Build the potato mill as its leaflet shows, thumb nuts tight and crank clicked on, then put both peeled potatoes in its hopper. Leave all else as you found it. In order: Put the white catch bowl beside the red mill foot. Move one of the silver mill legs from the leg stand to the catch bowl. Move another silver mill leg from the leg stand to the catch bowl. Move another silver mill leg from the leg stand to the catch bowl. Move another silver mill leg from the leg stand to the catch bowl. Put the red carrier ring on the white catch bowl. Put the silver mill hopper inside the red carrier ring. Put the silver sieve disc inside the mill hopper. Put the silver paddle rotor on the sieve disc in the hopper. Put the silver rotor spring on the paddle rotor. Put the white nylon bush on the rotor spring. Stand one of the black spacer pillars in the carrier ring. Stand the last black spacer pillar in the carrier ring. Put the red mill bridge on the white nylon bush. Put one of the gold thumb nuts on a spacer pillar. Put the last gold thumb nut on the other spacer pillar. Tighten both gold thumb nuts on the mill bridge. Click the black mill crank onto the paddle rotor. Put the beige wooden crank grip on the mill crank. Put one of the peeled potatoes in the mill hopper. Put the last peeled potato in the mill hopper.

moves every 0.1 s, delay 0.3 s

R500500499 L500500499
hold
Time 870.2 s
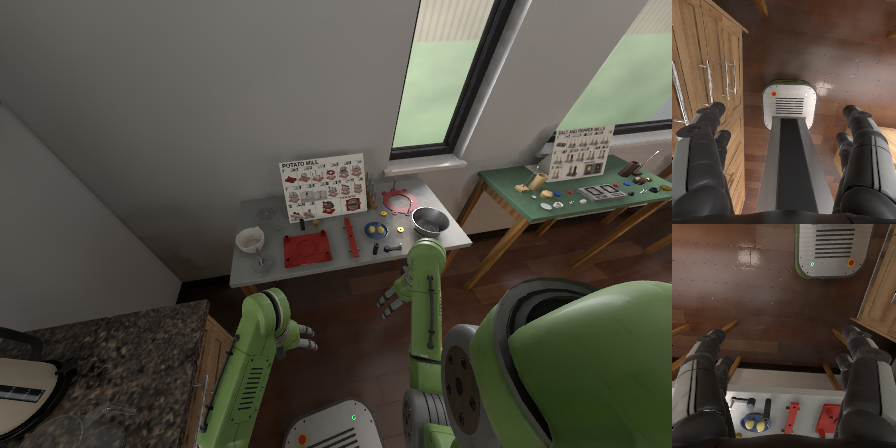C547 R554669326500600500405500470126t518426647i518574647m482574647r482426647e544631253 L467669293500600500595500530126t518574647i518426647m482426647r482574647e449625221 E482547

Re500505502 Le500499500
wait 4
B501499501
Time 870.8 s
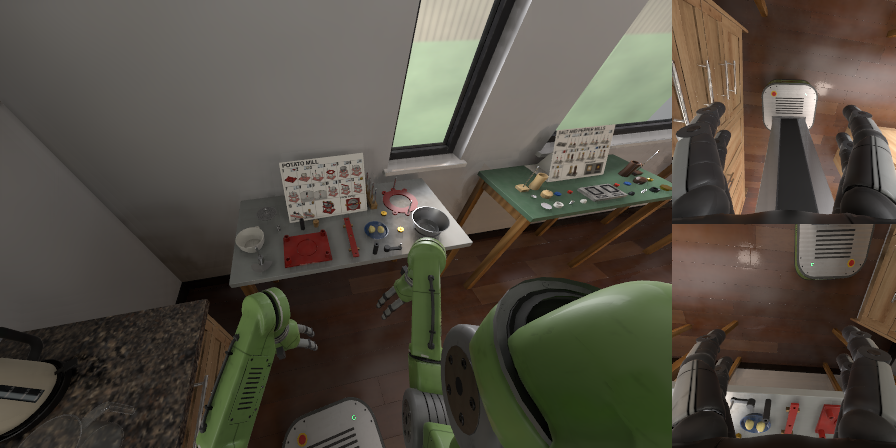C547 R554668326500600500405500469126t518426647i518574647m482574647r482426647e544631254 L467669293500600500595500530126t518574647i518426647m482426647r482574647e449624221 E482547

B504495503
R500499500 B508489506
B513481510
B519475514
B524468518
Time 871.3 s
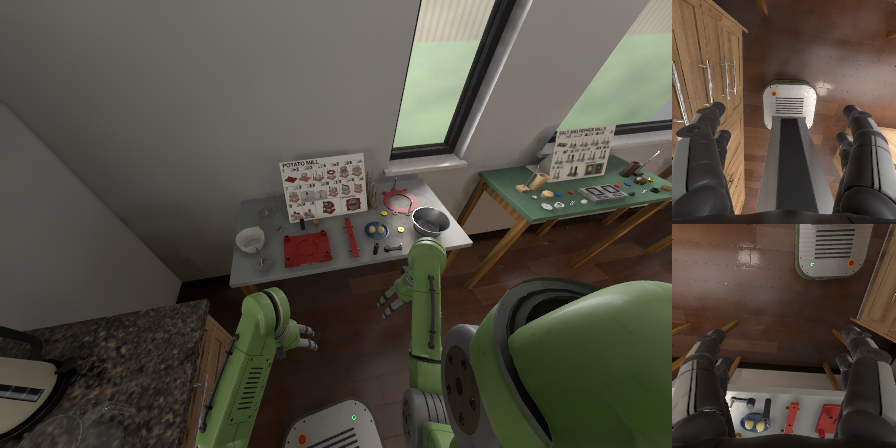C547 R554668326500600500405500470126t518426647i518574647m482574647r482426647e545631256 L468669294500600500595500530126t518574647i518426647m482426647r482574647e450624222 E482547

B528463521
B532457524
B536453527
B539450529
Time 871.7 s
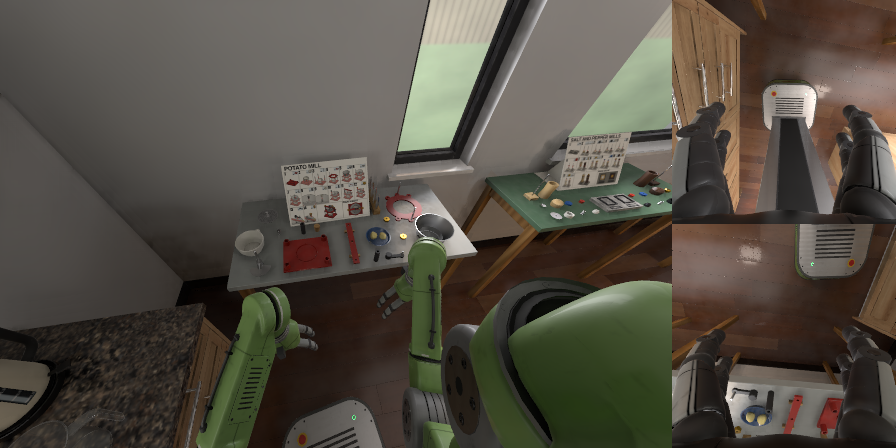C547 R554668326500600500405500470126t518426647i518574647m482574647r482426647e546631257 L468669294500600500595500530126t518574647i518426647m482426647r482574647e451624224 E482547

B542446531
B543444532
B545442533
B546442533
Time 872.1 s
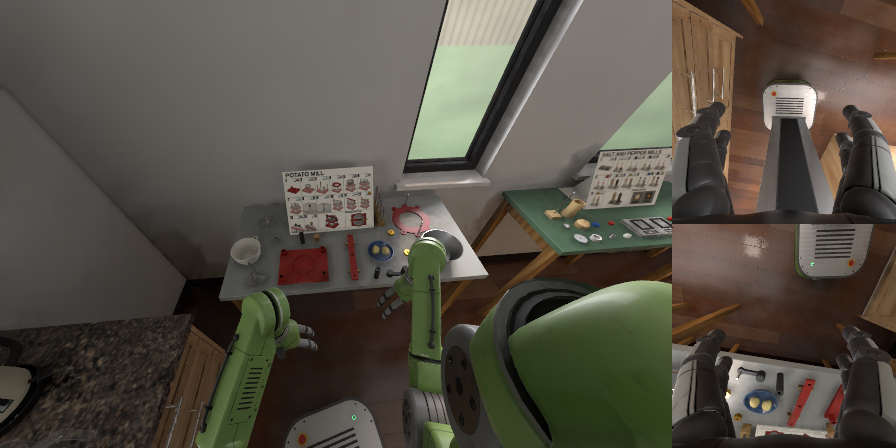C547 R554668326500600500405500470126t518426647i518574647m482574647r482426647e546631258 L467669293500600500595500530126t518574647i518426647m482426647r482574647e451624224 E482547

B545442533
B544443533
B543444532
B541446531
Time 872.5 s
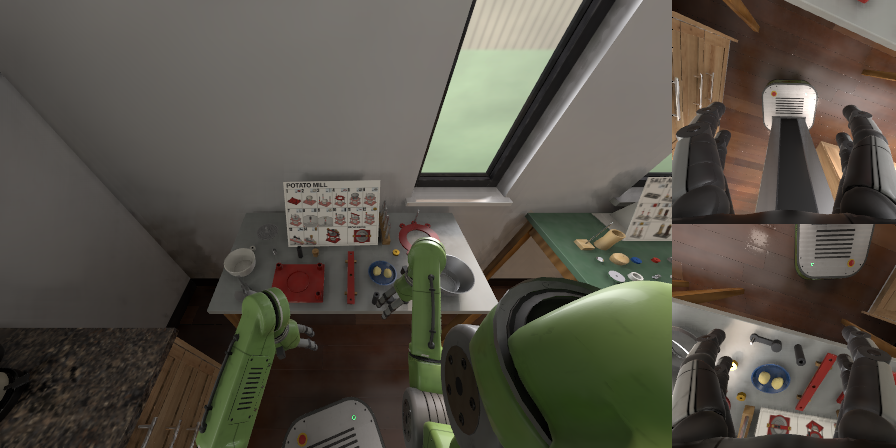C547 R553668326500600500405500470126t518426647i518574647m482574647r482426647e545631257 L467669293500600500595500530126t518574647i518426647m482426647r482574647e451624223 E482547

B538450529
B535454526
B532459523
B528464521
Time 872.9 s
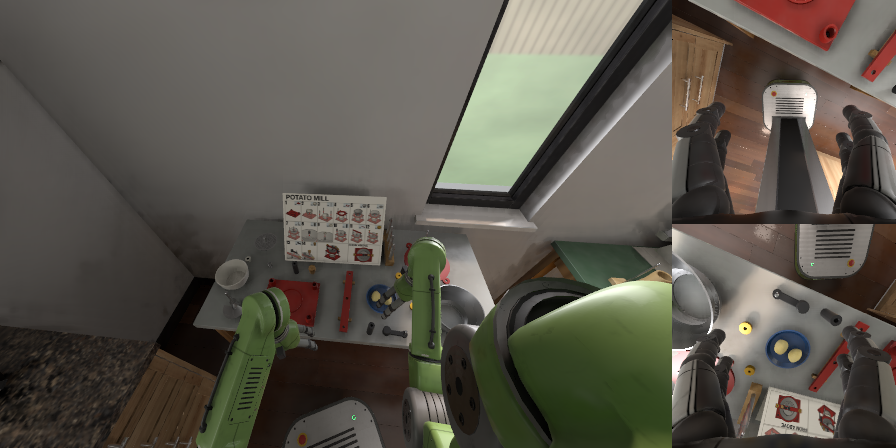C547 R554668326500600500405500470126t518426647i518574647m482574647r482426647e545631256 L467669293500600500595500530126t518574647i518426647m482426647r482574647e450624222 E482547

B523470518
B518476513
B513483509
B507490506
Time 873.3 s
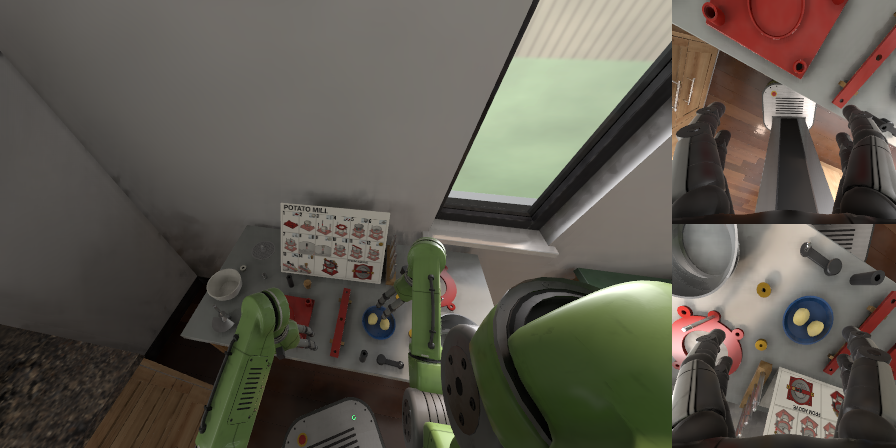C547 R553669325500600500405500470126t518426647i518574647m482574647r482426647e544631254 L467669293500600500595500530126t518574647i518426647m482426647r482574647e449624221 E482547

hold
hold
hold
hold
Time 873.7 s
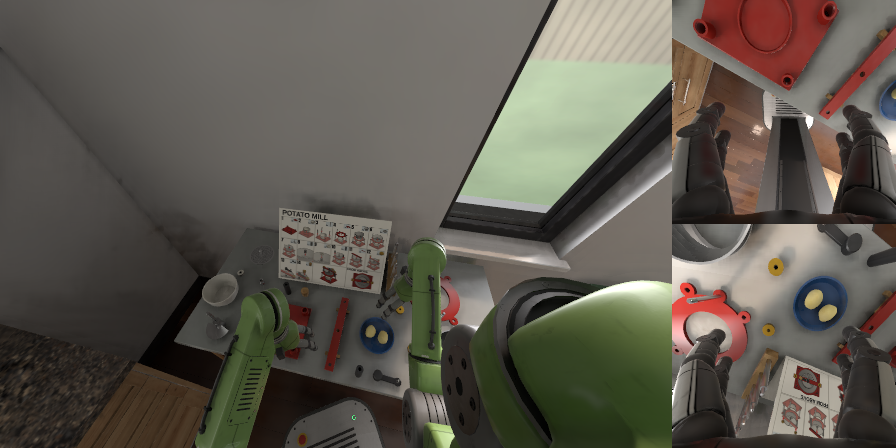C547 R553669325500600500405500470126t518426647i518574647m482574647r482426647e543631252 L467669292500600499595500530126t518574647i518426647m482426647r482574647e448624219 E482547

hold
hold
E504503
E523515
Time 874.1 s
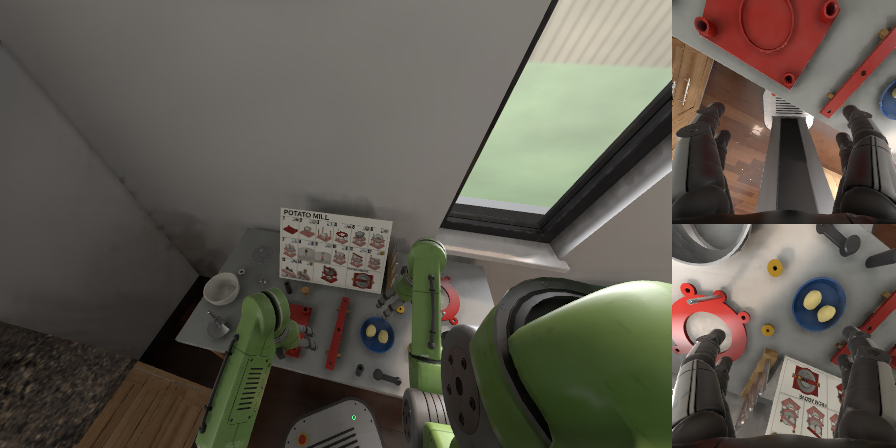C547 R554668326500600500405500470126t518426647i518574647m482574647r482426647e544631255 L468669293500600500595500530126t518574647i518426647m482426647r482574647e449624222 E482547

E549532
E568544
E567543
hold
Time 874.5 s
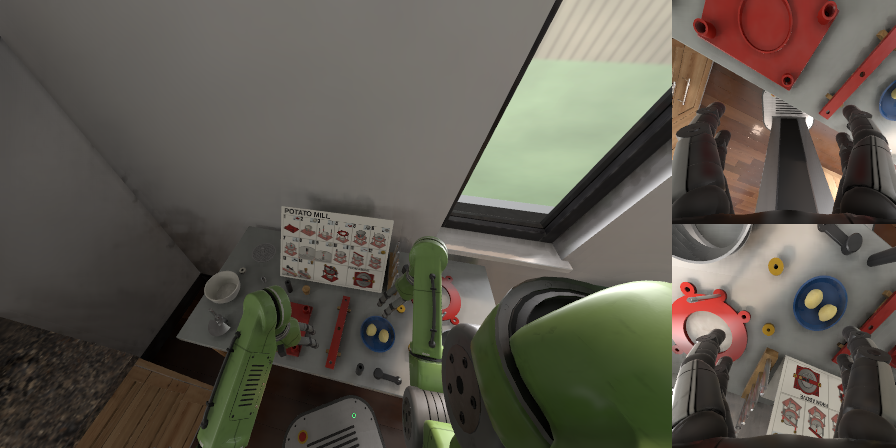C548 R558668324500600500404500474126t518426647i518574647m482574647r482426647e545631252 L470668295500600500596500526126t518574647i518426647m482426647r482574647e448623223 E485548

hold
hold
hold
hold
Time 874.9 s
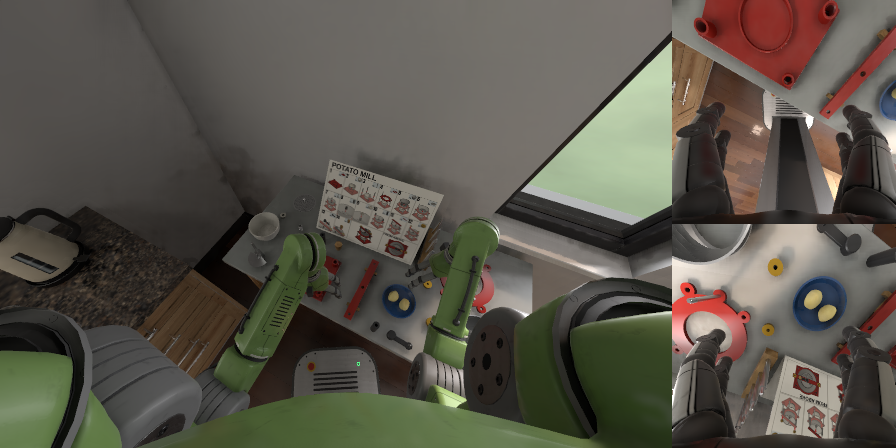C557 R579665310500600500400500498126t518426647i518574647m482574647r482426647e549628243 L487665303500600500600500502126t518574647i518426647m482426647r482574647e448620239 E499557

hold
hold
L495500507
L489500516500499500500
L480499528500498500500
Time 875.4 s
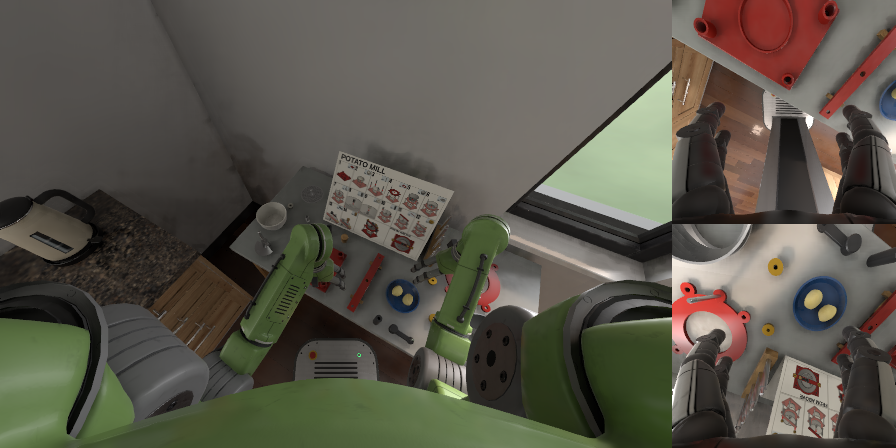C558 R580665308500600500400500500126t518426647i518574647m482574647r482426647e549627243 L488665303500600500600500500126t518574647i518426647m482426647r482574647e448620240 E500558

L474499537500497500500
L470499543501497500500
L469499546501496500500
L468499547501495501500
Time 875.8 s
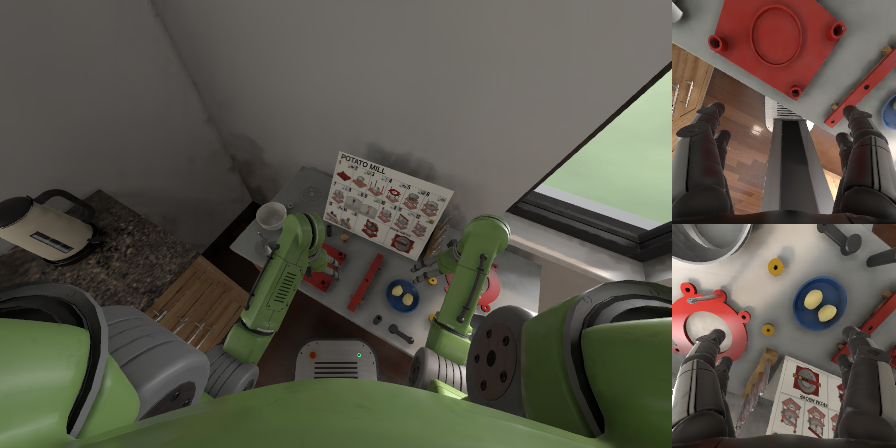C558 R580665309500600500400500500126t518426647i518574647m482574647r482426647e549628243 L481665314500600499600500503126t518574647i518426647m482426647r482574647e452620246 E500558

L468498547501494501500
L468498546501494501500
L468499546501494500500
L468501546501494500500
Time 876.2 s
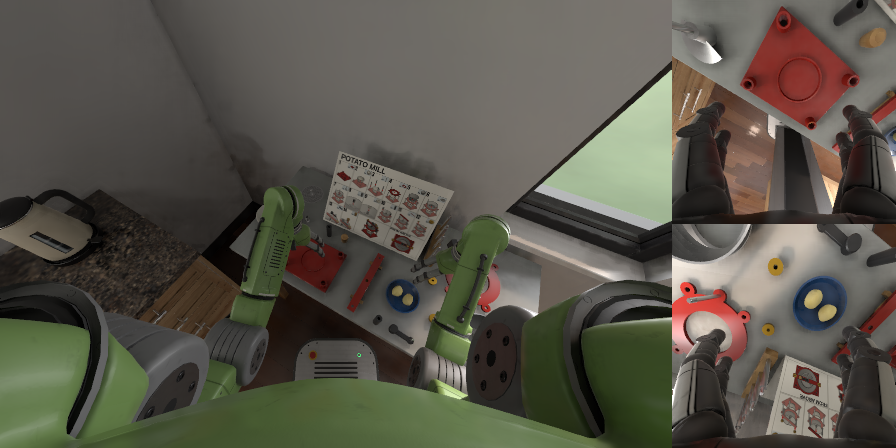C558 R580665308500600500400500500126t518426647i518574647m482574647r482426647e549628243 L468665334500600499600500509126t518574647i518426647m482426647r482574647e454618260 E500558

L468503546501494500500
L468506545502494501500
L468509545502494501500
L469514544502494500500
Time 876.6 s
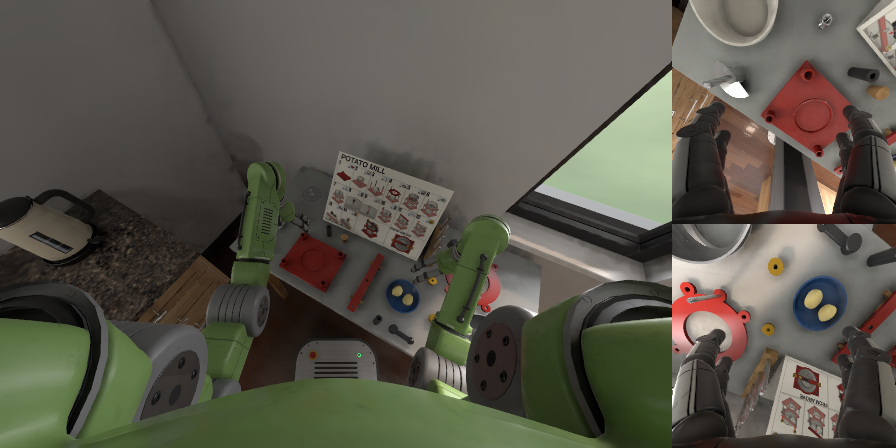C558 R580665308500600500400500500126t518426647i518574647m482574647r482426647e549628242 L455665353501600498598500518126t518574647i518426647m482426647r482574647e452616278 E500558

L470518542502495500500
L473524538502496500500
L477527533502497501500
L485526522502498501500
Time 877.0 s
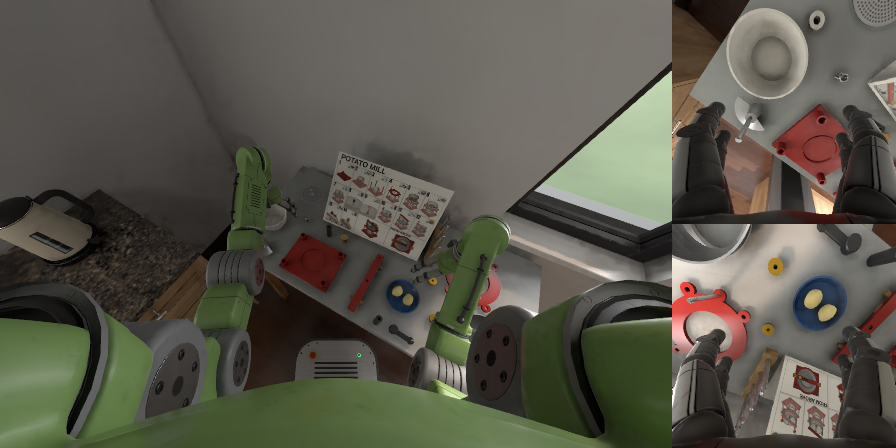C558 R580665308500600500400500500126t518426647i518574647m482574647r482426647e549627242 L442671371500600499597500526126t518574647i518426647m482426647r482574647e447612295 E500558

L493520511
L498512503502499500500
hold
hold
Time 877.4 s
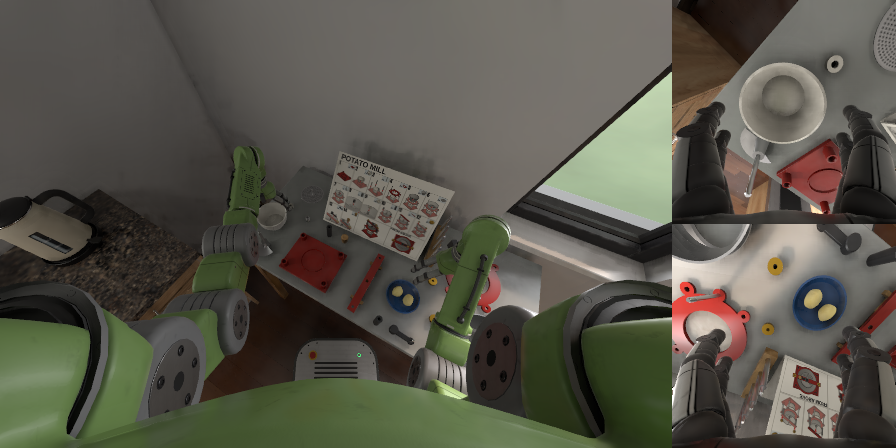C558 R580665308500600500400500500126t518426647i518574647m482574647r482426647e549627241 L435682381500600499596500529126t518574647i518426647m482426647r482574647e444609305 E500558

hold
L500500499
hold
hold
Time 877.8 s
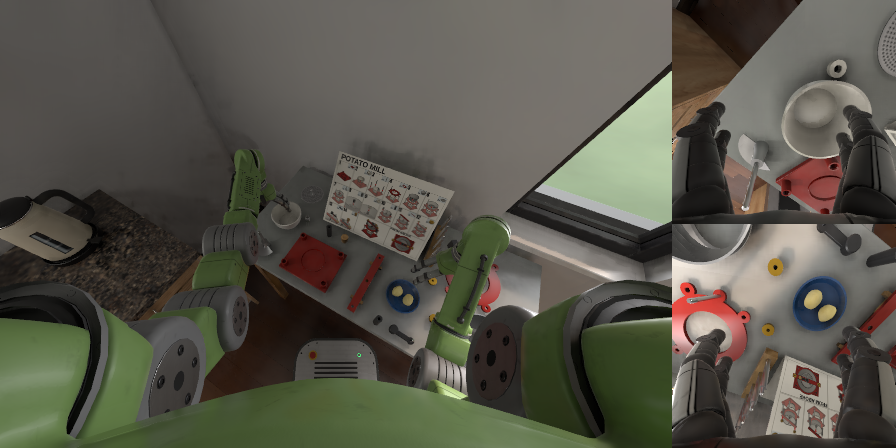C558 R580665308500600500400500500126t518426647i518574647m482574647r482426647e549627242 L434683382500600500596500529126t518574647i518426647m482426647r482574647e444610306 E500558

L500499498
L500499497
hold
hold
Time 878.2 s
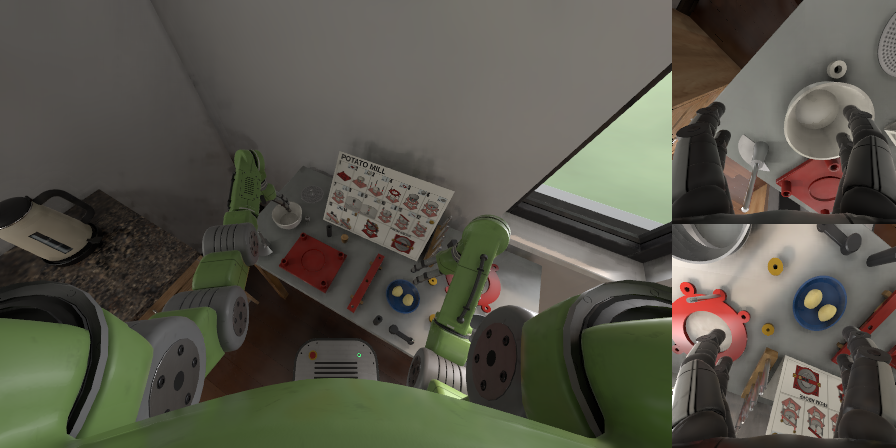C558 R580665308500600500400500500126t518426647i518574647m482574647r482426647e549627242 L434683382500600500596500529126t518574647i518426647m482426647r482574647e444610305 E500558

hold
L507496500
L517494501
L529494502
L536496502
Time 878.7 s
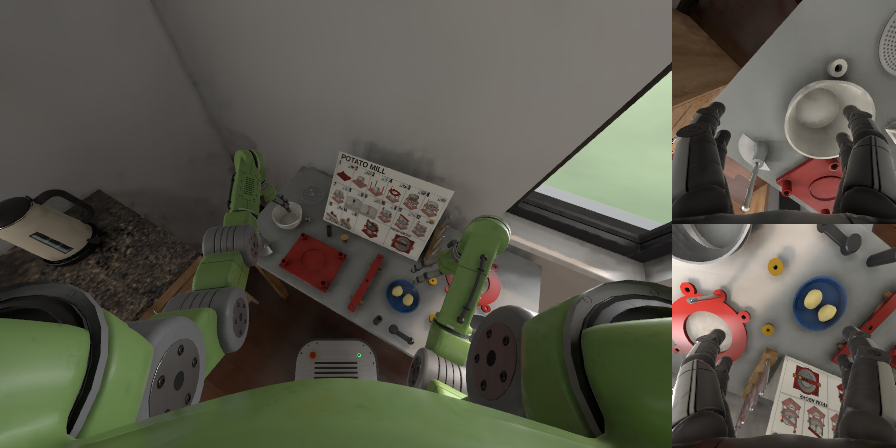C558 R580665308500600500400500500126t518426647i518574647m482574647r482426647e549627242 L435683381500600500596500529126t518574647i518426647m482426647r482574647e444610305 E500558

L531501501
L521506500
L510505500
hold
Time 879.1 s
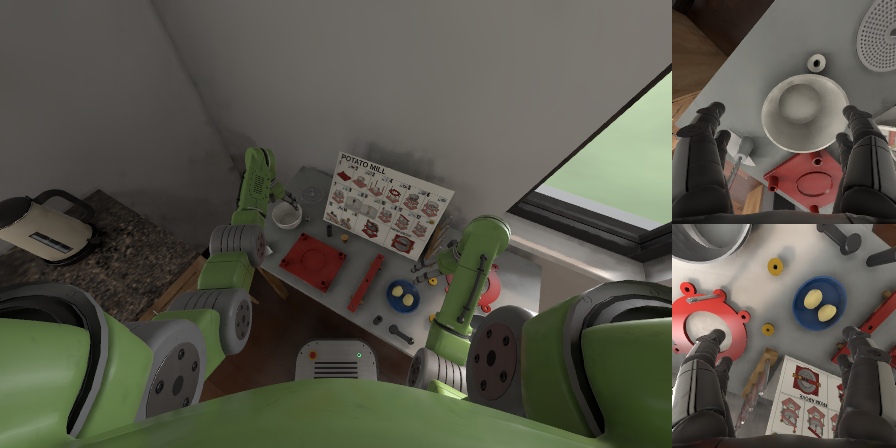C558 R580665308500600500400500500126t518426647i518574647m482574647r482426647e549627242 L446681383500600500596500529126t518574647i518426647m482426647r482574647e450610306 E500558

hold
hold
L500499498
hold
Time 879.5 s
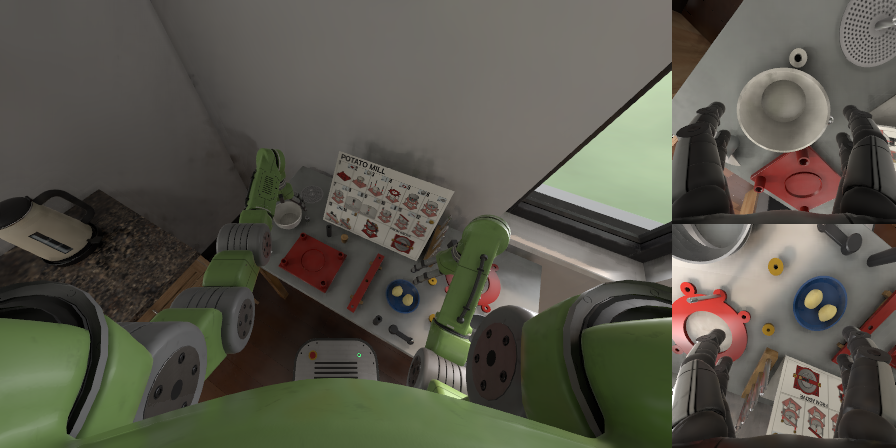C558 R580665308500600500400500500126t518426647i518574647m482574647r482426647e549627242 L450683383500600500596500529126t518574647i518426647m482426647r482574647e451610306 E500558

L500504499
L500512499
L500518498t500494500i500506500m500506500r500494500
L500519498500501500500t500489500i500511500m500511500r500489500
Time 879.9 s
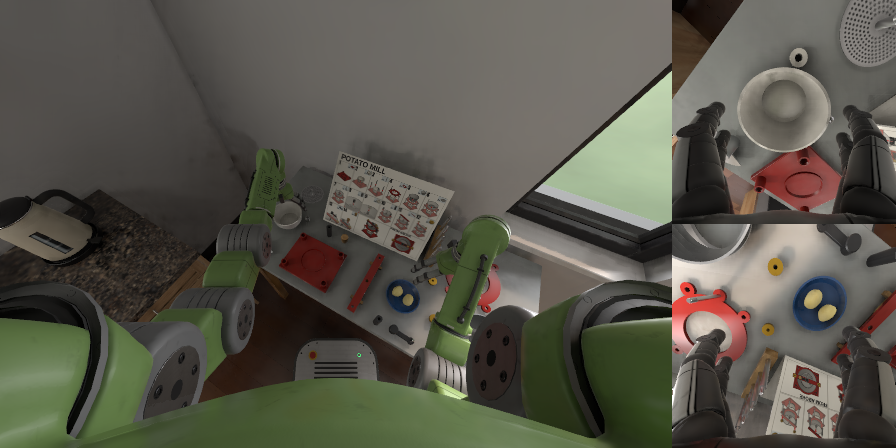C558 R580665308500600500400500500126t518426647i518574647m482574647r482426647e549627242 L450683383500600500596500529126t518574647i518426647m482426647r482574647e451611306 E500558

L500514498t500488500i500512500m500512500r500488500
L500506499t500497501i500503501m500503501r500497501
Lt500492502i500514503m500514503r500487503
Lt500482504i500529504m500530504r500472504
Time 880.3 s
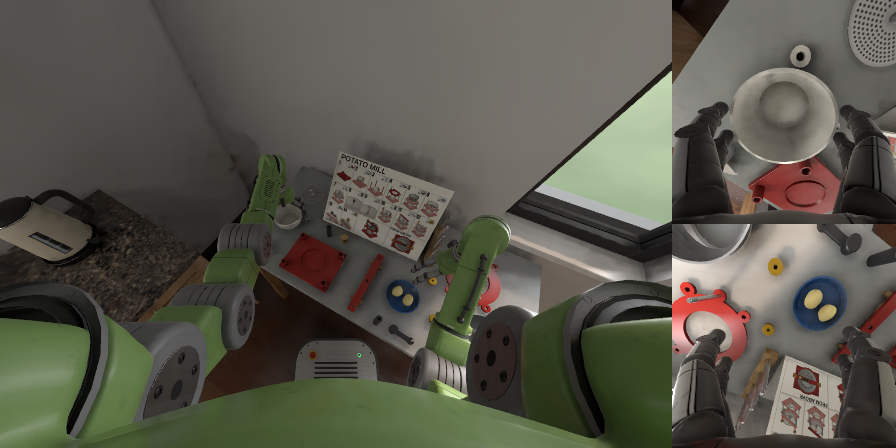C558 R580665308500600500400500500126t518426647i518574647m482574647r482426647e549627242 L450690383500600500596500529116t518566647i518434647m482434647r482566647e451611307 E500558

Lt500475502i500538501m500538501r500463501
Li500536501m500537501
hold
Li500536501
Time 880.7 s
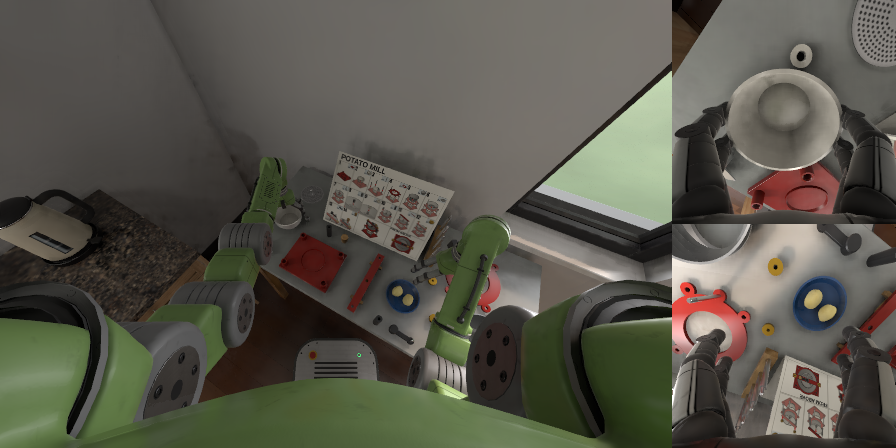C558 R580665308500600500400500500126t518426647i518574647m482574647r482426647e549627242 L450691383500600500596500528109t519563648i518438648m482438648r482561648e451612307 E500558

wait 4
L500499498
hold
hold
hold
L501491497
L503482494
L509474485
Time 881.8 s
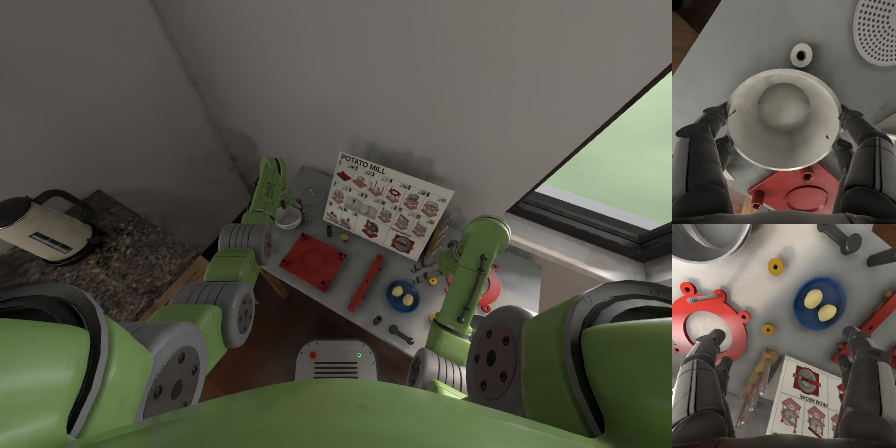C558 R580665308500600500400500500126t518426647i518574647m482574647r482426647e549627242 L450691382500600500596500528109t519563648i518438648m482438648r482561648e451612307 E500558

L516470473
L522472463
L525476458
L527484455
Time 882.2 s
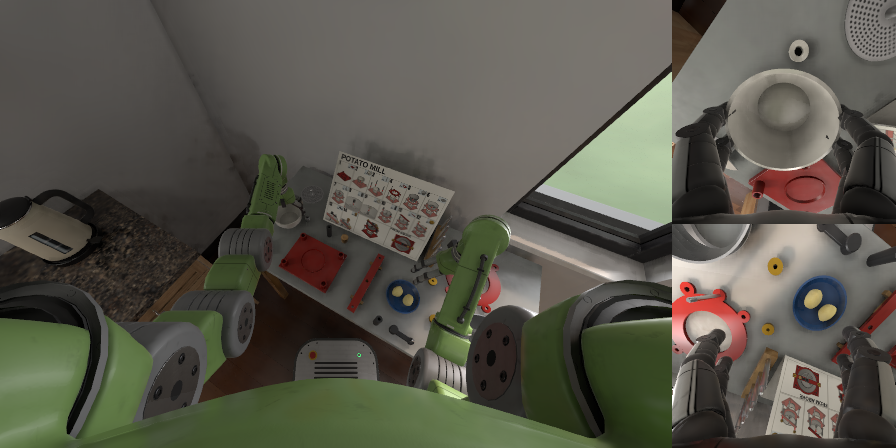C558 R580665308500600500400500500126t518426647i518574647m482574647r482426647e549627241 L453684378500600500596500528109t519563648i518438648m482438648r482561648e453615298 E500558

L528491454
L528497454
L528500453
L527501455499499499500
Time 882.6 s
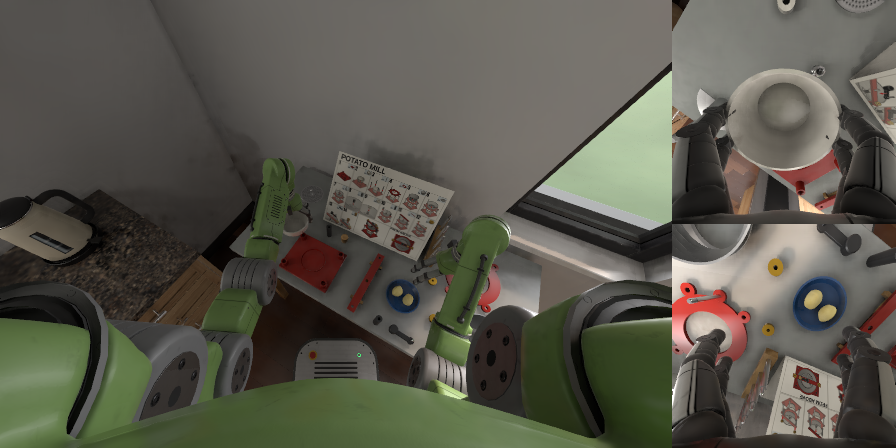C558 R580665308500600500400500500126t518426647i518574647m482574647r482426647e549627242 L463676362500600501596500528109t519563648i518438648m482438648r482561648e456620282 E500558

L525503457
L519505468
L512507479
L506505491499500500500
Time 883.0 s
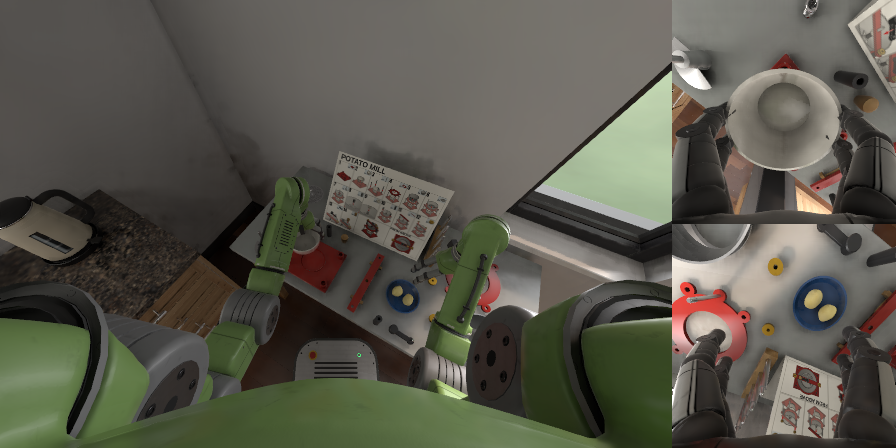C558 R580665308500600500400500500126t518426647i518574647m482574647r482426647e549627242 L475676343500600501596500529109t519563648i518438648m482438648r482561648e457624266 E500558

L502502496
hold
hold
L499506499
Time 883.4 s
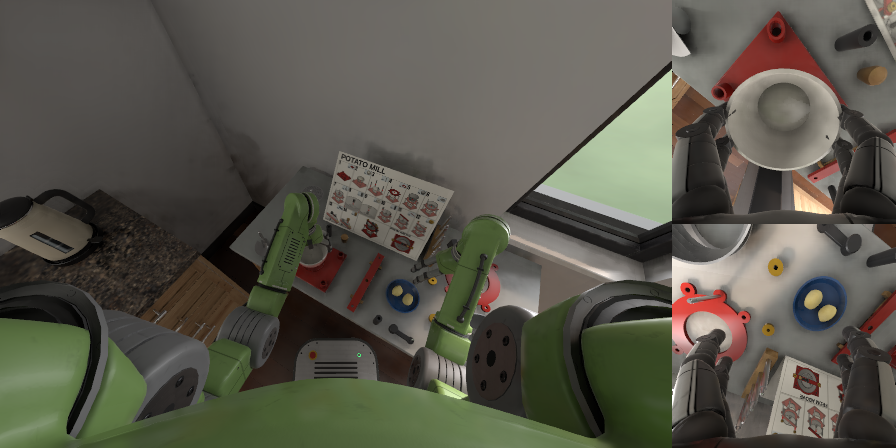C558 R580665308500600500400500500126t518426647i518574647m482574647r482426647e549627243 L479678336500600500596500529109t519563648i518438648m482438648r482561648e457626263 E500558

L499513499
L499516498
L500515499
L500513500
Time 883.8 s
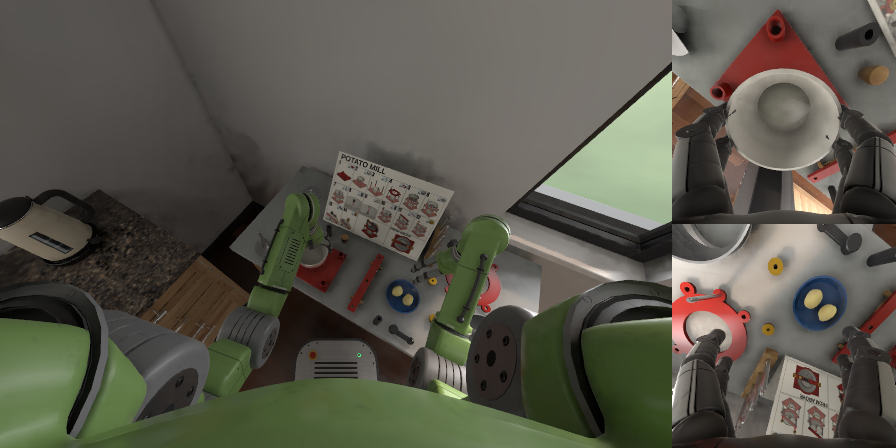C558 R580665308500600500400500500126t518426647i518574647m482574647r482426647e549627242 L479681336500600500596500529109t519563648i518438648m482438648r482561648e457627262 E500558

L500510499
L499505498
hold
hold
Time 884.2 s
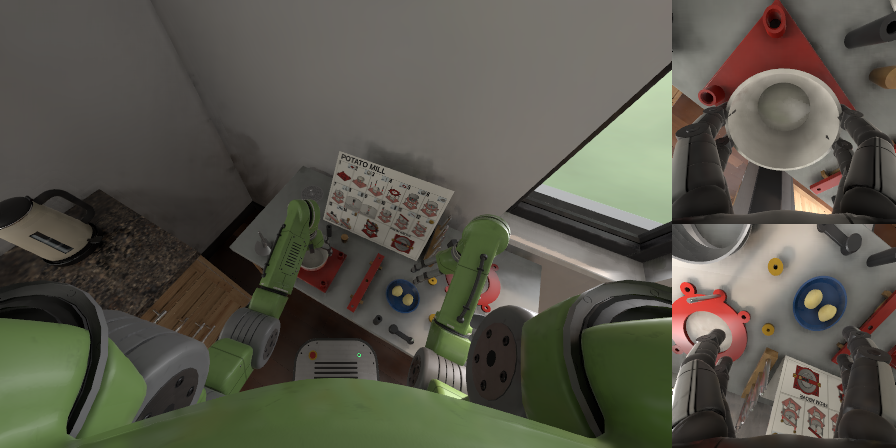C558 R580665308500600500400500500126t518426647i518574647m482574647r482426647e549627242 L479687336500600500596500529109t519563648i518438648m482438648r482561648e457629262 E500558

Lt500488502i500518502m500518502r500483502
Lt500501500i500500501m500500501r500500501
Li500499500m500499500r500501500
Lt500501500i500499500m500499500r500501500
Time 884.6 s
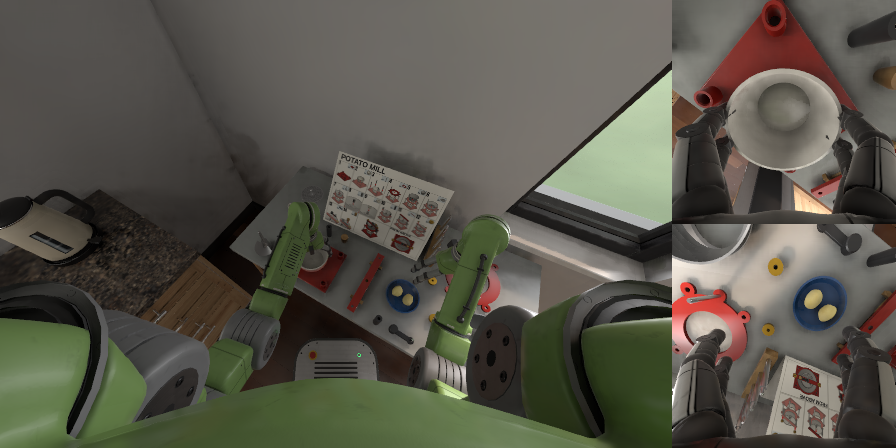C558 R580665308500600500400500500126t518426647i518574647m482574647r482426647e549627242 L479688335500600500596500529112t519564647i518436648m482436648r482563648e457629262 E500558

Lt500501500i500499500m500499500r500501500
Lt500502501i500498501m500498501r500502501
Lt500506501i500493500m500493500r500509500
Lt500509499i500493499m500493499r500508499
Lt499506499m500495499r500506499
Lr500503499
Lr500502499
Li500499500m500499500
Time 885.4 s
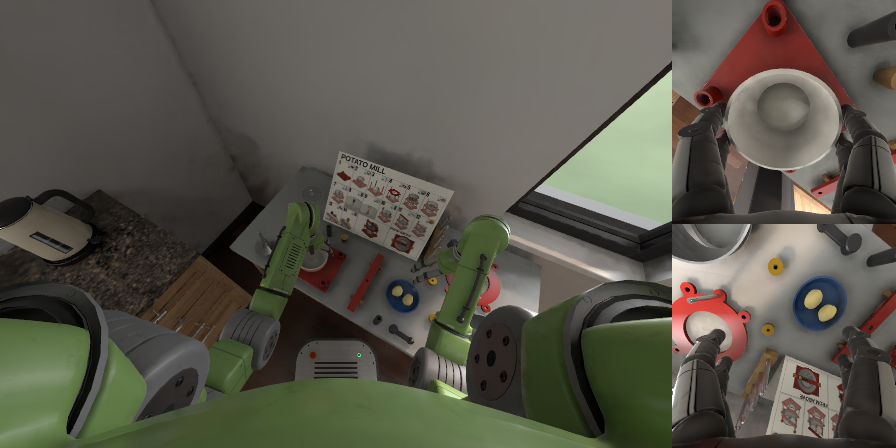C558 R580665308500600500400500500126t518426647i518574647m482574647r482426647e549627243 L479688335500600500596500529126t519573647i518428647m482428647r482571648e457629262 E500558

hold
L500499499
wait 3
R505499506500501500500t500505500i500495500m500495500r500505500 L499490500
R511499515500503500500t500511500i500489500m500489500r500511500e508494517 L499481500t500497500i500503500m500503500r500497500e500498501
R519498528500506500500t500512500i500489500m500489500r500511500 L495473502t500491500i500508500m500509500r500492500
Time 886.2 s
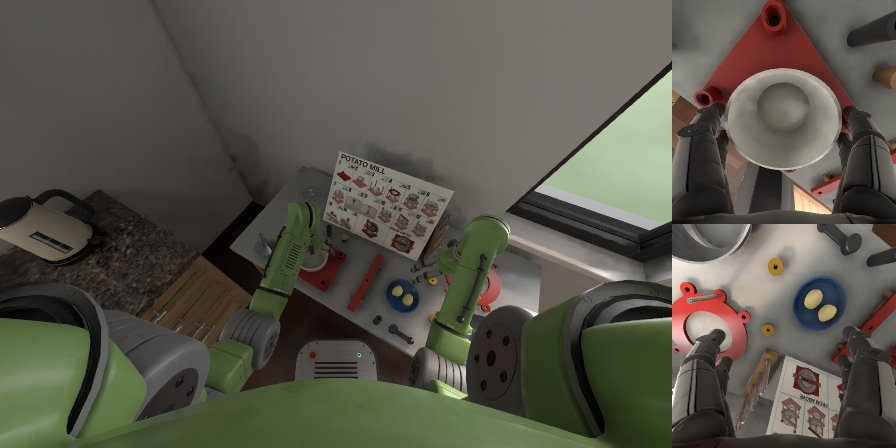C558 R580665308500600500400500500126t518426647i518574647m482574647r482426647e549627243 L479688335500600500596500529126t518574647i518426647m482426647r482574647e457629262 E500558

R524498538500509500500t500510499i500489499m500489499r500511499 L488471503500499500500t500488500i500511500m500511500r500488500
R529498544501513500500t500507500i500489500m500489500r500511500 L474470506499496500500t500490499i500511499m500510499r500489499
R532497545501515499500t500505500i500489500m500489500r500511500 L462472508499493500500t500492499i500510499m500510499r500489499
R535496544501516499500t500505500i500488500m500488500r500512500 L453473508500491500500t500494500i500511500m500511500r500489500
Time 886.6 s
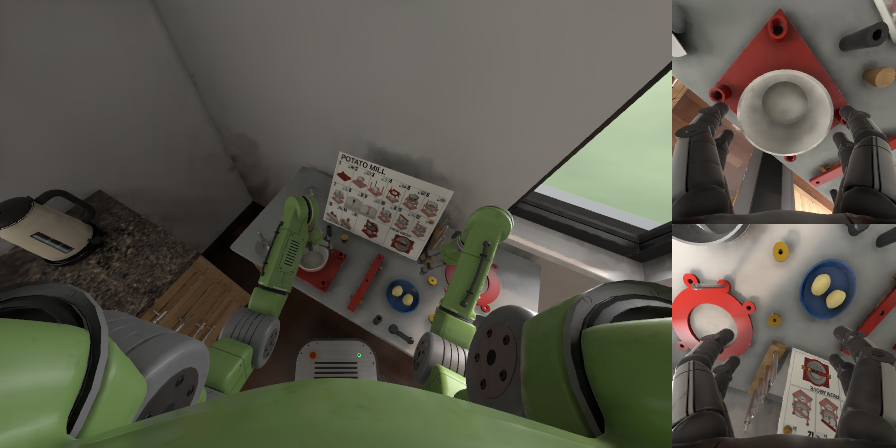C558 R587665319499600499400499508106t518439647i518561647m482561647r482439647e555625254 L477678337500600501595500530116t518566647i518434647m482434647r482566647e456627263 E500558

R536496542501517499500t500506500i500489500m500489500r500511500 L448475505500491501500t500495500i500512500m500512500r500488500
R537497541501518499500t500507500i500489500m500489500r500511500e516495524 L447475503499490501500t500494500i500513500m500512500r500487500e490481505
R536497542501519499500t500508500i500488500m500488500r500512500 L447476501499489501500t500493500i500512500m500512500r500488500
R532497545500519499500t500509500i500488500m500488500r500512500 L447476499500489501500t500492500i500512500m500512500r500488500
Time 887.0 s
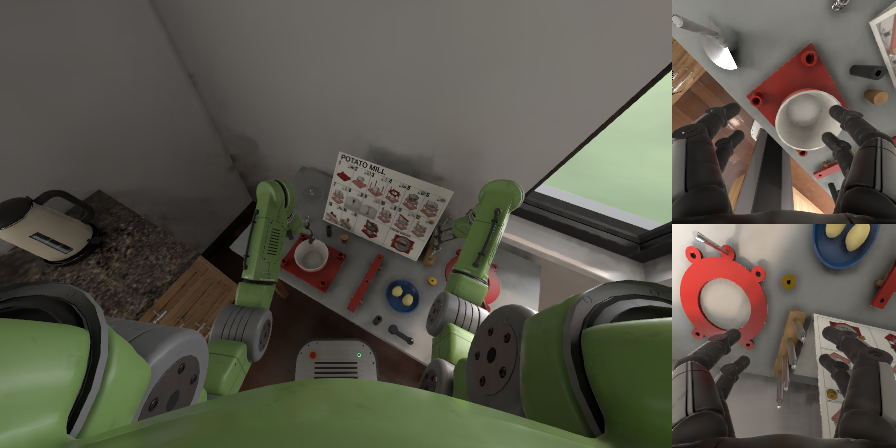C558 R601664337499600499405499530086t518446647i518548647m482548647r482452647e566621273 L459667339501600501591499540094t518557647i518447647m482447647r482552647e453622264 E500558

R525497548501519499500t500509500i500488500m500488500r500512500 L447476498500488501500t500492500i500512500m500512500r500488500
R511500548502519498500t500509500i500488500m500488500r500512500 L447476497499488501500t500491500i500512500m500512500r500488500
R500503545502517498500t500510500i500488500m500488500r500512500 L447476496499488501500t500491500i500505500m500505500r500495500
R492506532501511499500t500512500i500494500m500494500r500506500 L447476495500488500500t500491500i500505500m500505500r500496500
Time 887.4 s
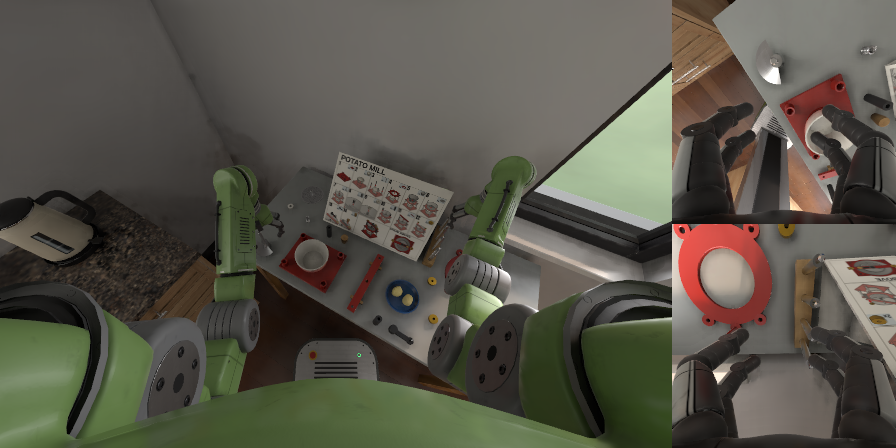C558 R614664356499600498416500554062t518456647i518534647m482534647r482466647e577613291 L437658340501600501584499555070t518548647i518461647m482461647r482538646e448616266 E500558

R490508519501506499500t500512500i500495500m500495500r500505500 L447475495500489500500t500488500m500503500r500498500
R493506507t500512500 L447475496500490501500t500497500i500506499m500507499r500494499
R497502501t500505498i500488497m500488497r500512497 L448476497500491501500t500491498i500517496m500518496r500483496
Rt500502500i500499500m500499500r500501500 L449477498500492501500t500497500i500501500m500501500r500499500
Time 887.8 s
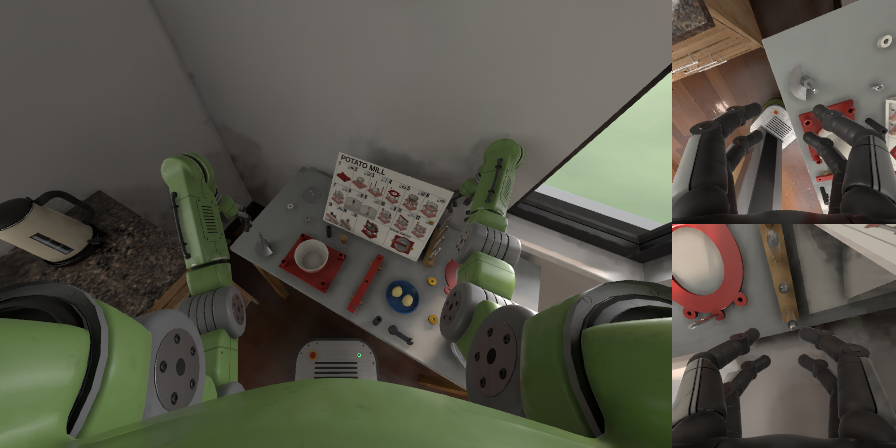C558 R613667370499600498426501568039t518470647i518524647m482524647r482476647e579606302 L416648338501600500573499568052t518536647i518469647m482468647r482531647e442608269 E500558

Rt500503499i500496499m500496499r500504499 L453479498500494501500t500492499i500506499m500506499r500494499
Rt500512497i500488495m500488495r500512495 L463483499500496501500t500500501i500492502m500491502r500509502
Rt500501501i500503501m500503501r500497501 L475488499500498501500i500494501
Rt500499501 L488493498500499501500
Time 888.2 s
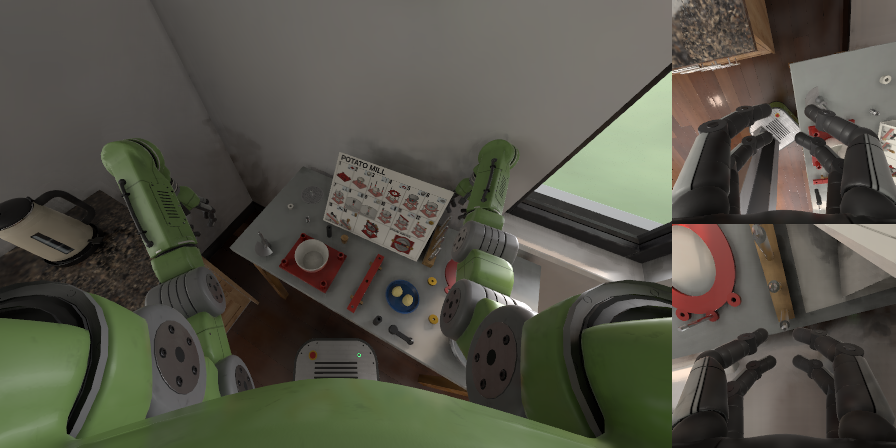C558 R613668371500600499427500568027t518476646i518519646m482519646r482481646e579606302 L395638338501600500565499576037t518529646i518476645m482476646r482524645e433600275 E500558

R500499498
hold
L501499499
hold
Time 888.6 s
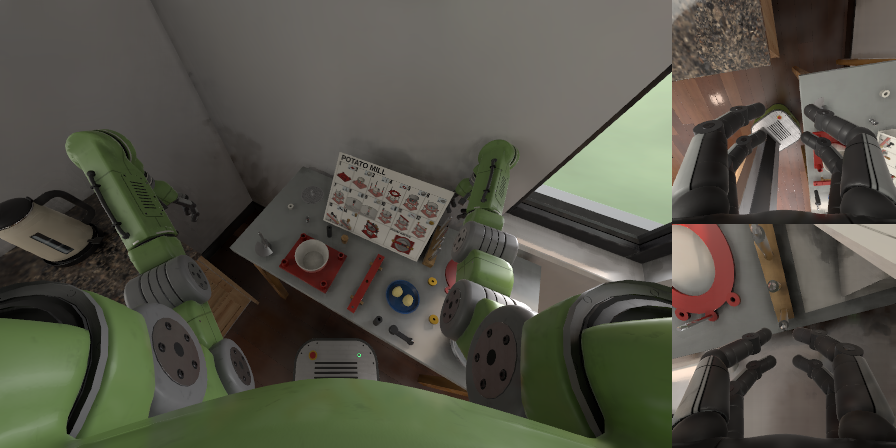C558 R613668371500600499427500568026t518479646i518520647m482520647r482480647e579607302 L388635337500600500563500577043t518530647i518471646m482470647r482530646e429597277 E500558

hold
R499499499
R499498498 L500500500
hold
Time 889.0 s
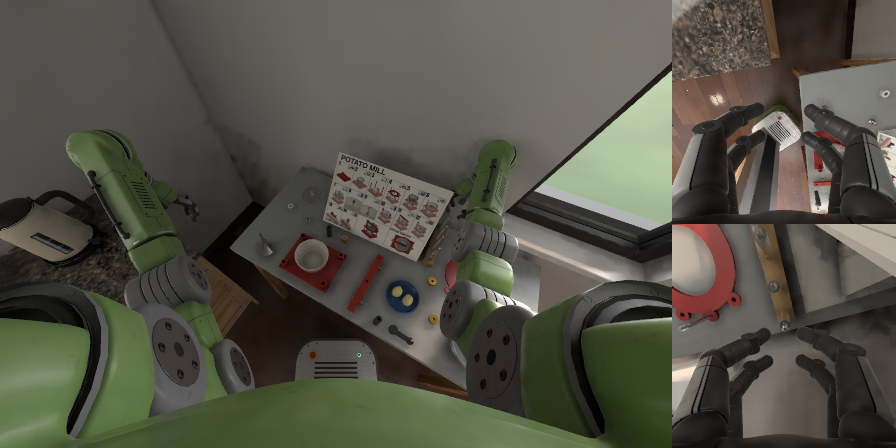C558 R613668371500600500427500568027t518478646i518522647m482522647r482478647e579607302 L388635338500600500564500577043t518530647i518470646m482470647r482530646e429597277 E500558

hold
hold
R499506499
R499513499
R499519499
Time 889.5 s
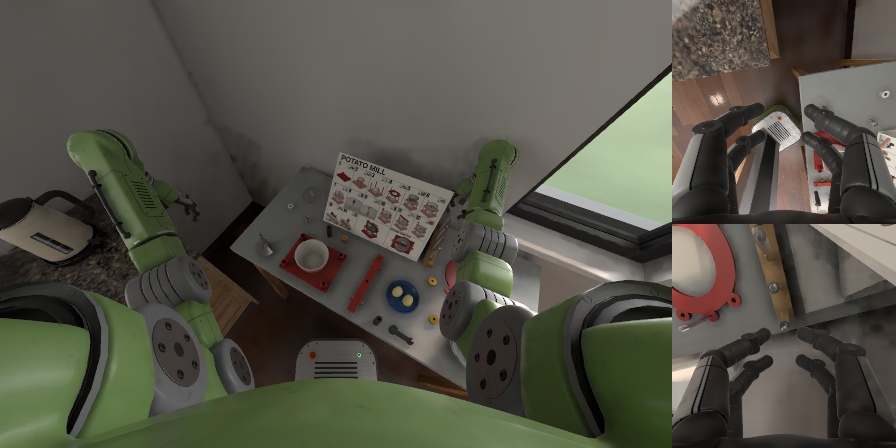C558 R613667371500600499427500568027t518478646i518522647m482522647r482478647e579607302 L388635338500600500564500577043t518530647i518470646m482470647r482530646e429597277 E500558

R500520500501501500500
R500519500
R500514499
R500507499
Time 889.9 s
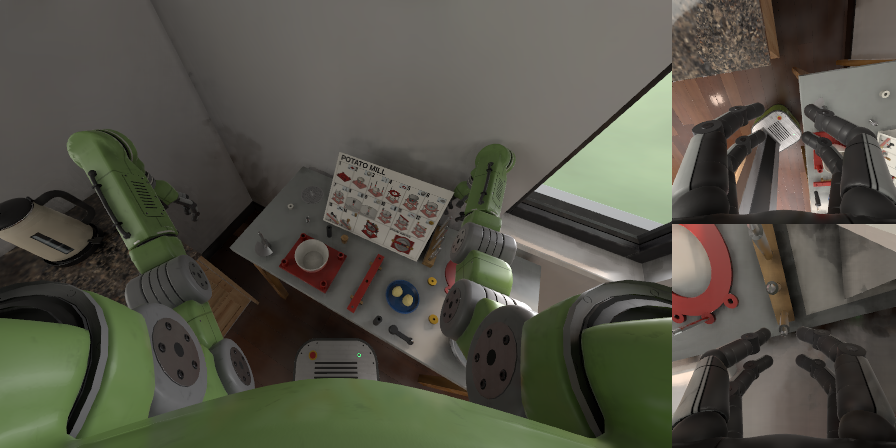C558 R612674371500600499427500568027t518478646i518522647m482522647r482478647e579608302 L388635338500600500564500577043t518530647i518470646m482470647r482530646e429597277 E500558

hold
R500499499
hold
Rt500502501i500496500m500496500r500504500
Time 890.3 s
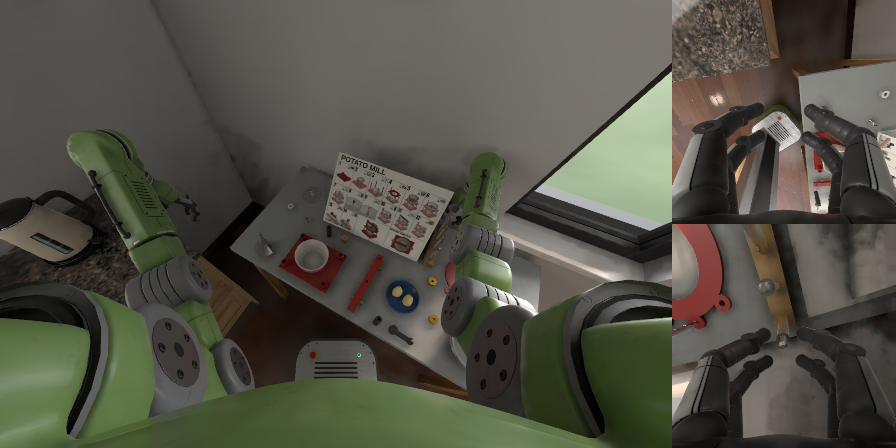C558 R612679372500600500427500569027t518478646i518522647m482522647r482478647e579609302 L388635338500600500564500577043t518530647i518470646m482470647r482530646e429597277 E500558

Rt500504501i500494500m500494500r500506500
R499499498t500505500
Rt500506500i500494500m500494500r500506500
Rt500506500i500494500m500494500r500506500
Rt500506500i500494500m500494500r500506500
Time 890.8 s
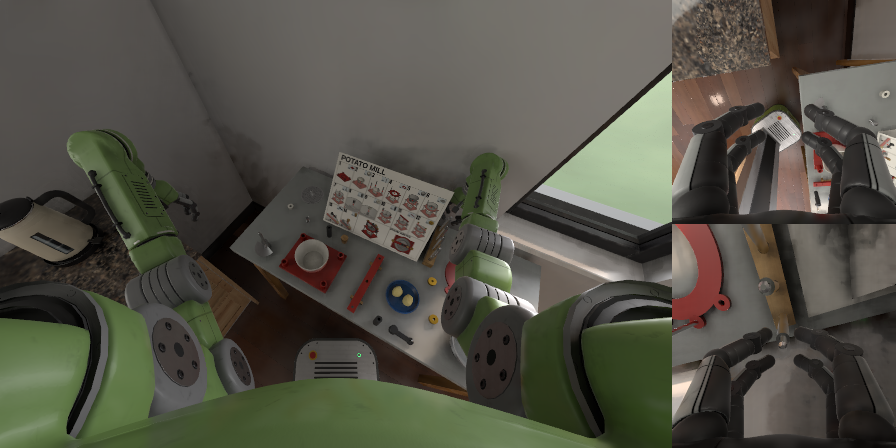C558 R612679371500600500427500569019t518482647i518517647m482517647r482483647e579610302 L388635338500600500564500577043t518530647i518470646m482470647r482530646e429597277 E500558

Rt500506500i500494500m500494500r500506500
Rt500501499i500499499m500494499r500506499
Rm500494500r500506500
Rt500506498i500492497m500496498r500504498
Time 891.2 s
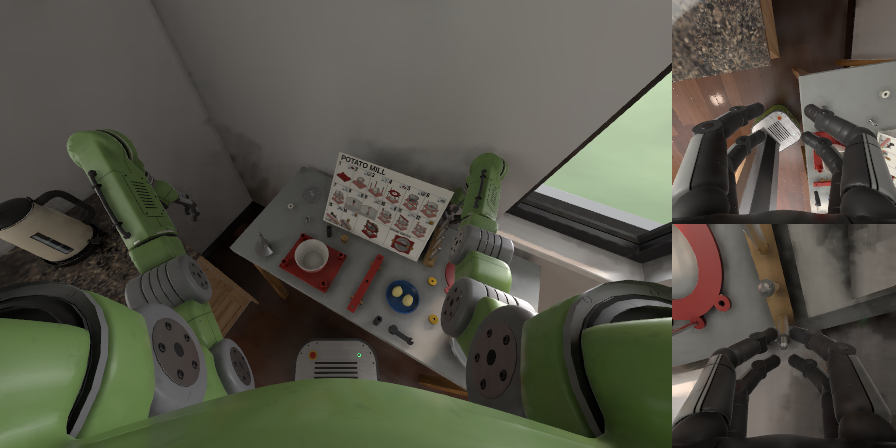C558 R612679371500600500427500569011t518487648i518513648m482511647r482489647e579610302 L388635338500600500564500577043t518530647i518470646m482470647r482530646e429597277 E500558

Rt500513495i500483493m500489494r500511494
Rt500518493i500475489m500481489r500519489
Rt500519491i500473487m500480488r500520488
hold
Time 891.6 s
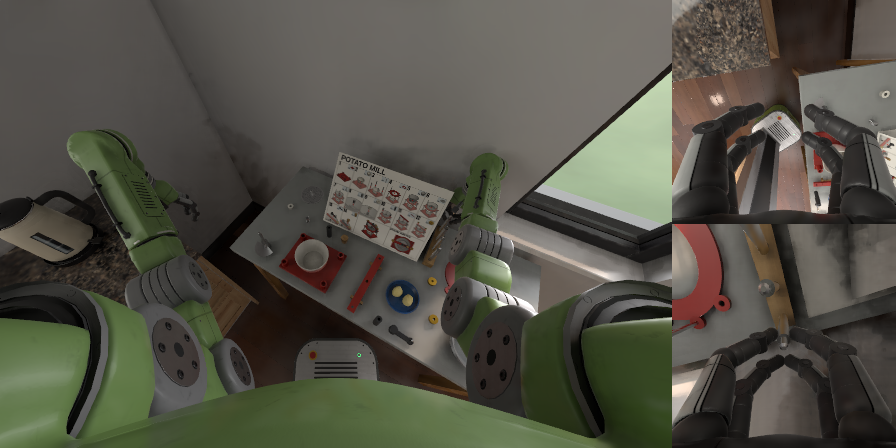C558 R612679371500600500427500569009t518488647i518513647m482506646r482494646e579610302 L388635338500600500564500577043t518530647i518470646m482470647r482530646e429597277 E500558

hold
Rm500481490r500519490
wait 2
R500489499
R501479498
R503470495
R505466489
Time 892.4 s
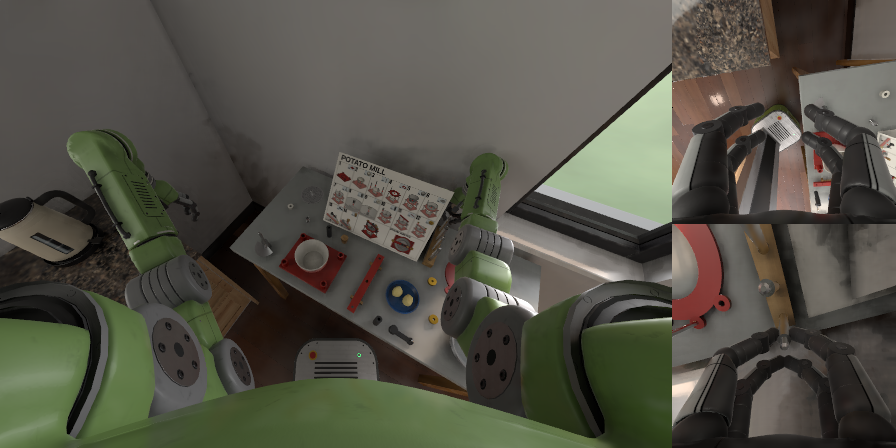C558 R612679371500600500427500569008t518489647i518512647m482505645r482495645e578609302 L388635338500600500564500577043t518530647i518470646m482470647r482530646e429597277 E500558

R509461479
R510457471
R502455466
R490455466
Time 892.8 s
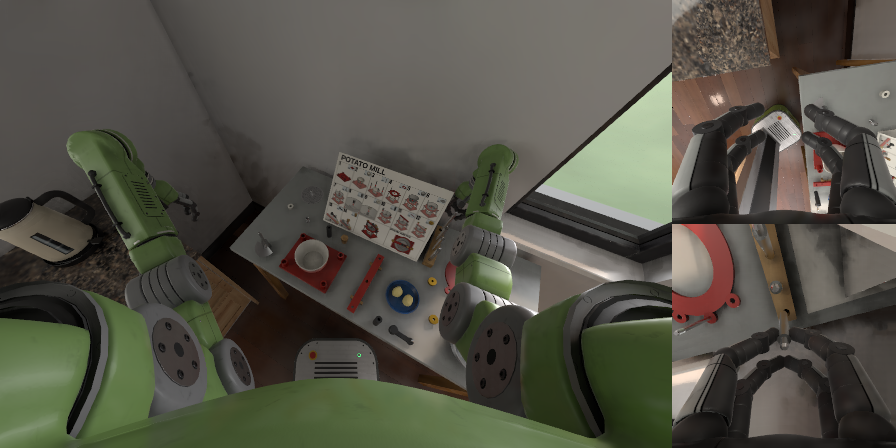C558 R614666369500600501427500569008t518489647i518512647m482505645r482495645e579608298 L388635338500600500564500577043t518530647i518470646m482470647r482530646e429597277 E500558

R472461470
R458470476
R447480483
R443488488
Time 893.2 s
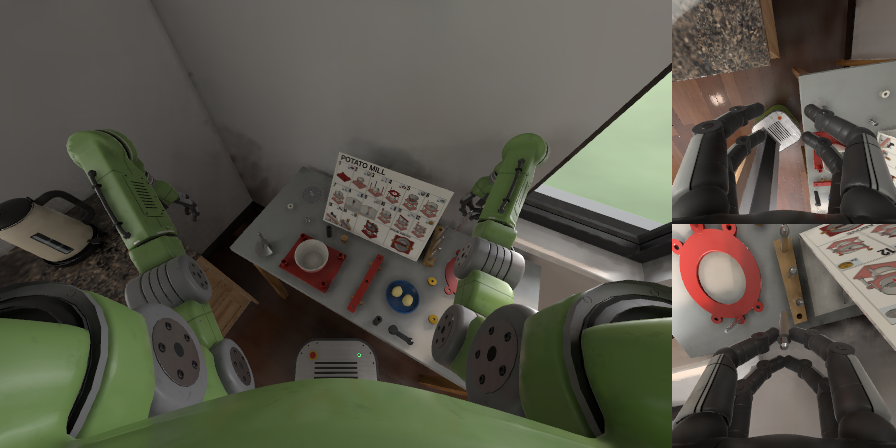C558 R613648356501600502428499569008t518489647i518512647m482505645r482495645e574605288 L388635338500600500564500577043t518530647i518470646m482470647r482530646e429597277 E500558

R441495492
R440500494
R441504496e478503491
R440506496499499501500e480506492
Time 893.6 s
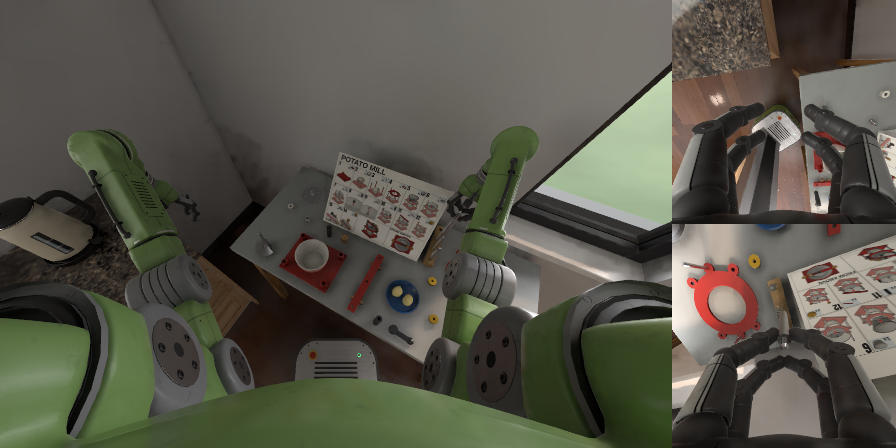C558 R592641350501600501427500569008t518489647i518512647m482505645r482495645e563603280 L388635338500600500564500577043t518530647i518470646m482470647r482530646e430597277 E500558

R441509497e481508493
R440510497e482507494
R441512497
R441513496
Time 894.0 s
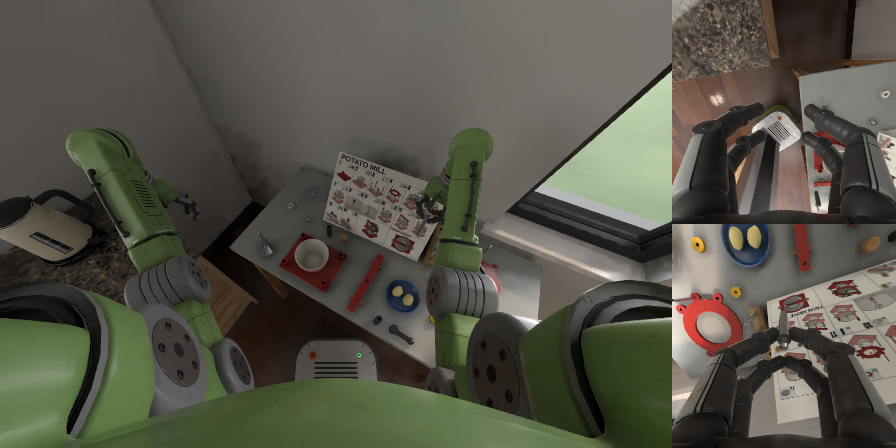C558 R567642348501600501427500568008t518489647i518512647m482505645r482495645e554604275 L388634338500600500564500577043t518530647i518470646m482470647r482530646e429596277 E500558

R443516495
R444518494
R445520493
R446521492
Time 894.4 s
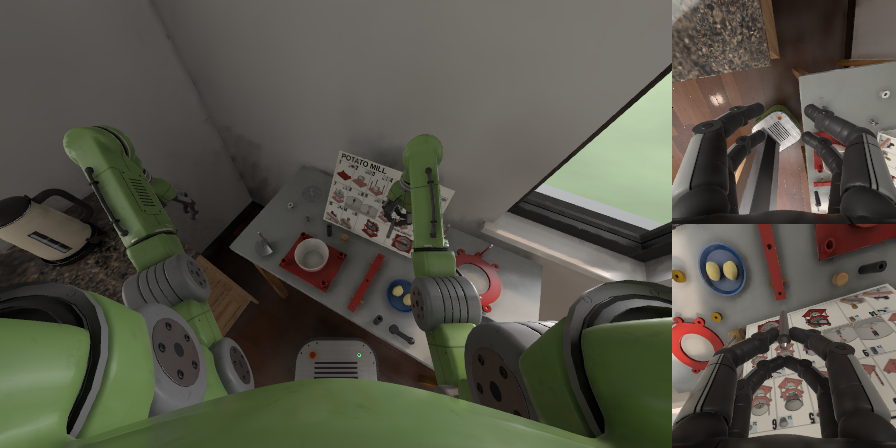C558 R543646347501600500427501568008t518489647i518512647m482505645r482495645e548606273 L389634338500600500564500577043t518530647i518470646m482470647r482530646e430596277 E500558

R450525490
R456527489
R470526490
R484521493
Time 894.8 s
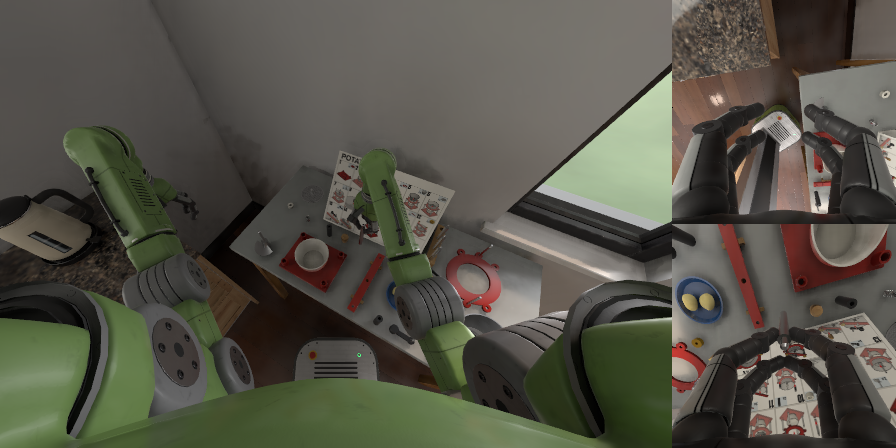C558 R520655345501600500427501568008t518489647i518512647m482505645r482495645e542609272 L389634338500600500564500577043t518530647i518470646m482470647r482530646e430596277 E500558

R495512496
R499504498
hold
R501499499
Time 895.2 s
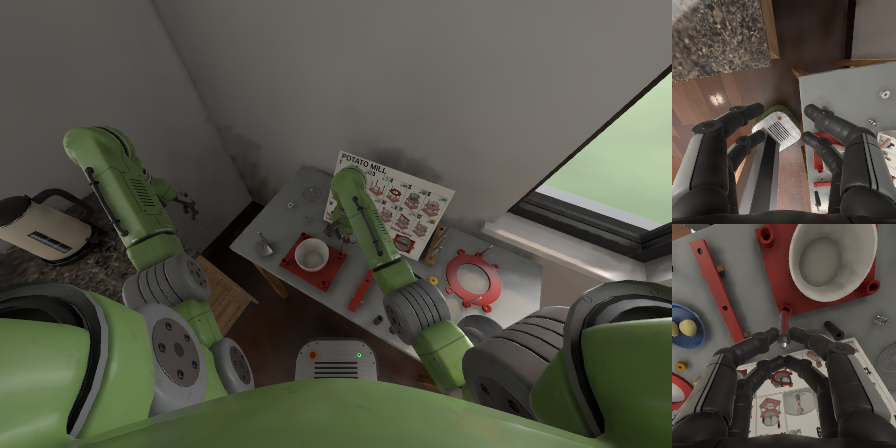C558 R509665342501600500427501568008t518489647i518512647m482505645r482495645e540613271 L389634338500600500564500577043t518530647i518470646m482470647r482530646e430596277 E500558

hold
hold
R502499499
hold
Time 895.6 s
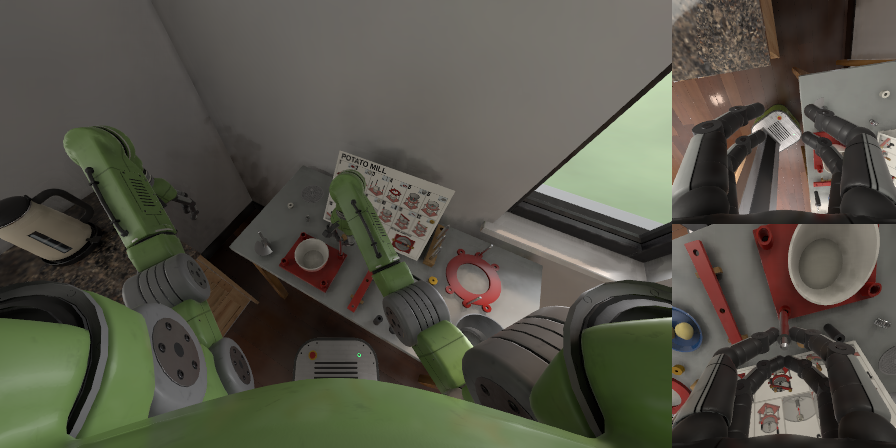C558 R509666341500600500427500568008t518489647i518512647m482505645r482495645e539613271 L389634338500600500564500577043t518530647i518470646m482470647r482530646e430596277 E500558

hold
hold
R500504500
R500508502
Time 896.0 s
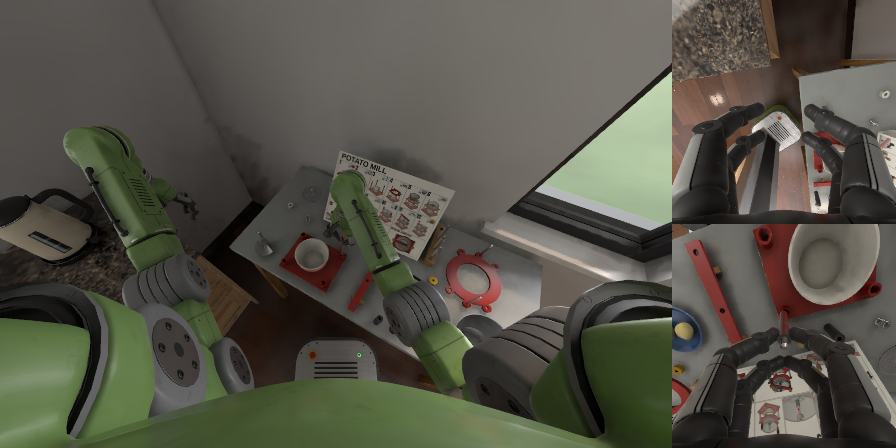C558 R509666342500600500427500568008t518489647i518512647m482505645r482495645e540613271 L389634338500600500564500577043t518530647i518470646m482470647r482530646e430596277 E500558

R500510501
R501510500
R501510499
R502510499
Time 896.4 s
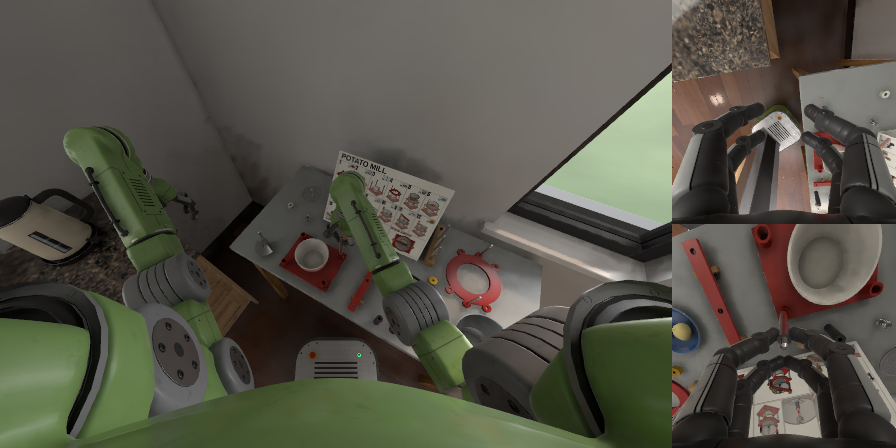C558 R509668342500600500427500568008t518489647i518512647m482505645r482495645e539614272 L389634338500600500564500577043t518530647i518470646m482470647r482530646e430596277 E500558

R501510499
R501510499
R501506499
hold
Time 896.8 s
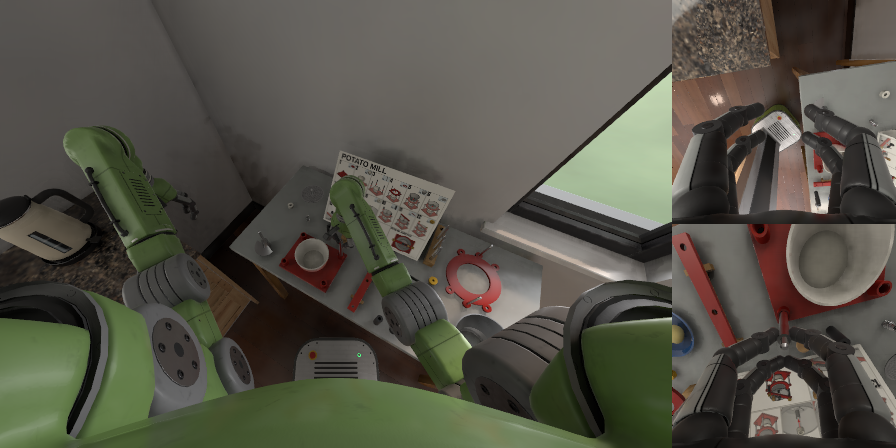C558 R509673342500600500427500568008t518489647i518512647m482505645r482495645e539616271 L389634338500600500564500577043t518530647i518470646m482470647r482530646e430596277 E500558

hold
R501500498t500514494i500480492m500485493r500515493
Rt500505498i500493498m500495498r500505498
Rt500499500i500501500m500501500r500499500
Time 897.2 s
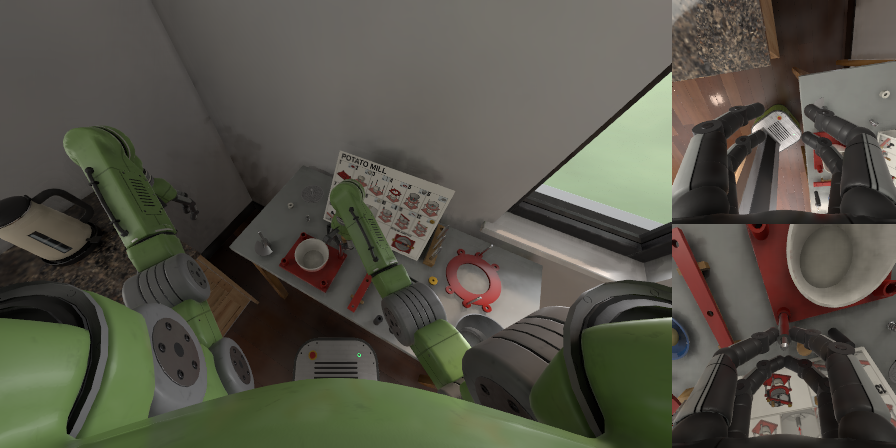C558 R509675342500600500427500568008t518489647i518513647m482505645r482495645e539616271 L389634338500600500564500577043t518530647i518470646m482470647r482530646e430596277 E500558

R501500499t500499500m500501500r500499500
Rt500498500i500502500m500502500r500498500
Rt500498500i500502500m500502500r500498500
Rt500495500i500505500m500507500r500493500
Rt500491499i500508499m500512500r500488500
Rt500493499i500506499m500512501r500488501
Rr500491501
Rm500505501
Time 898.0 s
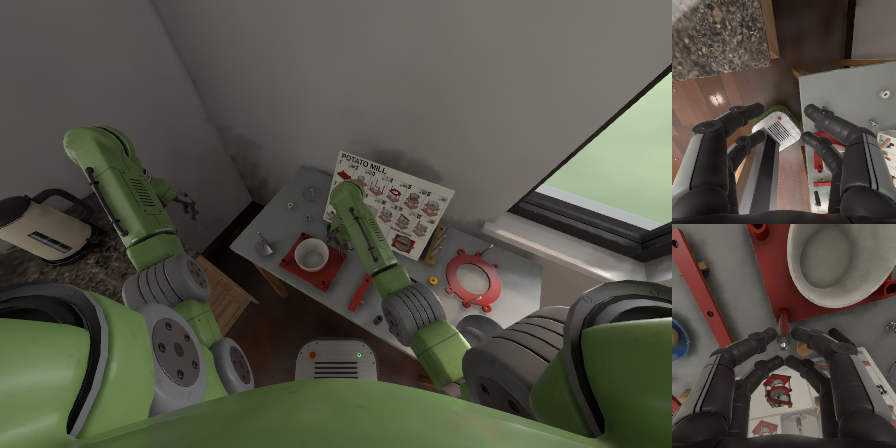C558 R509675342500600500427500568018t518483647i518517648m482511646r482489646e539617271 L389634338500600500564500577043t518530647i518470646m482470647r482530646e430596277 E500558

hold
hold
R501499499
hold
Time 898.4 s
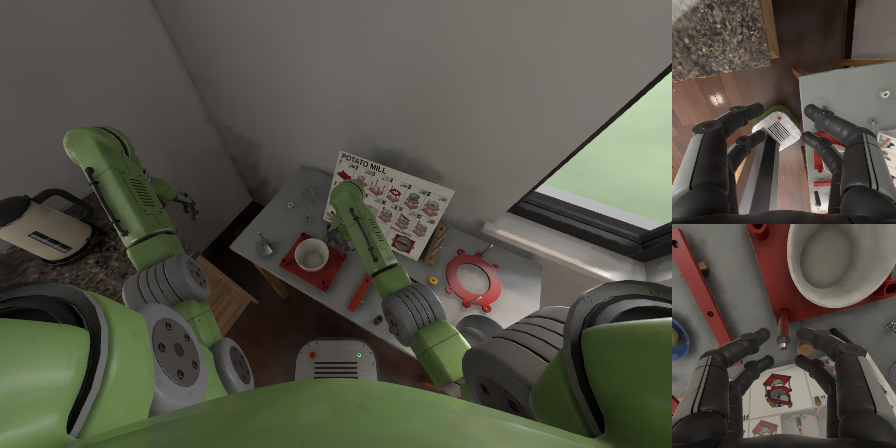C558 R509675342500600500427500568028t518478646i518522647m482522647r482479646e539617271 L389634338500600500564500577043t518530647i518470646m482470647r482530646e430596277 E500558

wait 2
R501490499e499500502 Le500499501
R501481500
R502472500
R504470499
R515475500500502500500
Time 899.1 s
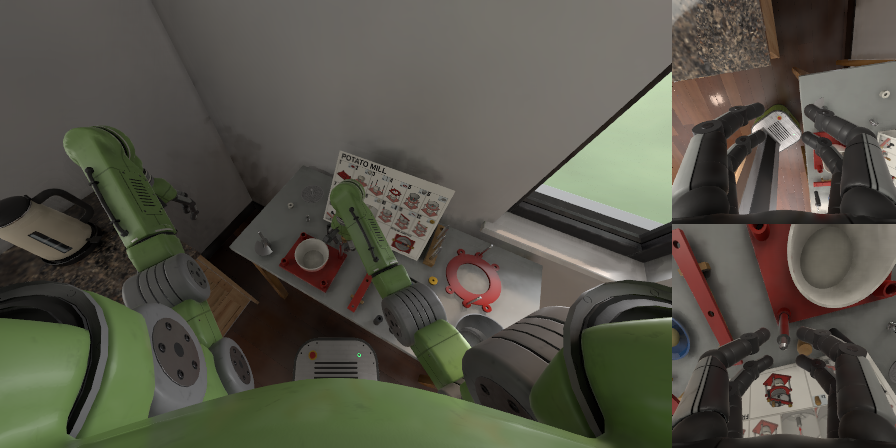C558 R509672342500600500427500568028t518478646i518522647m482522647r482479647e539616272 L389634338500600500563500577043t518530647i518470646m482470647r482530646e430595277 E500558

R528484501499504500500
R543491501499507500500
R553494499500508500500
R558495498500508500500
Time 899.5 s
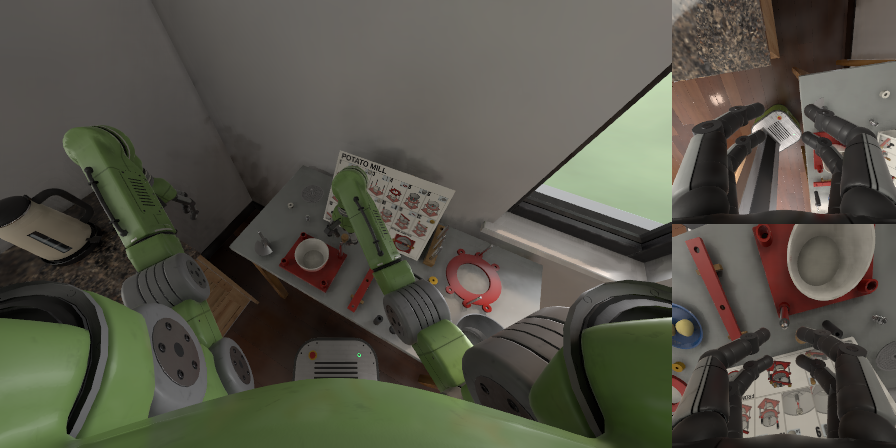C558 R513662343500600501428500570028t518478646i518522647m482522647r482479647e541612271 L389634338500600500564500577043t518530647i518470646m482470647r482530646e430595277 E500558

R558496496500508500500
R557498495500508499500
R557499495500508499500
R557500495500508499500
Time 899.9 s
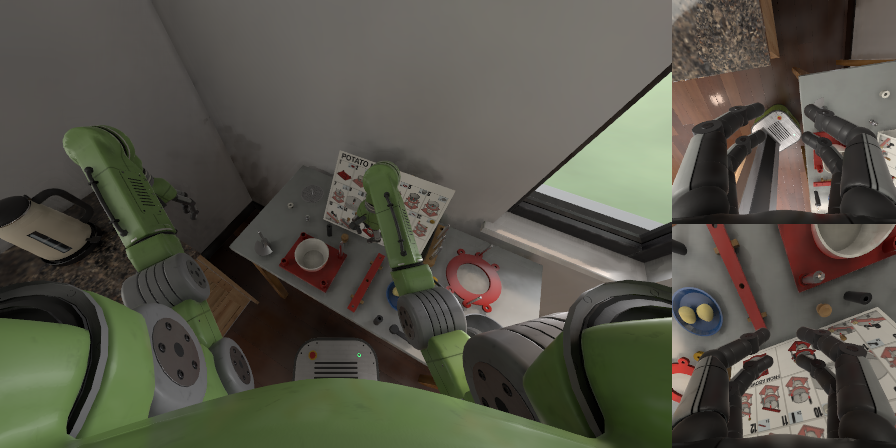C558 R534659343499600500436499577028t518478646i518522647m482522647r482479647e548611267 L389634338500600500564500577043t518530647i518470646m482470647r482530646e430595277 E500558

R558500495500508499500
R557500496500508499500
R557500497500509499500
R558501497500509499500
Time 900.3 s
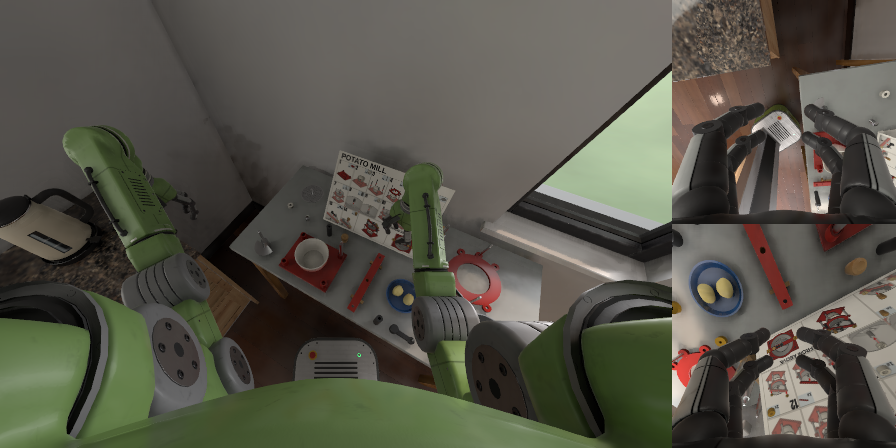C558 R558659341499600500445499584028t518478646i518522647m482522647r482479647e553611266 L389634338500600500564500577043t518530647i518470646m482470647r482530646e430595278 E500558

R558502498500510499500
R557502502500511499500
R556503506500512499500
R552503513500513499500
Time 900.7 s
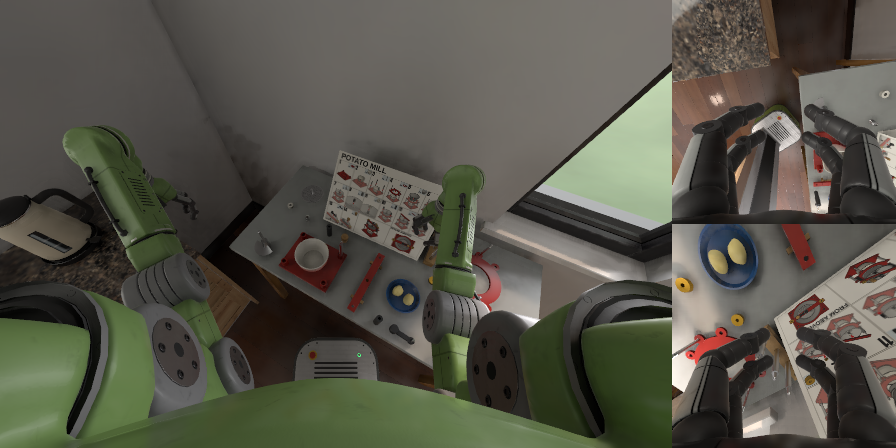C558 R581659340499600500457500590028t518478646i518522647m482522647r482479647e559611269 L388634338500600500564500577043t518530647i518470646m482470647r482530646e429595277 E500558

R546504520500513499500
R531506529501513499500
R515508534501512499500
R501509529501508499500
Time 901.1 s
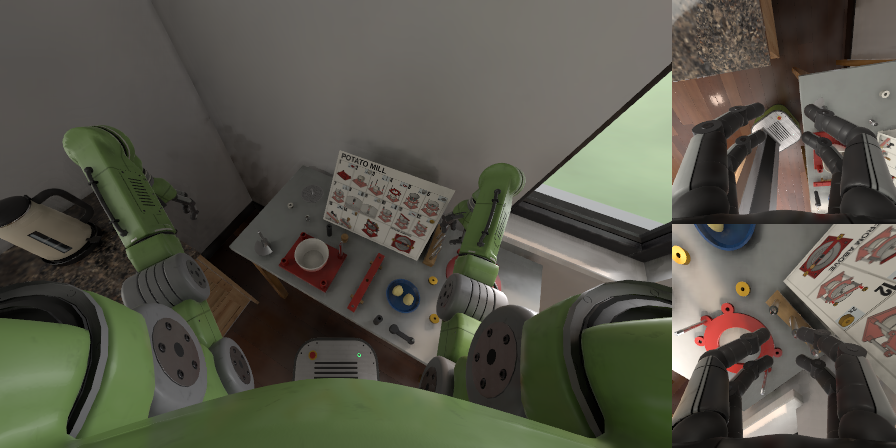C558 R603661344499600499473500596028t518478646i518522647m482522647r482479647e569609279 L388633338500600500564500577043t518530647i518470646m482470647r482530646e429595278 E500558

R495508521501504499500
R494505510501502499500
R497501503
hold
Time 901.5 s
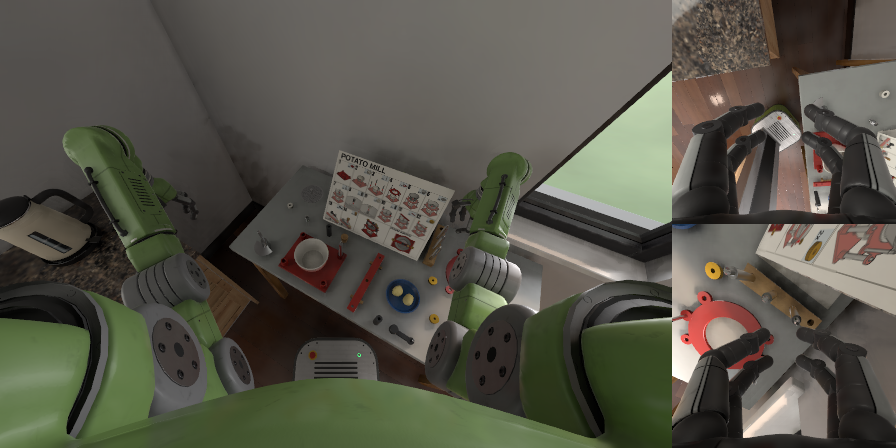C558 R609665356499600499487501599028t518478646i518522647m482522647r482479647e573606288 L388633338500600500564500577043t518530647i518470646m482470647r482530646e429595277 E500558

hold
hold
hold
R499500500
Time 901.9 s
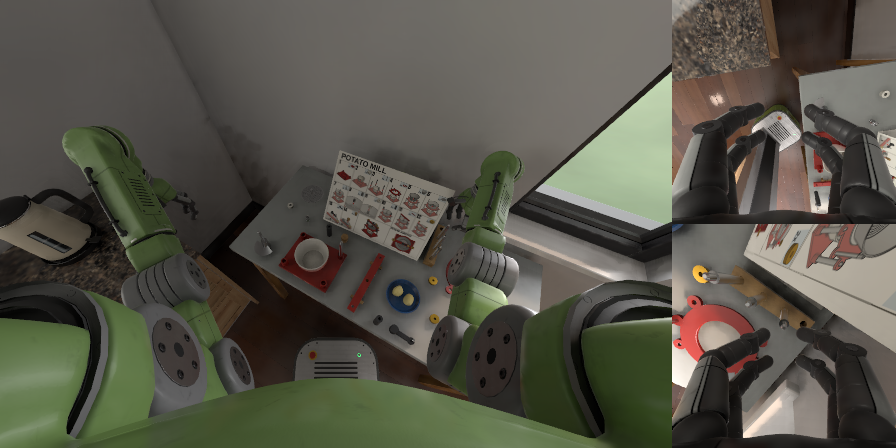C558 R608666358499600500488500599028t518478646i518522647m482522647r482479647e574607289 L388633338500600500564500577043t518530647i518470646m482470647r482530646e429595277 E500558

hold
hold
hold
R499505499
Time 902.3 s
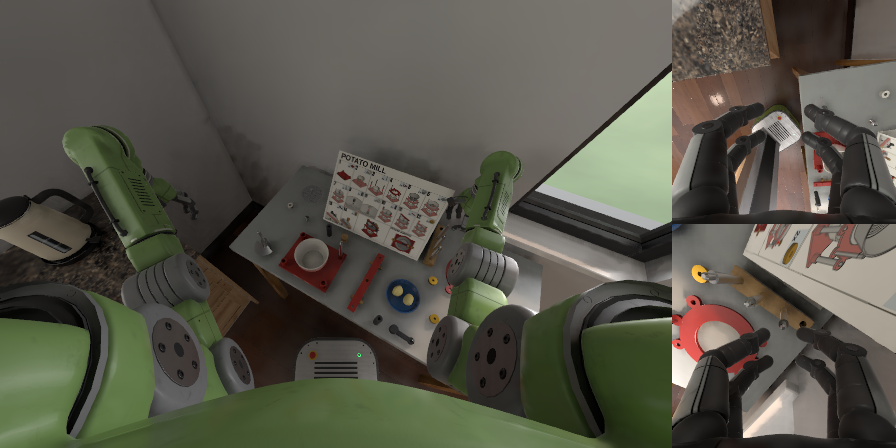C558 R608666358499600500488500599028t518478646i518522647m482522647r482479647e573607289 L388633338500600500564500577043t518530647i518470646m482470647r482530646e429595277 E500558

R499512499
R499518498
R500520499
R500519498
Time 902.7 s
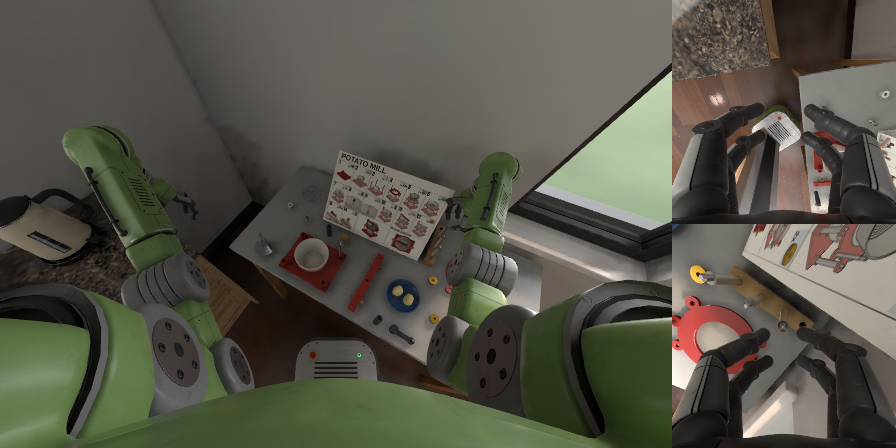C558 R608668358499600500488500599028t518478646i518522647m482522647r482479647e573608289 L388633338500600500564500577043t518530647i518470646m482470647r482530646e429595277 E500558

R500514499
R500508498
hold
hold
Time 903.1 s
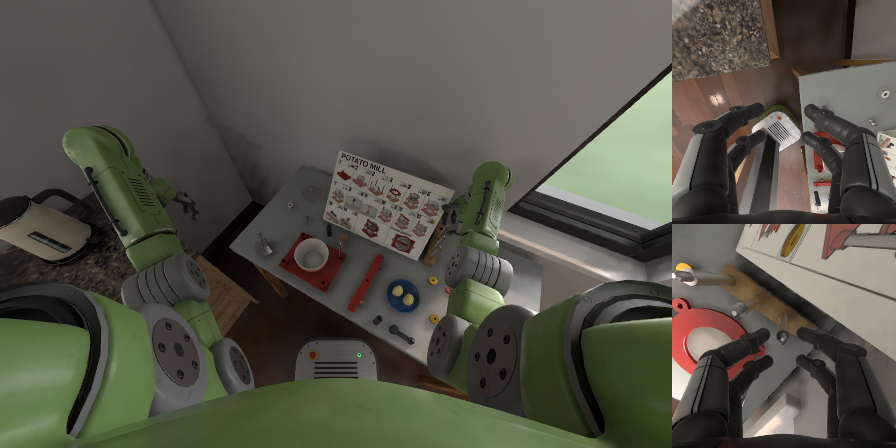C558 R608676358499600499488501599028t518478646i518522647m482522647r482479647e573611289 L388633338500600500564500577043t518530647i518470646m482470647r482530646e429595277 E500558

hold
hold
hold
R500499499
hold
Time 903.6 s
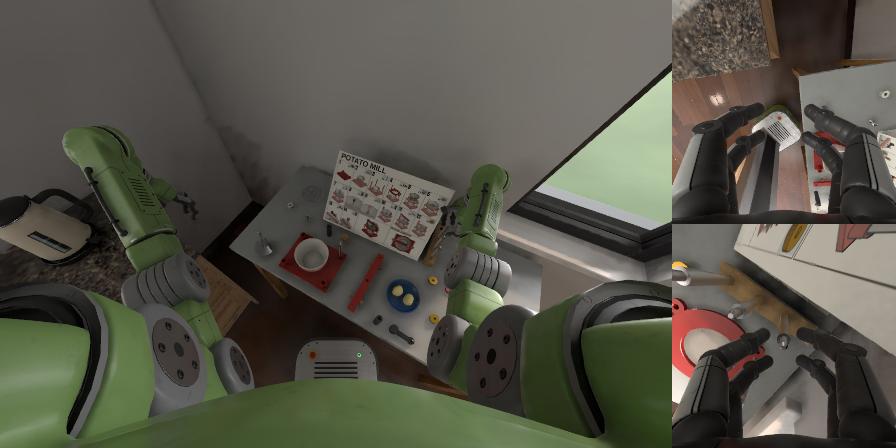C558 R608677358500600500488500599028t518478646i518522647m482522647r482479647e573611289 L388633338500600500564500577043t518530647i518470646m482470647r482530646e429595277 E500558

hold
Rt500505500i500495500m500495500r500505500
R501499499
Ri500495500m500495500r500505500
Rt500505500i500495500m500495500r500505500
Ri500495500m500495500r500505500
Rt500505500i500495500m500495500r500505500
Rt500505500i500495500m500495500r500505500
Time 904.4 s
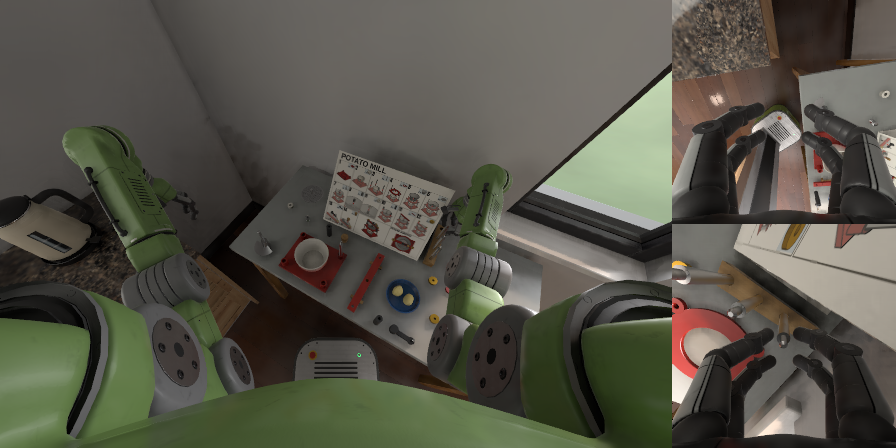C558 R608677358499600500488500599019t518482646i518517647m482517647r482483647e573611289 L388633338500600500564500577043t518530647i518470646m482470647r482530646e429595277 E500558

Rt500500501i500499500m500495500r500505500
Rt500499500m500494500r500505500
Rm500494500r500505500
Rt500502499i500498499m500497500r500503500
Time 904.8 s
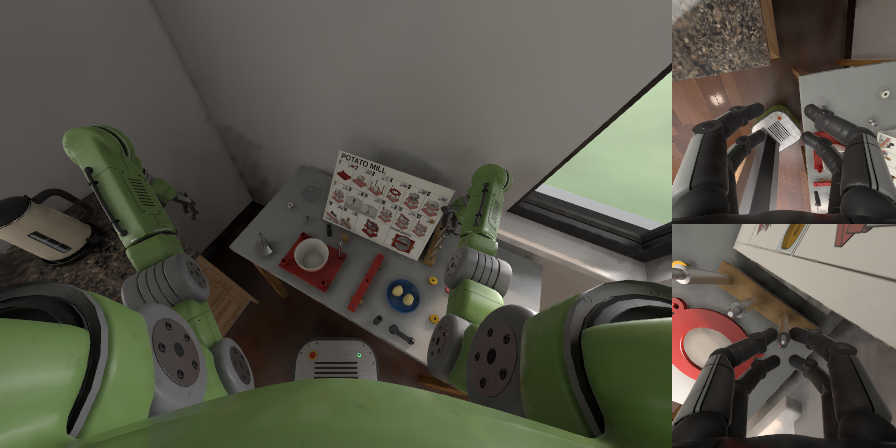C558 R608677358500600500488500599011t518487647i518514647m482512647r482489647e573611289 L388633338500600500564500577043t518530647i518470646m482470647r482530646e429595277 E500558

Rt500509497i500489496m500492496r500508496
Rt500515494i500481492m500484491r500516491
Rt500518492i500475488m500479487r500521487
Rt500516492
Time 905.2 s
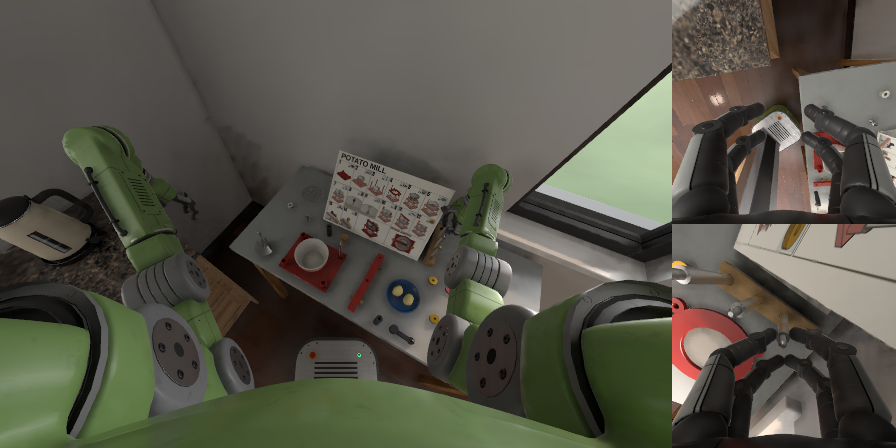C558 R608677358499600500488500599011t518487647i518513647m482507647r482493647e573611289 L388633338500600500564500577043t518530647i518470646m482470647r482530646e429595277 E500558

Rt500516493r500520489
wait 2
R500489499
R500478498
R503465496
R506457493
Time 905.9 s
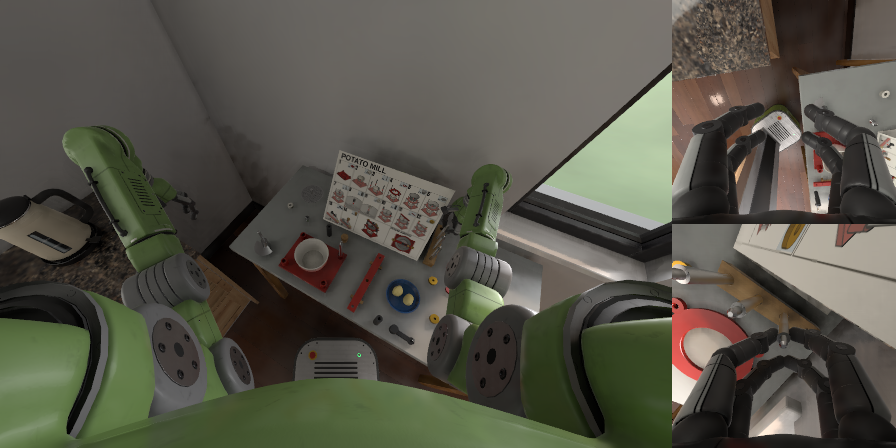C558 R608677358499600500488500599008t518488647i518512647m482505645r482495645e573610289 L388633338500600500564500577043t518530647i518470646m482470647r482530646e429595277 E500558

R507448489
R504445485500500500500
R493447484
R479453485
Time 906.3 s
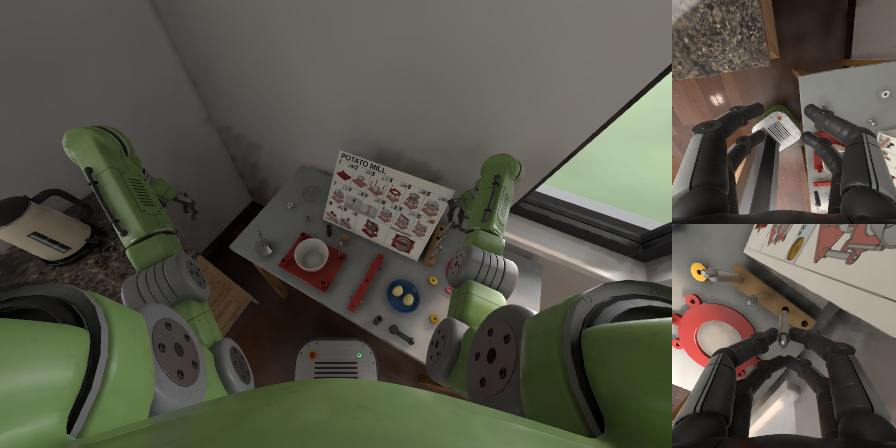C558 R610662356500600500488500599008t518488647i518512647m482505645r482495645e574604287 L388633338500600500564500577043t518530647i518470646m482470647r482530646e429595277 E500558

R463465488
R451476492
R443488496
R440495499
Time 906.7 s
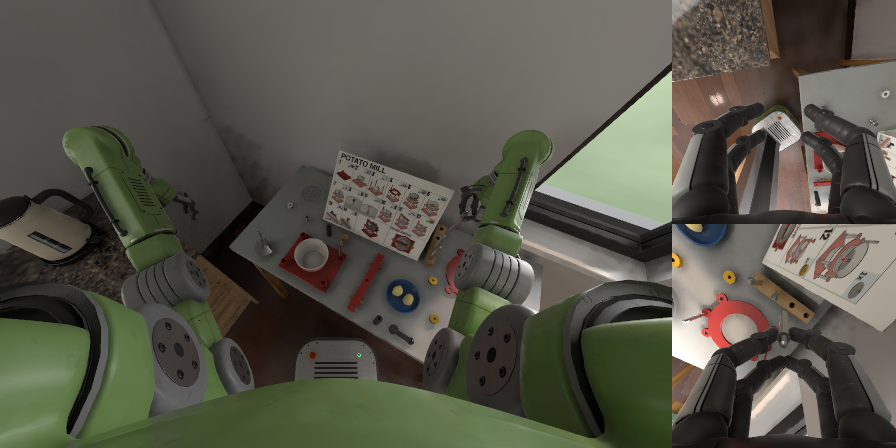C558 R605641350501600501488499599008t518488647i518512647m482505645r482495645e569596282 L388633338500600500564500577043t518530647i518470646m482470647r482530646e429595277 E500558

R440502500
R441506501
R441509503
R442510503
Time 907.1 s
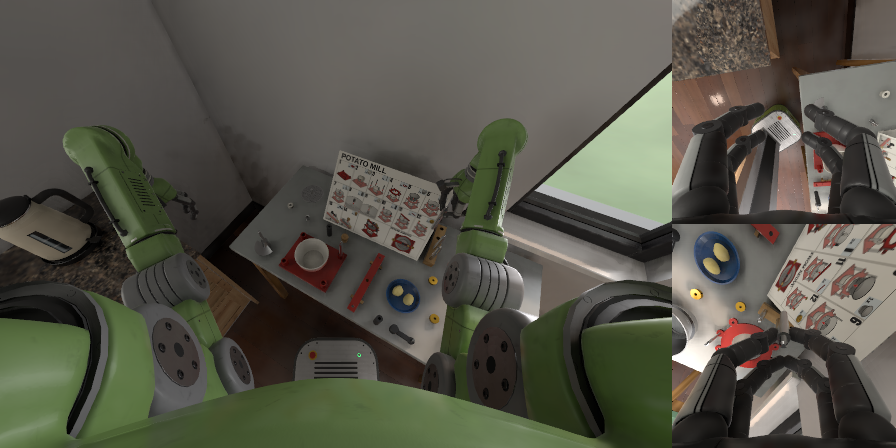C558 R582637349501600501488499599008t518488647i518512647m482505645r482495645e559596277 L389634338500600500564500577043t518530647i518470646m482470647r482530646e430595277 E500558

R442511503
R442512504
R442512505
R443512505
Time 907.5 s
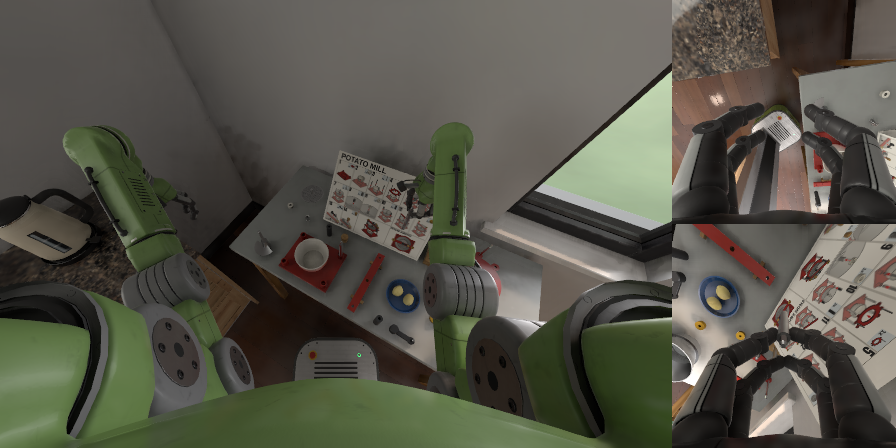C558 R557641351501600500488500599008t518488647i518512647m482505645r482495645e552599276 L388634338500600500564500577043t518530647i518470646m482470647r482530646e429595277 E500558

R443513505
R443513505
R444512506
R444512506
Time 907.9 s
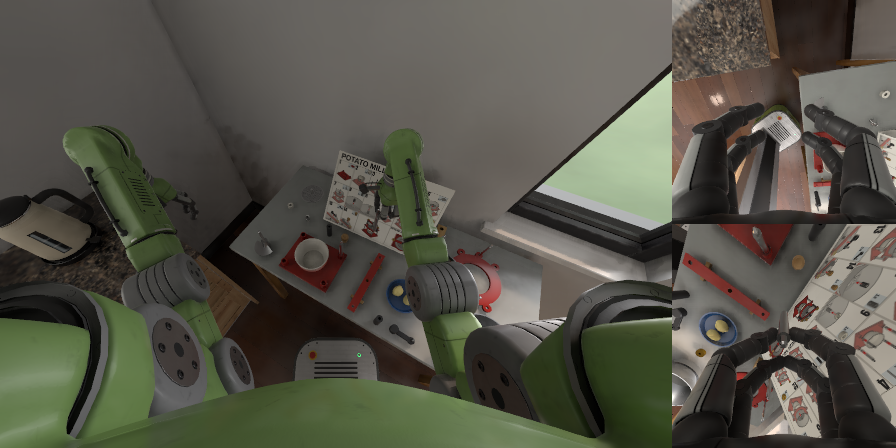C558 R533646353501600500488500599008t518488647i518512647m482505645r482495645e544599279 L389634338500600500564500577043t518530647i518470646m482470647r482530646e430595277 E500558

R443513506
R443513506
R444513506
R444513506
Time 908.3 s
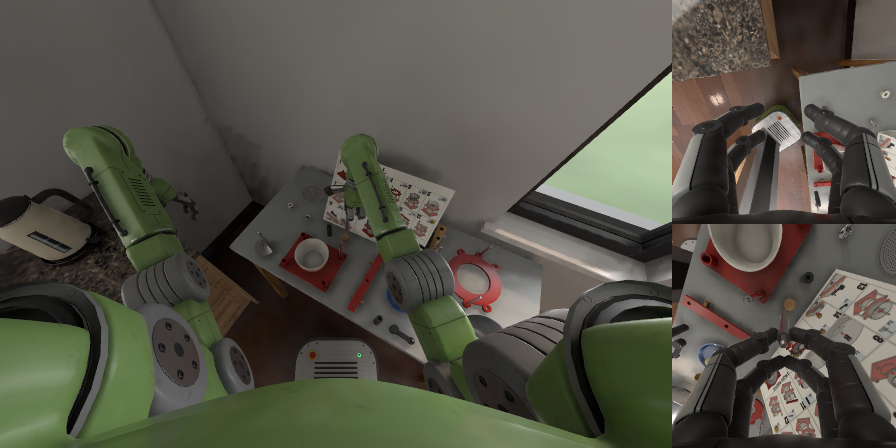C558 R510652356501600499488501599008t518488647i518512647m482505645r482495645e535599285 L389634338500600500564500577043t518530647i518470646m482470647r482530646e430595277 E500558

R446514505
R451515505
R465516503
R479514502
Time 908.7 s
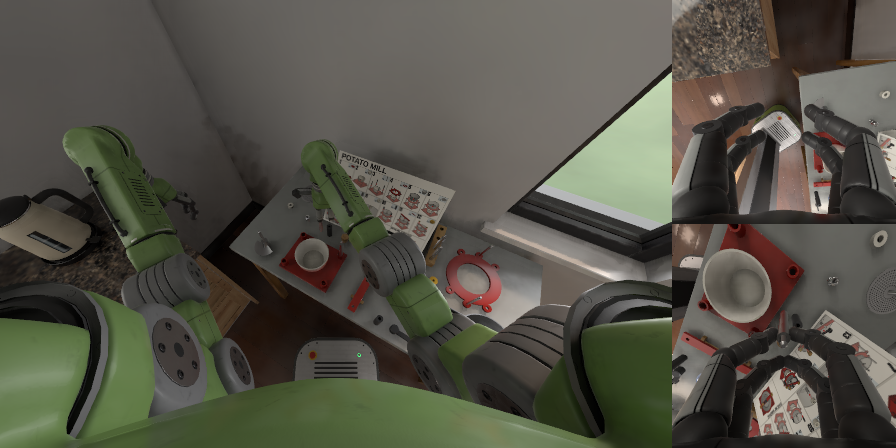C558 R486658359501600499488501599008t518488647i518512647m482505645r482495645e522597293 L389634338500600500564500577043t518530647i518470646m482470647r482530646e430595277 E500558

R492509500
hold
hold
hold
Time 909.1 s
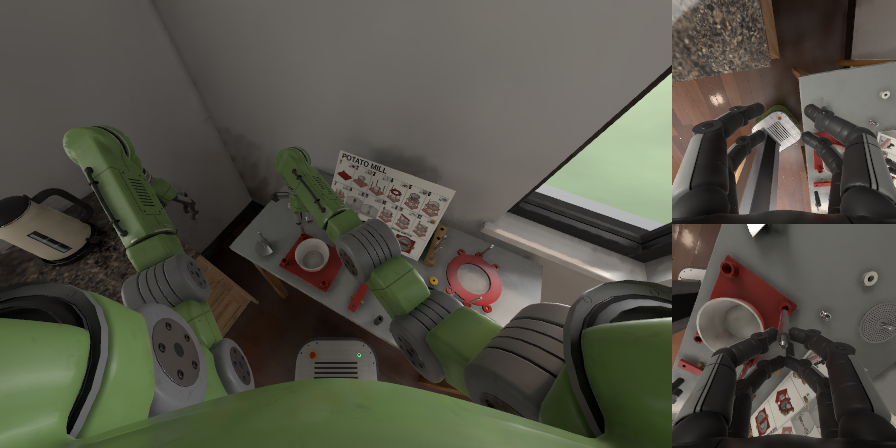C558 R473665360501600499488501599008t518488647i518512647m482505645r482495645e516596296 L389634338500600500564500577043t518530647i518470646m482470647r482530646e431595277 E500558

hold
hold
hold
R502499499
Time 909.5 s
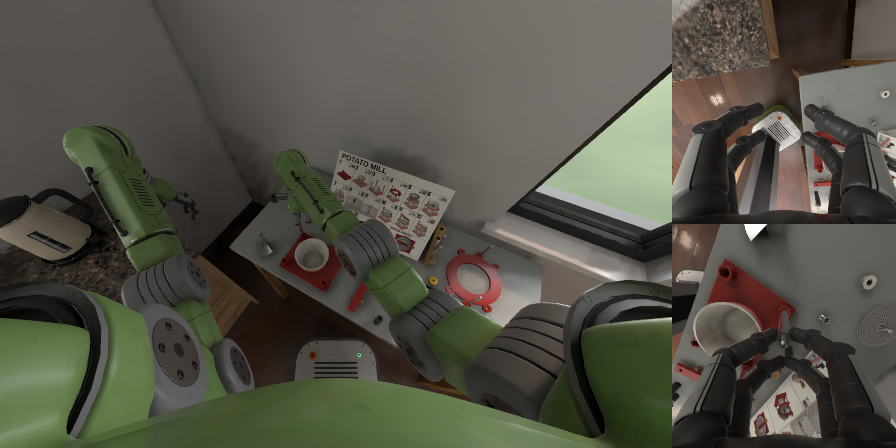C558 R472665360500600500488500599008t518488647i518512647m482505645r482495645e516597296 L389633338500600500564500577043t518530647i518470646m482470647r482530646e430595277 E500558

hold
hold
hold
hold
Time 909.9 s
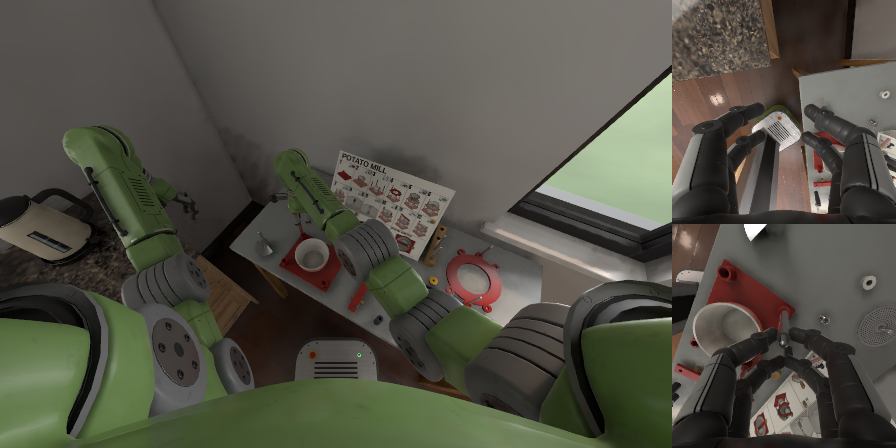C558 R473665360500600500488500599008t518488647i518512647m482505645r482495645e516597296 L389634338500600500564500577043t518530647i518470646m482470647r482530646e430595277 E500558

R503504498
R504508498e501507501
R503510498
R502508499
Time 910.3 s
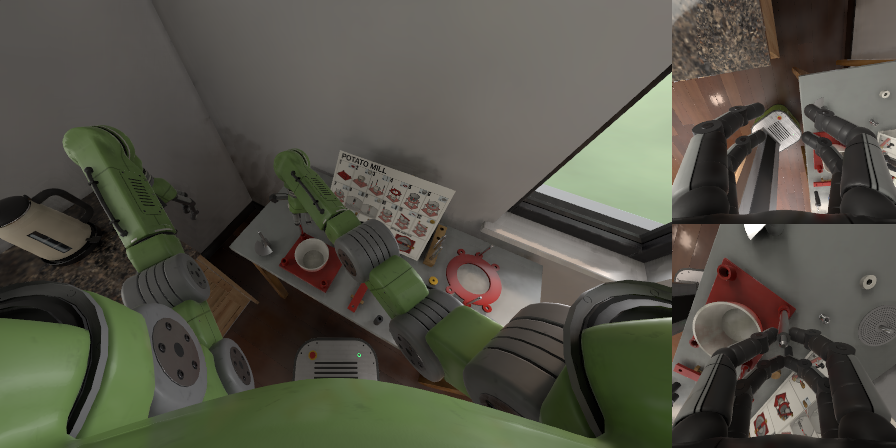C558 R473665360500600500488500599008t518488647i518512647m482505645r482495645e516597296 L389634338500600500564500577043t518530647i518470646m482470647r482530646e430595277 E500558

R501509499
R501511499
R501511499
R501509499
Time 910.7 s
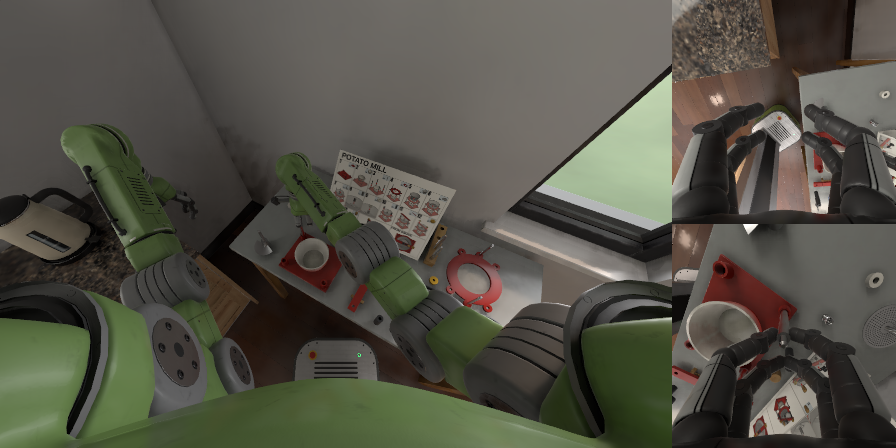C558 R473669360500600500488500599008t518488647i518512647m482505645r482495645e516599296 L389633338500600500564500577043t518530647i518470646m482470647r482530646e430595277 E500558

R501505499
hold
hold
Rt500513494i500482491m500485492r500515492
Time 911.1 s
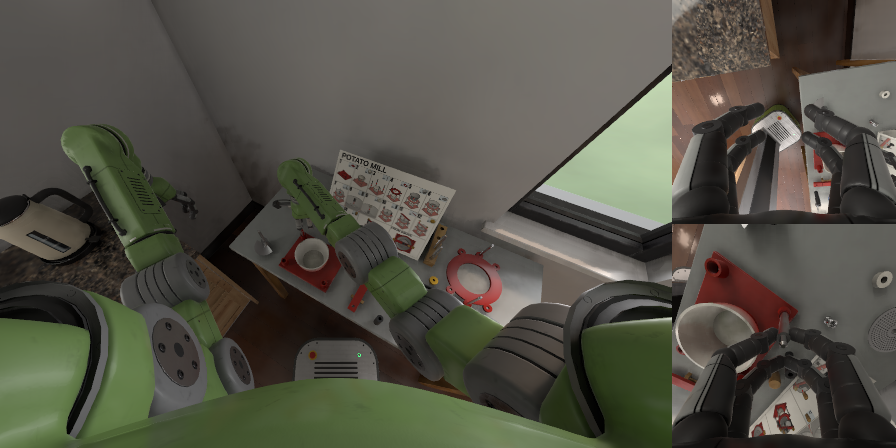C558 R473674360500600500488500599008t518488647i518512647m482505645r482495645e516600296 L389633338500600500564500577043t518530647i518470646m482470647r482530646e430595277 E500558

Rt500504499i500493498m500495498r500505498
Rt500499500i500501500m500501500r500499500
Rt500499500i500501500m500501500r500499500
Rt500498500i500502500m500501500r500498500
Rt500498500i500502500m500502500r500498500
Rt500494500i500505500m500507500r500493500
Rt500491499i500509499m500513500r500487500
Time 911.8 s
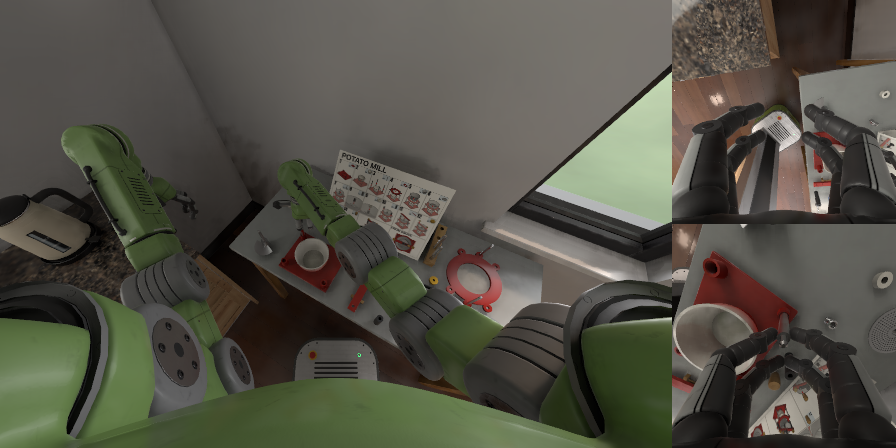C558 R473674360500600500488500599012t518486647i518514647m482507646r482493646e516600296 L389633338500600500564500577043t518530647i518470646m482470647r482530646e430595277 E500558

Rt500494500i500506500m500512501r500488501
Rt500497500i500504500m500509501r500491501
hold
hold
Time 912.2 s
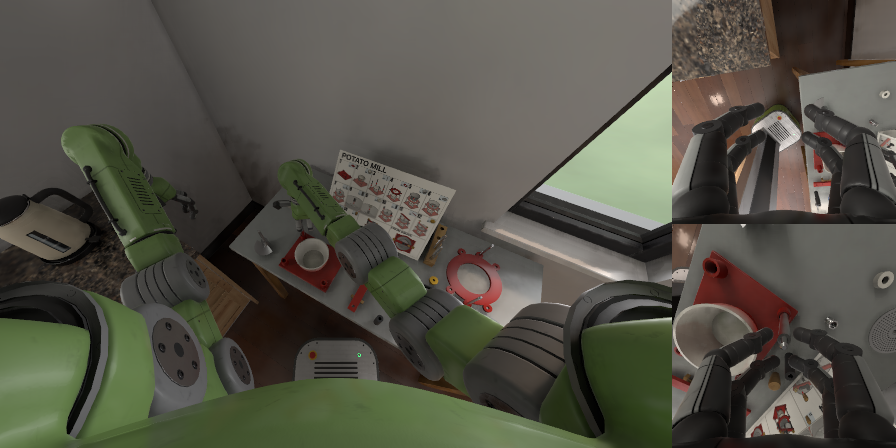C558 R473674360500600500488500599027t518478647i518521646m482517646r482482646e516600296 L389633338500600500564500577043t518530647i518470646m482470647r482530646e430595277 E500558

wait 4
R501489499
R501480499
R501472499e500494500 Le499499502
R504471498e501493500
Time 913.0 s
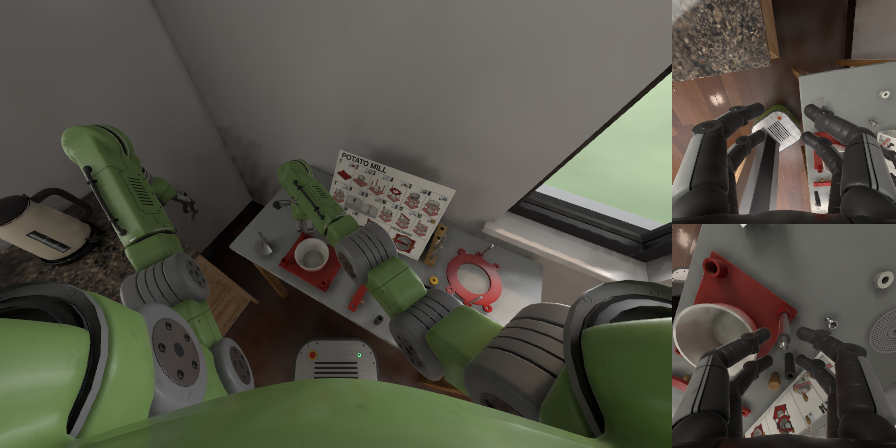C558 R473674360500600500488500599028t518478647i518522647m482521647r482479647e516600296 L389633338500600500564500577043t518530647i518470646m482470647r482530646e430595277 E500558

R514477499e507496499
R527486499500501500500e514502496
R541495496
R551497494500502500500
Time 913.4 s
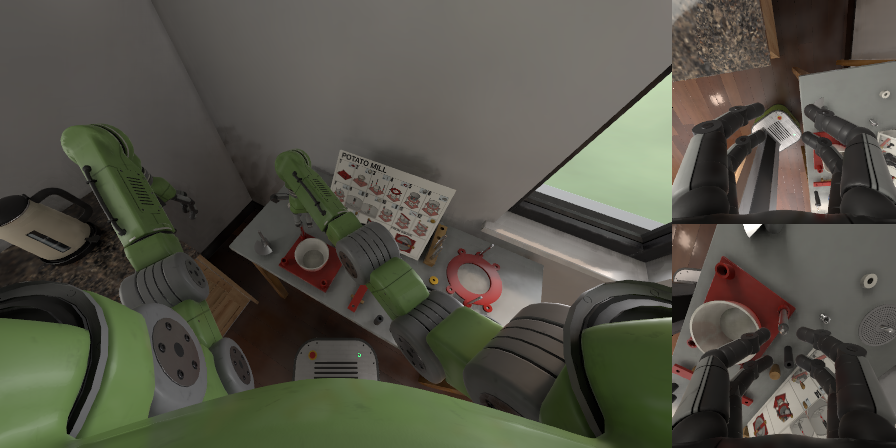C558 R474663360500600501488499599028t518478647i518522647m482521647r482478647e518598295 L389633338500600500563500577043t518530647i518470646m482470647r482530646e430595277 E500558

R556499491499502499500
R557500489499502499500
R556500487
R556500486500502499500
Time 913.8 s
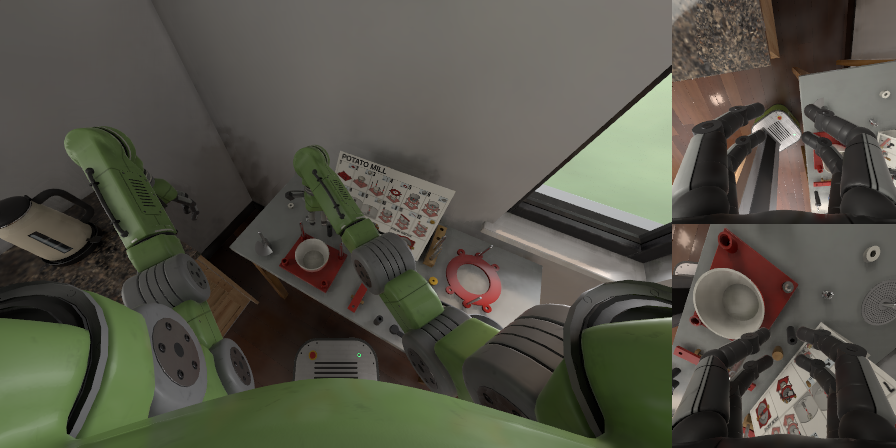C558 R491661359499600501490499599028t518478647i518522647m482521647r482478647e529603289 L389634338500600500564500577043t518530647i518470646m482470647r482530646e430595277 E500558

R555500485
R555501484499502499500
R556501484
R556500484499502500500e518507482
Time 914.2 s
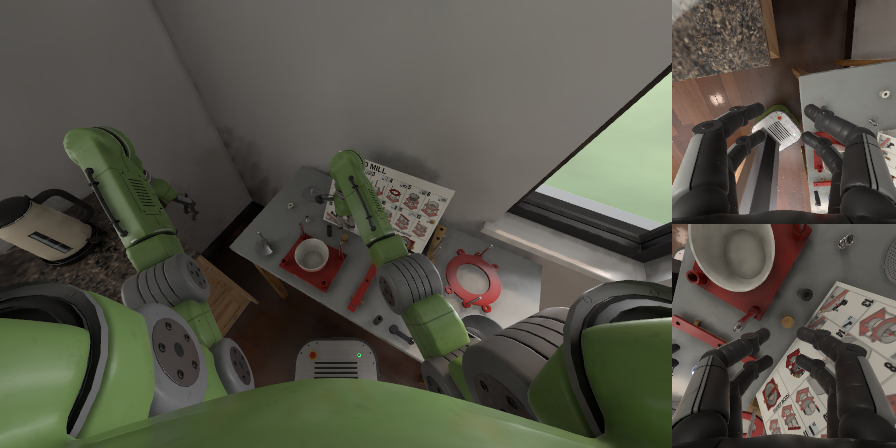C558 R514661354500600501492499600028t518478647i518522647m482521647r482478647e540607279 L389634338500600500564500577043t518530647i518470646m482470647r482530646e430595277 E500558

R556500484e517508482
R556501483499502499500e515510485 Le500500501
R555500484499502499500
R555500484500502499500
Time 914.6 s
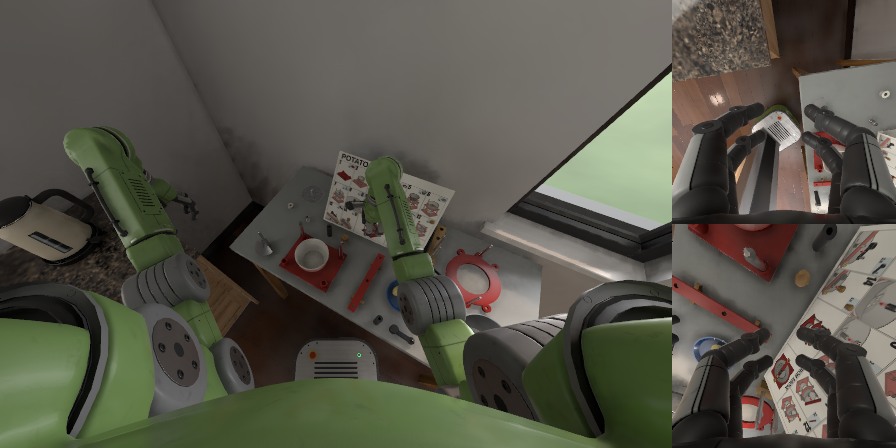C558 R536661348499600501495499600028t518478647i518522647m482521647r482478647e548609271 L388634338500600500563500577043t518530647i518470646m482470647r482530646e430595277 E500558

R555500485500502499500
R556501485500502499500
R556500488500502499500
R556500490499503499500
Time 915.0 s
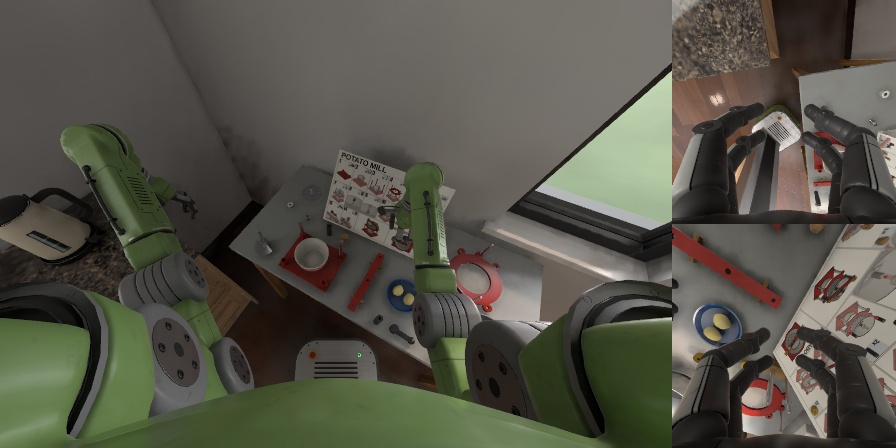C558 R559660342499600501497499600028t518478647i518522647m482521647r482478647e553611265 L388633338500600500564500577043t518530647i518470646m482470647r482530646e430594277 E500558

R556500494499503499500
R555501500500503499500
R550503510500503499500
R541505518500503499500
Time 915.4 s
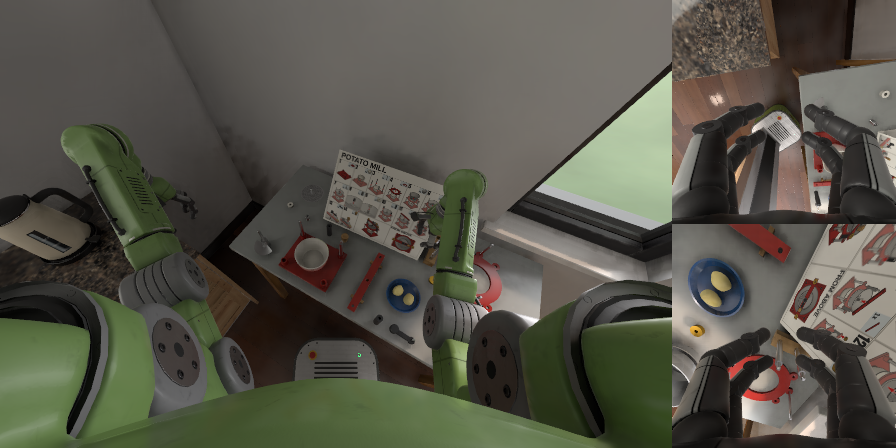C558 R582660338500600500501500600028t518478647i518522647m482521647r482478647e559611266 L388633338500600500564500577043t518530647i518470646m482470647r482530646e430594278 E500558

R526508520
R512510516
R504506509
R500501503
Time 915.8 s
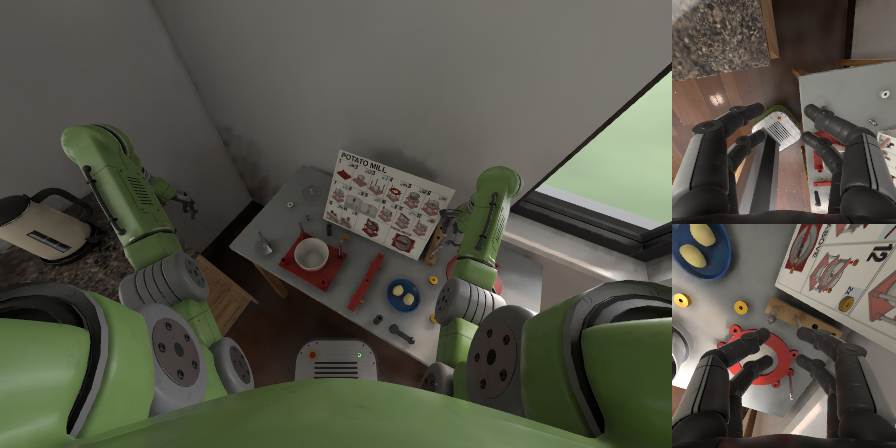C558 R600662342499600499505501600028t518478647i518522647m482521647r482478647e566610276 L388633338500600500564500577043t518530647i518470646m482470647r482530646e429594277 E500558

hold
hold
hold
hold
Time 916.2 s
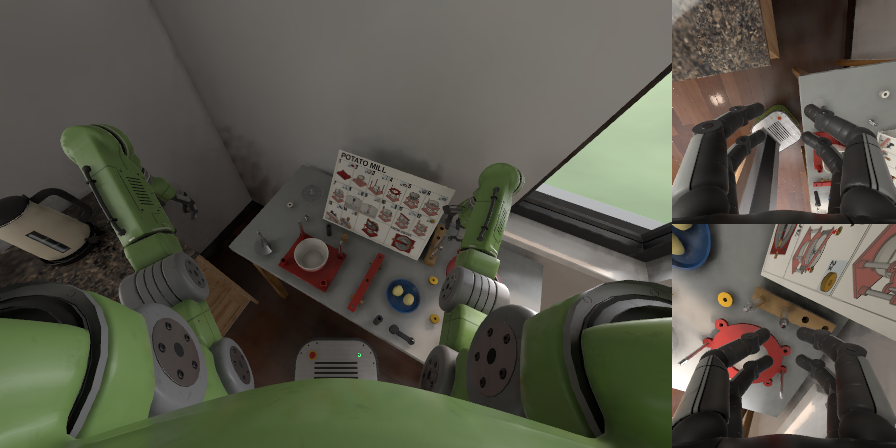C558 R602664346500600500505500600028t518478647i518522647m482521647r482478647e567611277 L388633338500600500564500577043t518530647i518470646m482470647r482530646e429594277 E500558

R500500500
R499500500
R499500499
hold
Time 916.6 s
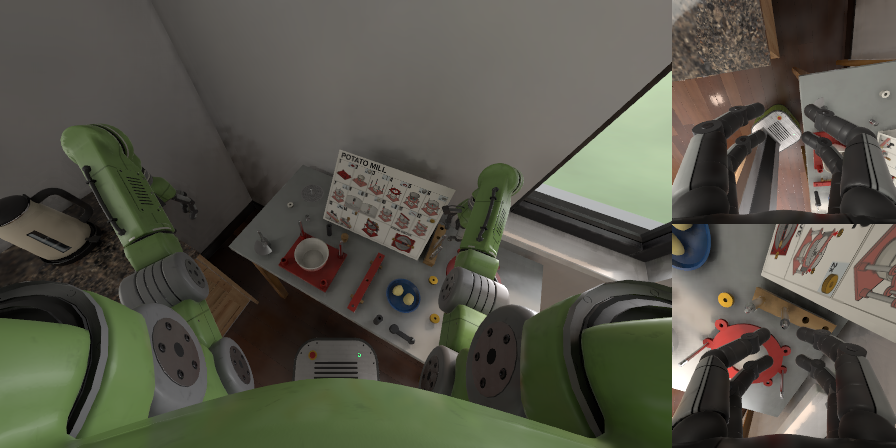C558 R602664346500600500505500600028t518478647i518522647m482521647r482478647e567611278 L388633338500600500564500577043t518530647i518470646m482470647r482530646e429594277 E500558

hold
hold
R500506499
R500513500
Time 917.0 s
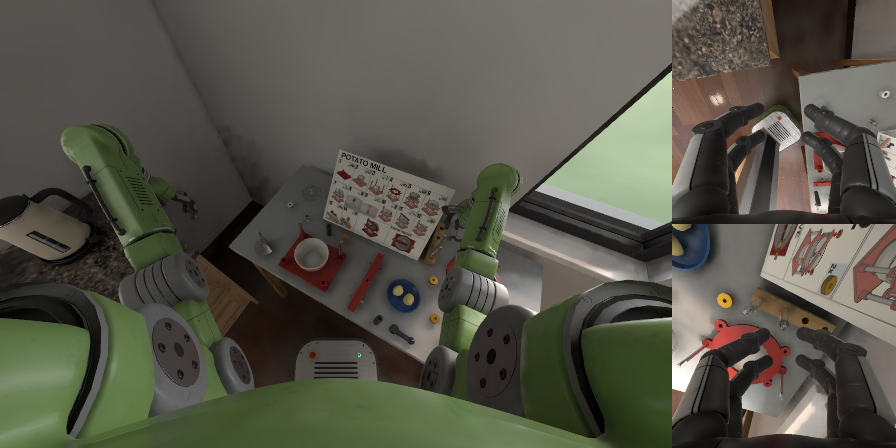C558 R602665346500600500505500600028t518478647i518522647m482521647r482478647e567611277 L388633338500600500564500577043t518530647i518470646m482470647r482530646e429594277 E500558

R500519500
R500521499500501500500
R500519499
R501515499
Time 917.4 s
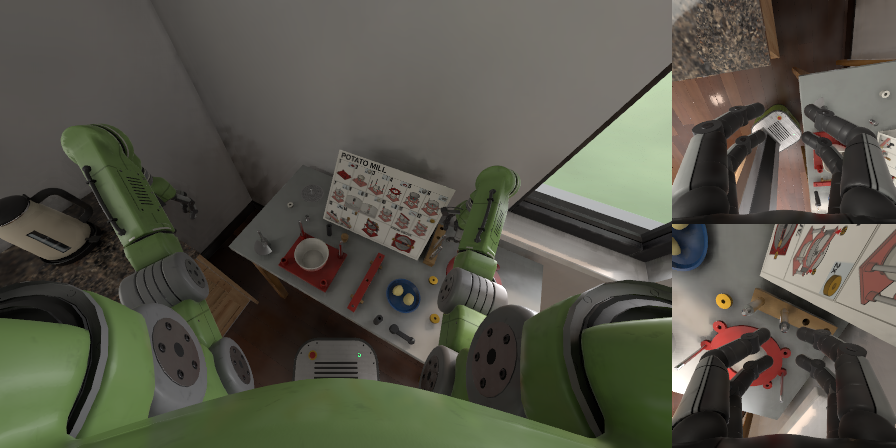C558 R602668346500600500505500600028t518478647i518522647m482521647r482478647e567613278 L388633338500600500564500577043t518530647i518470646m482470647r482530646e429594277 E500558

R500508499
hold
hold
hold
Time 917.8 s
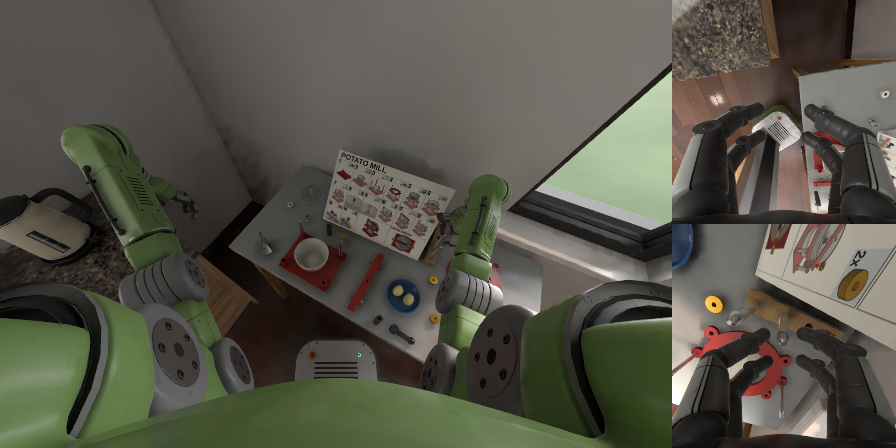C558 R602676346500600500506500600028t518478647i518522647m482521647r482478647e567615277 L388633338500600500564500577043t518530647i518470646m482470647r482530646e429594277 E500558

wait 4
R501499498t500506500i500495500m500495500r500505500
hold
Rt500506500i500494500m500494500r500505500
Rt500506500i500494500m500494500r500505500
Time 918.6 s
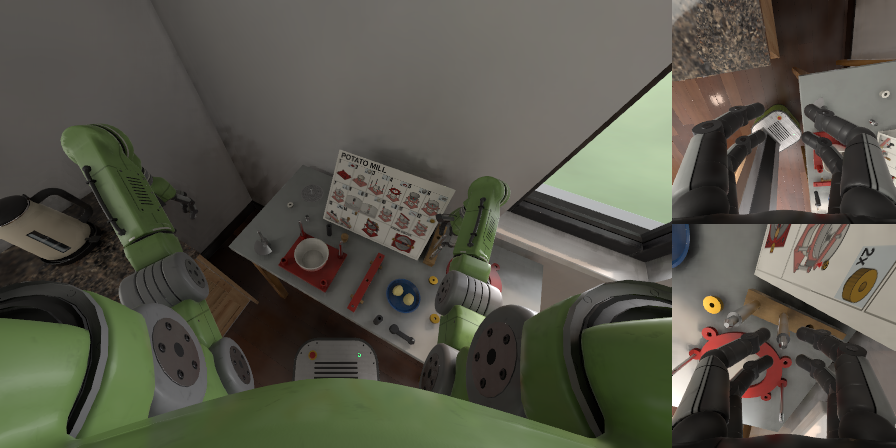C558 R602676346500600500506500600028t518478647i518522647m482521647r482478647e567615277 L388633338500600500564500577043t518530647i518470646m482470647r482530646e429594277 E500558

Rt500506500i500494500m500494500r500505500
Rt500506500i500494500m500494500r500505500
Rt500501500i500499500m500494500r500505500
Rt500500499m500494500r500505500
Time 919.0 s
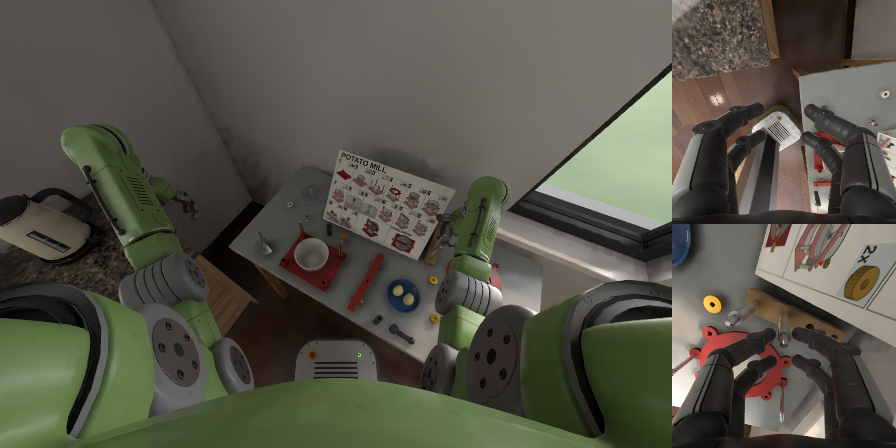C558 R602676346500600500506500600013t518486647i518515647m482515647r482484647e567615277 L388633338500600500564500577043t518530647i518470646m482470647r482530646e429594277 E500558

Ri500499499m500494500r500505500
Rr500505500
Ri500498499m500499499
Rt500507497i500489496m500491495r500508496
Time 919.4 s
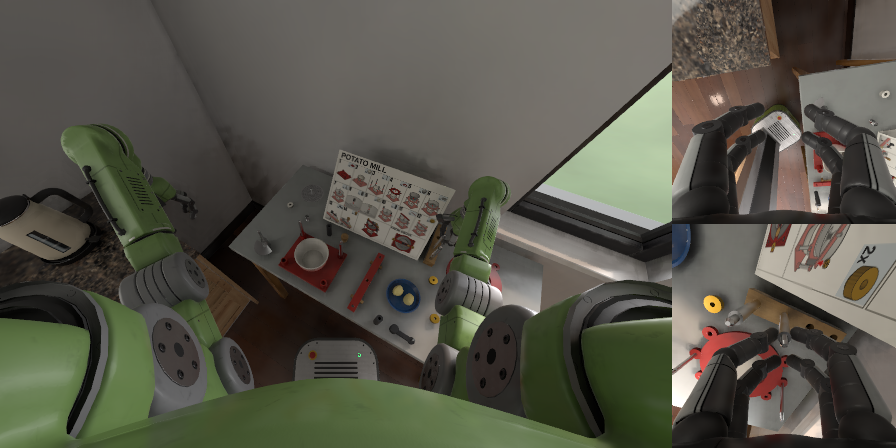C558 R602676346500600500506500600012t518487647i518515647m482508647r482490647e567615277 L388633338500600500564500577043t518530647i518470646m482470647r482530646e429594277 E500558

Rt500512495i500483493m500484491r500515492
Rt500510496i500486494m500487493r500511493
Rt500510496r500511494
Ri500486494m500487494
Rr500512494
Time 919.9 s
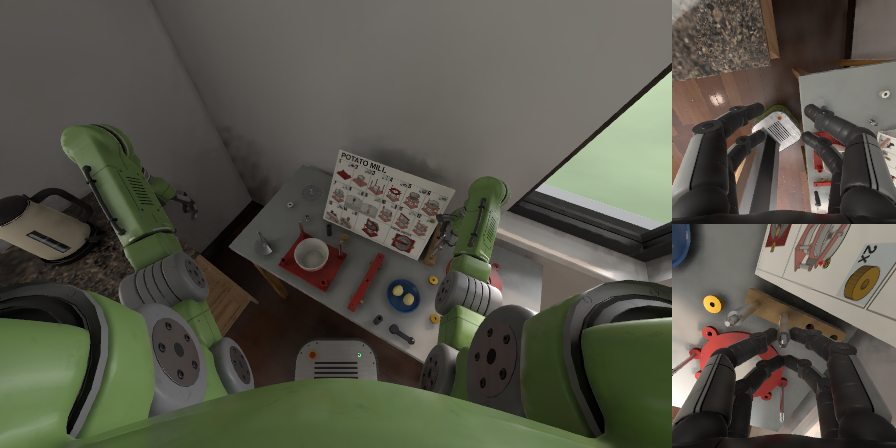C558 R602676346500600500506500600009t518488646i518513647m482505646r482494646e567615277 L388633338500600500564500577043t518530647i518470646m482470647r482530646e429594277 E500558

Rt500510496i500485494m500487494
Rt500511496m500486494r500513494
Rm500486493
hold
R500494499
R500485499
R499471499
R498456498e501487502
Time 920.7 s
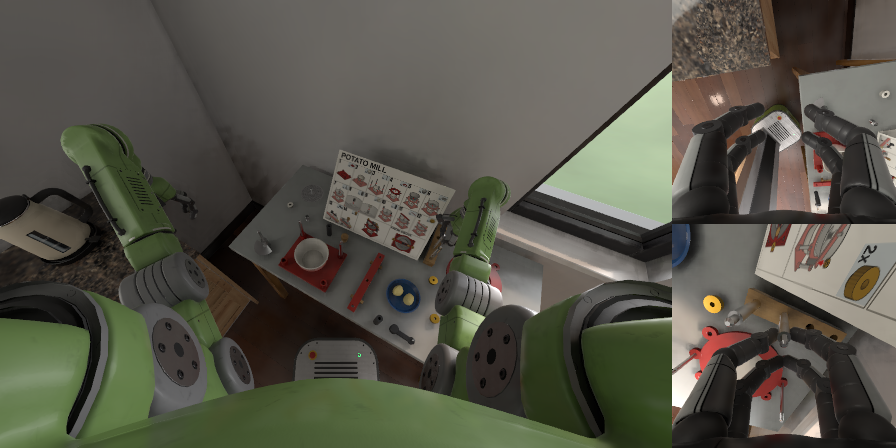C558 R602675346500600500506500600009t518488647i518513647m482504646r482493646e567615277 L388633338500600500564500577043t518530647i518470646m482470647r482530646e429594277 E500558

R492448495t500512494i500482491m500484491r500516492
R484446492t500514493i500479490m500482490r500518491
R472453490t500515493i500477489m500480489r500520490
R459463490t500515493m500479489r500521489e484486490 Le500499501
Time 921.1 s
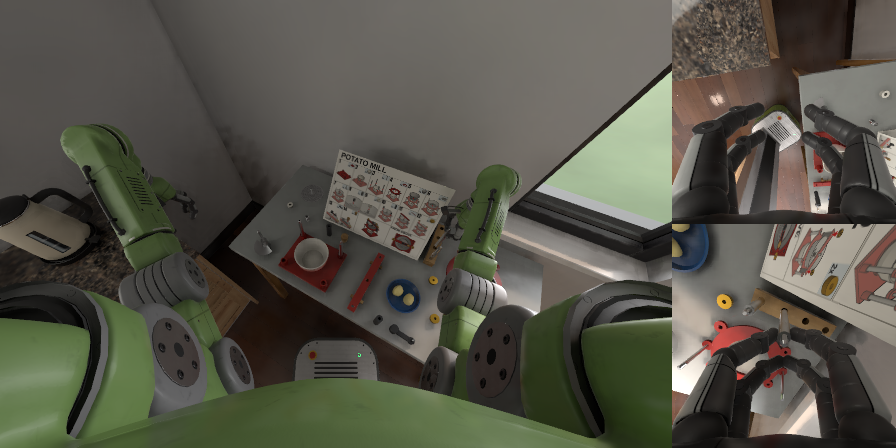C558 R601659345501600500506500600008t518488647i518513647m482504646r482493646e566610277 L388633338500600500564500577043t518530647i518470646m482470647r482530646e429594277 E500558

R449474492e482496490 Le500498501
R444484495
R442493499
R441498502
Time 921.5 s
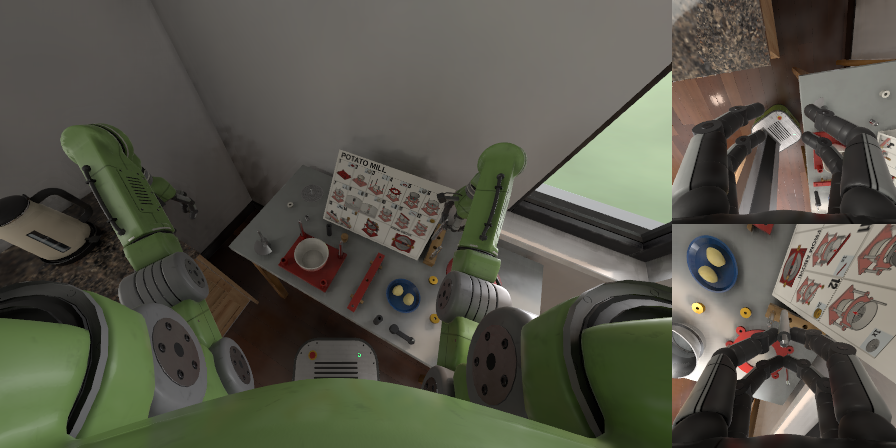C558 R585644342501600501506499600008t518489646i518513646m482504646r482494646e560604272 L388633338500600500564500577043t518530647i518470646m482470647r482530646e430594277 E500558

R441500505
R441500506
R441501507
R442501507
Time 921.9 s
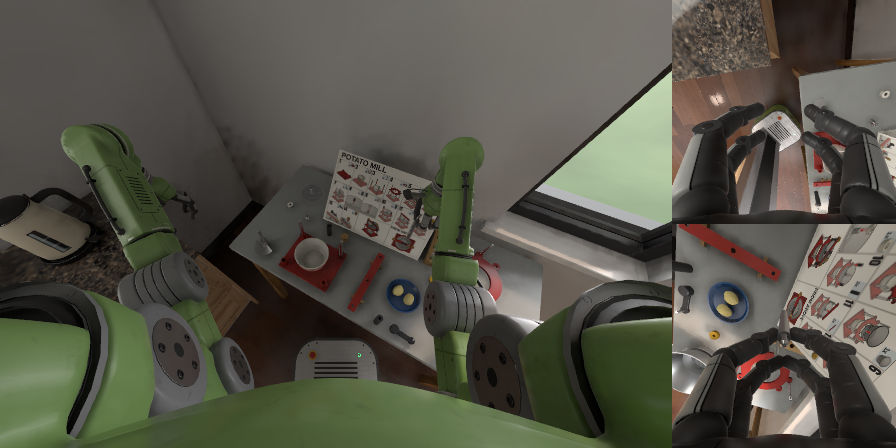C558 R561642343501600500506500600008t518489646i518513646m482504646r482494646e553603270 L389633338500600500564500577043t518530647i518470646m482470647r482530646e430594277 E500558

R442501506
R442501506501499501500
R441502504
R441502502
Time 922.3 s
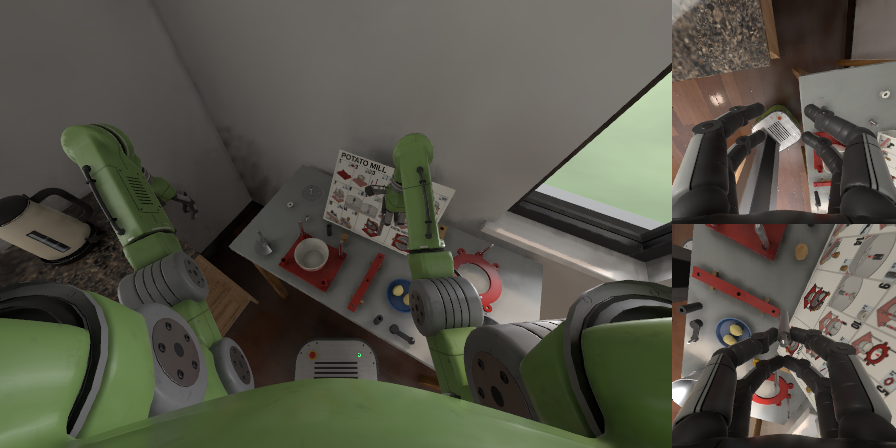C558 R537643346501600500506500600008t518489646i518513646m482504646r482494646e547601273 L389633338500600500564500577043t518530647i518470646m482470647r482530646e430594277 E500558

R442502500
R442503497
R442504494
R442505491
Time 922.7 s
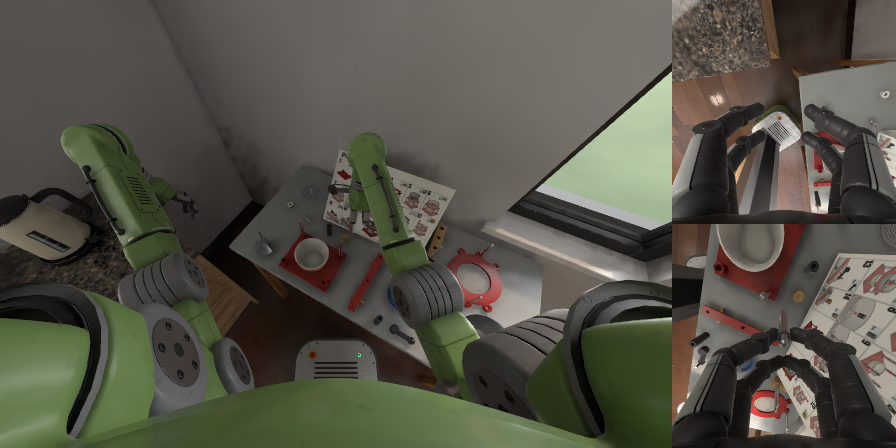C558 R513644348501600500505500600008t518489646i518513646m482504646r482494646e539599277 L389633338500600500564500577043t518530647i518470646m482470647r482530646e430594277 E500558

R443507488
R445509485
R447512482
R448515479
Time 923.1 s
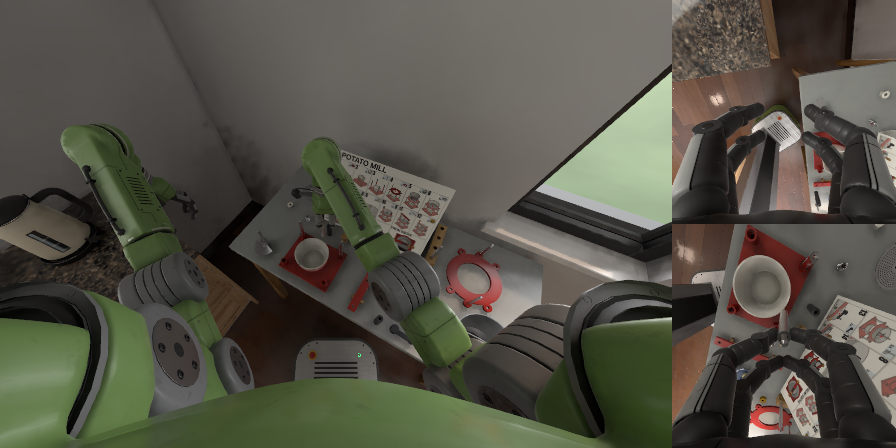C558 R488646345501600500505500600008t518489646i518513646m482504646r482494646e529597280 L389633338500600500564500577043t518530647i518470646m482470647r482530646e430594277 E500558

R452520477
R458525477
R469527480
R482525487
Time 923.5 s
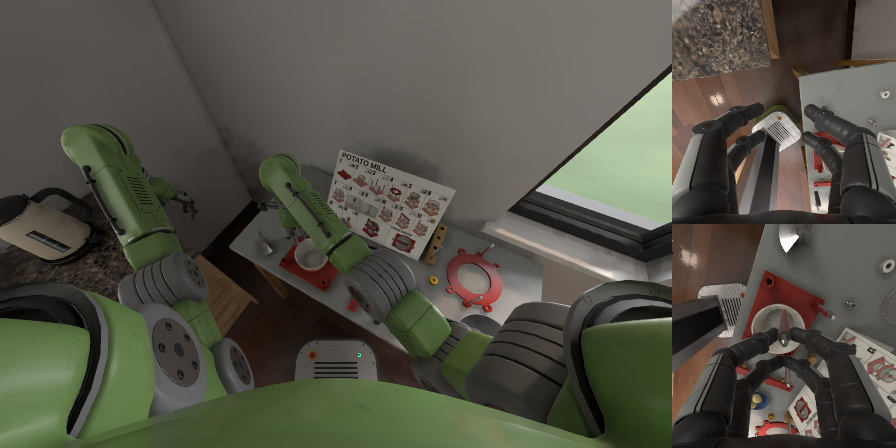C558 R467653337501600500505500600008t518489646i518513646m482504646r482494646e518598280 L389633338500600500564500577043t518530647i518470646m482470647r482530646e430594277 E500558

R493518494
hold
hold
hold
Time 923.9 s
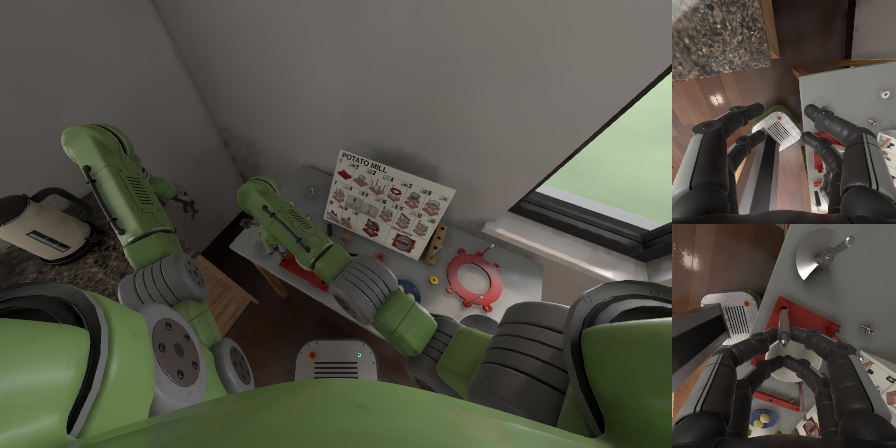C558 R458663332501600500505500600008t518489646i518512646m482504646r482494646e514601279 L389633338500600500564500577043t518530647i518470646m482470647r482530646e431594277 E500558

R501499499500500501500
R501502499
R501507499
R502510499
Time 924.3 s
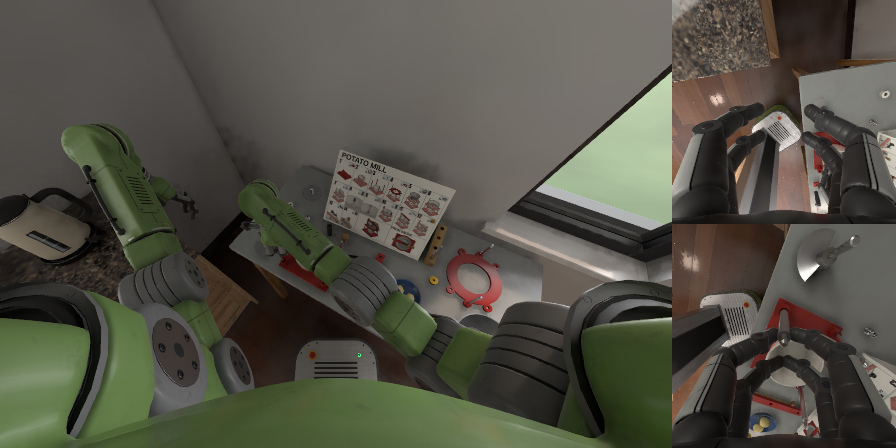C558 R457664331500600500505500600008t518489646i518512646m482504646r482494646e514602279 L389633338500600500564500577043t518530647i518470646m482470647r482530646e430594277 E500558

R501509499
R501509499
R501510499
R501510500
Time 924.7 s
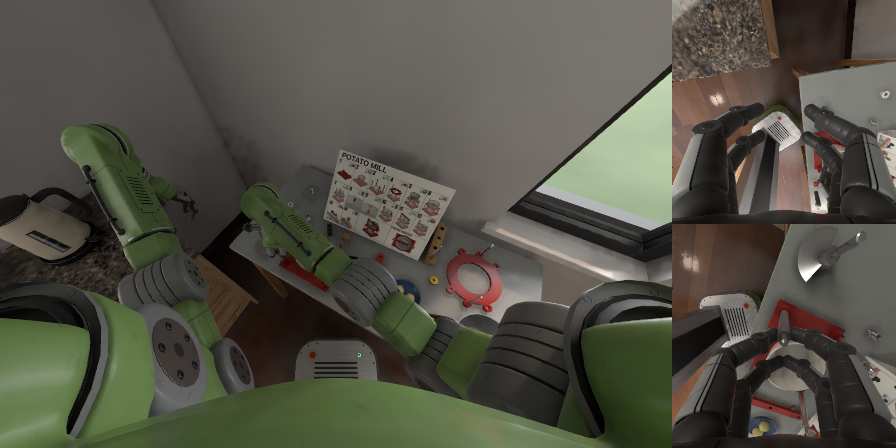C558 R458668332500600500505500600008t518489646i518512646m482504646r482494646e514603279 L389633338500600500564500577043t518530647i518470646m482470647r482530646e430594277 E500558

R501511500
R501508500
hold
hold
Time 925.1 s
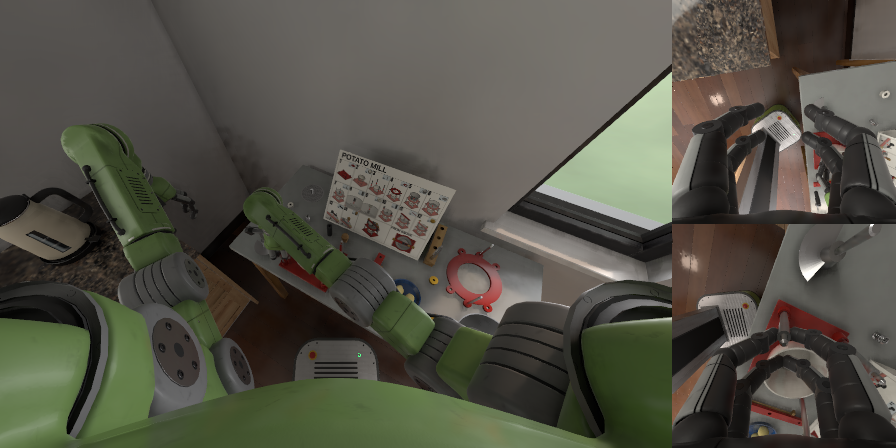C558 R457672332500600500505500600008t518489646i518512646m482504646r482494646e514605279 L389633338500600500564500577043t518530647i518470646m482470647r482530646e430594277 E500558

hold
hold
hold
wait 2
Rt500508496i500488495m500489494r500511495
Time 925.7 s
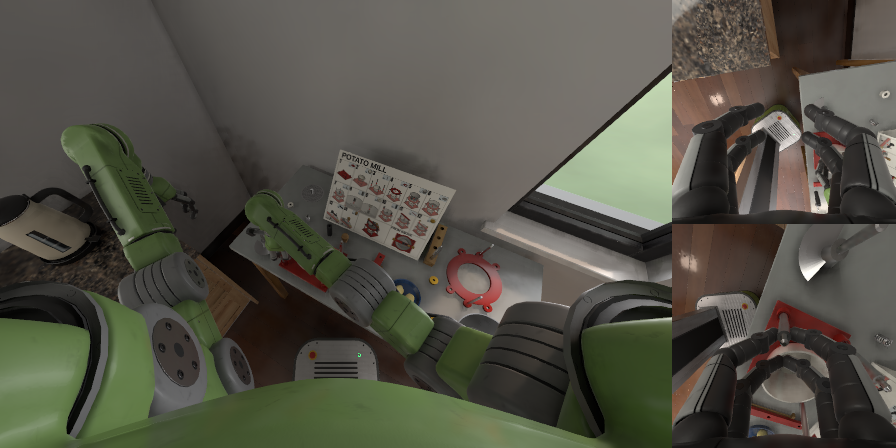C558 R457673332500600500505500600009t518488646i518513647m482504646r482493646e514606279 L389633338500600500564500577043t518530647i518470646m482470647r482530646e430594277 E500558

Rt500501500i500499500m500499500r500501500
Rt500499500i500501500m500501500r500499500
Rt500499500i500502500m500501500r500499500
Rt500498499i500502499m500502499r500498499
Rt500497499i500502499m500502499r500498499
Rt500491500i500508500m500513500r500490500
Rm500515501r500488501
Ri500505500
hold
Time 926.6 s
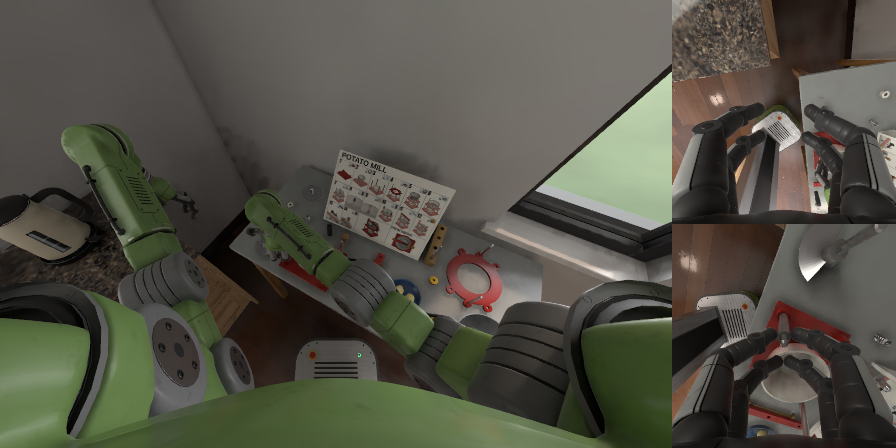C558 R457673332500600500505500600018t518483646i518517646m482509646r482489645e514606279 L389633338500600500564500577043t518530647i518470646m482470647r482530646e430594277 E500558

Rr500497500
hold
hold
hold
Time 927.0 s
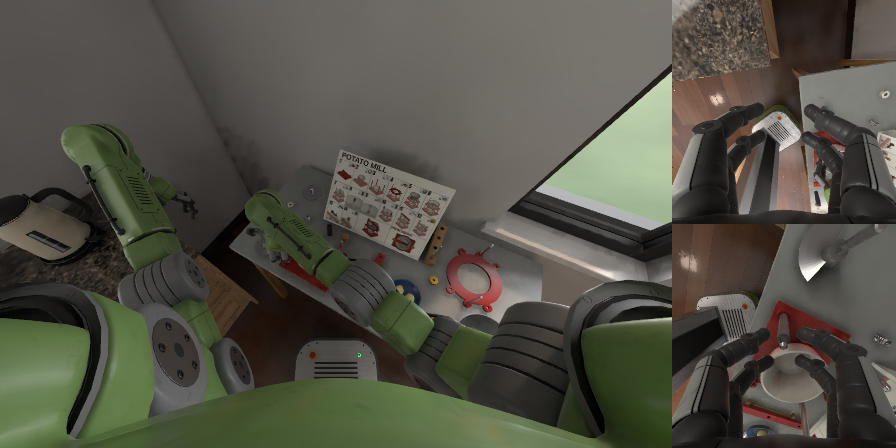C558 R457673332500600500505500600028t518478647i518522646m482521647r482479647e514606279 L389633338500600500564500577043t518530647i518470646m482470647r482530646e430594277 E500558

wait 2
R502490498
R502480498
R501472499
R504470499
R514477500
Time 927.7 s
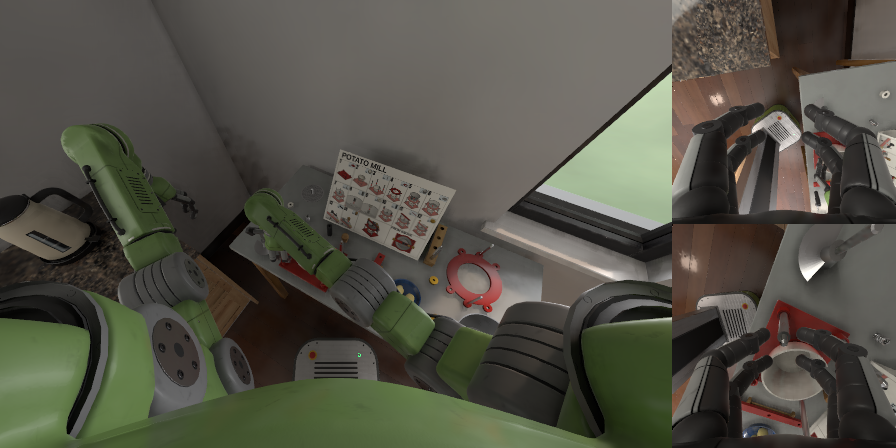C558 R458670332500600500505500600028t518478647i518522646m482522647r482478646e515604279 L389633338500600500564500577043t518530647i518470646m482470647r482530646e430594277 E500558

R528487500500499499500
R543494501500498500500
R553496503500497500500
R558498503499496499500e530509489
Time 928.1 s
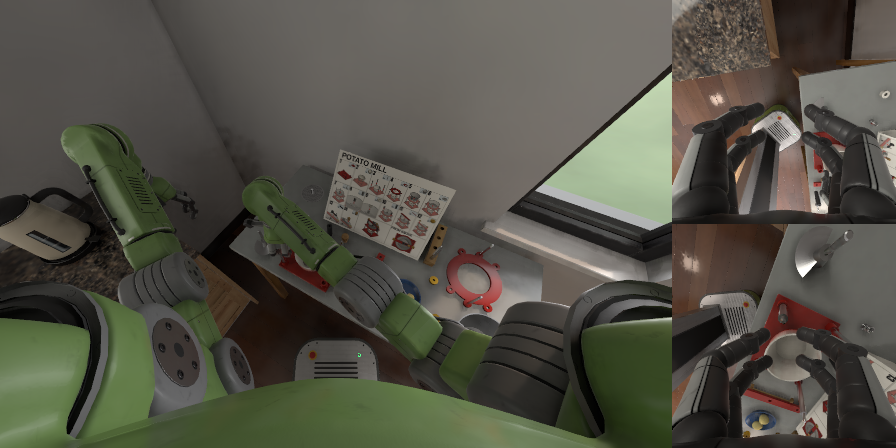C558 R463661332500600501505499600028t518478647i518522646m482522647r482478646e519601277 L389633338500600500564500577043t518530647i518470646m482470647r482530646e431594277 E500558

R558498504499496499500
R557499504499496499500
R557499505500496499500
R558500505500496499500
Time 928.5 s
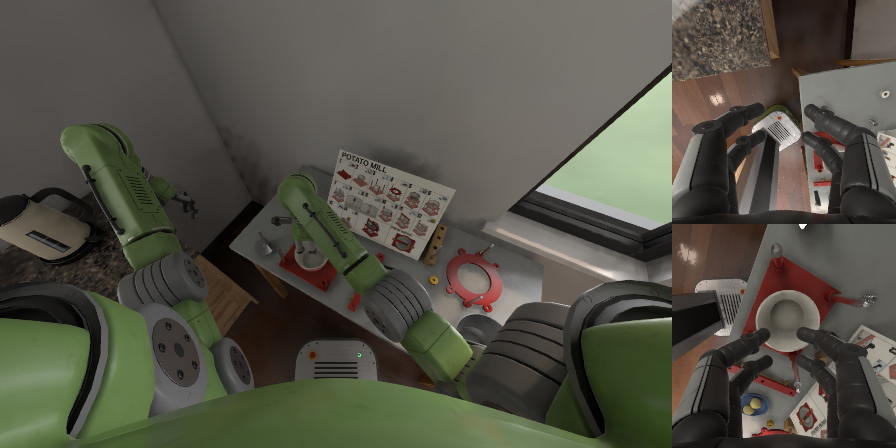C558 R485659334499600500500500600028t518478647i518522646m482522647r482478646e531604272 L389632338500600500564500577043t518530647i518470646m482470647r482530646e430593277 E500558

R558500505500495499500
R558501505500495499500
R558501505500495499500
R558501504500495499500
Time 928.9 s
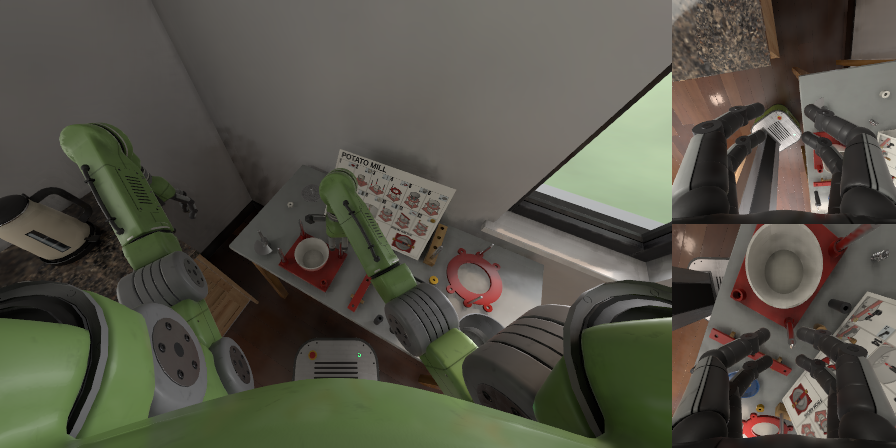C558 R508659336499600501493499600028t518478647i518522646m482522647r482478646e541606266 L389632338500600500564500577043t518530647i518470646m482470647r482530646e430593277 E500558

R558500504500495499500
R558500503500496499500
R557501502500496499500
R557501500500495499500
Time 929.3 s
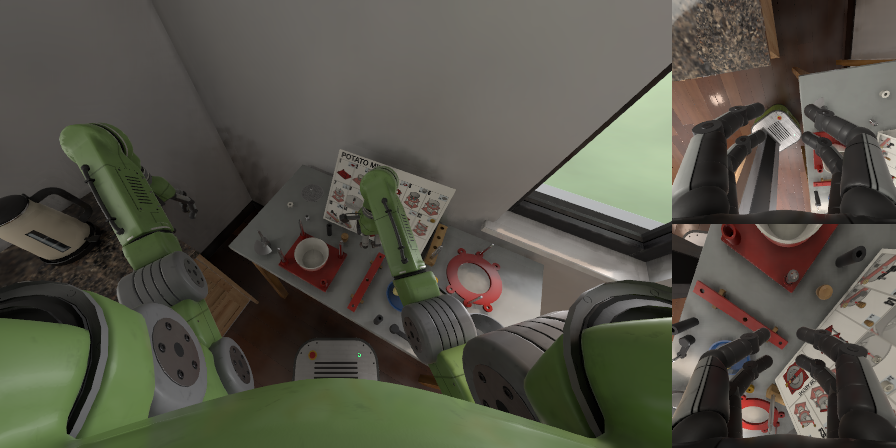C558 R532659339499600500486499599028t518478647i518522646m482522647r482478646e547607263 L388632338500600500564500577043t518530647i518470646m482470647r482530646e430593277 E500558

R558501499500495499500
R557501498500496499500
R557502498500496499500
R557503497500496499500
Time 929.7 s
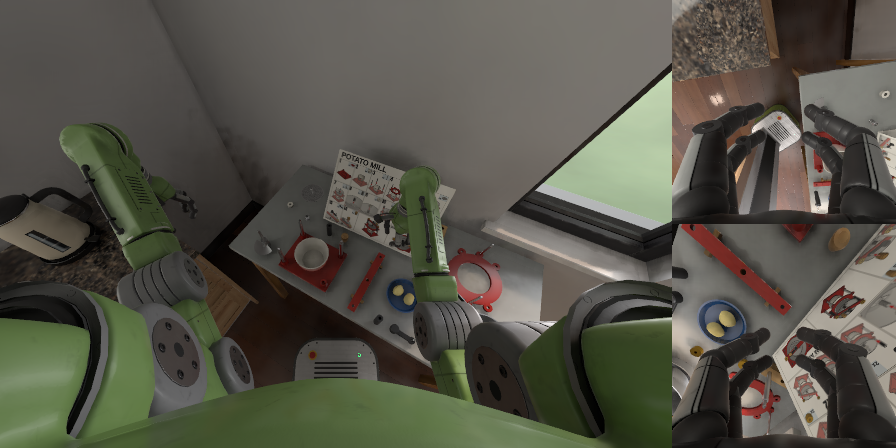C558 R555659339499600500480500598028t518478647i518522646m482522647r482478646e552609263 L389632338500600500564500577043t518530647i518470646m482470647r482530646e430593277 E500558

R556504495500496499500
R555505494500497499500
R551506494500497499500
R538507495
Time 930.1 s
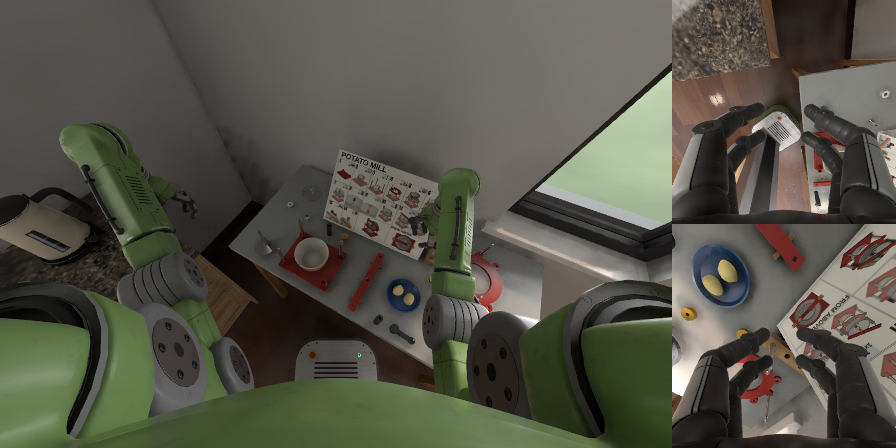C558 R579661338499600500474500597028t518478647i518522646m482522647r482478646e557610265 L388632338500600500564500577043t518530647i518470646m482470647r482530646e430593277 E500558

R525508496
R512506497
hold
R500500499
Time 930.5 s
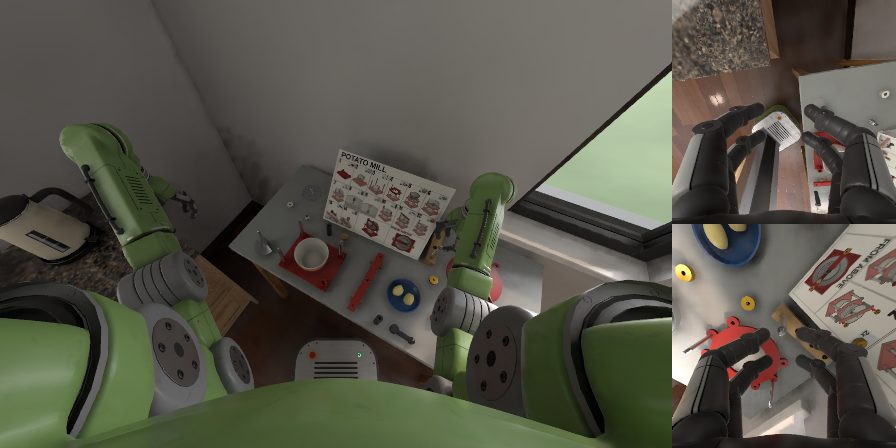C558 R595664336499600500471500596028t518478647i518522646m482522647r482478646e562612268 L388632338500600500564500577043t518530647i518470646m482470647r482530646e429593277 E500558

hold
hold
R499505501
R499512502501499500500
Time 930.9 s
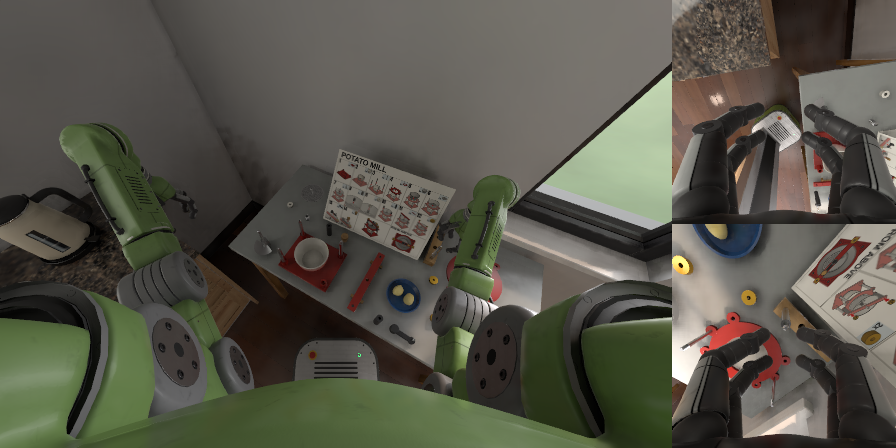C558 R596664336500600500472500596028t518478647i518522646m482522647r482478646e562612268 L388632338500600500564500577043t518530647i518470646m482470647r482530646e430593277 E500558

R499518501
R500521499
R500520499500500500500
R500515499
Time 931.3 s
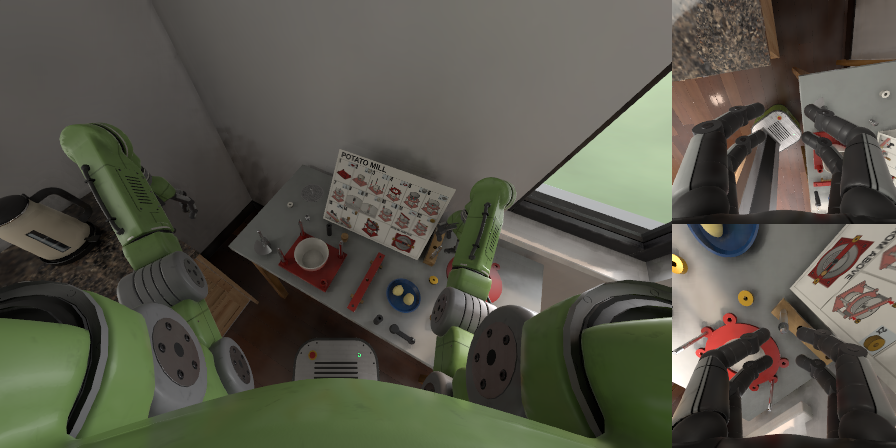C558 R596669337500600500471500596028t518478647i518522646m482522647r482478646e562614268 L388632338500600500564500577043t518530647i518470646m482470647r482530646e430593277 E500558

R500508499
hold
hold
hold
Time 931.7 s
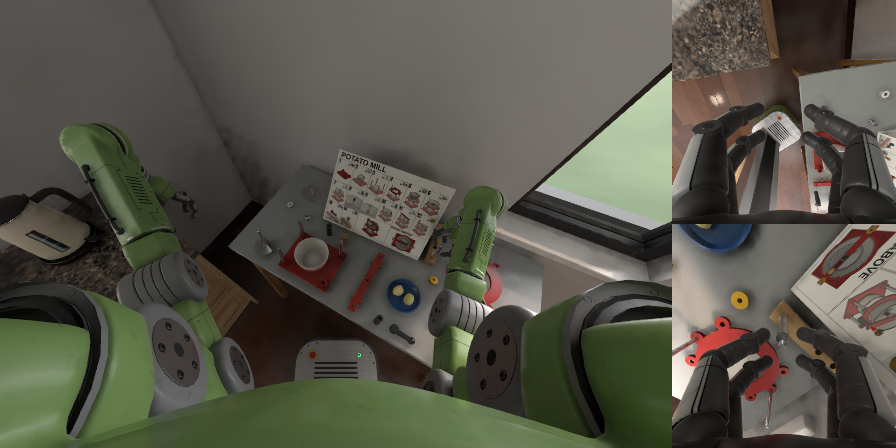C558 R595675337500600500471500596028t518478647i518522646m482522647r482478646e562617268 L388632338500600500564500577043t518530647i518470646m482470647r482530646e430593277 E500558

hold
hold
R500500499
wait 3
Rt500505500i500496500m500495500r500505500
hold
Rt500505500i500496500m500495500
Rt500505500i500496500m500495500r500505500
Rt500505500i500496500m500495500r500505500
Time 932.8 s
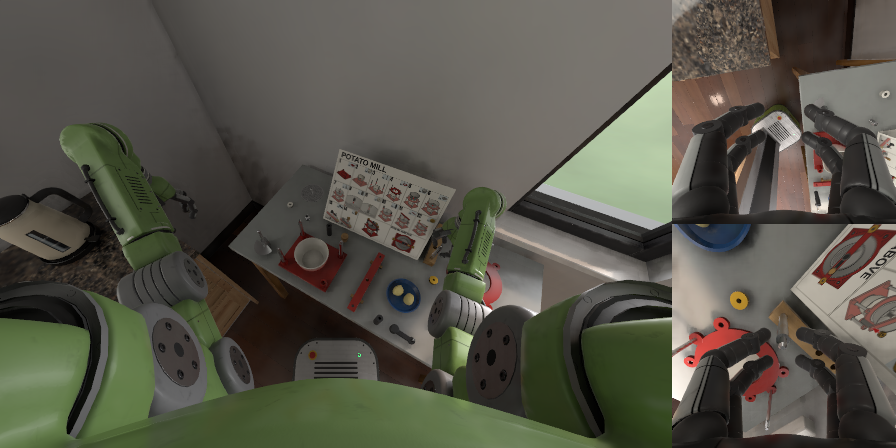C558 R595676337500600500471500596023t518481647i518520646m482519647r482481647e562617268 L388632338500600500564500577043t518530647i518470646m482470647r482530646e430593277 E500558

Rt500505500i500496500m500495500r500505500
Rt500505500i500496500m500495500r500505500
Rt500503500i500496500m500495500r500505500
Rt500499500i500501500m500495500r500505500
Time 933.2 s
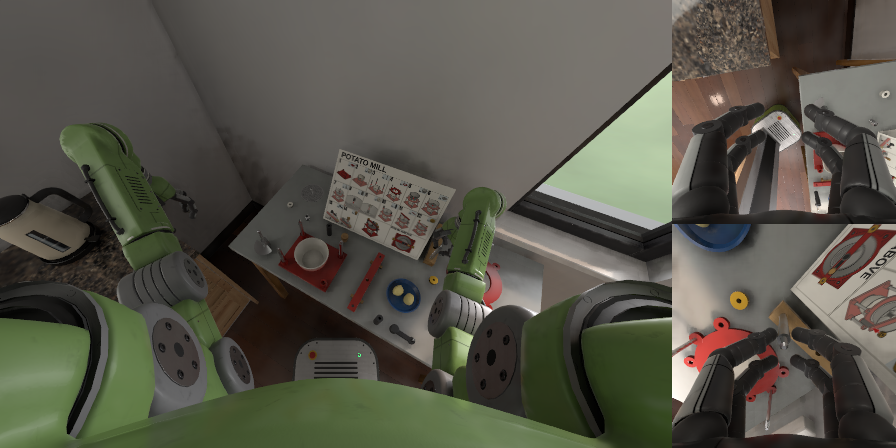C558 R595676337500600500471500596013t518487647i518516646m482513647r482486647e562617268 L388632338500600500564500577043t518530647i518470646m482470647r482530646e430593277 E500558

Rm500495500r500505500
Rm500495500r500505500
Rt500504499i500495499m500496499r500503499
Rt500510496i500486495m500489494r500511494
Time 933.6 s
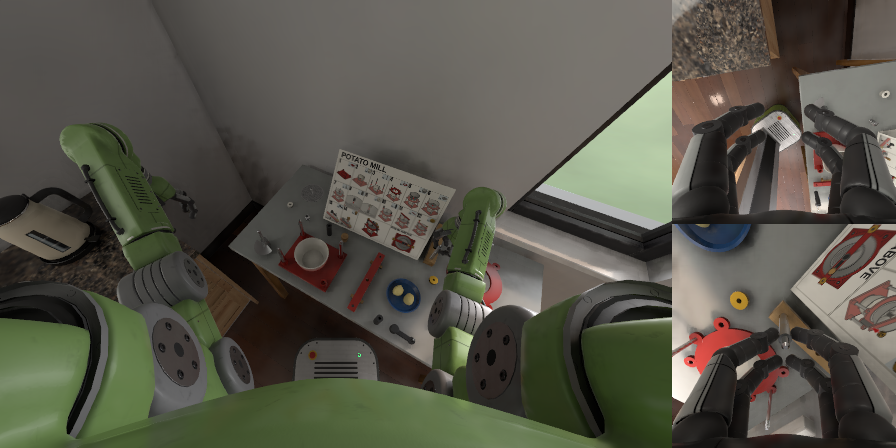C558 R595675337500600500471500596013t518487647i518516647m482508647r482492647e562617268 L388632338500600500564500577043t518530647i518470646m482470647r482530646e430593277 E500558

Rt500516493i500478491m500481489r500519489
Rt500517492i500477489m500478487r500521488
Ri500477489m500479488
hold
hold
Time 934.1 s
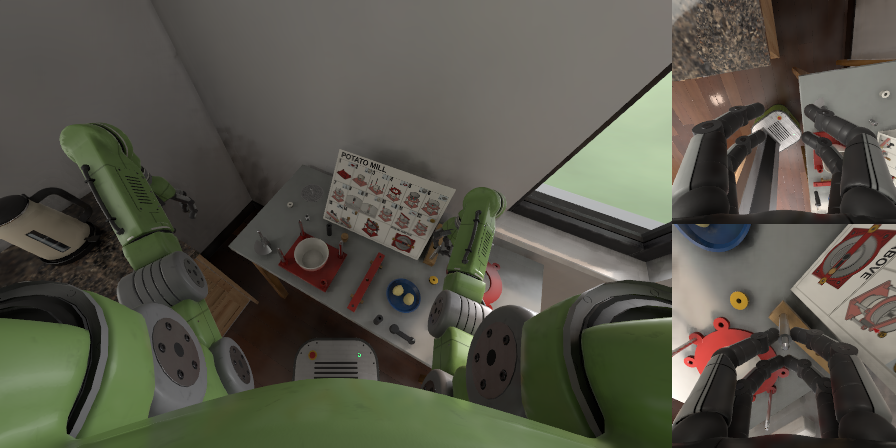C558 R595676337500600500471500596009t518489646i518513646m482505646r482494645e562617268 L388632338500600500564500577043t518530647i518470646m482470647r482530646e430593277 E500558

R501490499
R500480499
R497475499
R491476499
R477481499
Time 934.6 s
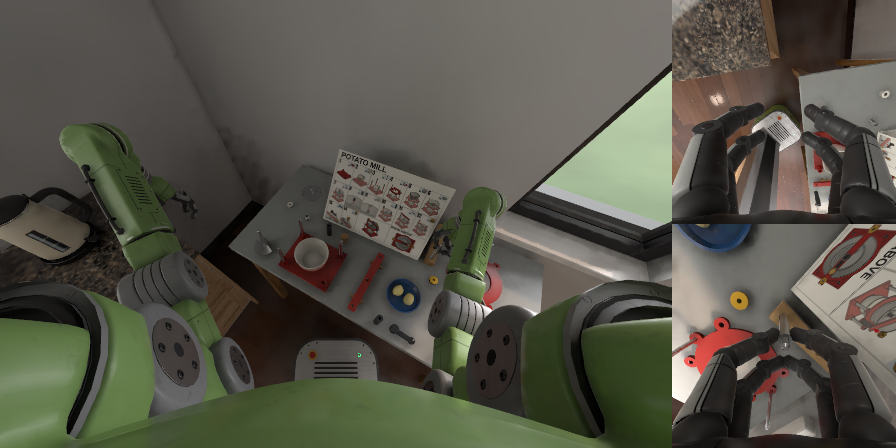C558 R596673337500600500471500596008t518489646i518513646m482505646r482494645e562615267 L388632338500600500564500577043t518530647i518470646m482470647r482530646e429593277 E500558

R461487500
R450492501e486499493
R445493503e487502495
R443495504e488501497
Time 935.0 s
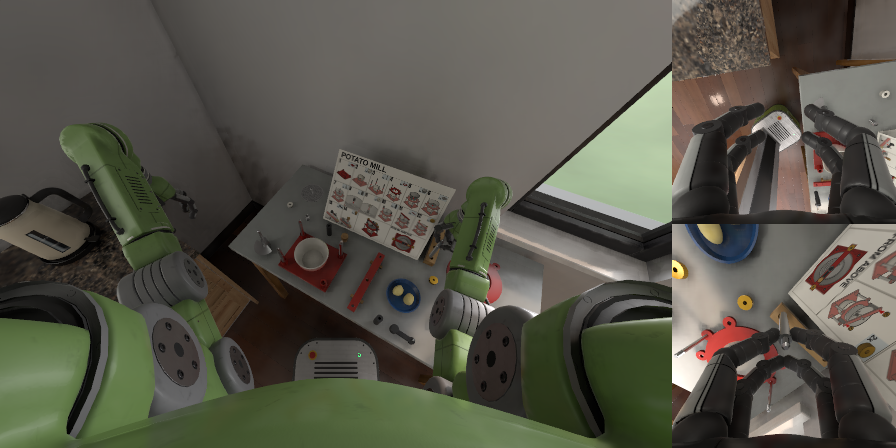C558 R589665337500600501471500596008t518489646i518513646m482505646r482494645e558612265 L388632338500600500564500577043t518530647i518470646m482470647r482530646e429593277 E500558

R443497504e489501500
R443498503e489503502 Le500499501
R443498502
R443497499
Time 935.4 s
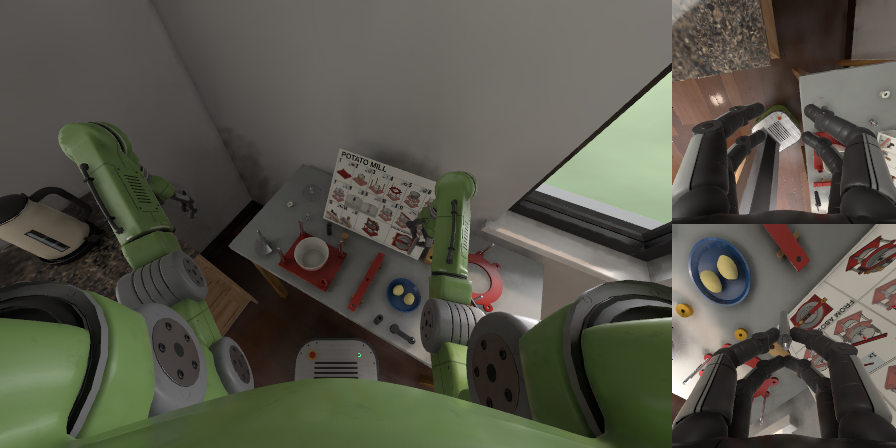C558 R566662339501600500471500596008t518489646i518513646m482505646r482494645e553612263 L389632338500600500564500577043t518530647i518470646m482470647r482530646e430593277 E500558

R443498495
R444498489
R445498484
R447498478
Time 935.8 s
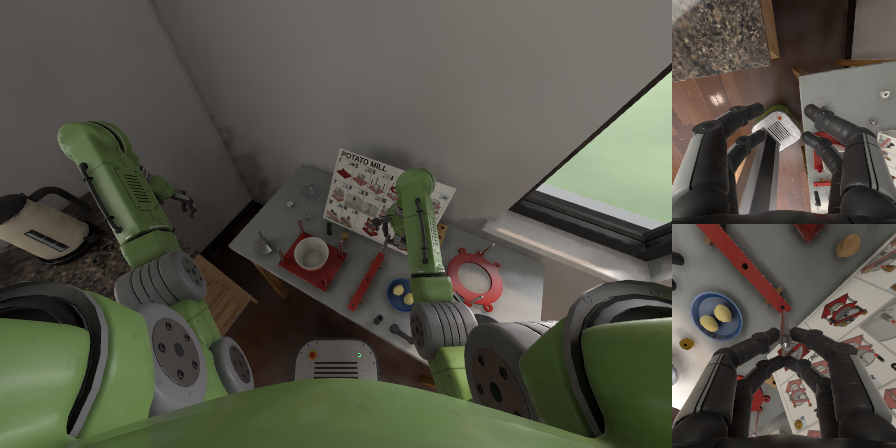C558 R543661339501600500471500596008t518489646i518513646m482505646r482494645e548611263 L388631338500600500564500577043t518530647i518470646m482470647r482530646e430592277 E500558

R450498473
R452499469
R454500466
R457501465
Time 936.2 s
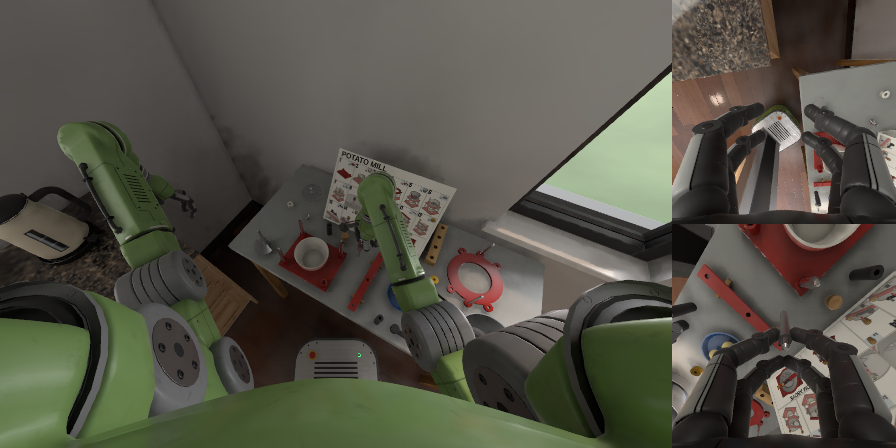C558 R520660332501600501471500596008t518489646i518513646m482505646r482494645e545609259 L389631338500600500564500577043t518530647i518470646m482470647r482530646e430592277 E500558

R461502466
R471505473
R481506482
R492505490
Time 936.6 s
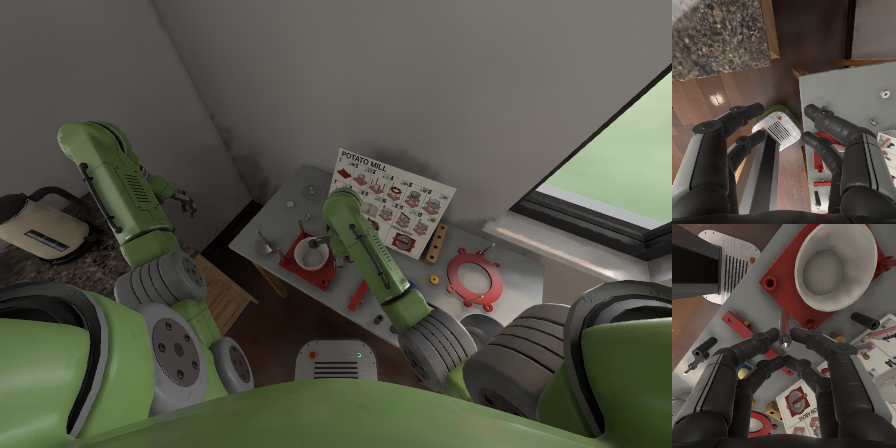C558 R501660319501600501471500596008t518489646i518513646m482505646r482494645e544608255 L389631338500600500564500577043t518530647i518470646m482470647r482530646e430592277 E500558

hold
hold
hold
hold
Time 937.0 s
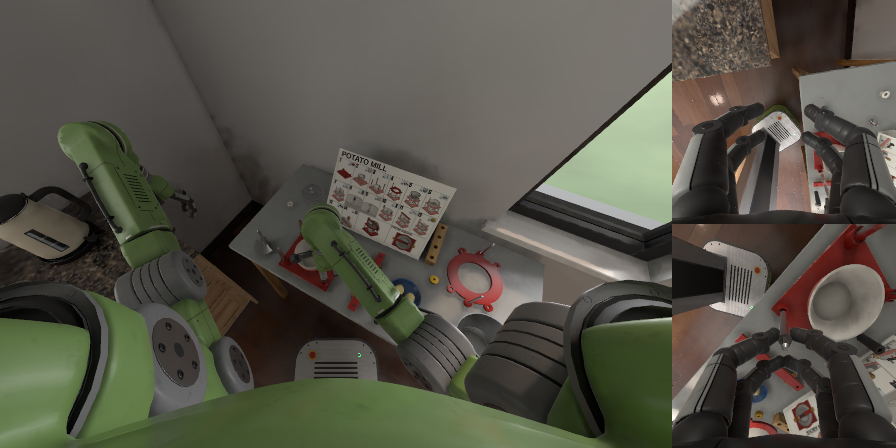C558 R494662313501600500471500596008t518489646i518513646m482505646r482494645e544609254 L389631338500600500564500577043t518530647i518470646m482470647r482530646e430592277 E500558

R502505499
R503510499e501510500 Le500499501
R502511499
R501509499
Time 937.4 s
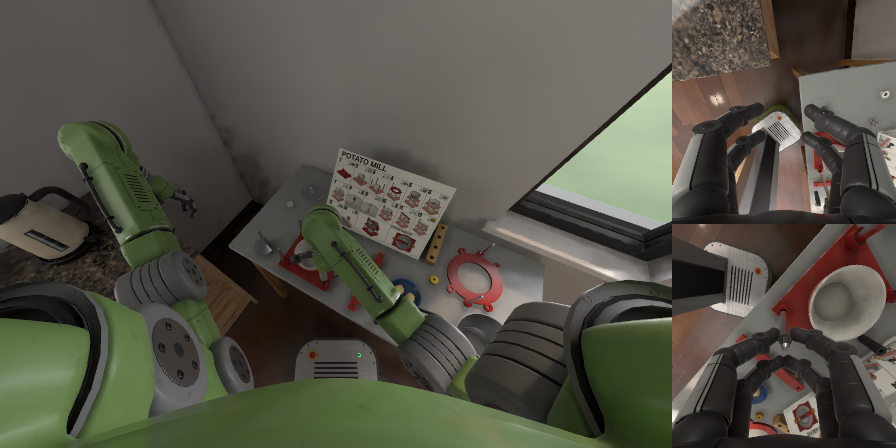C558 R494662313500600500471500596008t518489646i518513646m482505646r482494645e544609254 L389631338500600500564500577043t518530647i518470646m482470647r482530646e430592277 E500558

R501509499
R501511499
R501512499
R501511498
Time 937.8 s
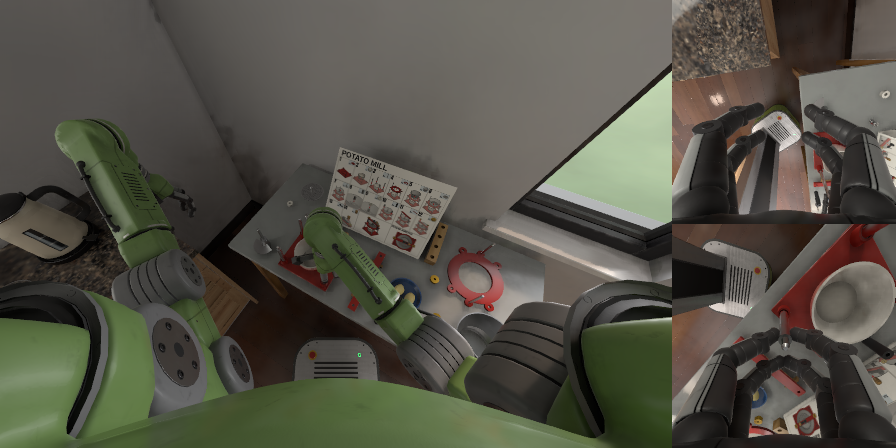C558 R495666313500600500471500596008t518489646i518513646m482505646r482494645e544612253 L389630338500600500564500577043t518530647i518470646m482470647r482530646e430591277 E500558

hold
R501501499
hold
hold
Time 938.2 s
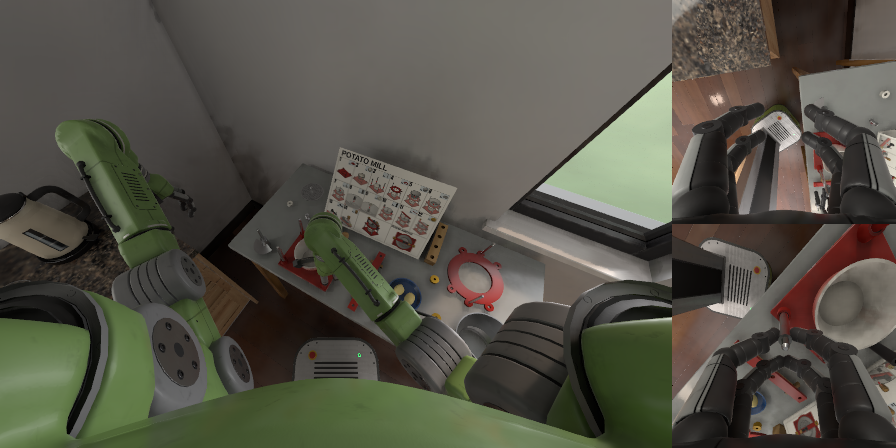C558 R495671312500600500471500596008t518489646i518513646m482505646r482494645e544613253 L389630338500600500564500577043t518530647i518470646m482470647r482530646e430591277 E500558

hold
hold
hold
R502499499
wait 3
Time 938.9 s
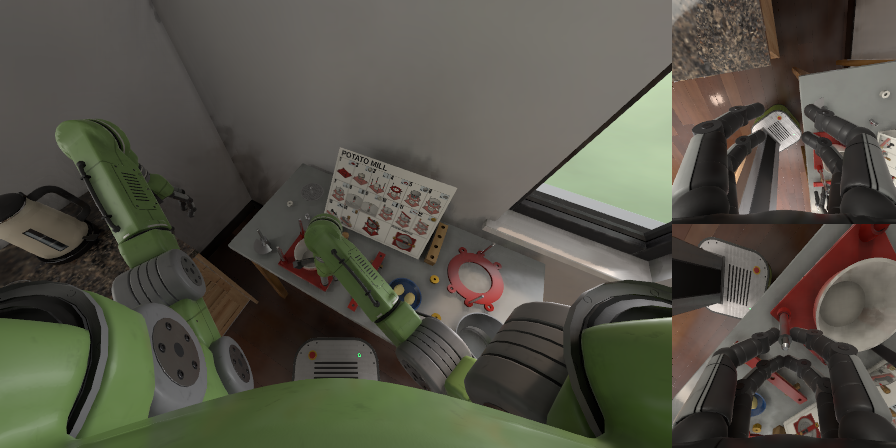C558 R495671313500600500471500596008t518489646i518513646m482505646r482494645e544613253 L389630338500600500564500577043t518530647i518470646m482470647r482530646e430591277 E500558

Rt500508497i500488495m500489495r500511495
Rt500499500i500499500m500499500r500501500
Ri500501500m500501500r500499500
Rt500499500i500502500m500501500r500498500
Rt500499499i500502499m500502499r500498499
Rt500498499i500502499m500502499r500498499
Rt500492500i500508500m500513500r500489500
Rt500491501i500508501m500514501r500487501
Rt500494501i500506501
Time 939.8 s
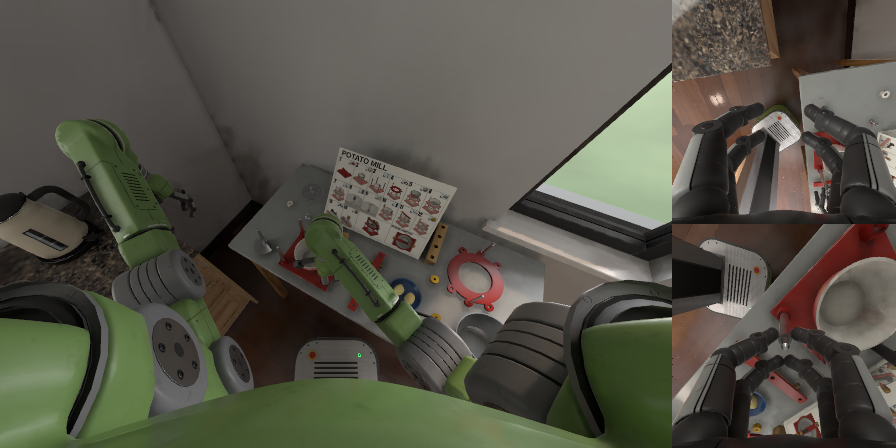C558 R495671313500600500471500596013t518487646i518516646m482507646r482492646e544613253 L389630338500600500564500577043t518530647i518470646m482470647r482530646e430591277 E500558

Ri500501500
hold
Rm500501500
hold
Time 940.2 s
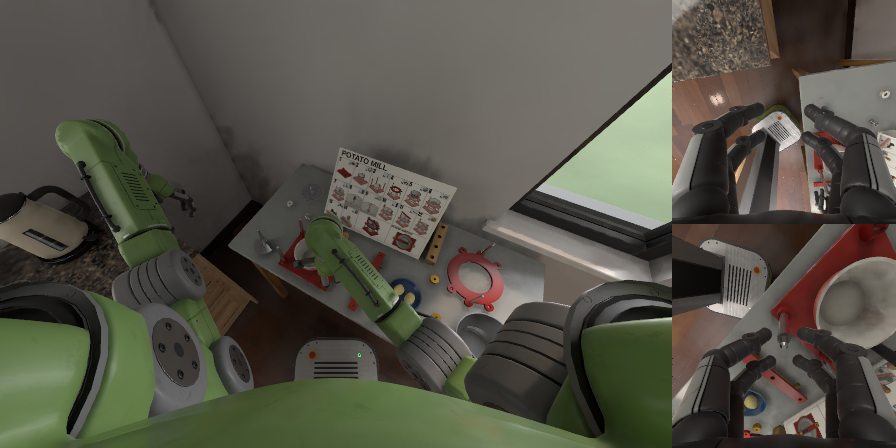C558 R495671313500600500471500596029t518478647i518523647m482520647r482480646e544613253 L389630338500600500564500577043t518530647i518470646m482470647r482530646e430591277 E500558

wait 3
R501490498 L509500501500501500500t500495500i500505500m500505500r500495500
R501479499t500504499i500498500m500497500r500502500 L519502504500502500500
R502471500t500506499i500495500m500495500r500505500 L533506507500505500500t500495500m500505500
R503470501500497500500t500506500m500495500 L544509510500509500500t500495500i500505500m500505500r500495500
R507478504499486500500t500505500i500495500m500495500r500505500e498492502 L552511510500512500500t500495500i500505500m500505500r500495500e519520499
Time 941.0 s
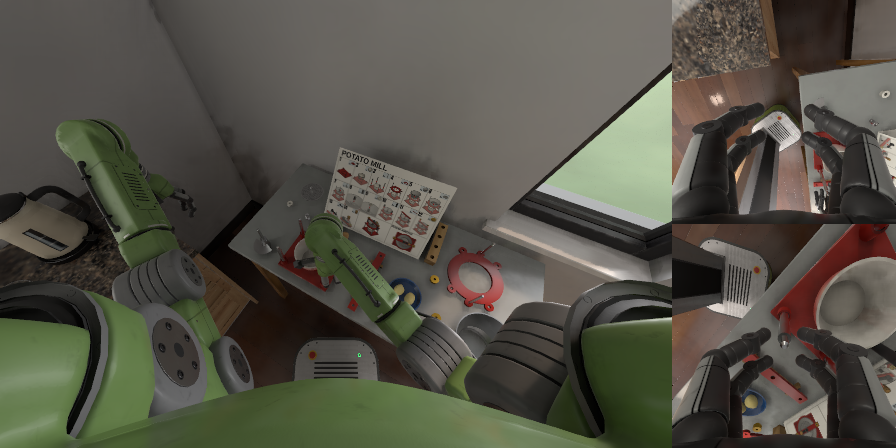C558 R495669312500600500471500596028t518478647i518523646m482522647r482478646e544612253 L391631339500600500564500577039t518528647i518472646m482472647r482528646e432592277 E500558

R511489508499475500500t500504500i500495500m500495500r500505500e498496504 L554511508500514500500t500495500m500505500e519520497
R513497509500466500500t500505500i500495500m500495500r500505500 L555511505500515500500t500495500i500505500m500505500r500495500
R513501508500461500500t500505500i500495500m500495500r500505500 L555510503500516499500t500495500i500505500m500505500r500495500
R512503507500459500500t500505500i500495500m500495500r500505500 L556508501500516499500t500495500m500505500
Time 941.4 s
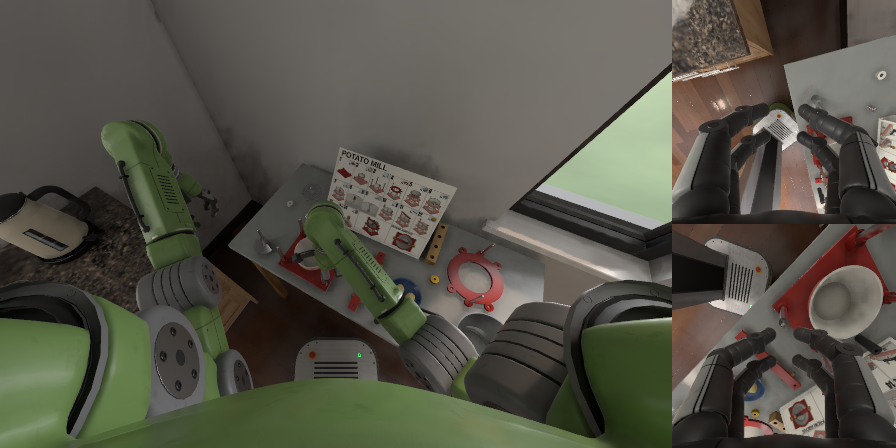C558 R496659314500600500458500591016t518485647i518517646m482516647r482484646e544608254 L409635343500600500574500567027t518521647i518478646m482478647r482522646e439599276 E500558

R511504506500459500500t500505500i500495500m500495500r500505500 L556507500500516499500t500495500i500505500m500505500r500495500
R511506505501459500500t500505500i500495500m500495500r500505500 L556507500500516499500t500495500i500505500m500505500r500495500
R511508505501459500500t500504500i500495500m500494500r500505500 L555507500500514499500t500495500m500505500
R511510507500459500500i500495500r500505500 L554507501500512499500t500495500i500505500m500505500r500495500
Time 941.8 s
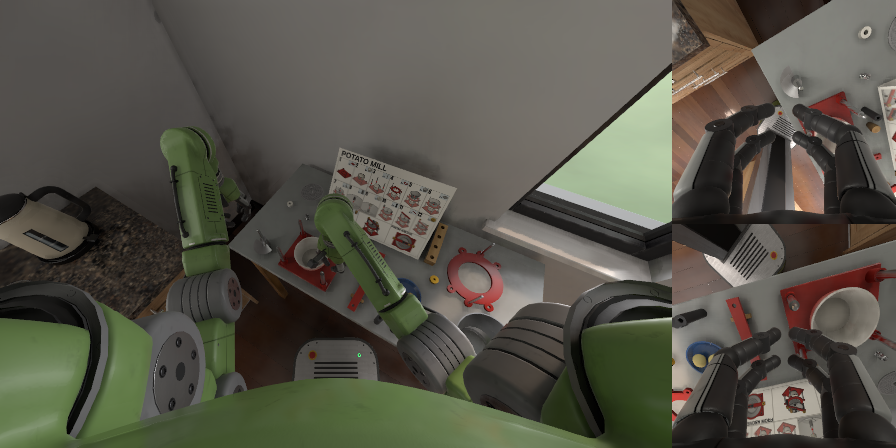C558 R501660318500600500417500555004t518491647i518512647m482510647r482489647e544612255 L431639345499600500587501549016t518515647i518483646m482483647r482517646e447602273 E500558

R511511508500462500500t500503499i500496498m500496498r500503498 L550507501500510499500t500495500i500505500m500505500r500495500
R510510507500470500500t500508496i500489495m500488494r500511495 L539505500500507499500t500495500i500505500m500505500r500495500
R508508505501479500500t500514493i500481490m500481489r500519490 L526503499t500496500i500505500m500506500r500495500
R505505502501489499500t500517491i500477487m500476487r500524487 L513501499500501499500i500505500r500495500
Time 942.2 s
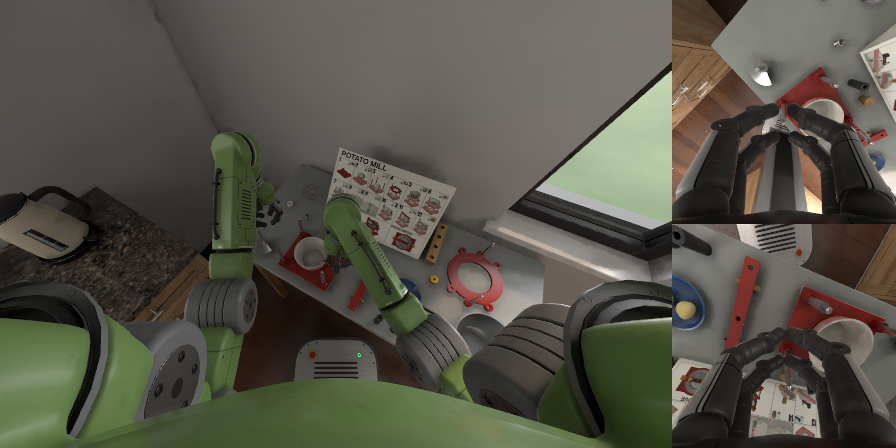C558 R505663321499600499400499500000t518494647i518508647m482506648r482493647e544617256 L454642345499600500595501531005t518509647i518488647m482489647r482512647e453605273 E500558

R502501500m500477487 Lt500499500i500501500m500502500r500499500
Lt500493497i500510496m500510496r500491496
Lt500485492i500521489m500521488r500480489
Ri500477488 L500499499t500478487i500530481m500530480r500470481
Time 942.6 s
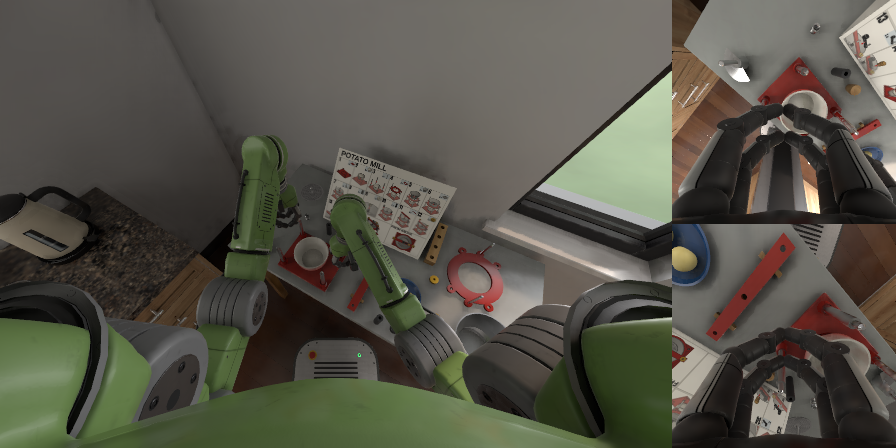C558 R508666323500600500403500474000t518497646i518507646m482505646r482495646e544619256 L463644345500600500596500526000t518506647i518492647m482494647r482508647e455605273 E500558

Lt500478487i500531480m500531480r500469481
Lm500530480r500470481 B500499497
B502497490
B505494478
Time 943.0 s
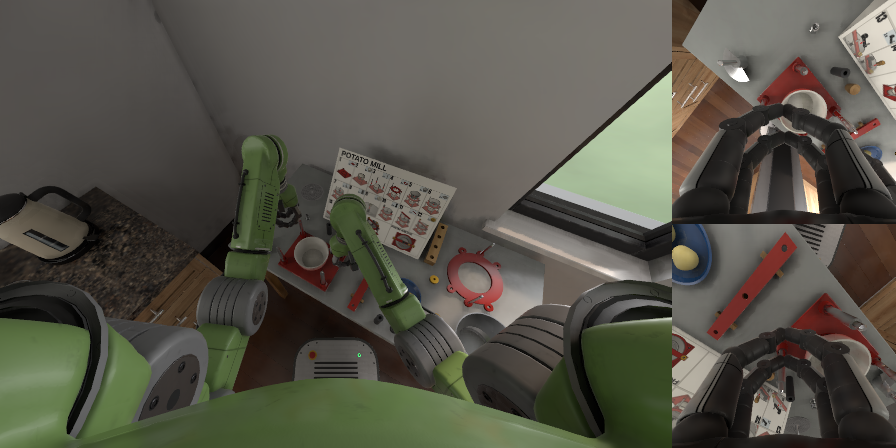C558 R508666323500600500403500474000t518497646i518507646m482505646r482495646e544619256 L463644345500600500596500526000t518503646i518494646m482496646r482506646e455605273 E500558

B507491466
B509488455
B511485445
B513482436
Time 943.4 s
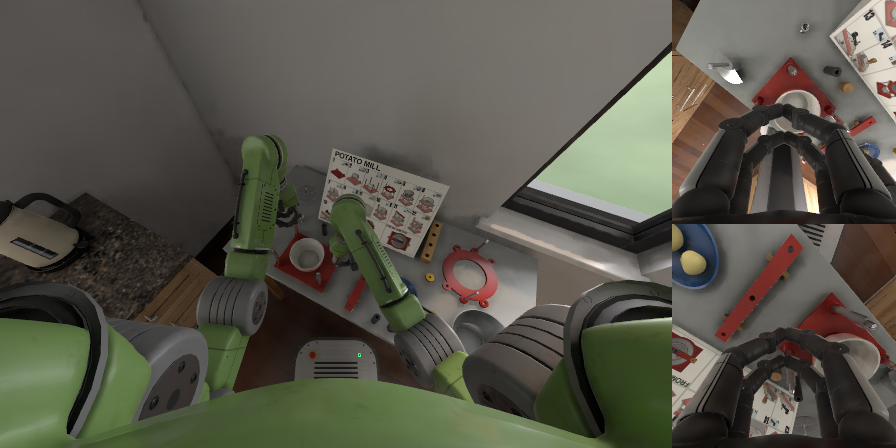C558 R509666323501600500403501475000t518497646i518507646m482505646r482495646e546619257 L464644346501600500596499526000t518503646i518494646m482496646r482506646e456605274 E500558

B514480429
B515478424
B515477421
B516477419
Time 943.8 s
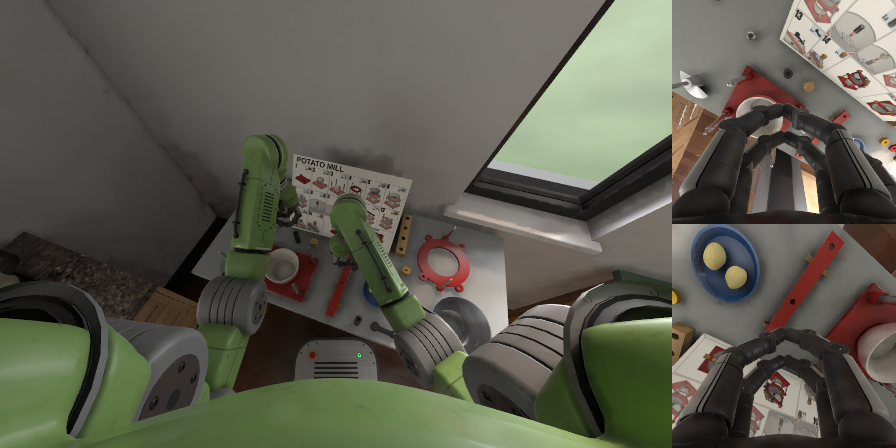C558 R509666323500600500403500475000t518497646i518507646m482505646r482495646e545619256 L464644345500600499596500526000t518503646i518494646m482496646r482506646e456605273 E500558

B516477418
B515477420
B514478424
B514480429
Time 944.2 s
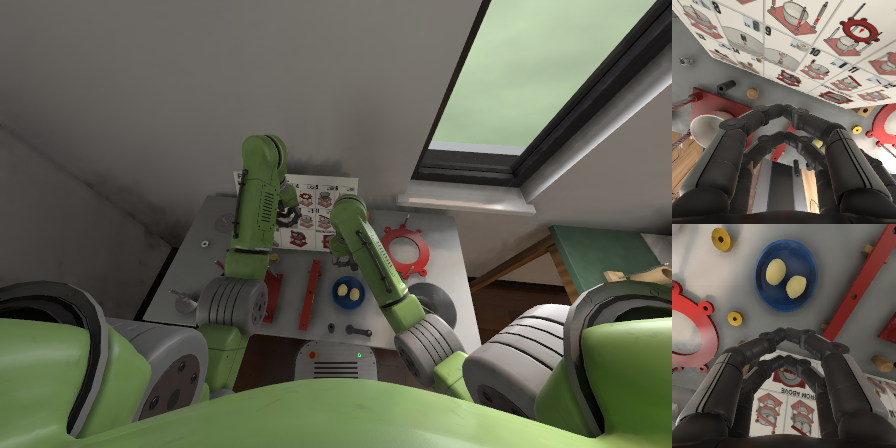C558 R508666323500600500403500475000t518497646i518507646m482505646r482495646e545619256 L463644345500600499596500526000t518503646i518494646m482496646r482506646e455605273 E500558

B513483437
B511485446
R499499499500500500500 B508488456
R498499498 B506491466
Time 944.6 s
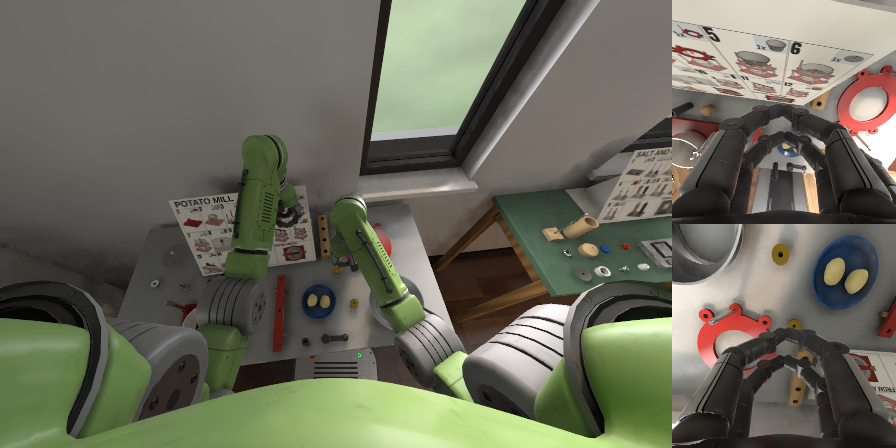C558 R508666322500600500403500475000t518497646i518507646m482505646r482495646e544619256 L463644345500600499596500526000t518503646i518494646m482496646r482506646e454605272 E500558

B504494478
B503497490
hold
hold
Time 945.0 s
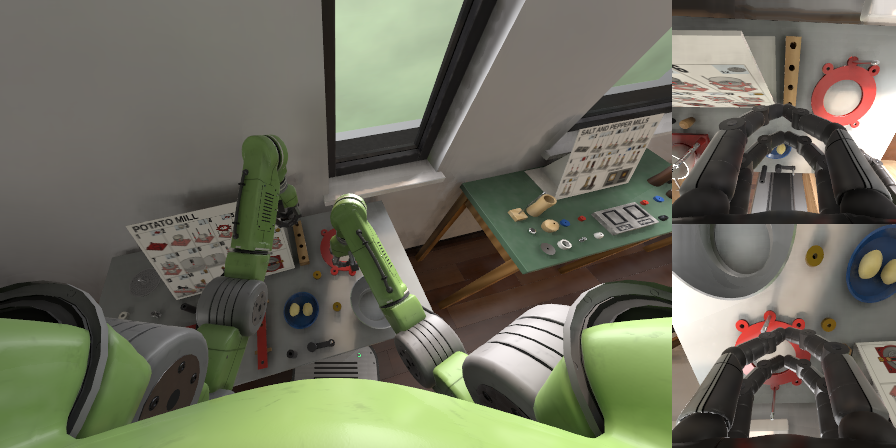C558 R508666322500600500403500475000t518497646i518507646m482505646r482495646e544619256 L463644345500600499596500526000t518503646i518494646m482496646r482506646e454605272 E500558

hold
hold
hold
hold
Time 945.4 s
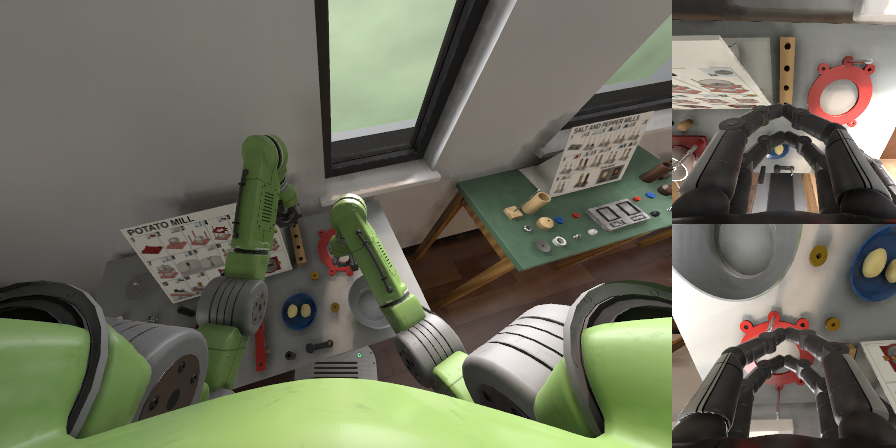C558 R508666323500600500403500475000t518497646i518507646m482505646r482495646e545619256 L463644345500600499596500526000t518503646i518494646m482496646r482506646e455605273 E500558

R507504499 L507504504
R512509500 L514509510
R515512500500499500500 L524515518e509505517
R514511500 L532521524
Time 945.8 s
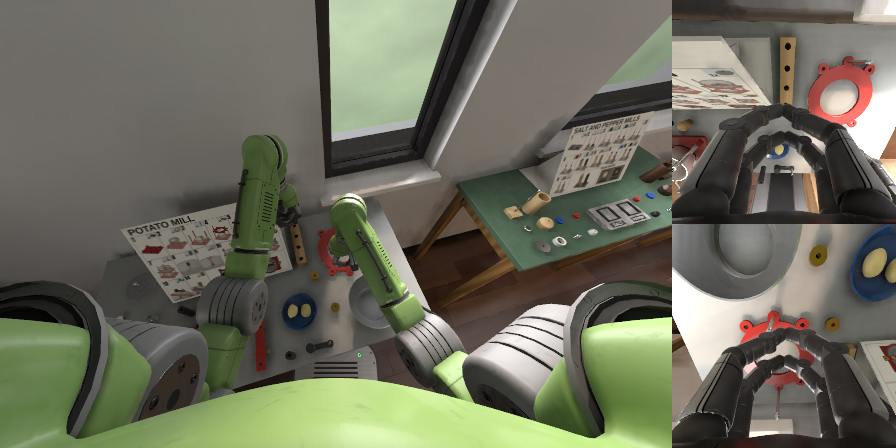C558 R509667323500600500403500474000t518497646i518507646m482505646r482495646e545619256 L464644346500600499596500526000t518503646i518494646m482496646r482506646e455606274 E500558

R509508499 L538525527
L541526529
L540526529
L539526529
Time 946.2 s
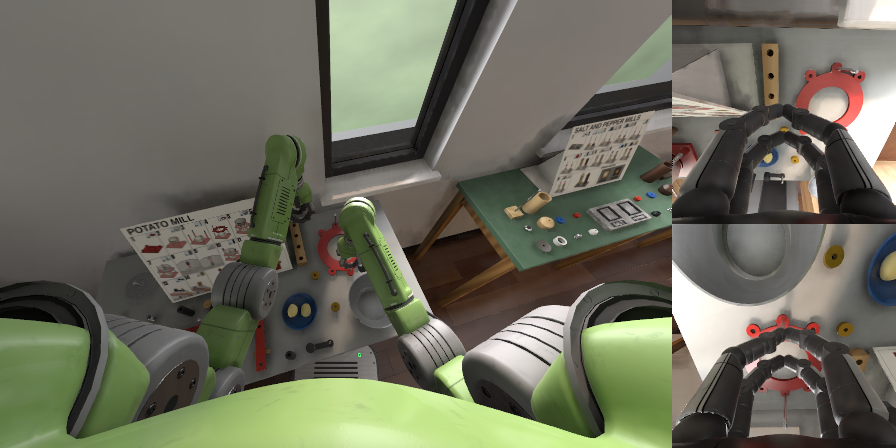C558 R514671323500600500404500474000t518497646i518507646m482505646r482495646e546621254 L476652356500600498596501526000t518503646i518494646m482496646r482506646e460608283 E500558

L539525528
L536524526
L526521519
L516517511
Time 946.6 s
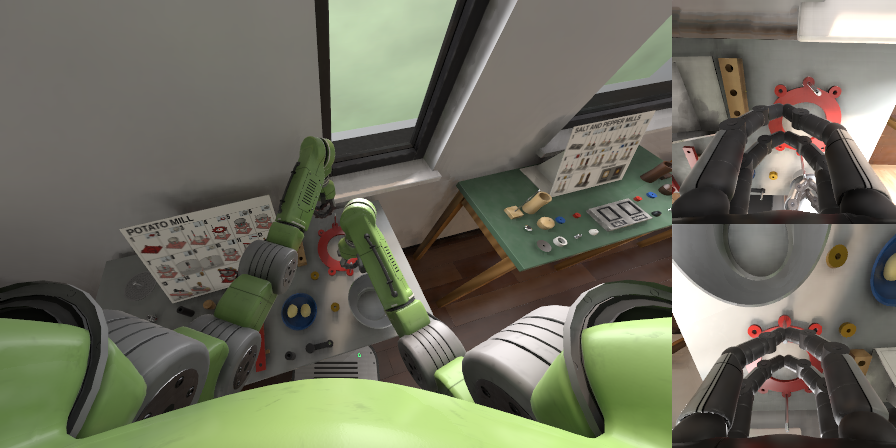C558 R514671323500600500404500474000t518497646i518507646m482505646r482495646e546621254 L492663368499600498596501526000t518503646i518494646m482496646r482506646e469609296 E500558

L506510504
L501503500
hold
hold
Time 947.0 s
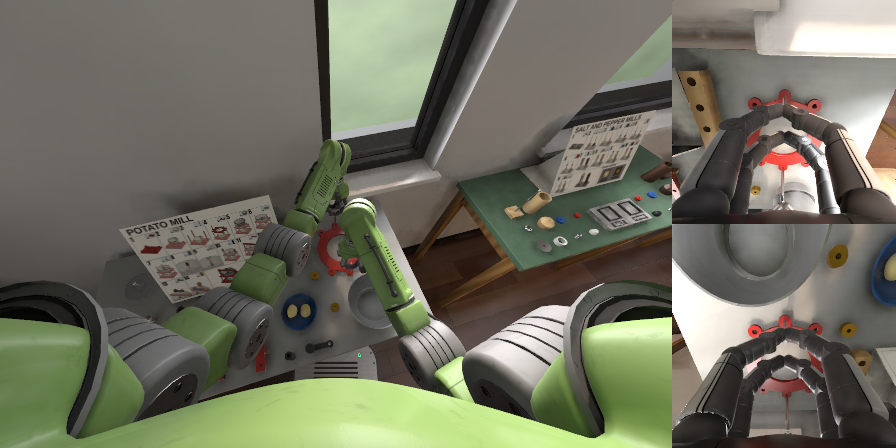C558 R514671323500600500404500474000t518497646i518507646m482505646r482495646e546621253 L500671373500600498596501526000t518503646i518494646m482496646r482506646e473608302 E500558

L500499499501500500500
hold
hold
R499500500
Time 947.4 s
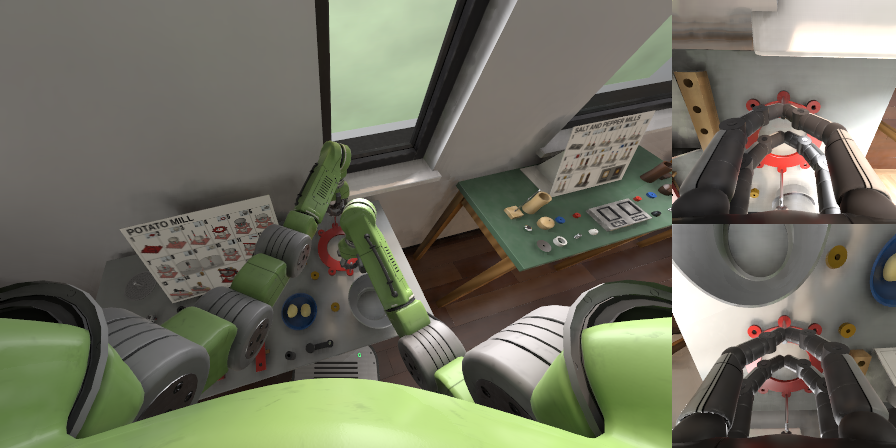C558 R514671323500600500404500474000t518497646i518507646m482505646r482495646e546621254 L500671374500600500596500526000t518503646i518494646m482496646r482506646e473609302 E500558

hold
hold
R500499499
hold
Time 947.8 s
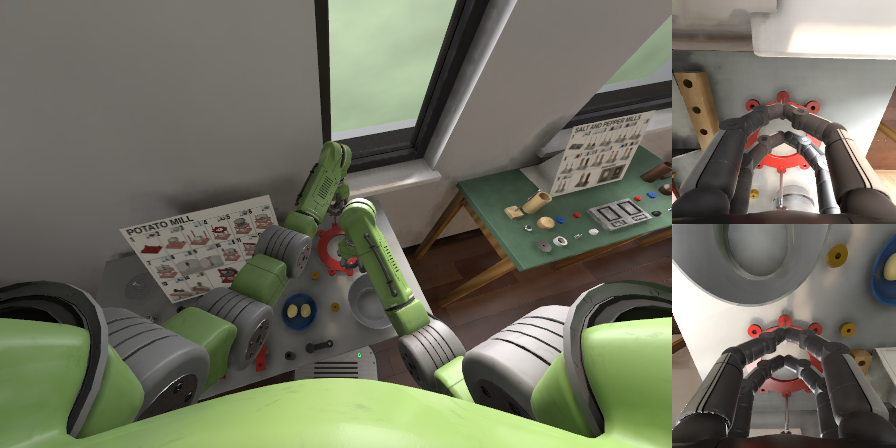C558 R514671323500600500404500474000t518497646i518507646m482505646r482495646e546621254 L500671374500600500596500526000t518503646i518494646m482496646r482506646e473609301 E500558

R500502499t500522487i500468480m500468480r500531480 L499503499t500476484i500534476m500533476r500467477
R500508498t500525484i500465476m500465475r500535476 L499508499t500475484i500535475m500534475r500466476
R499514498i500464475m500465475r500535475 L499514499
R499519498m500465475 L498519499
R500519498 L498519499r500466476
R500516498 L499516499
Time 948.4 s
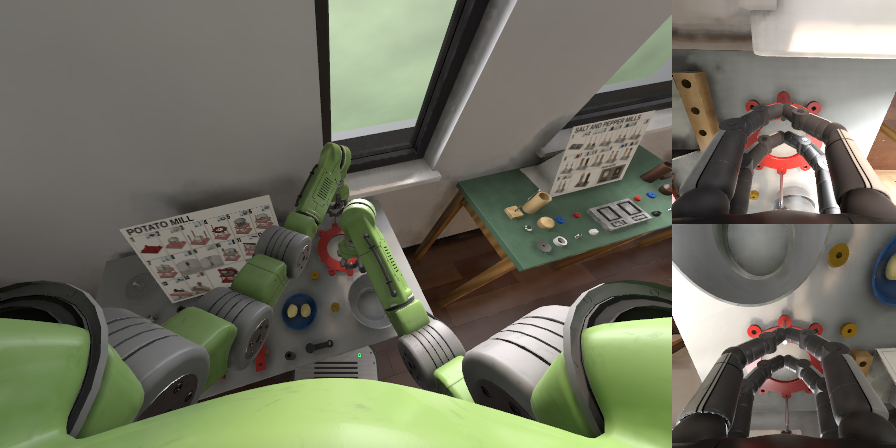C558 R514673323500600500404500474000t518497646i518507646m482504646r482495646e546623254 L500673374500600500597500526000t518503646i518494646m482496646r482506645e473610301 E500558

R500511497 L499511500
R501505495 L498505503
R501500493 L498500505
R501499492 L498498506
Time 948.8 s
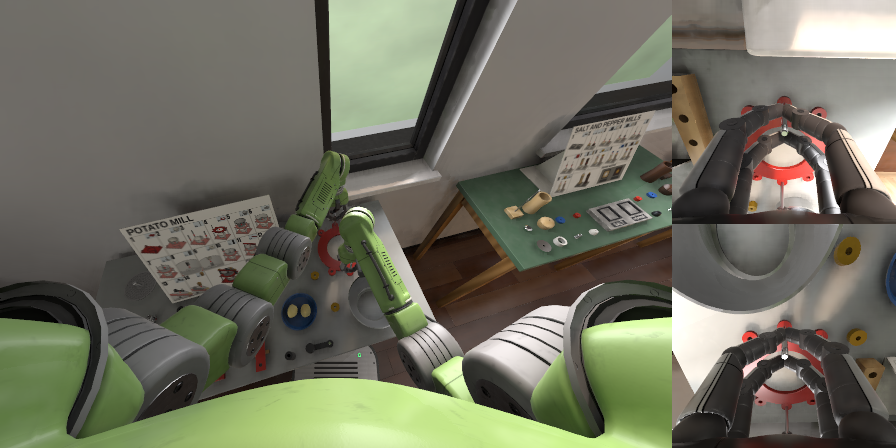C558 R514681322500600500404500474000t518497646i518507646m482504646r482495646e547625253 L500681374500600500596500526000t518503646i518494646m482496646r482506645e473611302 E500558

R501499492 L497499506
R502500491t500525484 L497498507
R503501490r500534476 L497497508m500533476r500467477
L496497508
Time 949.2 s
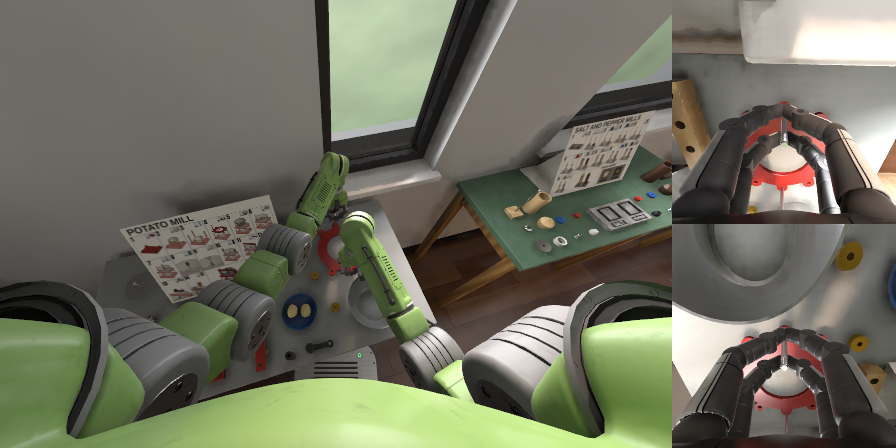C558 R514681320500600500404500474000t518497646i518507646m482504646r482495646e548625250 L499682376500600499596500526000t518503646i518494646m482496646r482506645e473610304 E500558

hold
R503502491
hold
R503497491 L496492508
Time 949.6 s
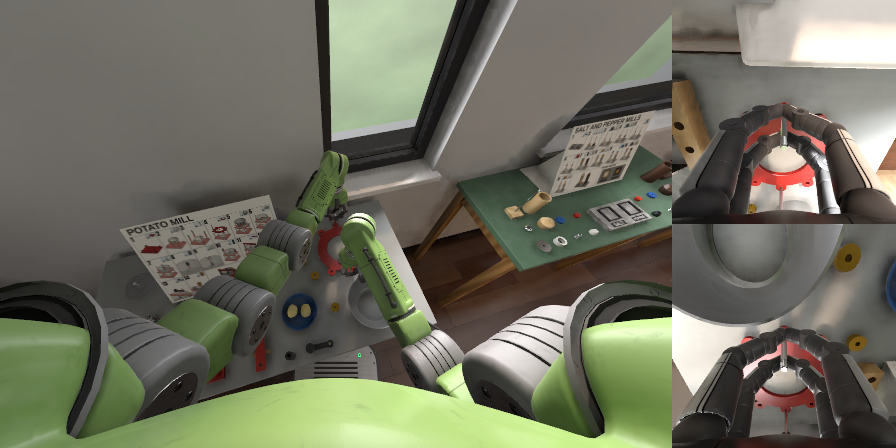C558 R515681320499600501403500474000t518497646i518507646m482504646r482496646e548625250 L500682376501600498596500526000t518503646i518494646m482497645r482504645e473609305 E500558

R502489491 L496484508
R502482490499497499500 L491475505503497501500
R503478487499493499500 L484468500503493501500
R505480487499488499500 L476471496503489501500
R508487489498484499500 L471479494502485501500
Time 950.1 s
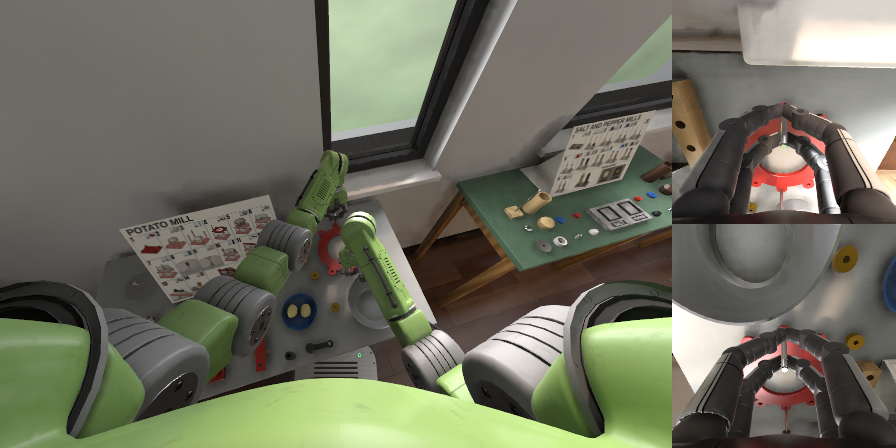C558 R514677320499600501404500474000t518497646i518507646m482504646r482496646e548624249 L499680376500600498596500527000t518503646i518494646m482497645r482504645e473609304 E500558

R511493494498482499500 L469486495502482501500
R513496499498482499500t500524484r500533476 L470489497502482501500
R515495503499482498500 L472488498502482501500
R517493506499481498500t500525484 L475487498502482502500
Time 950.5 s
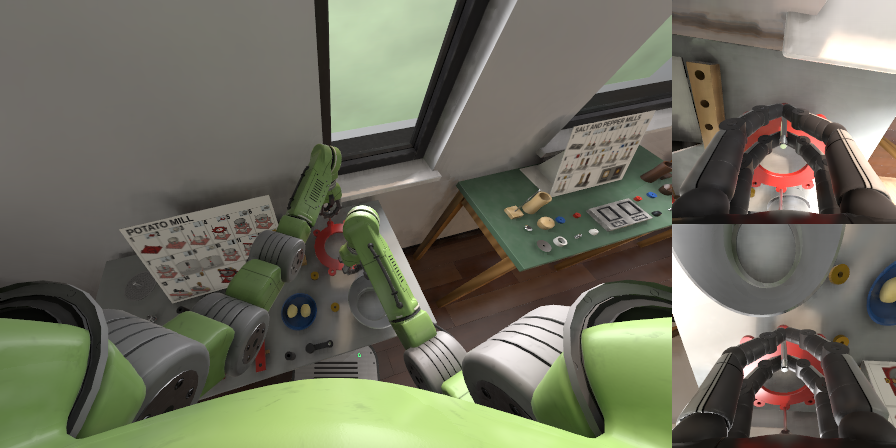C558 R516670319499600501410499457000t518497646i518507646m482504646r482496646e548622249 L491672371501600498590500543000t518503646i518494646m482497646r482504645e467613298 E500558

R518491508499481498500 L477484498502481502500
R519490510499481498500r500534476 L478483497501481502500
R519487512499481498500 L479482496501481502500
R519486514499482498500 L481481496501481502500
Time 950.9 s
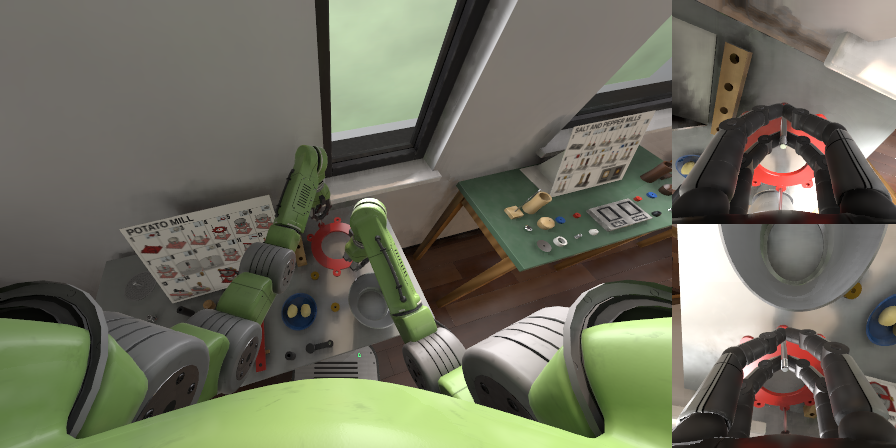C558 R520667322498600501424499435000t518497646i518507646m482504646r482496646e548622252 L483668367501600499576500565000t518503646i518494646m482496646r482504645e463615293 E500558

R519485515500482498500 L482480494501481502500
R518484515500482498500e499489515 L484480492501482502500
R517484515500481498500e499486515 L485480490501482502500e495499494
R516484514500482498500 L485480487501481502500
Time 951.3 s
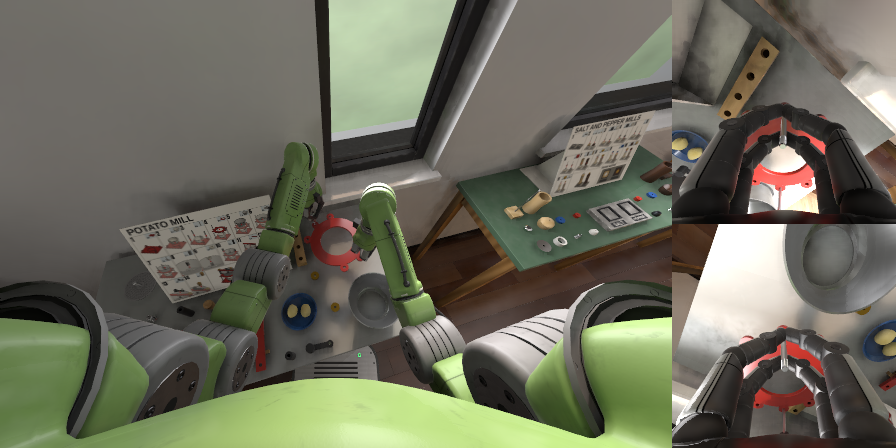C558 R525661330498600500443499418000t518497646i518507646m482504646r482496646e546620259 L478662364502600499557500582000t518503646i518494646m482496646r482504645e461615290 E500558

R514485513500482498500 L486483484501481502500
R513484513500482498500t500524484 L487482482501481502500
R510485512500481498500 L487484479500481501500
R508486510500482498500 L487485477500481501500
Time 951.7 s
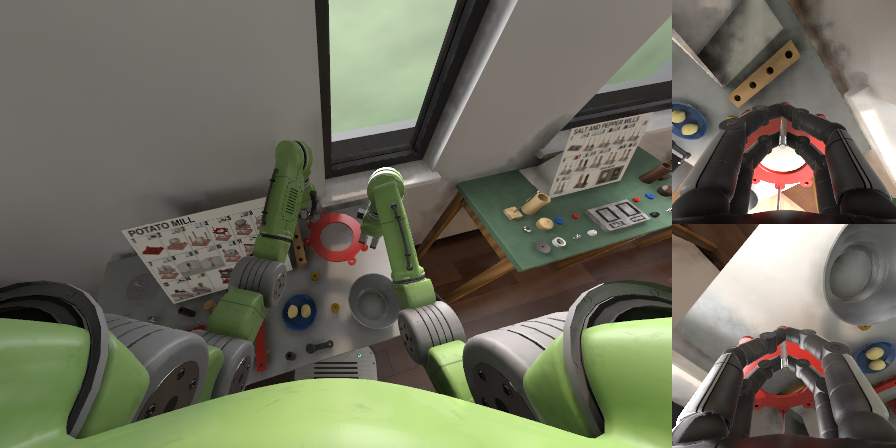C558 R529656337498600500466500406000t518497646i518507646m482503646r482496646e546616266 L475657358501600500533500594000t518503646i518494646m482496646r482504645e460616285 E500558

R506488509500484499500r500534475 L488487479500484501500
R506489508501488499500 L490489484500487502500
R506492505501492498500 L491492490499492502500
R506495502 L493495496499496501500
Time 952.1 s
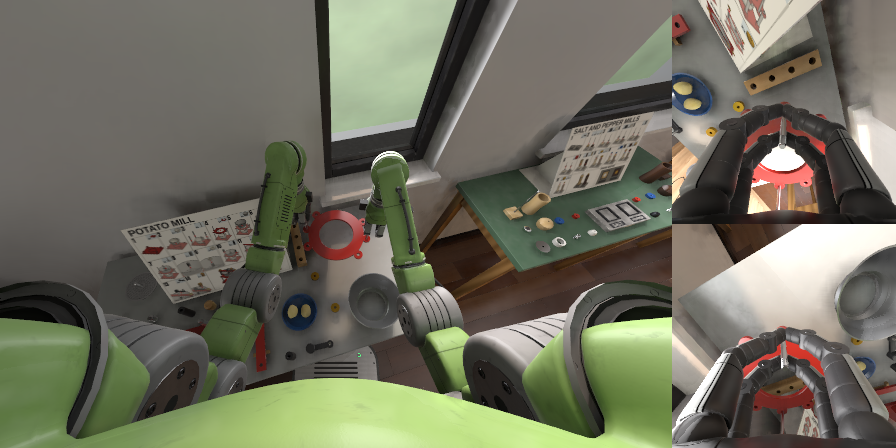C558 R530651342499600500492500400000t518497646i518507646m482503646r482496646e545613271 L472651349501600501508499600000t518503646i518494646m482496646r482503645e458615277 E500558

Lm500536474
hold
Re501489499 Lr500469478e498488497
hold
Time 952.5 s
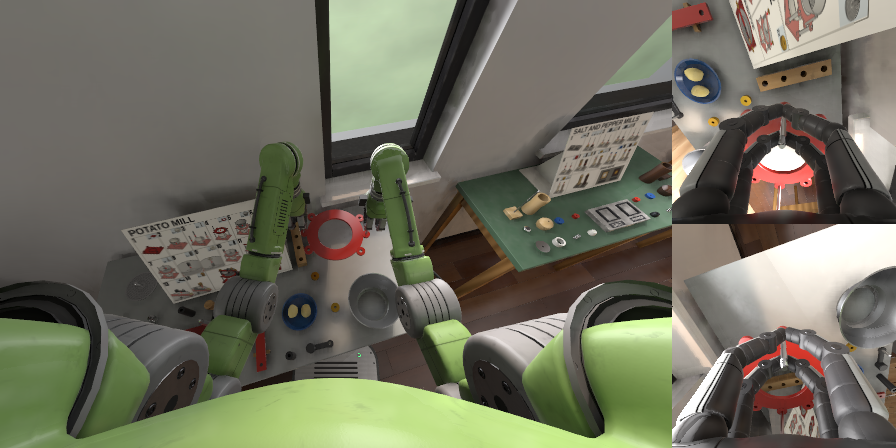C558 R529648345499600500502500400000t518497646i518507646m482503646r482496646e545612273 L472649346502600500499500600000t518503646i518494646m482496646r482503645e457614275 E500558

hold
hold
hold
B496501503
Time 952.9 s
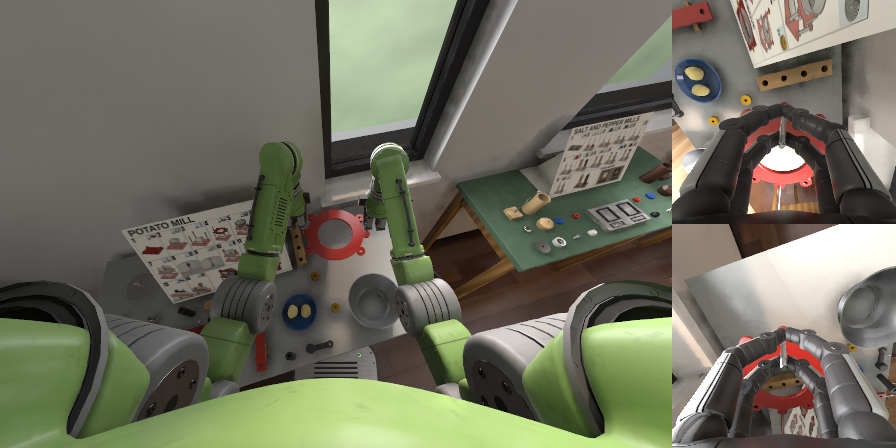C558 R529649345499600500502500400000t518497646i518507646m482503646r482496646e545612273 L472649346501600499499501600000t518503646i518494646m482495647r482503645e457611274 E500558

B486503509
Rr500534476 B473505518
B460507527
L491495492 B449508535
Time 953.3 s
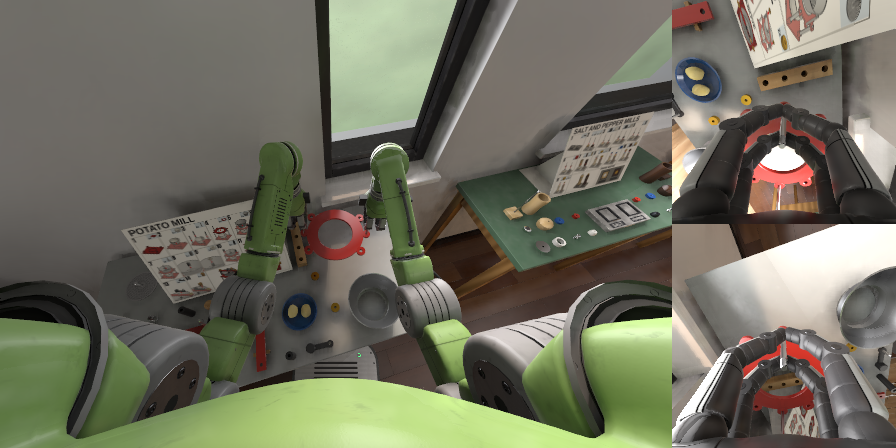C558 R529649344499600500502500400000t518497646i518507646m482503646r482496646e544612271 L471649345501600499499501600000t518503646i518494646m482495647r482503645e456611272 E500558

B441509540
B436510543
B437510543
B440510541
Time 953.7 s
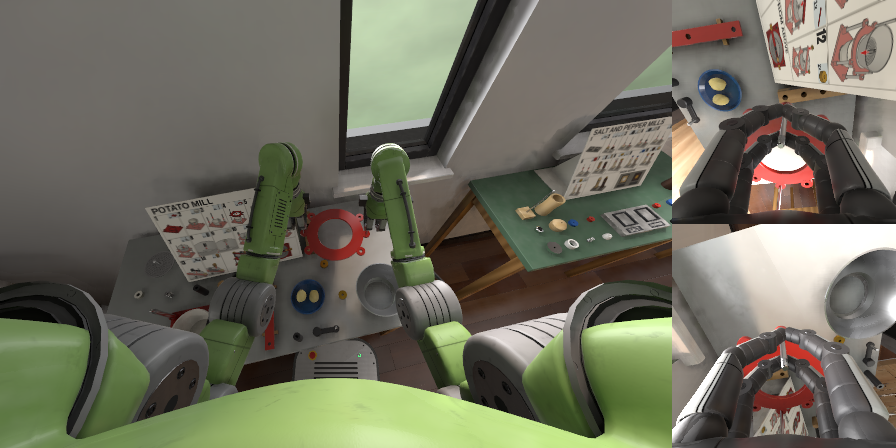C558 R529649343499600500502500400000t518497646i518507646m482503646r482496646e543612268 L471649344501600499499501600000t518503646i518494646m482495647r482503644e456611267 E500558

B447509537
B456507530
B468505522
B482503513
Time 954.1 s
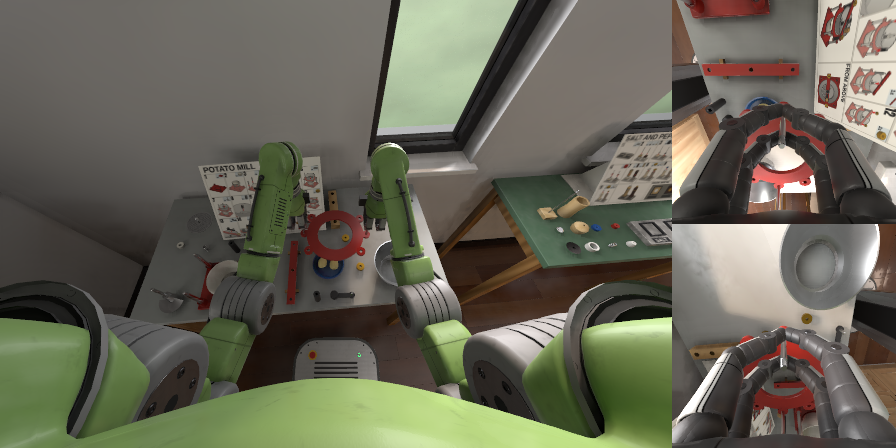C558 R530648345499600501502501400000t518497646i518507646m482503646r482496646e544612273 L472648347502600500499501600000t518503646i518494646m482495647r482502644e457611273 E500558

hold
hold
L496501505500500502500
hold
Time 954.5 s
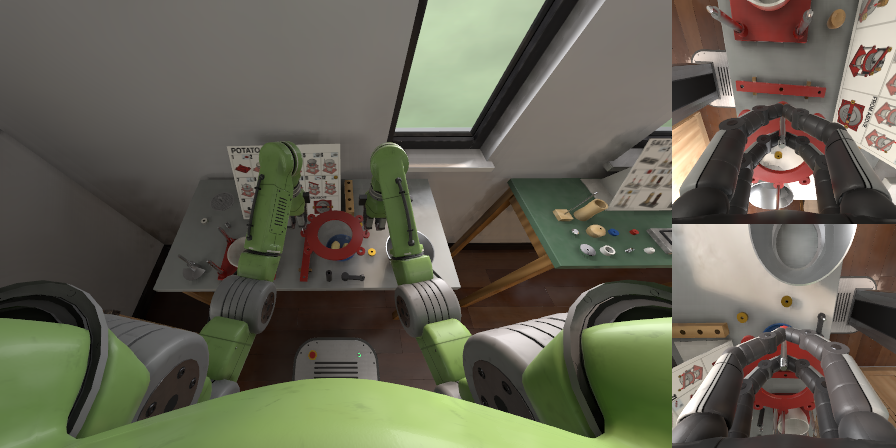C558 R530648346499600501502501400000t518497646i518507646m482503646r482496646e545613276 L472648347502600500499500600000t518503646i518494646m482494647r482503644e458611277 E500558

Rr500535475
L493496495
hold
hold
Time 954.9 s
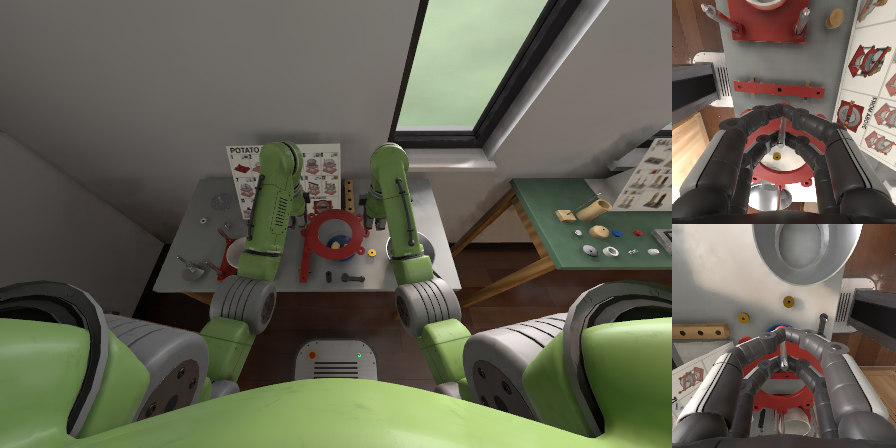C558 R529649344499600500502500400000t518497646i518507646m482503646r482496646e544612272 L471649345501600499499501600000t518503646i518494646m482494647r482503644e457611272 E500558

hold
hold
R500500500500500500500 L500500500500500500500
R500499498
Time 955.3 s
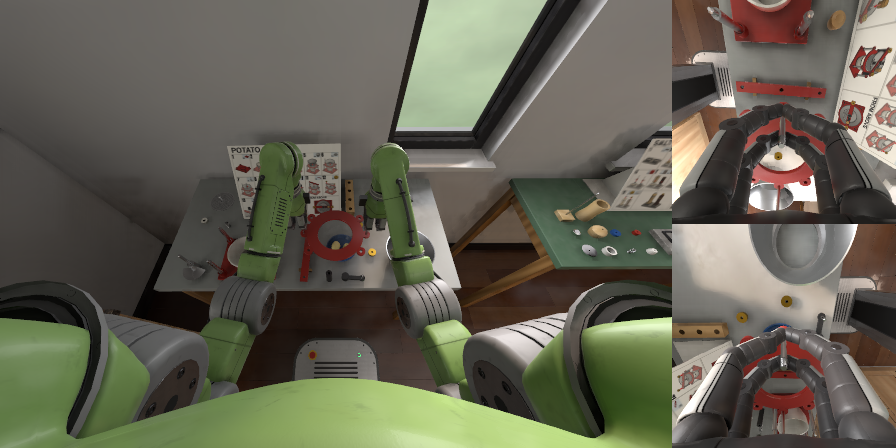C558 R530648345499600501502501400000t518497646i518507646m482503646r482496646e545612274 L472648346501600500499500600000t518503646i518494646m482494647r482503644e458611275 E500558

R505498497 L495498497
R509497497 L491498497
R507499498 L493499498
hold
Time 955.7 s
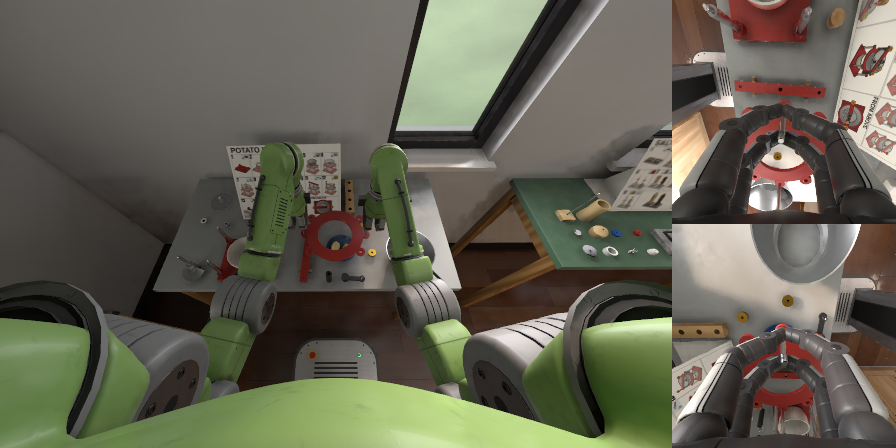C558 R529649344499600500502500400000t518497646i518507646m482504646r482495646e545612273 L471649346501600499499501600000t518503646i518494646m482494647r482502644e457611274 E500558

hold
hold
hold
hold
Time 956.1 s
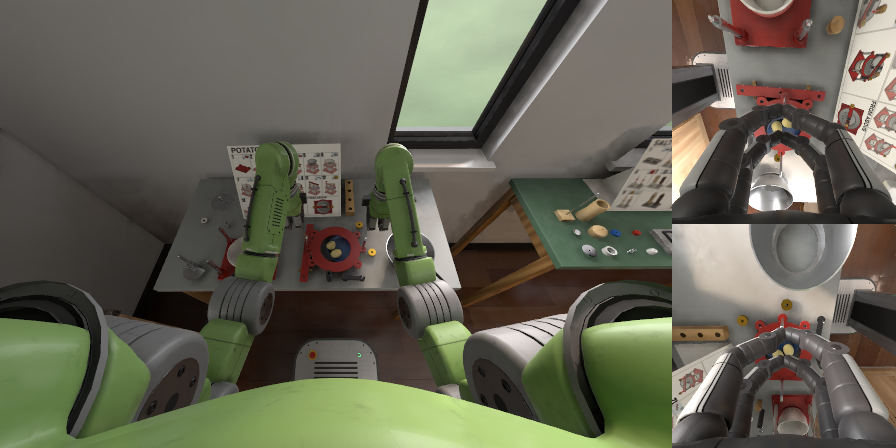C558 R532649345499600500502500400000t518497646i518507646m482504646r482495646e545613273 L469649346501600499499501600000t518503646i518494646m482494647r482502644e457611274 E500558

hold
R492498498e500501501 L492497498e497494498
R482496498 L482496498
R469493498 L470494497
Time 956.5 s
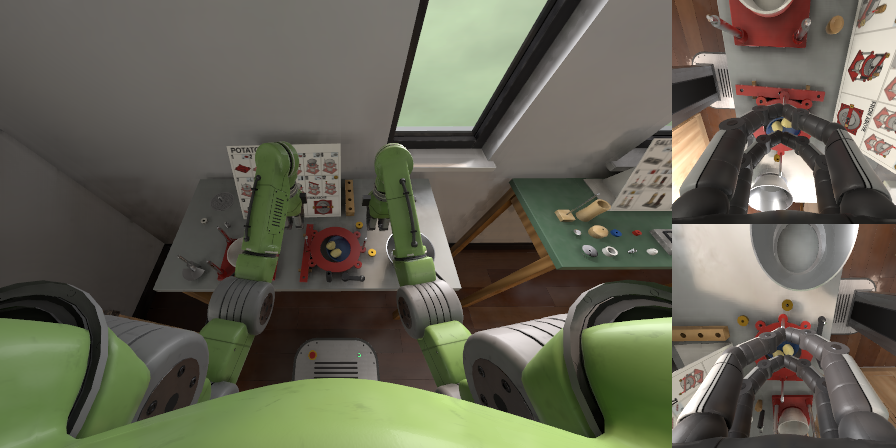C558 R532649345499600500502500400000t518497646i518507646m482504646r482495646e545612273 L469649346501600499499501600000t518503646i518494646m482494647r482502644e457611274 E500558

R461492497 L461492496
R457490496 L456490496
R456490496500499500500 L456491495500499501500
R456491496 L456491495
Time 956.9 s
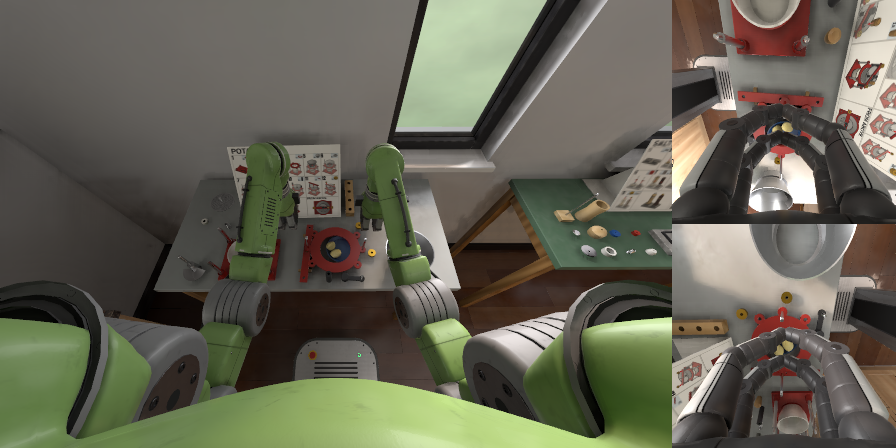C558 R522648344499600500502500400000t518497646i518507646m482504646r482495646e541611274 L460648345501600499499501600000t518503646i518494646m482494647r482502644e453609272 E500558

R456492497 L456493495e488497501
R456495496 L457495495e488500503
R456497496500499500500 L457497495500499501500
R456498495 L456498494
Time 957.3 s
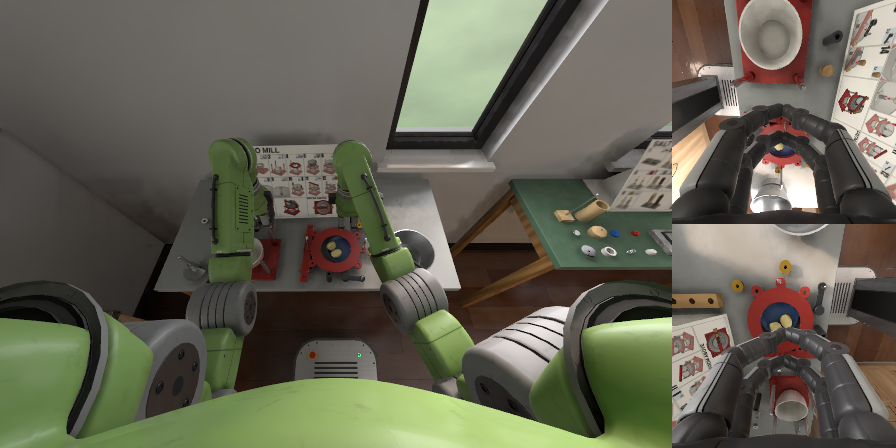C558 R505644343500600500503500400000t518497646i518507646m482504646r482495646e535607278 L442644344501600500498500600000t518503646i518494646m482494647r482502644e449606271 E500558

R456499494 L456498493
R457499493 L456498492
R457499493 L457499492500499501500
R457498493500499501500 L457499492
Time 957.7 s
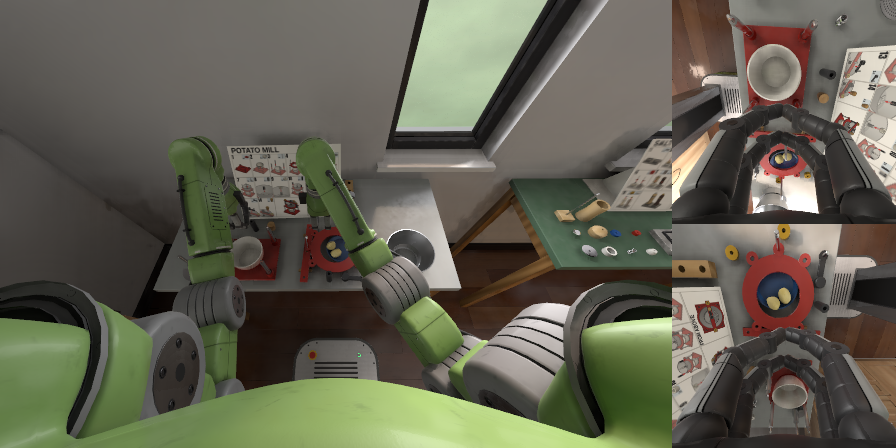C558 R486643341501600500504500400000t518497646i518507646m482504646r482495646e525603281 L423643342501600500497500600000t518503646i518494646m482494647r482502644e443605272 E500558

R457498493 L458499492
R458499493 L458498492
R460500493 L459499492
R469502494 L468502493
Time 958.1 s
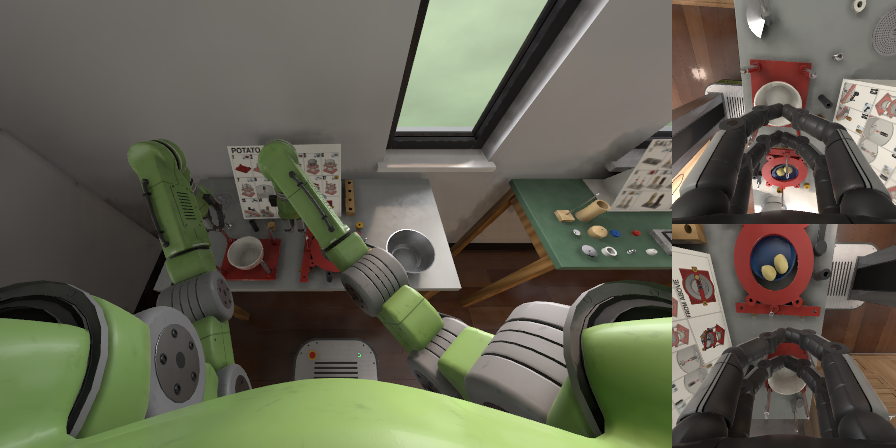C558 R467642339501600499504499400000t518497646i518507646m482504646r482495646e515600284 L405643339501600500496501600000t518503646i518494646m482494647r482502644e437603274 E500558

R479504496 L479505495501499501500
R491504497 L492503497
L499500498
hold
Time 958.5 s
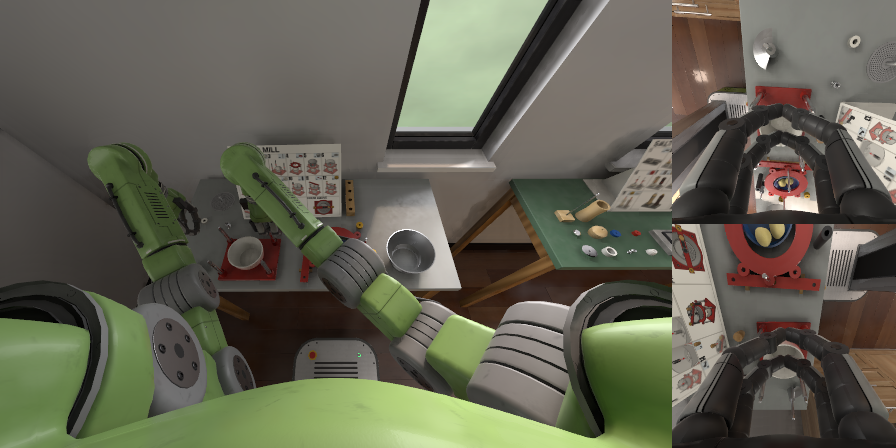C558 R453643337501600499505499400000t518497646i518507646m482504646r482495646e507597286 L390644336501600499496501600000t518503646i518494646m482494647r482502644e431603275 E500558

hold
hold
hold
hold
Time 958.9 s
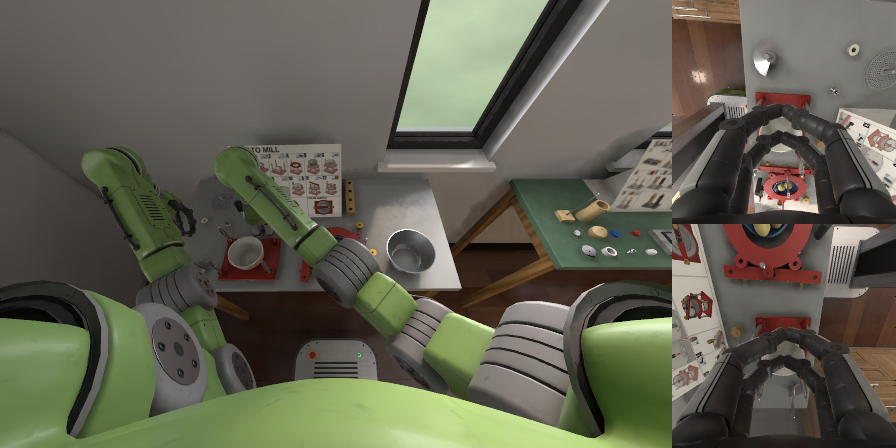C558 R451644337500600500504500400000t518497646i518507646m482504646r482495646e506598286 L388644336500600500495500600000t518503646i518494646m482494647r482502644e431603275 E500558

L502499498
hold
hold
hold
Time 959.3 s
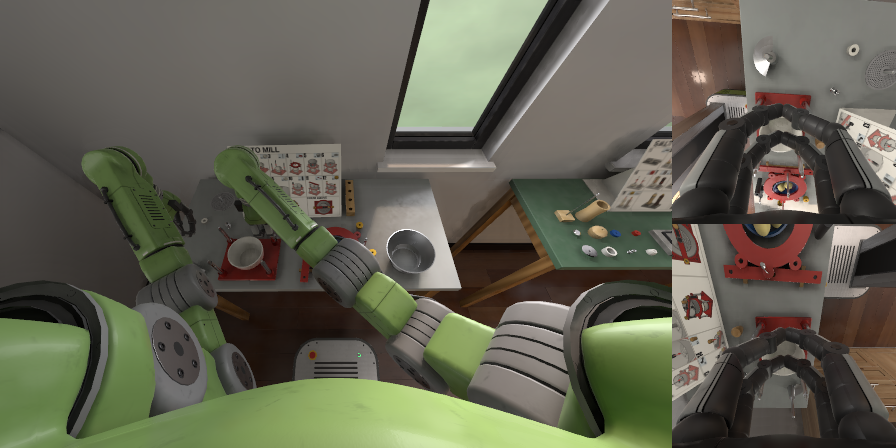C558 R451644337500600500504500400000t518497646i518507646m482504646r482495646e507598286 L388644336500600500495500600000t518503646i518494646m482494647r482502644e431603275 E500558

hold
R498497508 L509501500
R497494518 L520504501
R502491532 L535507503500501500500
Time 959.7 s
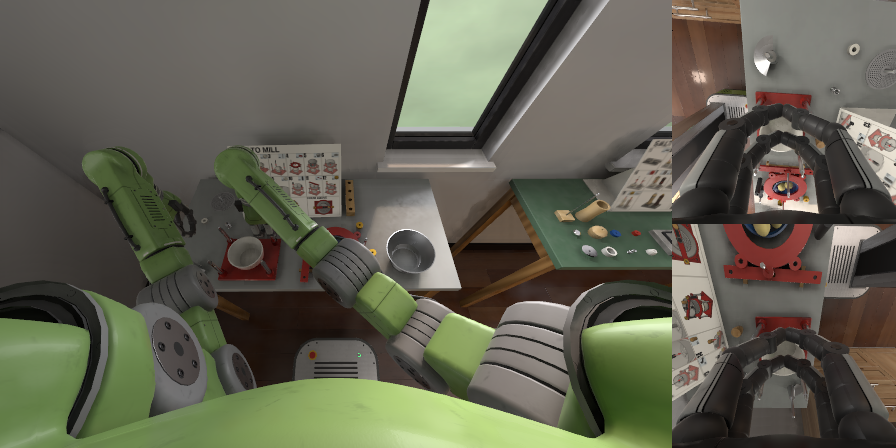C558 R451644337500600500504500400000t518497646i518507646m482504646r482495646e506598286 L388644336500600500495500600000t518503646i518494646m482494647r482502644e431603275 E500558

R511490542 L546510505
R527492544501501500500 L554511506499501500500
R540496539 L557512505499501500500
R550502529501501501500 L557512504500502500500
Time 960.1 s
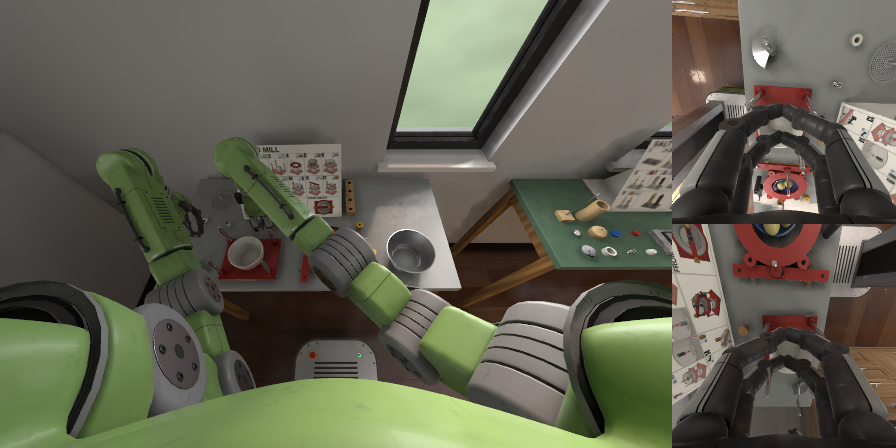C558 R451642347500600499505499400000t518497646i518507646m482504646r482495646e504592294 L398647337500600500496500600000t518503646i518494646m482494647r482502644e437607273 E500558

R554507518501501501500 L556512504
R556513507501502500500 L556512505
R556515499 L556513505500501499500
R555518492500501499500 L555513505500502499500
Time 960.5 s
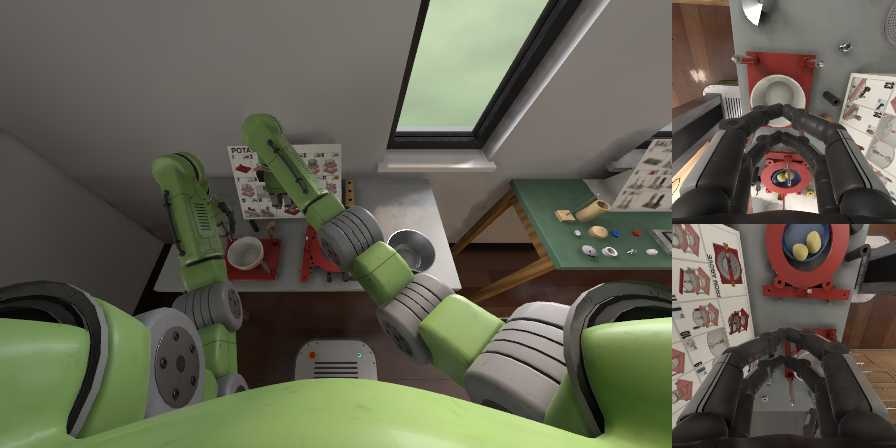C558 R467642361500600499503499400000t518497646i518507646m482504646r482495646e513594299 L421652340499600500498500600000t518503646i518494646m482494647r482502644e445612268 E500558

R554520487500501499500 L555512506500502499500
R553521482500502499500 L556512506
R553521479e530517472 L556513505501501499500e514507506
R551520478499501500500e528516473 L554514504501502499500
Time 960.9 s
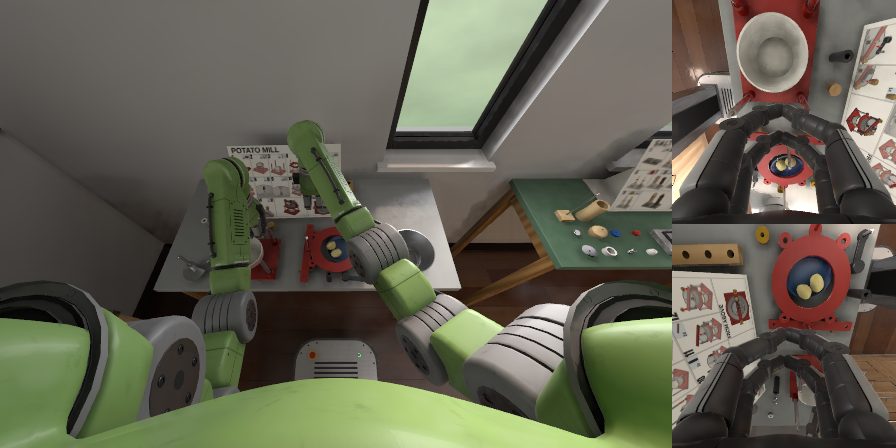C558 R489648361500600500501500400000t518497646i518507646m482504646r482495646e526604293 L443658343499600499500501600000t518503646i518494646m482494647r482502644e451616269 E500558

R550520477e526516471 L549514504
R548523477499501499500e523520473 L536515503e507508506
R543522480e511509486 L522512503e506504505
R531522485 L510508501
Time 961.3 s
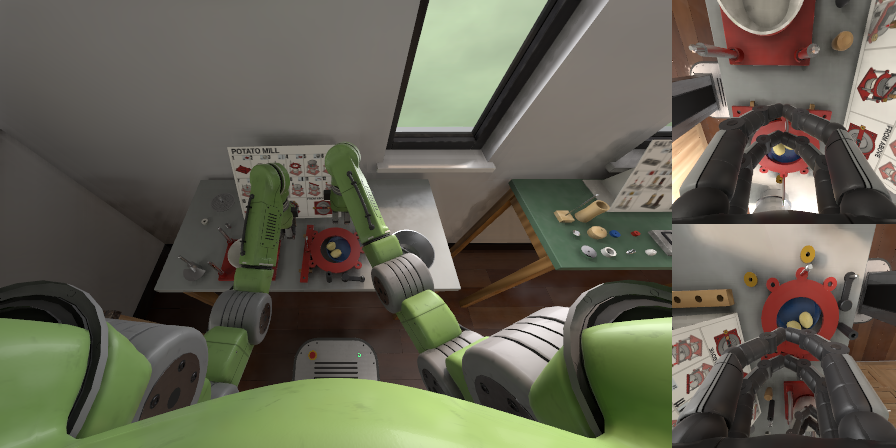C558 R510657353499600501499501400000t518497646i518507646m482504646r482495646e538613280 L466664345499600500502500600000t518503646i518494646m482494647r482502644e456620272 E500558

R519518490
R508511494
hold
hold
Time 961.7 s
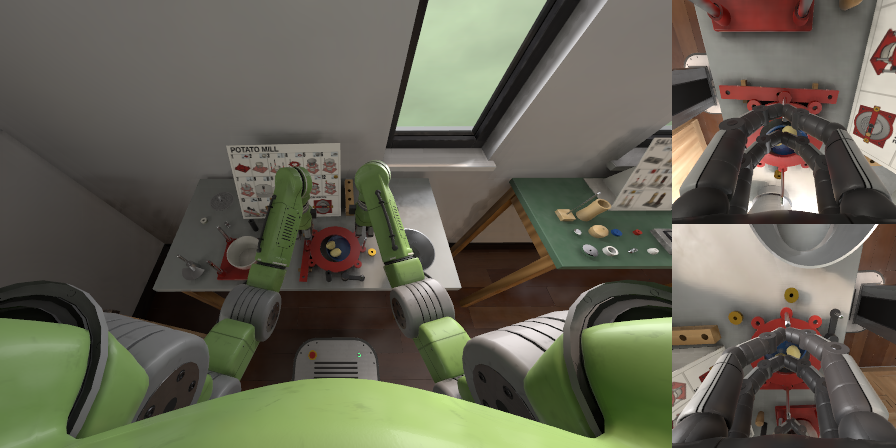C558 R526665346500600500499500400000t518497646i518507646m482504646r482495646e544617272 L474667346500600500502500600000t518503646i518494646m482494647r482502644e458621273 E500558

hold
R500506499 L500505499
R501512499 L500512499
R501518499500501500500 L500519499
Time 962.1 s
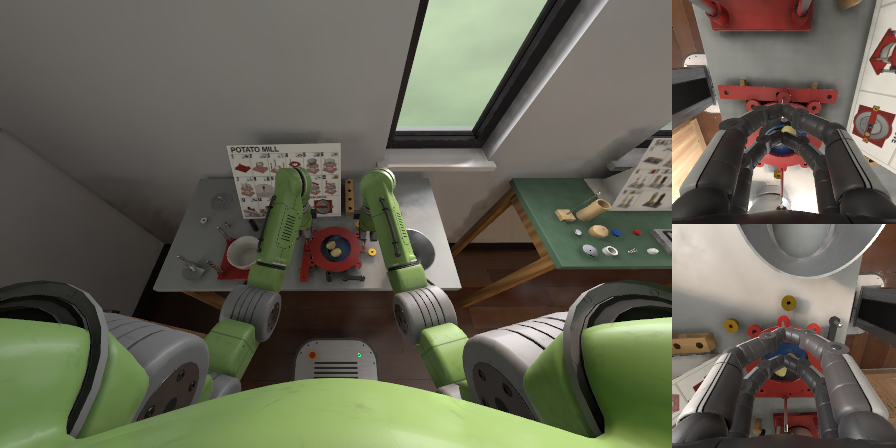C558 R527667345500600500499500400000t518497646i518507646m482504646r482495646e544617271 L474667346500600500502500600000t518503646i518494646m482494647r482502644e458621273 E500558

R501520500 L501521499
R500519499 L501519499
R501514499 L500514499
R503508499 L497507499
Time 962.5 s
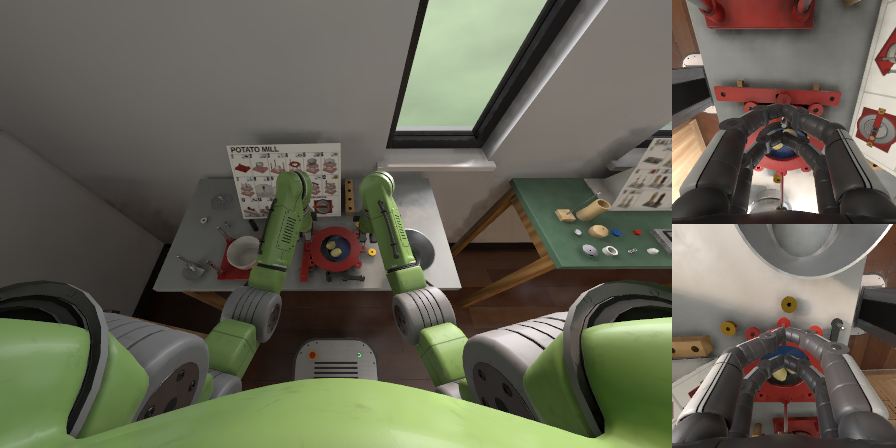C558 R527673346500600500498500400000t518497646i518507646m482504646r482495646e544620271 L474673346500600500502500600000t518503646i518494646m482494647r482502644e458624272 E500558

R506503498 L494502499
R507499498 L493499499
R507499499 L493499499
R507499499 L492499499
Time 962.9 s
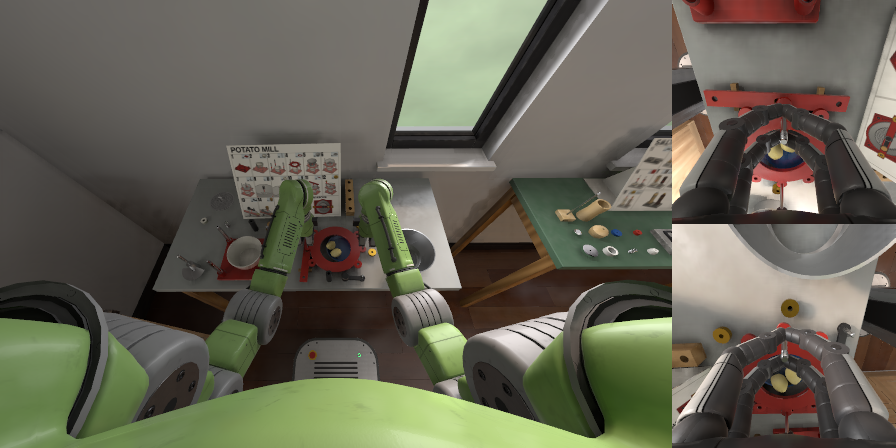C558 R528678346500600500498500400000t518497646i518507646m482504646r482495646e545622270 L474678346500600500502500600000t518503646i518494646m482494647r482502644e457626271 E500558

R509499499 L490499499
Re502506499
R510499498 L491500500
hold
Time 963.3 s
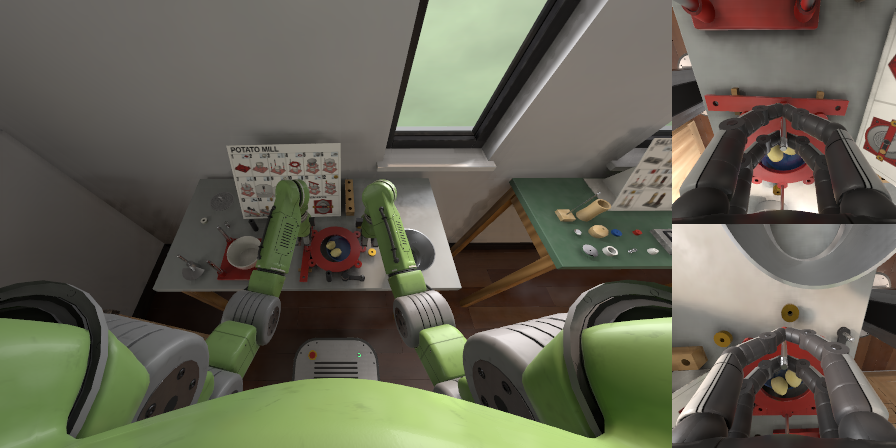C558 R530678345499600500498500400000t518497646i518507646m482504646r482496646e545622270 L472678346501600500503500600000t518503646i518494646m482494647r482503644e457626271 E500558

hold
R509491498 L491491500
R508481499 L490481501
R503472502 L485471504
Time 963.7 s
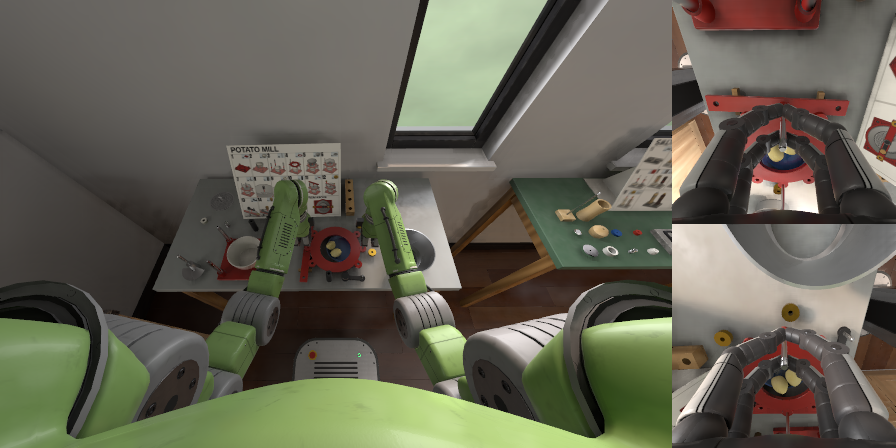C558 R530678345498600500498500400000t518497646i518507646m482504646r482496646e546623270 L472678346502600500503500600000t518503646i518494646m482494647r482503644e457626271 E500558

R496468504 L478467506
R488465506 L470464508
R483464507 L465464508
R479465505 L461465506500499502500
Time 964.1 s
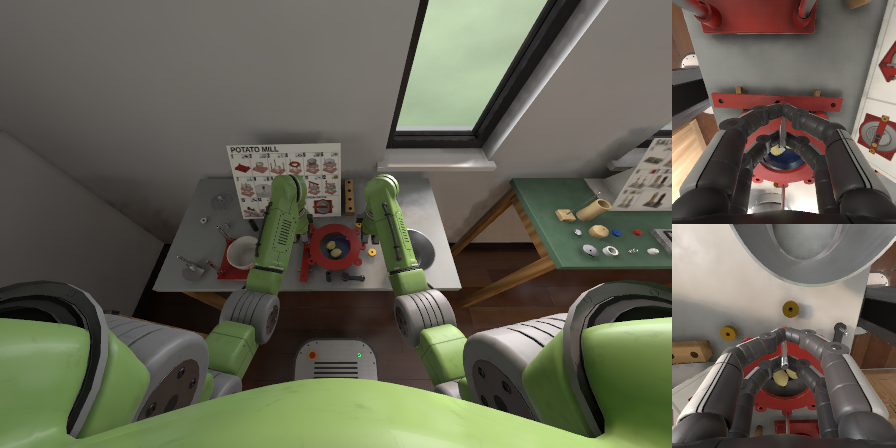C558 R528670346498600500498500400000t518497646i518507646m482504646r482496646e544619272 L470670347502600500503500600000t518503646i518494646m482494647r482503644e456622272 E500558

R477466502 L459466503
R474469498 L457467498
R473471494500500499500e487485509 L455470494
R471476490r500533476e487486505 L453475490e492487500
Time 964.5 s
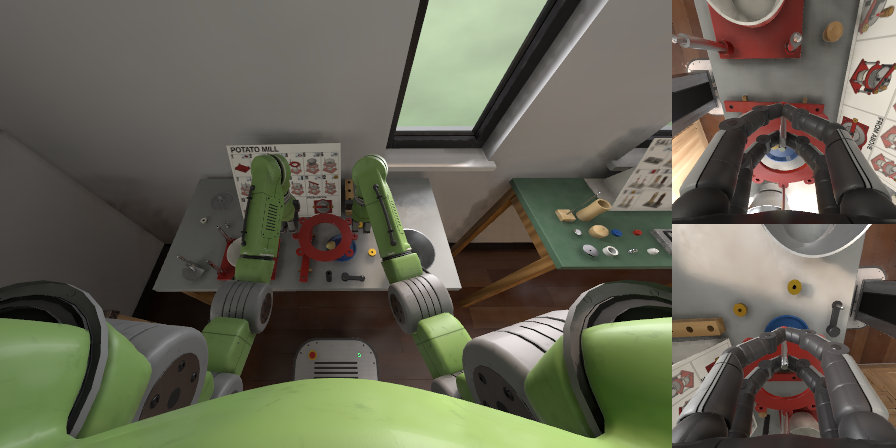C558 R517656349499600500498500400000t518497646i518507646m482504646r482496646e540610277 L459656349502600500502500600000t518503646i518494646m482494647r482503644e453614275 E500558

R469480488 L451479487
R468485486500500498500 L450484485
R467488485 L449487484
R466492486 L448490484500499503500
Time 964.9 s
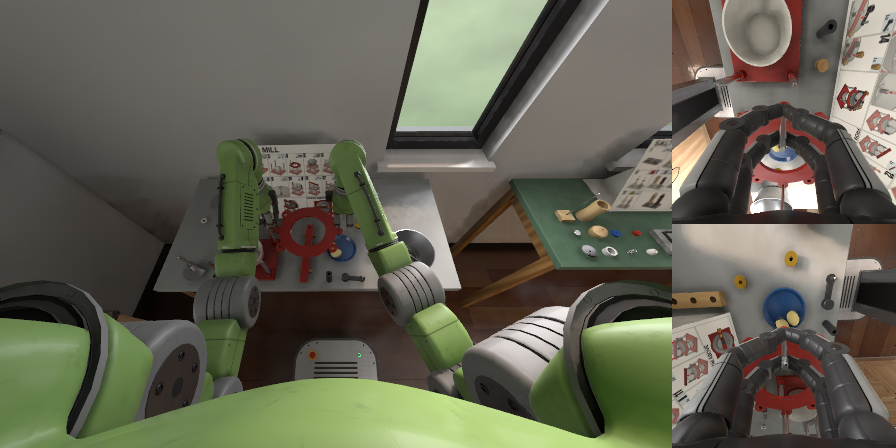C558 R502647346498600500498500400000t518497646i518507646m482504646r482496646e534605279 L444647347502600500502500600000t518503646i518494646m482494647r482503644e449609274 E500558

R466495487 L448492484
R465497488 L448494486
R465498490 L447495488
R464499492 L446496490e482498507
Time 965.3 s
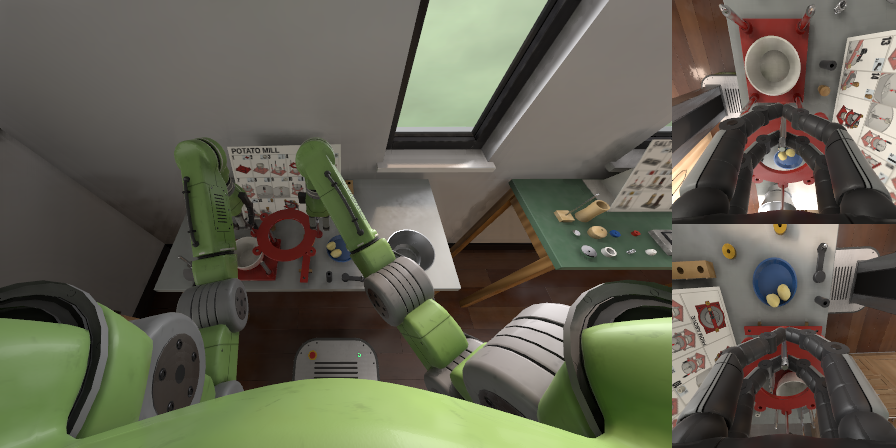C558 R485643341499600500499500400000t518497646i518507646m482504646r482496646e527601279 L427643341502600500502500600000t518503646i518494646m482494647r482503644e444606270 E500558

R464500495500499499500 L446497491500499503500
R464502498 L447499493
R466502500 L448499496
R475506501 L457502498
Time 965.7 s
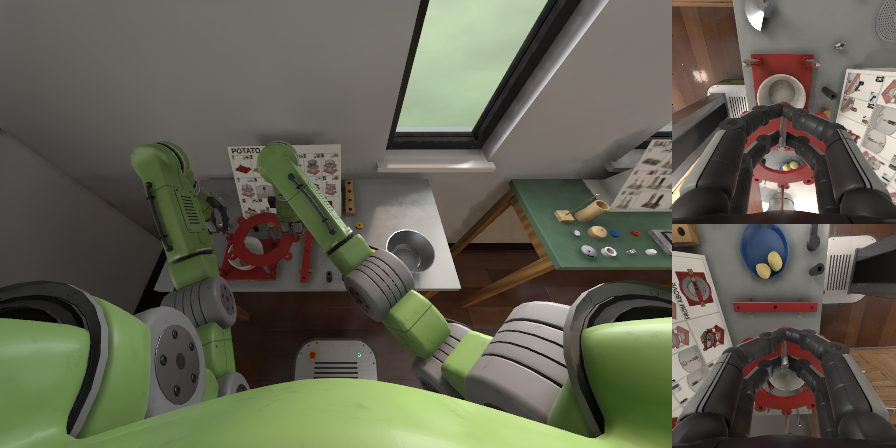C558 R467641337499600500499500400000t518497646i518507646m482504646r482497646e516597282 L409642337502600500501500600000t518503646i518494646m482494647r482503644e438604272 E500558

R486507501 L469503498
R499505501 L481500498
hold
L493495497
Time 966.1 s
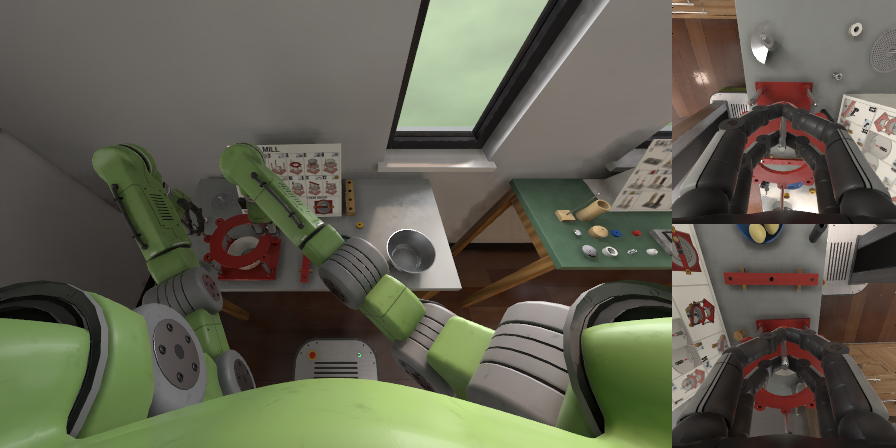C558 R451643336499600499500499400000t518497646i518507646m482504646r482497646e508594285 L393644337502600500501500600000t518503646i518494646m482494647r482503644e433604275 E500558

hold
hold
hold
R507505502 L490502497500499502500
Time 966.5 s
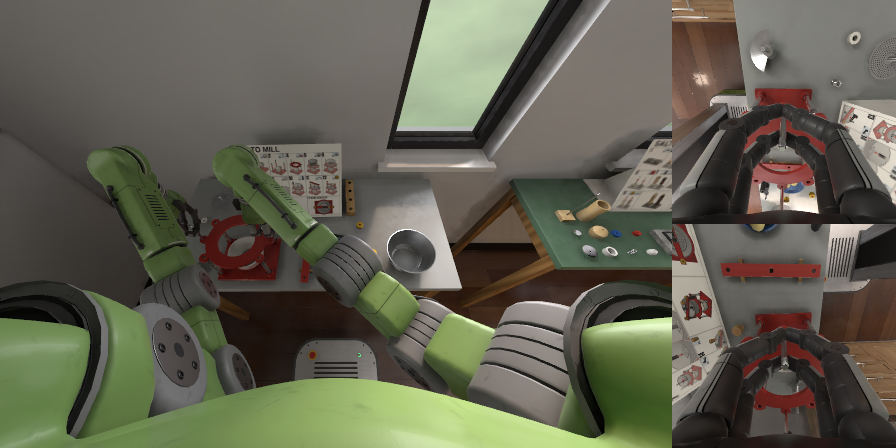C558 R449643336498600499500499400000t518497646i518507646m482504646r482496646e507594285 L391644337502600500501500600000t518503646i518494646m482494647r482503644e432604275 E500558

R506509503501499498500 L489507496
R507511502 L490509497
R509510501 L492508497
R510512501 L493508498
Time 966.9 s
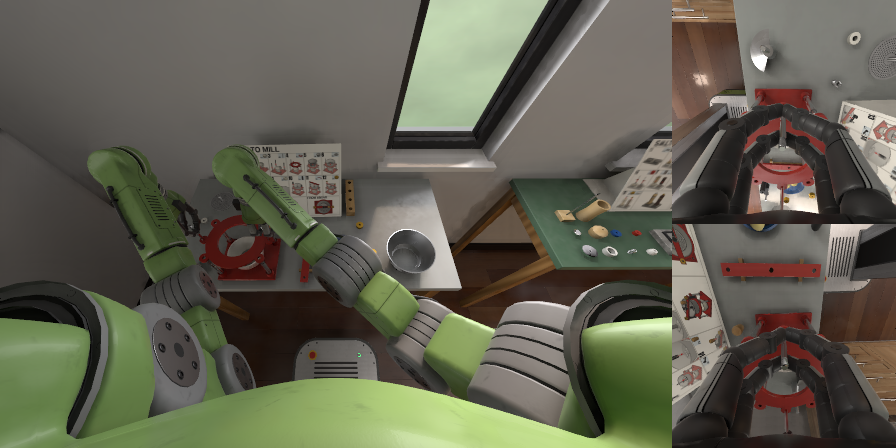C558 R449645337498600499500499400000t518497646i518507646m482504646r482496646e506595285 L391646336502600500500500600000t518503646i518494646m482494647r482503644e431606275 E500558

R510512502 L493507498
R510508501 L493504498
hold
hold
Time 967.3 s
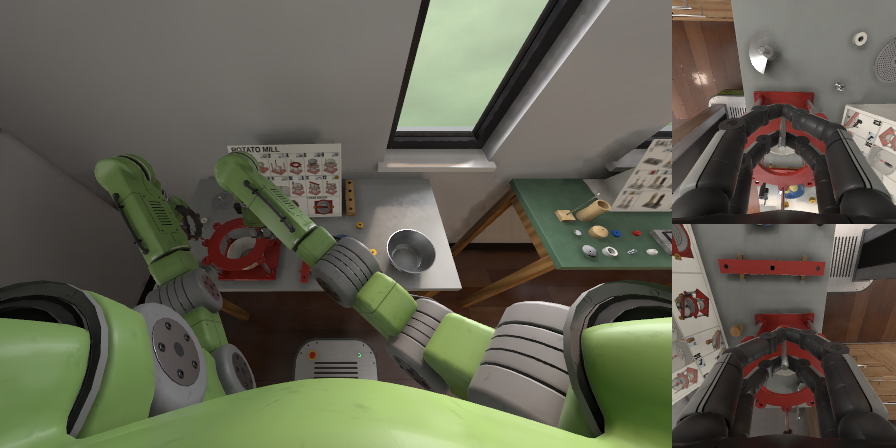C558 R448649337498600500501500400000t518497646i518507646m482504646r482496646e506597285 L390651336502600500500500600000t518503646i518494646m482494647r482503644e432609275 E500558

hold
R507500501m500465474 L496496498
R503500501 L499496498
R500500500 L503496499500499502500
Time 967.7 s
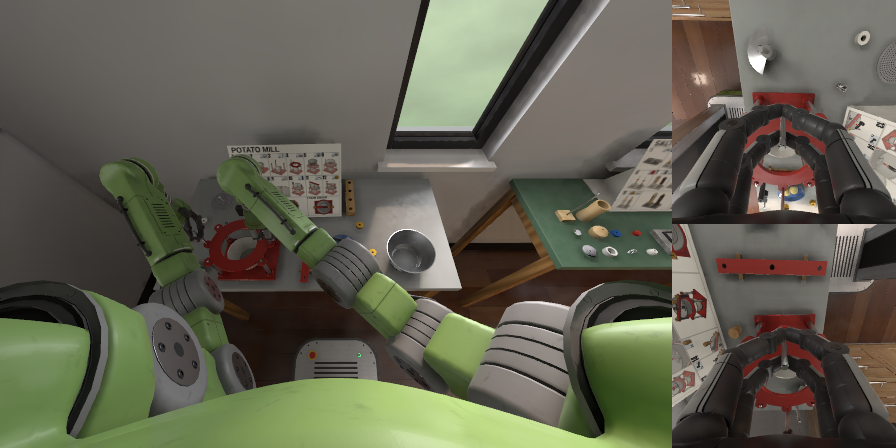C558 R448651337498600500501500400000t518497646i518507646m482504646r482496646e507598285 L390652336502600500500500600000t518503646i518494646m482494647r482503644e432609275 E500558

R497499499 L506496499
R496496499 L507494499
R496492499 L506492499
R498484499m500464474 L504484499
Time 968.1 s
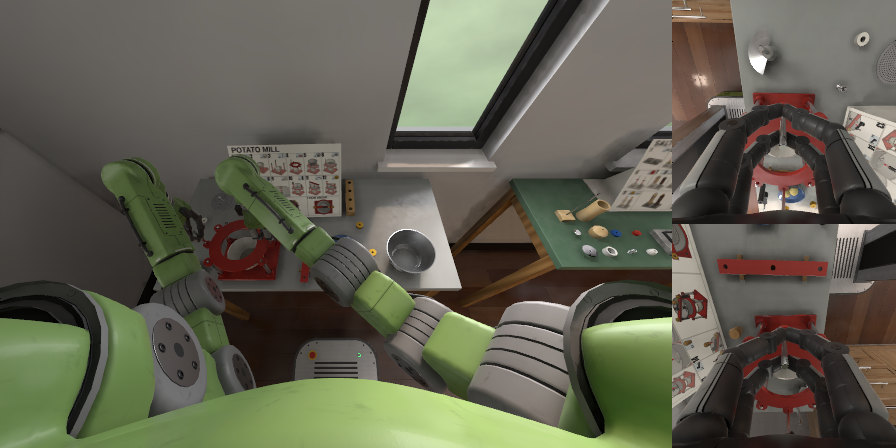C558 R448651338500600500501500400000t518497646i518507646m482504646r482496646e505597286 L391652337500600500500500600000t518503646i518494646m482494647r482503644e433610274 E500558

R499477498 L502478499
R501477498 L501476499
R501481499 L501481498
R501488499 L502488498
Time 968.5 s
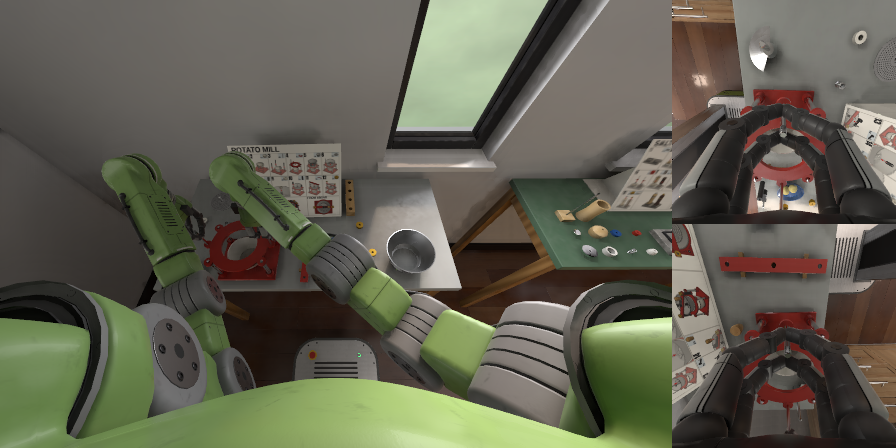C558 R446646338500600500501500400000t518497646i518507646m482505647r482496646e504593287 L392647337500600500499500600000t518503646i518494646m482494647r482502644e433606274 E500558

hold
hold
hold
hold
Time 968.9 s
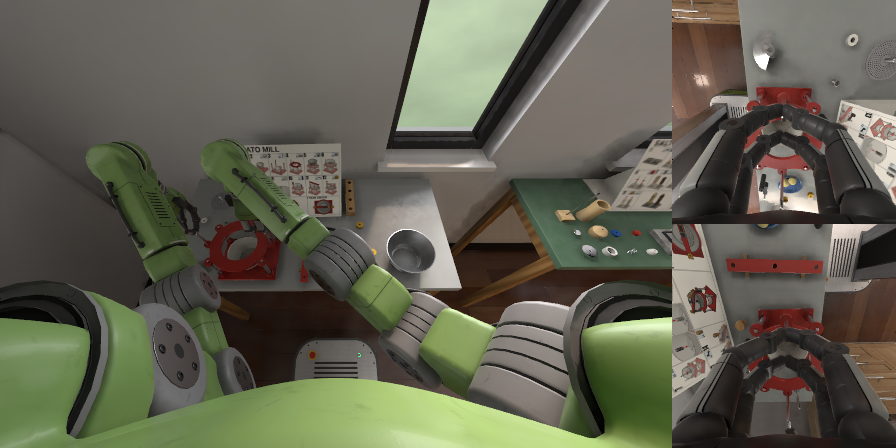C558 R446640338500600500501500400000t518497646i518507646m482505647r482496646e503590287 L392641336500600500499500600000t518503646i518494646m482494647r482502644e433602275 E500558

L501499499
R503499498 L502499499
hold
hold
hold
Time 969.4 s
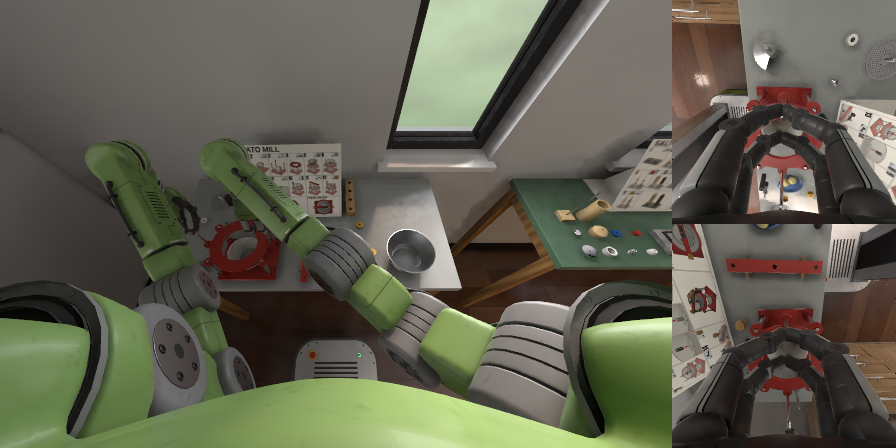C558 R446640338500600500501500400000t518497646i518507646m482505647r482496646e503590287 L392641337500600500499500600000t518503646i518494646m482494647r482502644e433602275 E500558

R509496499500501500500i500465476 L509494502500499500500i500535476r500470479
R520493499500503500500t500515490i500475484m500475483r500523485 L519490506500497500500t500485490i500525484m500526482r500480487
R535491499500505500500t500497498i500496496m500497495r500501496 L533486512500495500500t500503498i500504496m500504495r500501498
R547491500500508500500t500483501i500512500m500513500r500485501 L545486515501492500500t500516501i500487500m500487499r500517502
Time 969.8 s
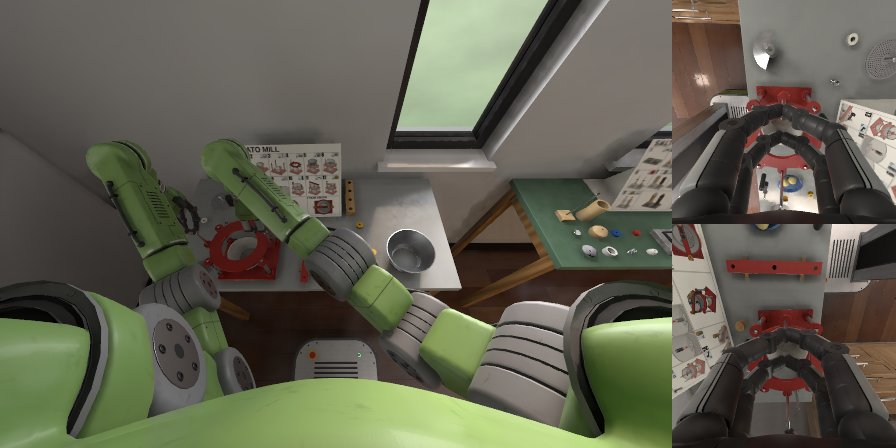C558 R446640338500600500501500400000t518497646i518507646m482505647r482496646e504590287 L393641337500600500499500600000t518503646i518494646m482494647r482502644e433602275 E500558

R554495500500510500500t500483501i500515501m500515500r500483501 L554490516500488500500t500516501i500485501m500486500r500518503
R557500501499512499500e532509490 L557497515500486500500
R557505501499514499500m500508501e531511490 L558502513500484500500e510503504
R557509501499515499500t500499500e517505495 L557507510500483500500e518508502
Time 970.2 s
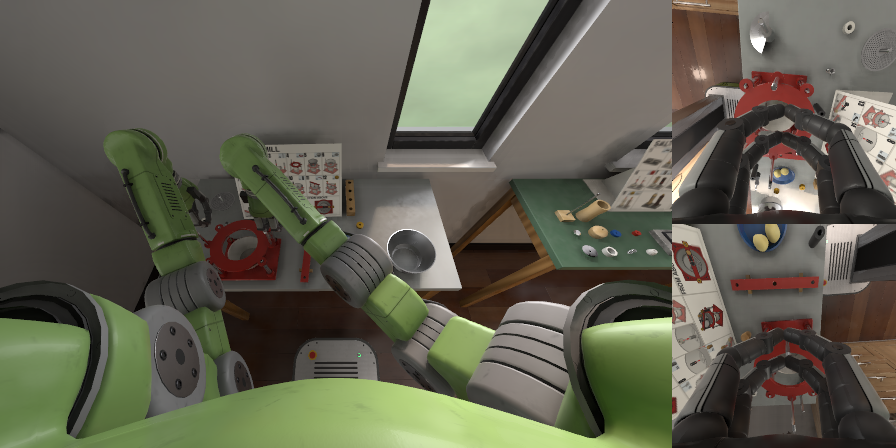C558 R461637338499600501492501400006t518488646i518510645m482510645r482490645e516593282 L407636342500600500490500600006t518512646i518490645m482489645r482510644e439600276 E500558

R556511501499516499500 L557510507501482499500
R556514500500518499500 L557513505501480499500
R556514500500519499500 L558514502500479499500
R556515500499519499500 L558515500500478499500
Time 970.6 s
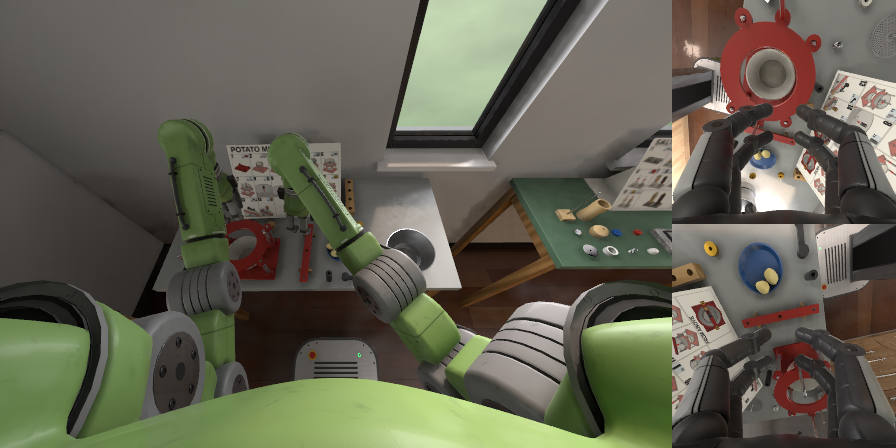C558 R483638339500600500472500404026t518479646i518521646m482521646r482479646e529596277 L431637348499600500467500594025t518521646i518480646m482479647r482521646e446603277 E500558

R556516500499519500500 L558515497500478499500e517510498
R555517500500520499500 L557514496500477500500e517506497
R555516500500520499500e510507493 L557514494500477500500e517506497
R554516499500520499500 L557513492501477499500e517507498
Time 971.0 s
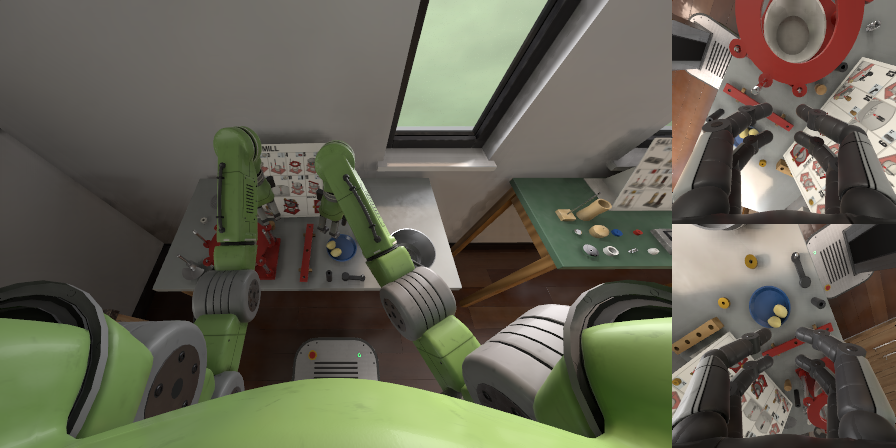C558 R506644339499600500448500415026t518479647i518521646m482521647r482479646e539601271 L454643349499600500440500580025t518521646i518479646m482479647r482521647e454608277 E500558

R554515499500519499500 L557512491501477499500e517504498
R554516498500519499500e507506496 L556513490500478499500e517504499
R554513500500518499500e507500497 L556511489501479499500e518506502
R554515499501517499500 L556511489501479499500
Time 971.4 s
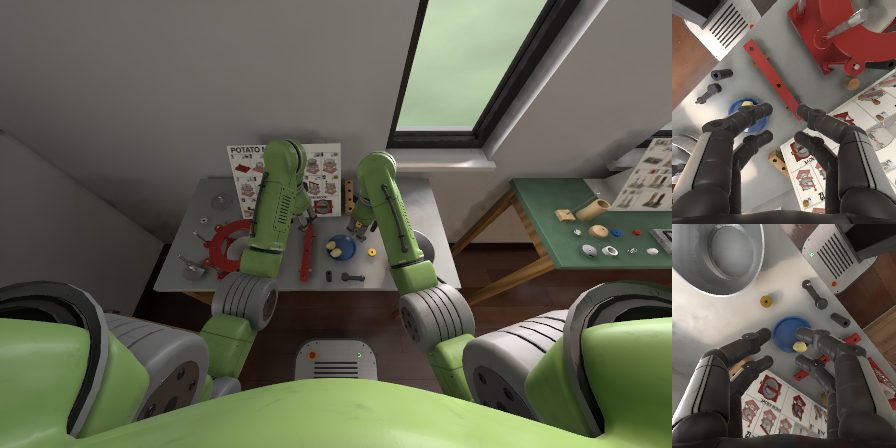C558 R529652340499600500426499433026t518479647i518521646m482521647r482479646e546605265 L478649347499600500418499557025t518521646i518479646m482479647r482521647e461611276 E500558

R554515499501516499500 L556512488500480499500
R553515498500515499500 L555512488500481499500
R553516499500515499500 L556513488501481499500
R552517499501514499500 L555514488501482499500
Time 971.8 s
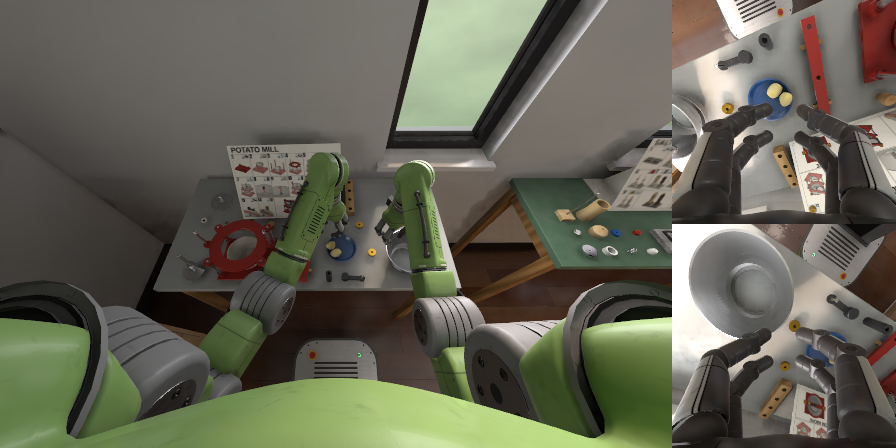C558 R551658340499600500411499454026t518479646i518521646m482521647r482479646e551607264 L502655343499600500404499530025t518521646i518479646m482479647r482521647e469614277 E500558

R550519498501513499500 L555515488500483498500
R544519498500511499500 L553516488500484498500
R532519499500507499500 L551519489501485499500
R518515500 L546521490501487499500
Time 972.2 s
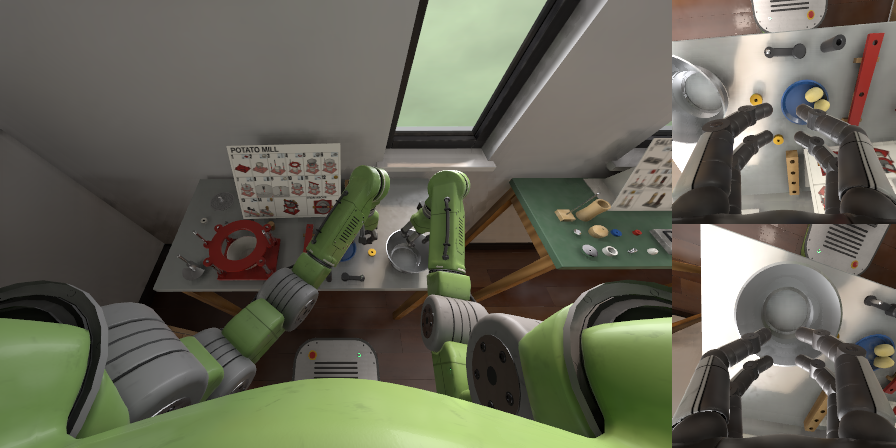C558 R573665340499600500403499474026t518479646i518521646m482521647r482479646e556610265 L525661338498600500400498504025t518521646i518479646m482479647r482521647e480618280 E500558

R507509499 L533520493501491498500
L518517495
L506510498
hold
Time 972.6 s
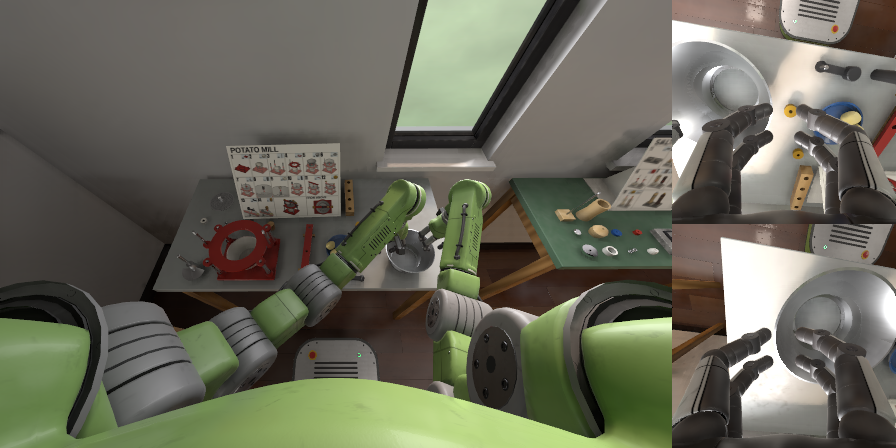C558 R585673340499600499402499482026t518479646i518521646m482521647r482479646e558613267 L545670333498600500401498484025t518521646i518479646m482479647r482521647e491618281 E500558

L498500500500500499500
hold
hold
hold
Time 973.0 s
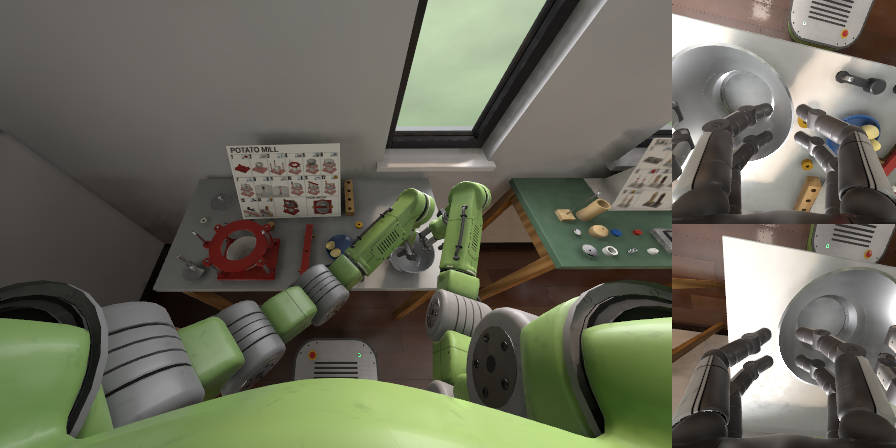C558 R585673340500600500402500482026t518479646i518521646m482521647r482479646e558613267 L549673333500600500402500482025t518521646i518479646m482479647r482521647e492619281 E500558

L498499499
R497499499 L497499500
L497499500
hold
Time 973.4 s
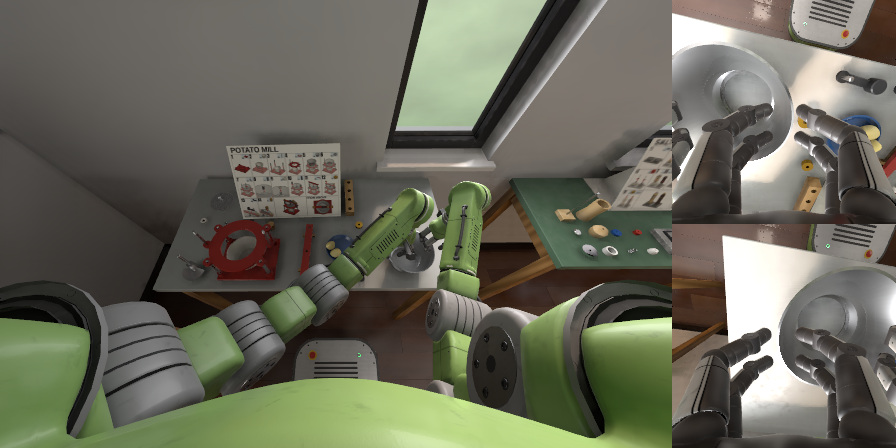C558 R585673340500600500402500482026t518479646i518521646m482521647r482479646e558613267 L549674333500600500402500482025t518521646i518479646m482479647r482521647e491619281 E500558

hold
hold
R499508499 L499508498
R499517500t500503500i500498500m500497500r500502500 L499516498t500498500i500502500m500503500r500497500
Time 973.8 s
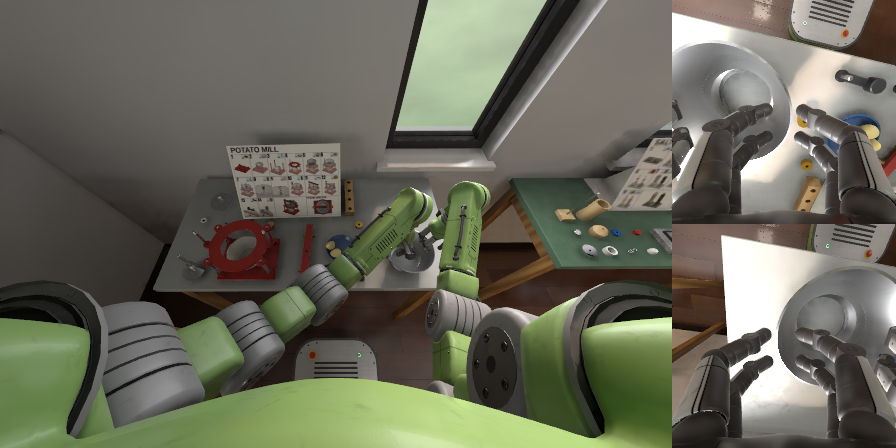C558 R585673340500600500402500482026t518479646i518521646m482521647r482479646e558613267 L548674333500600500402500482025t518521646i518479646m482479647r482521647e491619281 E500558

R499521500t500505500i500495500m500495500r500504500 L498520499t500495500i500505500m500505500r500495500
R499518500 L499518499m500505500
R499511499t500505500i500495500m500495500r500504500 L499511499t500495500i500505500m500505500r500495500
Rt500505500i500495500m500495500r500504500 Lt500495500i500505500m500505500r500495500
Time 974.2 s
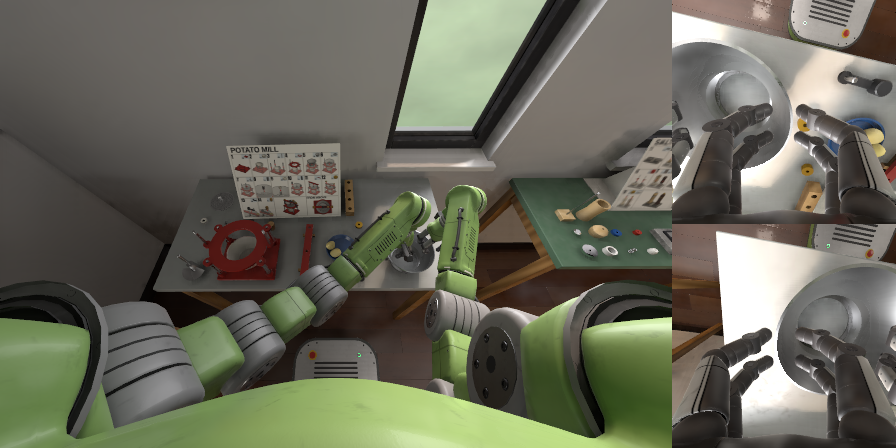C558 R585679340500600500402500482022t518481646i518520646m482519647r482480646e558615268 L548679333500600500402500482022t518519646i518481646m482481647r482519647e491620281 E500558

Rt500505500i500495500m500495500 Li500505500m500505500r500495500
Rt500505500i500495500m500495500r500504501 Lt500495500i500505500m500505500r500495500
Rt500505500i500495500m500495500r500504500 Lt500495500i500505500m500505500r500495500
Rt500505500i500495500m500495500r500504500 Li500505500m500505500r500495500
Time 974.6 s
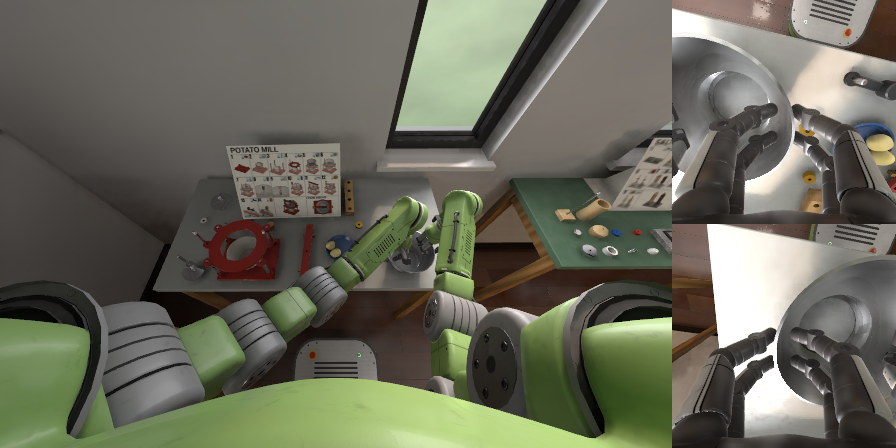C558 R585682340500600500402500482010t518488646i518514647m482513647r482485646e558617267 L548682333500600500402500482010t518513646i518487647m482487647r482513647e491621281 E500558

Rt500505500i500495500m500495500r500505500 Lt500495500i500502500m500506500r500495500
Rt500499500i500500499m500499500r500505500 Lt501500500m500502500r500499500
Rt500499499i500500499m500500499r500505500 Lt500490495i500515493m500515492r500486493
Rr500505500 Lt500481489i500529483m500528482r500472483
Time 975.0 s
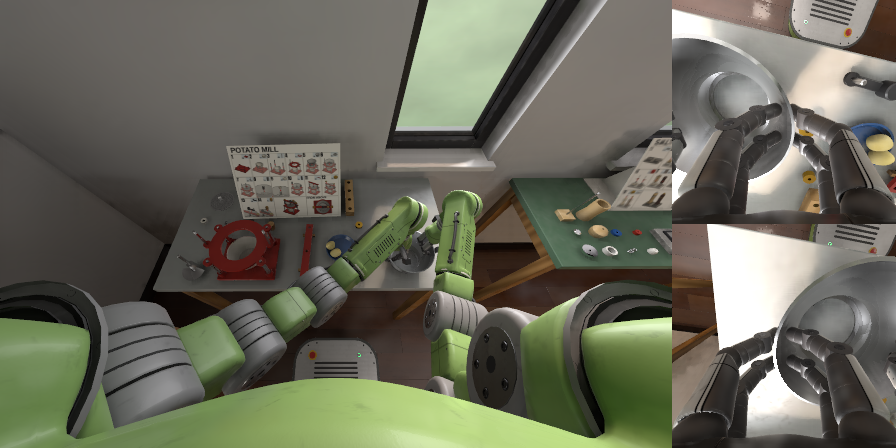C558 R585682340500600500402500482002t518492647i518510647m482510647r482489646e558617268 L548682333500600500402500482002t518508647i518490647m482491648r482509647e491621281 E500558

Rt500507497i500492497m500491496r500507497 Lt500474484i500536475m500537474r500464475
Rt500517493i500478490m500476489r500520489
R499498499t500525486i500466479m500465478r500532478 L498499499t500476485
R498490498t500526484i500463475m500462474r500534475 L496491499i500535477
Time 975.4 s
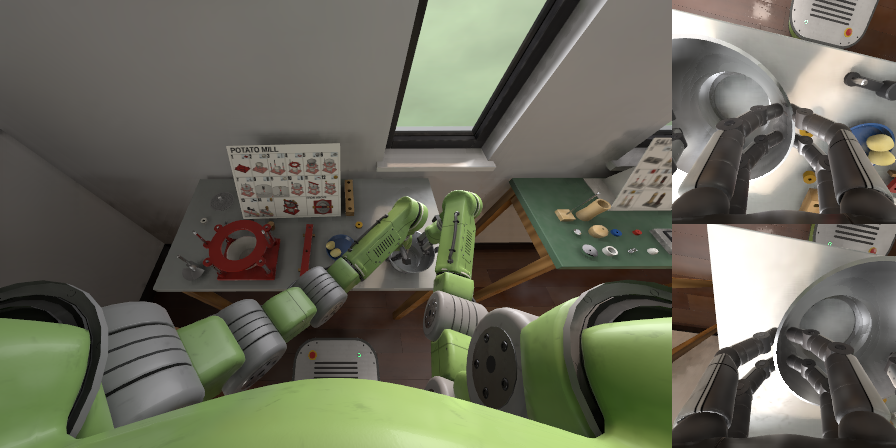C558 R585682340500600500402500482003t518492646i518510646m482510647r482493647e558617267 L549682333501600500402501482000t518507646i518492646m482492647r482507646e491621281 E500558

R494481499 L493482499
R482474500m500463475 L481475498500499502500
R469473501501499499500r500534476 L468474498500498502500
R460474502e490494497 L459476500e490502498
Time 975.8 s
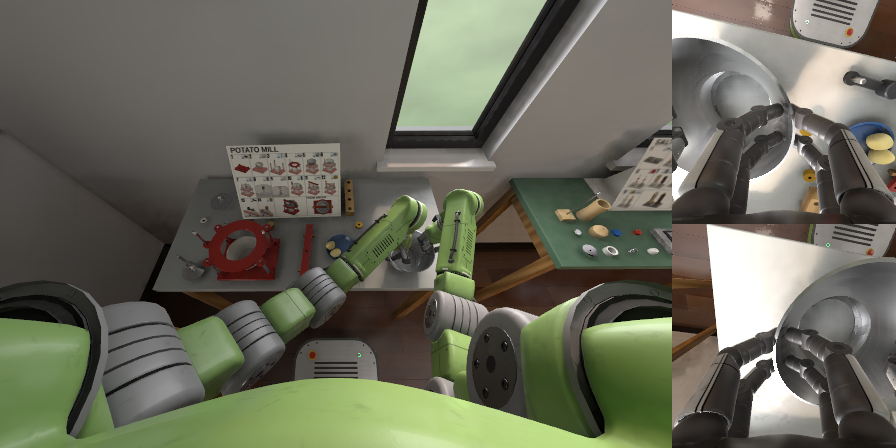C558 R584679340499600500402499482000t519494646i518509646m482508646r482493646e558615267 L547679333502600500402502483000t519507646i518492646m482492647r482507646e490621280 E500558

R457477504500499498500 L456479502499498502500
R456480507500499498500e490497504 L455482504499498502500e490500500
R456482509500498498500e490501507 L455484506499498502500
R457483511 L456485507500498502500
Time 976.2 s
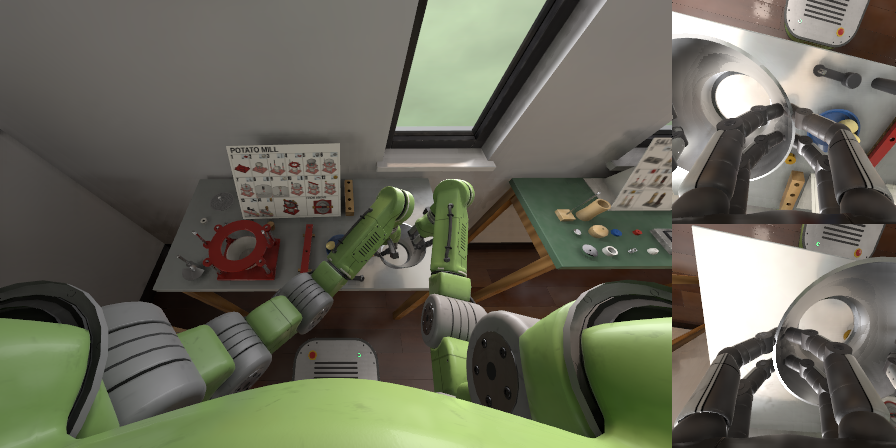C558 R569669341498600500402498480000t519494646i518509646m482509646r482494646e554612266 L533669334502600501402502481000t519507646i518492646m482492647r482507646e481624278 E500558

R456483511501499498500 L456485508500498503500
R456483511501499498500 L455485508499498503500
R456483512501498498500 L455484509499498503500
R456483513 L455485510500498503500
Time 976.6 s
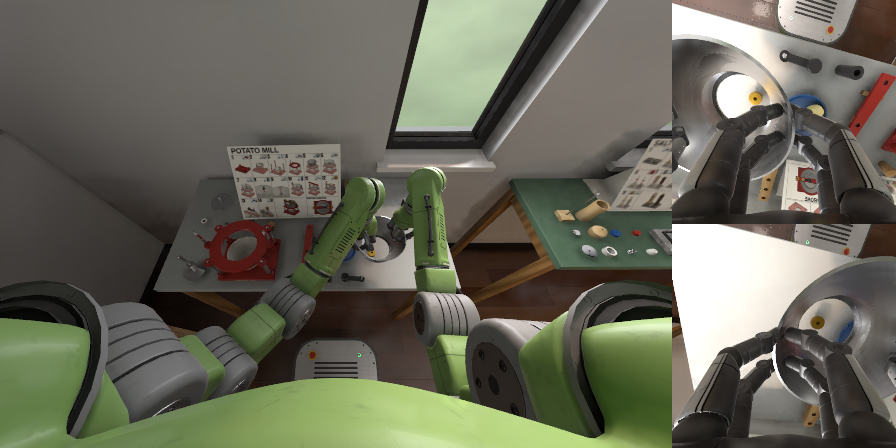C558 R551664345499600500402498478000t519493646i518509646m482509646r482494646e550611268 L515663337502600501402502478000t519507646i518492646m482492646r482507646e472625275 E500558

R456484514501499498500 L455486511500498503500
R457484514501499498500 L456486511499498503500
R457484514501498498500 L456485511499498503500
R457484514 L456485511
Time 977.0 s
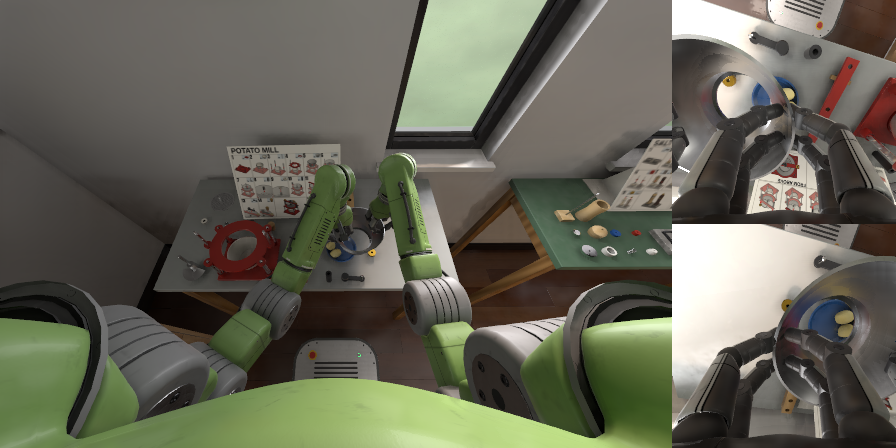C558 R533657351499600500403498475000t519493646i518509646m482509646r482494646e546607275 L497657341502600501403502475000t519507646i518492646m482492646r482507646e466621275 E500558

R457484514501499498500 L456485511500498502500
R457483514501499498500 L456485511500498502500
R457484514501498498500 L456485510500498503500
R457484513 L456485510500498503500
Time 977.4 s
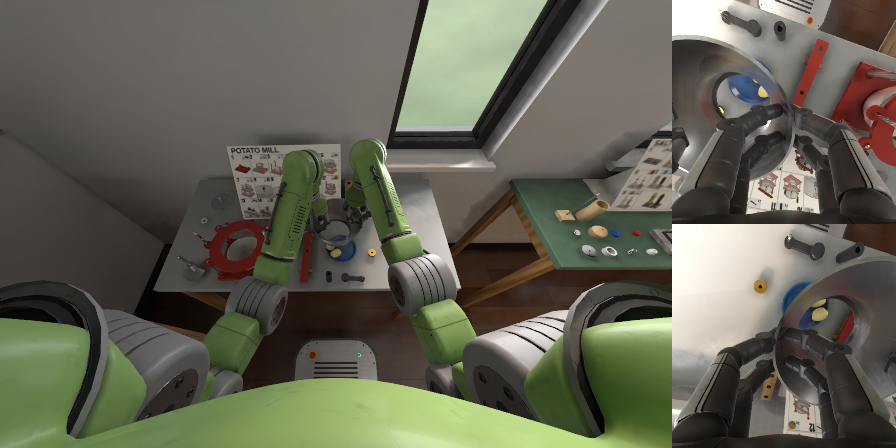C558 R515652356498600499404498473000t519493646i518508646m482509646r482494646e538601284 L479651346502600500404502473000t519507646i518492646m482492646r482507646e460616276 E500558

R458484513501499498500 L456485509500498503500
R457484512501499498500 L456485508500498503500
R457484511502498498500i500464476r500533477 L455485507499498503500
R456485510502498498500e471488520 L455486506500498503500
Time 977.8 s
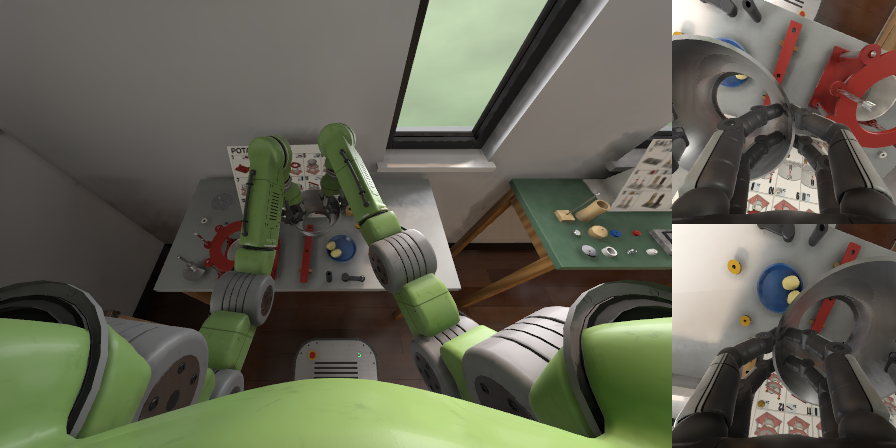C558 R496646362499600499405498470000t519493646i518508646m482509646r482494646e529594293 L461645351502600501405502470000t519507646i518492646m482493646r482507646e455611278 E500558

R456485508e469489520 L454486504500498503500
R456486505501498498500 L454487501500498503500
R455485503502498499500e469481514 L454486499500498503500
R456489498502498499500e469485510 L454489493500497503500t499476485i501535477m501535476r501465475
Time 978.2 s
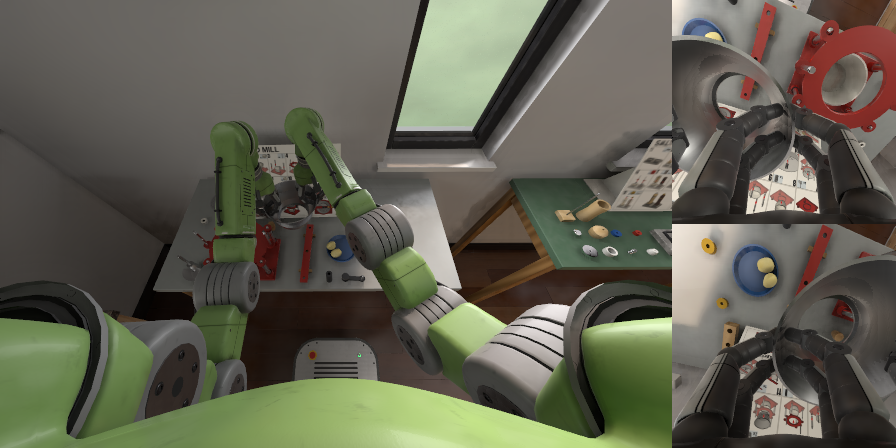C558 R478640366499600499406498467000t519493646i518508646m482509646r482494646e518587301 L443639353502600500406502467000t519507646i518492646m482493646r482507646e449604281 E500558

R457490493502498498500e469483506 L455490489500497503500e487478495
R458492487502498498500e471483502 L457493482499498503500e488484492
R460495481502498498500 L459496476500498503500
R466503473501498498500 L464503469499498503500
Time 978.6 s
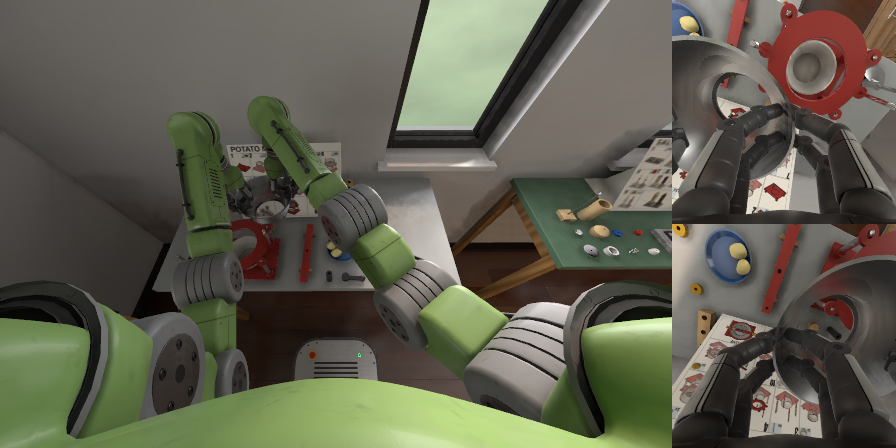C558 R458636366499600499407498463000t519493646i518508646m482509646r482494646e506580304 L424636351502600500407502463000t519506646i518492646m482493646r482507646e442599280 E500558

R470504469502498499500e487495494 L468504465499498503500i501535477m501534476r501464475e495509482
R476511465 L475511461499498503500i501535477m501534476r501464475e498516478
R482515465502499498500 L480515461499498503500i501535477m501534476r501464475
R490516471i501466477r501533478 L488516470i501535477m501534477r501464475
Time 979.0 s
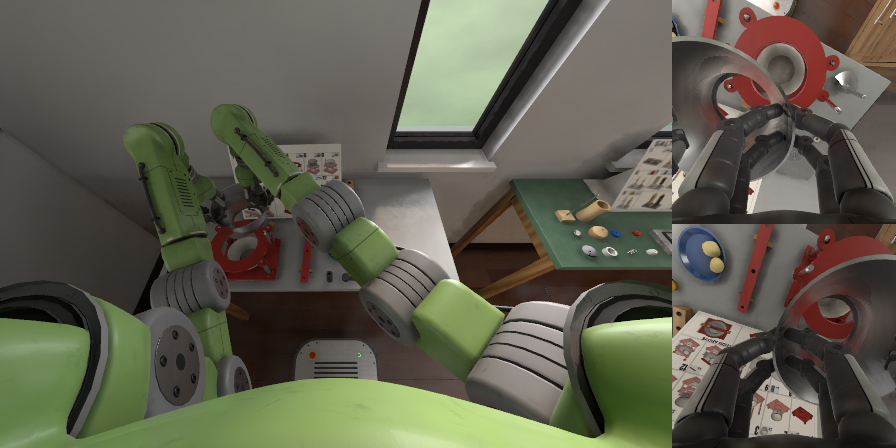C558 R442637356498600499409498459000t519493646i518508646m482509646r482494646e497577301 L409637341502600501409502459000t519506646i518492646m482493646r482507646e439600274 E500558

R496515481 L493515480t498476485i501535477m501534477r501464475
R501510491 L498510490i501535477m501534477r501464475
Li502535477m502534476r501464474
R503499501 Lt499476485i502535477m502534476r502464474
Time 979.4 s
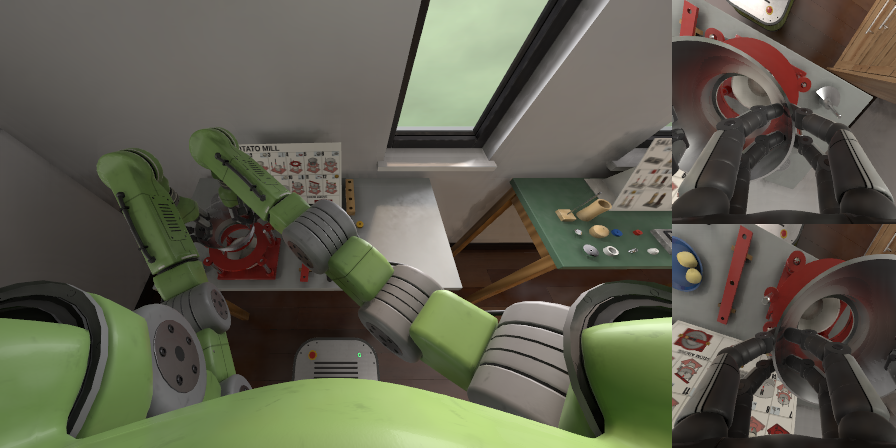C558 R436642345498600500409498458000t519493646i518508646m482509646r482494646e495582295 L403642329502600501410502457000t519507646i518492646m482493646r482507646e440605266 E500558

L500499499i502535477m502534477r502464474
R503499499i501466477m501462475r501533478 L500500498i502535477m502534477r502464474
R504503499t499527483i501466477m501462474r501533478 L501504498i502535477m502534477r502464474
R506508500 L503510499i502535477m502534477r502464474
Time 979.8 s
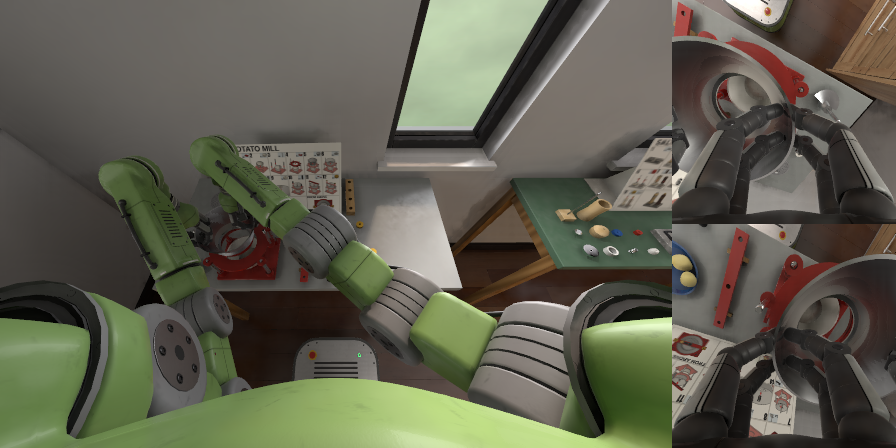C558 R435644344498600499409498458000t519493646i518508646m482509646r482494646e495583293 L403643328502600500410502457000t518507646i518492646m482493646r482507646e440606265 E500558

R506510501 L503512500i502535477m502534477r502464474
R505510501 L502510500i502535477m502534477r502464474
R503508501 L500509499i502535477m502534477r502464474
R503508500 L500509499i502535477m502534477r502464474
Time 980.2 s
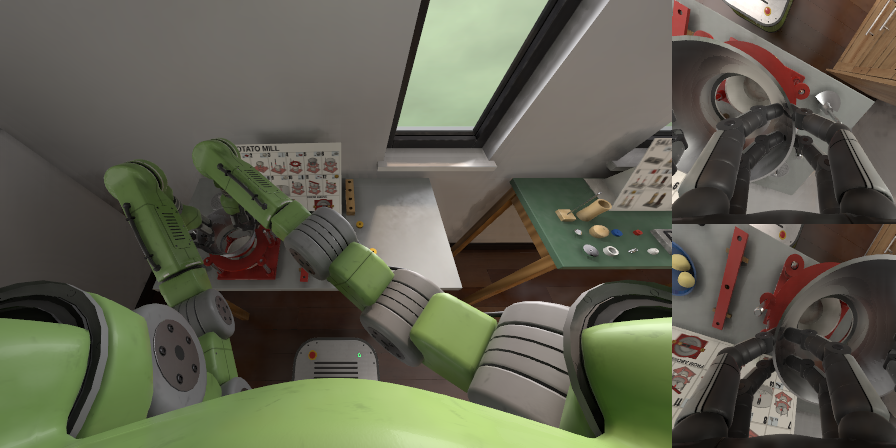C558 R436647345498600499409498458000t519493646i518508646m482509646r482494646e496585294 L403647328502600501410502457000t518507646i518492646m482493646r482508646e440609265 E500558

R503509500 L500510499i502535477m502534477r502464474
R504510500i501466477m501462474r501532478 L500510498i502535477m502534477r502464474
R503509500 L500510499i502535477m502534477r502464474e502504499
R504509500 L501509499i502535477m502534477r502464474e502501499
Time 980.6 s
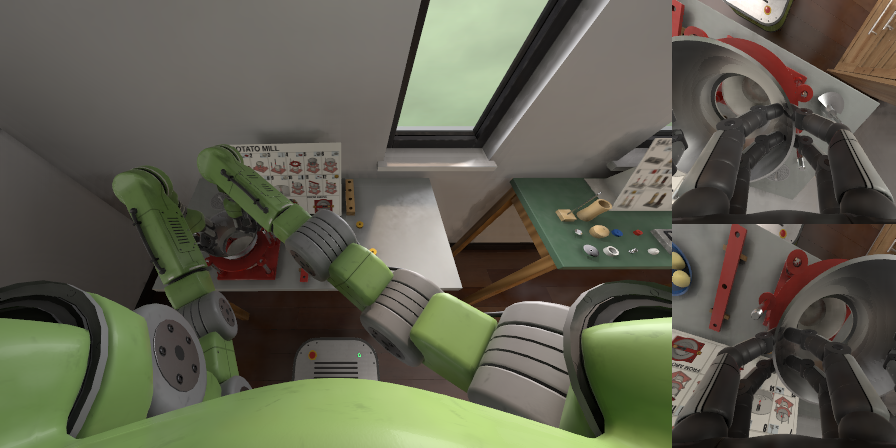C558 R436652345498600499409498458000t519493646i518508646m482509646r482494646e495587294 L403651328502600500410502457000t518507646i518492646m482493646r482507646e440612264 E500558

R504505500 L501506499i502535477m502534477r502464474
R504501500 Li502535477m502534477r502464474
Li502535477m502534477r502464474
Li502535477m502534477r502464474
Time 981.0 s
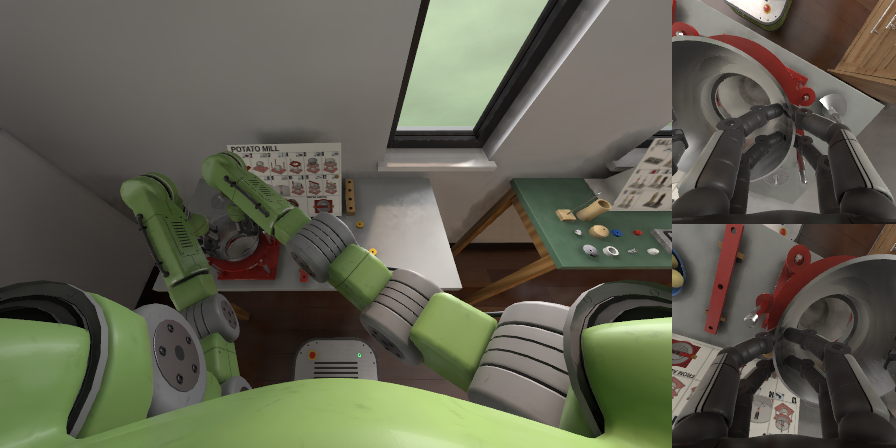C558 R436655345498600499409498458000t519493646i518508646m482509646r482494646e495588294 L403655328502600500410502457000t518507646i518492646m482493646r482508646e441613264 E500558

Rt499521488i501473484m501470482r501525485 Lt499481489i502527484m502527484r501471482
Rt500507497i500490496m500489496r500509496 Lt500493497i501510496m501510496r501489495
R503499500t500499500i500501500m500501500r500499500 L500499499t500501500i500499500m500499500r500501500
R503498500t500499500i500501500m500501500 Li500499500m500499500r500501500
R503498500t500498500i500502500m500502500r500498500 L501498499t500502500i500498500m500498500r500502500
R502497499t500498500i500502500m500502500r500498500 Lt500503500i500498500m500498500r500502500
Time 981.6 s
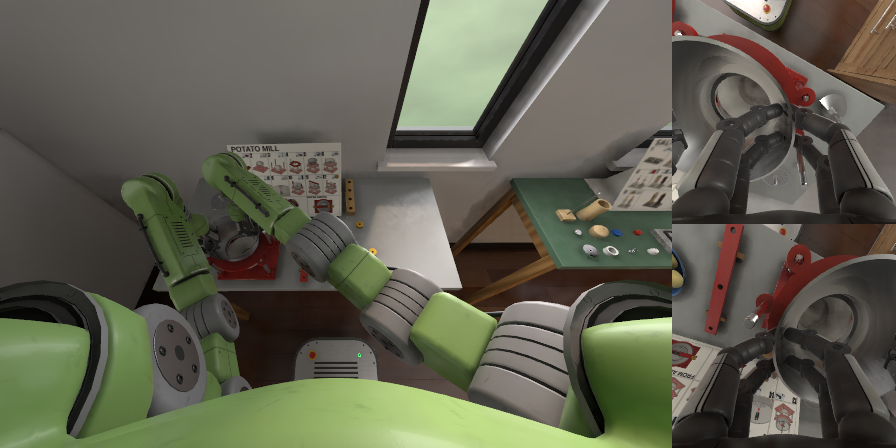C558 R436655345498600499409498458000t519492647i518508646m482509647r482493647e495588294 L403655328501600500410501457000t519507646i518491646m482492646r482508647e441613264 E500558

R502496499t500494500i500505500m500505500r500493500 L502496500t500506500i500495500m500495500r500507500
R502490499t500489500i500511500m500511499r500488500e500499501 L502491500t500511500i500489500m500489500r500511500
R502485498i500509500m500509499r500489500e498498501 L502485499t500510500i500491500
R501482498m500506500 L502482499i500494500
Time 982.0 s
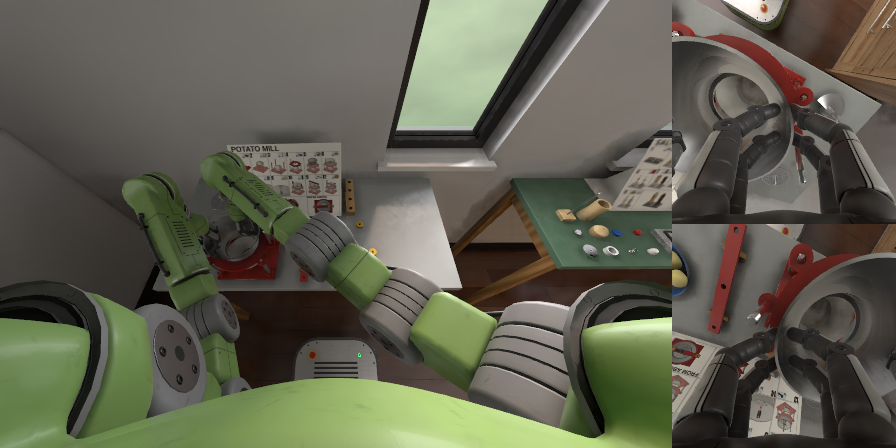C558 R436654345500600500409500458006t519489647i518511646m482513647r482490647e495588294 L403655328500600500409500458007t519511646i518488646m482489647r482511647e441613264 E500558

R501483498 L502482499
R501489498i500501500 L501489499
R502495499 L501495499
Rm500499500
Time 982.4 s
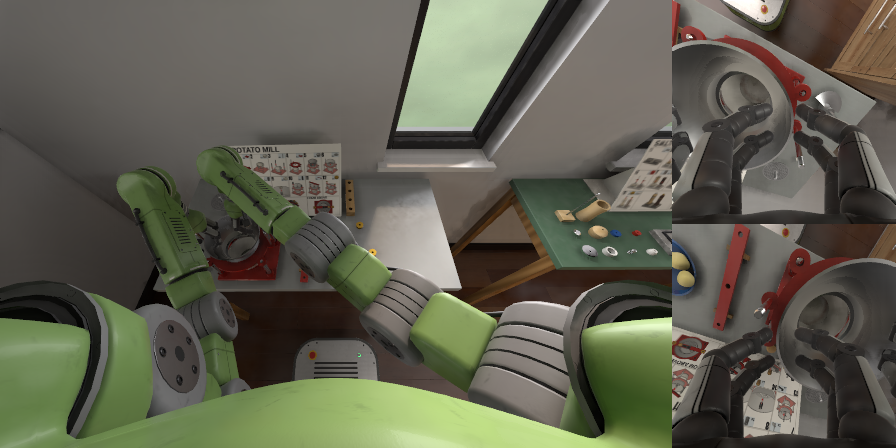C558 R436649345500600500409500458024t519480647i518520646m482522647r482480647e495587294 L403649328499600500409499458025t519521646i518479647m482479647r482521647e441609265 E500558

hold
hold
hold
R502498497 L502499498
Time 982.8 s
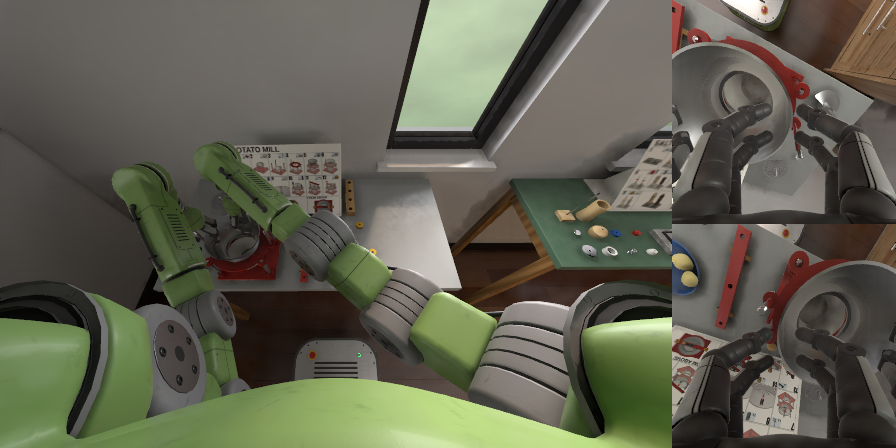C558 R436648345500600500409500458025t519480647i518521646m482521647r482479647e495587294 L403648328500600500409499458026t519521646i518479647m482479647r482521647e441608265 E500558

R503498497 L503499498
L503499498
hold
hold
R509495503 L504491502500499500500t500501500i500499500m500499500r500501499
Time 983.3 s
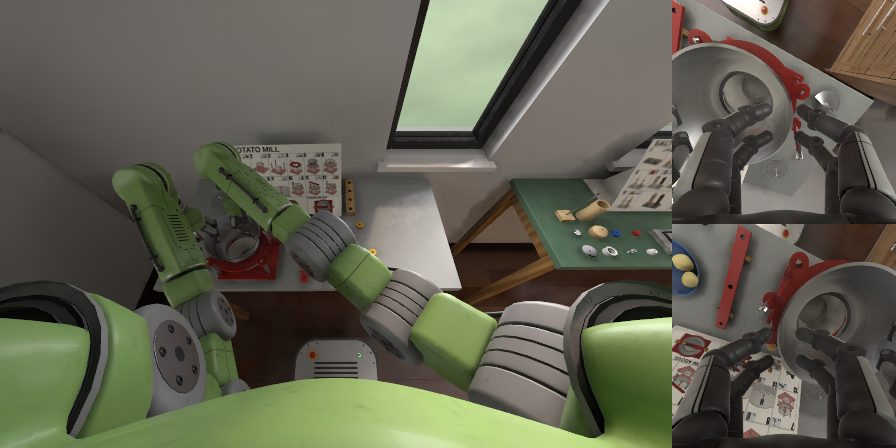C558 R437648345500600500409500458025t519480647i518521646m482521647r482479647e495587294 L403648328500600500409499458026t519521646i518479647m482479647r482521647e441608264 E500558

R517489508 L507482508500497500500
R531484513 L506478521500492501500r500501500
R543482516 L503482533500488500500
R552483516 L496492545501484500500
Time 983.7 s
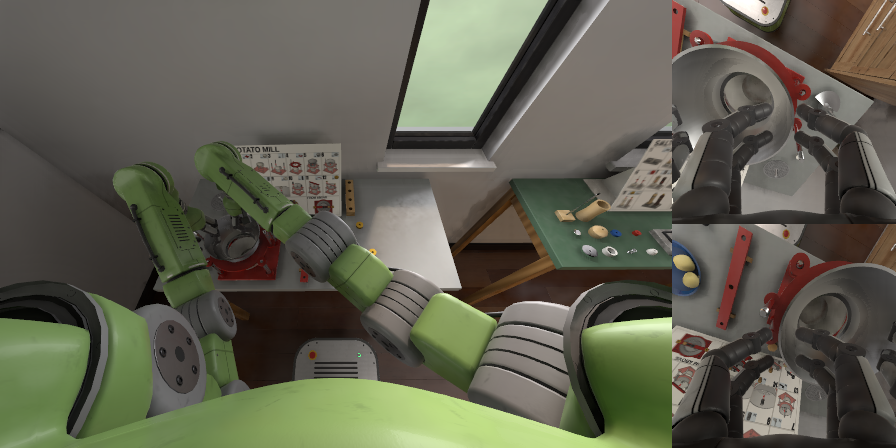C558 R439647346500600500409500458025t519480647i518521646m482521647r482479647e498587294 L404646329500600500410500457026t519521646i518479647m482479647r482521647e441606266 E500558

R555485513 L490504551501481500500e482499546
R557489509 L488515552501479501500e483499544
R559491506 L490523550502478501500
R559493503 L497530544502478501500
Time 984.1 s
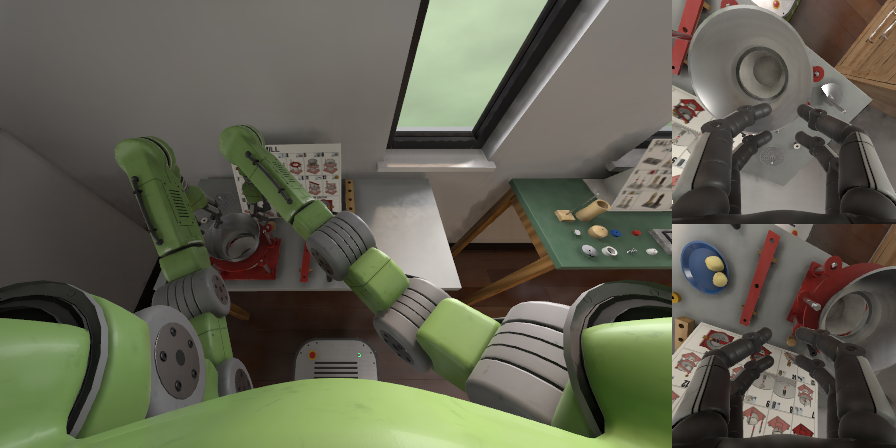C558 R456640353499600501409500458025t519480647i518521646m482521647r482479647e509590294 L403641345500600499419499441027t519522646i518478647m482478647r482522647e435603282 E500558

R560495501 L504536539502478501500
R561497500 L512541533503481501500
R561498500 L516541527503485501500
R561499500 L516534520503489501500
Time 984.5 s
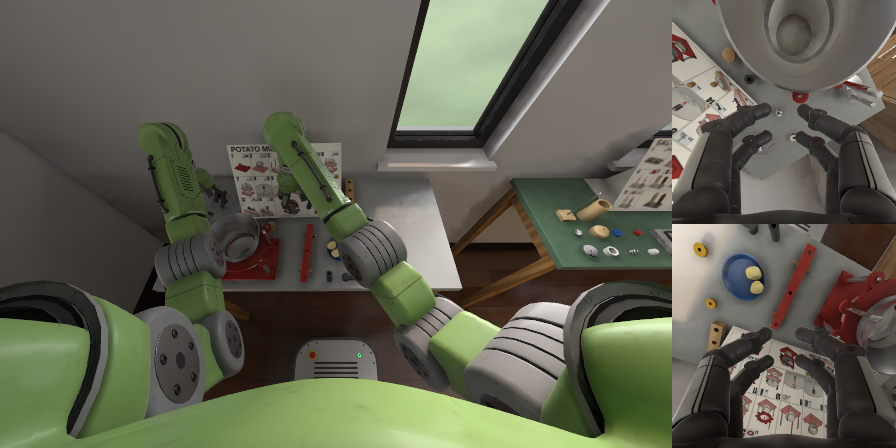C558 R480636355499600501409500458025t519480647i518521646m482521647r482479647e523593290 L400651364500600498441498419027t519522646i518478647m482478647r482522647e431605297 E500558

R560499499 L511523513502494500500
R560499499 L506512506502497500500
R560499498
R560499497
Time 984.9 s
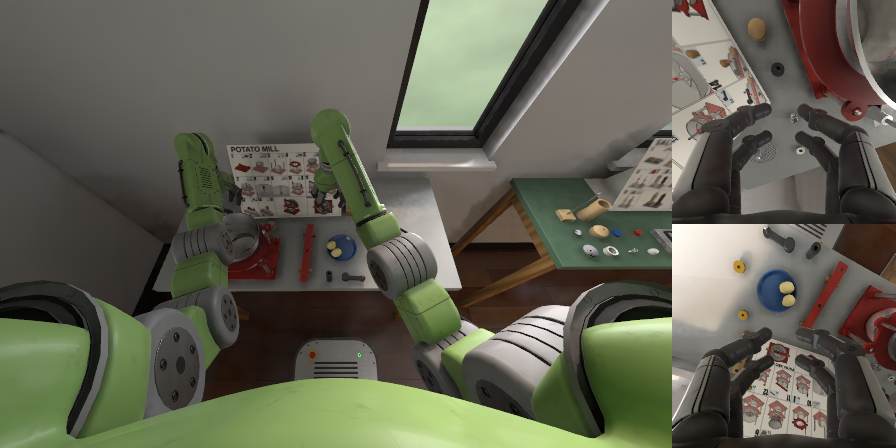C558 R504635356499600501409500458025t519480647i518521646m482521647r482479647e535595286 L405666375499600498459498409028t519522646i518478647m482478647r482522647e431609303 E500558

R560499497
R560498497
R559498497
R559497496e519503501 Le500498501
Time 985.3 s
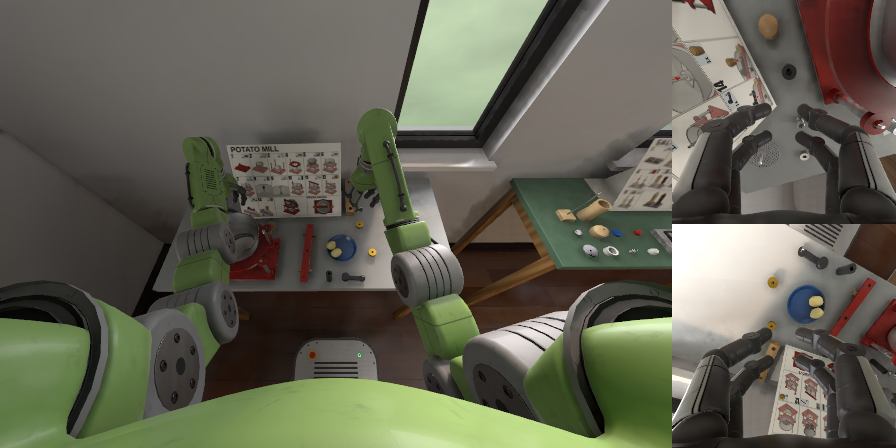C558 R528635355499600501409500458025t519480647i518521646m482521647r482479647e544596282 L406668377499600500460499408028t519522646i518478647m482478647r482522647e432609303 E500558

R559497495e519503501
R559496493e519500501
R559495492e519499501
R558495490
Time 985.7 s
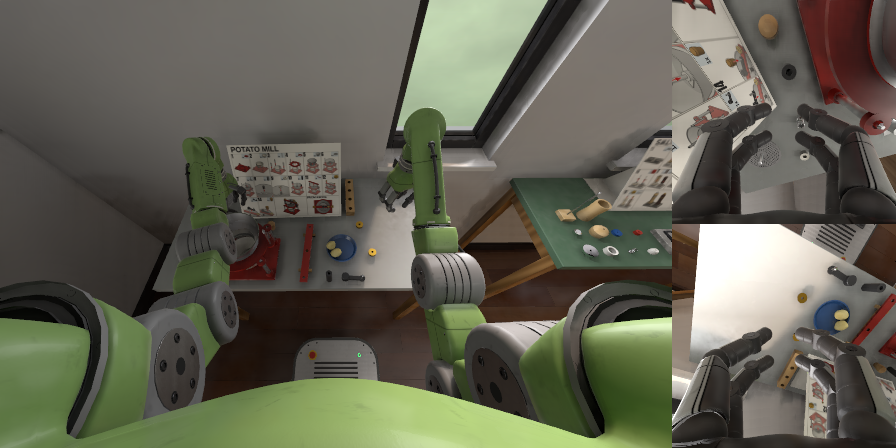C558 R553634355499600500409499458025t519480647i518521646m482521647r482479647e553597281 L406668377499600500460500408028t519522646i518478647m482478647r482522647e432609303 E500558

R557494489
R557493487
R557493486
R556493484
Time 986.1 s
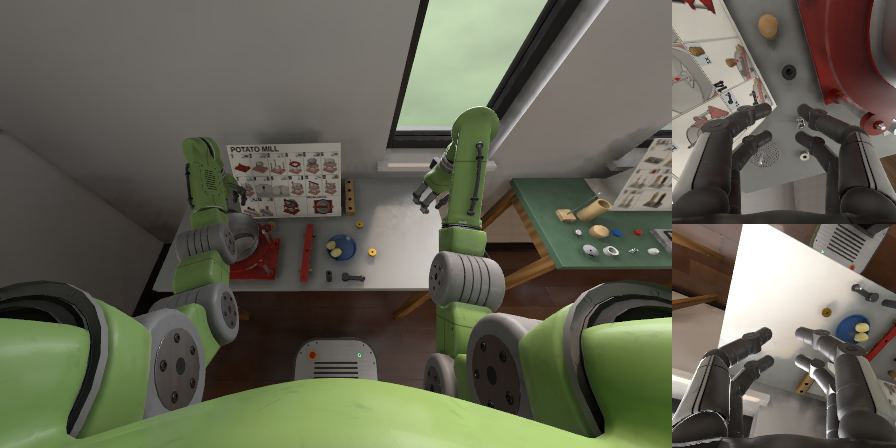C558 R577632352499600500409499458025t519480647i518521646m482521647r482479647e561596281 L406668377499600500460500408028t519522646i518478647m482478647r482522647e432609303 E500558

R555492483
R553491481
R549490481
R538492484
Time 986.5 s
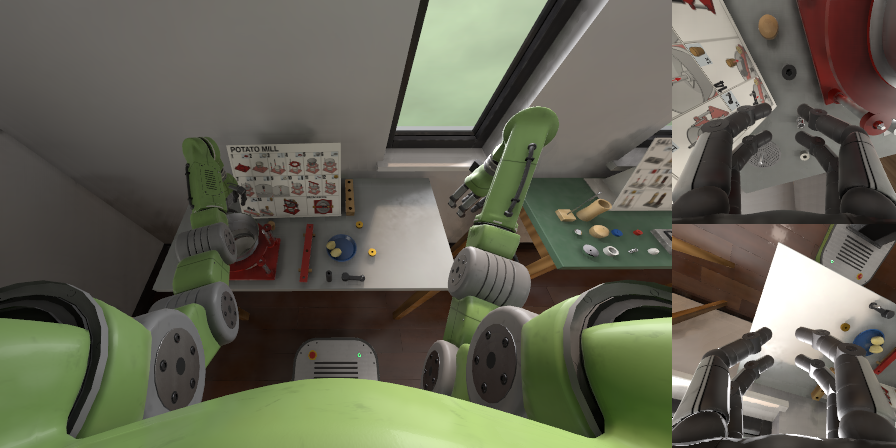C558 R600630346499600500409499458025t519480647i518521646m482521647r482479647e570594281 L406668377499600500460500408028t519522646i518478647m482478647r482522647e431609303 E500558

R526494488
R513497493
hold
hold
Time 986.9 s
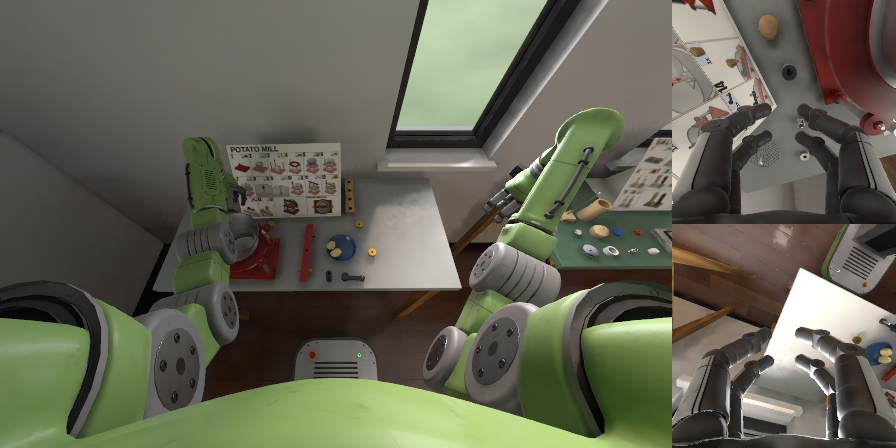C558 R619626340499600501409499458025t519480647i518521646m482521647r482479647e577591281 L406668377499600500460500408028t519522646i518478647m482478647r482522647e431609303 E500558

hold
hold
hold
R499499499 L499499499
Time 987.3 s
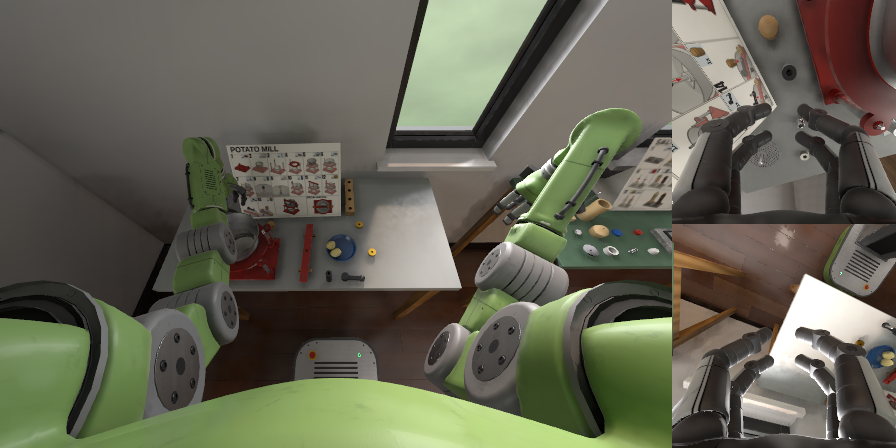C558 R621626339500600500409500458025t519480647i518521646m482521647r482479647e578591281 L406668377499600500460499408028t519522646i518478647m482478647r482522647e431609303 E500558

R498500499
R498500499
L499500498
hold
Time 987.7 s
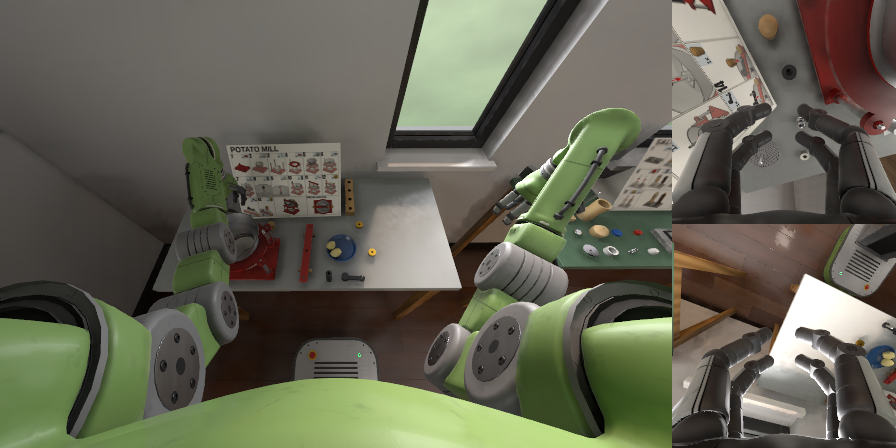C558 R620626339500600500409500458025t519480647i518521646m482521647r482479647e577592281 L406668377499600500460499408028t519522646i518478647m482478647r482522647e431609303 E500558

hold
B501503500
L500499499 B505511500
B512523501
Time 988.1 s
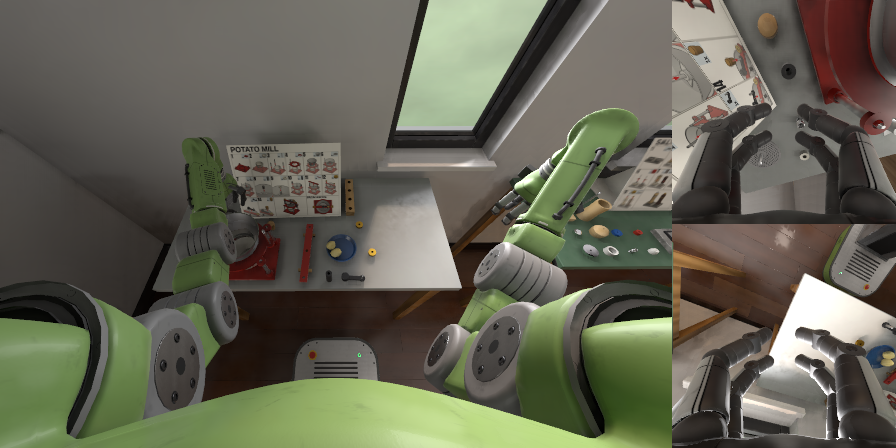C558 R620626339500600500409500458025t519480647i518521646m482521647r482479647e577592280 L405668377499600500460499408028t519522646i518478647m482478647r482522647e431609303 E500558

B518536501
B523546501
B527553501
B529557502
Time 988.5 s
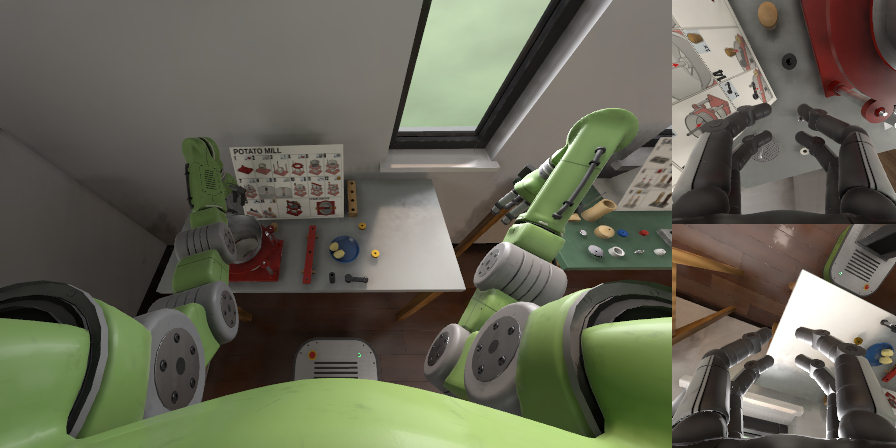C558 R619627340499600501409500458025t519480647i518521646m482521647r482479647e574592283 L404667378498600500460499408028t519522646i518478647m482478647r482522647e427609305 E500558

B529558502
B528555501
R504499496500500500500 B525549501
B521542501
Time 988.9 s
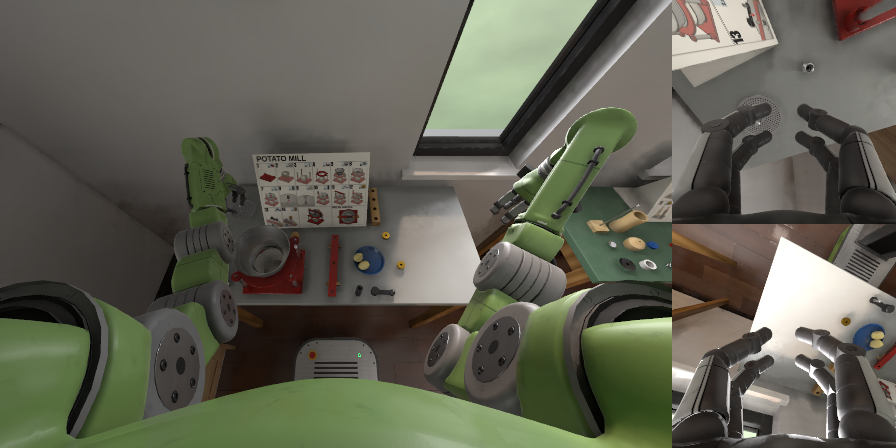C558 R620626339500600500409500458025t519480647i518521646m482521647r482479647e579592280 L406669376499600500460499408028t519522646i518478647m482478647r482522647e432609303 E500558

B516531501
R503501497 B510520501
hold
hold
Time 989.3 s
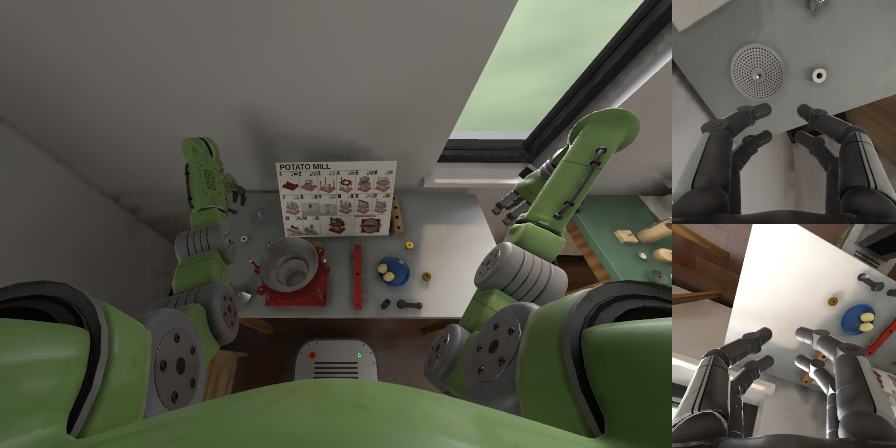C558 R621626338501600500409500458025t519480647i518521646m482521647r482479647e579591280 L406669376499600500460500408028t519522646i518478647m482478647r482522647e433609302 E500558

hold
hold
hold
hold
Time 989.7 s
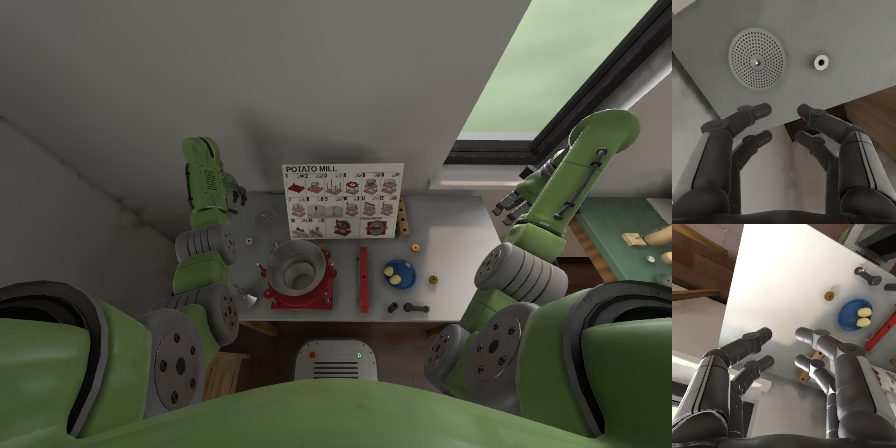C558 R621626338500600500409500458025t519480647i518521646m482521647r482479647e578592280 L406668376499600500460500408028t519522646i518478647m482478647r482522647e431609303 E500558

hold
hold
hold
hold
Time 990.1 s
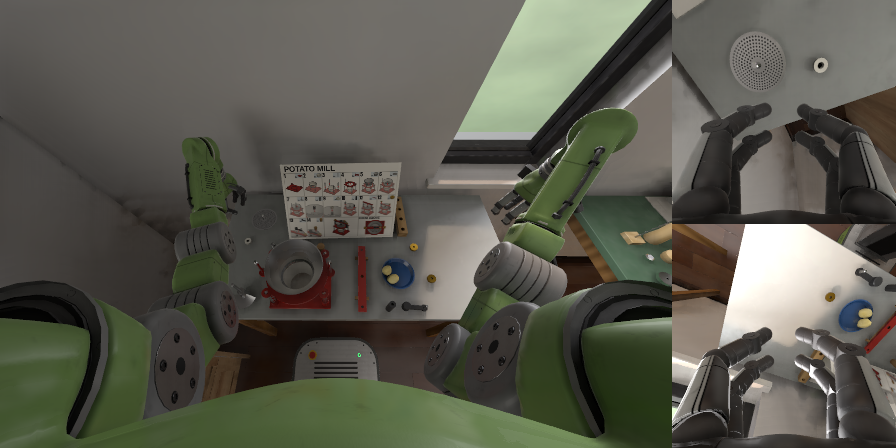C558 R620626339500600500409500458025t519480647i518521646m482521647r482479647e578591280 L406669377499600500460499408028t519522646i518478647m482478647r482522647e431609303 E500558

L506503500
L511510504
L518519508
L523525510500501499500
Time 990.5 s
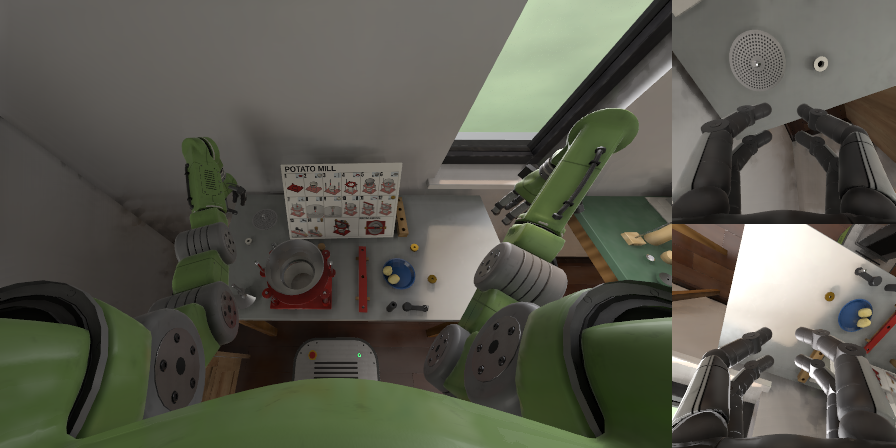C558 R620626339500600500409500458025t519480647i518521646m482521647r482479647e577591281 L406669377499600500460500408028t519522646i518478647m482478647r482522647e431609304 E500558

L526528511
L526526511
L520521508
L512516504
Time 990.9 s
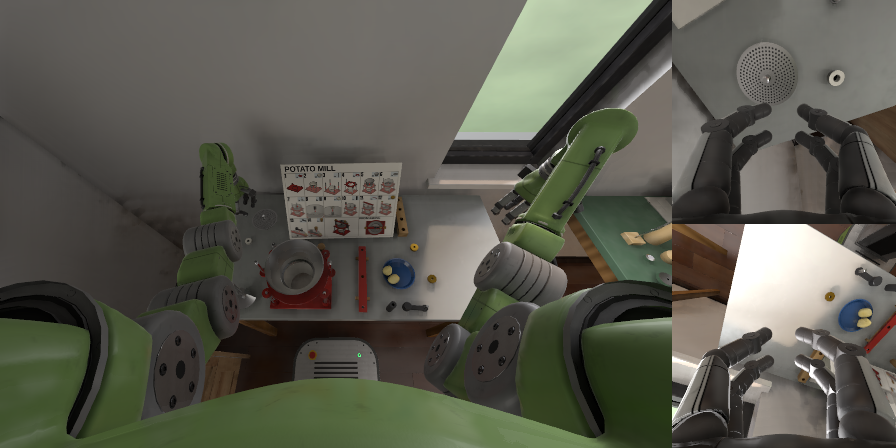C558 R620626339500600500409500458025t519480647i518521646m482521647r482479647e577591280 L415679381500600499459499409028t519522646i518478647m482478647r482522647e435610307 E500558

L505508501
hold
hold
hold
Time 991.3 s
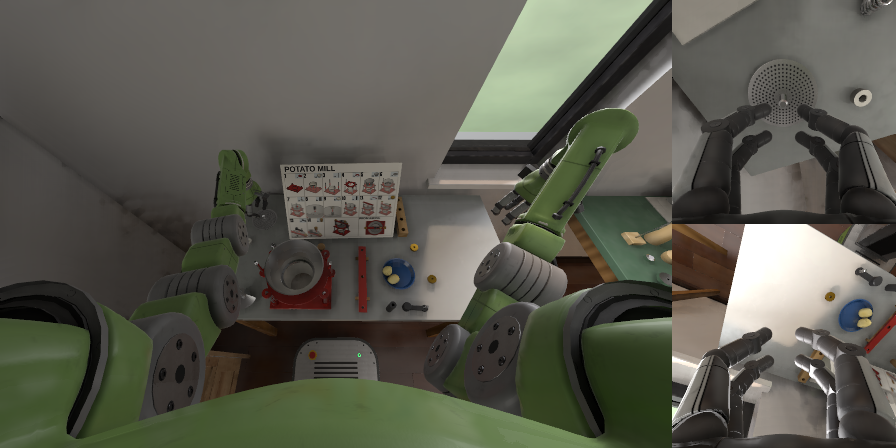C558 R620626339500600500409500458025t519480647i518521646m482521647r482479647e577591280 L421686384500600499459499409028t519522646i518478647m482478647r482522647e437609309 E500558

hold
hold
L499499499
hold
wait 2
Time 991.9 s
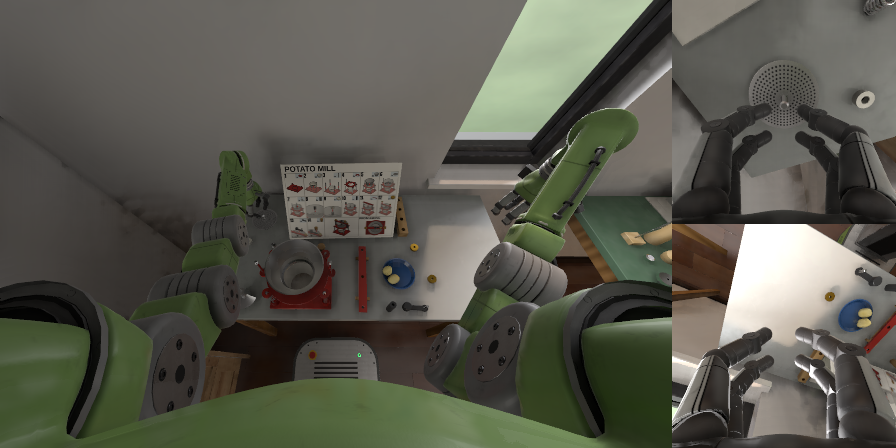C558 R620626339500600500409500458025t519480647i518521646m482521647r482479647e577591280 L421686384500600500459500409028t519522646i518478647m482478647r482522647e437610309 E500558

L499507498
L499515498
L499518499
L499516500501500500500
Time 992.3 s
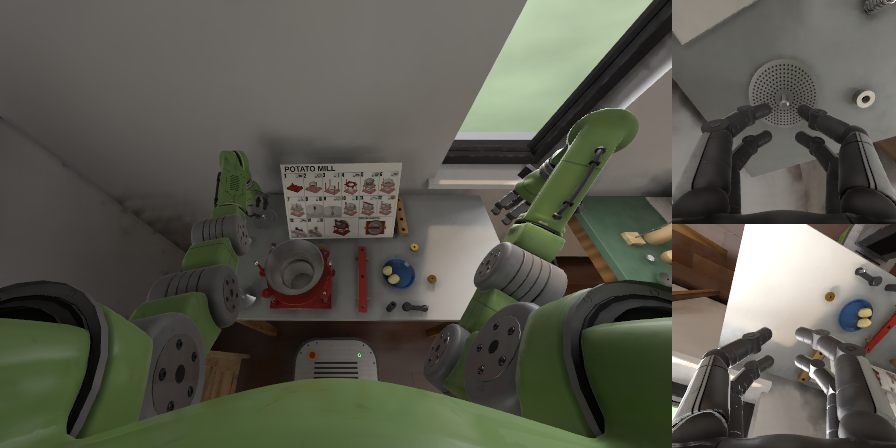C558 R620626339500600500409500458025t519480647i518521646m482521647r482479647e577591281 L420687384500600500459500409028t519522646i518478647m482478647r482522647e437609310 E500558

L500509499
hold
hold
L500499497
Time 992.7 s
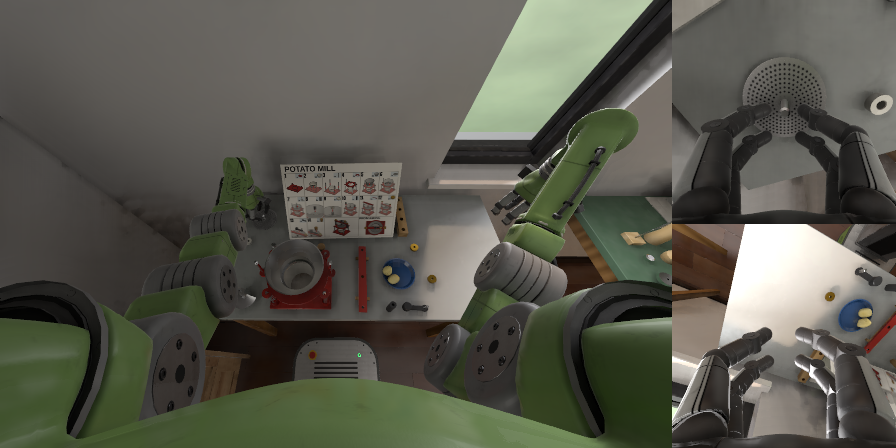C558 R620626339500600500409500458025t519480647i518521646m482521647r482479647e577591280 L420694384500600500459500409028t519522646i518478647m482478647r482522647e436608312 E500558

Lt500498500i500503500m500503500r500497500
Lt500496500i500505500m500506500r500494500
Lt500496500
Lt500496500i500505500m500506500r500494500
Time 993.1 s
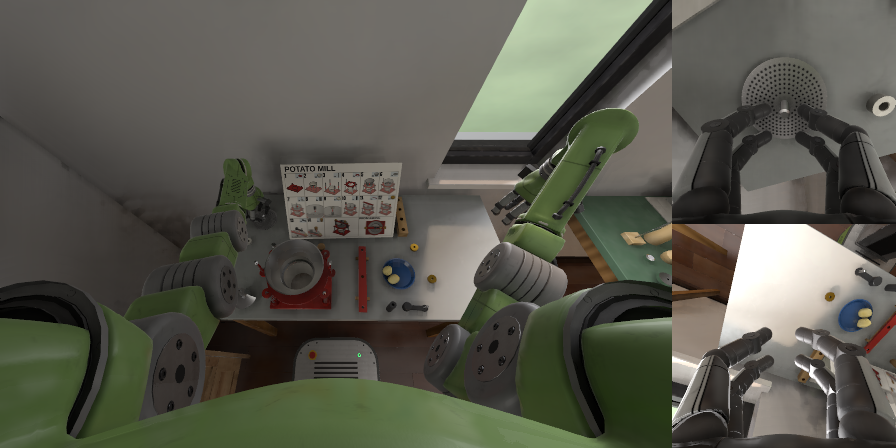C558 R620626339500600500409500458025t519480647i518521646m482521647r482479647e577591281 L420694384500600500459500409027t519521646i518478647m482478647r482522647e436608312 E500558

Lt500496500i500505500m500506500r500494500
Lt500496500i500505500m500506500r500494500
Lt500496501i500505500m500506500r500494500
Lt500496501i500505500m500506500r500494500
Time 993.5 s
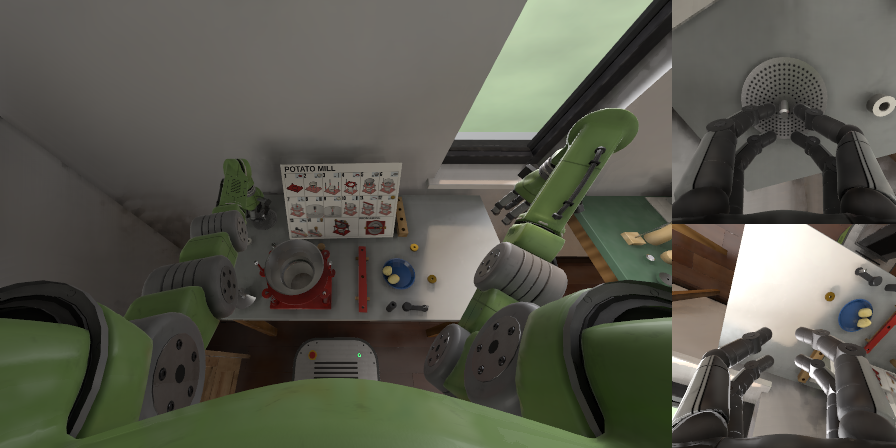C558 R620626339500600500409500458025t519480647i518521646m482521647r482479647e577591280 L420694384500600500459500409016t519516646i518484647m482485647r482515647e436608311 E500558

Lt500495500i500501500m500506500r500494500
Lt500498499i500502499m500503499r500496499
Lt500493497i500510496m500508496r500492496
Lt500488494i500520491m500516491r500484491
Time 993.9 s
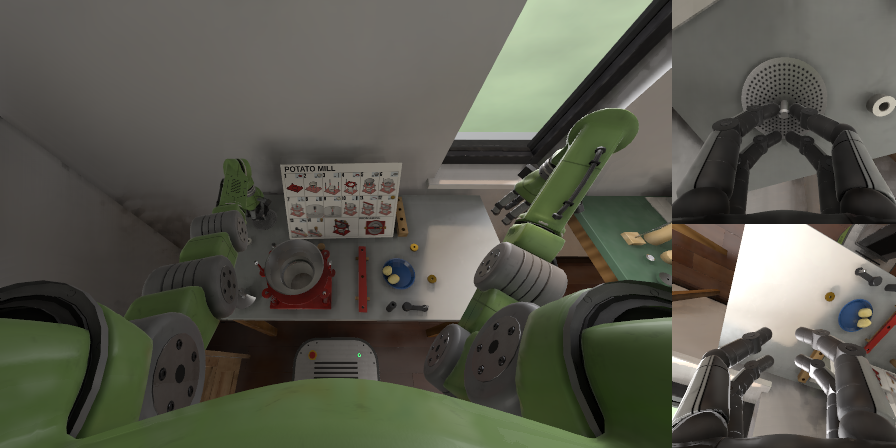C558 R620626339500600500409500458025t519480647i518521646m482521647r482479647e577591281 L420694384500600500459500409009t519512647i518487647m482492647r482508647e436608311 E500558

Lt500484492i500525487m500521488r500479488
Li500524488
Lt500484492m500520489
hold
hold
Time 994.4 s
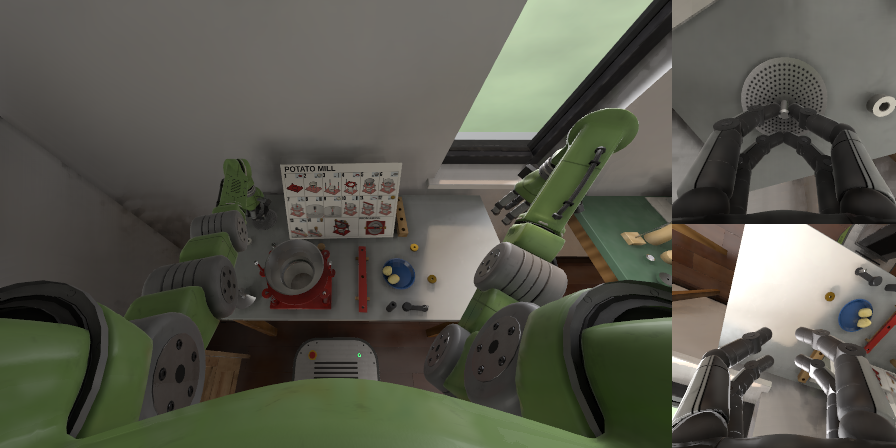C558 R620626339500600500409500458025t519480647i518521646m482521647r482479647e577591280 L420694384500600500459500409006t519511646i518489646m482495645r482505645e436608311 E500558

hold
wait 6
L500498497
hold
L500498498
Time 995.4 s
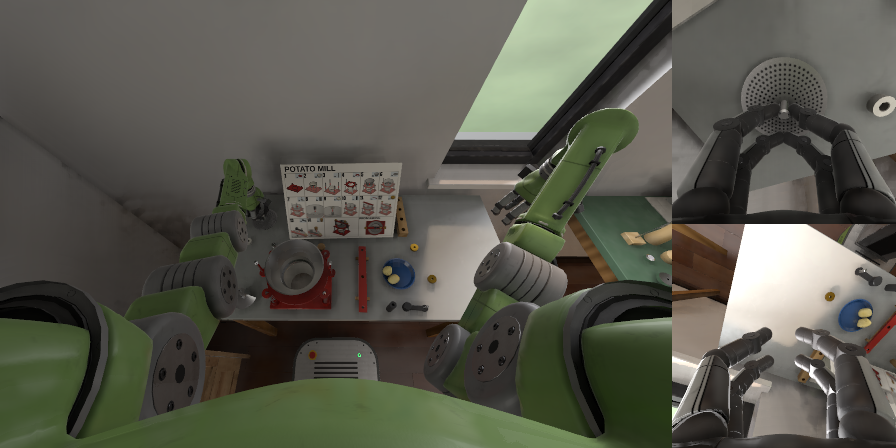C558 R620626339500600500409500458025t519480647i518521646m482521647r482479647e577591280 L420694384500600500459500409006t519511646i518489646m482495645r482505645e436608311 E500558

hold
hold
L501490497
L502480494
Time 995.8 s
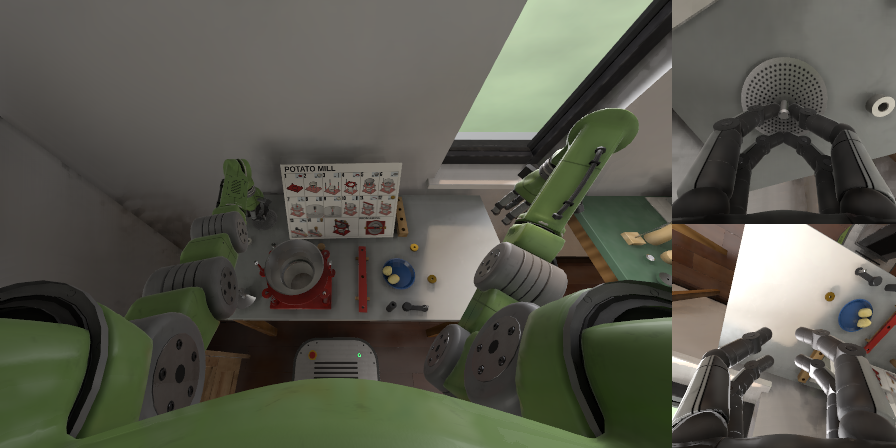C558 R620626339500600500409500458025t519480647i518521646m482521647r482479647e577591280 L420694384500600500459500409006t519511646i518489646m482495645r482505645e436609311 E500558

L505471485500502500500
L510465475500504500500
L517463468499506500500
L521464465499508500500
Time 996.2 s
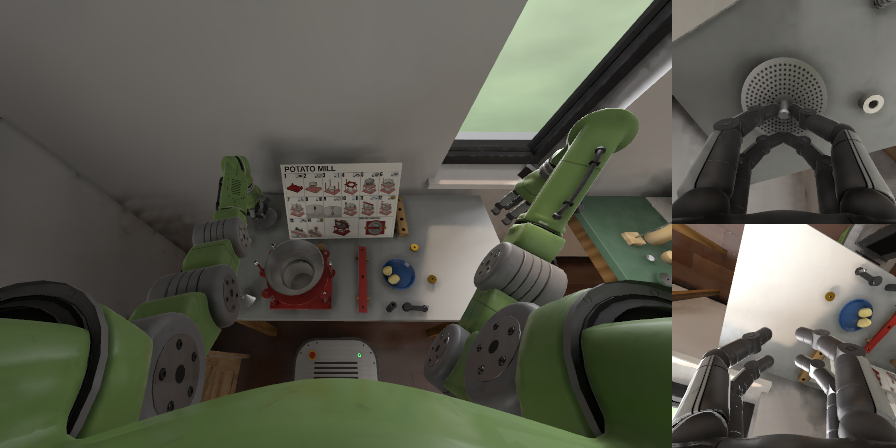C558 R620626338500600500409500458025t519480647i518521646m482521647r482479647e577591280 L421687381500600501458500409006t519511646i518489646m482495645r482505645e438613306 E500558

L526466466499509500500
L531469469499510500500
L537470474498512499500
L542472480498514499500
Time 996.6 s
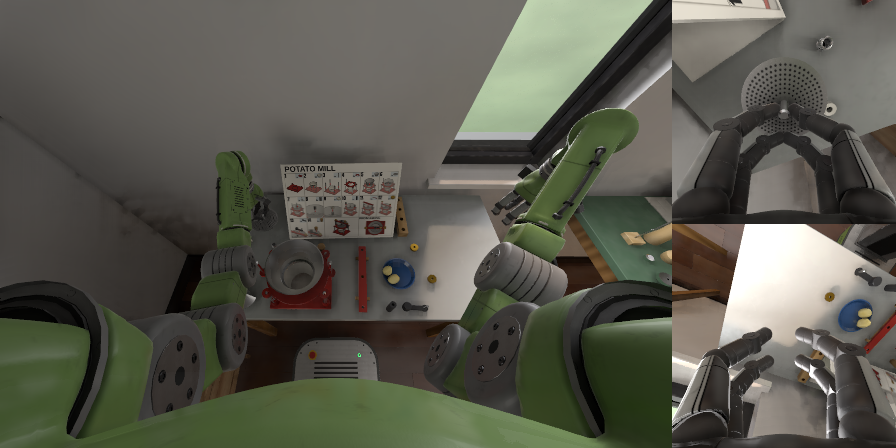C558 R620626339500600500409500458025t519480647i518521646m482521647r482479647e577591281 L430672369499600502449501414006t519511646i518489646m482495645r482505645e443620292 E500558

L547475488498514500500
L550479494498514500500
L552482499499514500500
L554484503499514499500
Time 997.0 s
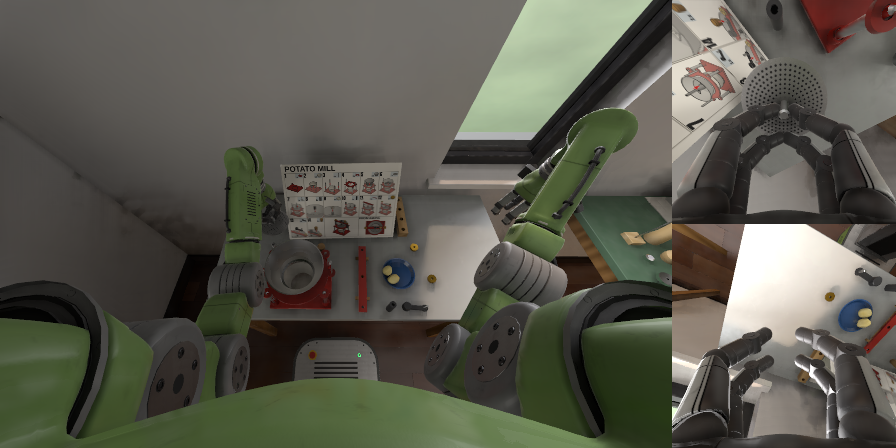C558 R620626339500600500409500458025t519480647i518521646m482521647r482479647e577591281 L446661361500600501434501425006t519511646i518489646m482495645r482505645e450619285 E500558

L554486504499513499500e521485511
L554487504500511499500e521486513
L551489504500509499500e521489513
L547490503500507500500e521491514
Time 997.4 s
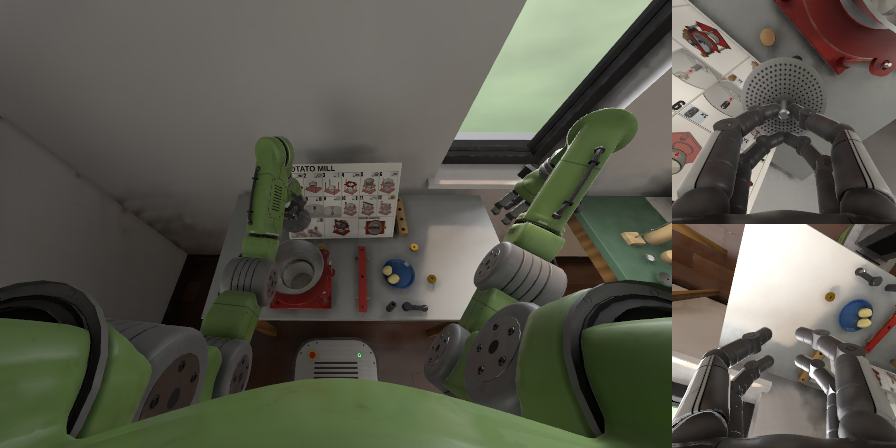C558 R620627339500600500409500458025t519480647i518521646m482521647r482479647e577592281 L469655362500600500421500439006t519511646i518489646m482495645r482505645e458614288 E500558

L536491503500505500500e517492511
L524494502500503499500e511494508
L510496501e505497505
L502498499e501499502
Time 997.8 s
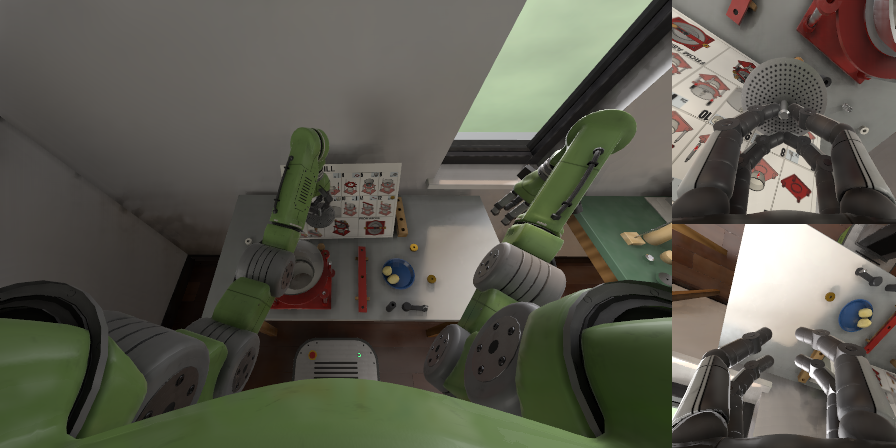C558 R620627339500600500409500458025t519480647i518521646m482521647r482479647e577592281 L488651363499600500415499448006t519511646i518489646m482495645r482505645e466610293 E500558

Le500500501
hold
hold
hold
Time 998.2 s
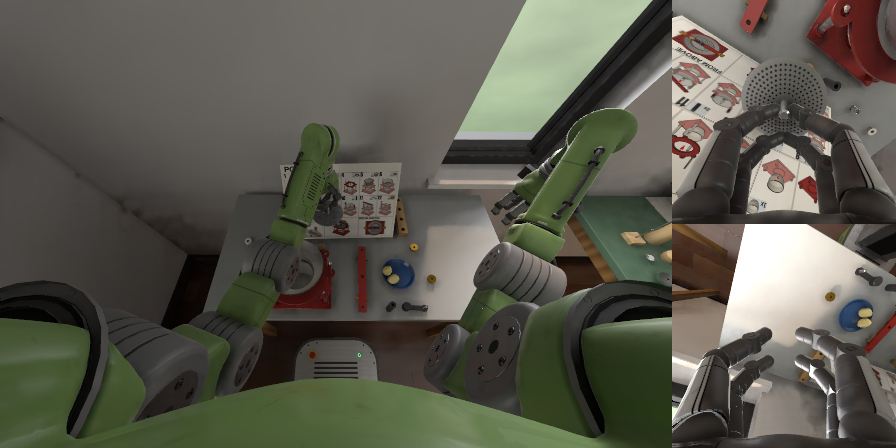C558 R620626339500600500409500458025t519480647i518521646m482521647r482479647e577592281 L491650364500600500414500448006t519511646i518489646m482495645r482505645e468609293 E500558

L498499500
L498500500
hold
hold
hold
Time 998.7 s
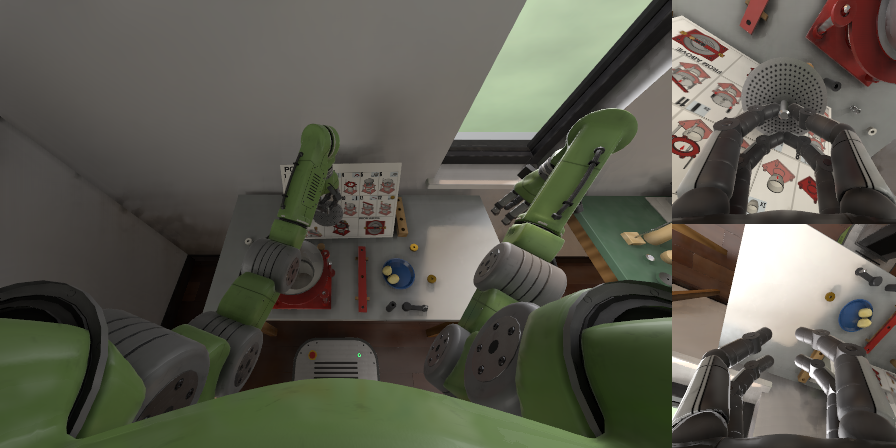C558 R620626339500600500409500458025t519480647i518521646m482521647r482479647e577592281 L491650364500600500414500448006t519511646i518489646m482495645r482505645e467609294 E500558

B499504504
B495514514
B490528528
L493498498 B485542541
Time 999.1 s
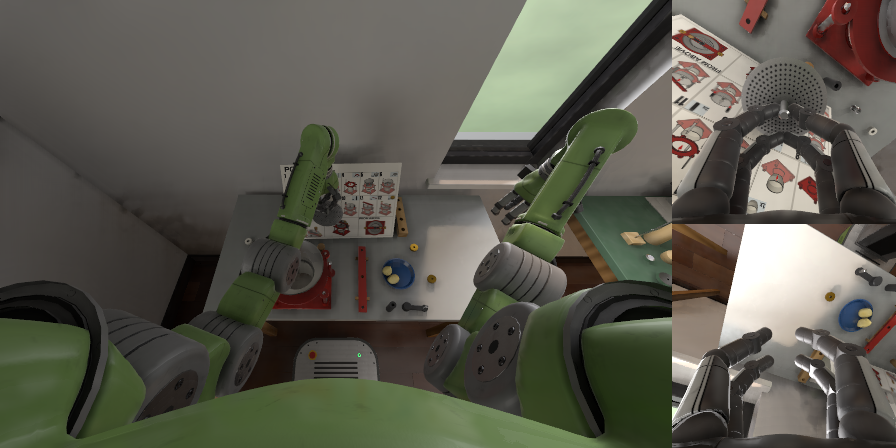C558 R620626339500600500409500458025t519480647i518521646m482521647r482479647e576592281 L491651364500600500414500448006t519511646i518489646m482495645r482505645e467609293 E500558

B482551551
B480555555
B480554553
B482548547
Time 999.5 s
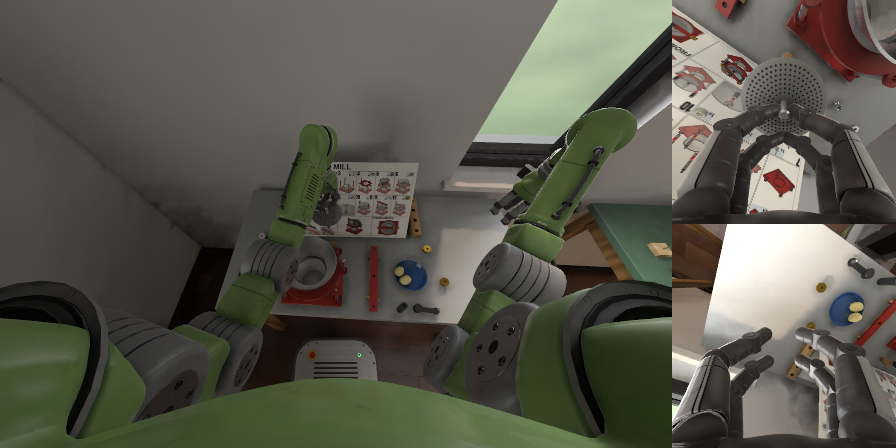C558 R618627338499600500409499458025t519480647i518521646m482521647r482479647e568591280 L488650364499600500414499448006t519511646i518489646m482495645r482505645e458609291 E500558

B486536536
B492521523
hold
hold
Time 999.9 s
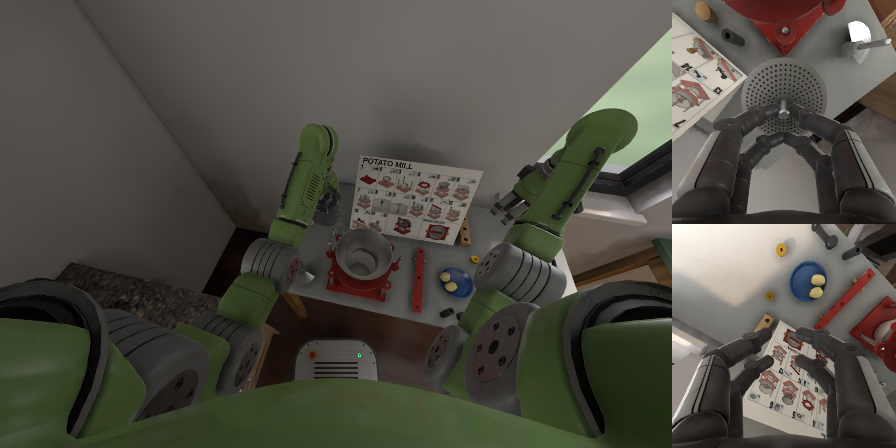C558 R621625338501600500409501458025t519480647i518521646m482521647r482479647e579592281 L493651364501600500414501448006t519511646i518489646m482495645r482505645e469609293 E500558

hold
hold
hold
hold
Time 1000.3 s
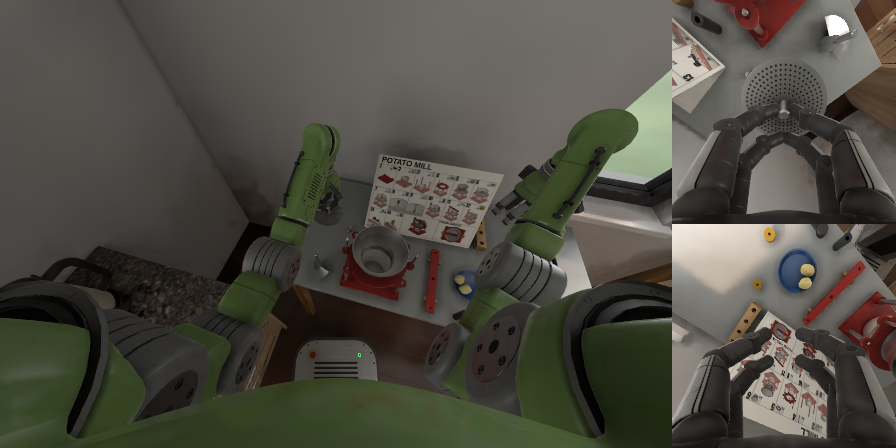C558 R621627339500600500409500458025t519480647i518521646m482521647r482479647e577592281 L492650365500600500414500448006t519511646i518489646m482495645r482505645e468609295 E500558

hold
hold
hold
hold
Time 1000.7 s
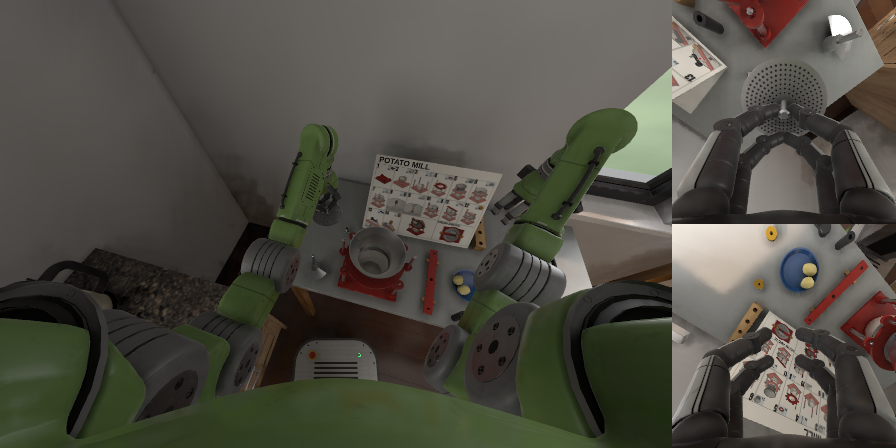C558 R620626339500600500409500458025t519480647i518521646m482521647r482479647e577592280 L491650364500600500414500448006t519511646i518489646m482495645r482505645e468609293 E500558

L508495496
L516490490
L528483485
L538479480
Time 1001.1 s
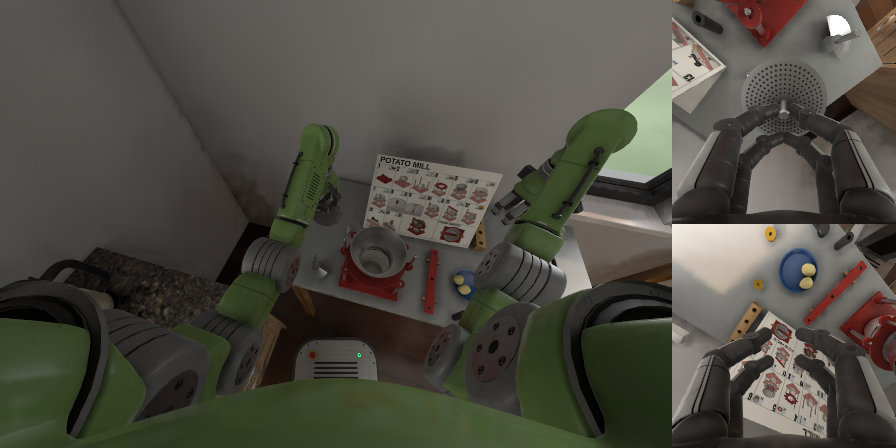C558 R620627339500600500409500458025t519480647i518521646m482521647r482479647e577592281 L491650364500600500414500448006t519511646i518489646m482495645r482505645e468609293 E500558

L545478475
L546480471
L544485465
L539490459
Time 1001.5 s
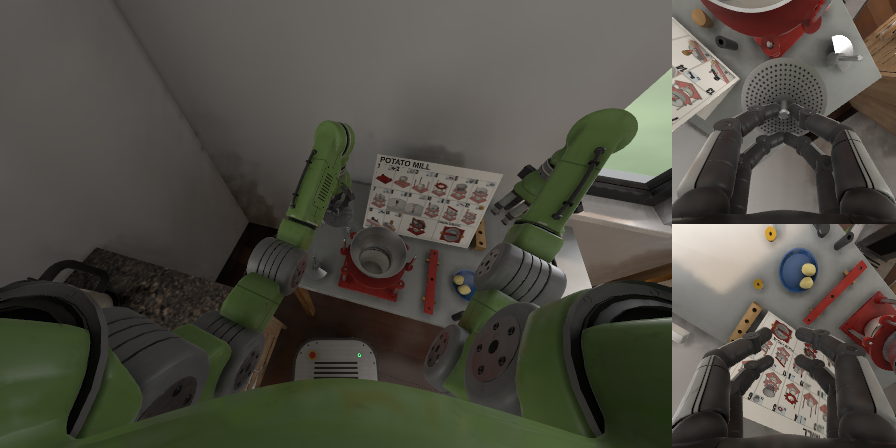C558 R620626339500600500409500458025t519480647i518521646m482521647r482479647e577592281 L505644358500600500414500448006t519511646i518489646m482495645r482505645e475605291 E500558

L533499454
L527509453
L520524459
L513533469
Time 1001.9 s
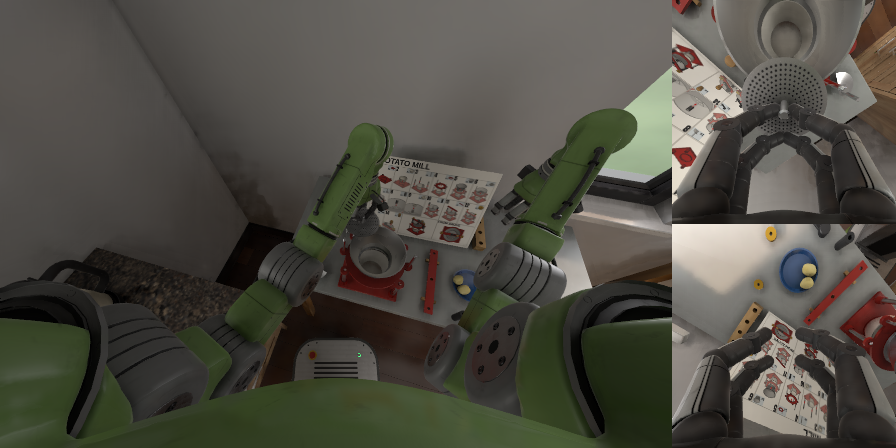C558 R620627339500600500409500458025t519480647i518521646m482521647r482479647e576592280 L522639343500600500414500448006t519511646i518489646m482495645r482505645e480604283 E500558

L506533482
L502525492
L500513498
hold
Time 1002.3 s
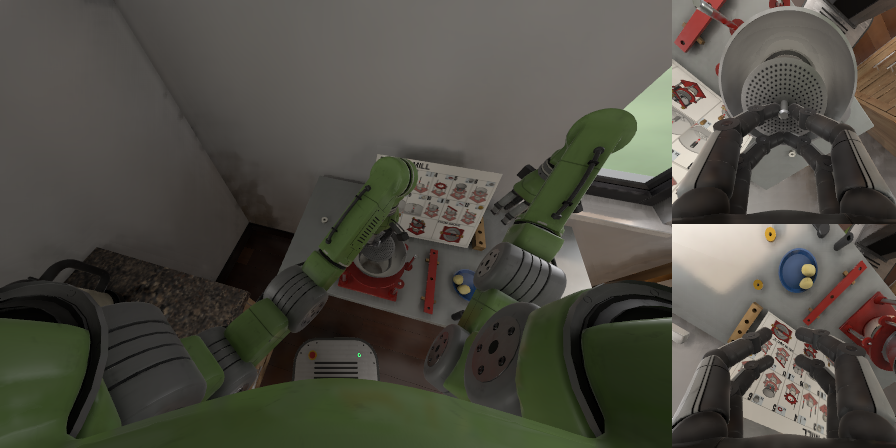C558 R620626339500600500409500458025t519480647i518521646m482521647r482479647e577592281 L531649329500600500414500448006t519511646i518489646m482495645r482505645e481615276 E500558

hold
hold
hold
Le495479495
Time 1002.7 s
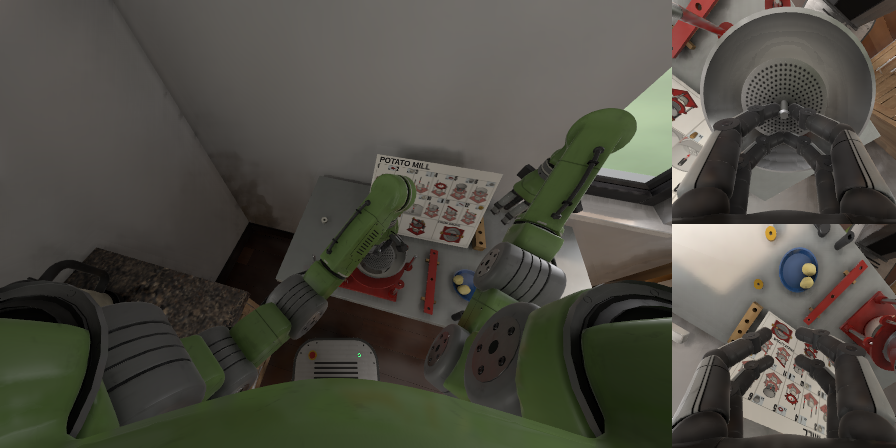C558 R620626339500600500409500458025t519480647i518521646m482521647r482479647e577592281 L531654327500600500414500448006t519511646i518489646m482495645r482505645e481618275 E500558

hold
hold
L498505499
L497512498e498506499
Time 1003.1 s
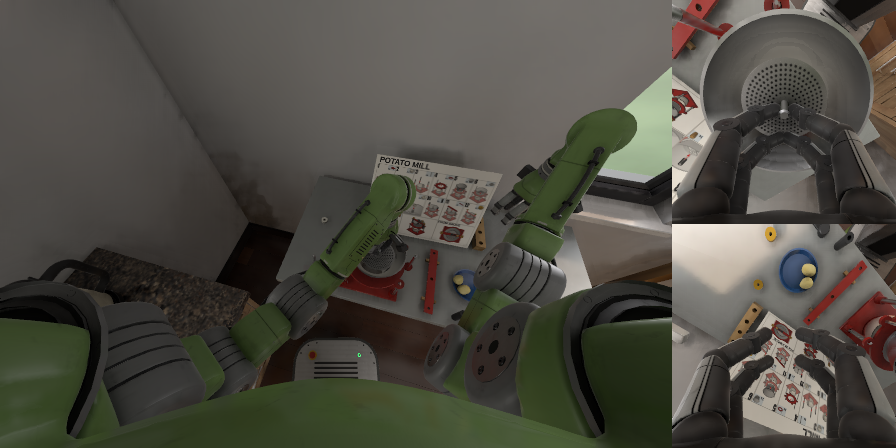C558 R620626339500600500409500458025t519480647i518521646m482521647r482479647e577592281 L531654328500600500414500448006t519511646i518489646m482495645r482505645e481618275 E500558

L497516498e496506498
L497515499e497504498
L498513499e498503498
L499510499
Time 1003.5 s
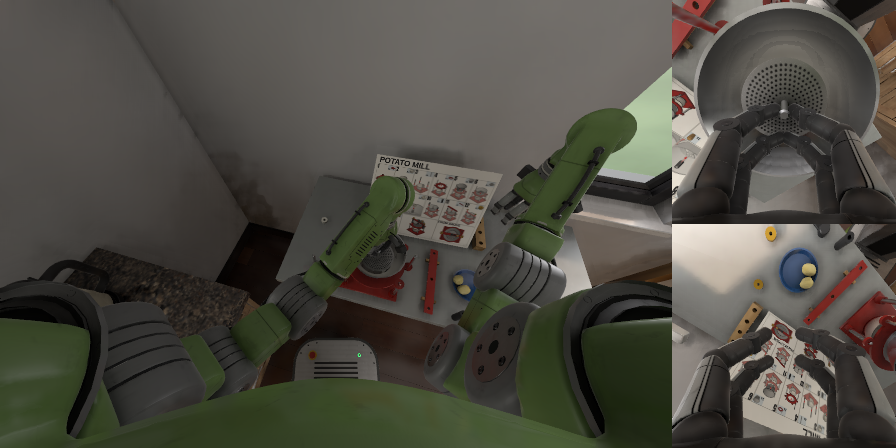C558 R620626339500600500409500458025t519480647i518521646m482521647r482479647e577592281 L531658327500600500414500448006t519511646i518489646m482495645r482505645e480620274 E500558

L499509499
L499508499
L499509499
L499508499
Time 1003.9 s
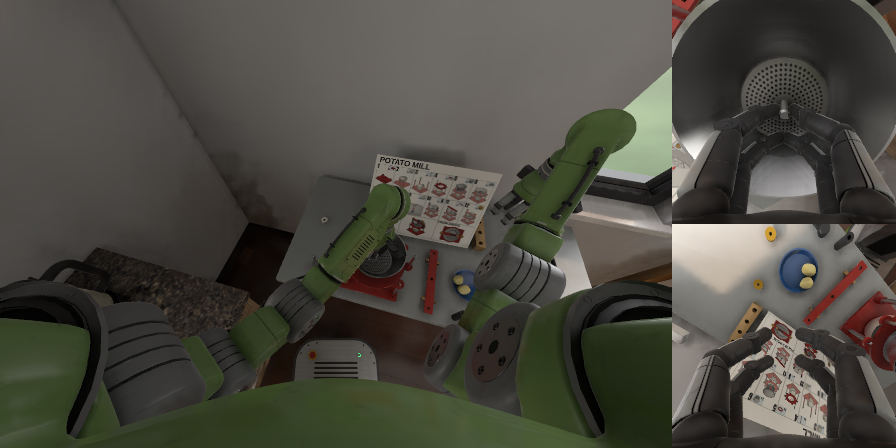C558 R620627339500600500409500458025t519480647i518521646m482521647r482479647e577592281 L531664327500600500414499448006t519511646i518489646m482495645r482505645e479622274 E500558

L498505498
hold
L499500499
hold
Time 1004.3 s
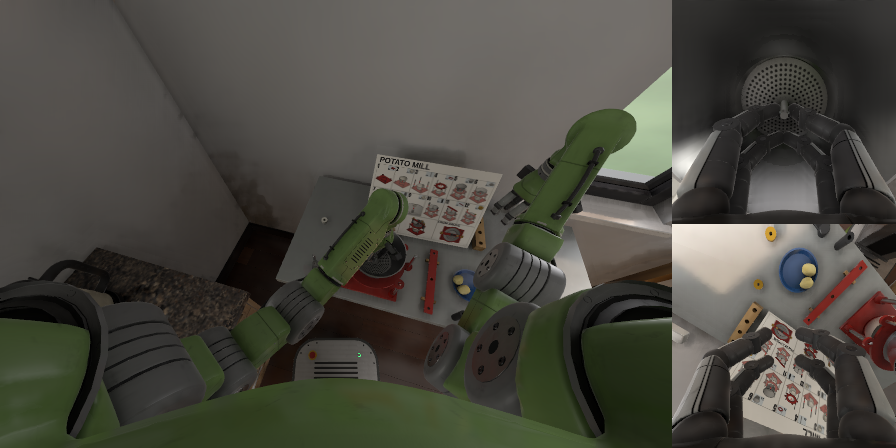C558 R620627339500600500409500458025t519480647i518521646m482521647r482479647e577592281 L530668327500600500414500448006t519511646i518489646m482495645r482505645e478623273 E500558

hold
Lt500488495i500519491m500515492r500485492
Lt500496499i500507498m500505498r500495498
Lt500501500i500499500m500499500r500501500
Lt500501500m500499500r500501500
Lt500502500i500498500m500498500r500502500
Li500498500m500498500r500502500
Lt500506500i500494500m500493500r500507500
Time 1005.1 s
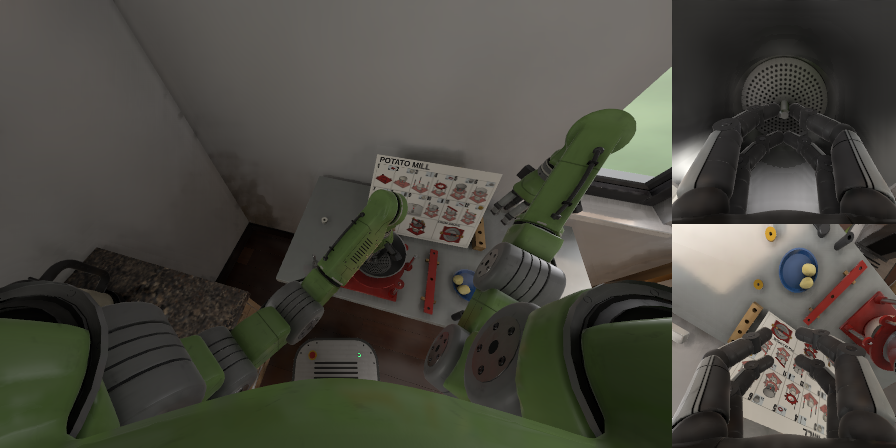C558 R620627339500600500409500458025t519480647i518521646m482521647r482479647e577592281 L530668328500600500414500448010t519513647i518487647m482492646r482507646e479623273 E500558

Lt500509499i500491499m500487500r500513500
Lt500507500i500493500m500488501r500512501
Lr500509501
Lt500501500m500494501
Lm500495501r500504501
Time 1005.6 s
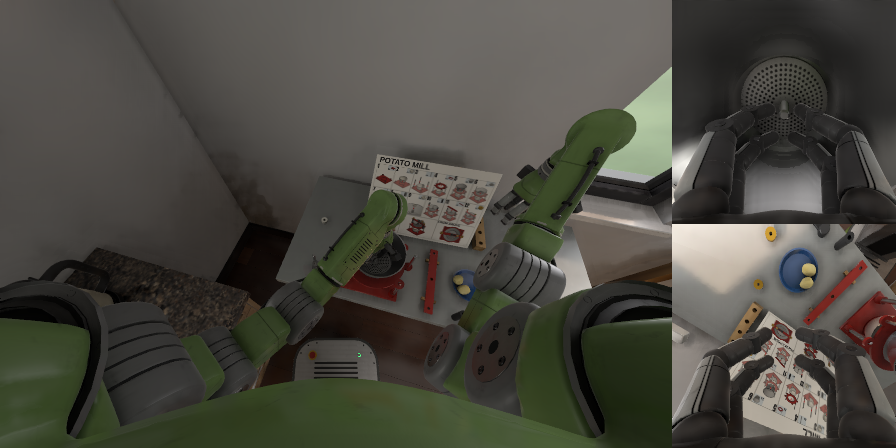C558 R620627339500600500409500458025t519480647i518521646m482521647r482479647e577592281 L530668327500600500414500448025t519521646i518480646m482483646r482517646e478624273 E500558

Lm500495501r500505501
Lm500495501
L499499499r500505500
Lm500495500
Lr500504500
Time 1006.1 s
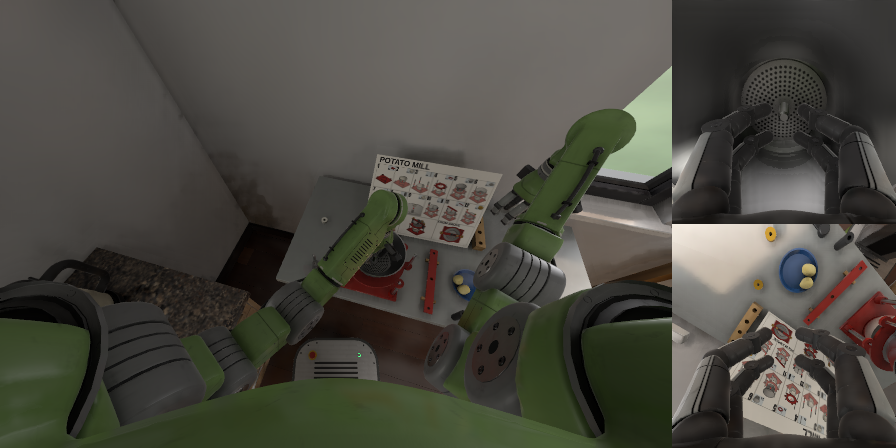C558 R620627339500600500409500458025t519480647i518521646m482521647r482479647e577592281 L530668328500600500414500448027t519522646i518478647m482480647r482520647e478623273 E500558

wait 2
L498491500
L497481500t500499500i500501500m500499501r500501501
L496468502t500497499i500506498m500505499r500495499
L494459503500499500500t500492497i500513496m500514496r500486496
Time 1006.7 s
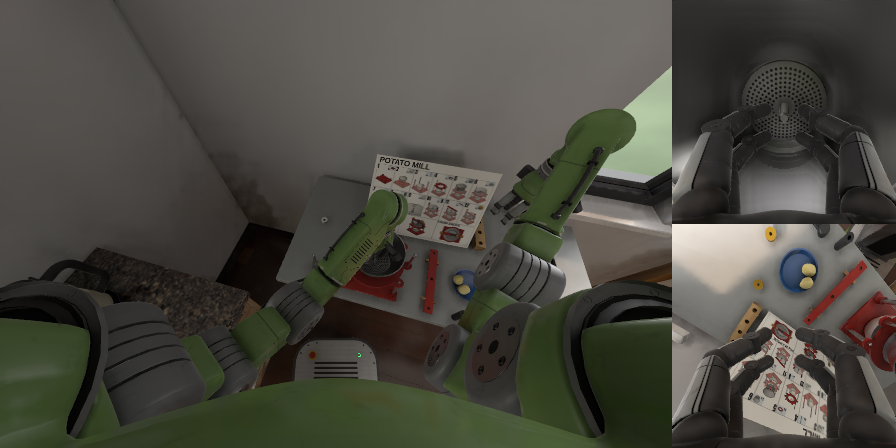C558 R620627339500600500409500458025t519480647i518521646m482521647r482479647e577592281 L531667327500600500414500448027t519522646i518478647m482478646r482522646e479623274 E500558

L485454508500497500500t500487496i500519493m500520493r500479493
L475455513500496500500t500502501i500496501m500498501r500502501
L464462515500494500500
L457471515500492501500
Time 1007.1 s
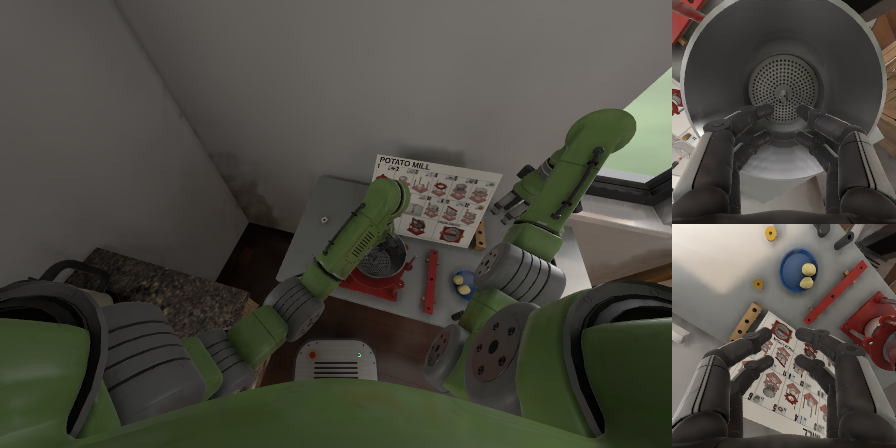C558 R620627339500600500409500458025t519480647i518521646m482521647r482479647e577592281 L529654329500600500415500447015t519517645i518486644m482484644r482516645e478615275 E500558

L450484511500491501500
L446497507500490501500
L446512500499490501500
L449523495499491501500
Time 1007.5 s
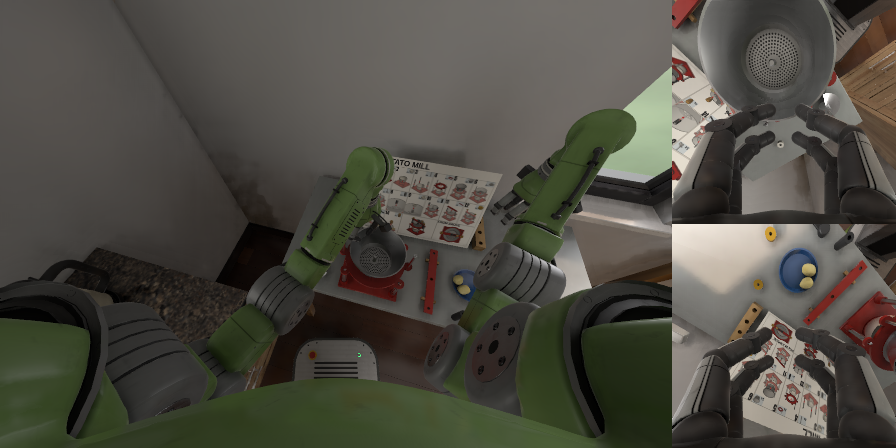C558 R620627339500600500409500458025t519480647i518521646m482521647r482479647e577592281 L514639335500600501420501440023t519520646i518481646m482480646r482520646e471605275 E500558

L454531491500492501500
L459536489500493501500
L466540488500495500500
L473541490500496500500
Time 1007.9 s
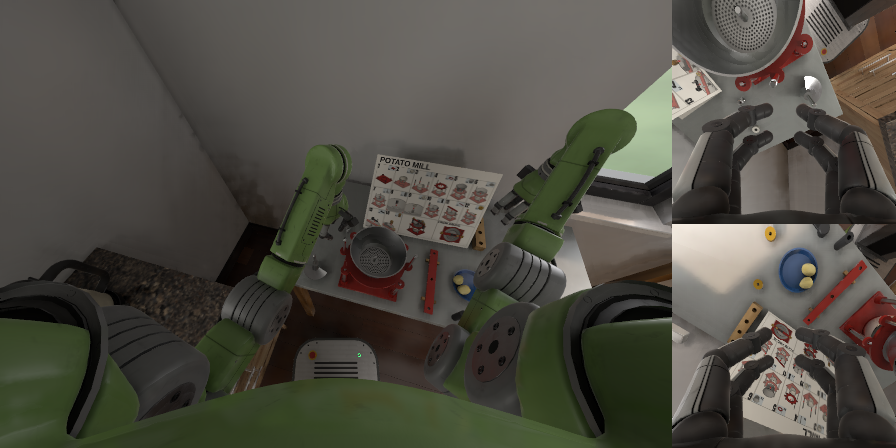C558 R620627339500600500409500458025t519480647i518521646m482521647r482479647e577592281 L493645335500600500429500429025t519521646i518480646m482479646r482521647e462612268 E500558

L483534493
L492524496500499501500
L497512498
L499504498
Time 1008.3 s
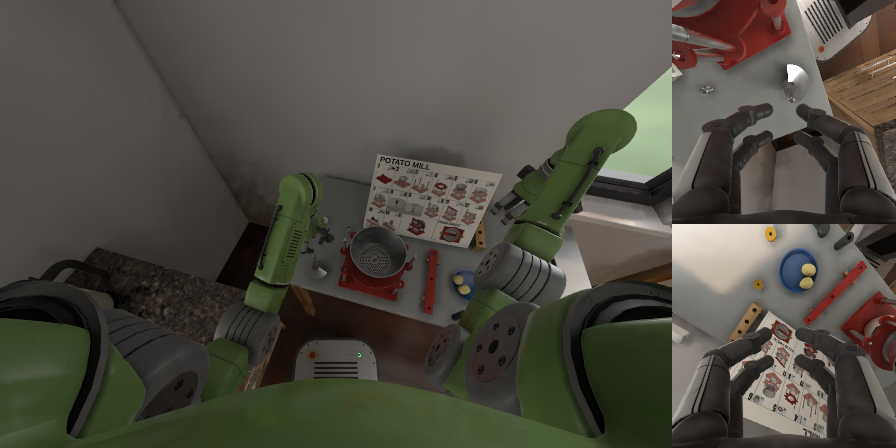C558 R620627339500600500409500458025t519480647i518521646m482521647r482479647e577592281 L480662331501600500434500424025t519521646i518480646m482479646r482521647e457624261 E500558

hold
hold
L499508499500499500500
L499517499500498500500
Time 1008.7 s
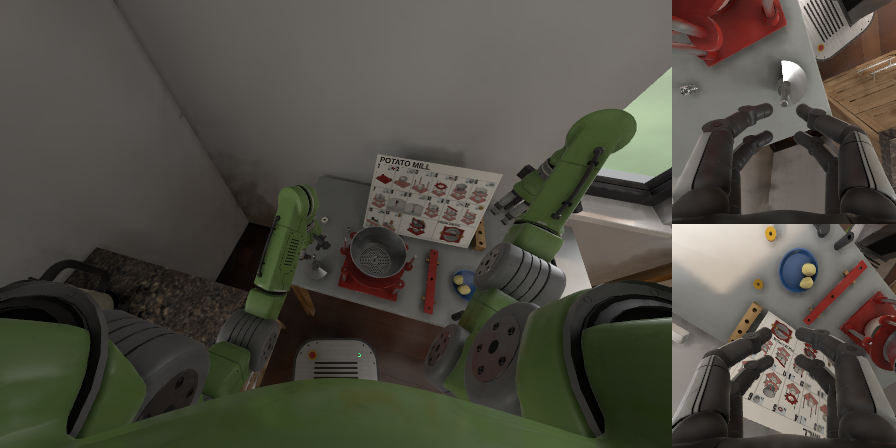C558 R620627339500600500409500458025t519480647i518521646m482521647r482479647e577592281 L479666331500600500435500424025t519521646i518480646m482479646r482521647e456626260 E500558

L499521499500497500500
L499519499
L499511499
hold
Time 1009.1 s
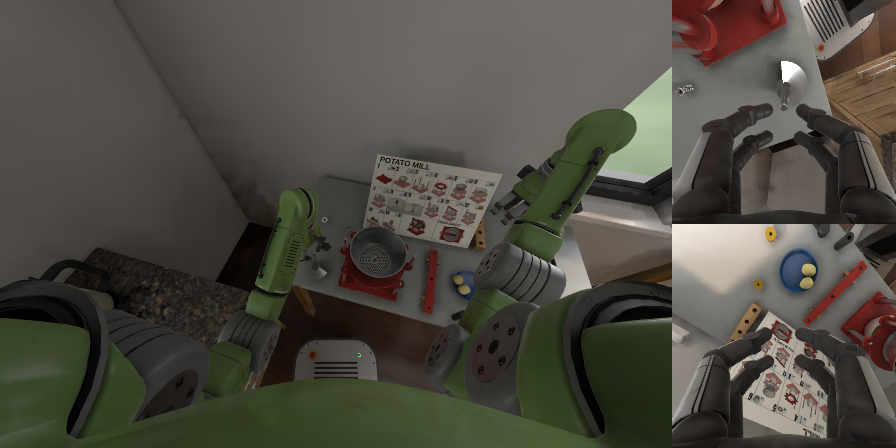C558 R620627339500600500409500458025t519480647i518521646m482521647r482479647e577592281 L479671331500600500436499423025t519521646i518480646m482479646r482521647e456630260 E500558

L499500499
hold
Lt500498500i500502500m500502500r500497500
Lt500496500i500504500m500504500r500495500
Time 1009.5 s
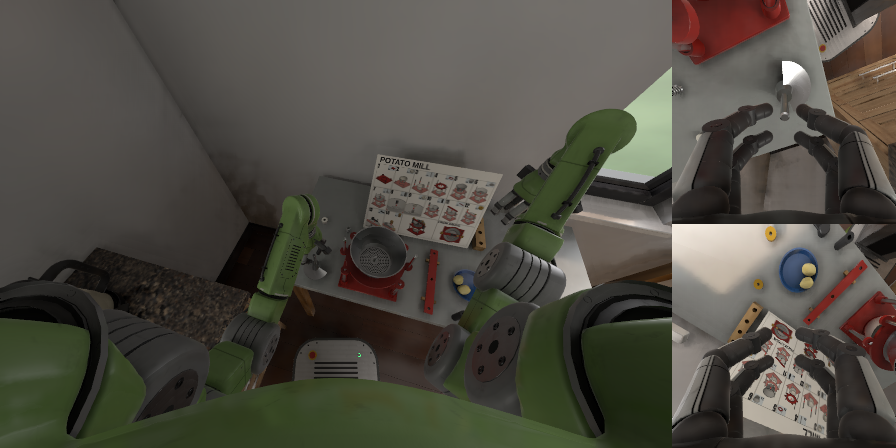C558 R620627339500600500409500458025t519480647i518521646m482521647r482479647e577592281 L479675331499600500437499422025t519521646i518480646m482479646r482521647e456631259 E500558

L500500499t500496500m500505500
Lt500496500i500504500m500505500r500495500
Lt500496500i500504500m500505500r500495500
Lt500496500m500505500r500495500
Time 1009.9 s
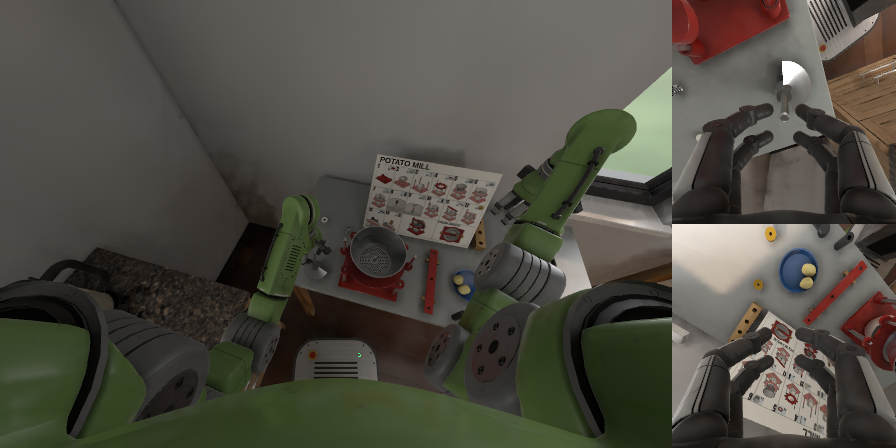C558 R620627339500600500409500458025t519480647i518521646m482521647r482479647e577592281 L479675331500600500437500422020t519518646i518482646m482481646r482518647e456631260 E500558

Lt500496500i500504500m500505500r500495500
Lt500496500i500504500m500505500r500495500
Lt500498500i500504500m500505500r500495500
Lt500501500i500504500m500505500r500495500
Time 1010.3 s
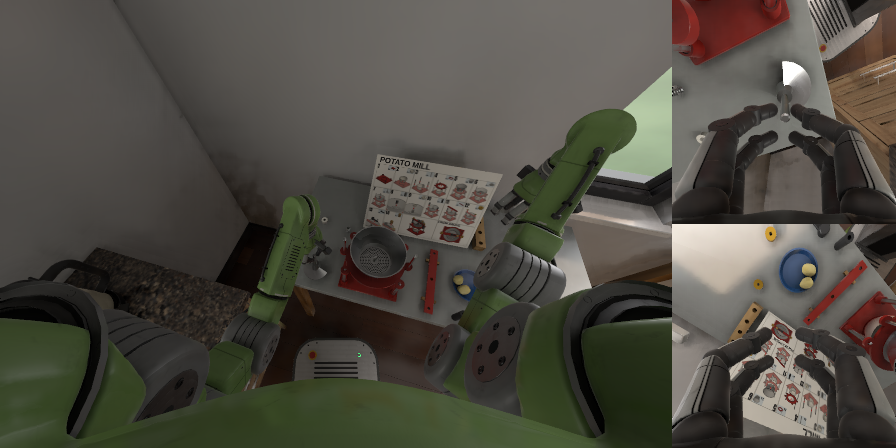C558 R620627339500600500409500458025t519480647i518521646m482521647r482479647e577592281 L479675331500600500437500422011t519513646i518486646m482487646r482512647e456631260 E500558

Li500499500m500505500r500495500
Lt500497499i500503499m500503499r500497499
Lt500490496i500512495m500511494r500489494
Lt500484493i500520490m500519489r500481488
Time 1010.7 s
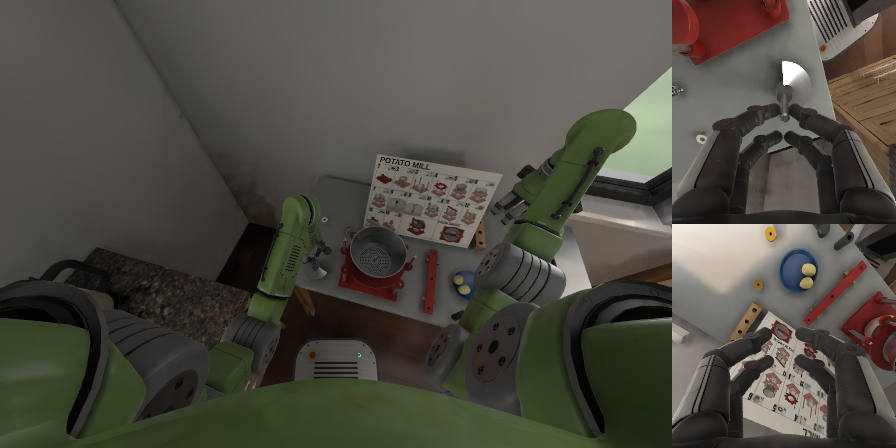C558 R620627339500600500409500458025t519480647i518521646m482521647r482479647e577592281 L479675331500600500437500422008t519513647i518489647m482492647r482507647e456631260 E500558

Lt500484493i500522489m500521488r500479488
Li500522489
Lt500485493
L499499499
hold
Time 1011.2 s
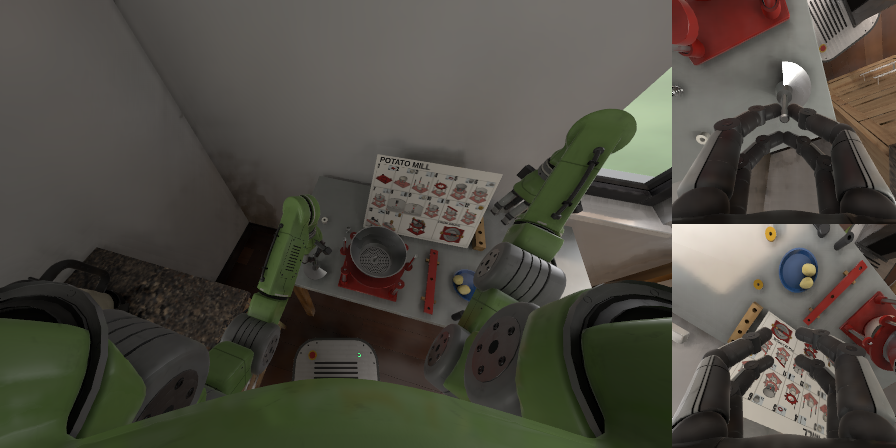C558 R620627339500600500409500458025t519480647i518521646m482521647r482479647e577592281 L479675331500600500437500422004t519510646i518490646m482494645r482505645e456631260 E500558

hold
L499490499
L499480500
L501466506
L504456512500501499500
L509450519
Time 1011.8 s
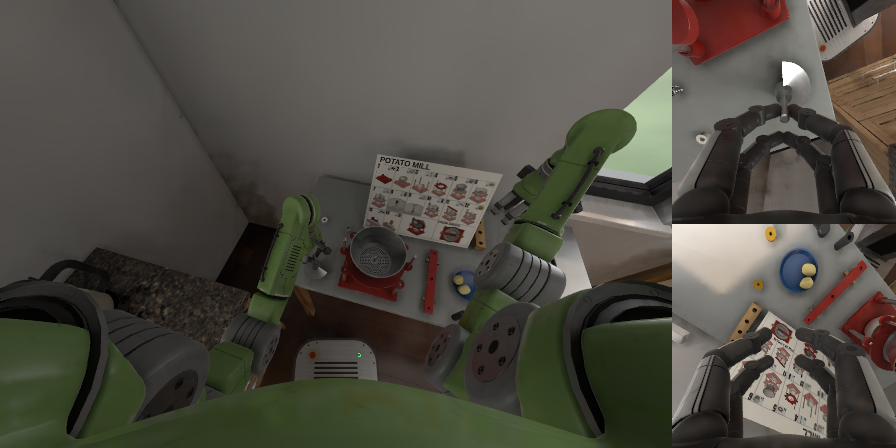C558 R620627339500600500409500458025t519480647i518521646m482521647r482479647e577592281 L479673331500600500437500422004t519510646i518490646m482494645r482505645e456630260 E500558

L513451523500502500500
L517453526500502500500
L520454526500503500500
L524455525500503500500
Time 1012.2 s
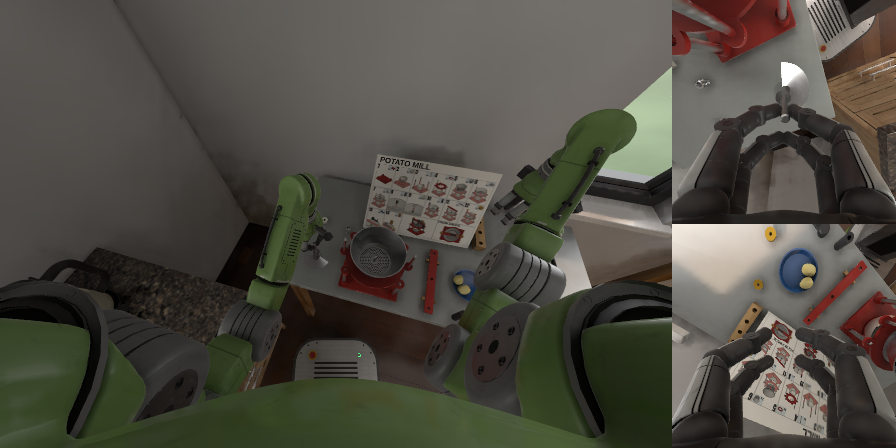C558 R620627339500600500409500458025t519480647i518521646m482521647r482479647e577592281 L482655337500600500436500423004t519510646i518490646m482494645r482505645e460618270 E500558

L527457521500503499500
L531458516501503499500
L536460510501504499500
L541465500501504500500
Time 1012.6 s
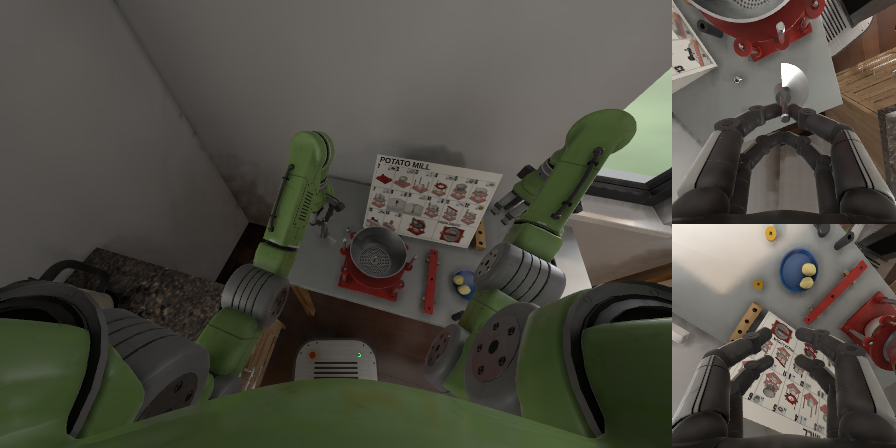C558 R620627339500600500409500458025t519480647i518521646m482521647r482479647e577592281 L491637348500600500433500426004t519510646i518490646m482494645r482505645e466600282 E500558

L544471489500504500500
L543482476500504499500
L540491466500504499500
L535505459500503499500
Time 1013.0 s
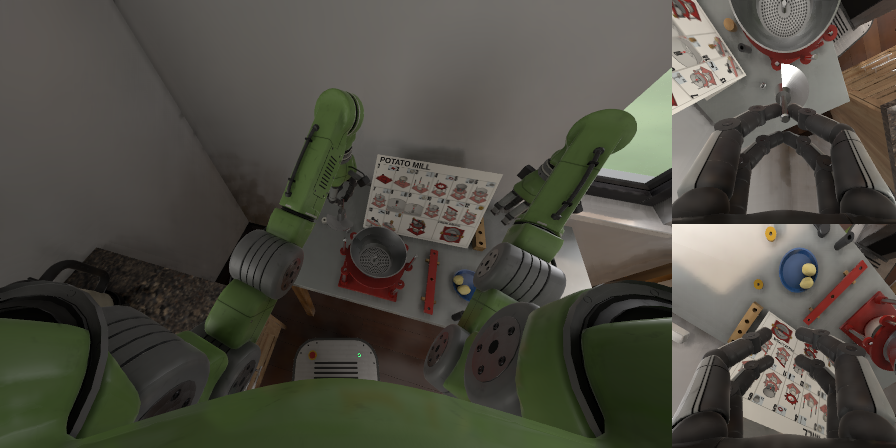C558 R620627339500600500409500458025t519480647i518521646m482521647r482479647e577592280 L507622351499600500429500429004t519510646i518490646m482494645r482505645e475586287 E500558

L529515458500502499500
L521527463500502499500
L515534471
L508532482
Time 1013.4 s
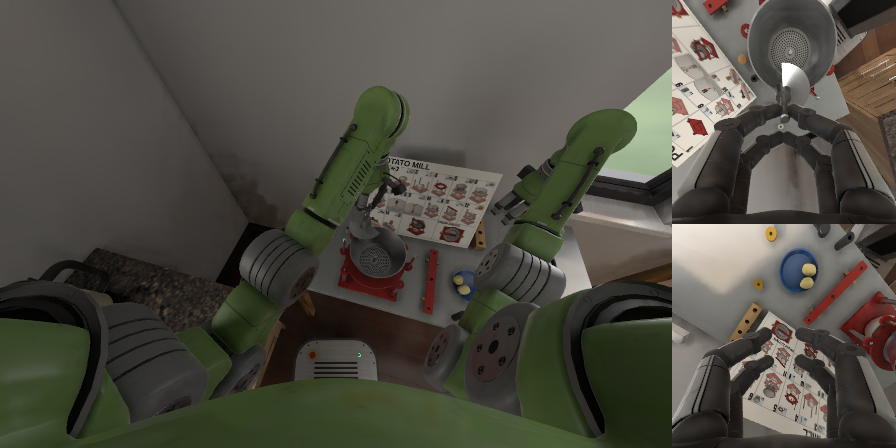C558 R620627339500600500409500458025t519480647i518521646m482521647r482479647e576592281 L524620337500600501426500433004t519510646i518490646m482494645r482505645e479587279 E500558

L503524491e499517495
L500512497
hold
hold
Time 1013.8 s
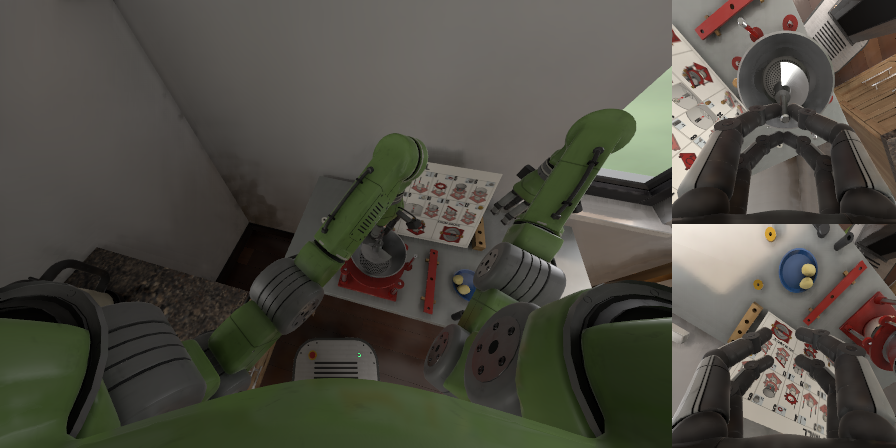C558 R620627339500600500409500458025t519480647i518521646m482521647r482479647e577592281 L530633327500600501425501434004t519510646i518490646m482494645r482505645e480599275 E500558

L498499498
hold
hold
L497503498
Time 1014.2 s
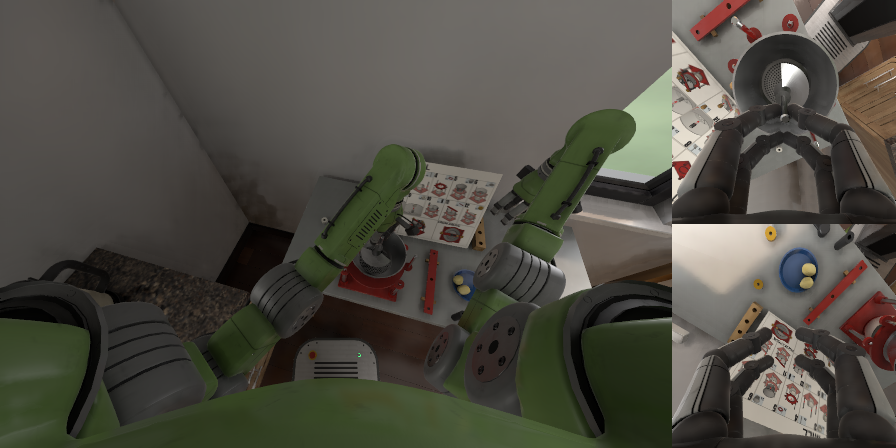C558 R620627339500600500409500458025t519480647i518521646m482521647r482479647e577592281 L530636327500600500425501434004t519510646i518490646m482494645r482505645e479599274 E500558

L496507496
L496509496
L497508497
L498507498e499502500
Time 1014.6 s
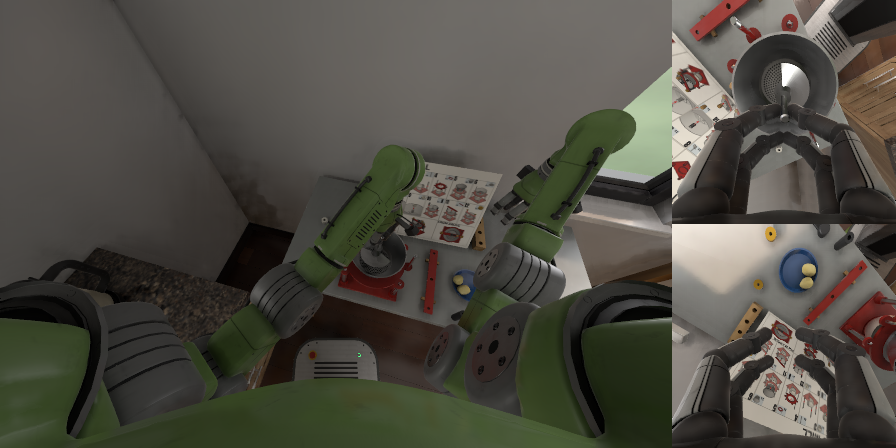C558 R620627339500600500409500458025t519480647i518521646m482521647r482479647e577592281 L529637327500600500425501434004t519510646i518490646m482494645r482505645e478601273 E500558

L499506498e500500500
L499503499e500500500
Le501500501
hold
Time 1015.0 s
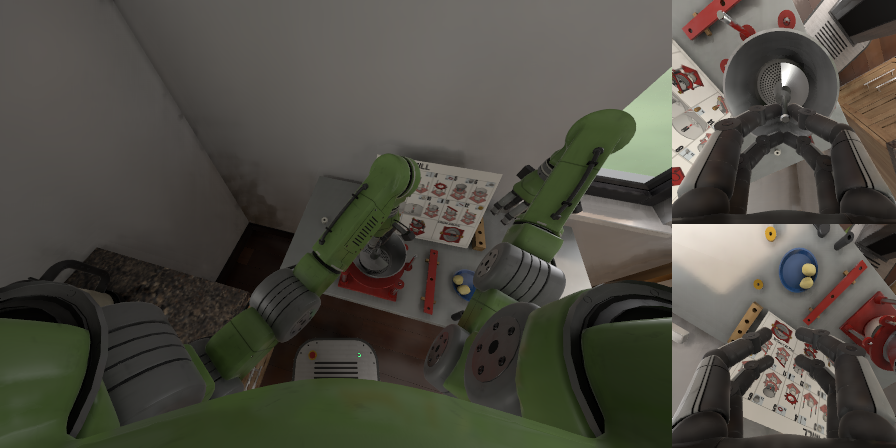C558 R620627339500600500409500458025t519480647i518521646m482521647r482479647e577592281 L529641326500600500425501434004t519510646i518490646m482494645r482505645e478603273 E500558

hold
hold
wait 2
L499498498
hold
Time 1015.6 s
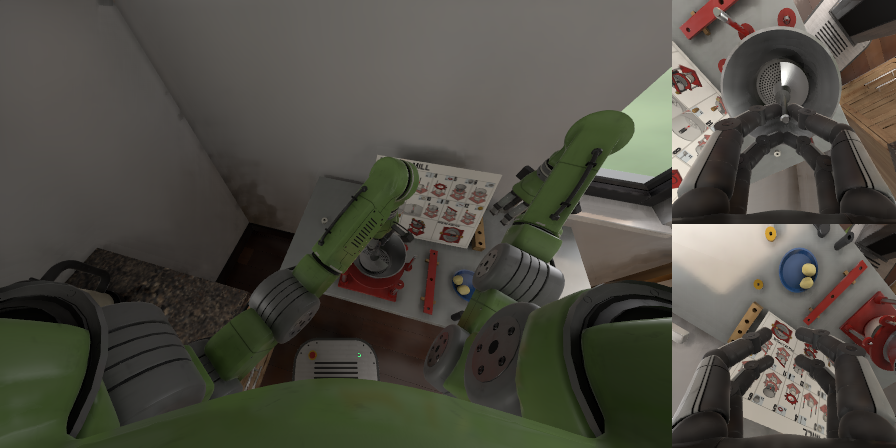C558 R620627339500600500409500458025t519480647i518521646m482521647r482479647e577592281 L529642326500600500425501434004t519510646i518490646m482494645r482505645e478603272 E500558

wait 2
L500506500
L501512501
L501514502
L500512501
L499508500500500500500
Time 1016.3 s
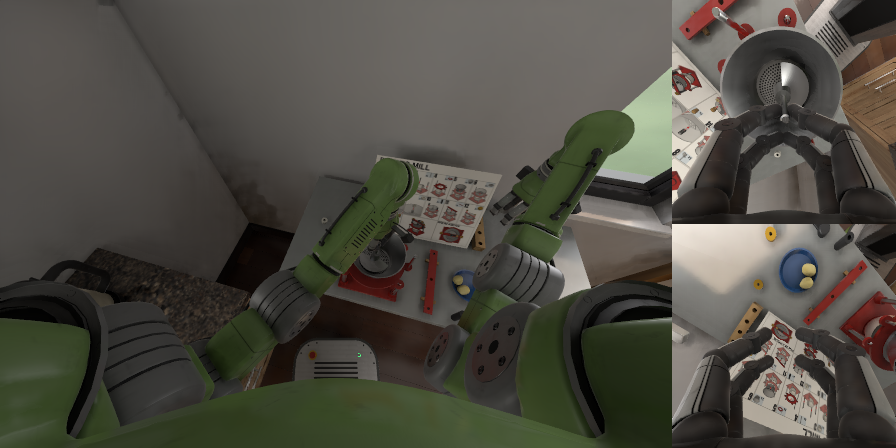C558 R620627339500600500409500458025t519480647i518521646m482521647r482479647e577592281 L529645326500600500425500434004t519510646i518490646m482494645r482505645e478605273 E500558

hold
hold
Lt500488495i500516493m500515492r500485492
Lt500496499i500506498m500505498r500495498
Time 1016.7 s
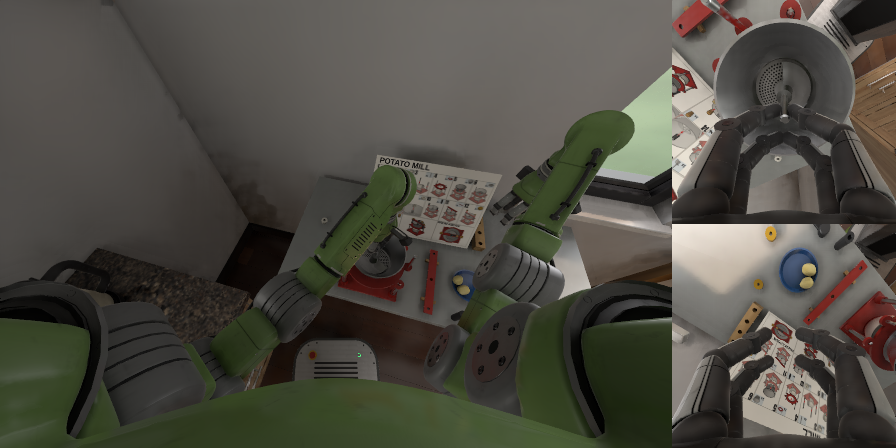C558 R620627339500600500409500458025t519480647i518521646m482521647r482479647e577592281 L530648327500600500425500434004t519510646i518490646m482494645r482505645e478607273 E500558

Lt500501500i500499500m500499500r500501500
Lt500501500i500499500m500499500r500501500
Lt500502500i500499500m500498500r500502500
Lt500502500i500498500m500498500r500502500
Lt500506500i500495500m500493500r500507500
Lt500509499i500490499m500488500r500512500
Lt500506500i500492500r500512501
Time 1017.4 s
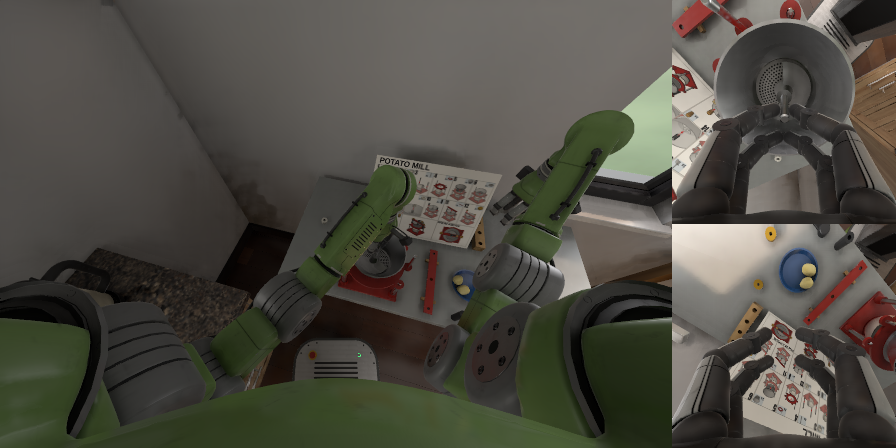C558 R620627339500600500409500458025t519480647i518521646m482521647r482479647e577592281 L530648327500600500425500434009t519513647i518488647m482492646r482508646e478607273 E500558

Lt500503500i500495500m500492501
hold
hold
Lr500501500
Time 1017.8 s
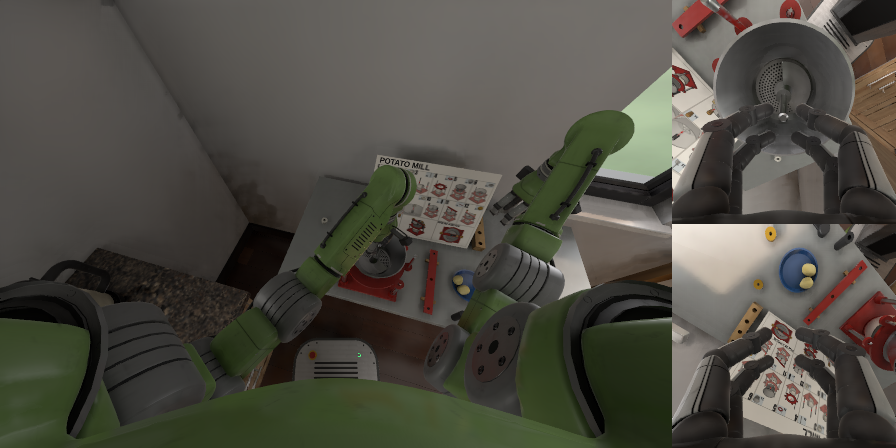C558 R620627339500600500409500458025t519480647i518521646m482521647r482479647e577592281 L530648327500600500425500434025t519520646i518479646m482481646r482519647e478607273 E500558

L499499499
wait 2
L499490499
L499480499t500503500i500497500m500497500r500503500
L498475501t500504500i500496500m500496500r500504500
L495477505t500504500
L489486518500501500500
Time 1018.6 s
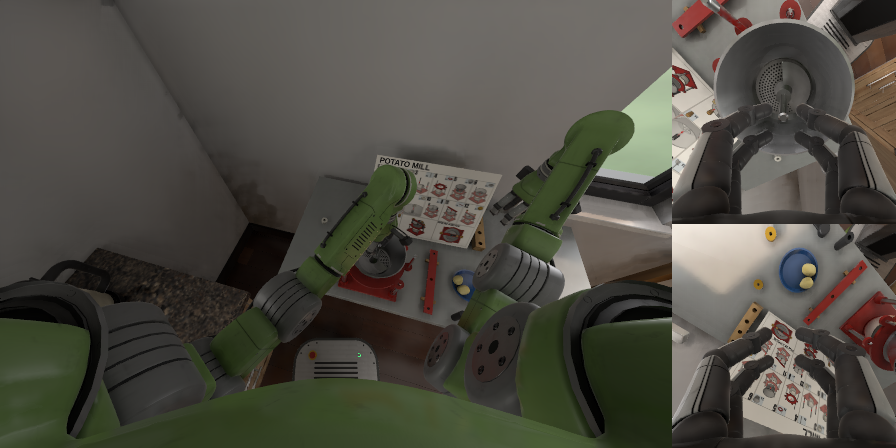C558 R620627339500600500409500458025t519480647i518521646m482521647r482479647e577592281 L530646327500600500425500434025t519521647i518479646m482479647r482521647e478605273 E500558

L482498532500503500500
L478511542500504500500
L476520545500504500500
L478529543501505500500
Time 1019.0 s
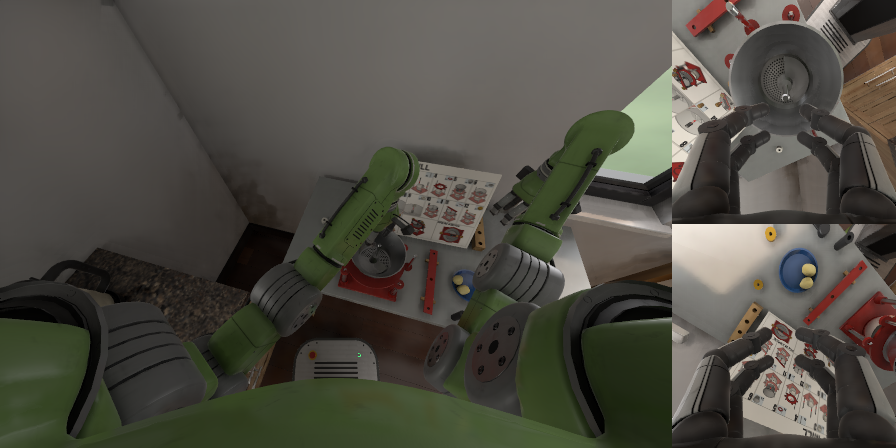C558 R620627339500600500409500458025t519480647i518521646m482521647r482479647e577592281 L527639333500600500424500435033t519525647i518476646m482475647r482525647e479600278 E500558

L481536539501506500500
L484543534501506500500
L487547530501505499500
L490550527502504499500
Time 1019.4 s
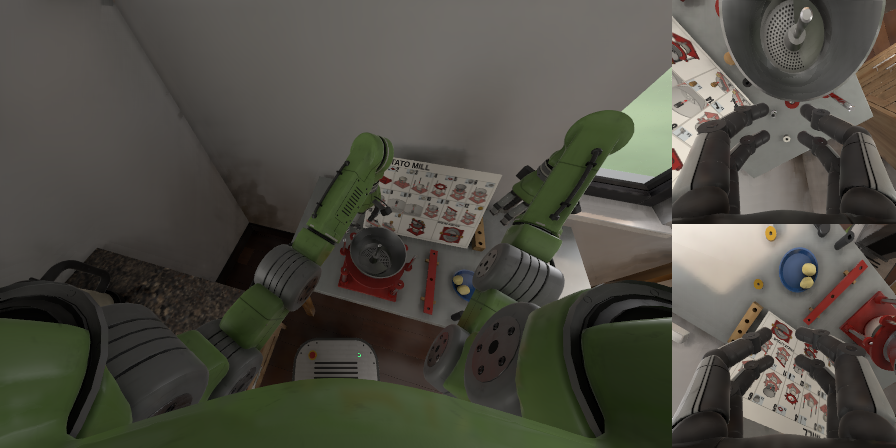C558 R620627339500600500409500458025t519480647i518521646m482521647r482479647e577592281 L518648350500600499420499440034t519525647i518475646m482475647r482525647e478604288 E500558

L491551525502504499500
L492551522502504499500
L492548519
L495539513
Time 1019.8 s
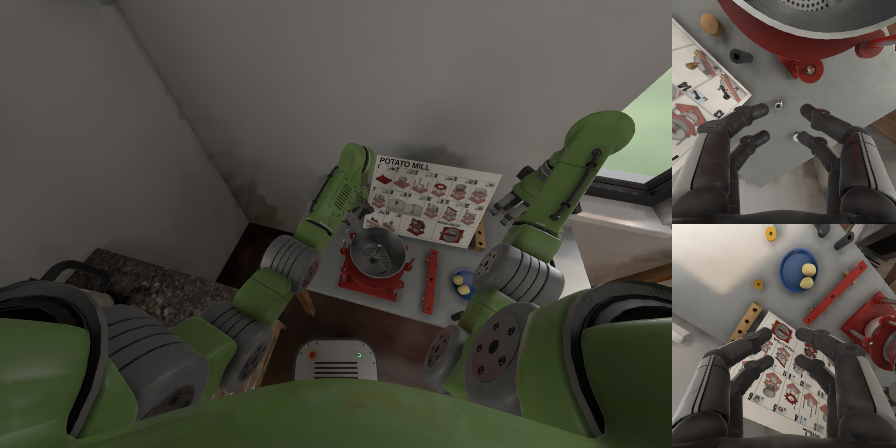C558 R620627339500600500409500458025t519480647i518521646m482521647r482479647e577592281 L514668364500600499416499446034t519525647i518475646m482475647r482525647e478609297 E500558

L497528506
L499514501
L499505498
L499499498501501500500
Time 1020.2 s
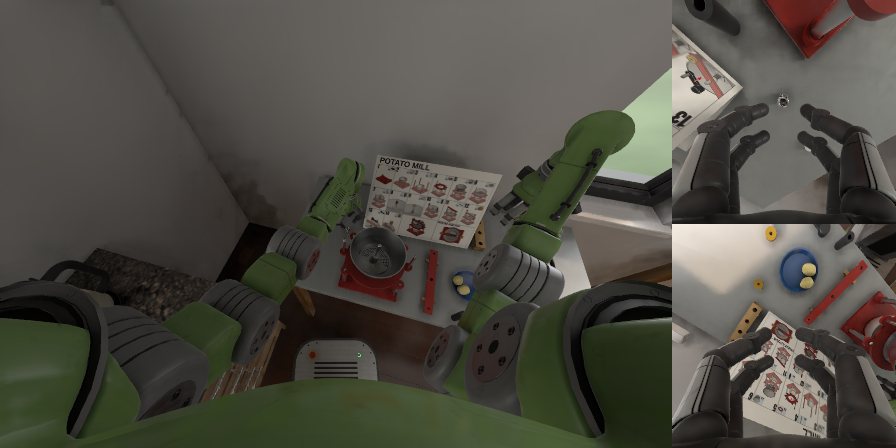C558 R620627339500600500409500458025t519480647i518521646m482521647r482479647e577592280 L511686371500600499414499448034t519525647i518475646m482475647r482525647e478610302 E500558

L499500498
hold
hold
hold
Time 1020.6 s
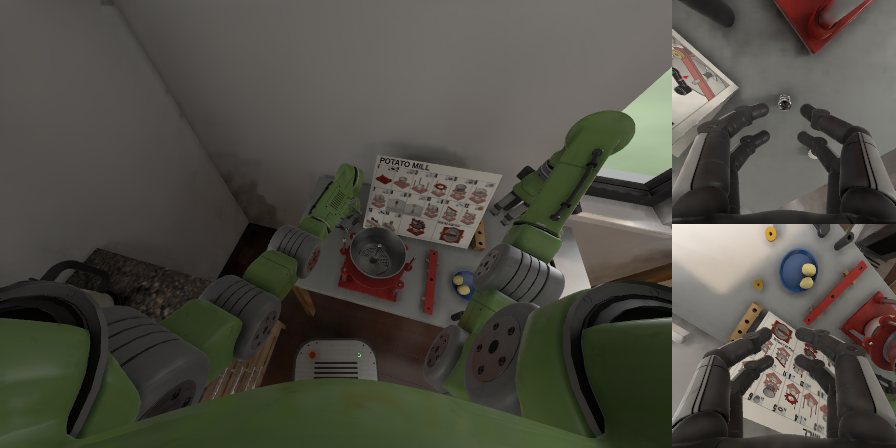C558 R620627339500600500409500458025t519480647i518521646m482521647r482479647e577592281 L511689371500600500414500449034t519525647i518475646m482475647r482525647e478611302 E500558

hold
L499505499
L498512499500499500500t500497500i500502500m500503500r500497500
L498516499t500495500i500504500m500505500r500494500
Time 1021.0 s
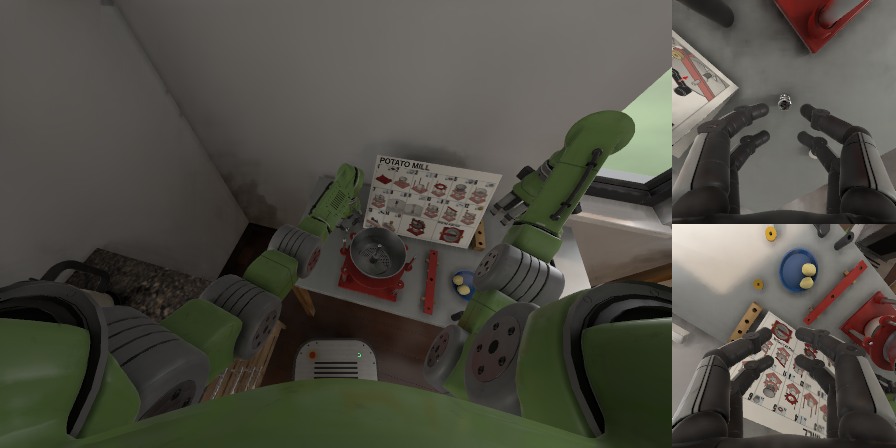C558 R620627339500600500409500458025t519480647i518521646m482521647r482479647e577592280 L511689371500600500414500449034t519525647i518475646m482475647r482525647e478611302 E500558

L498514499t500495500m500505500
Re501501502 L499509499t500495500i500504500m500505500r500494500e502494505
Lt500495500i500504500m500505500r500494500e501495503
Lt500495500i500504500m500505500r500494500
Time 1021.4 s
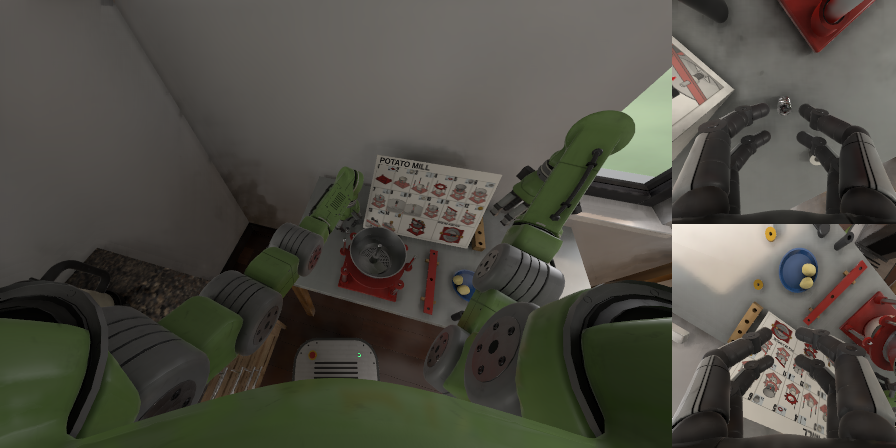C558 R620627339500600500409500458025t519480647i518521646m482521647r482479647e577592281 L511694371500600500414499448028t519522647i518477646m482478647r482522647e479610304 E500558

Lt500495500i500504500m500505500r500494500
Lt500495500i500504500m500505500r500494500
Lt500495500i500504500m500506500r500494500
Lt499500500i500499500m500506500r500494500
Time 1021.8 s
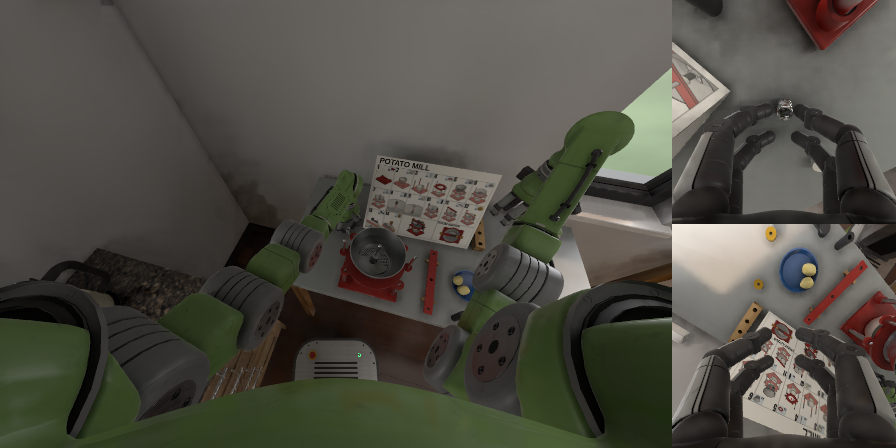C558 R620627339500600500409500458025t519480647i518521646m482521647r482479647e577593280 L511696371500600500414500448018t519516647i518482646m482484647r482515647e479610304 E500558

Lt500501500m500506500r500494500
Lm500506500r500495500
Lt500496499i500504499m500503498r500496498
Lt500491497i500512497m500510495r500490495
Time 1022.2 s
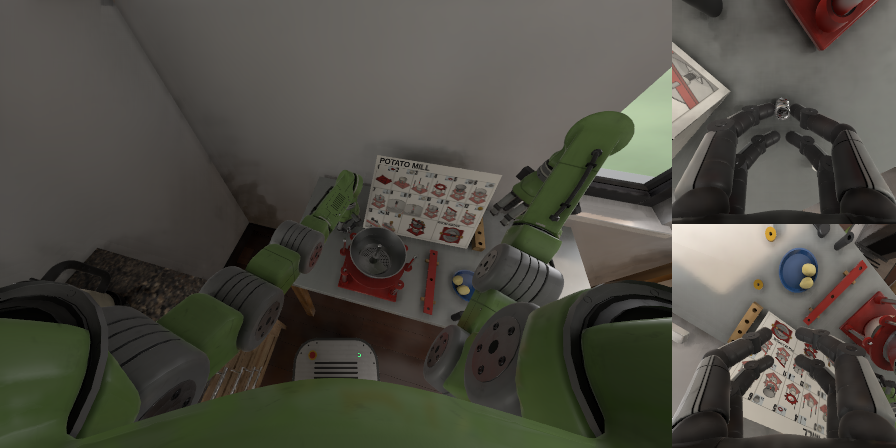C558 R620628339500600500409500458025t519480647i518521646m482521647r482479647e577593281 L511696371500600500414500448015t518513647i518482647m482490647r482508647e479610304 E500558

Lt500486494i500519493m500517491r500483490
L499497498t500485493i500521491m500519490r500481489
L499490498
L499481497r500482490
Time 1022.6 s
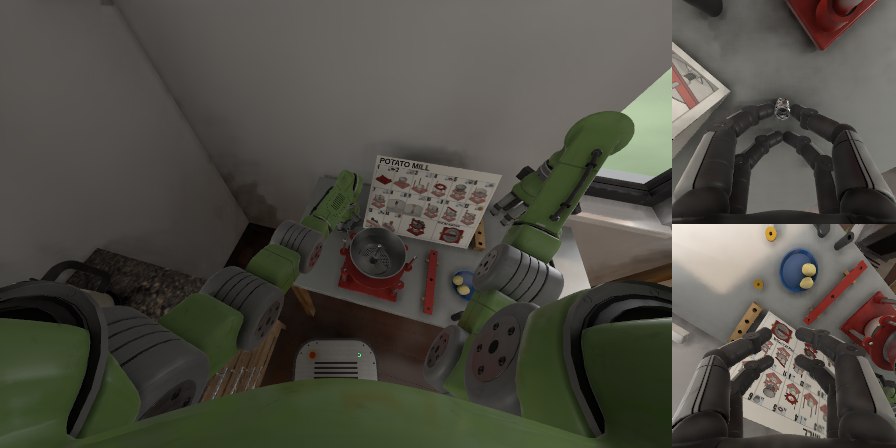C558 R620628339500600500409500458025t519480647i518521646m482521647r482479647e577593281 L511696371500600500414500448012t518512647i518484647m482493646r482505646e479610304 E500558

L501469493500501500500
L503458488500502500500
L505452483500504500500
L507450480499505500500
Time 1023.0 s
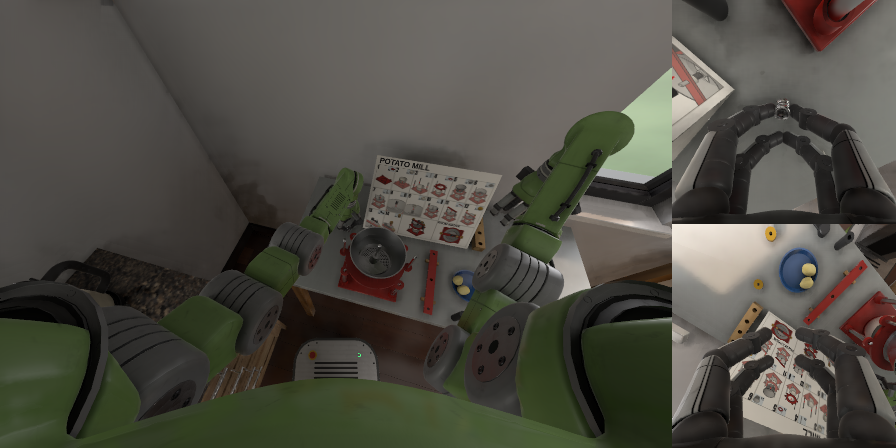C558 R620628339500600500409500458025t519480647i518521646m482521647r482479647e577593280 L511691371500600500414500448011t518511646i518484646m482494646r482504646e478611301 E500558

L508450478499506500500
L509450478499507500500
L509451478499508501500
L510451476499509501500
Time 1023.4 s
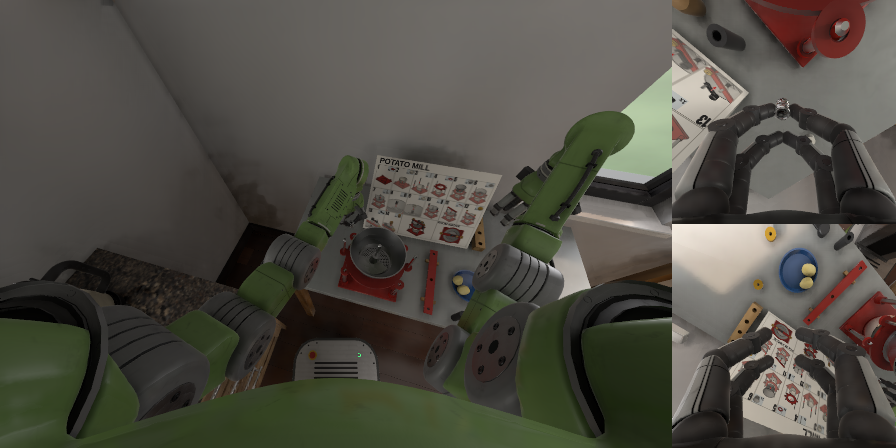C558 R620627339500600500409500458025t519480647i518521646m482521647r482479647e577593281 L514671365501600501411501454011t518511646i518484646m482494646r482504646e478610294 E500558

L512454472499509501500
L514458468499510501500
L516463463499509501500
L517469458499508500500
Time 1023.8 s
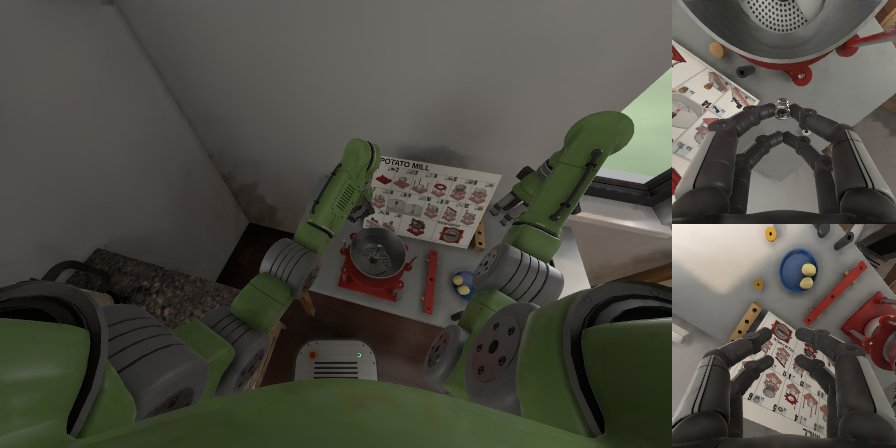C558 R620628339500600500409500458025t519480647i518521646m482521647r482479647e577593281 L518651355501600501407501464011t518511646i518484646m482494646r482504646e479604289 E500558

L518477456498507500500
L518485457498506501500
L514494467499504501500
L509502478
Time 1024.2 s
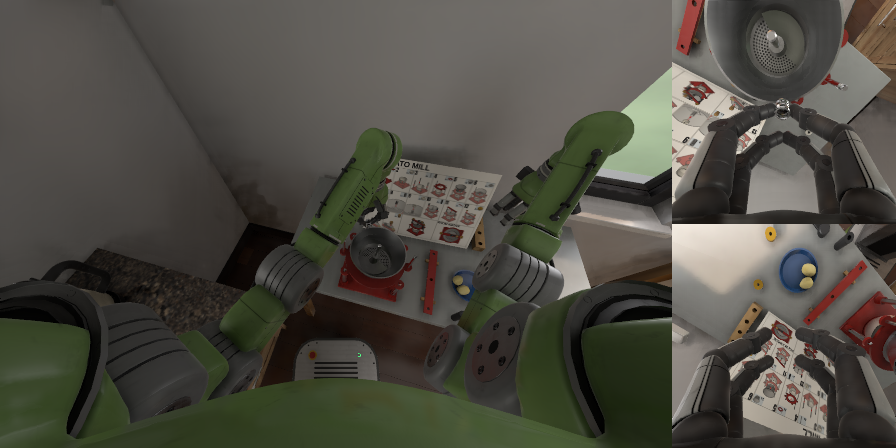C558 R620628339500600500409500458025t519480647i518521646m482521647r482479647e577593281 L525637340501600502403501476011t518511646i518484646m482494646r482504646e479598280 E500558

L504503488499501500500
hold
hold
hold
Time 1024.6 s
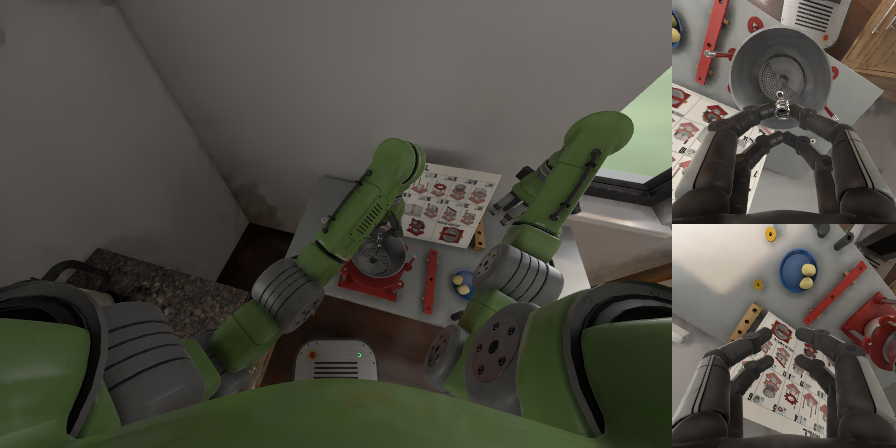C558 R620628339500600500409500458025t519480647i518521646m482521647r482479647e577593281 L531635328500600501402500481011t518511646i518484646m482494646r482504646e480598275 E500558

L500504499
L501508499
L500510499e500505500
L499508499e499503499
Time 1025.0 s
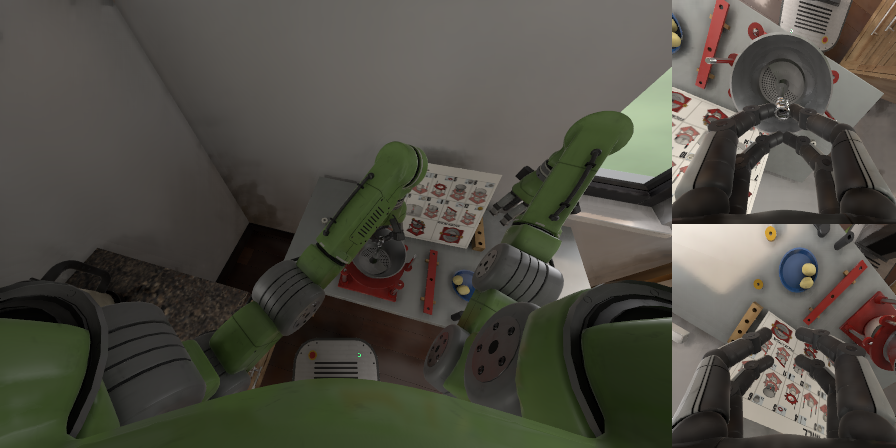C558 R620628339500600500409500458025t519480647i518521646m482521647r482479647e577593281 L531635328500600500402500481011t518511646i518484646m482494646r482504646e480599275 E500558

L499507499e499502499
L499506499e500502500
L499504499
hold
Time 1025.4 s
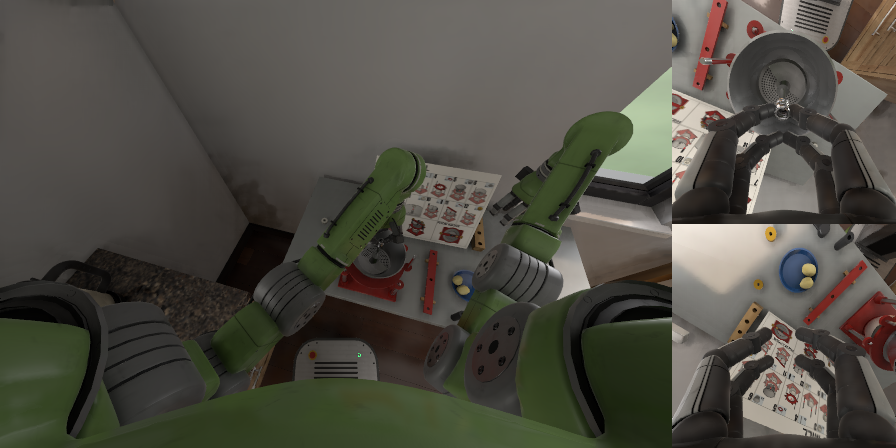C558 R620628339500600500409500458025t519480647i518521646m482521647r482479647e577593281 L531639328500600500402500481011t518511646i518484646m482494646r482504646e480600275 E500558

hold
hold
L498505499
L498512499
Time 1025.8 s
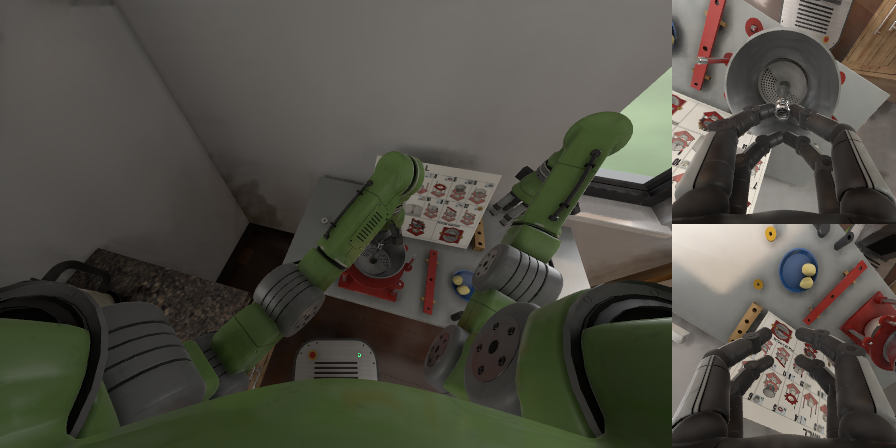C558 R620628339500600500409500458025t519480647i518521646m482521647r482479647e577593281 L531641328500600500402500481011t518511646i518484646m482494646r482504646e480601275 E500558

L498519499
L499522499
L499524498
L499523498
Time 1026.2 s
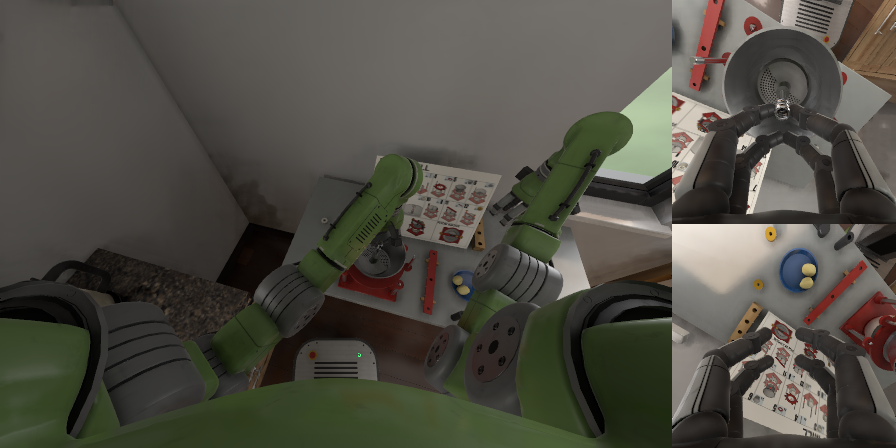C558 R620628339500600500409500458025t519480647i518521646m482521647r482479647e577593281 L531644328500600500402500481011t518511646i518484646m482494646r482504646e480604274 E500558

L499519499
L499513499
L499507499
hold
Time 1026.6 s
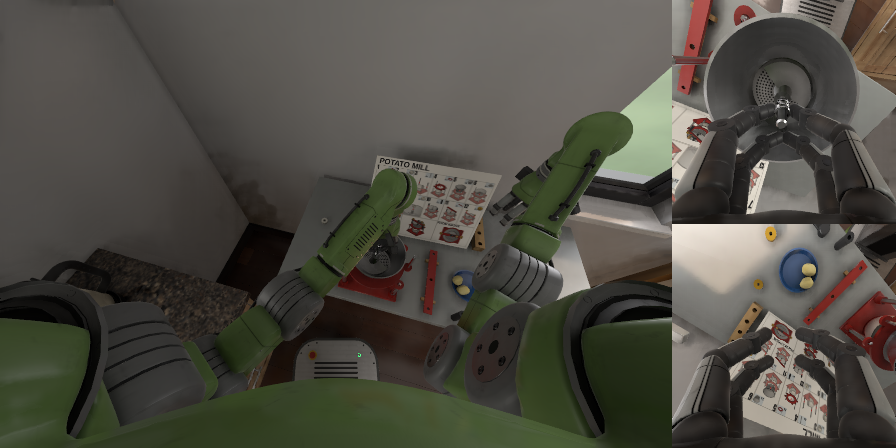C558 R620628339500600500409500458025t519480647i518521646m482521647r482479647e577593281 L531654328500600500402500481011t518511646i518484646m482494646r482504646e479610274 E500558

hold
hold
Lt500493497i500511496m500509496r500491496
Lt500501500i500501500m500501500r500499500
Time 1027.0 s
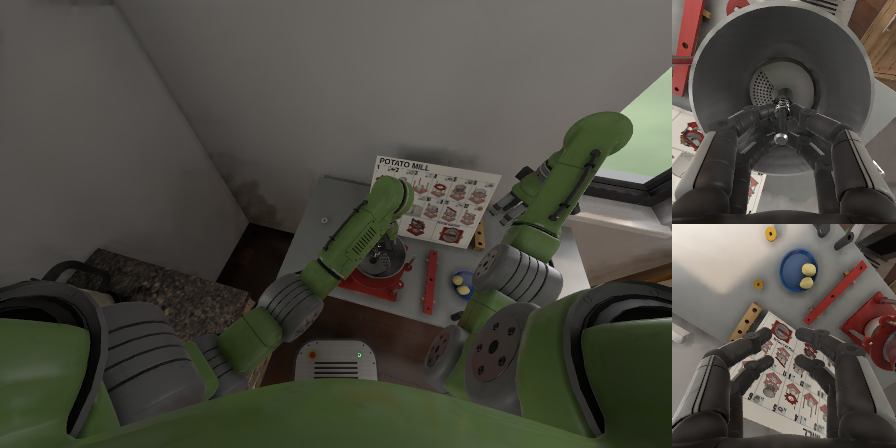C558 R620628339500600500409500458025t519480647i518521646m482521647r482479647e577593281 L531657328500600500402500481011t518512646i518484646m482494646r482505646e479611273 E500558

Li500499500m500499500r500501500
Lt500501500i500498500m500498500r500501500
L498499499t500501499i500498499m500498499r500502499
Lt500503500i500498500m500498500r500502500
Lt500508500i500492500m500489500r500513500
Lt500511501i500489501m500485501r500517501
Li500492500
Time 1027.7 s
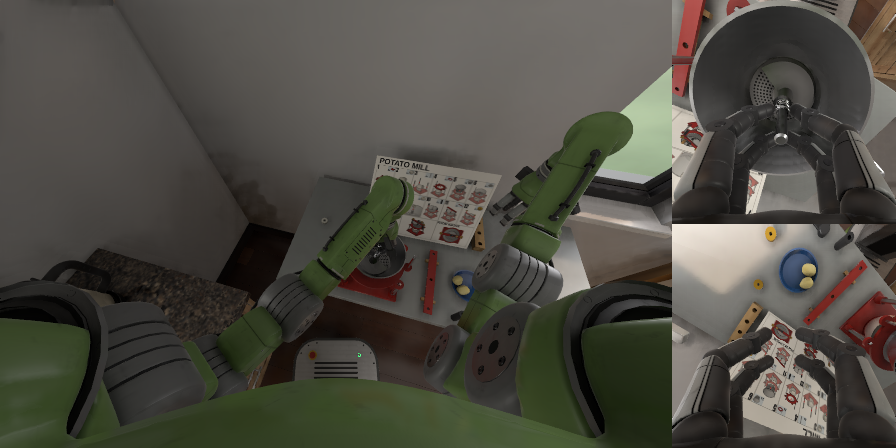C558 R620628339500600500409500458025t519480647i518521646m482521647r482479647e577593281 L531657328500600500402500481016t518514646i518482646m482491646r482507646e479611273 E500558

Li500497500m500491500r500509500
Li500501500m500496500r500504500
Li500502500
Li500502500
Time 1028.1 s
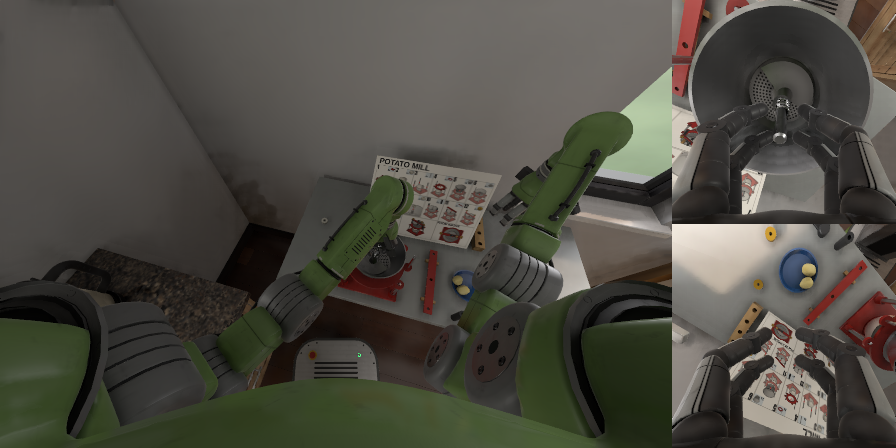C558 R620628339500600500409500458025t519480647i518521646m482521647r482479647e577593281 L531657328500600500402500481035t518524647i518473647m482478647r482522647e479611273 E500558

hold
hold
L499499499
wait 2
L499491498
L500481498
L500468498
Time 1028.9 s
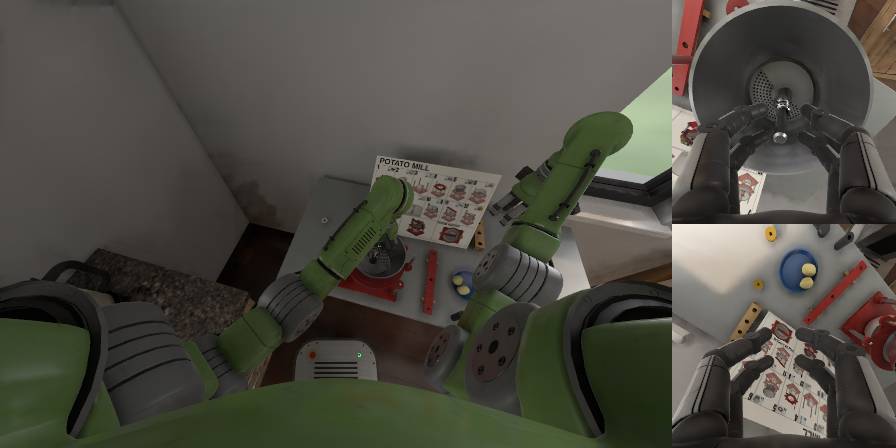C558 R620628339500600500409500458025t519480647i518521646m482521647r482479647e577593281 L531657328500600500402500481034t518525647i518475647m482475646r482524647e479611274 E500558

L499461499t500502499i500498500m500498500r500503500
L498465501t500503499i500497500m500497500
L495475505r500503500
L489488516500497500500e500487510
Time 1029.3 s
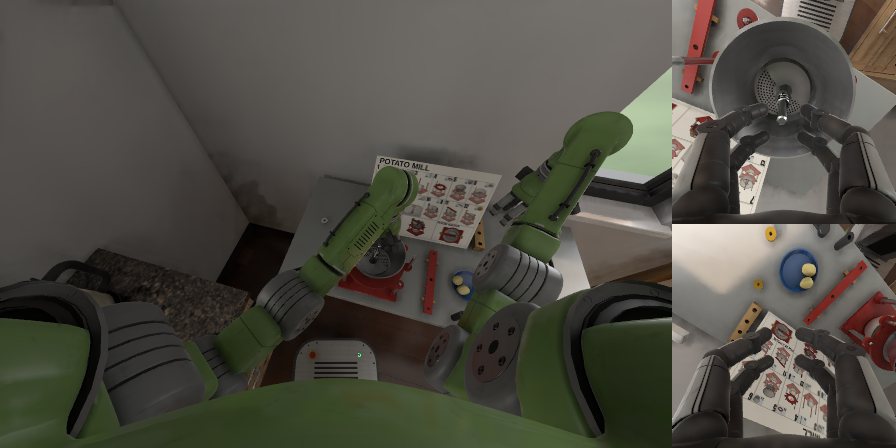C558 R620628339500600500409500458025t519480647i518521646m482521647r482479647e577593281 L531646328500600500402500481035t518525647i518475647m482475647r482525647e480605274 E500558

L482500528500493500500e498494515
L476511536500490500500
L472518540500488500500
L470522539500487500500
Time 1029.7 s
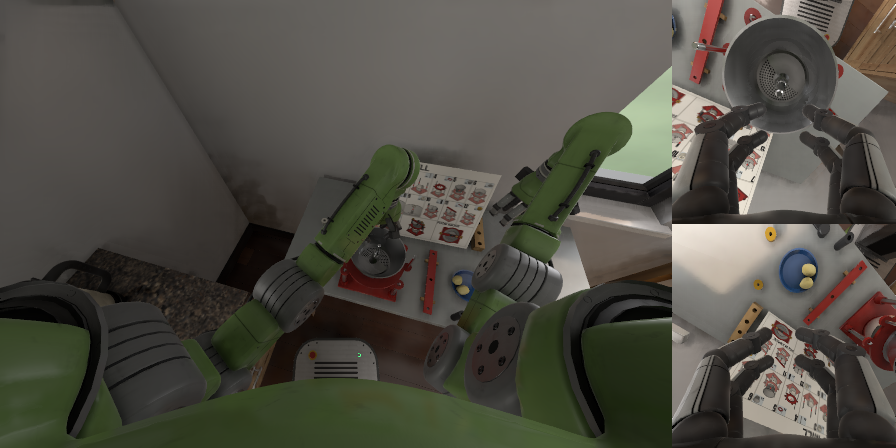C558 R620628339500600500409500458025t519480647i518521646m482521647r482479647e577593281 L528640335500600500403500477040t518528646i518472647m482472647r482528647e479600278 E500558

L469526536501486500500
L469529532501485500500
L469531530501484500500
L469533529501485500500
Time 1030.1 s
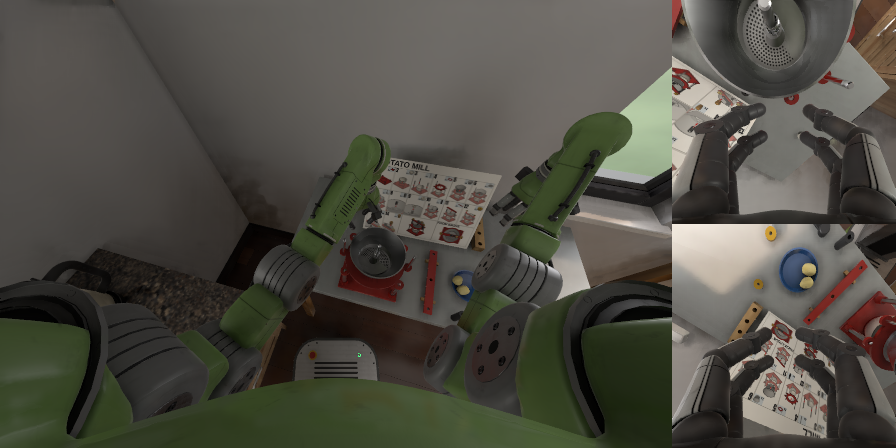C558 R620628339500600500409500458025t519480647i518521646m482521647r482479647e577593281 L516649351500600499409500459040t518528646i518472647m482472647r482528647e477604287 E500558

L468535528502485500500
L468536528502486500500
L469536528501487499500
L471537528501488499500
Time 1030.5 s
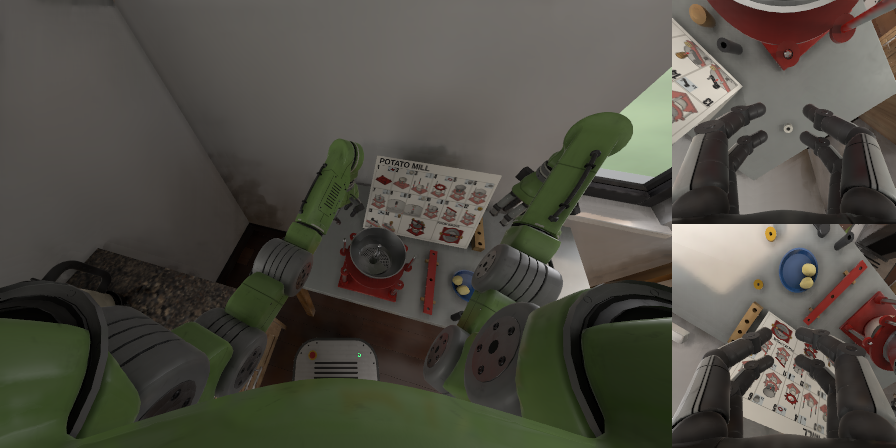C558 R620628339500600500409500458025t519480647i518521646m482521647r482479647e577593281 L503663364500600499420499440040t518528646i518472647m482472647r482528647e473610294 E500558

L472537527502489500500
L475537525502491500500
L480535522502493500500
L486530515501495500500
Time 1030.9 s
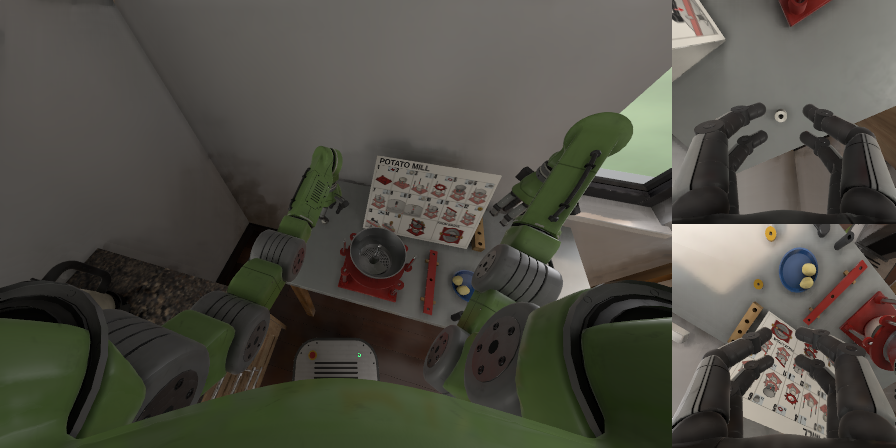C558 R620628339500600500409500458025t519480647i518521646m482521647r482479647e577593281 L491679376500600499431499427040t518528646i518472647m482472647r482528647e469611302 E500558

L493522507
L498512502502500499500
hold
L499499498
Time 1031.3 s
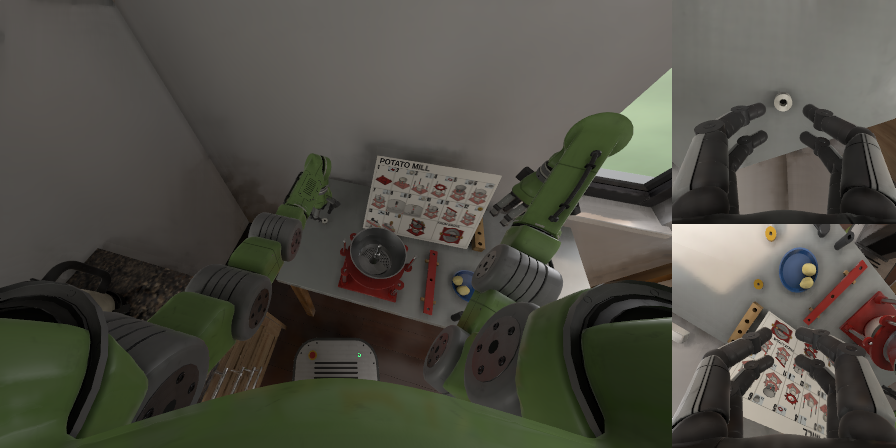C558 R620628339500600500409500458025t519480647i518521646m482521647r482479647e577593280 L485691383499600499437498422040t518528646i518472647m482472647r482528647e468607311 E500558

hold
L499500498
L499506499
L498511499t500498500i500503500m500503500r500497500
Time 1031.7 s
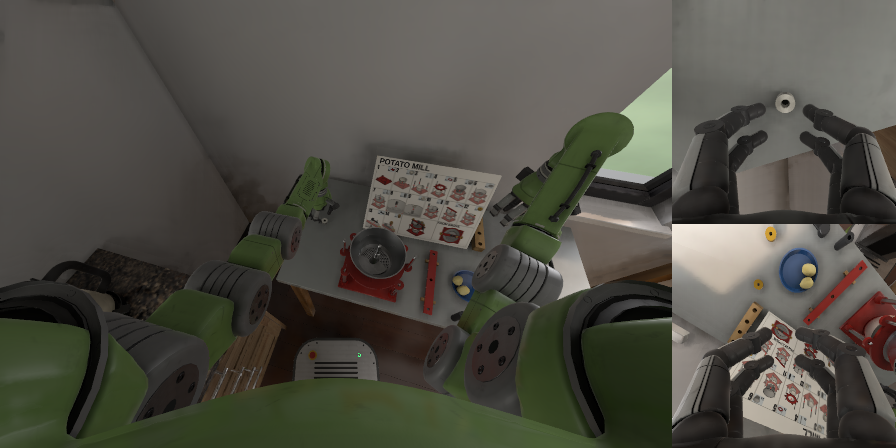C558 R620628339500600500409500458025t519480647i518521646m482521647r482479647e577593281 L485692383500600500437500423040t518528646i518472647m482472647r482528647e467608311 E500558

L498513498t500496500i500505500m500505500r500495500
L498512498i500505500r500495500
L499507498t500496500i500505500m500505500r500495500
L499501498t500496500i500505500m500505500r500495500
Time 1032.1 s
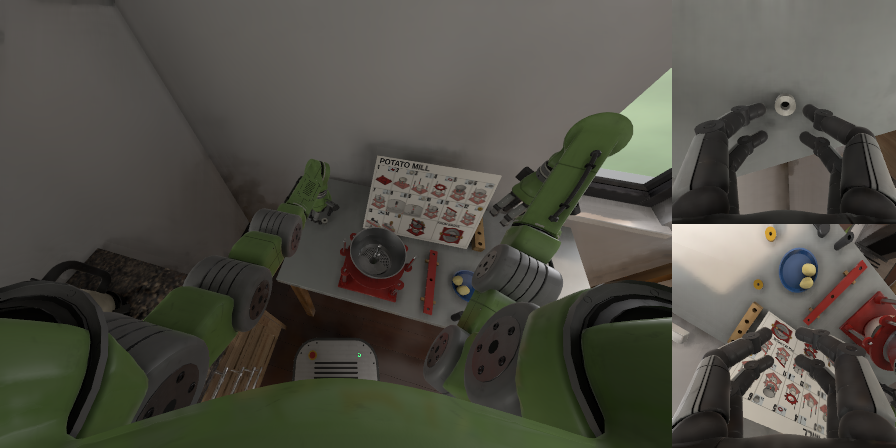C558 R620628339500600500409500458025t519480647i518521646m482521647r482479647e577593280 L485697383500600500437500423036t518526646i518474647m482474647r482526647e468607312 E500558

Lt500496500i500505500m500505500r500495500
Lt500496500i500505500m500505500r500495500
Lt500496500i500505500m500505500r500495500
Lt500501500i500501500m500505500r500495500
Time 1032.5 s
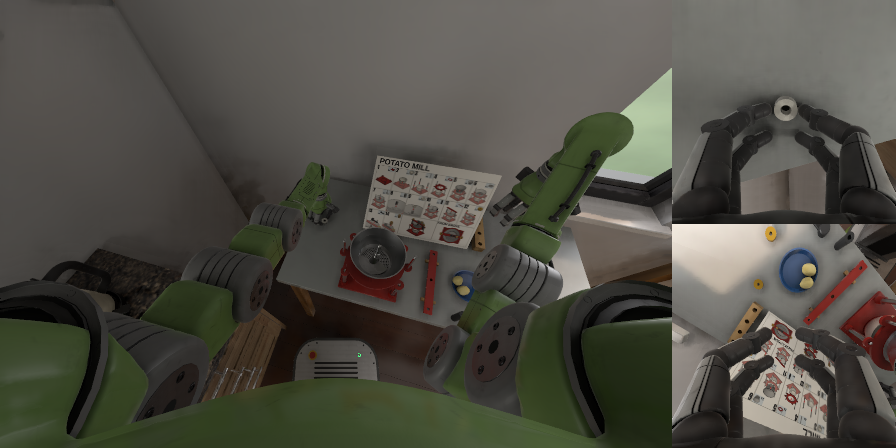C558 R620628339500600500409500458025t519480647i518521646m482521647r482479647e577593280 L485699383500600500437500423026t518521646i518480647m482480647r482520647e468605314 E500558

Lm500505500r500495500
Li500500499m500505500r500495500
Lm500505500r500495500
Lm500505500r500495500
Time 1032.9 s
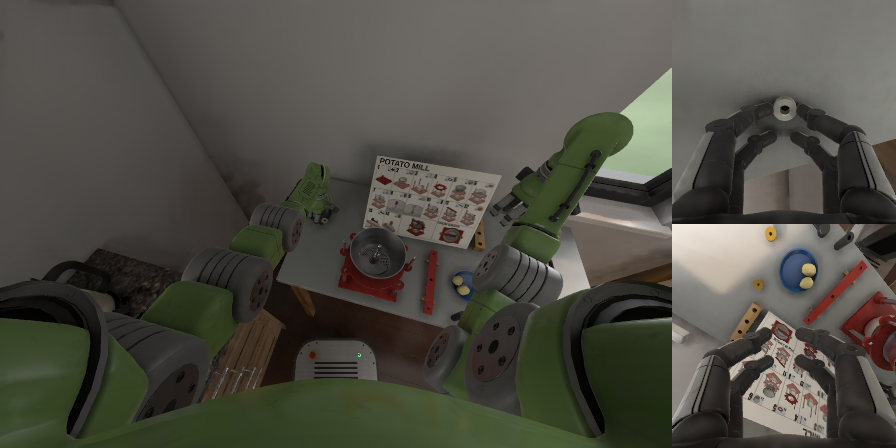C558 R620628339500600500409500458025t519480647i518521646m482521647r482479647e577593280 L485699383500600500437500423025t518521646i518481647m482486647r482514647e468605314 E500558

Lm500505500r500495500
Lm500505500r500495500
Li500501500m500501499r500498499
Lt500494498i500509497m500508496r500492496
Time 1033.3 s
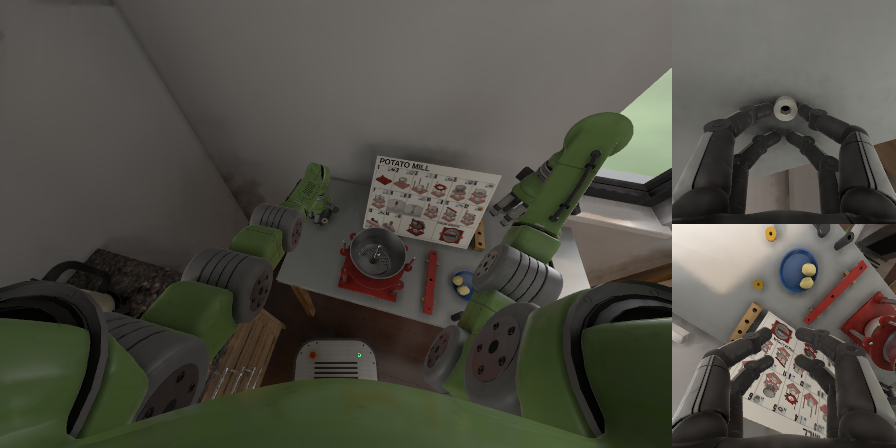C558 R620628339500600500409500458025t519480647i518521646m482521647r482479647e577593280 L485699383500600500437500423025t518522646i518481646m482491647r482509647e468605314 E500558

L499498497t500488496i500517494m500515492r500485492
Lt500486495i500520492m500519490r500481490
Lr500482491
L498498497m500517491
hold
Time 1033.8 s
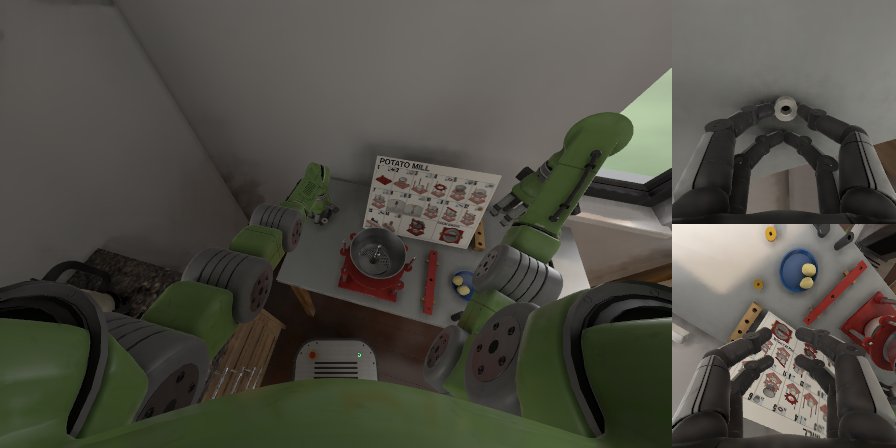C558 R620628339500600500409500458025t519480647i518521646m482521647r482479647e577593280 L485699383500600500437500423021t518520646i518483646m482494645r482506646e468606313 E500558

hold
L499490498
L501480496
L506469489
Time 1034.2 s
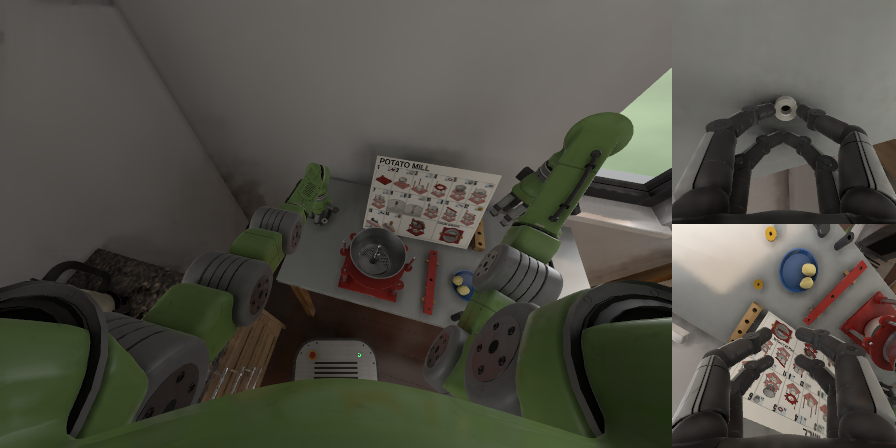C558 R620628339500600500409500458025t519480647i518521646m482521647r482479647e577593280 L485699383500600500437500423020t518520646i518483646m482495645r482505645e468606313 E500558

L512461481500501500500
L518457474499502500500
L521457471499502500500
L523459470499503501500
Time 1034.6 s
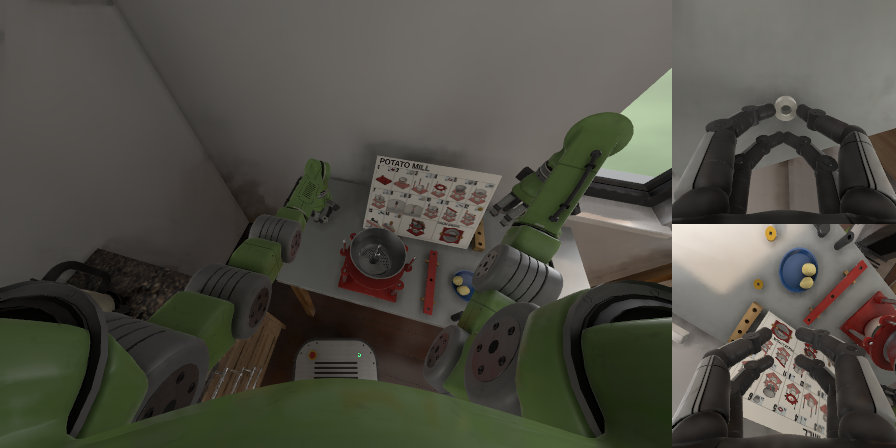C558 R620628338500600500409500458025t519480647i518521646m482521647r482479647e577593280 L487689380500600501437501423020t518520646i518484646m482495645r482505645e467613304 E500558

L523459469499503501500
L524460469499504500500
L524461469499504500500
L525462467498504500500
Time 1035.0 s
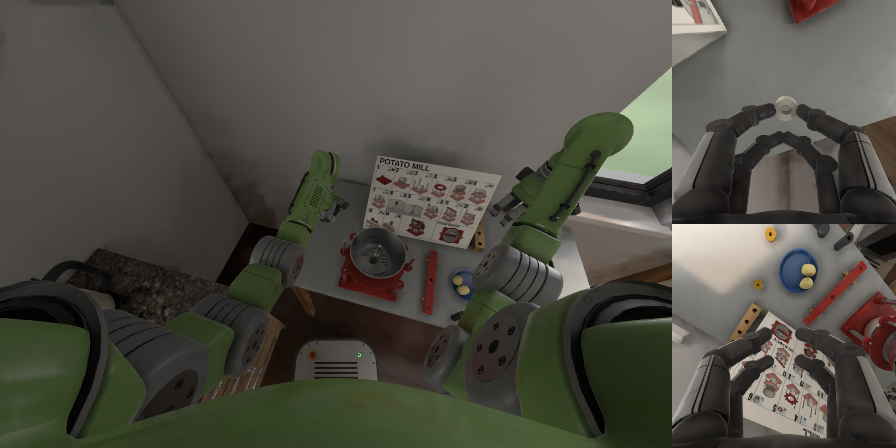C558 R620628339500600500409500458025t519480647i518521646m482521647r482479647e577593281 L496672369500600501434501425020t518520646i518484646m482495645r482505645e470615295 E500558

L526463466498503500500
L528465465499503500500
L528467464499504500500
L529470462499504501500
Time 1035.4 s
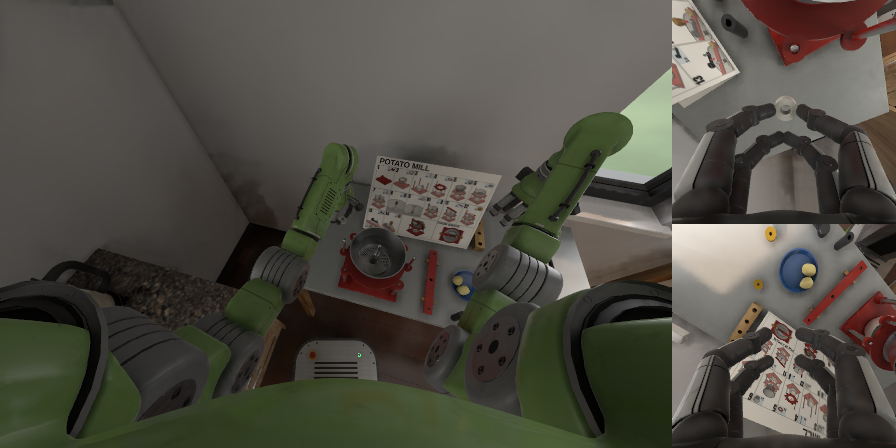C558 R620628339500600500409500458025t519480647i518521646m482521647r482479647e577593281 L506656356500600501430501429020t518520646i518484646m482495645r482505645e473611287 E500558

L530473461499503501500
L530477460499502500500
L528482462499502500500
L521491470499502500500
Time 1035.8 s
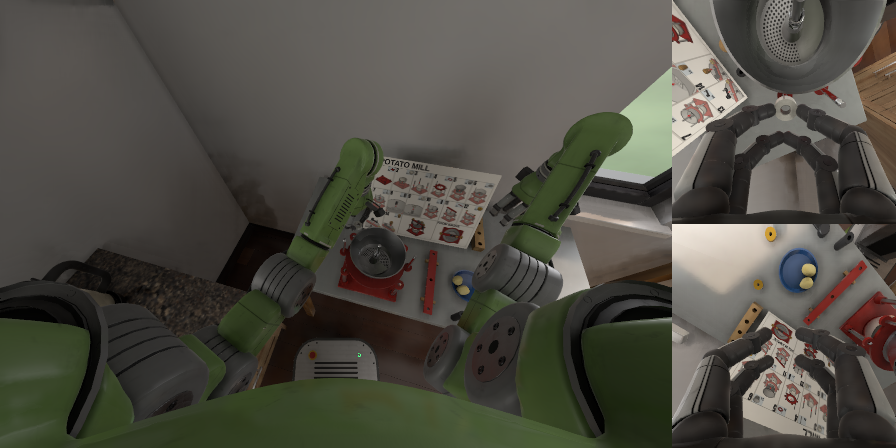C558 R620628339500600500409500458025t519480647i518521646m482521647r482479647e577593281 L518643342500600501426501432020t518520646i518484646m482495645r482505645e477605280 E500558

L514498480
L507501490
L502501496499500500500
hold
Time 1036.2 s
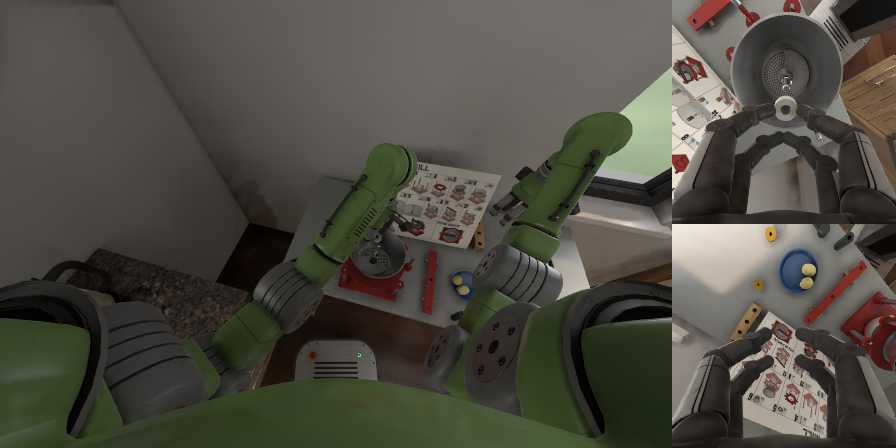C558 R620628339500600500409500458025t519480647i518521646m482521647r482479647e577593281 L529637329500600501425501434020t518520646i518484646m482495645r482505645e480603275 E500558

hold
hold
hold
hold
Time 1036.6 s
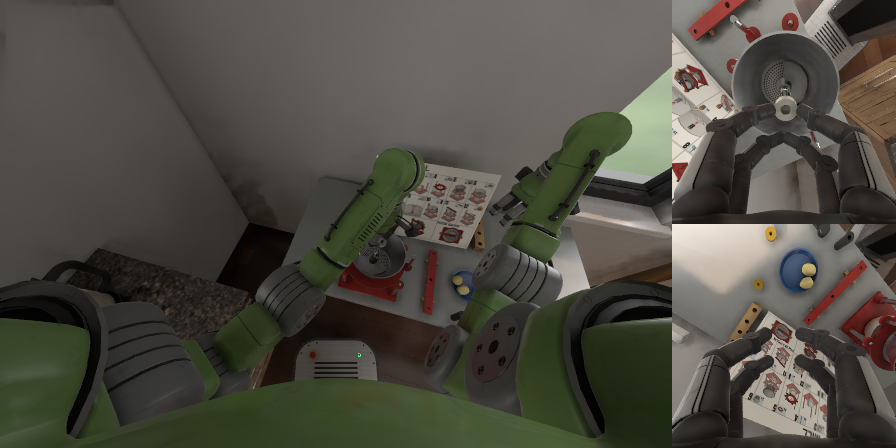C558 R620628339500600500409500458025t519480647i518521646m482521647r482479647e577593281 L530638327500600500425500434020t518520646i518484646m482495645r482505645e480603275 E500558

L499500499
hold
hold
hold
L497505500
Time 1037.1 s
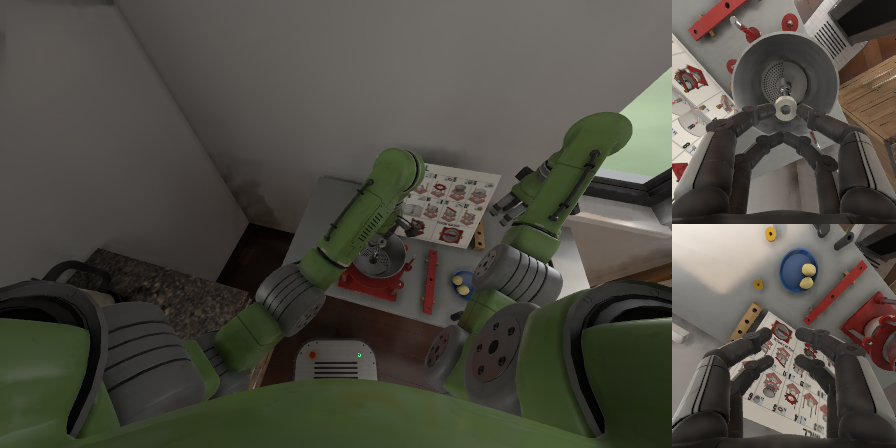C558 R620628339500600500409500458025t519480647i518521646m482521647r482479647e577593281 L530638327500600500425500434020t518520646i518484646m482495645r482505645e480603275 E500558

L497511500
L497513500
L498510500e499505501
L499505499e499501501
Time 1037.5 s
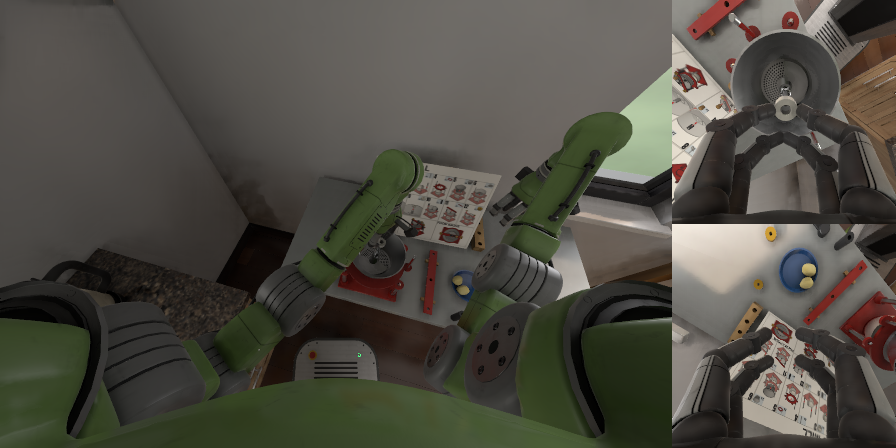C558 R620628339500600500409500458025t519480647i518521646m482521647r482479647e577593281 L530640328500600500425500434020t518520646i518484646m482495645r482505645e480605275 E500558

Le500500501
hold
hold
L499505499
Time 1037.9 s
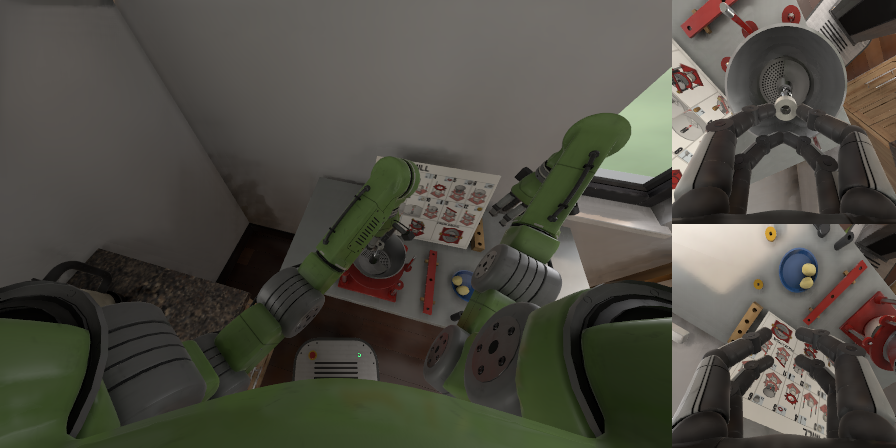C558 R620628339500600500409500458025t519480647i518521646m482521647r482479647e577594281 L530644328500600500425500434020t518520646i518484646m482495645r482505645e480607275 E500558

L499511499e499506500
L499516499e498507499
L499518498e498508498
L499516498
L499511499
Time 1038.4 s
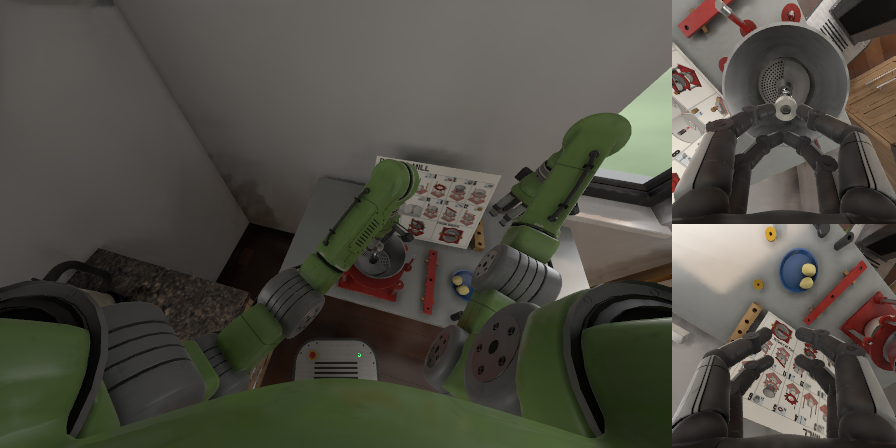C558 R620628339500600500409500458025t519480647i518521646m482521647r482479647e577594281 L530647328500600500425500434020t518520646i518484646m482495645r482505645e479609274 E500558

L499506499
hold
hold
hold
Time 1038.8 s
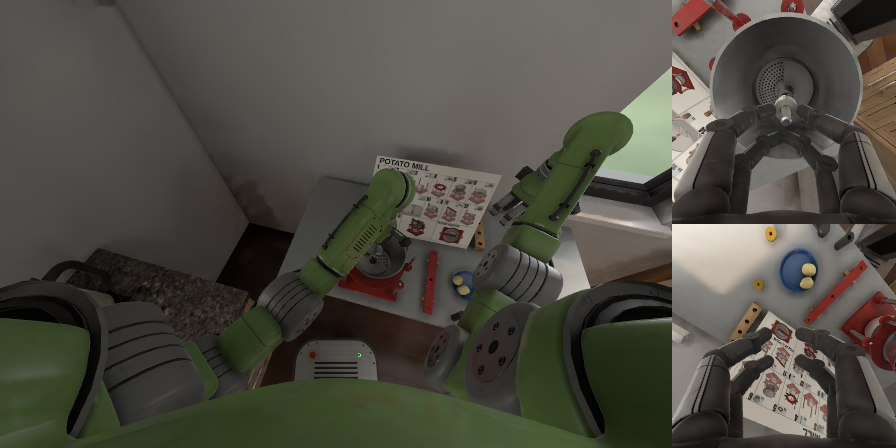C558 R620628339500600500409500458025t519480647i518521646m482521647r482479647e577593281 L530652328500600500425500434020t518520646i518484646m482495645r482505645e479611274 E500558

Lt500493498i500509497m500509496r500491496
Lt500501500i500501500m500501500r500499500
Li500499500m500499500r500501500
Lt500502500i500499500m500498500r500501500
Lt500502500i500498500r500502500
Lt500502500i500497500m500498500r500502500
Lt500508500i500491500m500487500r500513500
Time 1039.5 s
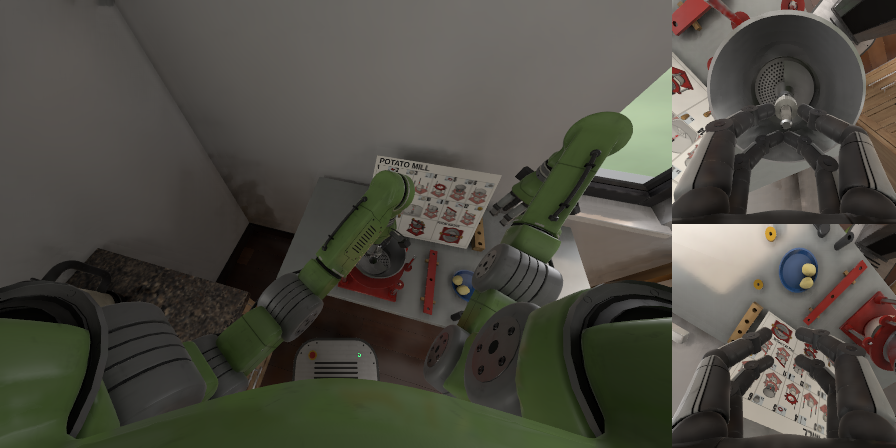C558 R620628339500600500409500458025t519480647i518521646m482521647r482479647e577593281 L530653328500600500425500434024t518522646i518482646m482493646r482507646e479611274 E500558

Lt500508500i500491500m500481500r500519500
Lt500506500
Lt500501500r500511500
Lt500497500
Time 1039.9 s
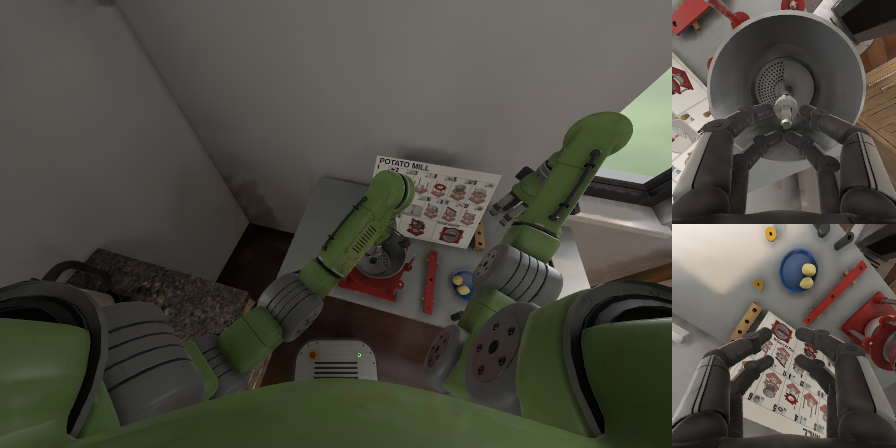C558 R620628339500600500409500458025t519480647i518521646m482521647r482479647e577593281 L530653328500600500425500434034t518527646i518477646m482487646r482513646e479611274 E500558

hold
Lm500499500
L499499499
hold
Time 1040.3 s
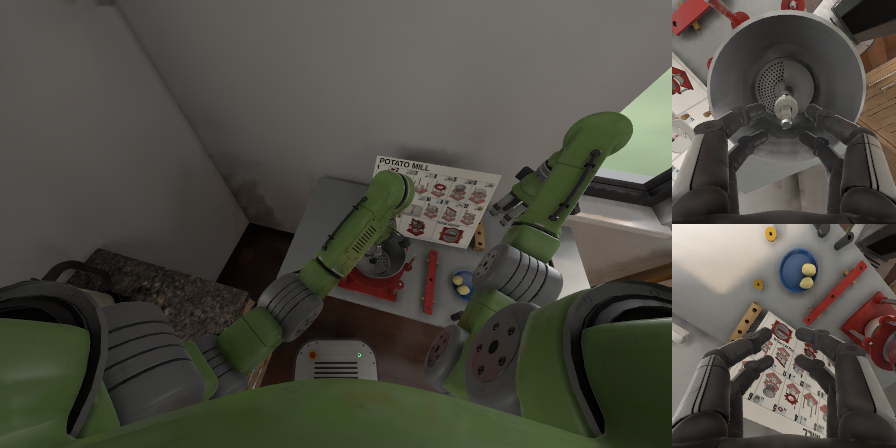C558 R620628339500600500409500458025t519480647i518521646m482521647r482479647e577593281 L530653328500600500425500434040t518528646i518472646m482473646r482527646e479611274 E500558

hold
R491504501500504500500t499494500i500505500m500505500r500495500 L499489499
R482509504500510500500i500506500m500506500r500494500 L498479499
R470516505500519500500 L498469499
R460520506500528500500t500498500 L496467499
R456522506500534500500 L487475501
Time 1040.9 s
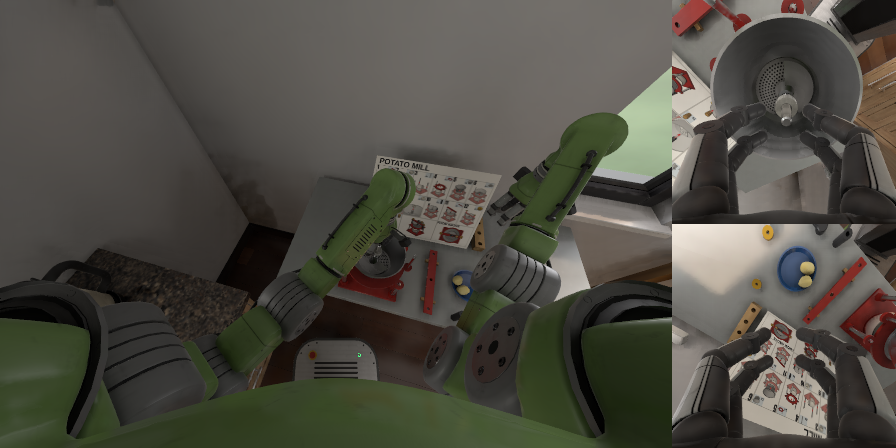C558 R617630340500600500407500464032t518475647i518524646m482524647r482476647e575594281 L530648328500600500425500434040t518528646i518472646m482473646r482527646e479609274 E500558

R458521506500537500500 L474488504
R461520507500538500500e484512495 L459498508e478492494
R463518509501538500500e487513499 L448501511e474497493
R466517511501538501500e489510501 L443504511e474503493
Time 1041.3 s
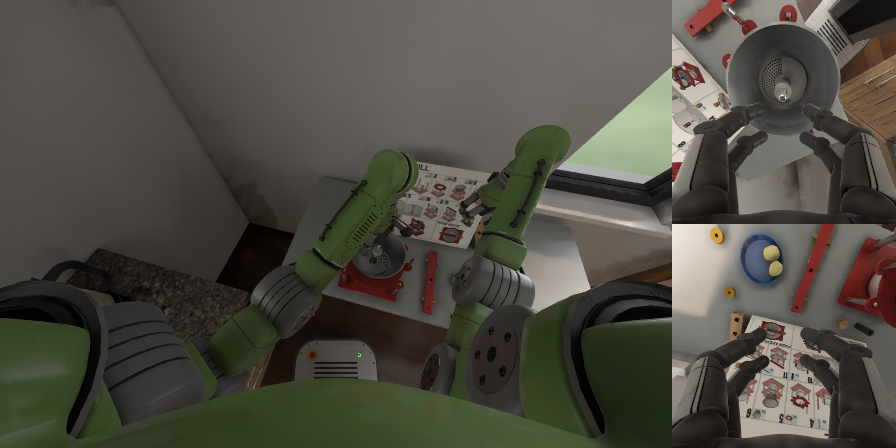C558 R600639343501600500400501509037t518474647i518526646m482527647r482474647e566599277 L525639329500600500425500434040t518528646i518472646m482473646r482527646e477602274 E500558

R468517512500538501500e491505503 L442505511e477508494
R470515514500539500500e491501505 L442505512e479507496
R471515514500538500500e492499506 L442505512e481507497
R472514515501538500500e492499507 L442505511e482506498
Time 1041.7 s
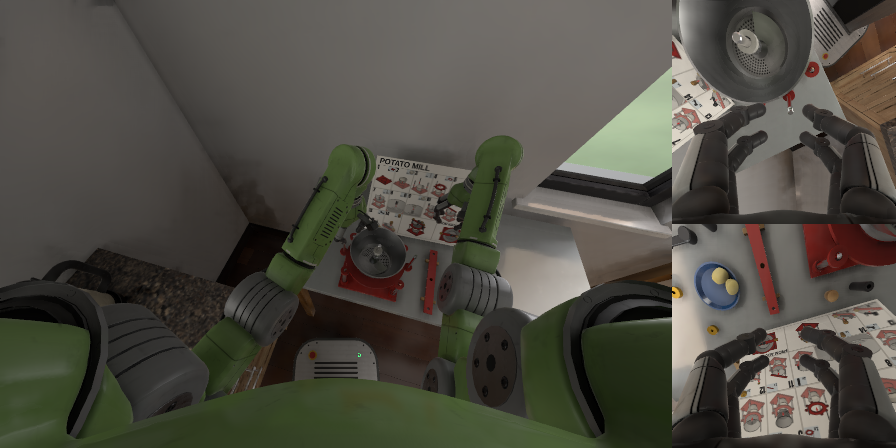C558 R587646348500600500420500560037t518474647i518527646m482527647r482473647e562602277 L503640334501600500425501434040t518528646i518472646m482473646r482527646e466603270 E500558

R474515515501538500500e493499508 L442505511e484504499
R474515515501538500500e493499510 L442505511e485502501
R475514516501539500500e493499511 L442506511
R475515515501538500500 L444506510
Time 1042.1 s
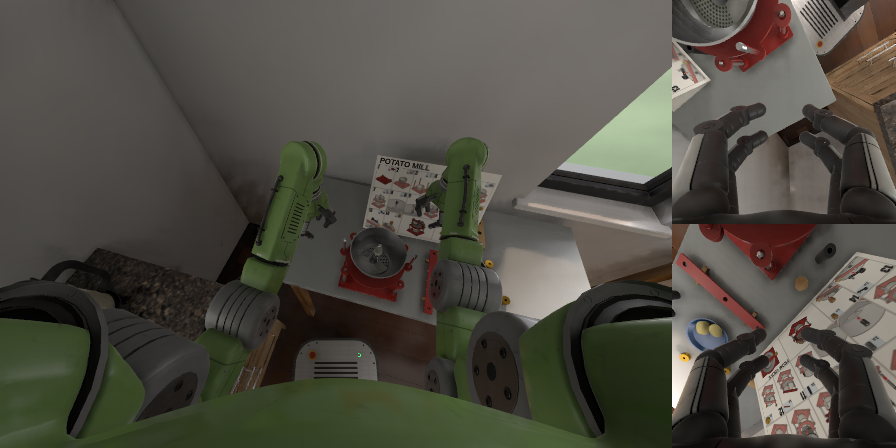C558 R575653354501600499464501593037t518474647i518527646m482527647r482473647e558602280 L479642339501600500425501434040t518528646i518472646m482473646r482527646e458605269 E500558

R476515514501538501500 L447505510
R475515512501538501500 L458503508
R476515510501538500500 L471502505
R476516507501539500500 L485501502
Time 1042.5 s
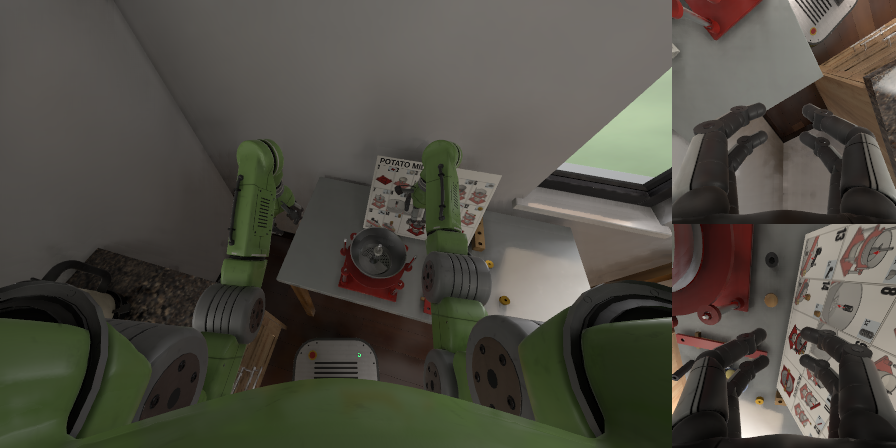C558 R565660361500600499518501598037t518474647i518527646m482527647r482473647e555601285 L456645344501600500425500434040t518528646i518472646m482473646r482527646e453606270 E500558

R475517504501539500500
R474518500501538500500
R473520497501538500500
R473521492501537500500
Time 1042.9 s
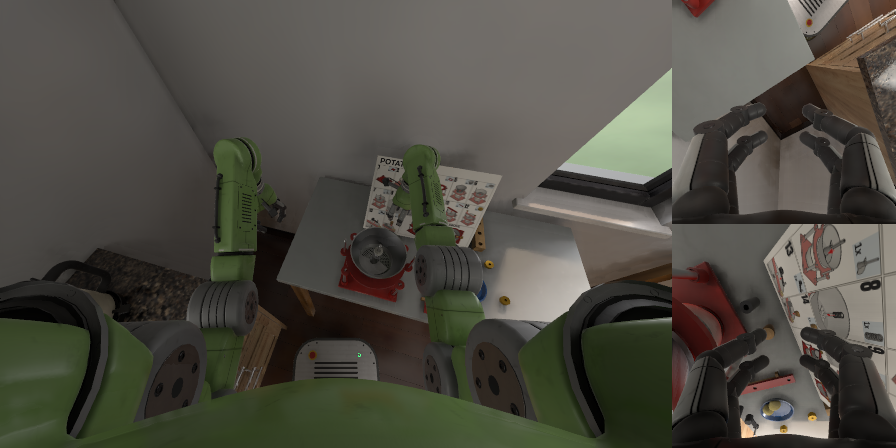C558 R555667365500600499568500574037t518474647i518527646m482527647r482473647e552601287 L448645345500600500425500434040t518528646i518472646m482473646r482527646e451606271 E500558

R474522489501534500500
R480520489501523500500
R487516490500512500500
R494508494
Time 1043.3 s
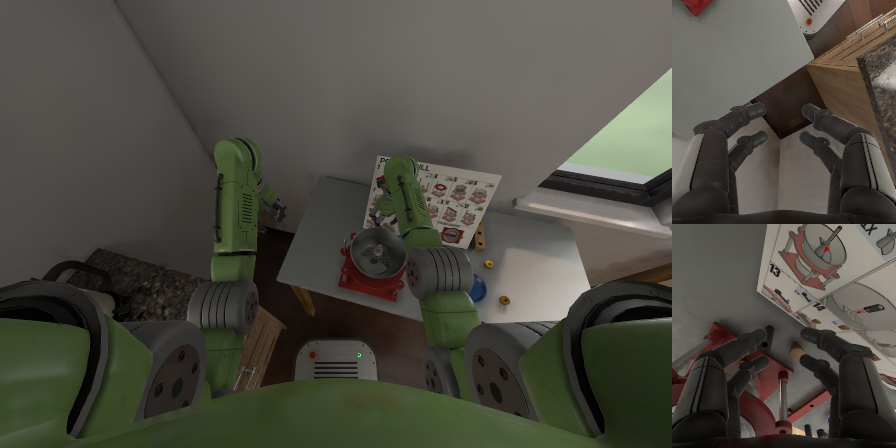C558 R544676363501600500596499529037t518474647i518527646m482527647r482473647e548602286 L448645345500600500425500434040t518528646i518472646m482473646r482527646e451606271 E500558

R498503497500501501500
hold
hold
hold
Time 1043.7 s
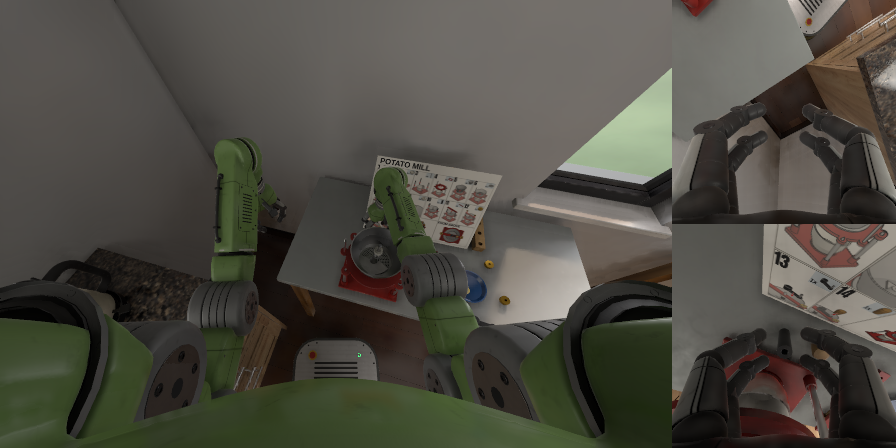C558 R540680360500600500598500519037t518474647i518527646m482527647r482473647e547604284 L448645345500600500425500434040t518528646i518472646m482473646r482527646e451606272 E500558

hold
hold
L501500499
hold
L501499499
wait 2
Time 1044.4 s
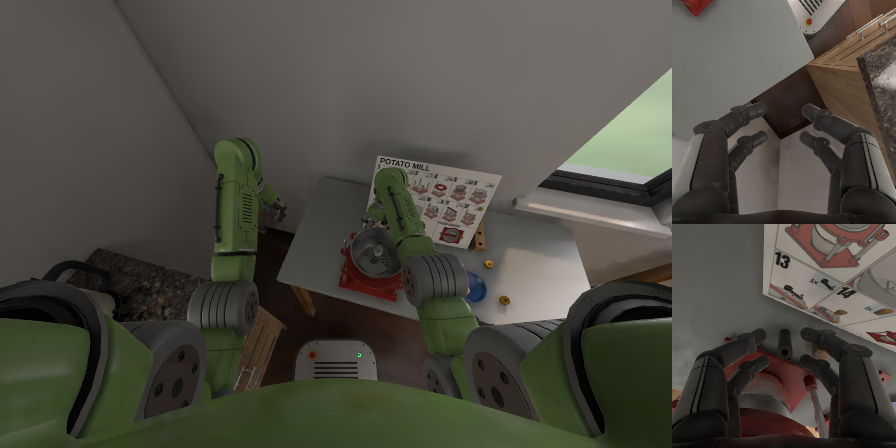C558 R540680360500600500598500519037t518474647i518527646m482527647r482473647e547604284 L449645345500600500425500434040t518528646i518472646m482473646r482527646e451606272 E500558

R500509499
R500518499t500503500i500498500m500497500r500503500
R501523499t500505500i500495500m500494500r500505500
R501520500t500505500r500505500
R501512500t500505500i500496500m500494500r500505500
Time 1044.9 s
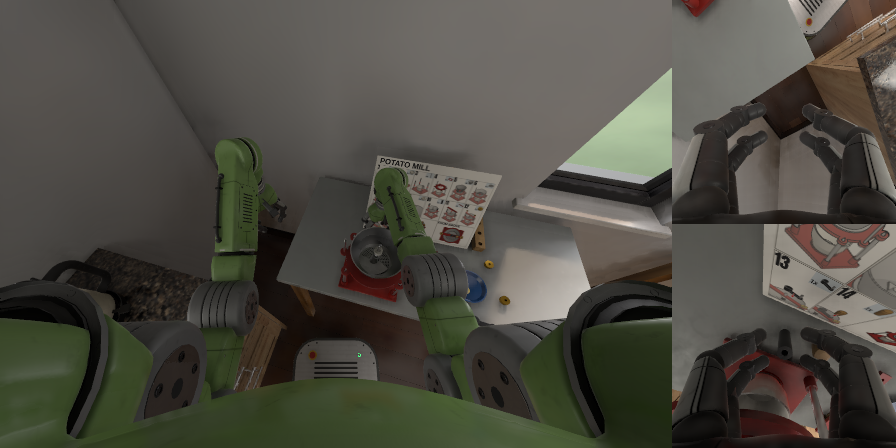C558 R540683360500600500598500519037t518474647i518527646m482527647r482473647e547605285 L449645345500600500425500434040t518528646i518472646m482473646r482527646e451606272 E500558

R500504499t500505500i500496500m500494500r500505500
Rt500505500i500496500m500494500r500505500
Rt500505500i500496500m500494500r500505500
Rt500505500i500496500m500494500r500506500
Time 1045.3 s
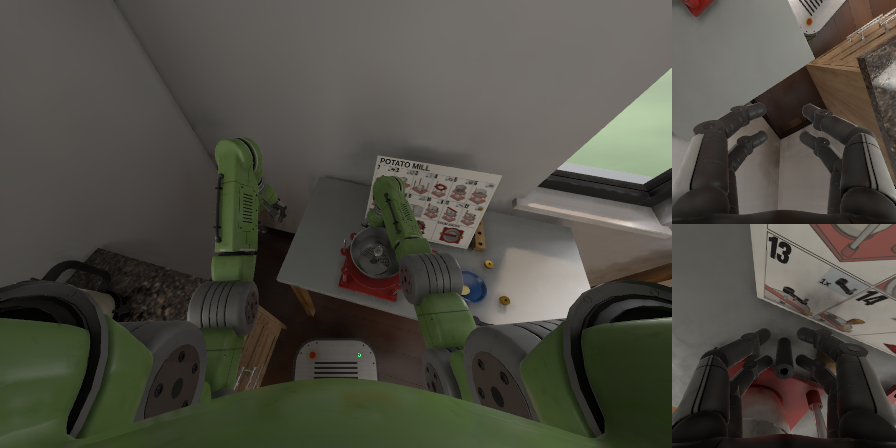C558 R540690360500600500598500519026t518480647i518522646m482520647r482479647e547607286 L449645345500600500425500434040t518528646i518472646m482473646r482527646e451606271 E500558

Rt500505500i500496500m500499499r500501499
Rt500505500i500496500r500500499
Rt500505500i500496500
Rt500505500i500496500
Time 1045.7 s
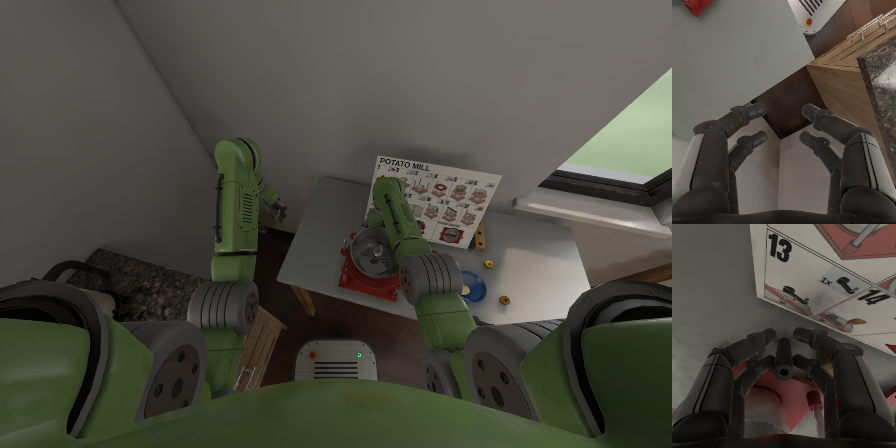C558 R540690361500600500598500519015t518486647i518517646m482517648r482482648e547607286 L449645345500600500425500434040t518528646i518472646m482473646r482527646e451606272 E500558

Rt500505500i500496500
Rt500505500i500495500
Rt500503500i500495500
Ri500495500
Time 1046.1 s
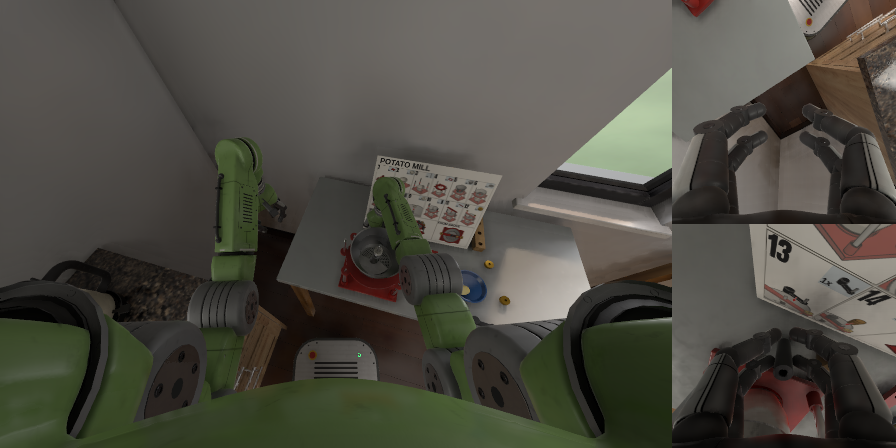C558 R540690360500600500598500519005t518492647i518513646m482517647r482481647e547607286 L449645345500600500425500434040t518528646i518472646m482473646r482527646e451606271 E500558

Ri500495500
Rt500502499i500497499m500497499r500503499
Rt500507497i500492496m500491497r500510497
Rt500512494i500485492m500484494r500516494
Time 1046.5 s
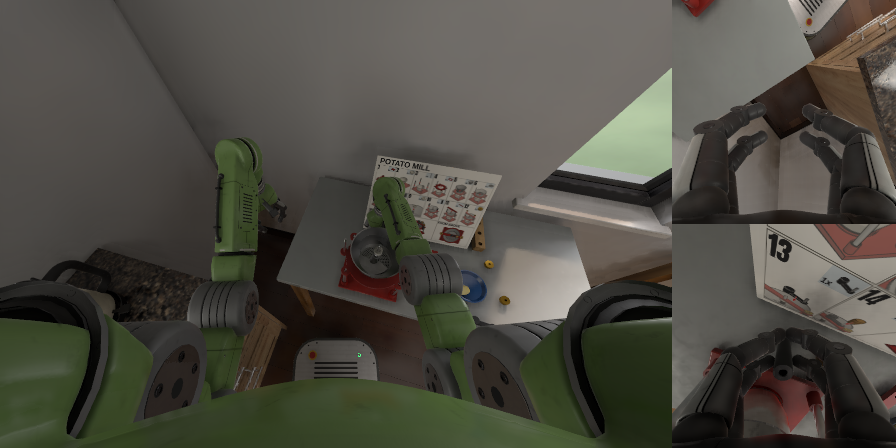C558 R540690360500600500598500519000t518495647i518509647m482517647r482481647e547607286 L449645345500600500425500434040t518528646i518472646m482473646r482527646e451606272 E500558

Rt500514493i500481490m500480492r500520492
Ri500481490
Rt500513493m500481492
hold
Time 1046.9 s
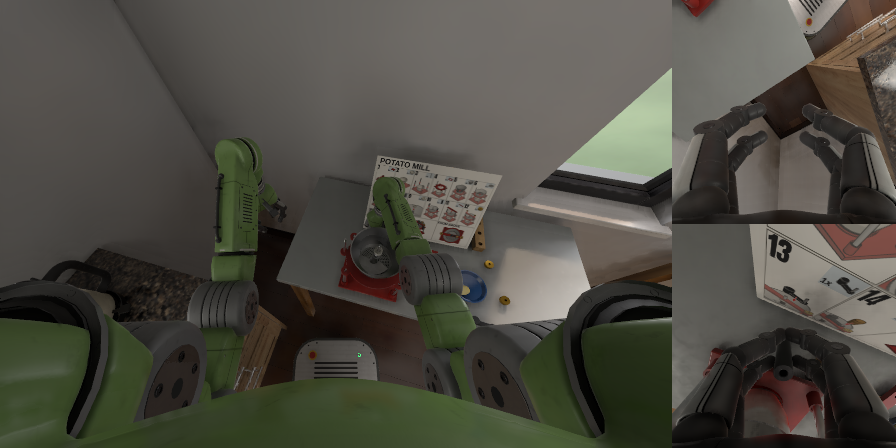C558 R540690360500600500598500519000t518497646i518507646m482515646r482483646e547607286 L449645345500600500425500434040t518528646i518472646m482473646r482527646e451606271 E500558

R500498499 L500499499
R500490499 L497495503
R499480499500499500500 L493490509
R494467503500493500500 L488482516
R488458506500485500500 L484475522
R482459508500474500500 L480470527
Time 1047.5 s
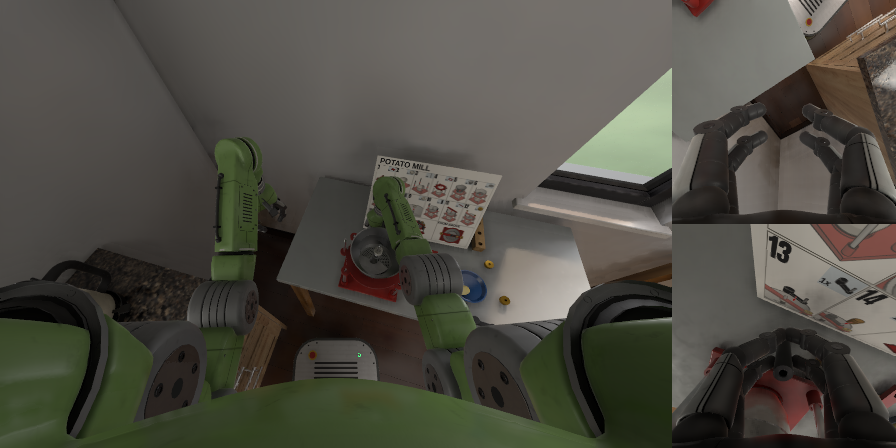C558 R540687360500600500598500519000t518497646i518507646m482515646r482483646e547606285 L448644346500600500425500434040t518528646i518472646m482473646r482527646e450605274 E500558

R478466508500466500500 L479469530
R476474506499462500500 L479470529
R477479504499461500500 L481473525
R478483499500460500500 L485478518
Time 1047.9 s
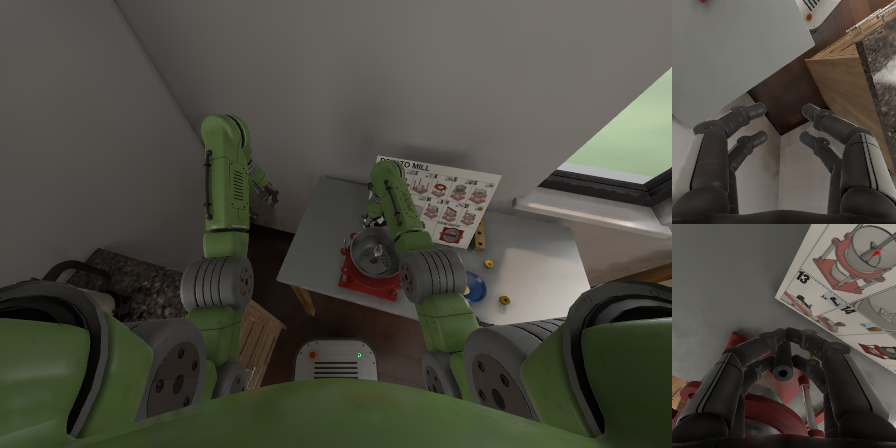C558 R535672363500600501589500545000t518497646i518507646m482515646r482483646e544600287 L441634357500600500425500434040t518528646i518472646m482473646r482527646e447595286 E500558

R480485496500461500500 L491485512
R481486493500461500500 L496491504
R483487493500461500500 L500496500
R484489491499461500500
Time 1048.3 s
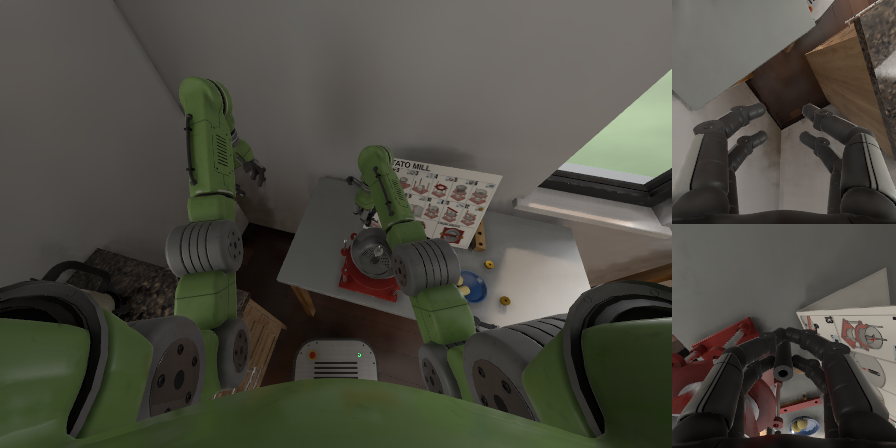C558 R525664364500600500551499586000t518497646i518507646m482515646r482483646e541598287 L434624366500600499425500434040t518528646i518472646m482473646r482527646e444586294 E500558

R485489491499461500500
R487489490499461500500
R487489489500461500500 L500499499
R488489488500461500500
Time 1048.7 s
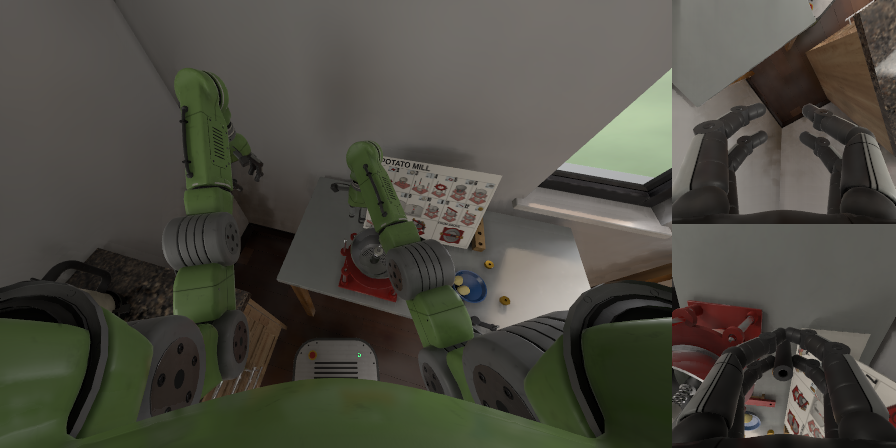C558 R518659362501600500497500600000t518497646i518507646m482515646r482483646e538598287 L433623367500600500425500434040t518528646i518472646m482473646r482527646e444586295 E500558

R489489488500461500500
R491489488499461500500 L501499498
R491489489499461500500
R491488490499461500500
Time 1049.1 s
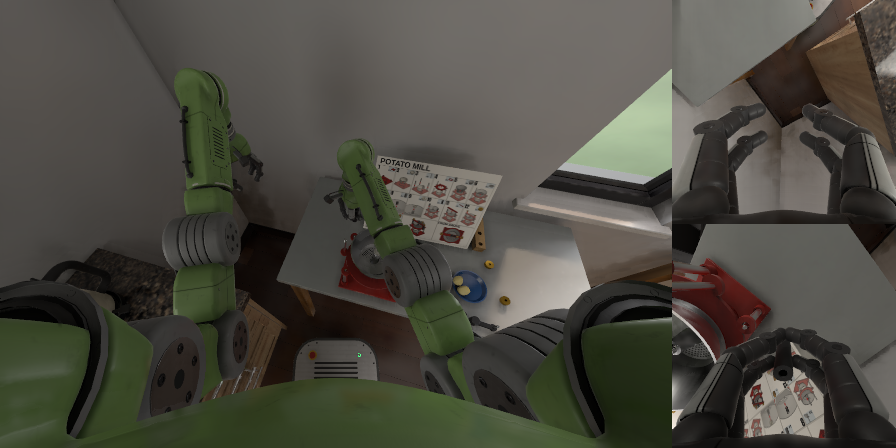C558 R512655357500600501444500583000t518497646i518507646m482515646r482483646e537598283 L433623367500600500425500434040t518528646i518472646m482473646r482527646e444586295 E500558

R492489491499461500500
R492489492500461500500
R492488492500461500500
R491488493499461500500
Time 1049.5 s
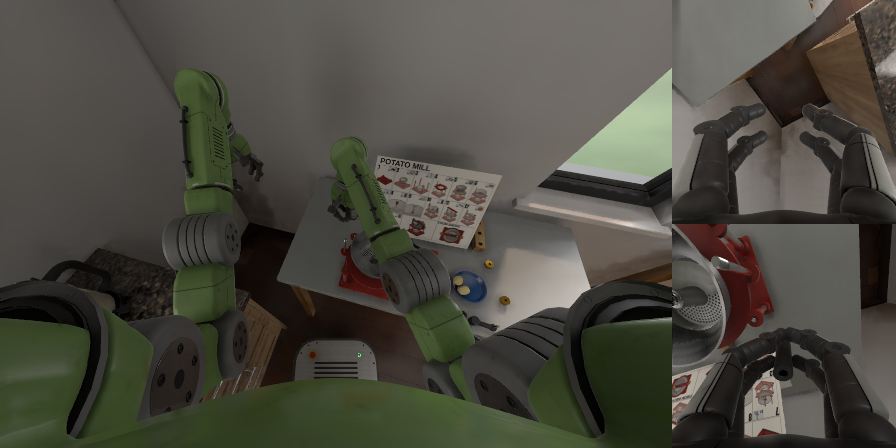C558 R508650354500600500408500539000t518497646i518507646m482515646r482483646e536599282 L433623368500600500425500434040t518528646i518472646m482473646r482527646e444586295 E500558

R491487495499461500500
R489487497500461500500
R488487499500461500500
R487487501500461500500e491500510 Le500499502
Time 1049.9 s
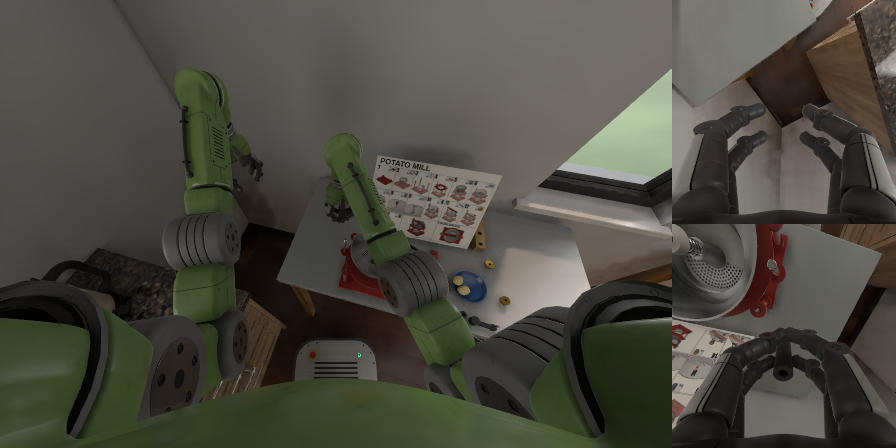C558 R504645351500600500401500484000t518497646i518507646m482515646r482483646e534598282 L433623368500600500425500434040t518528646i518472646m482473646r482527646e444586295 E500558

R485486501500461500500e490494509
R482485501500462500500e490489510
R480483501500465500500e489483509 Le500500501
R482486498500473500500
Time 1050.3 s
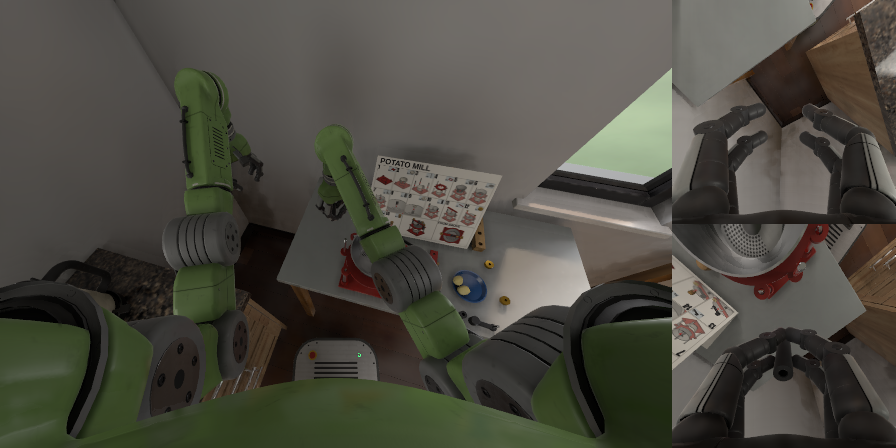C558 R499640351501600500426500433000t518497646i518507646m482515646r482483646e531597284 L433623368500600500425500434040t518528646i518472646m482473646r482527646e444585295 E500558

R486488497500482501500
R493493497500490501500
R499496499
hold
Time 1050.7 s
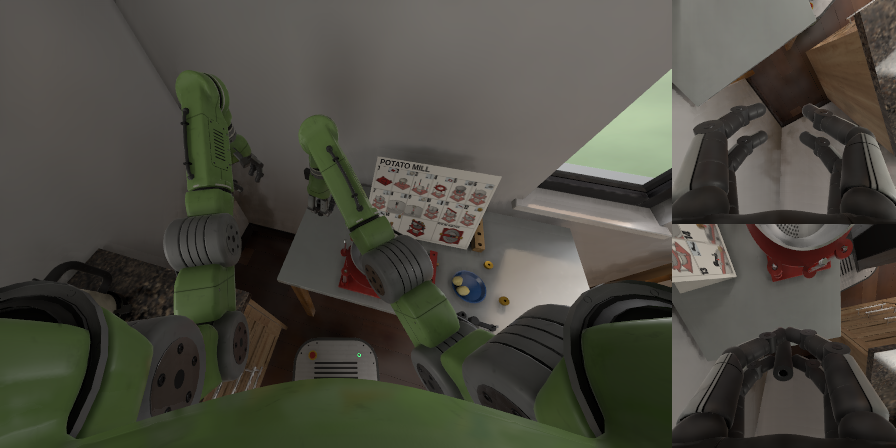C558 R491635351501600500462500407000t518497646i518507646m482515646r482483646e527593286 L433624368500600500425500434040t518528646i518472646m482473646r482527646e444587295 E500558

hold
hold
hold
L502499498
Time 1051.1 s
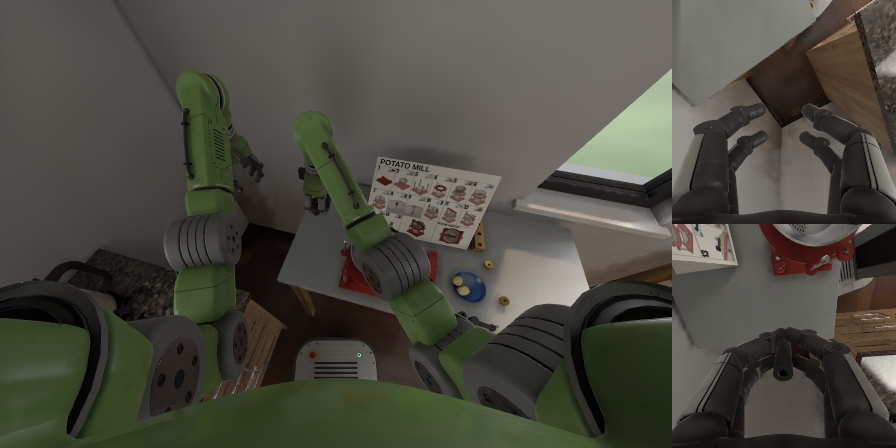C558 R490634351500600500468500405000t518497646i518507646m482515646r482483646e527593287 L433624367500600500425500434040t518528646i518472646m482473646r482527646e444587295 E500558

R502499499
hold
hold
R501500498
hold
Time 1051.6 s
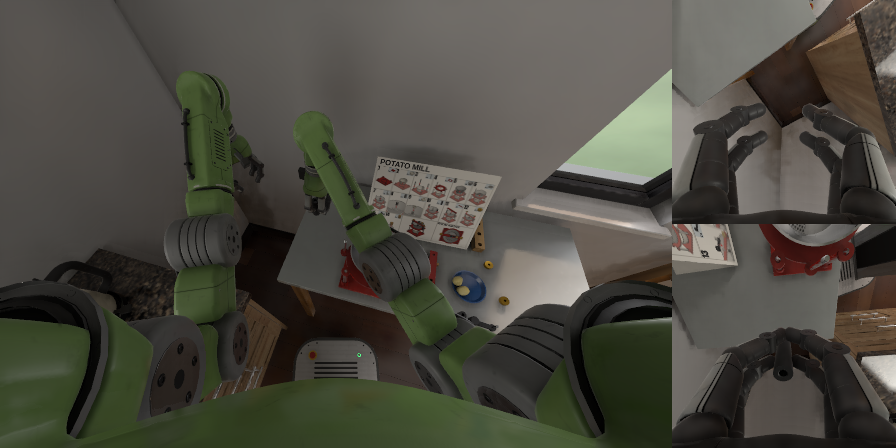C558 R490634351500600500467500405000t518497646i518507646m482515646r482483646e527593287 L434624367500600500425500434040t518528646i518472646m482473646r482527646e445587295 E500558

B498496500
B495487500
B491476500
B488467500
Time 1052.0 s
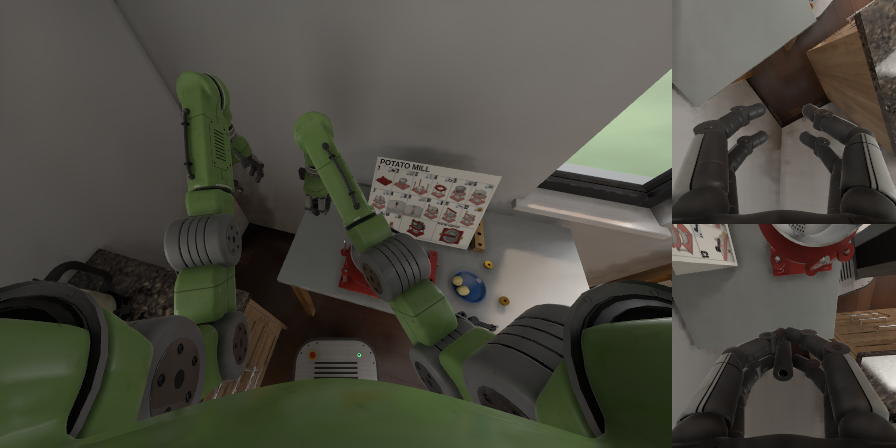C558 R490634351500600500467500405000t518497646i518507646m482515646r482483646e527593286 L434624367500600500425500434040t518528646i518472646m482473646r482527646e445587295 E500558

B485458499
B482450499
B479444499
B478439499
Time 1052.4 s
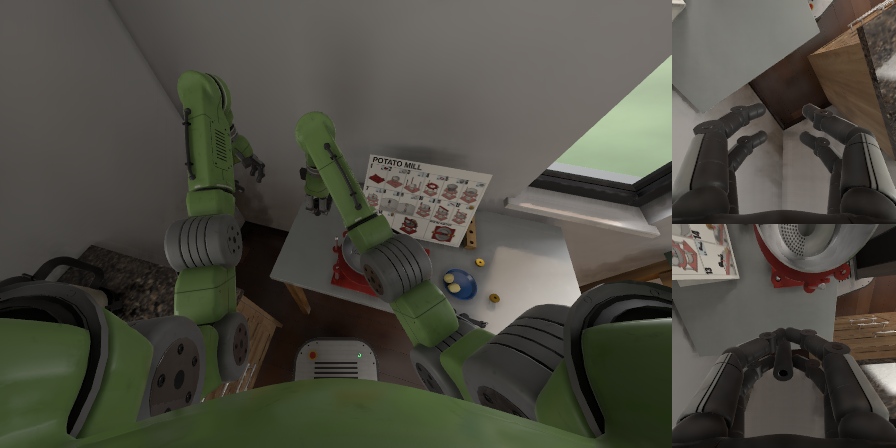C558 R492634351500600500467500405000t518497646i518507646m482515646r482483646e529593285 L435624367500600500425500434040t518528646i518472646m482473646r482527646e447587294 E500558

R499499499 B477435499
B476434499
B475434499
B476434499
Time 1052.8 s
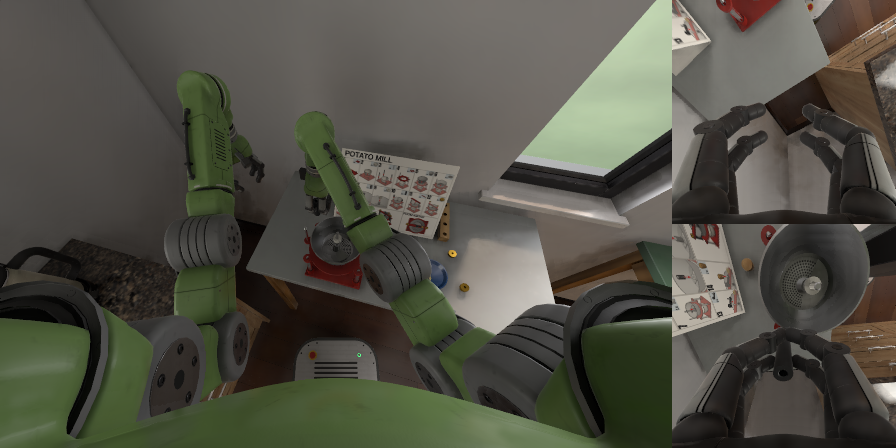C558 R490634351500600500467500405000t518497646i518507646m482515646r482483646e527593286 L434624367500600500425500434040t518528646i518472646m482473646r482527646e445587295 E500558

B477436499
B478440499
B480446499
B483453499
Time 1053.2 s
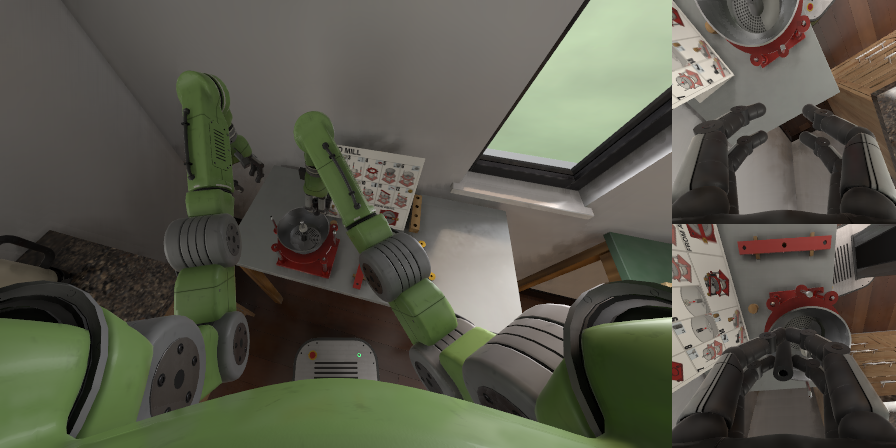C558 R490634351500600500467500405000t518497646i518507646m482515646r482483646e526593287 L433624367500600500425500434040t518528646i518472646m482473646r482527646e444587295 E500558

B486461499
B489470500
B493479500
B496489500
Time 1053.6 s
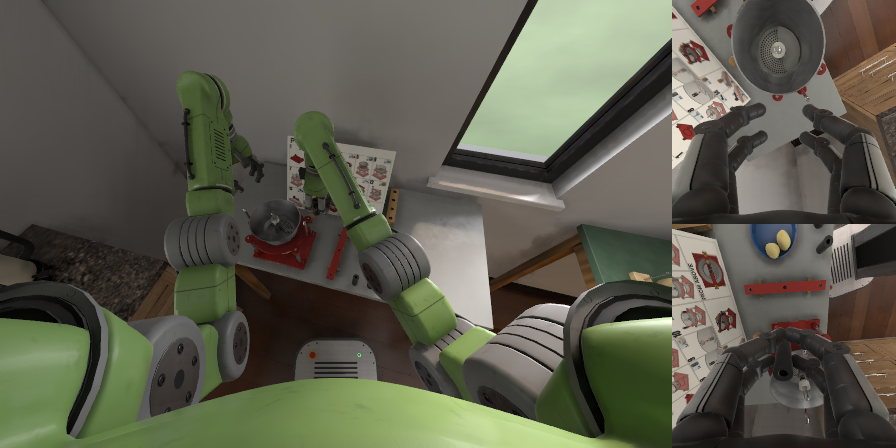C558 R489634352499600500467500405000t518497646i518507646m482515646r482483646e525593287 L433624368500600500425500434040t518528646i518472646m482473646r482527646e443587296 E500558

hold
hold
hold
hold
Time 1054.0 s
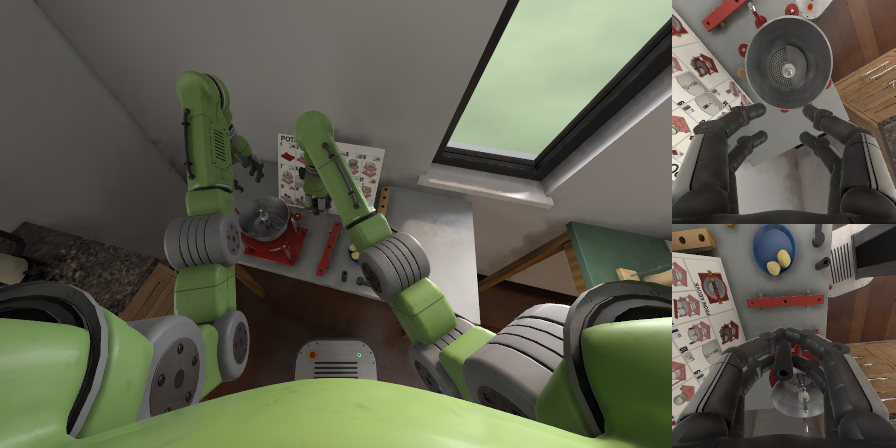C558 R489634352500600500467500405000t518497646i518507646m482515646r482483646e525593287 L433624368500600500425500434040t518528646i518472646m482473646r482527646e443587295 E500558

hold
hold
hold
hold
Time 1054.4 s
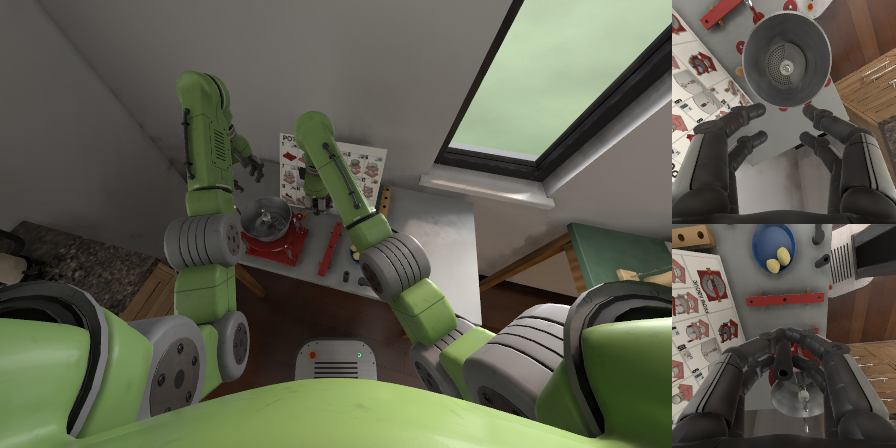C558 R490634351500600500467500405000t518497646i518507646m482515646r482483646e528593286 L434624367500600500425500434040t518528646i518472646m482473646r482527646e445587295 E500558

hold
hold
hold
hold
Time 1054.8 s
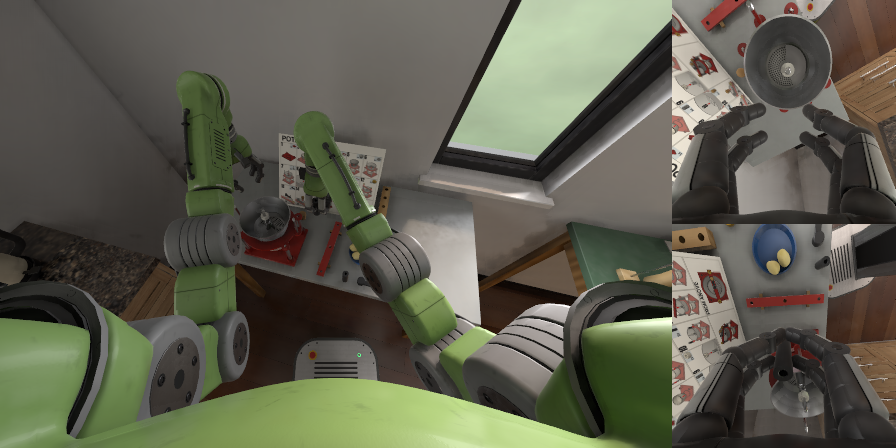C558 R490634351500600500467500405000t518497646i518507646m482515646r482483646e527593287 L433624367500600500425500434040t518528646i518472646m482473646r482527646e444587295 E500558

R493498496
R482496494
R469495492
R461495491500499500500
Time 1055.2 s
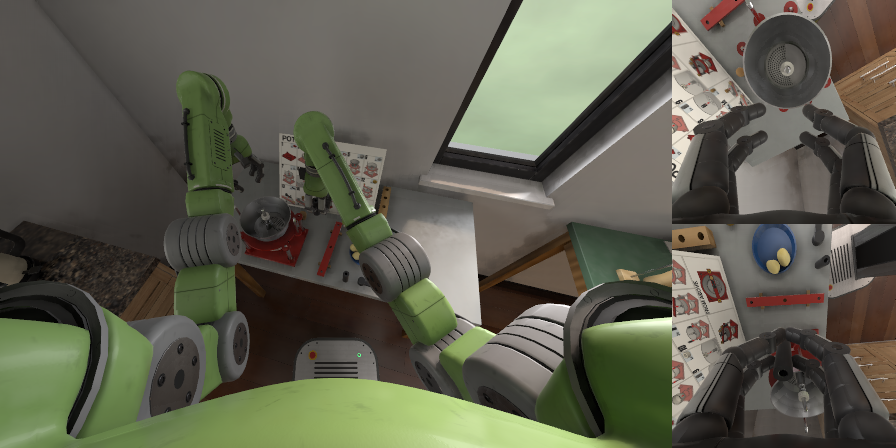C558 R489634351500600500467500405000t518497646i518507646m482515646r482483646e526593286 L434624367500600500425500434040t518528646i518472646m482473646r482527646e444587295 E500558

R465496492
R475498493
R488500496
hold
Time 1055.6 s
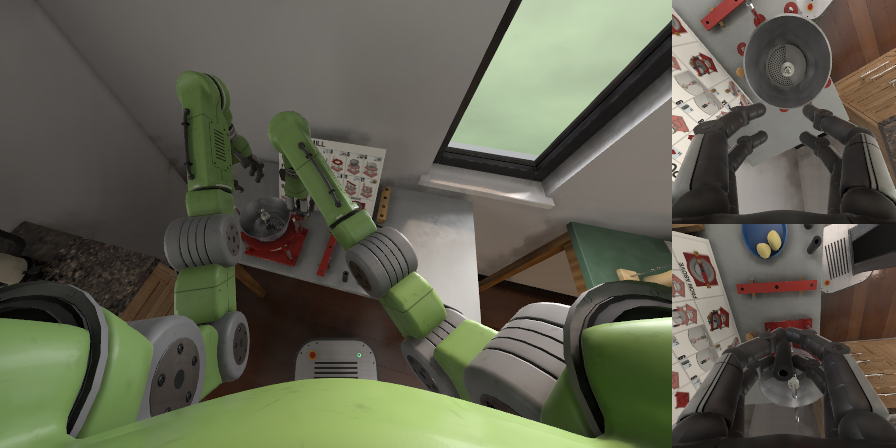C558 R475633348501600500468500405000t518497646i518507646m482515646r482483646e519589288 L434624367500600500425500434040t518528646i518472646m482473646r482527646e445587295 E500558

hold
hold
R501499498
hold
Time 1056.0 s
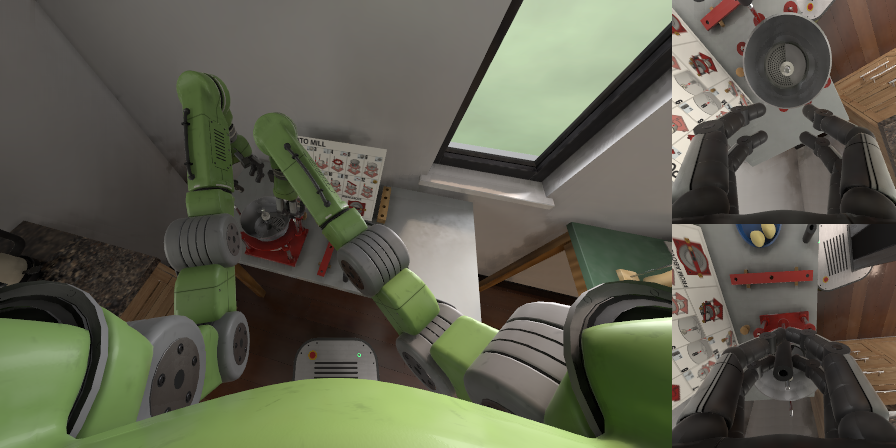C558 R472633348500600500468500405000t518497646i518507646m482515646r482483646e517589288 L434624367500600500425500434040t518528646i518472646m482473646r482527646e445587295 E500558

R501502499
R502507499
R503510499
R503510499
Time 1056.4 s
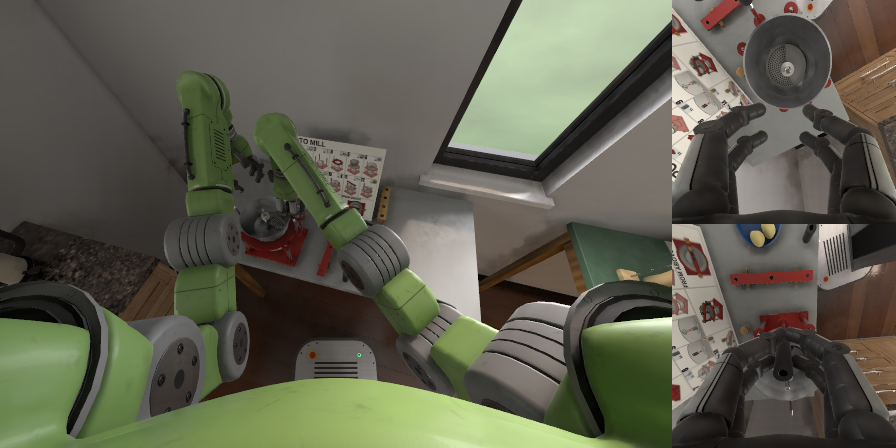C558 R472633348500600500468500405000t518497646i518507646m482515646r482483646e517589288 L434624367500600500425500434040t518528646i518472646m482473646r482527646e445587295 E500558

R502507499
hold
hold
hold
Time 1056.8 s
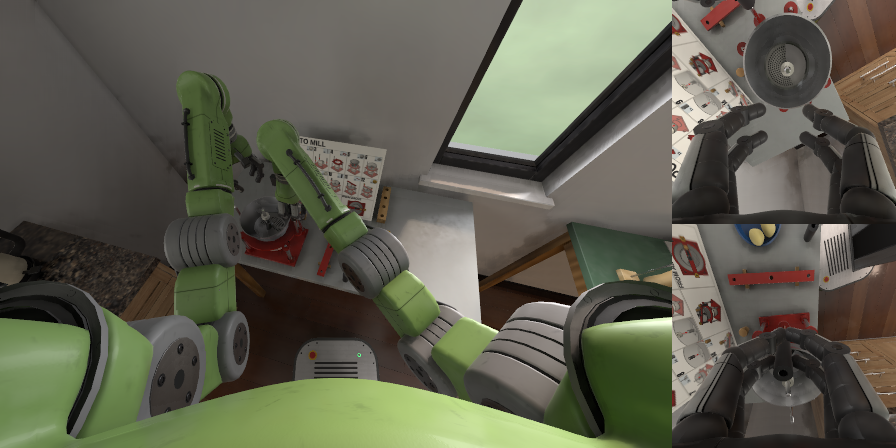C558 R472637348500600500468500405000t518497646i518507646m482515646r482483646e518592288 L434624367500600500425500434040t518528646i518472646m482473646r482527646e445587295 E500558

R501508499
R501517499
R501524499
R500527499
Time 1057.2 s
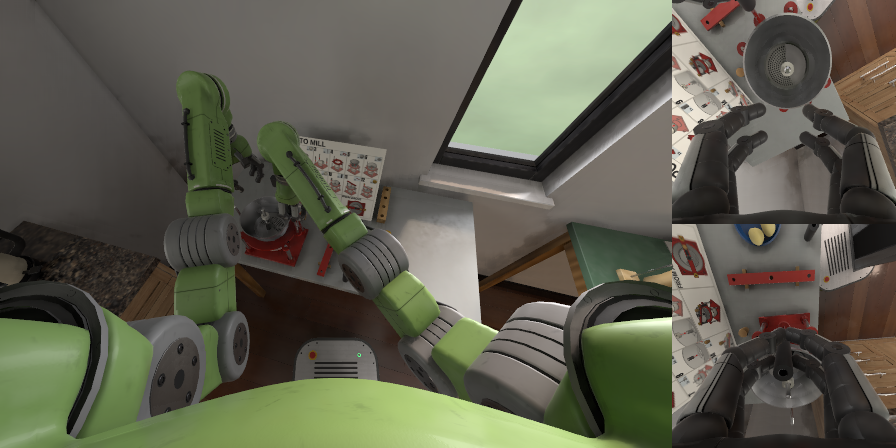C558 R472639348500600500468500405000t518497646i518507646m482515646r482483646e518593288 L434624367500600500425500434040t518528646i518472646m482473646r482527646e445587295 E500558

R500529498
R500528498
R500524498
R500518499
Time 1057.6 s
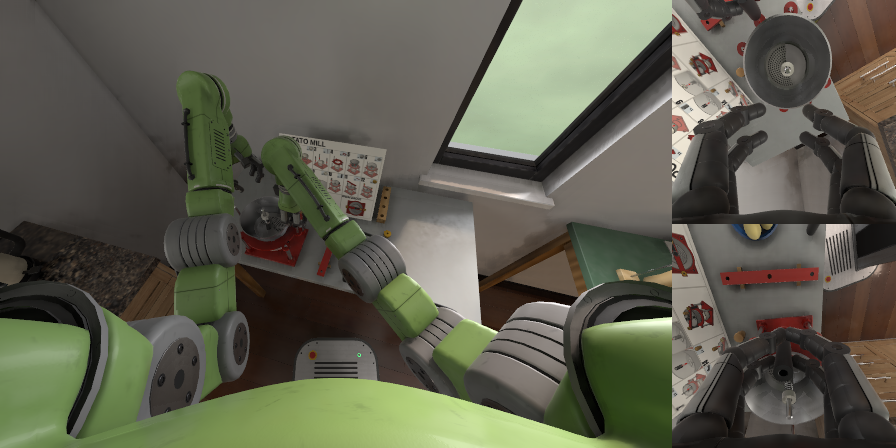C558 R471650348500600499468500405000t518497646i518507646m482515646r482483646e518599287 L434624367500600500425500434040t518528646i518472646m482473646r482527646e445587295 E500558

R501510499
hold
hold
hold
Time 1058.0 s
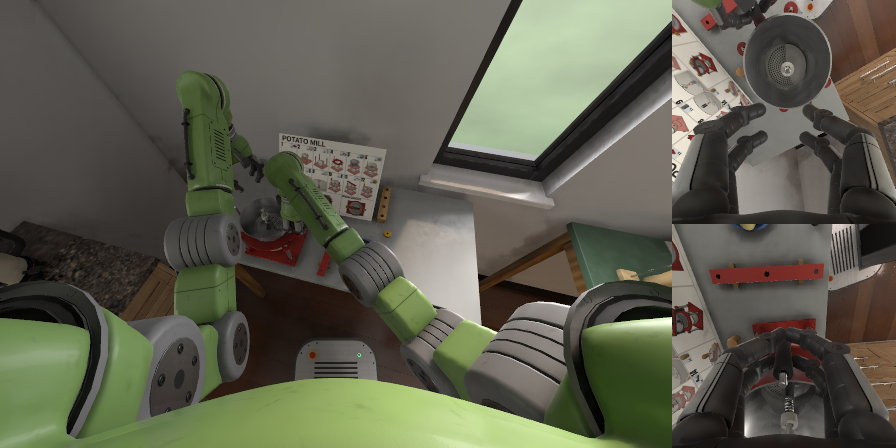C558 R471658348500600500468500405000t518497646i518507646m482515646r482483646e518604287 L434624367500600500425500434040t518528646i518472646m482473646r482527646e445587295 E500558

hold
Ri500482490m500482492
Rt500504496i500490494m500489495r500512495
Rt500489500i500506499m500501499r500500499
Rt500483500i500518500m500510500r500492500
Rt500481502i500519502m500512501r500490501
Rt500485501m500511501r500490501
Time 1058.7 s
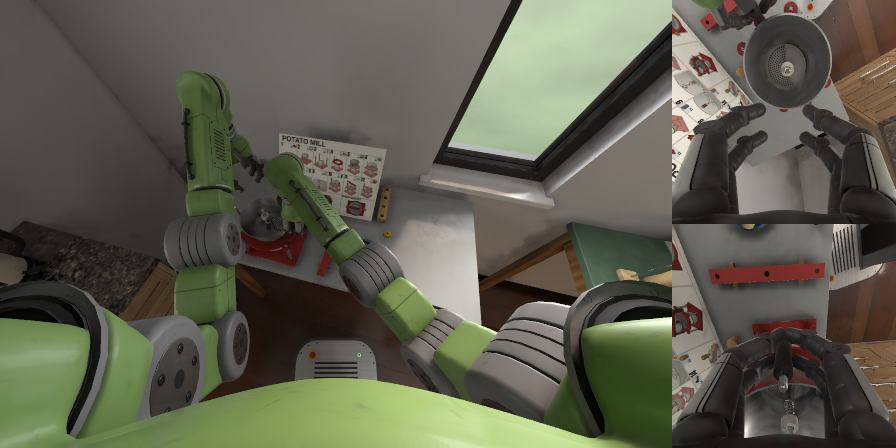C558 R471658348500600500468500405000t518496646i518507646m482515646r482483646e518604287 L434624367500600500425500434040t518528646i518472646m482473646r482527646e445587295 E500558

Rm500505501r500495501
Rm500501500r500499500
Ri500501500
hold
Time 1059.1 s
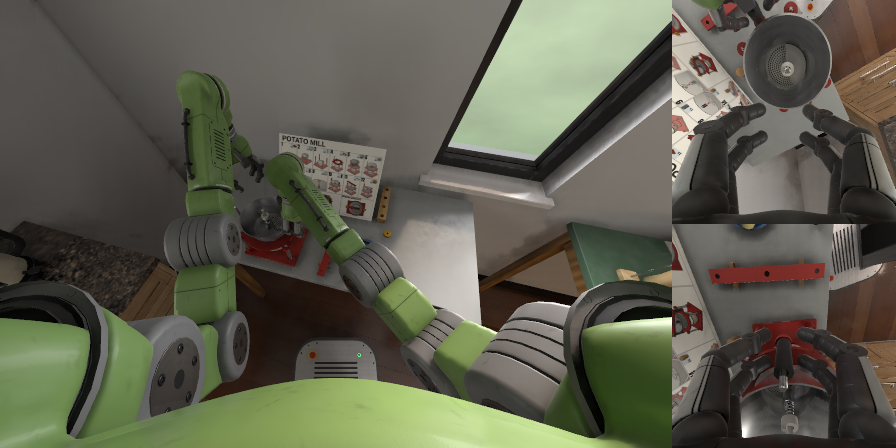C558 R471658348500600500468500405033t518475647i518525647m482527647r482473647e518604287 L434624367500600500425500434040t518528646i518472646m482473646r482527646e445587295 E500558

R501498499
hold
hold
hold
R501490498 Lt500499500i500501500m500501500r500499500
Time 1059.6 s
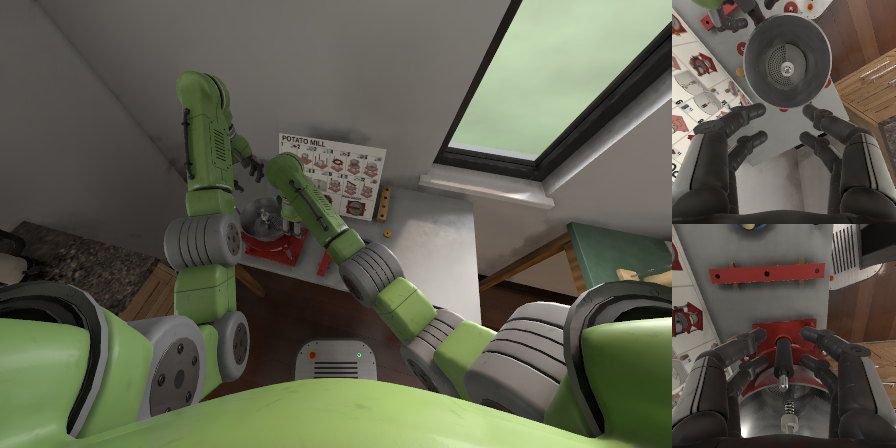C558 R471658348500600500468500405037t518473647i518526647m482527647r482473647e518604287 L434624367500600500425500434040t518528646i518472646m482473646r482527646e445587295 E500558

R501480498 Lt500495499i500508499m500507499r500492499
R502468498 Lt500499500i500502500m500501500r500498500
R503463498 L503499497t500494499i500509498m500508498r500491498
R510468499 L509501494t500502501i500497501m500497501r500503501
R520480499 L517504490i500497501
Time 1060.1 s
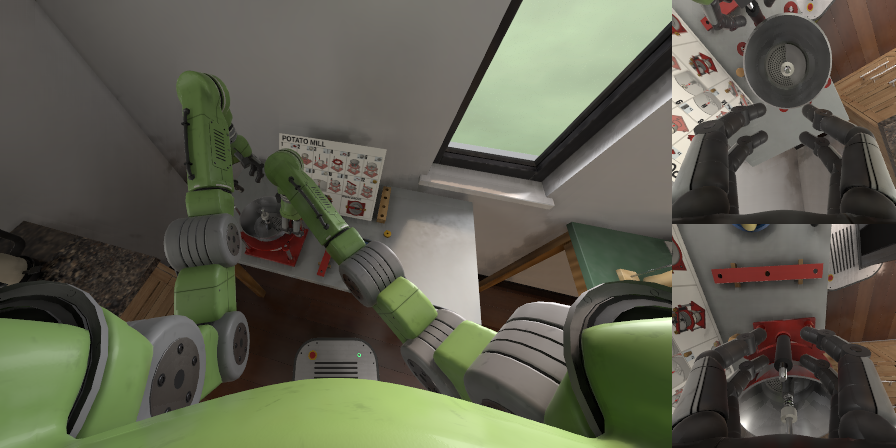C558 R471653348500600500468500405037t518473647i518526647m482527647r482473647e518600287 L434624367500600500425500434034t518525646i518475646m482475646r482524646e445587295 E500558

R536489498e518502493 L528508485500501500500
R550494497e526507489 L539512480500502500500
R559497497e529509488 L546515477500502500500e510509489
R561498498 L547516476500502500500
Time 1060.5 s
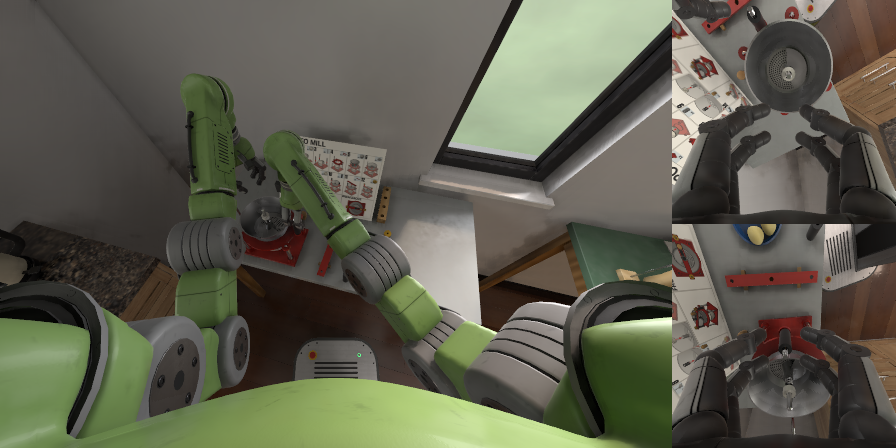C558 R477641347500600500468500405037t518473647i518526647m482527647r482473647e523596285 L438626365500600500424500434035t518526647i518475646m482475646r482525646e448589291 E500558

R560499499 L547517475500503500500
R560500499 L546519475500503500500
R560500499 L545519475499503499500
R560500499 L544521475499504499500
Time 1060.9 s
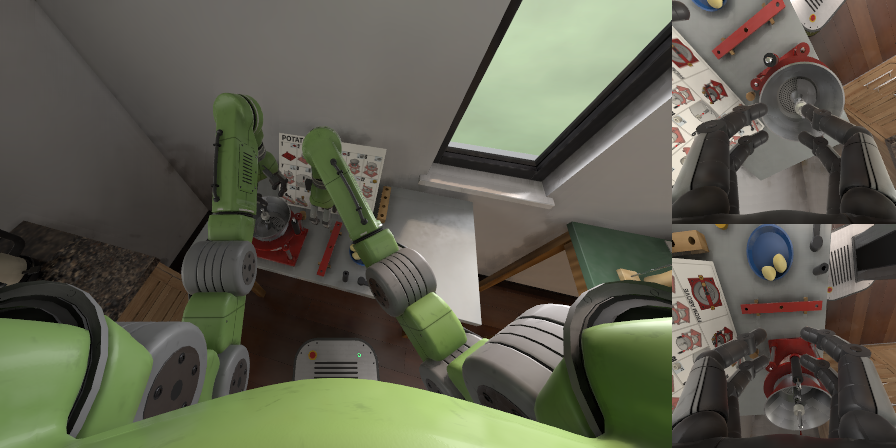C558 R499640347499600500468500405037t518473647i518526647m482527647r482473647e534599280 L456632356500600501423500437037t518526647i518474647m482473646r482526647e454596282 E500558

R559500499 L543522474499504499500
R560500498 L542525473500503500500
R560500497 L539527473500503500500e507520483
R560499497 L537530473500503499500
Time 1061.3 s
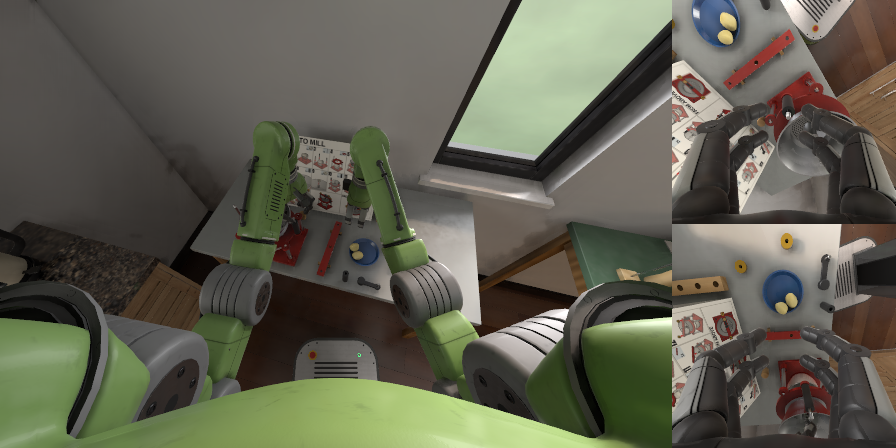C558 R524640347499600500468500405037t518473647i518526647m482527647r482473647e544601275 L475640346500600500419500441037t518526647i518474647m482473646r482526647e459604274 E500558

R558498497 L534532473500503499500
R559497496 L532535473
R558497494 L529537475499502499500
R558496493 L527539476499502499500
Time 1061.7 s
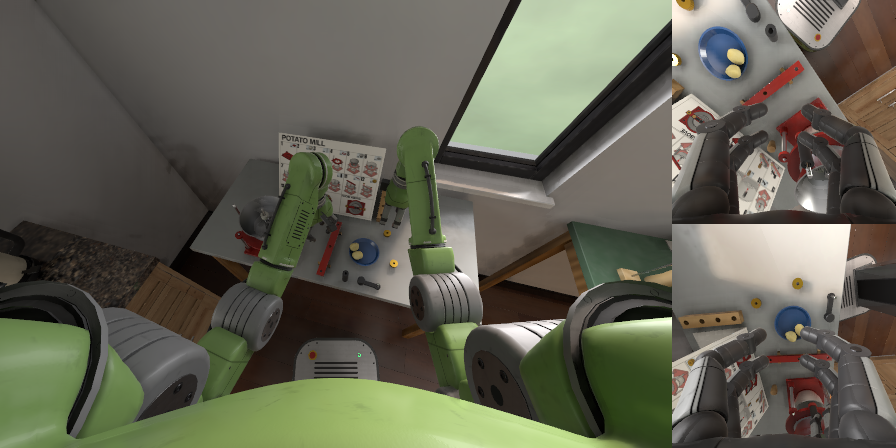C558 R549639347499600500468500405037t518473647i518526647m482527647r482473647e551601274 L491652335500600501417500444037t518526647i518474647m482473646r482526647e462613267 E500558

R558494492 L523541479500502499500
R557493491 L519540482e499516490
R557492490 L512533488
R557491490 L506523493
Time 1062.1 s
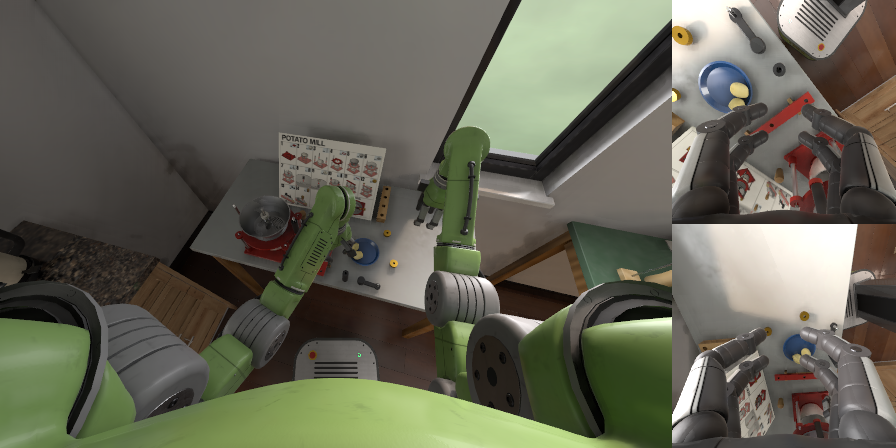C558 R573638345499600500468500405037t518473647i518526647m482527647r482473647e558601274 L503668325499600499415499447037t518526647i518474647m482473646r482526647e463623261 E500558

R555491489 L501512497
R551491489
R540492491
R527494493
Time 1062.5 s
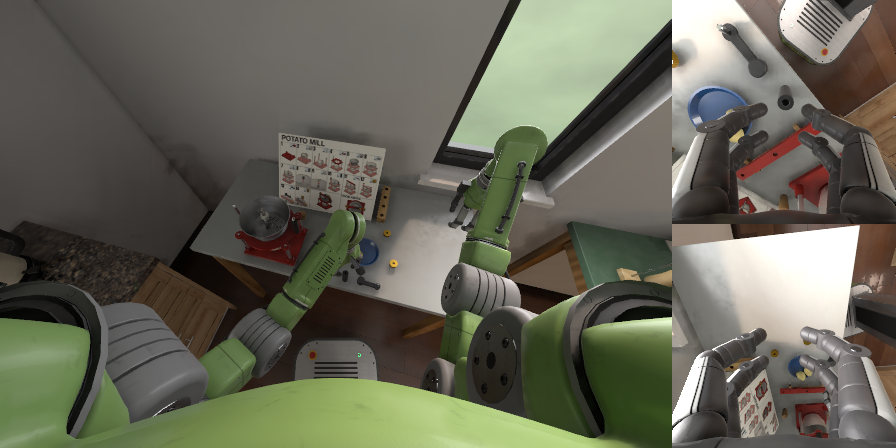C558 R598635341499600500468500405037t518473647i518526647m482527647r482473647e567599277 L508680321500600500415500447037t518527647i518474647m482473646r482526647e462627259 E500558

R513496496
hold
hold
hold
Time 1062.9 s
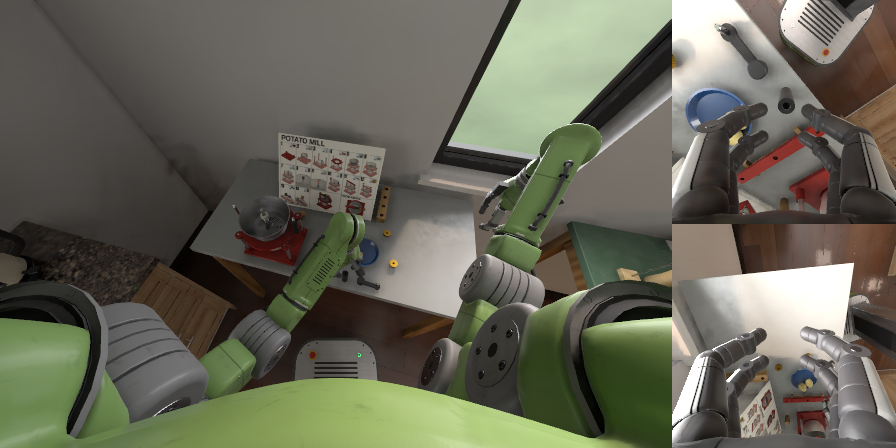C558 R613633338499600500468500405037t518473647i518526647m482527647r482473647e573597278 L507681321500600500415500447037t518527647i518474647m482473646r482526647e462627259 E500558

hold
hold
R498499499
R497498500 L499500500
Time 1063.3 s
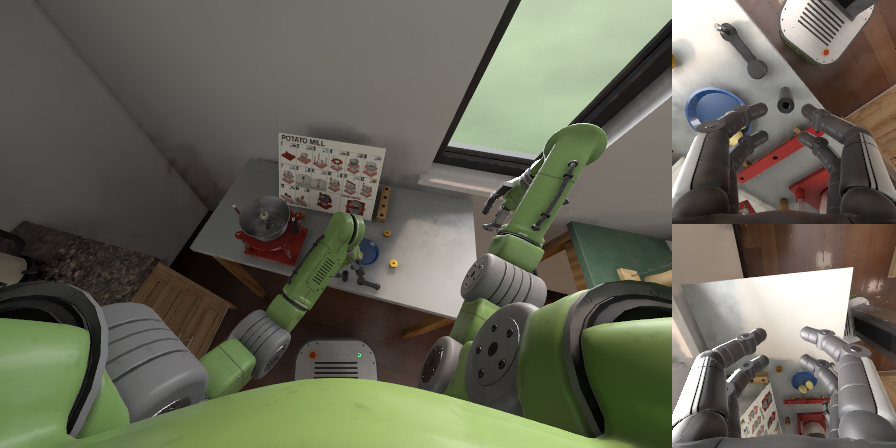C558 R613633338500600500468500405037t518473647i518526647m482527647r482473647e573598278 L507681321500600500415500447037t518527647i518474647m482473646r482526647e462627259 E500558

L498500500
hold
hold
hold
L499509498500501500500
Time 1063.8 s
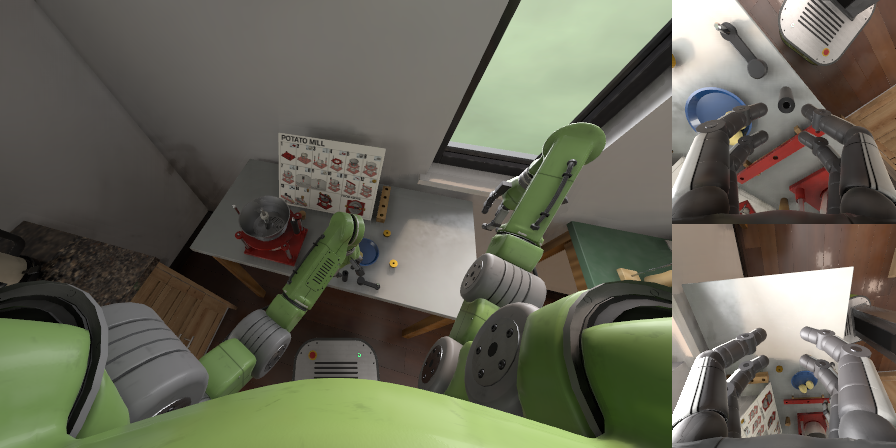C558 R613632338500600500468500405037t518473647i518526647m482527647r482473647e572597278 L507681321500600500415500447037t518527647i518474647m482473646r482526647e462627259 E500558

L499518498t500497500i500503500m500503500r500497500
L498522499t500495500i500505500m500505500r500495500
L498520499t500495500i500505500r500495500
L498513499t500495500i500505500m500505500r500495500
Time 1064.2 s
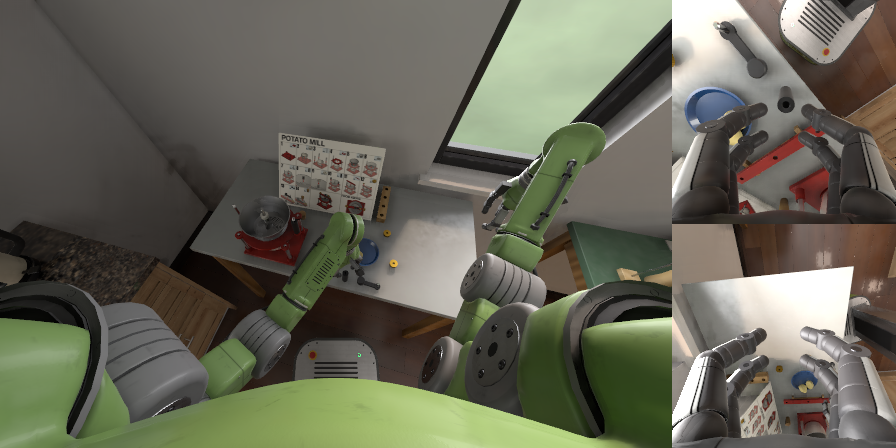C558 R613632338500600500468500405037t518473647i518526647m482527647r482473647e573597278 L507684321500600500415500448037t518526647i518474647m482473646r482526647e462628259 E500558

Lt500495500i500505500m500505500r500495500
L499500499t500495500i500505500m500505500r500495500
Lt500495500i500505500m500505500r500495500
Lt500497500i500505500m500505500r500495500
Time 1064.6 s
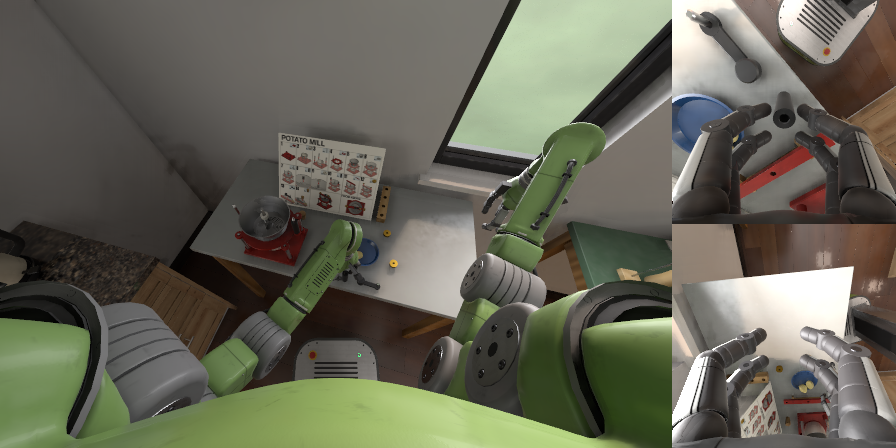C558 R613632338500600500468500405037t518473647i518526647m482527647r482473647e573597278 L507690321500600500414500448025t518520647i518479647m482479646r482520647e461630259 E500558

Lt500500499i500500499m500505500r500495500
Lt500500499i500500499m500505500r500495500
Lm500505500r500495500
Lm500505500r500495500
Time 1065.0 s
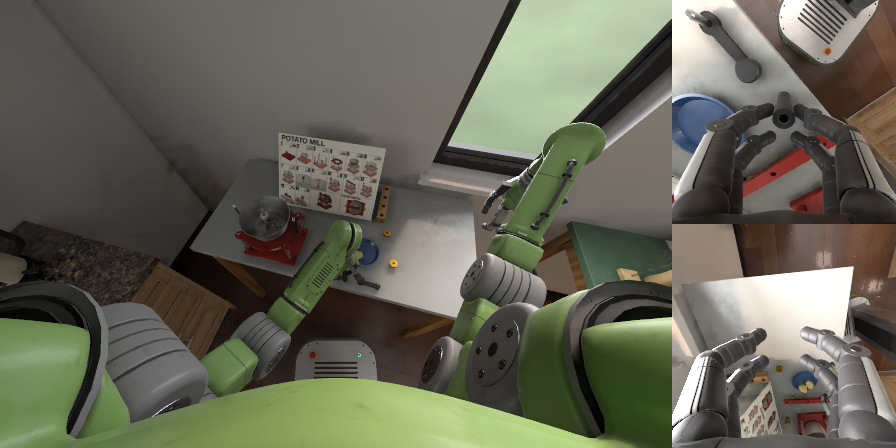C558 R613632338500600500468500405037t518473647i518526647m482527647r482473647e573597278 L507690321500600500414500448019t518517647i518482647m482485647r482515647e461630259 E500558

Lm500505500r500494500
Lm500505500r500494500
Lm500505500
Lt500495499i500507498m500506497r500494497
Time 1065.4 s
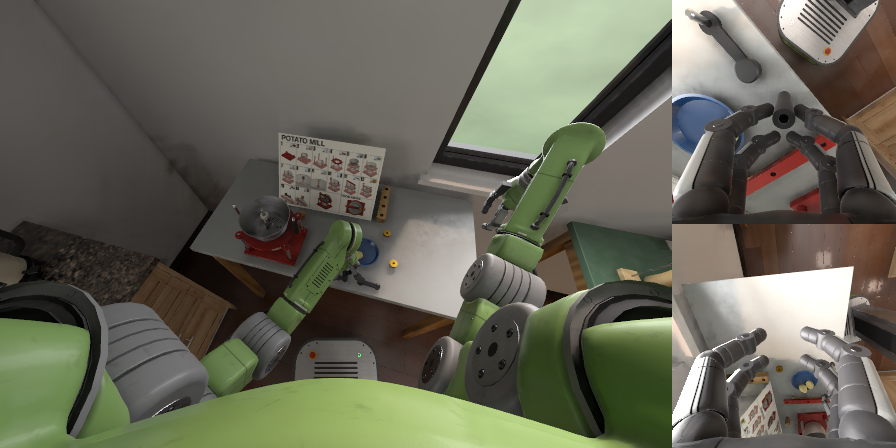C558 R613632338500600500468500405037t518473647i518526647m482527647r482473647e573597278 L507691321500600500414500448020t518518646i518481647m482490647r482509647e461630259 E500558

L499499499t500490497i500514495m500513493r500487493
Lt500486495i500520492m500518489r500481489
hold
Lt500487494i500520492m500518490r500481489
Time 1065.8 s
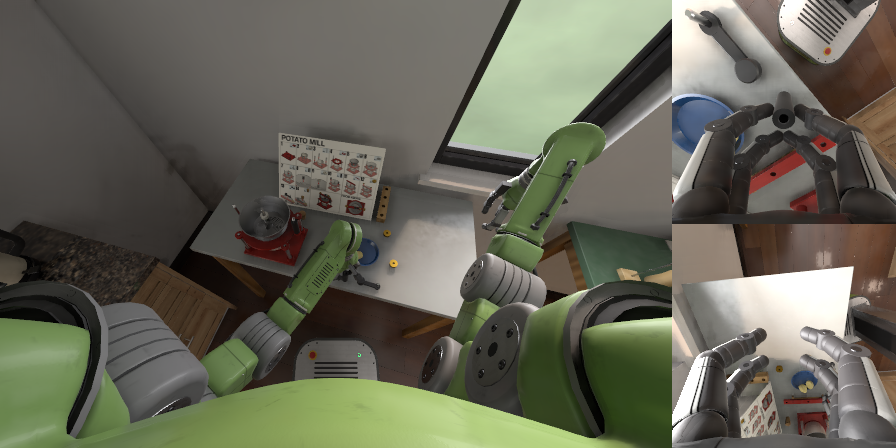C558 R613632338500600500468500405037t518473647i518526647m482527647r482473647e573597278 L507691321500600500414500448018t518517646i518482646m482493647r482506647e461630259 E500558

Lm500518491r500481490
hold
hold
L499490500
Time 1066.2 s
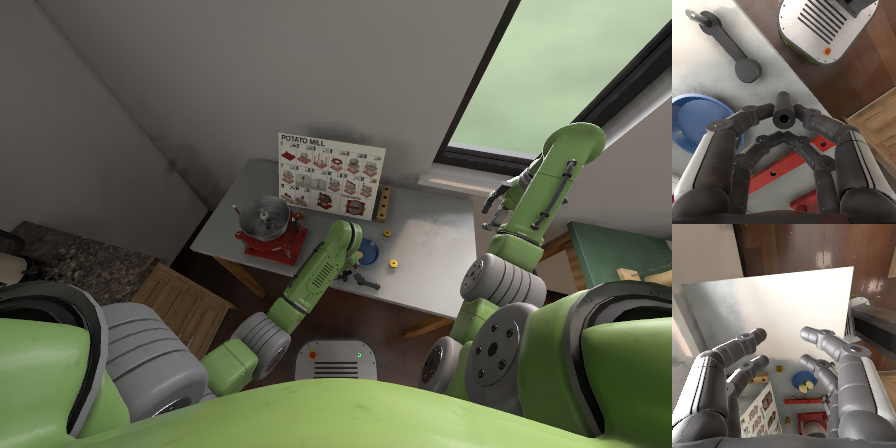C558 R613632338500600500468500405037t518473647i518526647m482527647r482473647e573597278 L507690321500600500414500448016t518515646i518483646m482494645r482505646e461630259 E500558

L498480501
L493467508500499500500
L487460516500497500500
L482456524500495500500
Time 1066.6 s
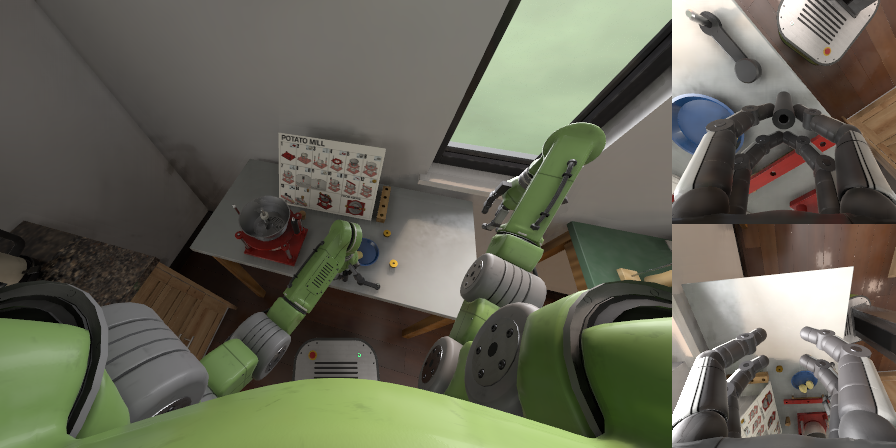C558 R613632338500600500468500405037t518473647i518526647m482527647r482473647e573597278 L507688321500600500415500448016t518515646i518483646m482494646r482505646e461629259 E500558

L478458529500494501500
L476459532500493501500
L474461534500492500500
L472464534500492500500
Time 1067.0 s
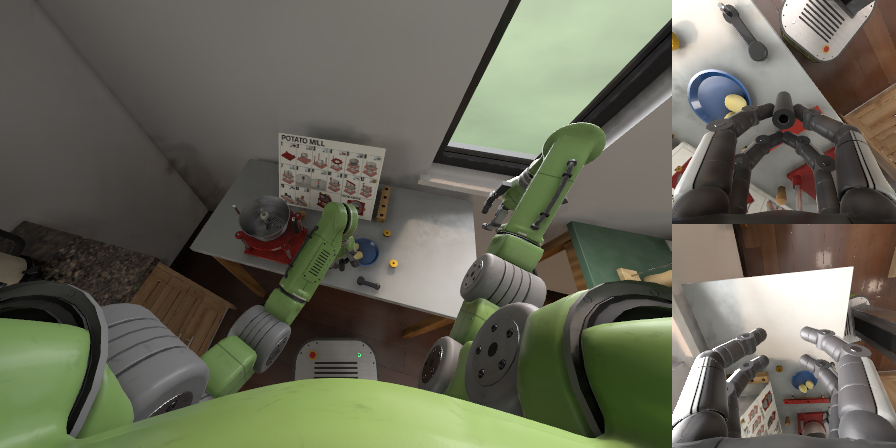C558 R613632338500600500468500405037t518473647i518526647m482527647r482473647e573597279 L501672329501600500417501444016t518515646i518483646m482494646r482505646e462623265 E500558

R499499498 L469465533500491501500
L466466532500490501500
L464468531500490500500e494473527
L461470529500489500500
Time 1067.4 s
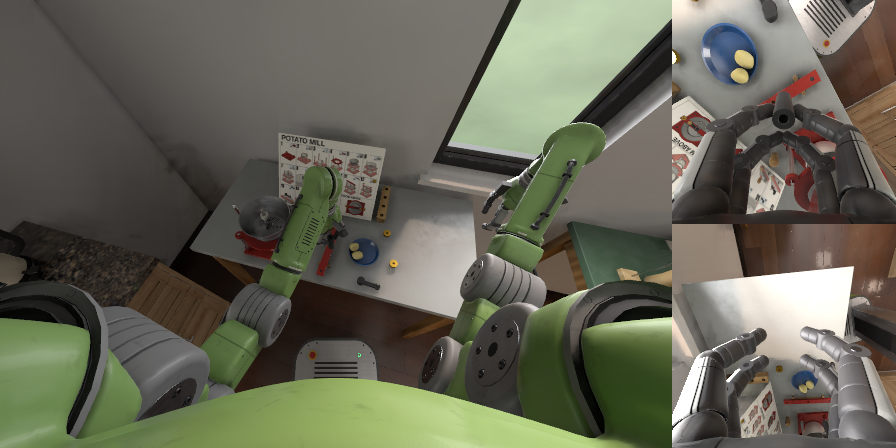C558 R613632338500600500468500405037t518473647i518526647m482527647r482473647e573597278 L491656343501600500424500435016t518515646i518483646m482494646r482505646e463613275 E500558

L458471526501489501500
L454475521501489501500
L451476518501489500500
L448480514500488500500
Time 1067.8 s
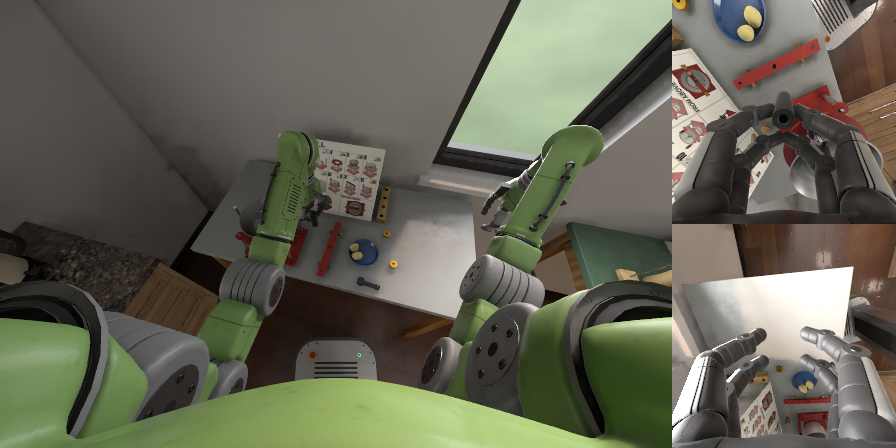C558 R613634338500600500468500405037t518473647i518526647m482527647r482473647e573599278 L476645356501600499435500424016t518515646i518483646m482494646r482505646e459604285 E500558

L446482510500489500500
L444485506500490501500
L443488503501490501500
L442491501501491501500
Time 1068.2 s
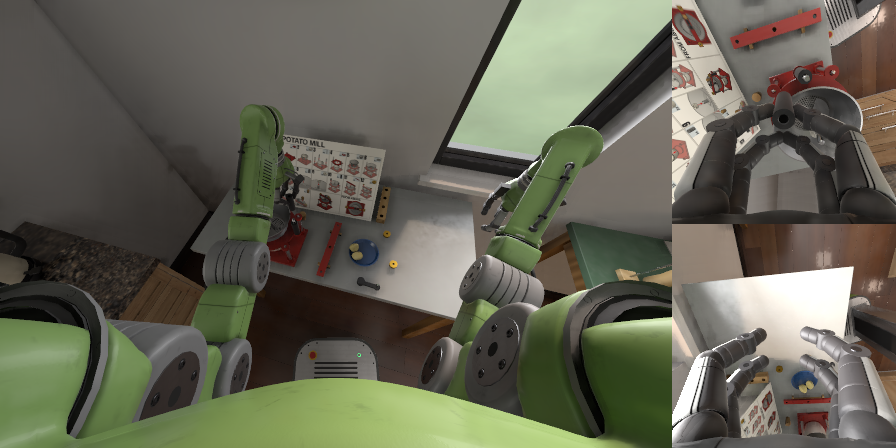C558 R613634338500600500468500405037t518473647i518526647m482527647r482473647e573599278 L455636364501600500448500414016t518515646i518483646m482494646r482505646e451597291 E500558

L443494499500492500500
L445496497500492500500
L449499496500493501500
L461503497500496501500
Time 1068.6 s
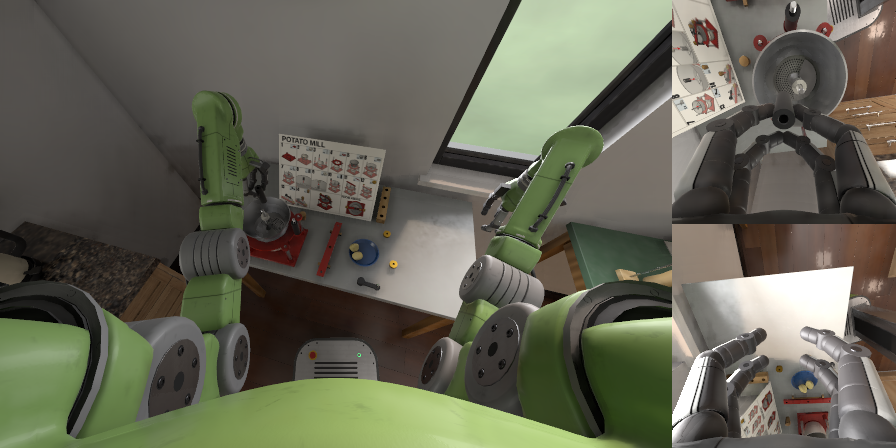C558 R613634338500600500468500405037t518473647i518526647m482527647r482473647e573599278 L432631365500600500460500408016t518515646i518483646m482494646r482505646e442594294 E500558

L474506497
L488504498501499501500
L497501498
Le501482496
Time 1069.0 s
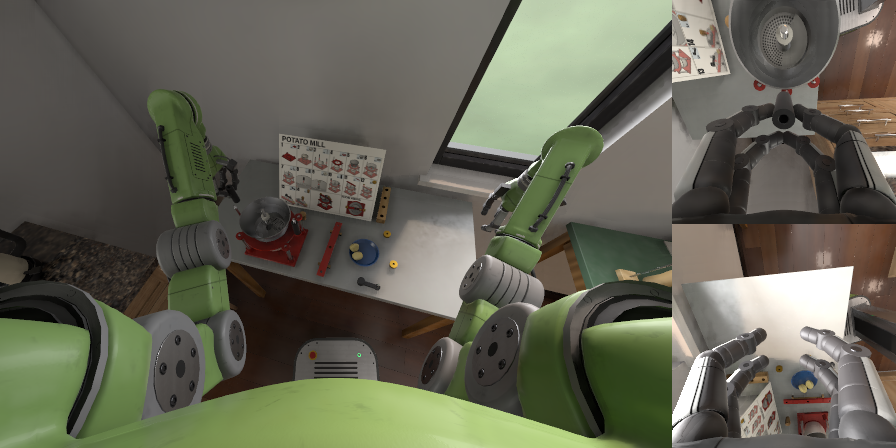C558 R613634338500600500468500405037t518473647i518526647m482527647r482473647e573599278 L413632365501600499467500405016t518515646i518483646m482494646r482505646e435594295 E500558

Le501481497
L500499499
Le501480498
hold
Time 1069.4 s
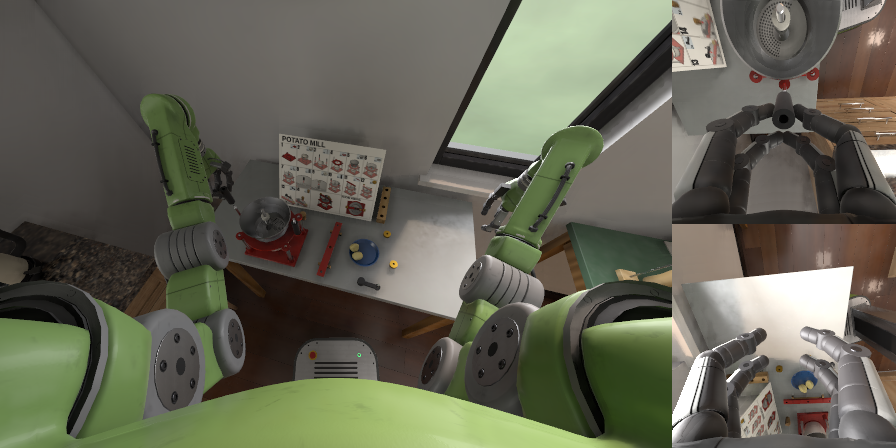C558 R613634338500600500468500405037t518473647i518526647m482527647r482473647e573599278 L411633364500600500468500405016t518515646i518483646m482494646r482505646e434595295 E500558

hold
L501505498
L501511497e501505499
L501513497e501506499
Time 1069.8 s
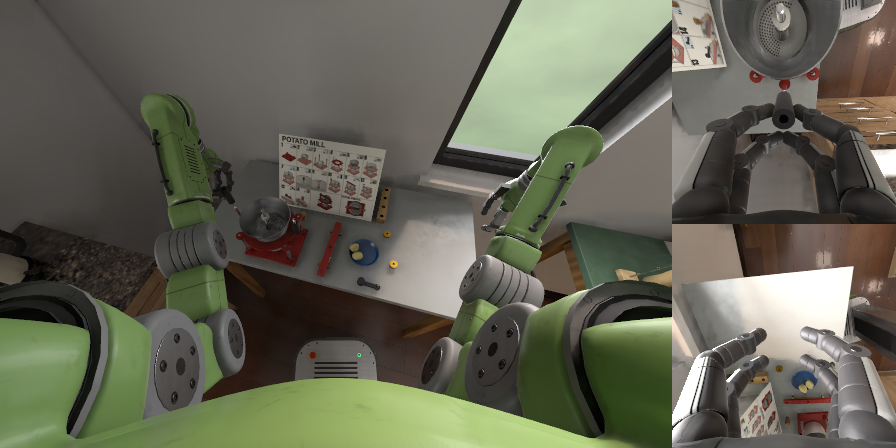C558 R613634338500600500468500405037t518473647i518526647m482527647r482473647e573599278 L411633365500600500468500405016t518515646i518483646m482494646r482505646e435595295 E500558

L500510498e500504499
L500506498
hold
hold
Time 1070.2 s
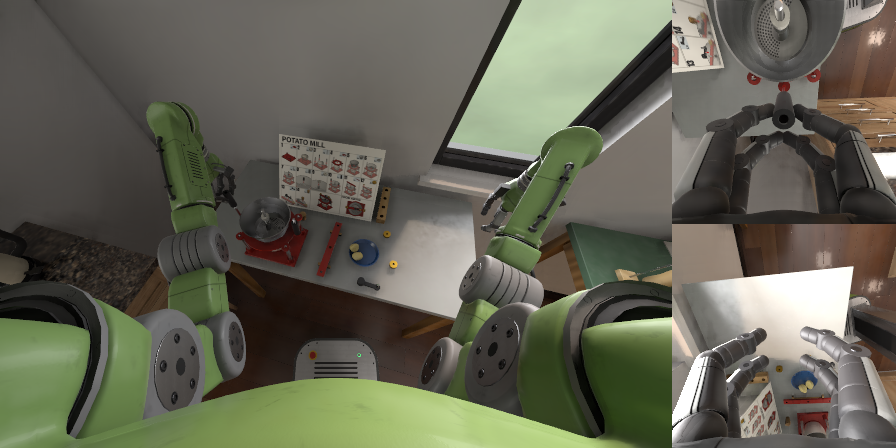C558 R613634338500600500468500405037t518473647i518526647m482527647r482473647e573599278 L411638364500600500468500405016t518515646i518483646m482494646r482505646e435597294 E500558

hold
L500508499
L500517499
L500524499
L499526499
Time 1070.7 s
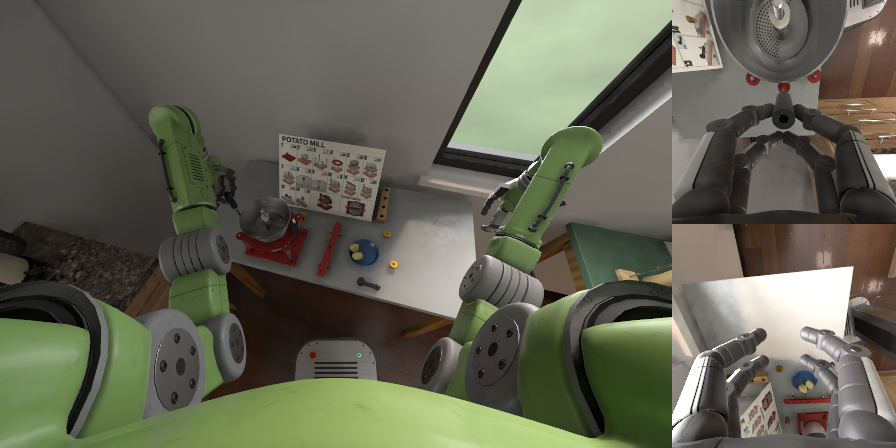C558 R613634338500600500468500405037t518473647i518526647m482527647r482473647e573599278 L411638364500600500468500405016t518515646i518483646m482494646r482505646e435599293 E500558

L499529499
L499528499
L500524499500500500500
L500519498
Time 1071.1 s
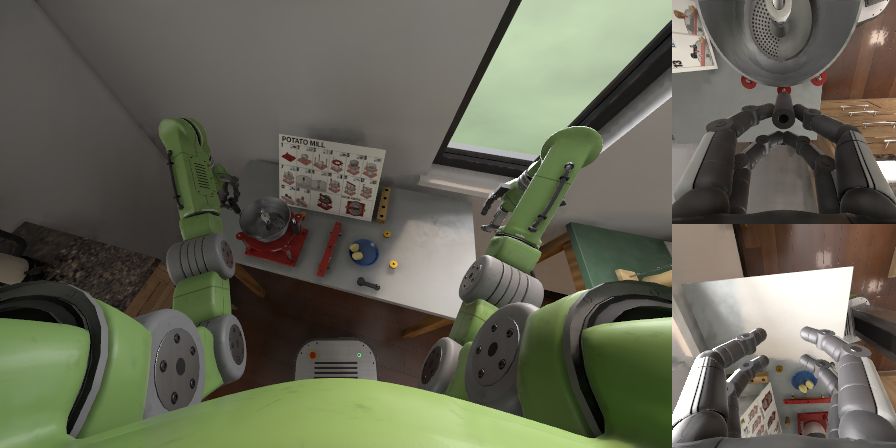C558 R613634338500600500468500405037t518473647i518526647m482527647r482473647e573599278 L411649364500600500468500405016t518515646i518483646m482494646r482505646e435606293 E500558

L500510498
hold
hold
hold
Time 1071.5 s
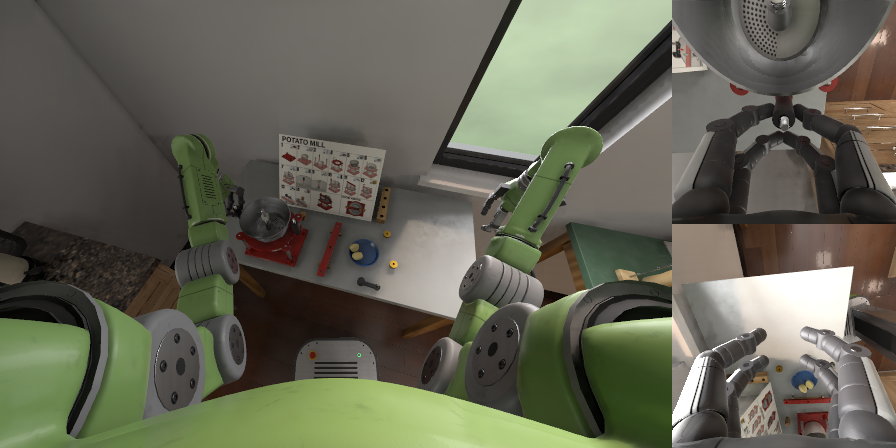C558 R613634338500600500468500405037t518473647i518526647m482527647r482473647e573599278 L411659364500600499468499405016t518515646i518483646m482494646r482505646e435610292 E500558

hold
Lt500493498i500510497m500510496r500490496
Lt501500500i500501500m500501500r500499500
Lt500501500i500499500m500499500r500501500
Lt500501500i500499500m500499500r500501500
L500499499t500502499i500498499m500498499r500502499
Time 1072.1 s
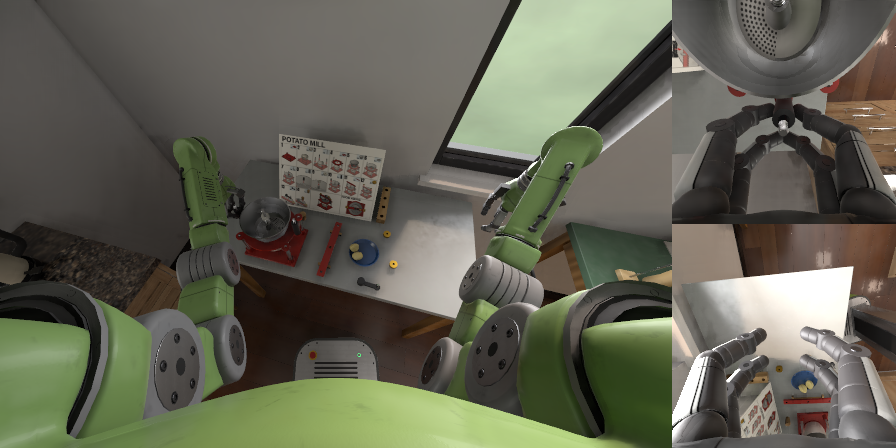C558 R613634338500600500468500405037t518473647i518526647m482527647r482473647e573599278 L411659364500600500468500405016t518516646i518483646m482494646r482505646e435610292 E500558

Lt500503499i500498499m500498499r500502499
Lt500509500i500491500m500487500r500513500
Lt500510501i500490501m500483501r500519501
Lt500507501i500493501
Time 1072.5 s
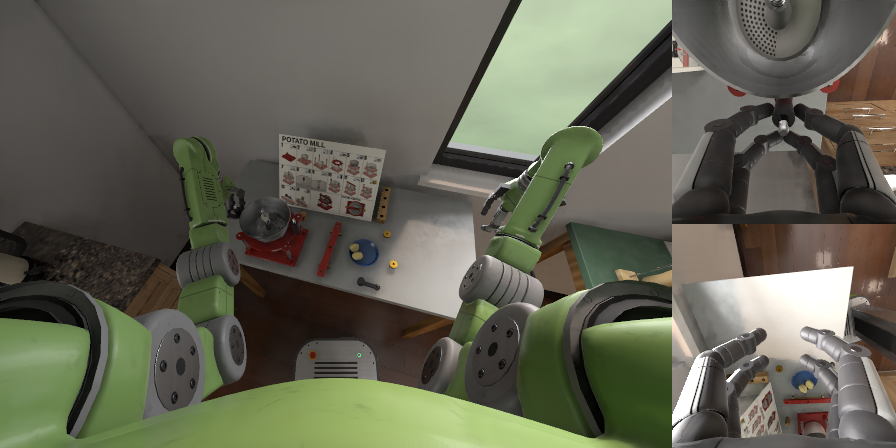C558 R613634338500600500468500405037t518473647i518526647m482527647r482473647e573599278 L411659364500600500468500405021t519518646i518481646m482492646r482507646e435610292 E500558

Lt500501500i500498500m500491500r500510500
Lt500499500i500501500m500496500
hold
Lr500501500
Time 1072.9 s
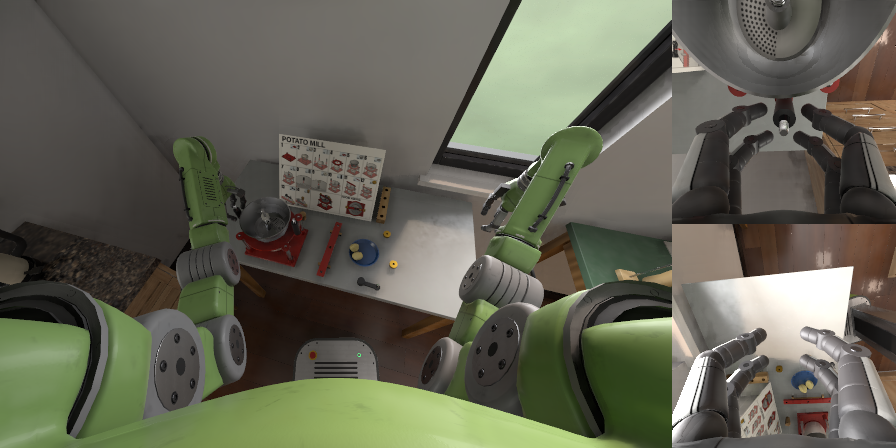C558 R613634338500600500468500405037t518473647i518526647m482527647r482473647e573599278 L411659364500600500468500405039t519527647i518472647m482476647r482524647e435610292 E500558

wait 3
L499489499
L499479499
L500467498
L502463498t500503500i500497500m500497500r500503500
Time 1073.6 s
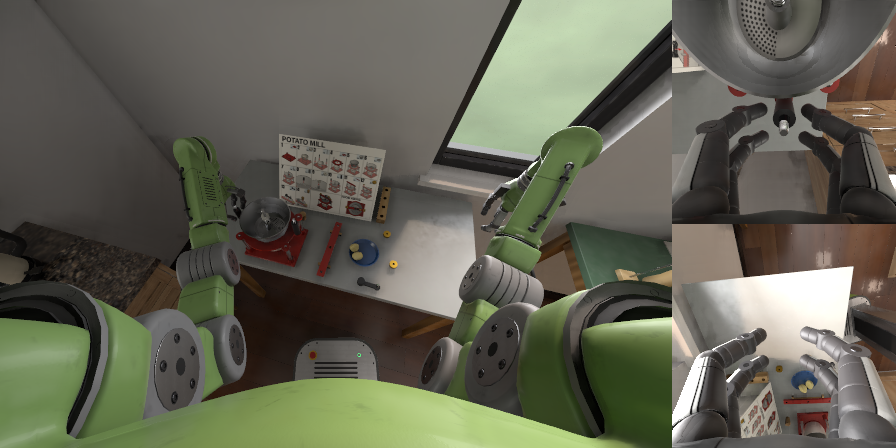C558 R613634338500600500468500405037t518473647i518526647m482527647r482473647e573599278 L411659364500600500468500405037t519526647i518473647m482474646r482526647e435610292 E500558

L509467500500503500500t500504500m500496500r500504500
L519478502500506500500i500497500
L534486505499511500500
L547490507499516499500
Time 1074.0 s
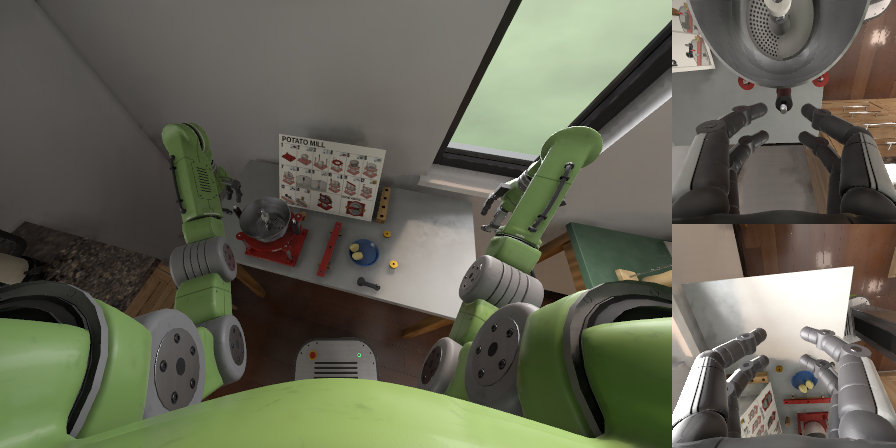C558 R613634338500600500468500405037t518473647i518526647m482527647r482473647e573599278 L412645364500600500468500405039t519528647i518472647m482473646r482527647e436603293 E500558

L555495508500519500500
L558498508500521500500
L558502507500524499500e523497505
L557505506500525499500e523498506
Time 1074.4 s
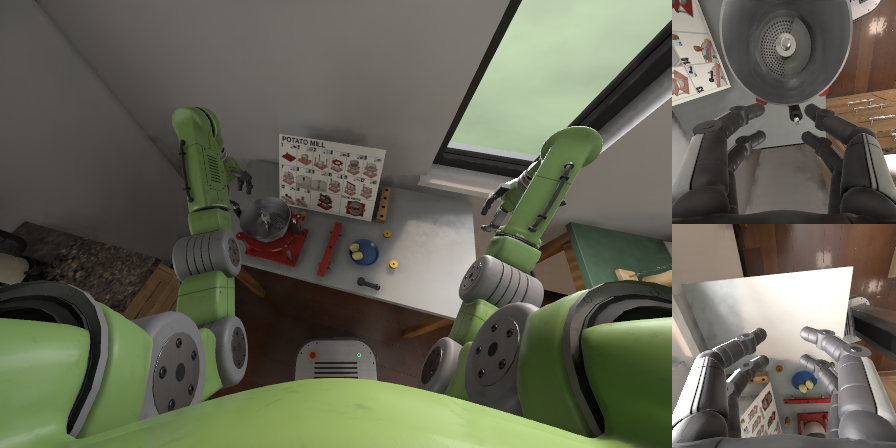C558 R613634338500600500468500405037t518473647i518526647m482527647r482473647e573599278 L427640367500600500451500413044t519530647i518470647m482470646r482530647e443600294 E500558

L556511504500527499500e523503504
L554516502501528499500e522506502
L552521497501530499500
R499499499 L549526492501530500500
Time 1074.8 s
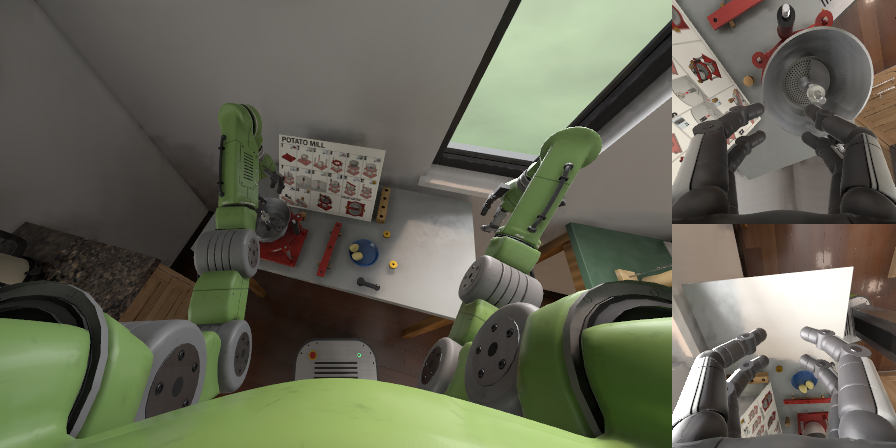C558 R613634338500600500468500405037t518473647i518526647m482527647r482473647e573599278 L451642370500600500425499434044t519530647i518470647m482470646r482530647e452600296 E500558

L546531486500530500500
L541536481500529499500
L535539477500527499500
L529541474501524499500
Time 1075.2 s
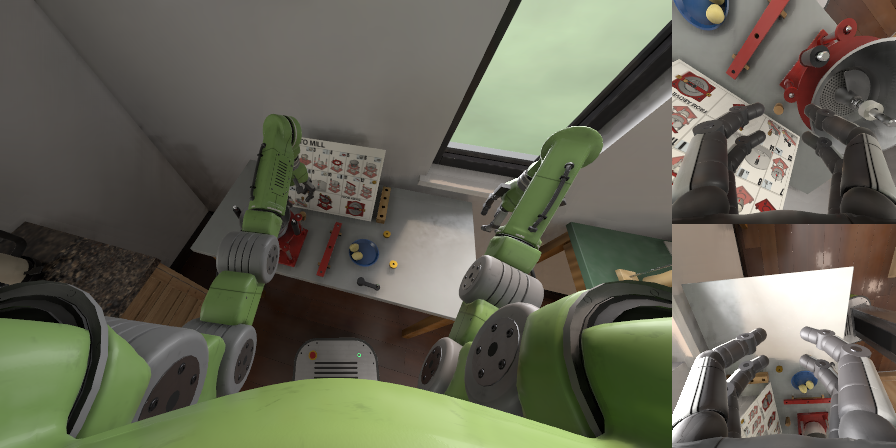C558 R613634338500600500468500405037t518473647i518526647m482527647r482473647e573599278 L473651369499600500404499472044t519530647i518470647m482470646r482530647e461604293 E500558

L524543472501521499500
L521545472500519499500
L517546473500515499500
L513545477500511500500
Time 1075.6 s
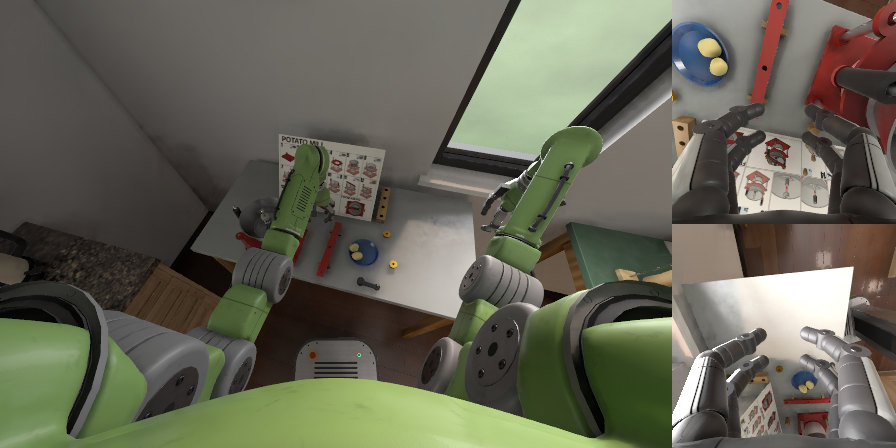C558 R613634338500600500468500405037t518473647i518526647m482527647r482473647e572599278 L487668360500600500400500509044t519530647i518470647m482470646r482530647e464614285 E500558

L507537485501506500500
L503527492
L500513497
L499504498500500499500
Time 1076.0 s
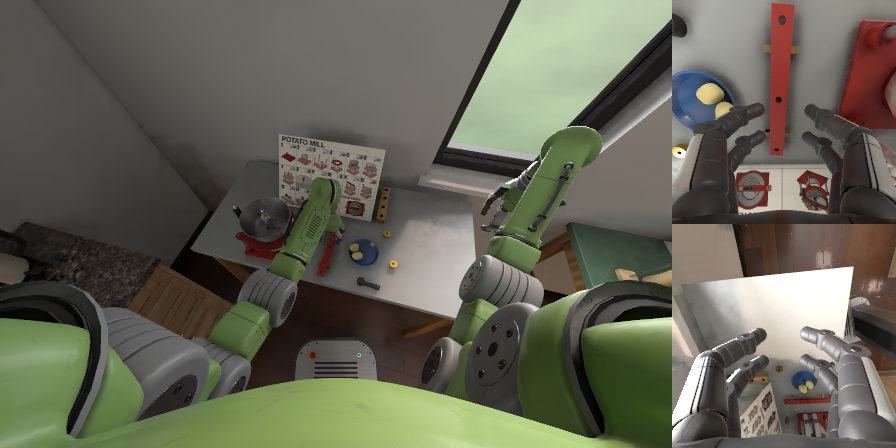C558 R613634338500600500468500405037t518473647i518526647m482527647r482473647e573599278 L495687350499600499404499529044t519530647i518470647m482470646r482530647e465622278 E500558

hold
hold
L499506499
L499513499t500497500i500503500m500503500r500497500
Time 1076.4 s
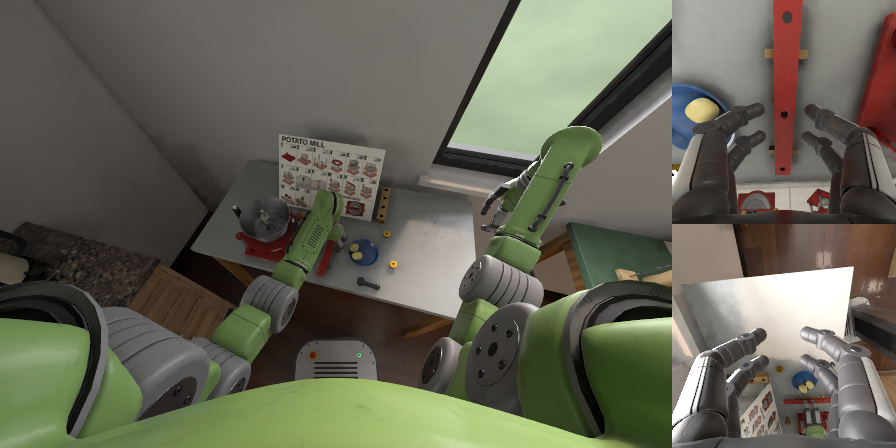C558 R613634338500600500468500405037t518473647i518526647m482527647r482473647e573599278 L495692349500600500405500530044t519530647i518470647m482470646r482530647e465624277 E500558

L498516499t500492500i500508500m500508500r500491500
L498514499t500488500i500512500m500512500r500488500
L499508499t500498499i500504499m500504499r500496499
Lt500489497i500516495m500516495r500484495
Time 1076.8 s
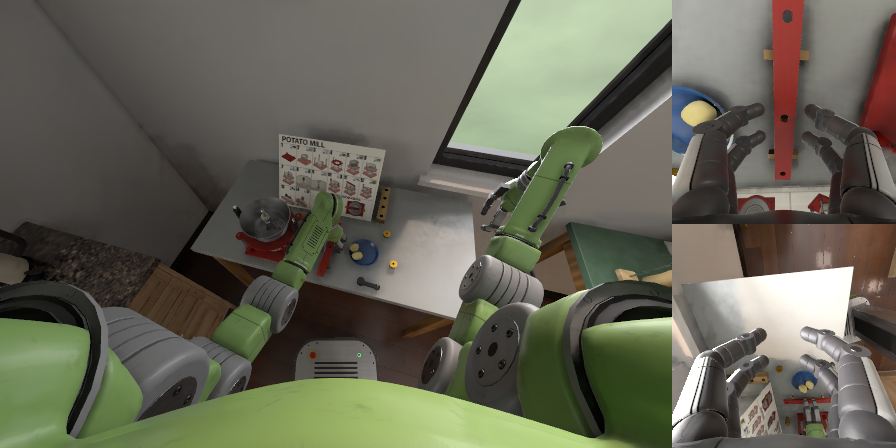C558 R613634338500600500468500405037t518473647i518526647m482527647r482473647e572599278 L495696349500600500405500530041t519529647i518471647m482471646r482529647e465625278 E500558

Lt500499500i500502500m500501500r500498500
Lt500488497i500516495m500515495r500484495
L499499499t500480492i500528488m500528488r500471487
Lt500473487i500537480m500537480r500463480
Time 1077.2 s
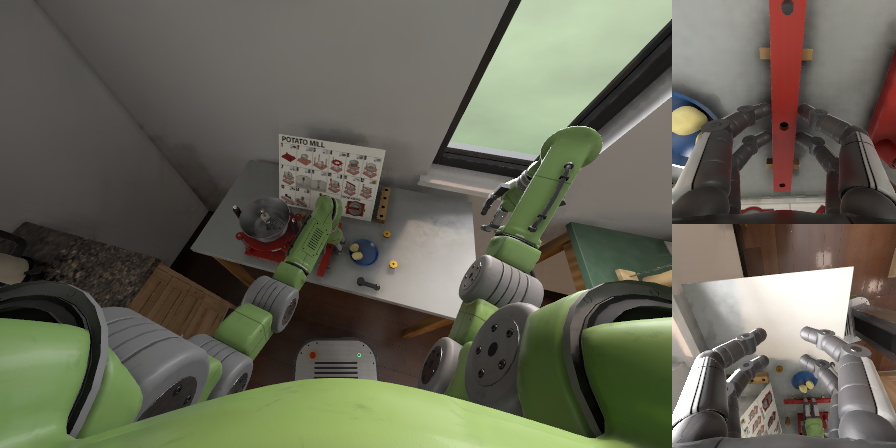C558 R613634338500600500468500405037t518473647i518526647m482527647r482473647e573599278 L495699348500600500405500530024t519520646i518480646m482480645r482520646e465625278 E500558

hold
hold
Lt500475488
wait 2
L499490499
L499479499
L497464499500503500500
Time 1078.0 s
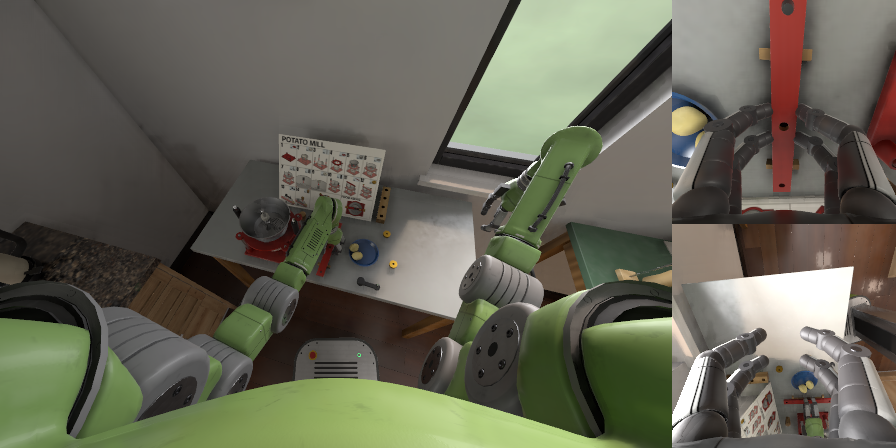C558 R613634338500600500468500405037t518473647i518526647m482527647r482473647e573599278 L495699349500600500405500530021t519519646i518481646m482481646r482519646e465625278 E500558

L494454498500506500500
L492447499500510500500
L490444498500514500500
L487443498500518501500
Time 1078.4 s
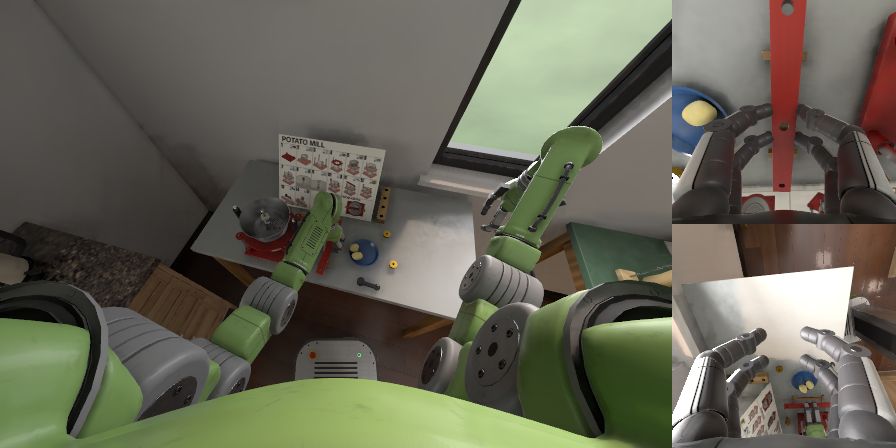C558 R613634338500600500468500405037t518473647i518526647m482527647r482473647e572599278 L494689348500600500405500533021t519519646i518481646m482481646r482519646e464622276 E500558

L485444499499522501500
L482446500499526501500
L477448500499531501500
L471454502499535501500
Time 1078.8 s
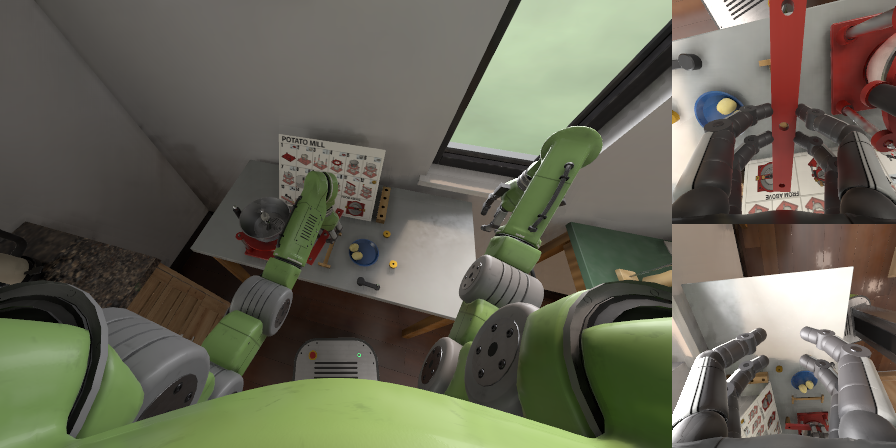C558 R613634338500600500468500405037t518473647i518526647m482527647r482473647e573599278 L490666348500600501415500552021t519519646i518481646m482481646r482519646e463614276 E500558

L464460504499538501500e491476506
L457469506499539500500e488486509
L451478508500539500500e486491510
L446486510500536501500e485494510
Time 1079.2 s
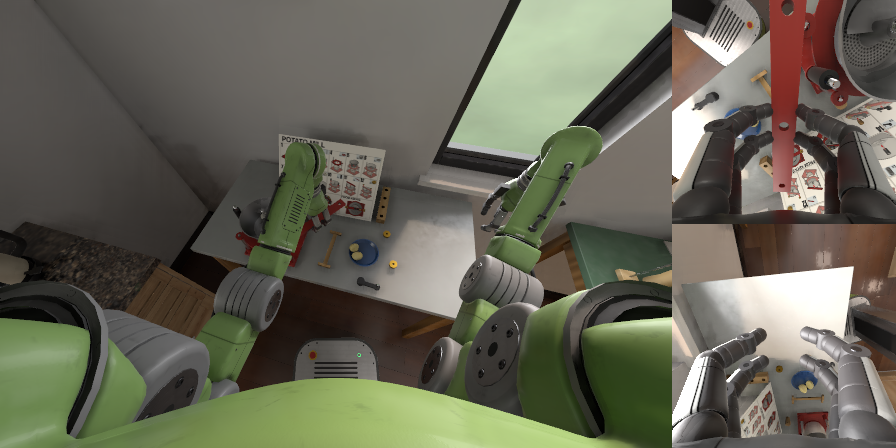C558 R613634338500600500468500405037t518473647i518526647m482527647r482473647e572599278 L480646349500600501446500584021t519519646i518481646m482481646r482519646e459602276 E500558

L444493510500532501500e484497511
L446499509500527501500e483497511
L450503508500522501500e484497509
L462507506500515501500e488499508
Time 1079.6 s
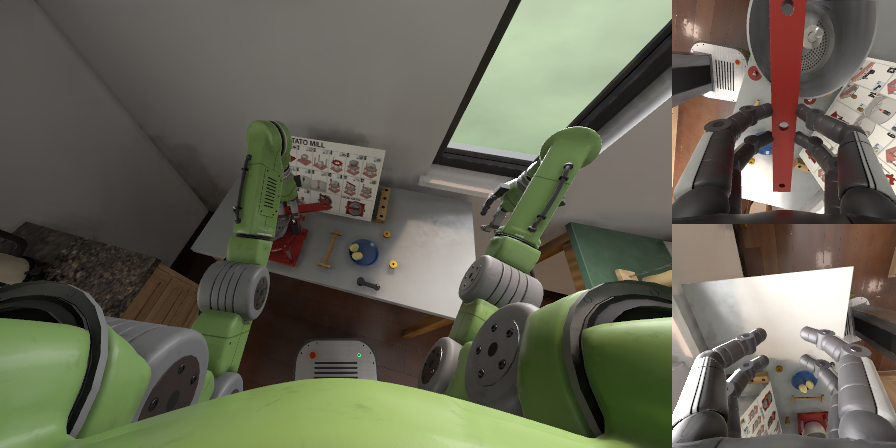C558 R613634338500600500468500405037t518473647i518526647m482527647r482473647e573599278 L460638353501600500496500600021t519519646i518481646m482481646r482519646e453600280 E500558

L475508503500508501500e492502505
L489505501501503500500e496503503
L496501499501501500500e499502501
Le500500500
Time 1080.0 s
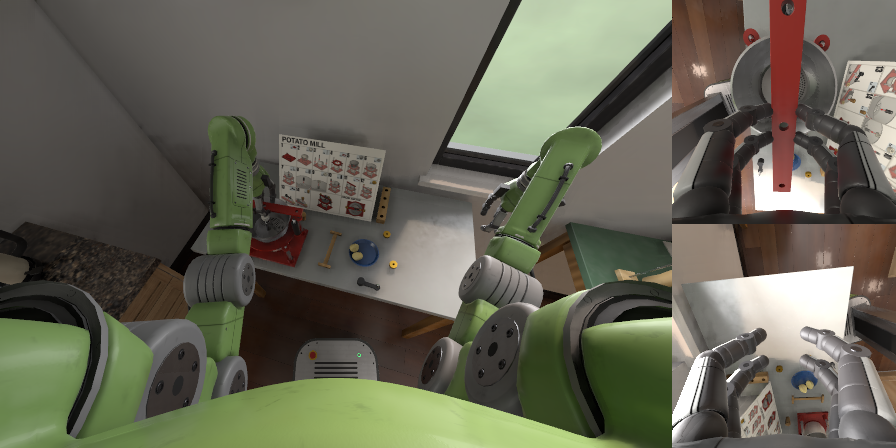C558 R613634338500600500468500405037t518473647i518526647m482527647r482473647e573599278 L443641356500600499524500597021t519519646i518481646m482481646r482519646e448600282 E500558

hold
L500499499
L500500499
L500505499
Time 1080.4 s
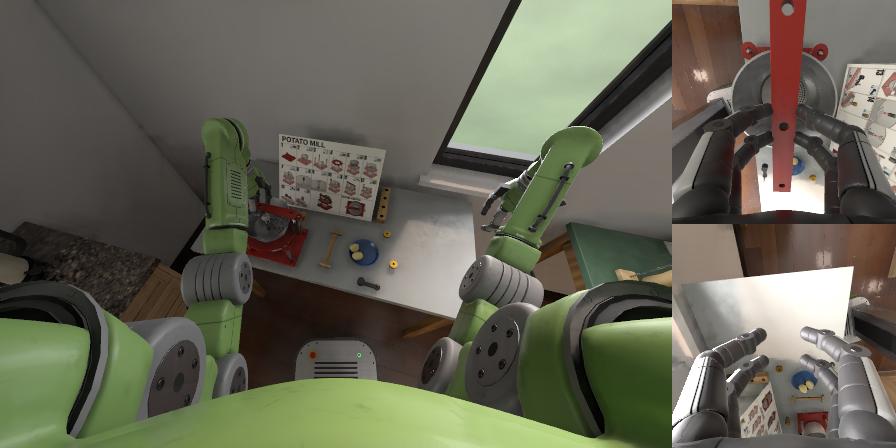C558 R613634338500600500468500405037t518473647i518526647m482527647r482473647e573599278 L440641356500600500526500597021t519519646i518481646m482481646r482519646e448600282 E500558

L501511499500499500500
L501512499
L500510499
hold
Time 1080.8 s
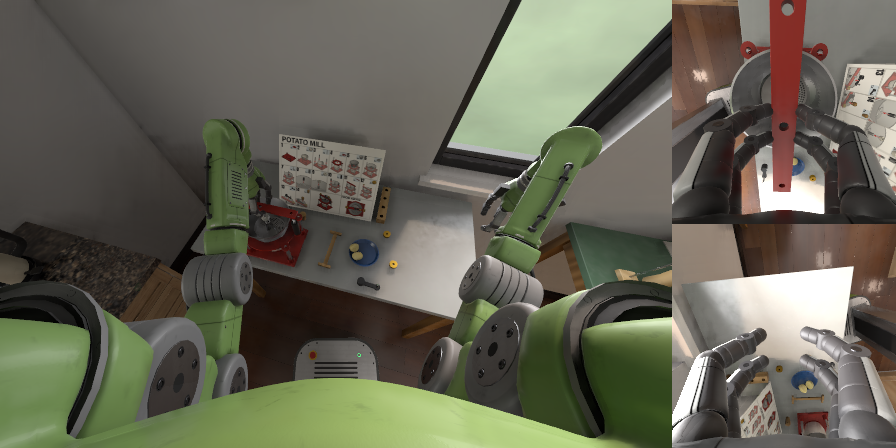C558 R613634338500600500468500405037t518473647i518526647m482527647r482473647e573599278 L441643357500600500525500597021t519519646i518481646m482481646r482519646e448601282 E500558

L499501498
hold
hold
L500502499
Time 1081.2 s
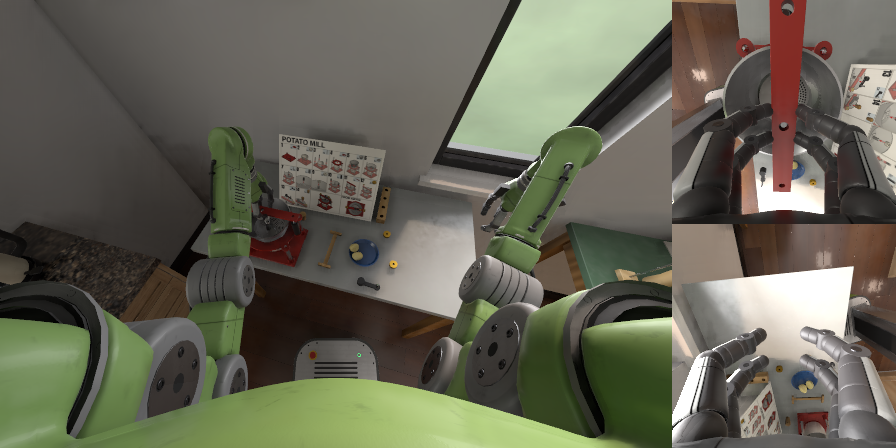C558 R613634338500600500468500405037t518473647i518526647m482527647r482473647e573599278 L441647357500600500525500597021t519519646i518481646m482481646r482519646e448603282 E500558

L500505499
L500507498
L500509498
L500511499
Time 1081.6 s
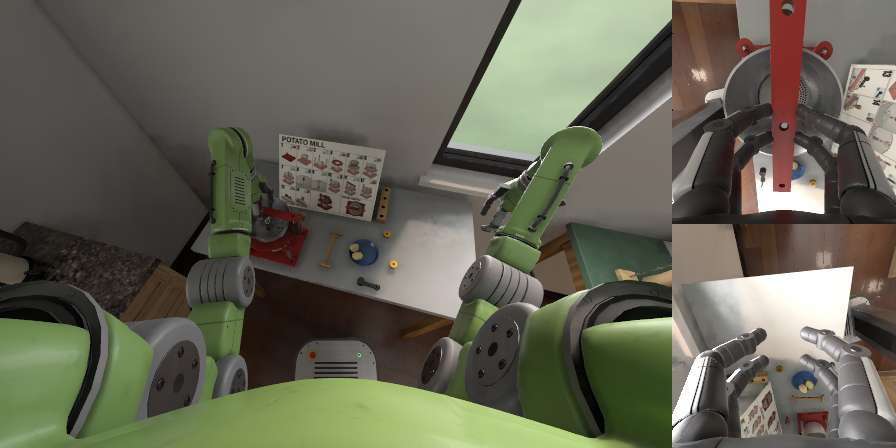C558 R613634338500600500468500405037t518473647i518526647m482527647r482473647e573599278 L441648357500600500525500597021t519519646i518481646m482481646r482519646e448604282 E500558

L500511499
L500506499
hold
hold
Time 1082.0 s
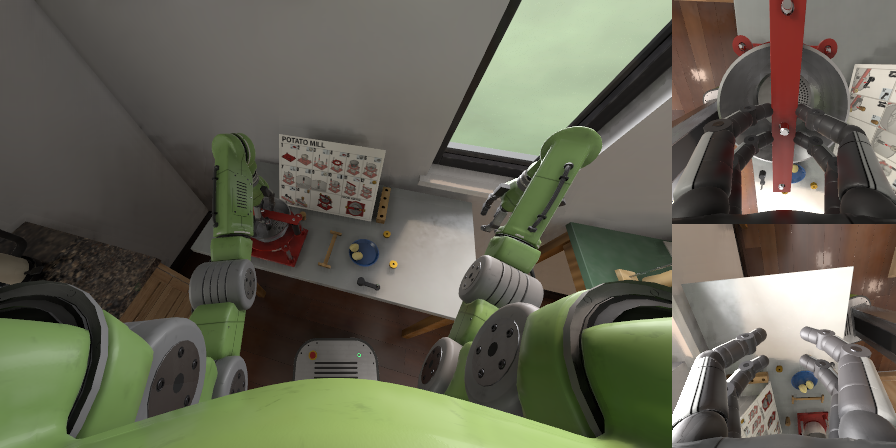C558 R613634338500600500468500405037t518473647i518526647m482527647r482473647e573599278 L441652357500600500525500597021t519519646i518481646m482481645r482518646e448607282 E500558

L499503499
hold
L499503497
L499503496
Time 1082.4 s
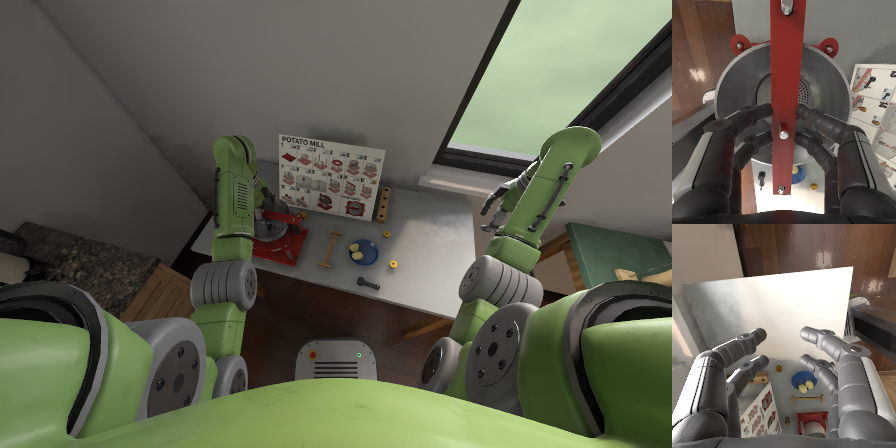C558 R613634338500600500468500405037t518473647i518526647m482527647r482473647e573599279 L441652357501600500525500597021t519519646i518481646m482481645r482518645e448607282 E500558

hold
hold
L499499499
L500499500
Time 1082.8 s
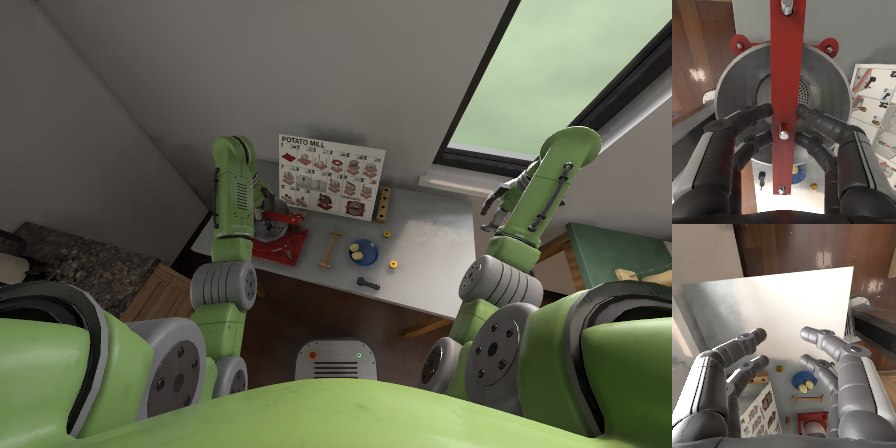C558 R613634338500600500468500405037t518473647i518526647m482527647r482473647e573599278 L441653356500600500525500597021t519519646i518481646m482481645r482519646e448607281 E500558

L500499502
L500499502
hold
hold
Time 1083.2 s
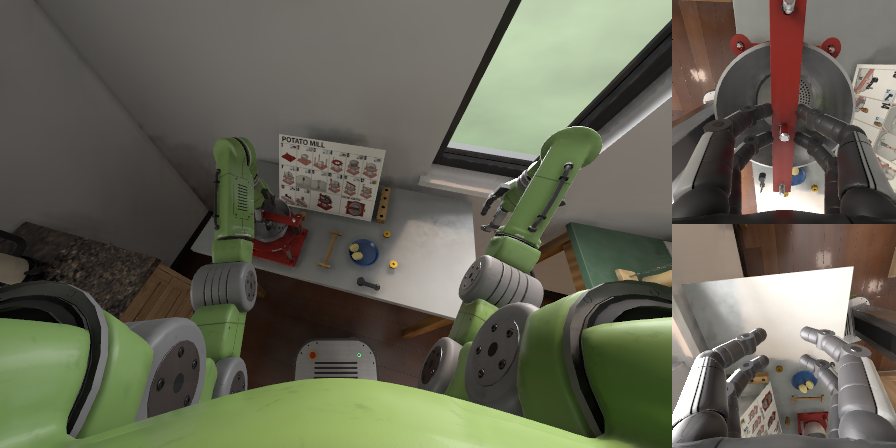C558 R613634338500600500468500405037t518473647i518526647m482527647r482473647e573599278 L441653356500600500525500597021t519519646i518481646m482481645r482519646e448607282 E500558

L499499498
L499499497
hold
hold
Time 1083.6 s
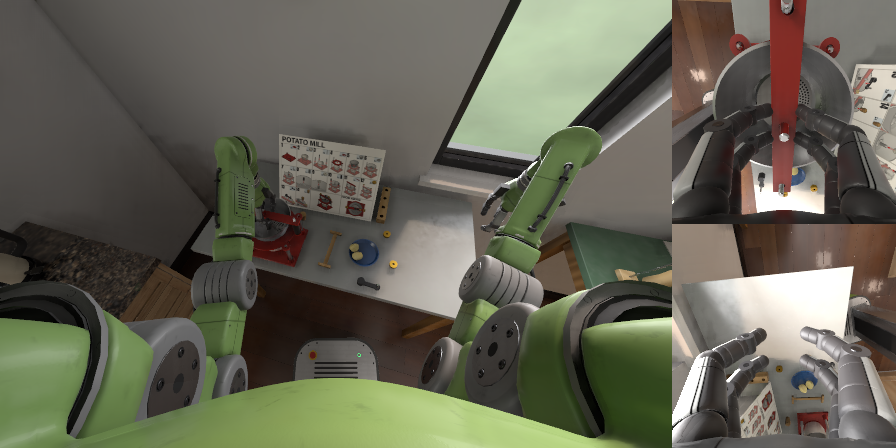C558 R613634338500600500468500405037t518473647i518526647m482527647r482473647e573599278 L441653357500600500525500597021t519519646i518481646m482481645r482518646e448607282 E500558

hold
L499500499t500487495i500520492m500519493r500481493
Lt500501500i500501500m500501500r500499500
Li500499500m500499500r500501500
Lt500501500i500499500m500499500r500501500
L500500499t500501500i500499500m500499500r500501500
Lt500502500i500498500m500498500r500502500
Lt500509500i500491500m500492500r500509500
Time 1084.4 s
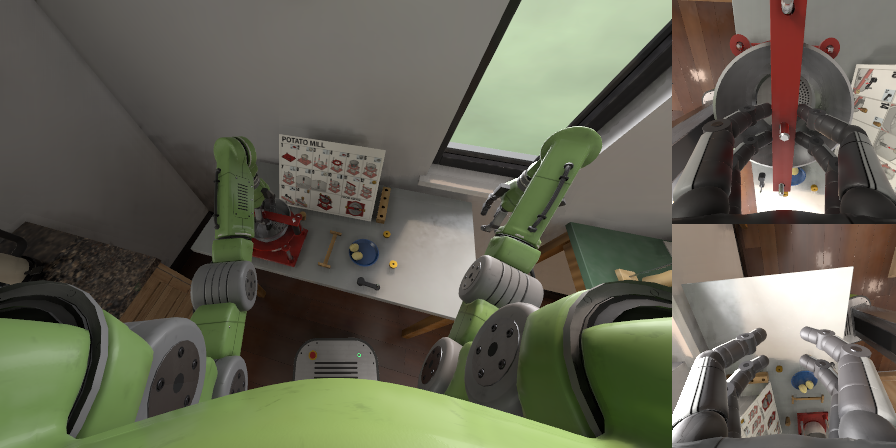C558 R613634338500600500468500405037t518473647i518526647m482527647r482473647e573599278 L441653357500600500525500597026t519521646i518479646m482479646r482521646e448607282 E500558

Lt500508500i500490500m500491500
Li500493500m500493500
hold
hold
L499499499
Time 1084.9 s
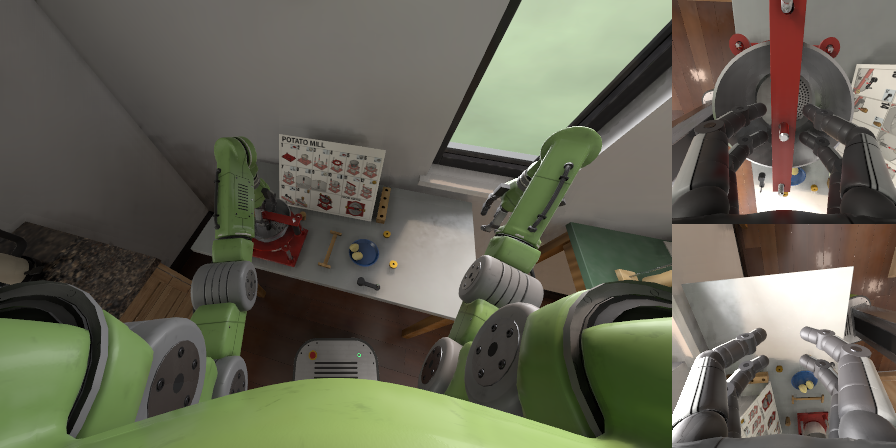C558 R613634338500600500468500405037t518473647i518526647m482527647r482473647e573599278 L441653357500600500525500597043t519529646i518470646m482471646r482529646e448607281 E500558

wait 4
L499489498
L500479498t500499500i500501500m500501500r500499500
L501472498t500497499i500506499m500505499r500494499
L504472497t500499500i500501500m500501500r500499500
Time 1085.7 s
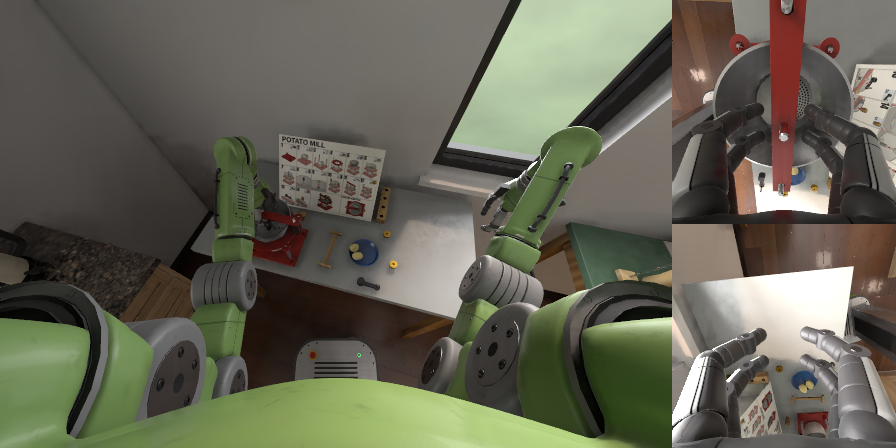C558 R613634338500600500468500405037t518473647i518526647m482527647r482473647e573599278 L441652357500600500525500597044t519530646i518470646m482470646r482530646e448606281 E500558

L516481494t500496500i500506499m500506499r500494499
L531493490t500501501i500498501m500499501r500502501
L545501486500501500500e515508490
Re500500501 L552505484m500497501e517512490
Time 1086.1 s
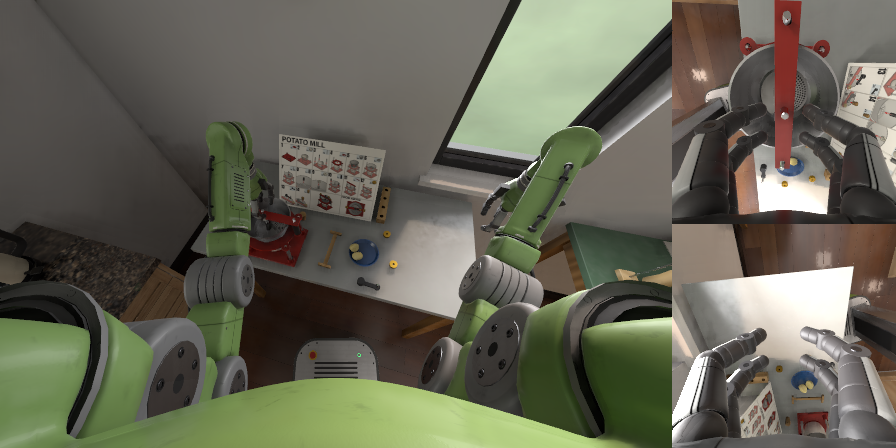C558 R613634338500600500468500405037t518473647i518526647m482527647r482473647e573599278 L444641356500600500525500597039t519528646i518473646m482472646r482527646e449601281 E500558

L555509484
L556512484499501499500
L555515485
L554517485500501499500
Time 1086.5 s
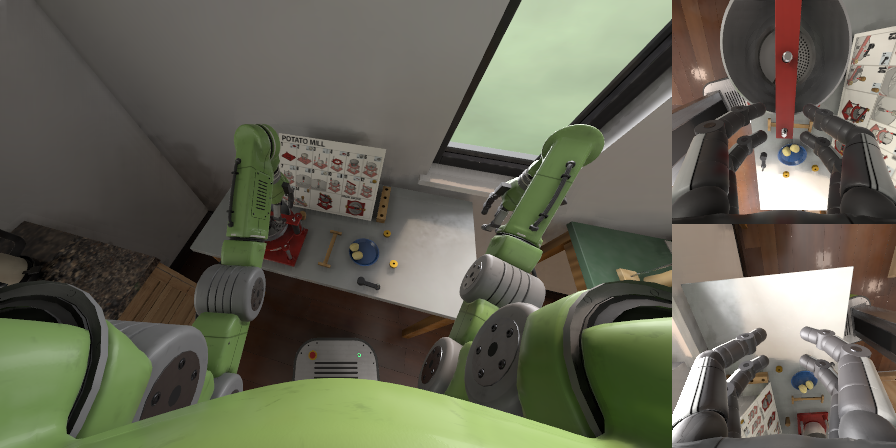C558 R613633338500600500468500405037t518473647i518526647m482527647r482473647e573597278 L464642350499600501526499597041t519529647i518471647m482471647r482528647e455603277 E500558

L553519486500501499500
L553521486500502499500
L552522487
L552523488
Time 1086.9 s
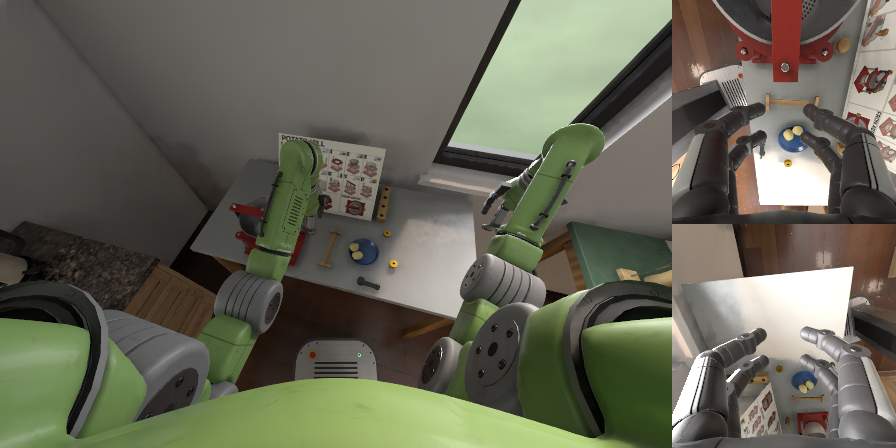C558 R613633338500600500468500405037t518473647i518526647m482527647r482473647e573598278 L487649344500600500527500596041t519529647i518471647m482471647r482529647e462609275 E500558

Re500499501 L551525489500501499500e520510503
L551525489
L550526489501501499500
L551526489501501499500
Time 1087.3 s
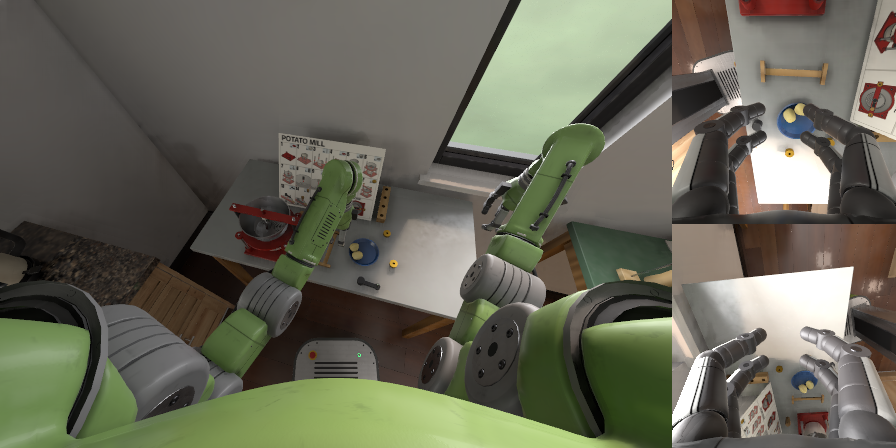C558 R613633338500600500468500405037t518473647i518526647m482527647r482473647e572597278 L509659340499600500529501596041t519529647i518471647m482471647r482529647e470615276 E500558

L551527490
L551527490501501498500
L549528490501501498500
L548529490
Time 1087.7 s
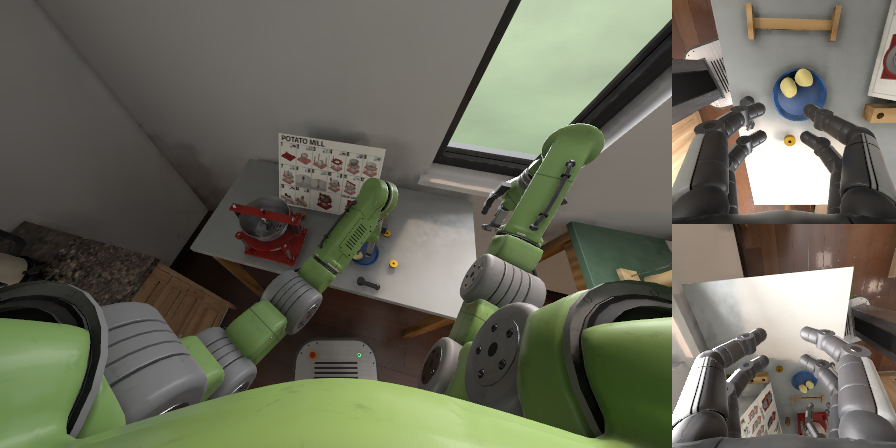C558 R613633338500600500468500405037t518473647i518526647m482527647r482473647e572597278 L531670335498600500530501595041t519529647i518471647m482471647r482529647e481618278 E500558

L546531491
L541531492501501498500
L528528494
L515522497
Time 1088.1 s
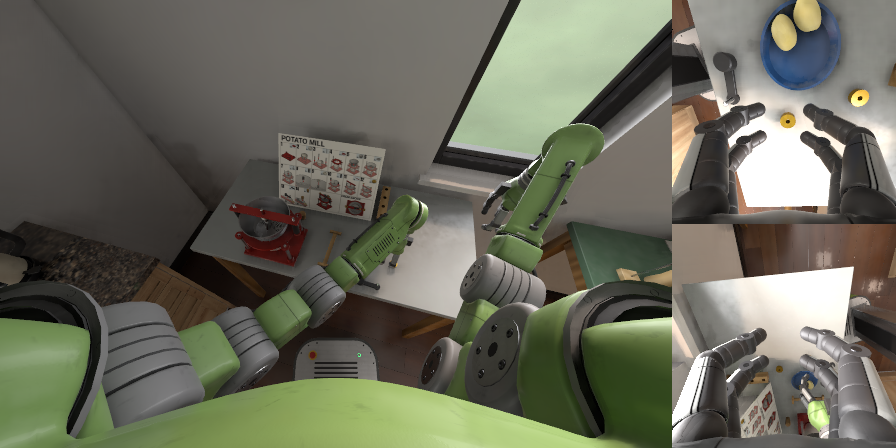C558 R613633338500600500468500405037t518473647i518526647m482527647r482473647e572597278 L551683331498600500531501595041t519529647i518471647m482471647r482529647e493617281 E500558

L505512499
hold
L498500500500500499500
L498499499
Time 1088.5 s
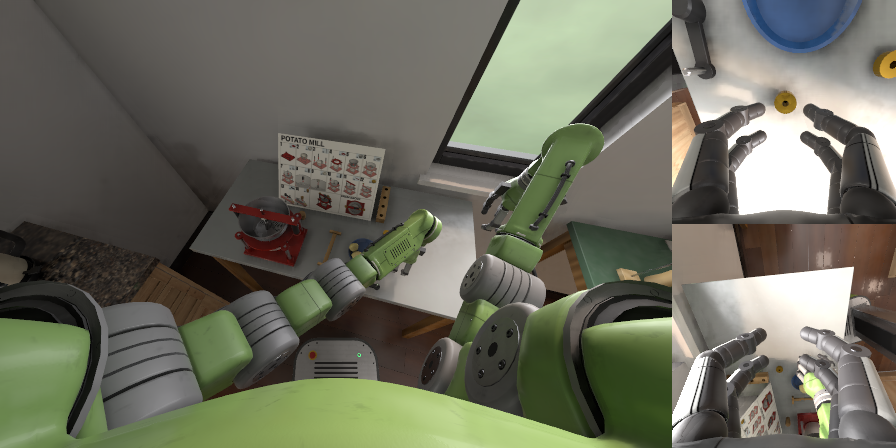C558 R612633338500600500468500405037t518473647i518526647m482527647r482473647e572597278 L560692330499600500532500595041t519529647i518471647m482471647r482529647e500614283 E500558

L498500499
L499506499
L499512500t500497500i500503500m500503500r500497500
L498514500t500495500i500506500m500505500r500494500
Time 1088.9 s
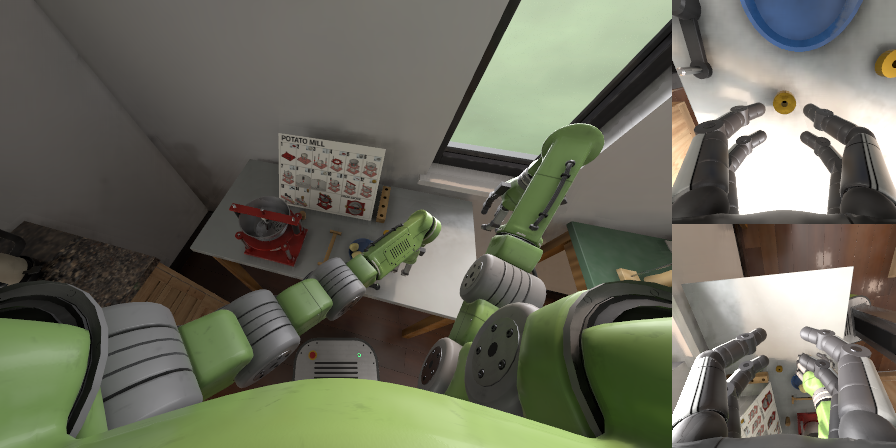C558 R613633338500600500468500405037t518473647i518526647m482527647r482473647e572597278 L560693330500600500532500595041t519529647i518471647m482471647r482529647e500614283 E500558

L498513499
L498508499t500495500i500506500m500505500r500494500
Lt500495500i500506500m500505500r500494500
Lt500495500i500506500m500505500r500494500
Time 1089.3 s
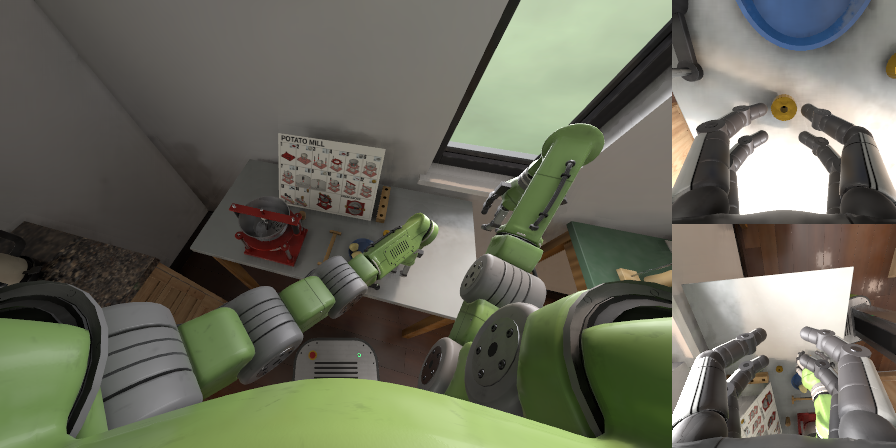C558 R613633338500600500468500405037t518473647i518526647m482527647r482473647e572597278 L559698330500600500532500595033t519524647i518475647m482475647r482524647e501613284 E500558

Lt500498500i500501500m500505500r500494500
Lt500501500m500505500r500494500
Lm500505500r500494500
Li500501499m500505500r500494500
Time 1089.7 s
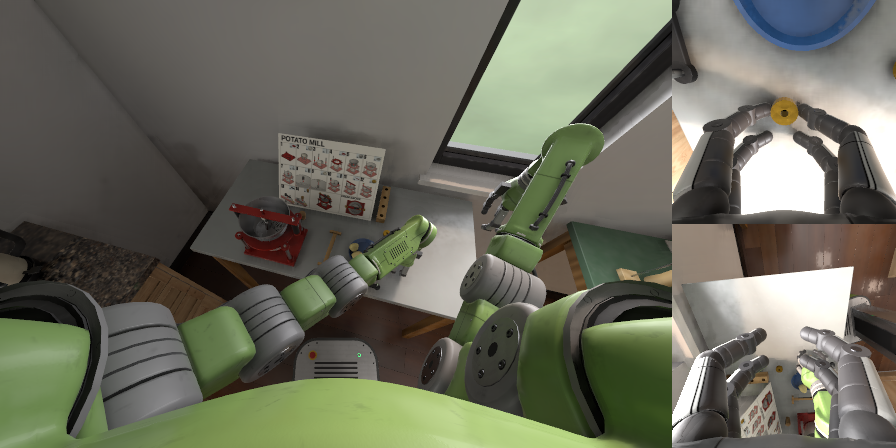C558 R613633338500600500468500405037t518473647i518526647m482527647r482473647e572597278 L559699330500600500532500595027t519521647i518479648m482480647r482518647e501614284 E500558

Lm500505500r500494500
Lt500499500m500505500r500494500
Lm500505500r500494500
Lm500505500r500495500
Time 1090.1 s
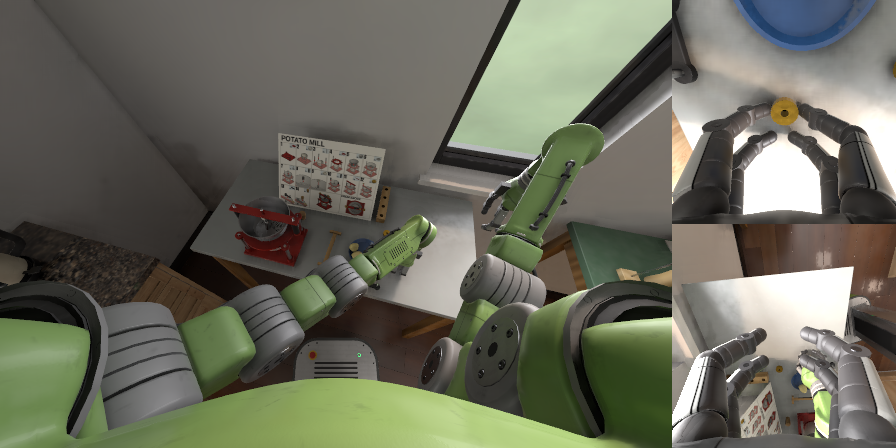C558 R613633338500600500468500405037t518473647i518526647m482527647r482473647e572597278 L559699330500600500532500595028t519522647i518478647m482486647r482511647e501614284 E500558

Lm500505500
Lm500505500
Lt500497499i500504499m500503499r500496498
Lt500491497i500512496m500510495r500488494
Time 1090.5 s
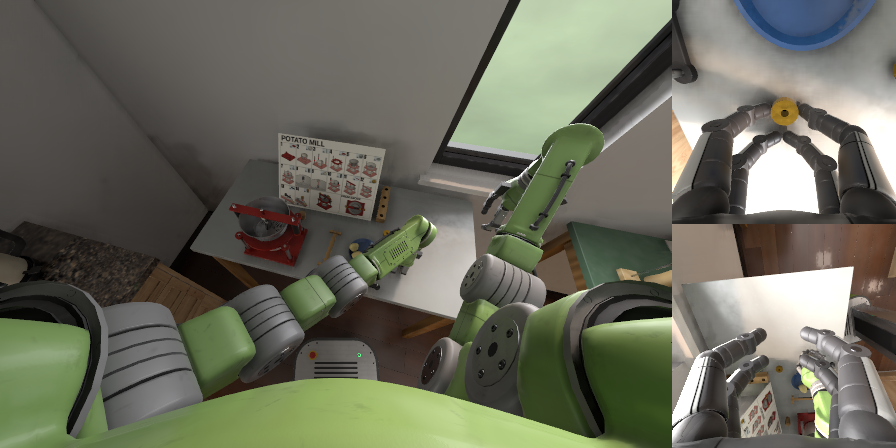C558 R613633338500600500468500405037t518473647i518526647m482527647r482473647e572597278 L559699330500600500532500595028t519522647i518478647m482491647r482506647e501614284 E500558

Lt500486495i500519493m500517491r500481490
Lt500485495i500521492m500519490r500479489
L499498498
hold
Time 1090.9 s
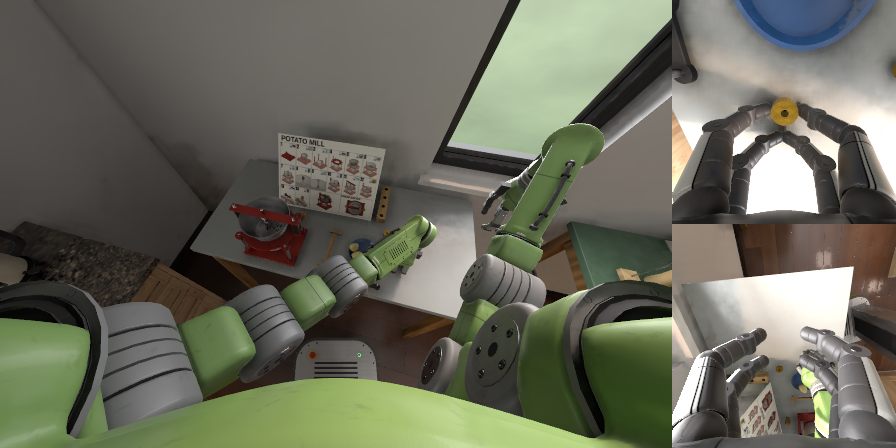C558 R613633338500600500468500405037t518473647i518526647m482527647r482473647e572597278 L559699330500600500532500595024t519520646i518480646m482493646r482504646e501614284 E500558

hold
L497489499
L494479500
L484468504
L473461506
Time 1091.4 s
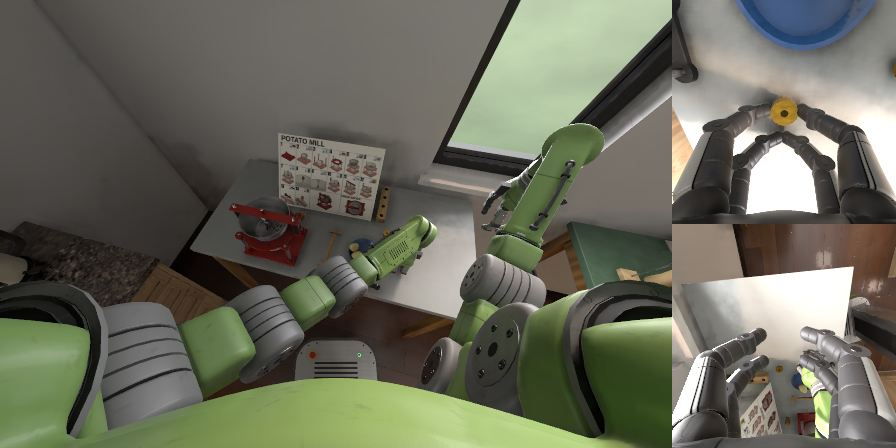C558 R613633338500600500468500405037t518473647i518526647m482527647r482473647e572597278 L559699330500600500532500595024t519520646i518480646m482493646r482503646e500614283 E500558

L463459509
L457461511
L454464513
L453466513
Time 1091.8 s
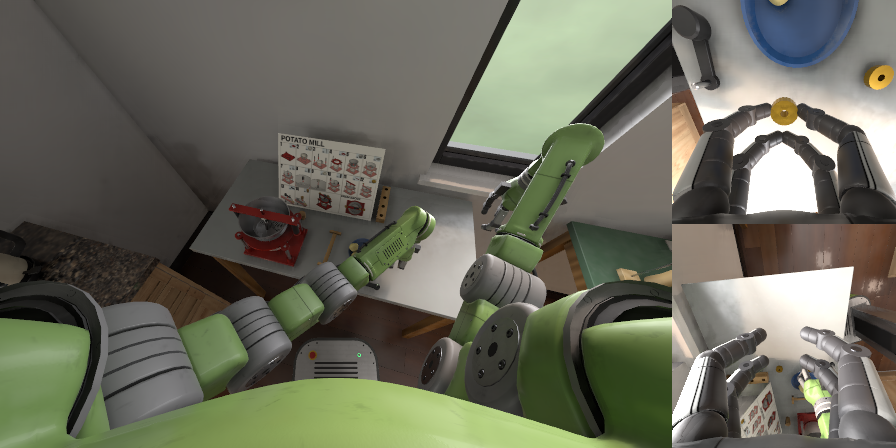C558 R612633338500600500468500405037t518473647i518526647m482527647r482473647e572597278 L552685332501600501532499595023t519520646i518480646m482493646r482503646e491618280 E500558

L452467513
L452468513
L451469513
L450469513
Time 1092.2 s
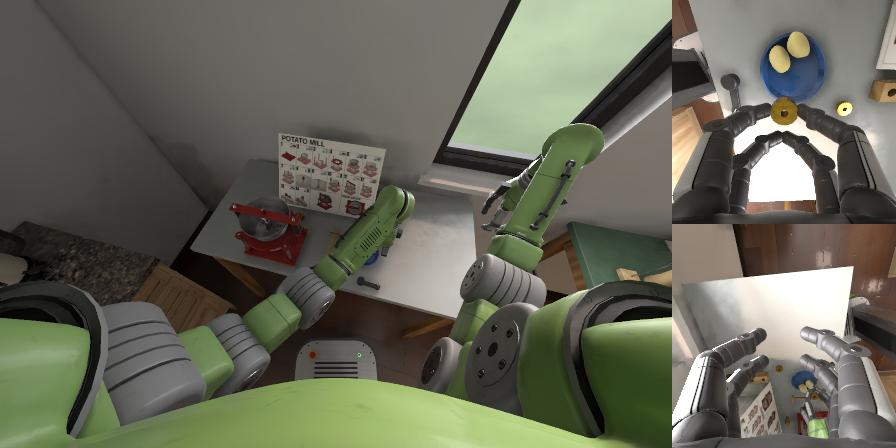C558 R613633338500600500468500405037t518473647i518526647m482527647r482473647e572597278 L534670337501600501532499595023t519520646i518480646m482493646r482503646e481618279 E500558

L449470513
L449472513
L448474513
Re500501501 L447474513e482477503
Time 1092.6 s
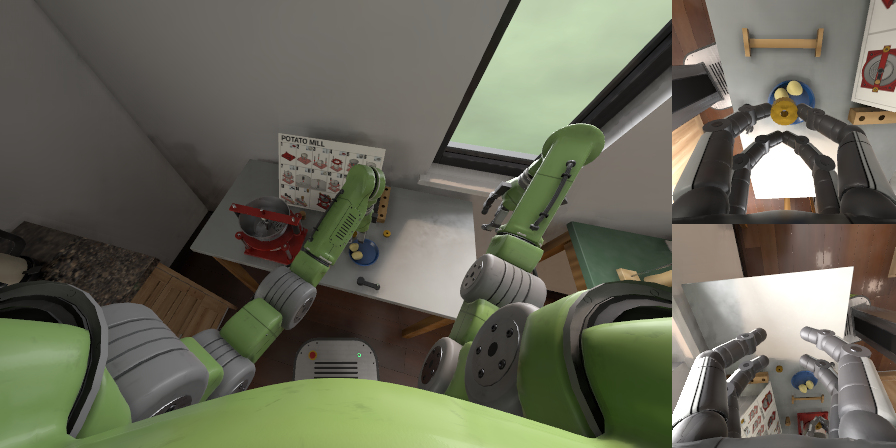C558 R613633338500600500468500405037t518473647i518526647m482527647r482473647e572597278 L514658343501600501532499595023t519520646i518480646m482493646r482503646e472614279 E500558

L446476512
L445479511
L444483510
L443483511
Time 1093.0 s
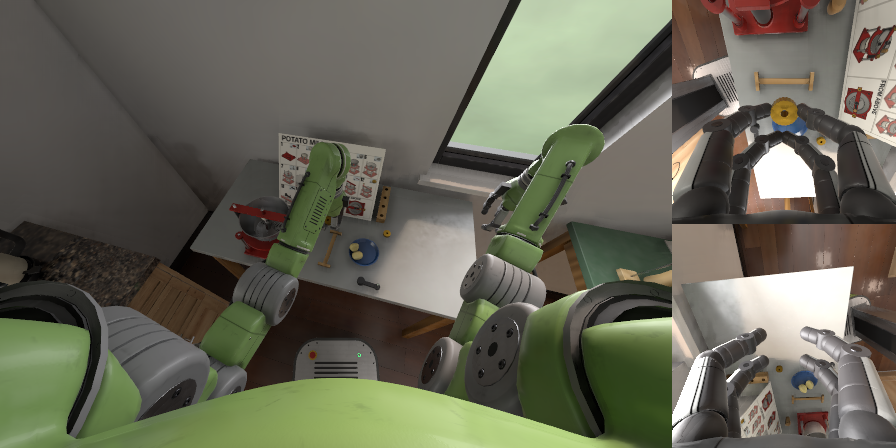C558 R613634338500600500468500405037t518473647i518526647m482527647r482473647e573599278 L493648348501600500532499595023t519520646i518480646m482493646r482503646e464607279 E500558

L442486510
L442488509
L442491508
L442494508500499501500
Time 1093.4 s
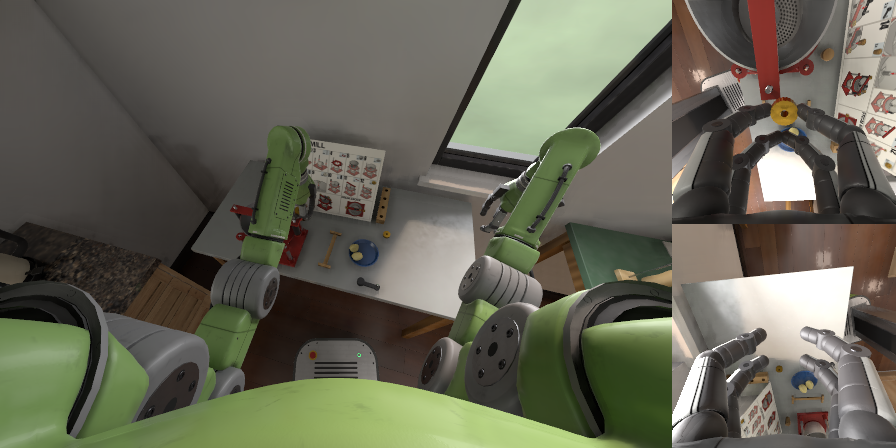C558 R613635338500600500468500405037t518473647i518526647m482527647r482473647e573599278 L470641353501600500532500595023t519520646i518480646m482493646r482503646e456602281 E500558

L441497508
L442499507
L444503507
L447506506
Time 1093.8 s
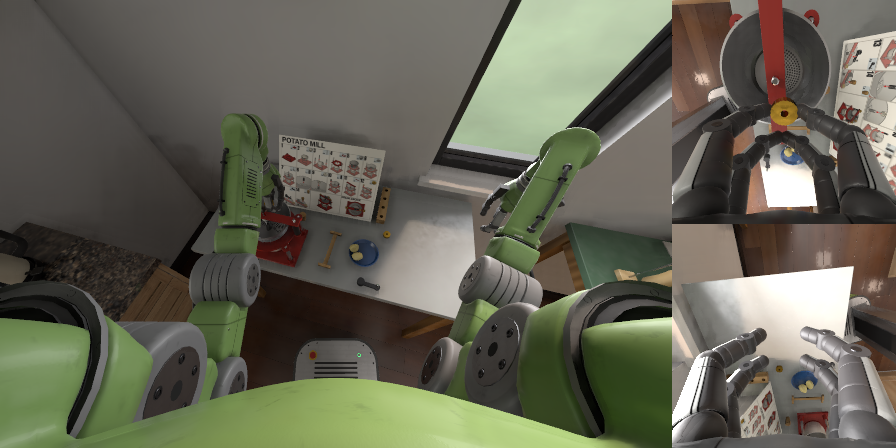C558 R613635338500600500468500405037t518473647i518526647m482527647r482473647e573599278 L446638357501600500531500595023t519520646i518480646m482493646r482503646e448598284 E500558

L460507504
L474508502
L488505500
hold
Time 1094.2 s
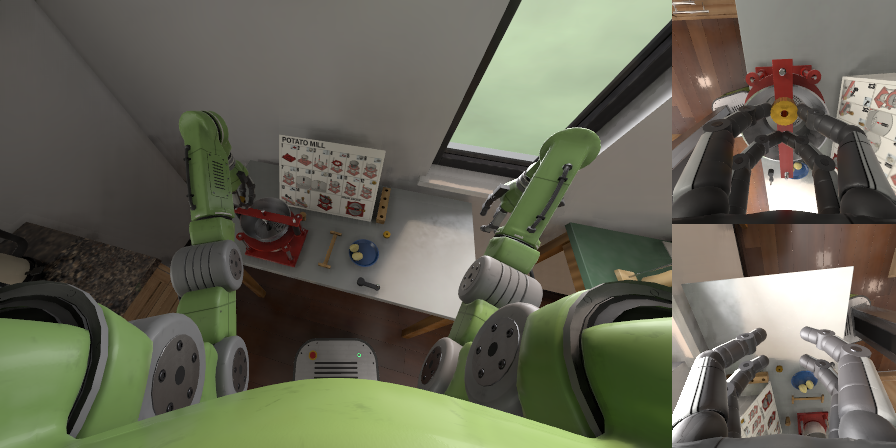C558 R613635338500600500468500405037t518473647i518526647m482527647r482473647e573599278 L424640360501600499531500595023t519520646i518480646m482493646r482503646e440597288 E500558

hold
hold
hold
hold
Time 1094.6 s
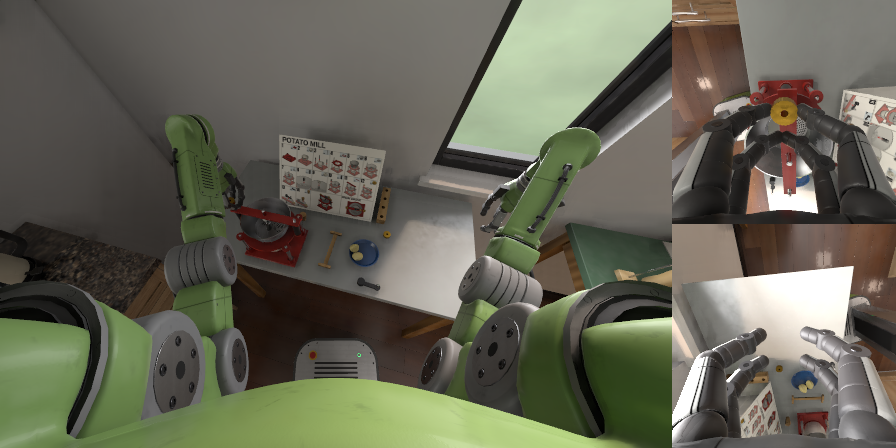C558 R613635338500600500468500405037t518473647i518526647m482527647r482473647e573599278 L419642361500600500531500595023t519520646i518480646m482493646r482503646e439598288 E500558

hold
L500500499
hold
hold
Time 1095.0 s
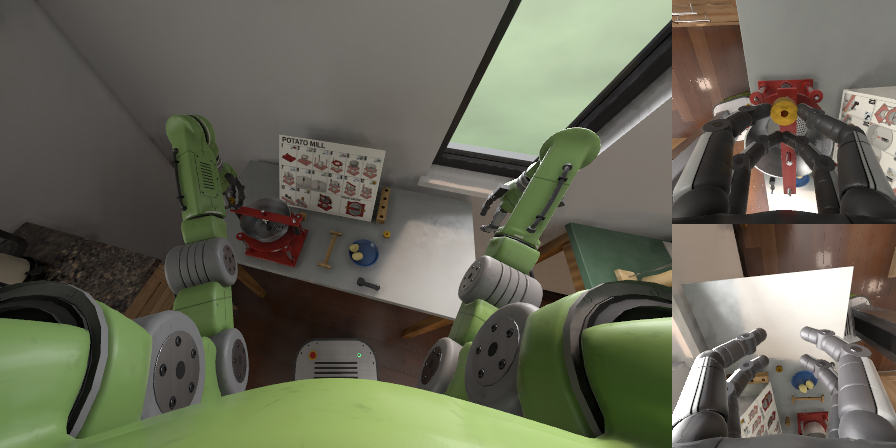C558 R613635338500600500468500405037t518473647i518526647m482527647r482473647e573599278 L419642361500600500531500595023t519520646i518480646m482493646r482503646e439598288 E500558

L500499499
hold
L500502500
L501507501
L502510501
L501510500
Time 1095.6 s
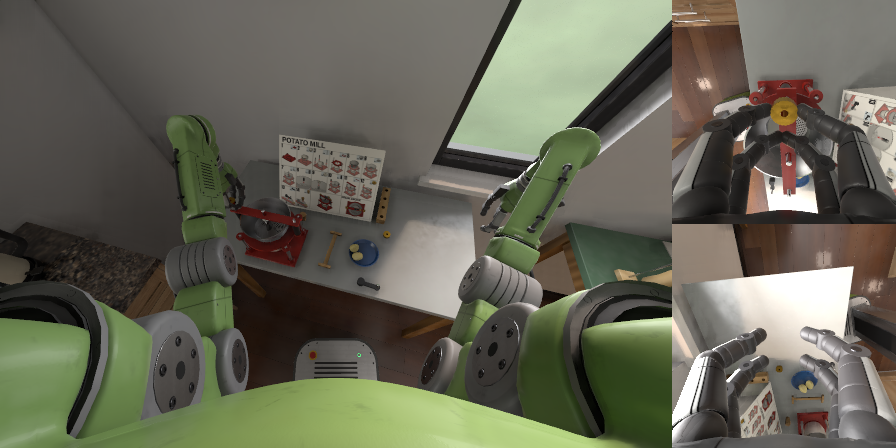C558 R613635338500600500468500405037t518473647i518526647m482527647r482473647e573599278 L419642361500600500531500595023t519520646i518480646m482493646r482503646e439599289 E500558

L500509499
L500509498
L500506498
hold
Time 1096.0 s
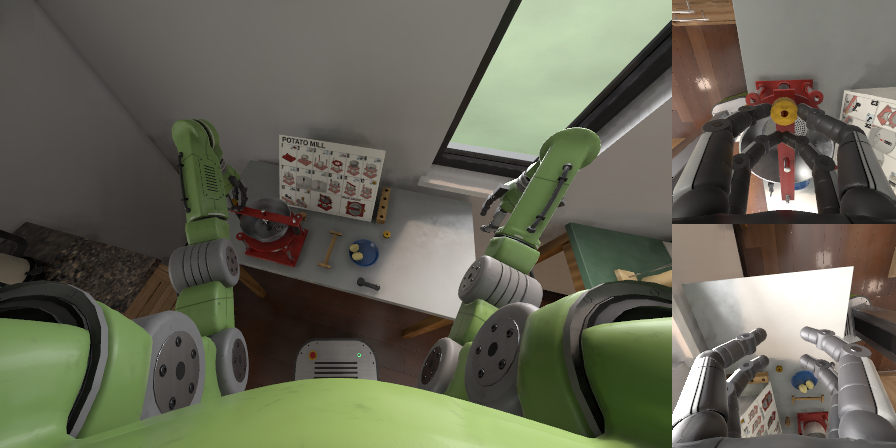C558 R613635338500600500468500405037t518473647i518526647m482527647r482473647e573599278 L420647362500600500531500595023t519520646i518480646m482493646r482503646e439601289 E500558

L500500499
hold
hold
Lt500493498i500511497m500510496r500490495
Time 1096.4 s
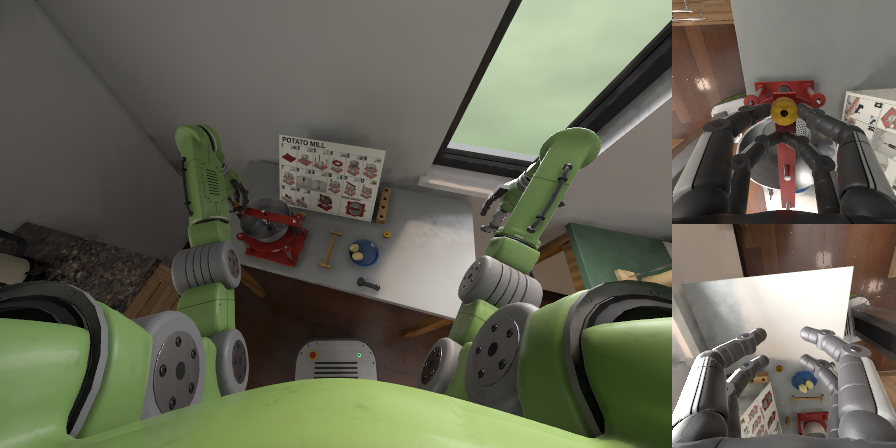C558 R613635338500600500468500405037t518473647i518526647m482527647r482473647e573599278 L420649362500600500531500595023t519519646i518480646m482493646r482503646e440603289 E500558

Lt500501500i500501500m500501500r500499500
Li500499500m500499500r500501500
Lt500502500i500499500m500498500r500501500
Lt500502499i500498499m500498499r500502499
Lt500503500i500498500m500498500r500502500
Lt500508500i500491500m500488500r500512500
Lt500510500i500489500m500481500r500521500
Lt500507500i500492500r500521500
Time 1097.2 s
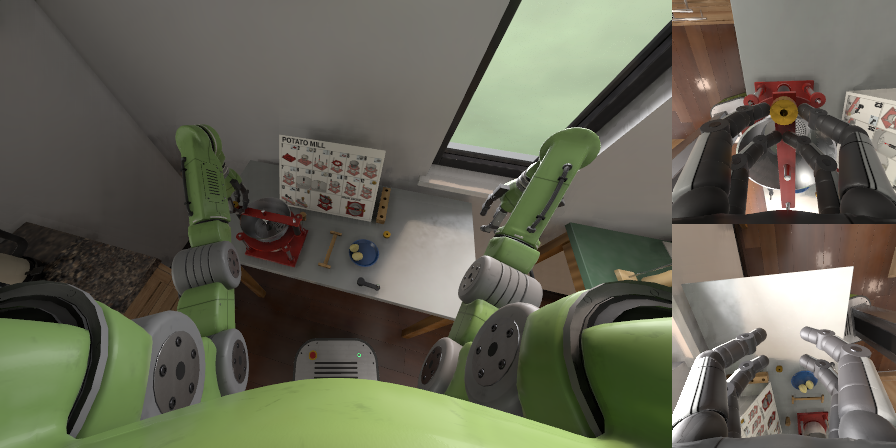C558 R613635338500600500468500405037t518473647i518526647m482527647r482473647e573599278 L420649362500600500531500595030t519523646i518477646m482490646r482506646e439603289 E500558

Lt500502500i500497500
Lt500498500i500502500
Li500503500
Li500503500
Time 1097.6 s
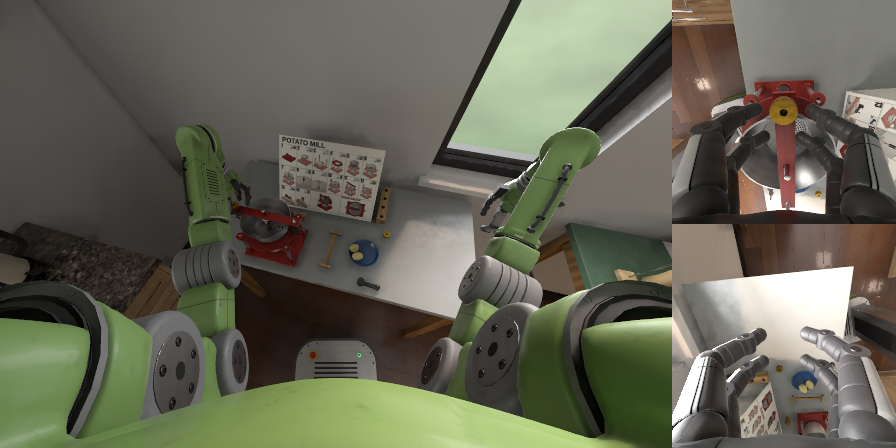C558 R613635338500600500468500405037t518473647i518526647m482527647r482473647e573599278 L420649362500600500531500595048t519531646i518468646m482473646r482527647e439603289 E500558

hold
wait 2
R493505502500502500500t500498500i500503500m500502500r500498500 L499493498
R484512506500504500500 L499487498
R474521511500507500500t500498500 L499485499
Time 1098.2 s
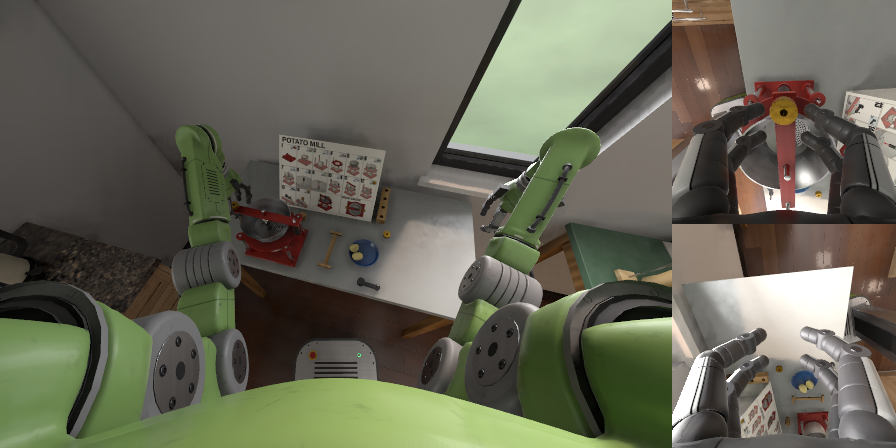C558 R613635338500600500468500405037t518473647i518526647m482527647r482473647e573599278 L420649362500600500531500595043t519529646i518471647m482471646r482529647e439603289 E500558

R466528516501511500500e485513500 L500486499e499496503
R461533519501516500500e483511500 L499491499
R459534520501519500500
R460535520500522500500
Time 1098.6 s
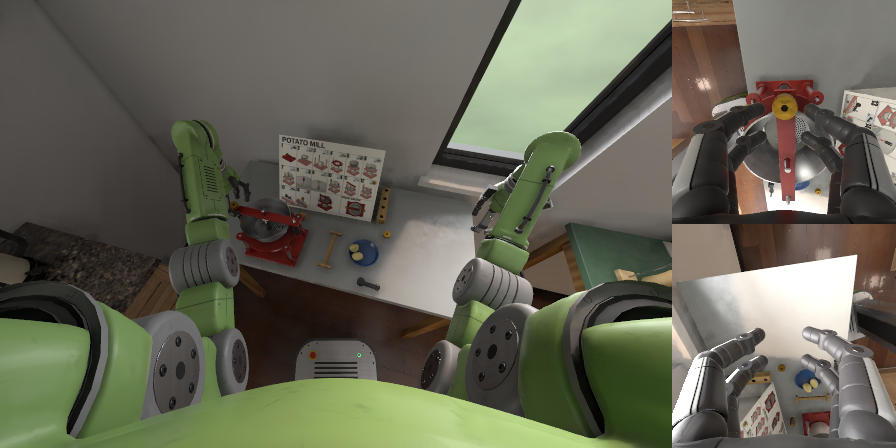C558 R606641342500600500461500408041t518471647i518529647m482528647r482471647e568604278 L420644362500600500531500595042t519529646i518471647m482471646r482529647e439600289 E500558

R461535520500524500500
R462536520501525500500
R462536520501525500500
R462535519501524500500
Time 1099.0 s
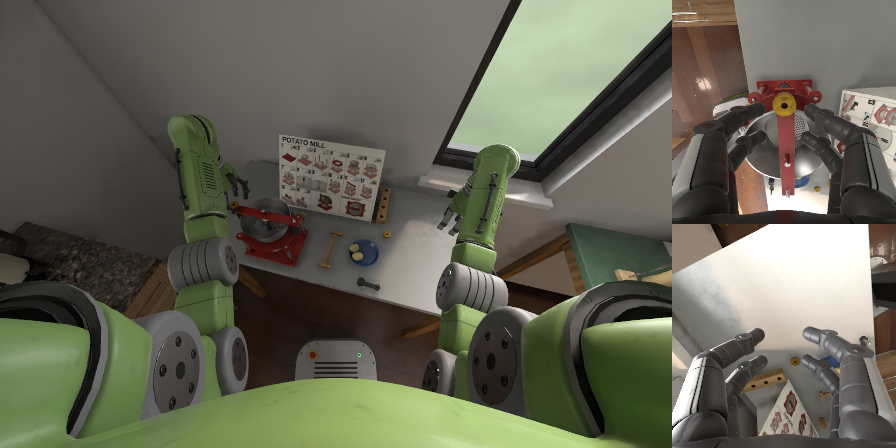C558 R589656350500600499436500423042t518471647i518529647m482529647r482471647e563608280 L420643362500600500531500595042t519529646i518471647m482471646r482529647e439600289 E500558

R461534519501523501500
R461534519501522501500
R462535519501520500500
R464536518502518500500
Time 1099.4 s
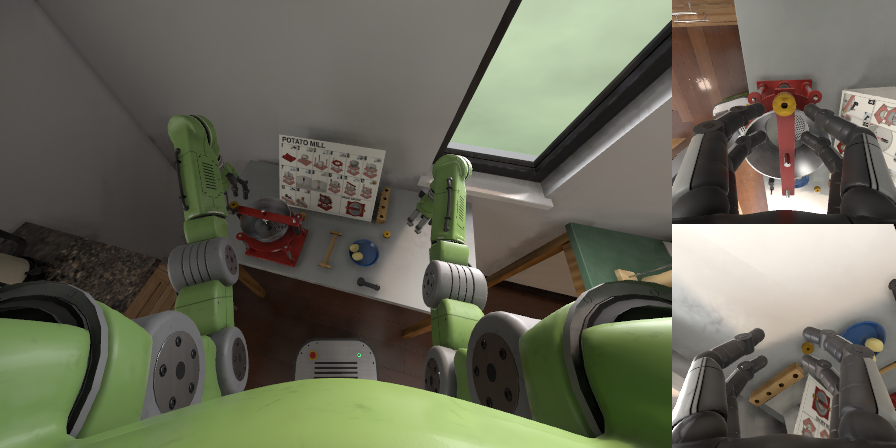C558 R573671359501600499414500449042t518471647i518529647m482529647r482471647e557612284 L420643362500600500531500595042t519529646i518471647m482471646r482529647e439600289 E500558

R468535515502515500500
R478529510501509501500
R488522505
R496512501501501500500
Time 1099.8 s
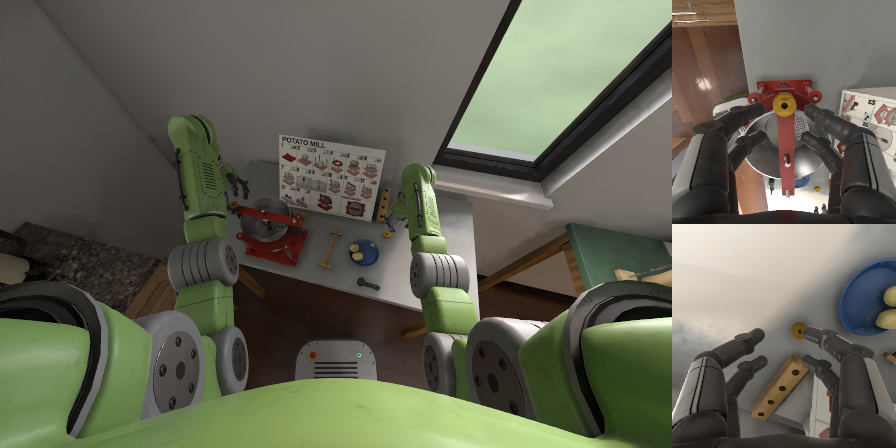C558 R558686367500600500403500475042t518471647i518529647m482529647r482471647e553614291 L420643361500600500531500595042t519529646i518471647m482471646r482529647e439600289 E500558

hold
hold
hold
hold
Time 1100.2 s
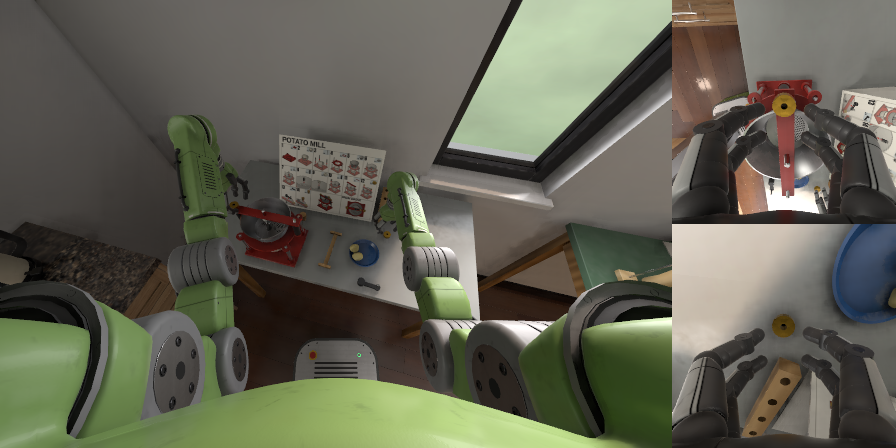C558 R553694369500600500402500481042t518471647i518529647m482529647r482471647e552615293 L420643361500600500531500595042t519529646i518471647m482471646r482529647e439600289 E500558

hold
R501500499
hold
hold
hold
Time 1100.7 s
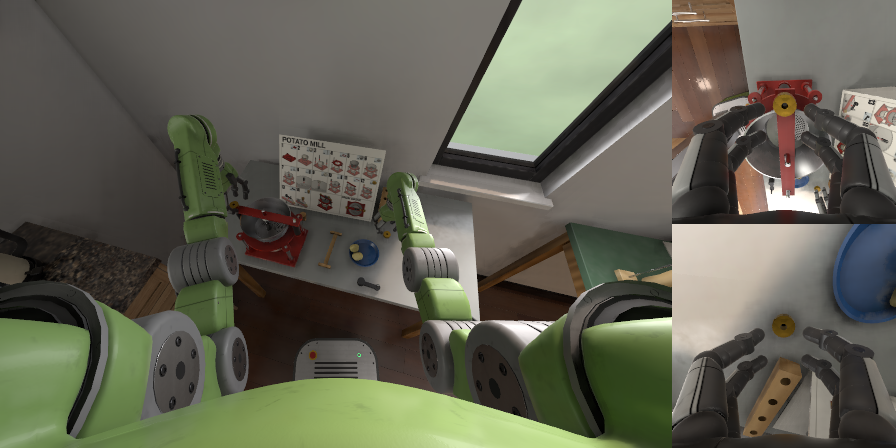C558 R553694369500600500402500481042t518471647i518529647m482529647r482471647e552615293 L420643361500600500531500595042t519529646i518471647m482471646r482529647e439600289 E500558

R501506498
R500512498t500503500i500496500m500497500r500503500
R500515498t500505500i500494500m500495500r500505500
R500513499t500505500m500495500r500505500
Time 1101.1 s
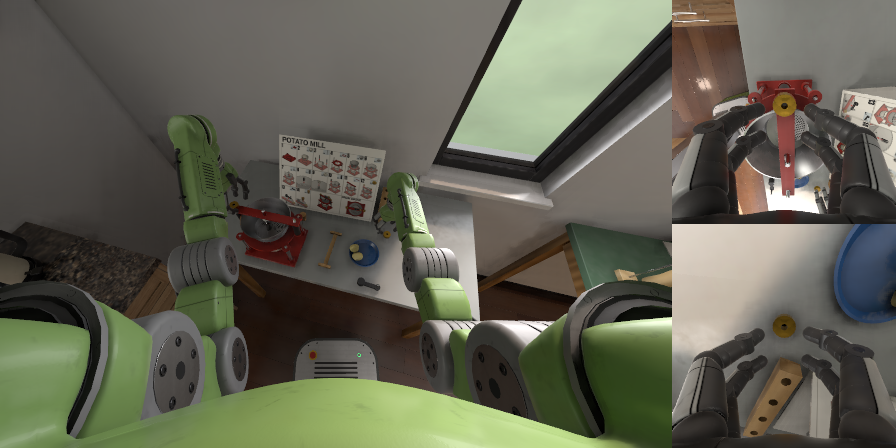C558 R553695369500600500402500480042t518471647i518529647m482529647r482471647e552616293 L420643361500600500531500595042t519529646i518471647m482471646r482529647e439600289 E500558

R500508499t500505500i500494500m500495500r500505500
Rt500505500i500494500m500495500r500505500
Rt500505500i500494500m500495500r500505500
Rt500505500i500499500m500495500r500505500
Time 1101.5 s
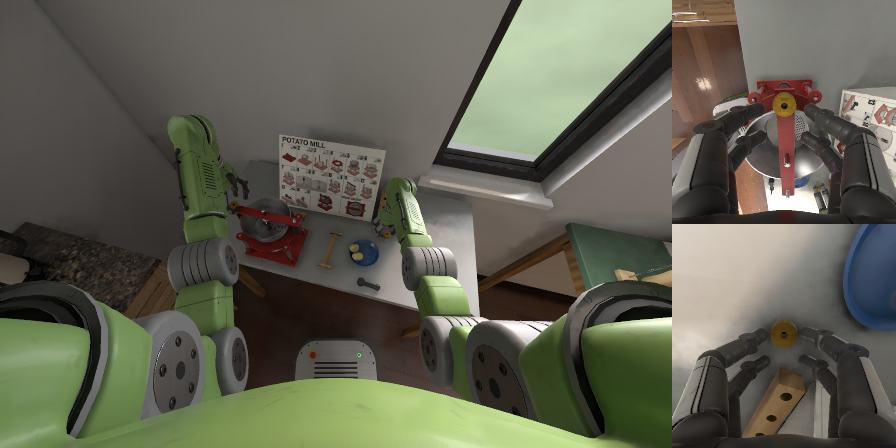C558 R553701369500600500402500480031t518477647i518523647m482524647r482476647e552617294 L420643361500600500531500595042t519529646i518471647m482471646r482529647e439600289 E500558

Rt500500499m500495500r500505500
Rt500500499i500499499m500495500r500505500
Rm500495500r500505500
Rm500495500r500505500
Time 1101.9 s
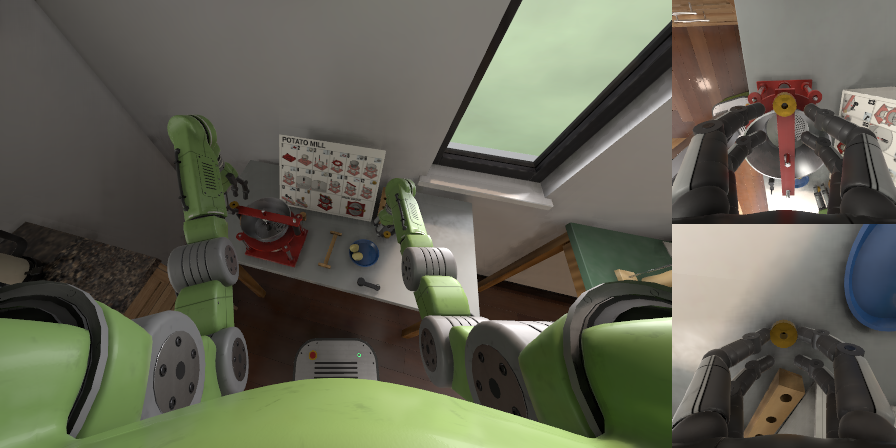C558 R553701369500600500402500480027t518480647i518522648m482518647r482482647e552617294 L420643361500600500531500595042t519529646i518471647m482471646r482529647e439600289 E500558

Rm500495500r500505500
Rm500495500r500505500
Rm500495500r500506500
Rm500495500r500506500
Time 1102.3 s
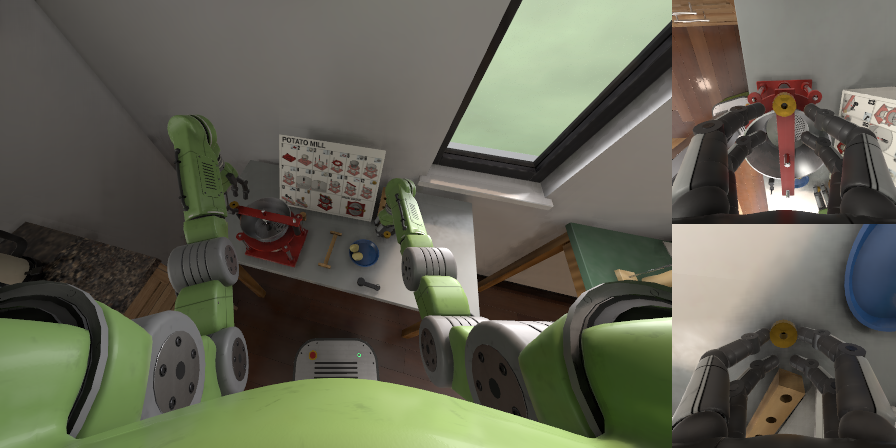C558 R553701369500600500402500481027t518478646i518522647m482513647r482487647e552617294 L420643361500600500531500595042t519529646i518471647m482471646r482529647e439600289 E500558

Rm500494500r500506500
Rt500503499i500494498m500495498r500504498
Rt500509497i500486495m500489494r500511494
Rt500514495i500479492m500483489r500517489
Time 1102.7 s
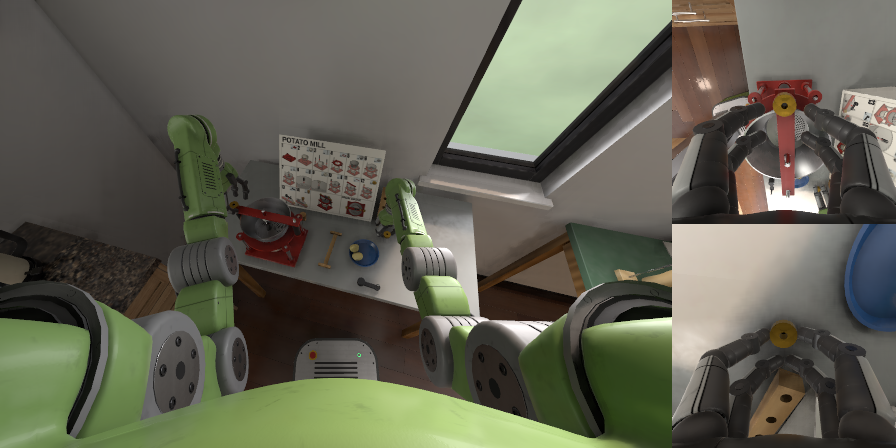C558 R553701369500600500402500481027t518478646i518522647m482507647r482493647e552617294 L420643361500600500531500595042t519529646i518471647m482471646r482529647e439600289 E500558

Rt500514495m500483490r500518490
Rt500514495i500480493m500483491
hold
hold
R500491498
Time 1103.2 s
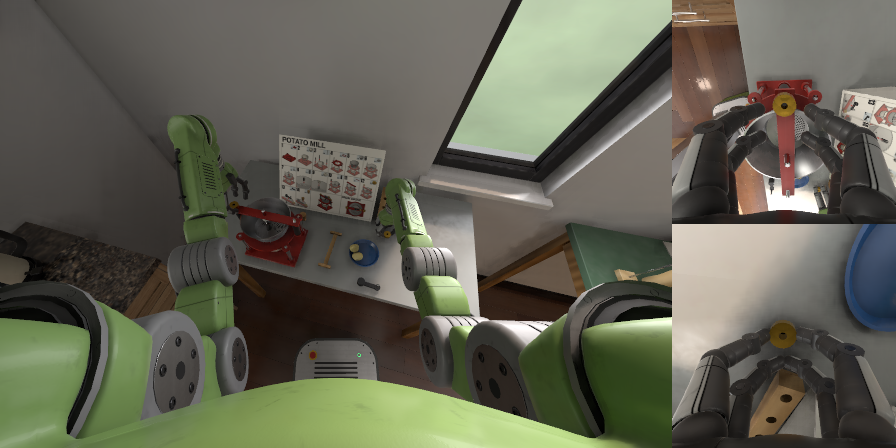C558 R553701369500600500402500481024t518480646i518519646m482505645r482495645e552617294 L420643361500600500531500595042t519529646i518471647m482471646r482529647e439600289 E500558

R498481498
R489469495
R479462491
R469461487500501500500
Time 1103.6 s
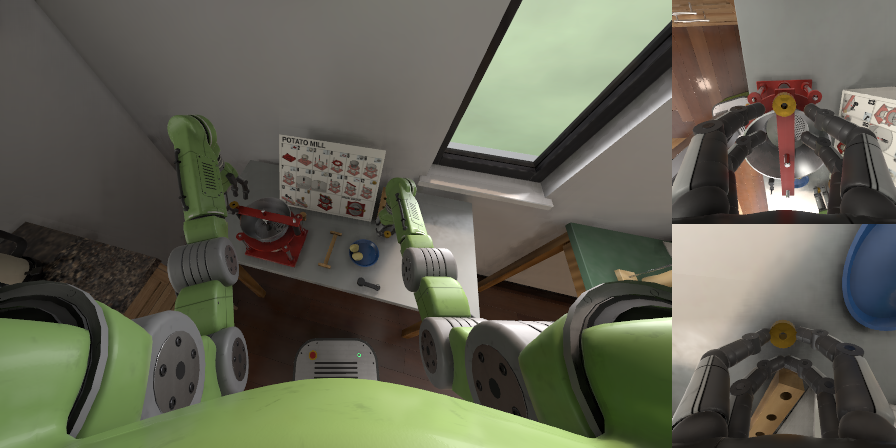C558 R553697369500600500402500481023t518480646i518519646m482505645r482495645e551616293 L420643361500600500531500595042t519529646i518471647m482471646r482529647e439600289 E500558

R462463486500502501500
R457466486499502501500
R456468487499503500500
R455470489499503500500
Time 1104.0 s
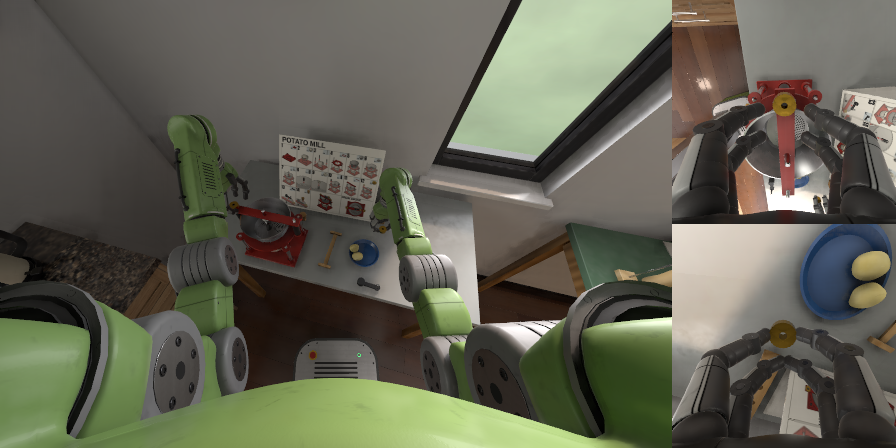C558 R541682365500600502402500482023t518480646i518519646m482505645r482495645e547613287 L420643361500600500531500595042t519529646i518471647m482471646r482529647e439600289 E500558

R454470491499503501500
R454469493499503501500
R454469494499503501500
R453470494499503501500
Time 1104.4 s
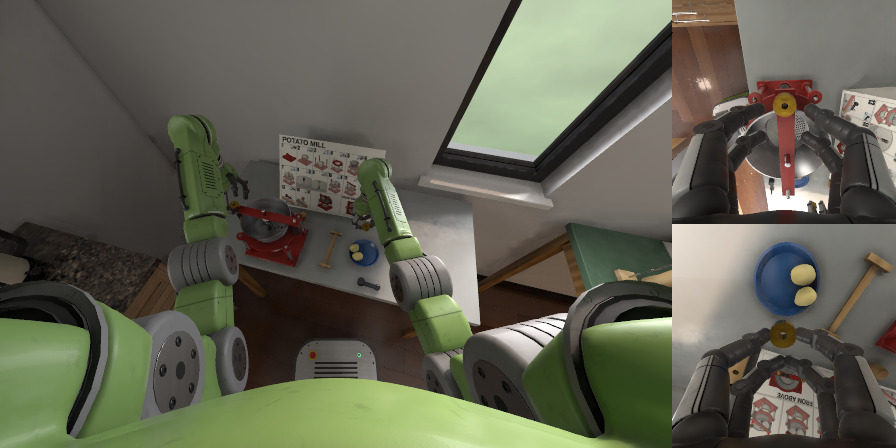C558 R523669360500600501401501486023t518480646i518519646m482505645r482495645e541608284 L420643362500600500531500595042t519529646i518471647m482471646r482529647e440600289 E500558

R453470495499503500500
R453470494499503500500
R453471494500503501500e477483510
R453473494500503501500e476489510
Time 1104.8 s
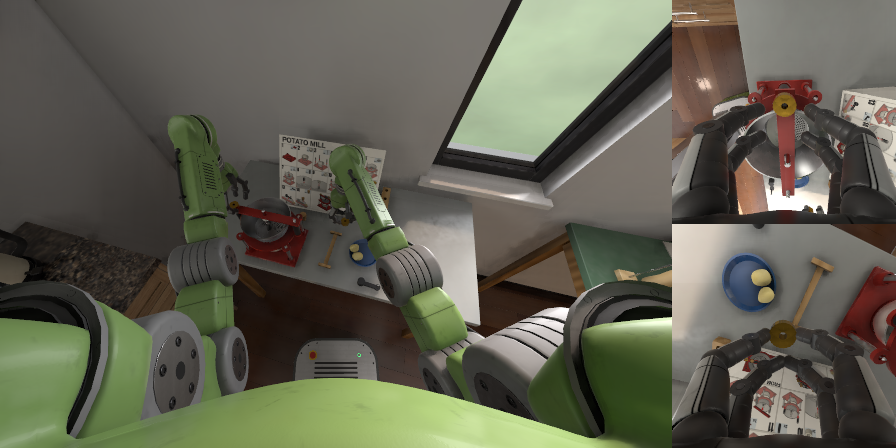C558 R503657358500600501400500490023t518480646i518519646m482505645r482495645e533600287 L420643362500600500531500595042t519529646i518471647m482471646r482529647e440600289 E500558

R453475493500503501500e474487510
R453478491e473487509
R456483490500502500500e474491508 Le501492500
R466492491e480495506
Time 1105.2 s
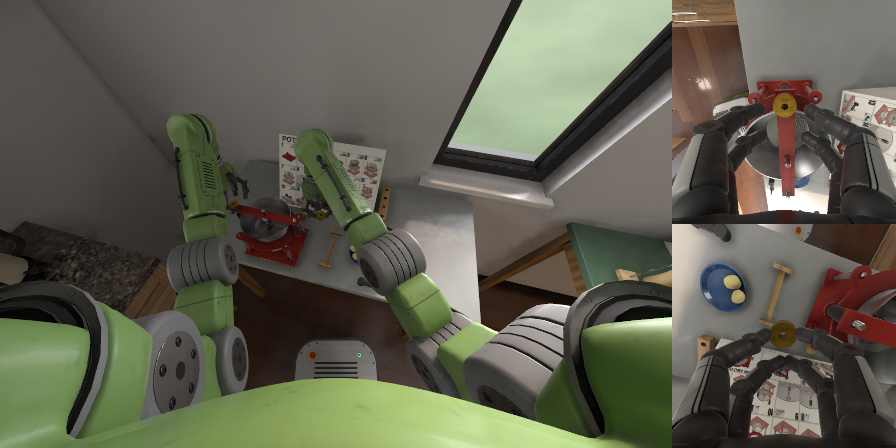C558 R483645356500600500400500495023t518480646i518519646m482505645r482495645e523592290 L420642361500600500531500595042t519529646i518471647m482471646r482529647e440599289 E500558

R477497494
R491502496
R498499498
R502499498500500501500
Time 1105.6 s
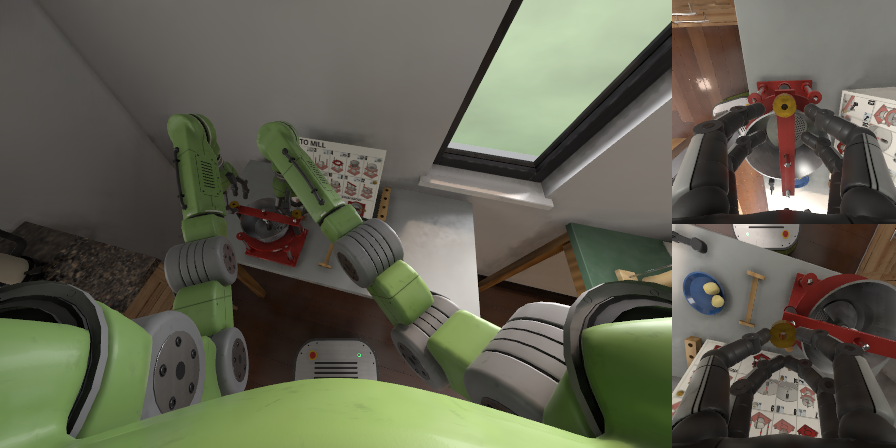C558 R469642353501600500400501497023t518480646i518519646m482505645r482495645e515590292 L420642361500600500531500595042t519529646i518471647m482471646r482529647e440598289 E500558

hold
R502500499
R501505500
R501510502
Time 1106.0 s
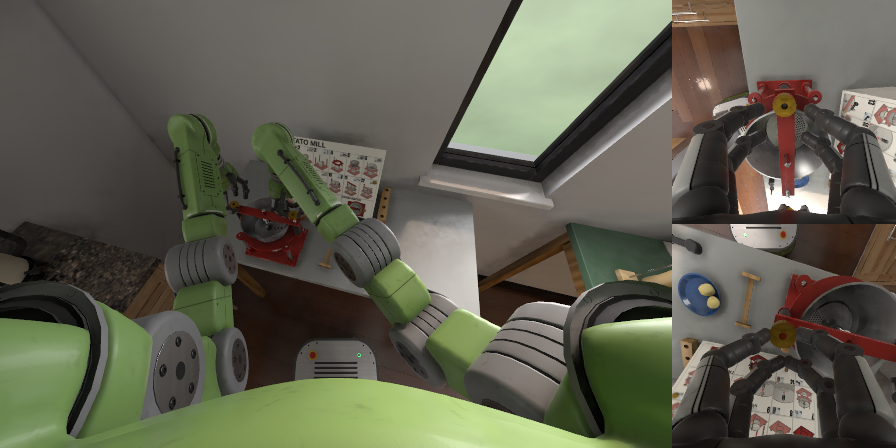C558 R467642353500600500400500497023t518480646i518519646m482505645r482495645e514590292 L420642361500600500531500595042t519529646i518471647m482471646r482529647e440598289 E500558

R501511501
R501509500
R501508499
R502508498
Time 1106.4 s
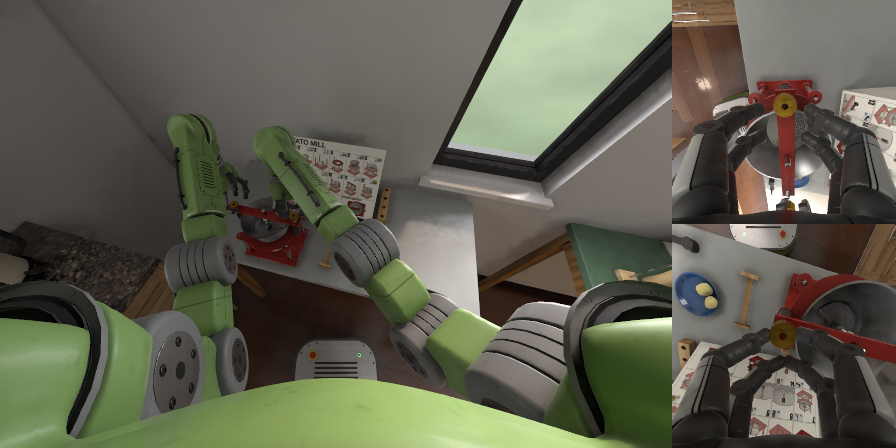C558 R468645354500600500400500497023t518480646i518519646m482505645r482495645e514591292 L420642361500600500531500595042t519529646i518471647m482471646r482529647e440598289 E500558

hold
R502501498
hold
hold
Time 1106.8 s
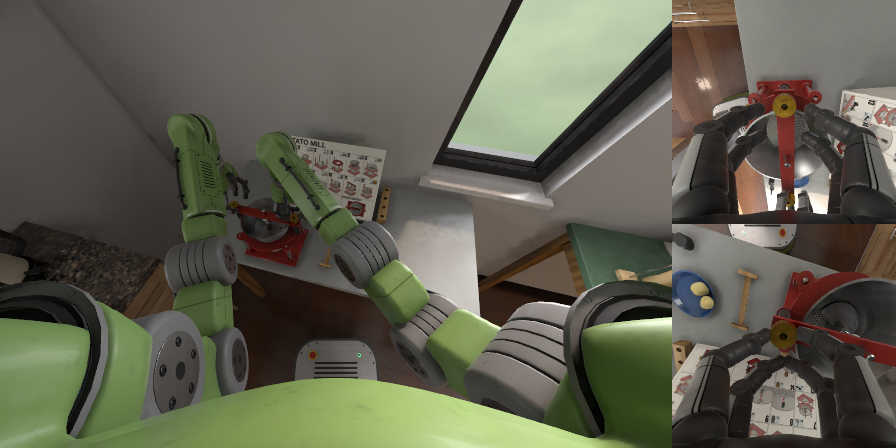C558 R467648354500600500400500497023t518480646i518519647m482505645r482495645e515593292 L420642361500600500531500595042t519529646i518471647m482471646r482529647e440598289 E500558

R501499499
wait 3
Rt500512496i500483494m500485493r500515493
R502500498t500505499i500493498m500494498r500506498
R502501498t500499500i500501500m500501500r500499500
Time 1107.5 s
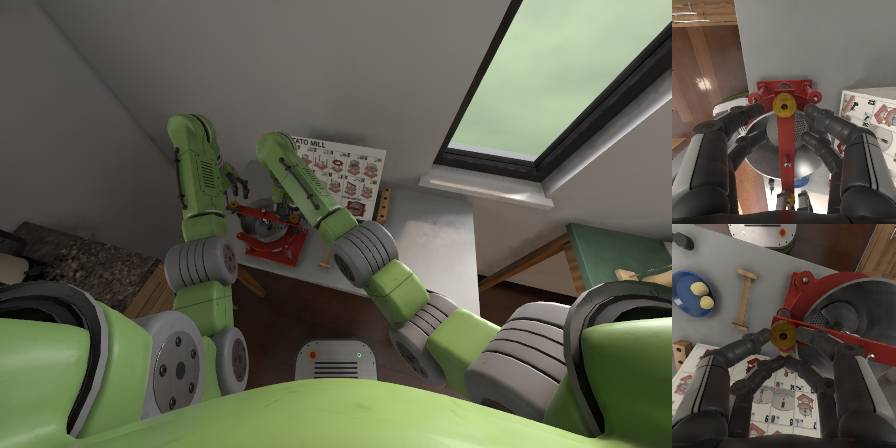C558 R467648354500600500400500497024t518480646i518520647m482506646r482495646e514593292 L420642361500600500531500595042t519529646i518471647m482471646r482529647e440598289 E500558

Rt500499500
Rt500498500i500501500m500502500r500498500
Rt500498500i500501500
Rt500495500i500504500m500505500r500495500
Rt500490500i500510499m500517500r500484500
Rm500519500r500480500
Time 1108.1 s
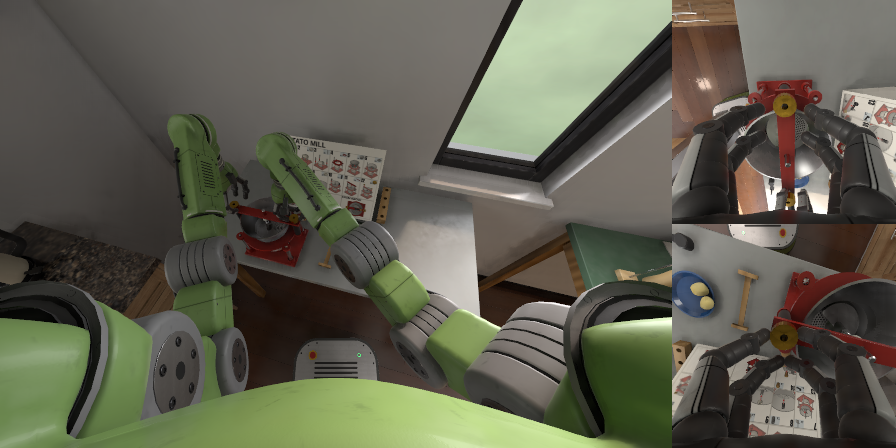C558 R467648354500600500400500497029t518478646i518522647m482508646r482492646e514593292 L420642361500600500531500595042t519529646i518471647m482471646r482529647e440598289 E500558

Rt500496500i500505500m500516501
Rt500501500i500500501
Ri500498500
Ri500498500m500502500
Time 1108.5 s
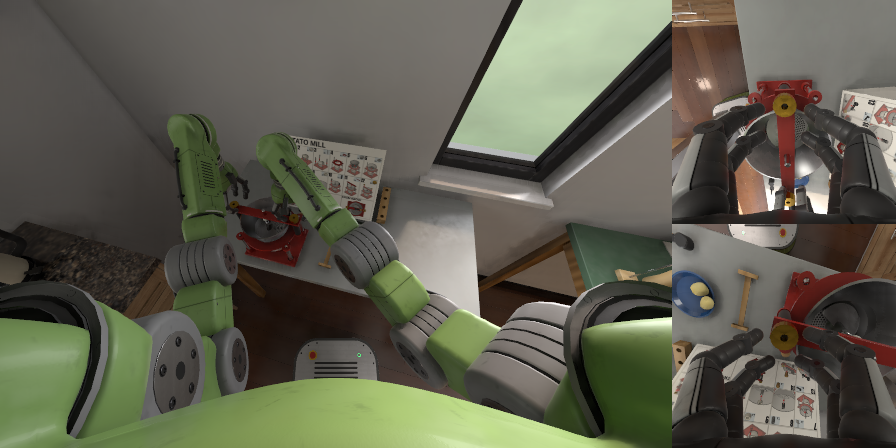C558 R467648354500600500400500497046t518469646i518531646m482525646r482475646e514593292 L420642361500600500531500595042t519529646i518471647m482471646r482529647e440598289 E500558

hold
Rr500499501
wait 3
R500498499500493500500 L502499500500494500500t500499500i500501500m500501500r500499500
R499496499500485500500 L502499501500486500500t500498499i500504499m500504499r500495499
R497496498500475500500 L502499502500477500500t500493499i500510498m500510498r500489498
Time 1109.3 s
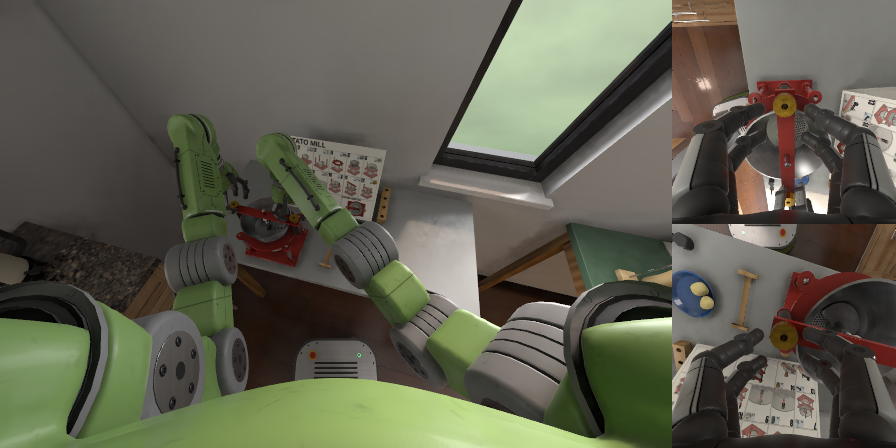C558 R467648354500600500400500497042t518470646i518529647m482529647r482471647e514593292 L420642361500600500531500595042t519529646i518471647m482471646r482529647e440598289 E500558

R496497497500467500500 L501499503500469500500t500498500i500503500m500503500r500497500
R496497496500462500500 L501499505500463500500t500501501i500498501m500497501r500503501
R496496496500460500500 L500499505500461500500r500506501
R497496495500459500500 L500499504500461500500
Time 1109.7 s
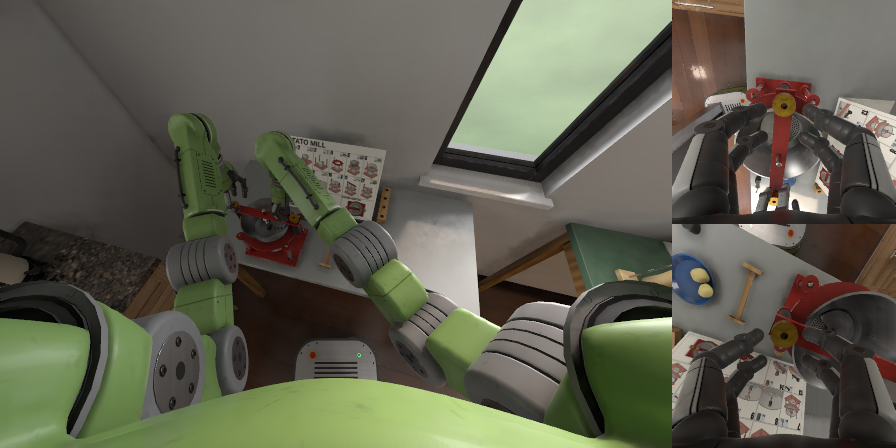C558 R466647354500600500404500471042t518470646i518529647m482529647r482471647e513594293 L420642362500600500507500600033t519525646i518476645m482477645r482523646e440599290 E500558

R497496494500459500500 L499499504500461501500i500498500
R498497493500459500500 L498499504500461501500e498501507
R499497493500459500500e498502500 L498499503501461500500e497500506
R499496492500459500500 L497498502501460500500
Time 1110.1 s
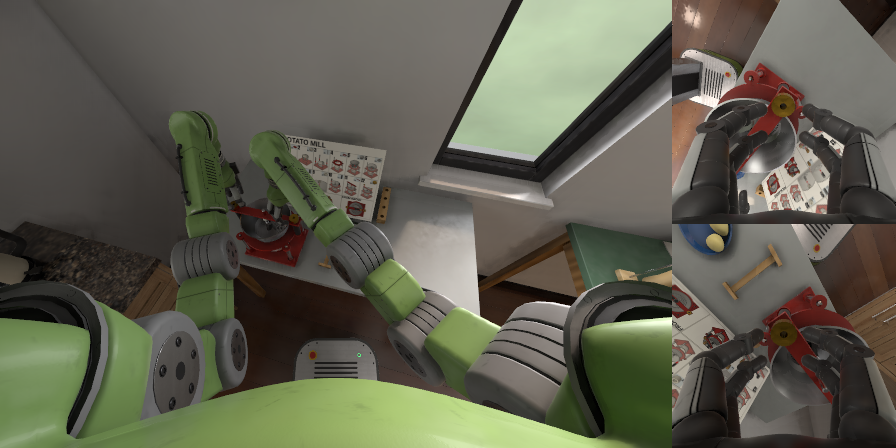C558 R464646352500600500436500423042t518470646i518529647m482529647r482471647e512595292 L420642365501600500453501588039t519528647i518473647m482472647r482528647e439602294 E500558

R500496492500459500500 L496498502500460500500e497500506
R501496492500459501500 L495499501500461500500e497496505
R503497493500459500500e501504500 L495499500500461500500e497498504
R504497493500459500500e500499500 L495499499500460500500e497501503
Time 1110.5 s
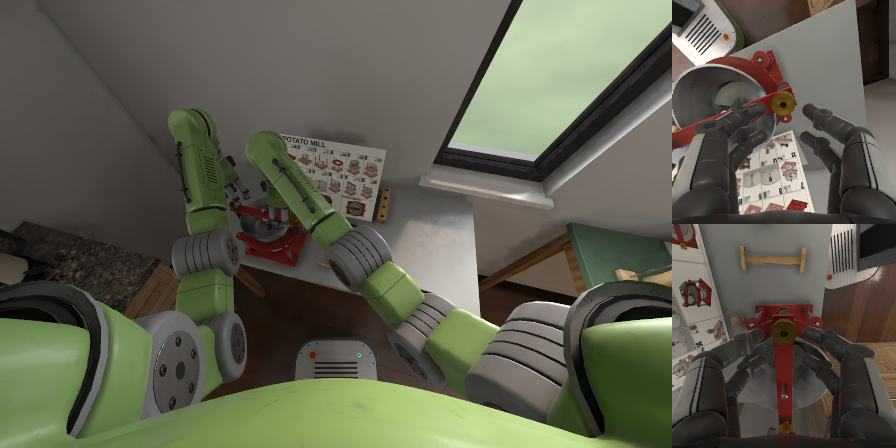C558 R463645350500600500490500400042t518470646i518529647m482529647r482471647e512597291 L418642367500600500413500549040t519528647i518472647m482472647r482528647e438602295 E500558

R504496493500459500500e501497500 L495498499500460500500e497501503
R505497493500459500500 L495499498500461500500e497500502
R505496494501459500500t500502500i500499500m500499500r500501500e501503500 L496499497500461500500e497500501
R506497495500460500500t500503500i500495499m500495499r500506499e501500499 L496499496500461500500e498501500
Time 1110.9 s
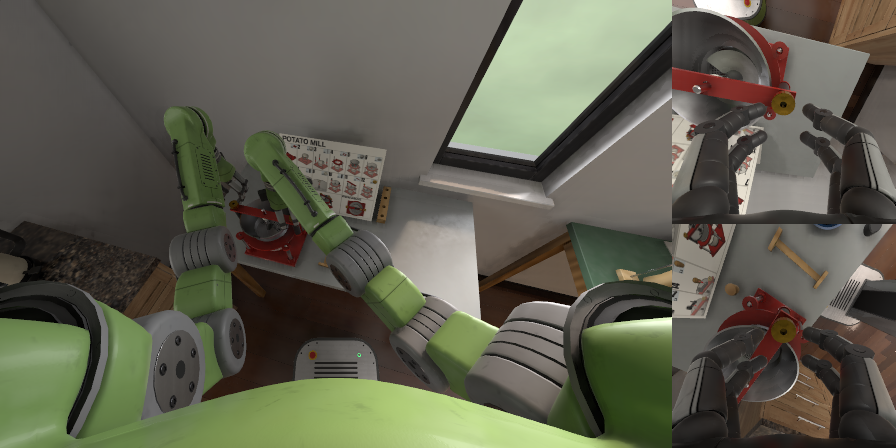C558 R464643347500600500547500412042t518470646i518529647m482529647r482471647e513598289 L416642367500600500400500494040t519528647i518472647m482472647r482528647e437601296 E500558

R506496496500463500500t500501500i500499500m500499500r500501500 L496498495500461501500e498501499
R506498496500471500500 L497499494500460500500e499500498
R505498497500480500500r500498500 L498499494500460500500e499500497
R503498499500489500500 L498498494501461500500e499499497
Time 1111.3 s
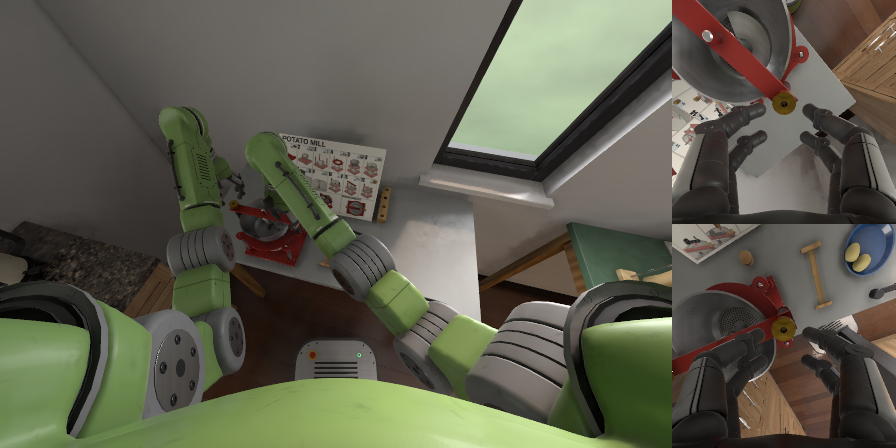C558 R465642346500600500588500453038t518473646i518527646m482527646r482473647e514599288 L413642367500600500419500441040t519528647i518472647m482472647r482528647e436601296 E500558

L499500493500461500500e500500496
L499499493500460500500e500500497
L500499493500461500500e500500496
L501499493500461500500e501500496
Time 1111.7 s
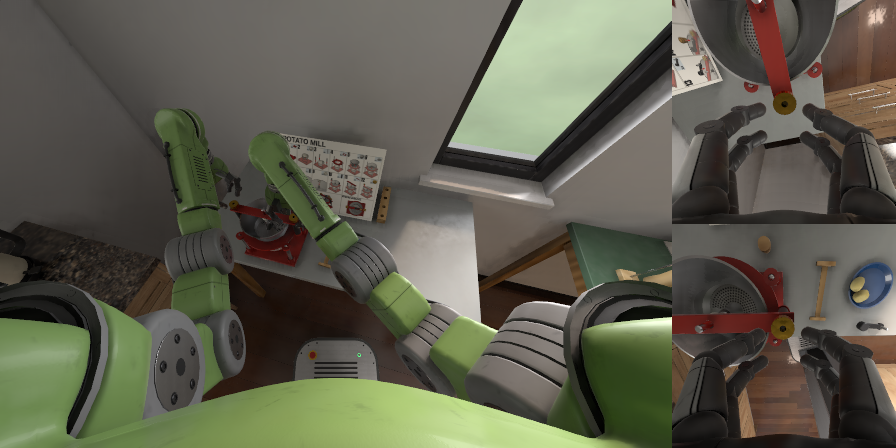C558 R466642345500600500597500477039t518472646i518527647m482528647r482472647e515600288 L412642365500600500464500407040t519528647i518472647m482472647r482528647e435601294 E500558

L502499493500460500500e501500496
Re499500501 L503500492500460500500e502500496
L504499493500461500500e502502497
Re497517504 L505499494500462500500e502505498
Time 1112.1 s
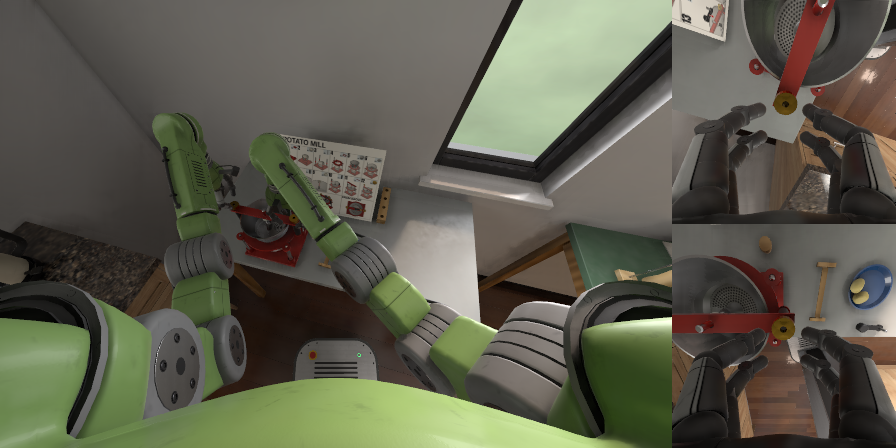C558 R467643345500600500597500477039t518472646i518527647m482528647r482472647e515601288 L412643362500600500520500402040t519528647i518472647m482472647r482528647e436602292 E500558

L505499495500465500500
L504499496500472500500
L504499497500481500500
L503499498500490500500
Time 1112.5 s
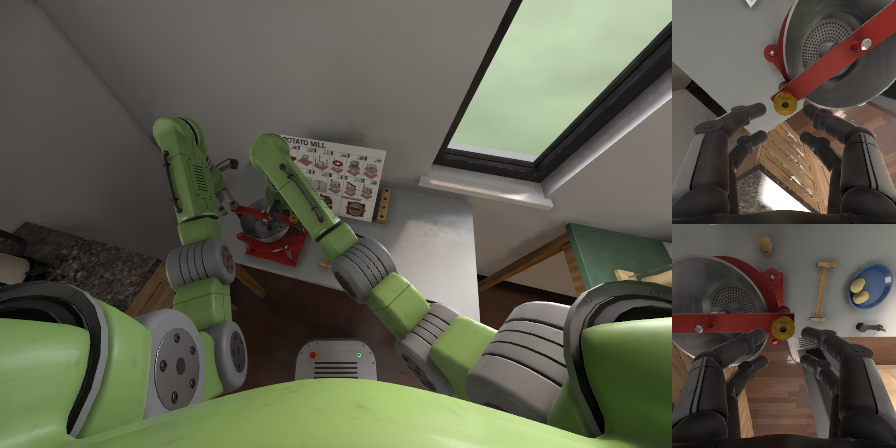C558 R466643345500600500597500477039t518472646i518527647m482528647r482472647e515601288 L413643360500600500569500428040t519528647i518472647m482472647r482528647e437604290 E500558

hold
L501499498
hold
hold
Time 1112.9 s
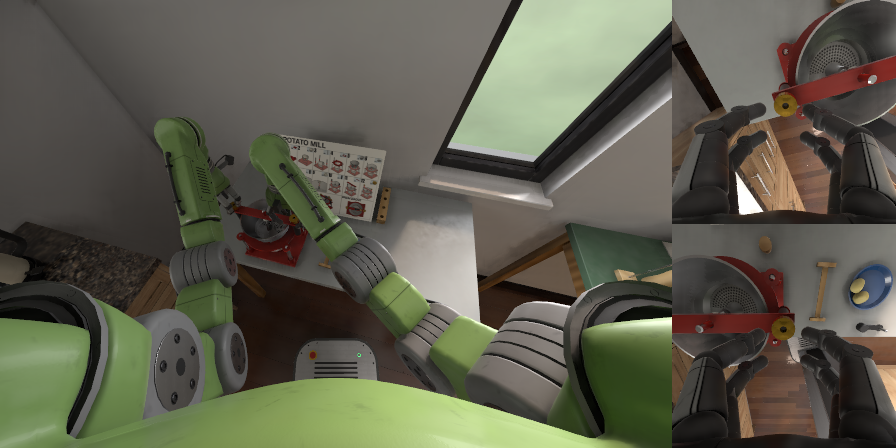C558 R466643345500600500597500477039t518472646i518527647m482528647r482472647e515601288 L414643359500600500584500446040t519528647i518472647m482472647r482528647e437605290 E500558

hold
R502499498 L502498499
hold
L502498498
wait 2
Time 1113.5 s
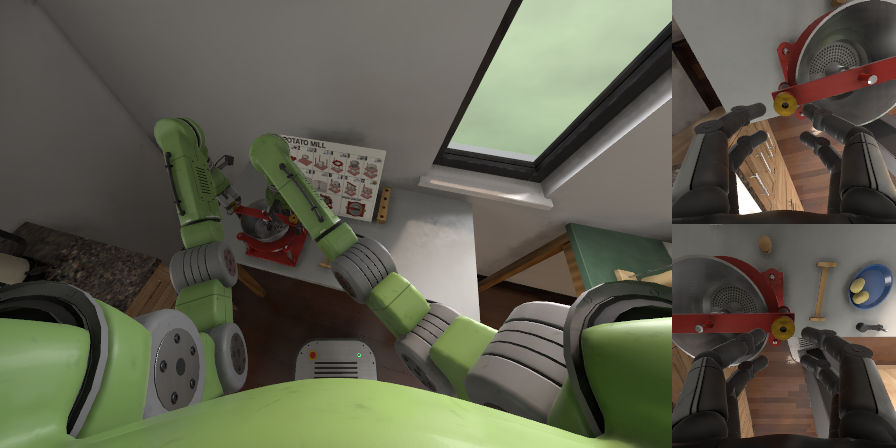C558 R467643345500600500597500477039t518472646i518527647m482528647r482472647e515601288 L414643359500600500584500446040t519528647i518472647m482472647r482528647e437605290 E500558

hold
R501503498500495500500t500501500i500497500m500497500r500503500 L502503498500493500500t500498499i500503499m500503499r500497499
R501507498500490500500t500505499i500492498m500492498r500509498 L503507497500486500500t500494498i500509498m500509498r500491498
R502510498500488500500t500501500i500498500m500498500r500502500 L504510497500482500500t500498500i500503500m500503500r500497500
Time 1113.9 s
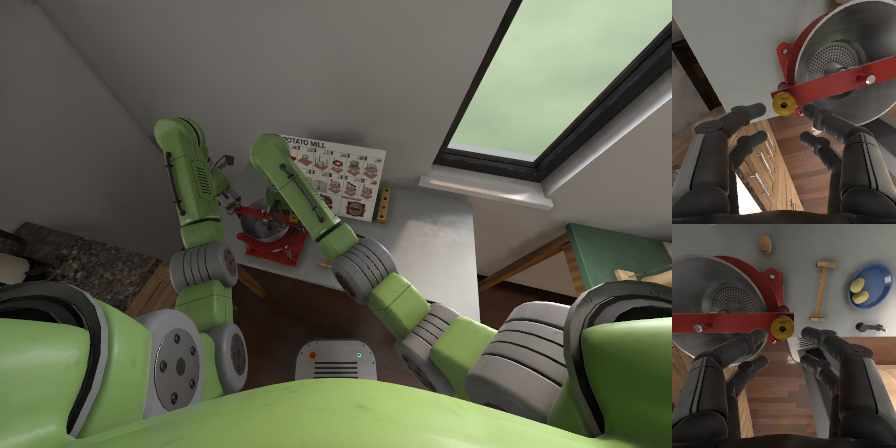C558 R467643345500600500597500477039t518472646i518527647m482528647r482472647e515601288 L414643359500600500584500446040t519528647i518472647m482472647r482528647e437605290 E500558

R503511499500489500500t500505499i500493498m500493498r500507498 L503511498500483500500t500495499i500507498m500507498r500493498
R503510499t500501501i500500501m500500501r500500501 L502509498500489500500t500499501i500501501m500501501r500499501
R502506499t500504501i500497501m500497501r500503501 L502506499t500497501i500503501m500503501r500497501
R501503498t500503501i500502501m500498501r500502501 L502503499t500498501i500497501
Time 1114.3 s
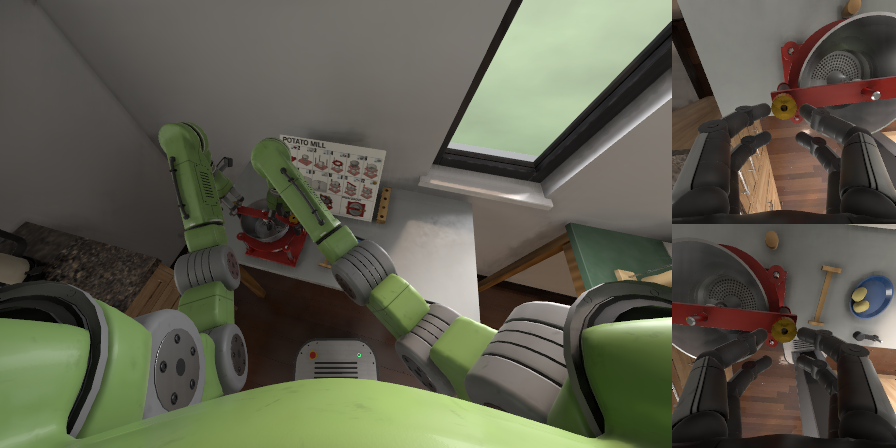C558 R467647345500600500600500491032t518475646i518523646m482523646r482477646e515604288 L415647359500600500594500466031t519524646i518477646m482477646r482523646e438610289 E500558

Rt500505500m500496500r500504500 Lt500496501m500504501r500496501
Rt500503500i500502500m500495500r500505500 L501499498t500498500m500505500r500495500
R502499499500499500500t500500499m500495500r500505500 Lt499500500m500505500r500495500
Rm500496500r500505500 Lm500505500r500494500
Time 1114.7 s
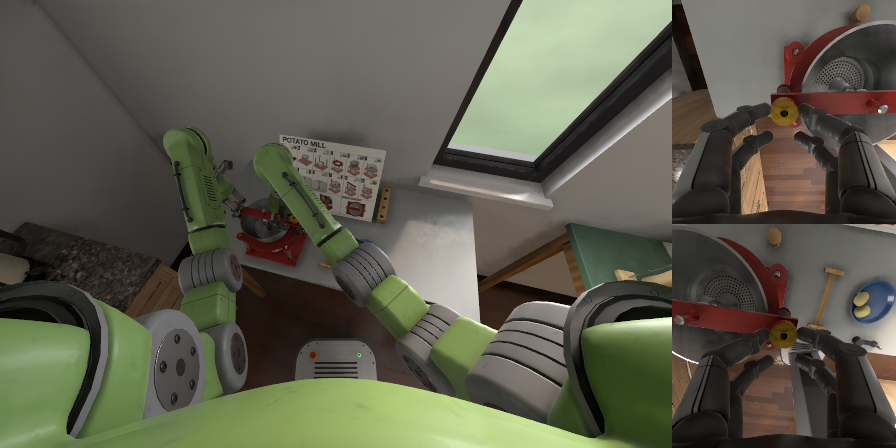C558 R467649345500600500600500493028t518479647i518523647m482520646r482480647e515605287 L415649359500600500595500470028t519521647i518477646m482480647r482520647e438611289 E500558

Rm500495500r500505500 Lm500505500r500495500
Rm500495500r500505500 Lm500505500r500495500
Rt500499500m500495500r500505500 Lm500505500r500494500
Rm500495500r500505500 Lm500505500r500495500
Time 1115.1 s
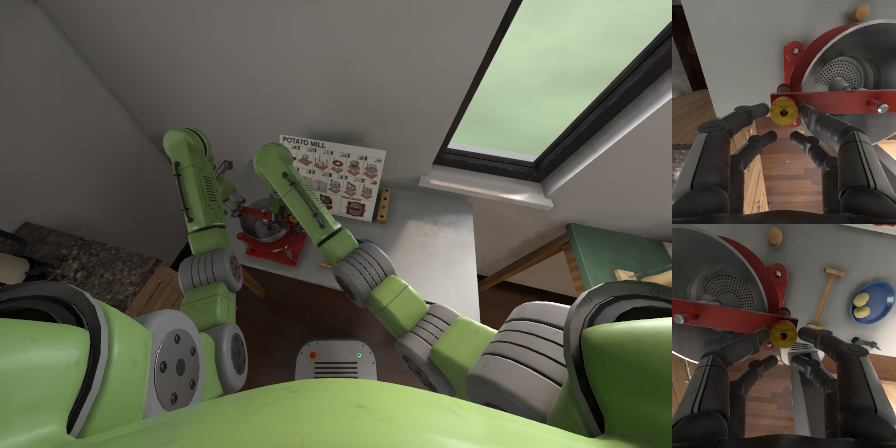C558 R467649345500600500600500494030t518478646i518524647m482515646r482486647e515605287 L415649359500600500595500469030t518522647i518476646m482486647r482514647e438611289 E500558

Rm500495500r500505500 Lm500505500r500494500
Rm500495500r500505500 Lm500506500r500495500
Ri500499500m500497500r500503500 Lt500495499i500504500m500505498r500495498
Rt500506499i500491498m500493497r500508497 Lt500490497i500512497m500511494r500489494
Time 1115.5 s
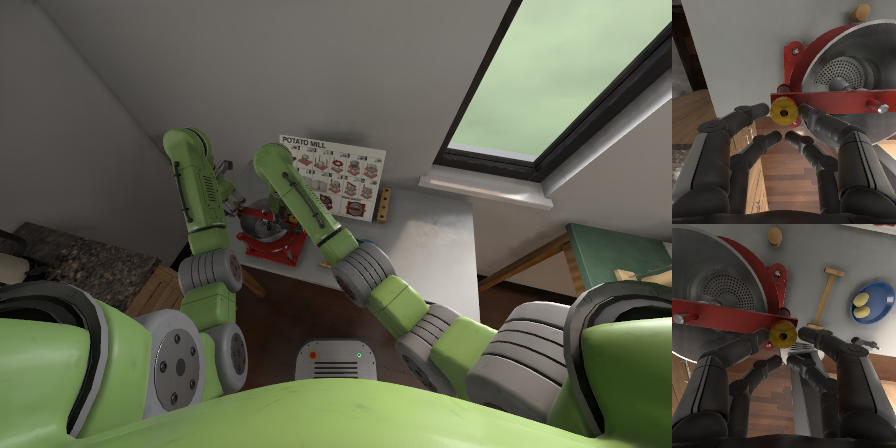C558 R467648345500600500600500494030t518477646i518524647m482509647r482491647e515605287 L415649359500600500595500469030t518522647i518476646m482492647r482508647e438611289 E500558

R500499499500504500500t500502500i500498500m500497499r500503499 L500499499500504500500t500485495i500519494m500517490r500482490
R497499500500524500500t500499500i500496500 L497499501500523500500m500518490r500482490
R494499501501545500500t500503499i500495498m500494497r500507497 L495499503500544500500t500485494i500518493m500519490r500481490
R493499502501556501500t500509497i500487495m500486493r500514493 L494499504500556501500
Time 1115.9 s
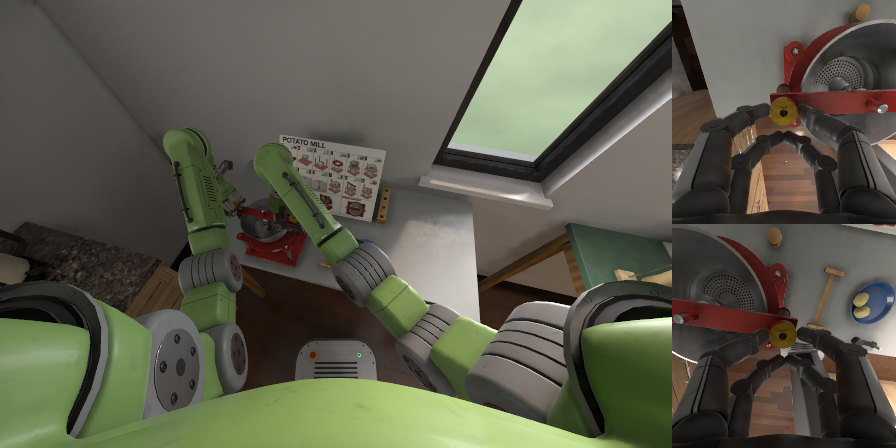C558 R467649345500600500600500492026t518478646i518521646m482507647r482494647e515605287 L415649359500600500595500467024t518519647i518479646m482494646r482505646e438611289 E500558

R494500504500558501500t500515495i500481492m500479489r500521489 L495499505501558500500
R495499505500558501500i500482493 L497498507501559500500e498485505
R497499507500559500500 L499498508500559500500
R499499507500559500500 L501499508500558501500
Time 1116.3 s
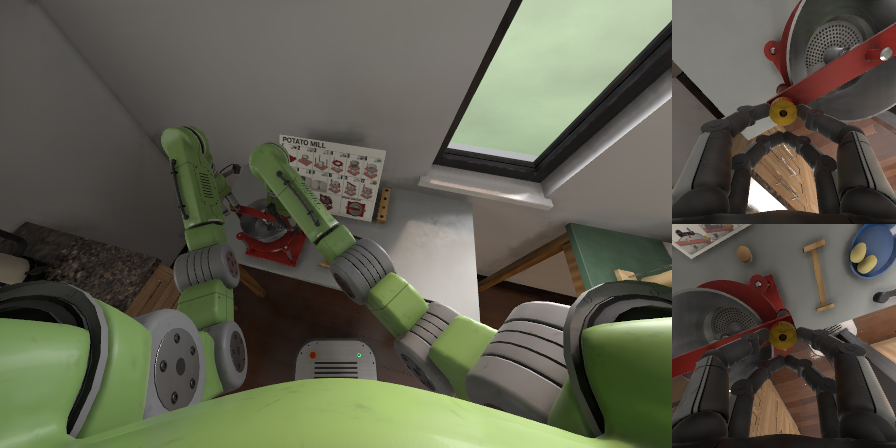C558 R464649346500600500570500428024t518479646i518519646m482506646r482495646e514601288 L412649361500600500550500414023t518519646i518479646m482494646r482505646e436608290 E500558

R501499508500559500500e498491507 L503499507501558500500
R502499507501559500500 L505498507501559500500
R504499507501558500500 L506498506500559500500
R506499506500558501500e501493505 L508499505500558500500e502486504
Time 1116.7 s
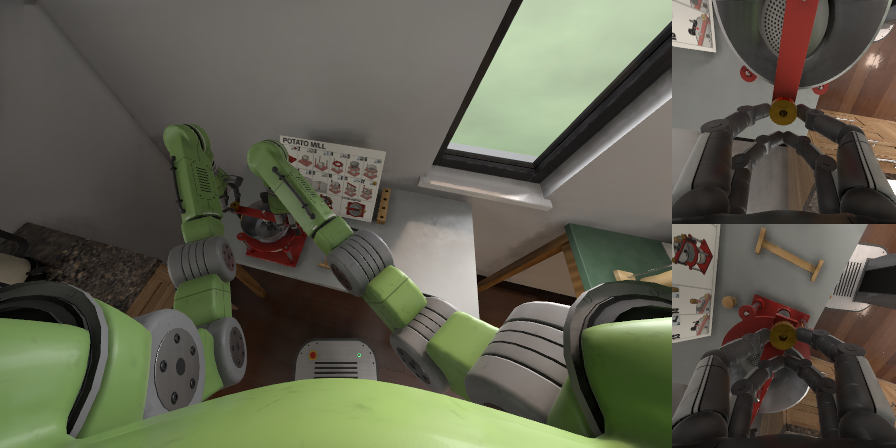C558 R463650350500600500492500400024t518480646i518519646m482505646r482495646e513596291 L412650364500600500469500405023t518519646i518479646m482494646r482505646e436603292 E500558

R507499505500558501500e502496505 L509498503500558500500e503486502
R509499504500559500500e503500503 L510498501501559500500e504489501
R510499502500558500500e503499502 L511499500501558500500e504493500
R510499500500558500500e504502500 L511499498500558500500e504498500
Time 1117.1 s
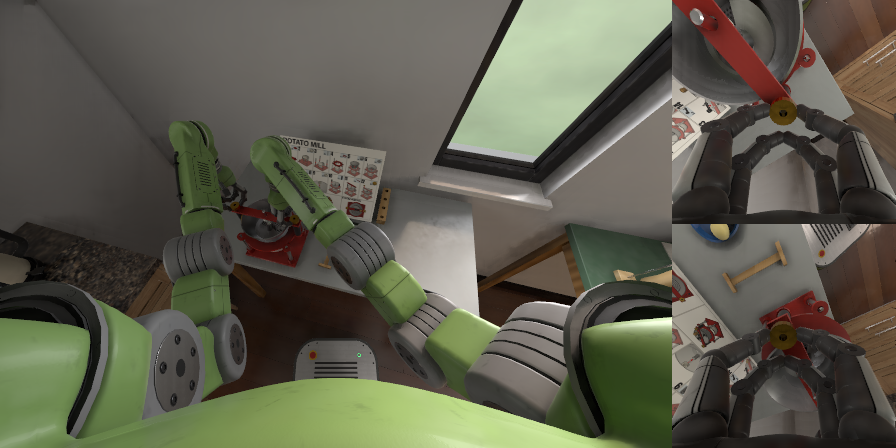C558 R465650353500600500420500440024t518480646i518519645m482505646r482495646e513593292 L415650367500600500408500461024t518519646i518479646m482494646r482505646e437597293 E500558

R510499498500559500500e505501499 L510499496500558500500e504499499
R510499496500559500500e505502498 L509499494500558500500e503500497
R509499495500559500500e505500496 L508499493500559500500e503499495
R508499493500559500500e505502496 L507498491500559500500e503501495
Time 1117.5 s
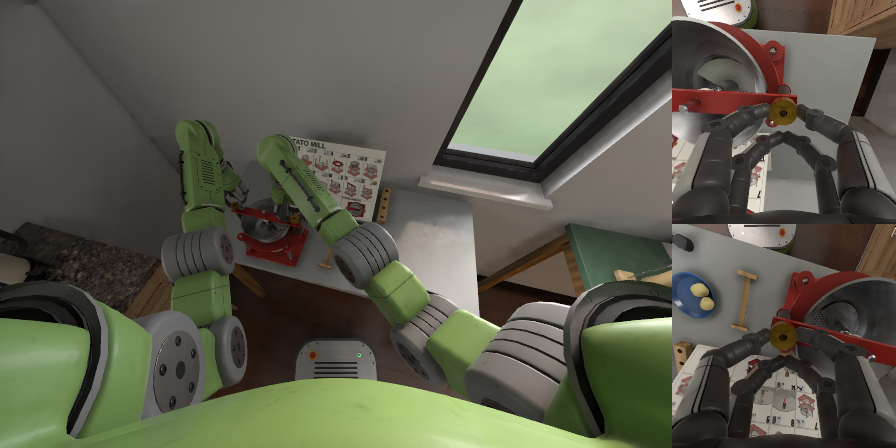C558 R468649354500600500402500519024t518480646i518519646m482505646r482495646e515593292 L418649367500600500409500542023t518519646i518479646m482494646r482505646e439596292 E500558

R507499492500559500500e505501495 L506498490500559500500e503500494
R506499491500559500500e504503494 L504499490500559501500e502501493
R504499490500559500500e504500494 L501499490500559501500e501502494
R502499489500559500500e502501494 L499499489500558500500e500502494
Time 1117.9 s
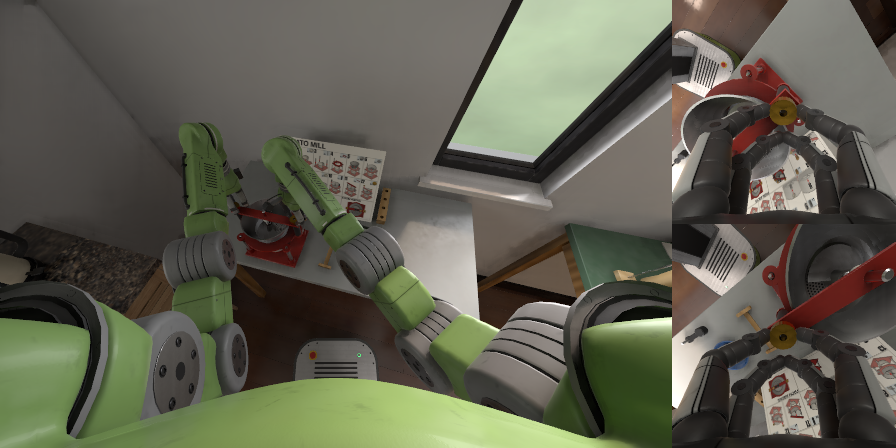C558 R471649351500600500449500586024t518480646i518519646m482505646r482495646e517594289 L421650364500600500471500596023t518519646i518479646m482494646r482505646e440596289 E500558

R500499490500558500500e501499495 L497499490500558500500e499502495
R498499490500558500500e500501496 L496499491500559500500e498505497
R496499491500559500500t500510497i500486496m500485493r500515493e499500497 L494498492500559500500t500489496i500514495m500514493r500486493e498504498
R495499492500559500500t500503499i500495499m500495498r500505498e498500498 L493498494500559500500t500496499i500505499m500505498r500495498e497503499
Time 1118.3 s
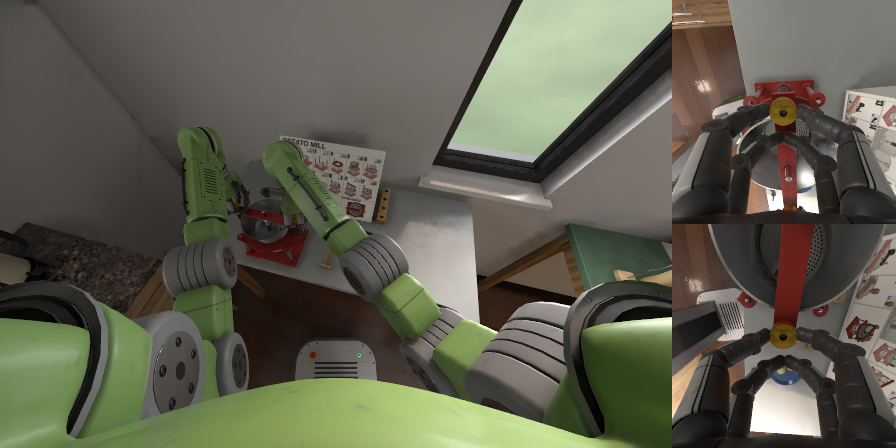C558 R471650348500600500530500595024t518480646i518519646m482505646r482495646e518595287 L420650361500600500552500585023t518519646i518479646m482494646r482505646e441597286 E500558

R495499494500555501500t500499500i500501500m500501500r500499500e497497499 L493499496500555501500t500501500i500499500m500499500r500501500
R497499496500536501500t500499500m500501500r500499500 L496499497500536501500t500501500m500499500r500501500
R500499498500510500500t500498500i500502500m500502500r500498500 L500499498500510500500t500501500i500498500m500498500r500502500
R504499500500479500500t500498500i500502500m500502500 L504498500500479500500t500501500i500498500m500498500r500502500
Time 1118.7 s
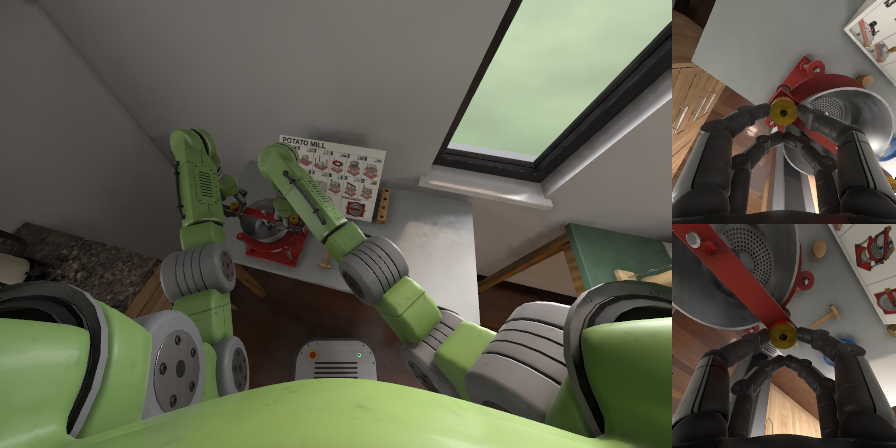C558 R469649345500600500590500543026t518479646i518520646m482507647r482494647e518594285 L417649359500600500598500519026t518520647i518478646m482493646r482506646e440597285 E500558

R507497502500455500500t500494500i500506500m500507500r500493500 L507496501500455500500t500505500i500494500m500493500r500507500
R508496505500444500500t500493500i500509500m500514500r500486500 L509496503500444500500t500509499i500492500m500484500r500516500
R507496506500441500500t500496500i500507500m500516500r500483500 L509496504500441500500i500494500m500484500r500517500
R505498507501442500500t501500500i500502500 L507498506500441500500t500503499i500498500
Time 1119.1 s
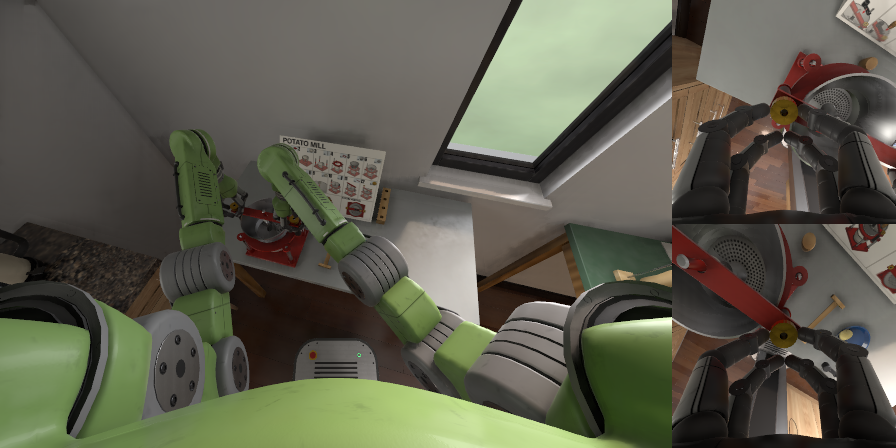C558 R470649346500600500581500559032t518476646i518523646m482509647r482491647e518595286 L418649359500600500593500538031t518523647i518475646m482490646r482509646e440598285 E500558

R503499507500442500500t501503500i500498500m500507500 L505498507500441500500t500498500i500502500
R501499508500441500500i500496500 L504499507500441500500t500496500i500503500
R500499508500441500500e495509510 L502499507500442500500i500504500e499504507
R498500507500441500500r500499500 L500499507500442500500
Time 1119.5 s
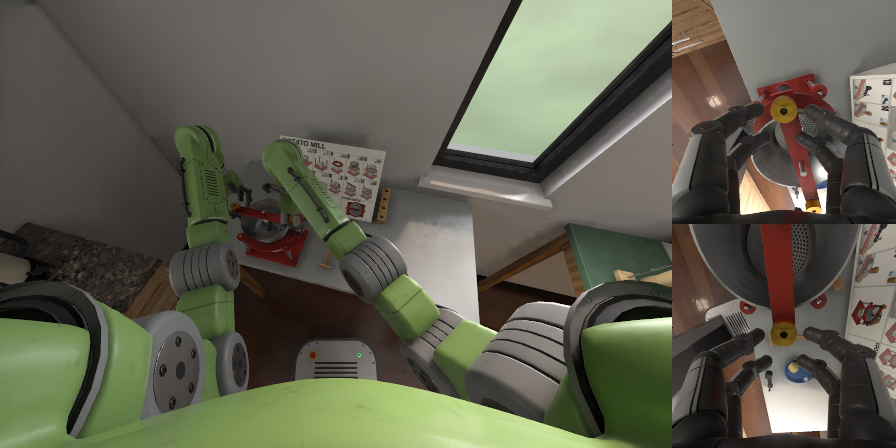C558 R472649349500600500510500600040t519472646i518529646m482525647r482475647e518598288 L420649362500600500533500594042t518529646i518470646m482475646r482525646e440602289 E500558

R497499506501441500500 L498499507500442500500
R495498505501441500500 L496498507501441500500
R494499503500442500500 L495499505500441500500
R493499501500442500500 L494498503500441500500
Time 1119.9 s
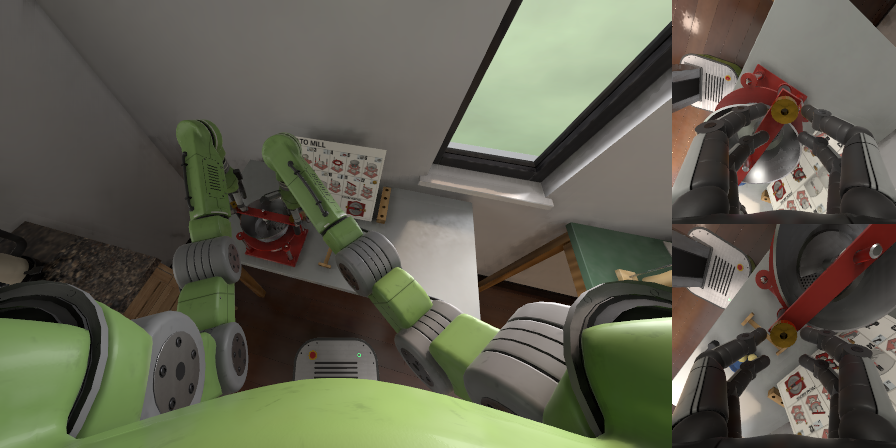C558 R471647353500600500432500573036t519474646i518526646m482526647r482474647e516600291 L420647365500600500452500588036t518526646i518474646m482474646r482526646e439603292 E500558

R492499500500442500500t500502500i500498500m500497500r500503500 L493499502500442500500t500498500i500502500m500502500r500498500
R492500498500441500500t500504500i500496500m500495500r500506500 L492499500500441500500t500496500i500504500m500504500r500495500
R492499496501441500500t500504500 L492499498500441500500e496502503
R494499494501442500500t500504501i500496501m500495500r500506500e496504500 L493499496500442500500t500496500i500504500m500504500r500496500e496499500
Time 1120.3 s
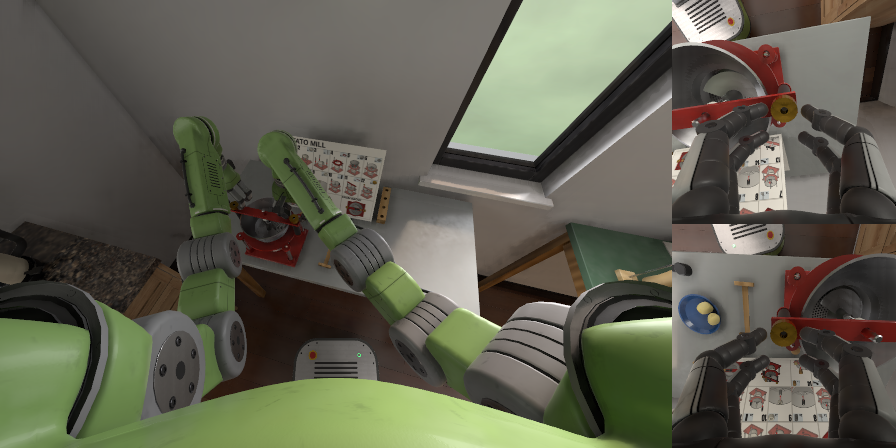C558 R467647354500600500400500498035t519474646i518526646m482525647r482474647e513601293 L417647367500600500402500522035t518526646i518475646m482475646r482526646e438607296 E500558

R495499492500442500500t500504501i500496501m500495500r500506500e498499500 L494499494500442500500t500496500i500504500m500504500r500496500e497499499
R496499491500441500500t500499500i500496500m500495500r500506500e498497499 L495499493500442500500t500501500m500504500r500496500e497501498
R497501490500441500500i500500499m500495500r500506500 L495500492500442500500i500499500m500504500r500496500e498502496
R499502490500442500500m500495500r500506500e498504499 L497501491500441500500m500504500r500496500e499502495
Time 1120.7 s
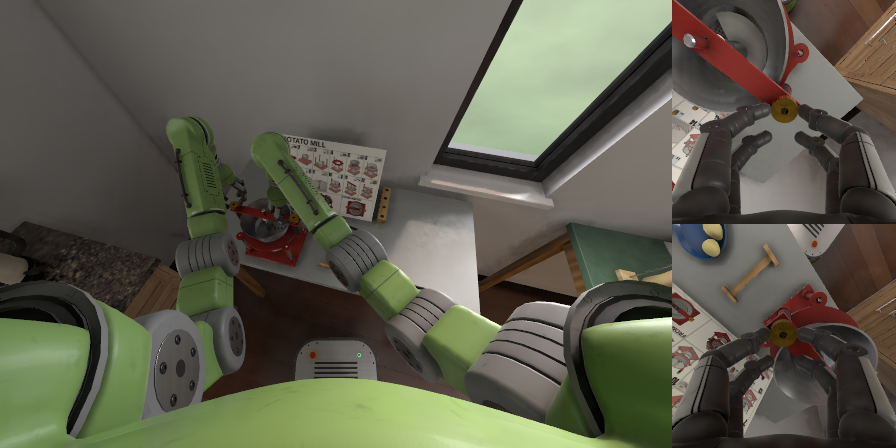C558 R464647352500600500435500424028t519478647i518522647m482520647r482481647e512603293 L414647366500600500419500442027t518522646i518478646m482479646r482520646e436607295 E500558

R501501490500441500500m500495500r500506500 L499501490500441500500m500504500r500496500e500502494
R503500490500441500500i500501500m500495500r500506500 L501501490500442500500t500501500m500504500r500496500e501500493
R506502490501441500500m500495500r500506500e501508499 L502502489500442500500m500504500r500496500e502501493
R507500492501442500500m500495500r500506500e504507495 L504499491500441500500m500504500r500496500e502502495
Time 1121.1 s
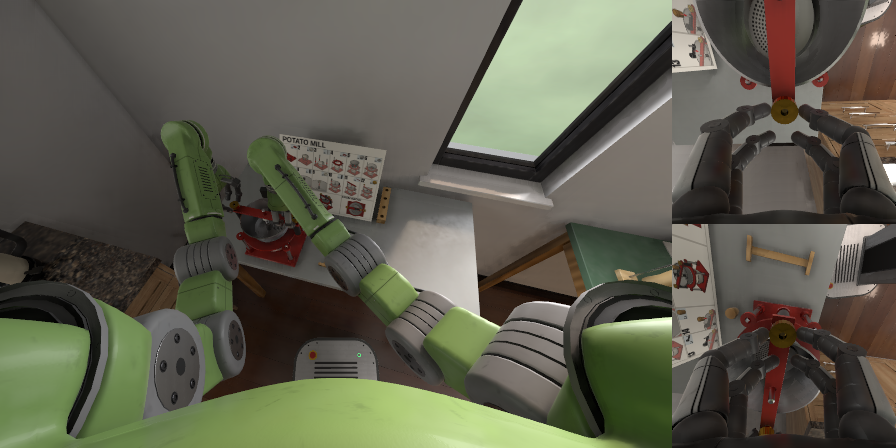C558 R463648349500600500514500401029t519477647i518522646m482514647r482488647e511605291 L412648363500600500489500401029t518523646i518478646m482484646r482516646e436608293 E500558

R508500493500442500500m500495500 L506499491500441500500m500504500r500495500
R509500494500442500500m500495500 L508500492499442500500m500504500r500495500
R509499496500445500500t500504499i500496499m500495498r500506497 L508499495500445500500m500504500r500495500
R506500497500465500500t500509497i500488496m500488494r500513493 L506499497500465500500m500504500r500495500
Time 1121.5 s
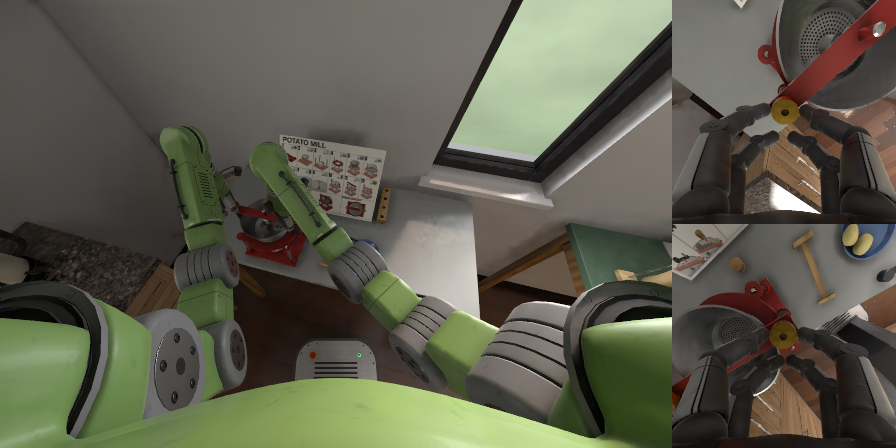C558 R465649346500600501583500444030t519477647i518522646m482509647r482494647e513609289 L413649360500600500567500426031t518524646i518477646m482488646r482511646e437610290 E500558

Rt500505500i500496500m500496499r500502499 L503499498500486500500m500504500r500496500
R501499499500498500500t500502500i500497500m500495498r500505498 Lm500504500r500497500
Rt499507498i500490497m500487494r500513494 Lt500496499i500507498m500506497r500493497
Rt499512495i500481493m500480490r500520489 Lt500499500i500502500m500503499r500498499
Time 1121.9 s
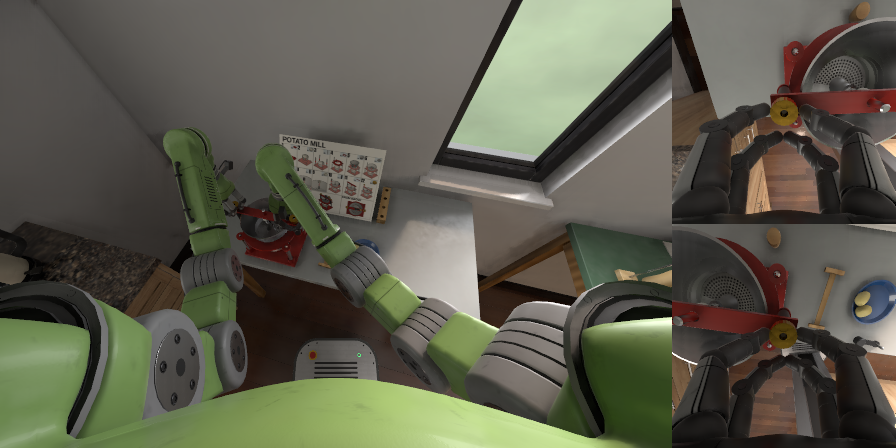C558 R467649345500600500600500493025t519479646i518520646m482507647r482495647e514612288 L415649359500600500595500470031t518524646i518477646m482492647r482506647e437613289 E500558

Ri500480492m500479489r500521488 Lt500496501i500504501m500503500
R501499499500504500500t500513495i500480492m500479489r500521488 L501499499500504500500t501500500i500501500m500503499r500496498
R498499499500524500500r500521489 L498499500500524500500t500494498i500509497m500511495r500489495
R495499501500545500500 L495499502500545500500t500489495i500517493m500517490r500481490
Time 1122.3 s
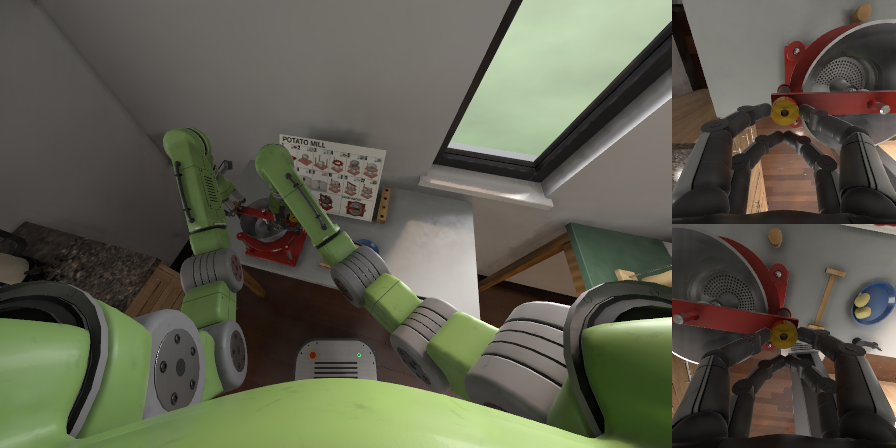C558 R467649345500600500600500494024t518480646i518520646m482506646r482496646e514612289 L415649359500600500595500470027t518522646i518479646m482493647r482506647e438613290 E500558

R493499503500556500500i500481493 L495499505500556500500t500488495i500519492m500519489r500479489
R494499504500558500500 L496499506500558500500t500488496i500519493m500520490r500479489
R496499505500559501500 L498498507501559500500m500519490e498485504
R497499506501558501500e497492506 L499498507501558500500
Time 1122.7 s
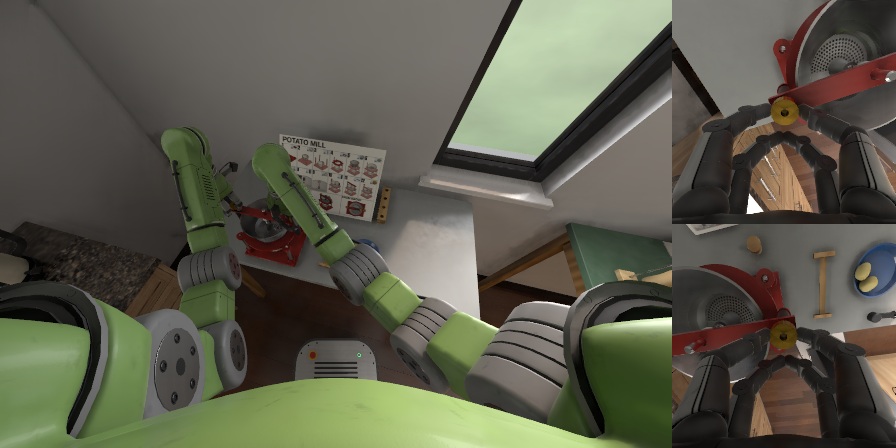C558 R465649346500600500583500444023t518480646i518520646m482506646r482496647e513608289 L413649360500600500567500426024t518520645i518480646m482494646r482505646e437610291 E500558

R499499507501559500500 L501498507501559501500
R501499507500558500500 L503498507500559501500
R503498507500559501500 L505498507500559500500
R504499507500559501500 L506499506500558500500
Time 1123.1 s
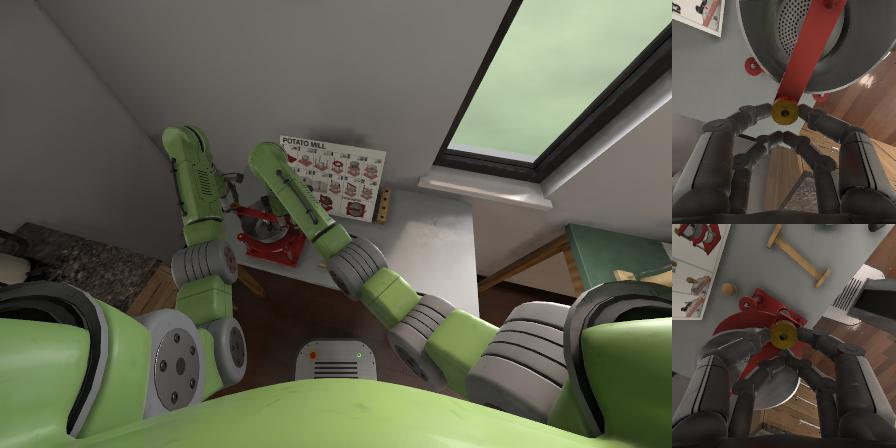C558 R463650349500600500513500401023t518480646i518520646m482506646r482496647e512605291 L412650363500600500489500401024t518521646i518481646m482494646r482504646e436606292 E500558

R506499506500559500500 L507498504501558500500
R508499505500558500500 L509498503501559500500e503487502
R509499503500558500500 L509498501500559500500
R510499501500559500500e504495501 L510498500500558500500
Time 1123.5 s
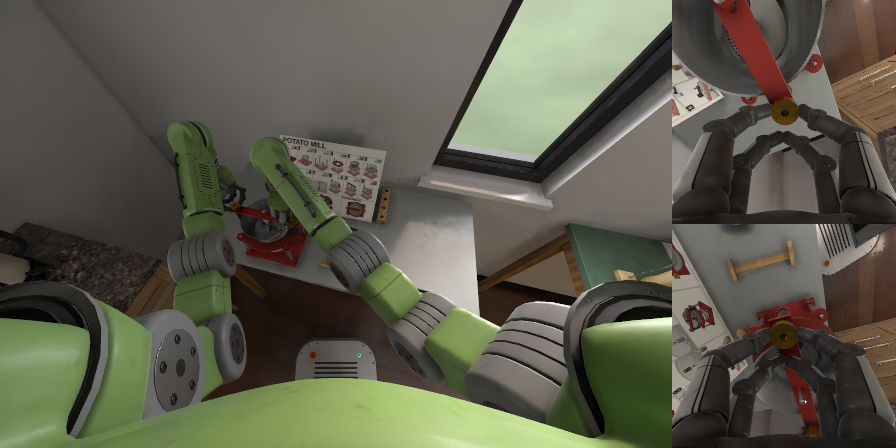C558 R464650352500600500434500425024t518480646i518520646m482506646r482496647e512600292 L414650366500600500418500442024t518521646i518481646m482494646r482504646e437601293 E500558

R510499500500558500500 L510498498500558500500
R510499498500559500500 L510498496500559500500
R510499496500559500500 L509499494501559500500
R509499494500559500500i499481493 L508499493501558500500
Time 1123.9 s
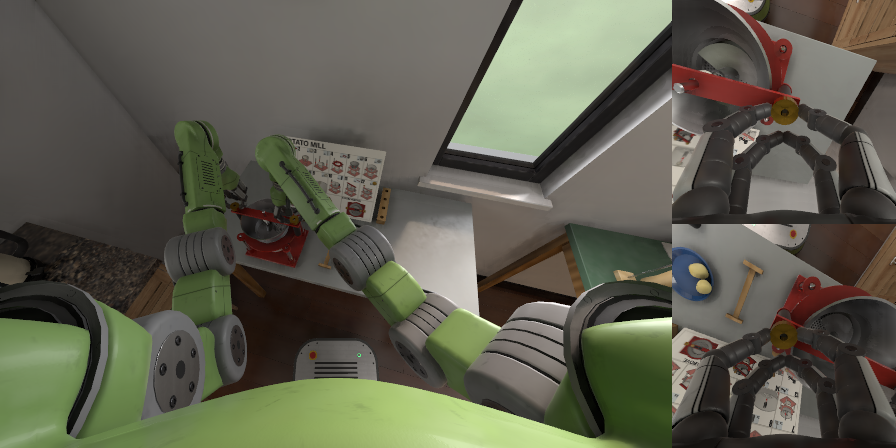C558 R467650354500600500400500498023t518480646i518520646m482506646r482496647e514597292 L418650367500600500403500523024t518520646i518481646m482494646r482504646e438597293 E500558

R508499493500558500500i499480493 L506499491500558500500e503503495
R507499492500558500500i499481493e505502494 L505499491500559501500
R505499491500559500500i499480493e504503494 L503499490500559501500e502502494
R504499490500559500500i499480493e503503494 L501498490500559500500e501504494
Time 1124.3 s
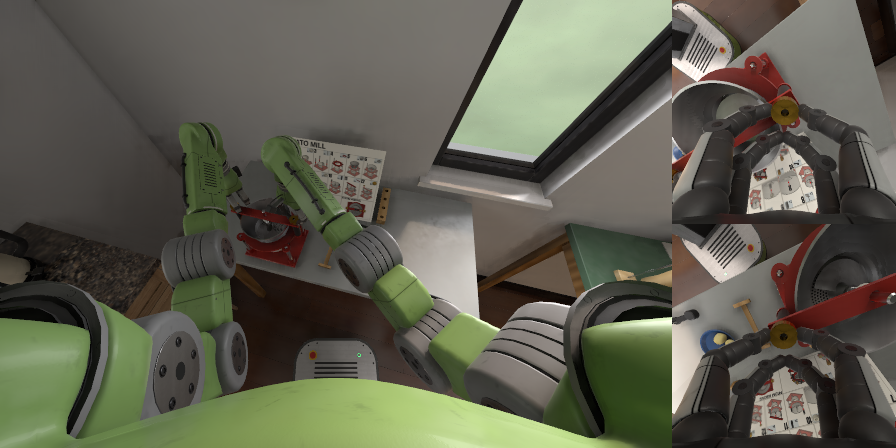C558 R470650352500600500433500574023t518480646i518520646m482506646r482496647e517594290 L420650365500600500452500588024t518521646i518481646m482494646r482504646e440596290 E500558

R502499490500559500500i498480493e502499494 L499498490500559500500e500503495
R500499490500559500500i498481493e501502495 L497499491500559500500e499503496
R498499490500558500500i498480493e499501496 L496499491500558500500e499503497
R496499491500559500500t500509497i499485495m500484493r500516492e498501497 L495499492500559501500t500491497i501514495m500515493r500485492e498503498
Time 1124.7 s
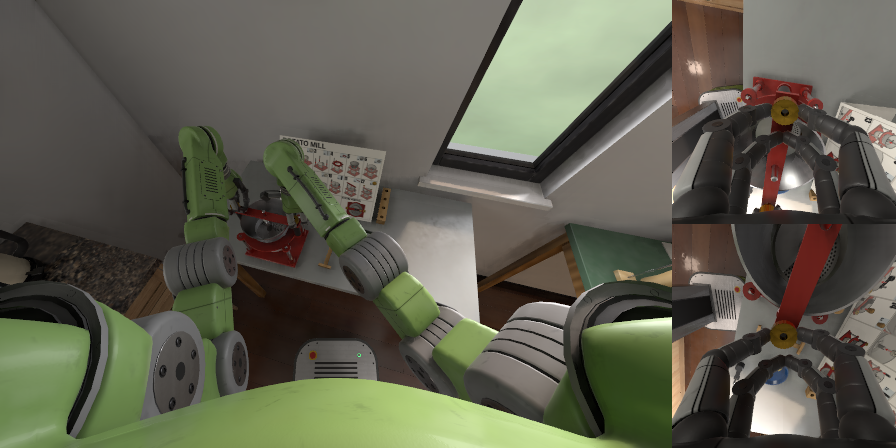C558 R472650349500600500511500599023t518480646i518520646m482506646r482496647e519595287 L420650361500600500534500594024t518521646i518481646m482494646r482504646e441597287 E500558

R495499493500559500500t500503499i500495499m500494498r500506498e497498499 L494499495500559501500t500497499i500505499m500505498r500495498e497501499
R494499494500555501500t500499500i500501500m500501500r500499500e497497500 L493499496500555500500t500501500i500499500m500499500r500501500
R496499496500535501500t500499500i500501500r500499500e498499500 L496499497500535500500t500501500i500499500m500499500r500501500
R500499498500510500500t500498500i500502500m500502500r500498500e499501501 L500499498500510500500t500502500i500498500m500498500r500502500
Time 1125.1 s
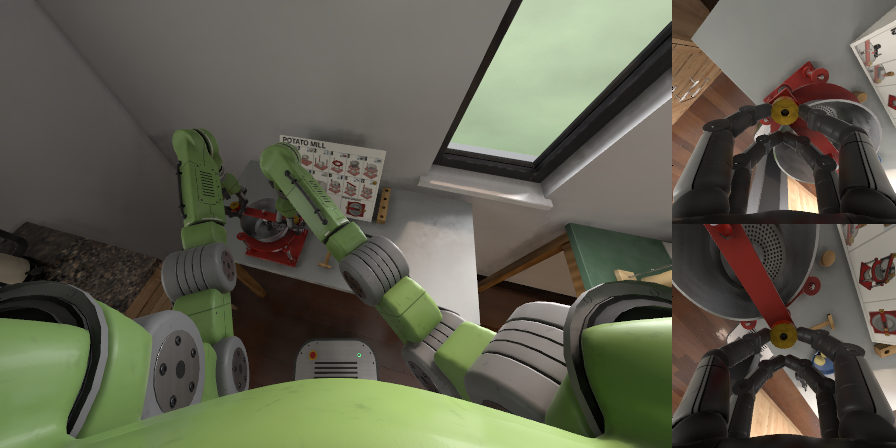C558 R470649346500600500581500558024t518480646i518520646m482507647r482495647e518595286 L418650359500600500593500537024t519521646i518480646m482494646r482505646e440598285 E500558

R504498501500479500500t500498500i500502500r500498500 L505498500500479500500t500502500i500498500m500498500r500502500
R507497503500455500500t500494500i500505500m500507500r500493500 L508496501500455500500t500506500i500495500m500493500r500507500
R508497504500444500500t500492500i500508499m500515499r500485499 L509496503500444500500t500507500i500493500m500486500r500514500
R508497505500441500500t500495500i500505499m500516499r500482499 L509496504500441500500t500504500i500495500m500484500r500517500e501504506
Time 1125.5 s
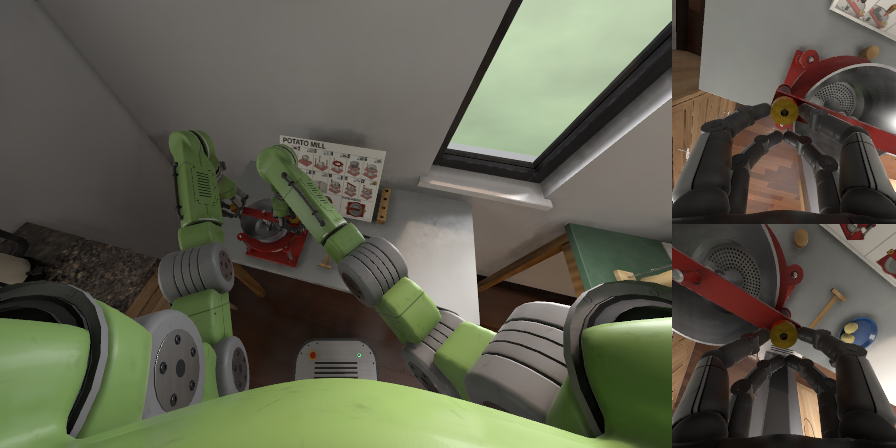C558 R469649346500600500591500542029t518477646i518523647m482509647r482493647e518595286 L417650359500600500598500520029t519523646i518478646m482491647r482507647e440597285 E500558

R506498507500441500500t500499500i500501500m500512500 L507497505500441500500i500499500
R503498508500442500500t500503500i500498500r500492500 L505498506500442500500t500498500i500502500r500508500
R501498508500442500500 L503499508500442500500t500497500
R500499507500441500500i500498500 L502500508500442500500
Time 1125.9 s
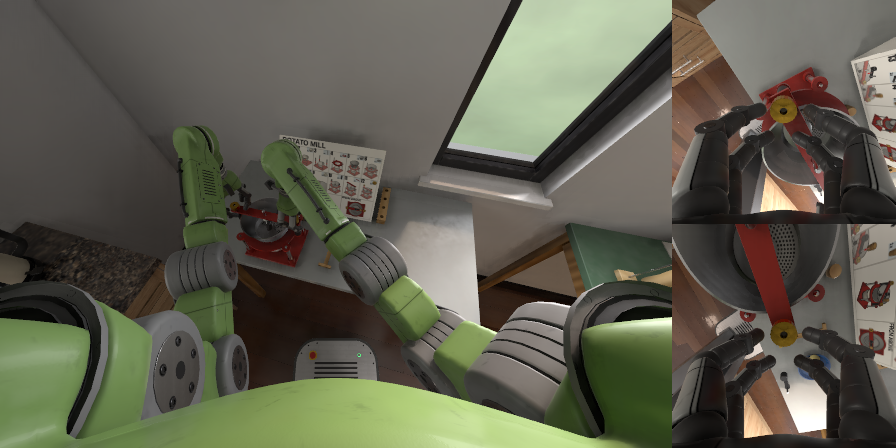C558 R472648348500600500530500595042t518471646i518528646m482523646r482477646e518598287 L420648361500600500552500585041t519529646i518472646m482477647r482522647e440599287 E500558

R498500507501441500500m500501500 L500499507500442500500
R496499506501442500500 L498499507500441500500
R495499505500442500500 L497499506500441500500
R494499503500442500500 L496499505500442500500
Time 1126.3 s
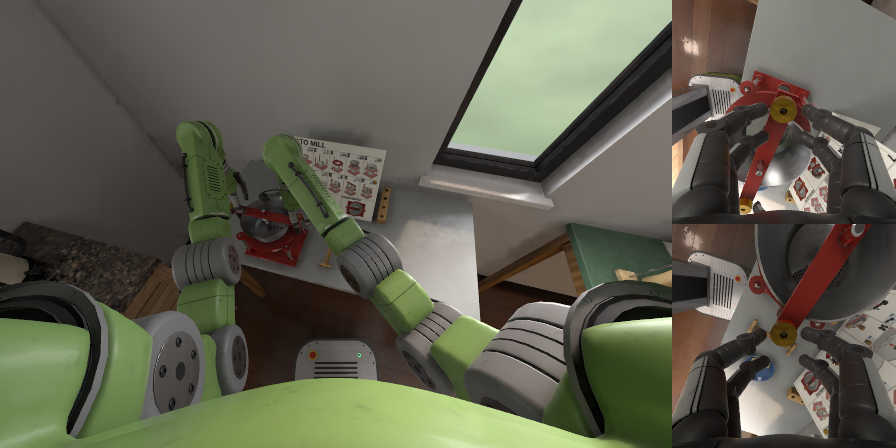C558 R471647352500600500449500586037t518474646i518526646m482525647r482474646e517600290 L420648364500600500472500596036t519526646i518474646m482474647r482526647e440603291 E500558

R493499501500441500500 L494499503500442500500
R492499500500441500500t500502500i500498500m500497500r500502500 L493498502501442500500t500498500i500502500m500503500r500497500
R492499498500442500500t500504500i500496500m500495500r500505500 L492498500501441500500t500496500i500505500m500505500r500495500
R493499496501442500500t500504500m500495500 L492499498500442500500m500505500r500495500e495502503
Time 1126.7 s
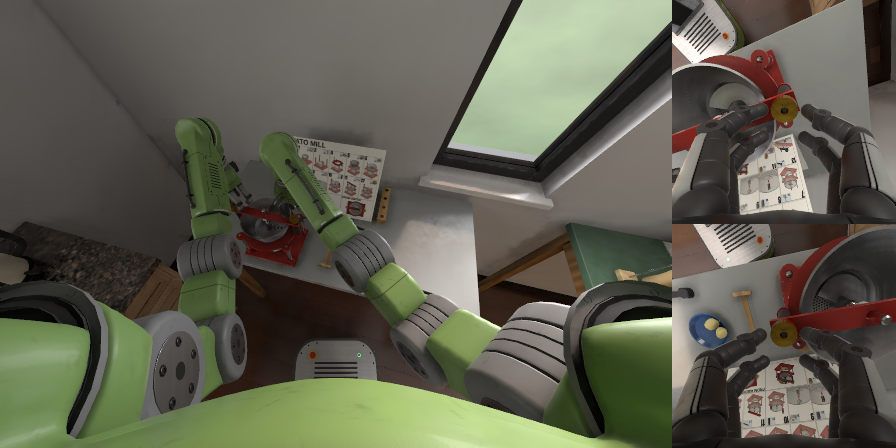C558 R468647354500600500402500519036t518474646i518526646m482526647r482474646e514602293 L418648367500600500409500542036t519526646i518474646m482474647r482526647e438606295 E500558

R493499494501441500500t500504500i500496500m500495500r500505500e497504501 L492499496500442500500t500496500i500505500m500505500r500495500e496498501
R495500493500442500500t500504500i500496500m500495500r500505500e497500500 L493499494500442500500t500496500i500505500m500505500r500495500e497498499
R496499491500442500500t501500500i500496500m500495500e498498500 L494499493500441500500t500499500i500499500m500505500r500495500e497500498
R498500490500442500500t500499500i500501500m500495500r500505500 L496500492500441500500t500501500m500505500r500495500e498501497
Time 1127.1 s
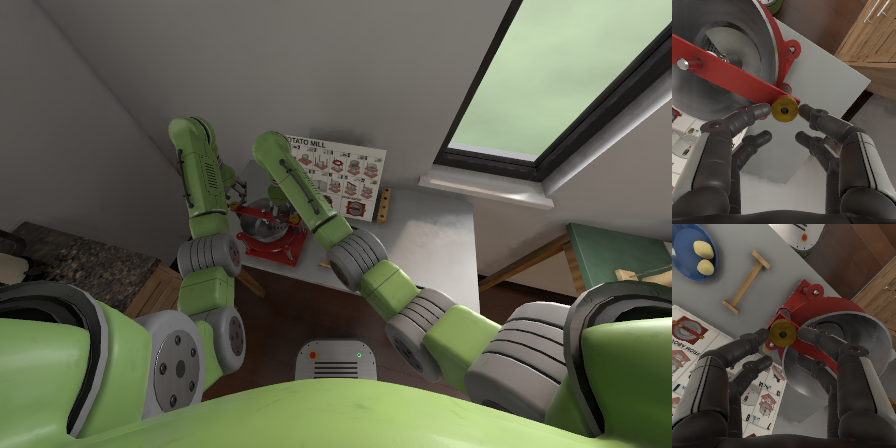C558 R465647353500600500420500440029t518478646i518522646m482521647r482479646e512603293 L415647367500600500408500461028t519522646i518478647m482479647r482521647e436607296 E500558

R499501490500441500500m500495500r500505500e499504499 L497501491500441500500m500505500r500495500e499502496
R501502490500441500500m500495500 L499502490500442500500i500501500m500505500r500495500e500502494
R503501490500441500500m500495500r500505500e500505497 L501500490500442500500m500505500r500495500e501501494
R505502490500442500500m500494500r500505500 L503501490500442500500i500501500m500505500r500495500e502502494
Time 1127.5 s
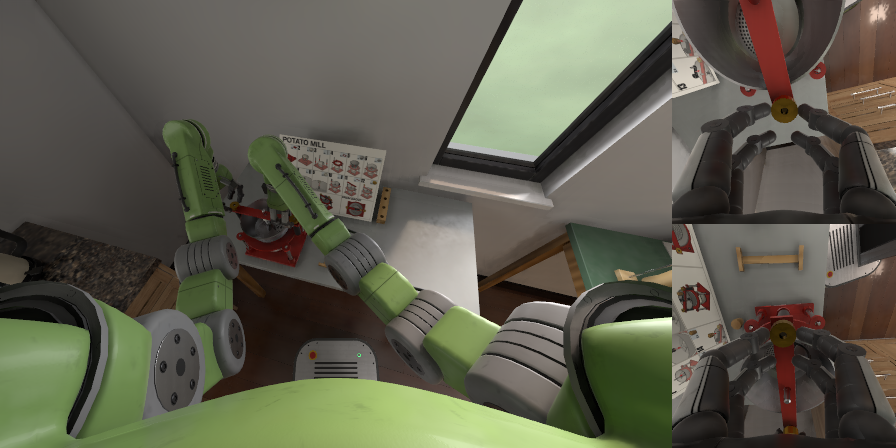C558 R463648350500600500492500400029t518477647i518522646m482516647r482484646e511605292 L412648364500600500469500405029t518523646i518477647m482485647r482515647e436608294 E500558

R506500491500442500500m500494500r500505500e501505498 L504499491500441500500m500505500r500495500e502501494
R508500493500441500500m500494500r500505500e504508496 L506501491500441500500i500499500m500505500r500495500e502503495
R509499495500441500500m500495500r500505500 L507499492500441500500m500505500r500494500
R509500495500445500500r500505500 L508500493500445500500t500496500i500506499m500505498r500495498
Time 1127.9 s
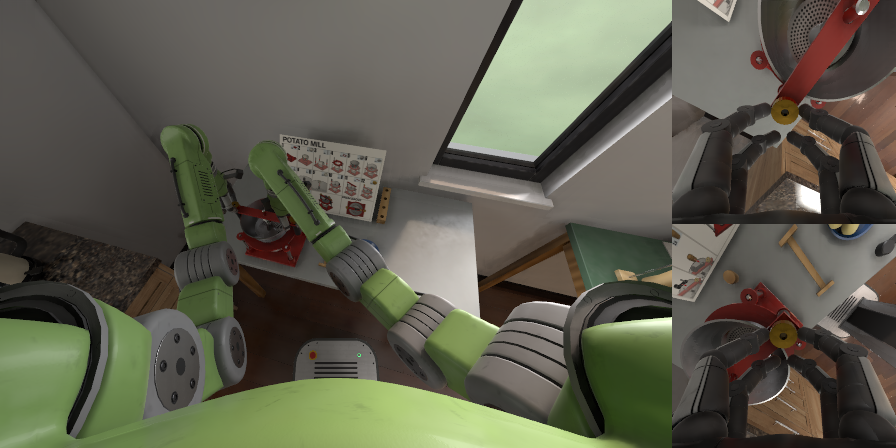C558 R464649346500600500569500428030t518477647i518523646m482509647r482489647e512608290 L413649361500600500550500413029t518523646i518478647m482490647r482510647e437609291 E500558

R506499497500465500500t500504499i500495499m500495498r500504498 L506498496500465500500t500491498i500515496m500512494r500488494
Rt500509497i500487496m500487493r500511494 Lt500486495i500522492m500519489r500482489
R502499499500498500500t500504500i500496500m500498499r500503499 L501499499500498500500t500487495i500521492r500482490
Rt500502499i500496499m500494497r500506498 Lt500486495i500522492m500519490r500481490
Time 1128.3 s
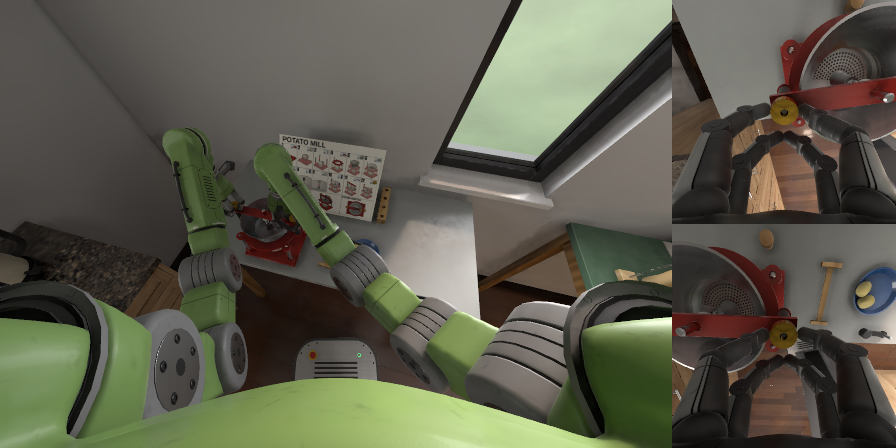C558 R467649345500600500600500491028t518478646i518522646m482506647r482493647e514611289 L415649359500600500595500467025t518521647i518479647m482494646r482506646e438612289 E500558

Rt500507498i500489497m500487494r500513495 Li500521492
R501499499500504500500t500513495i500481493m500479489r500520490 L501499499500504500500
R498499500500524500500r500520489 L498499501500523500500
R494499501500545500500t500514495i500481493m500479489 L495499502500545500500
R493499503500556500500 L495499504500557500500
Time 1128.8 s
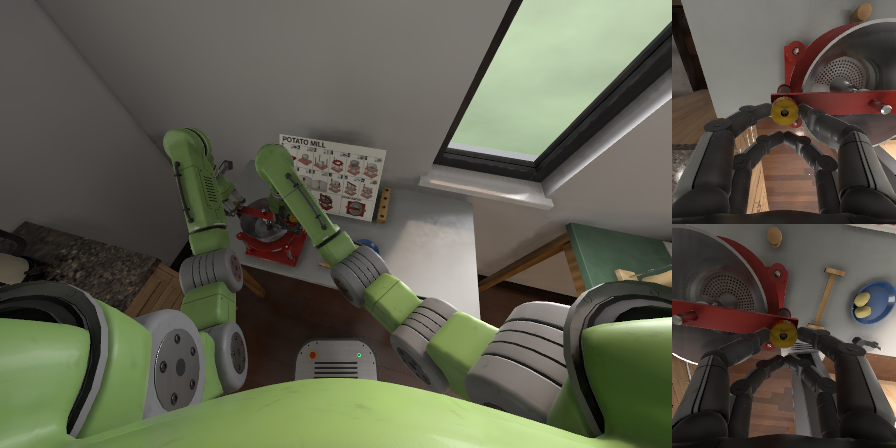C558 R467649345500600500600500493025t518479646i518520646m482505647r482494646e514611289 L415649359500600500595500469023t518520646i518481646m482495646r482505646e438612289 E500558

R494499504501558501500r500520490 L496499506500558500500
R496499506501559501500e496491505 L497499507500558500500
R497499507500559500500e496491506 L499498507501558500500
R499499508500559500500 L501499508501559500500
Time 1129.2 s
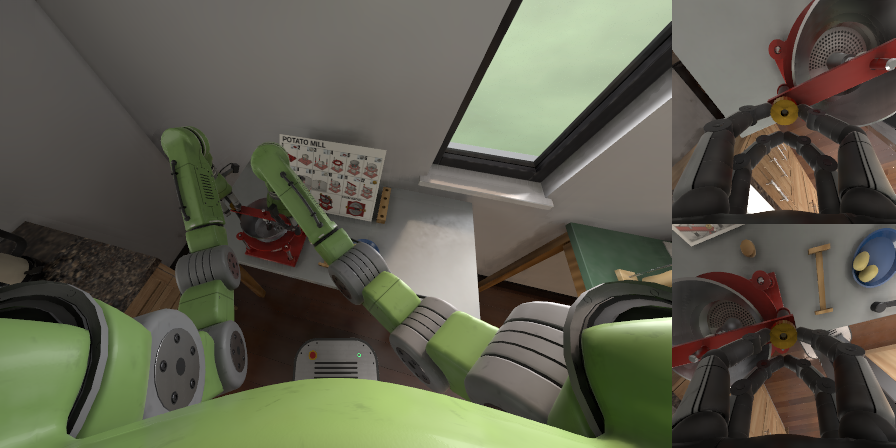C558 R465649346500600500576500435023t518480646i518520646m482505646r482494646e513607290 L413649360500600500558500419023t518520646i518480646m482495646r482505646e437608291 E500558

R501499507500558500500 L503499508501559501500
R503499507501558501500 L505498507500559501500
R505499507501558501500 L506498505500558500500
R507499506500559500500 L507498504500558500500
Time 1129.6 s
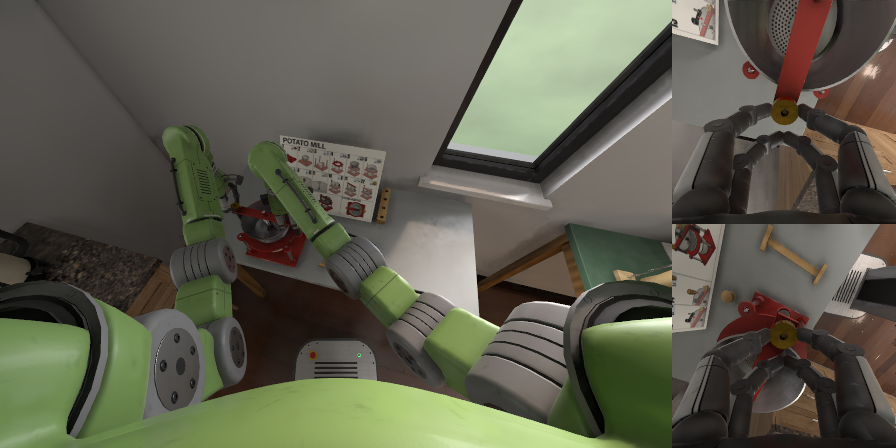C558 R463650349500600500502500400023t518480646i518520646m482505646r482494646e512604292 L412651364501600500478500402023t519520646i518481646m482495646r482505646e436604293 E500558

R508499505500559500500 L508499503501558500500e503487502
R509499503500558500500 L509498502501559500500
R510499501500558500500 L510498500500559500500
R510499500500559500500 L510499498500559501500
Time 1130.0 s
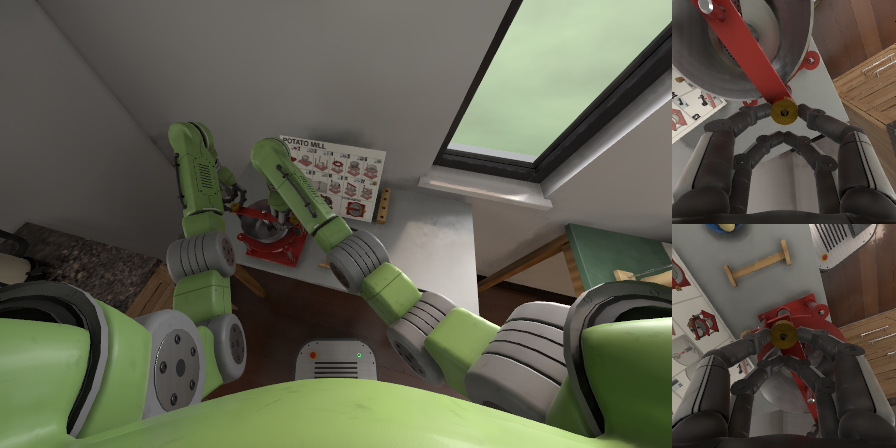C558 R464650353500600500427500432023t518480646i518520646m482505646r482494646e513600293 L414650367500600500413500451023t519520646i518480646m482495646r482505646e437600293 E500558

R510499498500559500500 L510499496500558500500
R510499496500559500500e506497497 L509498494500559500500
R509499494500558501500e506498496 L508498493500559500500e503503495
R508499493500558500500 L506499492501558500500
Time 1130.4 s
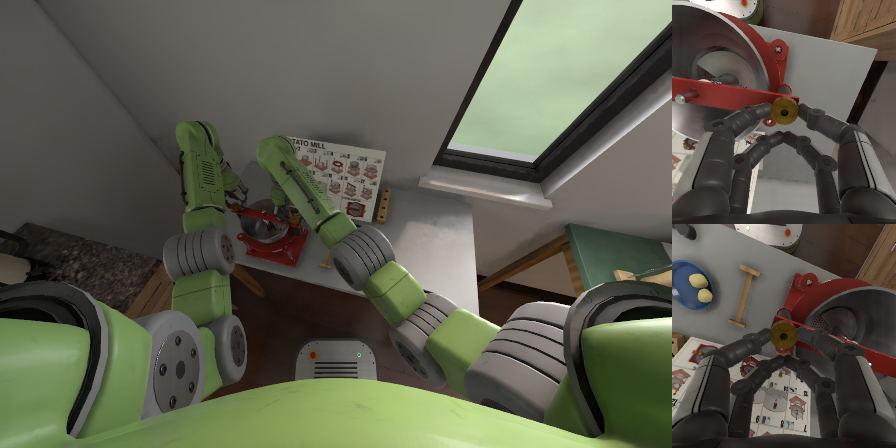C558 R468650354500600500400500510023t518480646i518520646m482505646r482494646e515596292 L418650367500600500406500533023t519520646i518480647m482495646r482505646e439596292 E500558

R507499491500559500500e505496494 L505499491500558500500e502504494
R505499490500559500500e504498494 L503499490500559500500e502500494
R503499490500559500500e503501495 L501498490500559500500e501501494
R501499490500558500500e502500495 L499499490500558500500e500501494
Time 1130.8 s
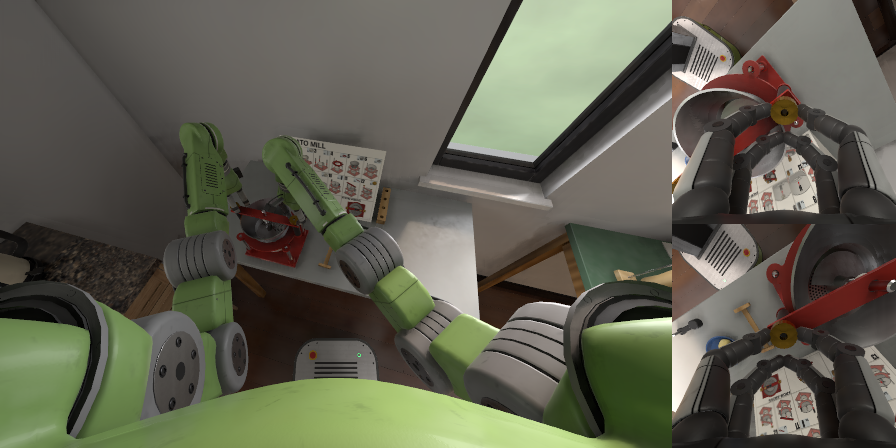C558 R471650352500600500441500581023t518480646i518520646m482505646r482494646e517594289 L420650365500600500461500592023t519520646i518480647m482495646r482505646e440596289 E500558

R500499490500558500500e501503496 L498499490500558501500e500504495
R498499491500559500500e500499496 L496499491500559501500e499502496
R496499491500559501500t500509497i500485495m500484493r500515493e499500497 L494499492500559500500t500490496i500516494m500514493r500486493e498504498
R495499493500558501500t500503499i500495499m500494498r500505498e498497498 L493498495500559500500t500496499i500506499m500505498r500495498e497499500
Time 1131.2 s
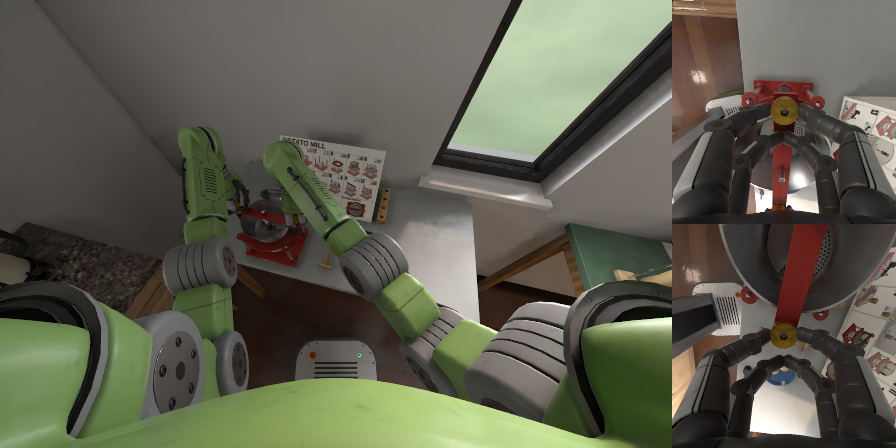C558 R472650348500600500521500598023t518480646i518520646m482505646r482494646e519595286 L420650361500600500543500590023t519520646i518480647m482495646r482505646e441597286 E500558

R494499494500554500500t500499500i500501500m500501500r500499500e497497500 L493498496500555500500t500501500i500499500m500499500r500501500e497497500
R496499496500536500500t500499500r500499500e497498501 L496499498500536500500t500501500m500499500r500501500
R500499498500511500500t500499500i500502500m500502500r500499500 L500499498500510500500t500502500i500498500m500498500r500502500
R505498501500479500500t500498500i500502500m500502500r500498500 L505498499500479500500t500502500i500498500m500498500r500502500
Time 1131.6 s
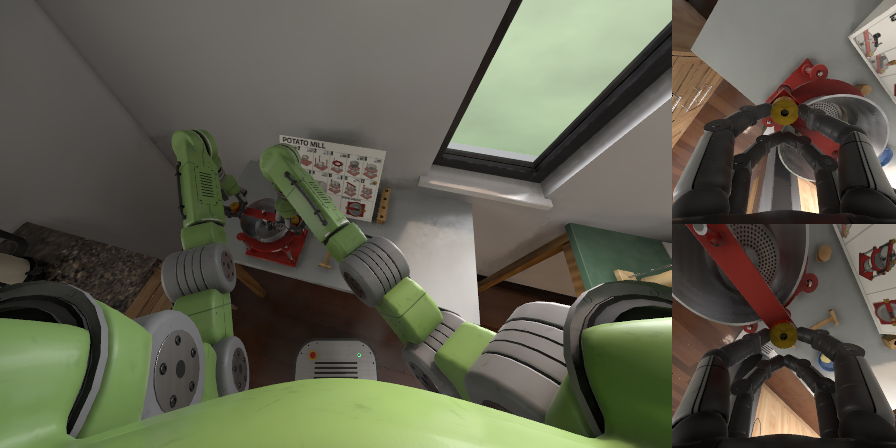C558 R470650346500600500586500550025t518479646i518520647m482505647r482493647e518594285 L417650359500600500596500528025t519521647i518480647m482494646r482506646e440597285 E500558

R508496503500455500500t500494500i500505500m500507500r500493500 L508497501500455500500t500505500i500495500m500493500r500507500
R508496504500444500500t500491500i500508500m500515500r500485500 L509496503500444500500t500507500i500493500m500484500r500515500
R507497505500441500500t500494500i500505500m500517500r500484500 L509496504500441500500t500505499i500496499m500484500r500516500
R505498507500441500500t501499500i500501500e499510508 L507497505500441500500t500501500i500499500e501505505
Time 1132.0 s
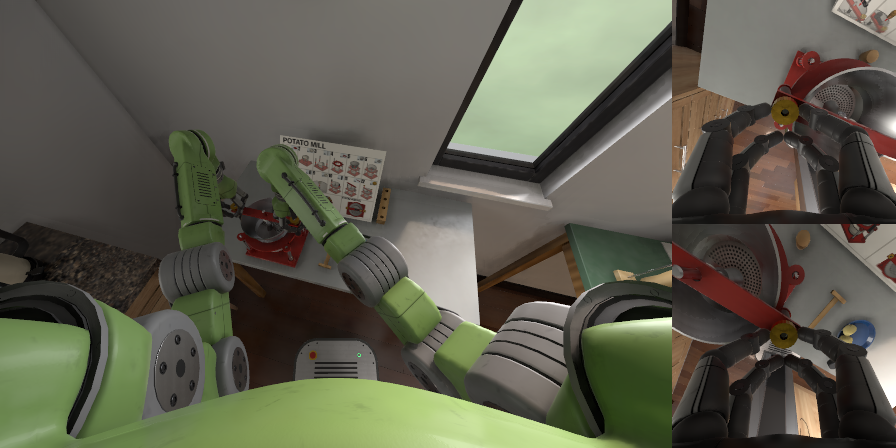C558 R470650346500600500587500550030t518477646i518523647m482508647r482491647e518596286 L418650359500600500596500528030t519524647i518477647m482492646r482508646e440599285 E500558

R503499508500442500500t501503500i500498500 L505498507500442500500t500497500i500501500r500507501
R501499508500442500500t500504500 L503499507500442500500m500497500r500503500
R499498508500441500500i500498500 L502498508500441500500
R499500507500441500500t500501500 L501500507500441500500r500501500
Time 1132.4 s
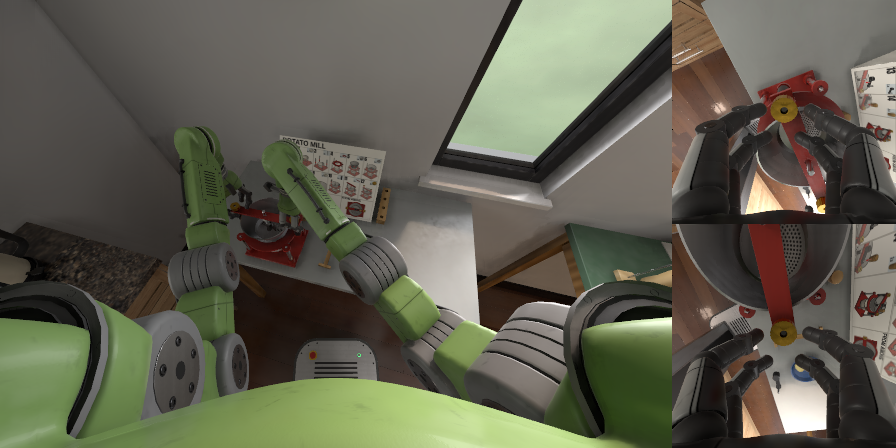C558 R472648349500600500520500598041t518471647i518528647m482524647r482476647e518598288 L420648361500600500543500590040t519529646i518473647m482476646r482524646e440600288 E500558

R497499506500441500500 L499499507500441500500
R495499504501442500500 L496499506500442500500
R493499503501442500500 L495498505500442500500
R493499501500441500500 L493499503500441500500
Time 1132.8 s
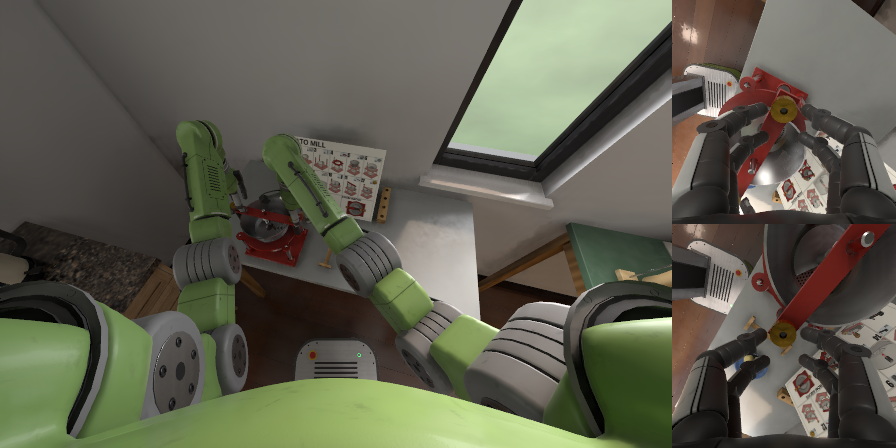C558 R471648352500600500440500580036t518474646i518526647m482525647r482474647e516600291 L420648365500600500461500592036t519526647i518474647m482474646r482526646e440604292 E500558

R493499500500442500500t500503500i500497500m500496500r500504500 L493499502500442500500t500497500i500503500m500502500r500497500
R492499498500442500500t500505500i500495500m500494500r500506500 L492499500500442500500t500495500i500506500m500504500r500495500
R493499496500442500500i500495500m500494500 L492499498500442500500t500495500r500495500e496502503
R494499494500441500500t500505500i500495500m500493499r500506500e496502502 L493499496500442500500t500495500i500506500m500504500r500495500e496500500
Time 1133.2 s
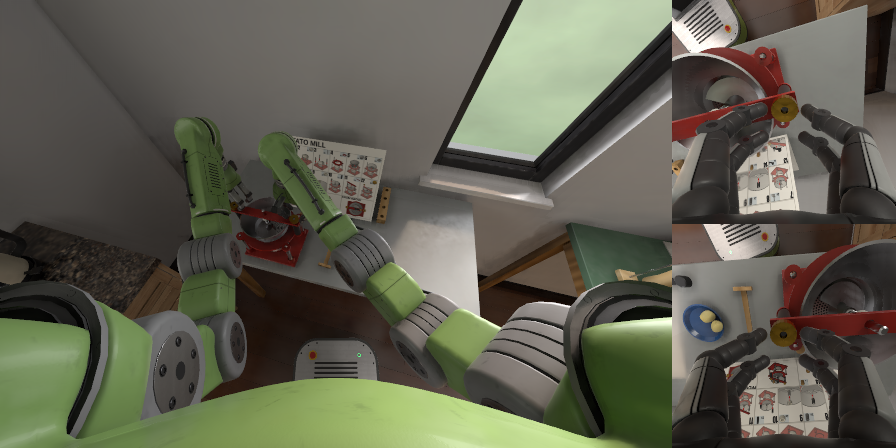C558 R468647354500600500400500509036t519474646i518526647m482525647r482474647e513602293 L418648367500600500405500532036t519526647i518474647m482474646r482526647e438607296 E500558

R495500492500441500500t500505500i500495500m500493500r500506500e498499500 L494498495500442500500t500495500i500501500m500504501r500495500e497499499
R496500491501441500500t499500500i500499500r500506500 L494499493500441501500t500499500m500504501r500495500e498500497
R497500491501442500500t500499500m500495500r500506500e498505498 L495501491500441501500t500500499m500505500r500495500e498501495
R499502490500442500500m500494499r500506499e499502499 L498501490500441500500m500506500r500495500e499502494
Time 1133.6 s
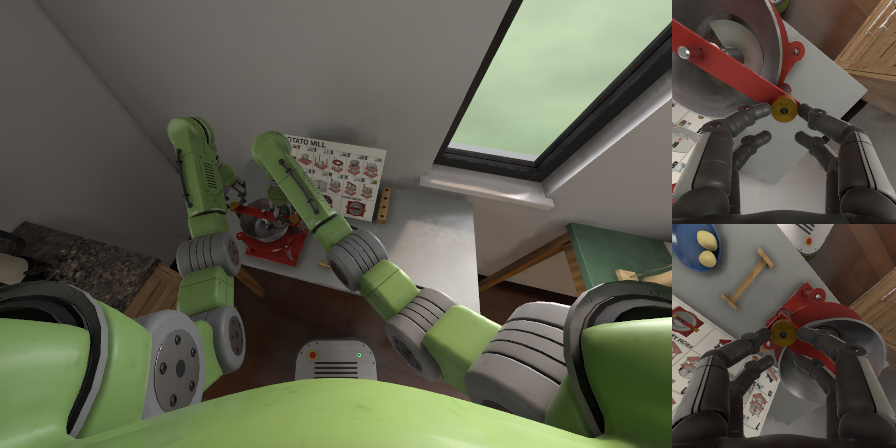C558 R464647352500600500427500432027t519479647i518522647m482518647r482481647e512602293 L414647367501600500413500451027t518522647i518478647m482478646r482520647e436607296 E500558

R501501490500441500500m500494499r500506499 L499500491500441500500m500506499r500495500e500501494
R503502490500441500500m500494500r500506500e501506498 L501501490500441500500m500505500r500495500e501502494
R505501490500442500500m500495500r500505500 L502502490500442500500m500505500r500495500e502502493
R506499492500442500500m500495500r500505500e502504498 L504500491500442500500m500505500r500495500e502503494
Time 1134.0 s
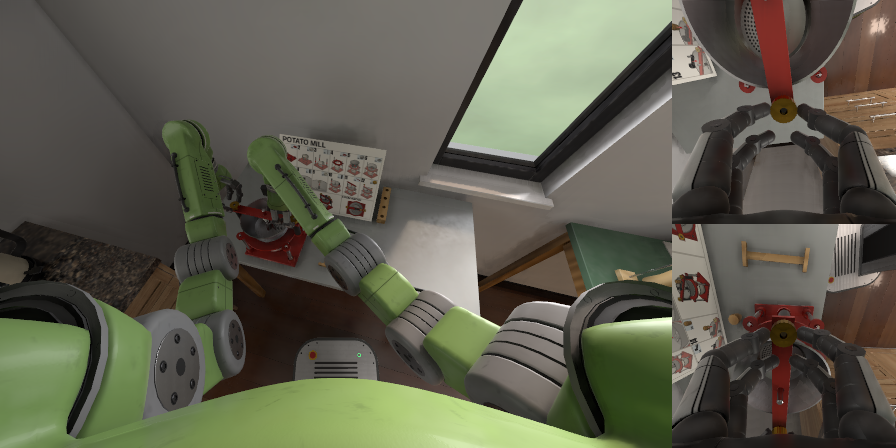C558 R463649349500600500502500400028t519478647i518522647m482512647r482488647e512605291 L412649364500600500479500402028t518522647i518478647m482484647r482515647e436609293 E500558

R508500492500441500500t500504498i500494498m500497498r500503498e502501499 L506500491500441500500m500505500r500495500e502508496
R509499494500441500500t500510497i500486496m500490495r500510495e503498499 L508498493500441500500m500505500r500495500e503510498
R509500496500446500500t500514495i500480492m500483491r500517491 L508499494500446500500m500505500r500495500
R506499498500465500500t500515495i500479492m500482491r500518491 L506499496500465500500t500498499i500506498m500504498r500496498
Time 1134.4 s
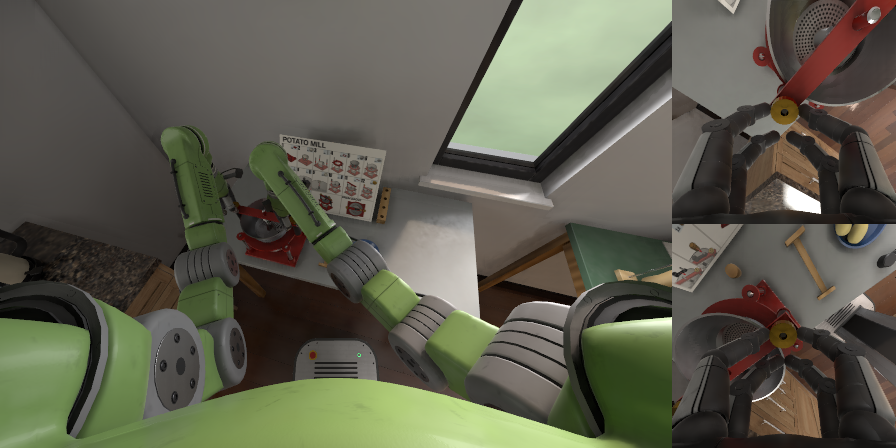C558 R465649346500600500576500435028t519478647i518522647m482507647r482493647e513608289 L413649360500600500559500419028t518522646i518478647m482489647r482509647e437611290 E500558

R503499498500486500500m500483491 L503499498500486500500t500492497i500514495m500511494r500489494
Rr500517491 Lt500487496i500521492m500518490r500482490
R501499499 Lt500486496i500521492m500519490r500481490
R501499499500504500500 L501498499500504500500
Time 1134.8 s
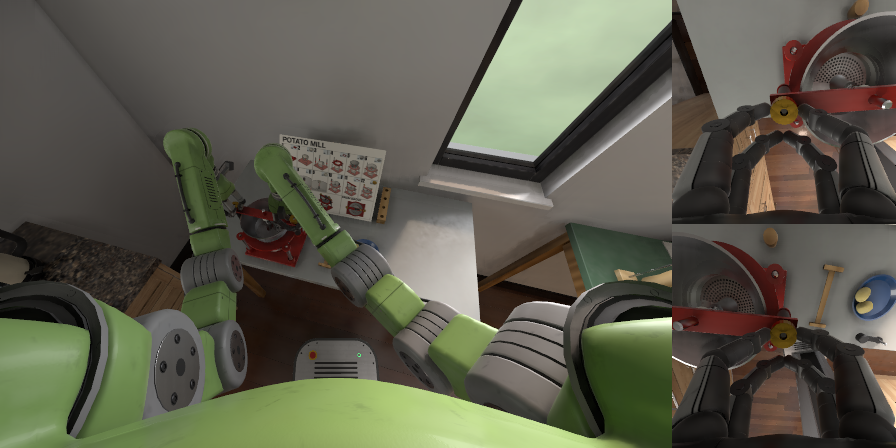C558 R467649345500600500600500492023t519480646i518520646m482505646r482494646e514609288 L415649359500600500595500469027t518521646i518479647m482493647r482506647e437613290 E500558

R498499500500523500500 L498499500500524500500
R495499501500544500500 L495499502500545500500t500487495m500518491
R493499502500556500500 L495499504500556500500
R494499504501559500500 L496499506501559500500
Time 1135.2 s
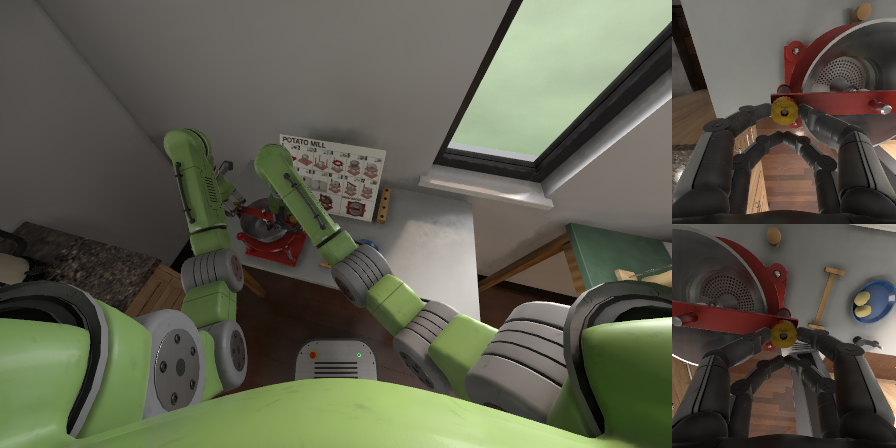C558 R467649345500600500599500487023t519480646i518520646m482505646r482495646e514608288 L415649359500600500594500465024t518520646i518480646m482494646r482505646e437613290 E500558

R496499506501559501500 L497498507501559500500
R497499506501558501500 L499498507501558501500
R499499507500558500500e498493503 L501498507500558501500e500485506
R501499508500559500500 L503498508500559500500
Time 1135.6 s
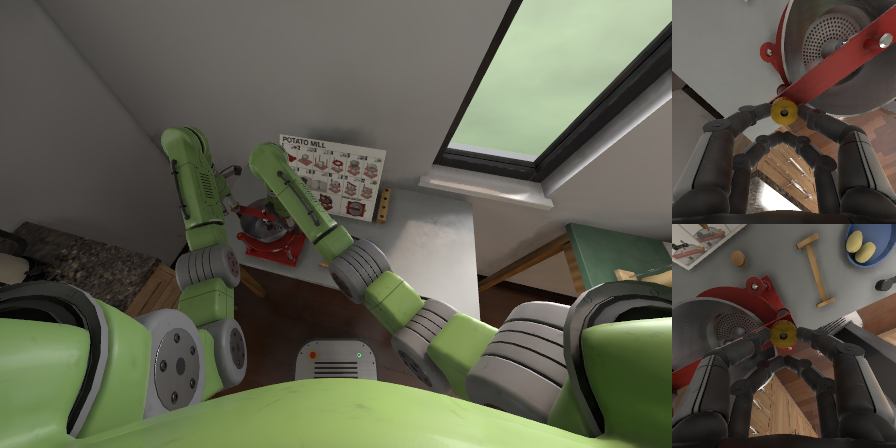C558 R464649347500600500561500421023t519480646i518520646m482505646r482495646e513603289 L412649361501600500540500408023t519520646i518480646m482494646r482505646e436609291 E500558

R503499508500559501500 L505498507500558500500
R505499507500558501500 L506498506501558500500
R506499505500558500500 L508498504501559500500
R508499505500559500500 L509498503501559500500
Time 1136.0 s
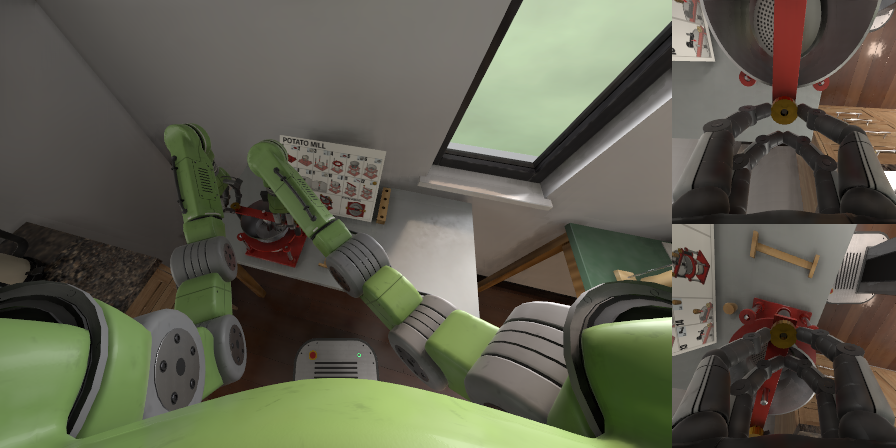C558 R463650350500600500481500402023t519480646i518520646m482505646r482495646e512600291 L412650365500600499458500409023t519520646i518480646m482494646r482505646e436604293 E500558

R509499503500559500500 L509498502500558500500
R510499502500558500500 L510498500500558500500
R510499500500558500500 L510498498500559500500
R510499498500558500500 L510498496501559500500
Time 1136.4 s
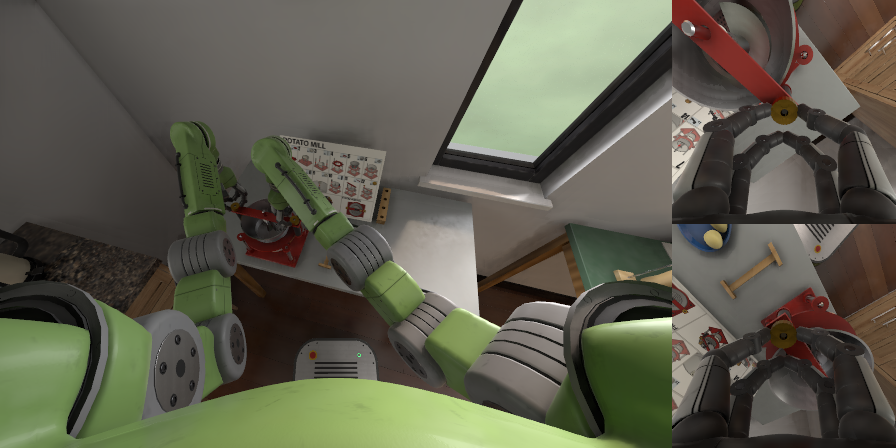C558 R465650353500600500414500449023t519480646i518520646m482505646r482495646e514595292 L415650367500600500404500471023t519520646i518480646m482494646r482505646e438600294 E500558

R510499496500558500500e505505497 L509498494501558500500
R509499494501559500500e505509496 L508499492500558500500e502498498
R508499493500559500500 L506499491500558501500
R507499492500559500500e505501495 L505498491500559501500
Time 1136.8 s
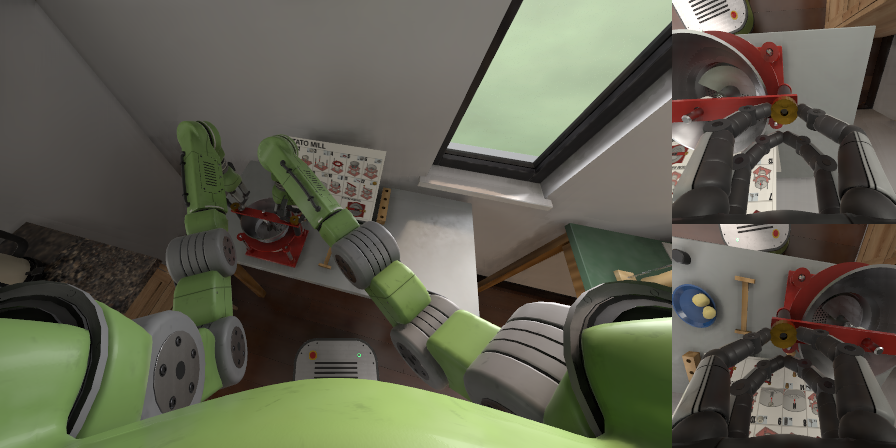C558 R469650354500600500405500530023t519480646i518520646m482505646r482495646e516593291 L419650367500600500415500552023t519520646i518480646m482494646r482505646e439597292 E500558

R505499491500558500500e504505495 L503498490500559500500e502498494
R503499490500558501500 L501498489500559500500
R502499489500559501500e502500495 L499498490500559500500e500501495
R500499489500559500500e501501495 L498498491500558501500e499502496
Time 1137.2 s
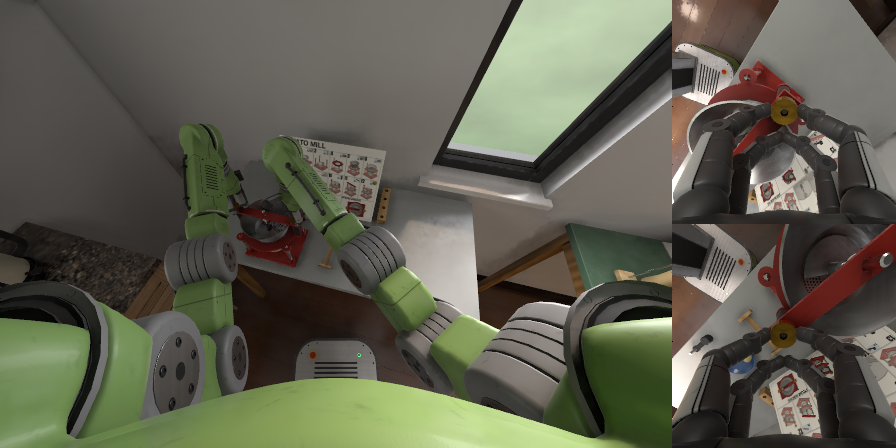C558 R471650351500600500459500591023t519480646i518520646m482505646r482495646e518595288 L421650364500600500482500598023t519520646i518480646m482494646r482505646e440596288 E500558

R498499490500558500500e499501497 L496498492500558501500e499504497
R496499491500558500500t500510496i500484494m500487493r500513493e498498498 L494498492500559500500t500490496i500515495m500514493r500486493e498502498
R495499493500559500500t500504499i500494499m500495498r500505498e497500499 L493498494500559500500t500497499i500505499m500505498r500495498e497500500
R494499494500556500500t500499500i500501500m500501500r500499500e496499500 L493498496500555500500t500501500i500499500m500499500r500501500e497498500
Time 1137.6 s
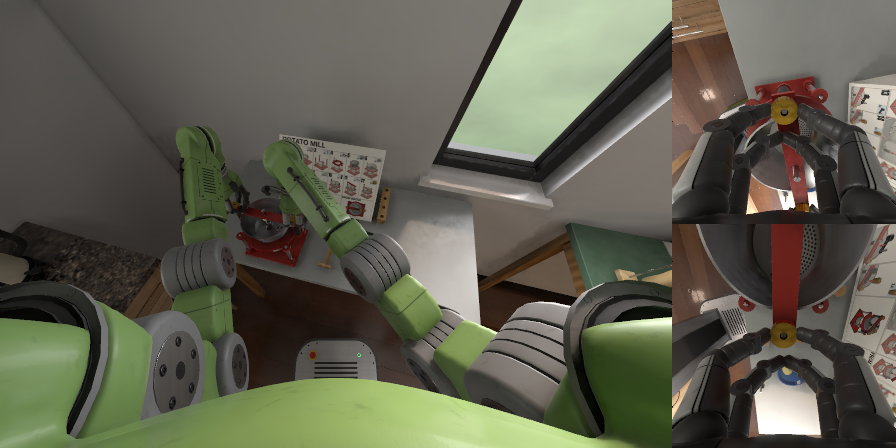C558 R471649347500600500541500591023t519480646i518520646m482505646r482495646e519594286 L420649360500600500561500579023t519520646i518480646m482494646r482505646e441597286 E500558

R497499496500536501500t500499500m500501500r500499500 L496498497500536501500t500501500i500499500m500499500r500501500
R500499498500510500500t500498500i500502500m500502500r500498500 L500499498500511500500t500501500i500498500m500498500r500502500
R504498501500479500500t500498500i500502500m500502500r500498500 L505499499500479500500t500502500i500498500m500498500r500502500
R507497503500455500500t500495500i500506500m500507500r500493500 L508497501500455500500t500506500i500494500m500493500r500507500
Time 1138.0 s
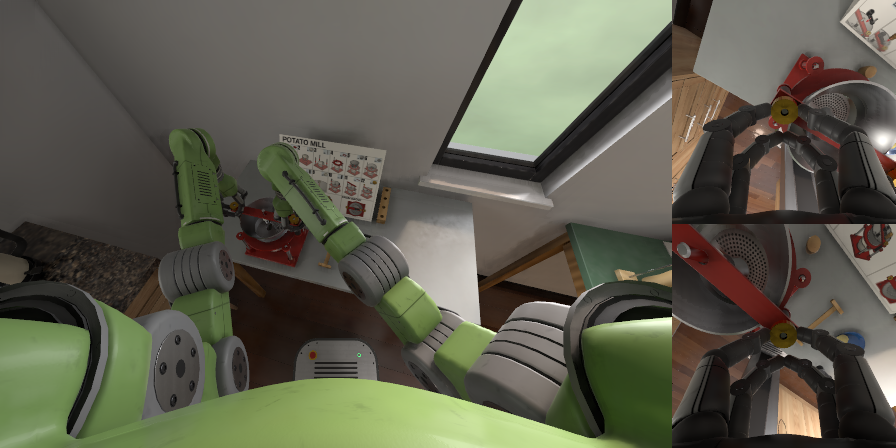C558 R469649345500600500593500535026t518479647i518521647m482507646r482493646e518594285 L417649359500600500599500512027t519522646i518479647m482492646r482506646e440596285 E500558

R508496504500443500500t500493500i500508500m500516501r500484501 L509496503500443500500t500508500i500493500m500485500r500515500
R507496505500441500500t500496500i500505500m500516501r500484501 L509496504500441500500t500505500i500495500m500484500r500517500
R505497507500442500500t500499500i500501500 L507498505500442500500t500501500i500499500
R504499507500442500500t500502500i500498500m500506500r500494500e499503505 L505499507500442500500t500498500i500502500e500505510
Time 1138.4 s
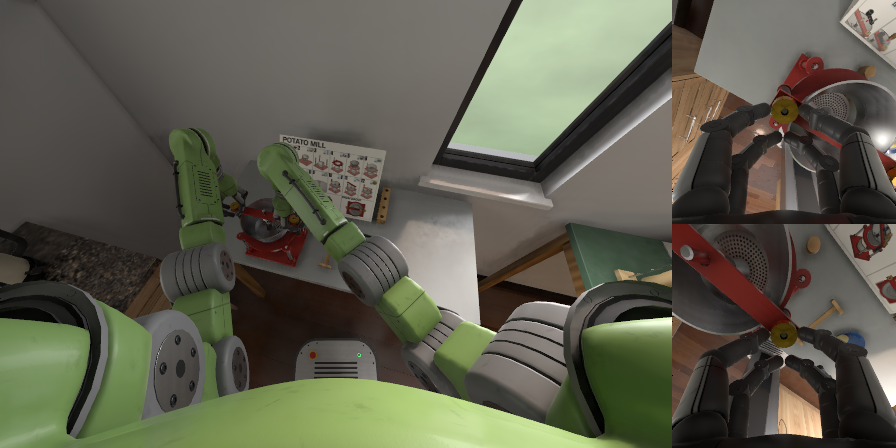C558 R470649346500600500574500567034t518475647i518525647m482511646r482489646e518596286 L418649359500600500588500547034t519526647i518475647m482488646r482510646e440599286 E500558

R501499508500441500500t500502500 L503499507500441500500t500497500r500503500
R500499508500441500500m500502500 L502498507500441500500
R498499507500441500500 L500499507500441500500
R497500506500441500500i500499500 L499499507500441500500
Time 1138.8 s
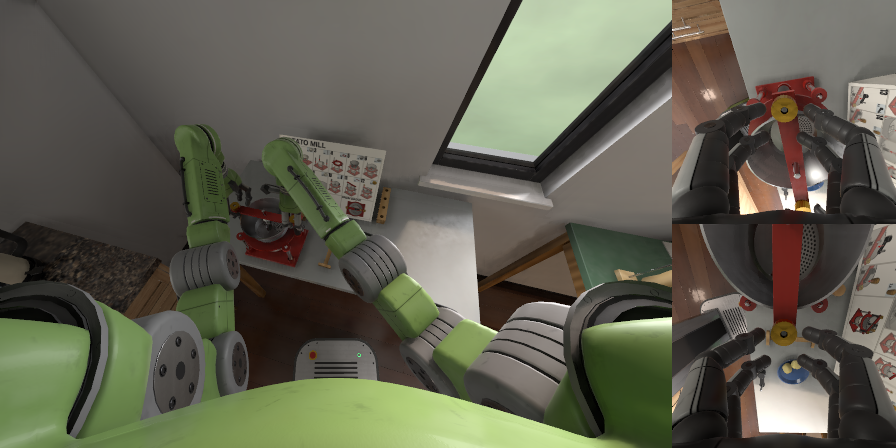C558 R472648349500600500499500600039t518473647i518528647m482525647r482475647e518597288 L420648362500600500524500597039t519528647i518473647m482475646r482525646e440602289 E500558

R495499505501442500500 L497499506500442500500
R494499503501442500500 L495499505500442500500
R492499501500441500500 L493499504500442500500
R492499500500441500500t500503500i500496500m500497500r500503500 L493498502500441500500t500497500i500503500m500502500r500498500
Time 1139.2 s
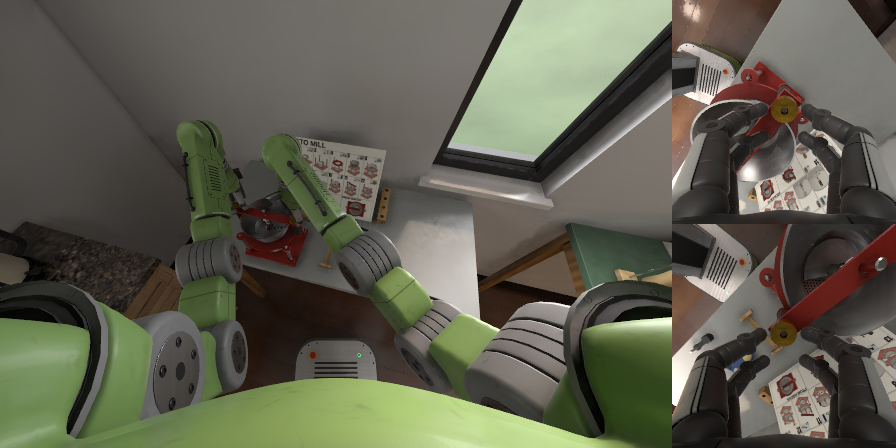C558 R470648353500600500425500566037t518474647i518526647m482526647r482474647e516599292 L420648365500600500443500582036t519526647i518474647m482474646r482526646e439605293 E500558

R492499498500442500500t500505500i500494500m500494500r500505500e496501504 L493498500500441500500t500495500i500505500m500504500r500496500e495504505
R493499496500442500500t500505500r500505500e497498502 L492499498500442500500i500505500r500496500e496502502
R494499494500441500500t500505500i500494500m500494500r500505500 L492499496500442501500t500495500i500505500m500504500r500496500e496500500
R495499493501441500500t500505500i500494500m500494500r500505500e497503501 L493499494500442501500t500495500i500505500m500504500r500496500e497500499
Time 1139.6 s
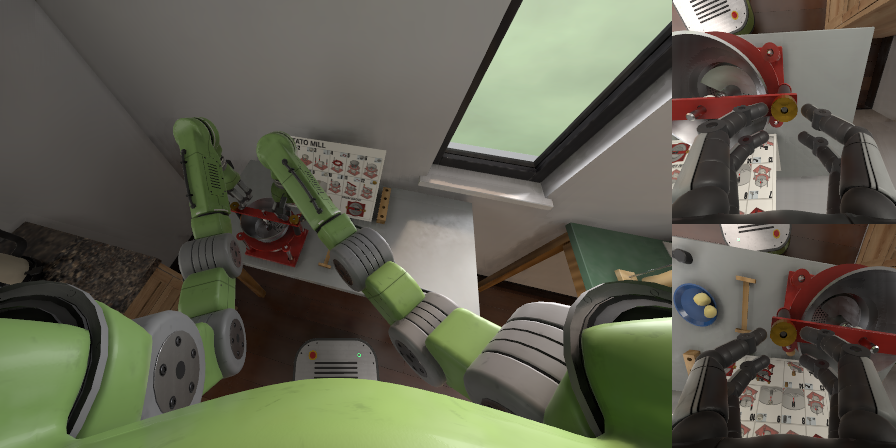C558 R467648354500600500401500487033t518475647i518525647m482525647r482475647e513600293 L417648367501600500401501512034t519525646i518475647m482475646r482525646e437608296 E500558

R496500491501442500500t500500499i500499500m500494500r500505500e498500499 L495500493500441500500t499500500i500501499m500504500r500496500e497501497
R497500490500442500500i500499499m500494500r500505500 L496500492501441500500i500500499m500504500r500496500e498501496
R499502490500442500500m500494500r500506500 L497501491500442500500t500501499m500504500r500496500e499501495
R501502490500441500500m500494500r500506500e499508499 L499501490500442500500m500504501r500496501e499502495
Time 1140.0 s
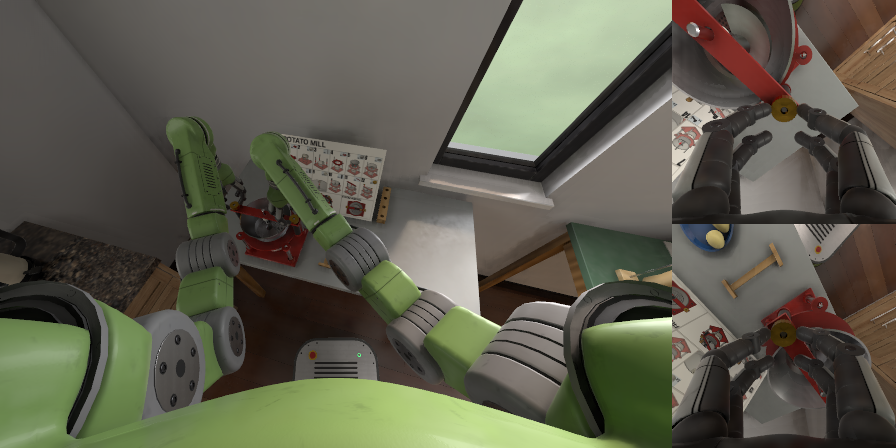C558 R464647352500600500444500417026t519479647i518521648m482518647r482481647e512600292 L413648366500600500425500434026t519521647i518478647m482480646r482520646e436608295 E500558

R503501490500441500500t500500501m500494500r500506500 L501501490500441500500m500504500r500496500e500502494
R505500491500442500500m500494500r500506500e501504498 L502501490500442500500m500504500r500495500e502501493
R507501492500442500500m500494500r500506500 L504500490500442500500t500501500m500505500r500494500e502501494
R508499493500442500500r500506500e502504499 L506498492500441500500m500505500r500495500e502505496
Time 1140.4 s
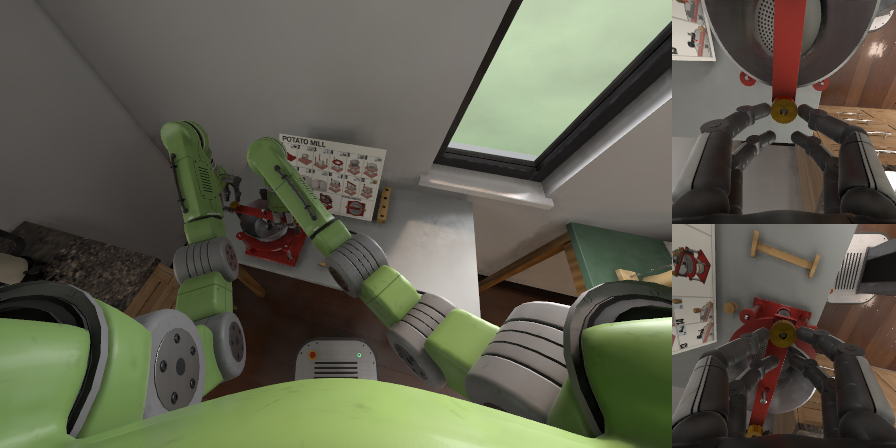C558 R463648348500600500524500403028t519478646i518521647m482511647r482488647e512604290 L412648363500600500499500400028t518522646i518478646m482484647r482516647e436608292 E500558

R510500494500441500500t500506498i500492498m500493497r500506497e502501499 L508500493500441500500m500505500r500495500e502510498
R509499496500445500500t500513496i500483494m500485492r500514492 L508499495500445500500i500500501m500505500r500494500
R506500497500465500500t500517494i500477491m500479488r500520488 L506499496500466500500i500499500m500505500r500495500
R503499498500486500500r500519490 L503499498500486500500m500505500
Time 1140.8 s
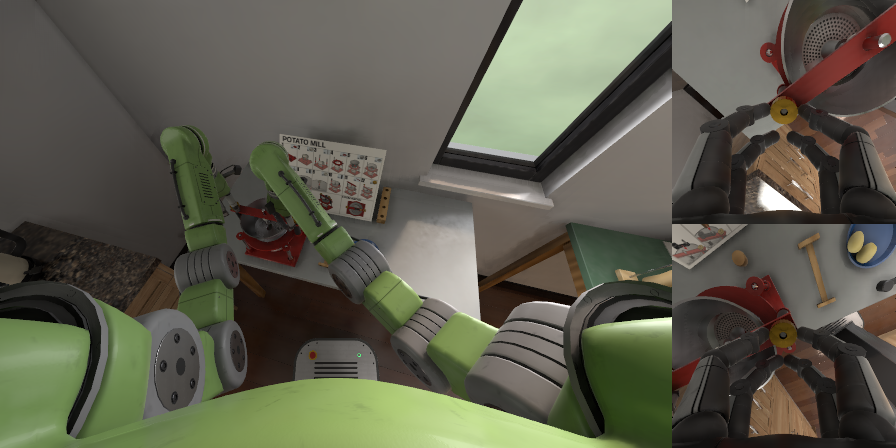C558 R465648346500600500588500453028t519477647i518521647m482506648r482493648e514606288 L413648360500600500575500434029t518523646i518478646m482489647r482510647e437610290 E500558

Lt500495499i500508498m500507497r500493497
Rm500481490 Lt500499500i500503500m500503499r500498499
Lt500496500i500504500
Rt500518493i500473489m500477486r500523487 Lt500496499i500507498m500509496r500491496
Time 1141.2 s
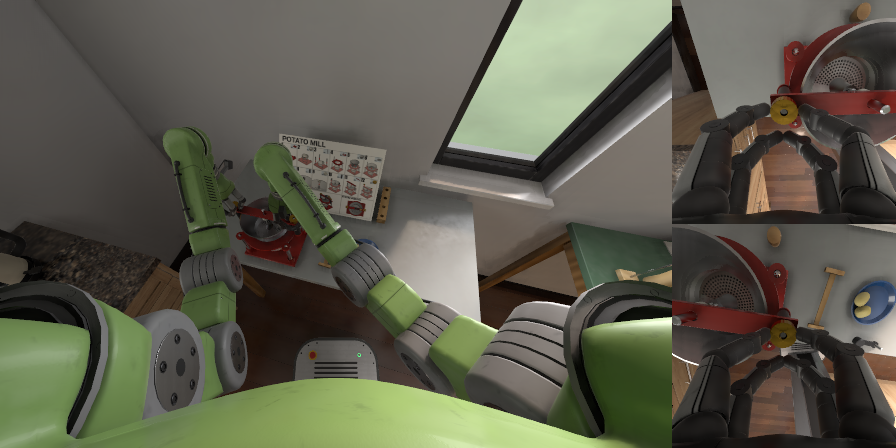C558 R467648345500600500600500494024t519480647i518519646m482505646r482494646e515607288 L415648359500600500595500470030t518523646i518477647m482493647r482507647e437612289 E500558

Rt500526488i500463481m500467477r500533478 Lt500486495i500520492m500522488r500477488
Rt500527487i500462479m500466475r500534476 L501499498t500477490i500533483m500533478r500466477
Rm500466475r500534476 Lt500475488i500536480m500536474r500463473
R500499499501504500500i500462479 L501498498500503500500t500475488i500536480m500537474
R498499499501518500500 L499498499500515500500i500536481
R496499500500532501500 L497498500500527500500
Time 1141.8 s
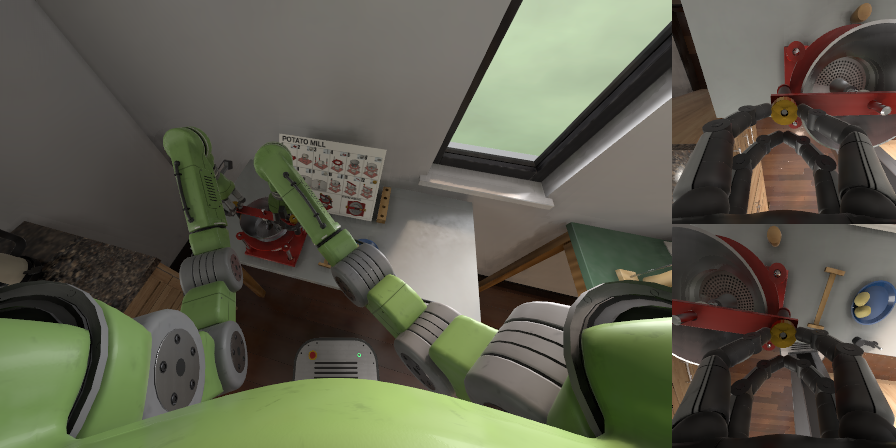C558 R467648345500600500600500493023t519480646i518519646m482504646r482495645e515607288 L415649359500600500595500470023t518519646i518481646m482495646r482504646e438612289 E500558

R496499501500540501500 L497498501501533500500
R496499502500542500500 L497498502501534500500
R496499502500541500500 L498498503500533500500
R497499503500541500500 L498498503500533500500
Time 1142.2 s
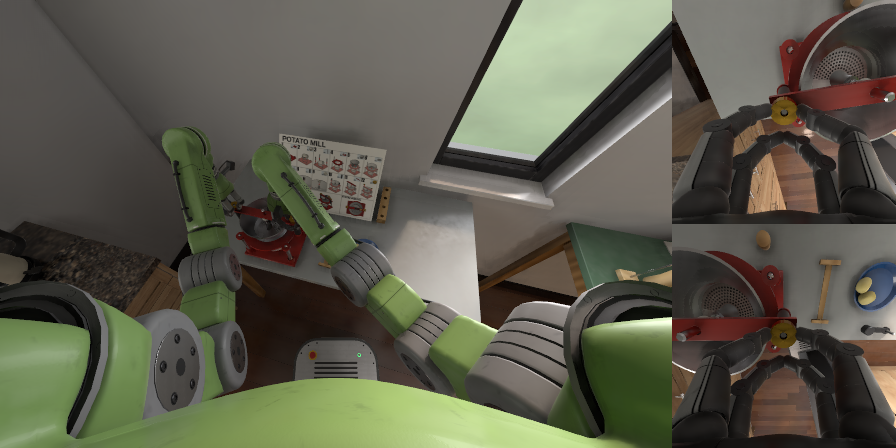C558 R466648345500600500593500463022t519481646i518519646m482504646r482495645e514605288 L414649359500600500584500446022t518519645i518481646m482495646r482504646e437611290 E500558

R498499504500541500500 L498498503500533500500
R499499504501542500500 L499498503501533500500
R500499505501542500500 L500498503501534501500
R500499505500541501500 L500498503501534501500
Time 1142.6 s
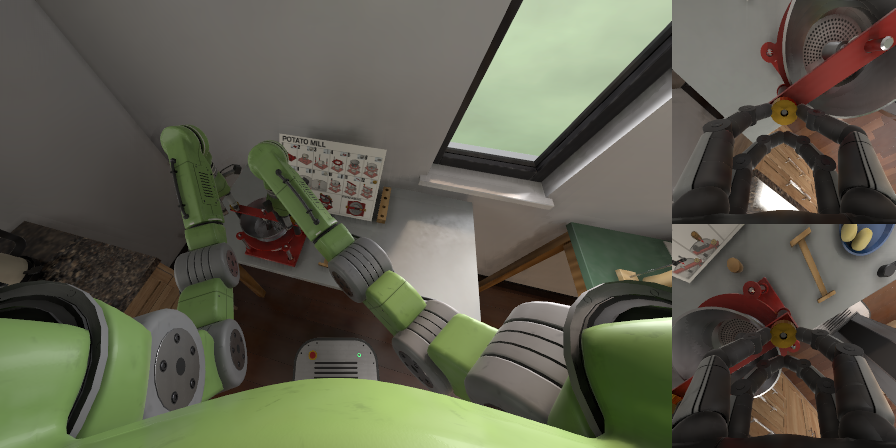C558 R464648347500600500556500417022t519481646i518519646m482504646r482495645e513601289 L413649361501600500550499413022t518519646i518481646m482495646r482504646e436608291 E500558

R502498505500541501500e499495504 L501498504500533500500e499489504
R502498505500541500500 L501498504500533500500
R503499505500542500500 L502498504500533500500
R504499504501542500500 L502498503500533500500
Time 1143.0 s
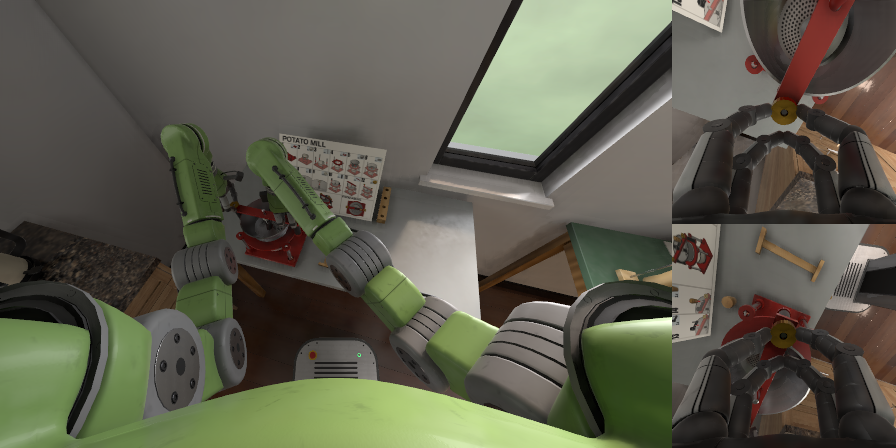C558 R463648349500600500499500400022t519481646i518519646m482504646r482495645e513597291 L412649363500600500503500400022t518519645i518481646m482495646r482504646e436605292 E500558

R505498503501541500500 L503498503500533500500
R506498503500541500500 L504498503501533500500
R506499503500541500500 L504498503501533500500
R507499502500541500500 L505498502500533500500
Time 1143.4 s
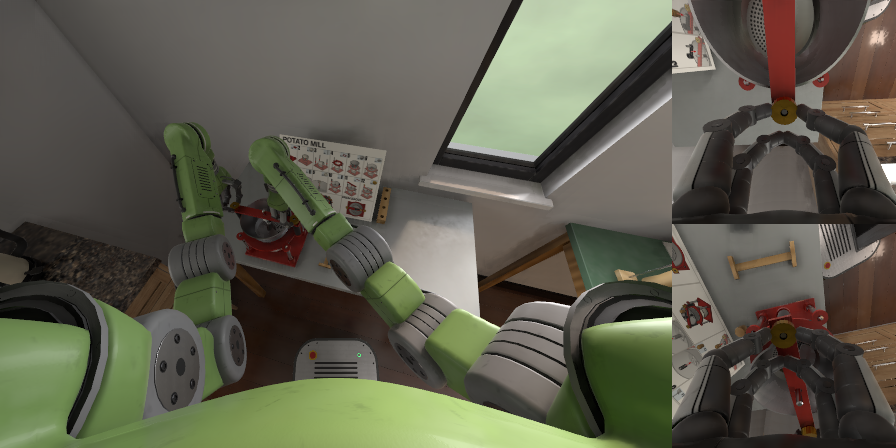C558 R464649352500600500443500418022t519481646i518519646m482504646r482495645e513595292 L412650365500600500457500410022t518519646i518481646m482495646r482504646e436603293 E500558

R508498501500541500500e503501502 L505498502500534500500
R508499500500541500500 L505498501500533500500
R508499499500541500500 L506498501500533500500
R508498498500541500500e504500499 L506498500500533500500
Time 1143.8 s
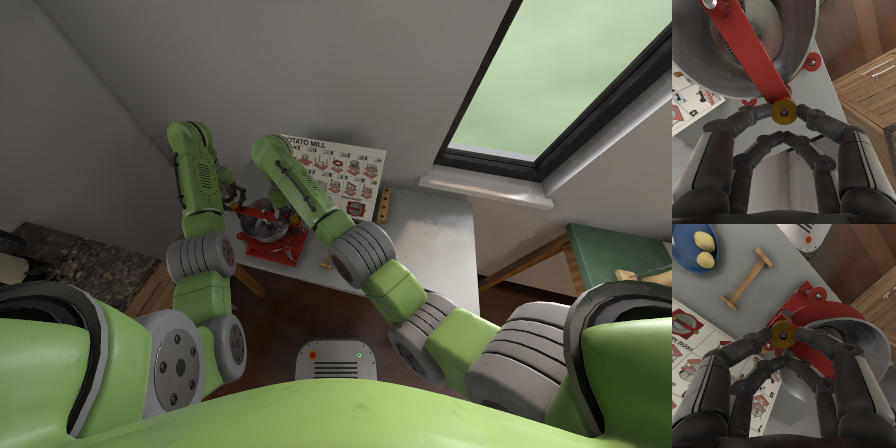C558 R466649353500600500407500464022t519481646i518519646m482504646r482495645e514593292 L414649366500600500420500440022t518519646i518481646m482495646r482504646e437601294 E500558

R508498497500541500500 L506498499501533500500
R507499496500542500500 L506498499501534500500
R507499495500542500500e504503498 L507498498500534500500e502489500
R507498494500542500500 L506498498500533501500
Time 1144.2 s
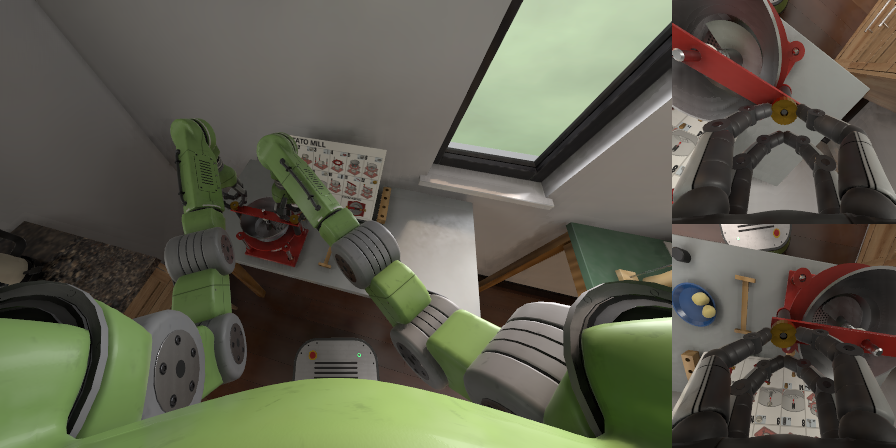C558 R468648353500600500403500523022t519481646i518519646m482504646r482495645e516593291 L416649367500600500401500484022t518519645i518481646m482495646r482504646e438598293 E500558

R506499494500541500500e503502497 L506498497500533500500e501496500
R505499494500537500500e503503498 L506498496500530500500
R503498496500523501500 L504498497500519500500
R502498498500509500500
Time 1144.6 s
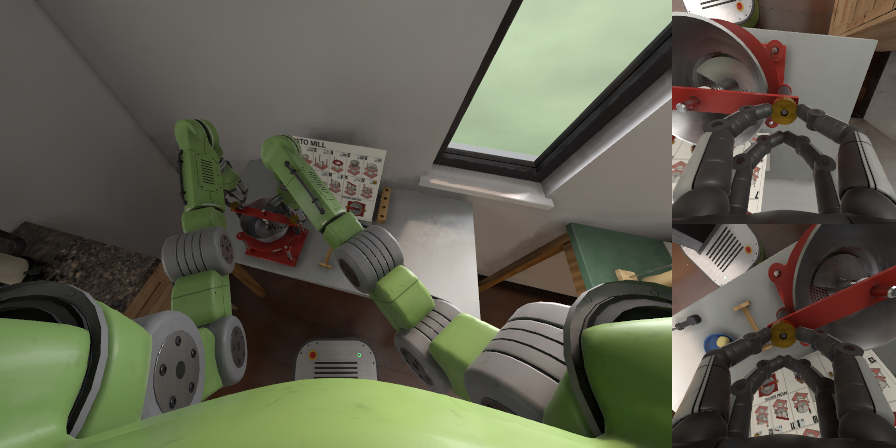C558 R471649352500600500433500574022t519481646i518519646m482504646r482495645e517594290 L418649367500600500405500531022t519519645i518481646m482495646r482504646e439596292 E500558

hold
hold
hold
hold
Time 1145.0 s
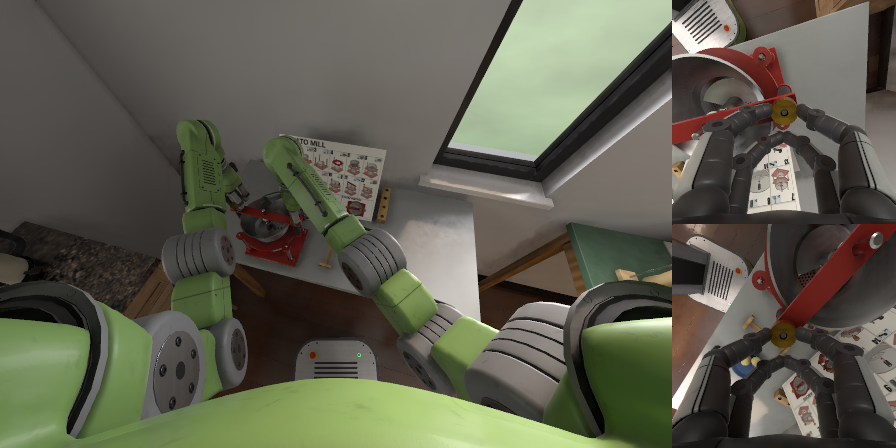C558 R471649351500600500456500590022t519481646i518519646m482504646r482495645e518594289 L419649367500600500415500552022t519519646i518481646m482495646r482504646e439595292 E500558

L502497498
hold
R501497498
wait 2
R502498498500501501500 L502497498500501501500
R502498498500507501500 L502497498500506501500
R502498497500513501500 L503497498500510500500
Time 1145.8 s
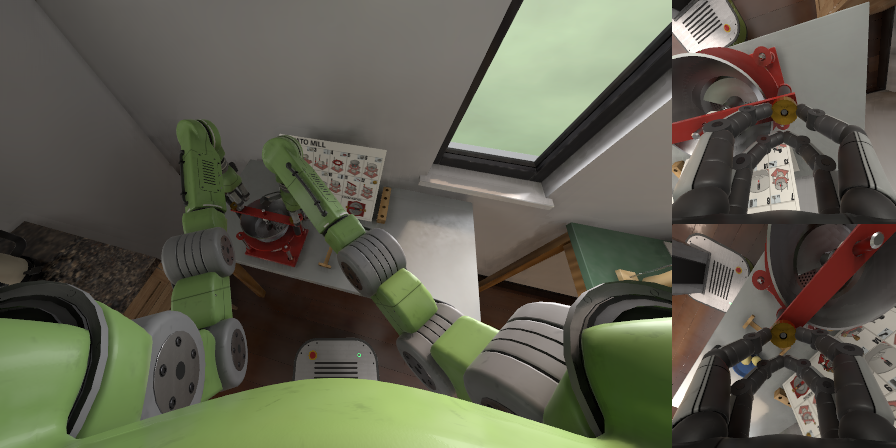C558 R472649351501600500455500589022t519481646i518519646m482504646r482495645e518594289 L419649366500600500414500552022t519519646i518481646m482495646r482504646e439595292 E500558

R502498496500516500500 L503497497500512500500
R502498496500516500500 L503497497500513500500
R502498496500516500500e500501500 L503497497500513500500
R502498496500516500500e500503500 L503497497500512500500
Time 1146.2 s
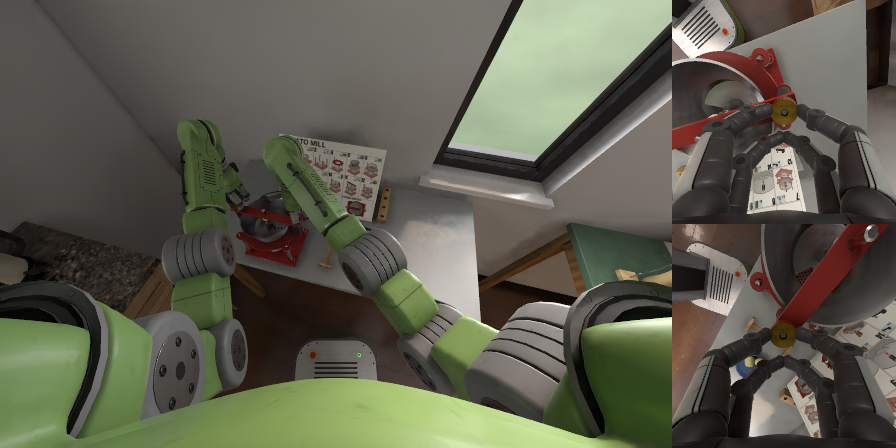C558 R472649351500600500466500594022t518481646i518519646m482504646r482495645e518594288 L419649366500600500420500559022t519519646i518481646m482495646r482504646e440595291 E500558

R502498496500516500500e500502500 L503497496500512501500e501501501
R502498496500515501500 L503497496500512501500e501503501
R502498497500510501500e501498501 L503497497500508500500e500504502
L502497498
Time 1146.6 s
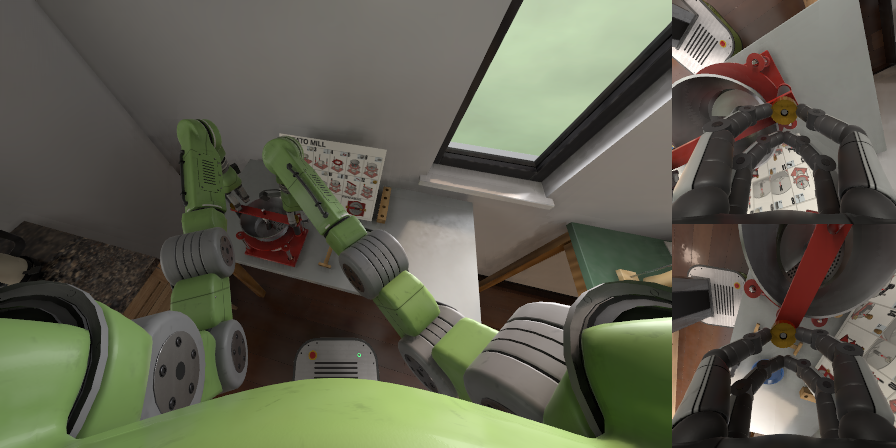C558 R472648350500600500488500599022t518481646i518519646m482504646r482495645e518594287 L420648366501600500431500573022t519519646i518481646m482495646r482504646e440594291 E500558

hold
hold
R501498498501505500500 L502497497500508501500
R502498497501509500500 L503497496500515501500i501536481
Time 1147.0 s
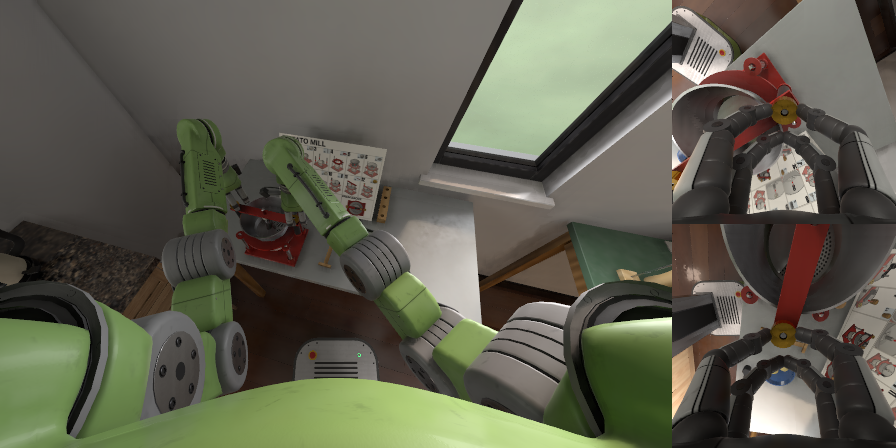C558 R472648349500600500499500600022t518481646i518519646m482504646r482495645e519593287 L420648366501600500438500578022t519519646i518481646m482495646r482504646e440595291 E500558

R502497496500511500500 L503497496500517500500i501536481
R502497497500510500500 L503497496500516500500i501536481
R501498498500507501500 L502497496500511501500i502536481
Li502535481
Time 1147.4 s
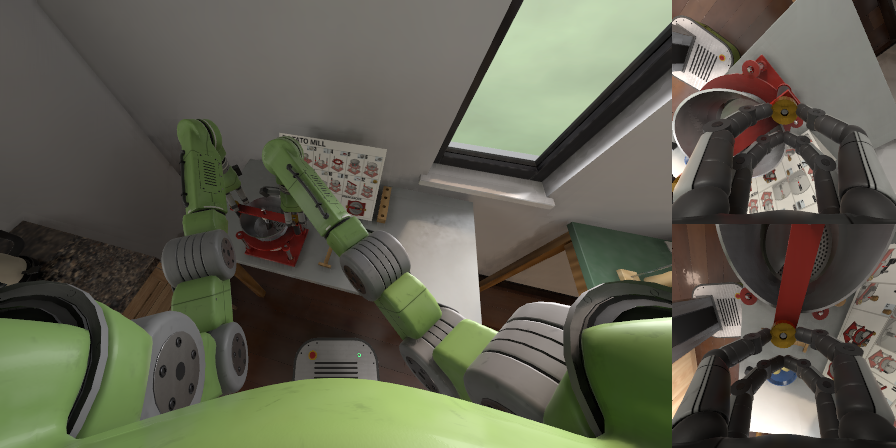C558 R472648349500600500506500600022t518481646i518519646m482504646r482495645e519592286 L421648365500600500448500586023t519519646i518481646m482495646r482504646e440595290 E500558

Lt499475488i502534482
Li502534482
Rt501521491i500470485m500473483r500527483 Lt499480492i501527488m500529483r500471482
Rt500507498i500489497m500490496r500510496 Lt500493498i501510497m500511495r500489495
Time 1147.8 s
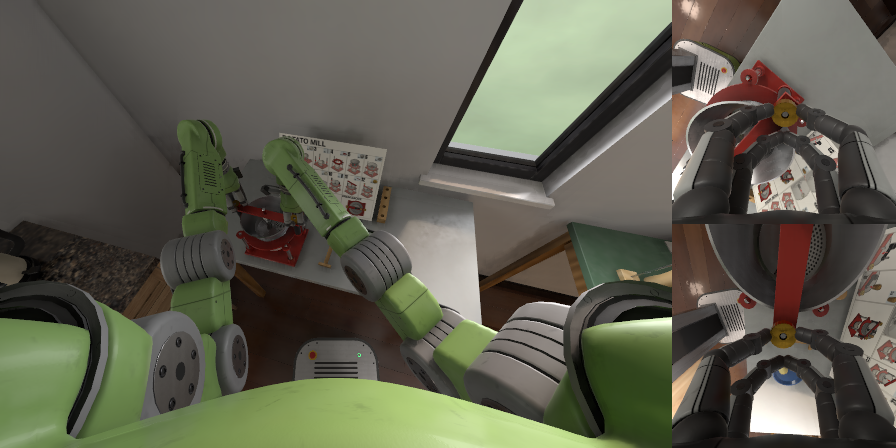C558 R472648348500600500514500599022t518481646i518519646m482504646r482495645e519592286 L421648365500600500460500592021t519519646i518482646m482495646r482504646e440594290 E500558

Rt500499500i500501500m500501500r500499500 Lt500501500i500499500m500499500r500501500
Rt500499500i500501500r500499500 Li500499500r500501500
Rt500499499i500502499m500501499r500499499 Lt500501499i500498499m500499499r500501499
Rt500499499i500502499m500501499r500498499 Lt500501499i500498499m500499499r500501499
Rt500495500i500505500m500507500r500493500 Lt500505500i500495500m500494500r500506500
Rt501489500i500510500m500518500r500482500 Lt500512500i500488500m500483500r500517500
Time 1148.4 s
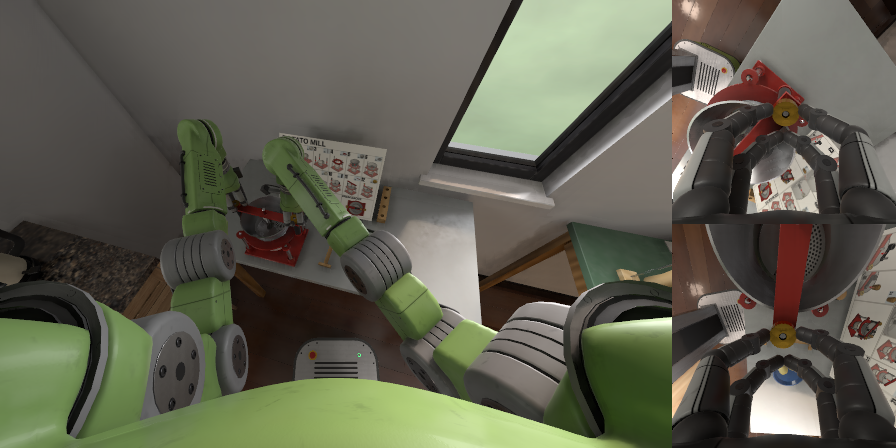C558 R472647349500600500514500599027t517478647i518521647m482506646r482492646e519592287 L421647365500600500460500591026t519522646i518480646m482493647r482507647e440594290 E500558

Rt501491500i500508500m500520501r500482501 Lt500510501i500489501m500481501r500520501
Rt501496500i500504500 Lt500504500i500494501r500516500
Rt500502500i500499500 Lt500498500i500500501m500492500
Rt500504500r500497500 Lt500496500i500504500
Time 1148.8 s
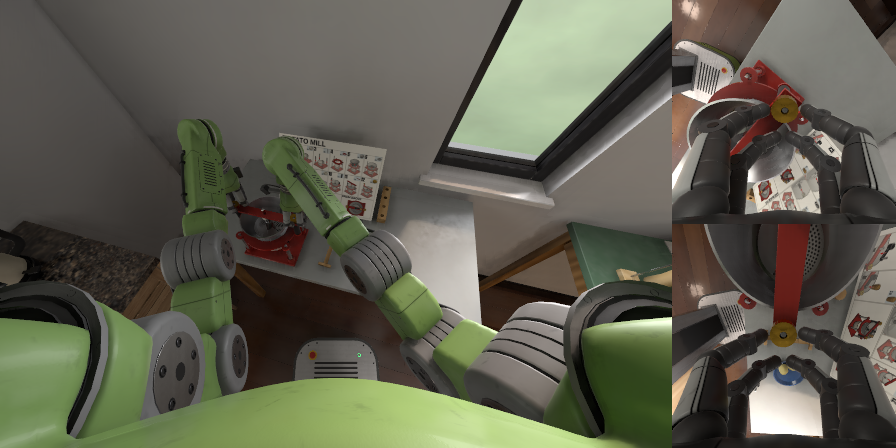C558 R472647349499600500514500599041t518471647i518527646m482516646r482482646e519592287 L421647365500600500460500591042t519530646i518473646m482484646r482516647e440594290 E500558

Lt500496500
Li500502500
hold
hold
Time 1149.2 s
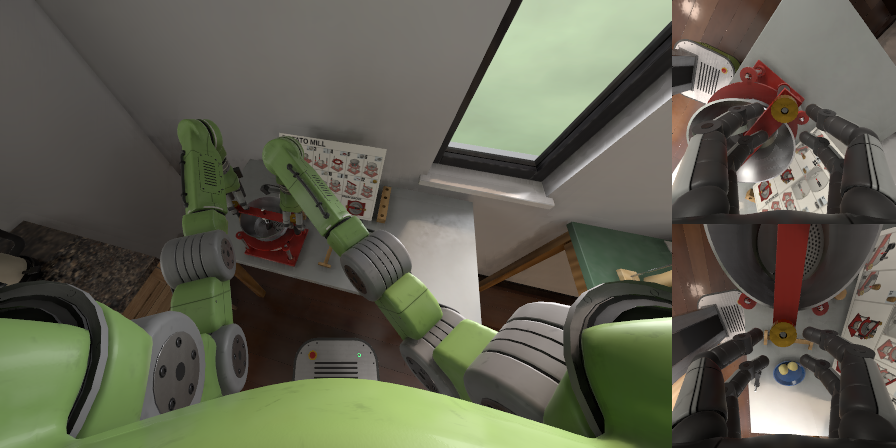C558 R472647349499600500514500599041t518471646i518528646m482527647r482473646e519592287 L421647365500600500460500591043t519530646i518471647m482473647r482528647e440594290 E500558

hold
L501499499
hold
R501500499
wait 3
Lt500496500i500505500m500505500r500495500
L501499498
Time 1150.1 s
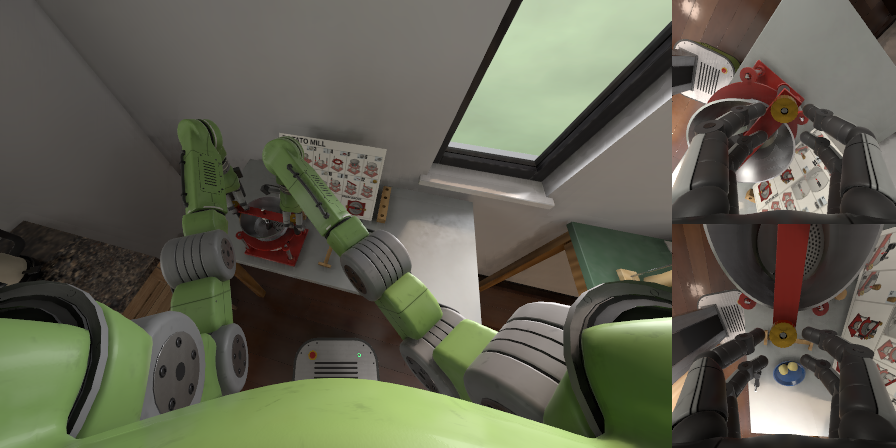C558 R472647349499600500514500599040t518472646i518528646m482528647r482472646e519592287 L421647365500600500460500591040t519528646i518472647m482472646r482528647e440594290 E500558

Lt500496500i500505500r500495500
Lt500496500i500505500m500505500r500495500
Lt500496500i500505500m500505500r500495500
Lt500496500i500505500r500495500
Lt500501500i500501500m500505500r500495500
Lm500505500r500495500
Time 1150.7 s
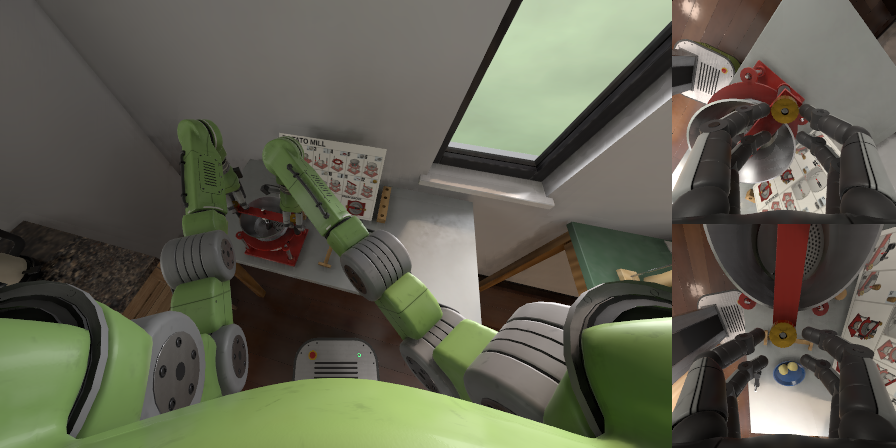C558 R472647349499600500514500599040t518472646i518528646m482528647r482472646e519592287 L421647365500600500460500591029t519523646i518478647m482478646r482522647e440594290 E500558

Lm500505500r500495500
Lm500505500r500495500
Lm500505500r500495500
Lm500505500r500495500
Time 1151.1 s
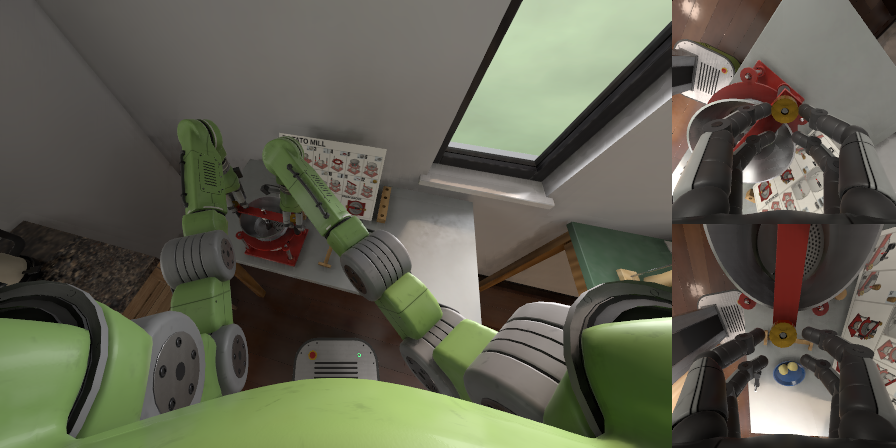C558 R472647349499600500514500599040t518472646i518528646m482528647r482472646e519592287 L421647365500600500460500591029t519523647i518479647m482484647r482516647e440594290 E500558

Lm500505500r500495500
Lm500505500r500495500
Lm500505500r500495500
Lt500499500i500503499m500501499r500498499
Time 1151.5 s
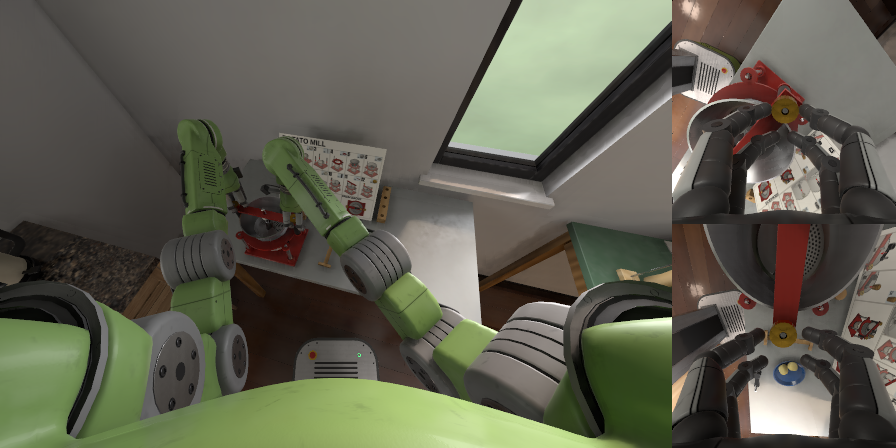C558 R472647349499600500514500599040t518472646i518528646m482528647r482472646e519592287 L421647365500600500459500591029t519524646i518479647m482489647r482511647e440594290 E500558

Lt500494498i500510497m500507496r500492496
Lt500489497i500517494m500514492r500485492
Lt500486495i500521492m500518490r500482490
Lm500517491
Li500520492m500518492r500483491
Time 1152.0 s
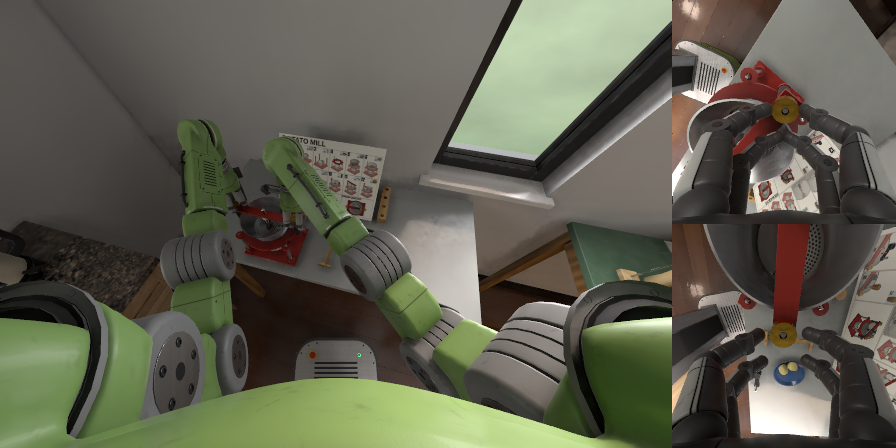C558 R472647349500600500514500599040t518472646i518528646m482528647r482472646e519592287 L421647365500600500460500591024t519521646i518481646m482494645r482505645e440594290 E500558

hold
hold
Lm500517491
hold
L502499499
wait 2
L501499499
hold
Lt500484494i500524489m500521488r500479488
Lt500476489i500535481m500531479r500469479
Lt500474488i500537480m500533477r500467477
hold
L502499499500501500500t500480492i500529486m500526484r500474484
L502499498500507500500t499487496i500520492m500517491r500482491
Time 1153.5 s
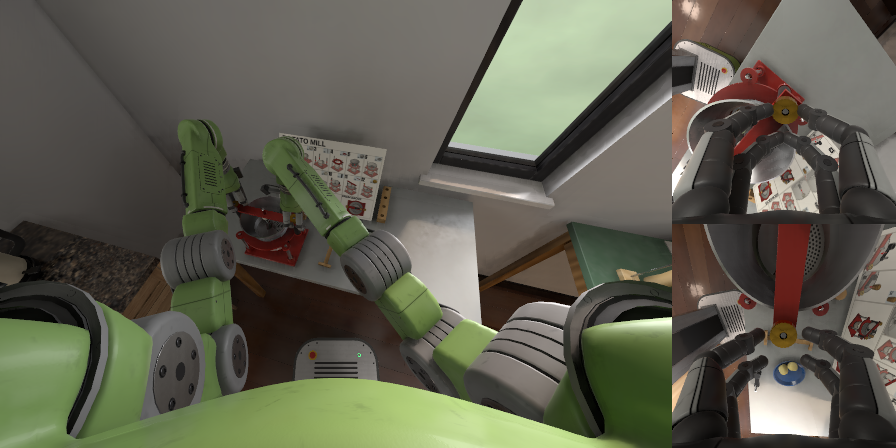C558 R472647349500600500514500599040t518472646i518528646m482528647r482472646e519592287 L421648365500600500460500591023t519521646i518482646m482495645r482505645e440594290 E500558

L502499497500513500500t499489497i500518494m500515493r500485493
L502499497500515500500
L502499497500516500500t500488496r500484492
L502499496500516500500t500486495i500522491m500519490r500480489
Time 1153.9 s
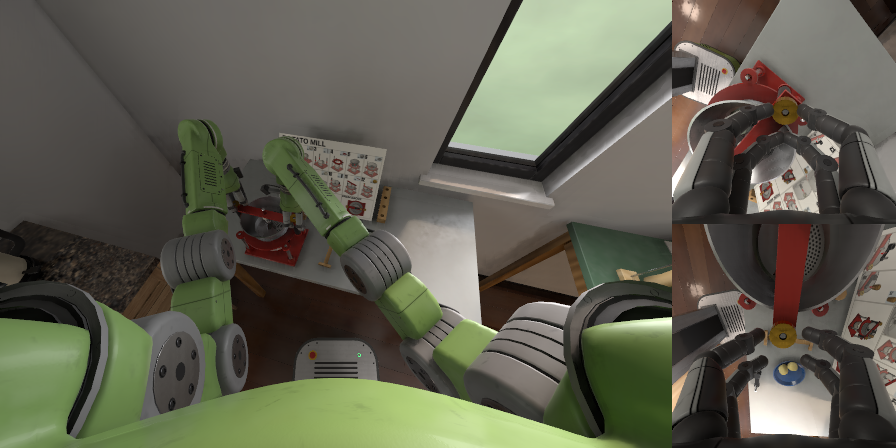C558 R472647349500600500514500599040t518472646i518528646m482528647r482472646e519592287 L421647365500600500465500594024t519521646i518481646m482495645r482505646e440594290 E500558

L501499496500515500500t500483494i500525489m500522487r500477487
L501499497500510500500t499480492i500529486m500526484r500474484
Lt499478490i500532484m500529481r500471481
Lt499475489i500535481m500532479r500468478
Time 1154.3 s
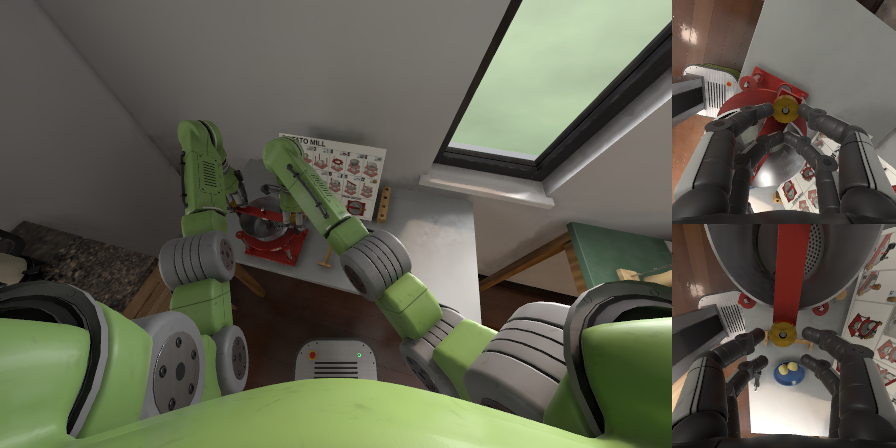C558 R472647349499600500514500599040t518472646i518528646m482528647r482472646e519592287 L421647364500600500487500599023t519521646i518482646m482495646r482505646e441593289 E500558

Lt499474488i500536480m500533477r500467477
L501499499500502500500
L501499498500509500500
L501499497500515500500
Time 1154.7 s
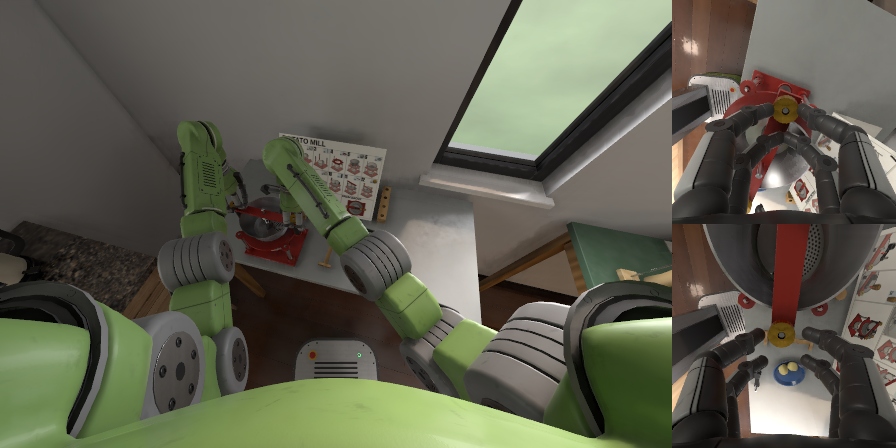C558 R472647349500600500514500599040t518472646i518528646m482528647r482472646e519592287 L421647363500600500492500600022t519520646i518482646m482495645r482505645e441593289 E500558

L501499497500512500500
hold
Le499509501
hold
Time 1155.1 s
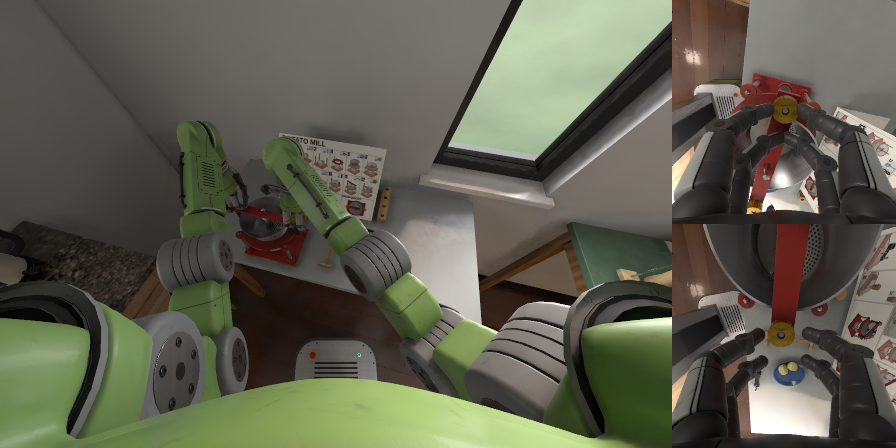C558 R472647349499600500514500599040t518472646i518528646m482528647r482472646e519592287 L421647363500600500506500600022t519520646i518482646m482495645r482505645e441592288 E500558

Le500507501
hold
hold
L501499497500510500500
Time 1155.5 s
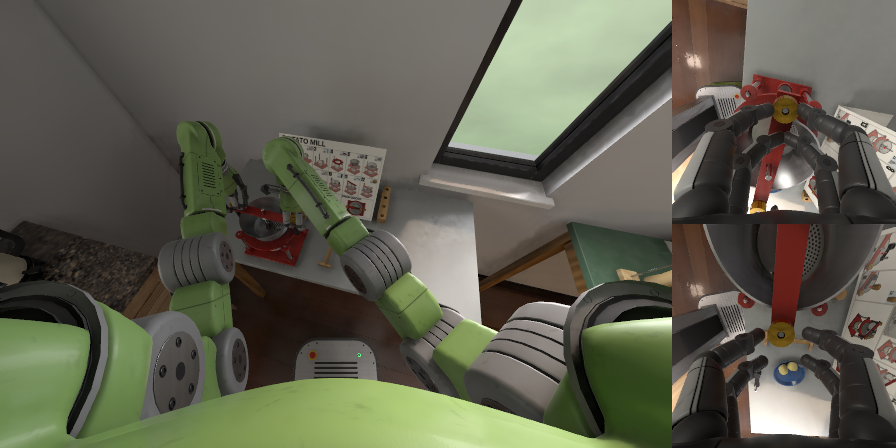C558 R472647349499600500514500599040t518472646i518528646m482528647r482472646e519592287 L421647363500600500507500600022t519520646i518482646m482495645r482505645e441594288 E500558

L501499496500517500500
L501499497500513501500
hold
hold
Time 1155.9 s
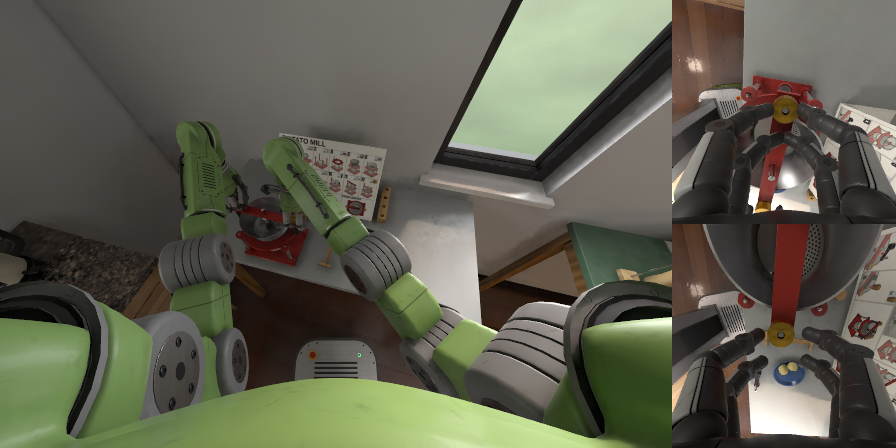C558 R472647349499600500514500599040t518472646i518528646m482528647r482472646e519592287 L421647362501600500518500598022t520520646i518482646m482495645r482505645e441593288 E500558

Rt500499500i500501500m500501500r500499500 Lt499480492i501529486m500526484r500474484
Lt500493498i500510497m500509496r500490496
Lt500501500i500499500m500499500r500501500
Rm500501500 Lt500501500i500499500m500499500r500501500
Lt499502500i500499500m500499500r500502500
Lt500502500i500499500m500499500
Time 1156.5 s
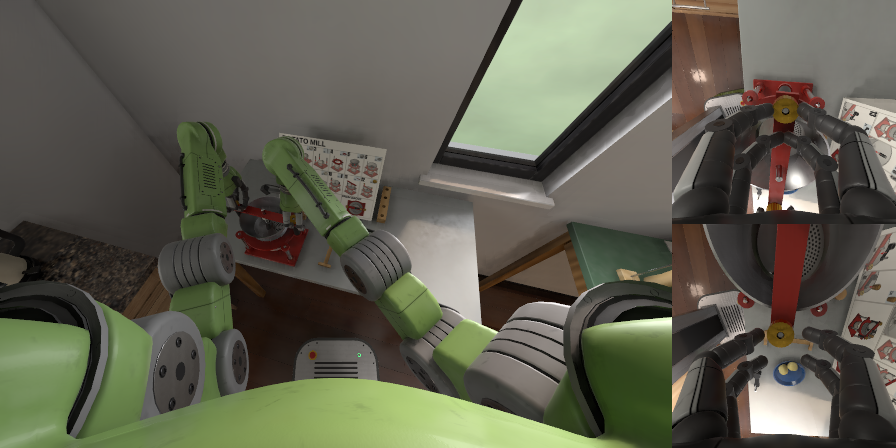C558 R472647349499600500514500599042t518471646i518529646m482528647r482472646e519592287 L421647362500600500521500598025t520522646i518481647m482494646r482506646e441593288 E500558

Lt499506500i500496500m500493500r500507500
Lt499510500i500489499m500482500r500518500
Lt499508500i500488499m500480500r500520500
Lt499503500i500493499
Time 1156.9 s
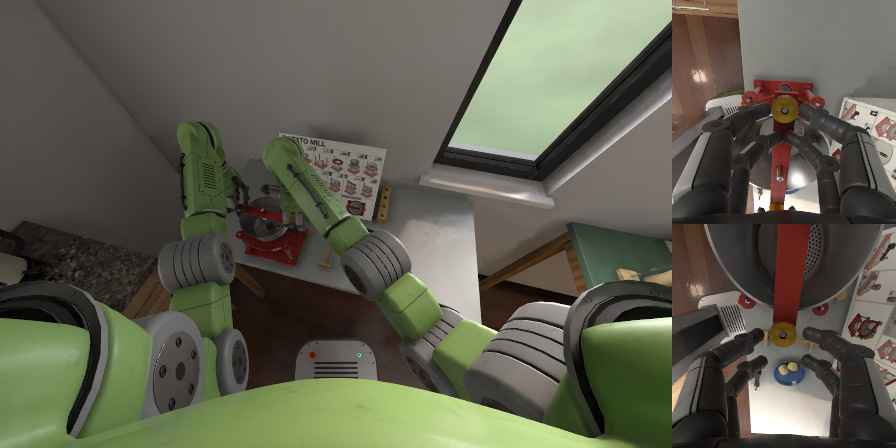C558 R472647349499600500514500599042t518471646i518529646m482529647r482471646e519592287 L421647362500600500522500598031t520525646i518478647m482492646r482509646e441593288 E500558

Lt500499500i500500501
Lt500497500
Li500503500
hold
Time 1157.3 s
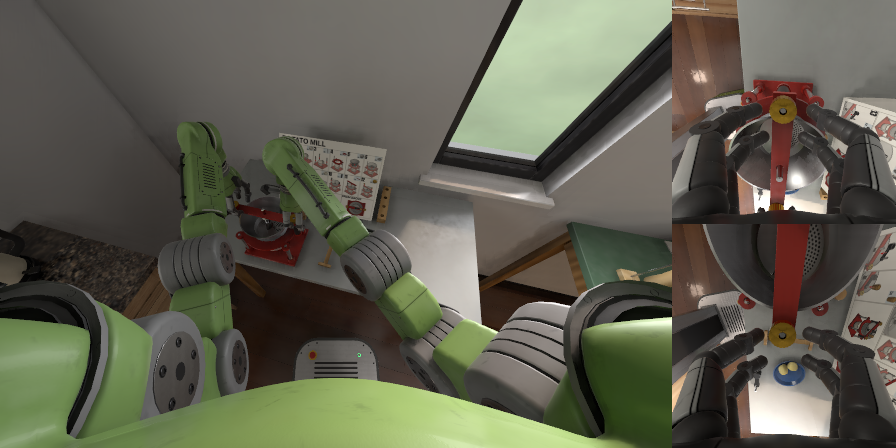C558 R472647349500600500514500599042t518471646i518529646m482529647r482471646e519592287 L421647362500600500522500598047t518532646i518468646m482473646r482528646e441593288 E500558

R501498499 L501498499
R501492499 L501492499
R501485498 L501485499
R502481498 L501481498
R502482498 L501482498
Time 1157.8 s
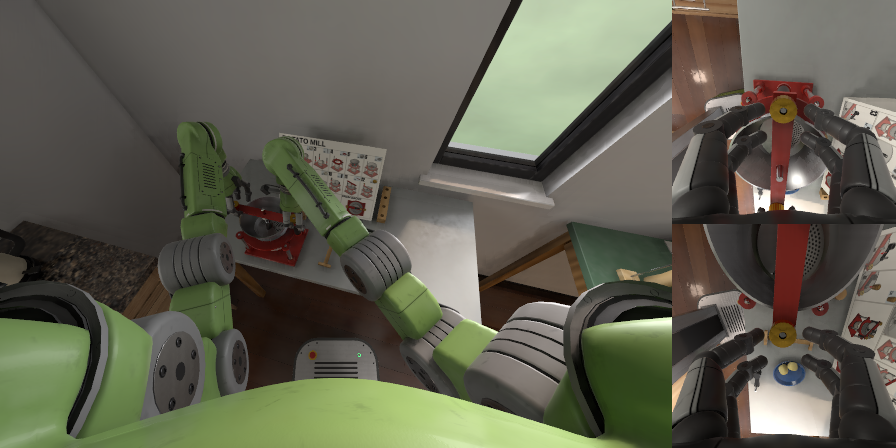C558 R472647349500600500514500599042t518471646i518529646m482529647r482471646e519592287 L421647362500600500522500598042t519529646i518471646m482472646r482529646e441593288 E500558

R501489499 L501488498
R501496499
hold
hold
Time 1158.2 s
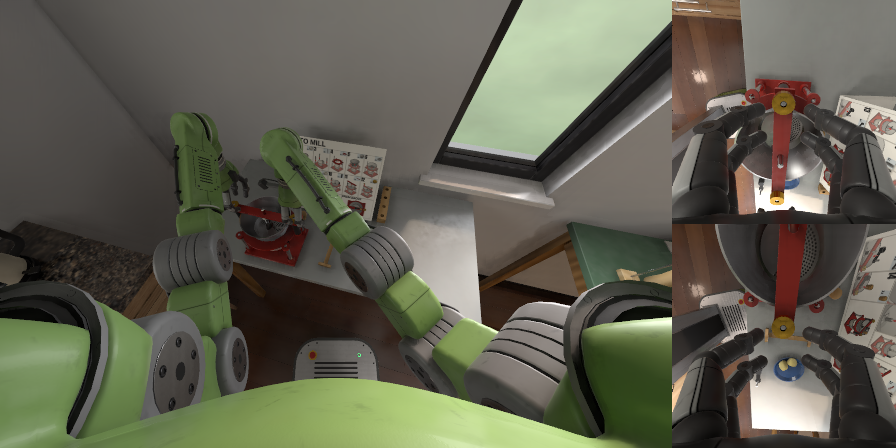C558 R472640349499600500514500599042t518471646i518529646m482529647r482471646e519588287 L421640362500600500522500598042t519529646i518471646m482472646r482529646e441589288 E500558

hold
Li500499501m500499501
Lt500506502i500493502m500493502r500507502
Lt500521504i500479504m500478504r500521504
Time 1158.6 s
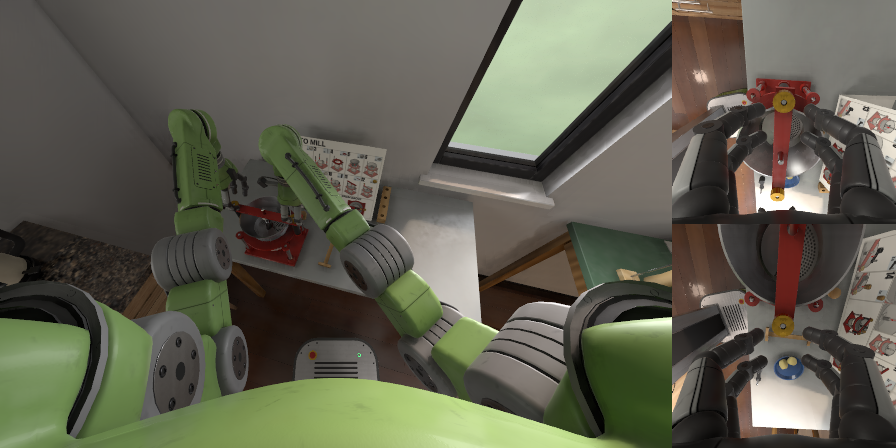C558 R472640349500600500514500599042t518471646i518529646m482529647r482471646e519588287 L421640362500600500522500598042t519529646i518471646m482472646r482529646e441589288 E500558

Lt500536502i500465502m500465502r500532503
Lt500537498i500466499m500463499r500538498
R501499499 Li500473496m500473496
hold
Lt500504499
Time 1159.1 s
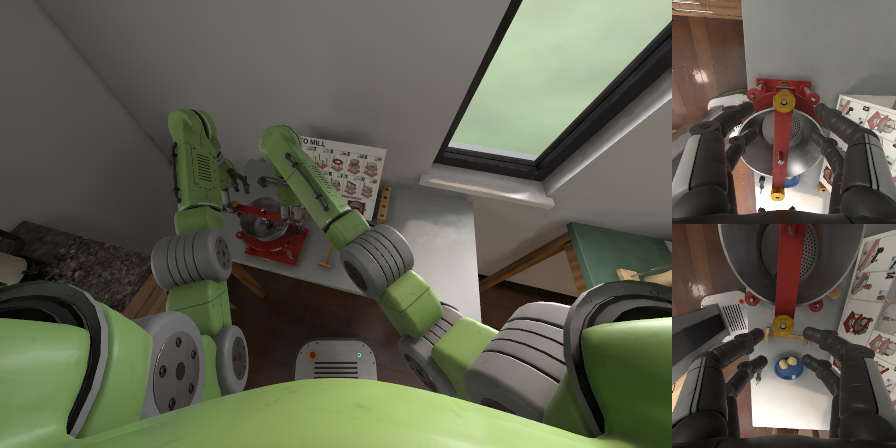C558 R472640349500600500514500599042t518471646i518529646m482529647r482471646e519588287 L421640362500600500522500598094t519556650i518446651m482446650r482552650e441589288 E500558

hold
Lr500501500
R503499499 L503499499t500494500i500503500m500503500r500497500
R511499499 L510501497t500487500i500508500m500509500r500491500
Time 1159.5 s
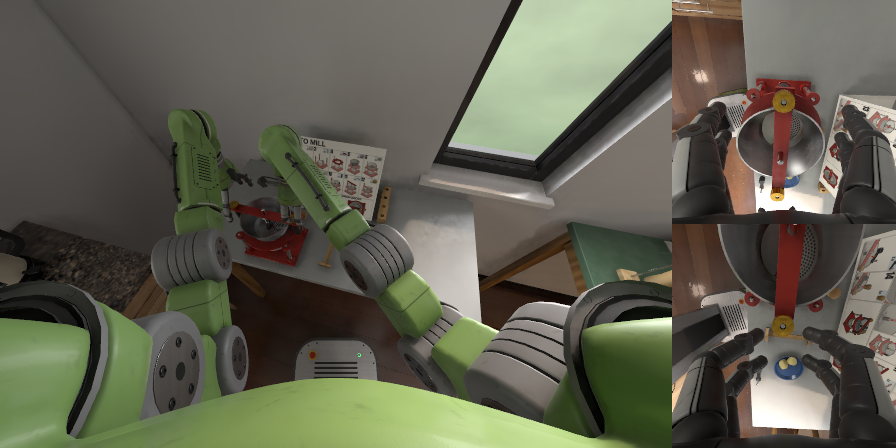C558 R472640349500600500514500599042t518471646i518529646m482529647r482471646e519588287 L421640362500600500522500598126t519574647i518426647m482426647r482573647e441589288 E500558

R522499499 L520502495i500512500m500512500r500488500
R538498498 L534503491500501500500t500491500i500511500m500512500r500489500
R550498498 L547504488t500494500i500511500m500511500r500489500
R558498499 L554505486t500495500i500511500m500512500r500489500
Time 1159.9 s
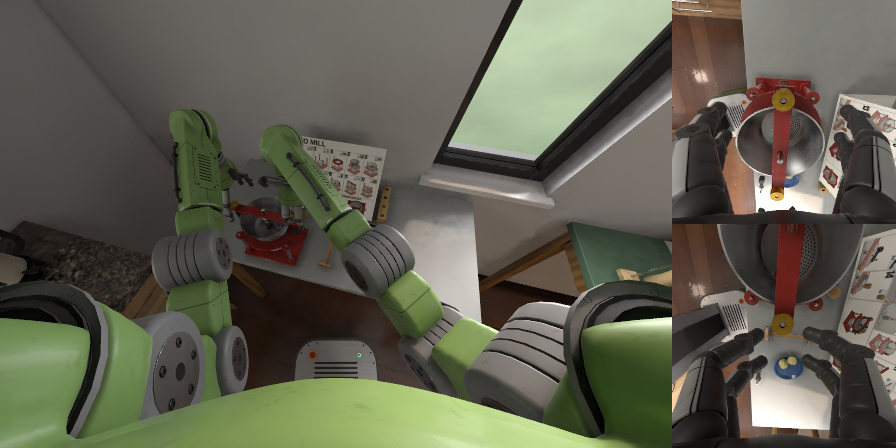C558 R475640349499600500514500599042t518471646i518529646m482529647r482471646e522588286 L423641362500600500522500598117t519565647i518432647m482432647r482567647e443590287 E500558

R561498499500500499500 L556505485500501500500t500495500i500511500m500512500r500489500
R561498499e515503494 L555507485t500495500i500511500m500512500r500489500e517532491
R560498500 L554508484500501499500t500493499i500511496m500512494r500489495
R559499500 L553511483500501499500t500492500i500511493m500512490r500488491
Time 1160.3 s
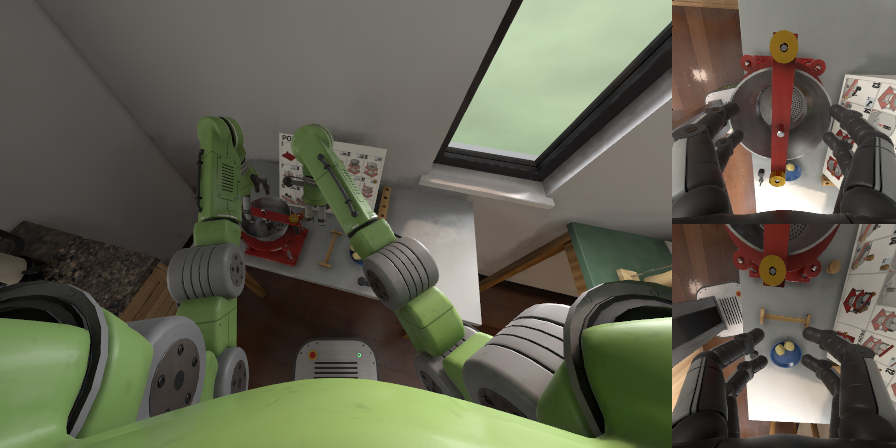C558 R494639349499600501514500599042t518471646i518529646m482529647r482471646e533591280 L442642358499600500523500597095t519557647i518445647m482447647r482554647e450594281 E500558

R559500500 L552513482500502499500t500492500i500512487m500512485r500488486
R560499500 L551516480t500491496i500512487m500511489r500488488
R560499500 L550518479499502499500t500491492i500511490m500510493r500489492
R560498499 L548520478t500491490i500505496m500503498r500497497
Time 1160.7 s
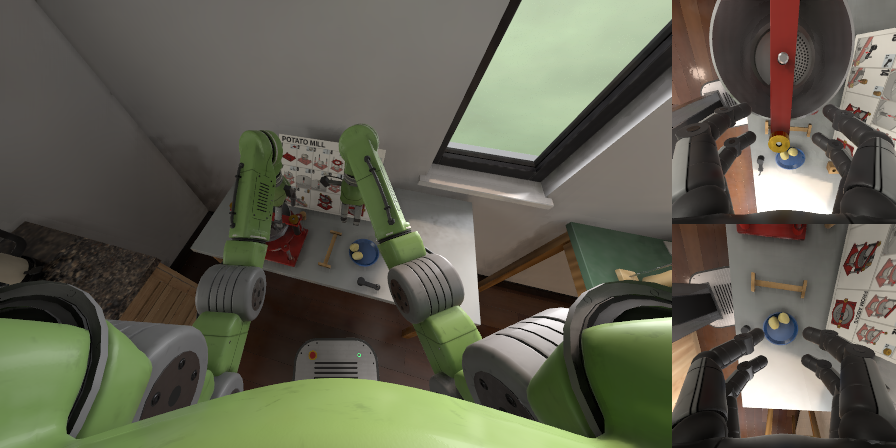C558 R519640349499600501514499599042t518471646i518529646m482529647r482471646e542597277 L464647351499600501525500597072t519548647i518460642m482463640r482539641e456605276 E500558

R559498499 L546522477500502499500t500489487i500503499m500504499r500497499e510513488
R559498498 L544526475t500489491i500503500r500498500
R558496497 L542527474500501499500t500491495
R558494496 L541528473500501499500t500500503i500504499m500504499r500496499
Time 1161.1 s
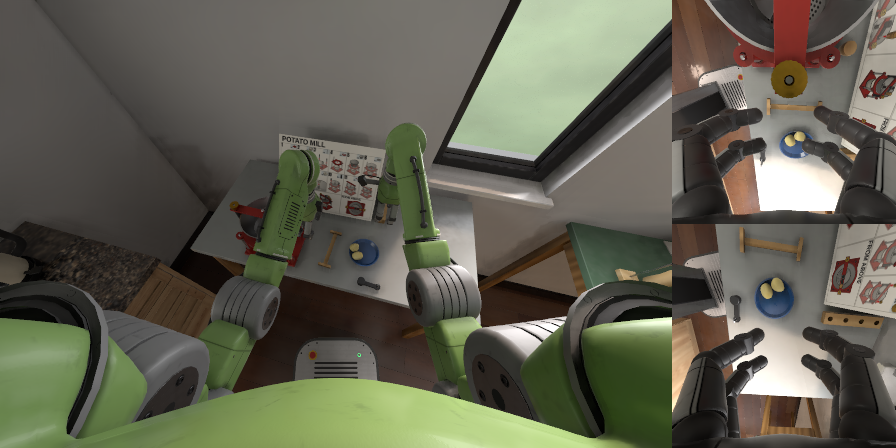C558 R544639350499600501514499599042t518471646i518529646m482529647r482471646e549599276 L485655343499600500527500596049t519537638i518471631m482472631r482528631e461611271 E500558

R558495494 L540529473500502499500t500499502i500512495m500512495r500488495
R558494492 L539530472t500502499i500501500m500500501r500499500
R557493491 L538531472500501499500t500499497i500498501m500497501r500502501
R557493488 L537533473500501499500t500497497i500496502m500495502r500504502
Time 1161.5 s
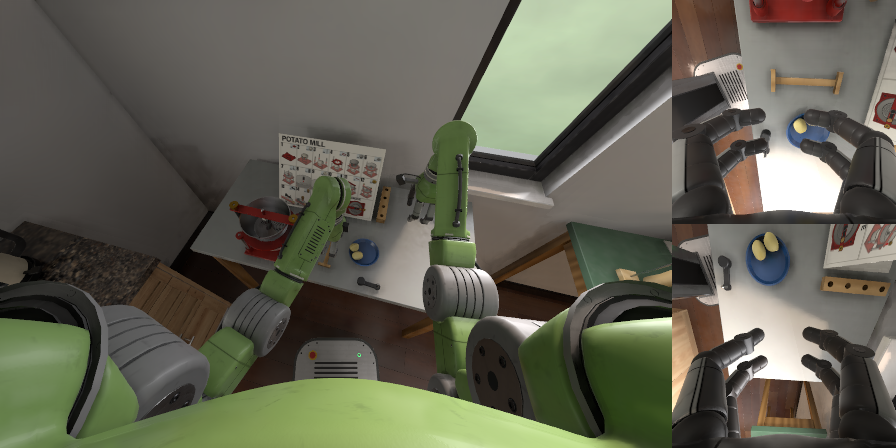C558 R568637349499600500514500599042t518471646i518529646m482529647r482471646e557598276 L502667332500600500529500596038t519529633i518475630m482476630r482525630e465618266 E500558

R556493486 L536534474t500497499i500497501m500497501r500503501
R553494484 L532535476500501499500
R549494484e522508506 L527535479e505506498
R539496485 L518531485m500499500
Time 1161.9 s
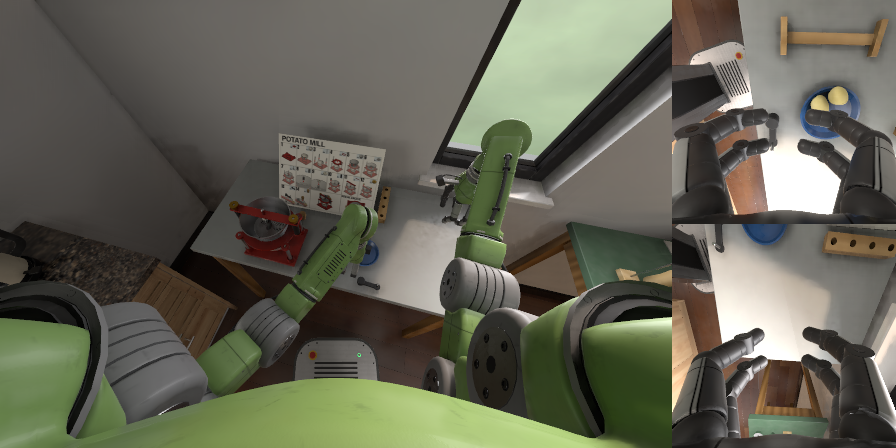C558 R592635345499600500514500599042t518471646i518529646m482529647r482471646e565596277 L518680321499600500531500595035t519527631i518476630m482476630r482524630e468624263 E500558

R526497489 L509523492
R512498494 L502512498
hold
R498498499 L498499500
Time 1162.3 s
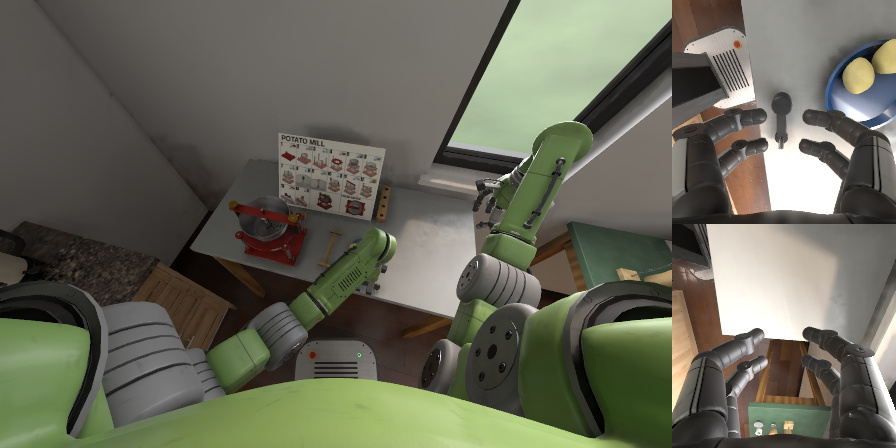C558 R611633339499600501514499599042t518471646i518529646m482529647r482471646e572597278 L528693314499600500531500595034t519526631i518475631m482475631r482525631e471626263 E500558

hold
hold
hold
R499499499 L499500499
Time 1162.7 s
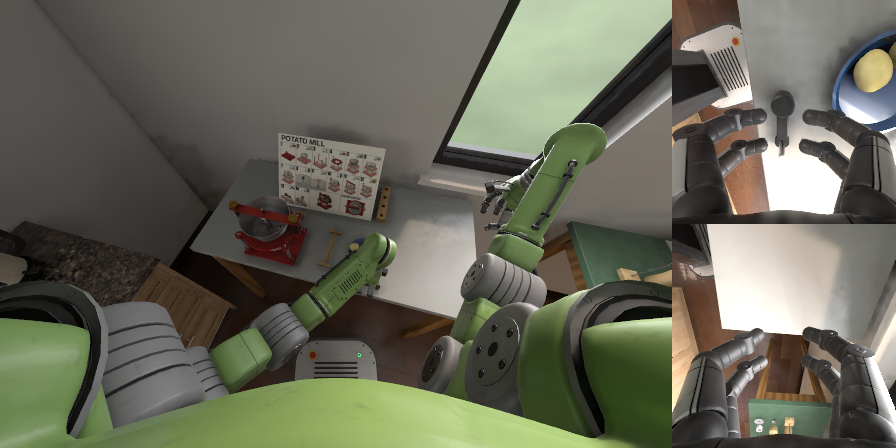C558 R613632338500600500514500599042t518471646i518529646m482529647r482471646e573598278 L529695314500600500531500595035t519526631i518475631m482474631r482525631e471626262 E500558

R497499499 L498500500
hold
hold
hold
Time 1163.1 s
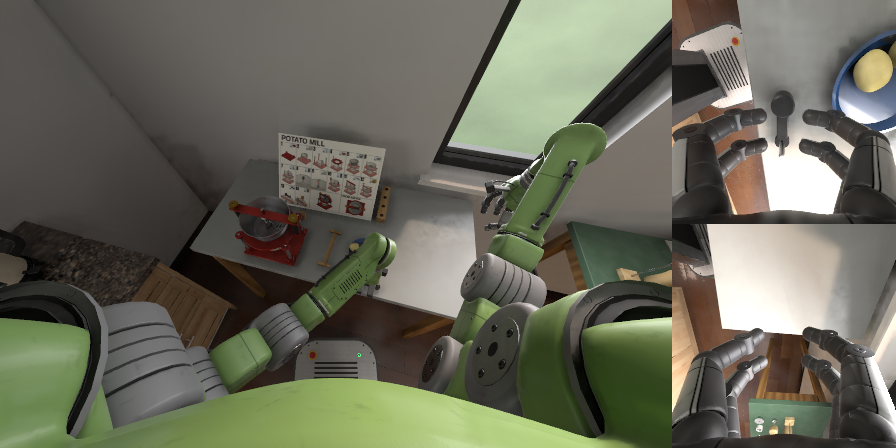C558 R613633338500600500514500599042t518471646i518529646m482529647r482471646e572598278 L528695314500600500531500595035t519526631i518475631m482474631r482525631e471626262 E500558

hold
L498507498
L498515497t500497500i500503500m500503500r500497500
R499499499 L498519497t500494500i500505500m500505500r500495500
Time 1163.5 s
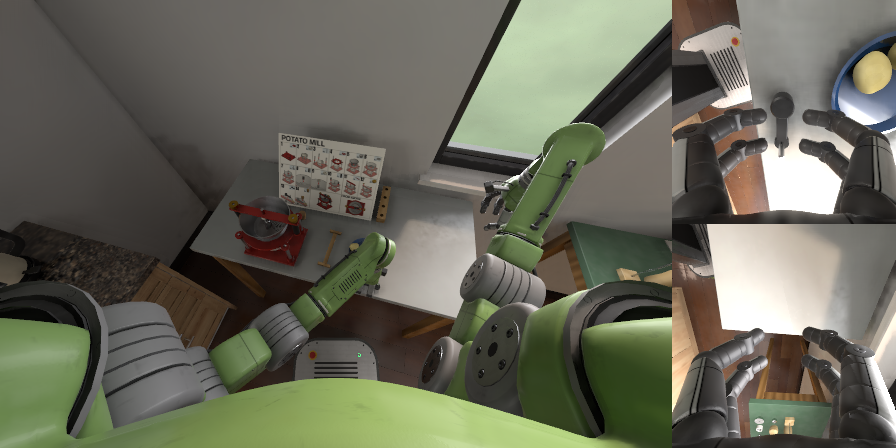C558 R613632339500600501514500599042t518471646i518529646m482529647r482471646e573598278 L528695314500600500531500595035t519526631i518475631m482474631r482525631e471626262 E500558

L499517498t500495500m500505500r500495500
L498511499i500505500m500505500r500495500
Lt500503500i500502500m500505500r500495500
Li500499500m500505500r500495500
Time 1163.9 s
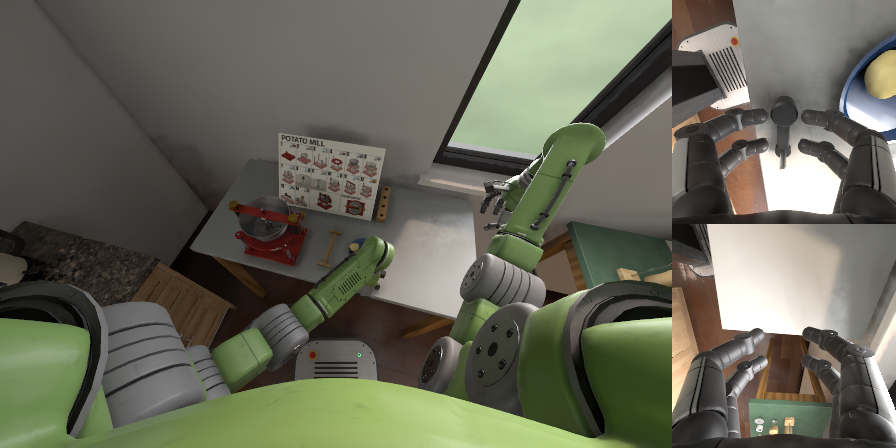C558 R613633339500600500514500599042t518471646i518529646m482529647r482471646e572598278 L528702313500600500531500595028t519522631i518478631m482477631r482522631e471628262 E500558

Li500499500m500505500r500495500
Lm500505500r500495500
Lm500505500r500495500
Lt500497500i500501500m500501500r500499500
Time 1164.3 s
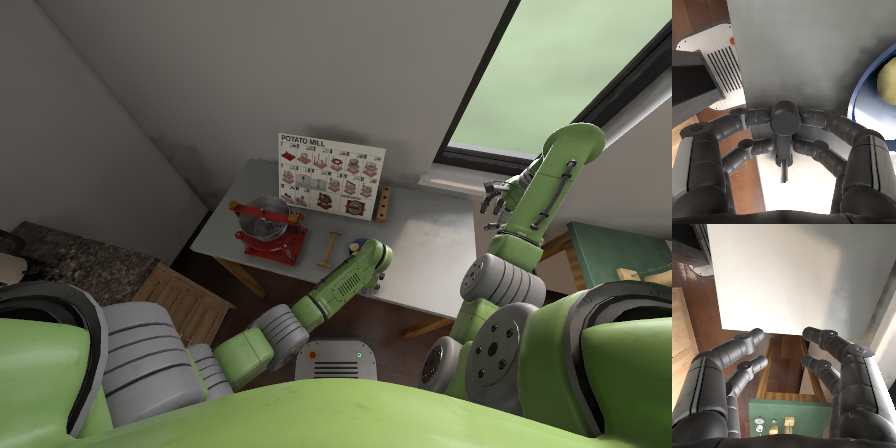C558 R613633339500600501514500599042t518471646i518529646m482529647r482471646e573598278 L528703313500600500531500595028t519523631i518479631m482483631r482517631e471628262 E500558

Lt500492497i500509496m500508495r500492495
Lt500487495i500516492m500515490r500485490
Lt500486493i500520489m500520487r500480487
Lr500481488
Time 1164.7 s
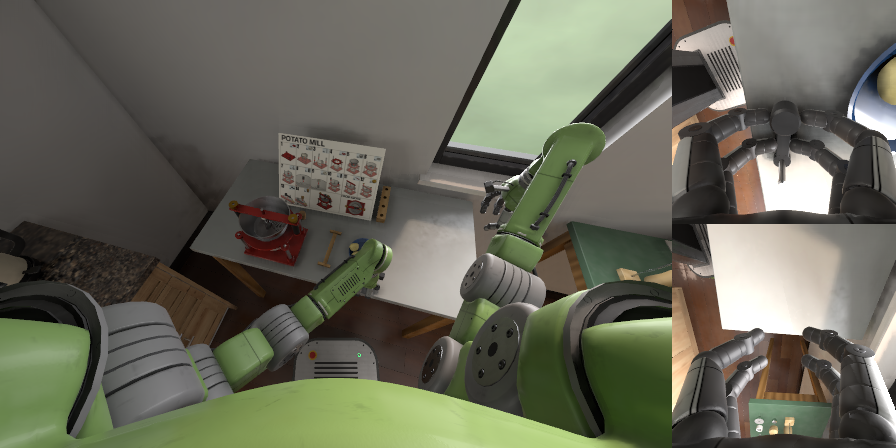C558 R613633339500600500514500599042t518471646i518529646m482529647r482471646e573598278 L528703313500600500531500595025t519521630i518480630m482485631r482514631e471628262 E500558

hold
L499498499
L499490499
L497480500
L491467504501494500500
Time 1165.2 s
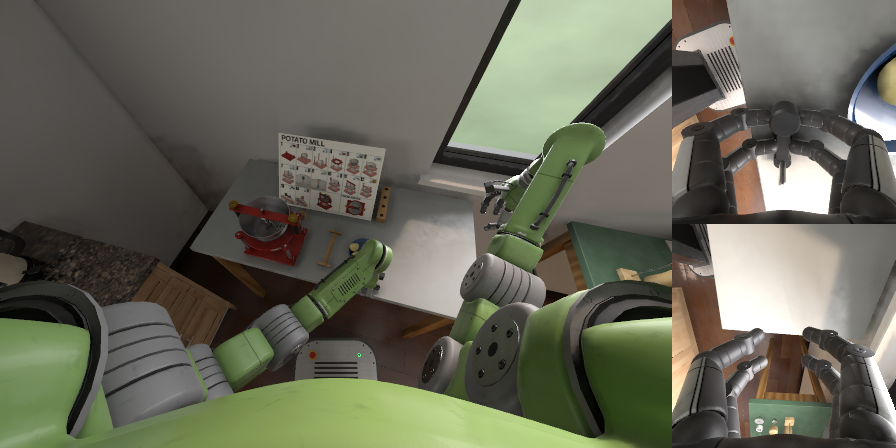C558 R613633339500600500514500599042t518471646i518529646m482529647r482471646e572598278 L528703313500600500531500595022t519519630i518481629m482486630r482513630e471628262 E500558

L483458508500487500500
L477453513500479500500
L471453516499472500500
L467455518499466501500
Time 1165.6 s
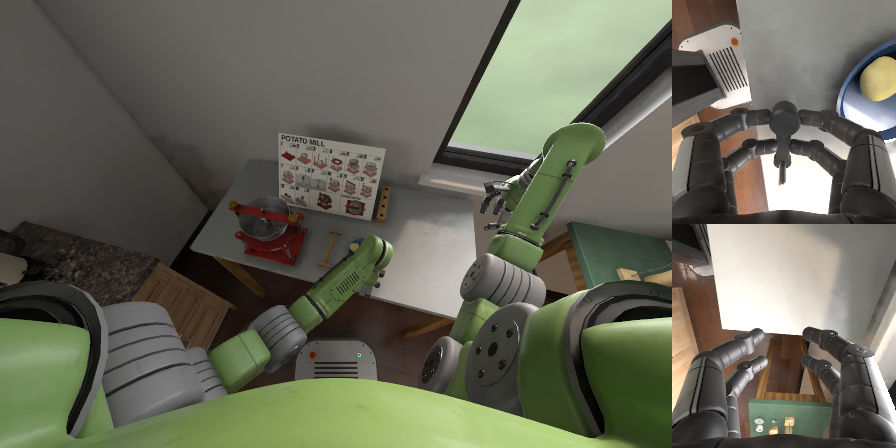C558 R613633339500600500514500599042t518471646i518529646m482529647r482471646e572598278 L525694314500600501526499597022t519519630i518481629m482486630r482513630e468626261 E500558

L465456520499463501500
L465459520499461501500
L466462520500460501500
L466466519500460501500
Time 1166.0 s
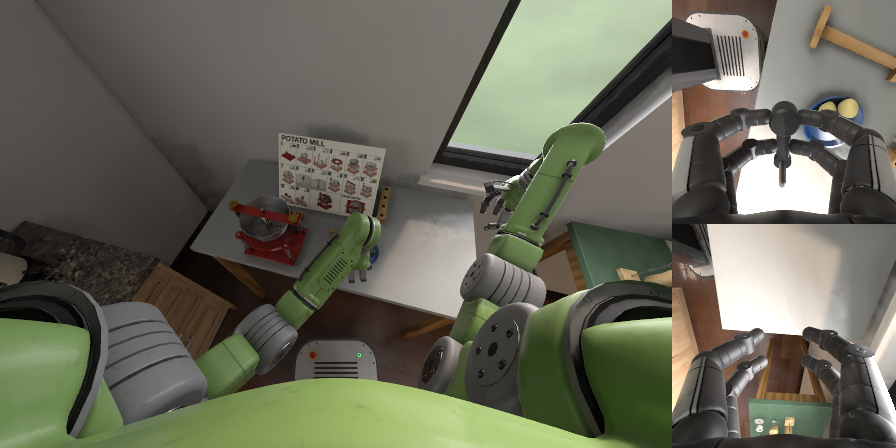C558 R613633339500600500514500599042t518471646i518529646m482529647r482471646e573598278 L514675321501600500485500599022t519519630i518481629m482486630r482513630e465621262 E500558

L466469518499460501500
L466472517499460501500
L466474517500460501500e494482510
L465476516500460501500
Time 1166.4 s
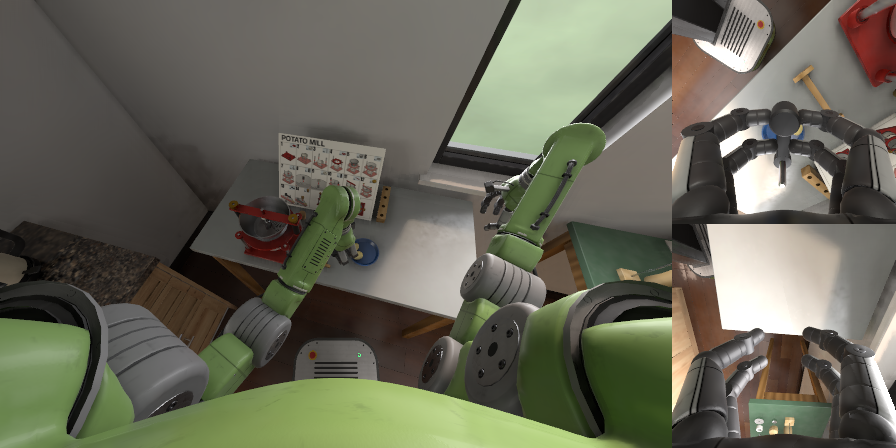C558 R613633339500600500514500599042t518471646i518529646m482529647r482471646e573598278 L500659330501600501434500576022t519519630i518481629m482486630r482513630e462617265 E500558

L465478515500460500500
L465481514500460500500
L464482515500460500500
L463484514500461500500
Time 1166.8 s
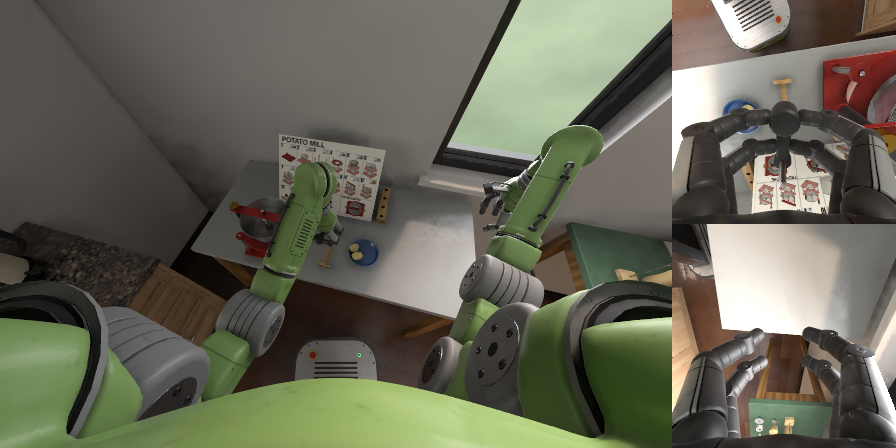C558 R613634338500600500514500599042t518471646i518529646m482529647r482471646e573599278 L486651337500600500404500528022t519519630i518481629m482486630r482513630e460613268 E500558

L462486514500461501500
L460489515500461501500
L459491515500461500500
L457494516500461500500
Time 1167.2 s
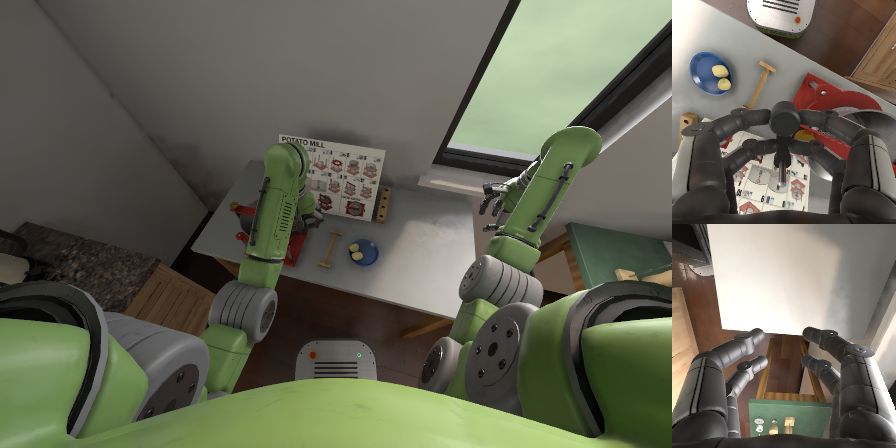C558 R613634338500600501514500599042t518471646i518529646m482529647r482471646e573599278 L472644343501600501404501471022t519519630i518481629m482486630r482513630e456609273 E500558

L455497516500461500500
Re500501501 L453501517500462500500e485496517
L455504517501466500500e485497517
L465508514501476501500t500488493m500518490r500482490e488500514
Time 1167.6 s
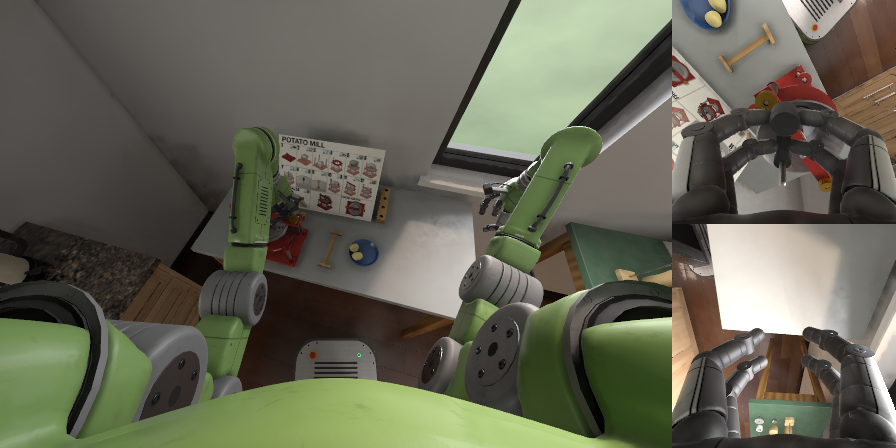C558 R613634338500600501514499599042t518471646i518529646m482529647r482471646e573599278 L455641350500600500436500424022t519519630i518481629m482486630r482513630e451606279 E500558

L477510509501488501500e493502509
L490506503501496501500e497502504
Le499501501
hold
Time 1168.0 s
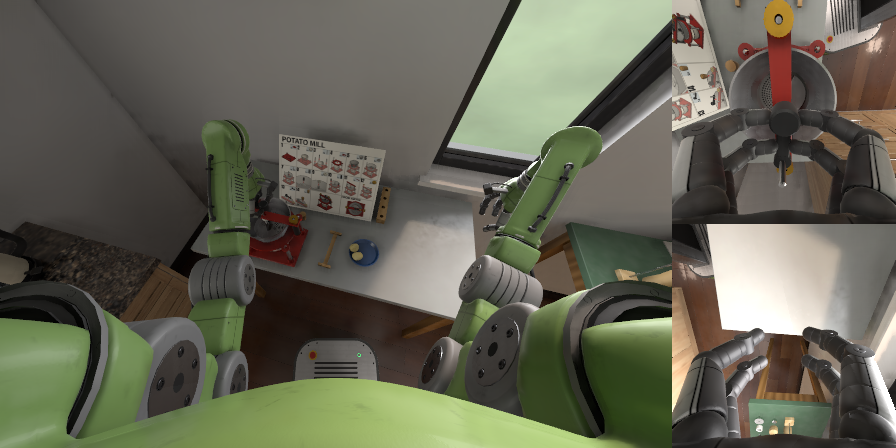C558 R613634338500600501514500599042t518471646i518529646m482529647r482471646e573599278 L439643357501600499473500404022t519519630i518481629m482486630r482513630e447605284 E500558

L500499499
L500501499
L499505499
L499509498
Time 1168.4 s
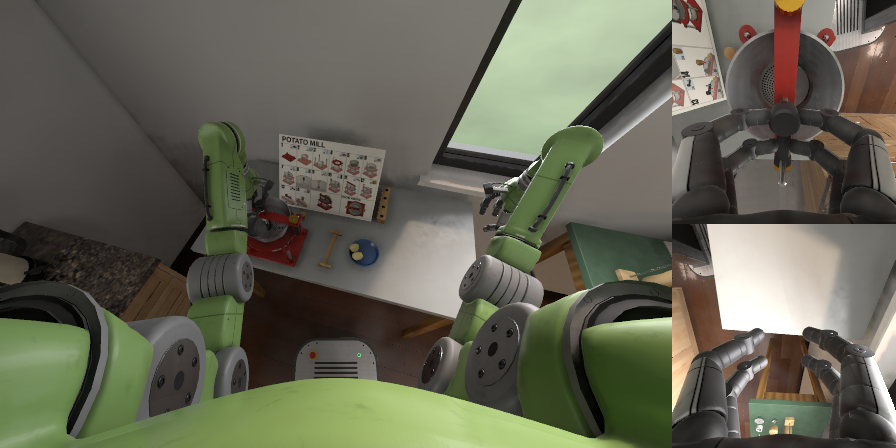C558 R613634338500600501514500599042t518471646i518529646m482529647r482471646e573599278 L437644358500600500475500403022t519519630i518481629m482486630r482513630e446605284 E500558

Re500501501 L499509498e500502498
L500509498e500501499
L500507499e500501500
L500506499
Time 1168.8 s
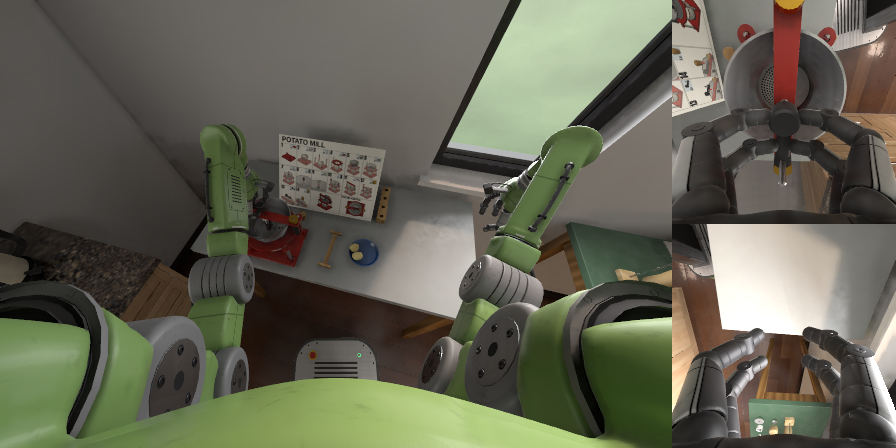C558 R613634338500600500514500599042t518471646i518529646m482529647r482471646e573599278 L437647357500600500474500403022t519519630i518481629m482486630r482513630e446607284 E500558

L499503499
hold
hold
hold
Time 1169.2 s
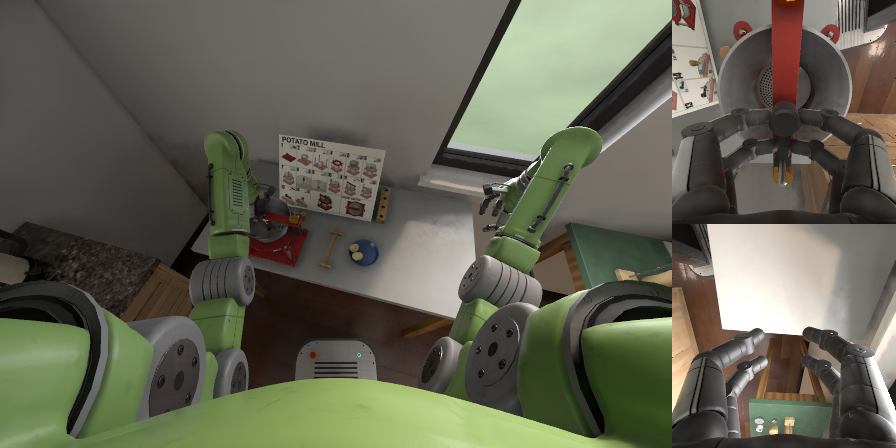C558 R613634338500600501514499599042t518471646i518529646m482529647r482471646e573600278 L437650358500600500474500403022t519519630i518481629m482486630r482513630e446608283 E500558

L500503499
L500506499
L500506498
L500505498
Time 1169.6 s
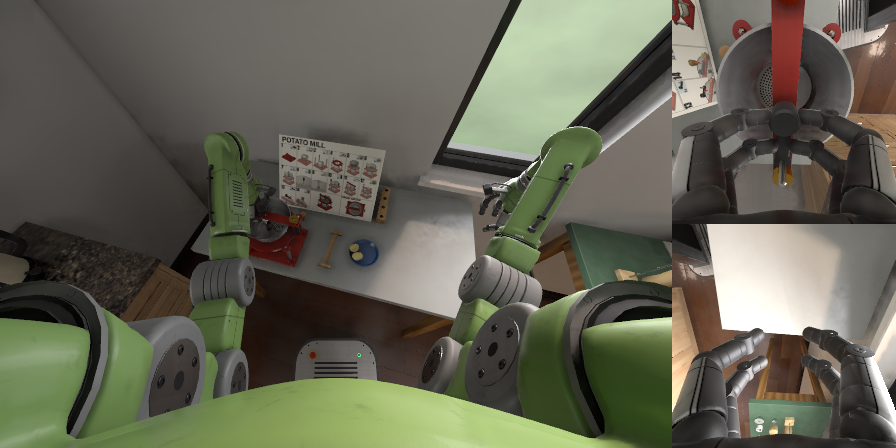C558 R613634338500600500514500599042t518471646i518529646m482529647r482471646e573600278 L437651358500600500474500403022t519519630i518481629m482486630r482513630e446608283 E500558

L499504499
L499505499
hold
hold
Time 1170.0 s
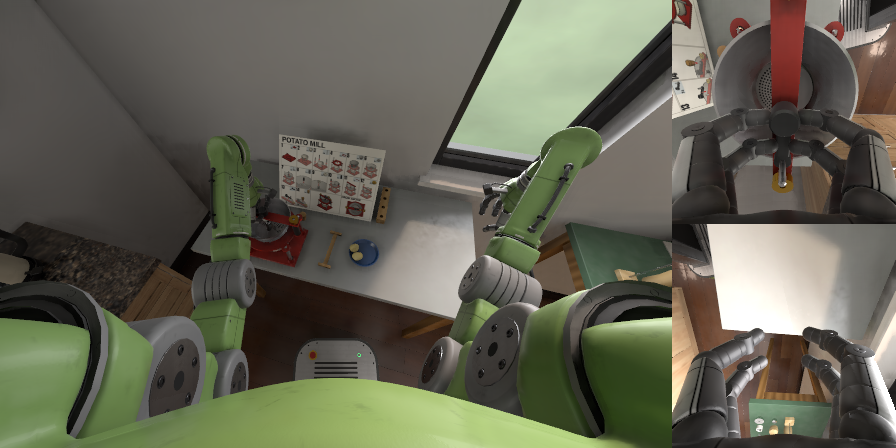C558 R613634338500600501514500599042t518471646i518529646m482529647r482471646e573600278 L437653358500600501474501403022t519519629i518481629m482486630r482513630e446610283 E500558

hold
L499500500500500500500
hold
hold
hold
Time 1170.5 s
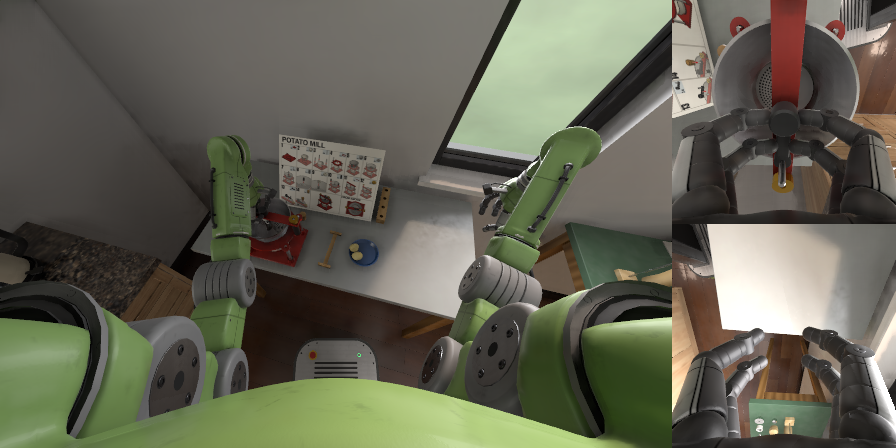C558 R613634339500600501514499599042t518471646i518529646m482529647r482471646e573600279 L437653358499600501474500403022t519519629i518481629m482486630r482513630e446610284 E500558

hold
L499499499
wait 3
L500500499t499490494i501516492m501515491r501485491
L500502498t500496498i500507497m500506497r500494497
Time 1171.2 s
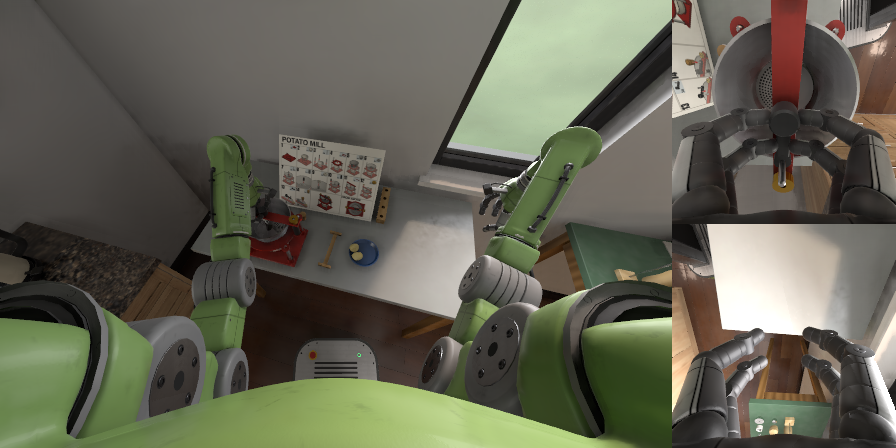C558 R613634338500600500514500599042t518471646i518529646m482529647r482471646e573600278 L437653358499600501474500403022t519519629i518481630m482486630r482513630e446609283 E500558

L500504497500500499500t500501500i500500501m500500501r500500501
Li500499500m500499500r500501500
L500504498t500502500i500498500m500498500r500502500
Lt500502500i500498500m500498500r500502500
Lt500506501i500495500m500494500r500506500
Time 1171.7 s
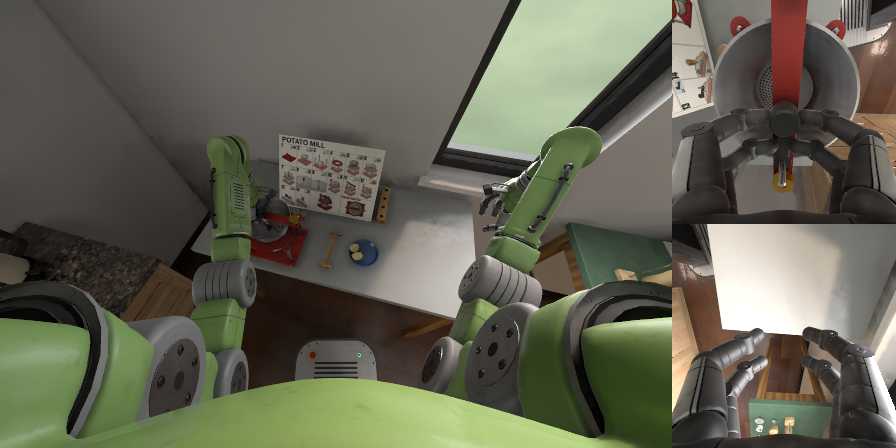C558 R613634338500600501514499599042t518471646i518529646m482529647r482471646e573600278 L437653358500600501474501403024t519520629i518480630m482485631r482514630e446610283 E500558

Lt500507501i500491500m500487500r500513500
Lt500504501i500493501m500490500r500511500
Li500497500
Li500501500
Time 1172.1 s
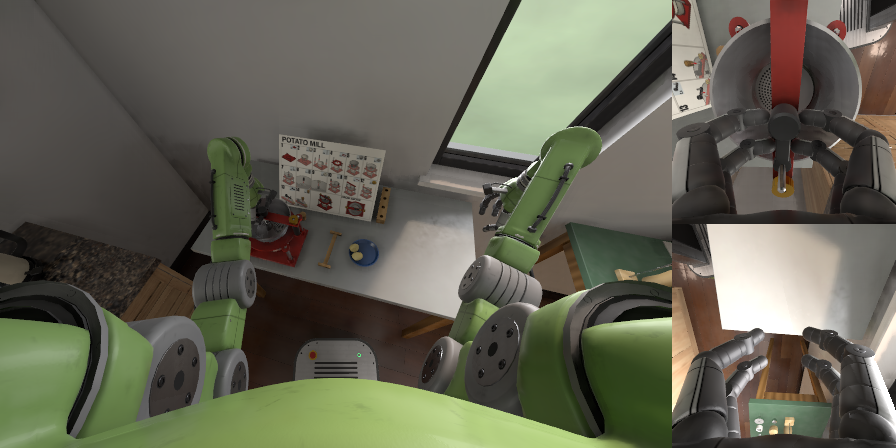C558 R613634338500600500514500599042t518471646i518529646m482529647r482471646e573600278 L437654358500600500474501403032t519524630i518476630m482481631r482518630e446610283 E500558

Li500502500
Lt499500500
hold
hold
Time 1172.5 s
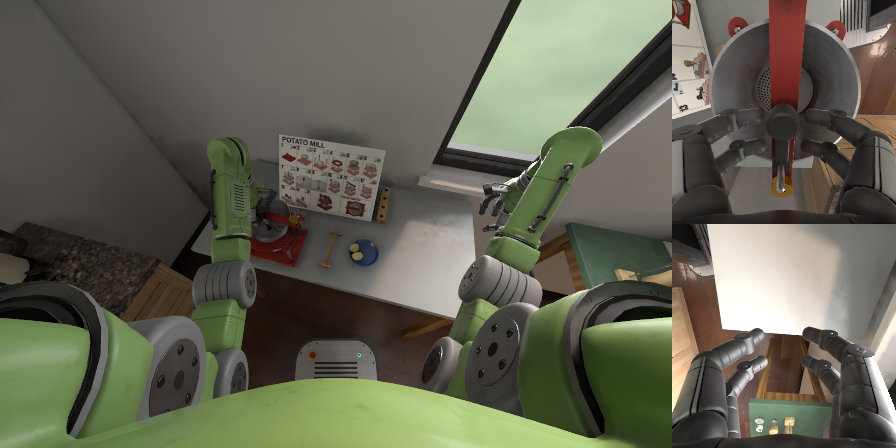C558 R613634338500600500514500599042t518471646i518529646m482529647r482471646e573600278 L437654358500600501474501403038t519527631i518473630m482473631r482527630e446610283 E500558

L500498499
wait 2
L499499498
L499495499
L499489499
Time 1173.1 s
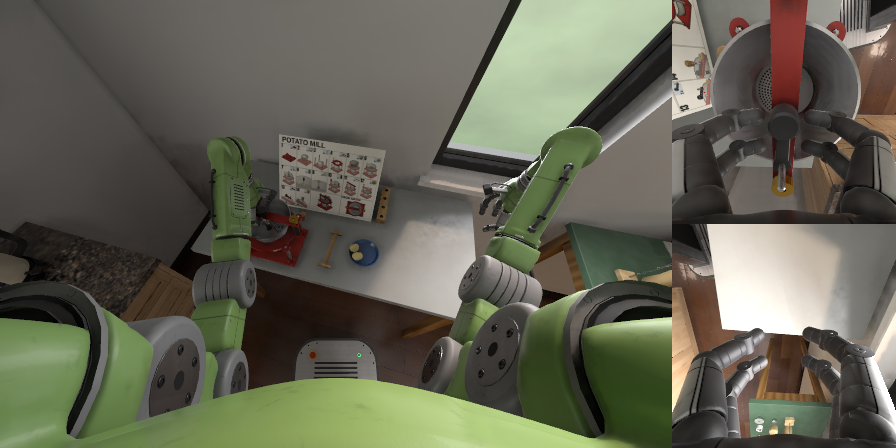C558 R613634338500600500514500599042t518471646i518529646m482529647r482471646e573600278 L437654358500600501474501403038t518527631i518473630m482473631r482527630e446610283 E500558

L499481499
L500475498
L500476498
L500482499
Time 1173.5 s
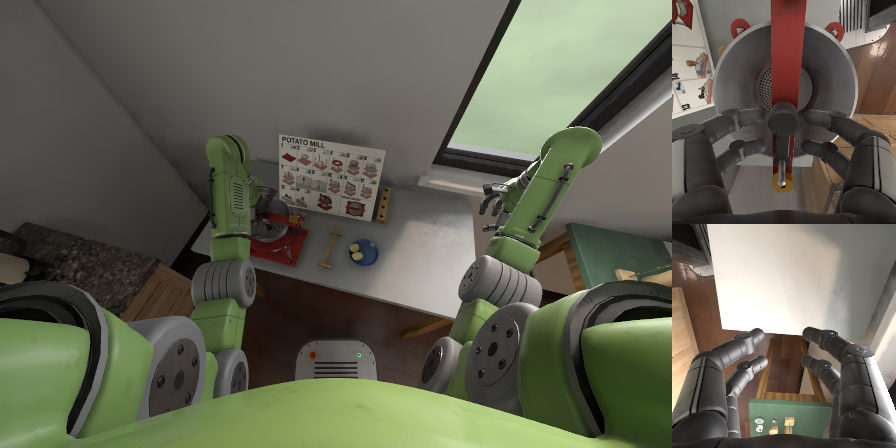C558 R613634338500600500514500599042t518471646i518529646m482529647r482471646e573600278 L437651358500600501474501403038t518527631i518473630m482473631r482527630e446608283 E500558

L499490499
hold
L499499499
hold
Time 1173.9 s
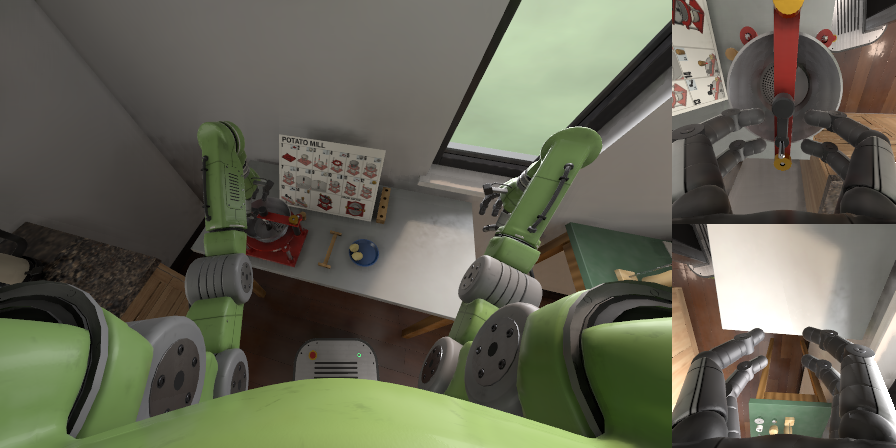C558 R613634338500600501514500599042t518471646i518529646m482529647r482471646e573600278 L437642358500600501474501403038t518527631i518473630m482473631r482527630e446603284 E500558

hold
Lt500504505i500495505m500495505r500504505
Lt500515513i500482514m500482514r500518514
Lt500531516i500465516m500465516r500535516
Lt500540511i500461511m500461511r500539511
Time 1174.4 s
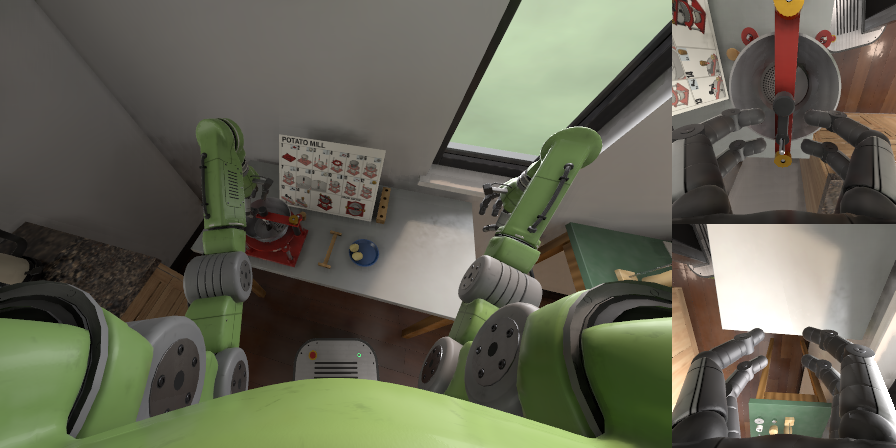C558 R613634338500600500514500599042t518471646i518529646m482529647r482471646e573600278 L437642358500600501474501403039t518528632i518472631m482472632r482528631e446603284 E500558

Lt500528504i500475504m500475504r500525504
Lt501516499i500485499m500485499r500515499
Lt501506499i500494499r500506499
hold
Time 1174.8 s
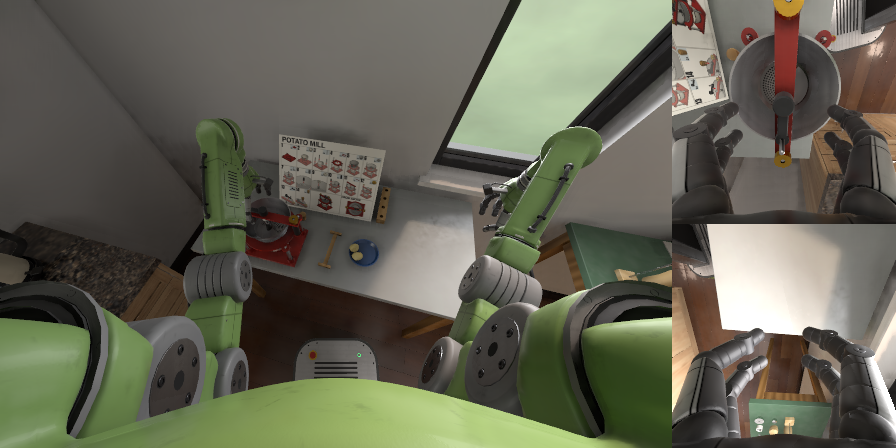C558 R613634338500600500514500599042t518471646i518529646m482529647r482471646e573600278 L437642358500600501474501403120t518568648i518432647m482431648r482568647e446603284 E500558

L500499499t500497500i500502500m500502500r500498500
L504497505500505500500t500488500i500509500m500508500r500491500
Re500501501 L510494511500511500500t500488500i500512500m500512500r500488500e503488512
L516492516500521500500t500490500i500511500m500511500r500489500
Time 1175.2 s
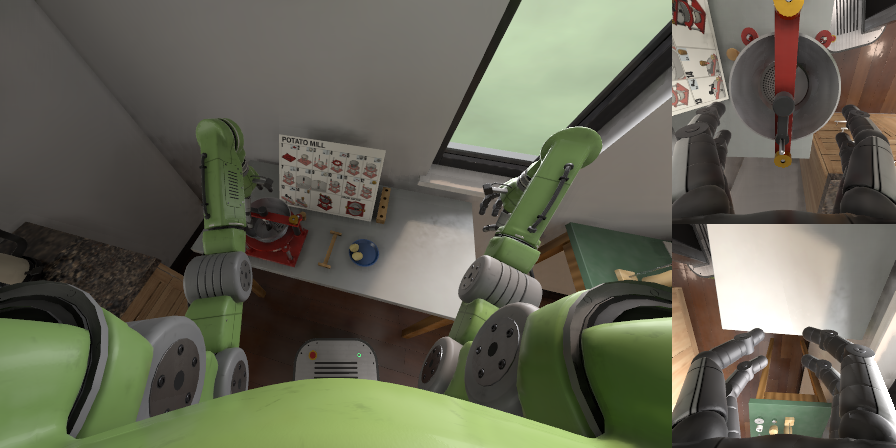C558 R613634338500600500514500599042t518471646i518529646m482529647r482471646e573600278 L437642358500600501474501403126t519573647i518427646m482427647r482573647e446603284 E500558

L521491518500530500500t500494500i500511500m500510500r500489500
L521494519500536500500t500495500i500512500m500510500r500489500
L519496519501538500500t500496500i500512500m500510500r500489500
L516501519501539500500t500495500i500511500m500510500r500489500
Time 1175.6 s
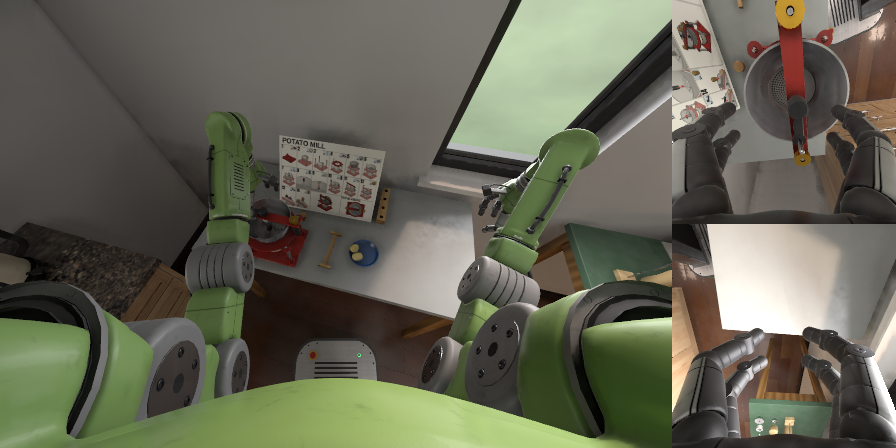C558 R613635338500600501514499599042t518471646i518529646m482529647r482471646e573601278 L443640364500600500449500414102t519559647i518441647m482440647r482559647e448598290 E500558

L514505520501539500500t500494500i500512500m500511500r500489500
L512508522501539500500t500492500i500512500m500511500r500488500
L512510523501539500500t500492500i500512500m500511500r500488500
L511512523501539500500t500491500i500512500m500511500r500488500
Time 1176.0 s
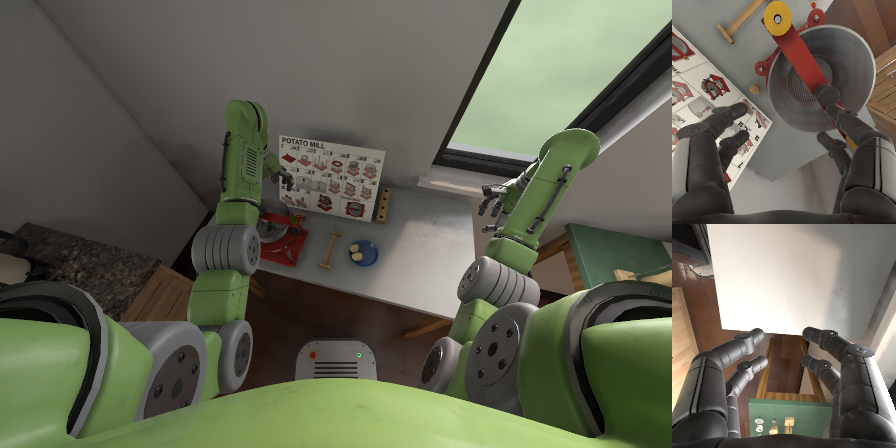C558 R613635338500600501514499599042t518471646i518529646m482529647r482471646e573601278 L450640373500600500411500455082t519553647i518454647m482452647r482546647e451594297 E500558

L511513522501539499500t500491500i500505500m500511500r500495500
L511515520501539499500t500492500i500505500m500505500r500495500e505499521
Re501499502 L510515519501539500500t500490500m500505500r500497500e505503520
L509516516501538500500t500498499i500505499m500505499r500494499
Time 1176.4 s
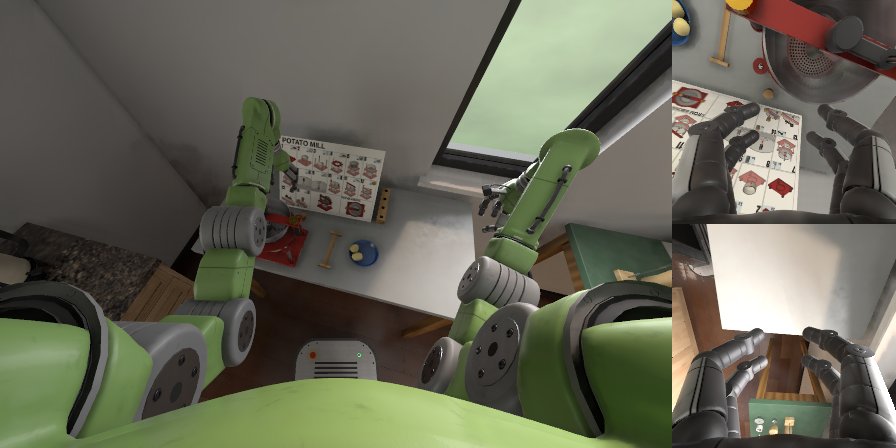C558 R613635338500600501514499599042t518471646i518529646m482529647r482471646e573601278 L456646383500600499401500510058t519542647i518467647m482465647r482533647e453591306 E500558

L510516515501539500500t500491498i500516496m500517496r500484496
L510518510501539500500t500496500i500501500m500501500r500499500
L511520506501539500500t500492499i500506499m500507499r500493499
L511523500502539499500t500499501i500492502m500492502r500508502
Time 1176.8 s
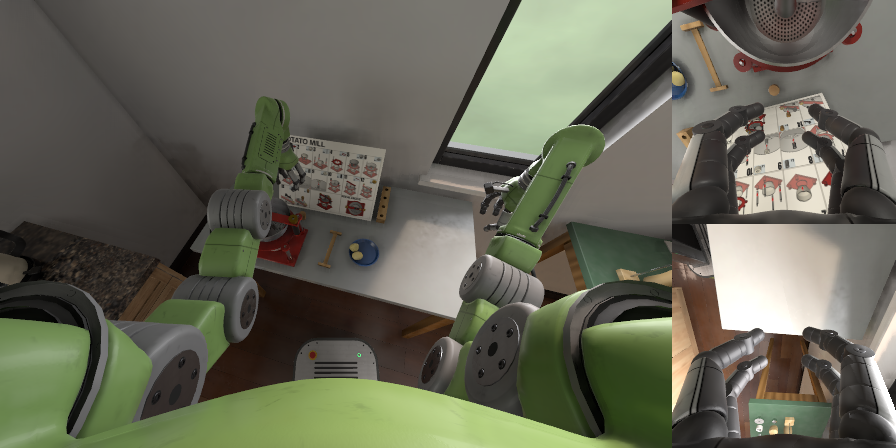C558 R613633338500600501514499599042t518471646i518529646m482529647r482471646e573599278 L460651390500600499421501562045t519535646i518473646m482473646r482527646e455588313 E500558

L512528494501538499500r500505501
L512537488501535500500m500494501
L511546484501530500500
L508550485501519500500
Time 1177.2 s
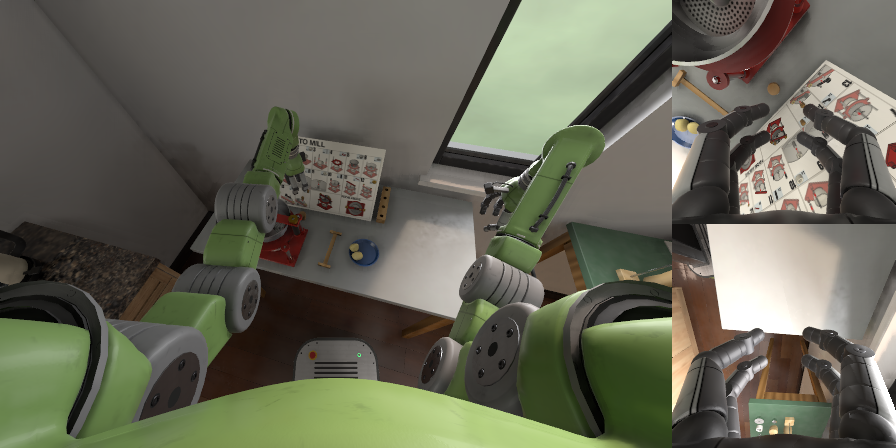C558 R613633338500600500514500599042t518471646i518529646m482529647r482471646e573599278 L465660391500600499467501594040t519529647i518473646m482473647r482527646e458590314 E500558

L505549489501510499500
L502539494
L500528497
L499514499
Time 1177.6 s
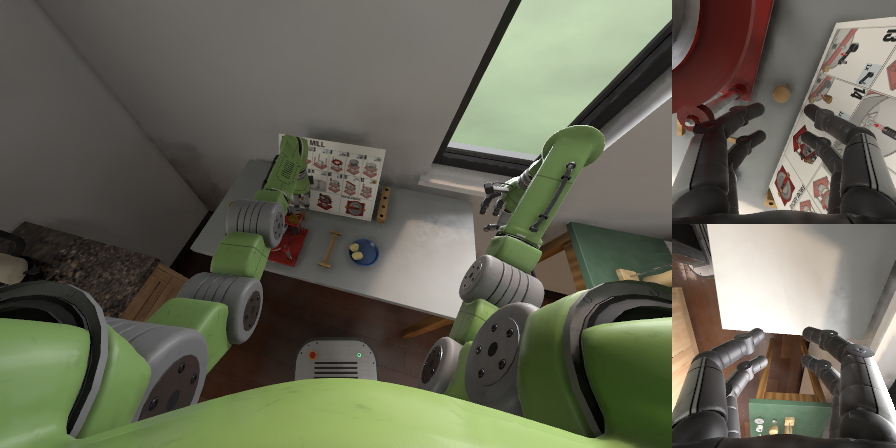C558 R613633338500600501514500599042t518471646i518529646m482529647r482471646e573599278 L469680386500600500497500600043t519530647i518470647m482470647r482529647e460600312 E500558

hold
hold
hold
L499499498
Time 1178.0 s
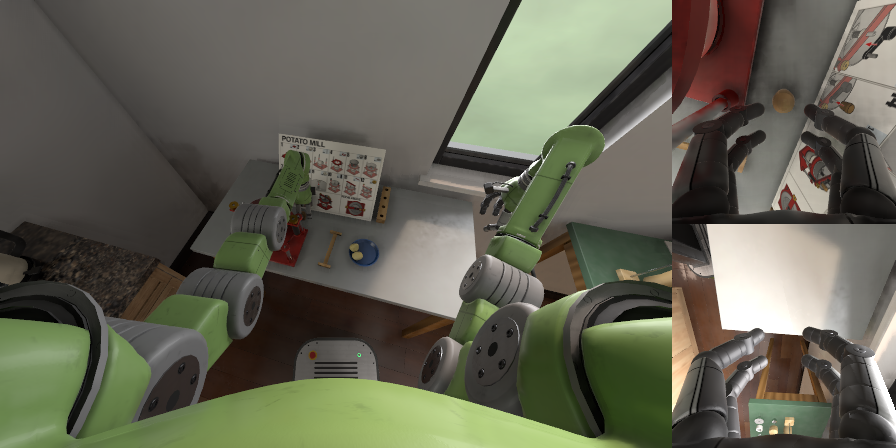C558 R613633338500600500514500599042t518471646i518529646m482529647r482471646e573599278 L470688386500600500498500600043t519530647i518470647m482470647r482529647e460602312 E500558

hold
L499499498
L498499498
hold
hold
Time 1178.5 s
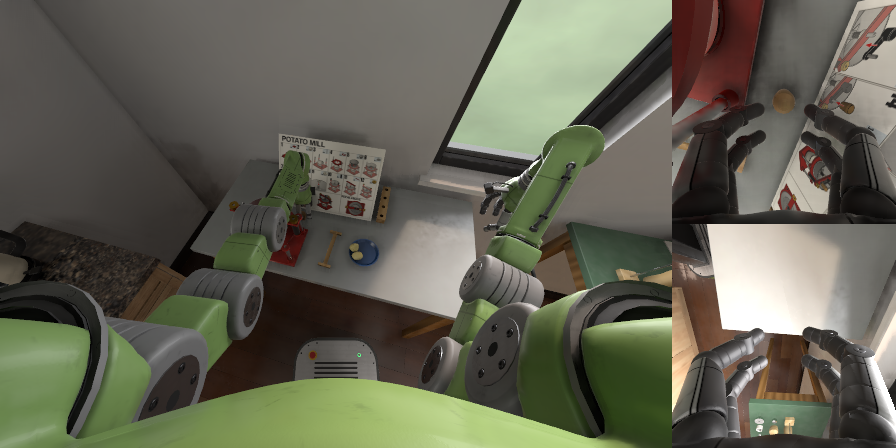C558 R613633338500600501514500599042t518471646i518529646m482529647r482471646e573599278 L470688386500600500497500600043t519530647i518470647m482470647r482529647e460603312 E500558

hold
L500506498
L500514498t500496500i500503500m500503500r500497500
L500518498t500494500i500505500m500506500r500495500
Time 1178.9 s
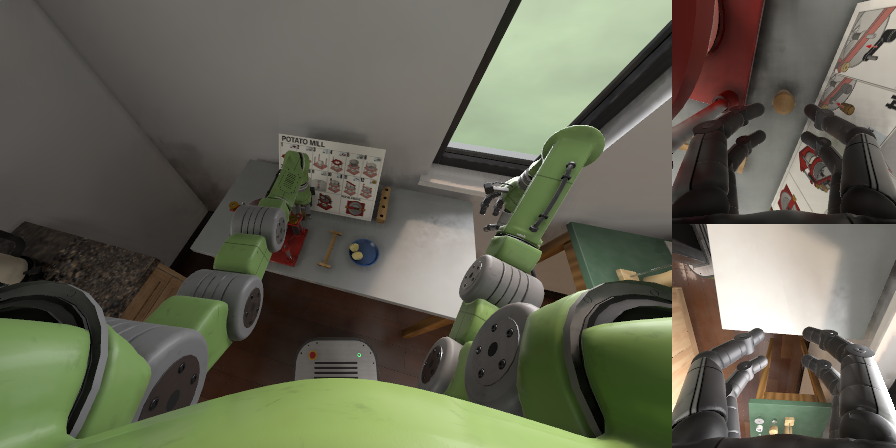C558 R613633338500600500514500599042t518471646i518529646m482529647r482471646e573599278 L469688386500600500497500600043t519530647i518470647m482470647r482529647e460603312 E500558

L499515498t500494500i500505500r500495500
L499509498t500494500i500505500m500506500r500495500
Lt500494500i500505500m500506500r500495500
Lt500494500i500505500m500506500r500495500
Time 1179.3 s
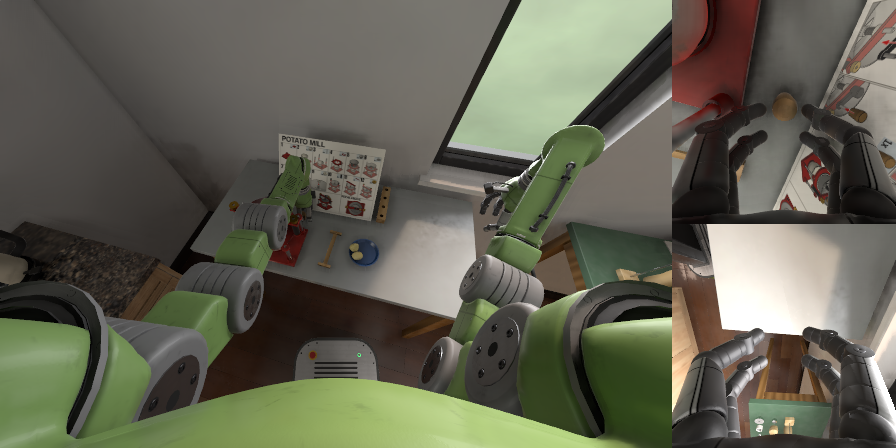C558 R613633338500600500514500599042t518471646i518529646m482529647r482471646e573599278 L470695386500600500497500600034t519525647i518474647m482475647r482526647e460603314 E500558

Lt500494500i500505500m500506500r500495500
Lt500500499i500501500m500506500r500495500
Li500500499m500506500r500495500
Lm500506500r500495500
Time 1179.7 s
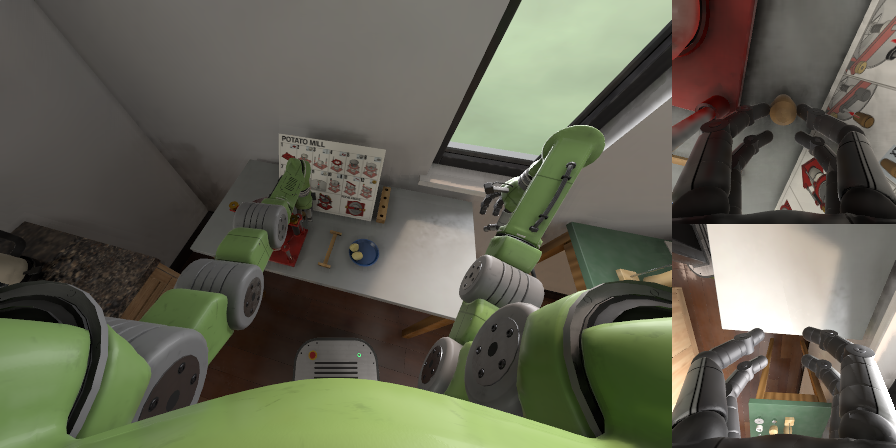C558 R613633338500600501514499599042t518471646i518529646m482529647r482471646e573599278 L470696386500600500497500600026t519520647i518477647m482481647r482520647e460603314 E500558

Lm500506500r500495500
Lm500506500r500495500
Lm500506500r500495500
Lm500506499r500495500
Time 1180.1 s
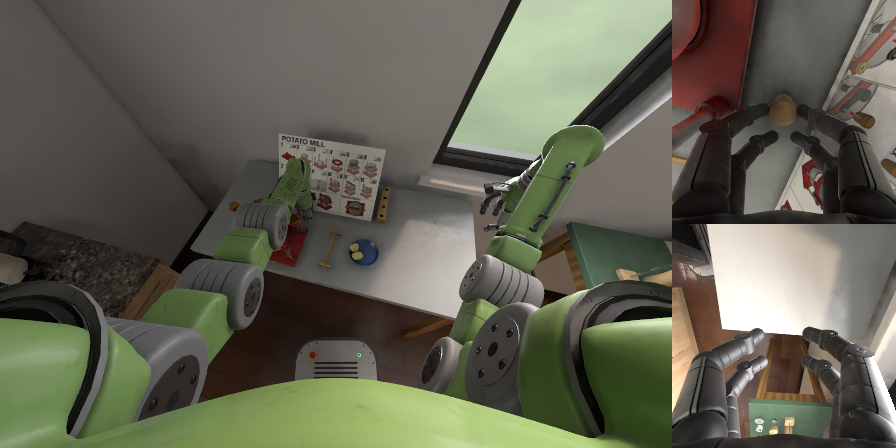C558 R613633338500600500514500599042t518471646i518529646m482529647r482471646e573599278 L470696386500600500497500600028t519521646i518476647m482488647r482515647e460603314 E500558

Lr500495500
Lr500495500
Li500501500r500498499
Lt500494498i500509498m500509496r500492496
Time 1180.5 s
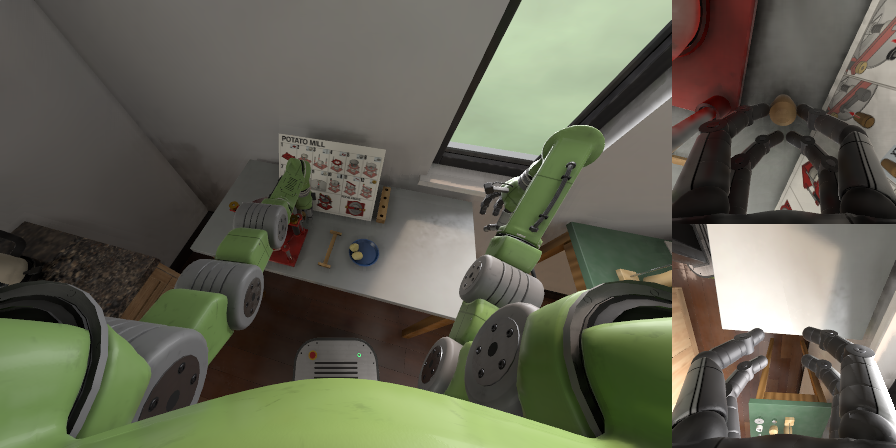C558 R613633338500600500514500599042t518471646i518529646m482529647r482471646e573599278 L470696386500600500497500600028t519521646i518476646m482494647r482509647e460603314 E500558

Lt500489496i500516495m500516492r500485492
Lt500486495i500520493m500520489r500481490
hold
hold
L499489498i500519493e500500499
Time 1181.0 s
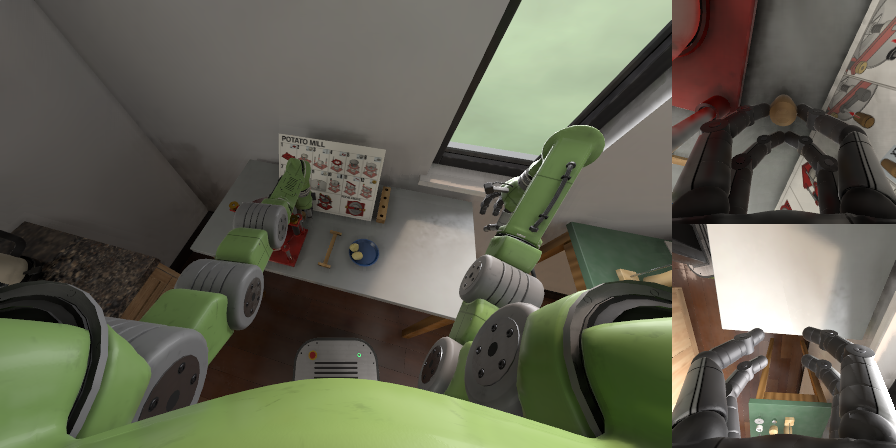C558 R613633338500600500514500599042t518471646i518529646m482529647r482471646e573599278 L470696386500600500497500600024t519519646i518478646m482496646r482507646e460603314 E500558

L498478500e499501496
L495464505500497500500
L492455509499493500500
L488447511500489500500
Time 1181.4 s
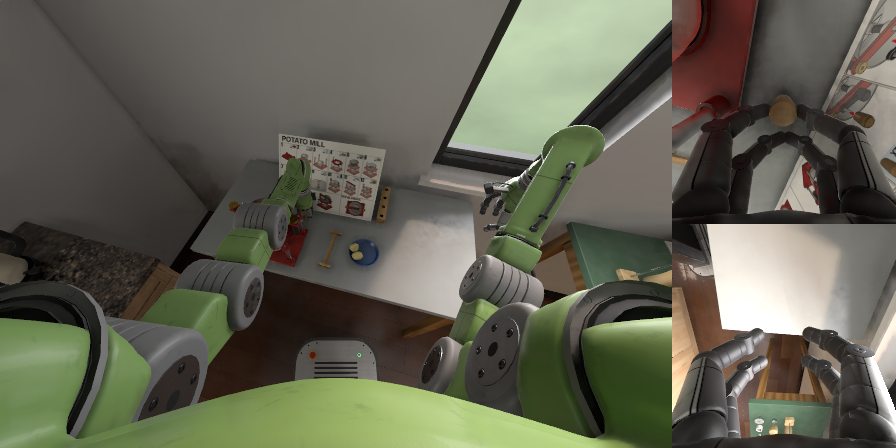C558 R613634338500600500514500599042t518471646i518529646m482529647r482471646e573599278 L470694386500600500497500600024t519518646i518479646m482496646r482507646e460605312 E500558

L484445510500486500500
L479445504499483500500
L476445499499481500500
L474449490499480501500
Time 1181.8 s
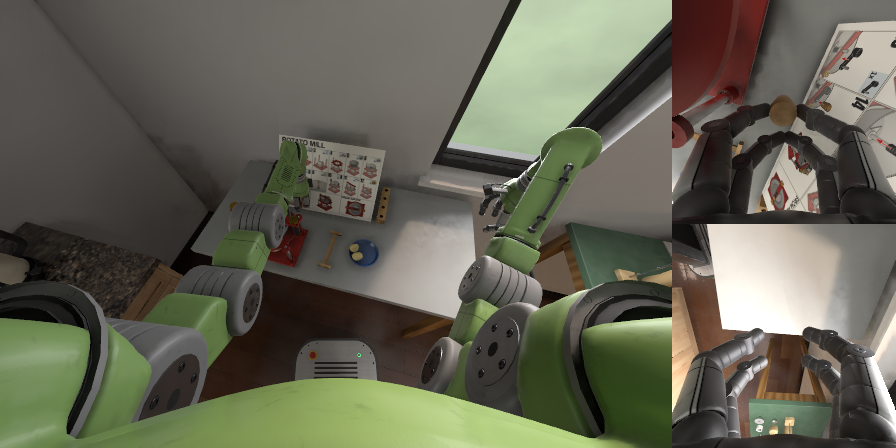C558 R613634338500600500514500599042t518471646i518529646m482529647r482471646e573600278 L466676390500600501486499599024t519518646i518479646m482496646r482507646e458599313 E500558

L471452483499480501500
L469456475499480500500
L467460471499480500500
L465465467498481500500
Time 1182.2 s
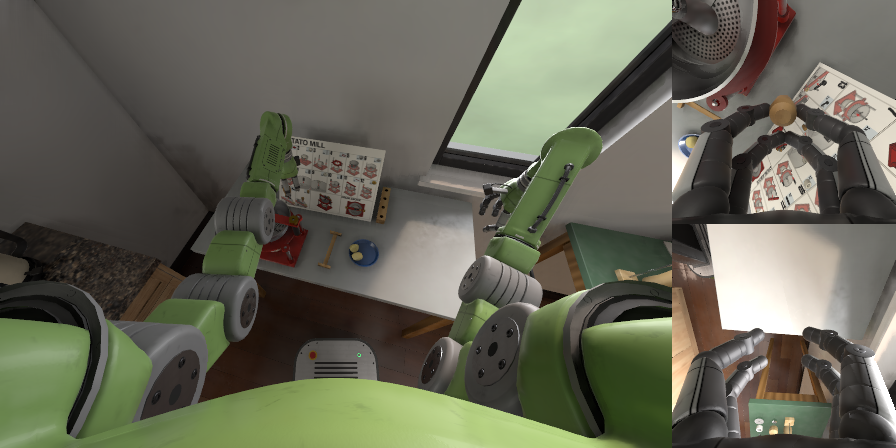C558 R613634338500600500514500599042t518471646i518529646m482529647r482471646e573599278 L457654389500600501460499592024t519518646i518479646m482496646r482507646e453594309 E500558

L464469465498482500500
L463473465498483500500
L465479467498485500500
L472489474498489500500e490492484
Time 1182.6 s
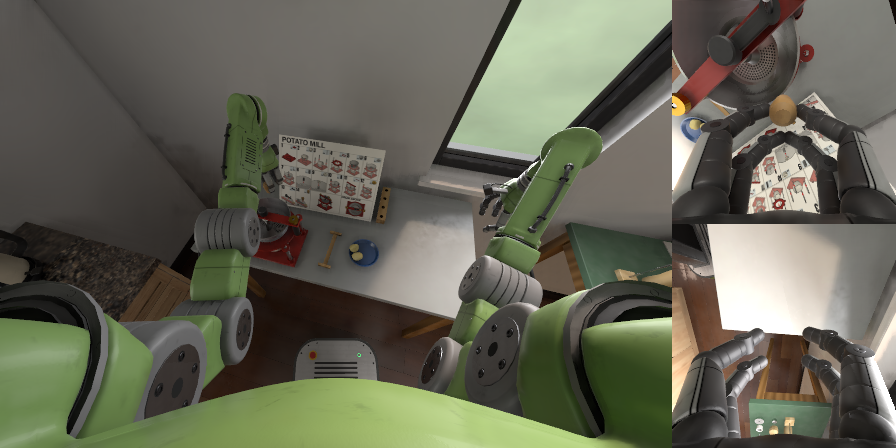C558 R613634338500600500514500599042t518471646i518529646m482529647r482471646e573600278 L443638377500600501437499577024t519518646i518479646m482496646r482507646e447592300 E500558

Re500501501 L480498482499493500500e494495489
L489501490
L496501496499499501500
hold
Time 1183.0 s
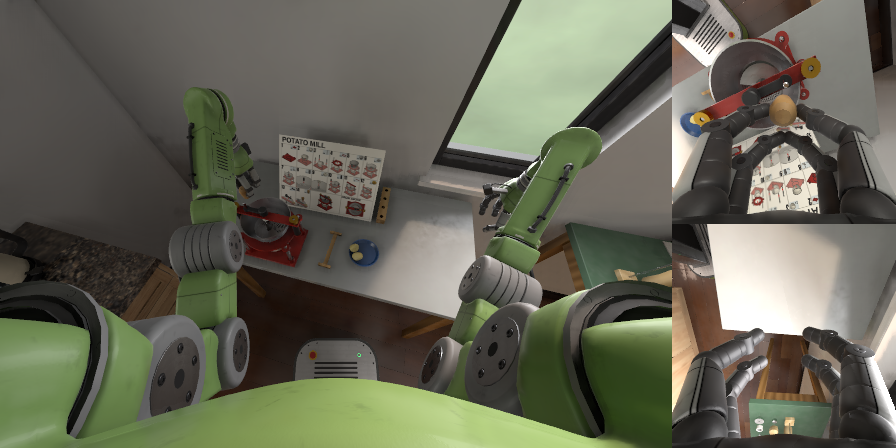C558 R613635338500600501514499599042t518471646i518529646m482529647r482471646e573600278 L431631366500600501423500564024t519518646i518479646m482496646r482507646e443591292 E500558

hold
L500504499
L500509499
L499510499
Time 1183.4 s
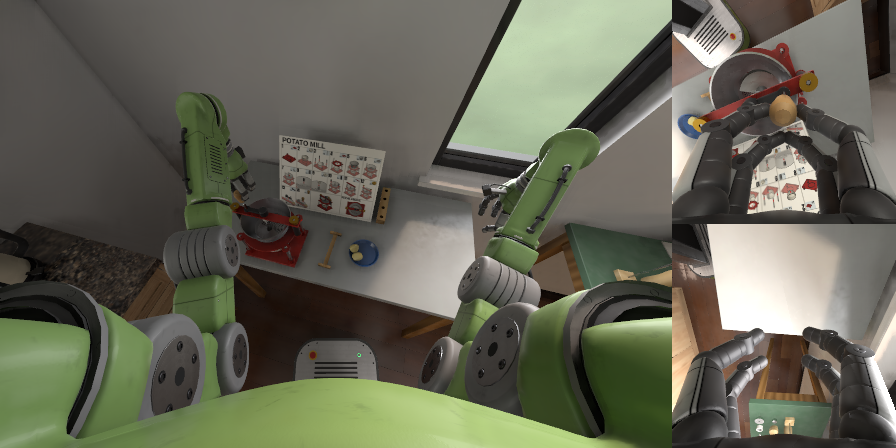C558 R613635338500600500514500599042t518471646i518529646m482529647r482471646e573600278 L429632364500600500422500563024t519518646i518479646m482496646r482507646e443591291 E500558

L499508499
L499508499
L500507499
hold
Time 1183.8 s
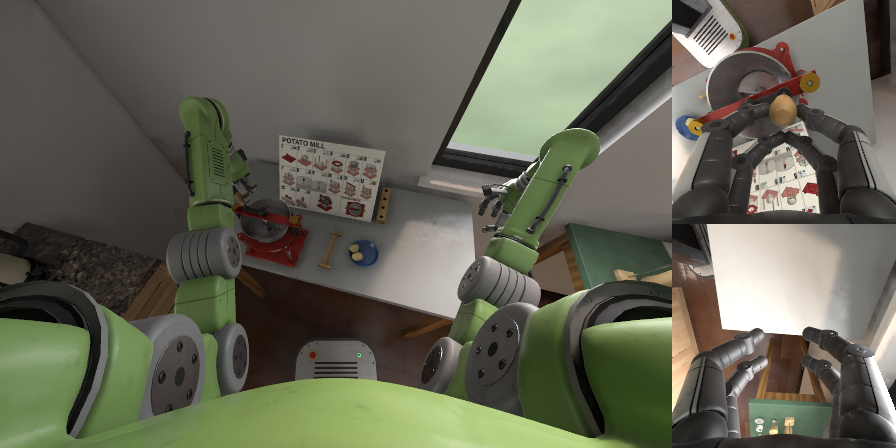C558 R613635338500600501514499599042t518471646i518529646m482529647r482471646e573600278 L429635365500600500422500563024t519518646i518479646m482496646r482507646e443593291 E500558

hold
hold
L499506499
L499512499
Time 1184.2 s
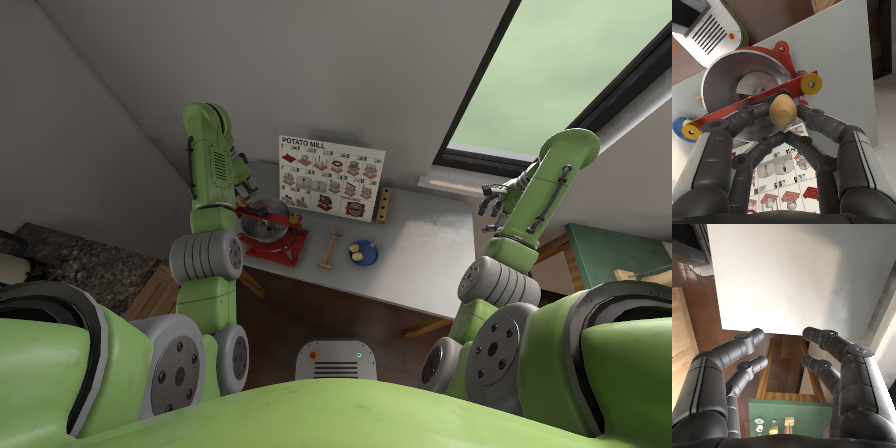C558 R613635338500600500514500599042t518471646i518529646m482529647r482471646e573600278 L429638365500600500422500563024t519518646i518479646m482496646r482507646e443594291 E500558

L500514498
L500511499
L500506499
hold
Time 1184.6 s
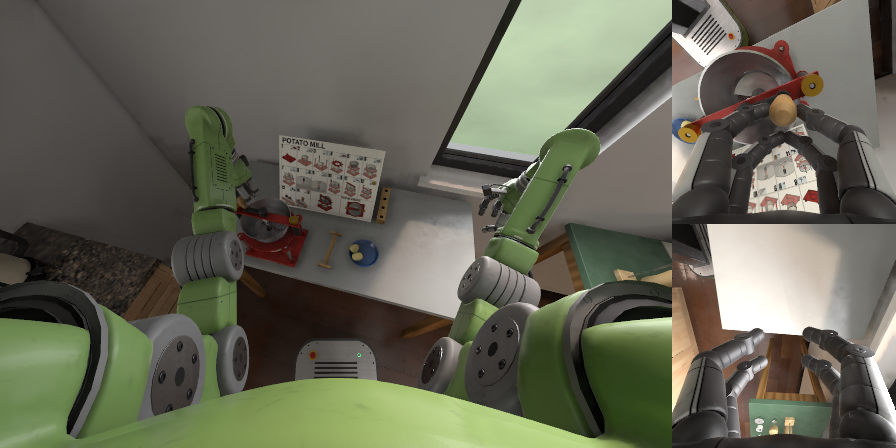C558 R613635338500600501514500599042t518471646i518529646m482529647r482471646e573600278 L429641365500600500422500563024t519518646i518479646m482496646r482507646e443597291 E500558

L500500498
hold
hold
hold
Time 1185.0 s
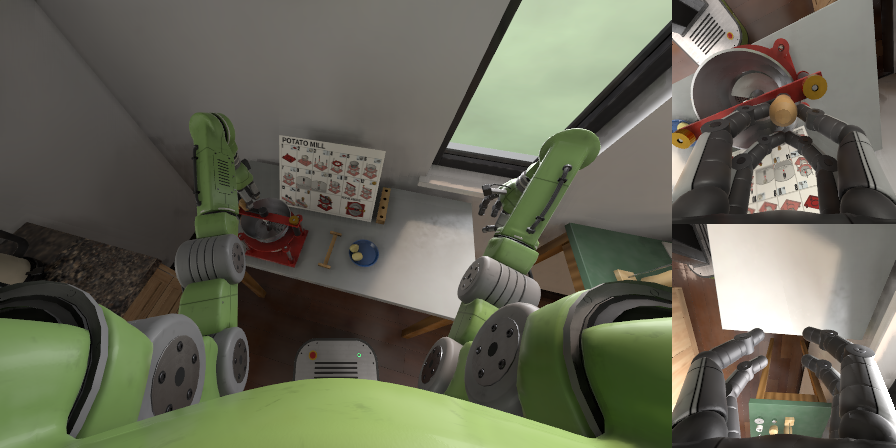C558 R613635338500600500514500599042t518471646i518529646m482529647r482471646e573600278 L429643365499600500422500563023t519518646i518479646m482496646r482507646e443598290 E500558

L500500499
L500501499
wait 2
Lt500490497i500514496m500514493r500486493
L500500499t500497499i500505499m500505498r500495498
Lt500501500i500499500m500499500r500501500
Lt500501500i500499500m500499500r500501500
Lt500501500i500498500m500498500r500502500
Lt500502500i500498500m500498500r500502500
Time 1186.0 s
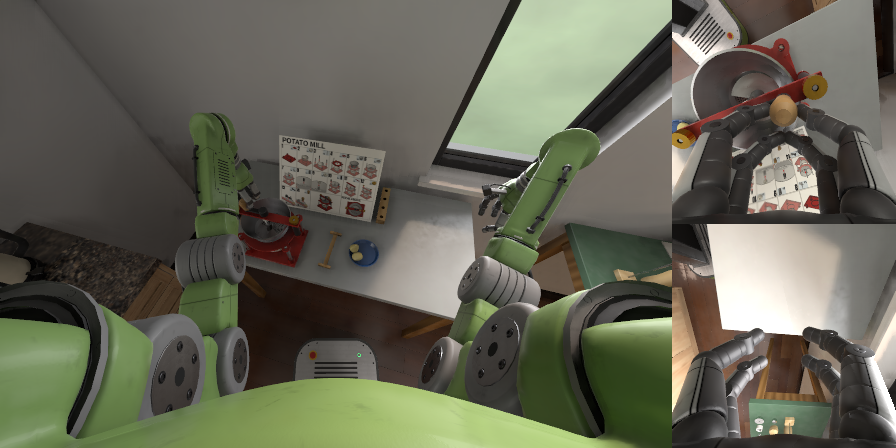C558 R613635338500600500514500599042t518471646i518529646m482529647r482471646e573600278 L429643365499600500422500563025t519520646i518478646m482495646r482508646e443598291 E500558

Lt500506500i500494500m500493500r500507500
Lt500512500i500489500m500482500r500518500
Lt500510500m500478500r500519500
Lt500505500i500494500
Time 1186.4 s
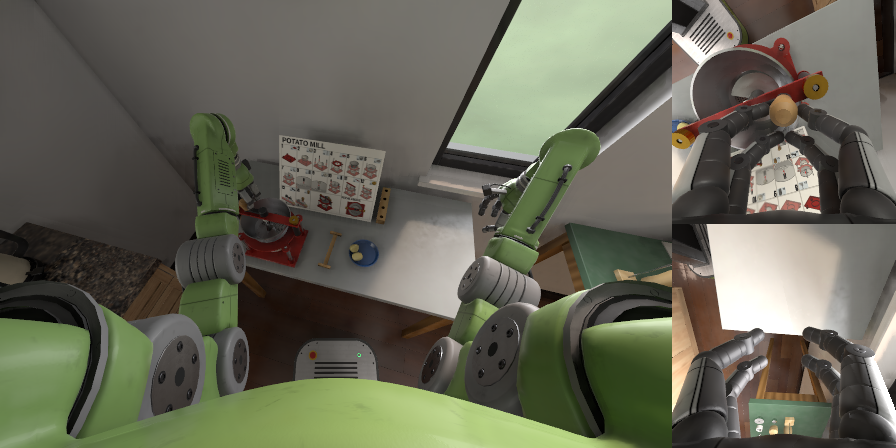C558 R613635338500600500514500599042t518471646i518529646m482529647r482471646e573600278 L429644365500600500422500563031t519523646i518475646m482492646r482511646e443598290 E500558

Lt500499500i500499500
Li500502500
Li500503500
hold
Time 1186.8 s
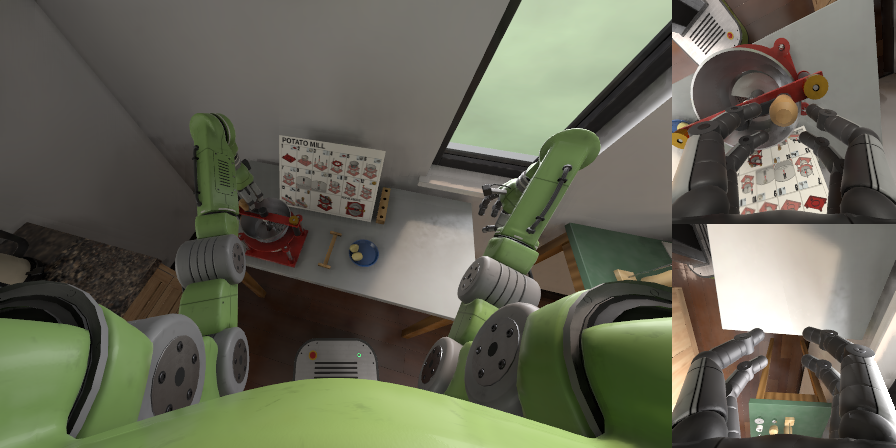C558 R613635338500600500514500599042t518471646i518529646m482529647r482471646e573600278 L429644365500600500422500563049t519532646i518467646m482472646r482529646e443598291 E500558

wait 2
L500489498
L500479498t500498500i500502500m500502500r500498500
L503474499t500496500i500504500m500504500r500495500
L509476499500498500500t500496500
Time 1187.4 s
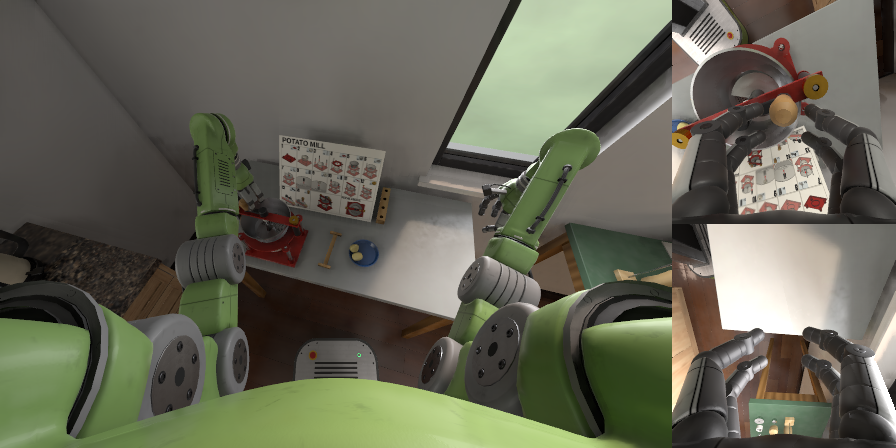C558 R613635338500600500514500599042t518471646i518529646m482529647r482471646e573600278 L429643365500600500422500563045t519530646i518469646m482470646r482530646e443597291 E500558

L524485500500495500500t500497500i500504500
L540495501499491500500t500497499i500505499m500505499r500495499
L550506501499488499500t500499500i500501500m500501500r500499500
L554513501500486499500t500497499i500504499m500504499r500496499e520510502
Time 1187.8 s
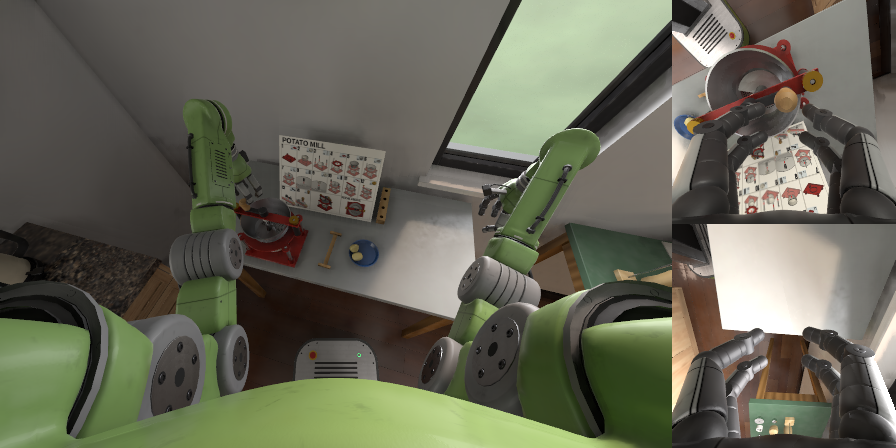C558 R613635338500600500514500599042t518471646i518529646m482529647r482471646e573600278 L432634365499600501421499561037t519526646i518473646m482474646r482526646e445592291 E500558

L555520500500484499500t500493499i500510498m500510498r500490498e521514500
L552522498500483500500t500501501i500500501m500499501r500502501
L550526496501483500500
L548528495501482499500
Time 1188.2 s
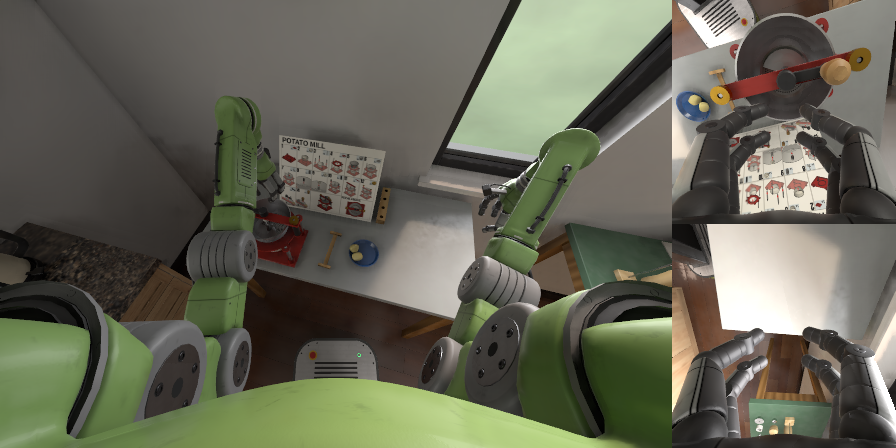C558 R613635338500600500514500599042t518471646i518529646m482529647r482471646e573600278 L453637366500600499411500546031t519524646i518476646m482477646r482522646e453596291 E500558

L547531492500482499500
L546533489500481499500r500501500
L545534487501482499500i500499500
L543534485501483499500
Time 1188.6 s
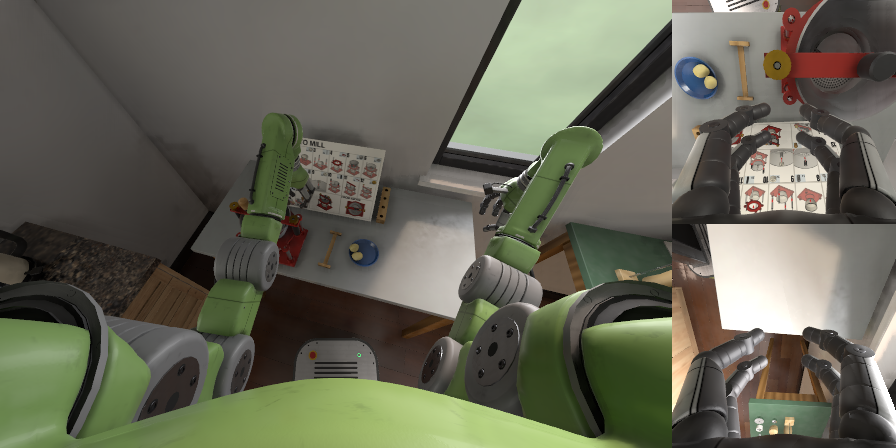C558 R613634338500600501514499599042t518471646i518529646m482529647r482471646e573600278 L474647365499600500402500522033t519525647i518476647m482476647r482524647e461605291 E500558

L542534483501484499500
L542535482500485499500
L541535482500486499500
L540535482501487499500
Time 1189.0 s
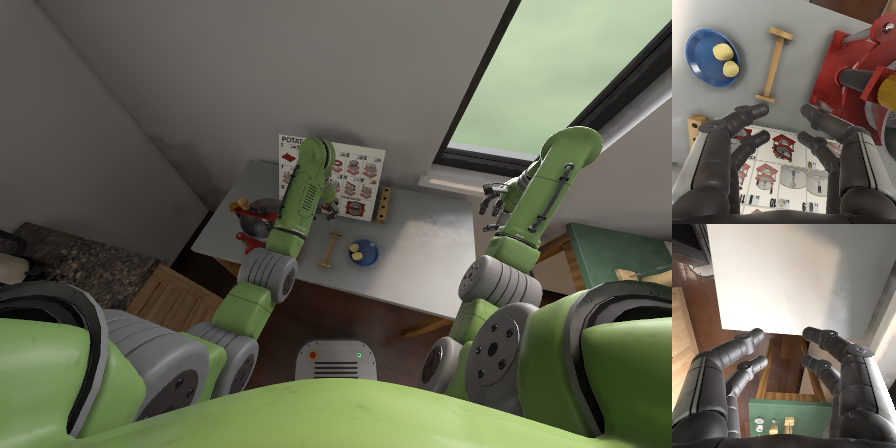C558 R613634338500600500514500599042t518471646i518529646m482529647r482471646e573600278 L493662359499600500400499497034t519525647i518475647m482476647r482525647e468616288 E500558

L537537482501489499500
L532537484500491499500
L521532489
L510523494
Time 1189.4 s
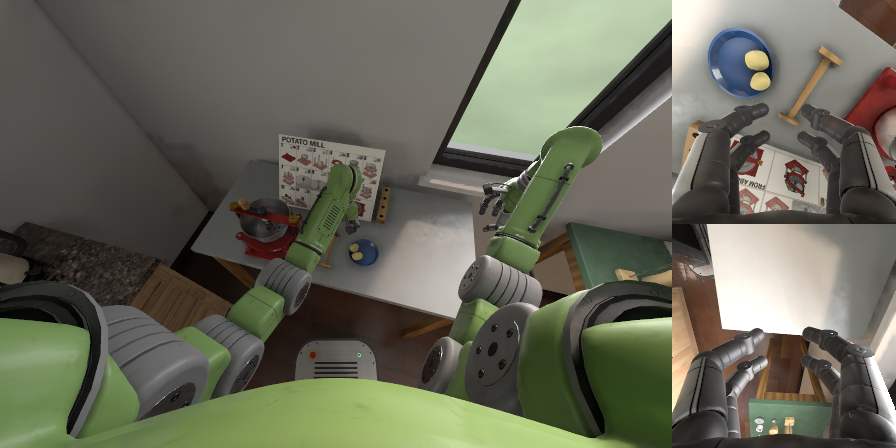C558 R613634338500600500514500599042t518471646i518529646m482529647r482471646e573600278 L510677352499600500403499477034t519525647i518475647m482475647r482525647e474622285 E500558

L503513497501500499500
hold
hold
hold
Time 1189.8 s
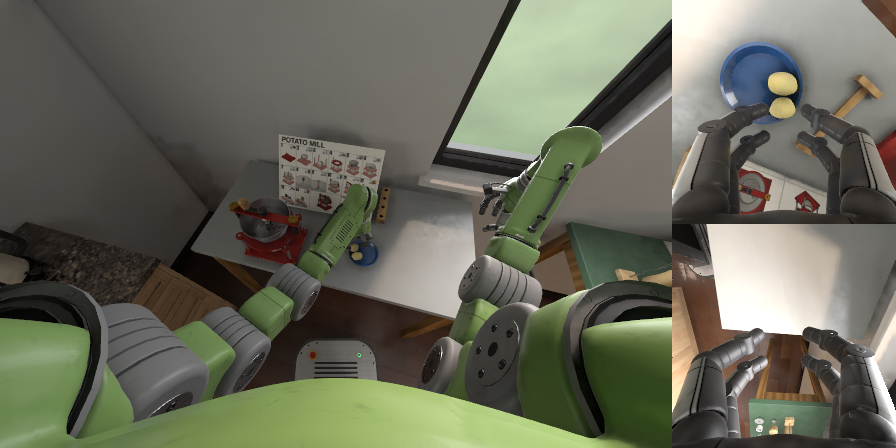C558 R613634338500600501514500599042t518471646i518529646m482529647r482471646e572599278 L519689348499600499404499471034t519525647i518475647m482475647r482525647e477625284 E500558

L499499500
hold
L499505500498500501500
L500514501495499503500
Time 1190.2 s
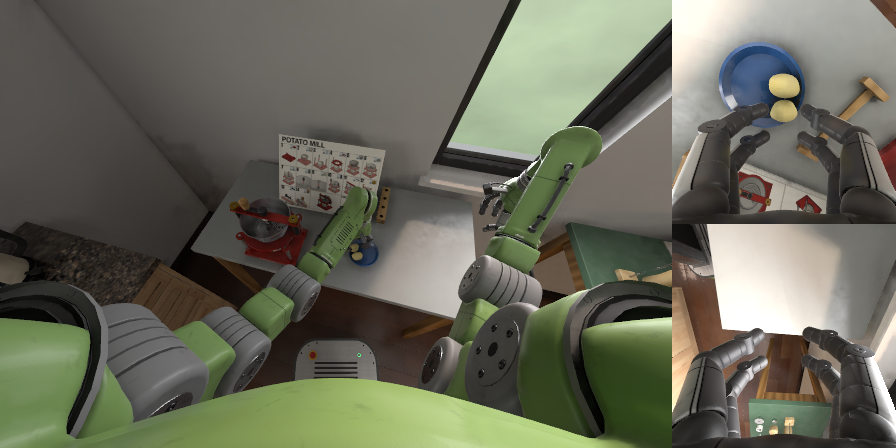C558 R613634338500600500514500599042t518471646i518529646m482529647r482471646e573599278 L519689349500600500404500471034t519525647i518475647m482475647r482525647e477625284 E500558

L500519501494499504500
L499517500
L498512498
L498507498
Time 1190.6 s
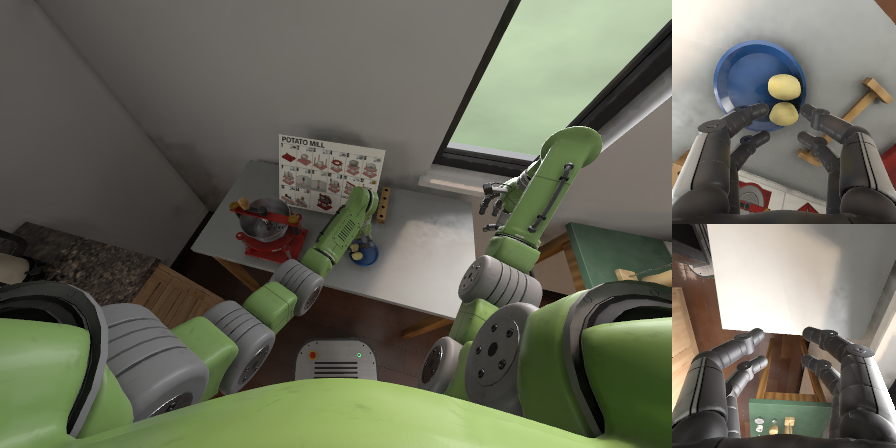C558 R613634338500600501514499599042t518471646i518529646m482529647r482471646e573600278 L519694349496600494405495471034t519525647i518475647m482475647r482525647e480622289 E500558

L498503498
Lm500499500
L499500499
Lt500499500i500503500m500503500r500497500
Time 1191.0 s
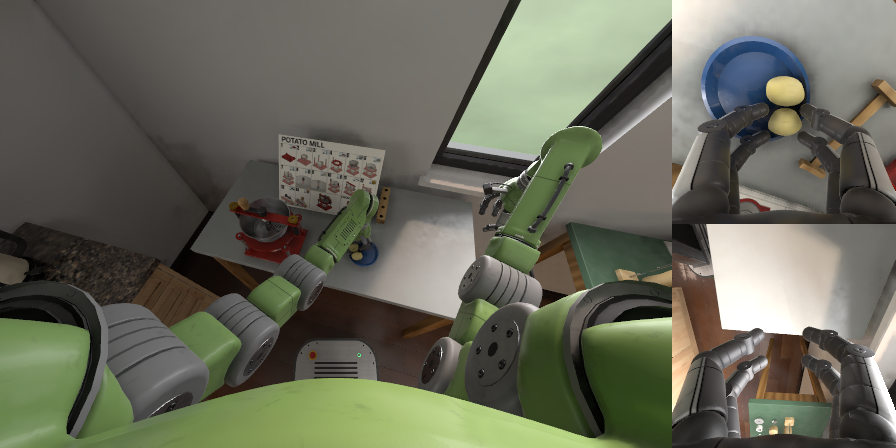C558 R613634338500600501514499599042t518471646i518529646m482529647r482471646e572600278 L519698349496600493405494471034t519525647i518475647m482475647r482525647e480623289 E500558

Li500505500m500505500r500495500
Lr500495500
Li500505500m500505500r500495500
Li500505500m500505500r500495500
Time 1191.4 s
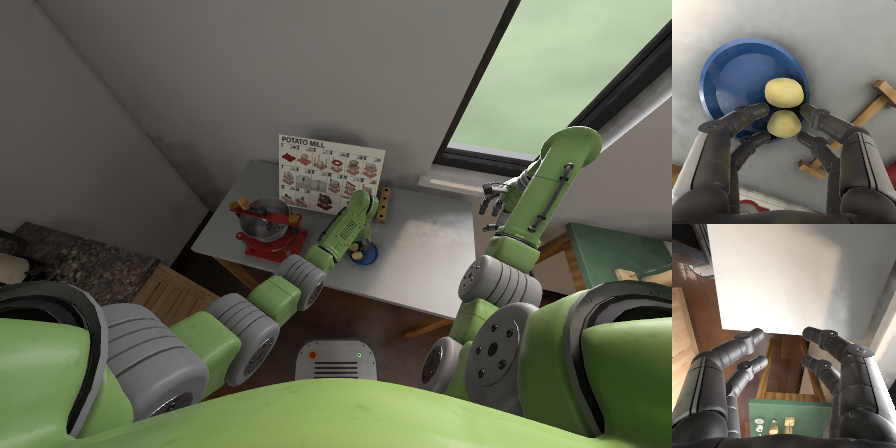C558 R613634338500600500514500599042t518471646i518529646m482529647r482471646e573599278 L519698349496600493405494471032t519525647i518477647m482477647r482523647e480623289 E500558

Li500505500m500505500r500495500
Li500505500m500505500r500495500
Li500505500m500506500r500494500
Li500505500m500506500r500497500
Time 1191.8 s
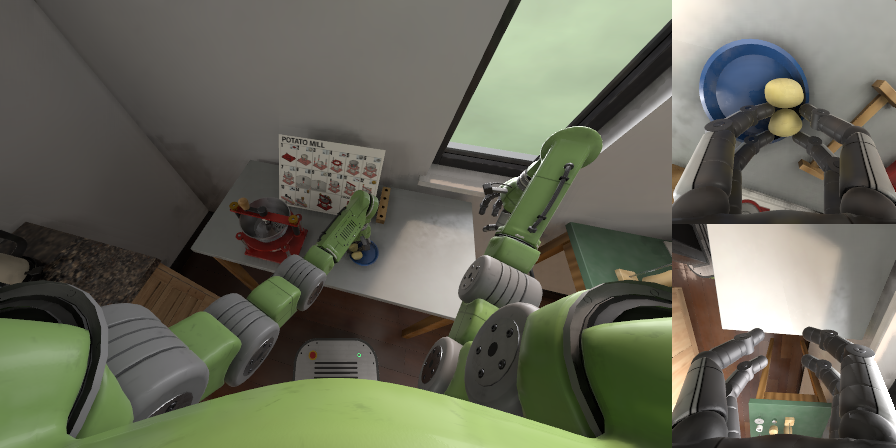C558 R613634338500600501514500599042t518471646i518529646m482529647r482471646e572599278 L519698349496600493405494471026t519525647i518483647m482482647r482517647e480623289 E500558

Li500505500m500506500r500500499
Li500506500m500507499r500500499
Li500506499m500507499
Li500502499m500503499r500499500
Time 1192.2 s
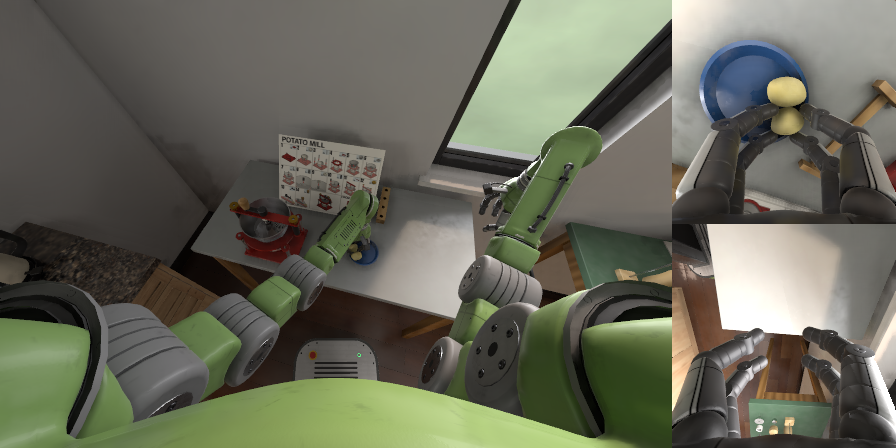C558 R613634338500600501514500599042t518471646i518529646m482529647r482471646e572600278 L519698349496600493405494471022t519525647i518487647m482486648r482515647e480623289 E500558

Lt500493498i500507496m500508496r500492497
Lt500488496i500513493m500514493r500485494
Lt500485495i500518492m500518492r500481492
Lm500514494
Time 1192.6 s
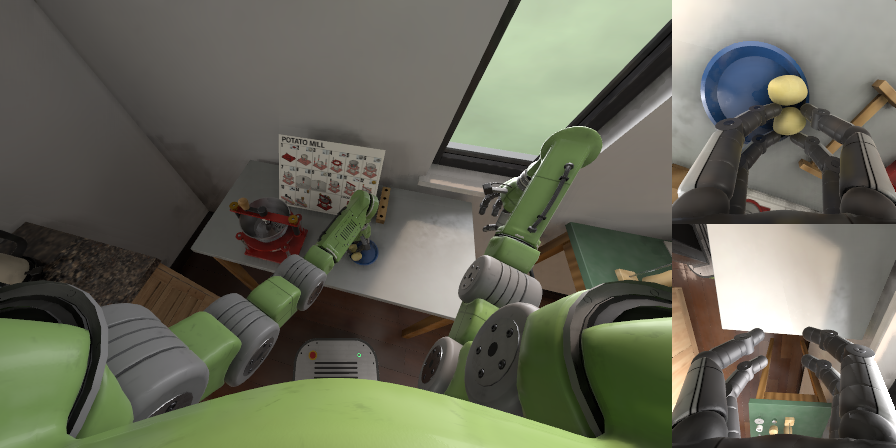C558 R613634338500600501514500599042t518471646i518529646m482529647r482471646e572599278 L519698349496600493405494471019t519525647i518490647m482489647r482515647e480623289 E500558

Lm500511495r500483492
Li500516492m500510496r500483493
hold
L499499499m500509496
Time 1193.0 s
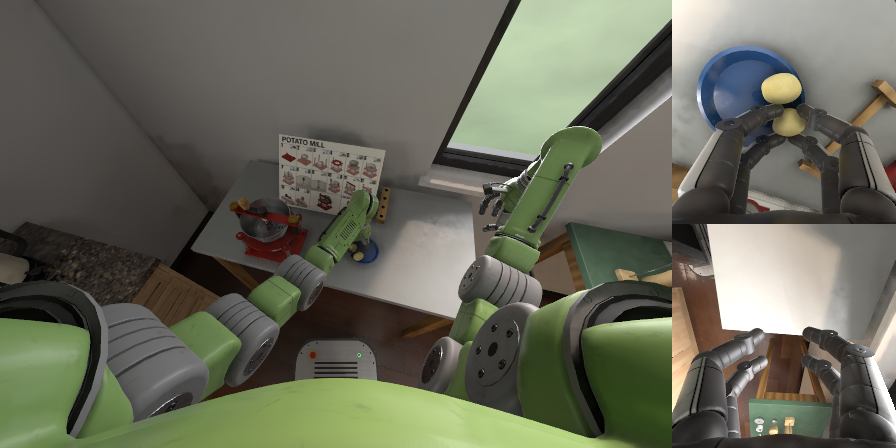C558 R613634338500600501514500599042t518471646i518529646m482529647r482471646e573599278 L519698349496600493405494471013t519521646i518492646m482495644r482513646e480623289 E500558

L498491499
L495482500500501499500
L486470503501502499500
L476463506501504499500
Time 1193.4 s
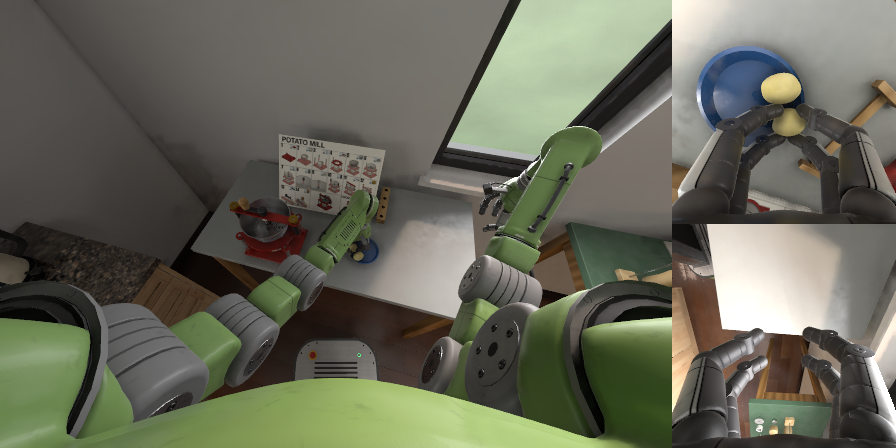C558 R613634338500600500514500599042t518471646i518529646m482529647r482471646e572599278 L519697349496600493405494471013t519521646i518492646m482495645r482512646e480623289 E500558

L467460510501506499500m500507497r500484491
L461461514501507499500
L460463516501508499500i500517492r500489494
L460464518501510499500m500512494r500490495
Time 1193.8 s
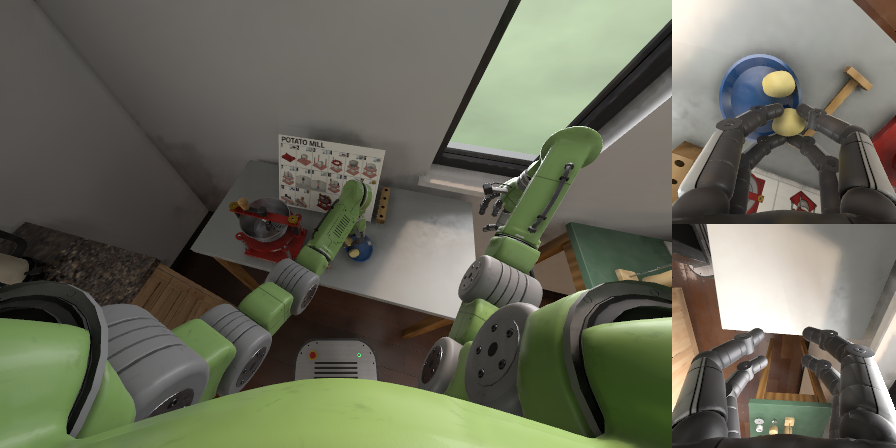C558 R613634338500600500514500599042t518471646i518529646m482529647r482471646e572599278 L510683352498600495403496476012t519521646i518492646m482496644r482508645e474622287 E500558

L460465518501511499500
L460464518501511500500
L459465517501511500500
L457465516501511500500
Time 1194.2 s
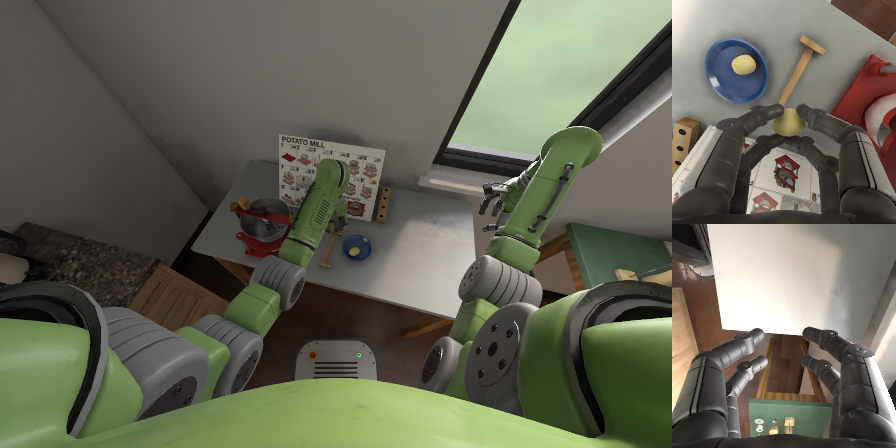C558 R613634338500600500514500599042t518471646i518529646m482529647r482471646e573599278 L494669359500600498401500489012t519521646i518492646m482496644r482508644e468618289 E500558

L455467513501512500500i500515493r500489495
L454469510501512500500
L451473507500511500500
L449477504500510500500
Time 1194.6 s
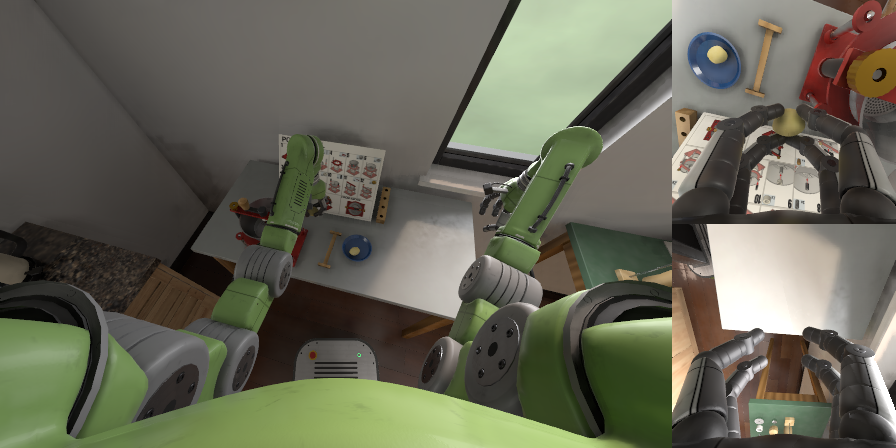C558 R613634338500600501514500599042t518471646i518529646m482529647r482471646e573599278 L477654366500600500400500505012t519521646i518493646m482496644r482508644e461611292 E500558

L449483500500509500500
L451490497500508501500
Re500501501 L462497496500505501500e486490498
L475502497500503501500
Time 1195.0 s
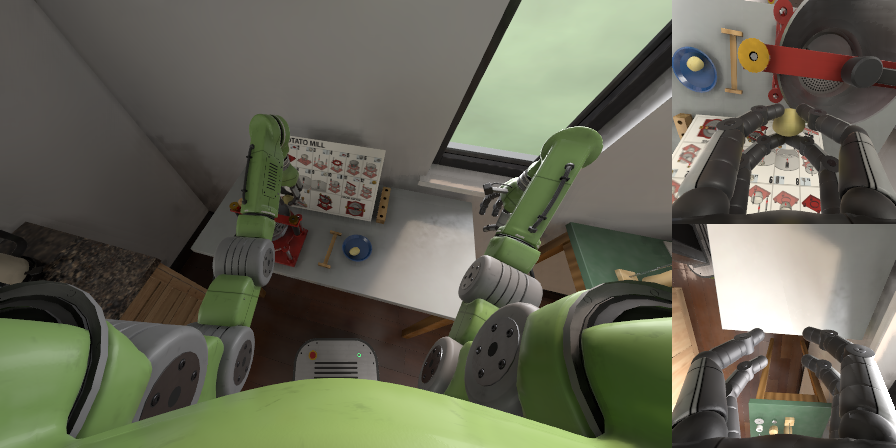C558 R613634338500600500514500599042t518471646i518529646m482529647r482471646e573599278 L457645368501600500402501520012t519520646i518493646m482496644r482508644e453604294 E500558

L488503498
hold
hold
hold
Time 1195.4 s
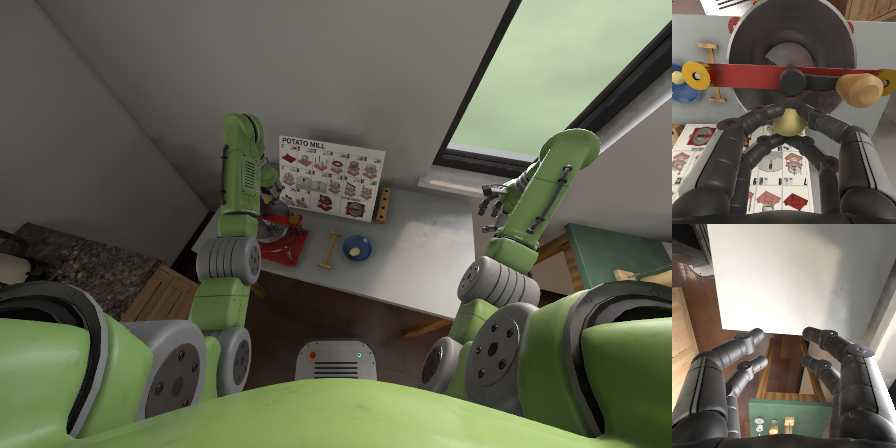C558 R613635338500600501514499599042t518471646i518529646m482529647r482471646e573601278 L445646368500600500403501525012t519520646i518493646m482496644r482508644e449603293 E500558

hold
L499500498
L498504498
L497512497
L496519497
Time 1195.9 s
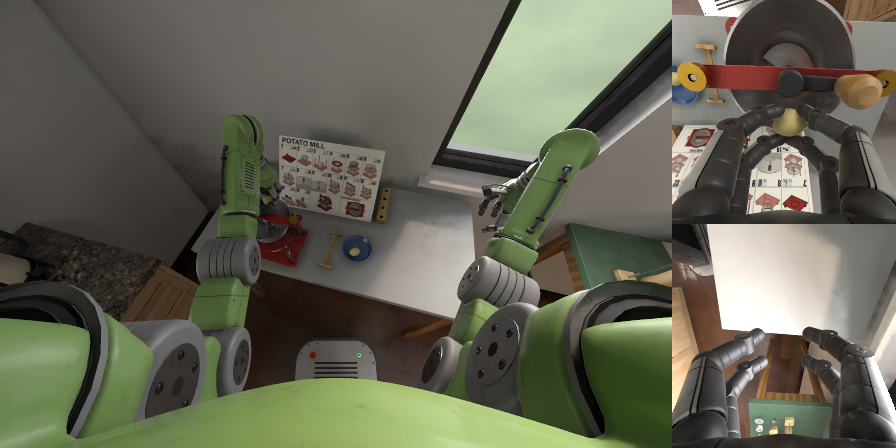C558 R613635338500600500514500599042t518471646i518529646m482529647r482471646e573601278 L445646367500600500403500525012t519520646i518493646m482496644r482508644e449603292 E500558

L496523497
L497522498
L498519498
L499513499i501515493
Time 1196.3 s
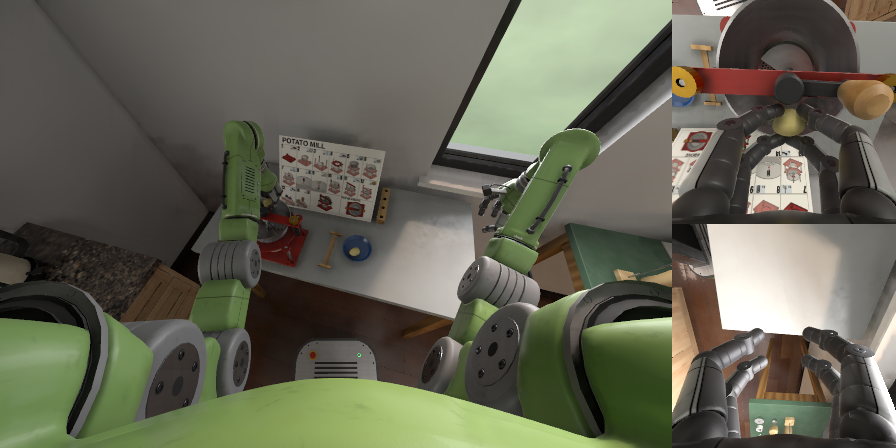C558 R613635338500600500514500599042t518471646i518529646m482529647r482471646e573601278 L444652367500600500403500525012t519520646i518493646m482496644r482508644e448607292 E500558

L500506499i501514493
Lt499489496i501514493
Li501514493
Li501514493
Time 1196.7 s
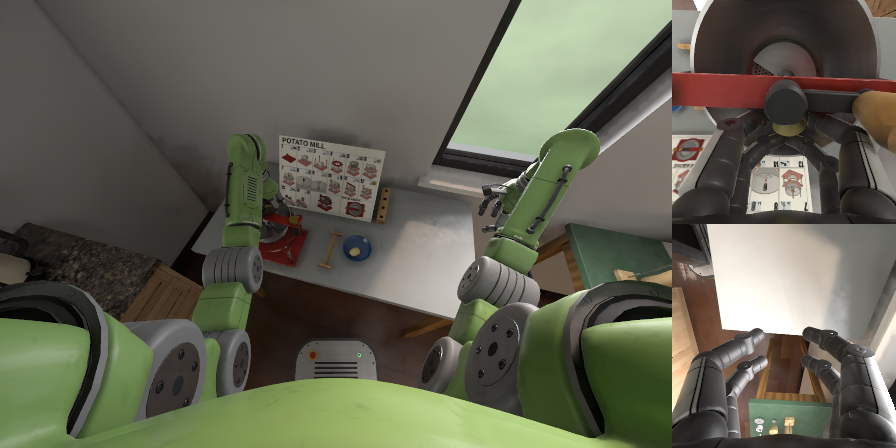C558 R613635338500600500514500599042t518471646i518529646m482529647r482471646e573601278 L444659367500600500403500525011t519520646i518493646m482496644r482508644e448611291 E500558

Lt499493498i502509496m500506497r500494498
Lt500495498i501507497m500505498r500495498
L499499499t500498499i500502499m500502499r500498499
L499498499t500500499i500499500m500499500r500501500
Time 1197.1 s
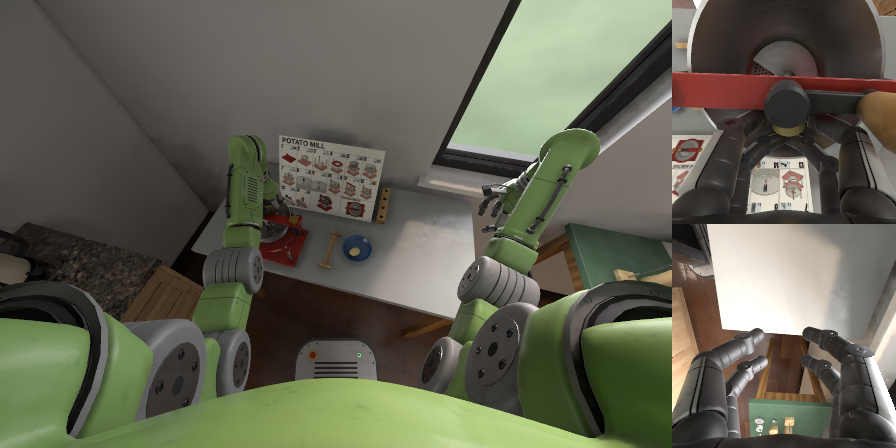C558 R613635338500600500514500599042t518471646i518529646m482529647r482471646e573601278 L444660367500600500403500525012t519521646i518493646m482496644r482508644e448611291 E500558

Lt500501500i500499500
L499498498t500502500i500499500m500498500r500502500
L499497498t500502500i500498500m500498500r500503500
L499496499t500505500i500492500m500492500r500509500
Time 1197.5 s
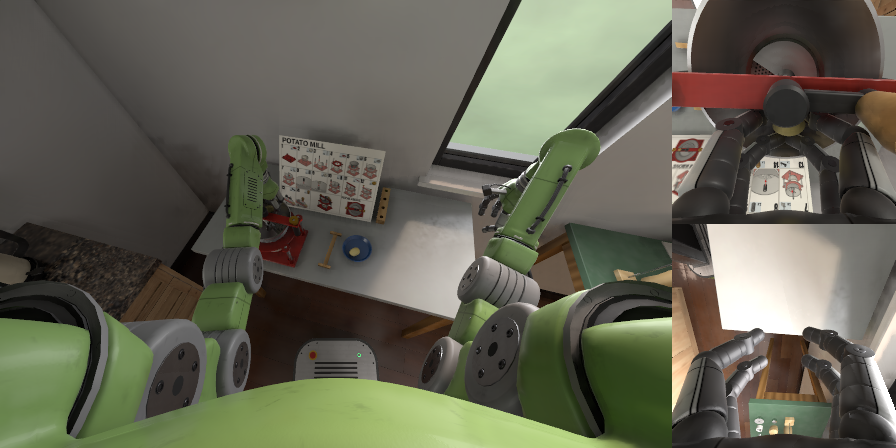C558 R613635338500600500514500599042t518471646i518529646m482529647r482471646e573601278 L444659367500600500403500525015t519522645i518491646m482495644r482509644e448610291 E500558

L500491499t499508501i500485501m500484502r500516502
L500484499t499508501m500484502r500518502
L500474499t499505501m500488502r500513502
L499468499t499500500i500496500r500504501
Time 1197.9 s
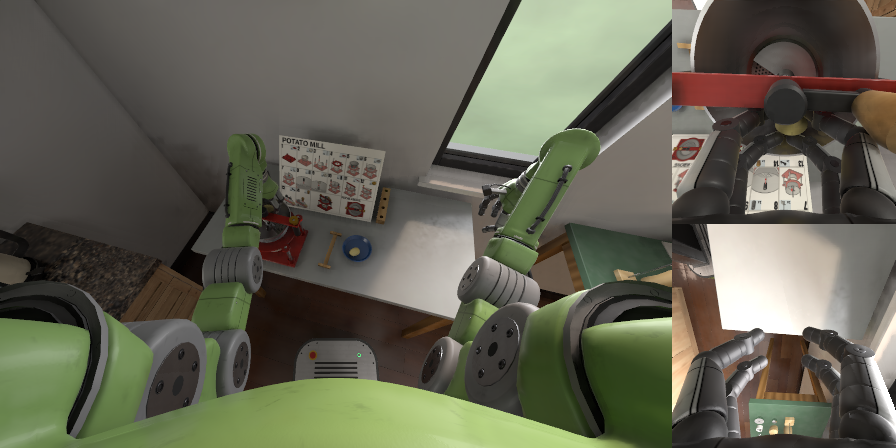C558 R613635338500600500514500599042t518471646i518529646m482529647r482471646e573601278 L444657367500600500403500525027t519528646i518485646m482488645r482516645e448610291 E500558

L499471498t500497500r500499501
L499478498t500496500m500498500
L499488499t501496500i500499500r500498500
Lt500496500
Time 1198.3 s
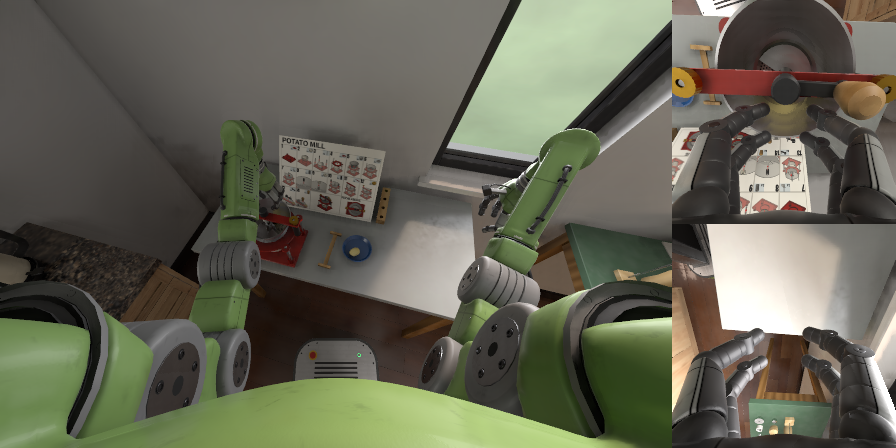C558 R613635338500600500514500599042t518471646i518529646m482529647r482471646e573601278 L444646367500600500403500525039t518531647i518476647m482476646r482527647e448604292 E500558

Lt500496500
hold
L501499499
L507498502500502500500
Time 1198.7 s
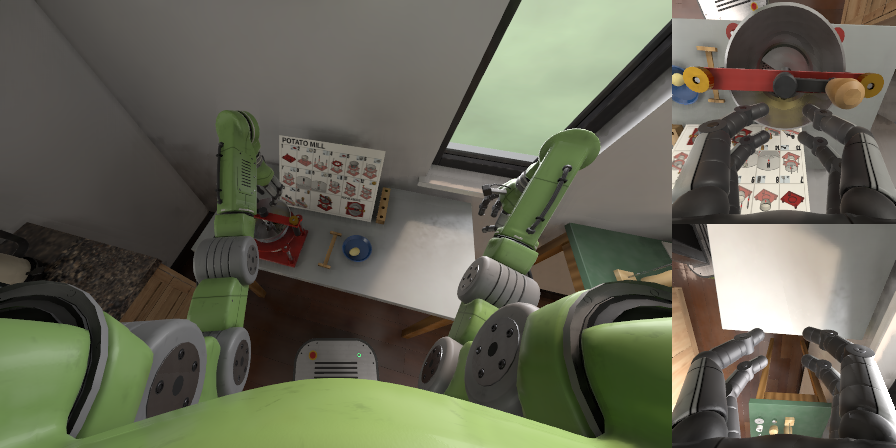C558 R613635338500600500514500599042t518471646i518529646m482529647r482471646e573601278 L444643367500600500403500525035t518526647i518475647m482475646r482525647e448602292 E500558

L516499504500504500500
L529502503500507500500
L542506500500511500500
L548511494500514500500
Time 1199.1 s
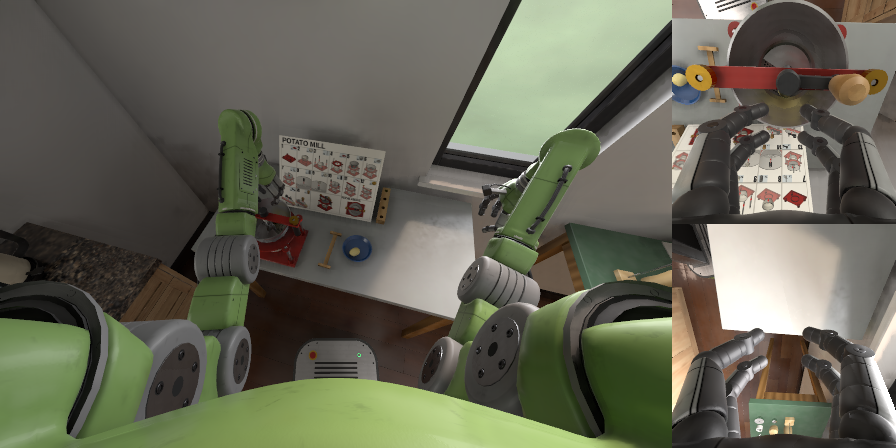C558 R613635338500600501514499599042t518471646i518529646m482529647r482471646e573601278 L447643368500600500404500528034t518525647i518475647m482475646r482525647e450601294 E500558

L550515489500515499500
L548520485500516499500
L546523484501518499500
L543526483501519499500
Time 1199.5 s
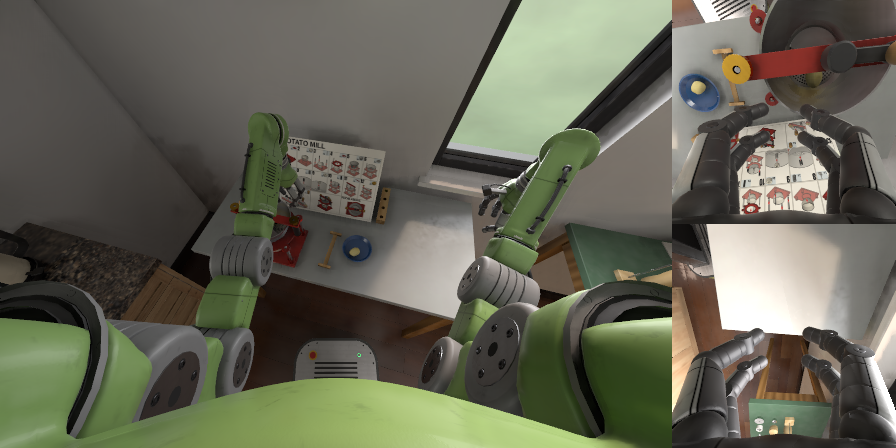C558 R613635338500600500514500599042t518471646i518529646m482529647r482471646e573601278 L466648367500600499411500545034t518525647i518475647m482475646r482525647e457604292 E500558

L542528482500519500500
L541530482500519500500
L540531482500519499500
L539531482500518499500
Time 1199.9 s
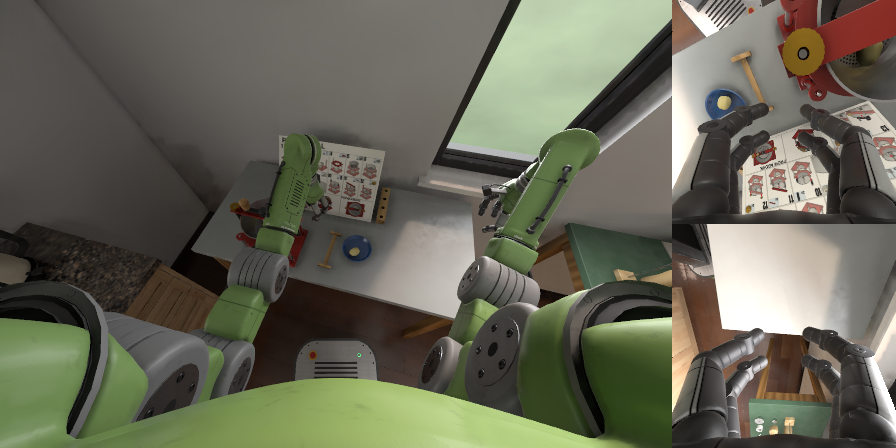C558 R613635338500600500514500599042t518471646i518529646m482529647r482471646e573601278 L485658360499600500426500567034t518525647i518475647m482475646r482525647e464611288 E500558

L539531482501517499500
L538532481501516499500
L537533481500514499500
L534532483500512499500
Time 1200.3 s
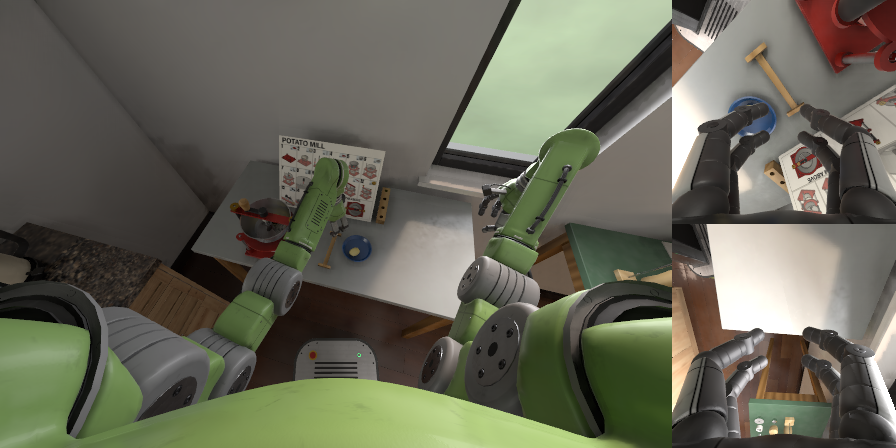C558 R613635338500600500514500599042t518471646i518529646m482529647r482471646e573601278 L502671353499600500446500584034t518525647i518475647m482475646r482525647e469617283 E500558

L530532485501509499500
L520528489501505499500
L510520494
L503511497
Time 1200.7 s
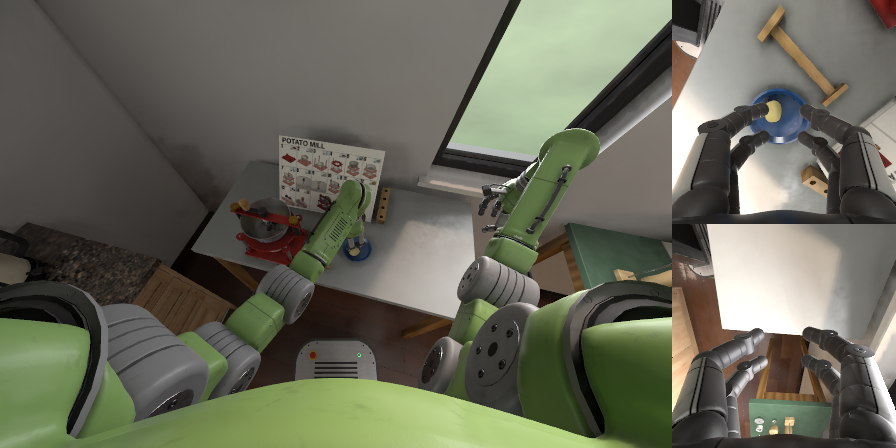C558 R613635338500600500514500599042t518471646i518529646m482529647r482471646e573601278 L516686346499600499462500592034t518525647i518475647m482475646r482525647e475621281 E500558

hold
hold
hold
hold
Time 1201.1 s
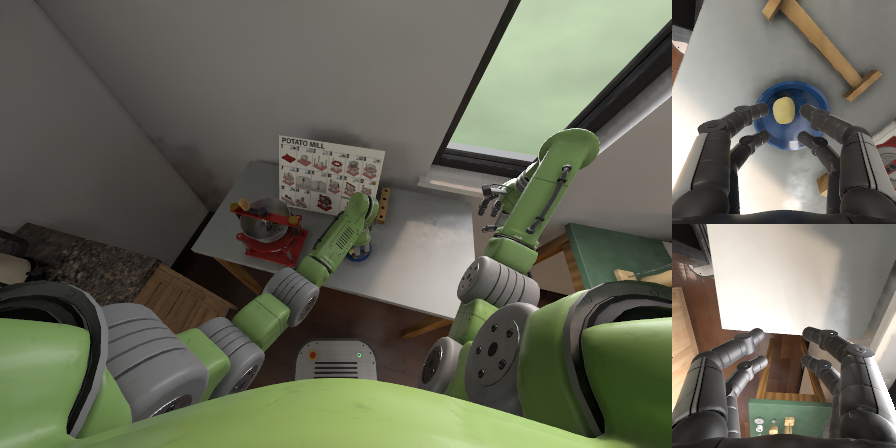C558 R613635338500600500514500599042t518471646i518529646m482529647r482471646e572601278 L519692345500600500463500593034t518525647i518475647m482475646r482525647e476623281 E500558

hold
L499499500
L498498500
hold
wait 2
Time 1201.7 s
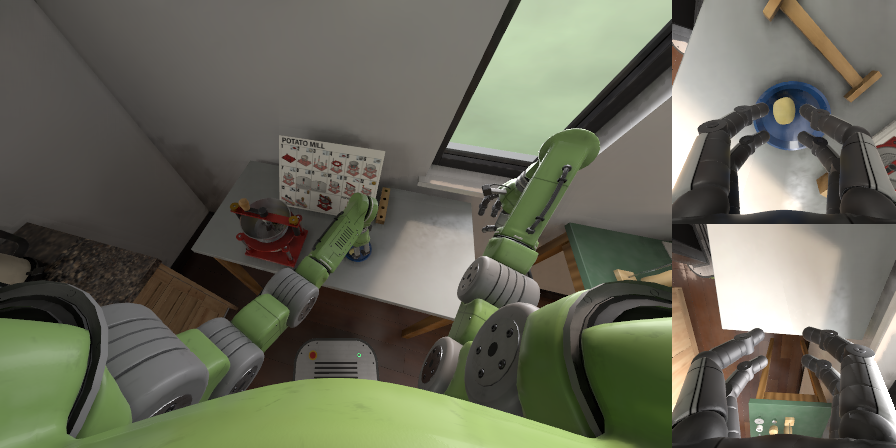C558 R613635338500600500514500599042t518471646i518529646m482529647r482471646e573601278 L519691345500600500463500593034t518525647i518475647m482475646r482525647e476623281 E500558

L500510501494500502500
L501519503488500504500
L500519503490500503500
L499514500
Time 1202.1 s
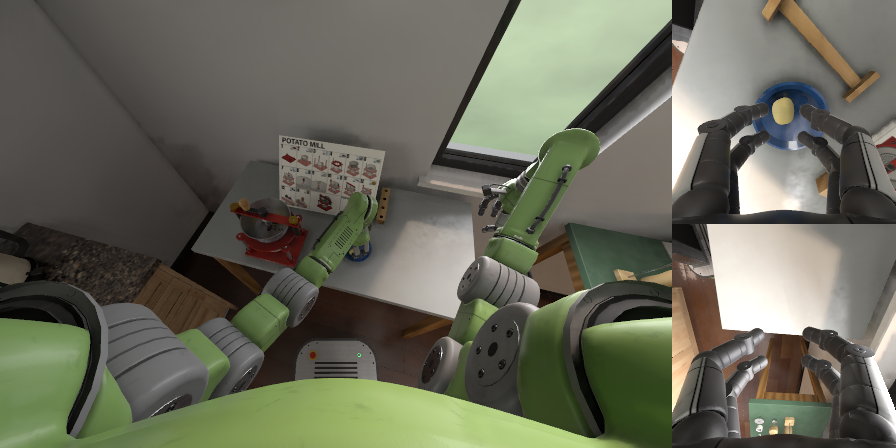C558 R613635338500600501514500599042t518471646i518529646m482529647r482471646e573601278 L519691345500600499463501593034t518525647i518475647m482475646r482525647e477622283 E500558

L498510497
L498504497
L498501497
hold
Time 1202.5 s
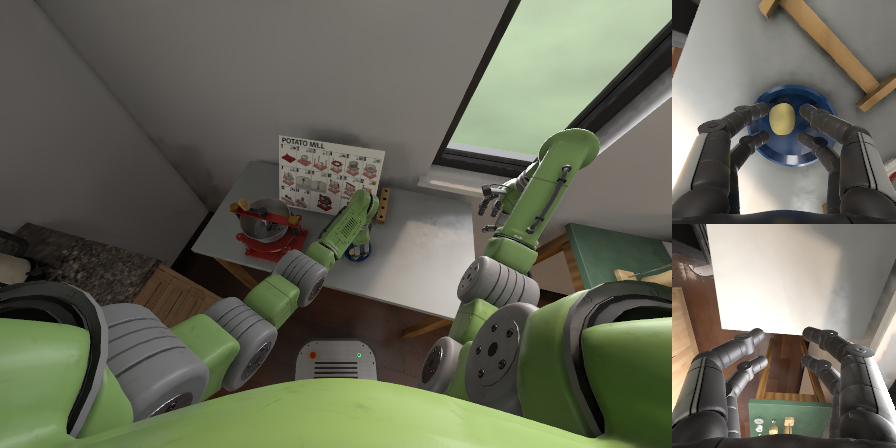C558 R613635338500600500514500599042t518471646i518529646m482529647r482471646e572601277 L519699345496599488463510592034t518525647i518475647m482475646r482525647e480619289 E500558

hold
Lt500497500i500503500m500502500r500497500
Lt500495500i500505500m500505500r500495500
Lt500495500i500505500
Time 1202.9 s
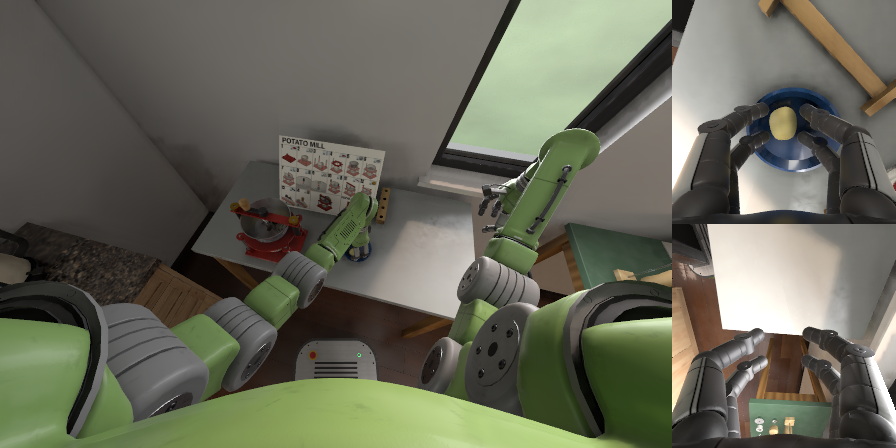C558 R613635338500600501514499599042t518471646i518529646m482529647r482471646e573601279 L519700345496599488463510592034t518525647i518475647m482475646r482525647e481619290 E500558

Lt500495500i500505500m500505500r500495500
Lt500495500i500505500m500505500r500495500
Lt500495500i500505500m500505500
Lt500499500i500501500m500505500r500495500
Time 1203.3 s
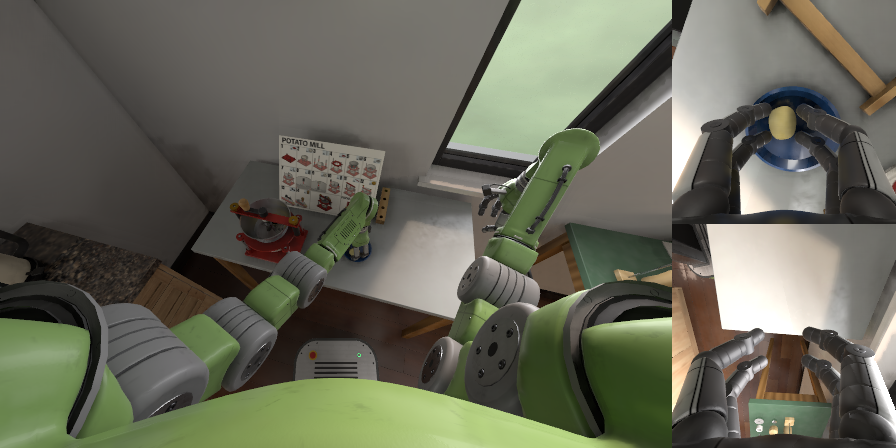C558 R613635338500600500514500599042t518471646i518529646m482529647r482471646e572601278 L519700345496599488463510592025t518520647i518479647m482479646r482521646e480619289 E500558

Lt500499499i500503499m500501500r500499500
Lt500494497i500510496m500507497r500492497
Lt500489496i500516494m500513495r500487495
L499499499i500514495
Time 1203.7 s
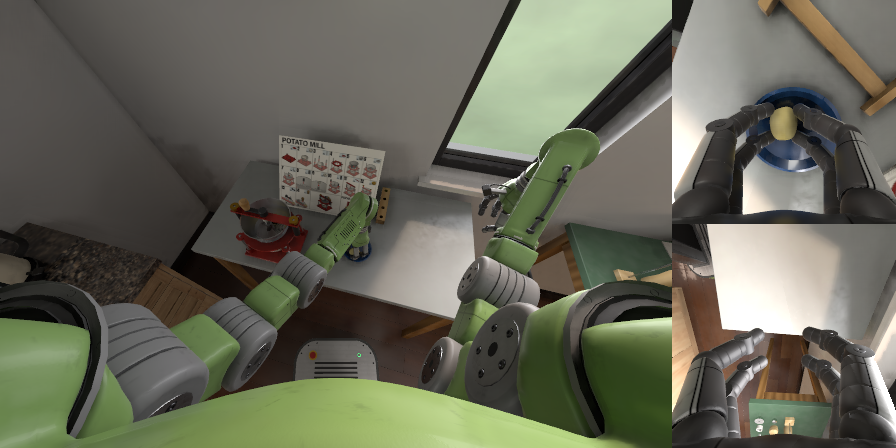C558 R613635338500600501514500599042t518471646i518529646m482529647r482471646e573601278 L519700345496599488463510592020t518517647i518481647m482483647r482517647e480619290 E500558

Lt500491497
Lm500511496
hold
hold
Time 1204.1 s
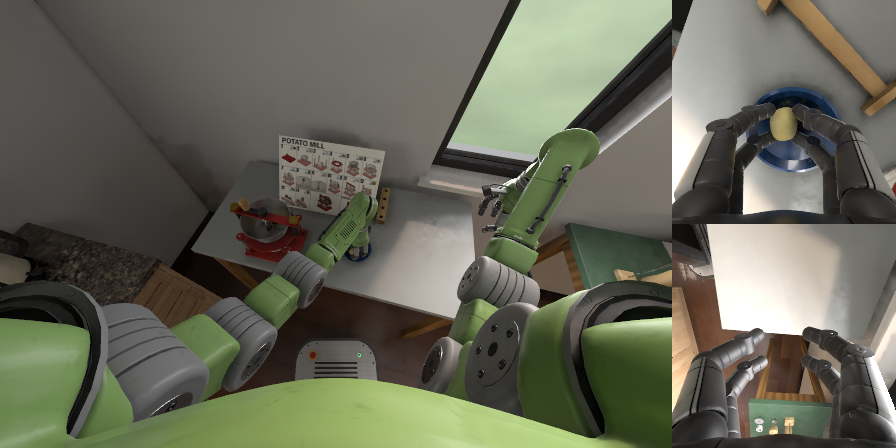C558 R613635338500600500514500599042t518471646i518529646m482529647r482471646e572601278 L519700345496599488463510592017t518516646i518483646m482484646r482516646e480619289 E500558

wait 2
L499489499
L498477499501500500500
L493463498502498500500t500491497i500514495m500512496r500487495
L487453498503496500500t500490496i500516494m500514494r500485494
L480447499503493499500t500488495i500518493m500516493r500484493
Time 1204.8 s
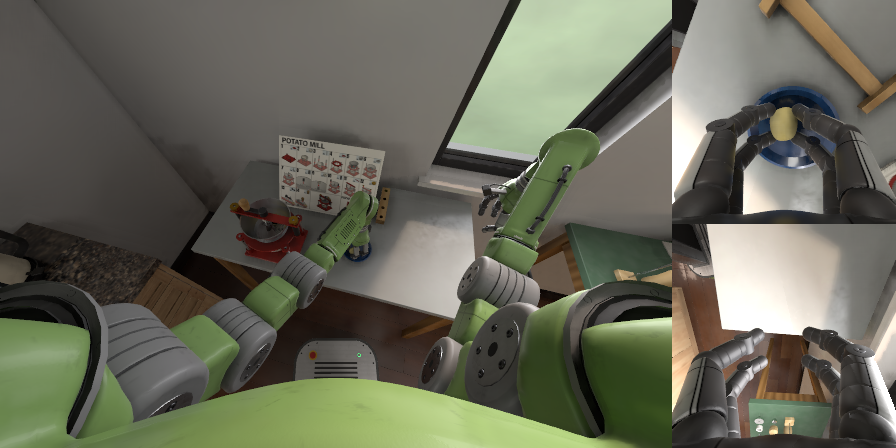C558 R613635338500600500514500599042t518471646i518529646m482529647r482471646e572601278 L519696345497599489463509592017t519516646i518483646m482484646r482516646e479619288 E500558

L474447500503491500500r500483493
L469448502502488500500
L466450503502486501500
L463453505502484501500
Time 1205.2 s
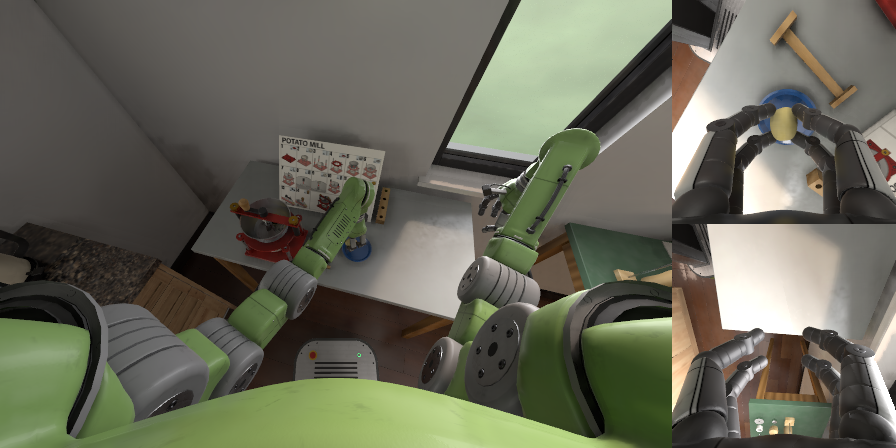C558 R613635338500600500514500599042t518471646i518529646m482529647r482471646e573601278 L512675346499600494454504589016t519515646i518483646m482485646r482516646e473617283 E500558

L460455505502482501500
L456459505502480500500
L452463504502479500500
L448469503501480500500
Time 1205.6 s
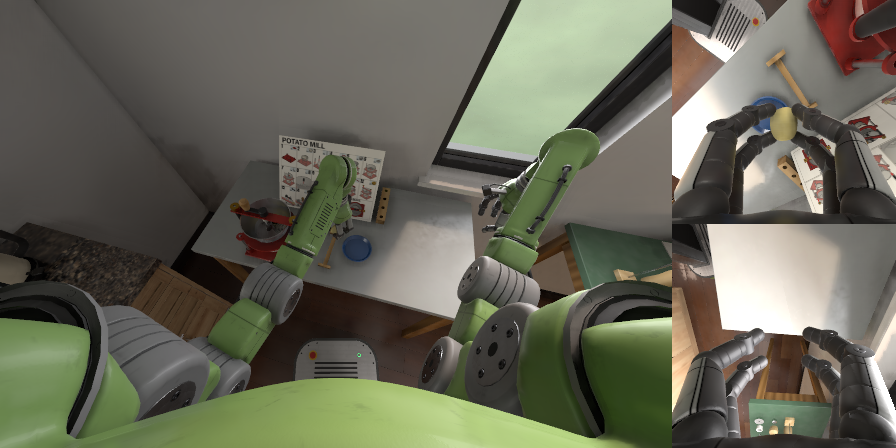C558 R613635338500600500514500599042t518471646i518529646m482529647r482471646e573601278 L497656348500600498436501577016t519515646i518483646m482485645r482516646e467612280 E500558

L445474502500480500500
L442480499499481501500
L441485497499482501500
L440491495499484501500
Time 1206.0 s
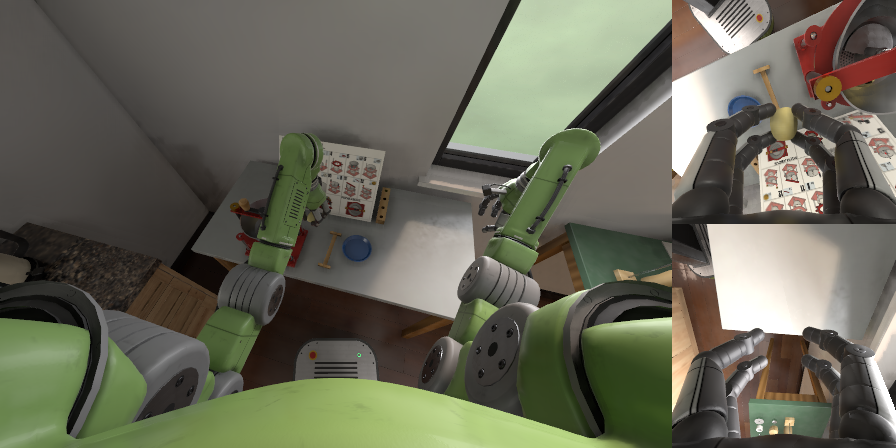C558 R613635338500600500514500599042t518471646i518529646m482529647r482471646e573601278 L477642350501600501417500555016t519515646i518483646m482485645r482516646e459606278 E500558

L440497493499485501500
L443506491499487501500
L449514491500490501500i501518493m501515494r501482492
L465519493500494501500
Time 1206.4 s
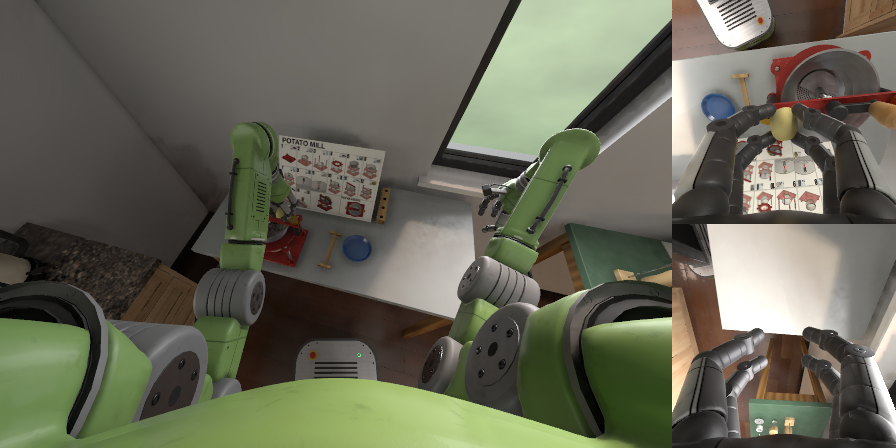C558 R613635338500600500514500599042t518471646i518529646m482529647r482471646e573601278 L453638348501600501406500534016t519515646i518483646m482485645r482516646e452603275 E500558

L482519496
L494512498t499492498i501512496m501510497r501488496
L499505499i501512496m501510497r501488496
Lt499492497i501512495m501510496r501488495
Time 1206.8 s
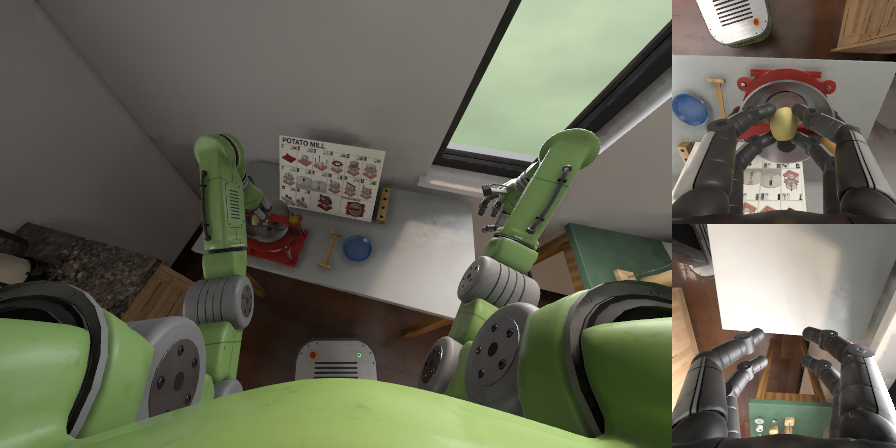C558 R613635338500600501514499599042t518471646i518529646m482529647r482471646e573601279 L438645346500600500403500525015t519515646i518483646m482485645r482516646e448608273 E500558

Li501513495m501510496r501487495
L499499498
hold
L499504499
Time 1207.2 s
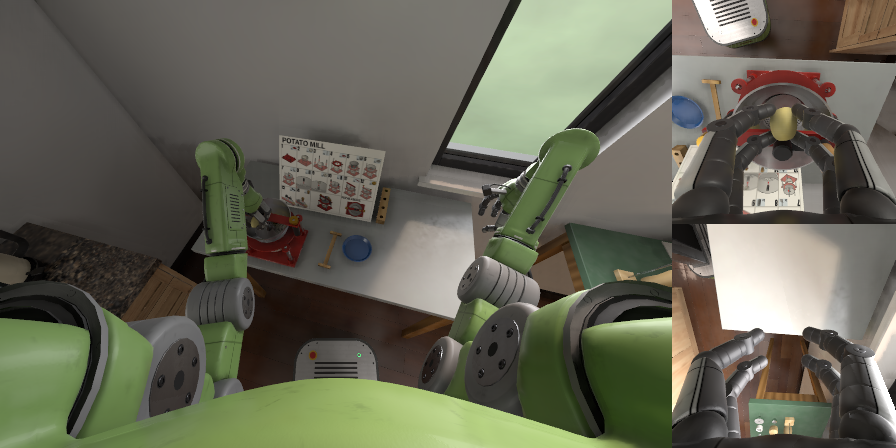C558 R613635338500600500514500599042t518471646i518529646m482529647r482471646e573601278 L438646346500600500403500525016t519515646i518483646m482484646r482516646e447609273 E500558

L500512499
L500519499i501513496m501510497r501488495
L500523499i501513496m501510497r501488495
L499522499i501513495m501510496r501487495
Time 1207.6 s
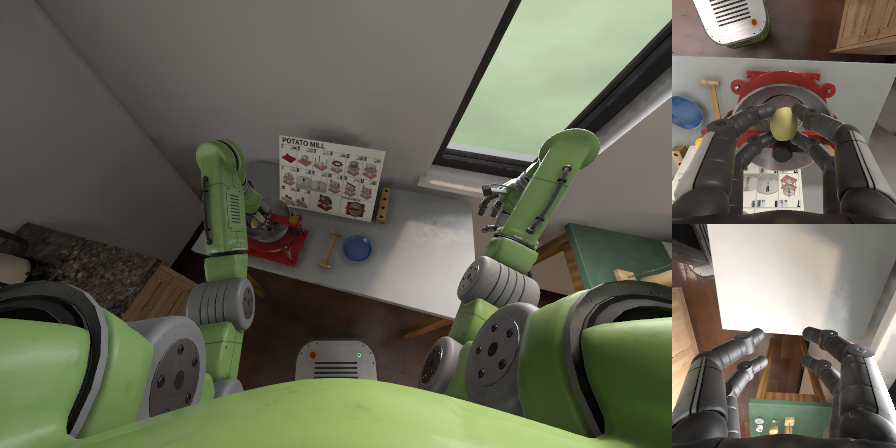C558 R613635338500600501514500599042t518471646i518529646m482529647r482471646e573601278 L438649346500600500403500525016t519515646i518483646m482484646r482516646e448610273 E500558

L499519498i501513495m501511496r501488495
L500513498i501513495m501511496r501488495
Li501513495m501511496r501488495
L500501499i501513495m501511496r501488495
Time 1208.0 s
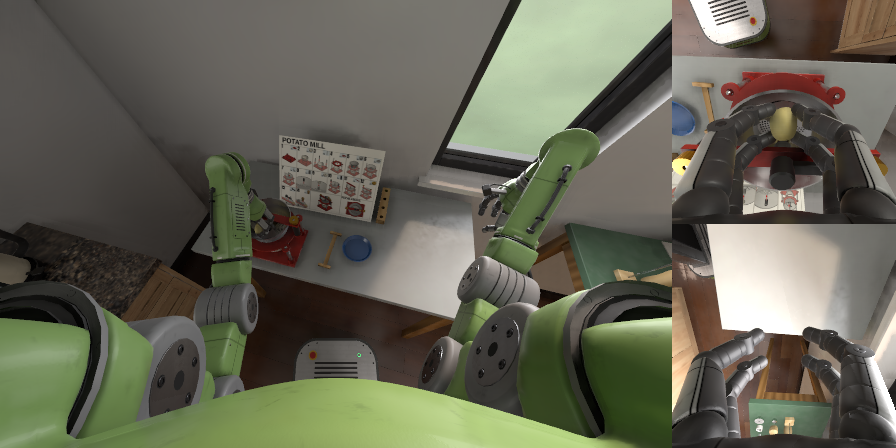C558 R613635338500600500514500599042t518471646i518529646m482529647r482471646e573601278 L438658346500600500403500525016t519515646i518483647m482484646r482516646e448617272 E500558

Li501513495m501511496r501488495
Li501513495m501511496r501488495
L499499499t499496499i501507498m501505499r501494498
Lt500499500i500501500m500501500r500499500
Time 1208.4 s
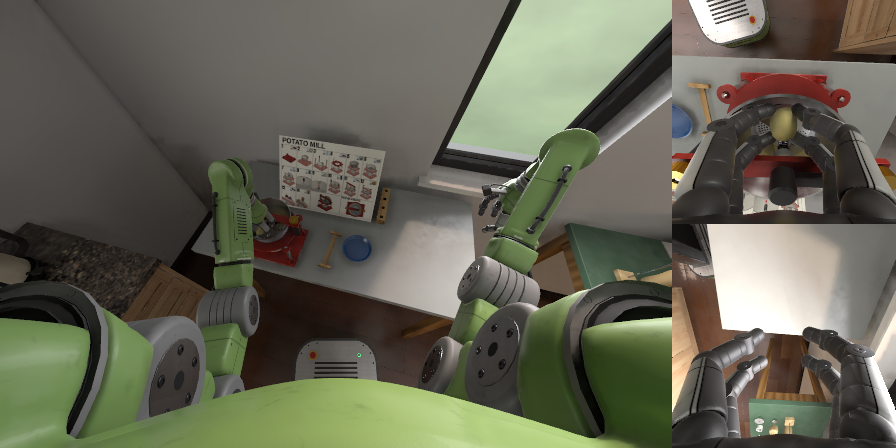C558 R613635338500600500514500599042t518471646i518529646m482529647r482471646e573601278 L438659346500600500403500525016t519515646i518483647m482484646r482516646e448618272 E500558

L499498499t500501500i500499500m500499500r500501500
Lt500502500i500498500m500498500r500501500
L499498499t500502500i500498500m500498500r500502500
L499497499t500503500i500498500m500497500r500502500
L500494499t500507500i500494499m500493500r500507500
L500488499m500494500
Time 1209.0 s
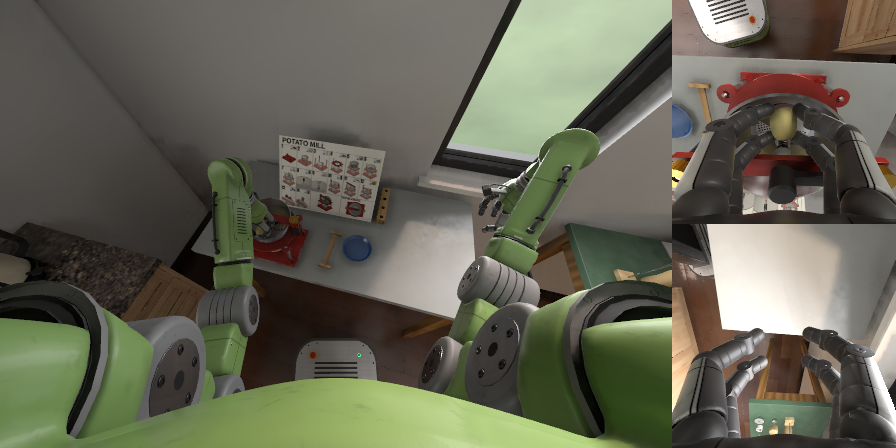C558 R613635338500600500514500599042t518471646i518529646m482529647r482471646e573601278 L438659346500600500403500525021t519517647i518480647m482482646r482518647e448618272 E500558

L500480499i500496499
L499470499500500499500i500499500r500502500
L499465498
L499463498
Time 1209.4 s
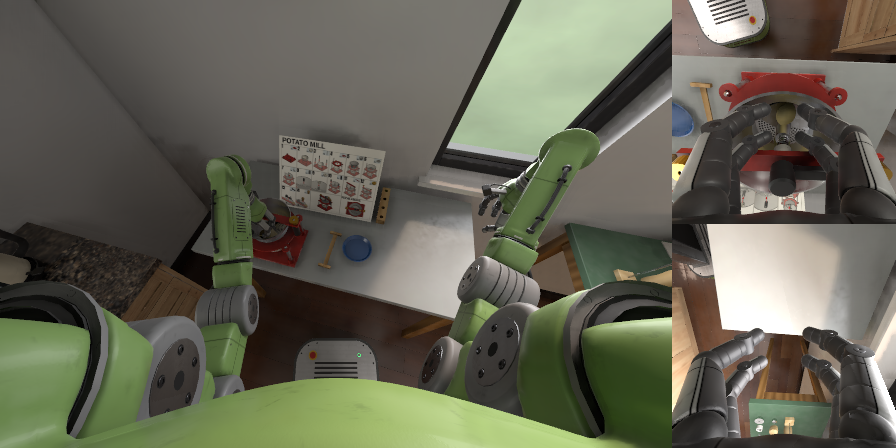C558 R613635338500600500514500599042t518471646i518529646m482529647r482471646e573601278 L438655346500600500403500525032t519524647i518475646m482476646r482524647e448615272 E500558

L500467499
L500475500
L499485500
hold
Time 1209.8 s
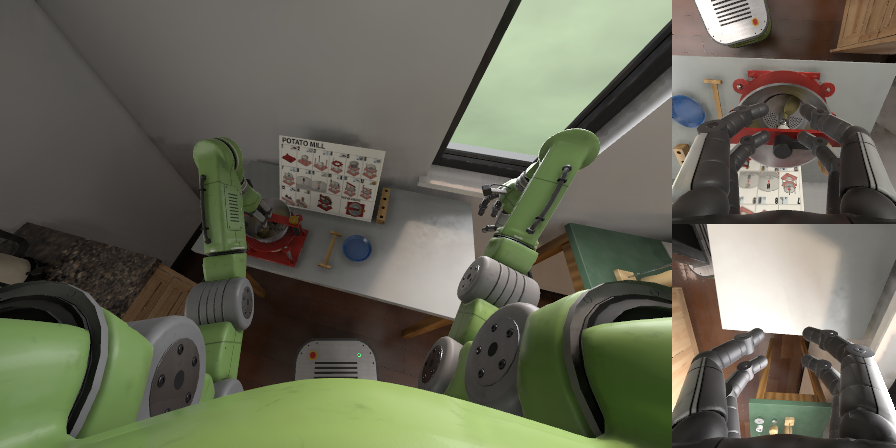C558 R613635338500600500514500599042t518471646i518529646m482529647r482471646e573601278 L438641346500600501403500525033t519524647i518475646m482476646r482525647e447604273 E500558

hold
hold
hold
L491500496
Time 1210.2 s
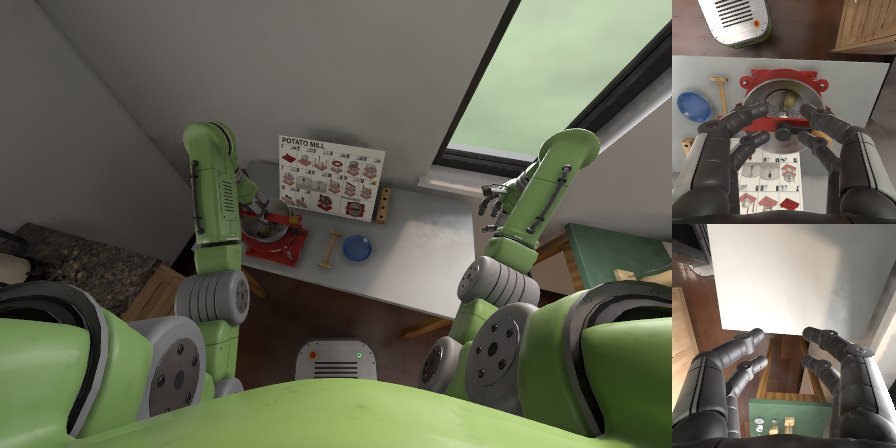C558 R613635338500600500514500599042t518471646i518529646m482529647r482471646e573601278 L438636346501600500403500525033t519524647i518475646m482475646r482525647e447601274 E500558

L481501494
L467501493
L456500493t500503500i500497500m500497500r500503500
L448499494t500509500i500492500m500492500r500508500
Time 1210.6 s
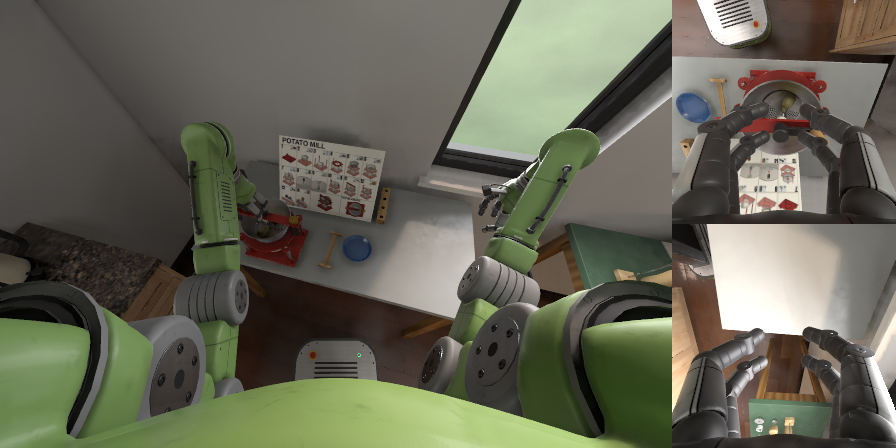C558 R613635338500600500514500599042t518471646i518529646m482529647r482471646e573601278 L434636345500600500403500525033t519524647i518475646m482475646r482525647e446601273 E500558

L445499495500500501500t500513500i500487500m500487500r500513500
L446498495
L450498495500500501500
L461498496
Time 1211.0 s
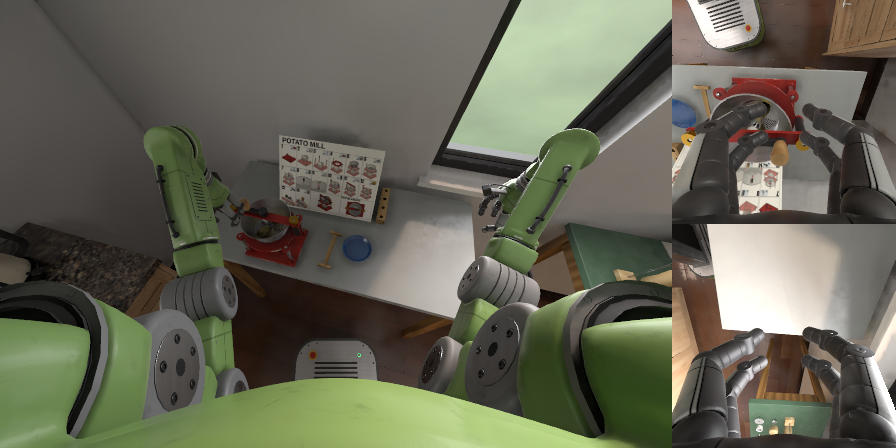C558 R613635338500600501514499599042t518471646i518529646m482529647r482471646e573601278 L415636343501600500403501525047t519532647i518469647m482469646r482531647e440600275 E500558

L474499497
L487499498
hold
hold
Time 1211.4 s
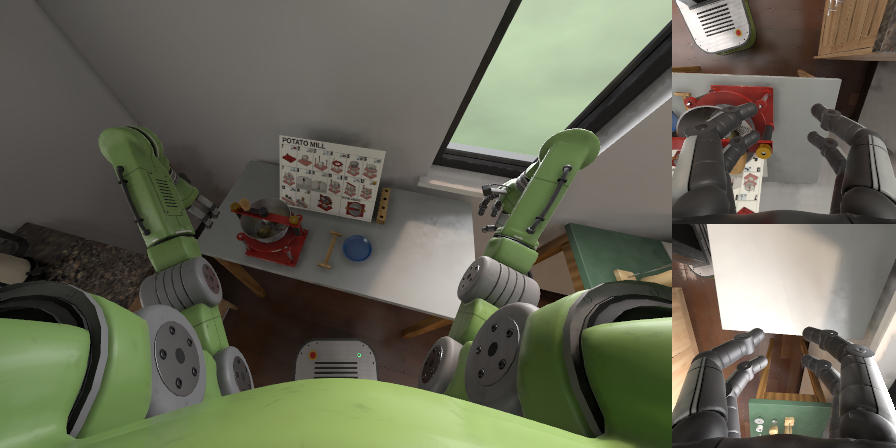C558 R613635338500600501514500599042t518471646i518529646m482529647r482471646e573601278 L398636342501600500403501525059t519538647i518462646m482463646r482538647e433598278 E500558

hold
L500499499
hold
hold
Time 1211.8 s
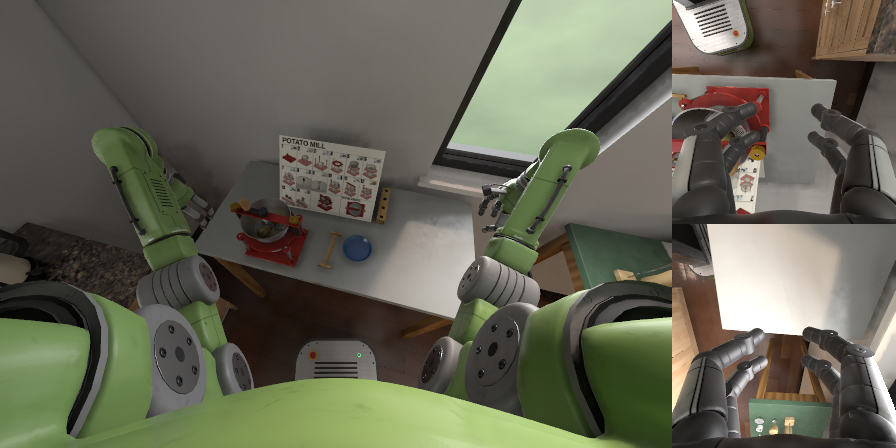C558 R613635338500600501514500599042t518471646i518529646m482529647r482471646e573601278 L397636342500600500403500525059t519538647i518462646m482462646r482538647e433598278 E500558

hold
hold
hold
hold
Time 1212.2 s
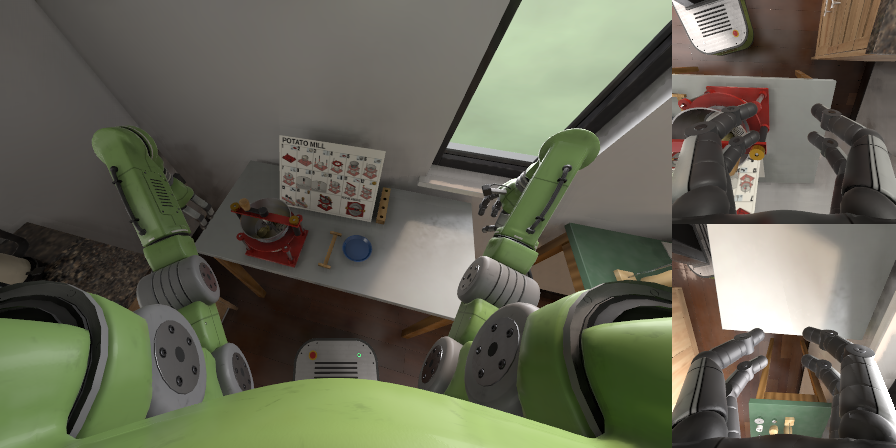C558 R613635338500600500514500599042t518471646i518529646m482529647r482471646e573601278 L397636342500600500403500525059t519538647i518462646m482462646r482538647e433598278 E500558

hold
hold
hold
hold
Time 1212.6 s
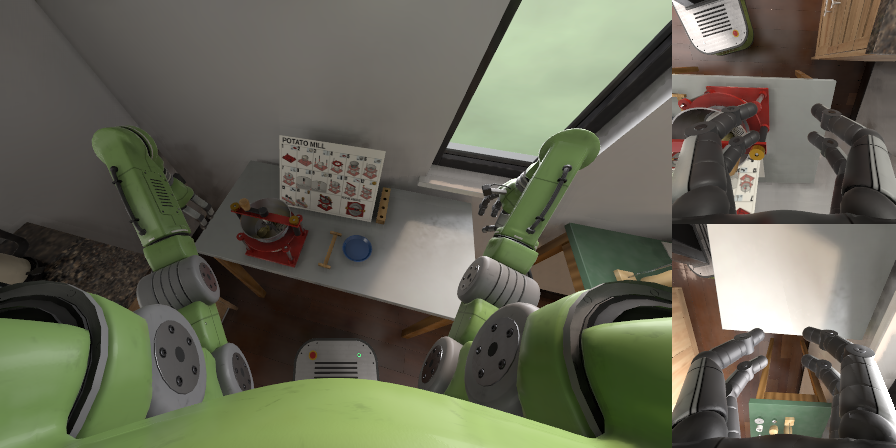C558 R613635338500600500514500599042t518471646i518529646m482529647r482471646e573601278 L397636342500600500403500525059t519538647i518462646m482462646r482538647e433598278 E500558

done
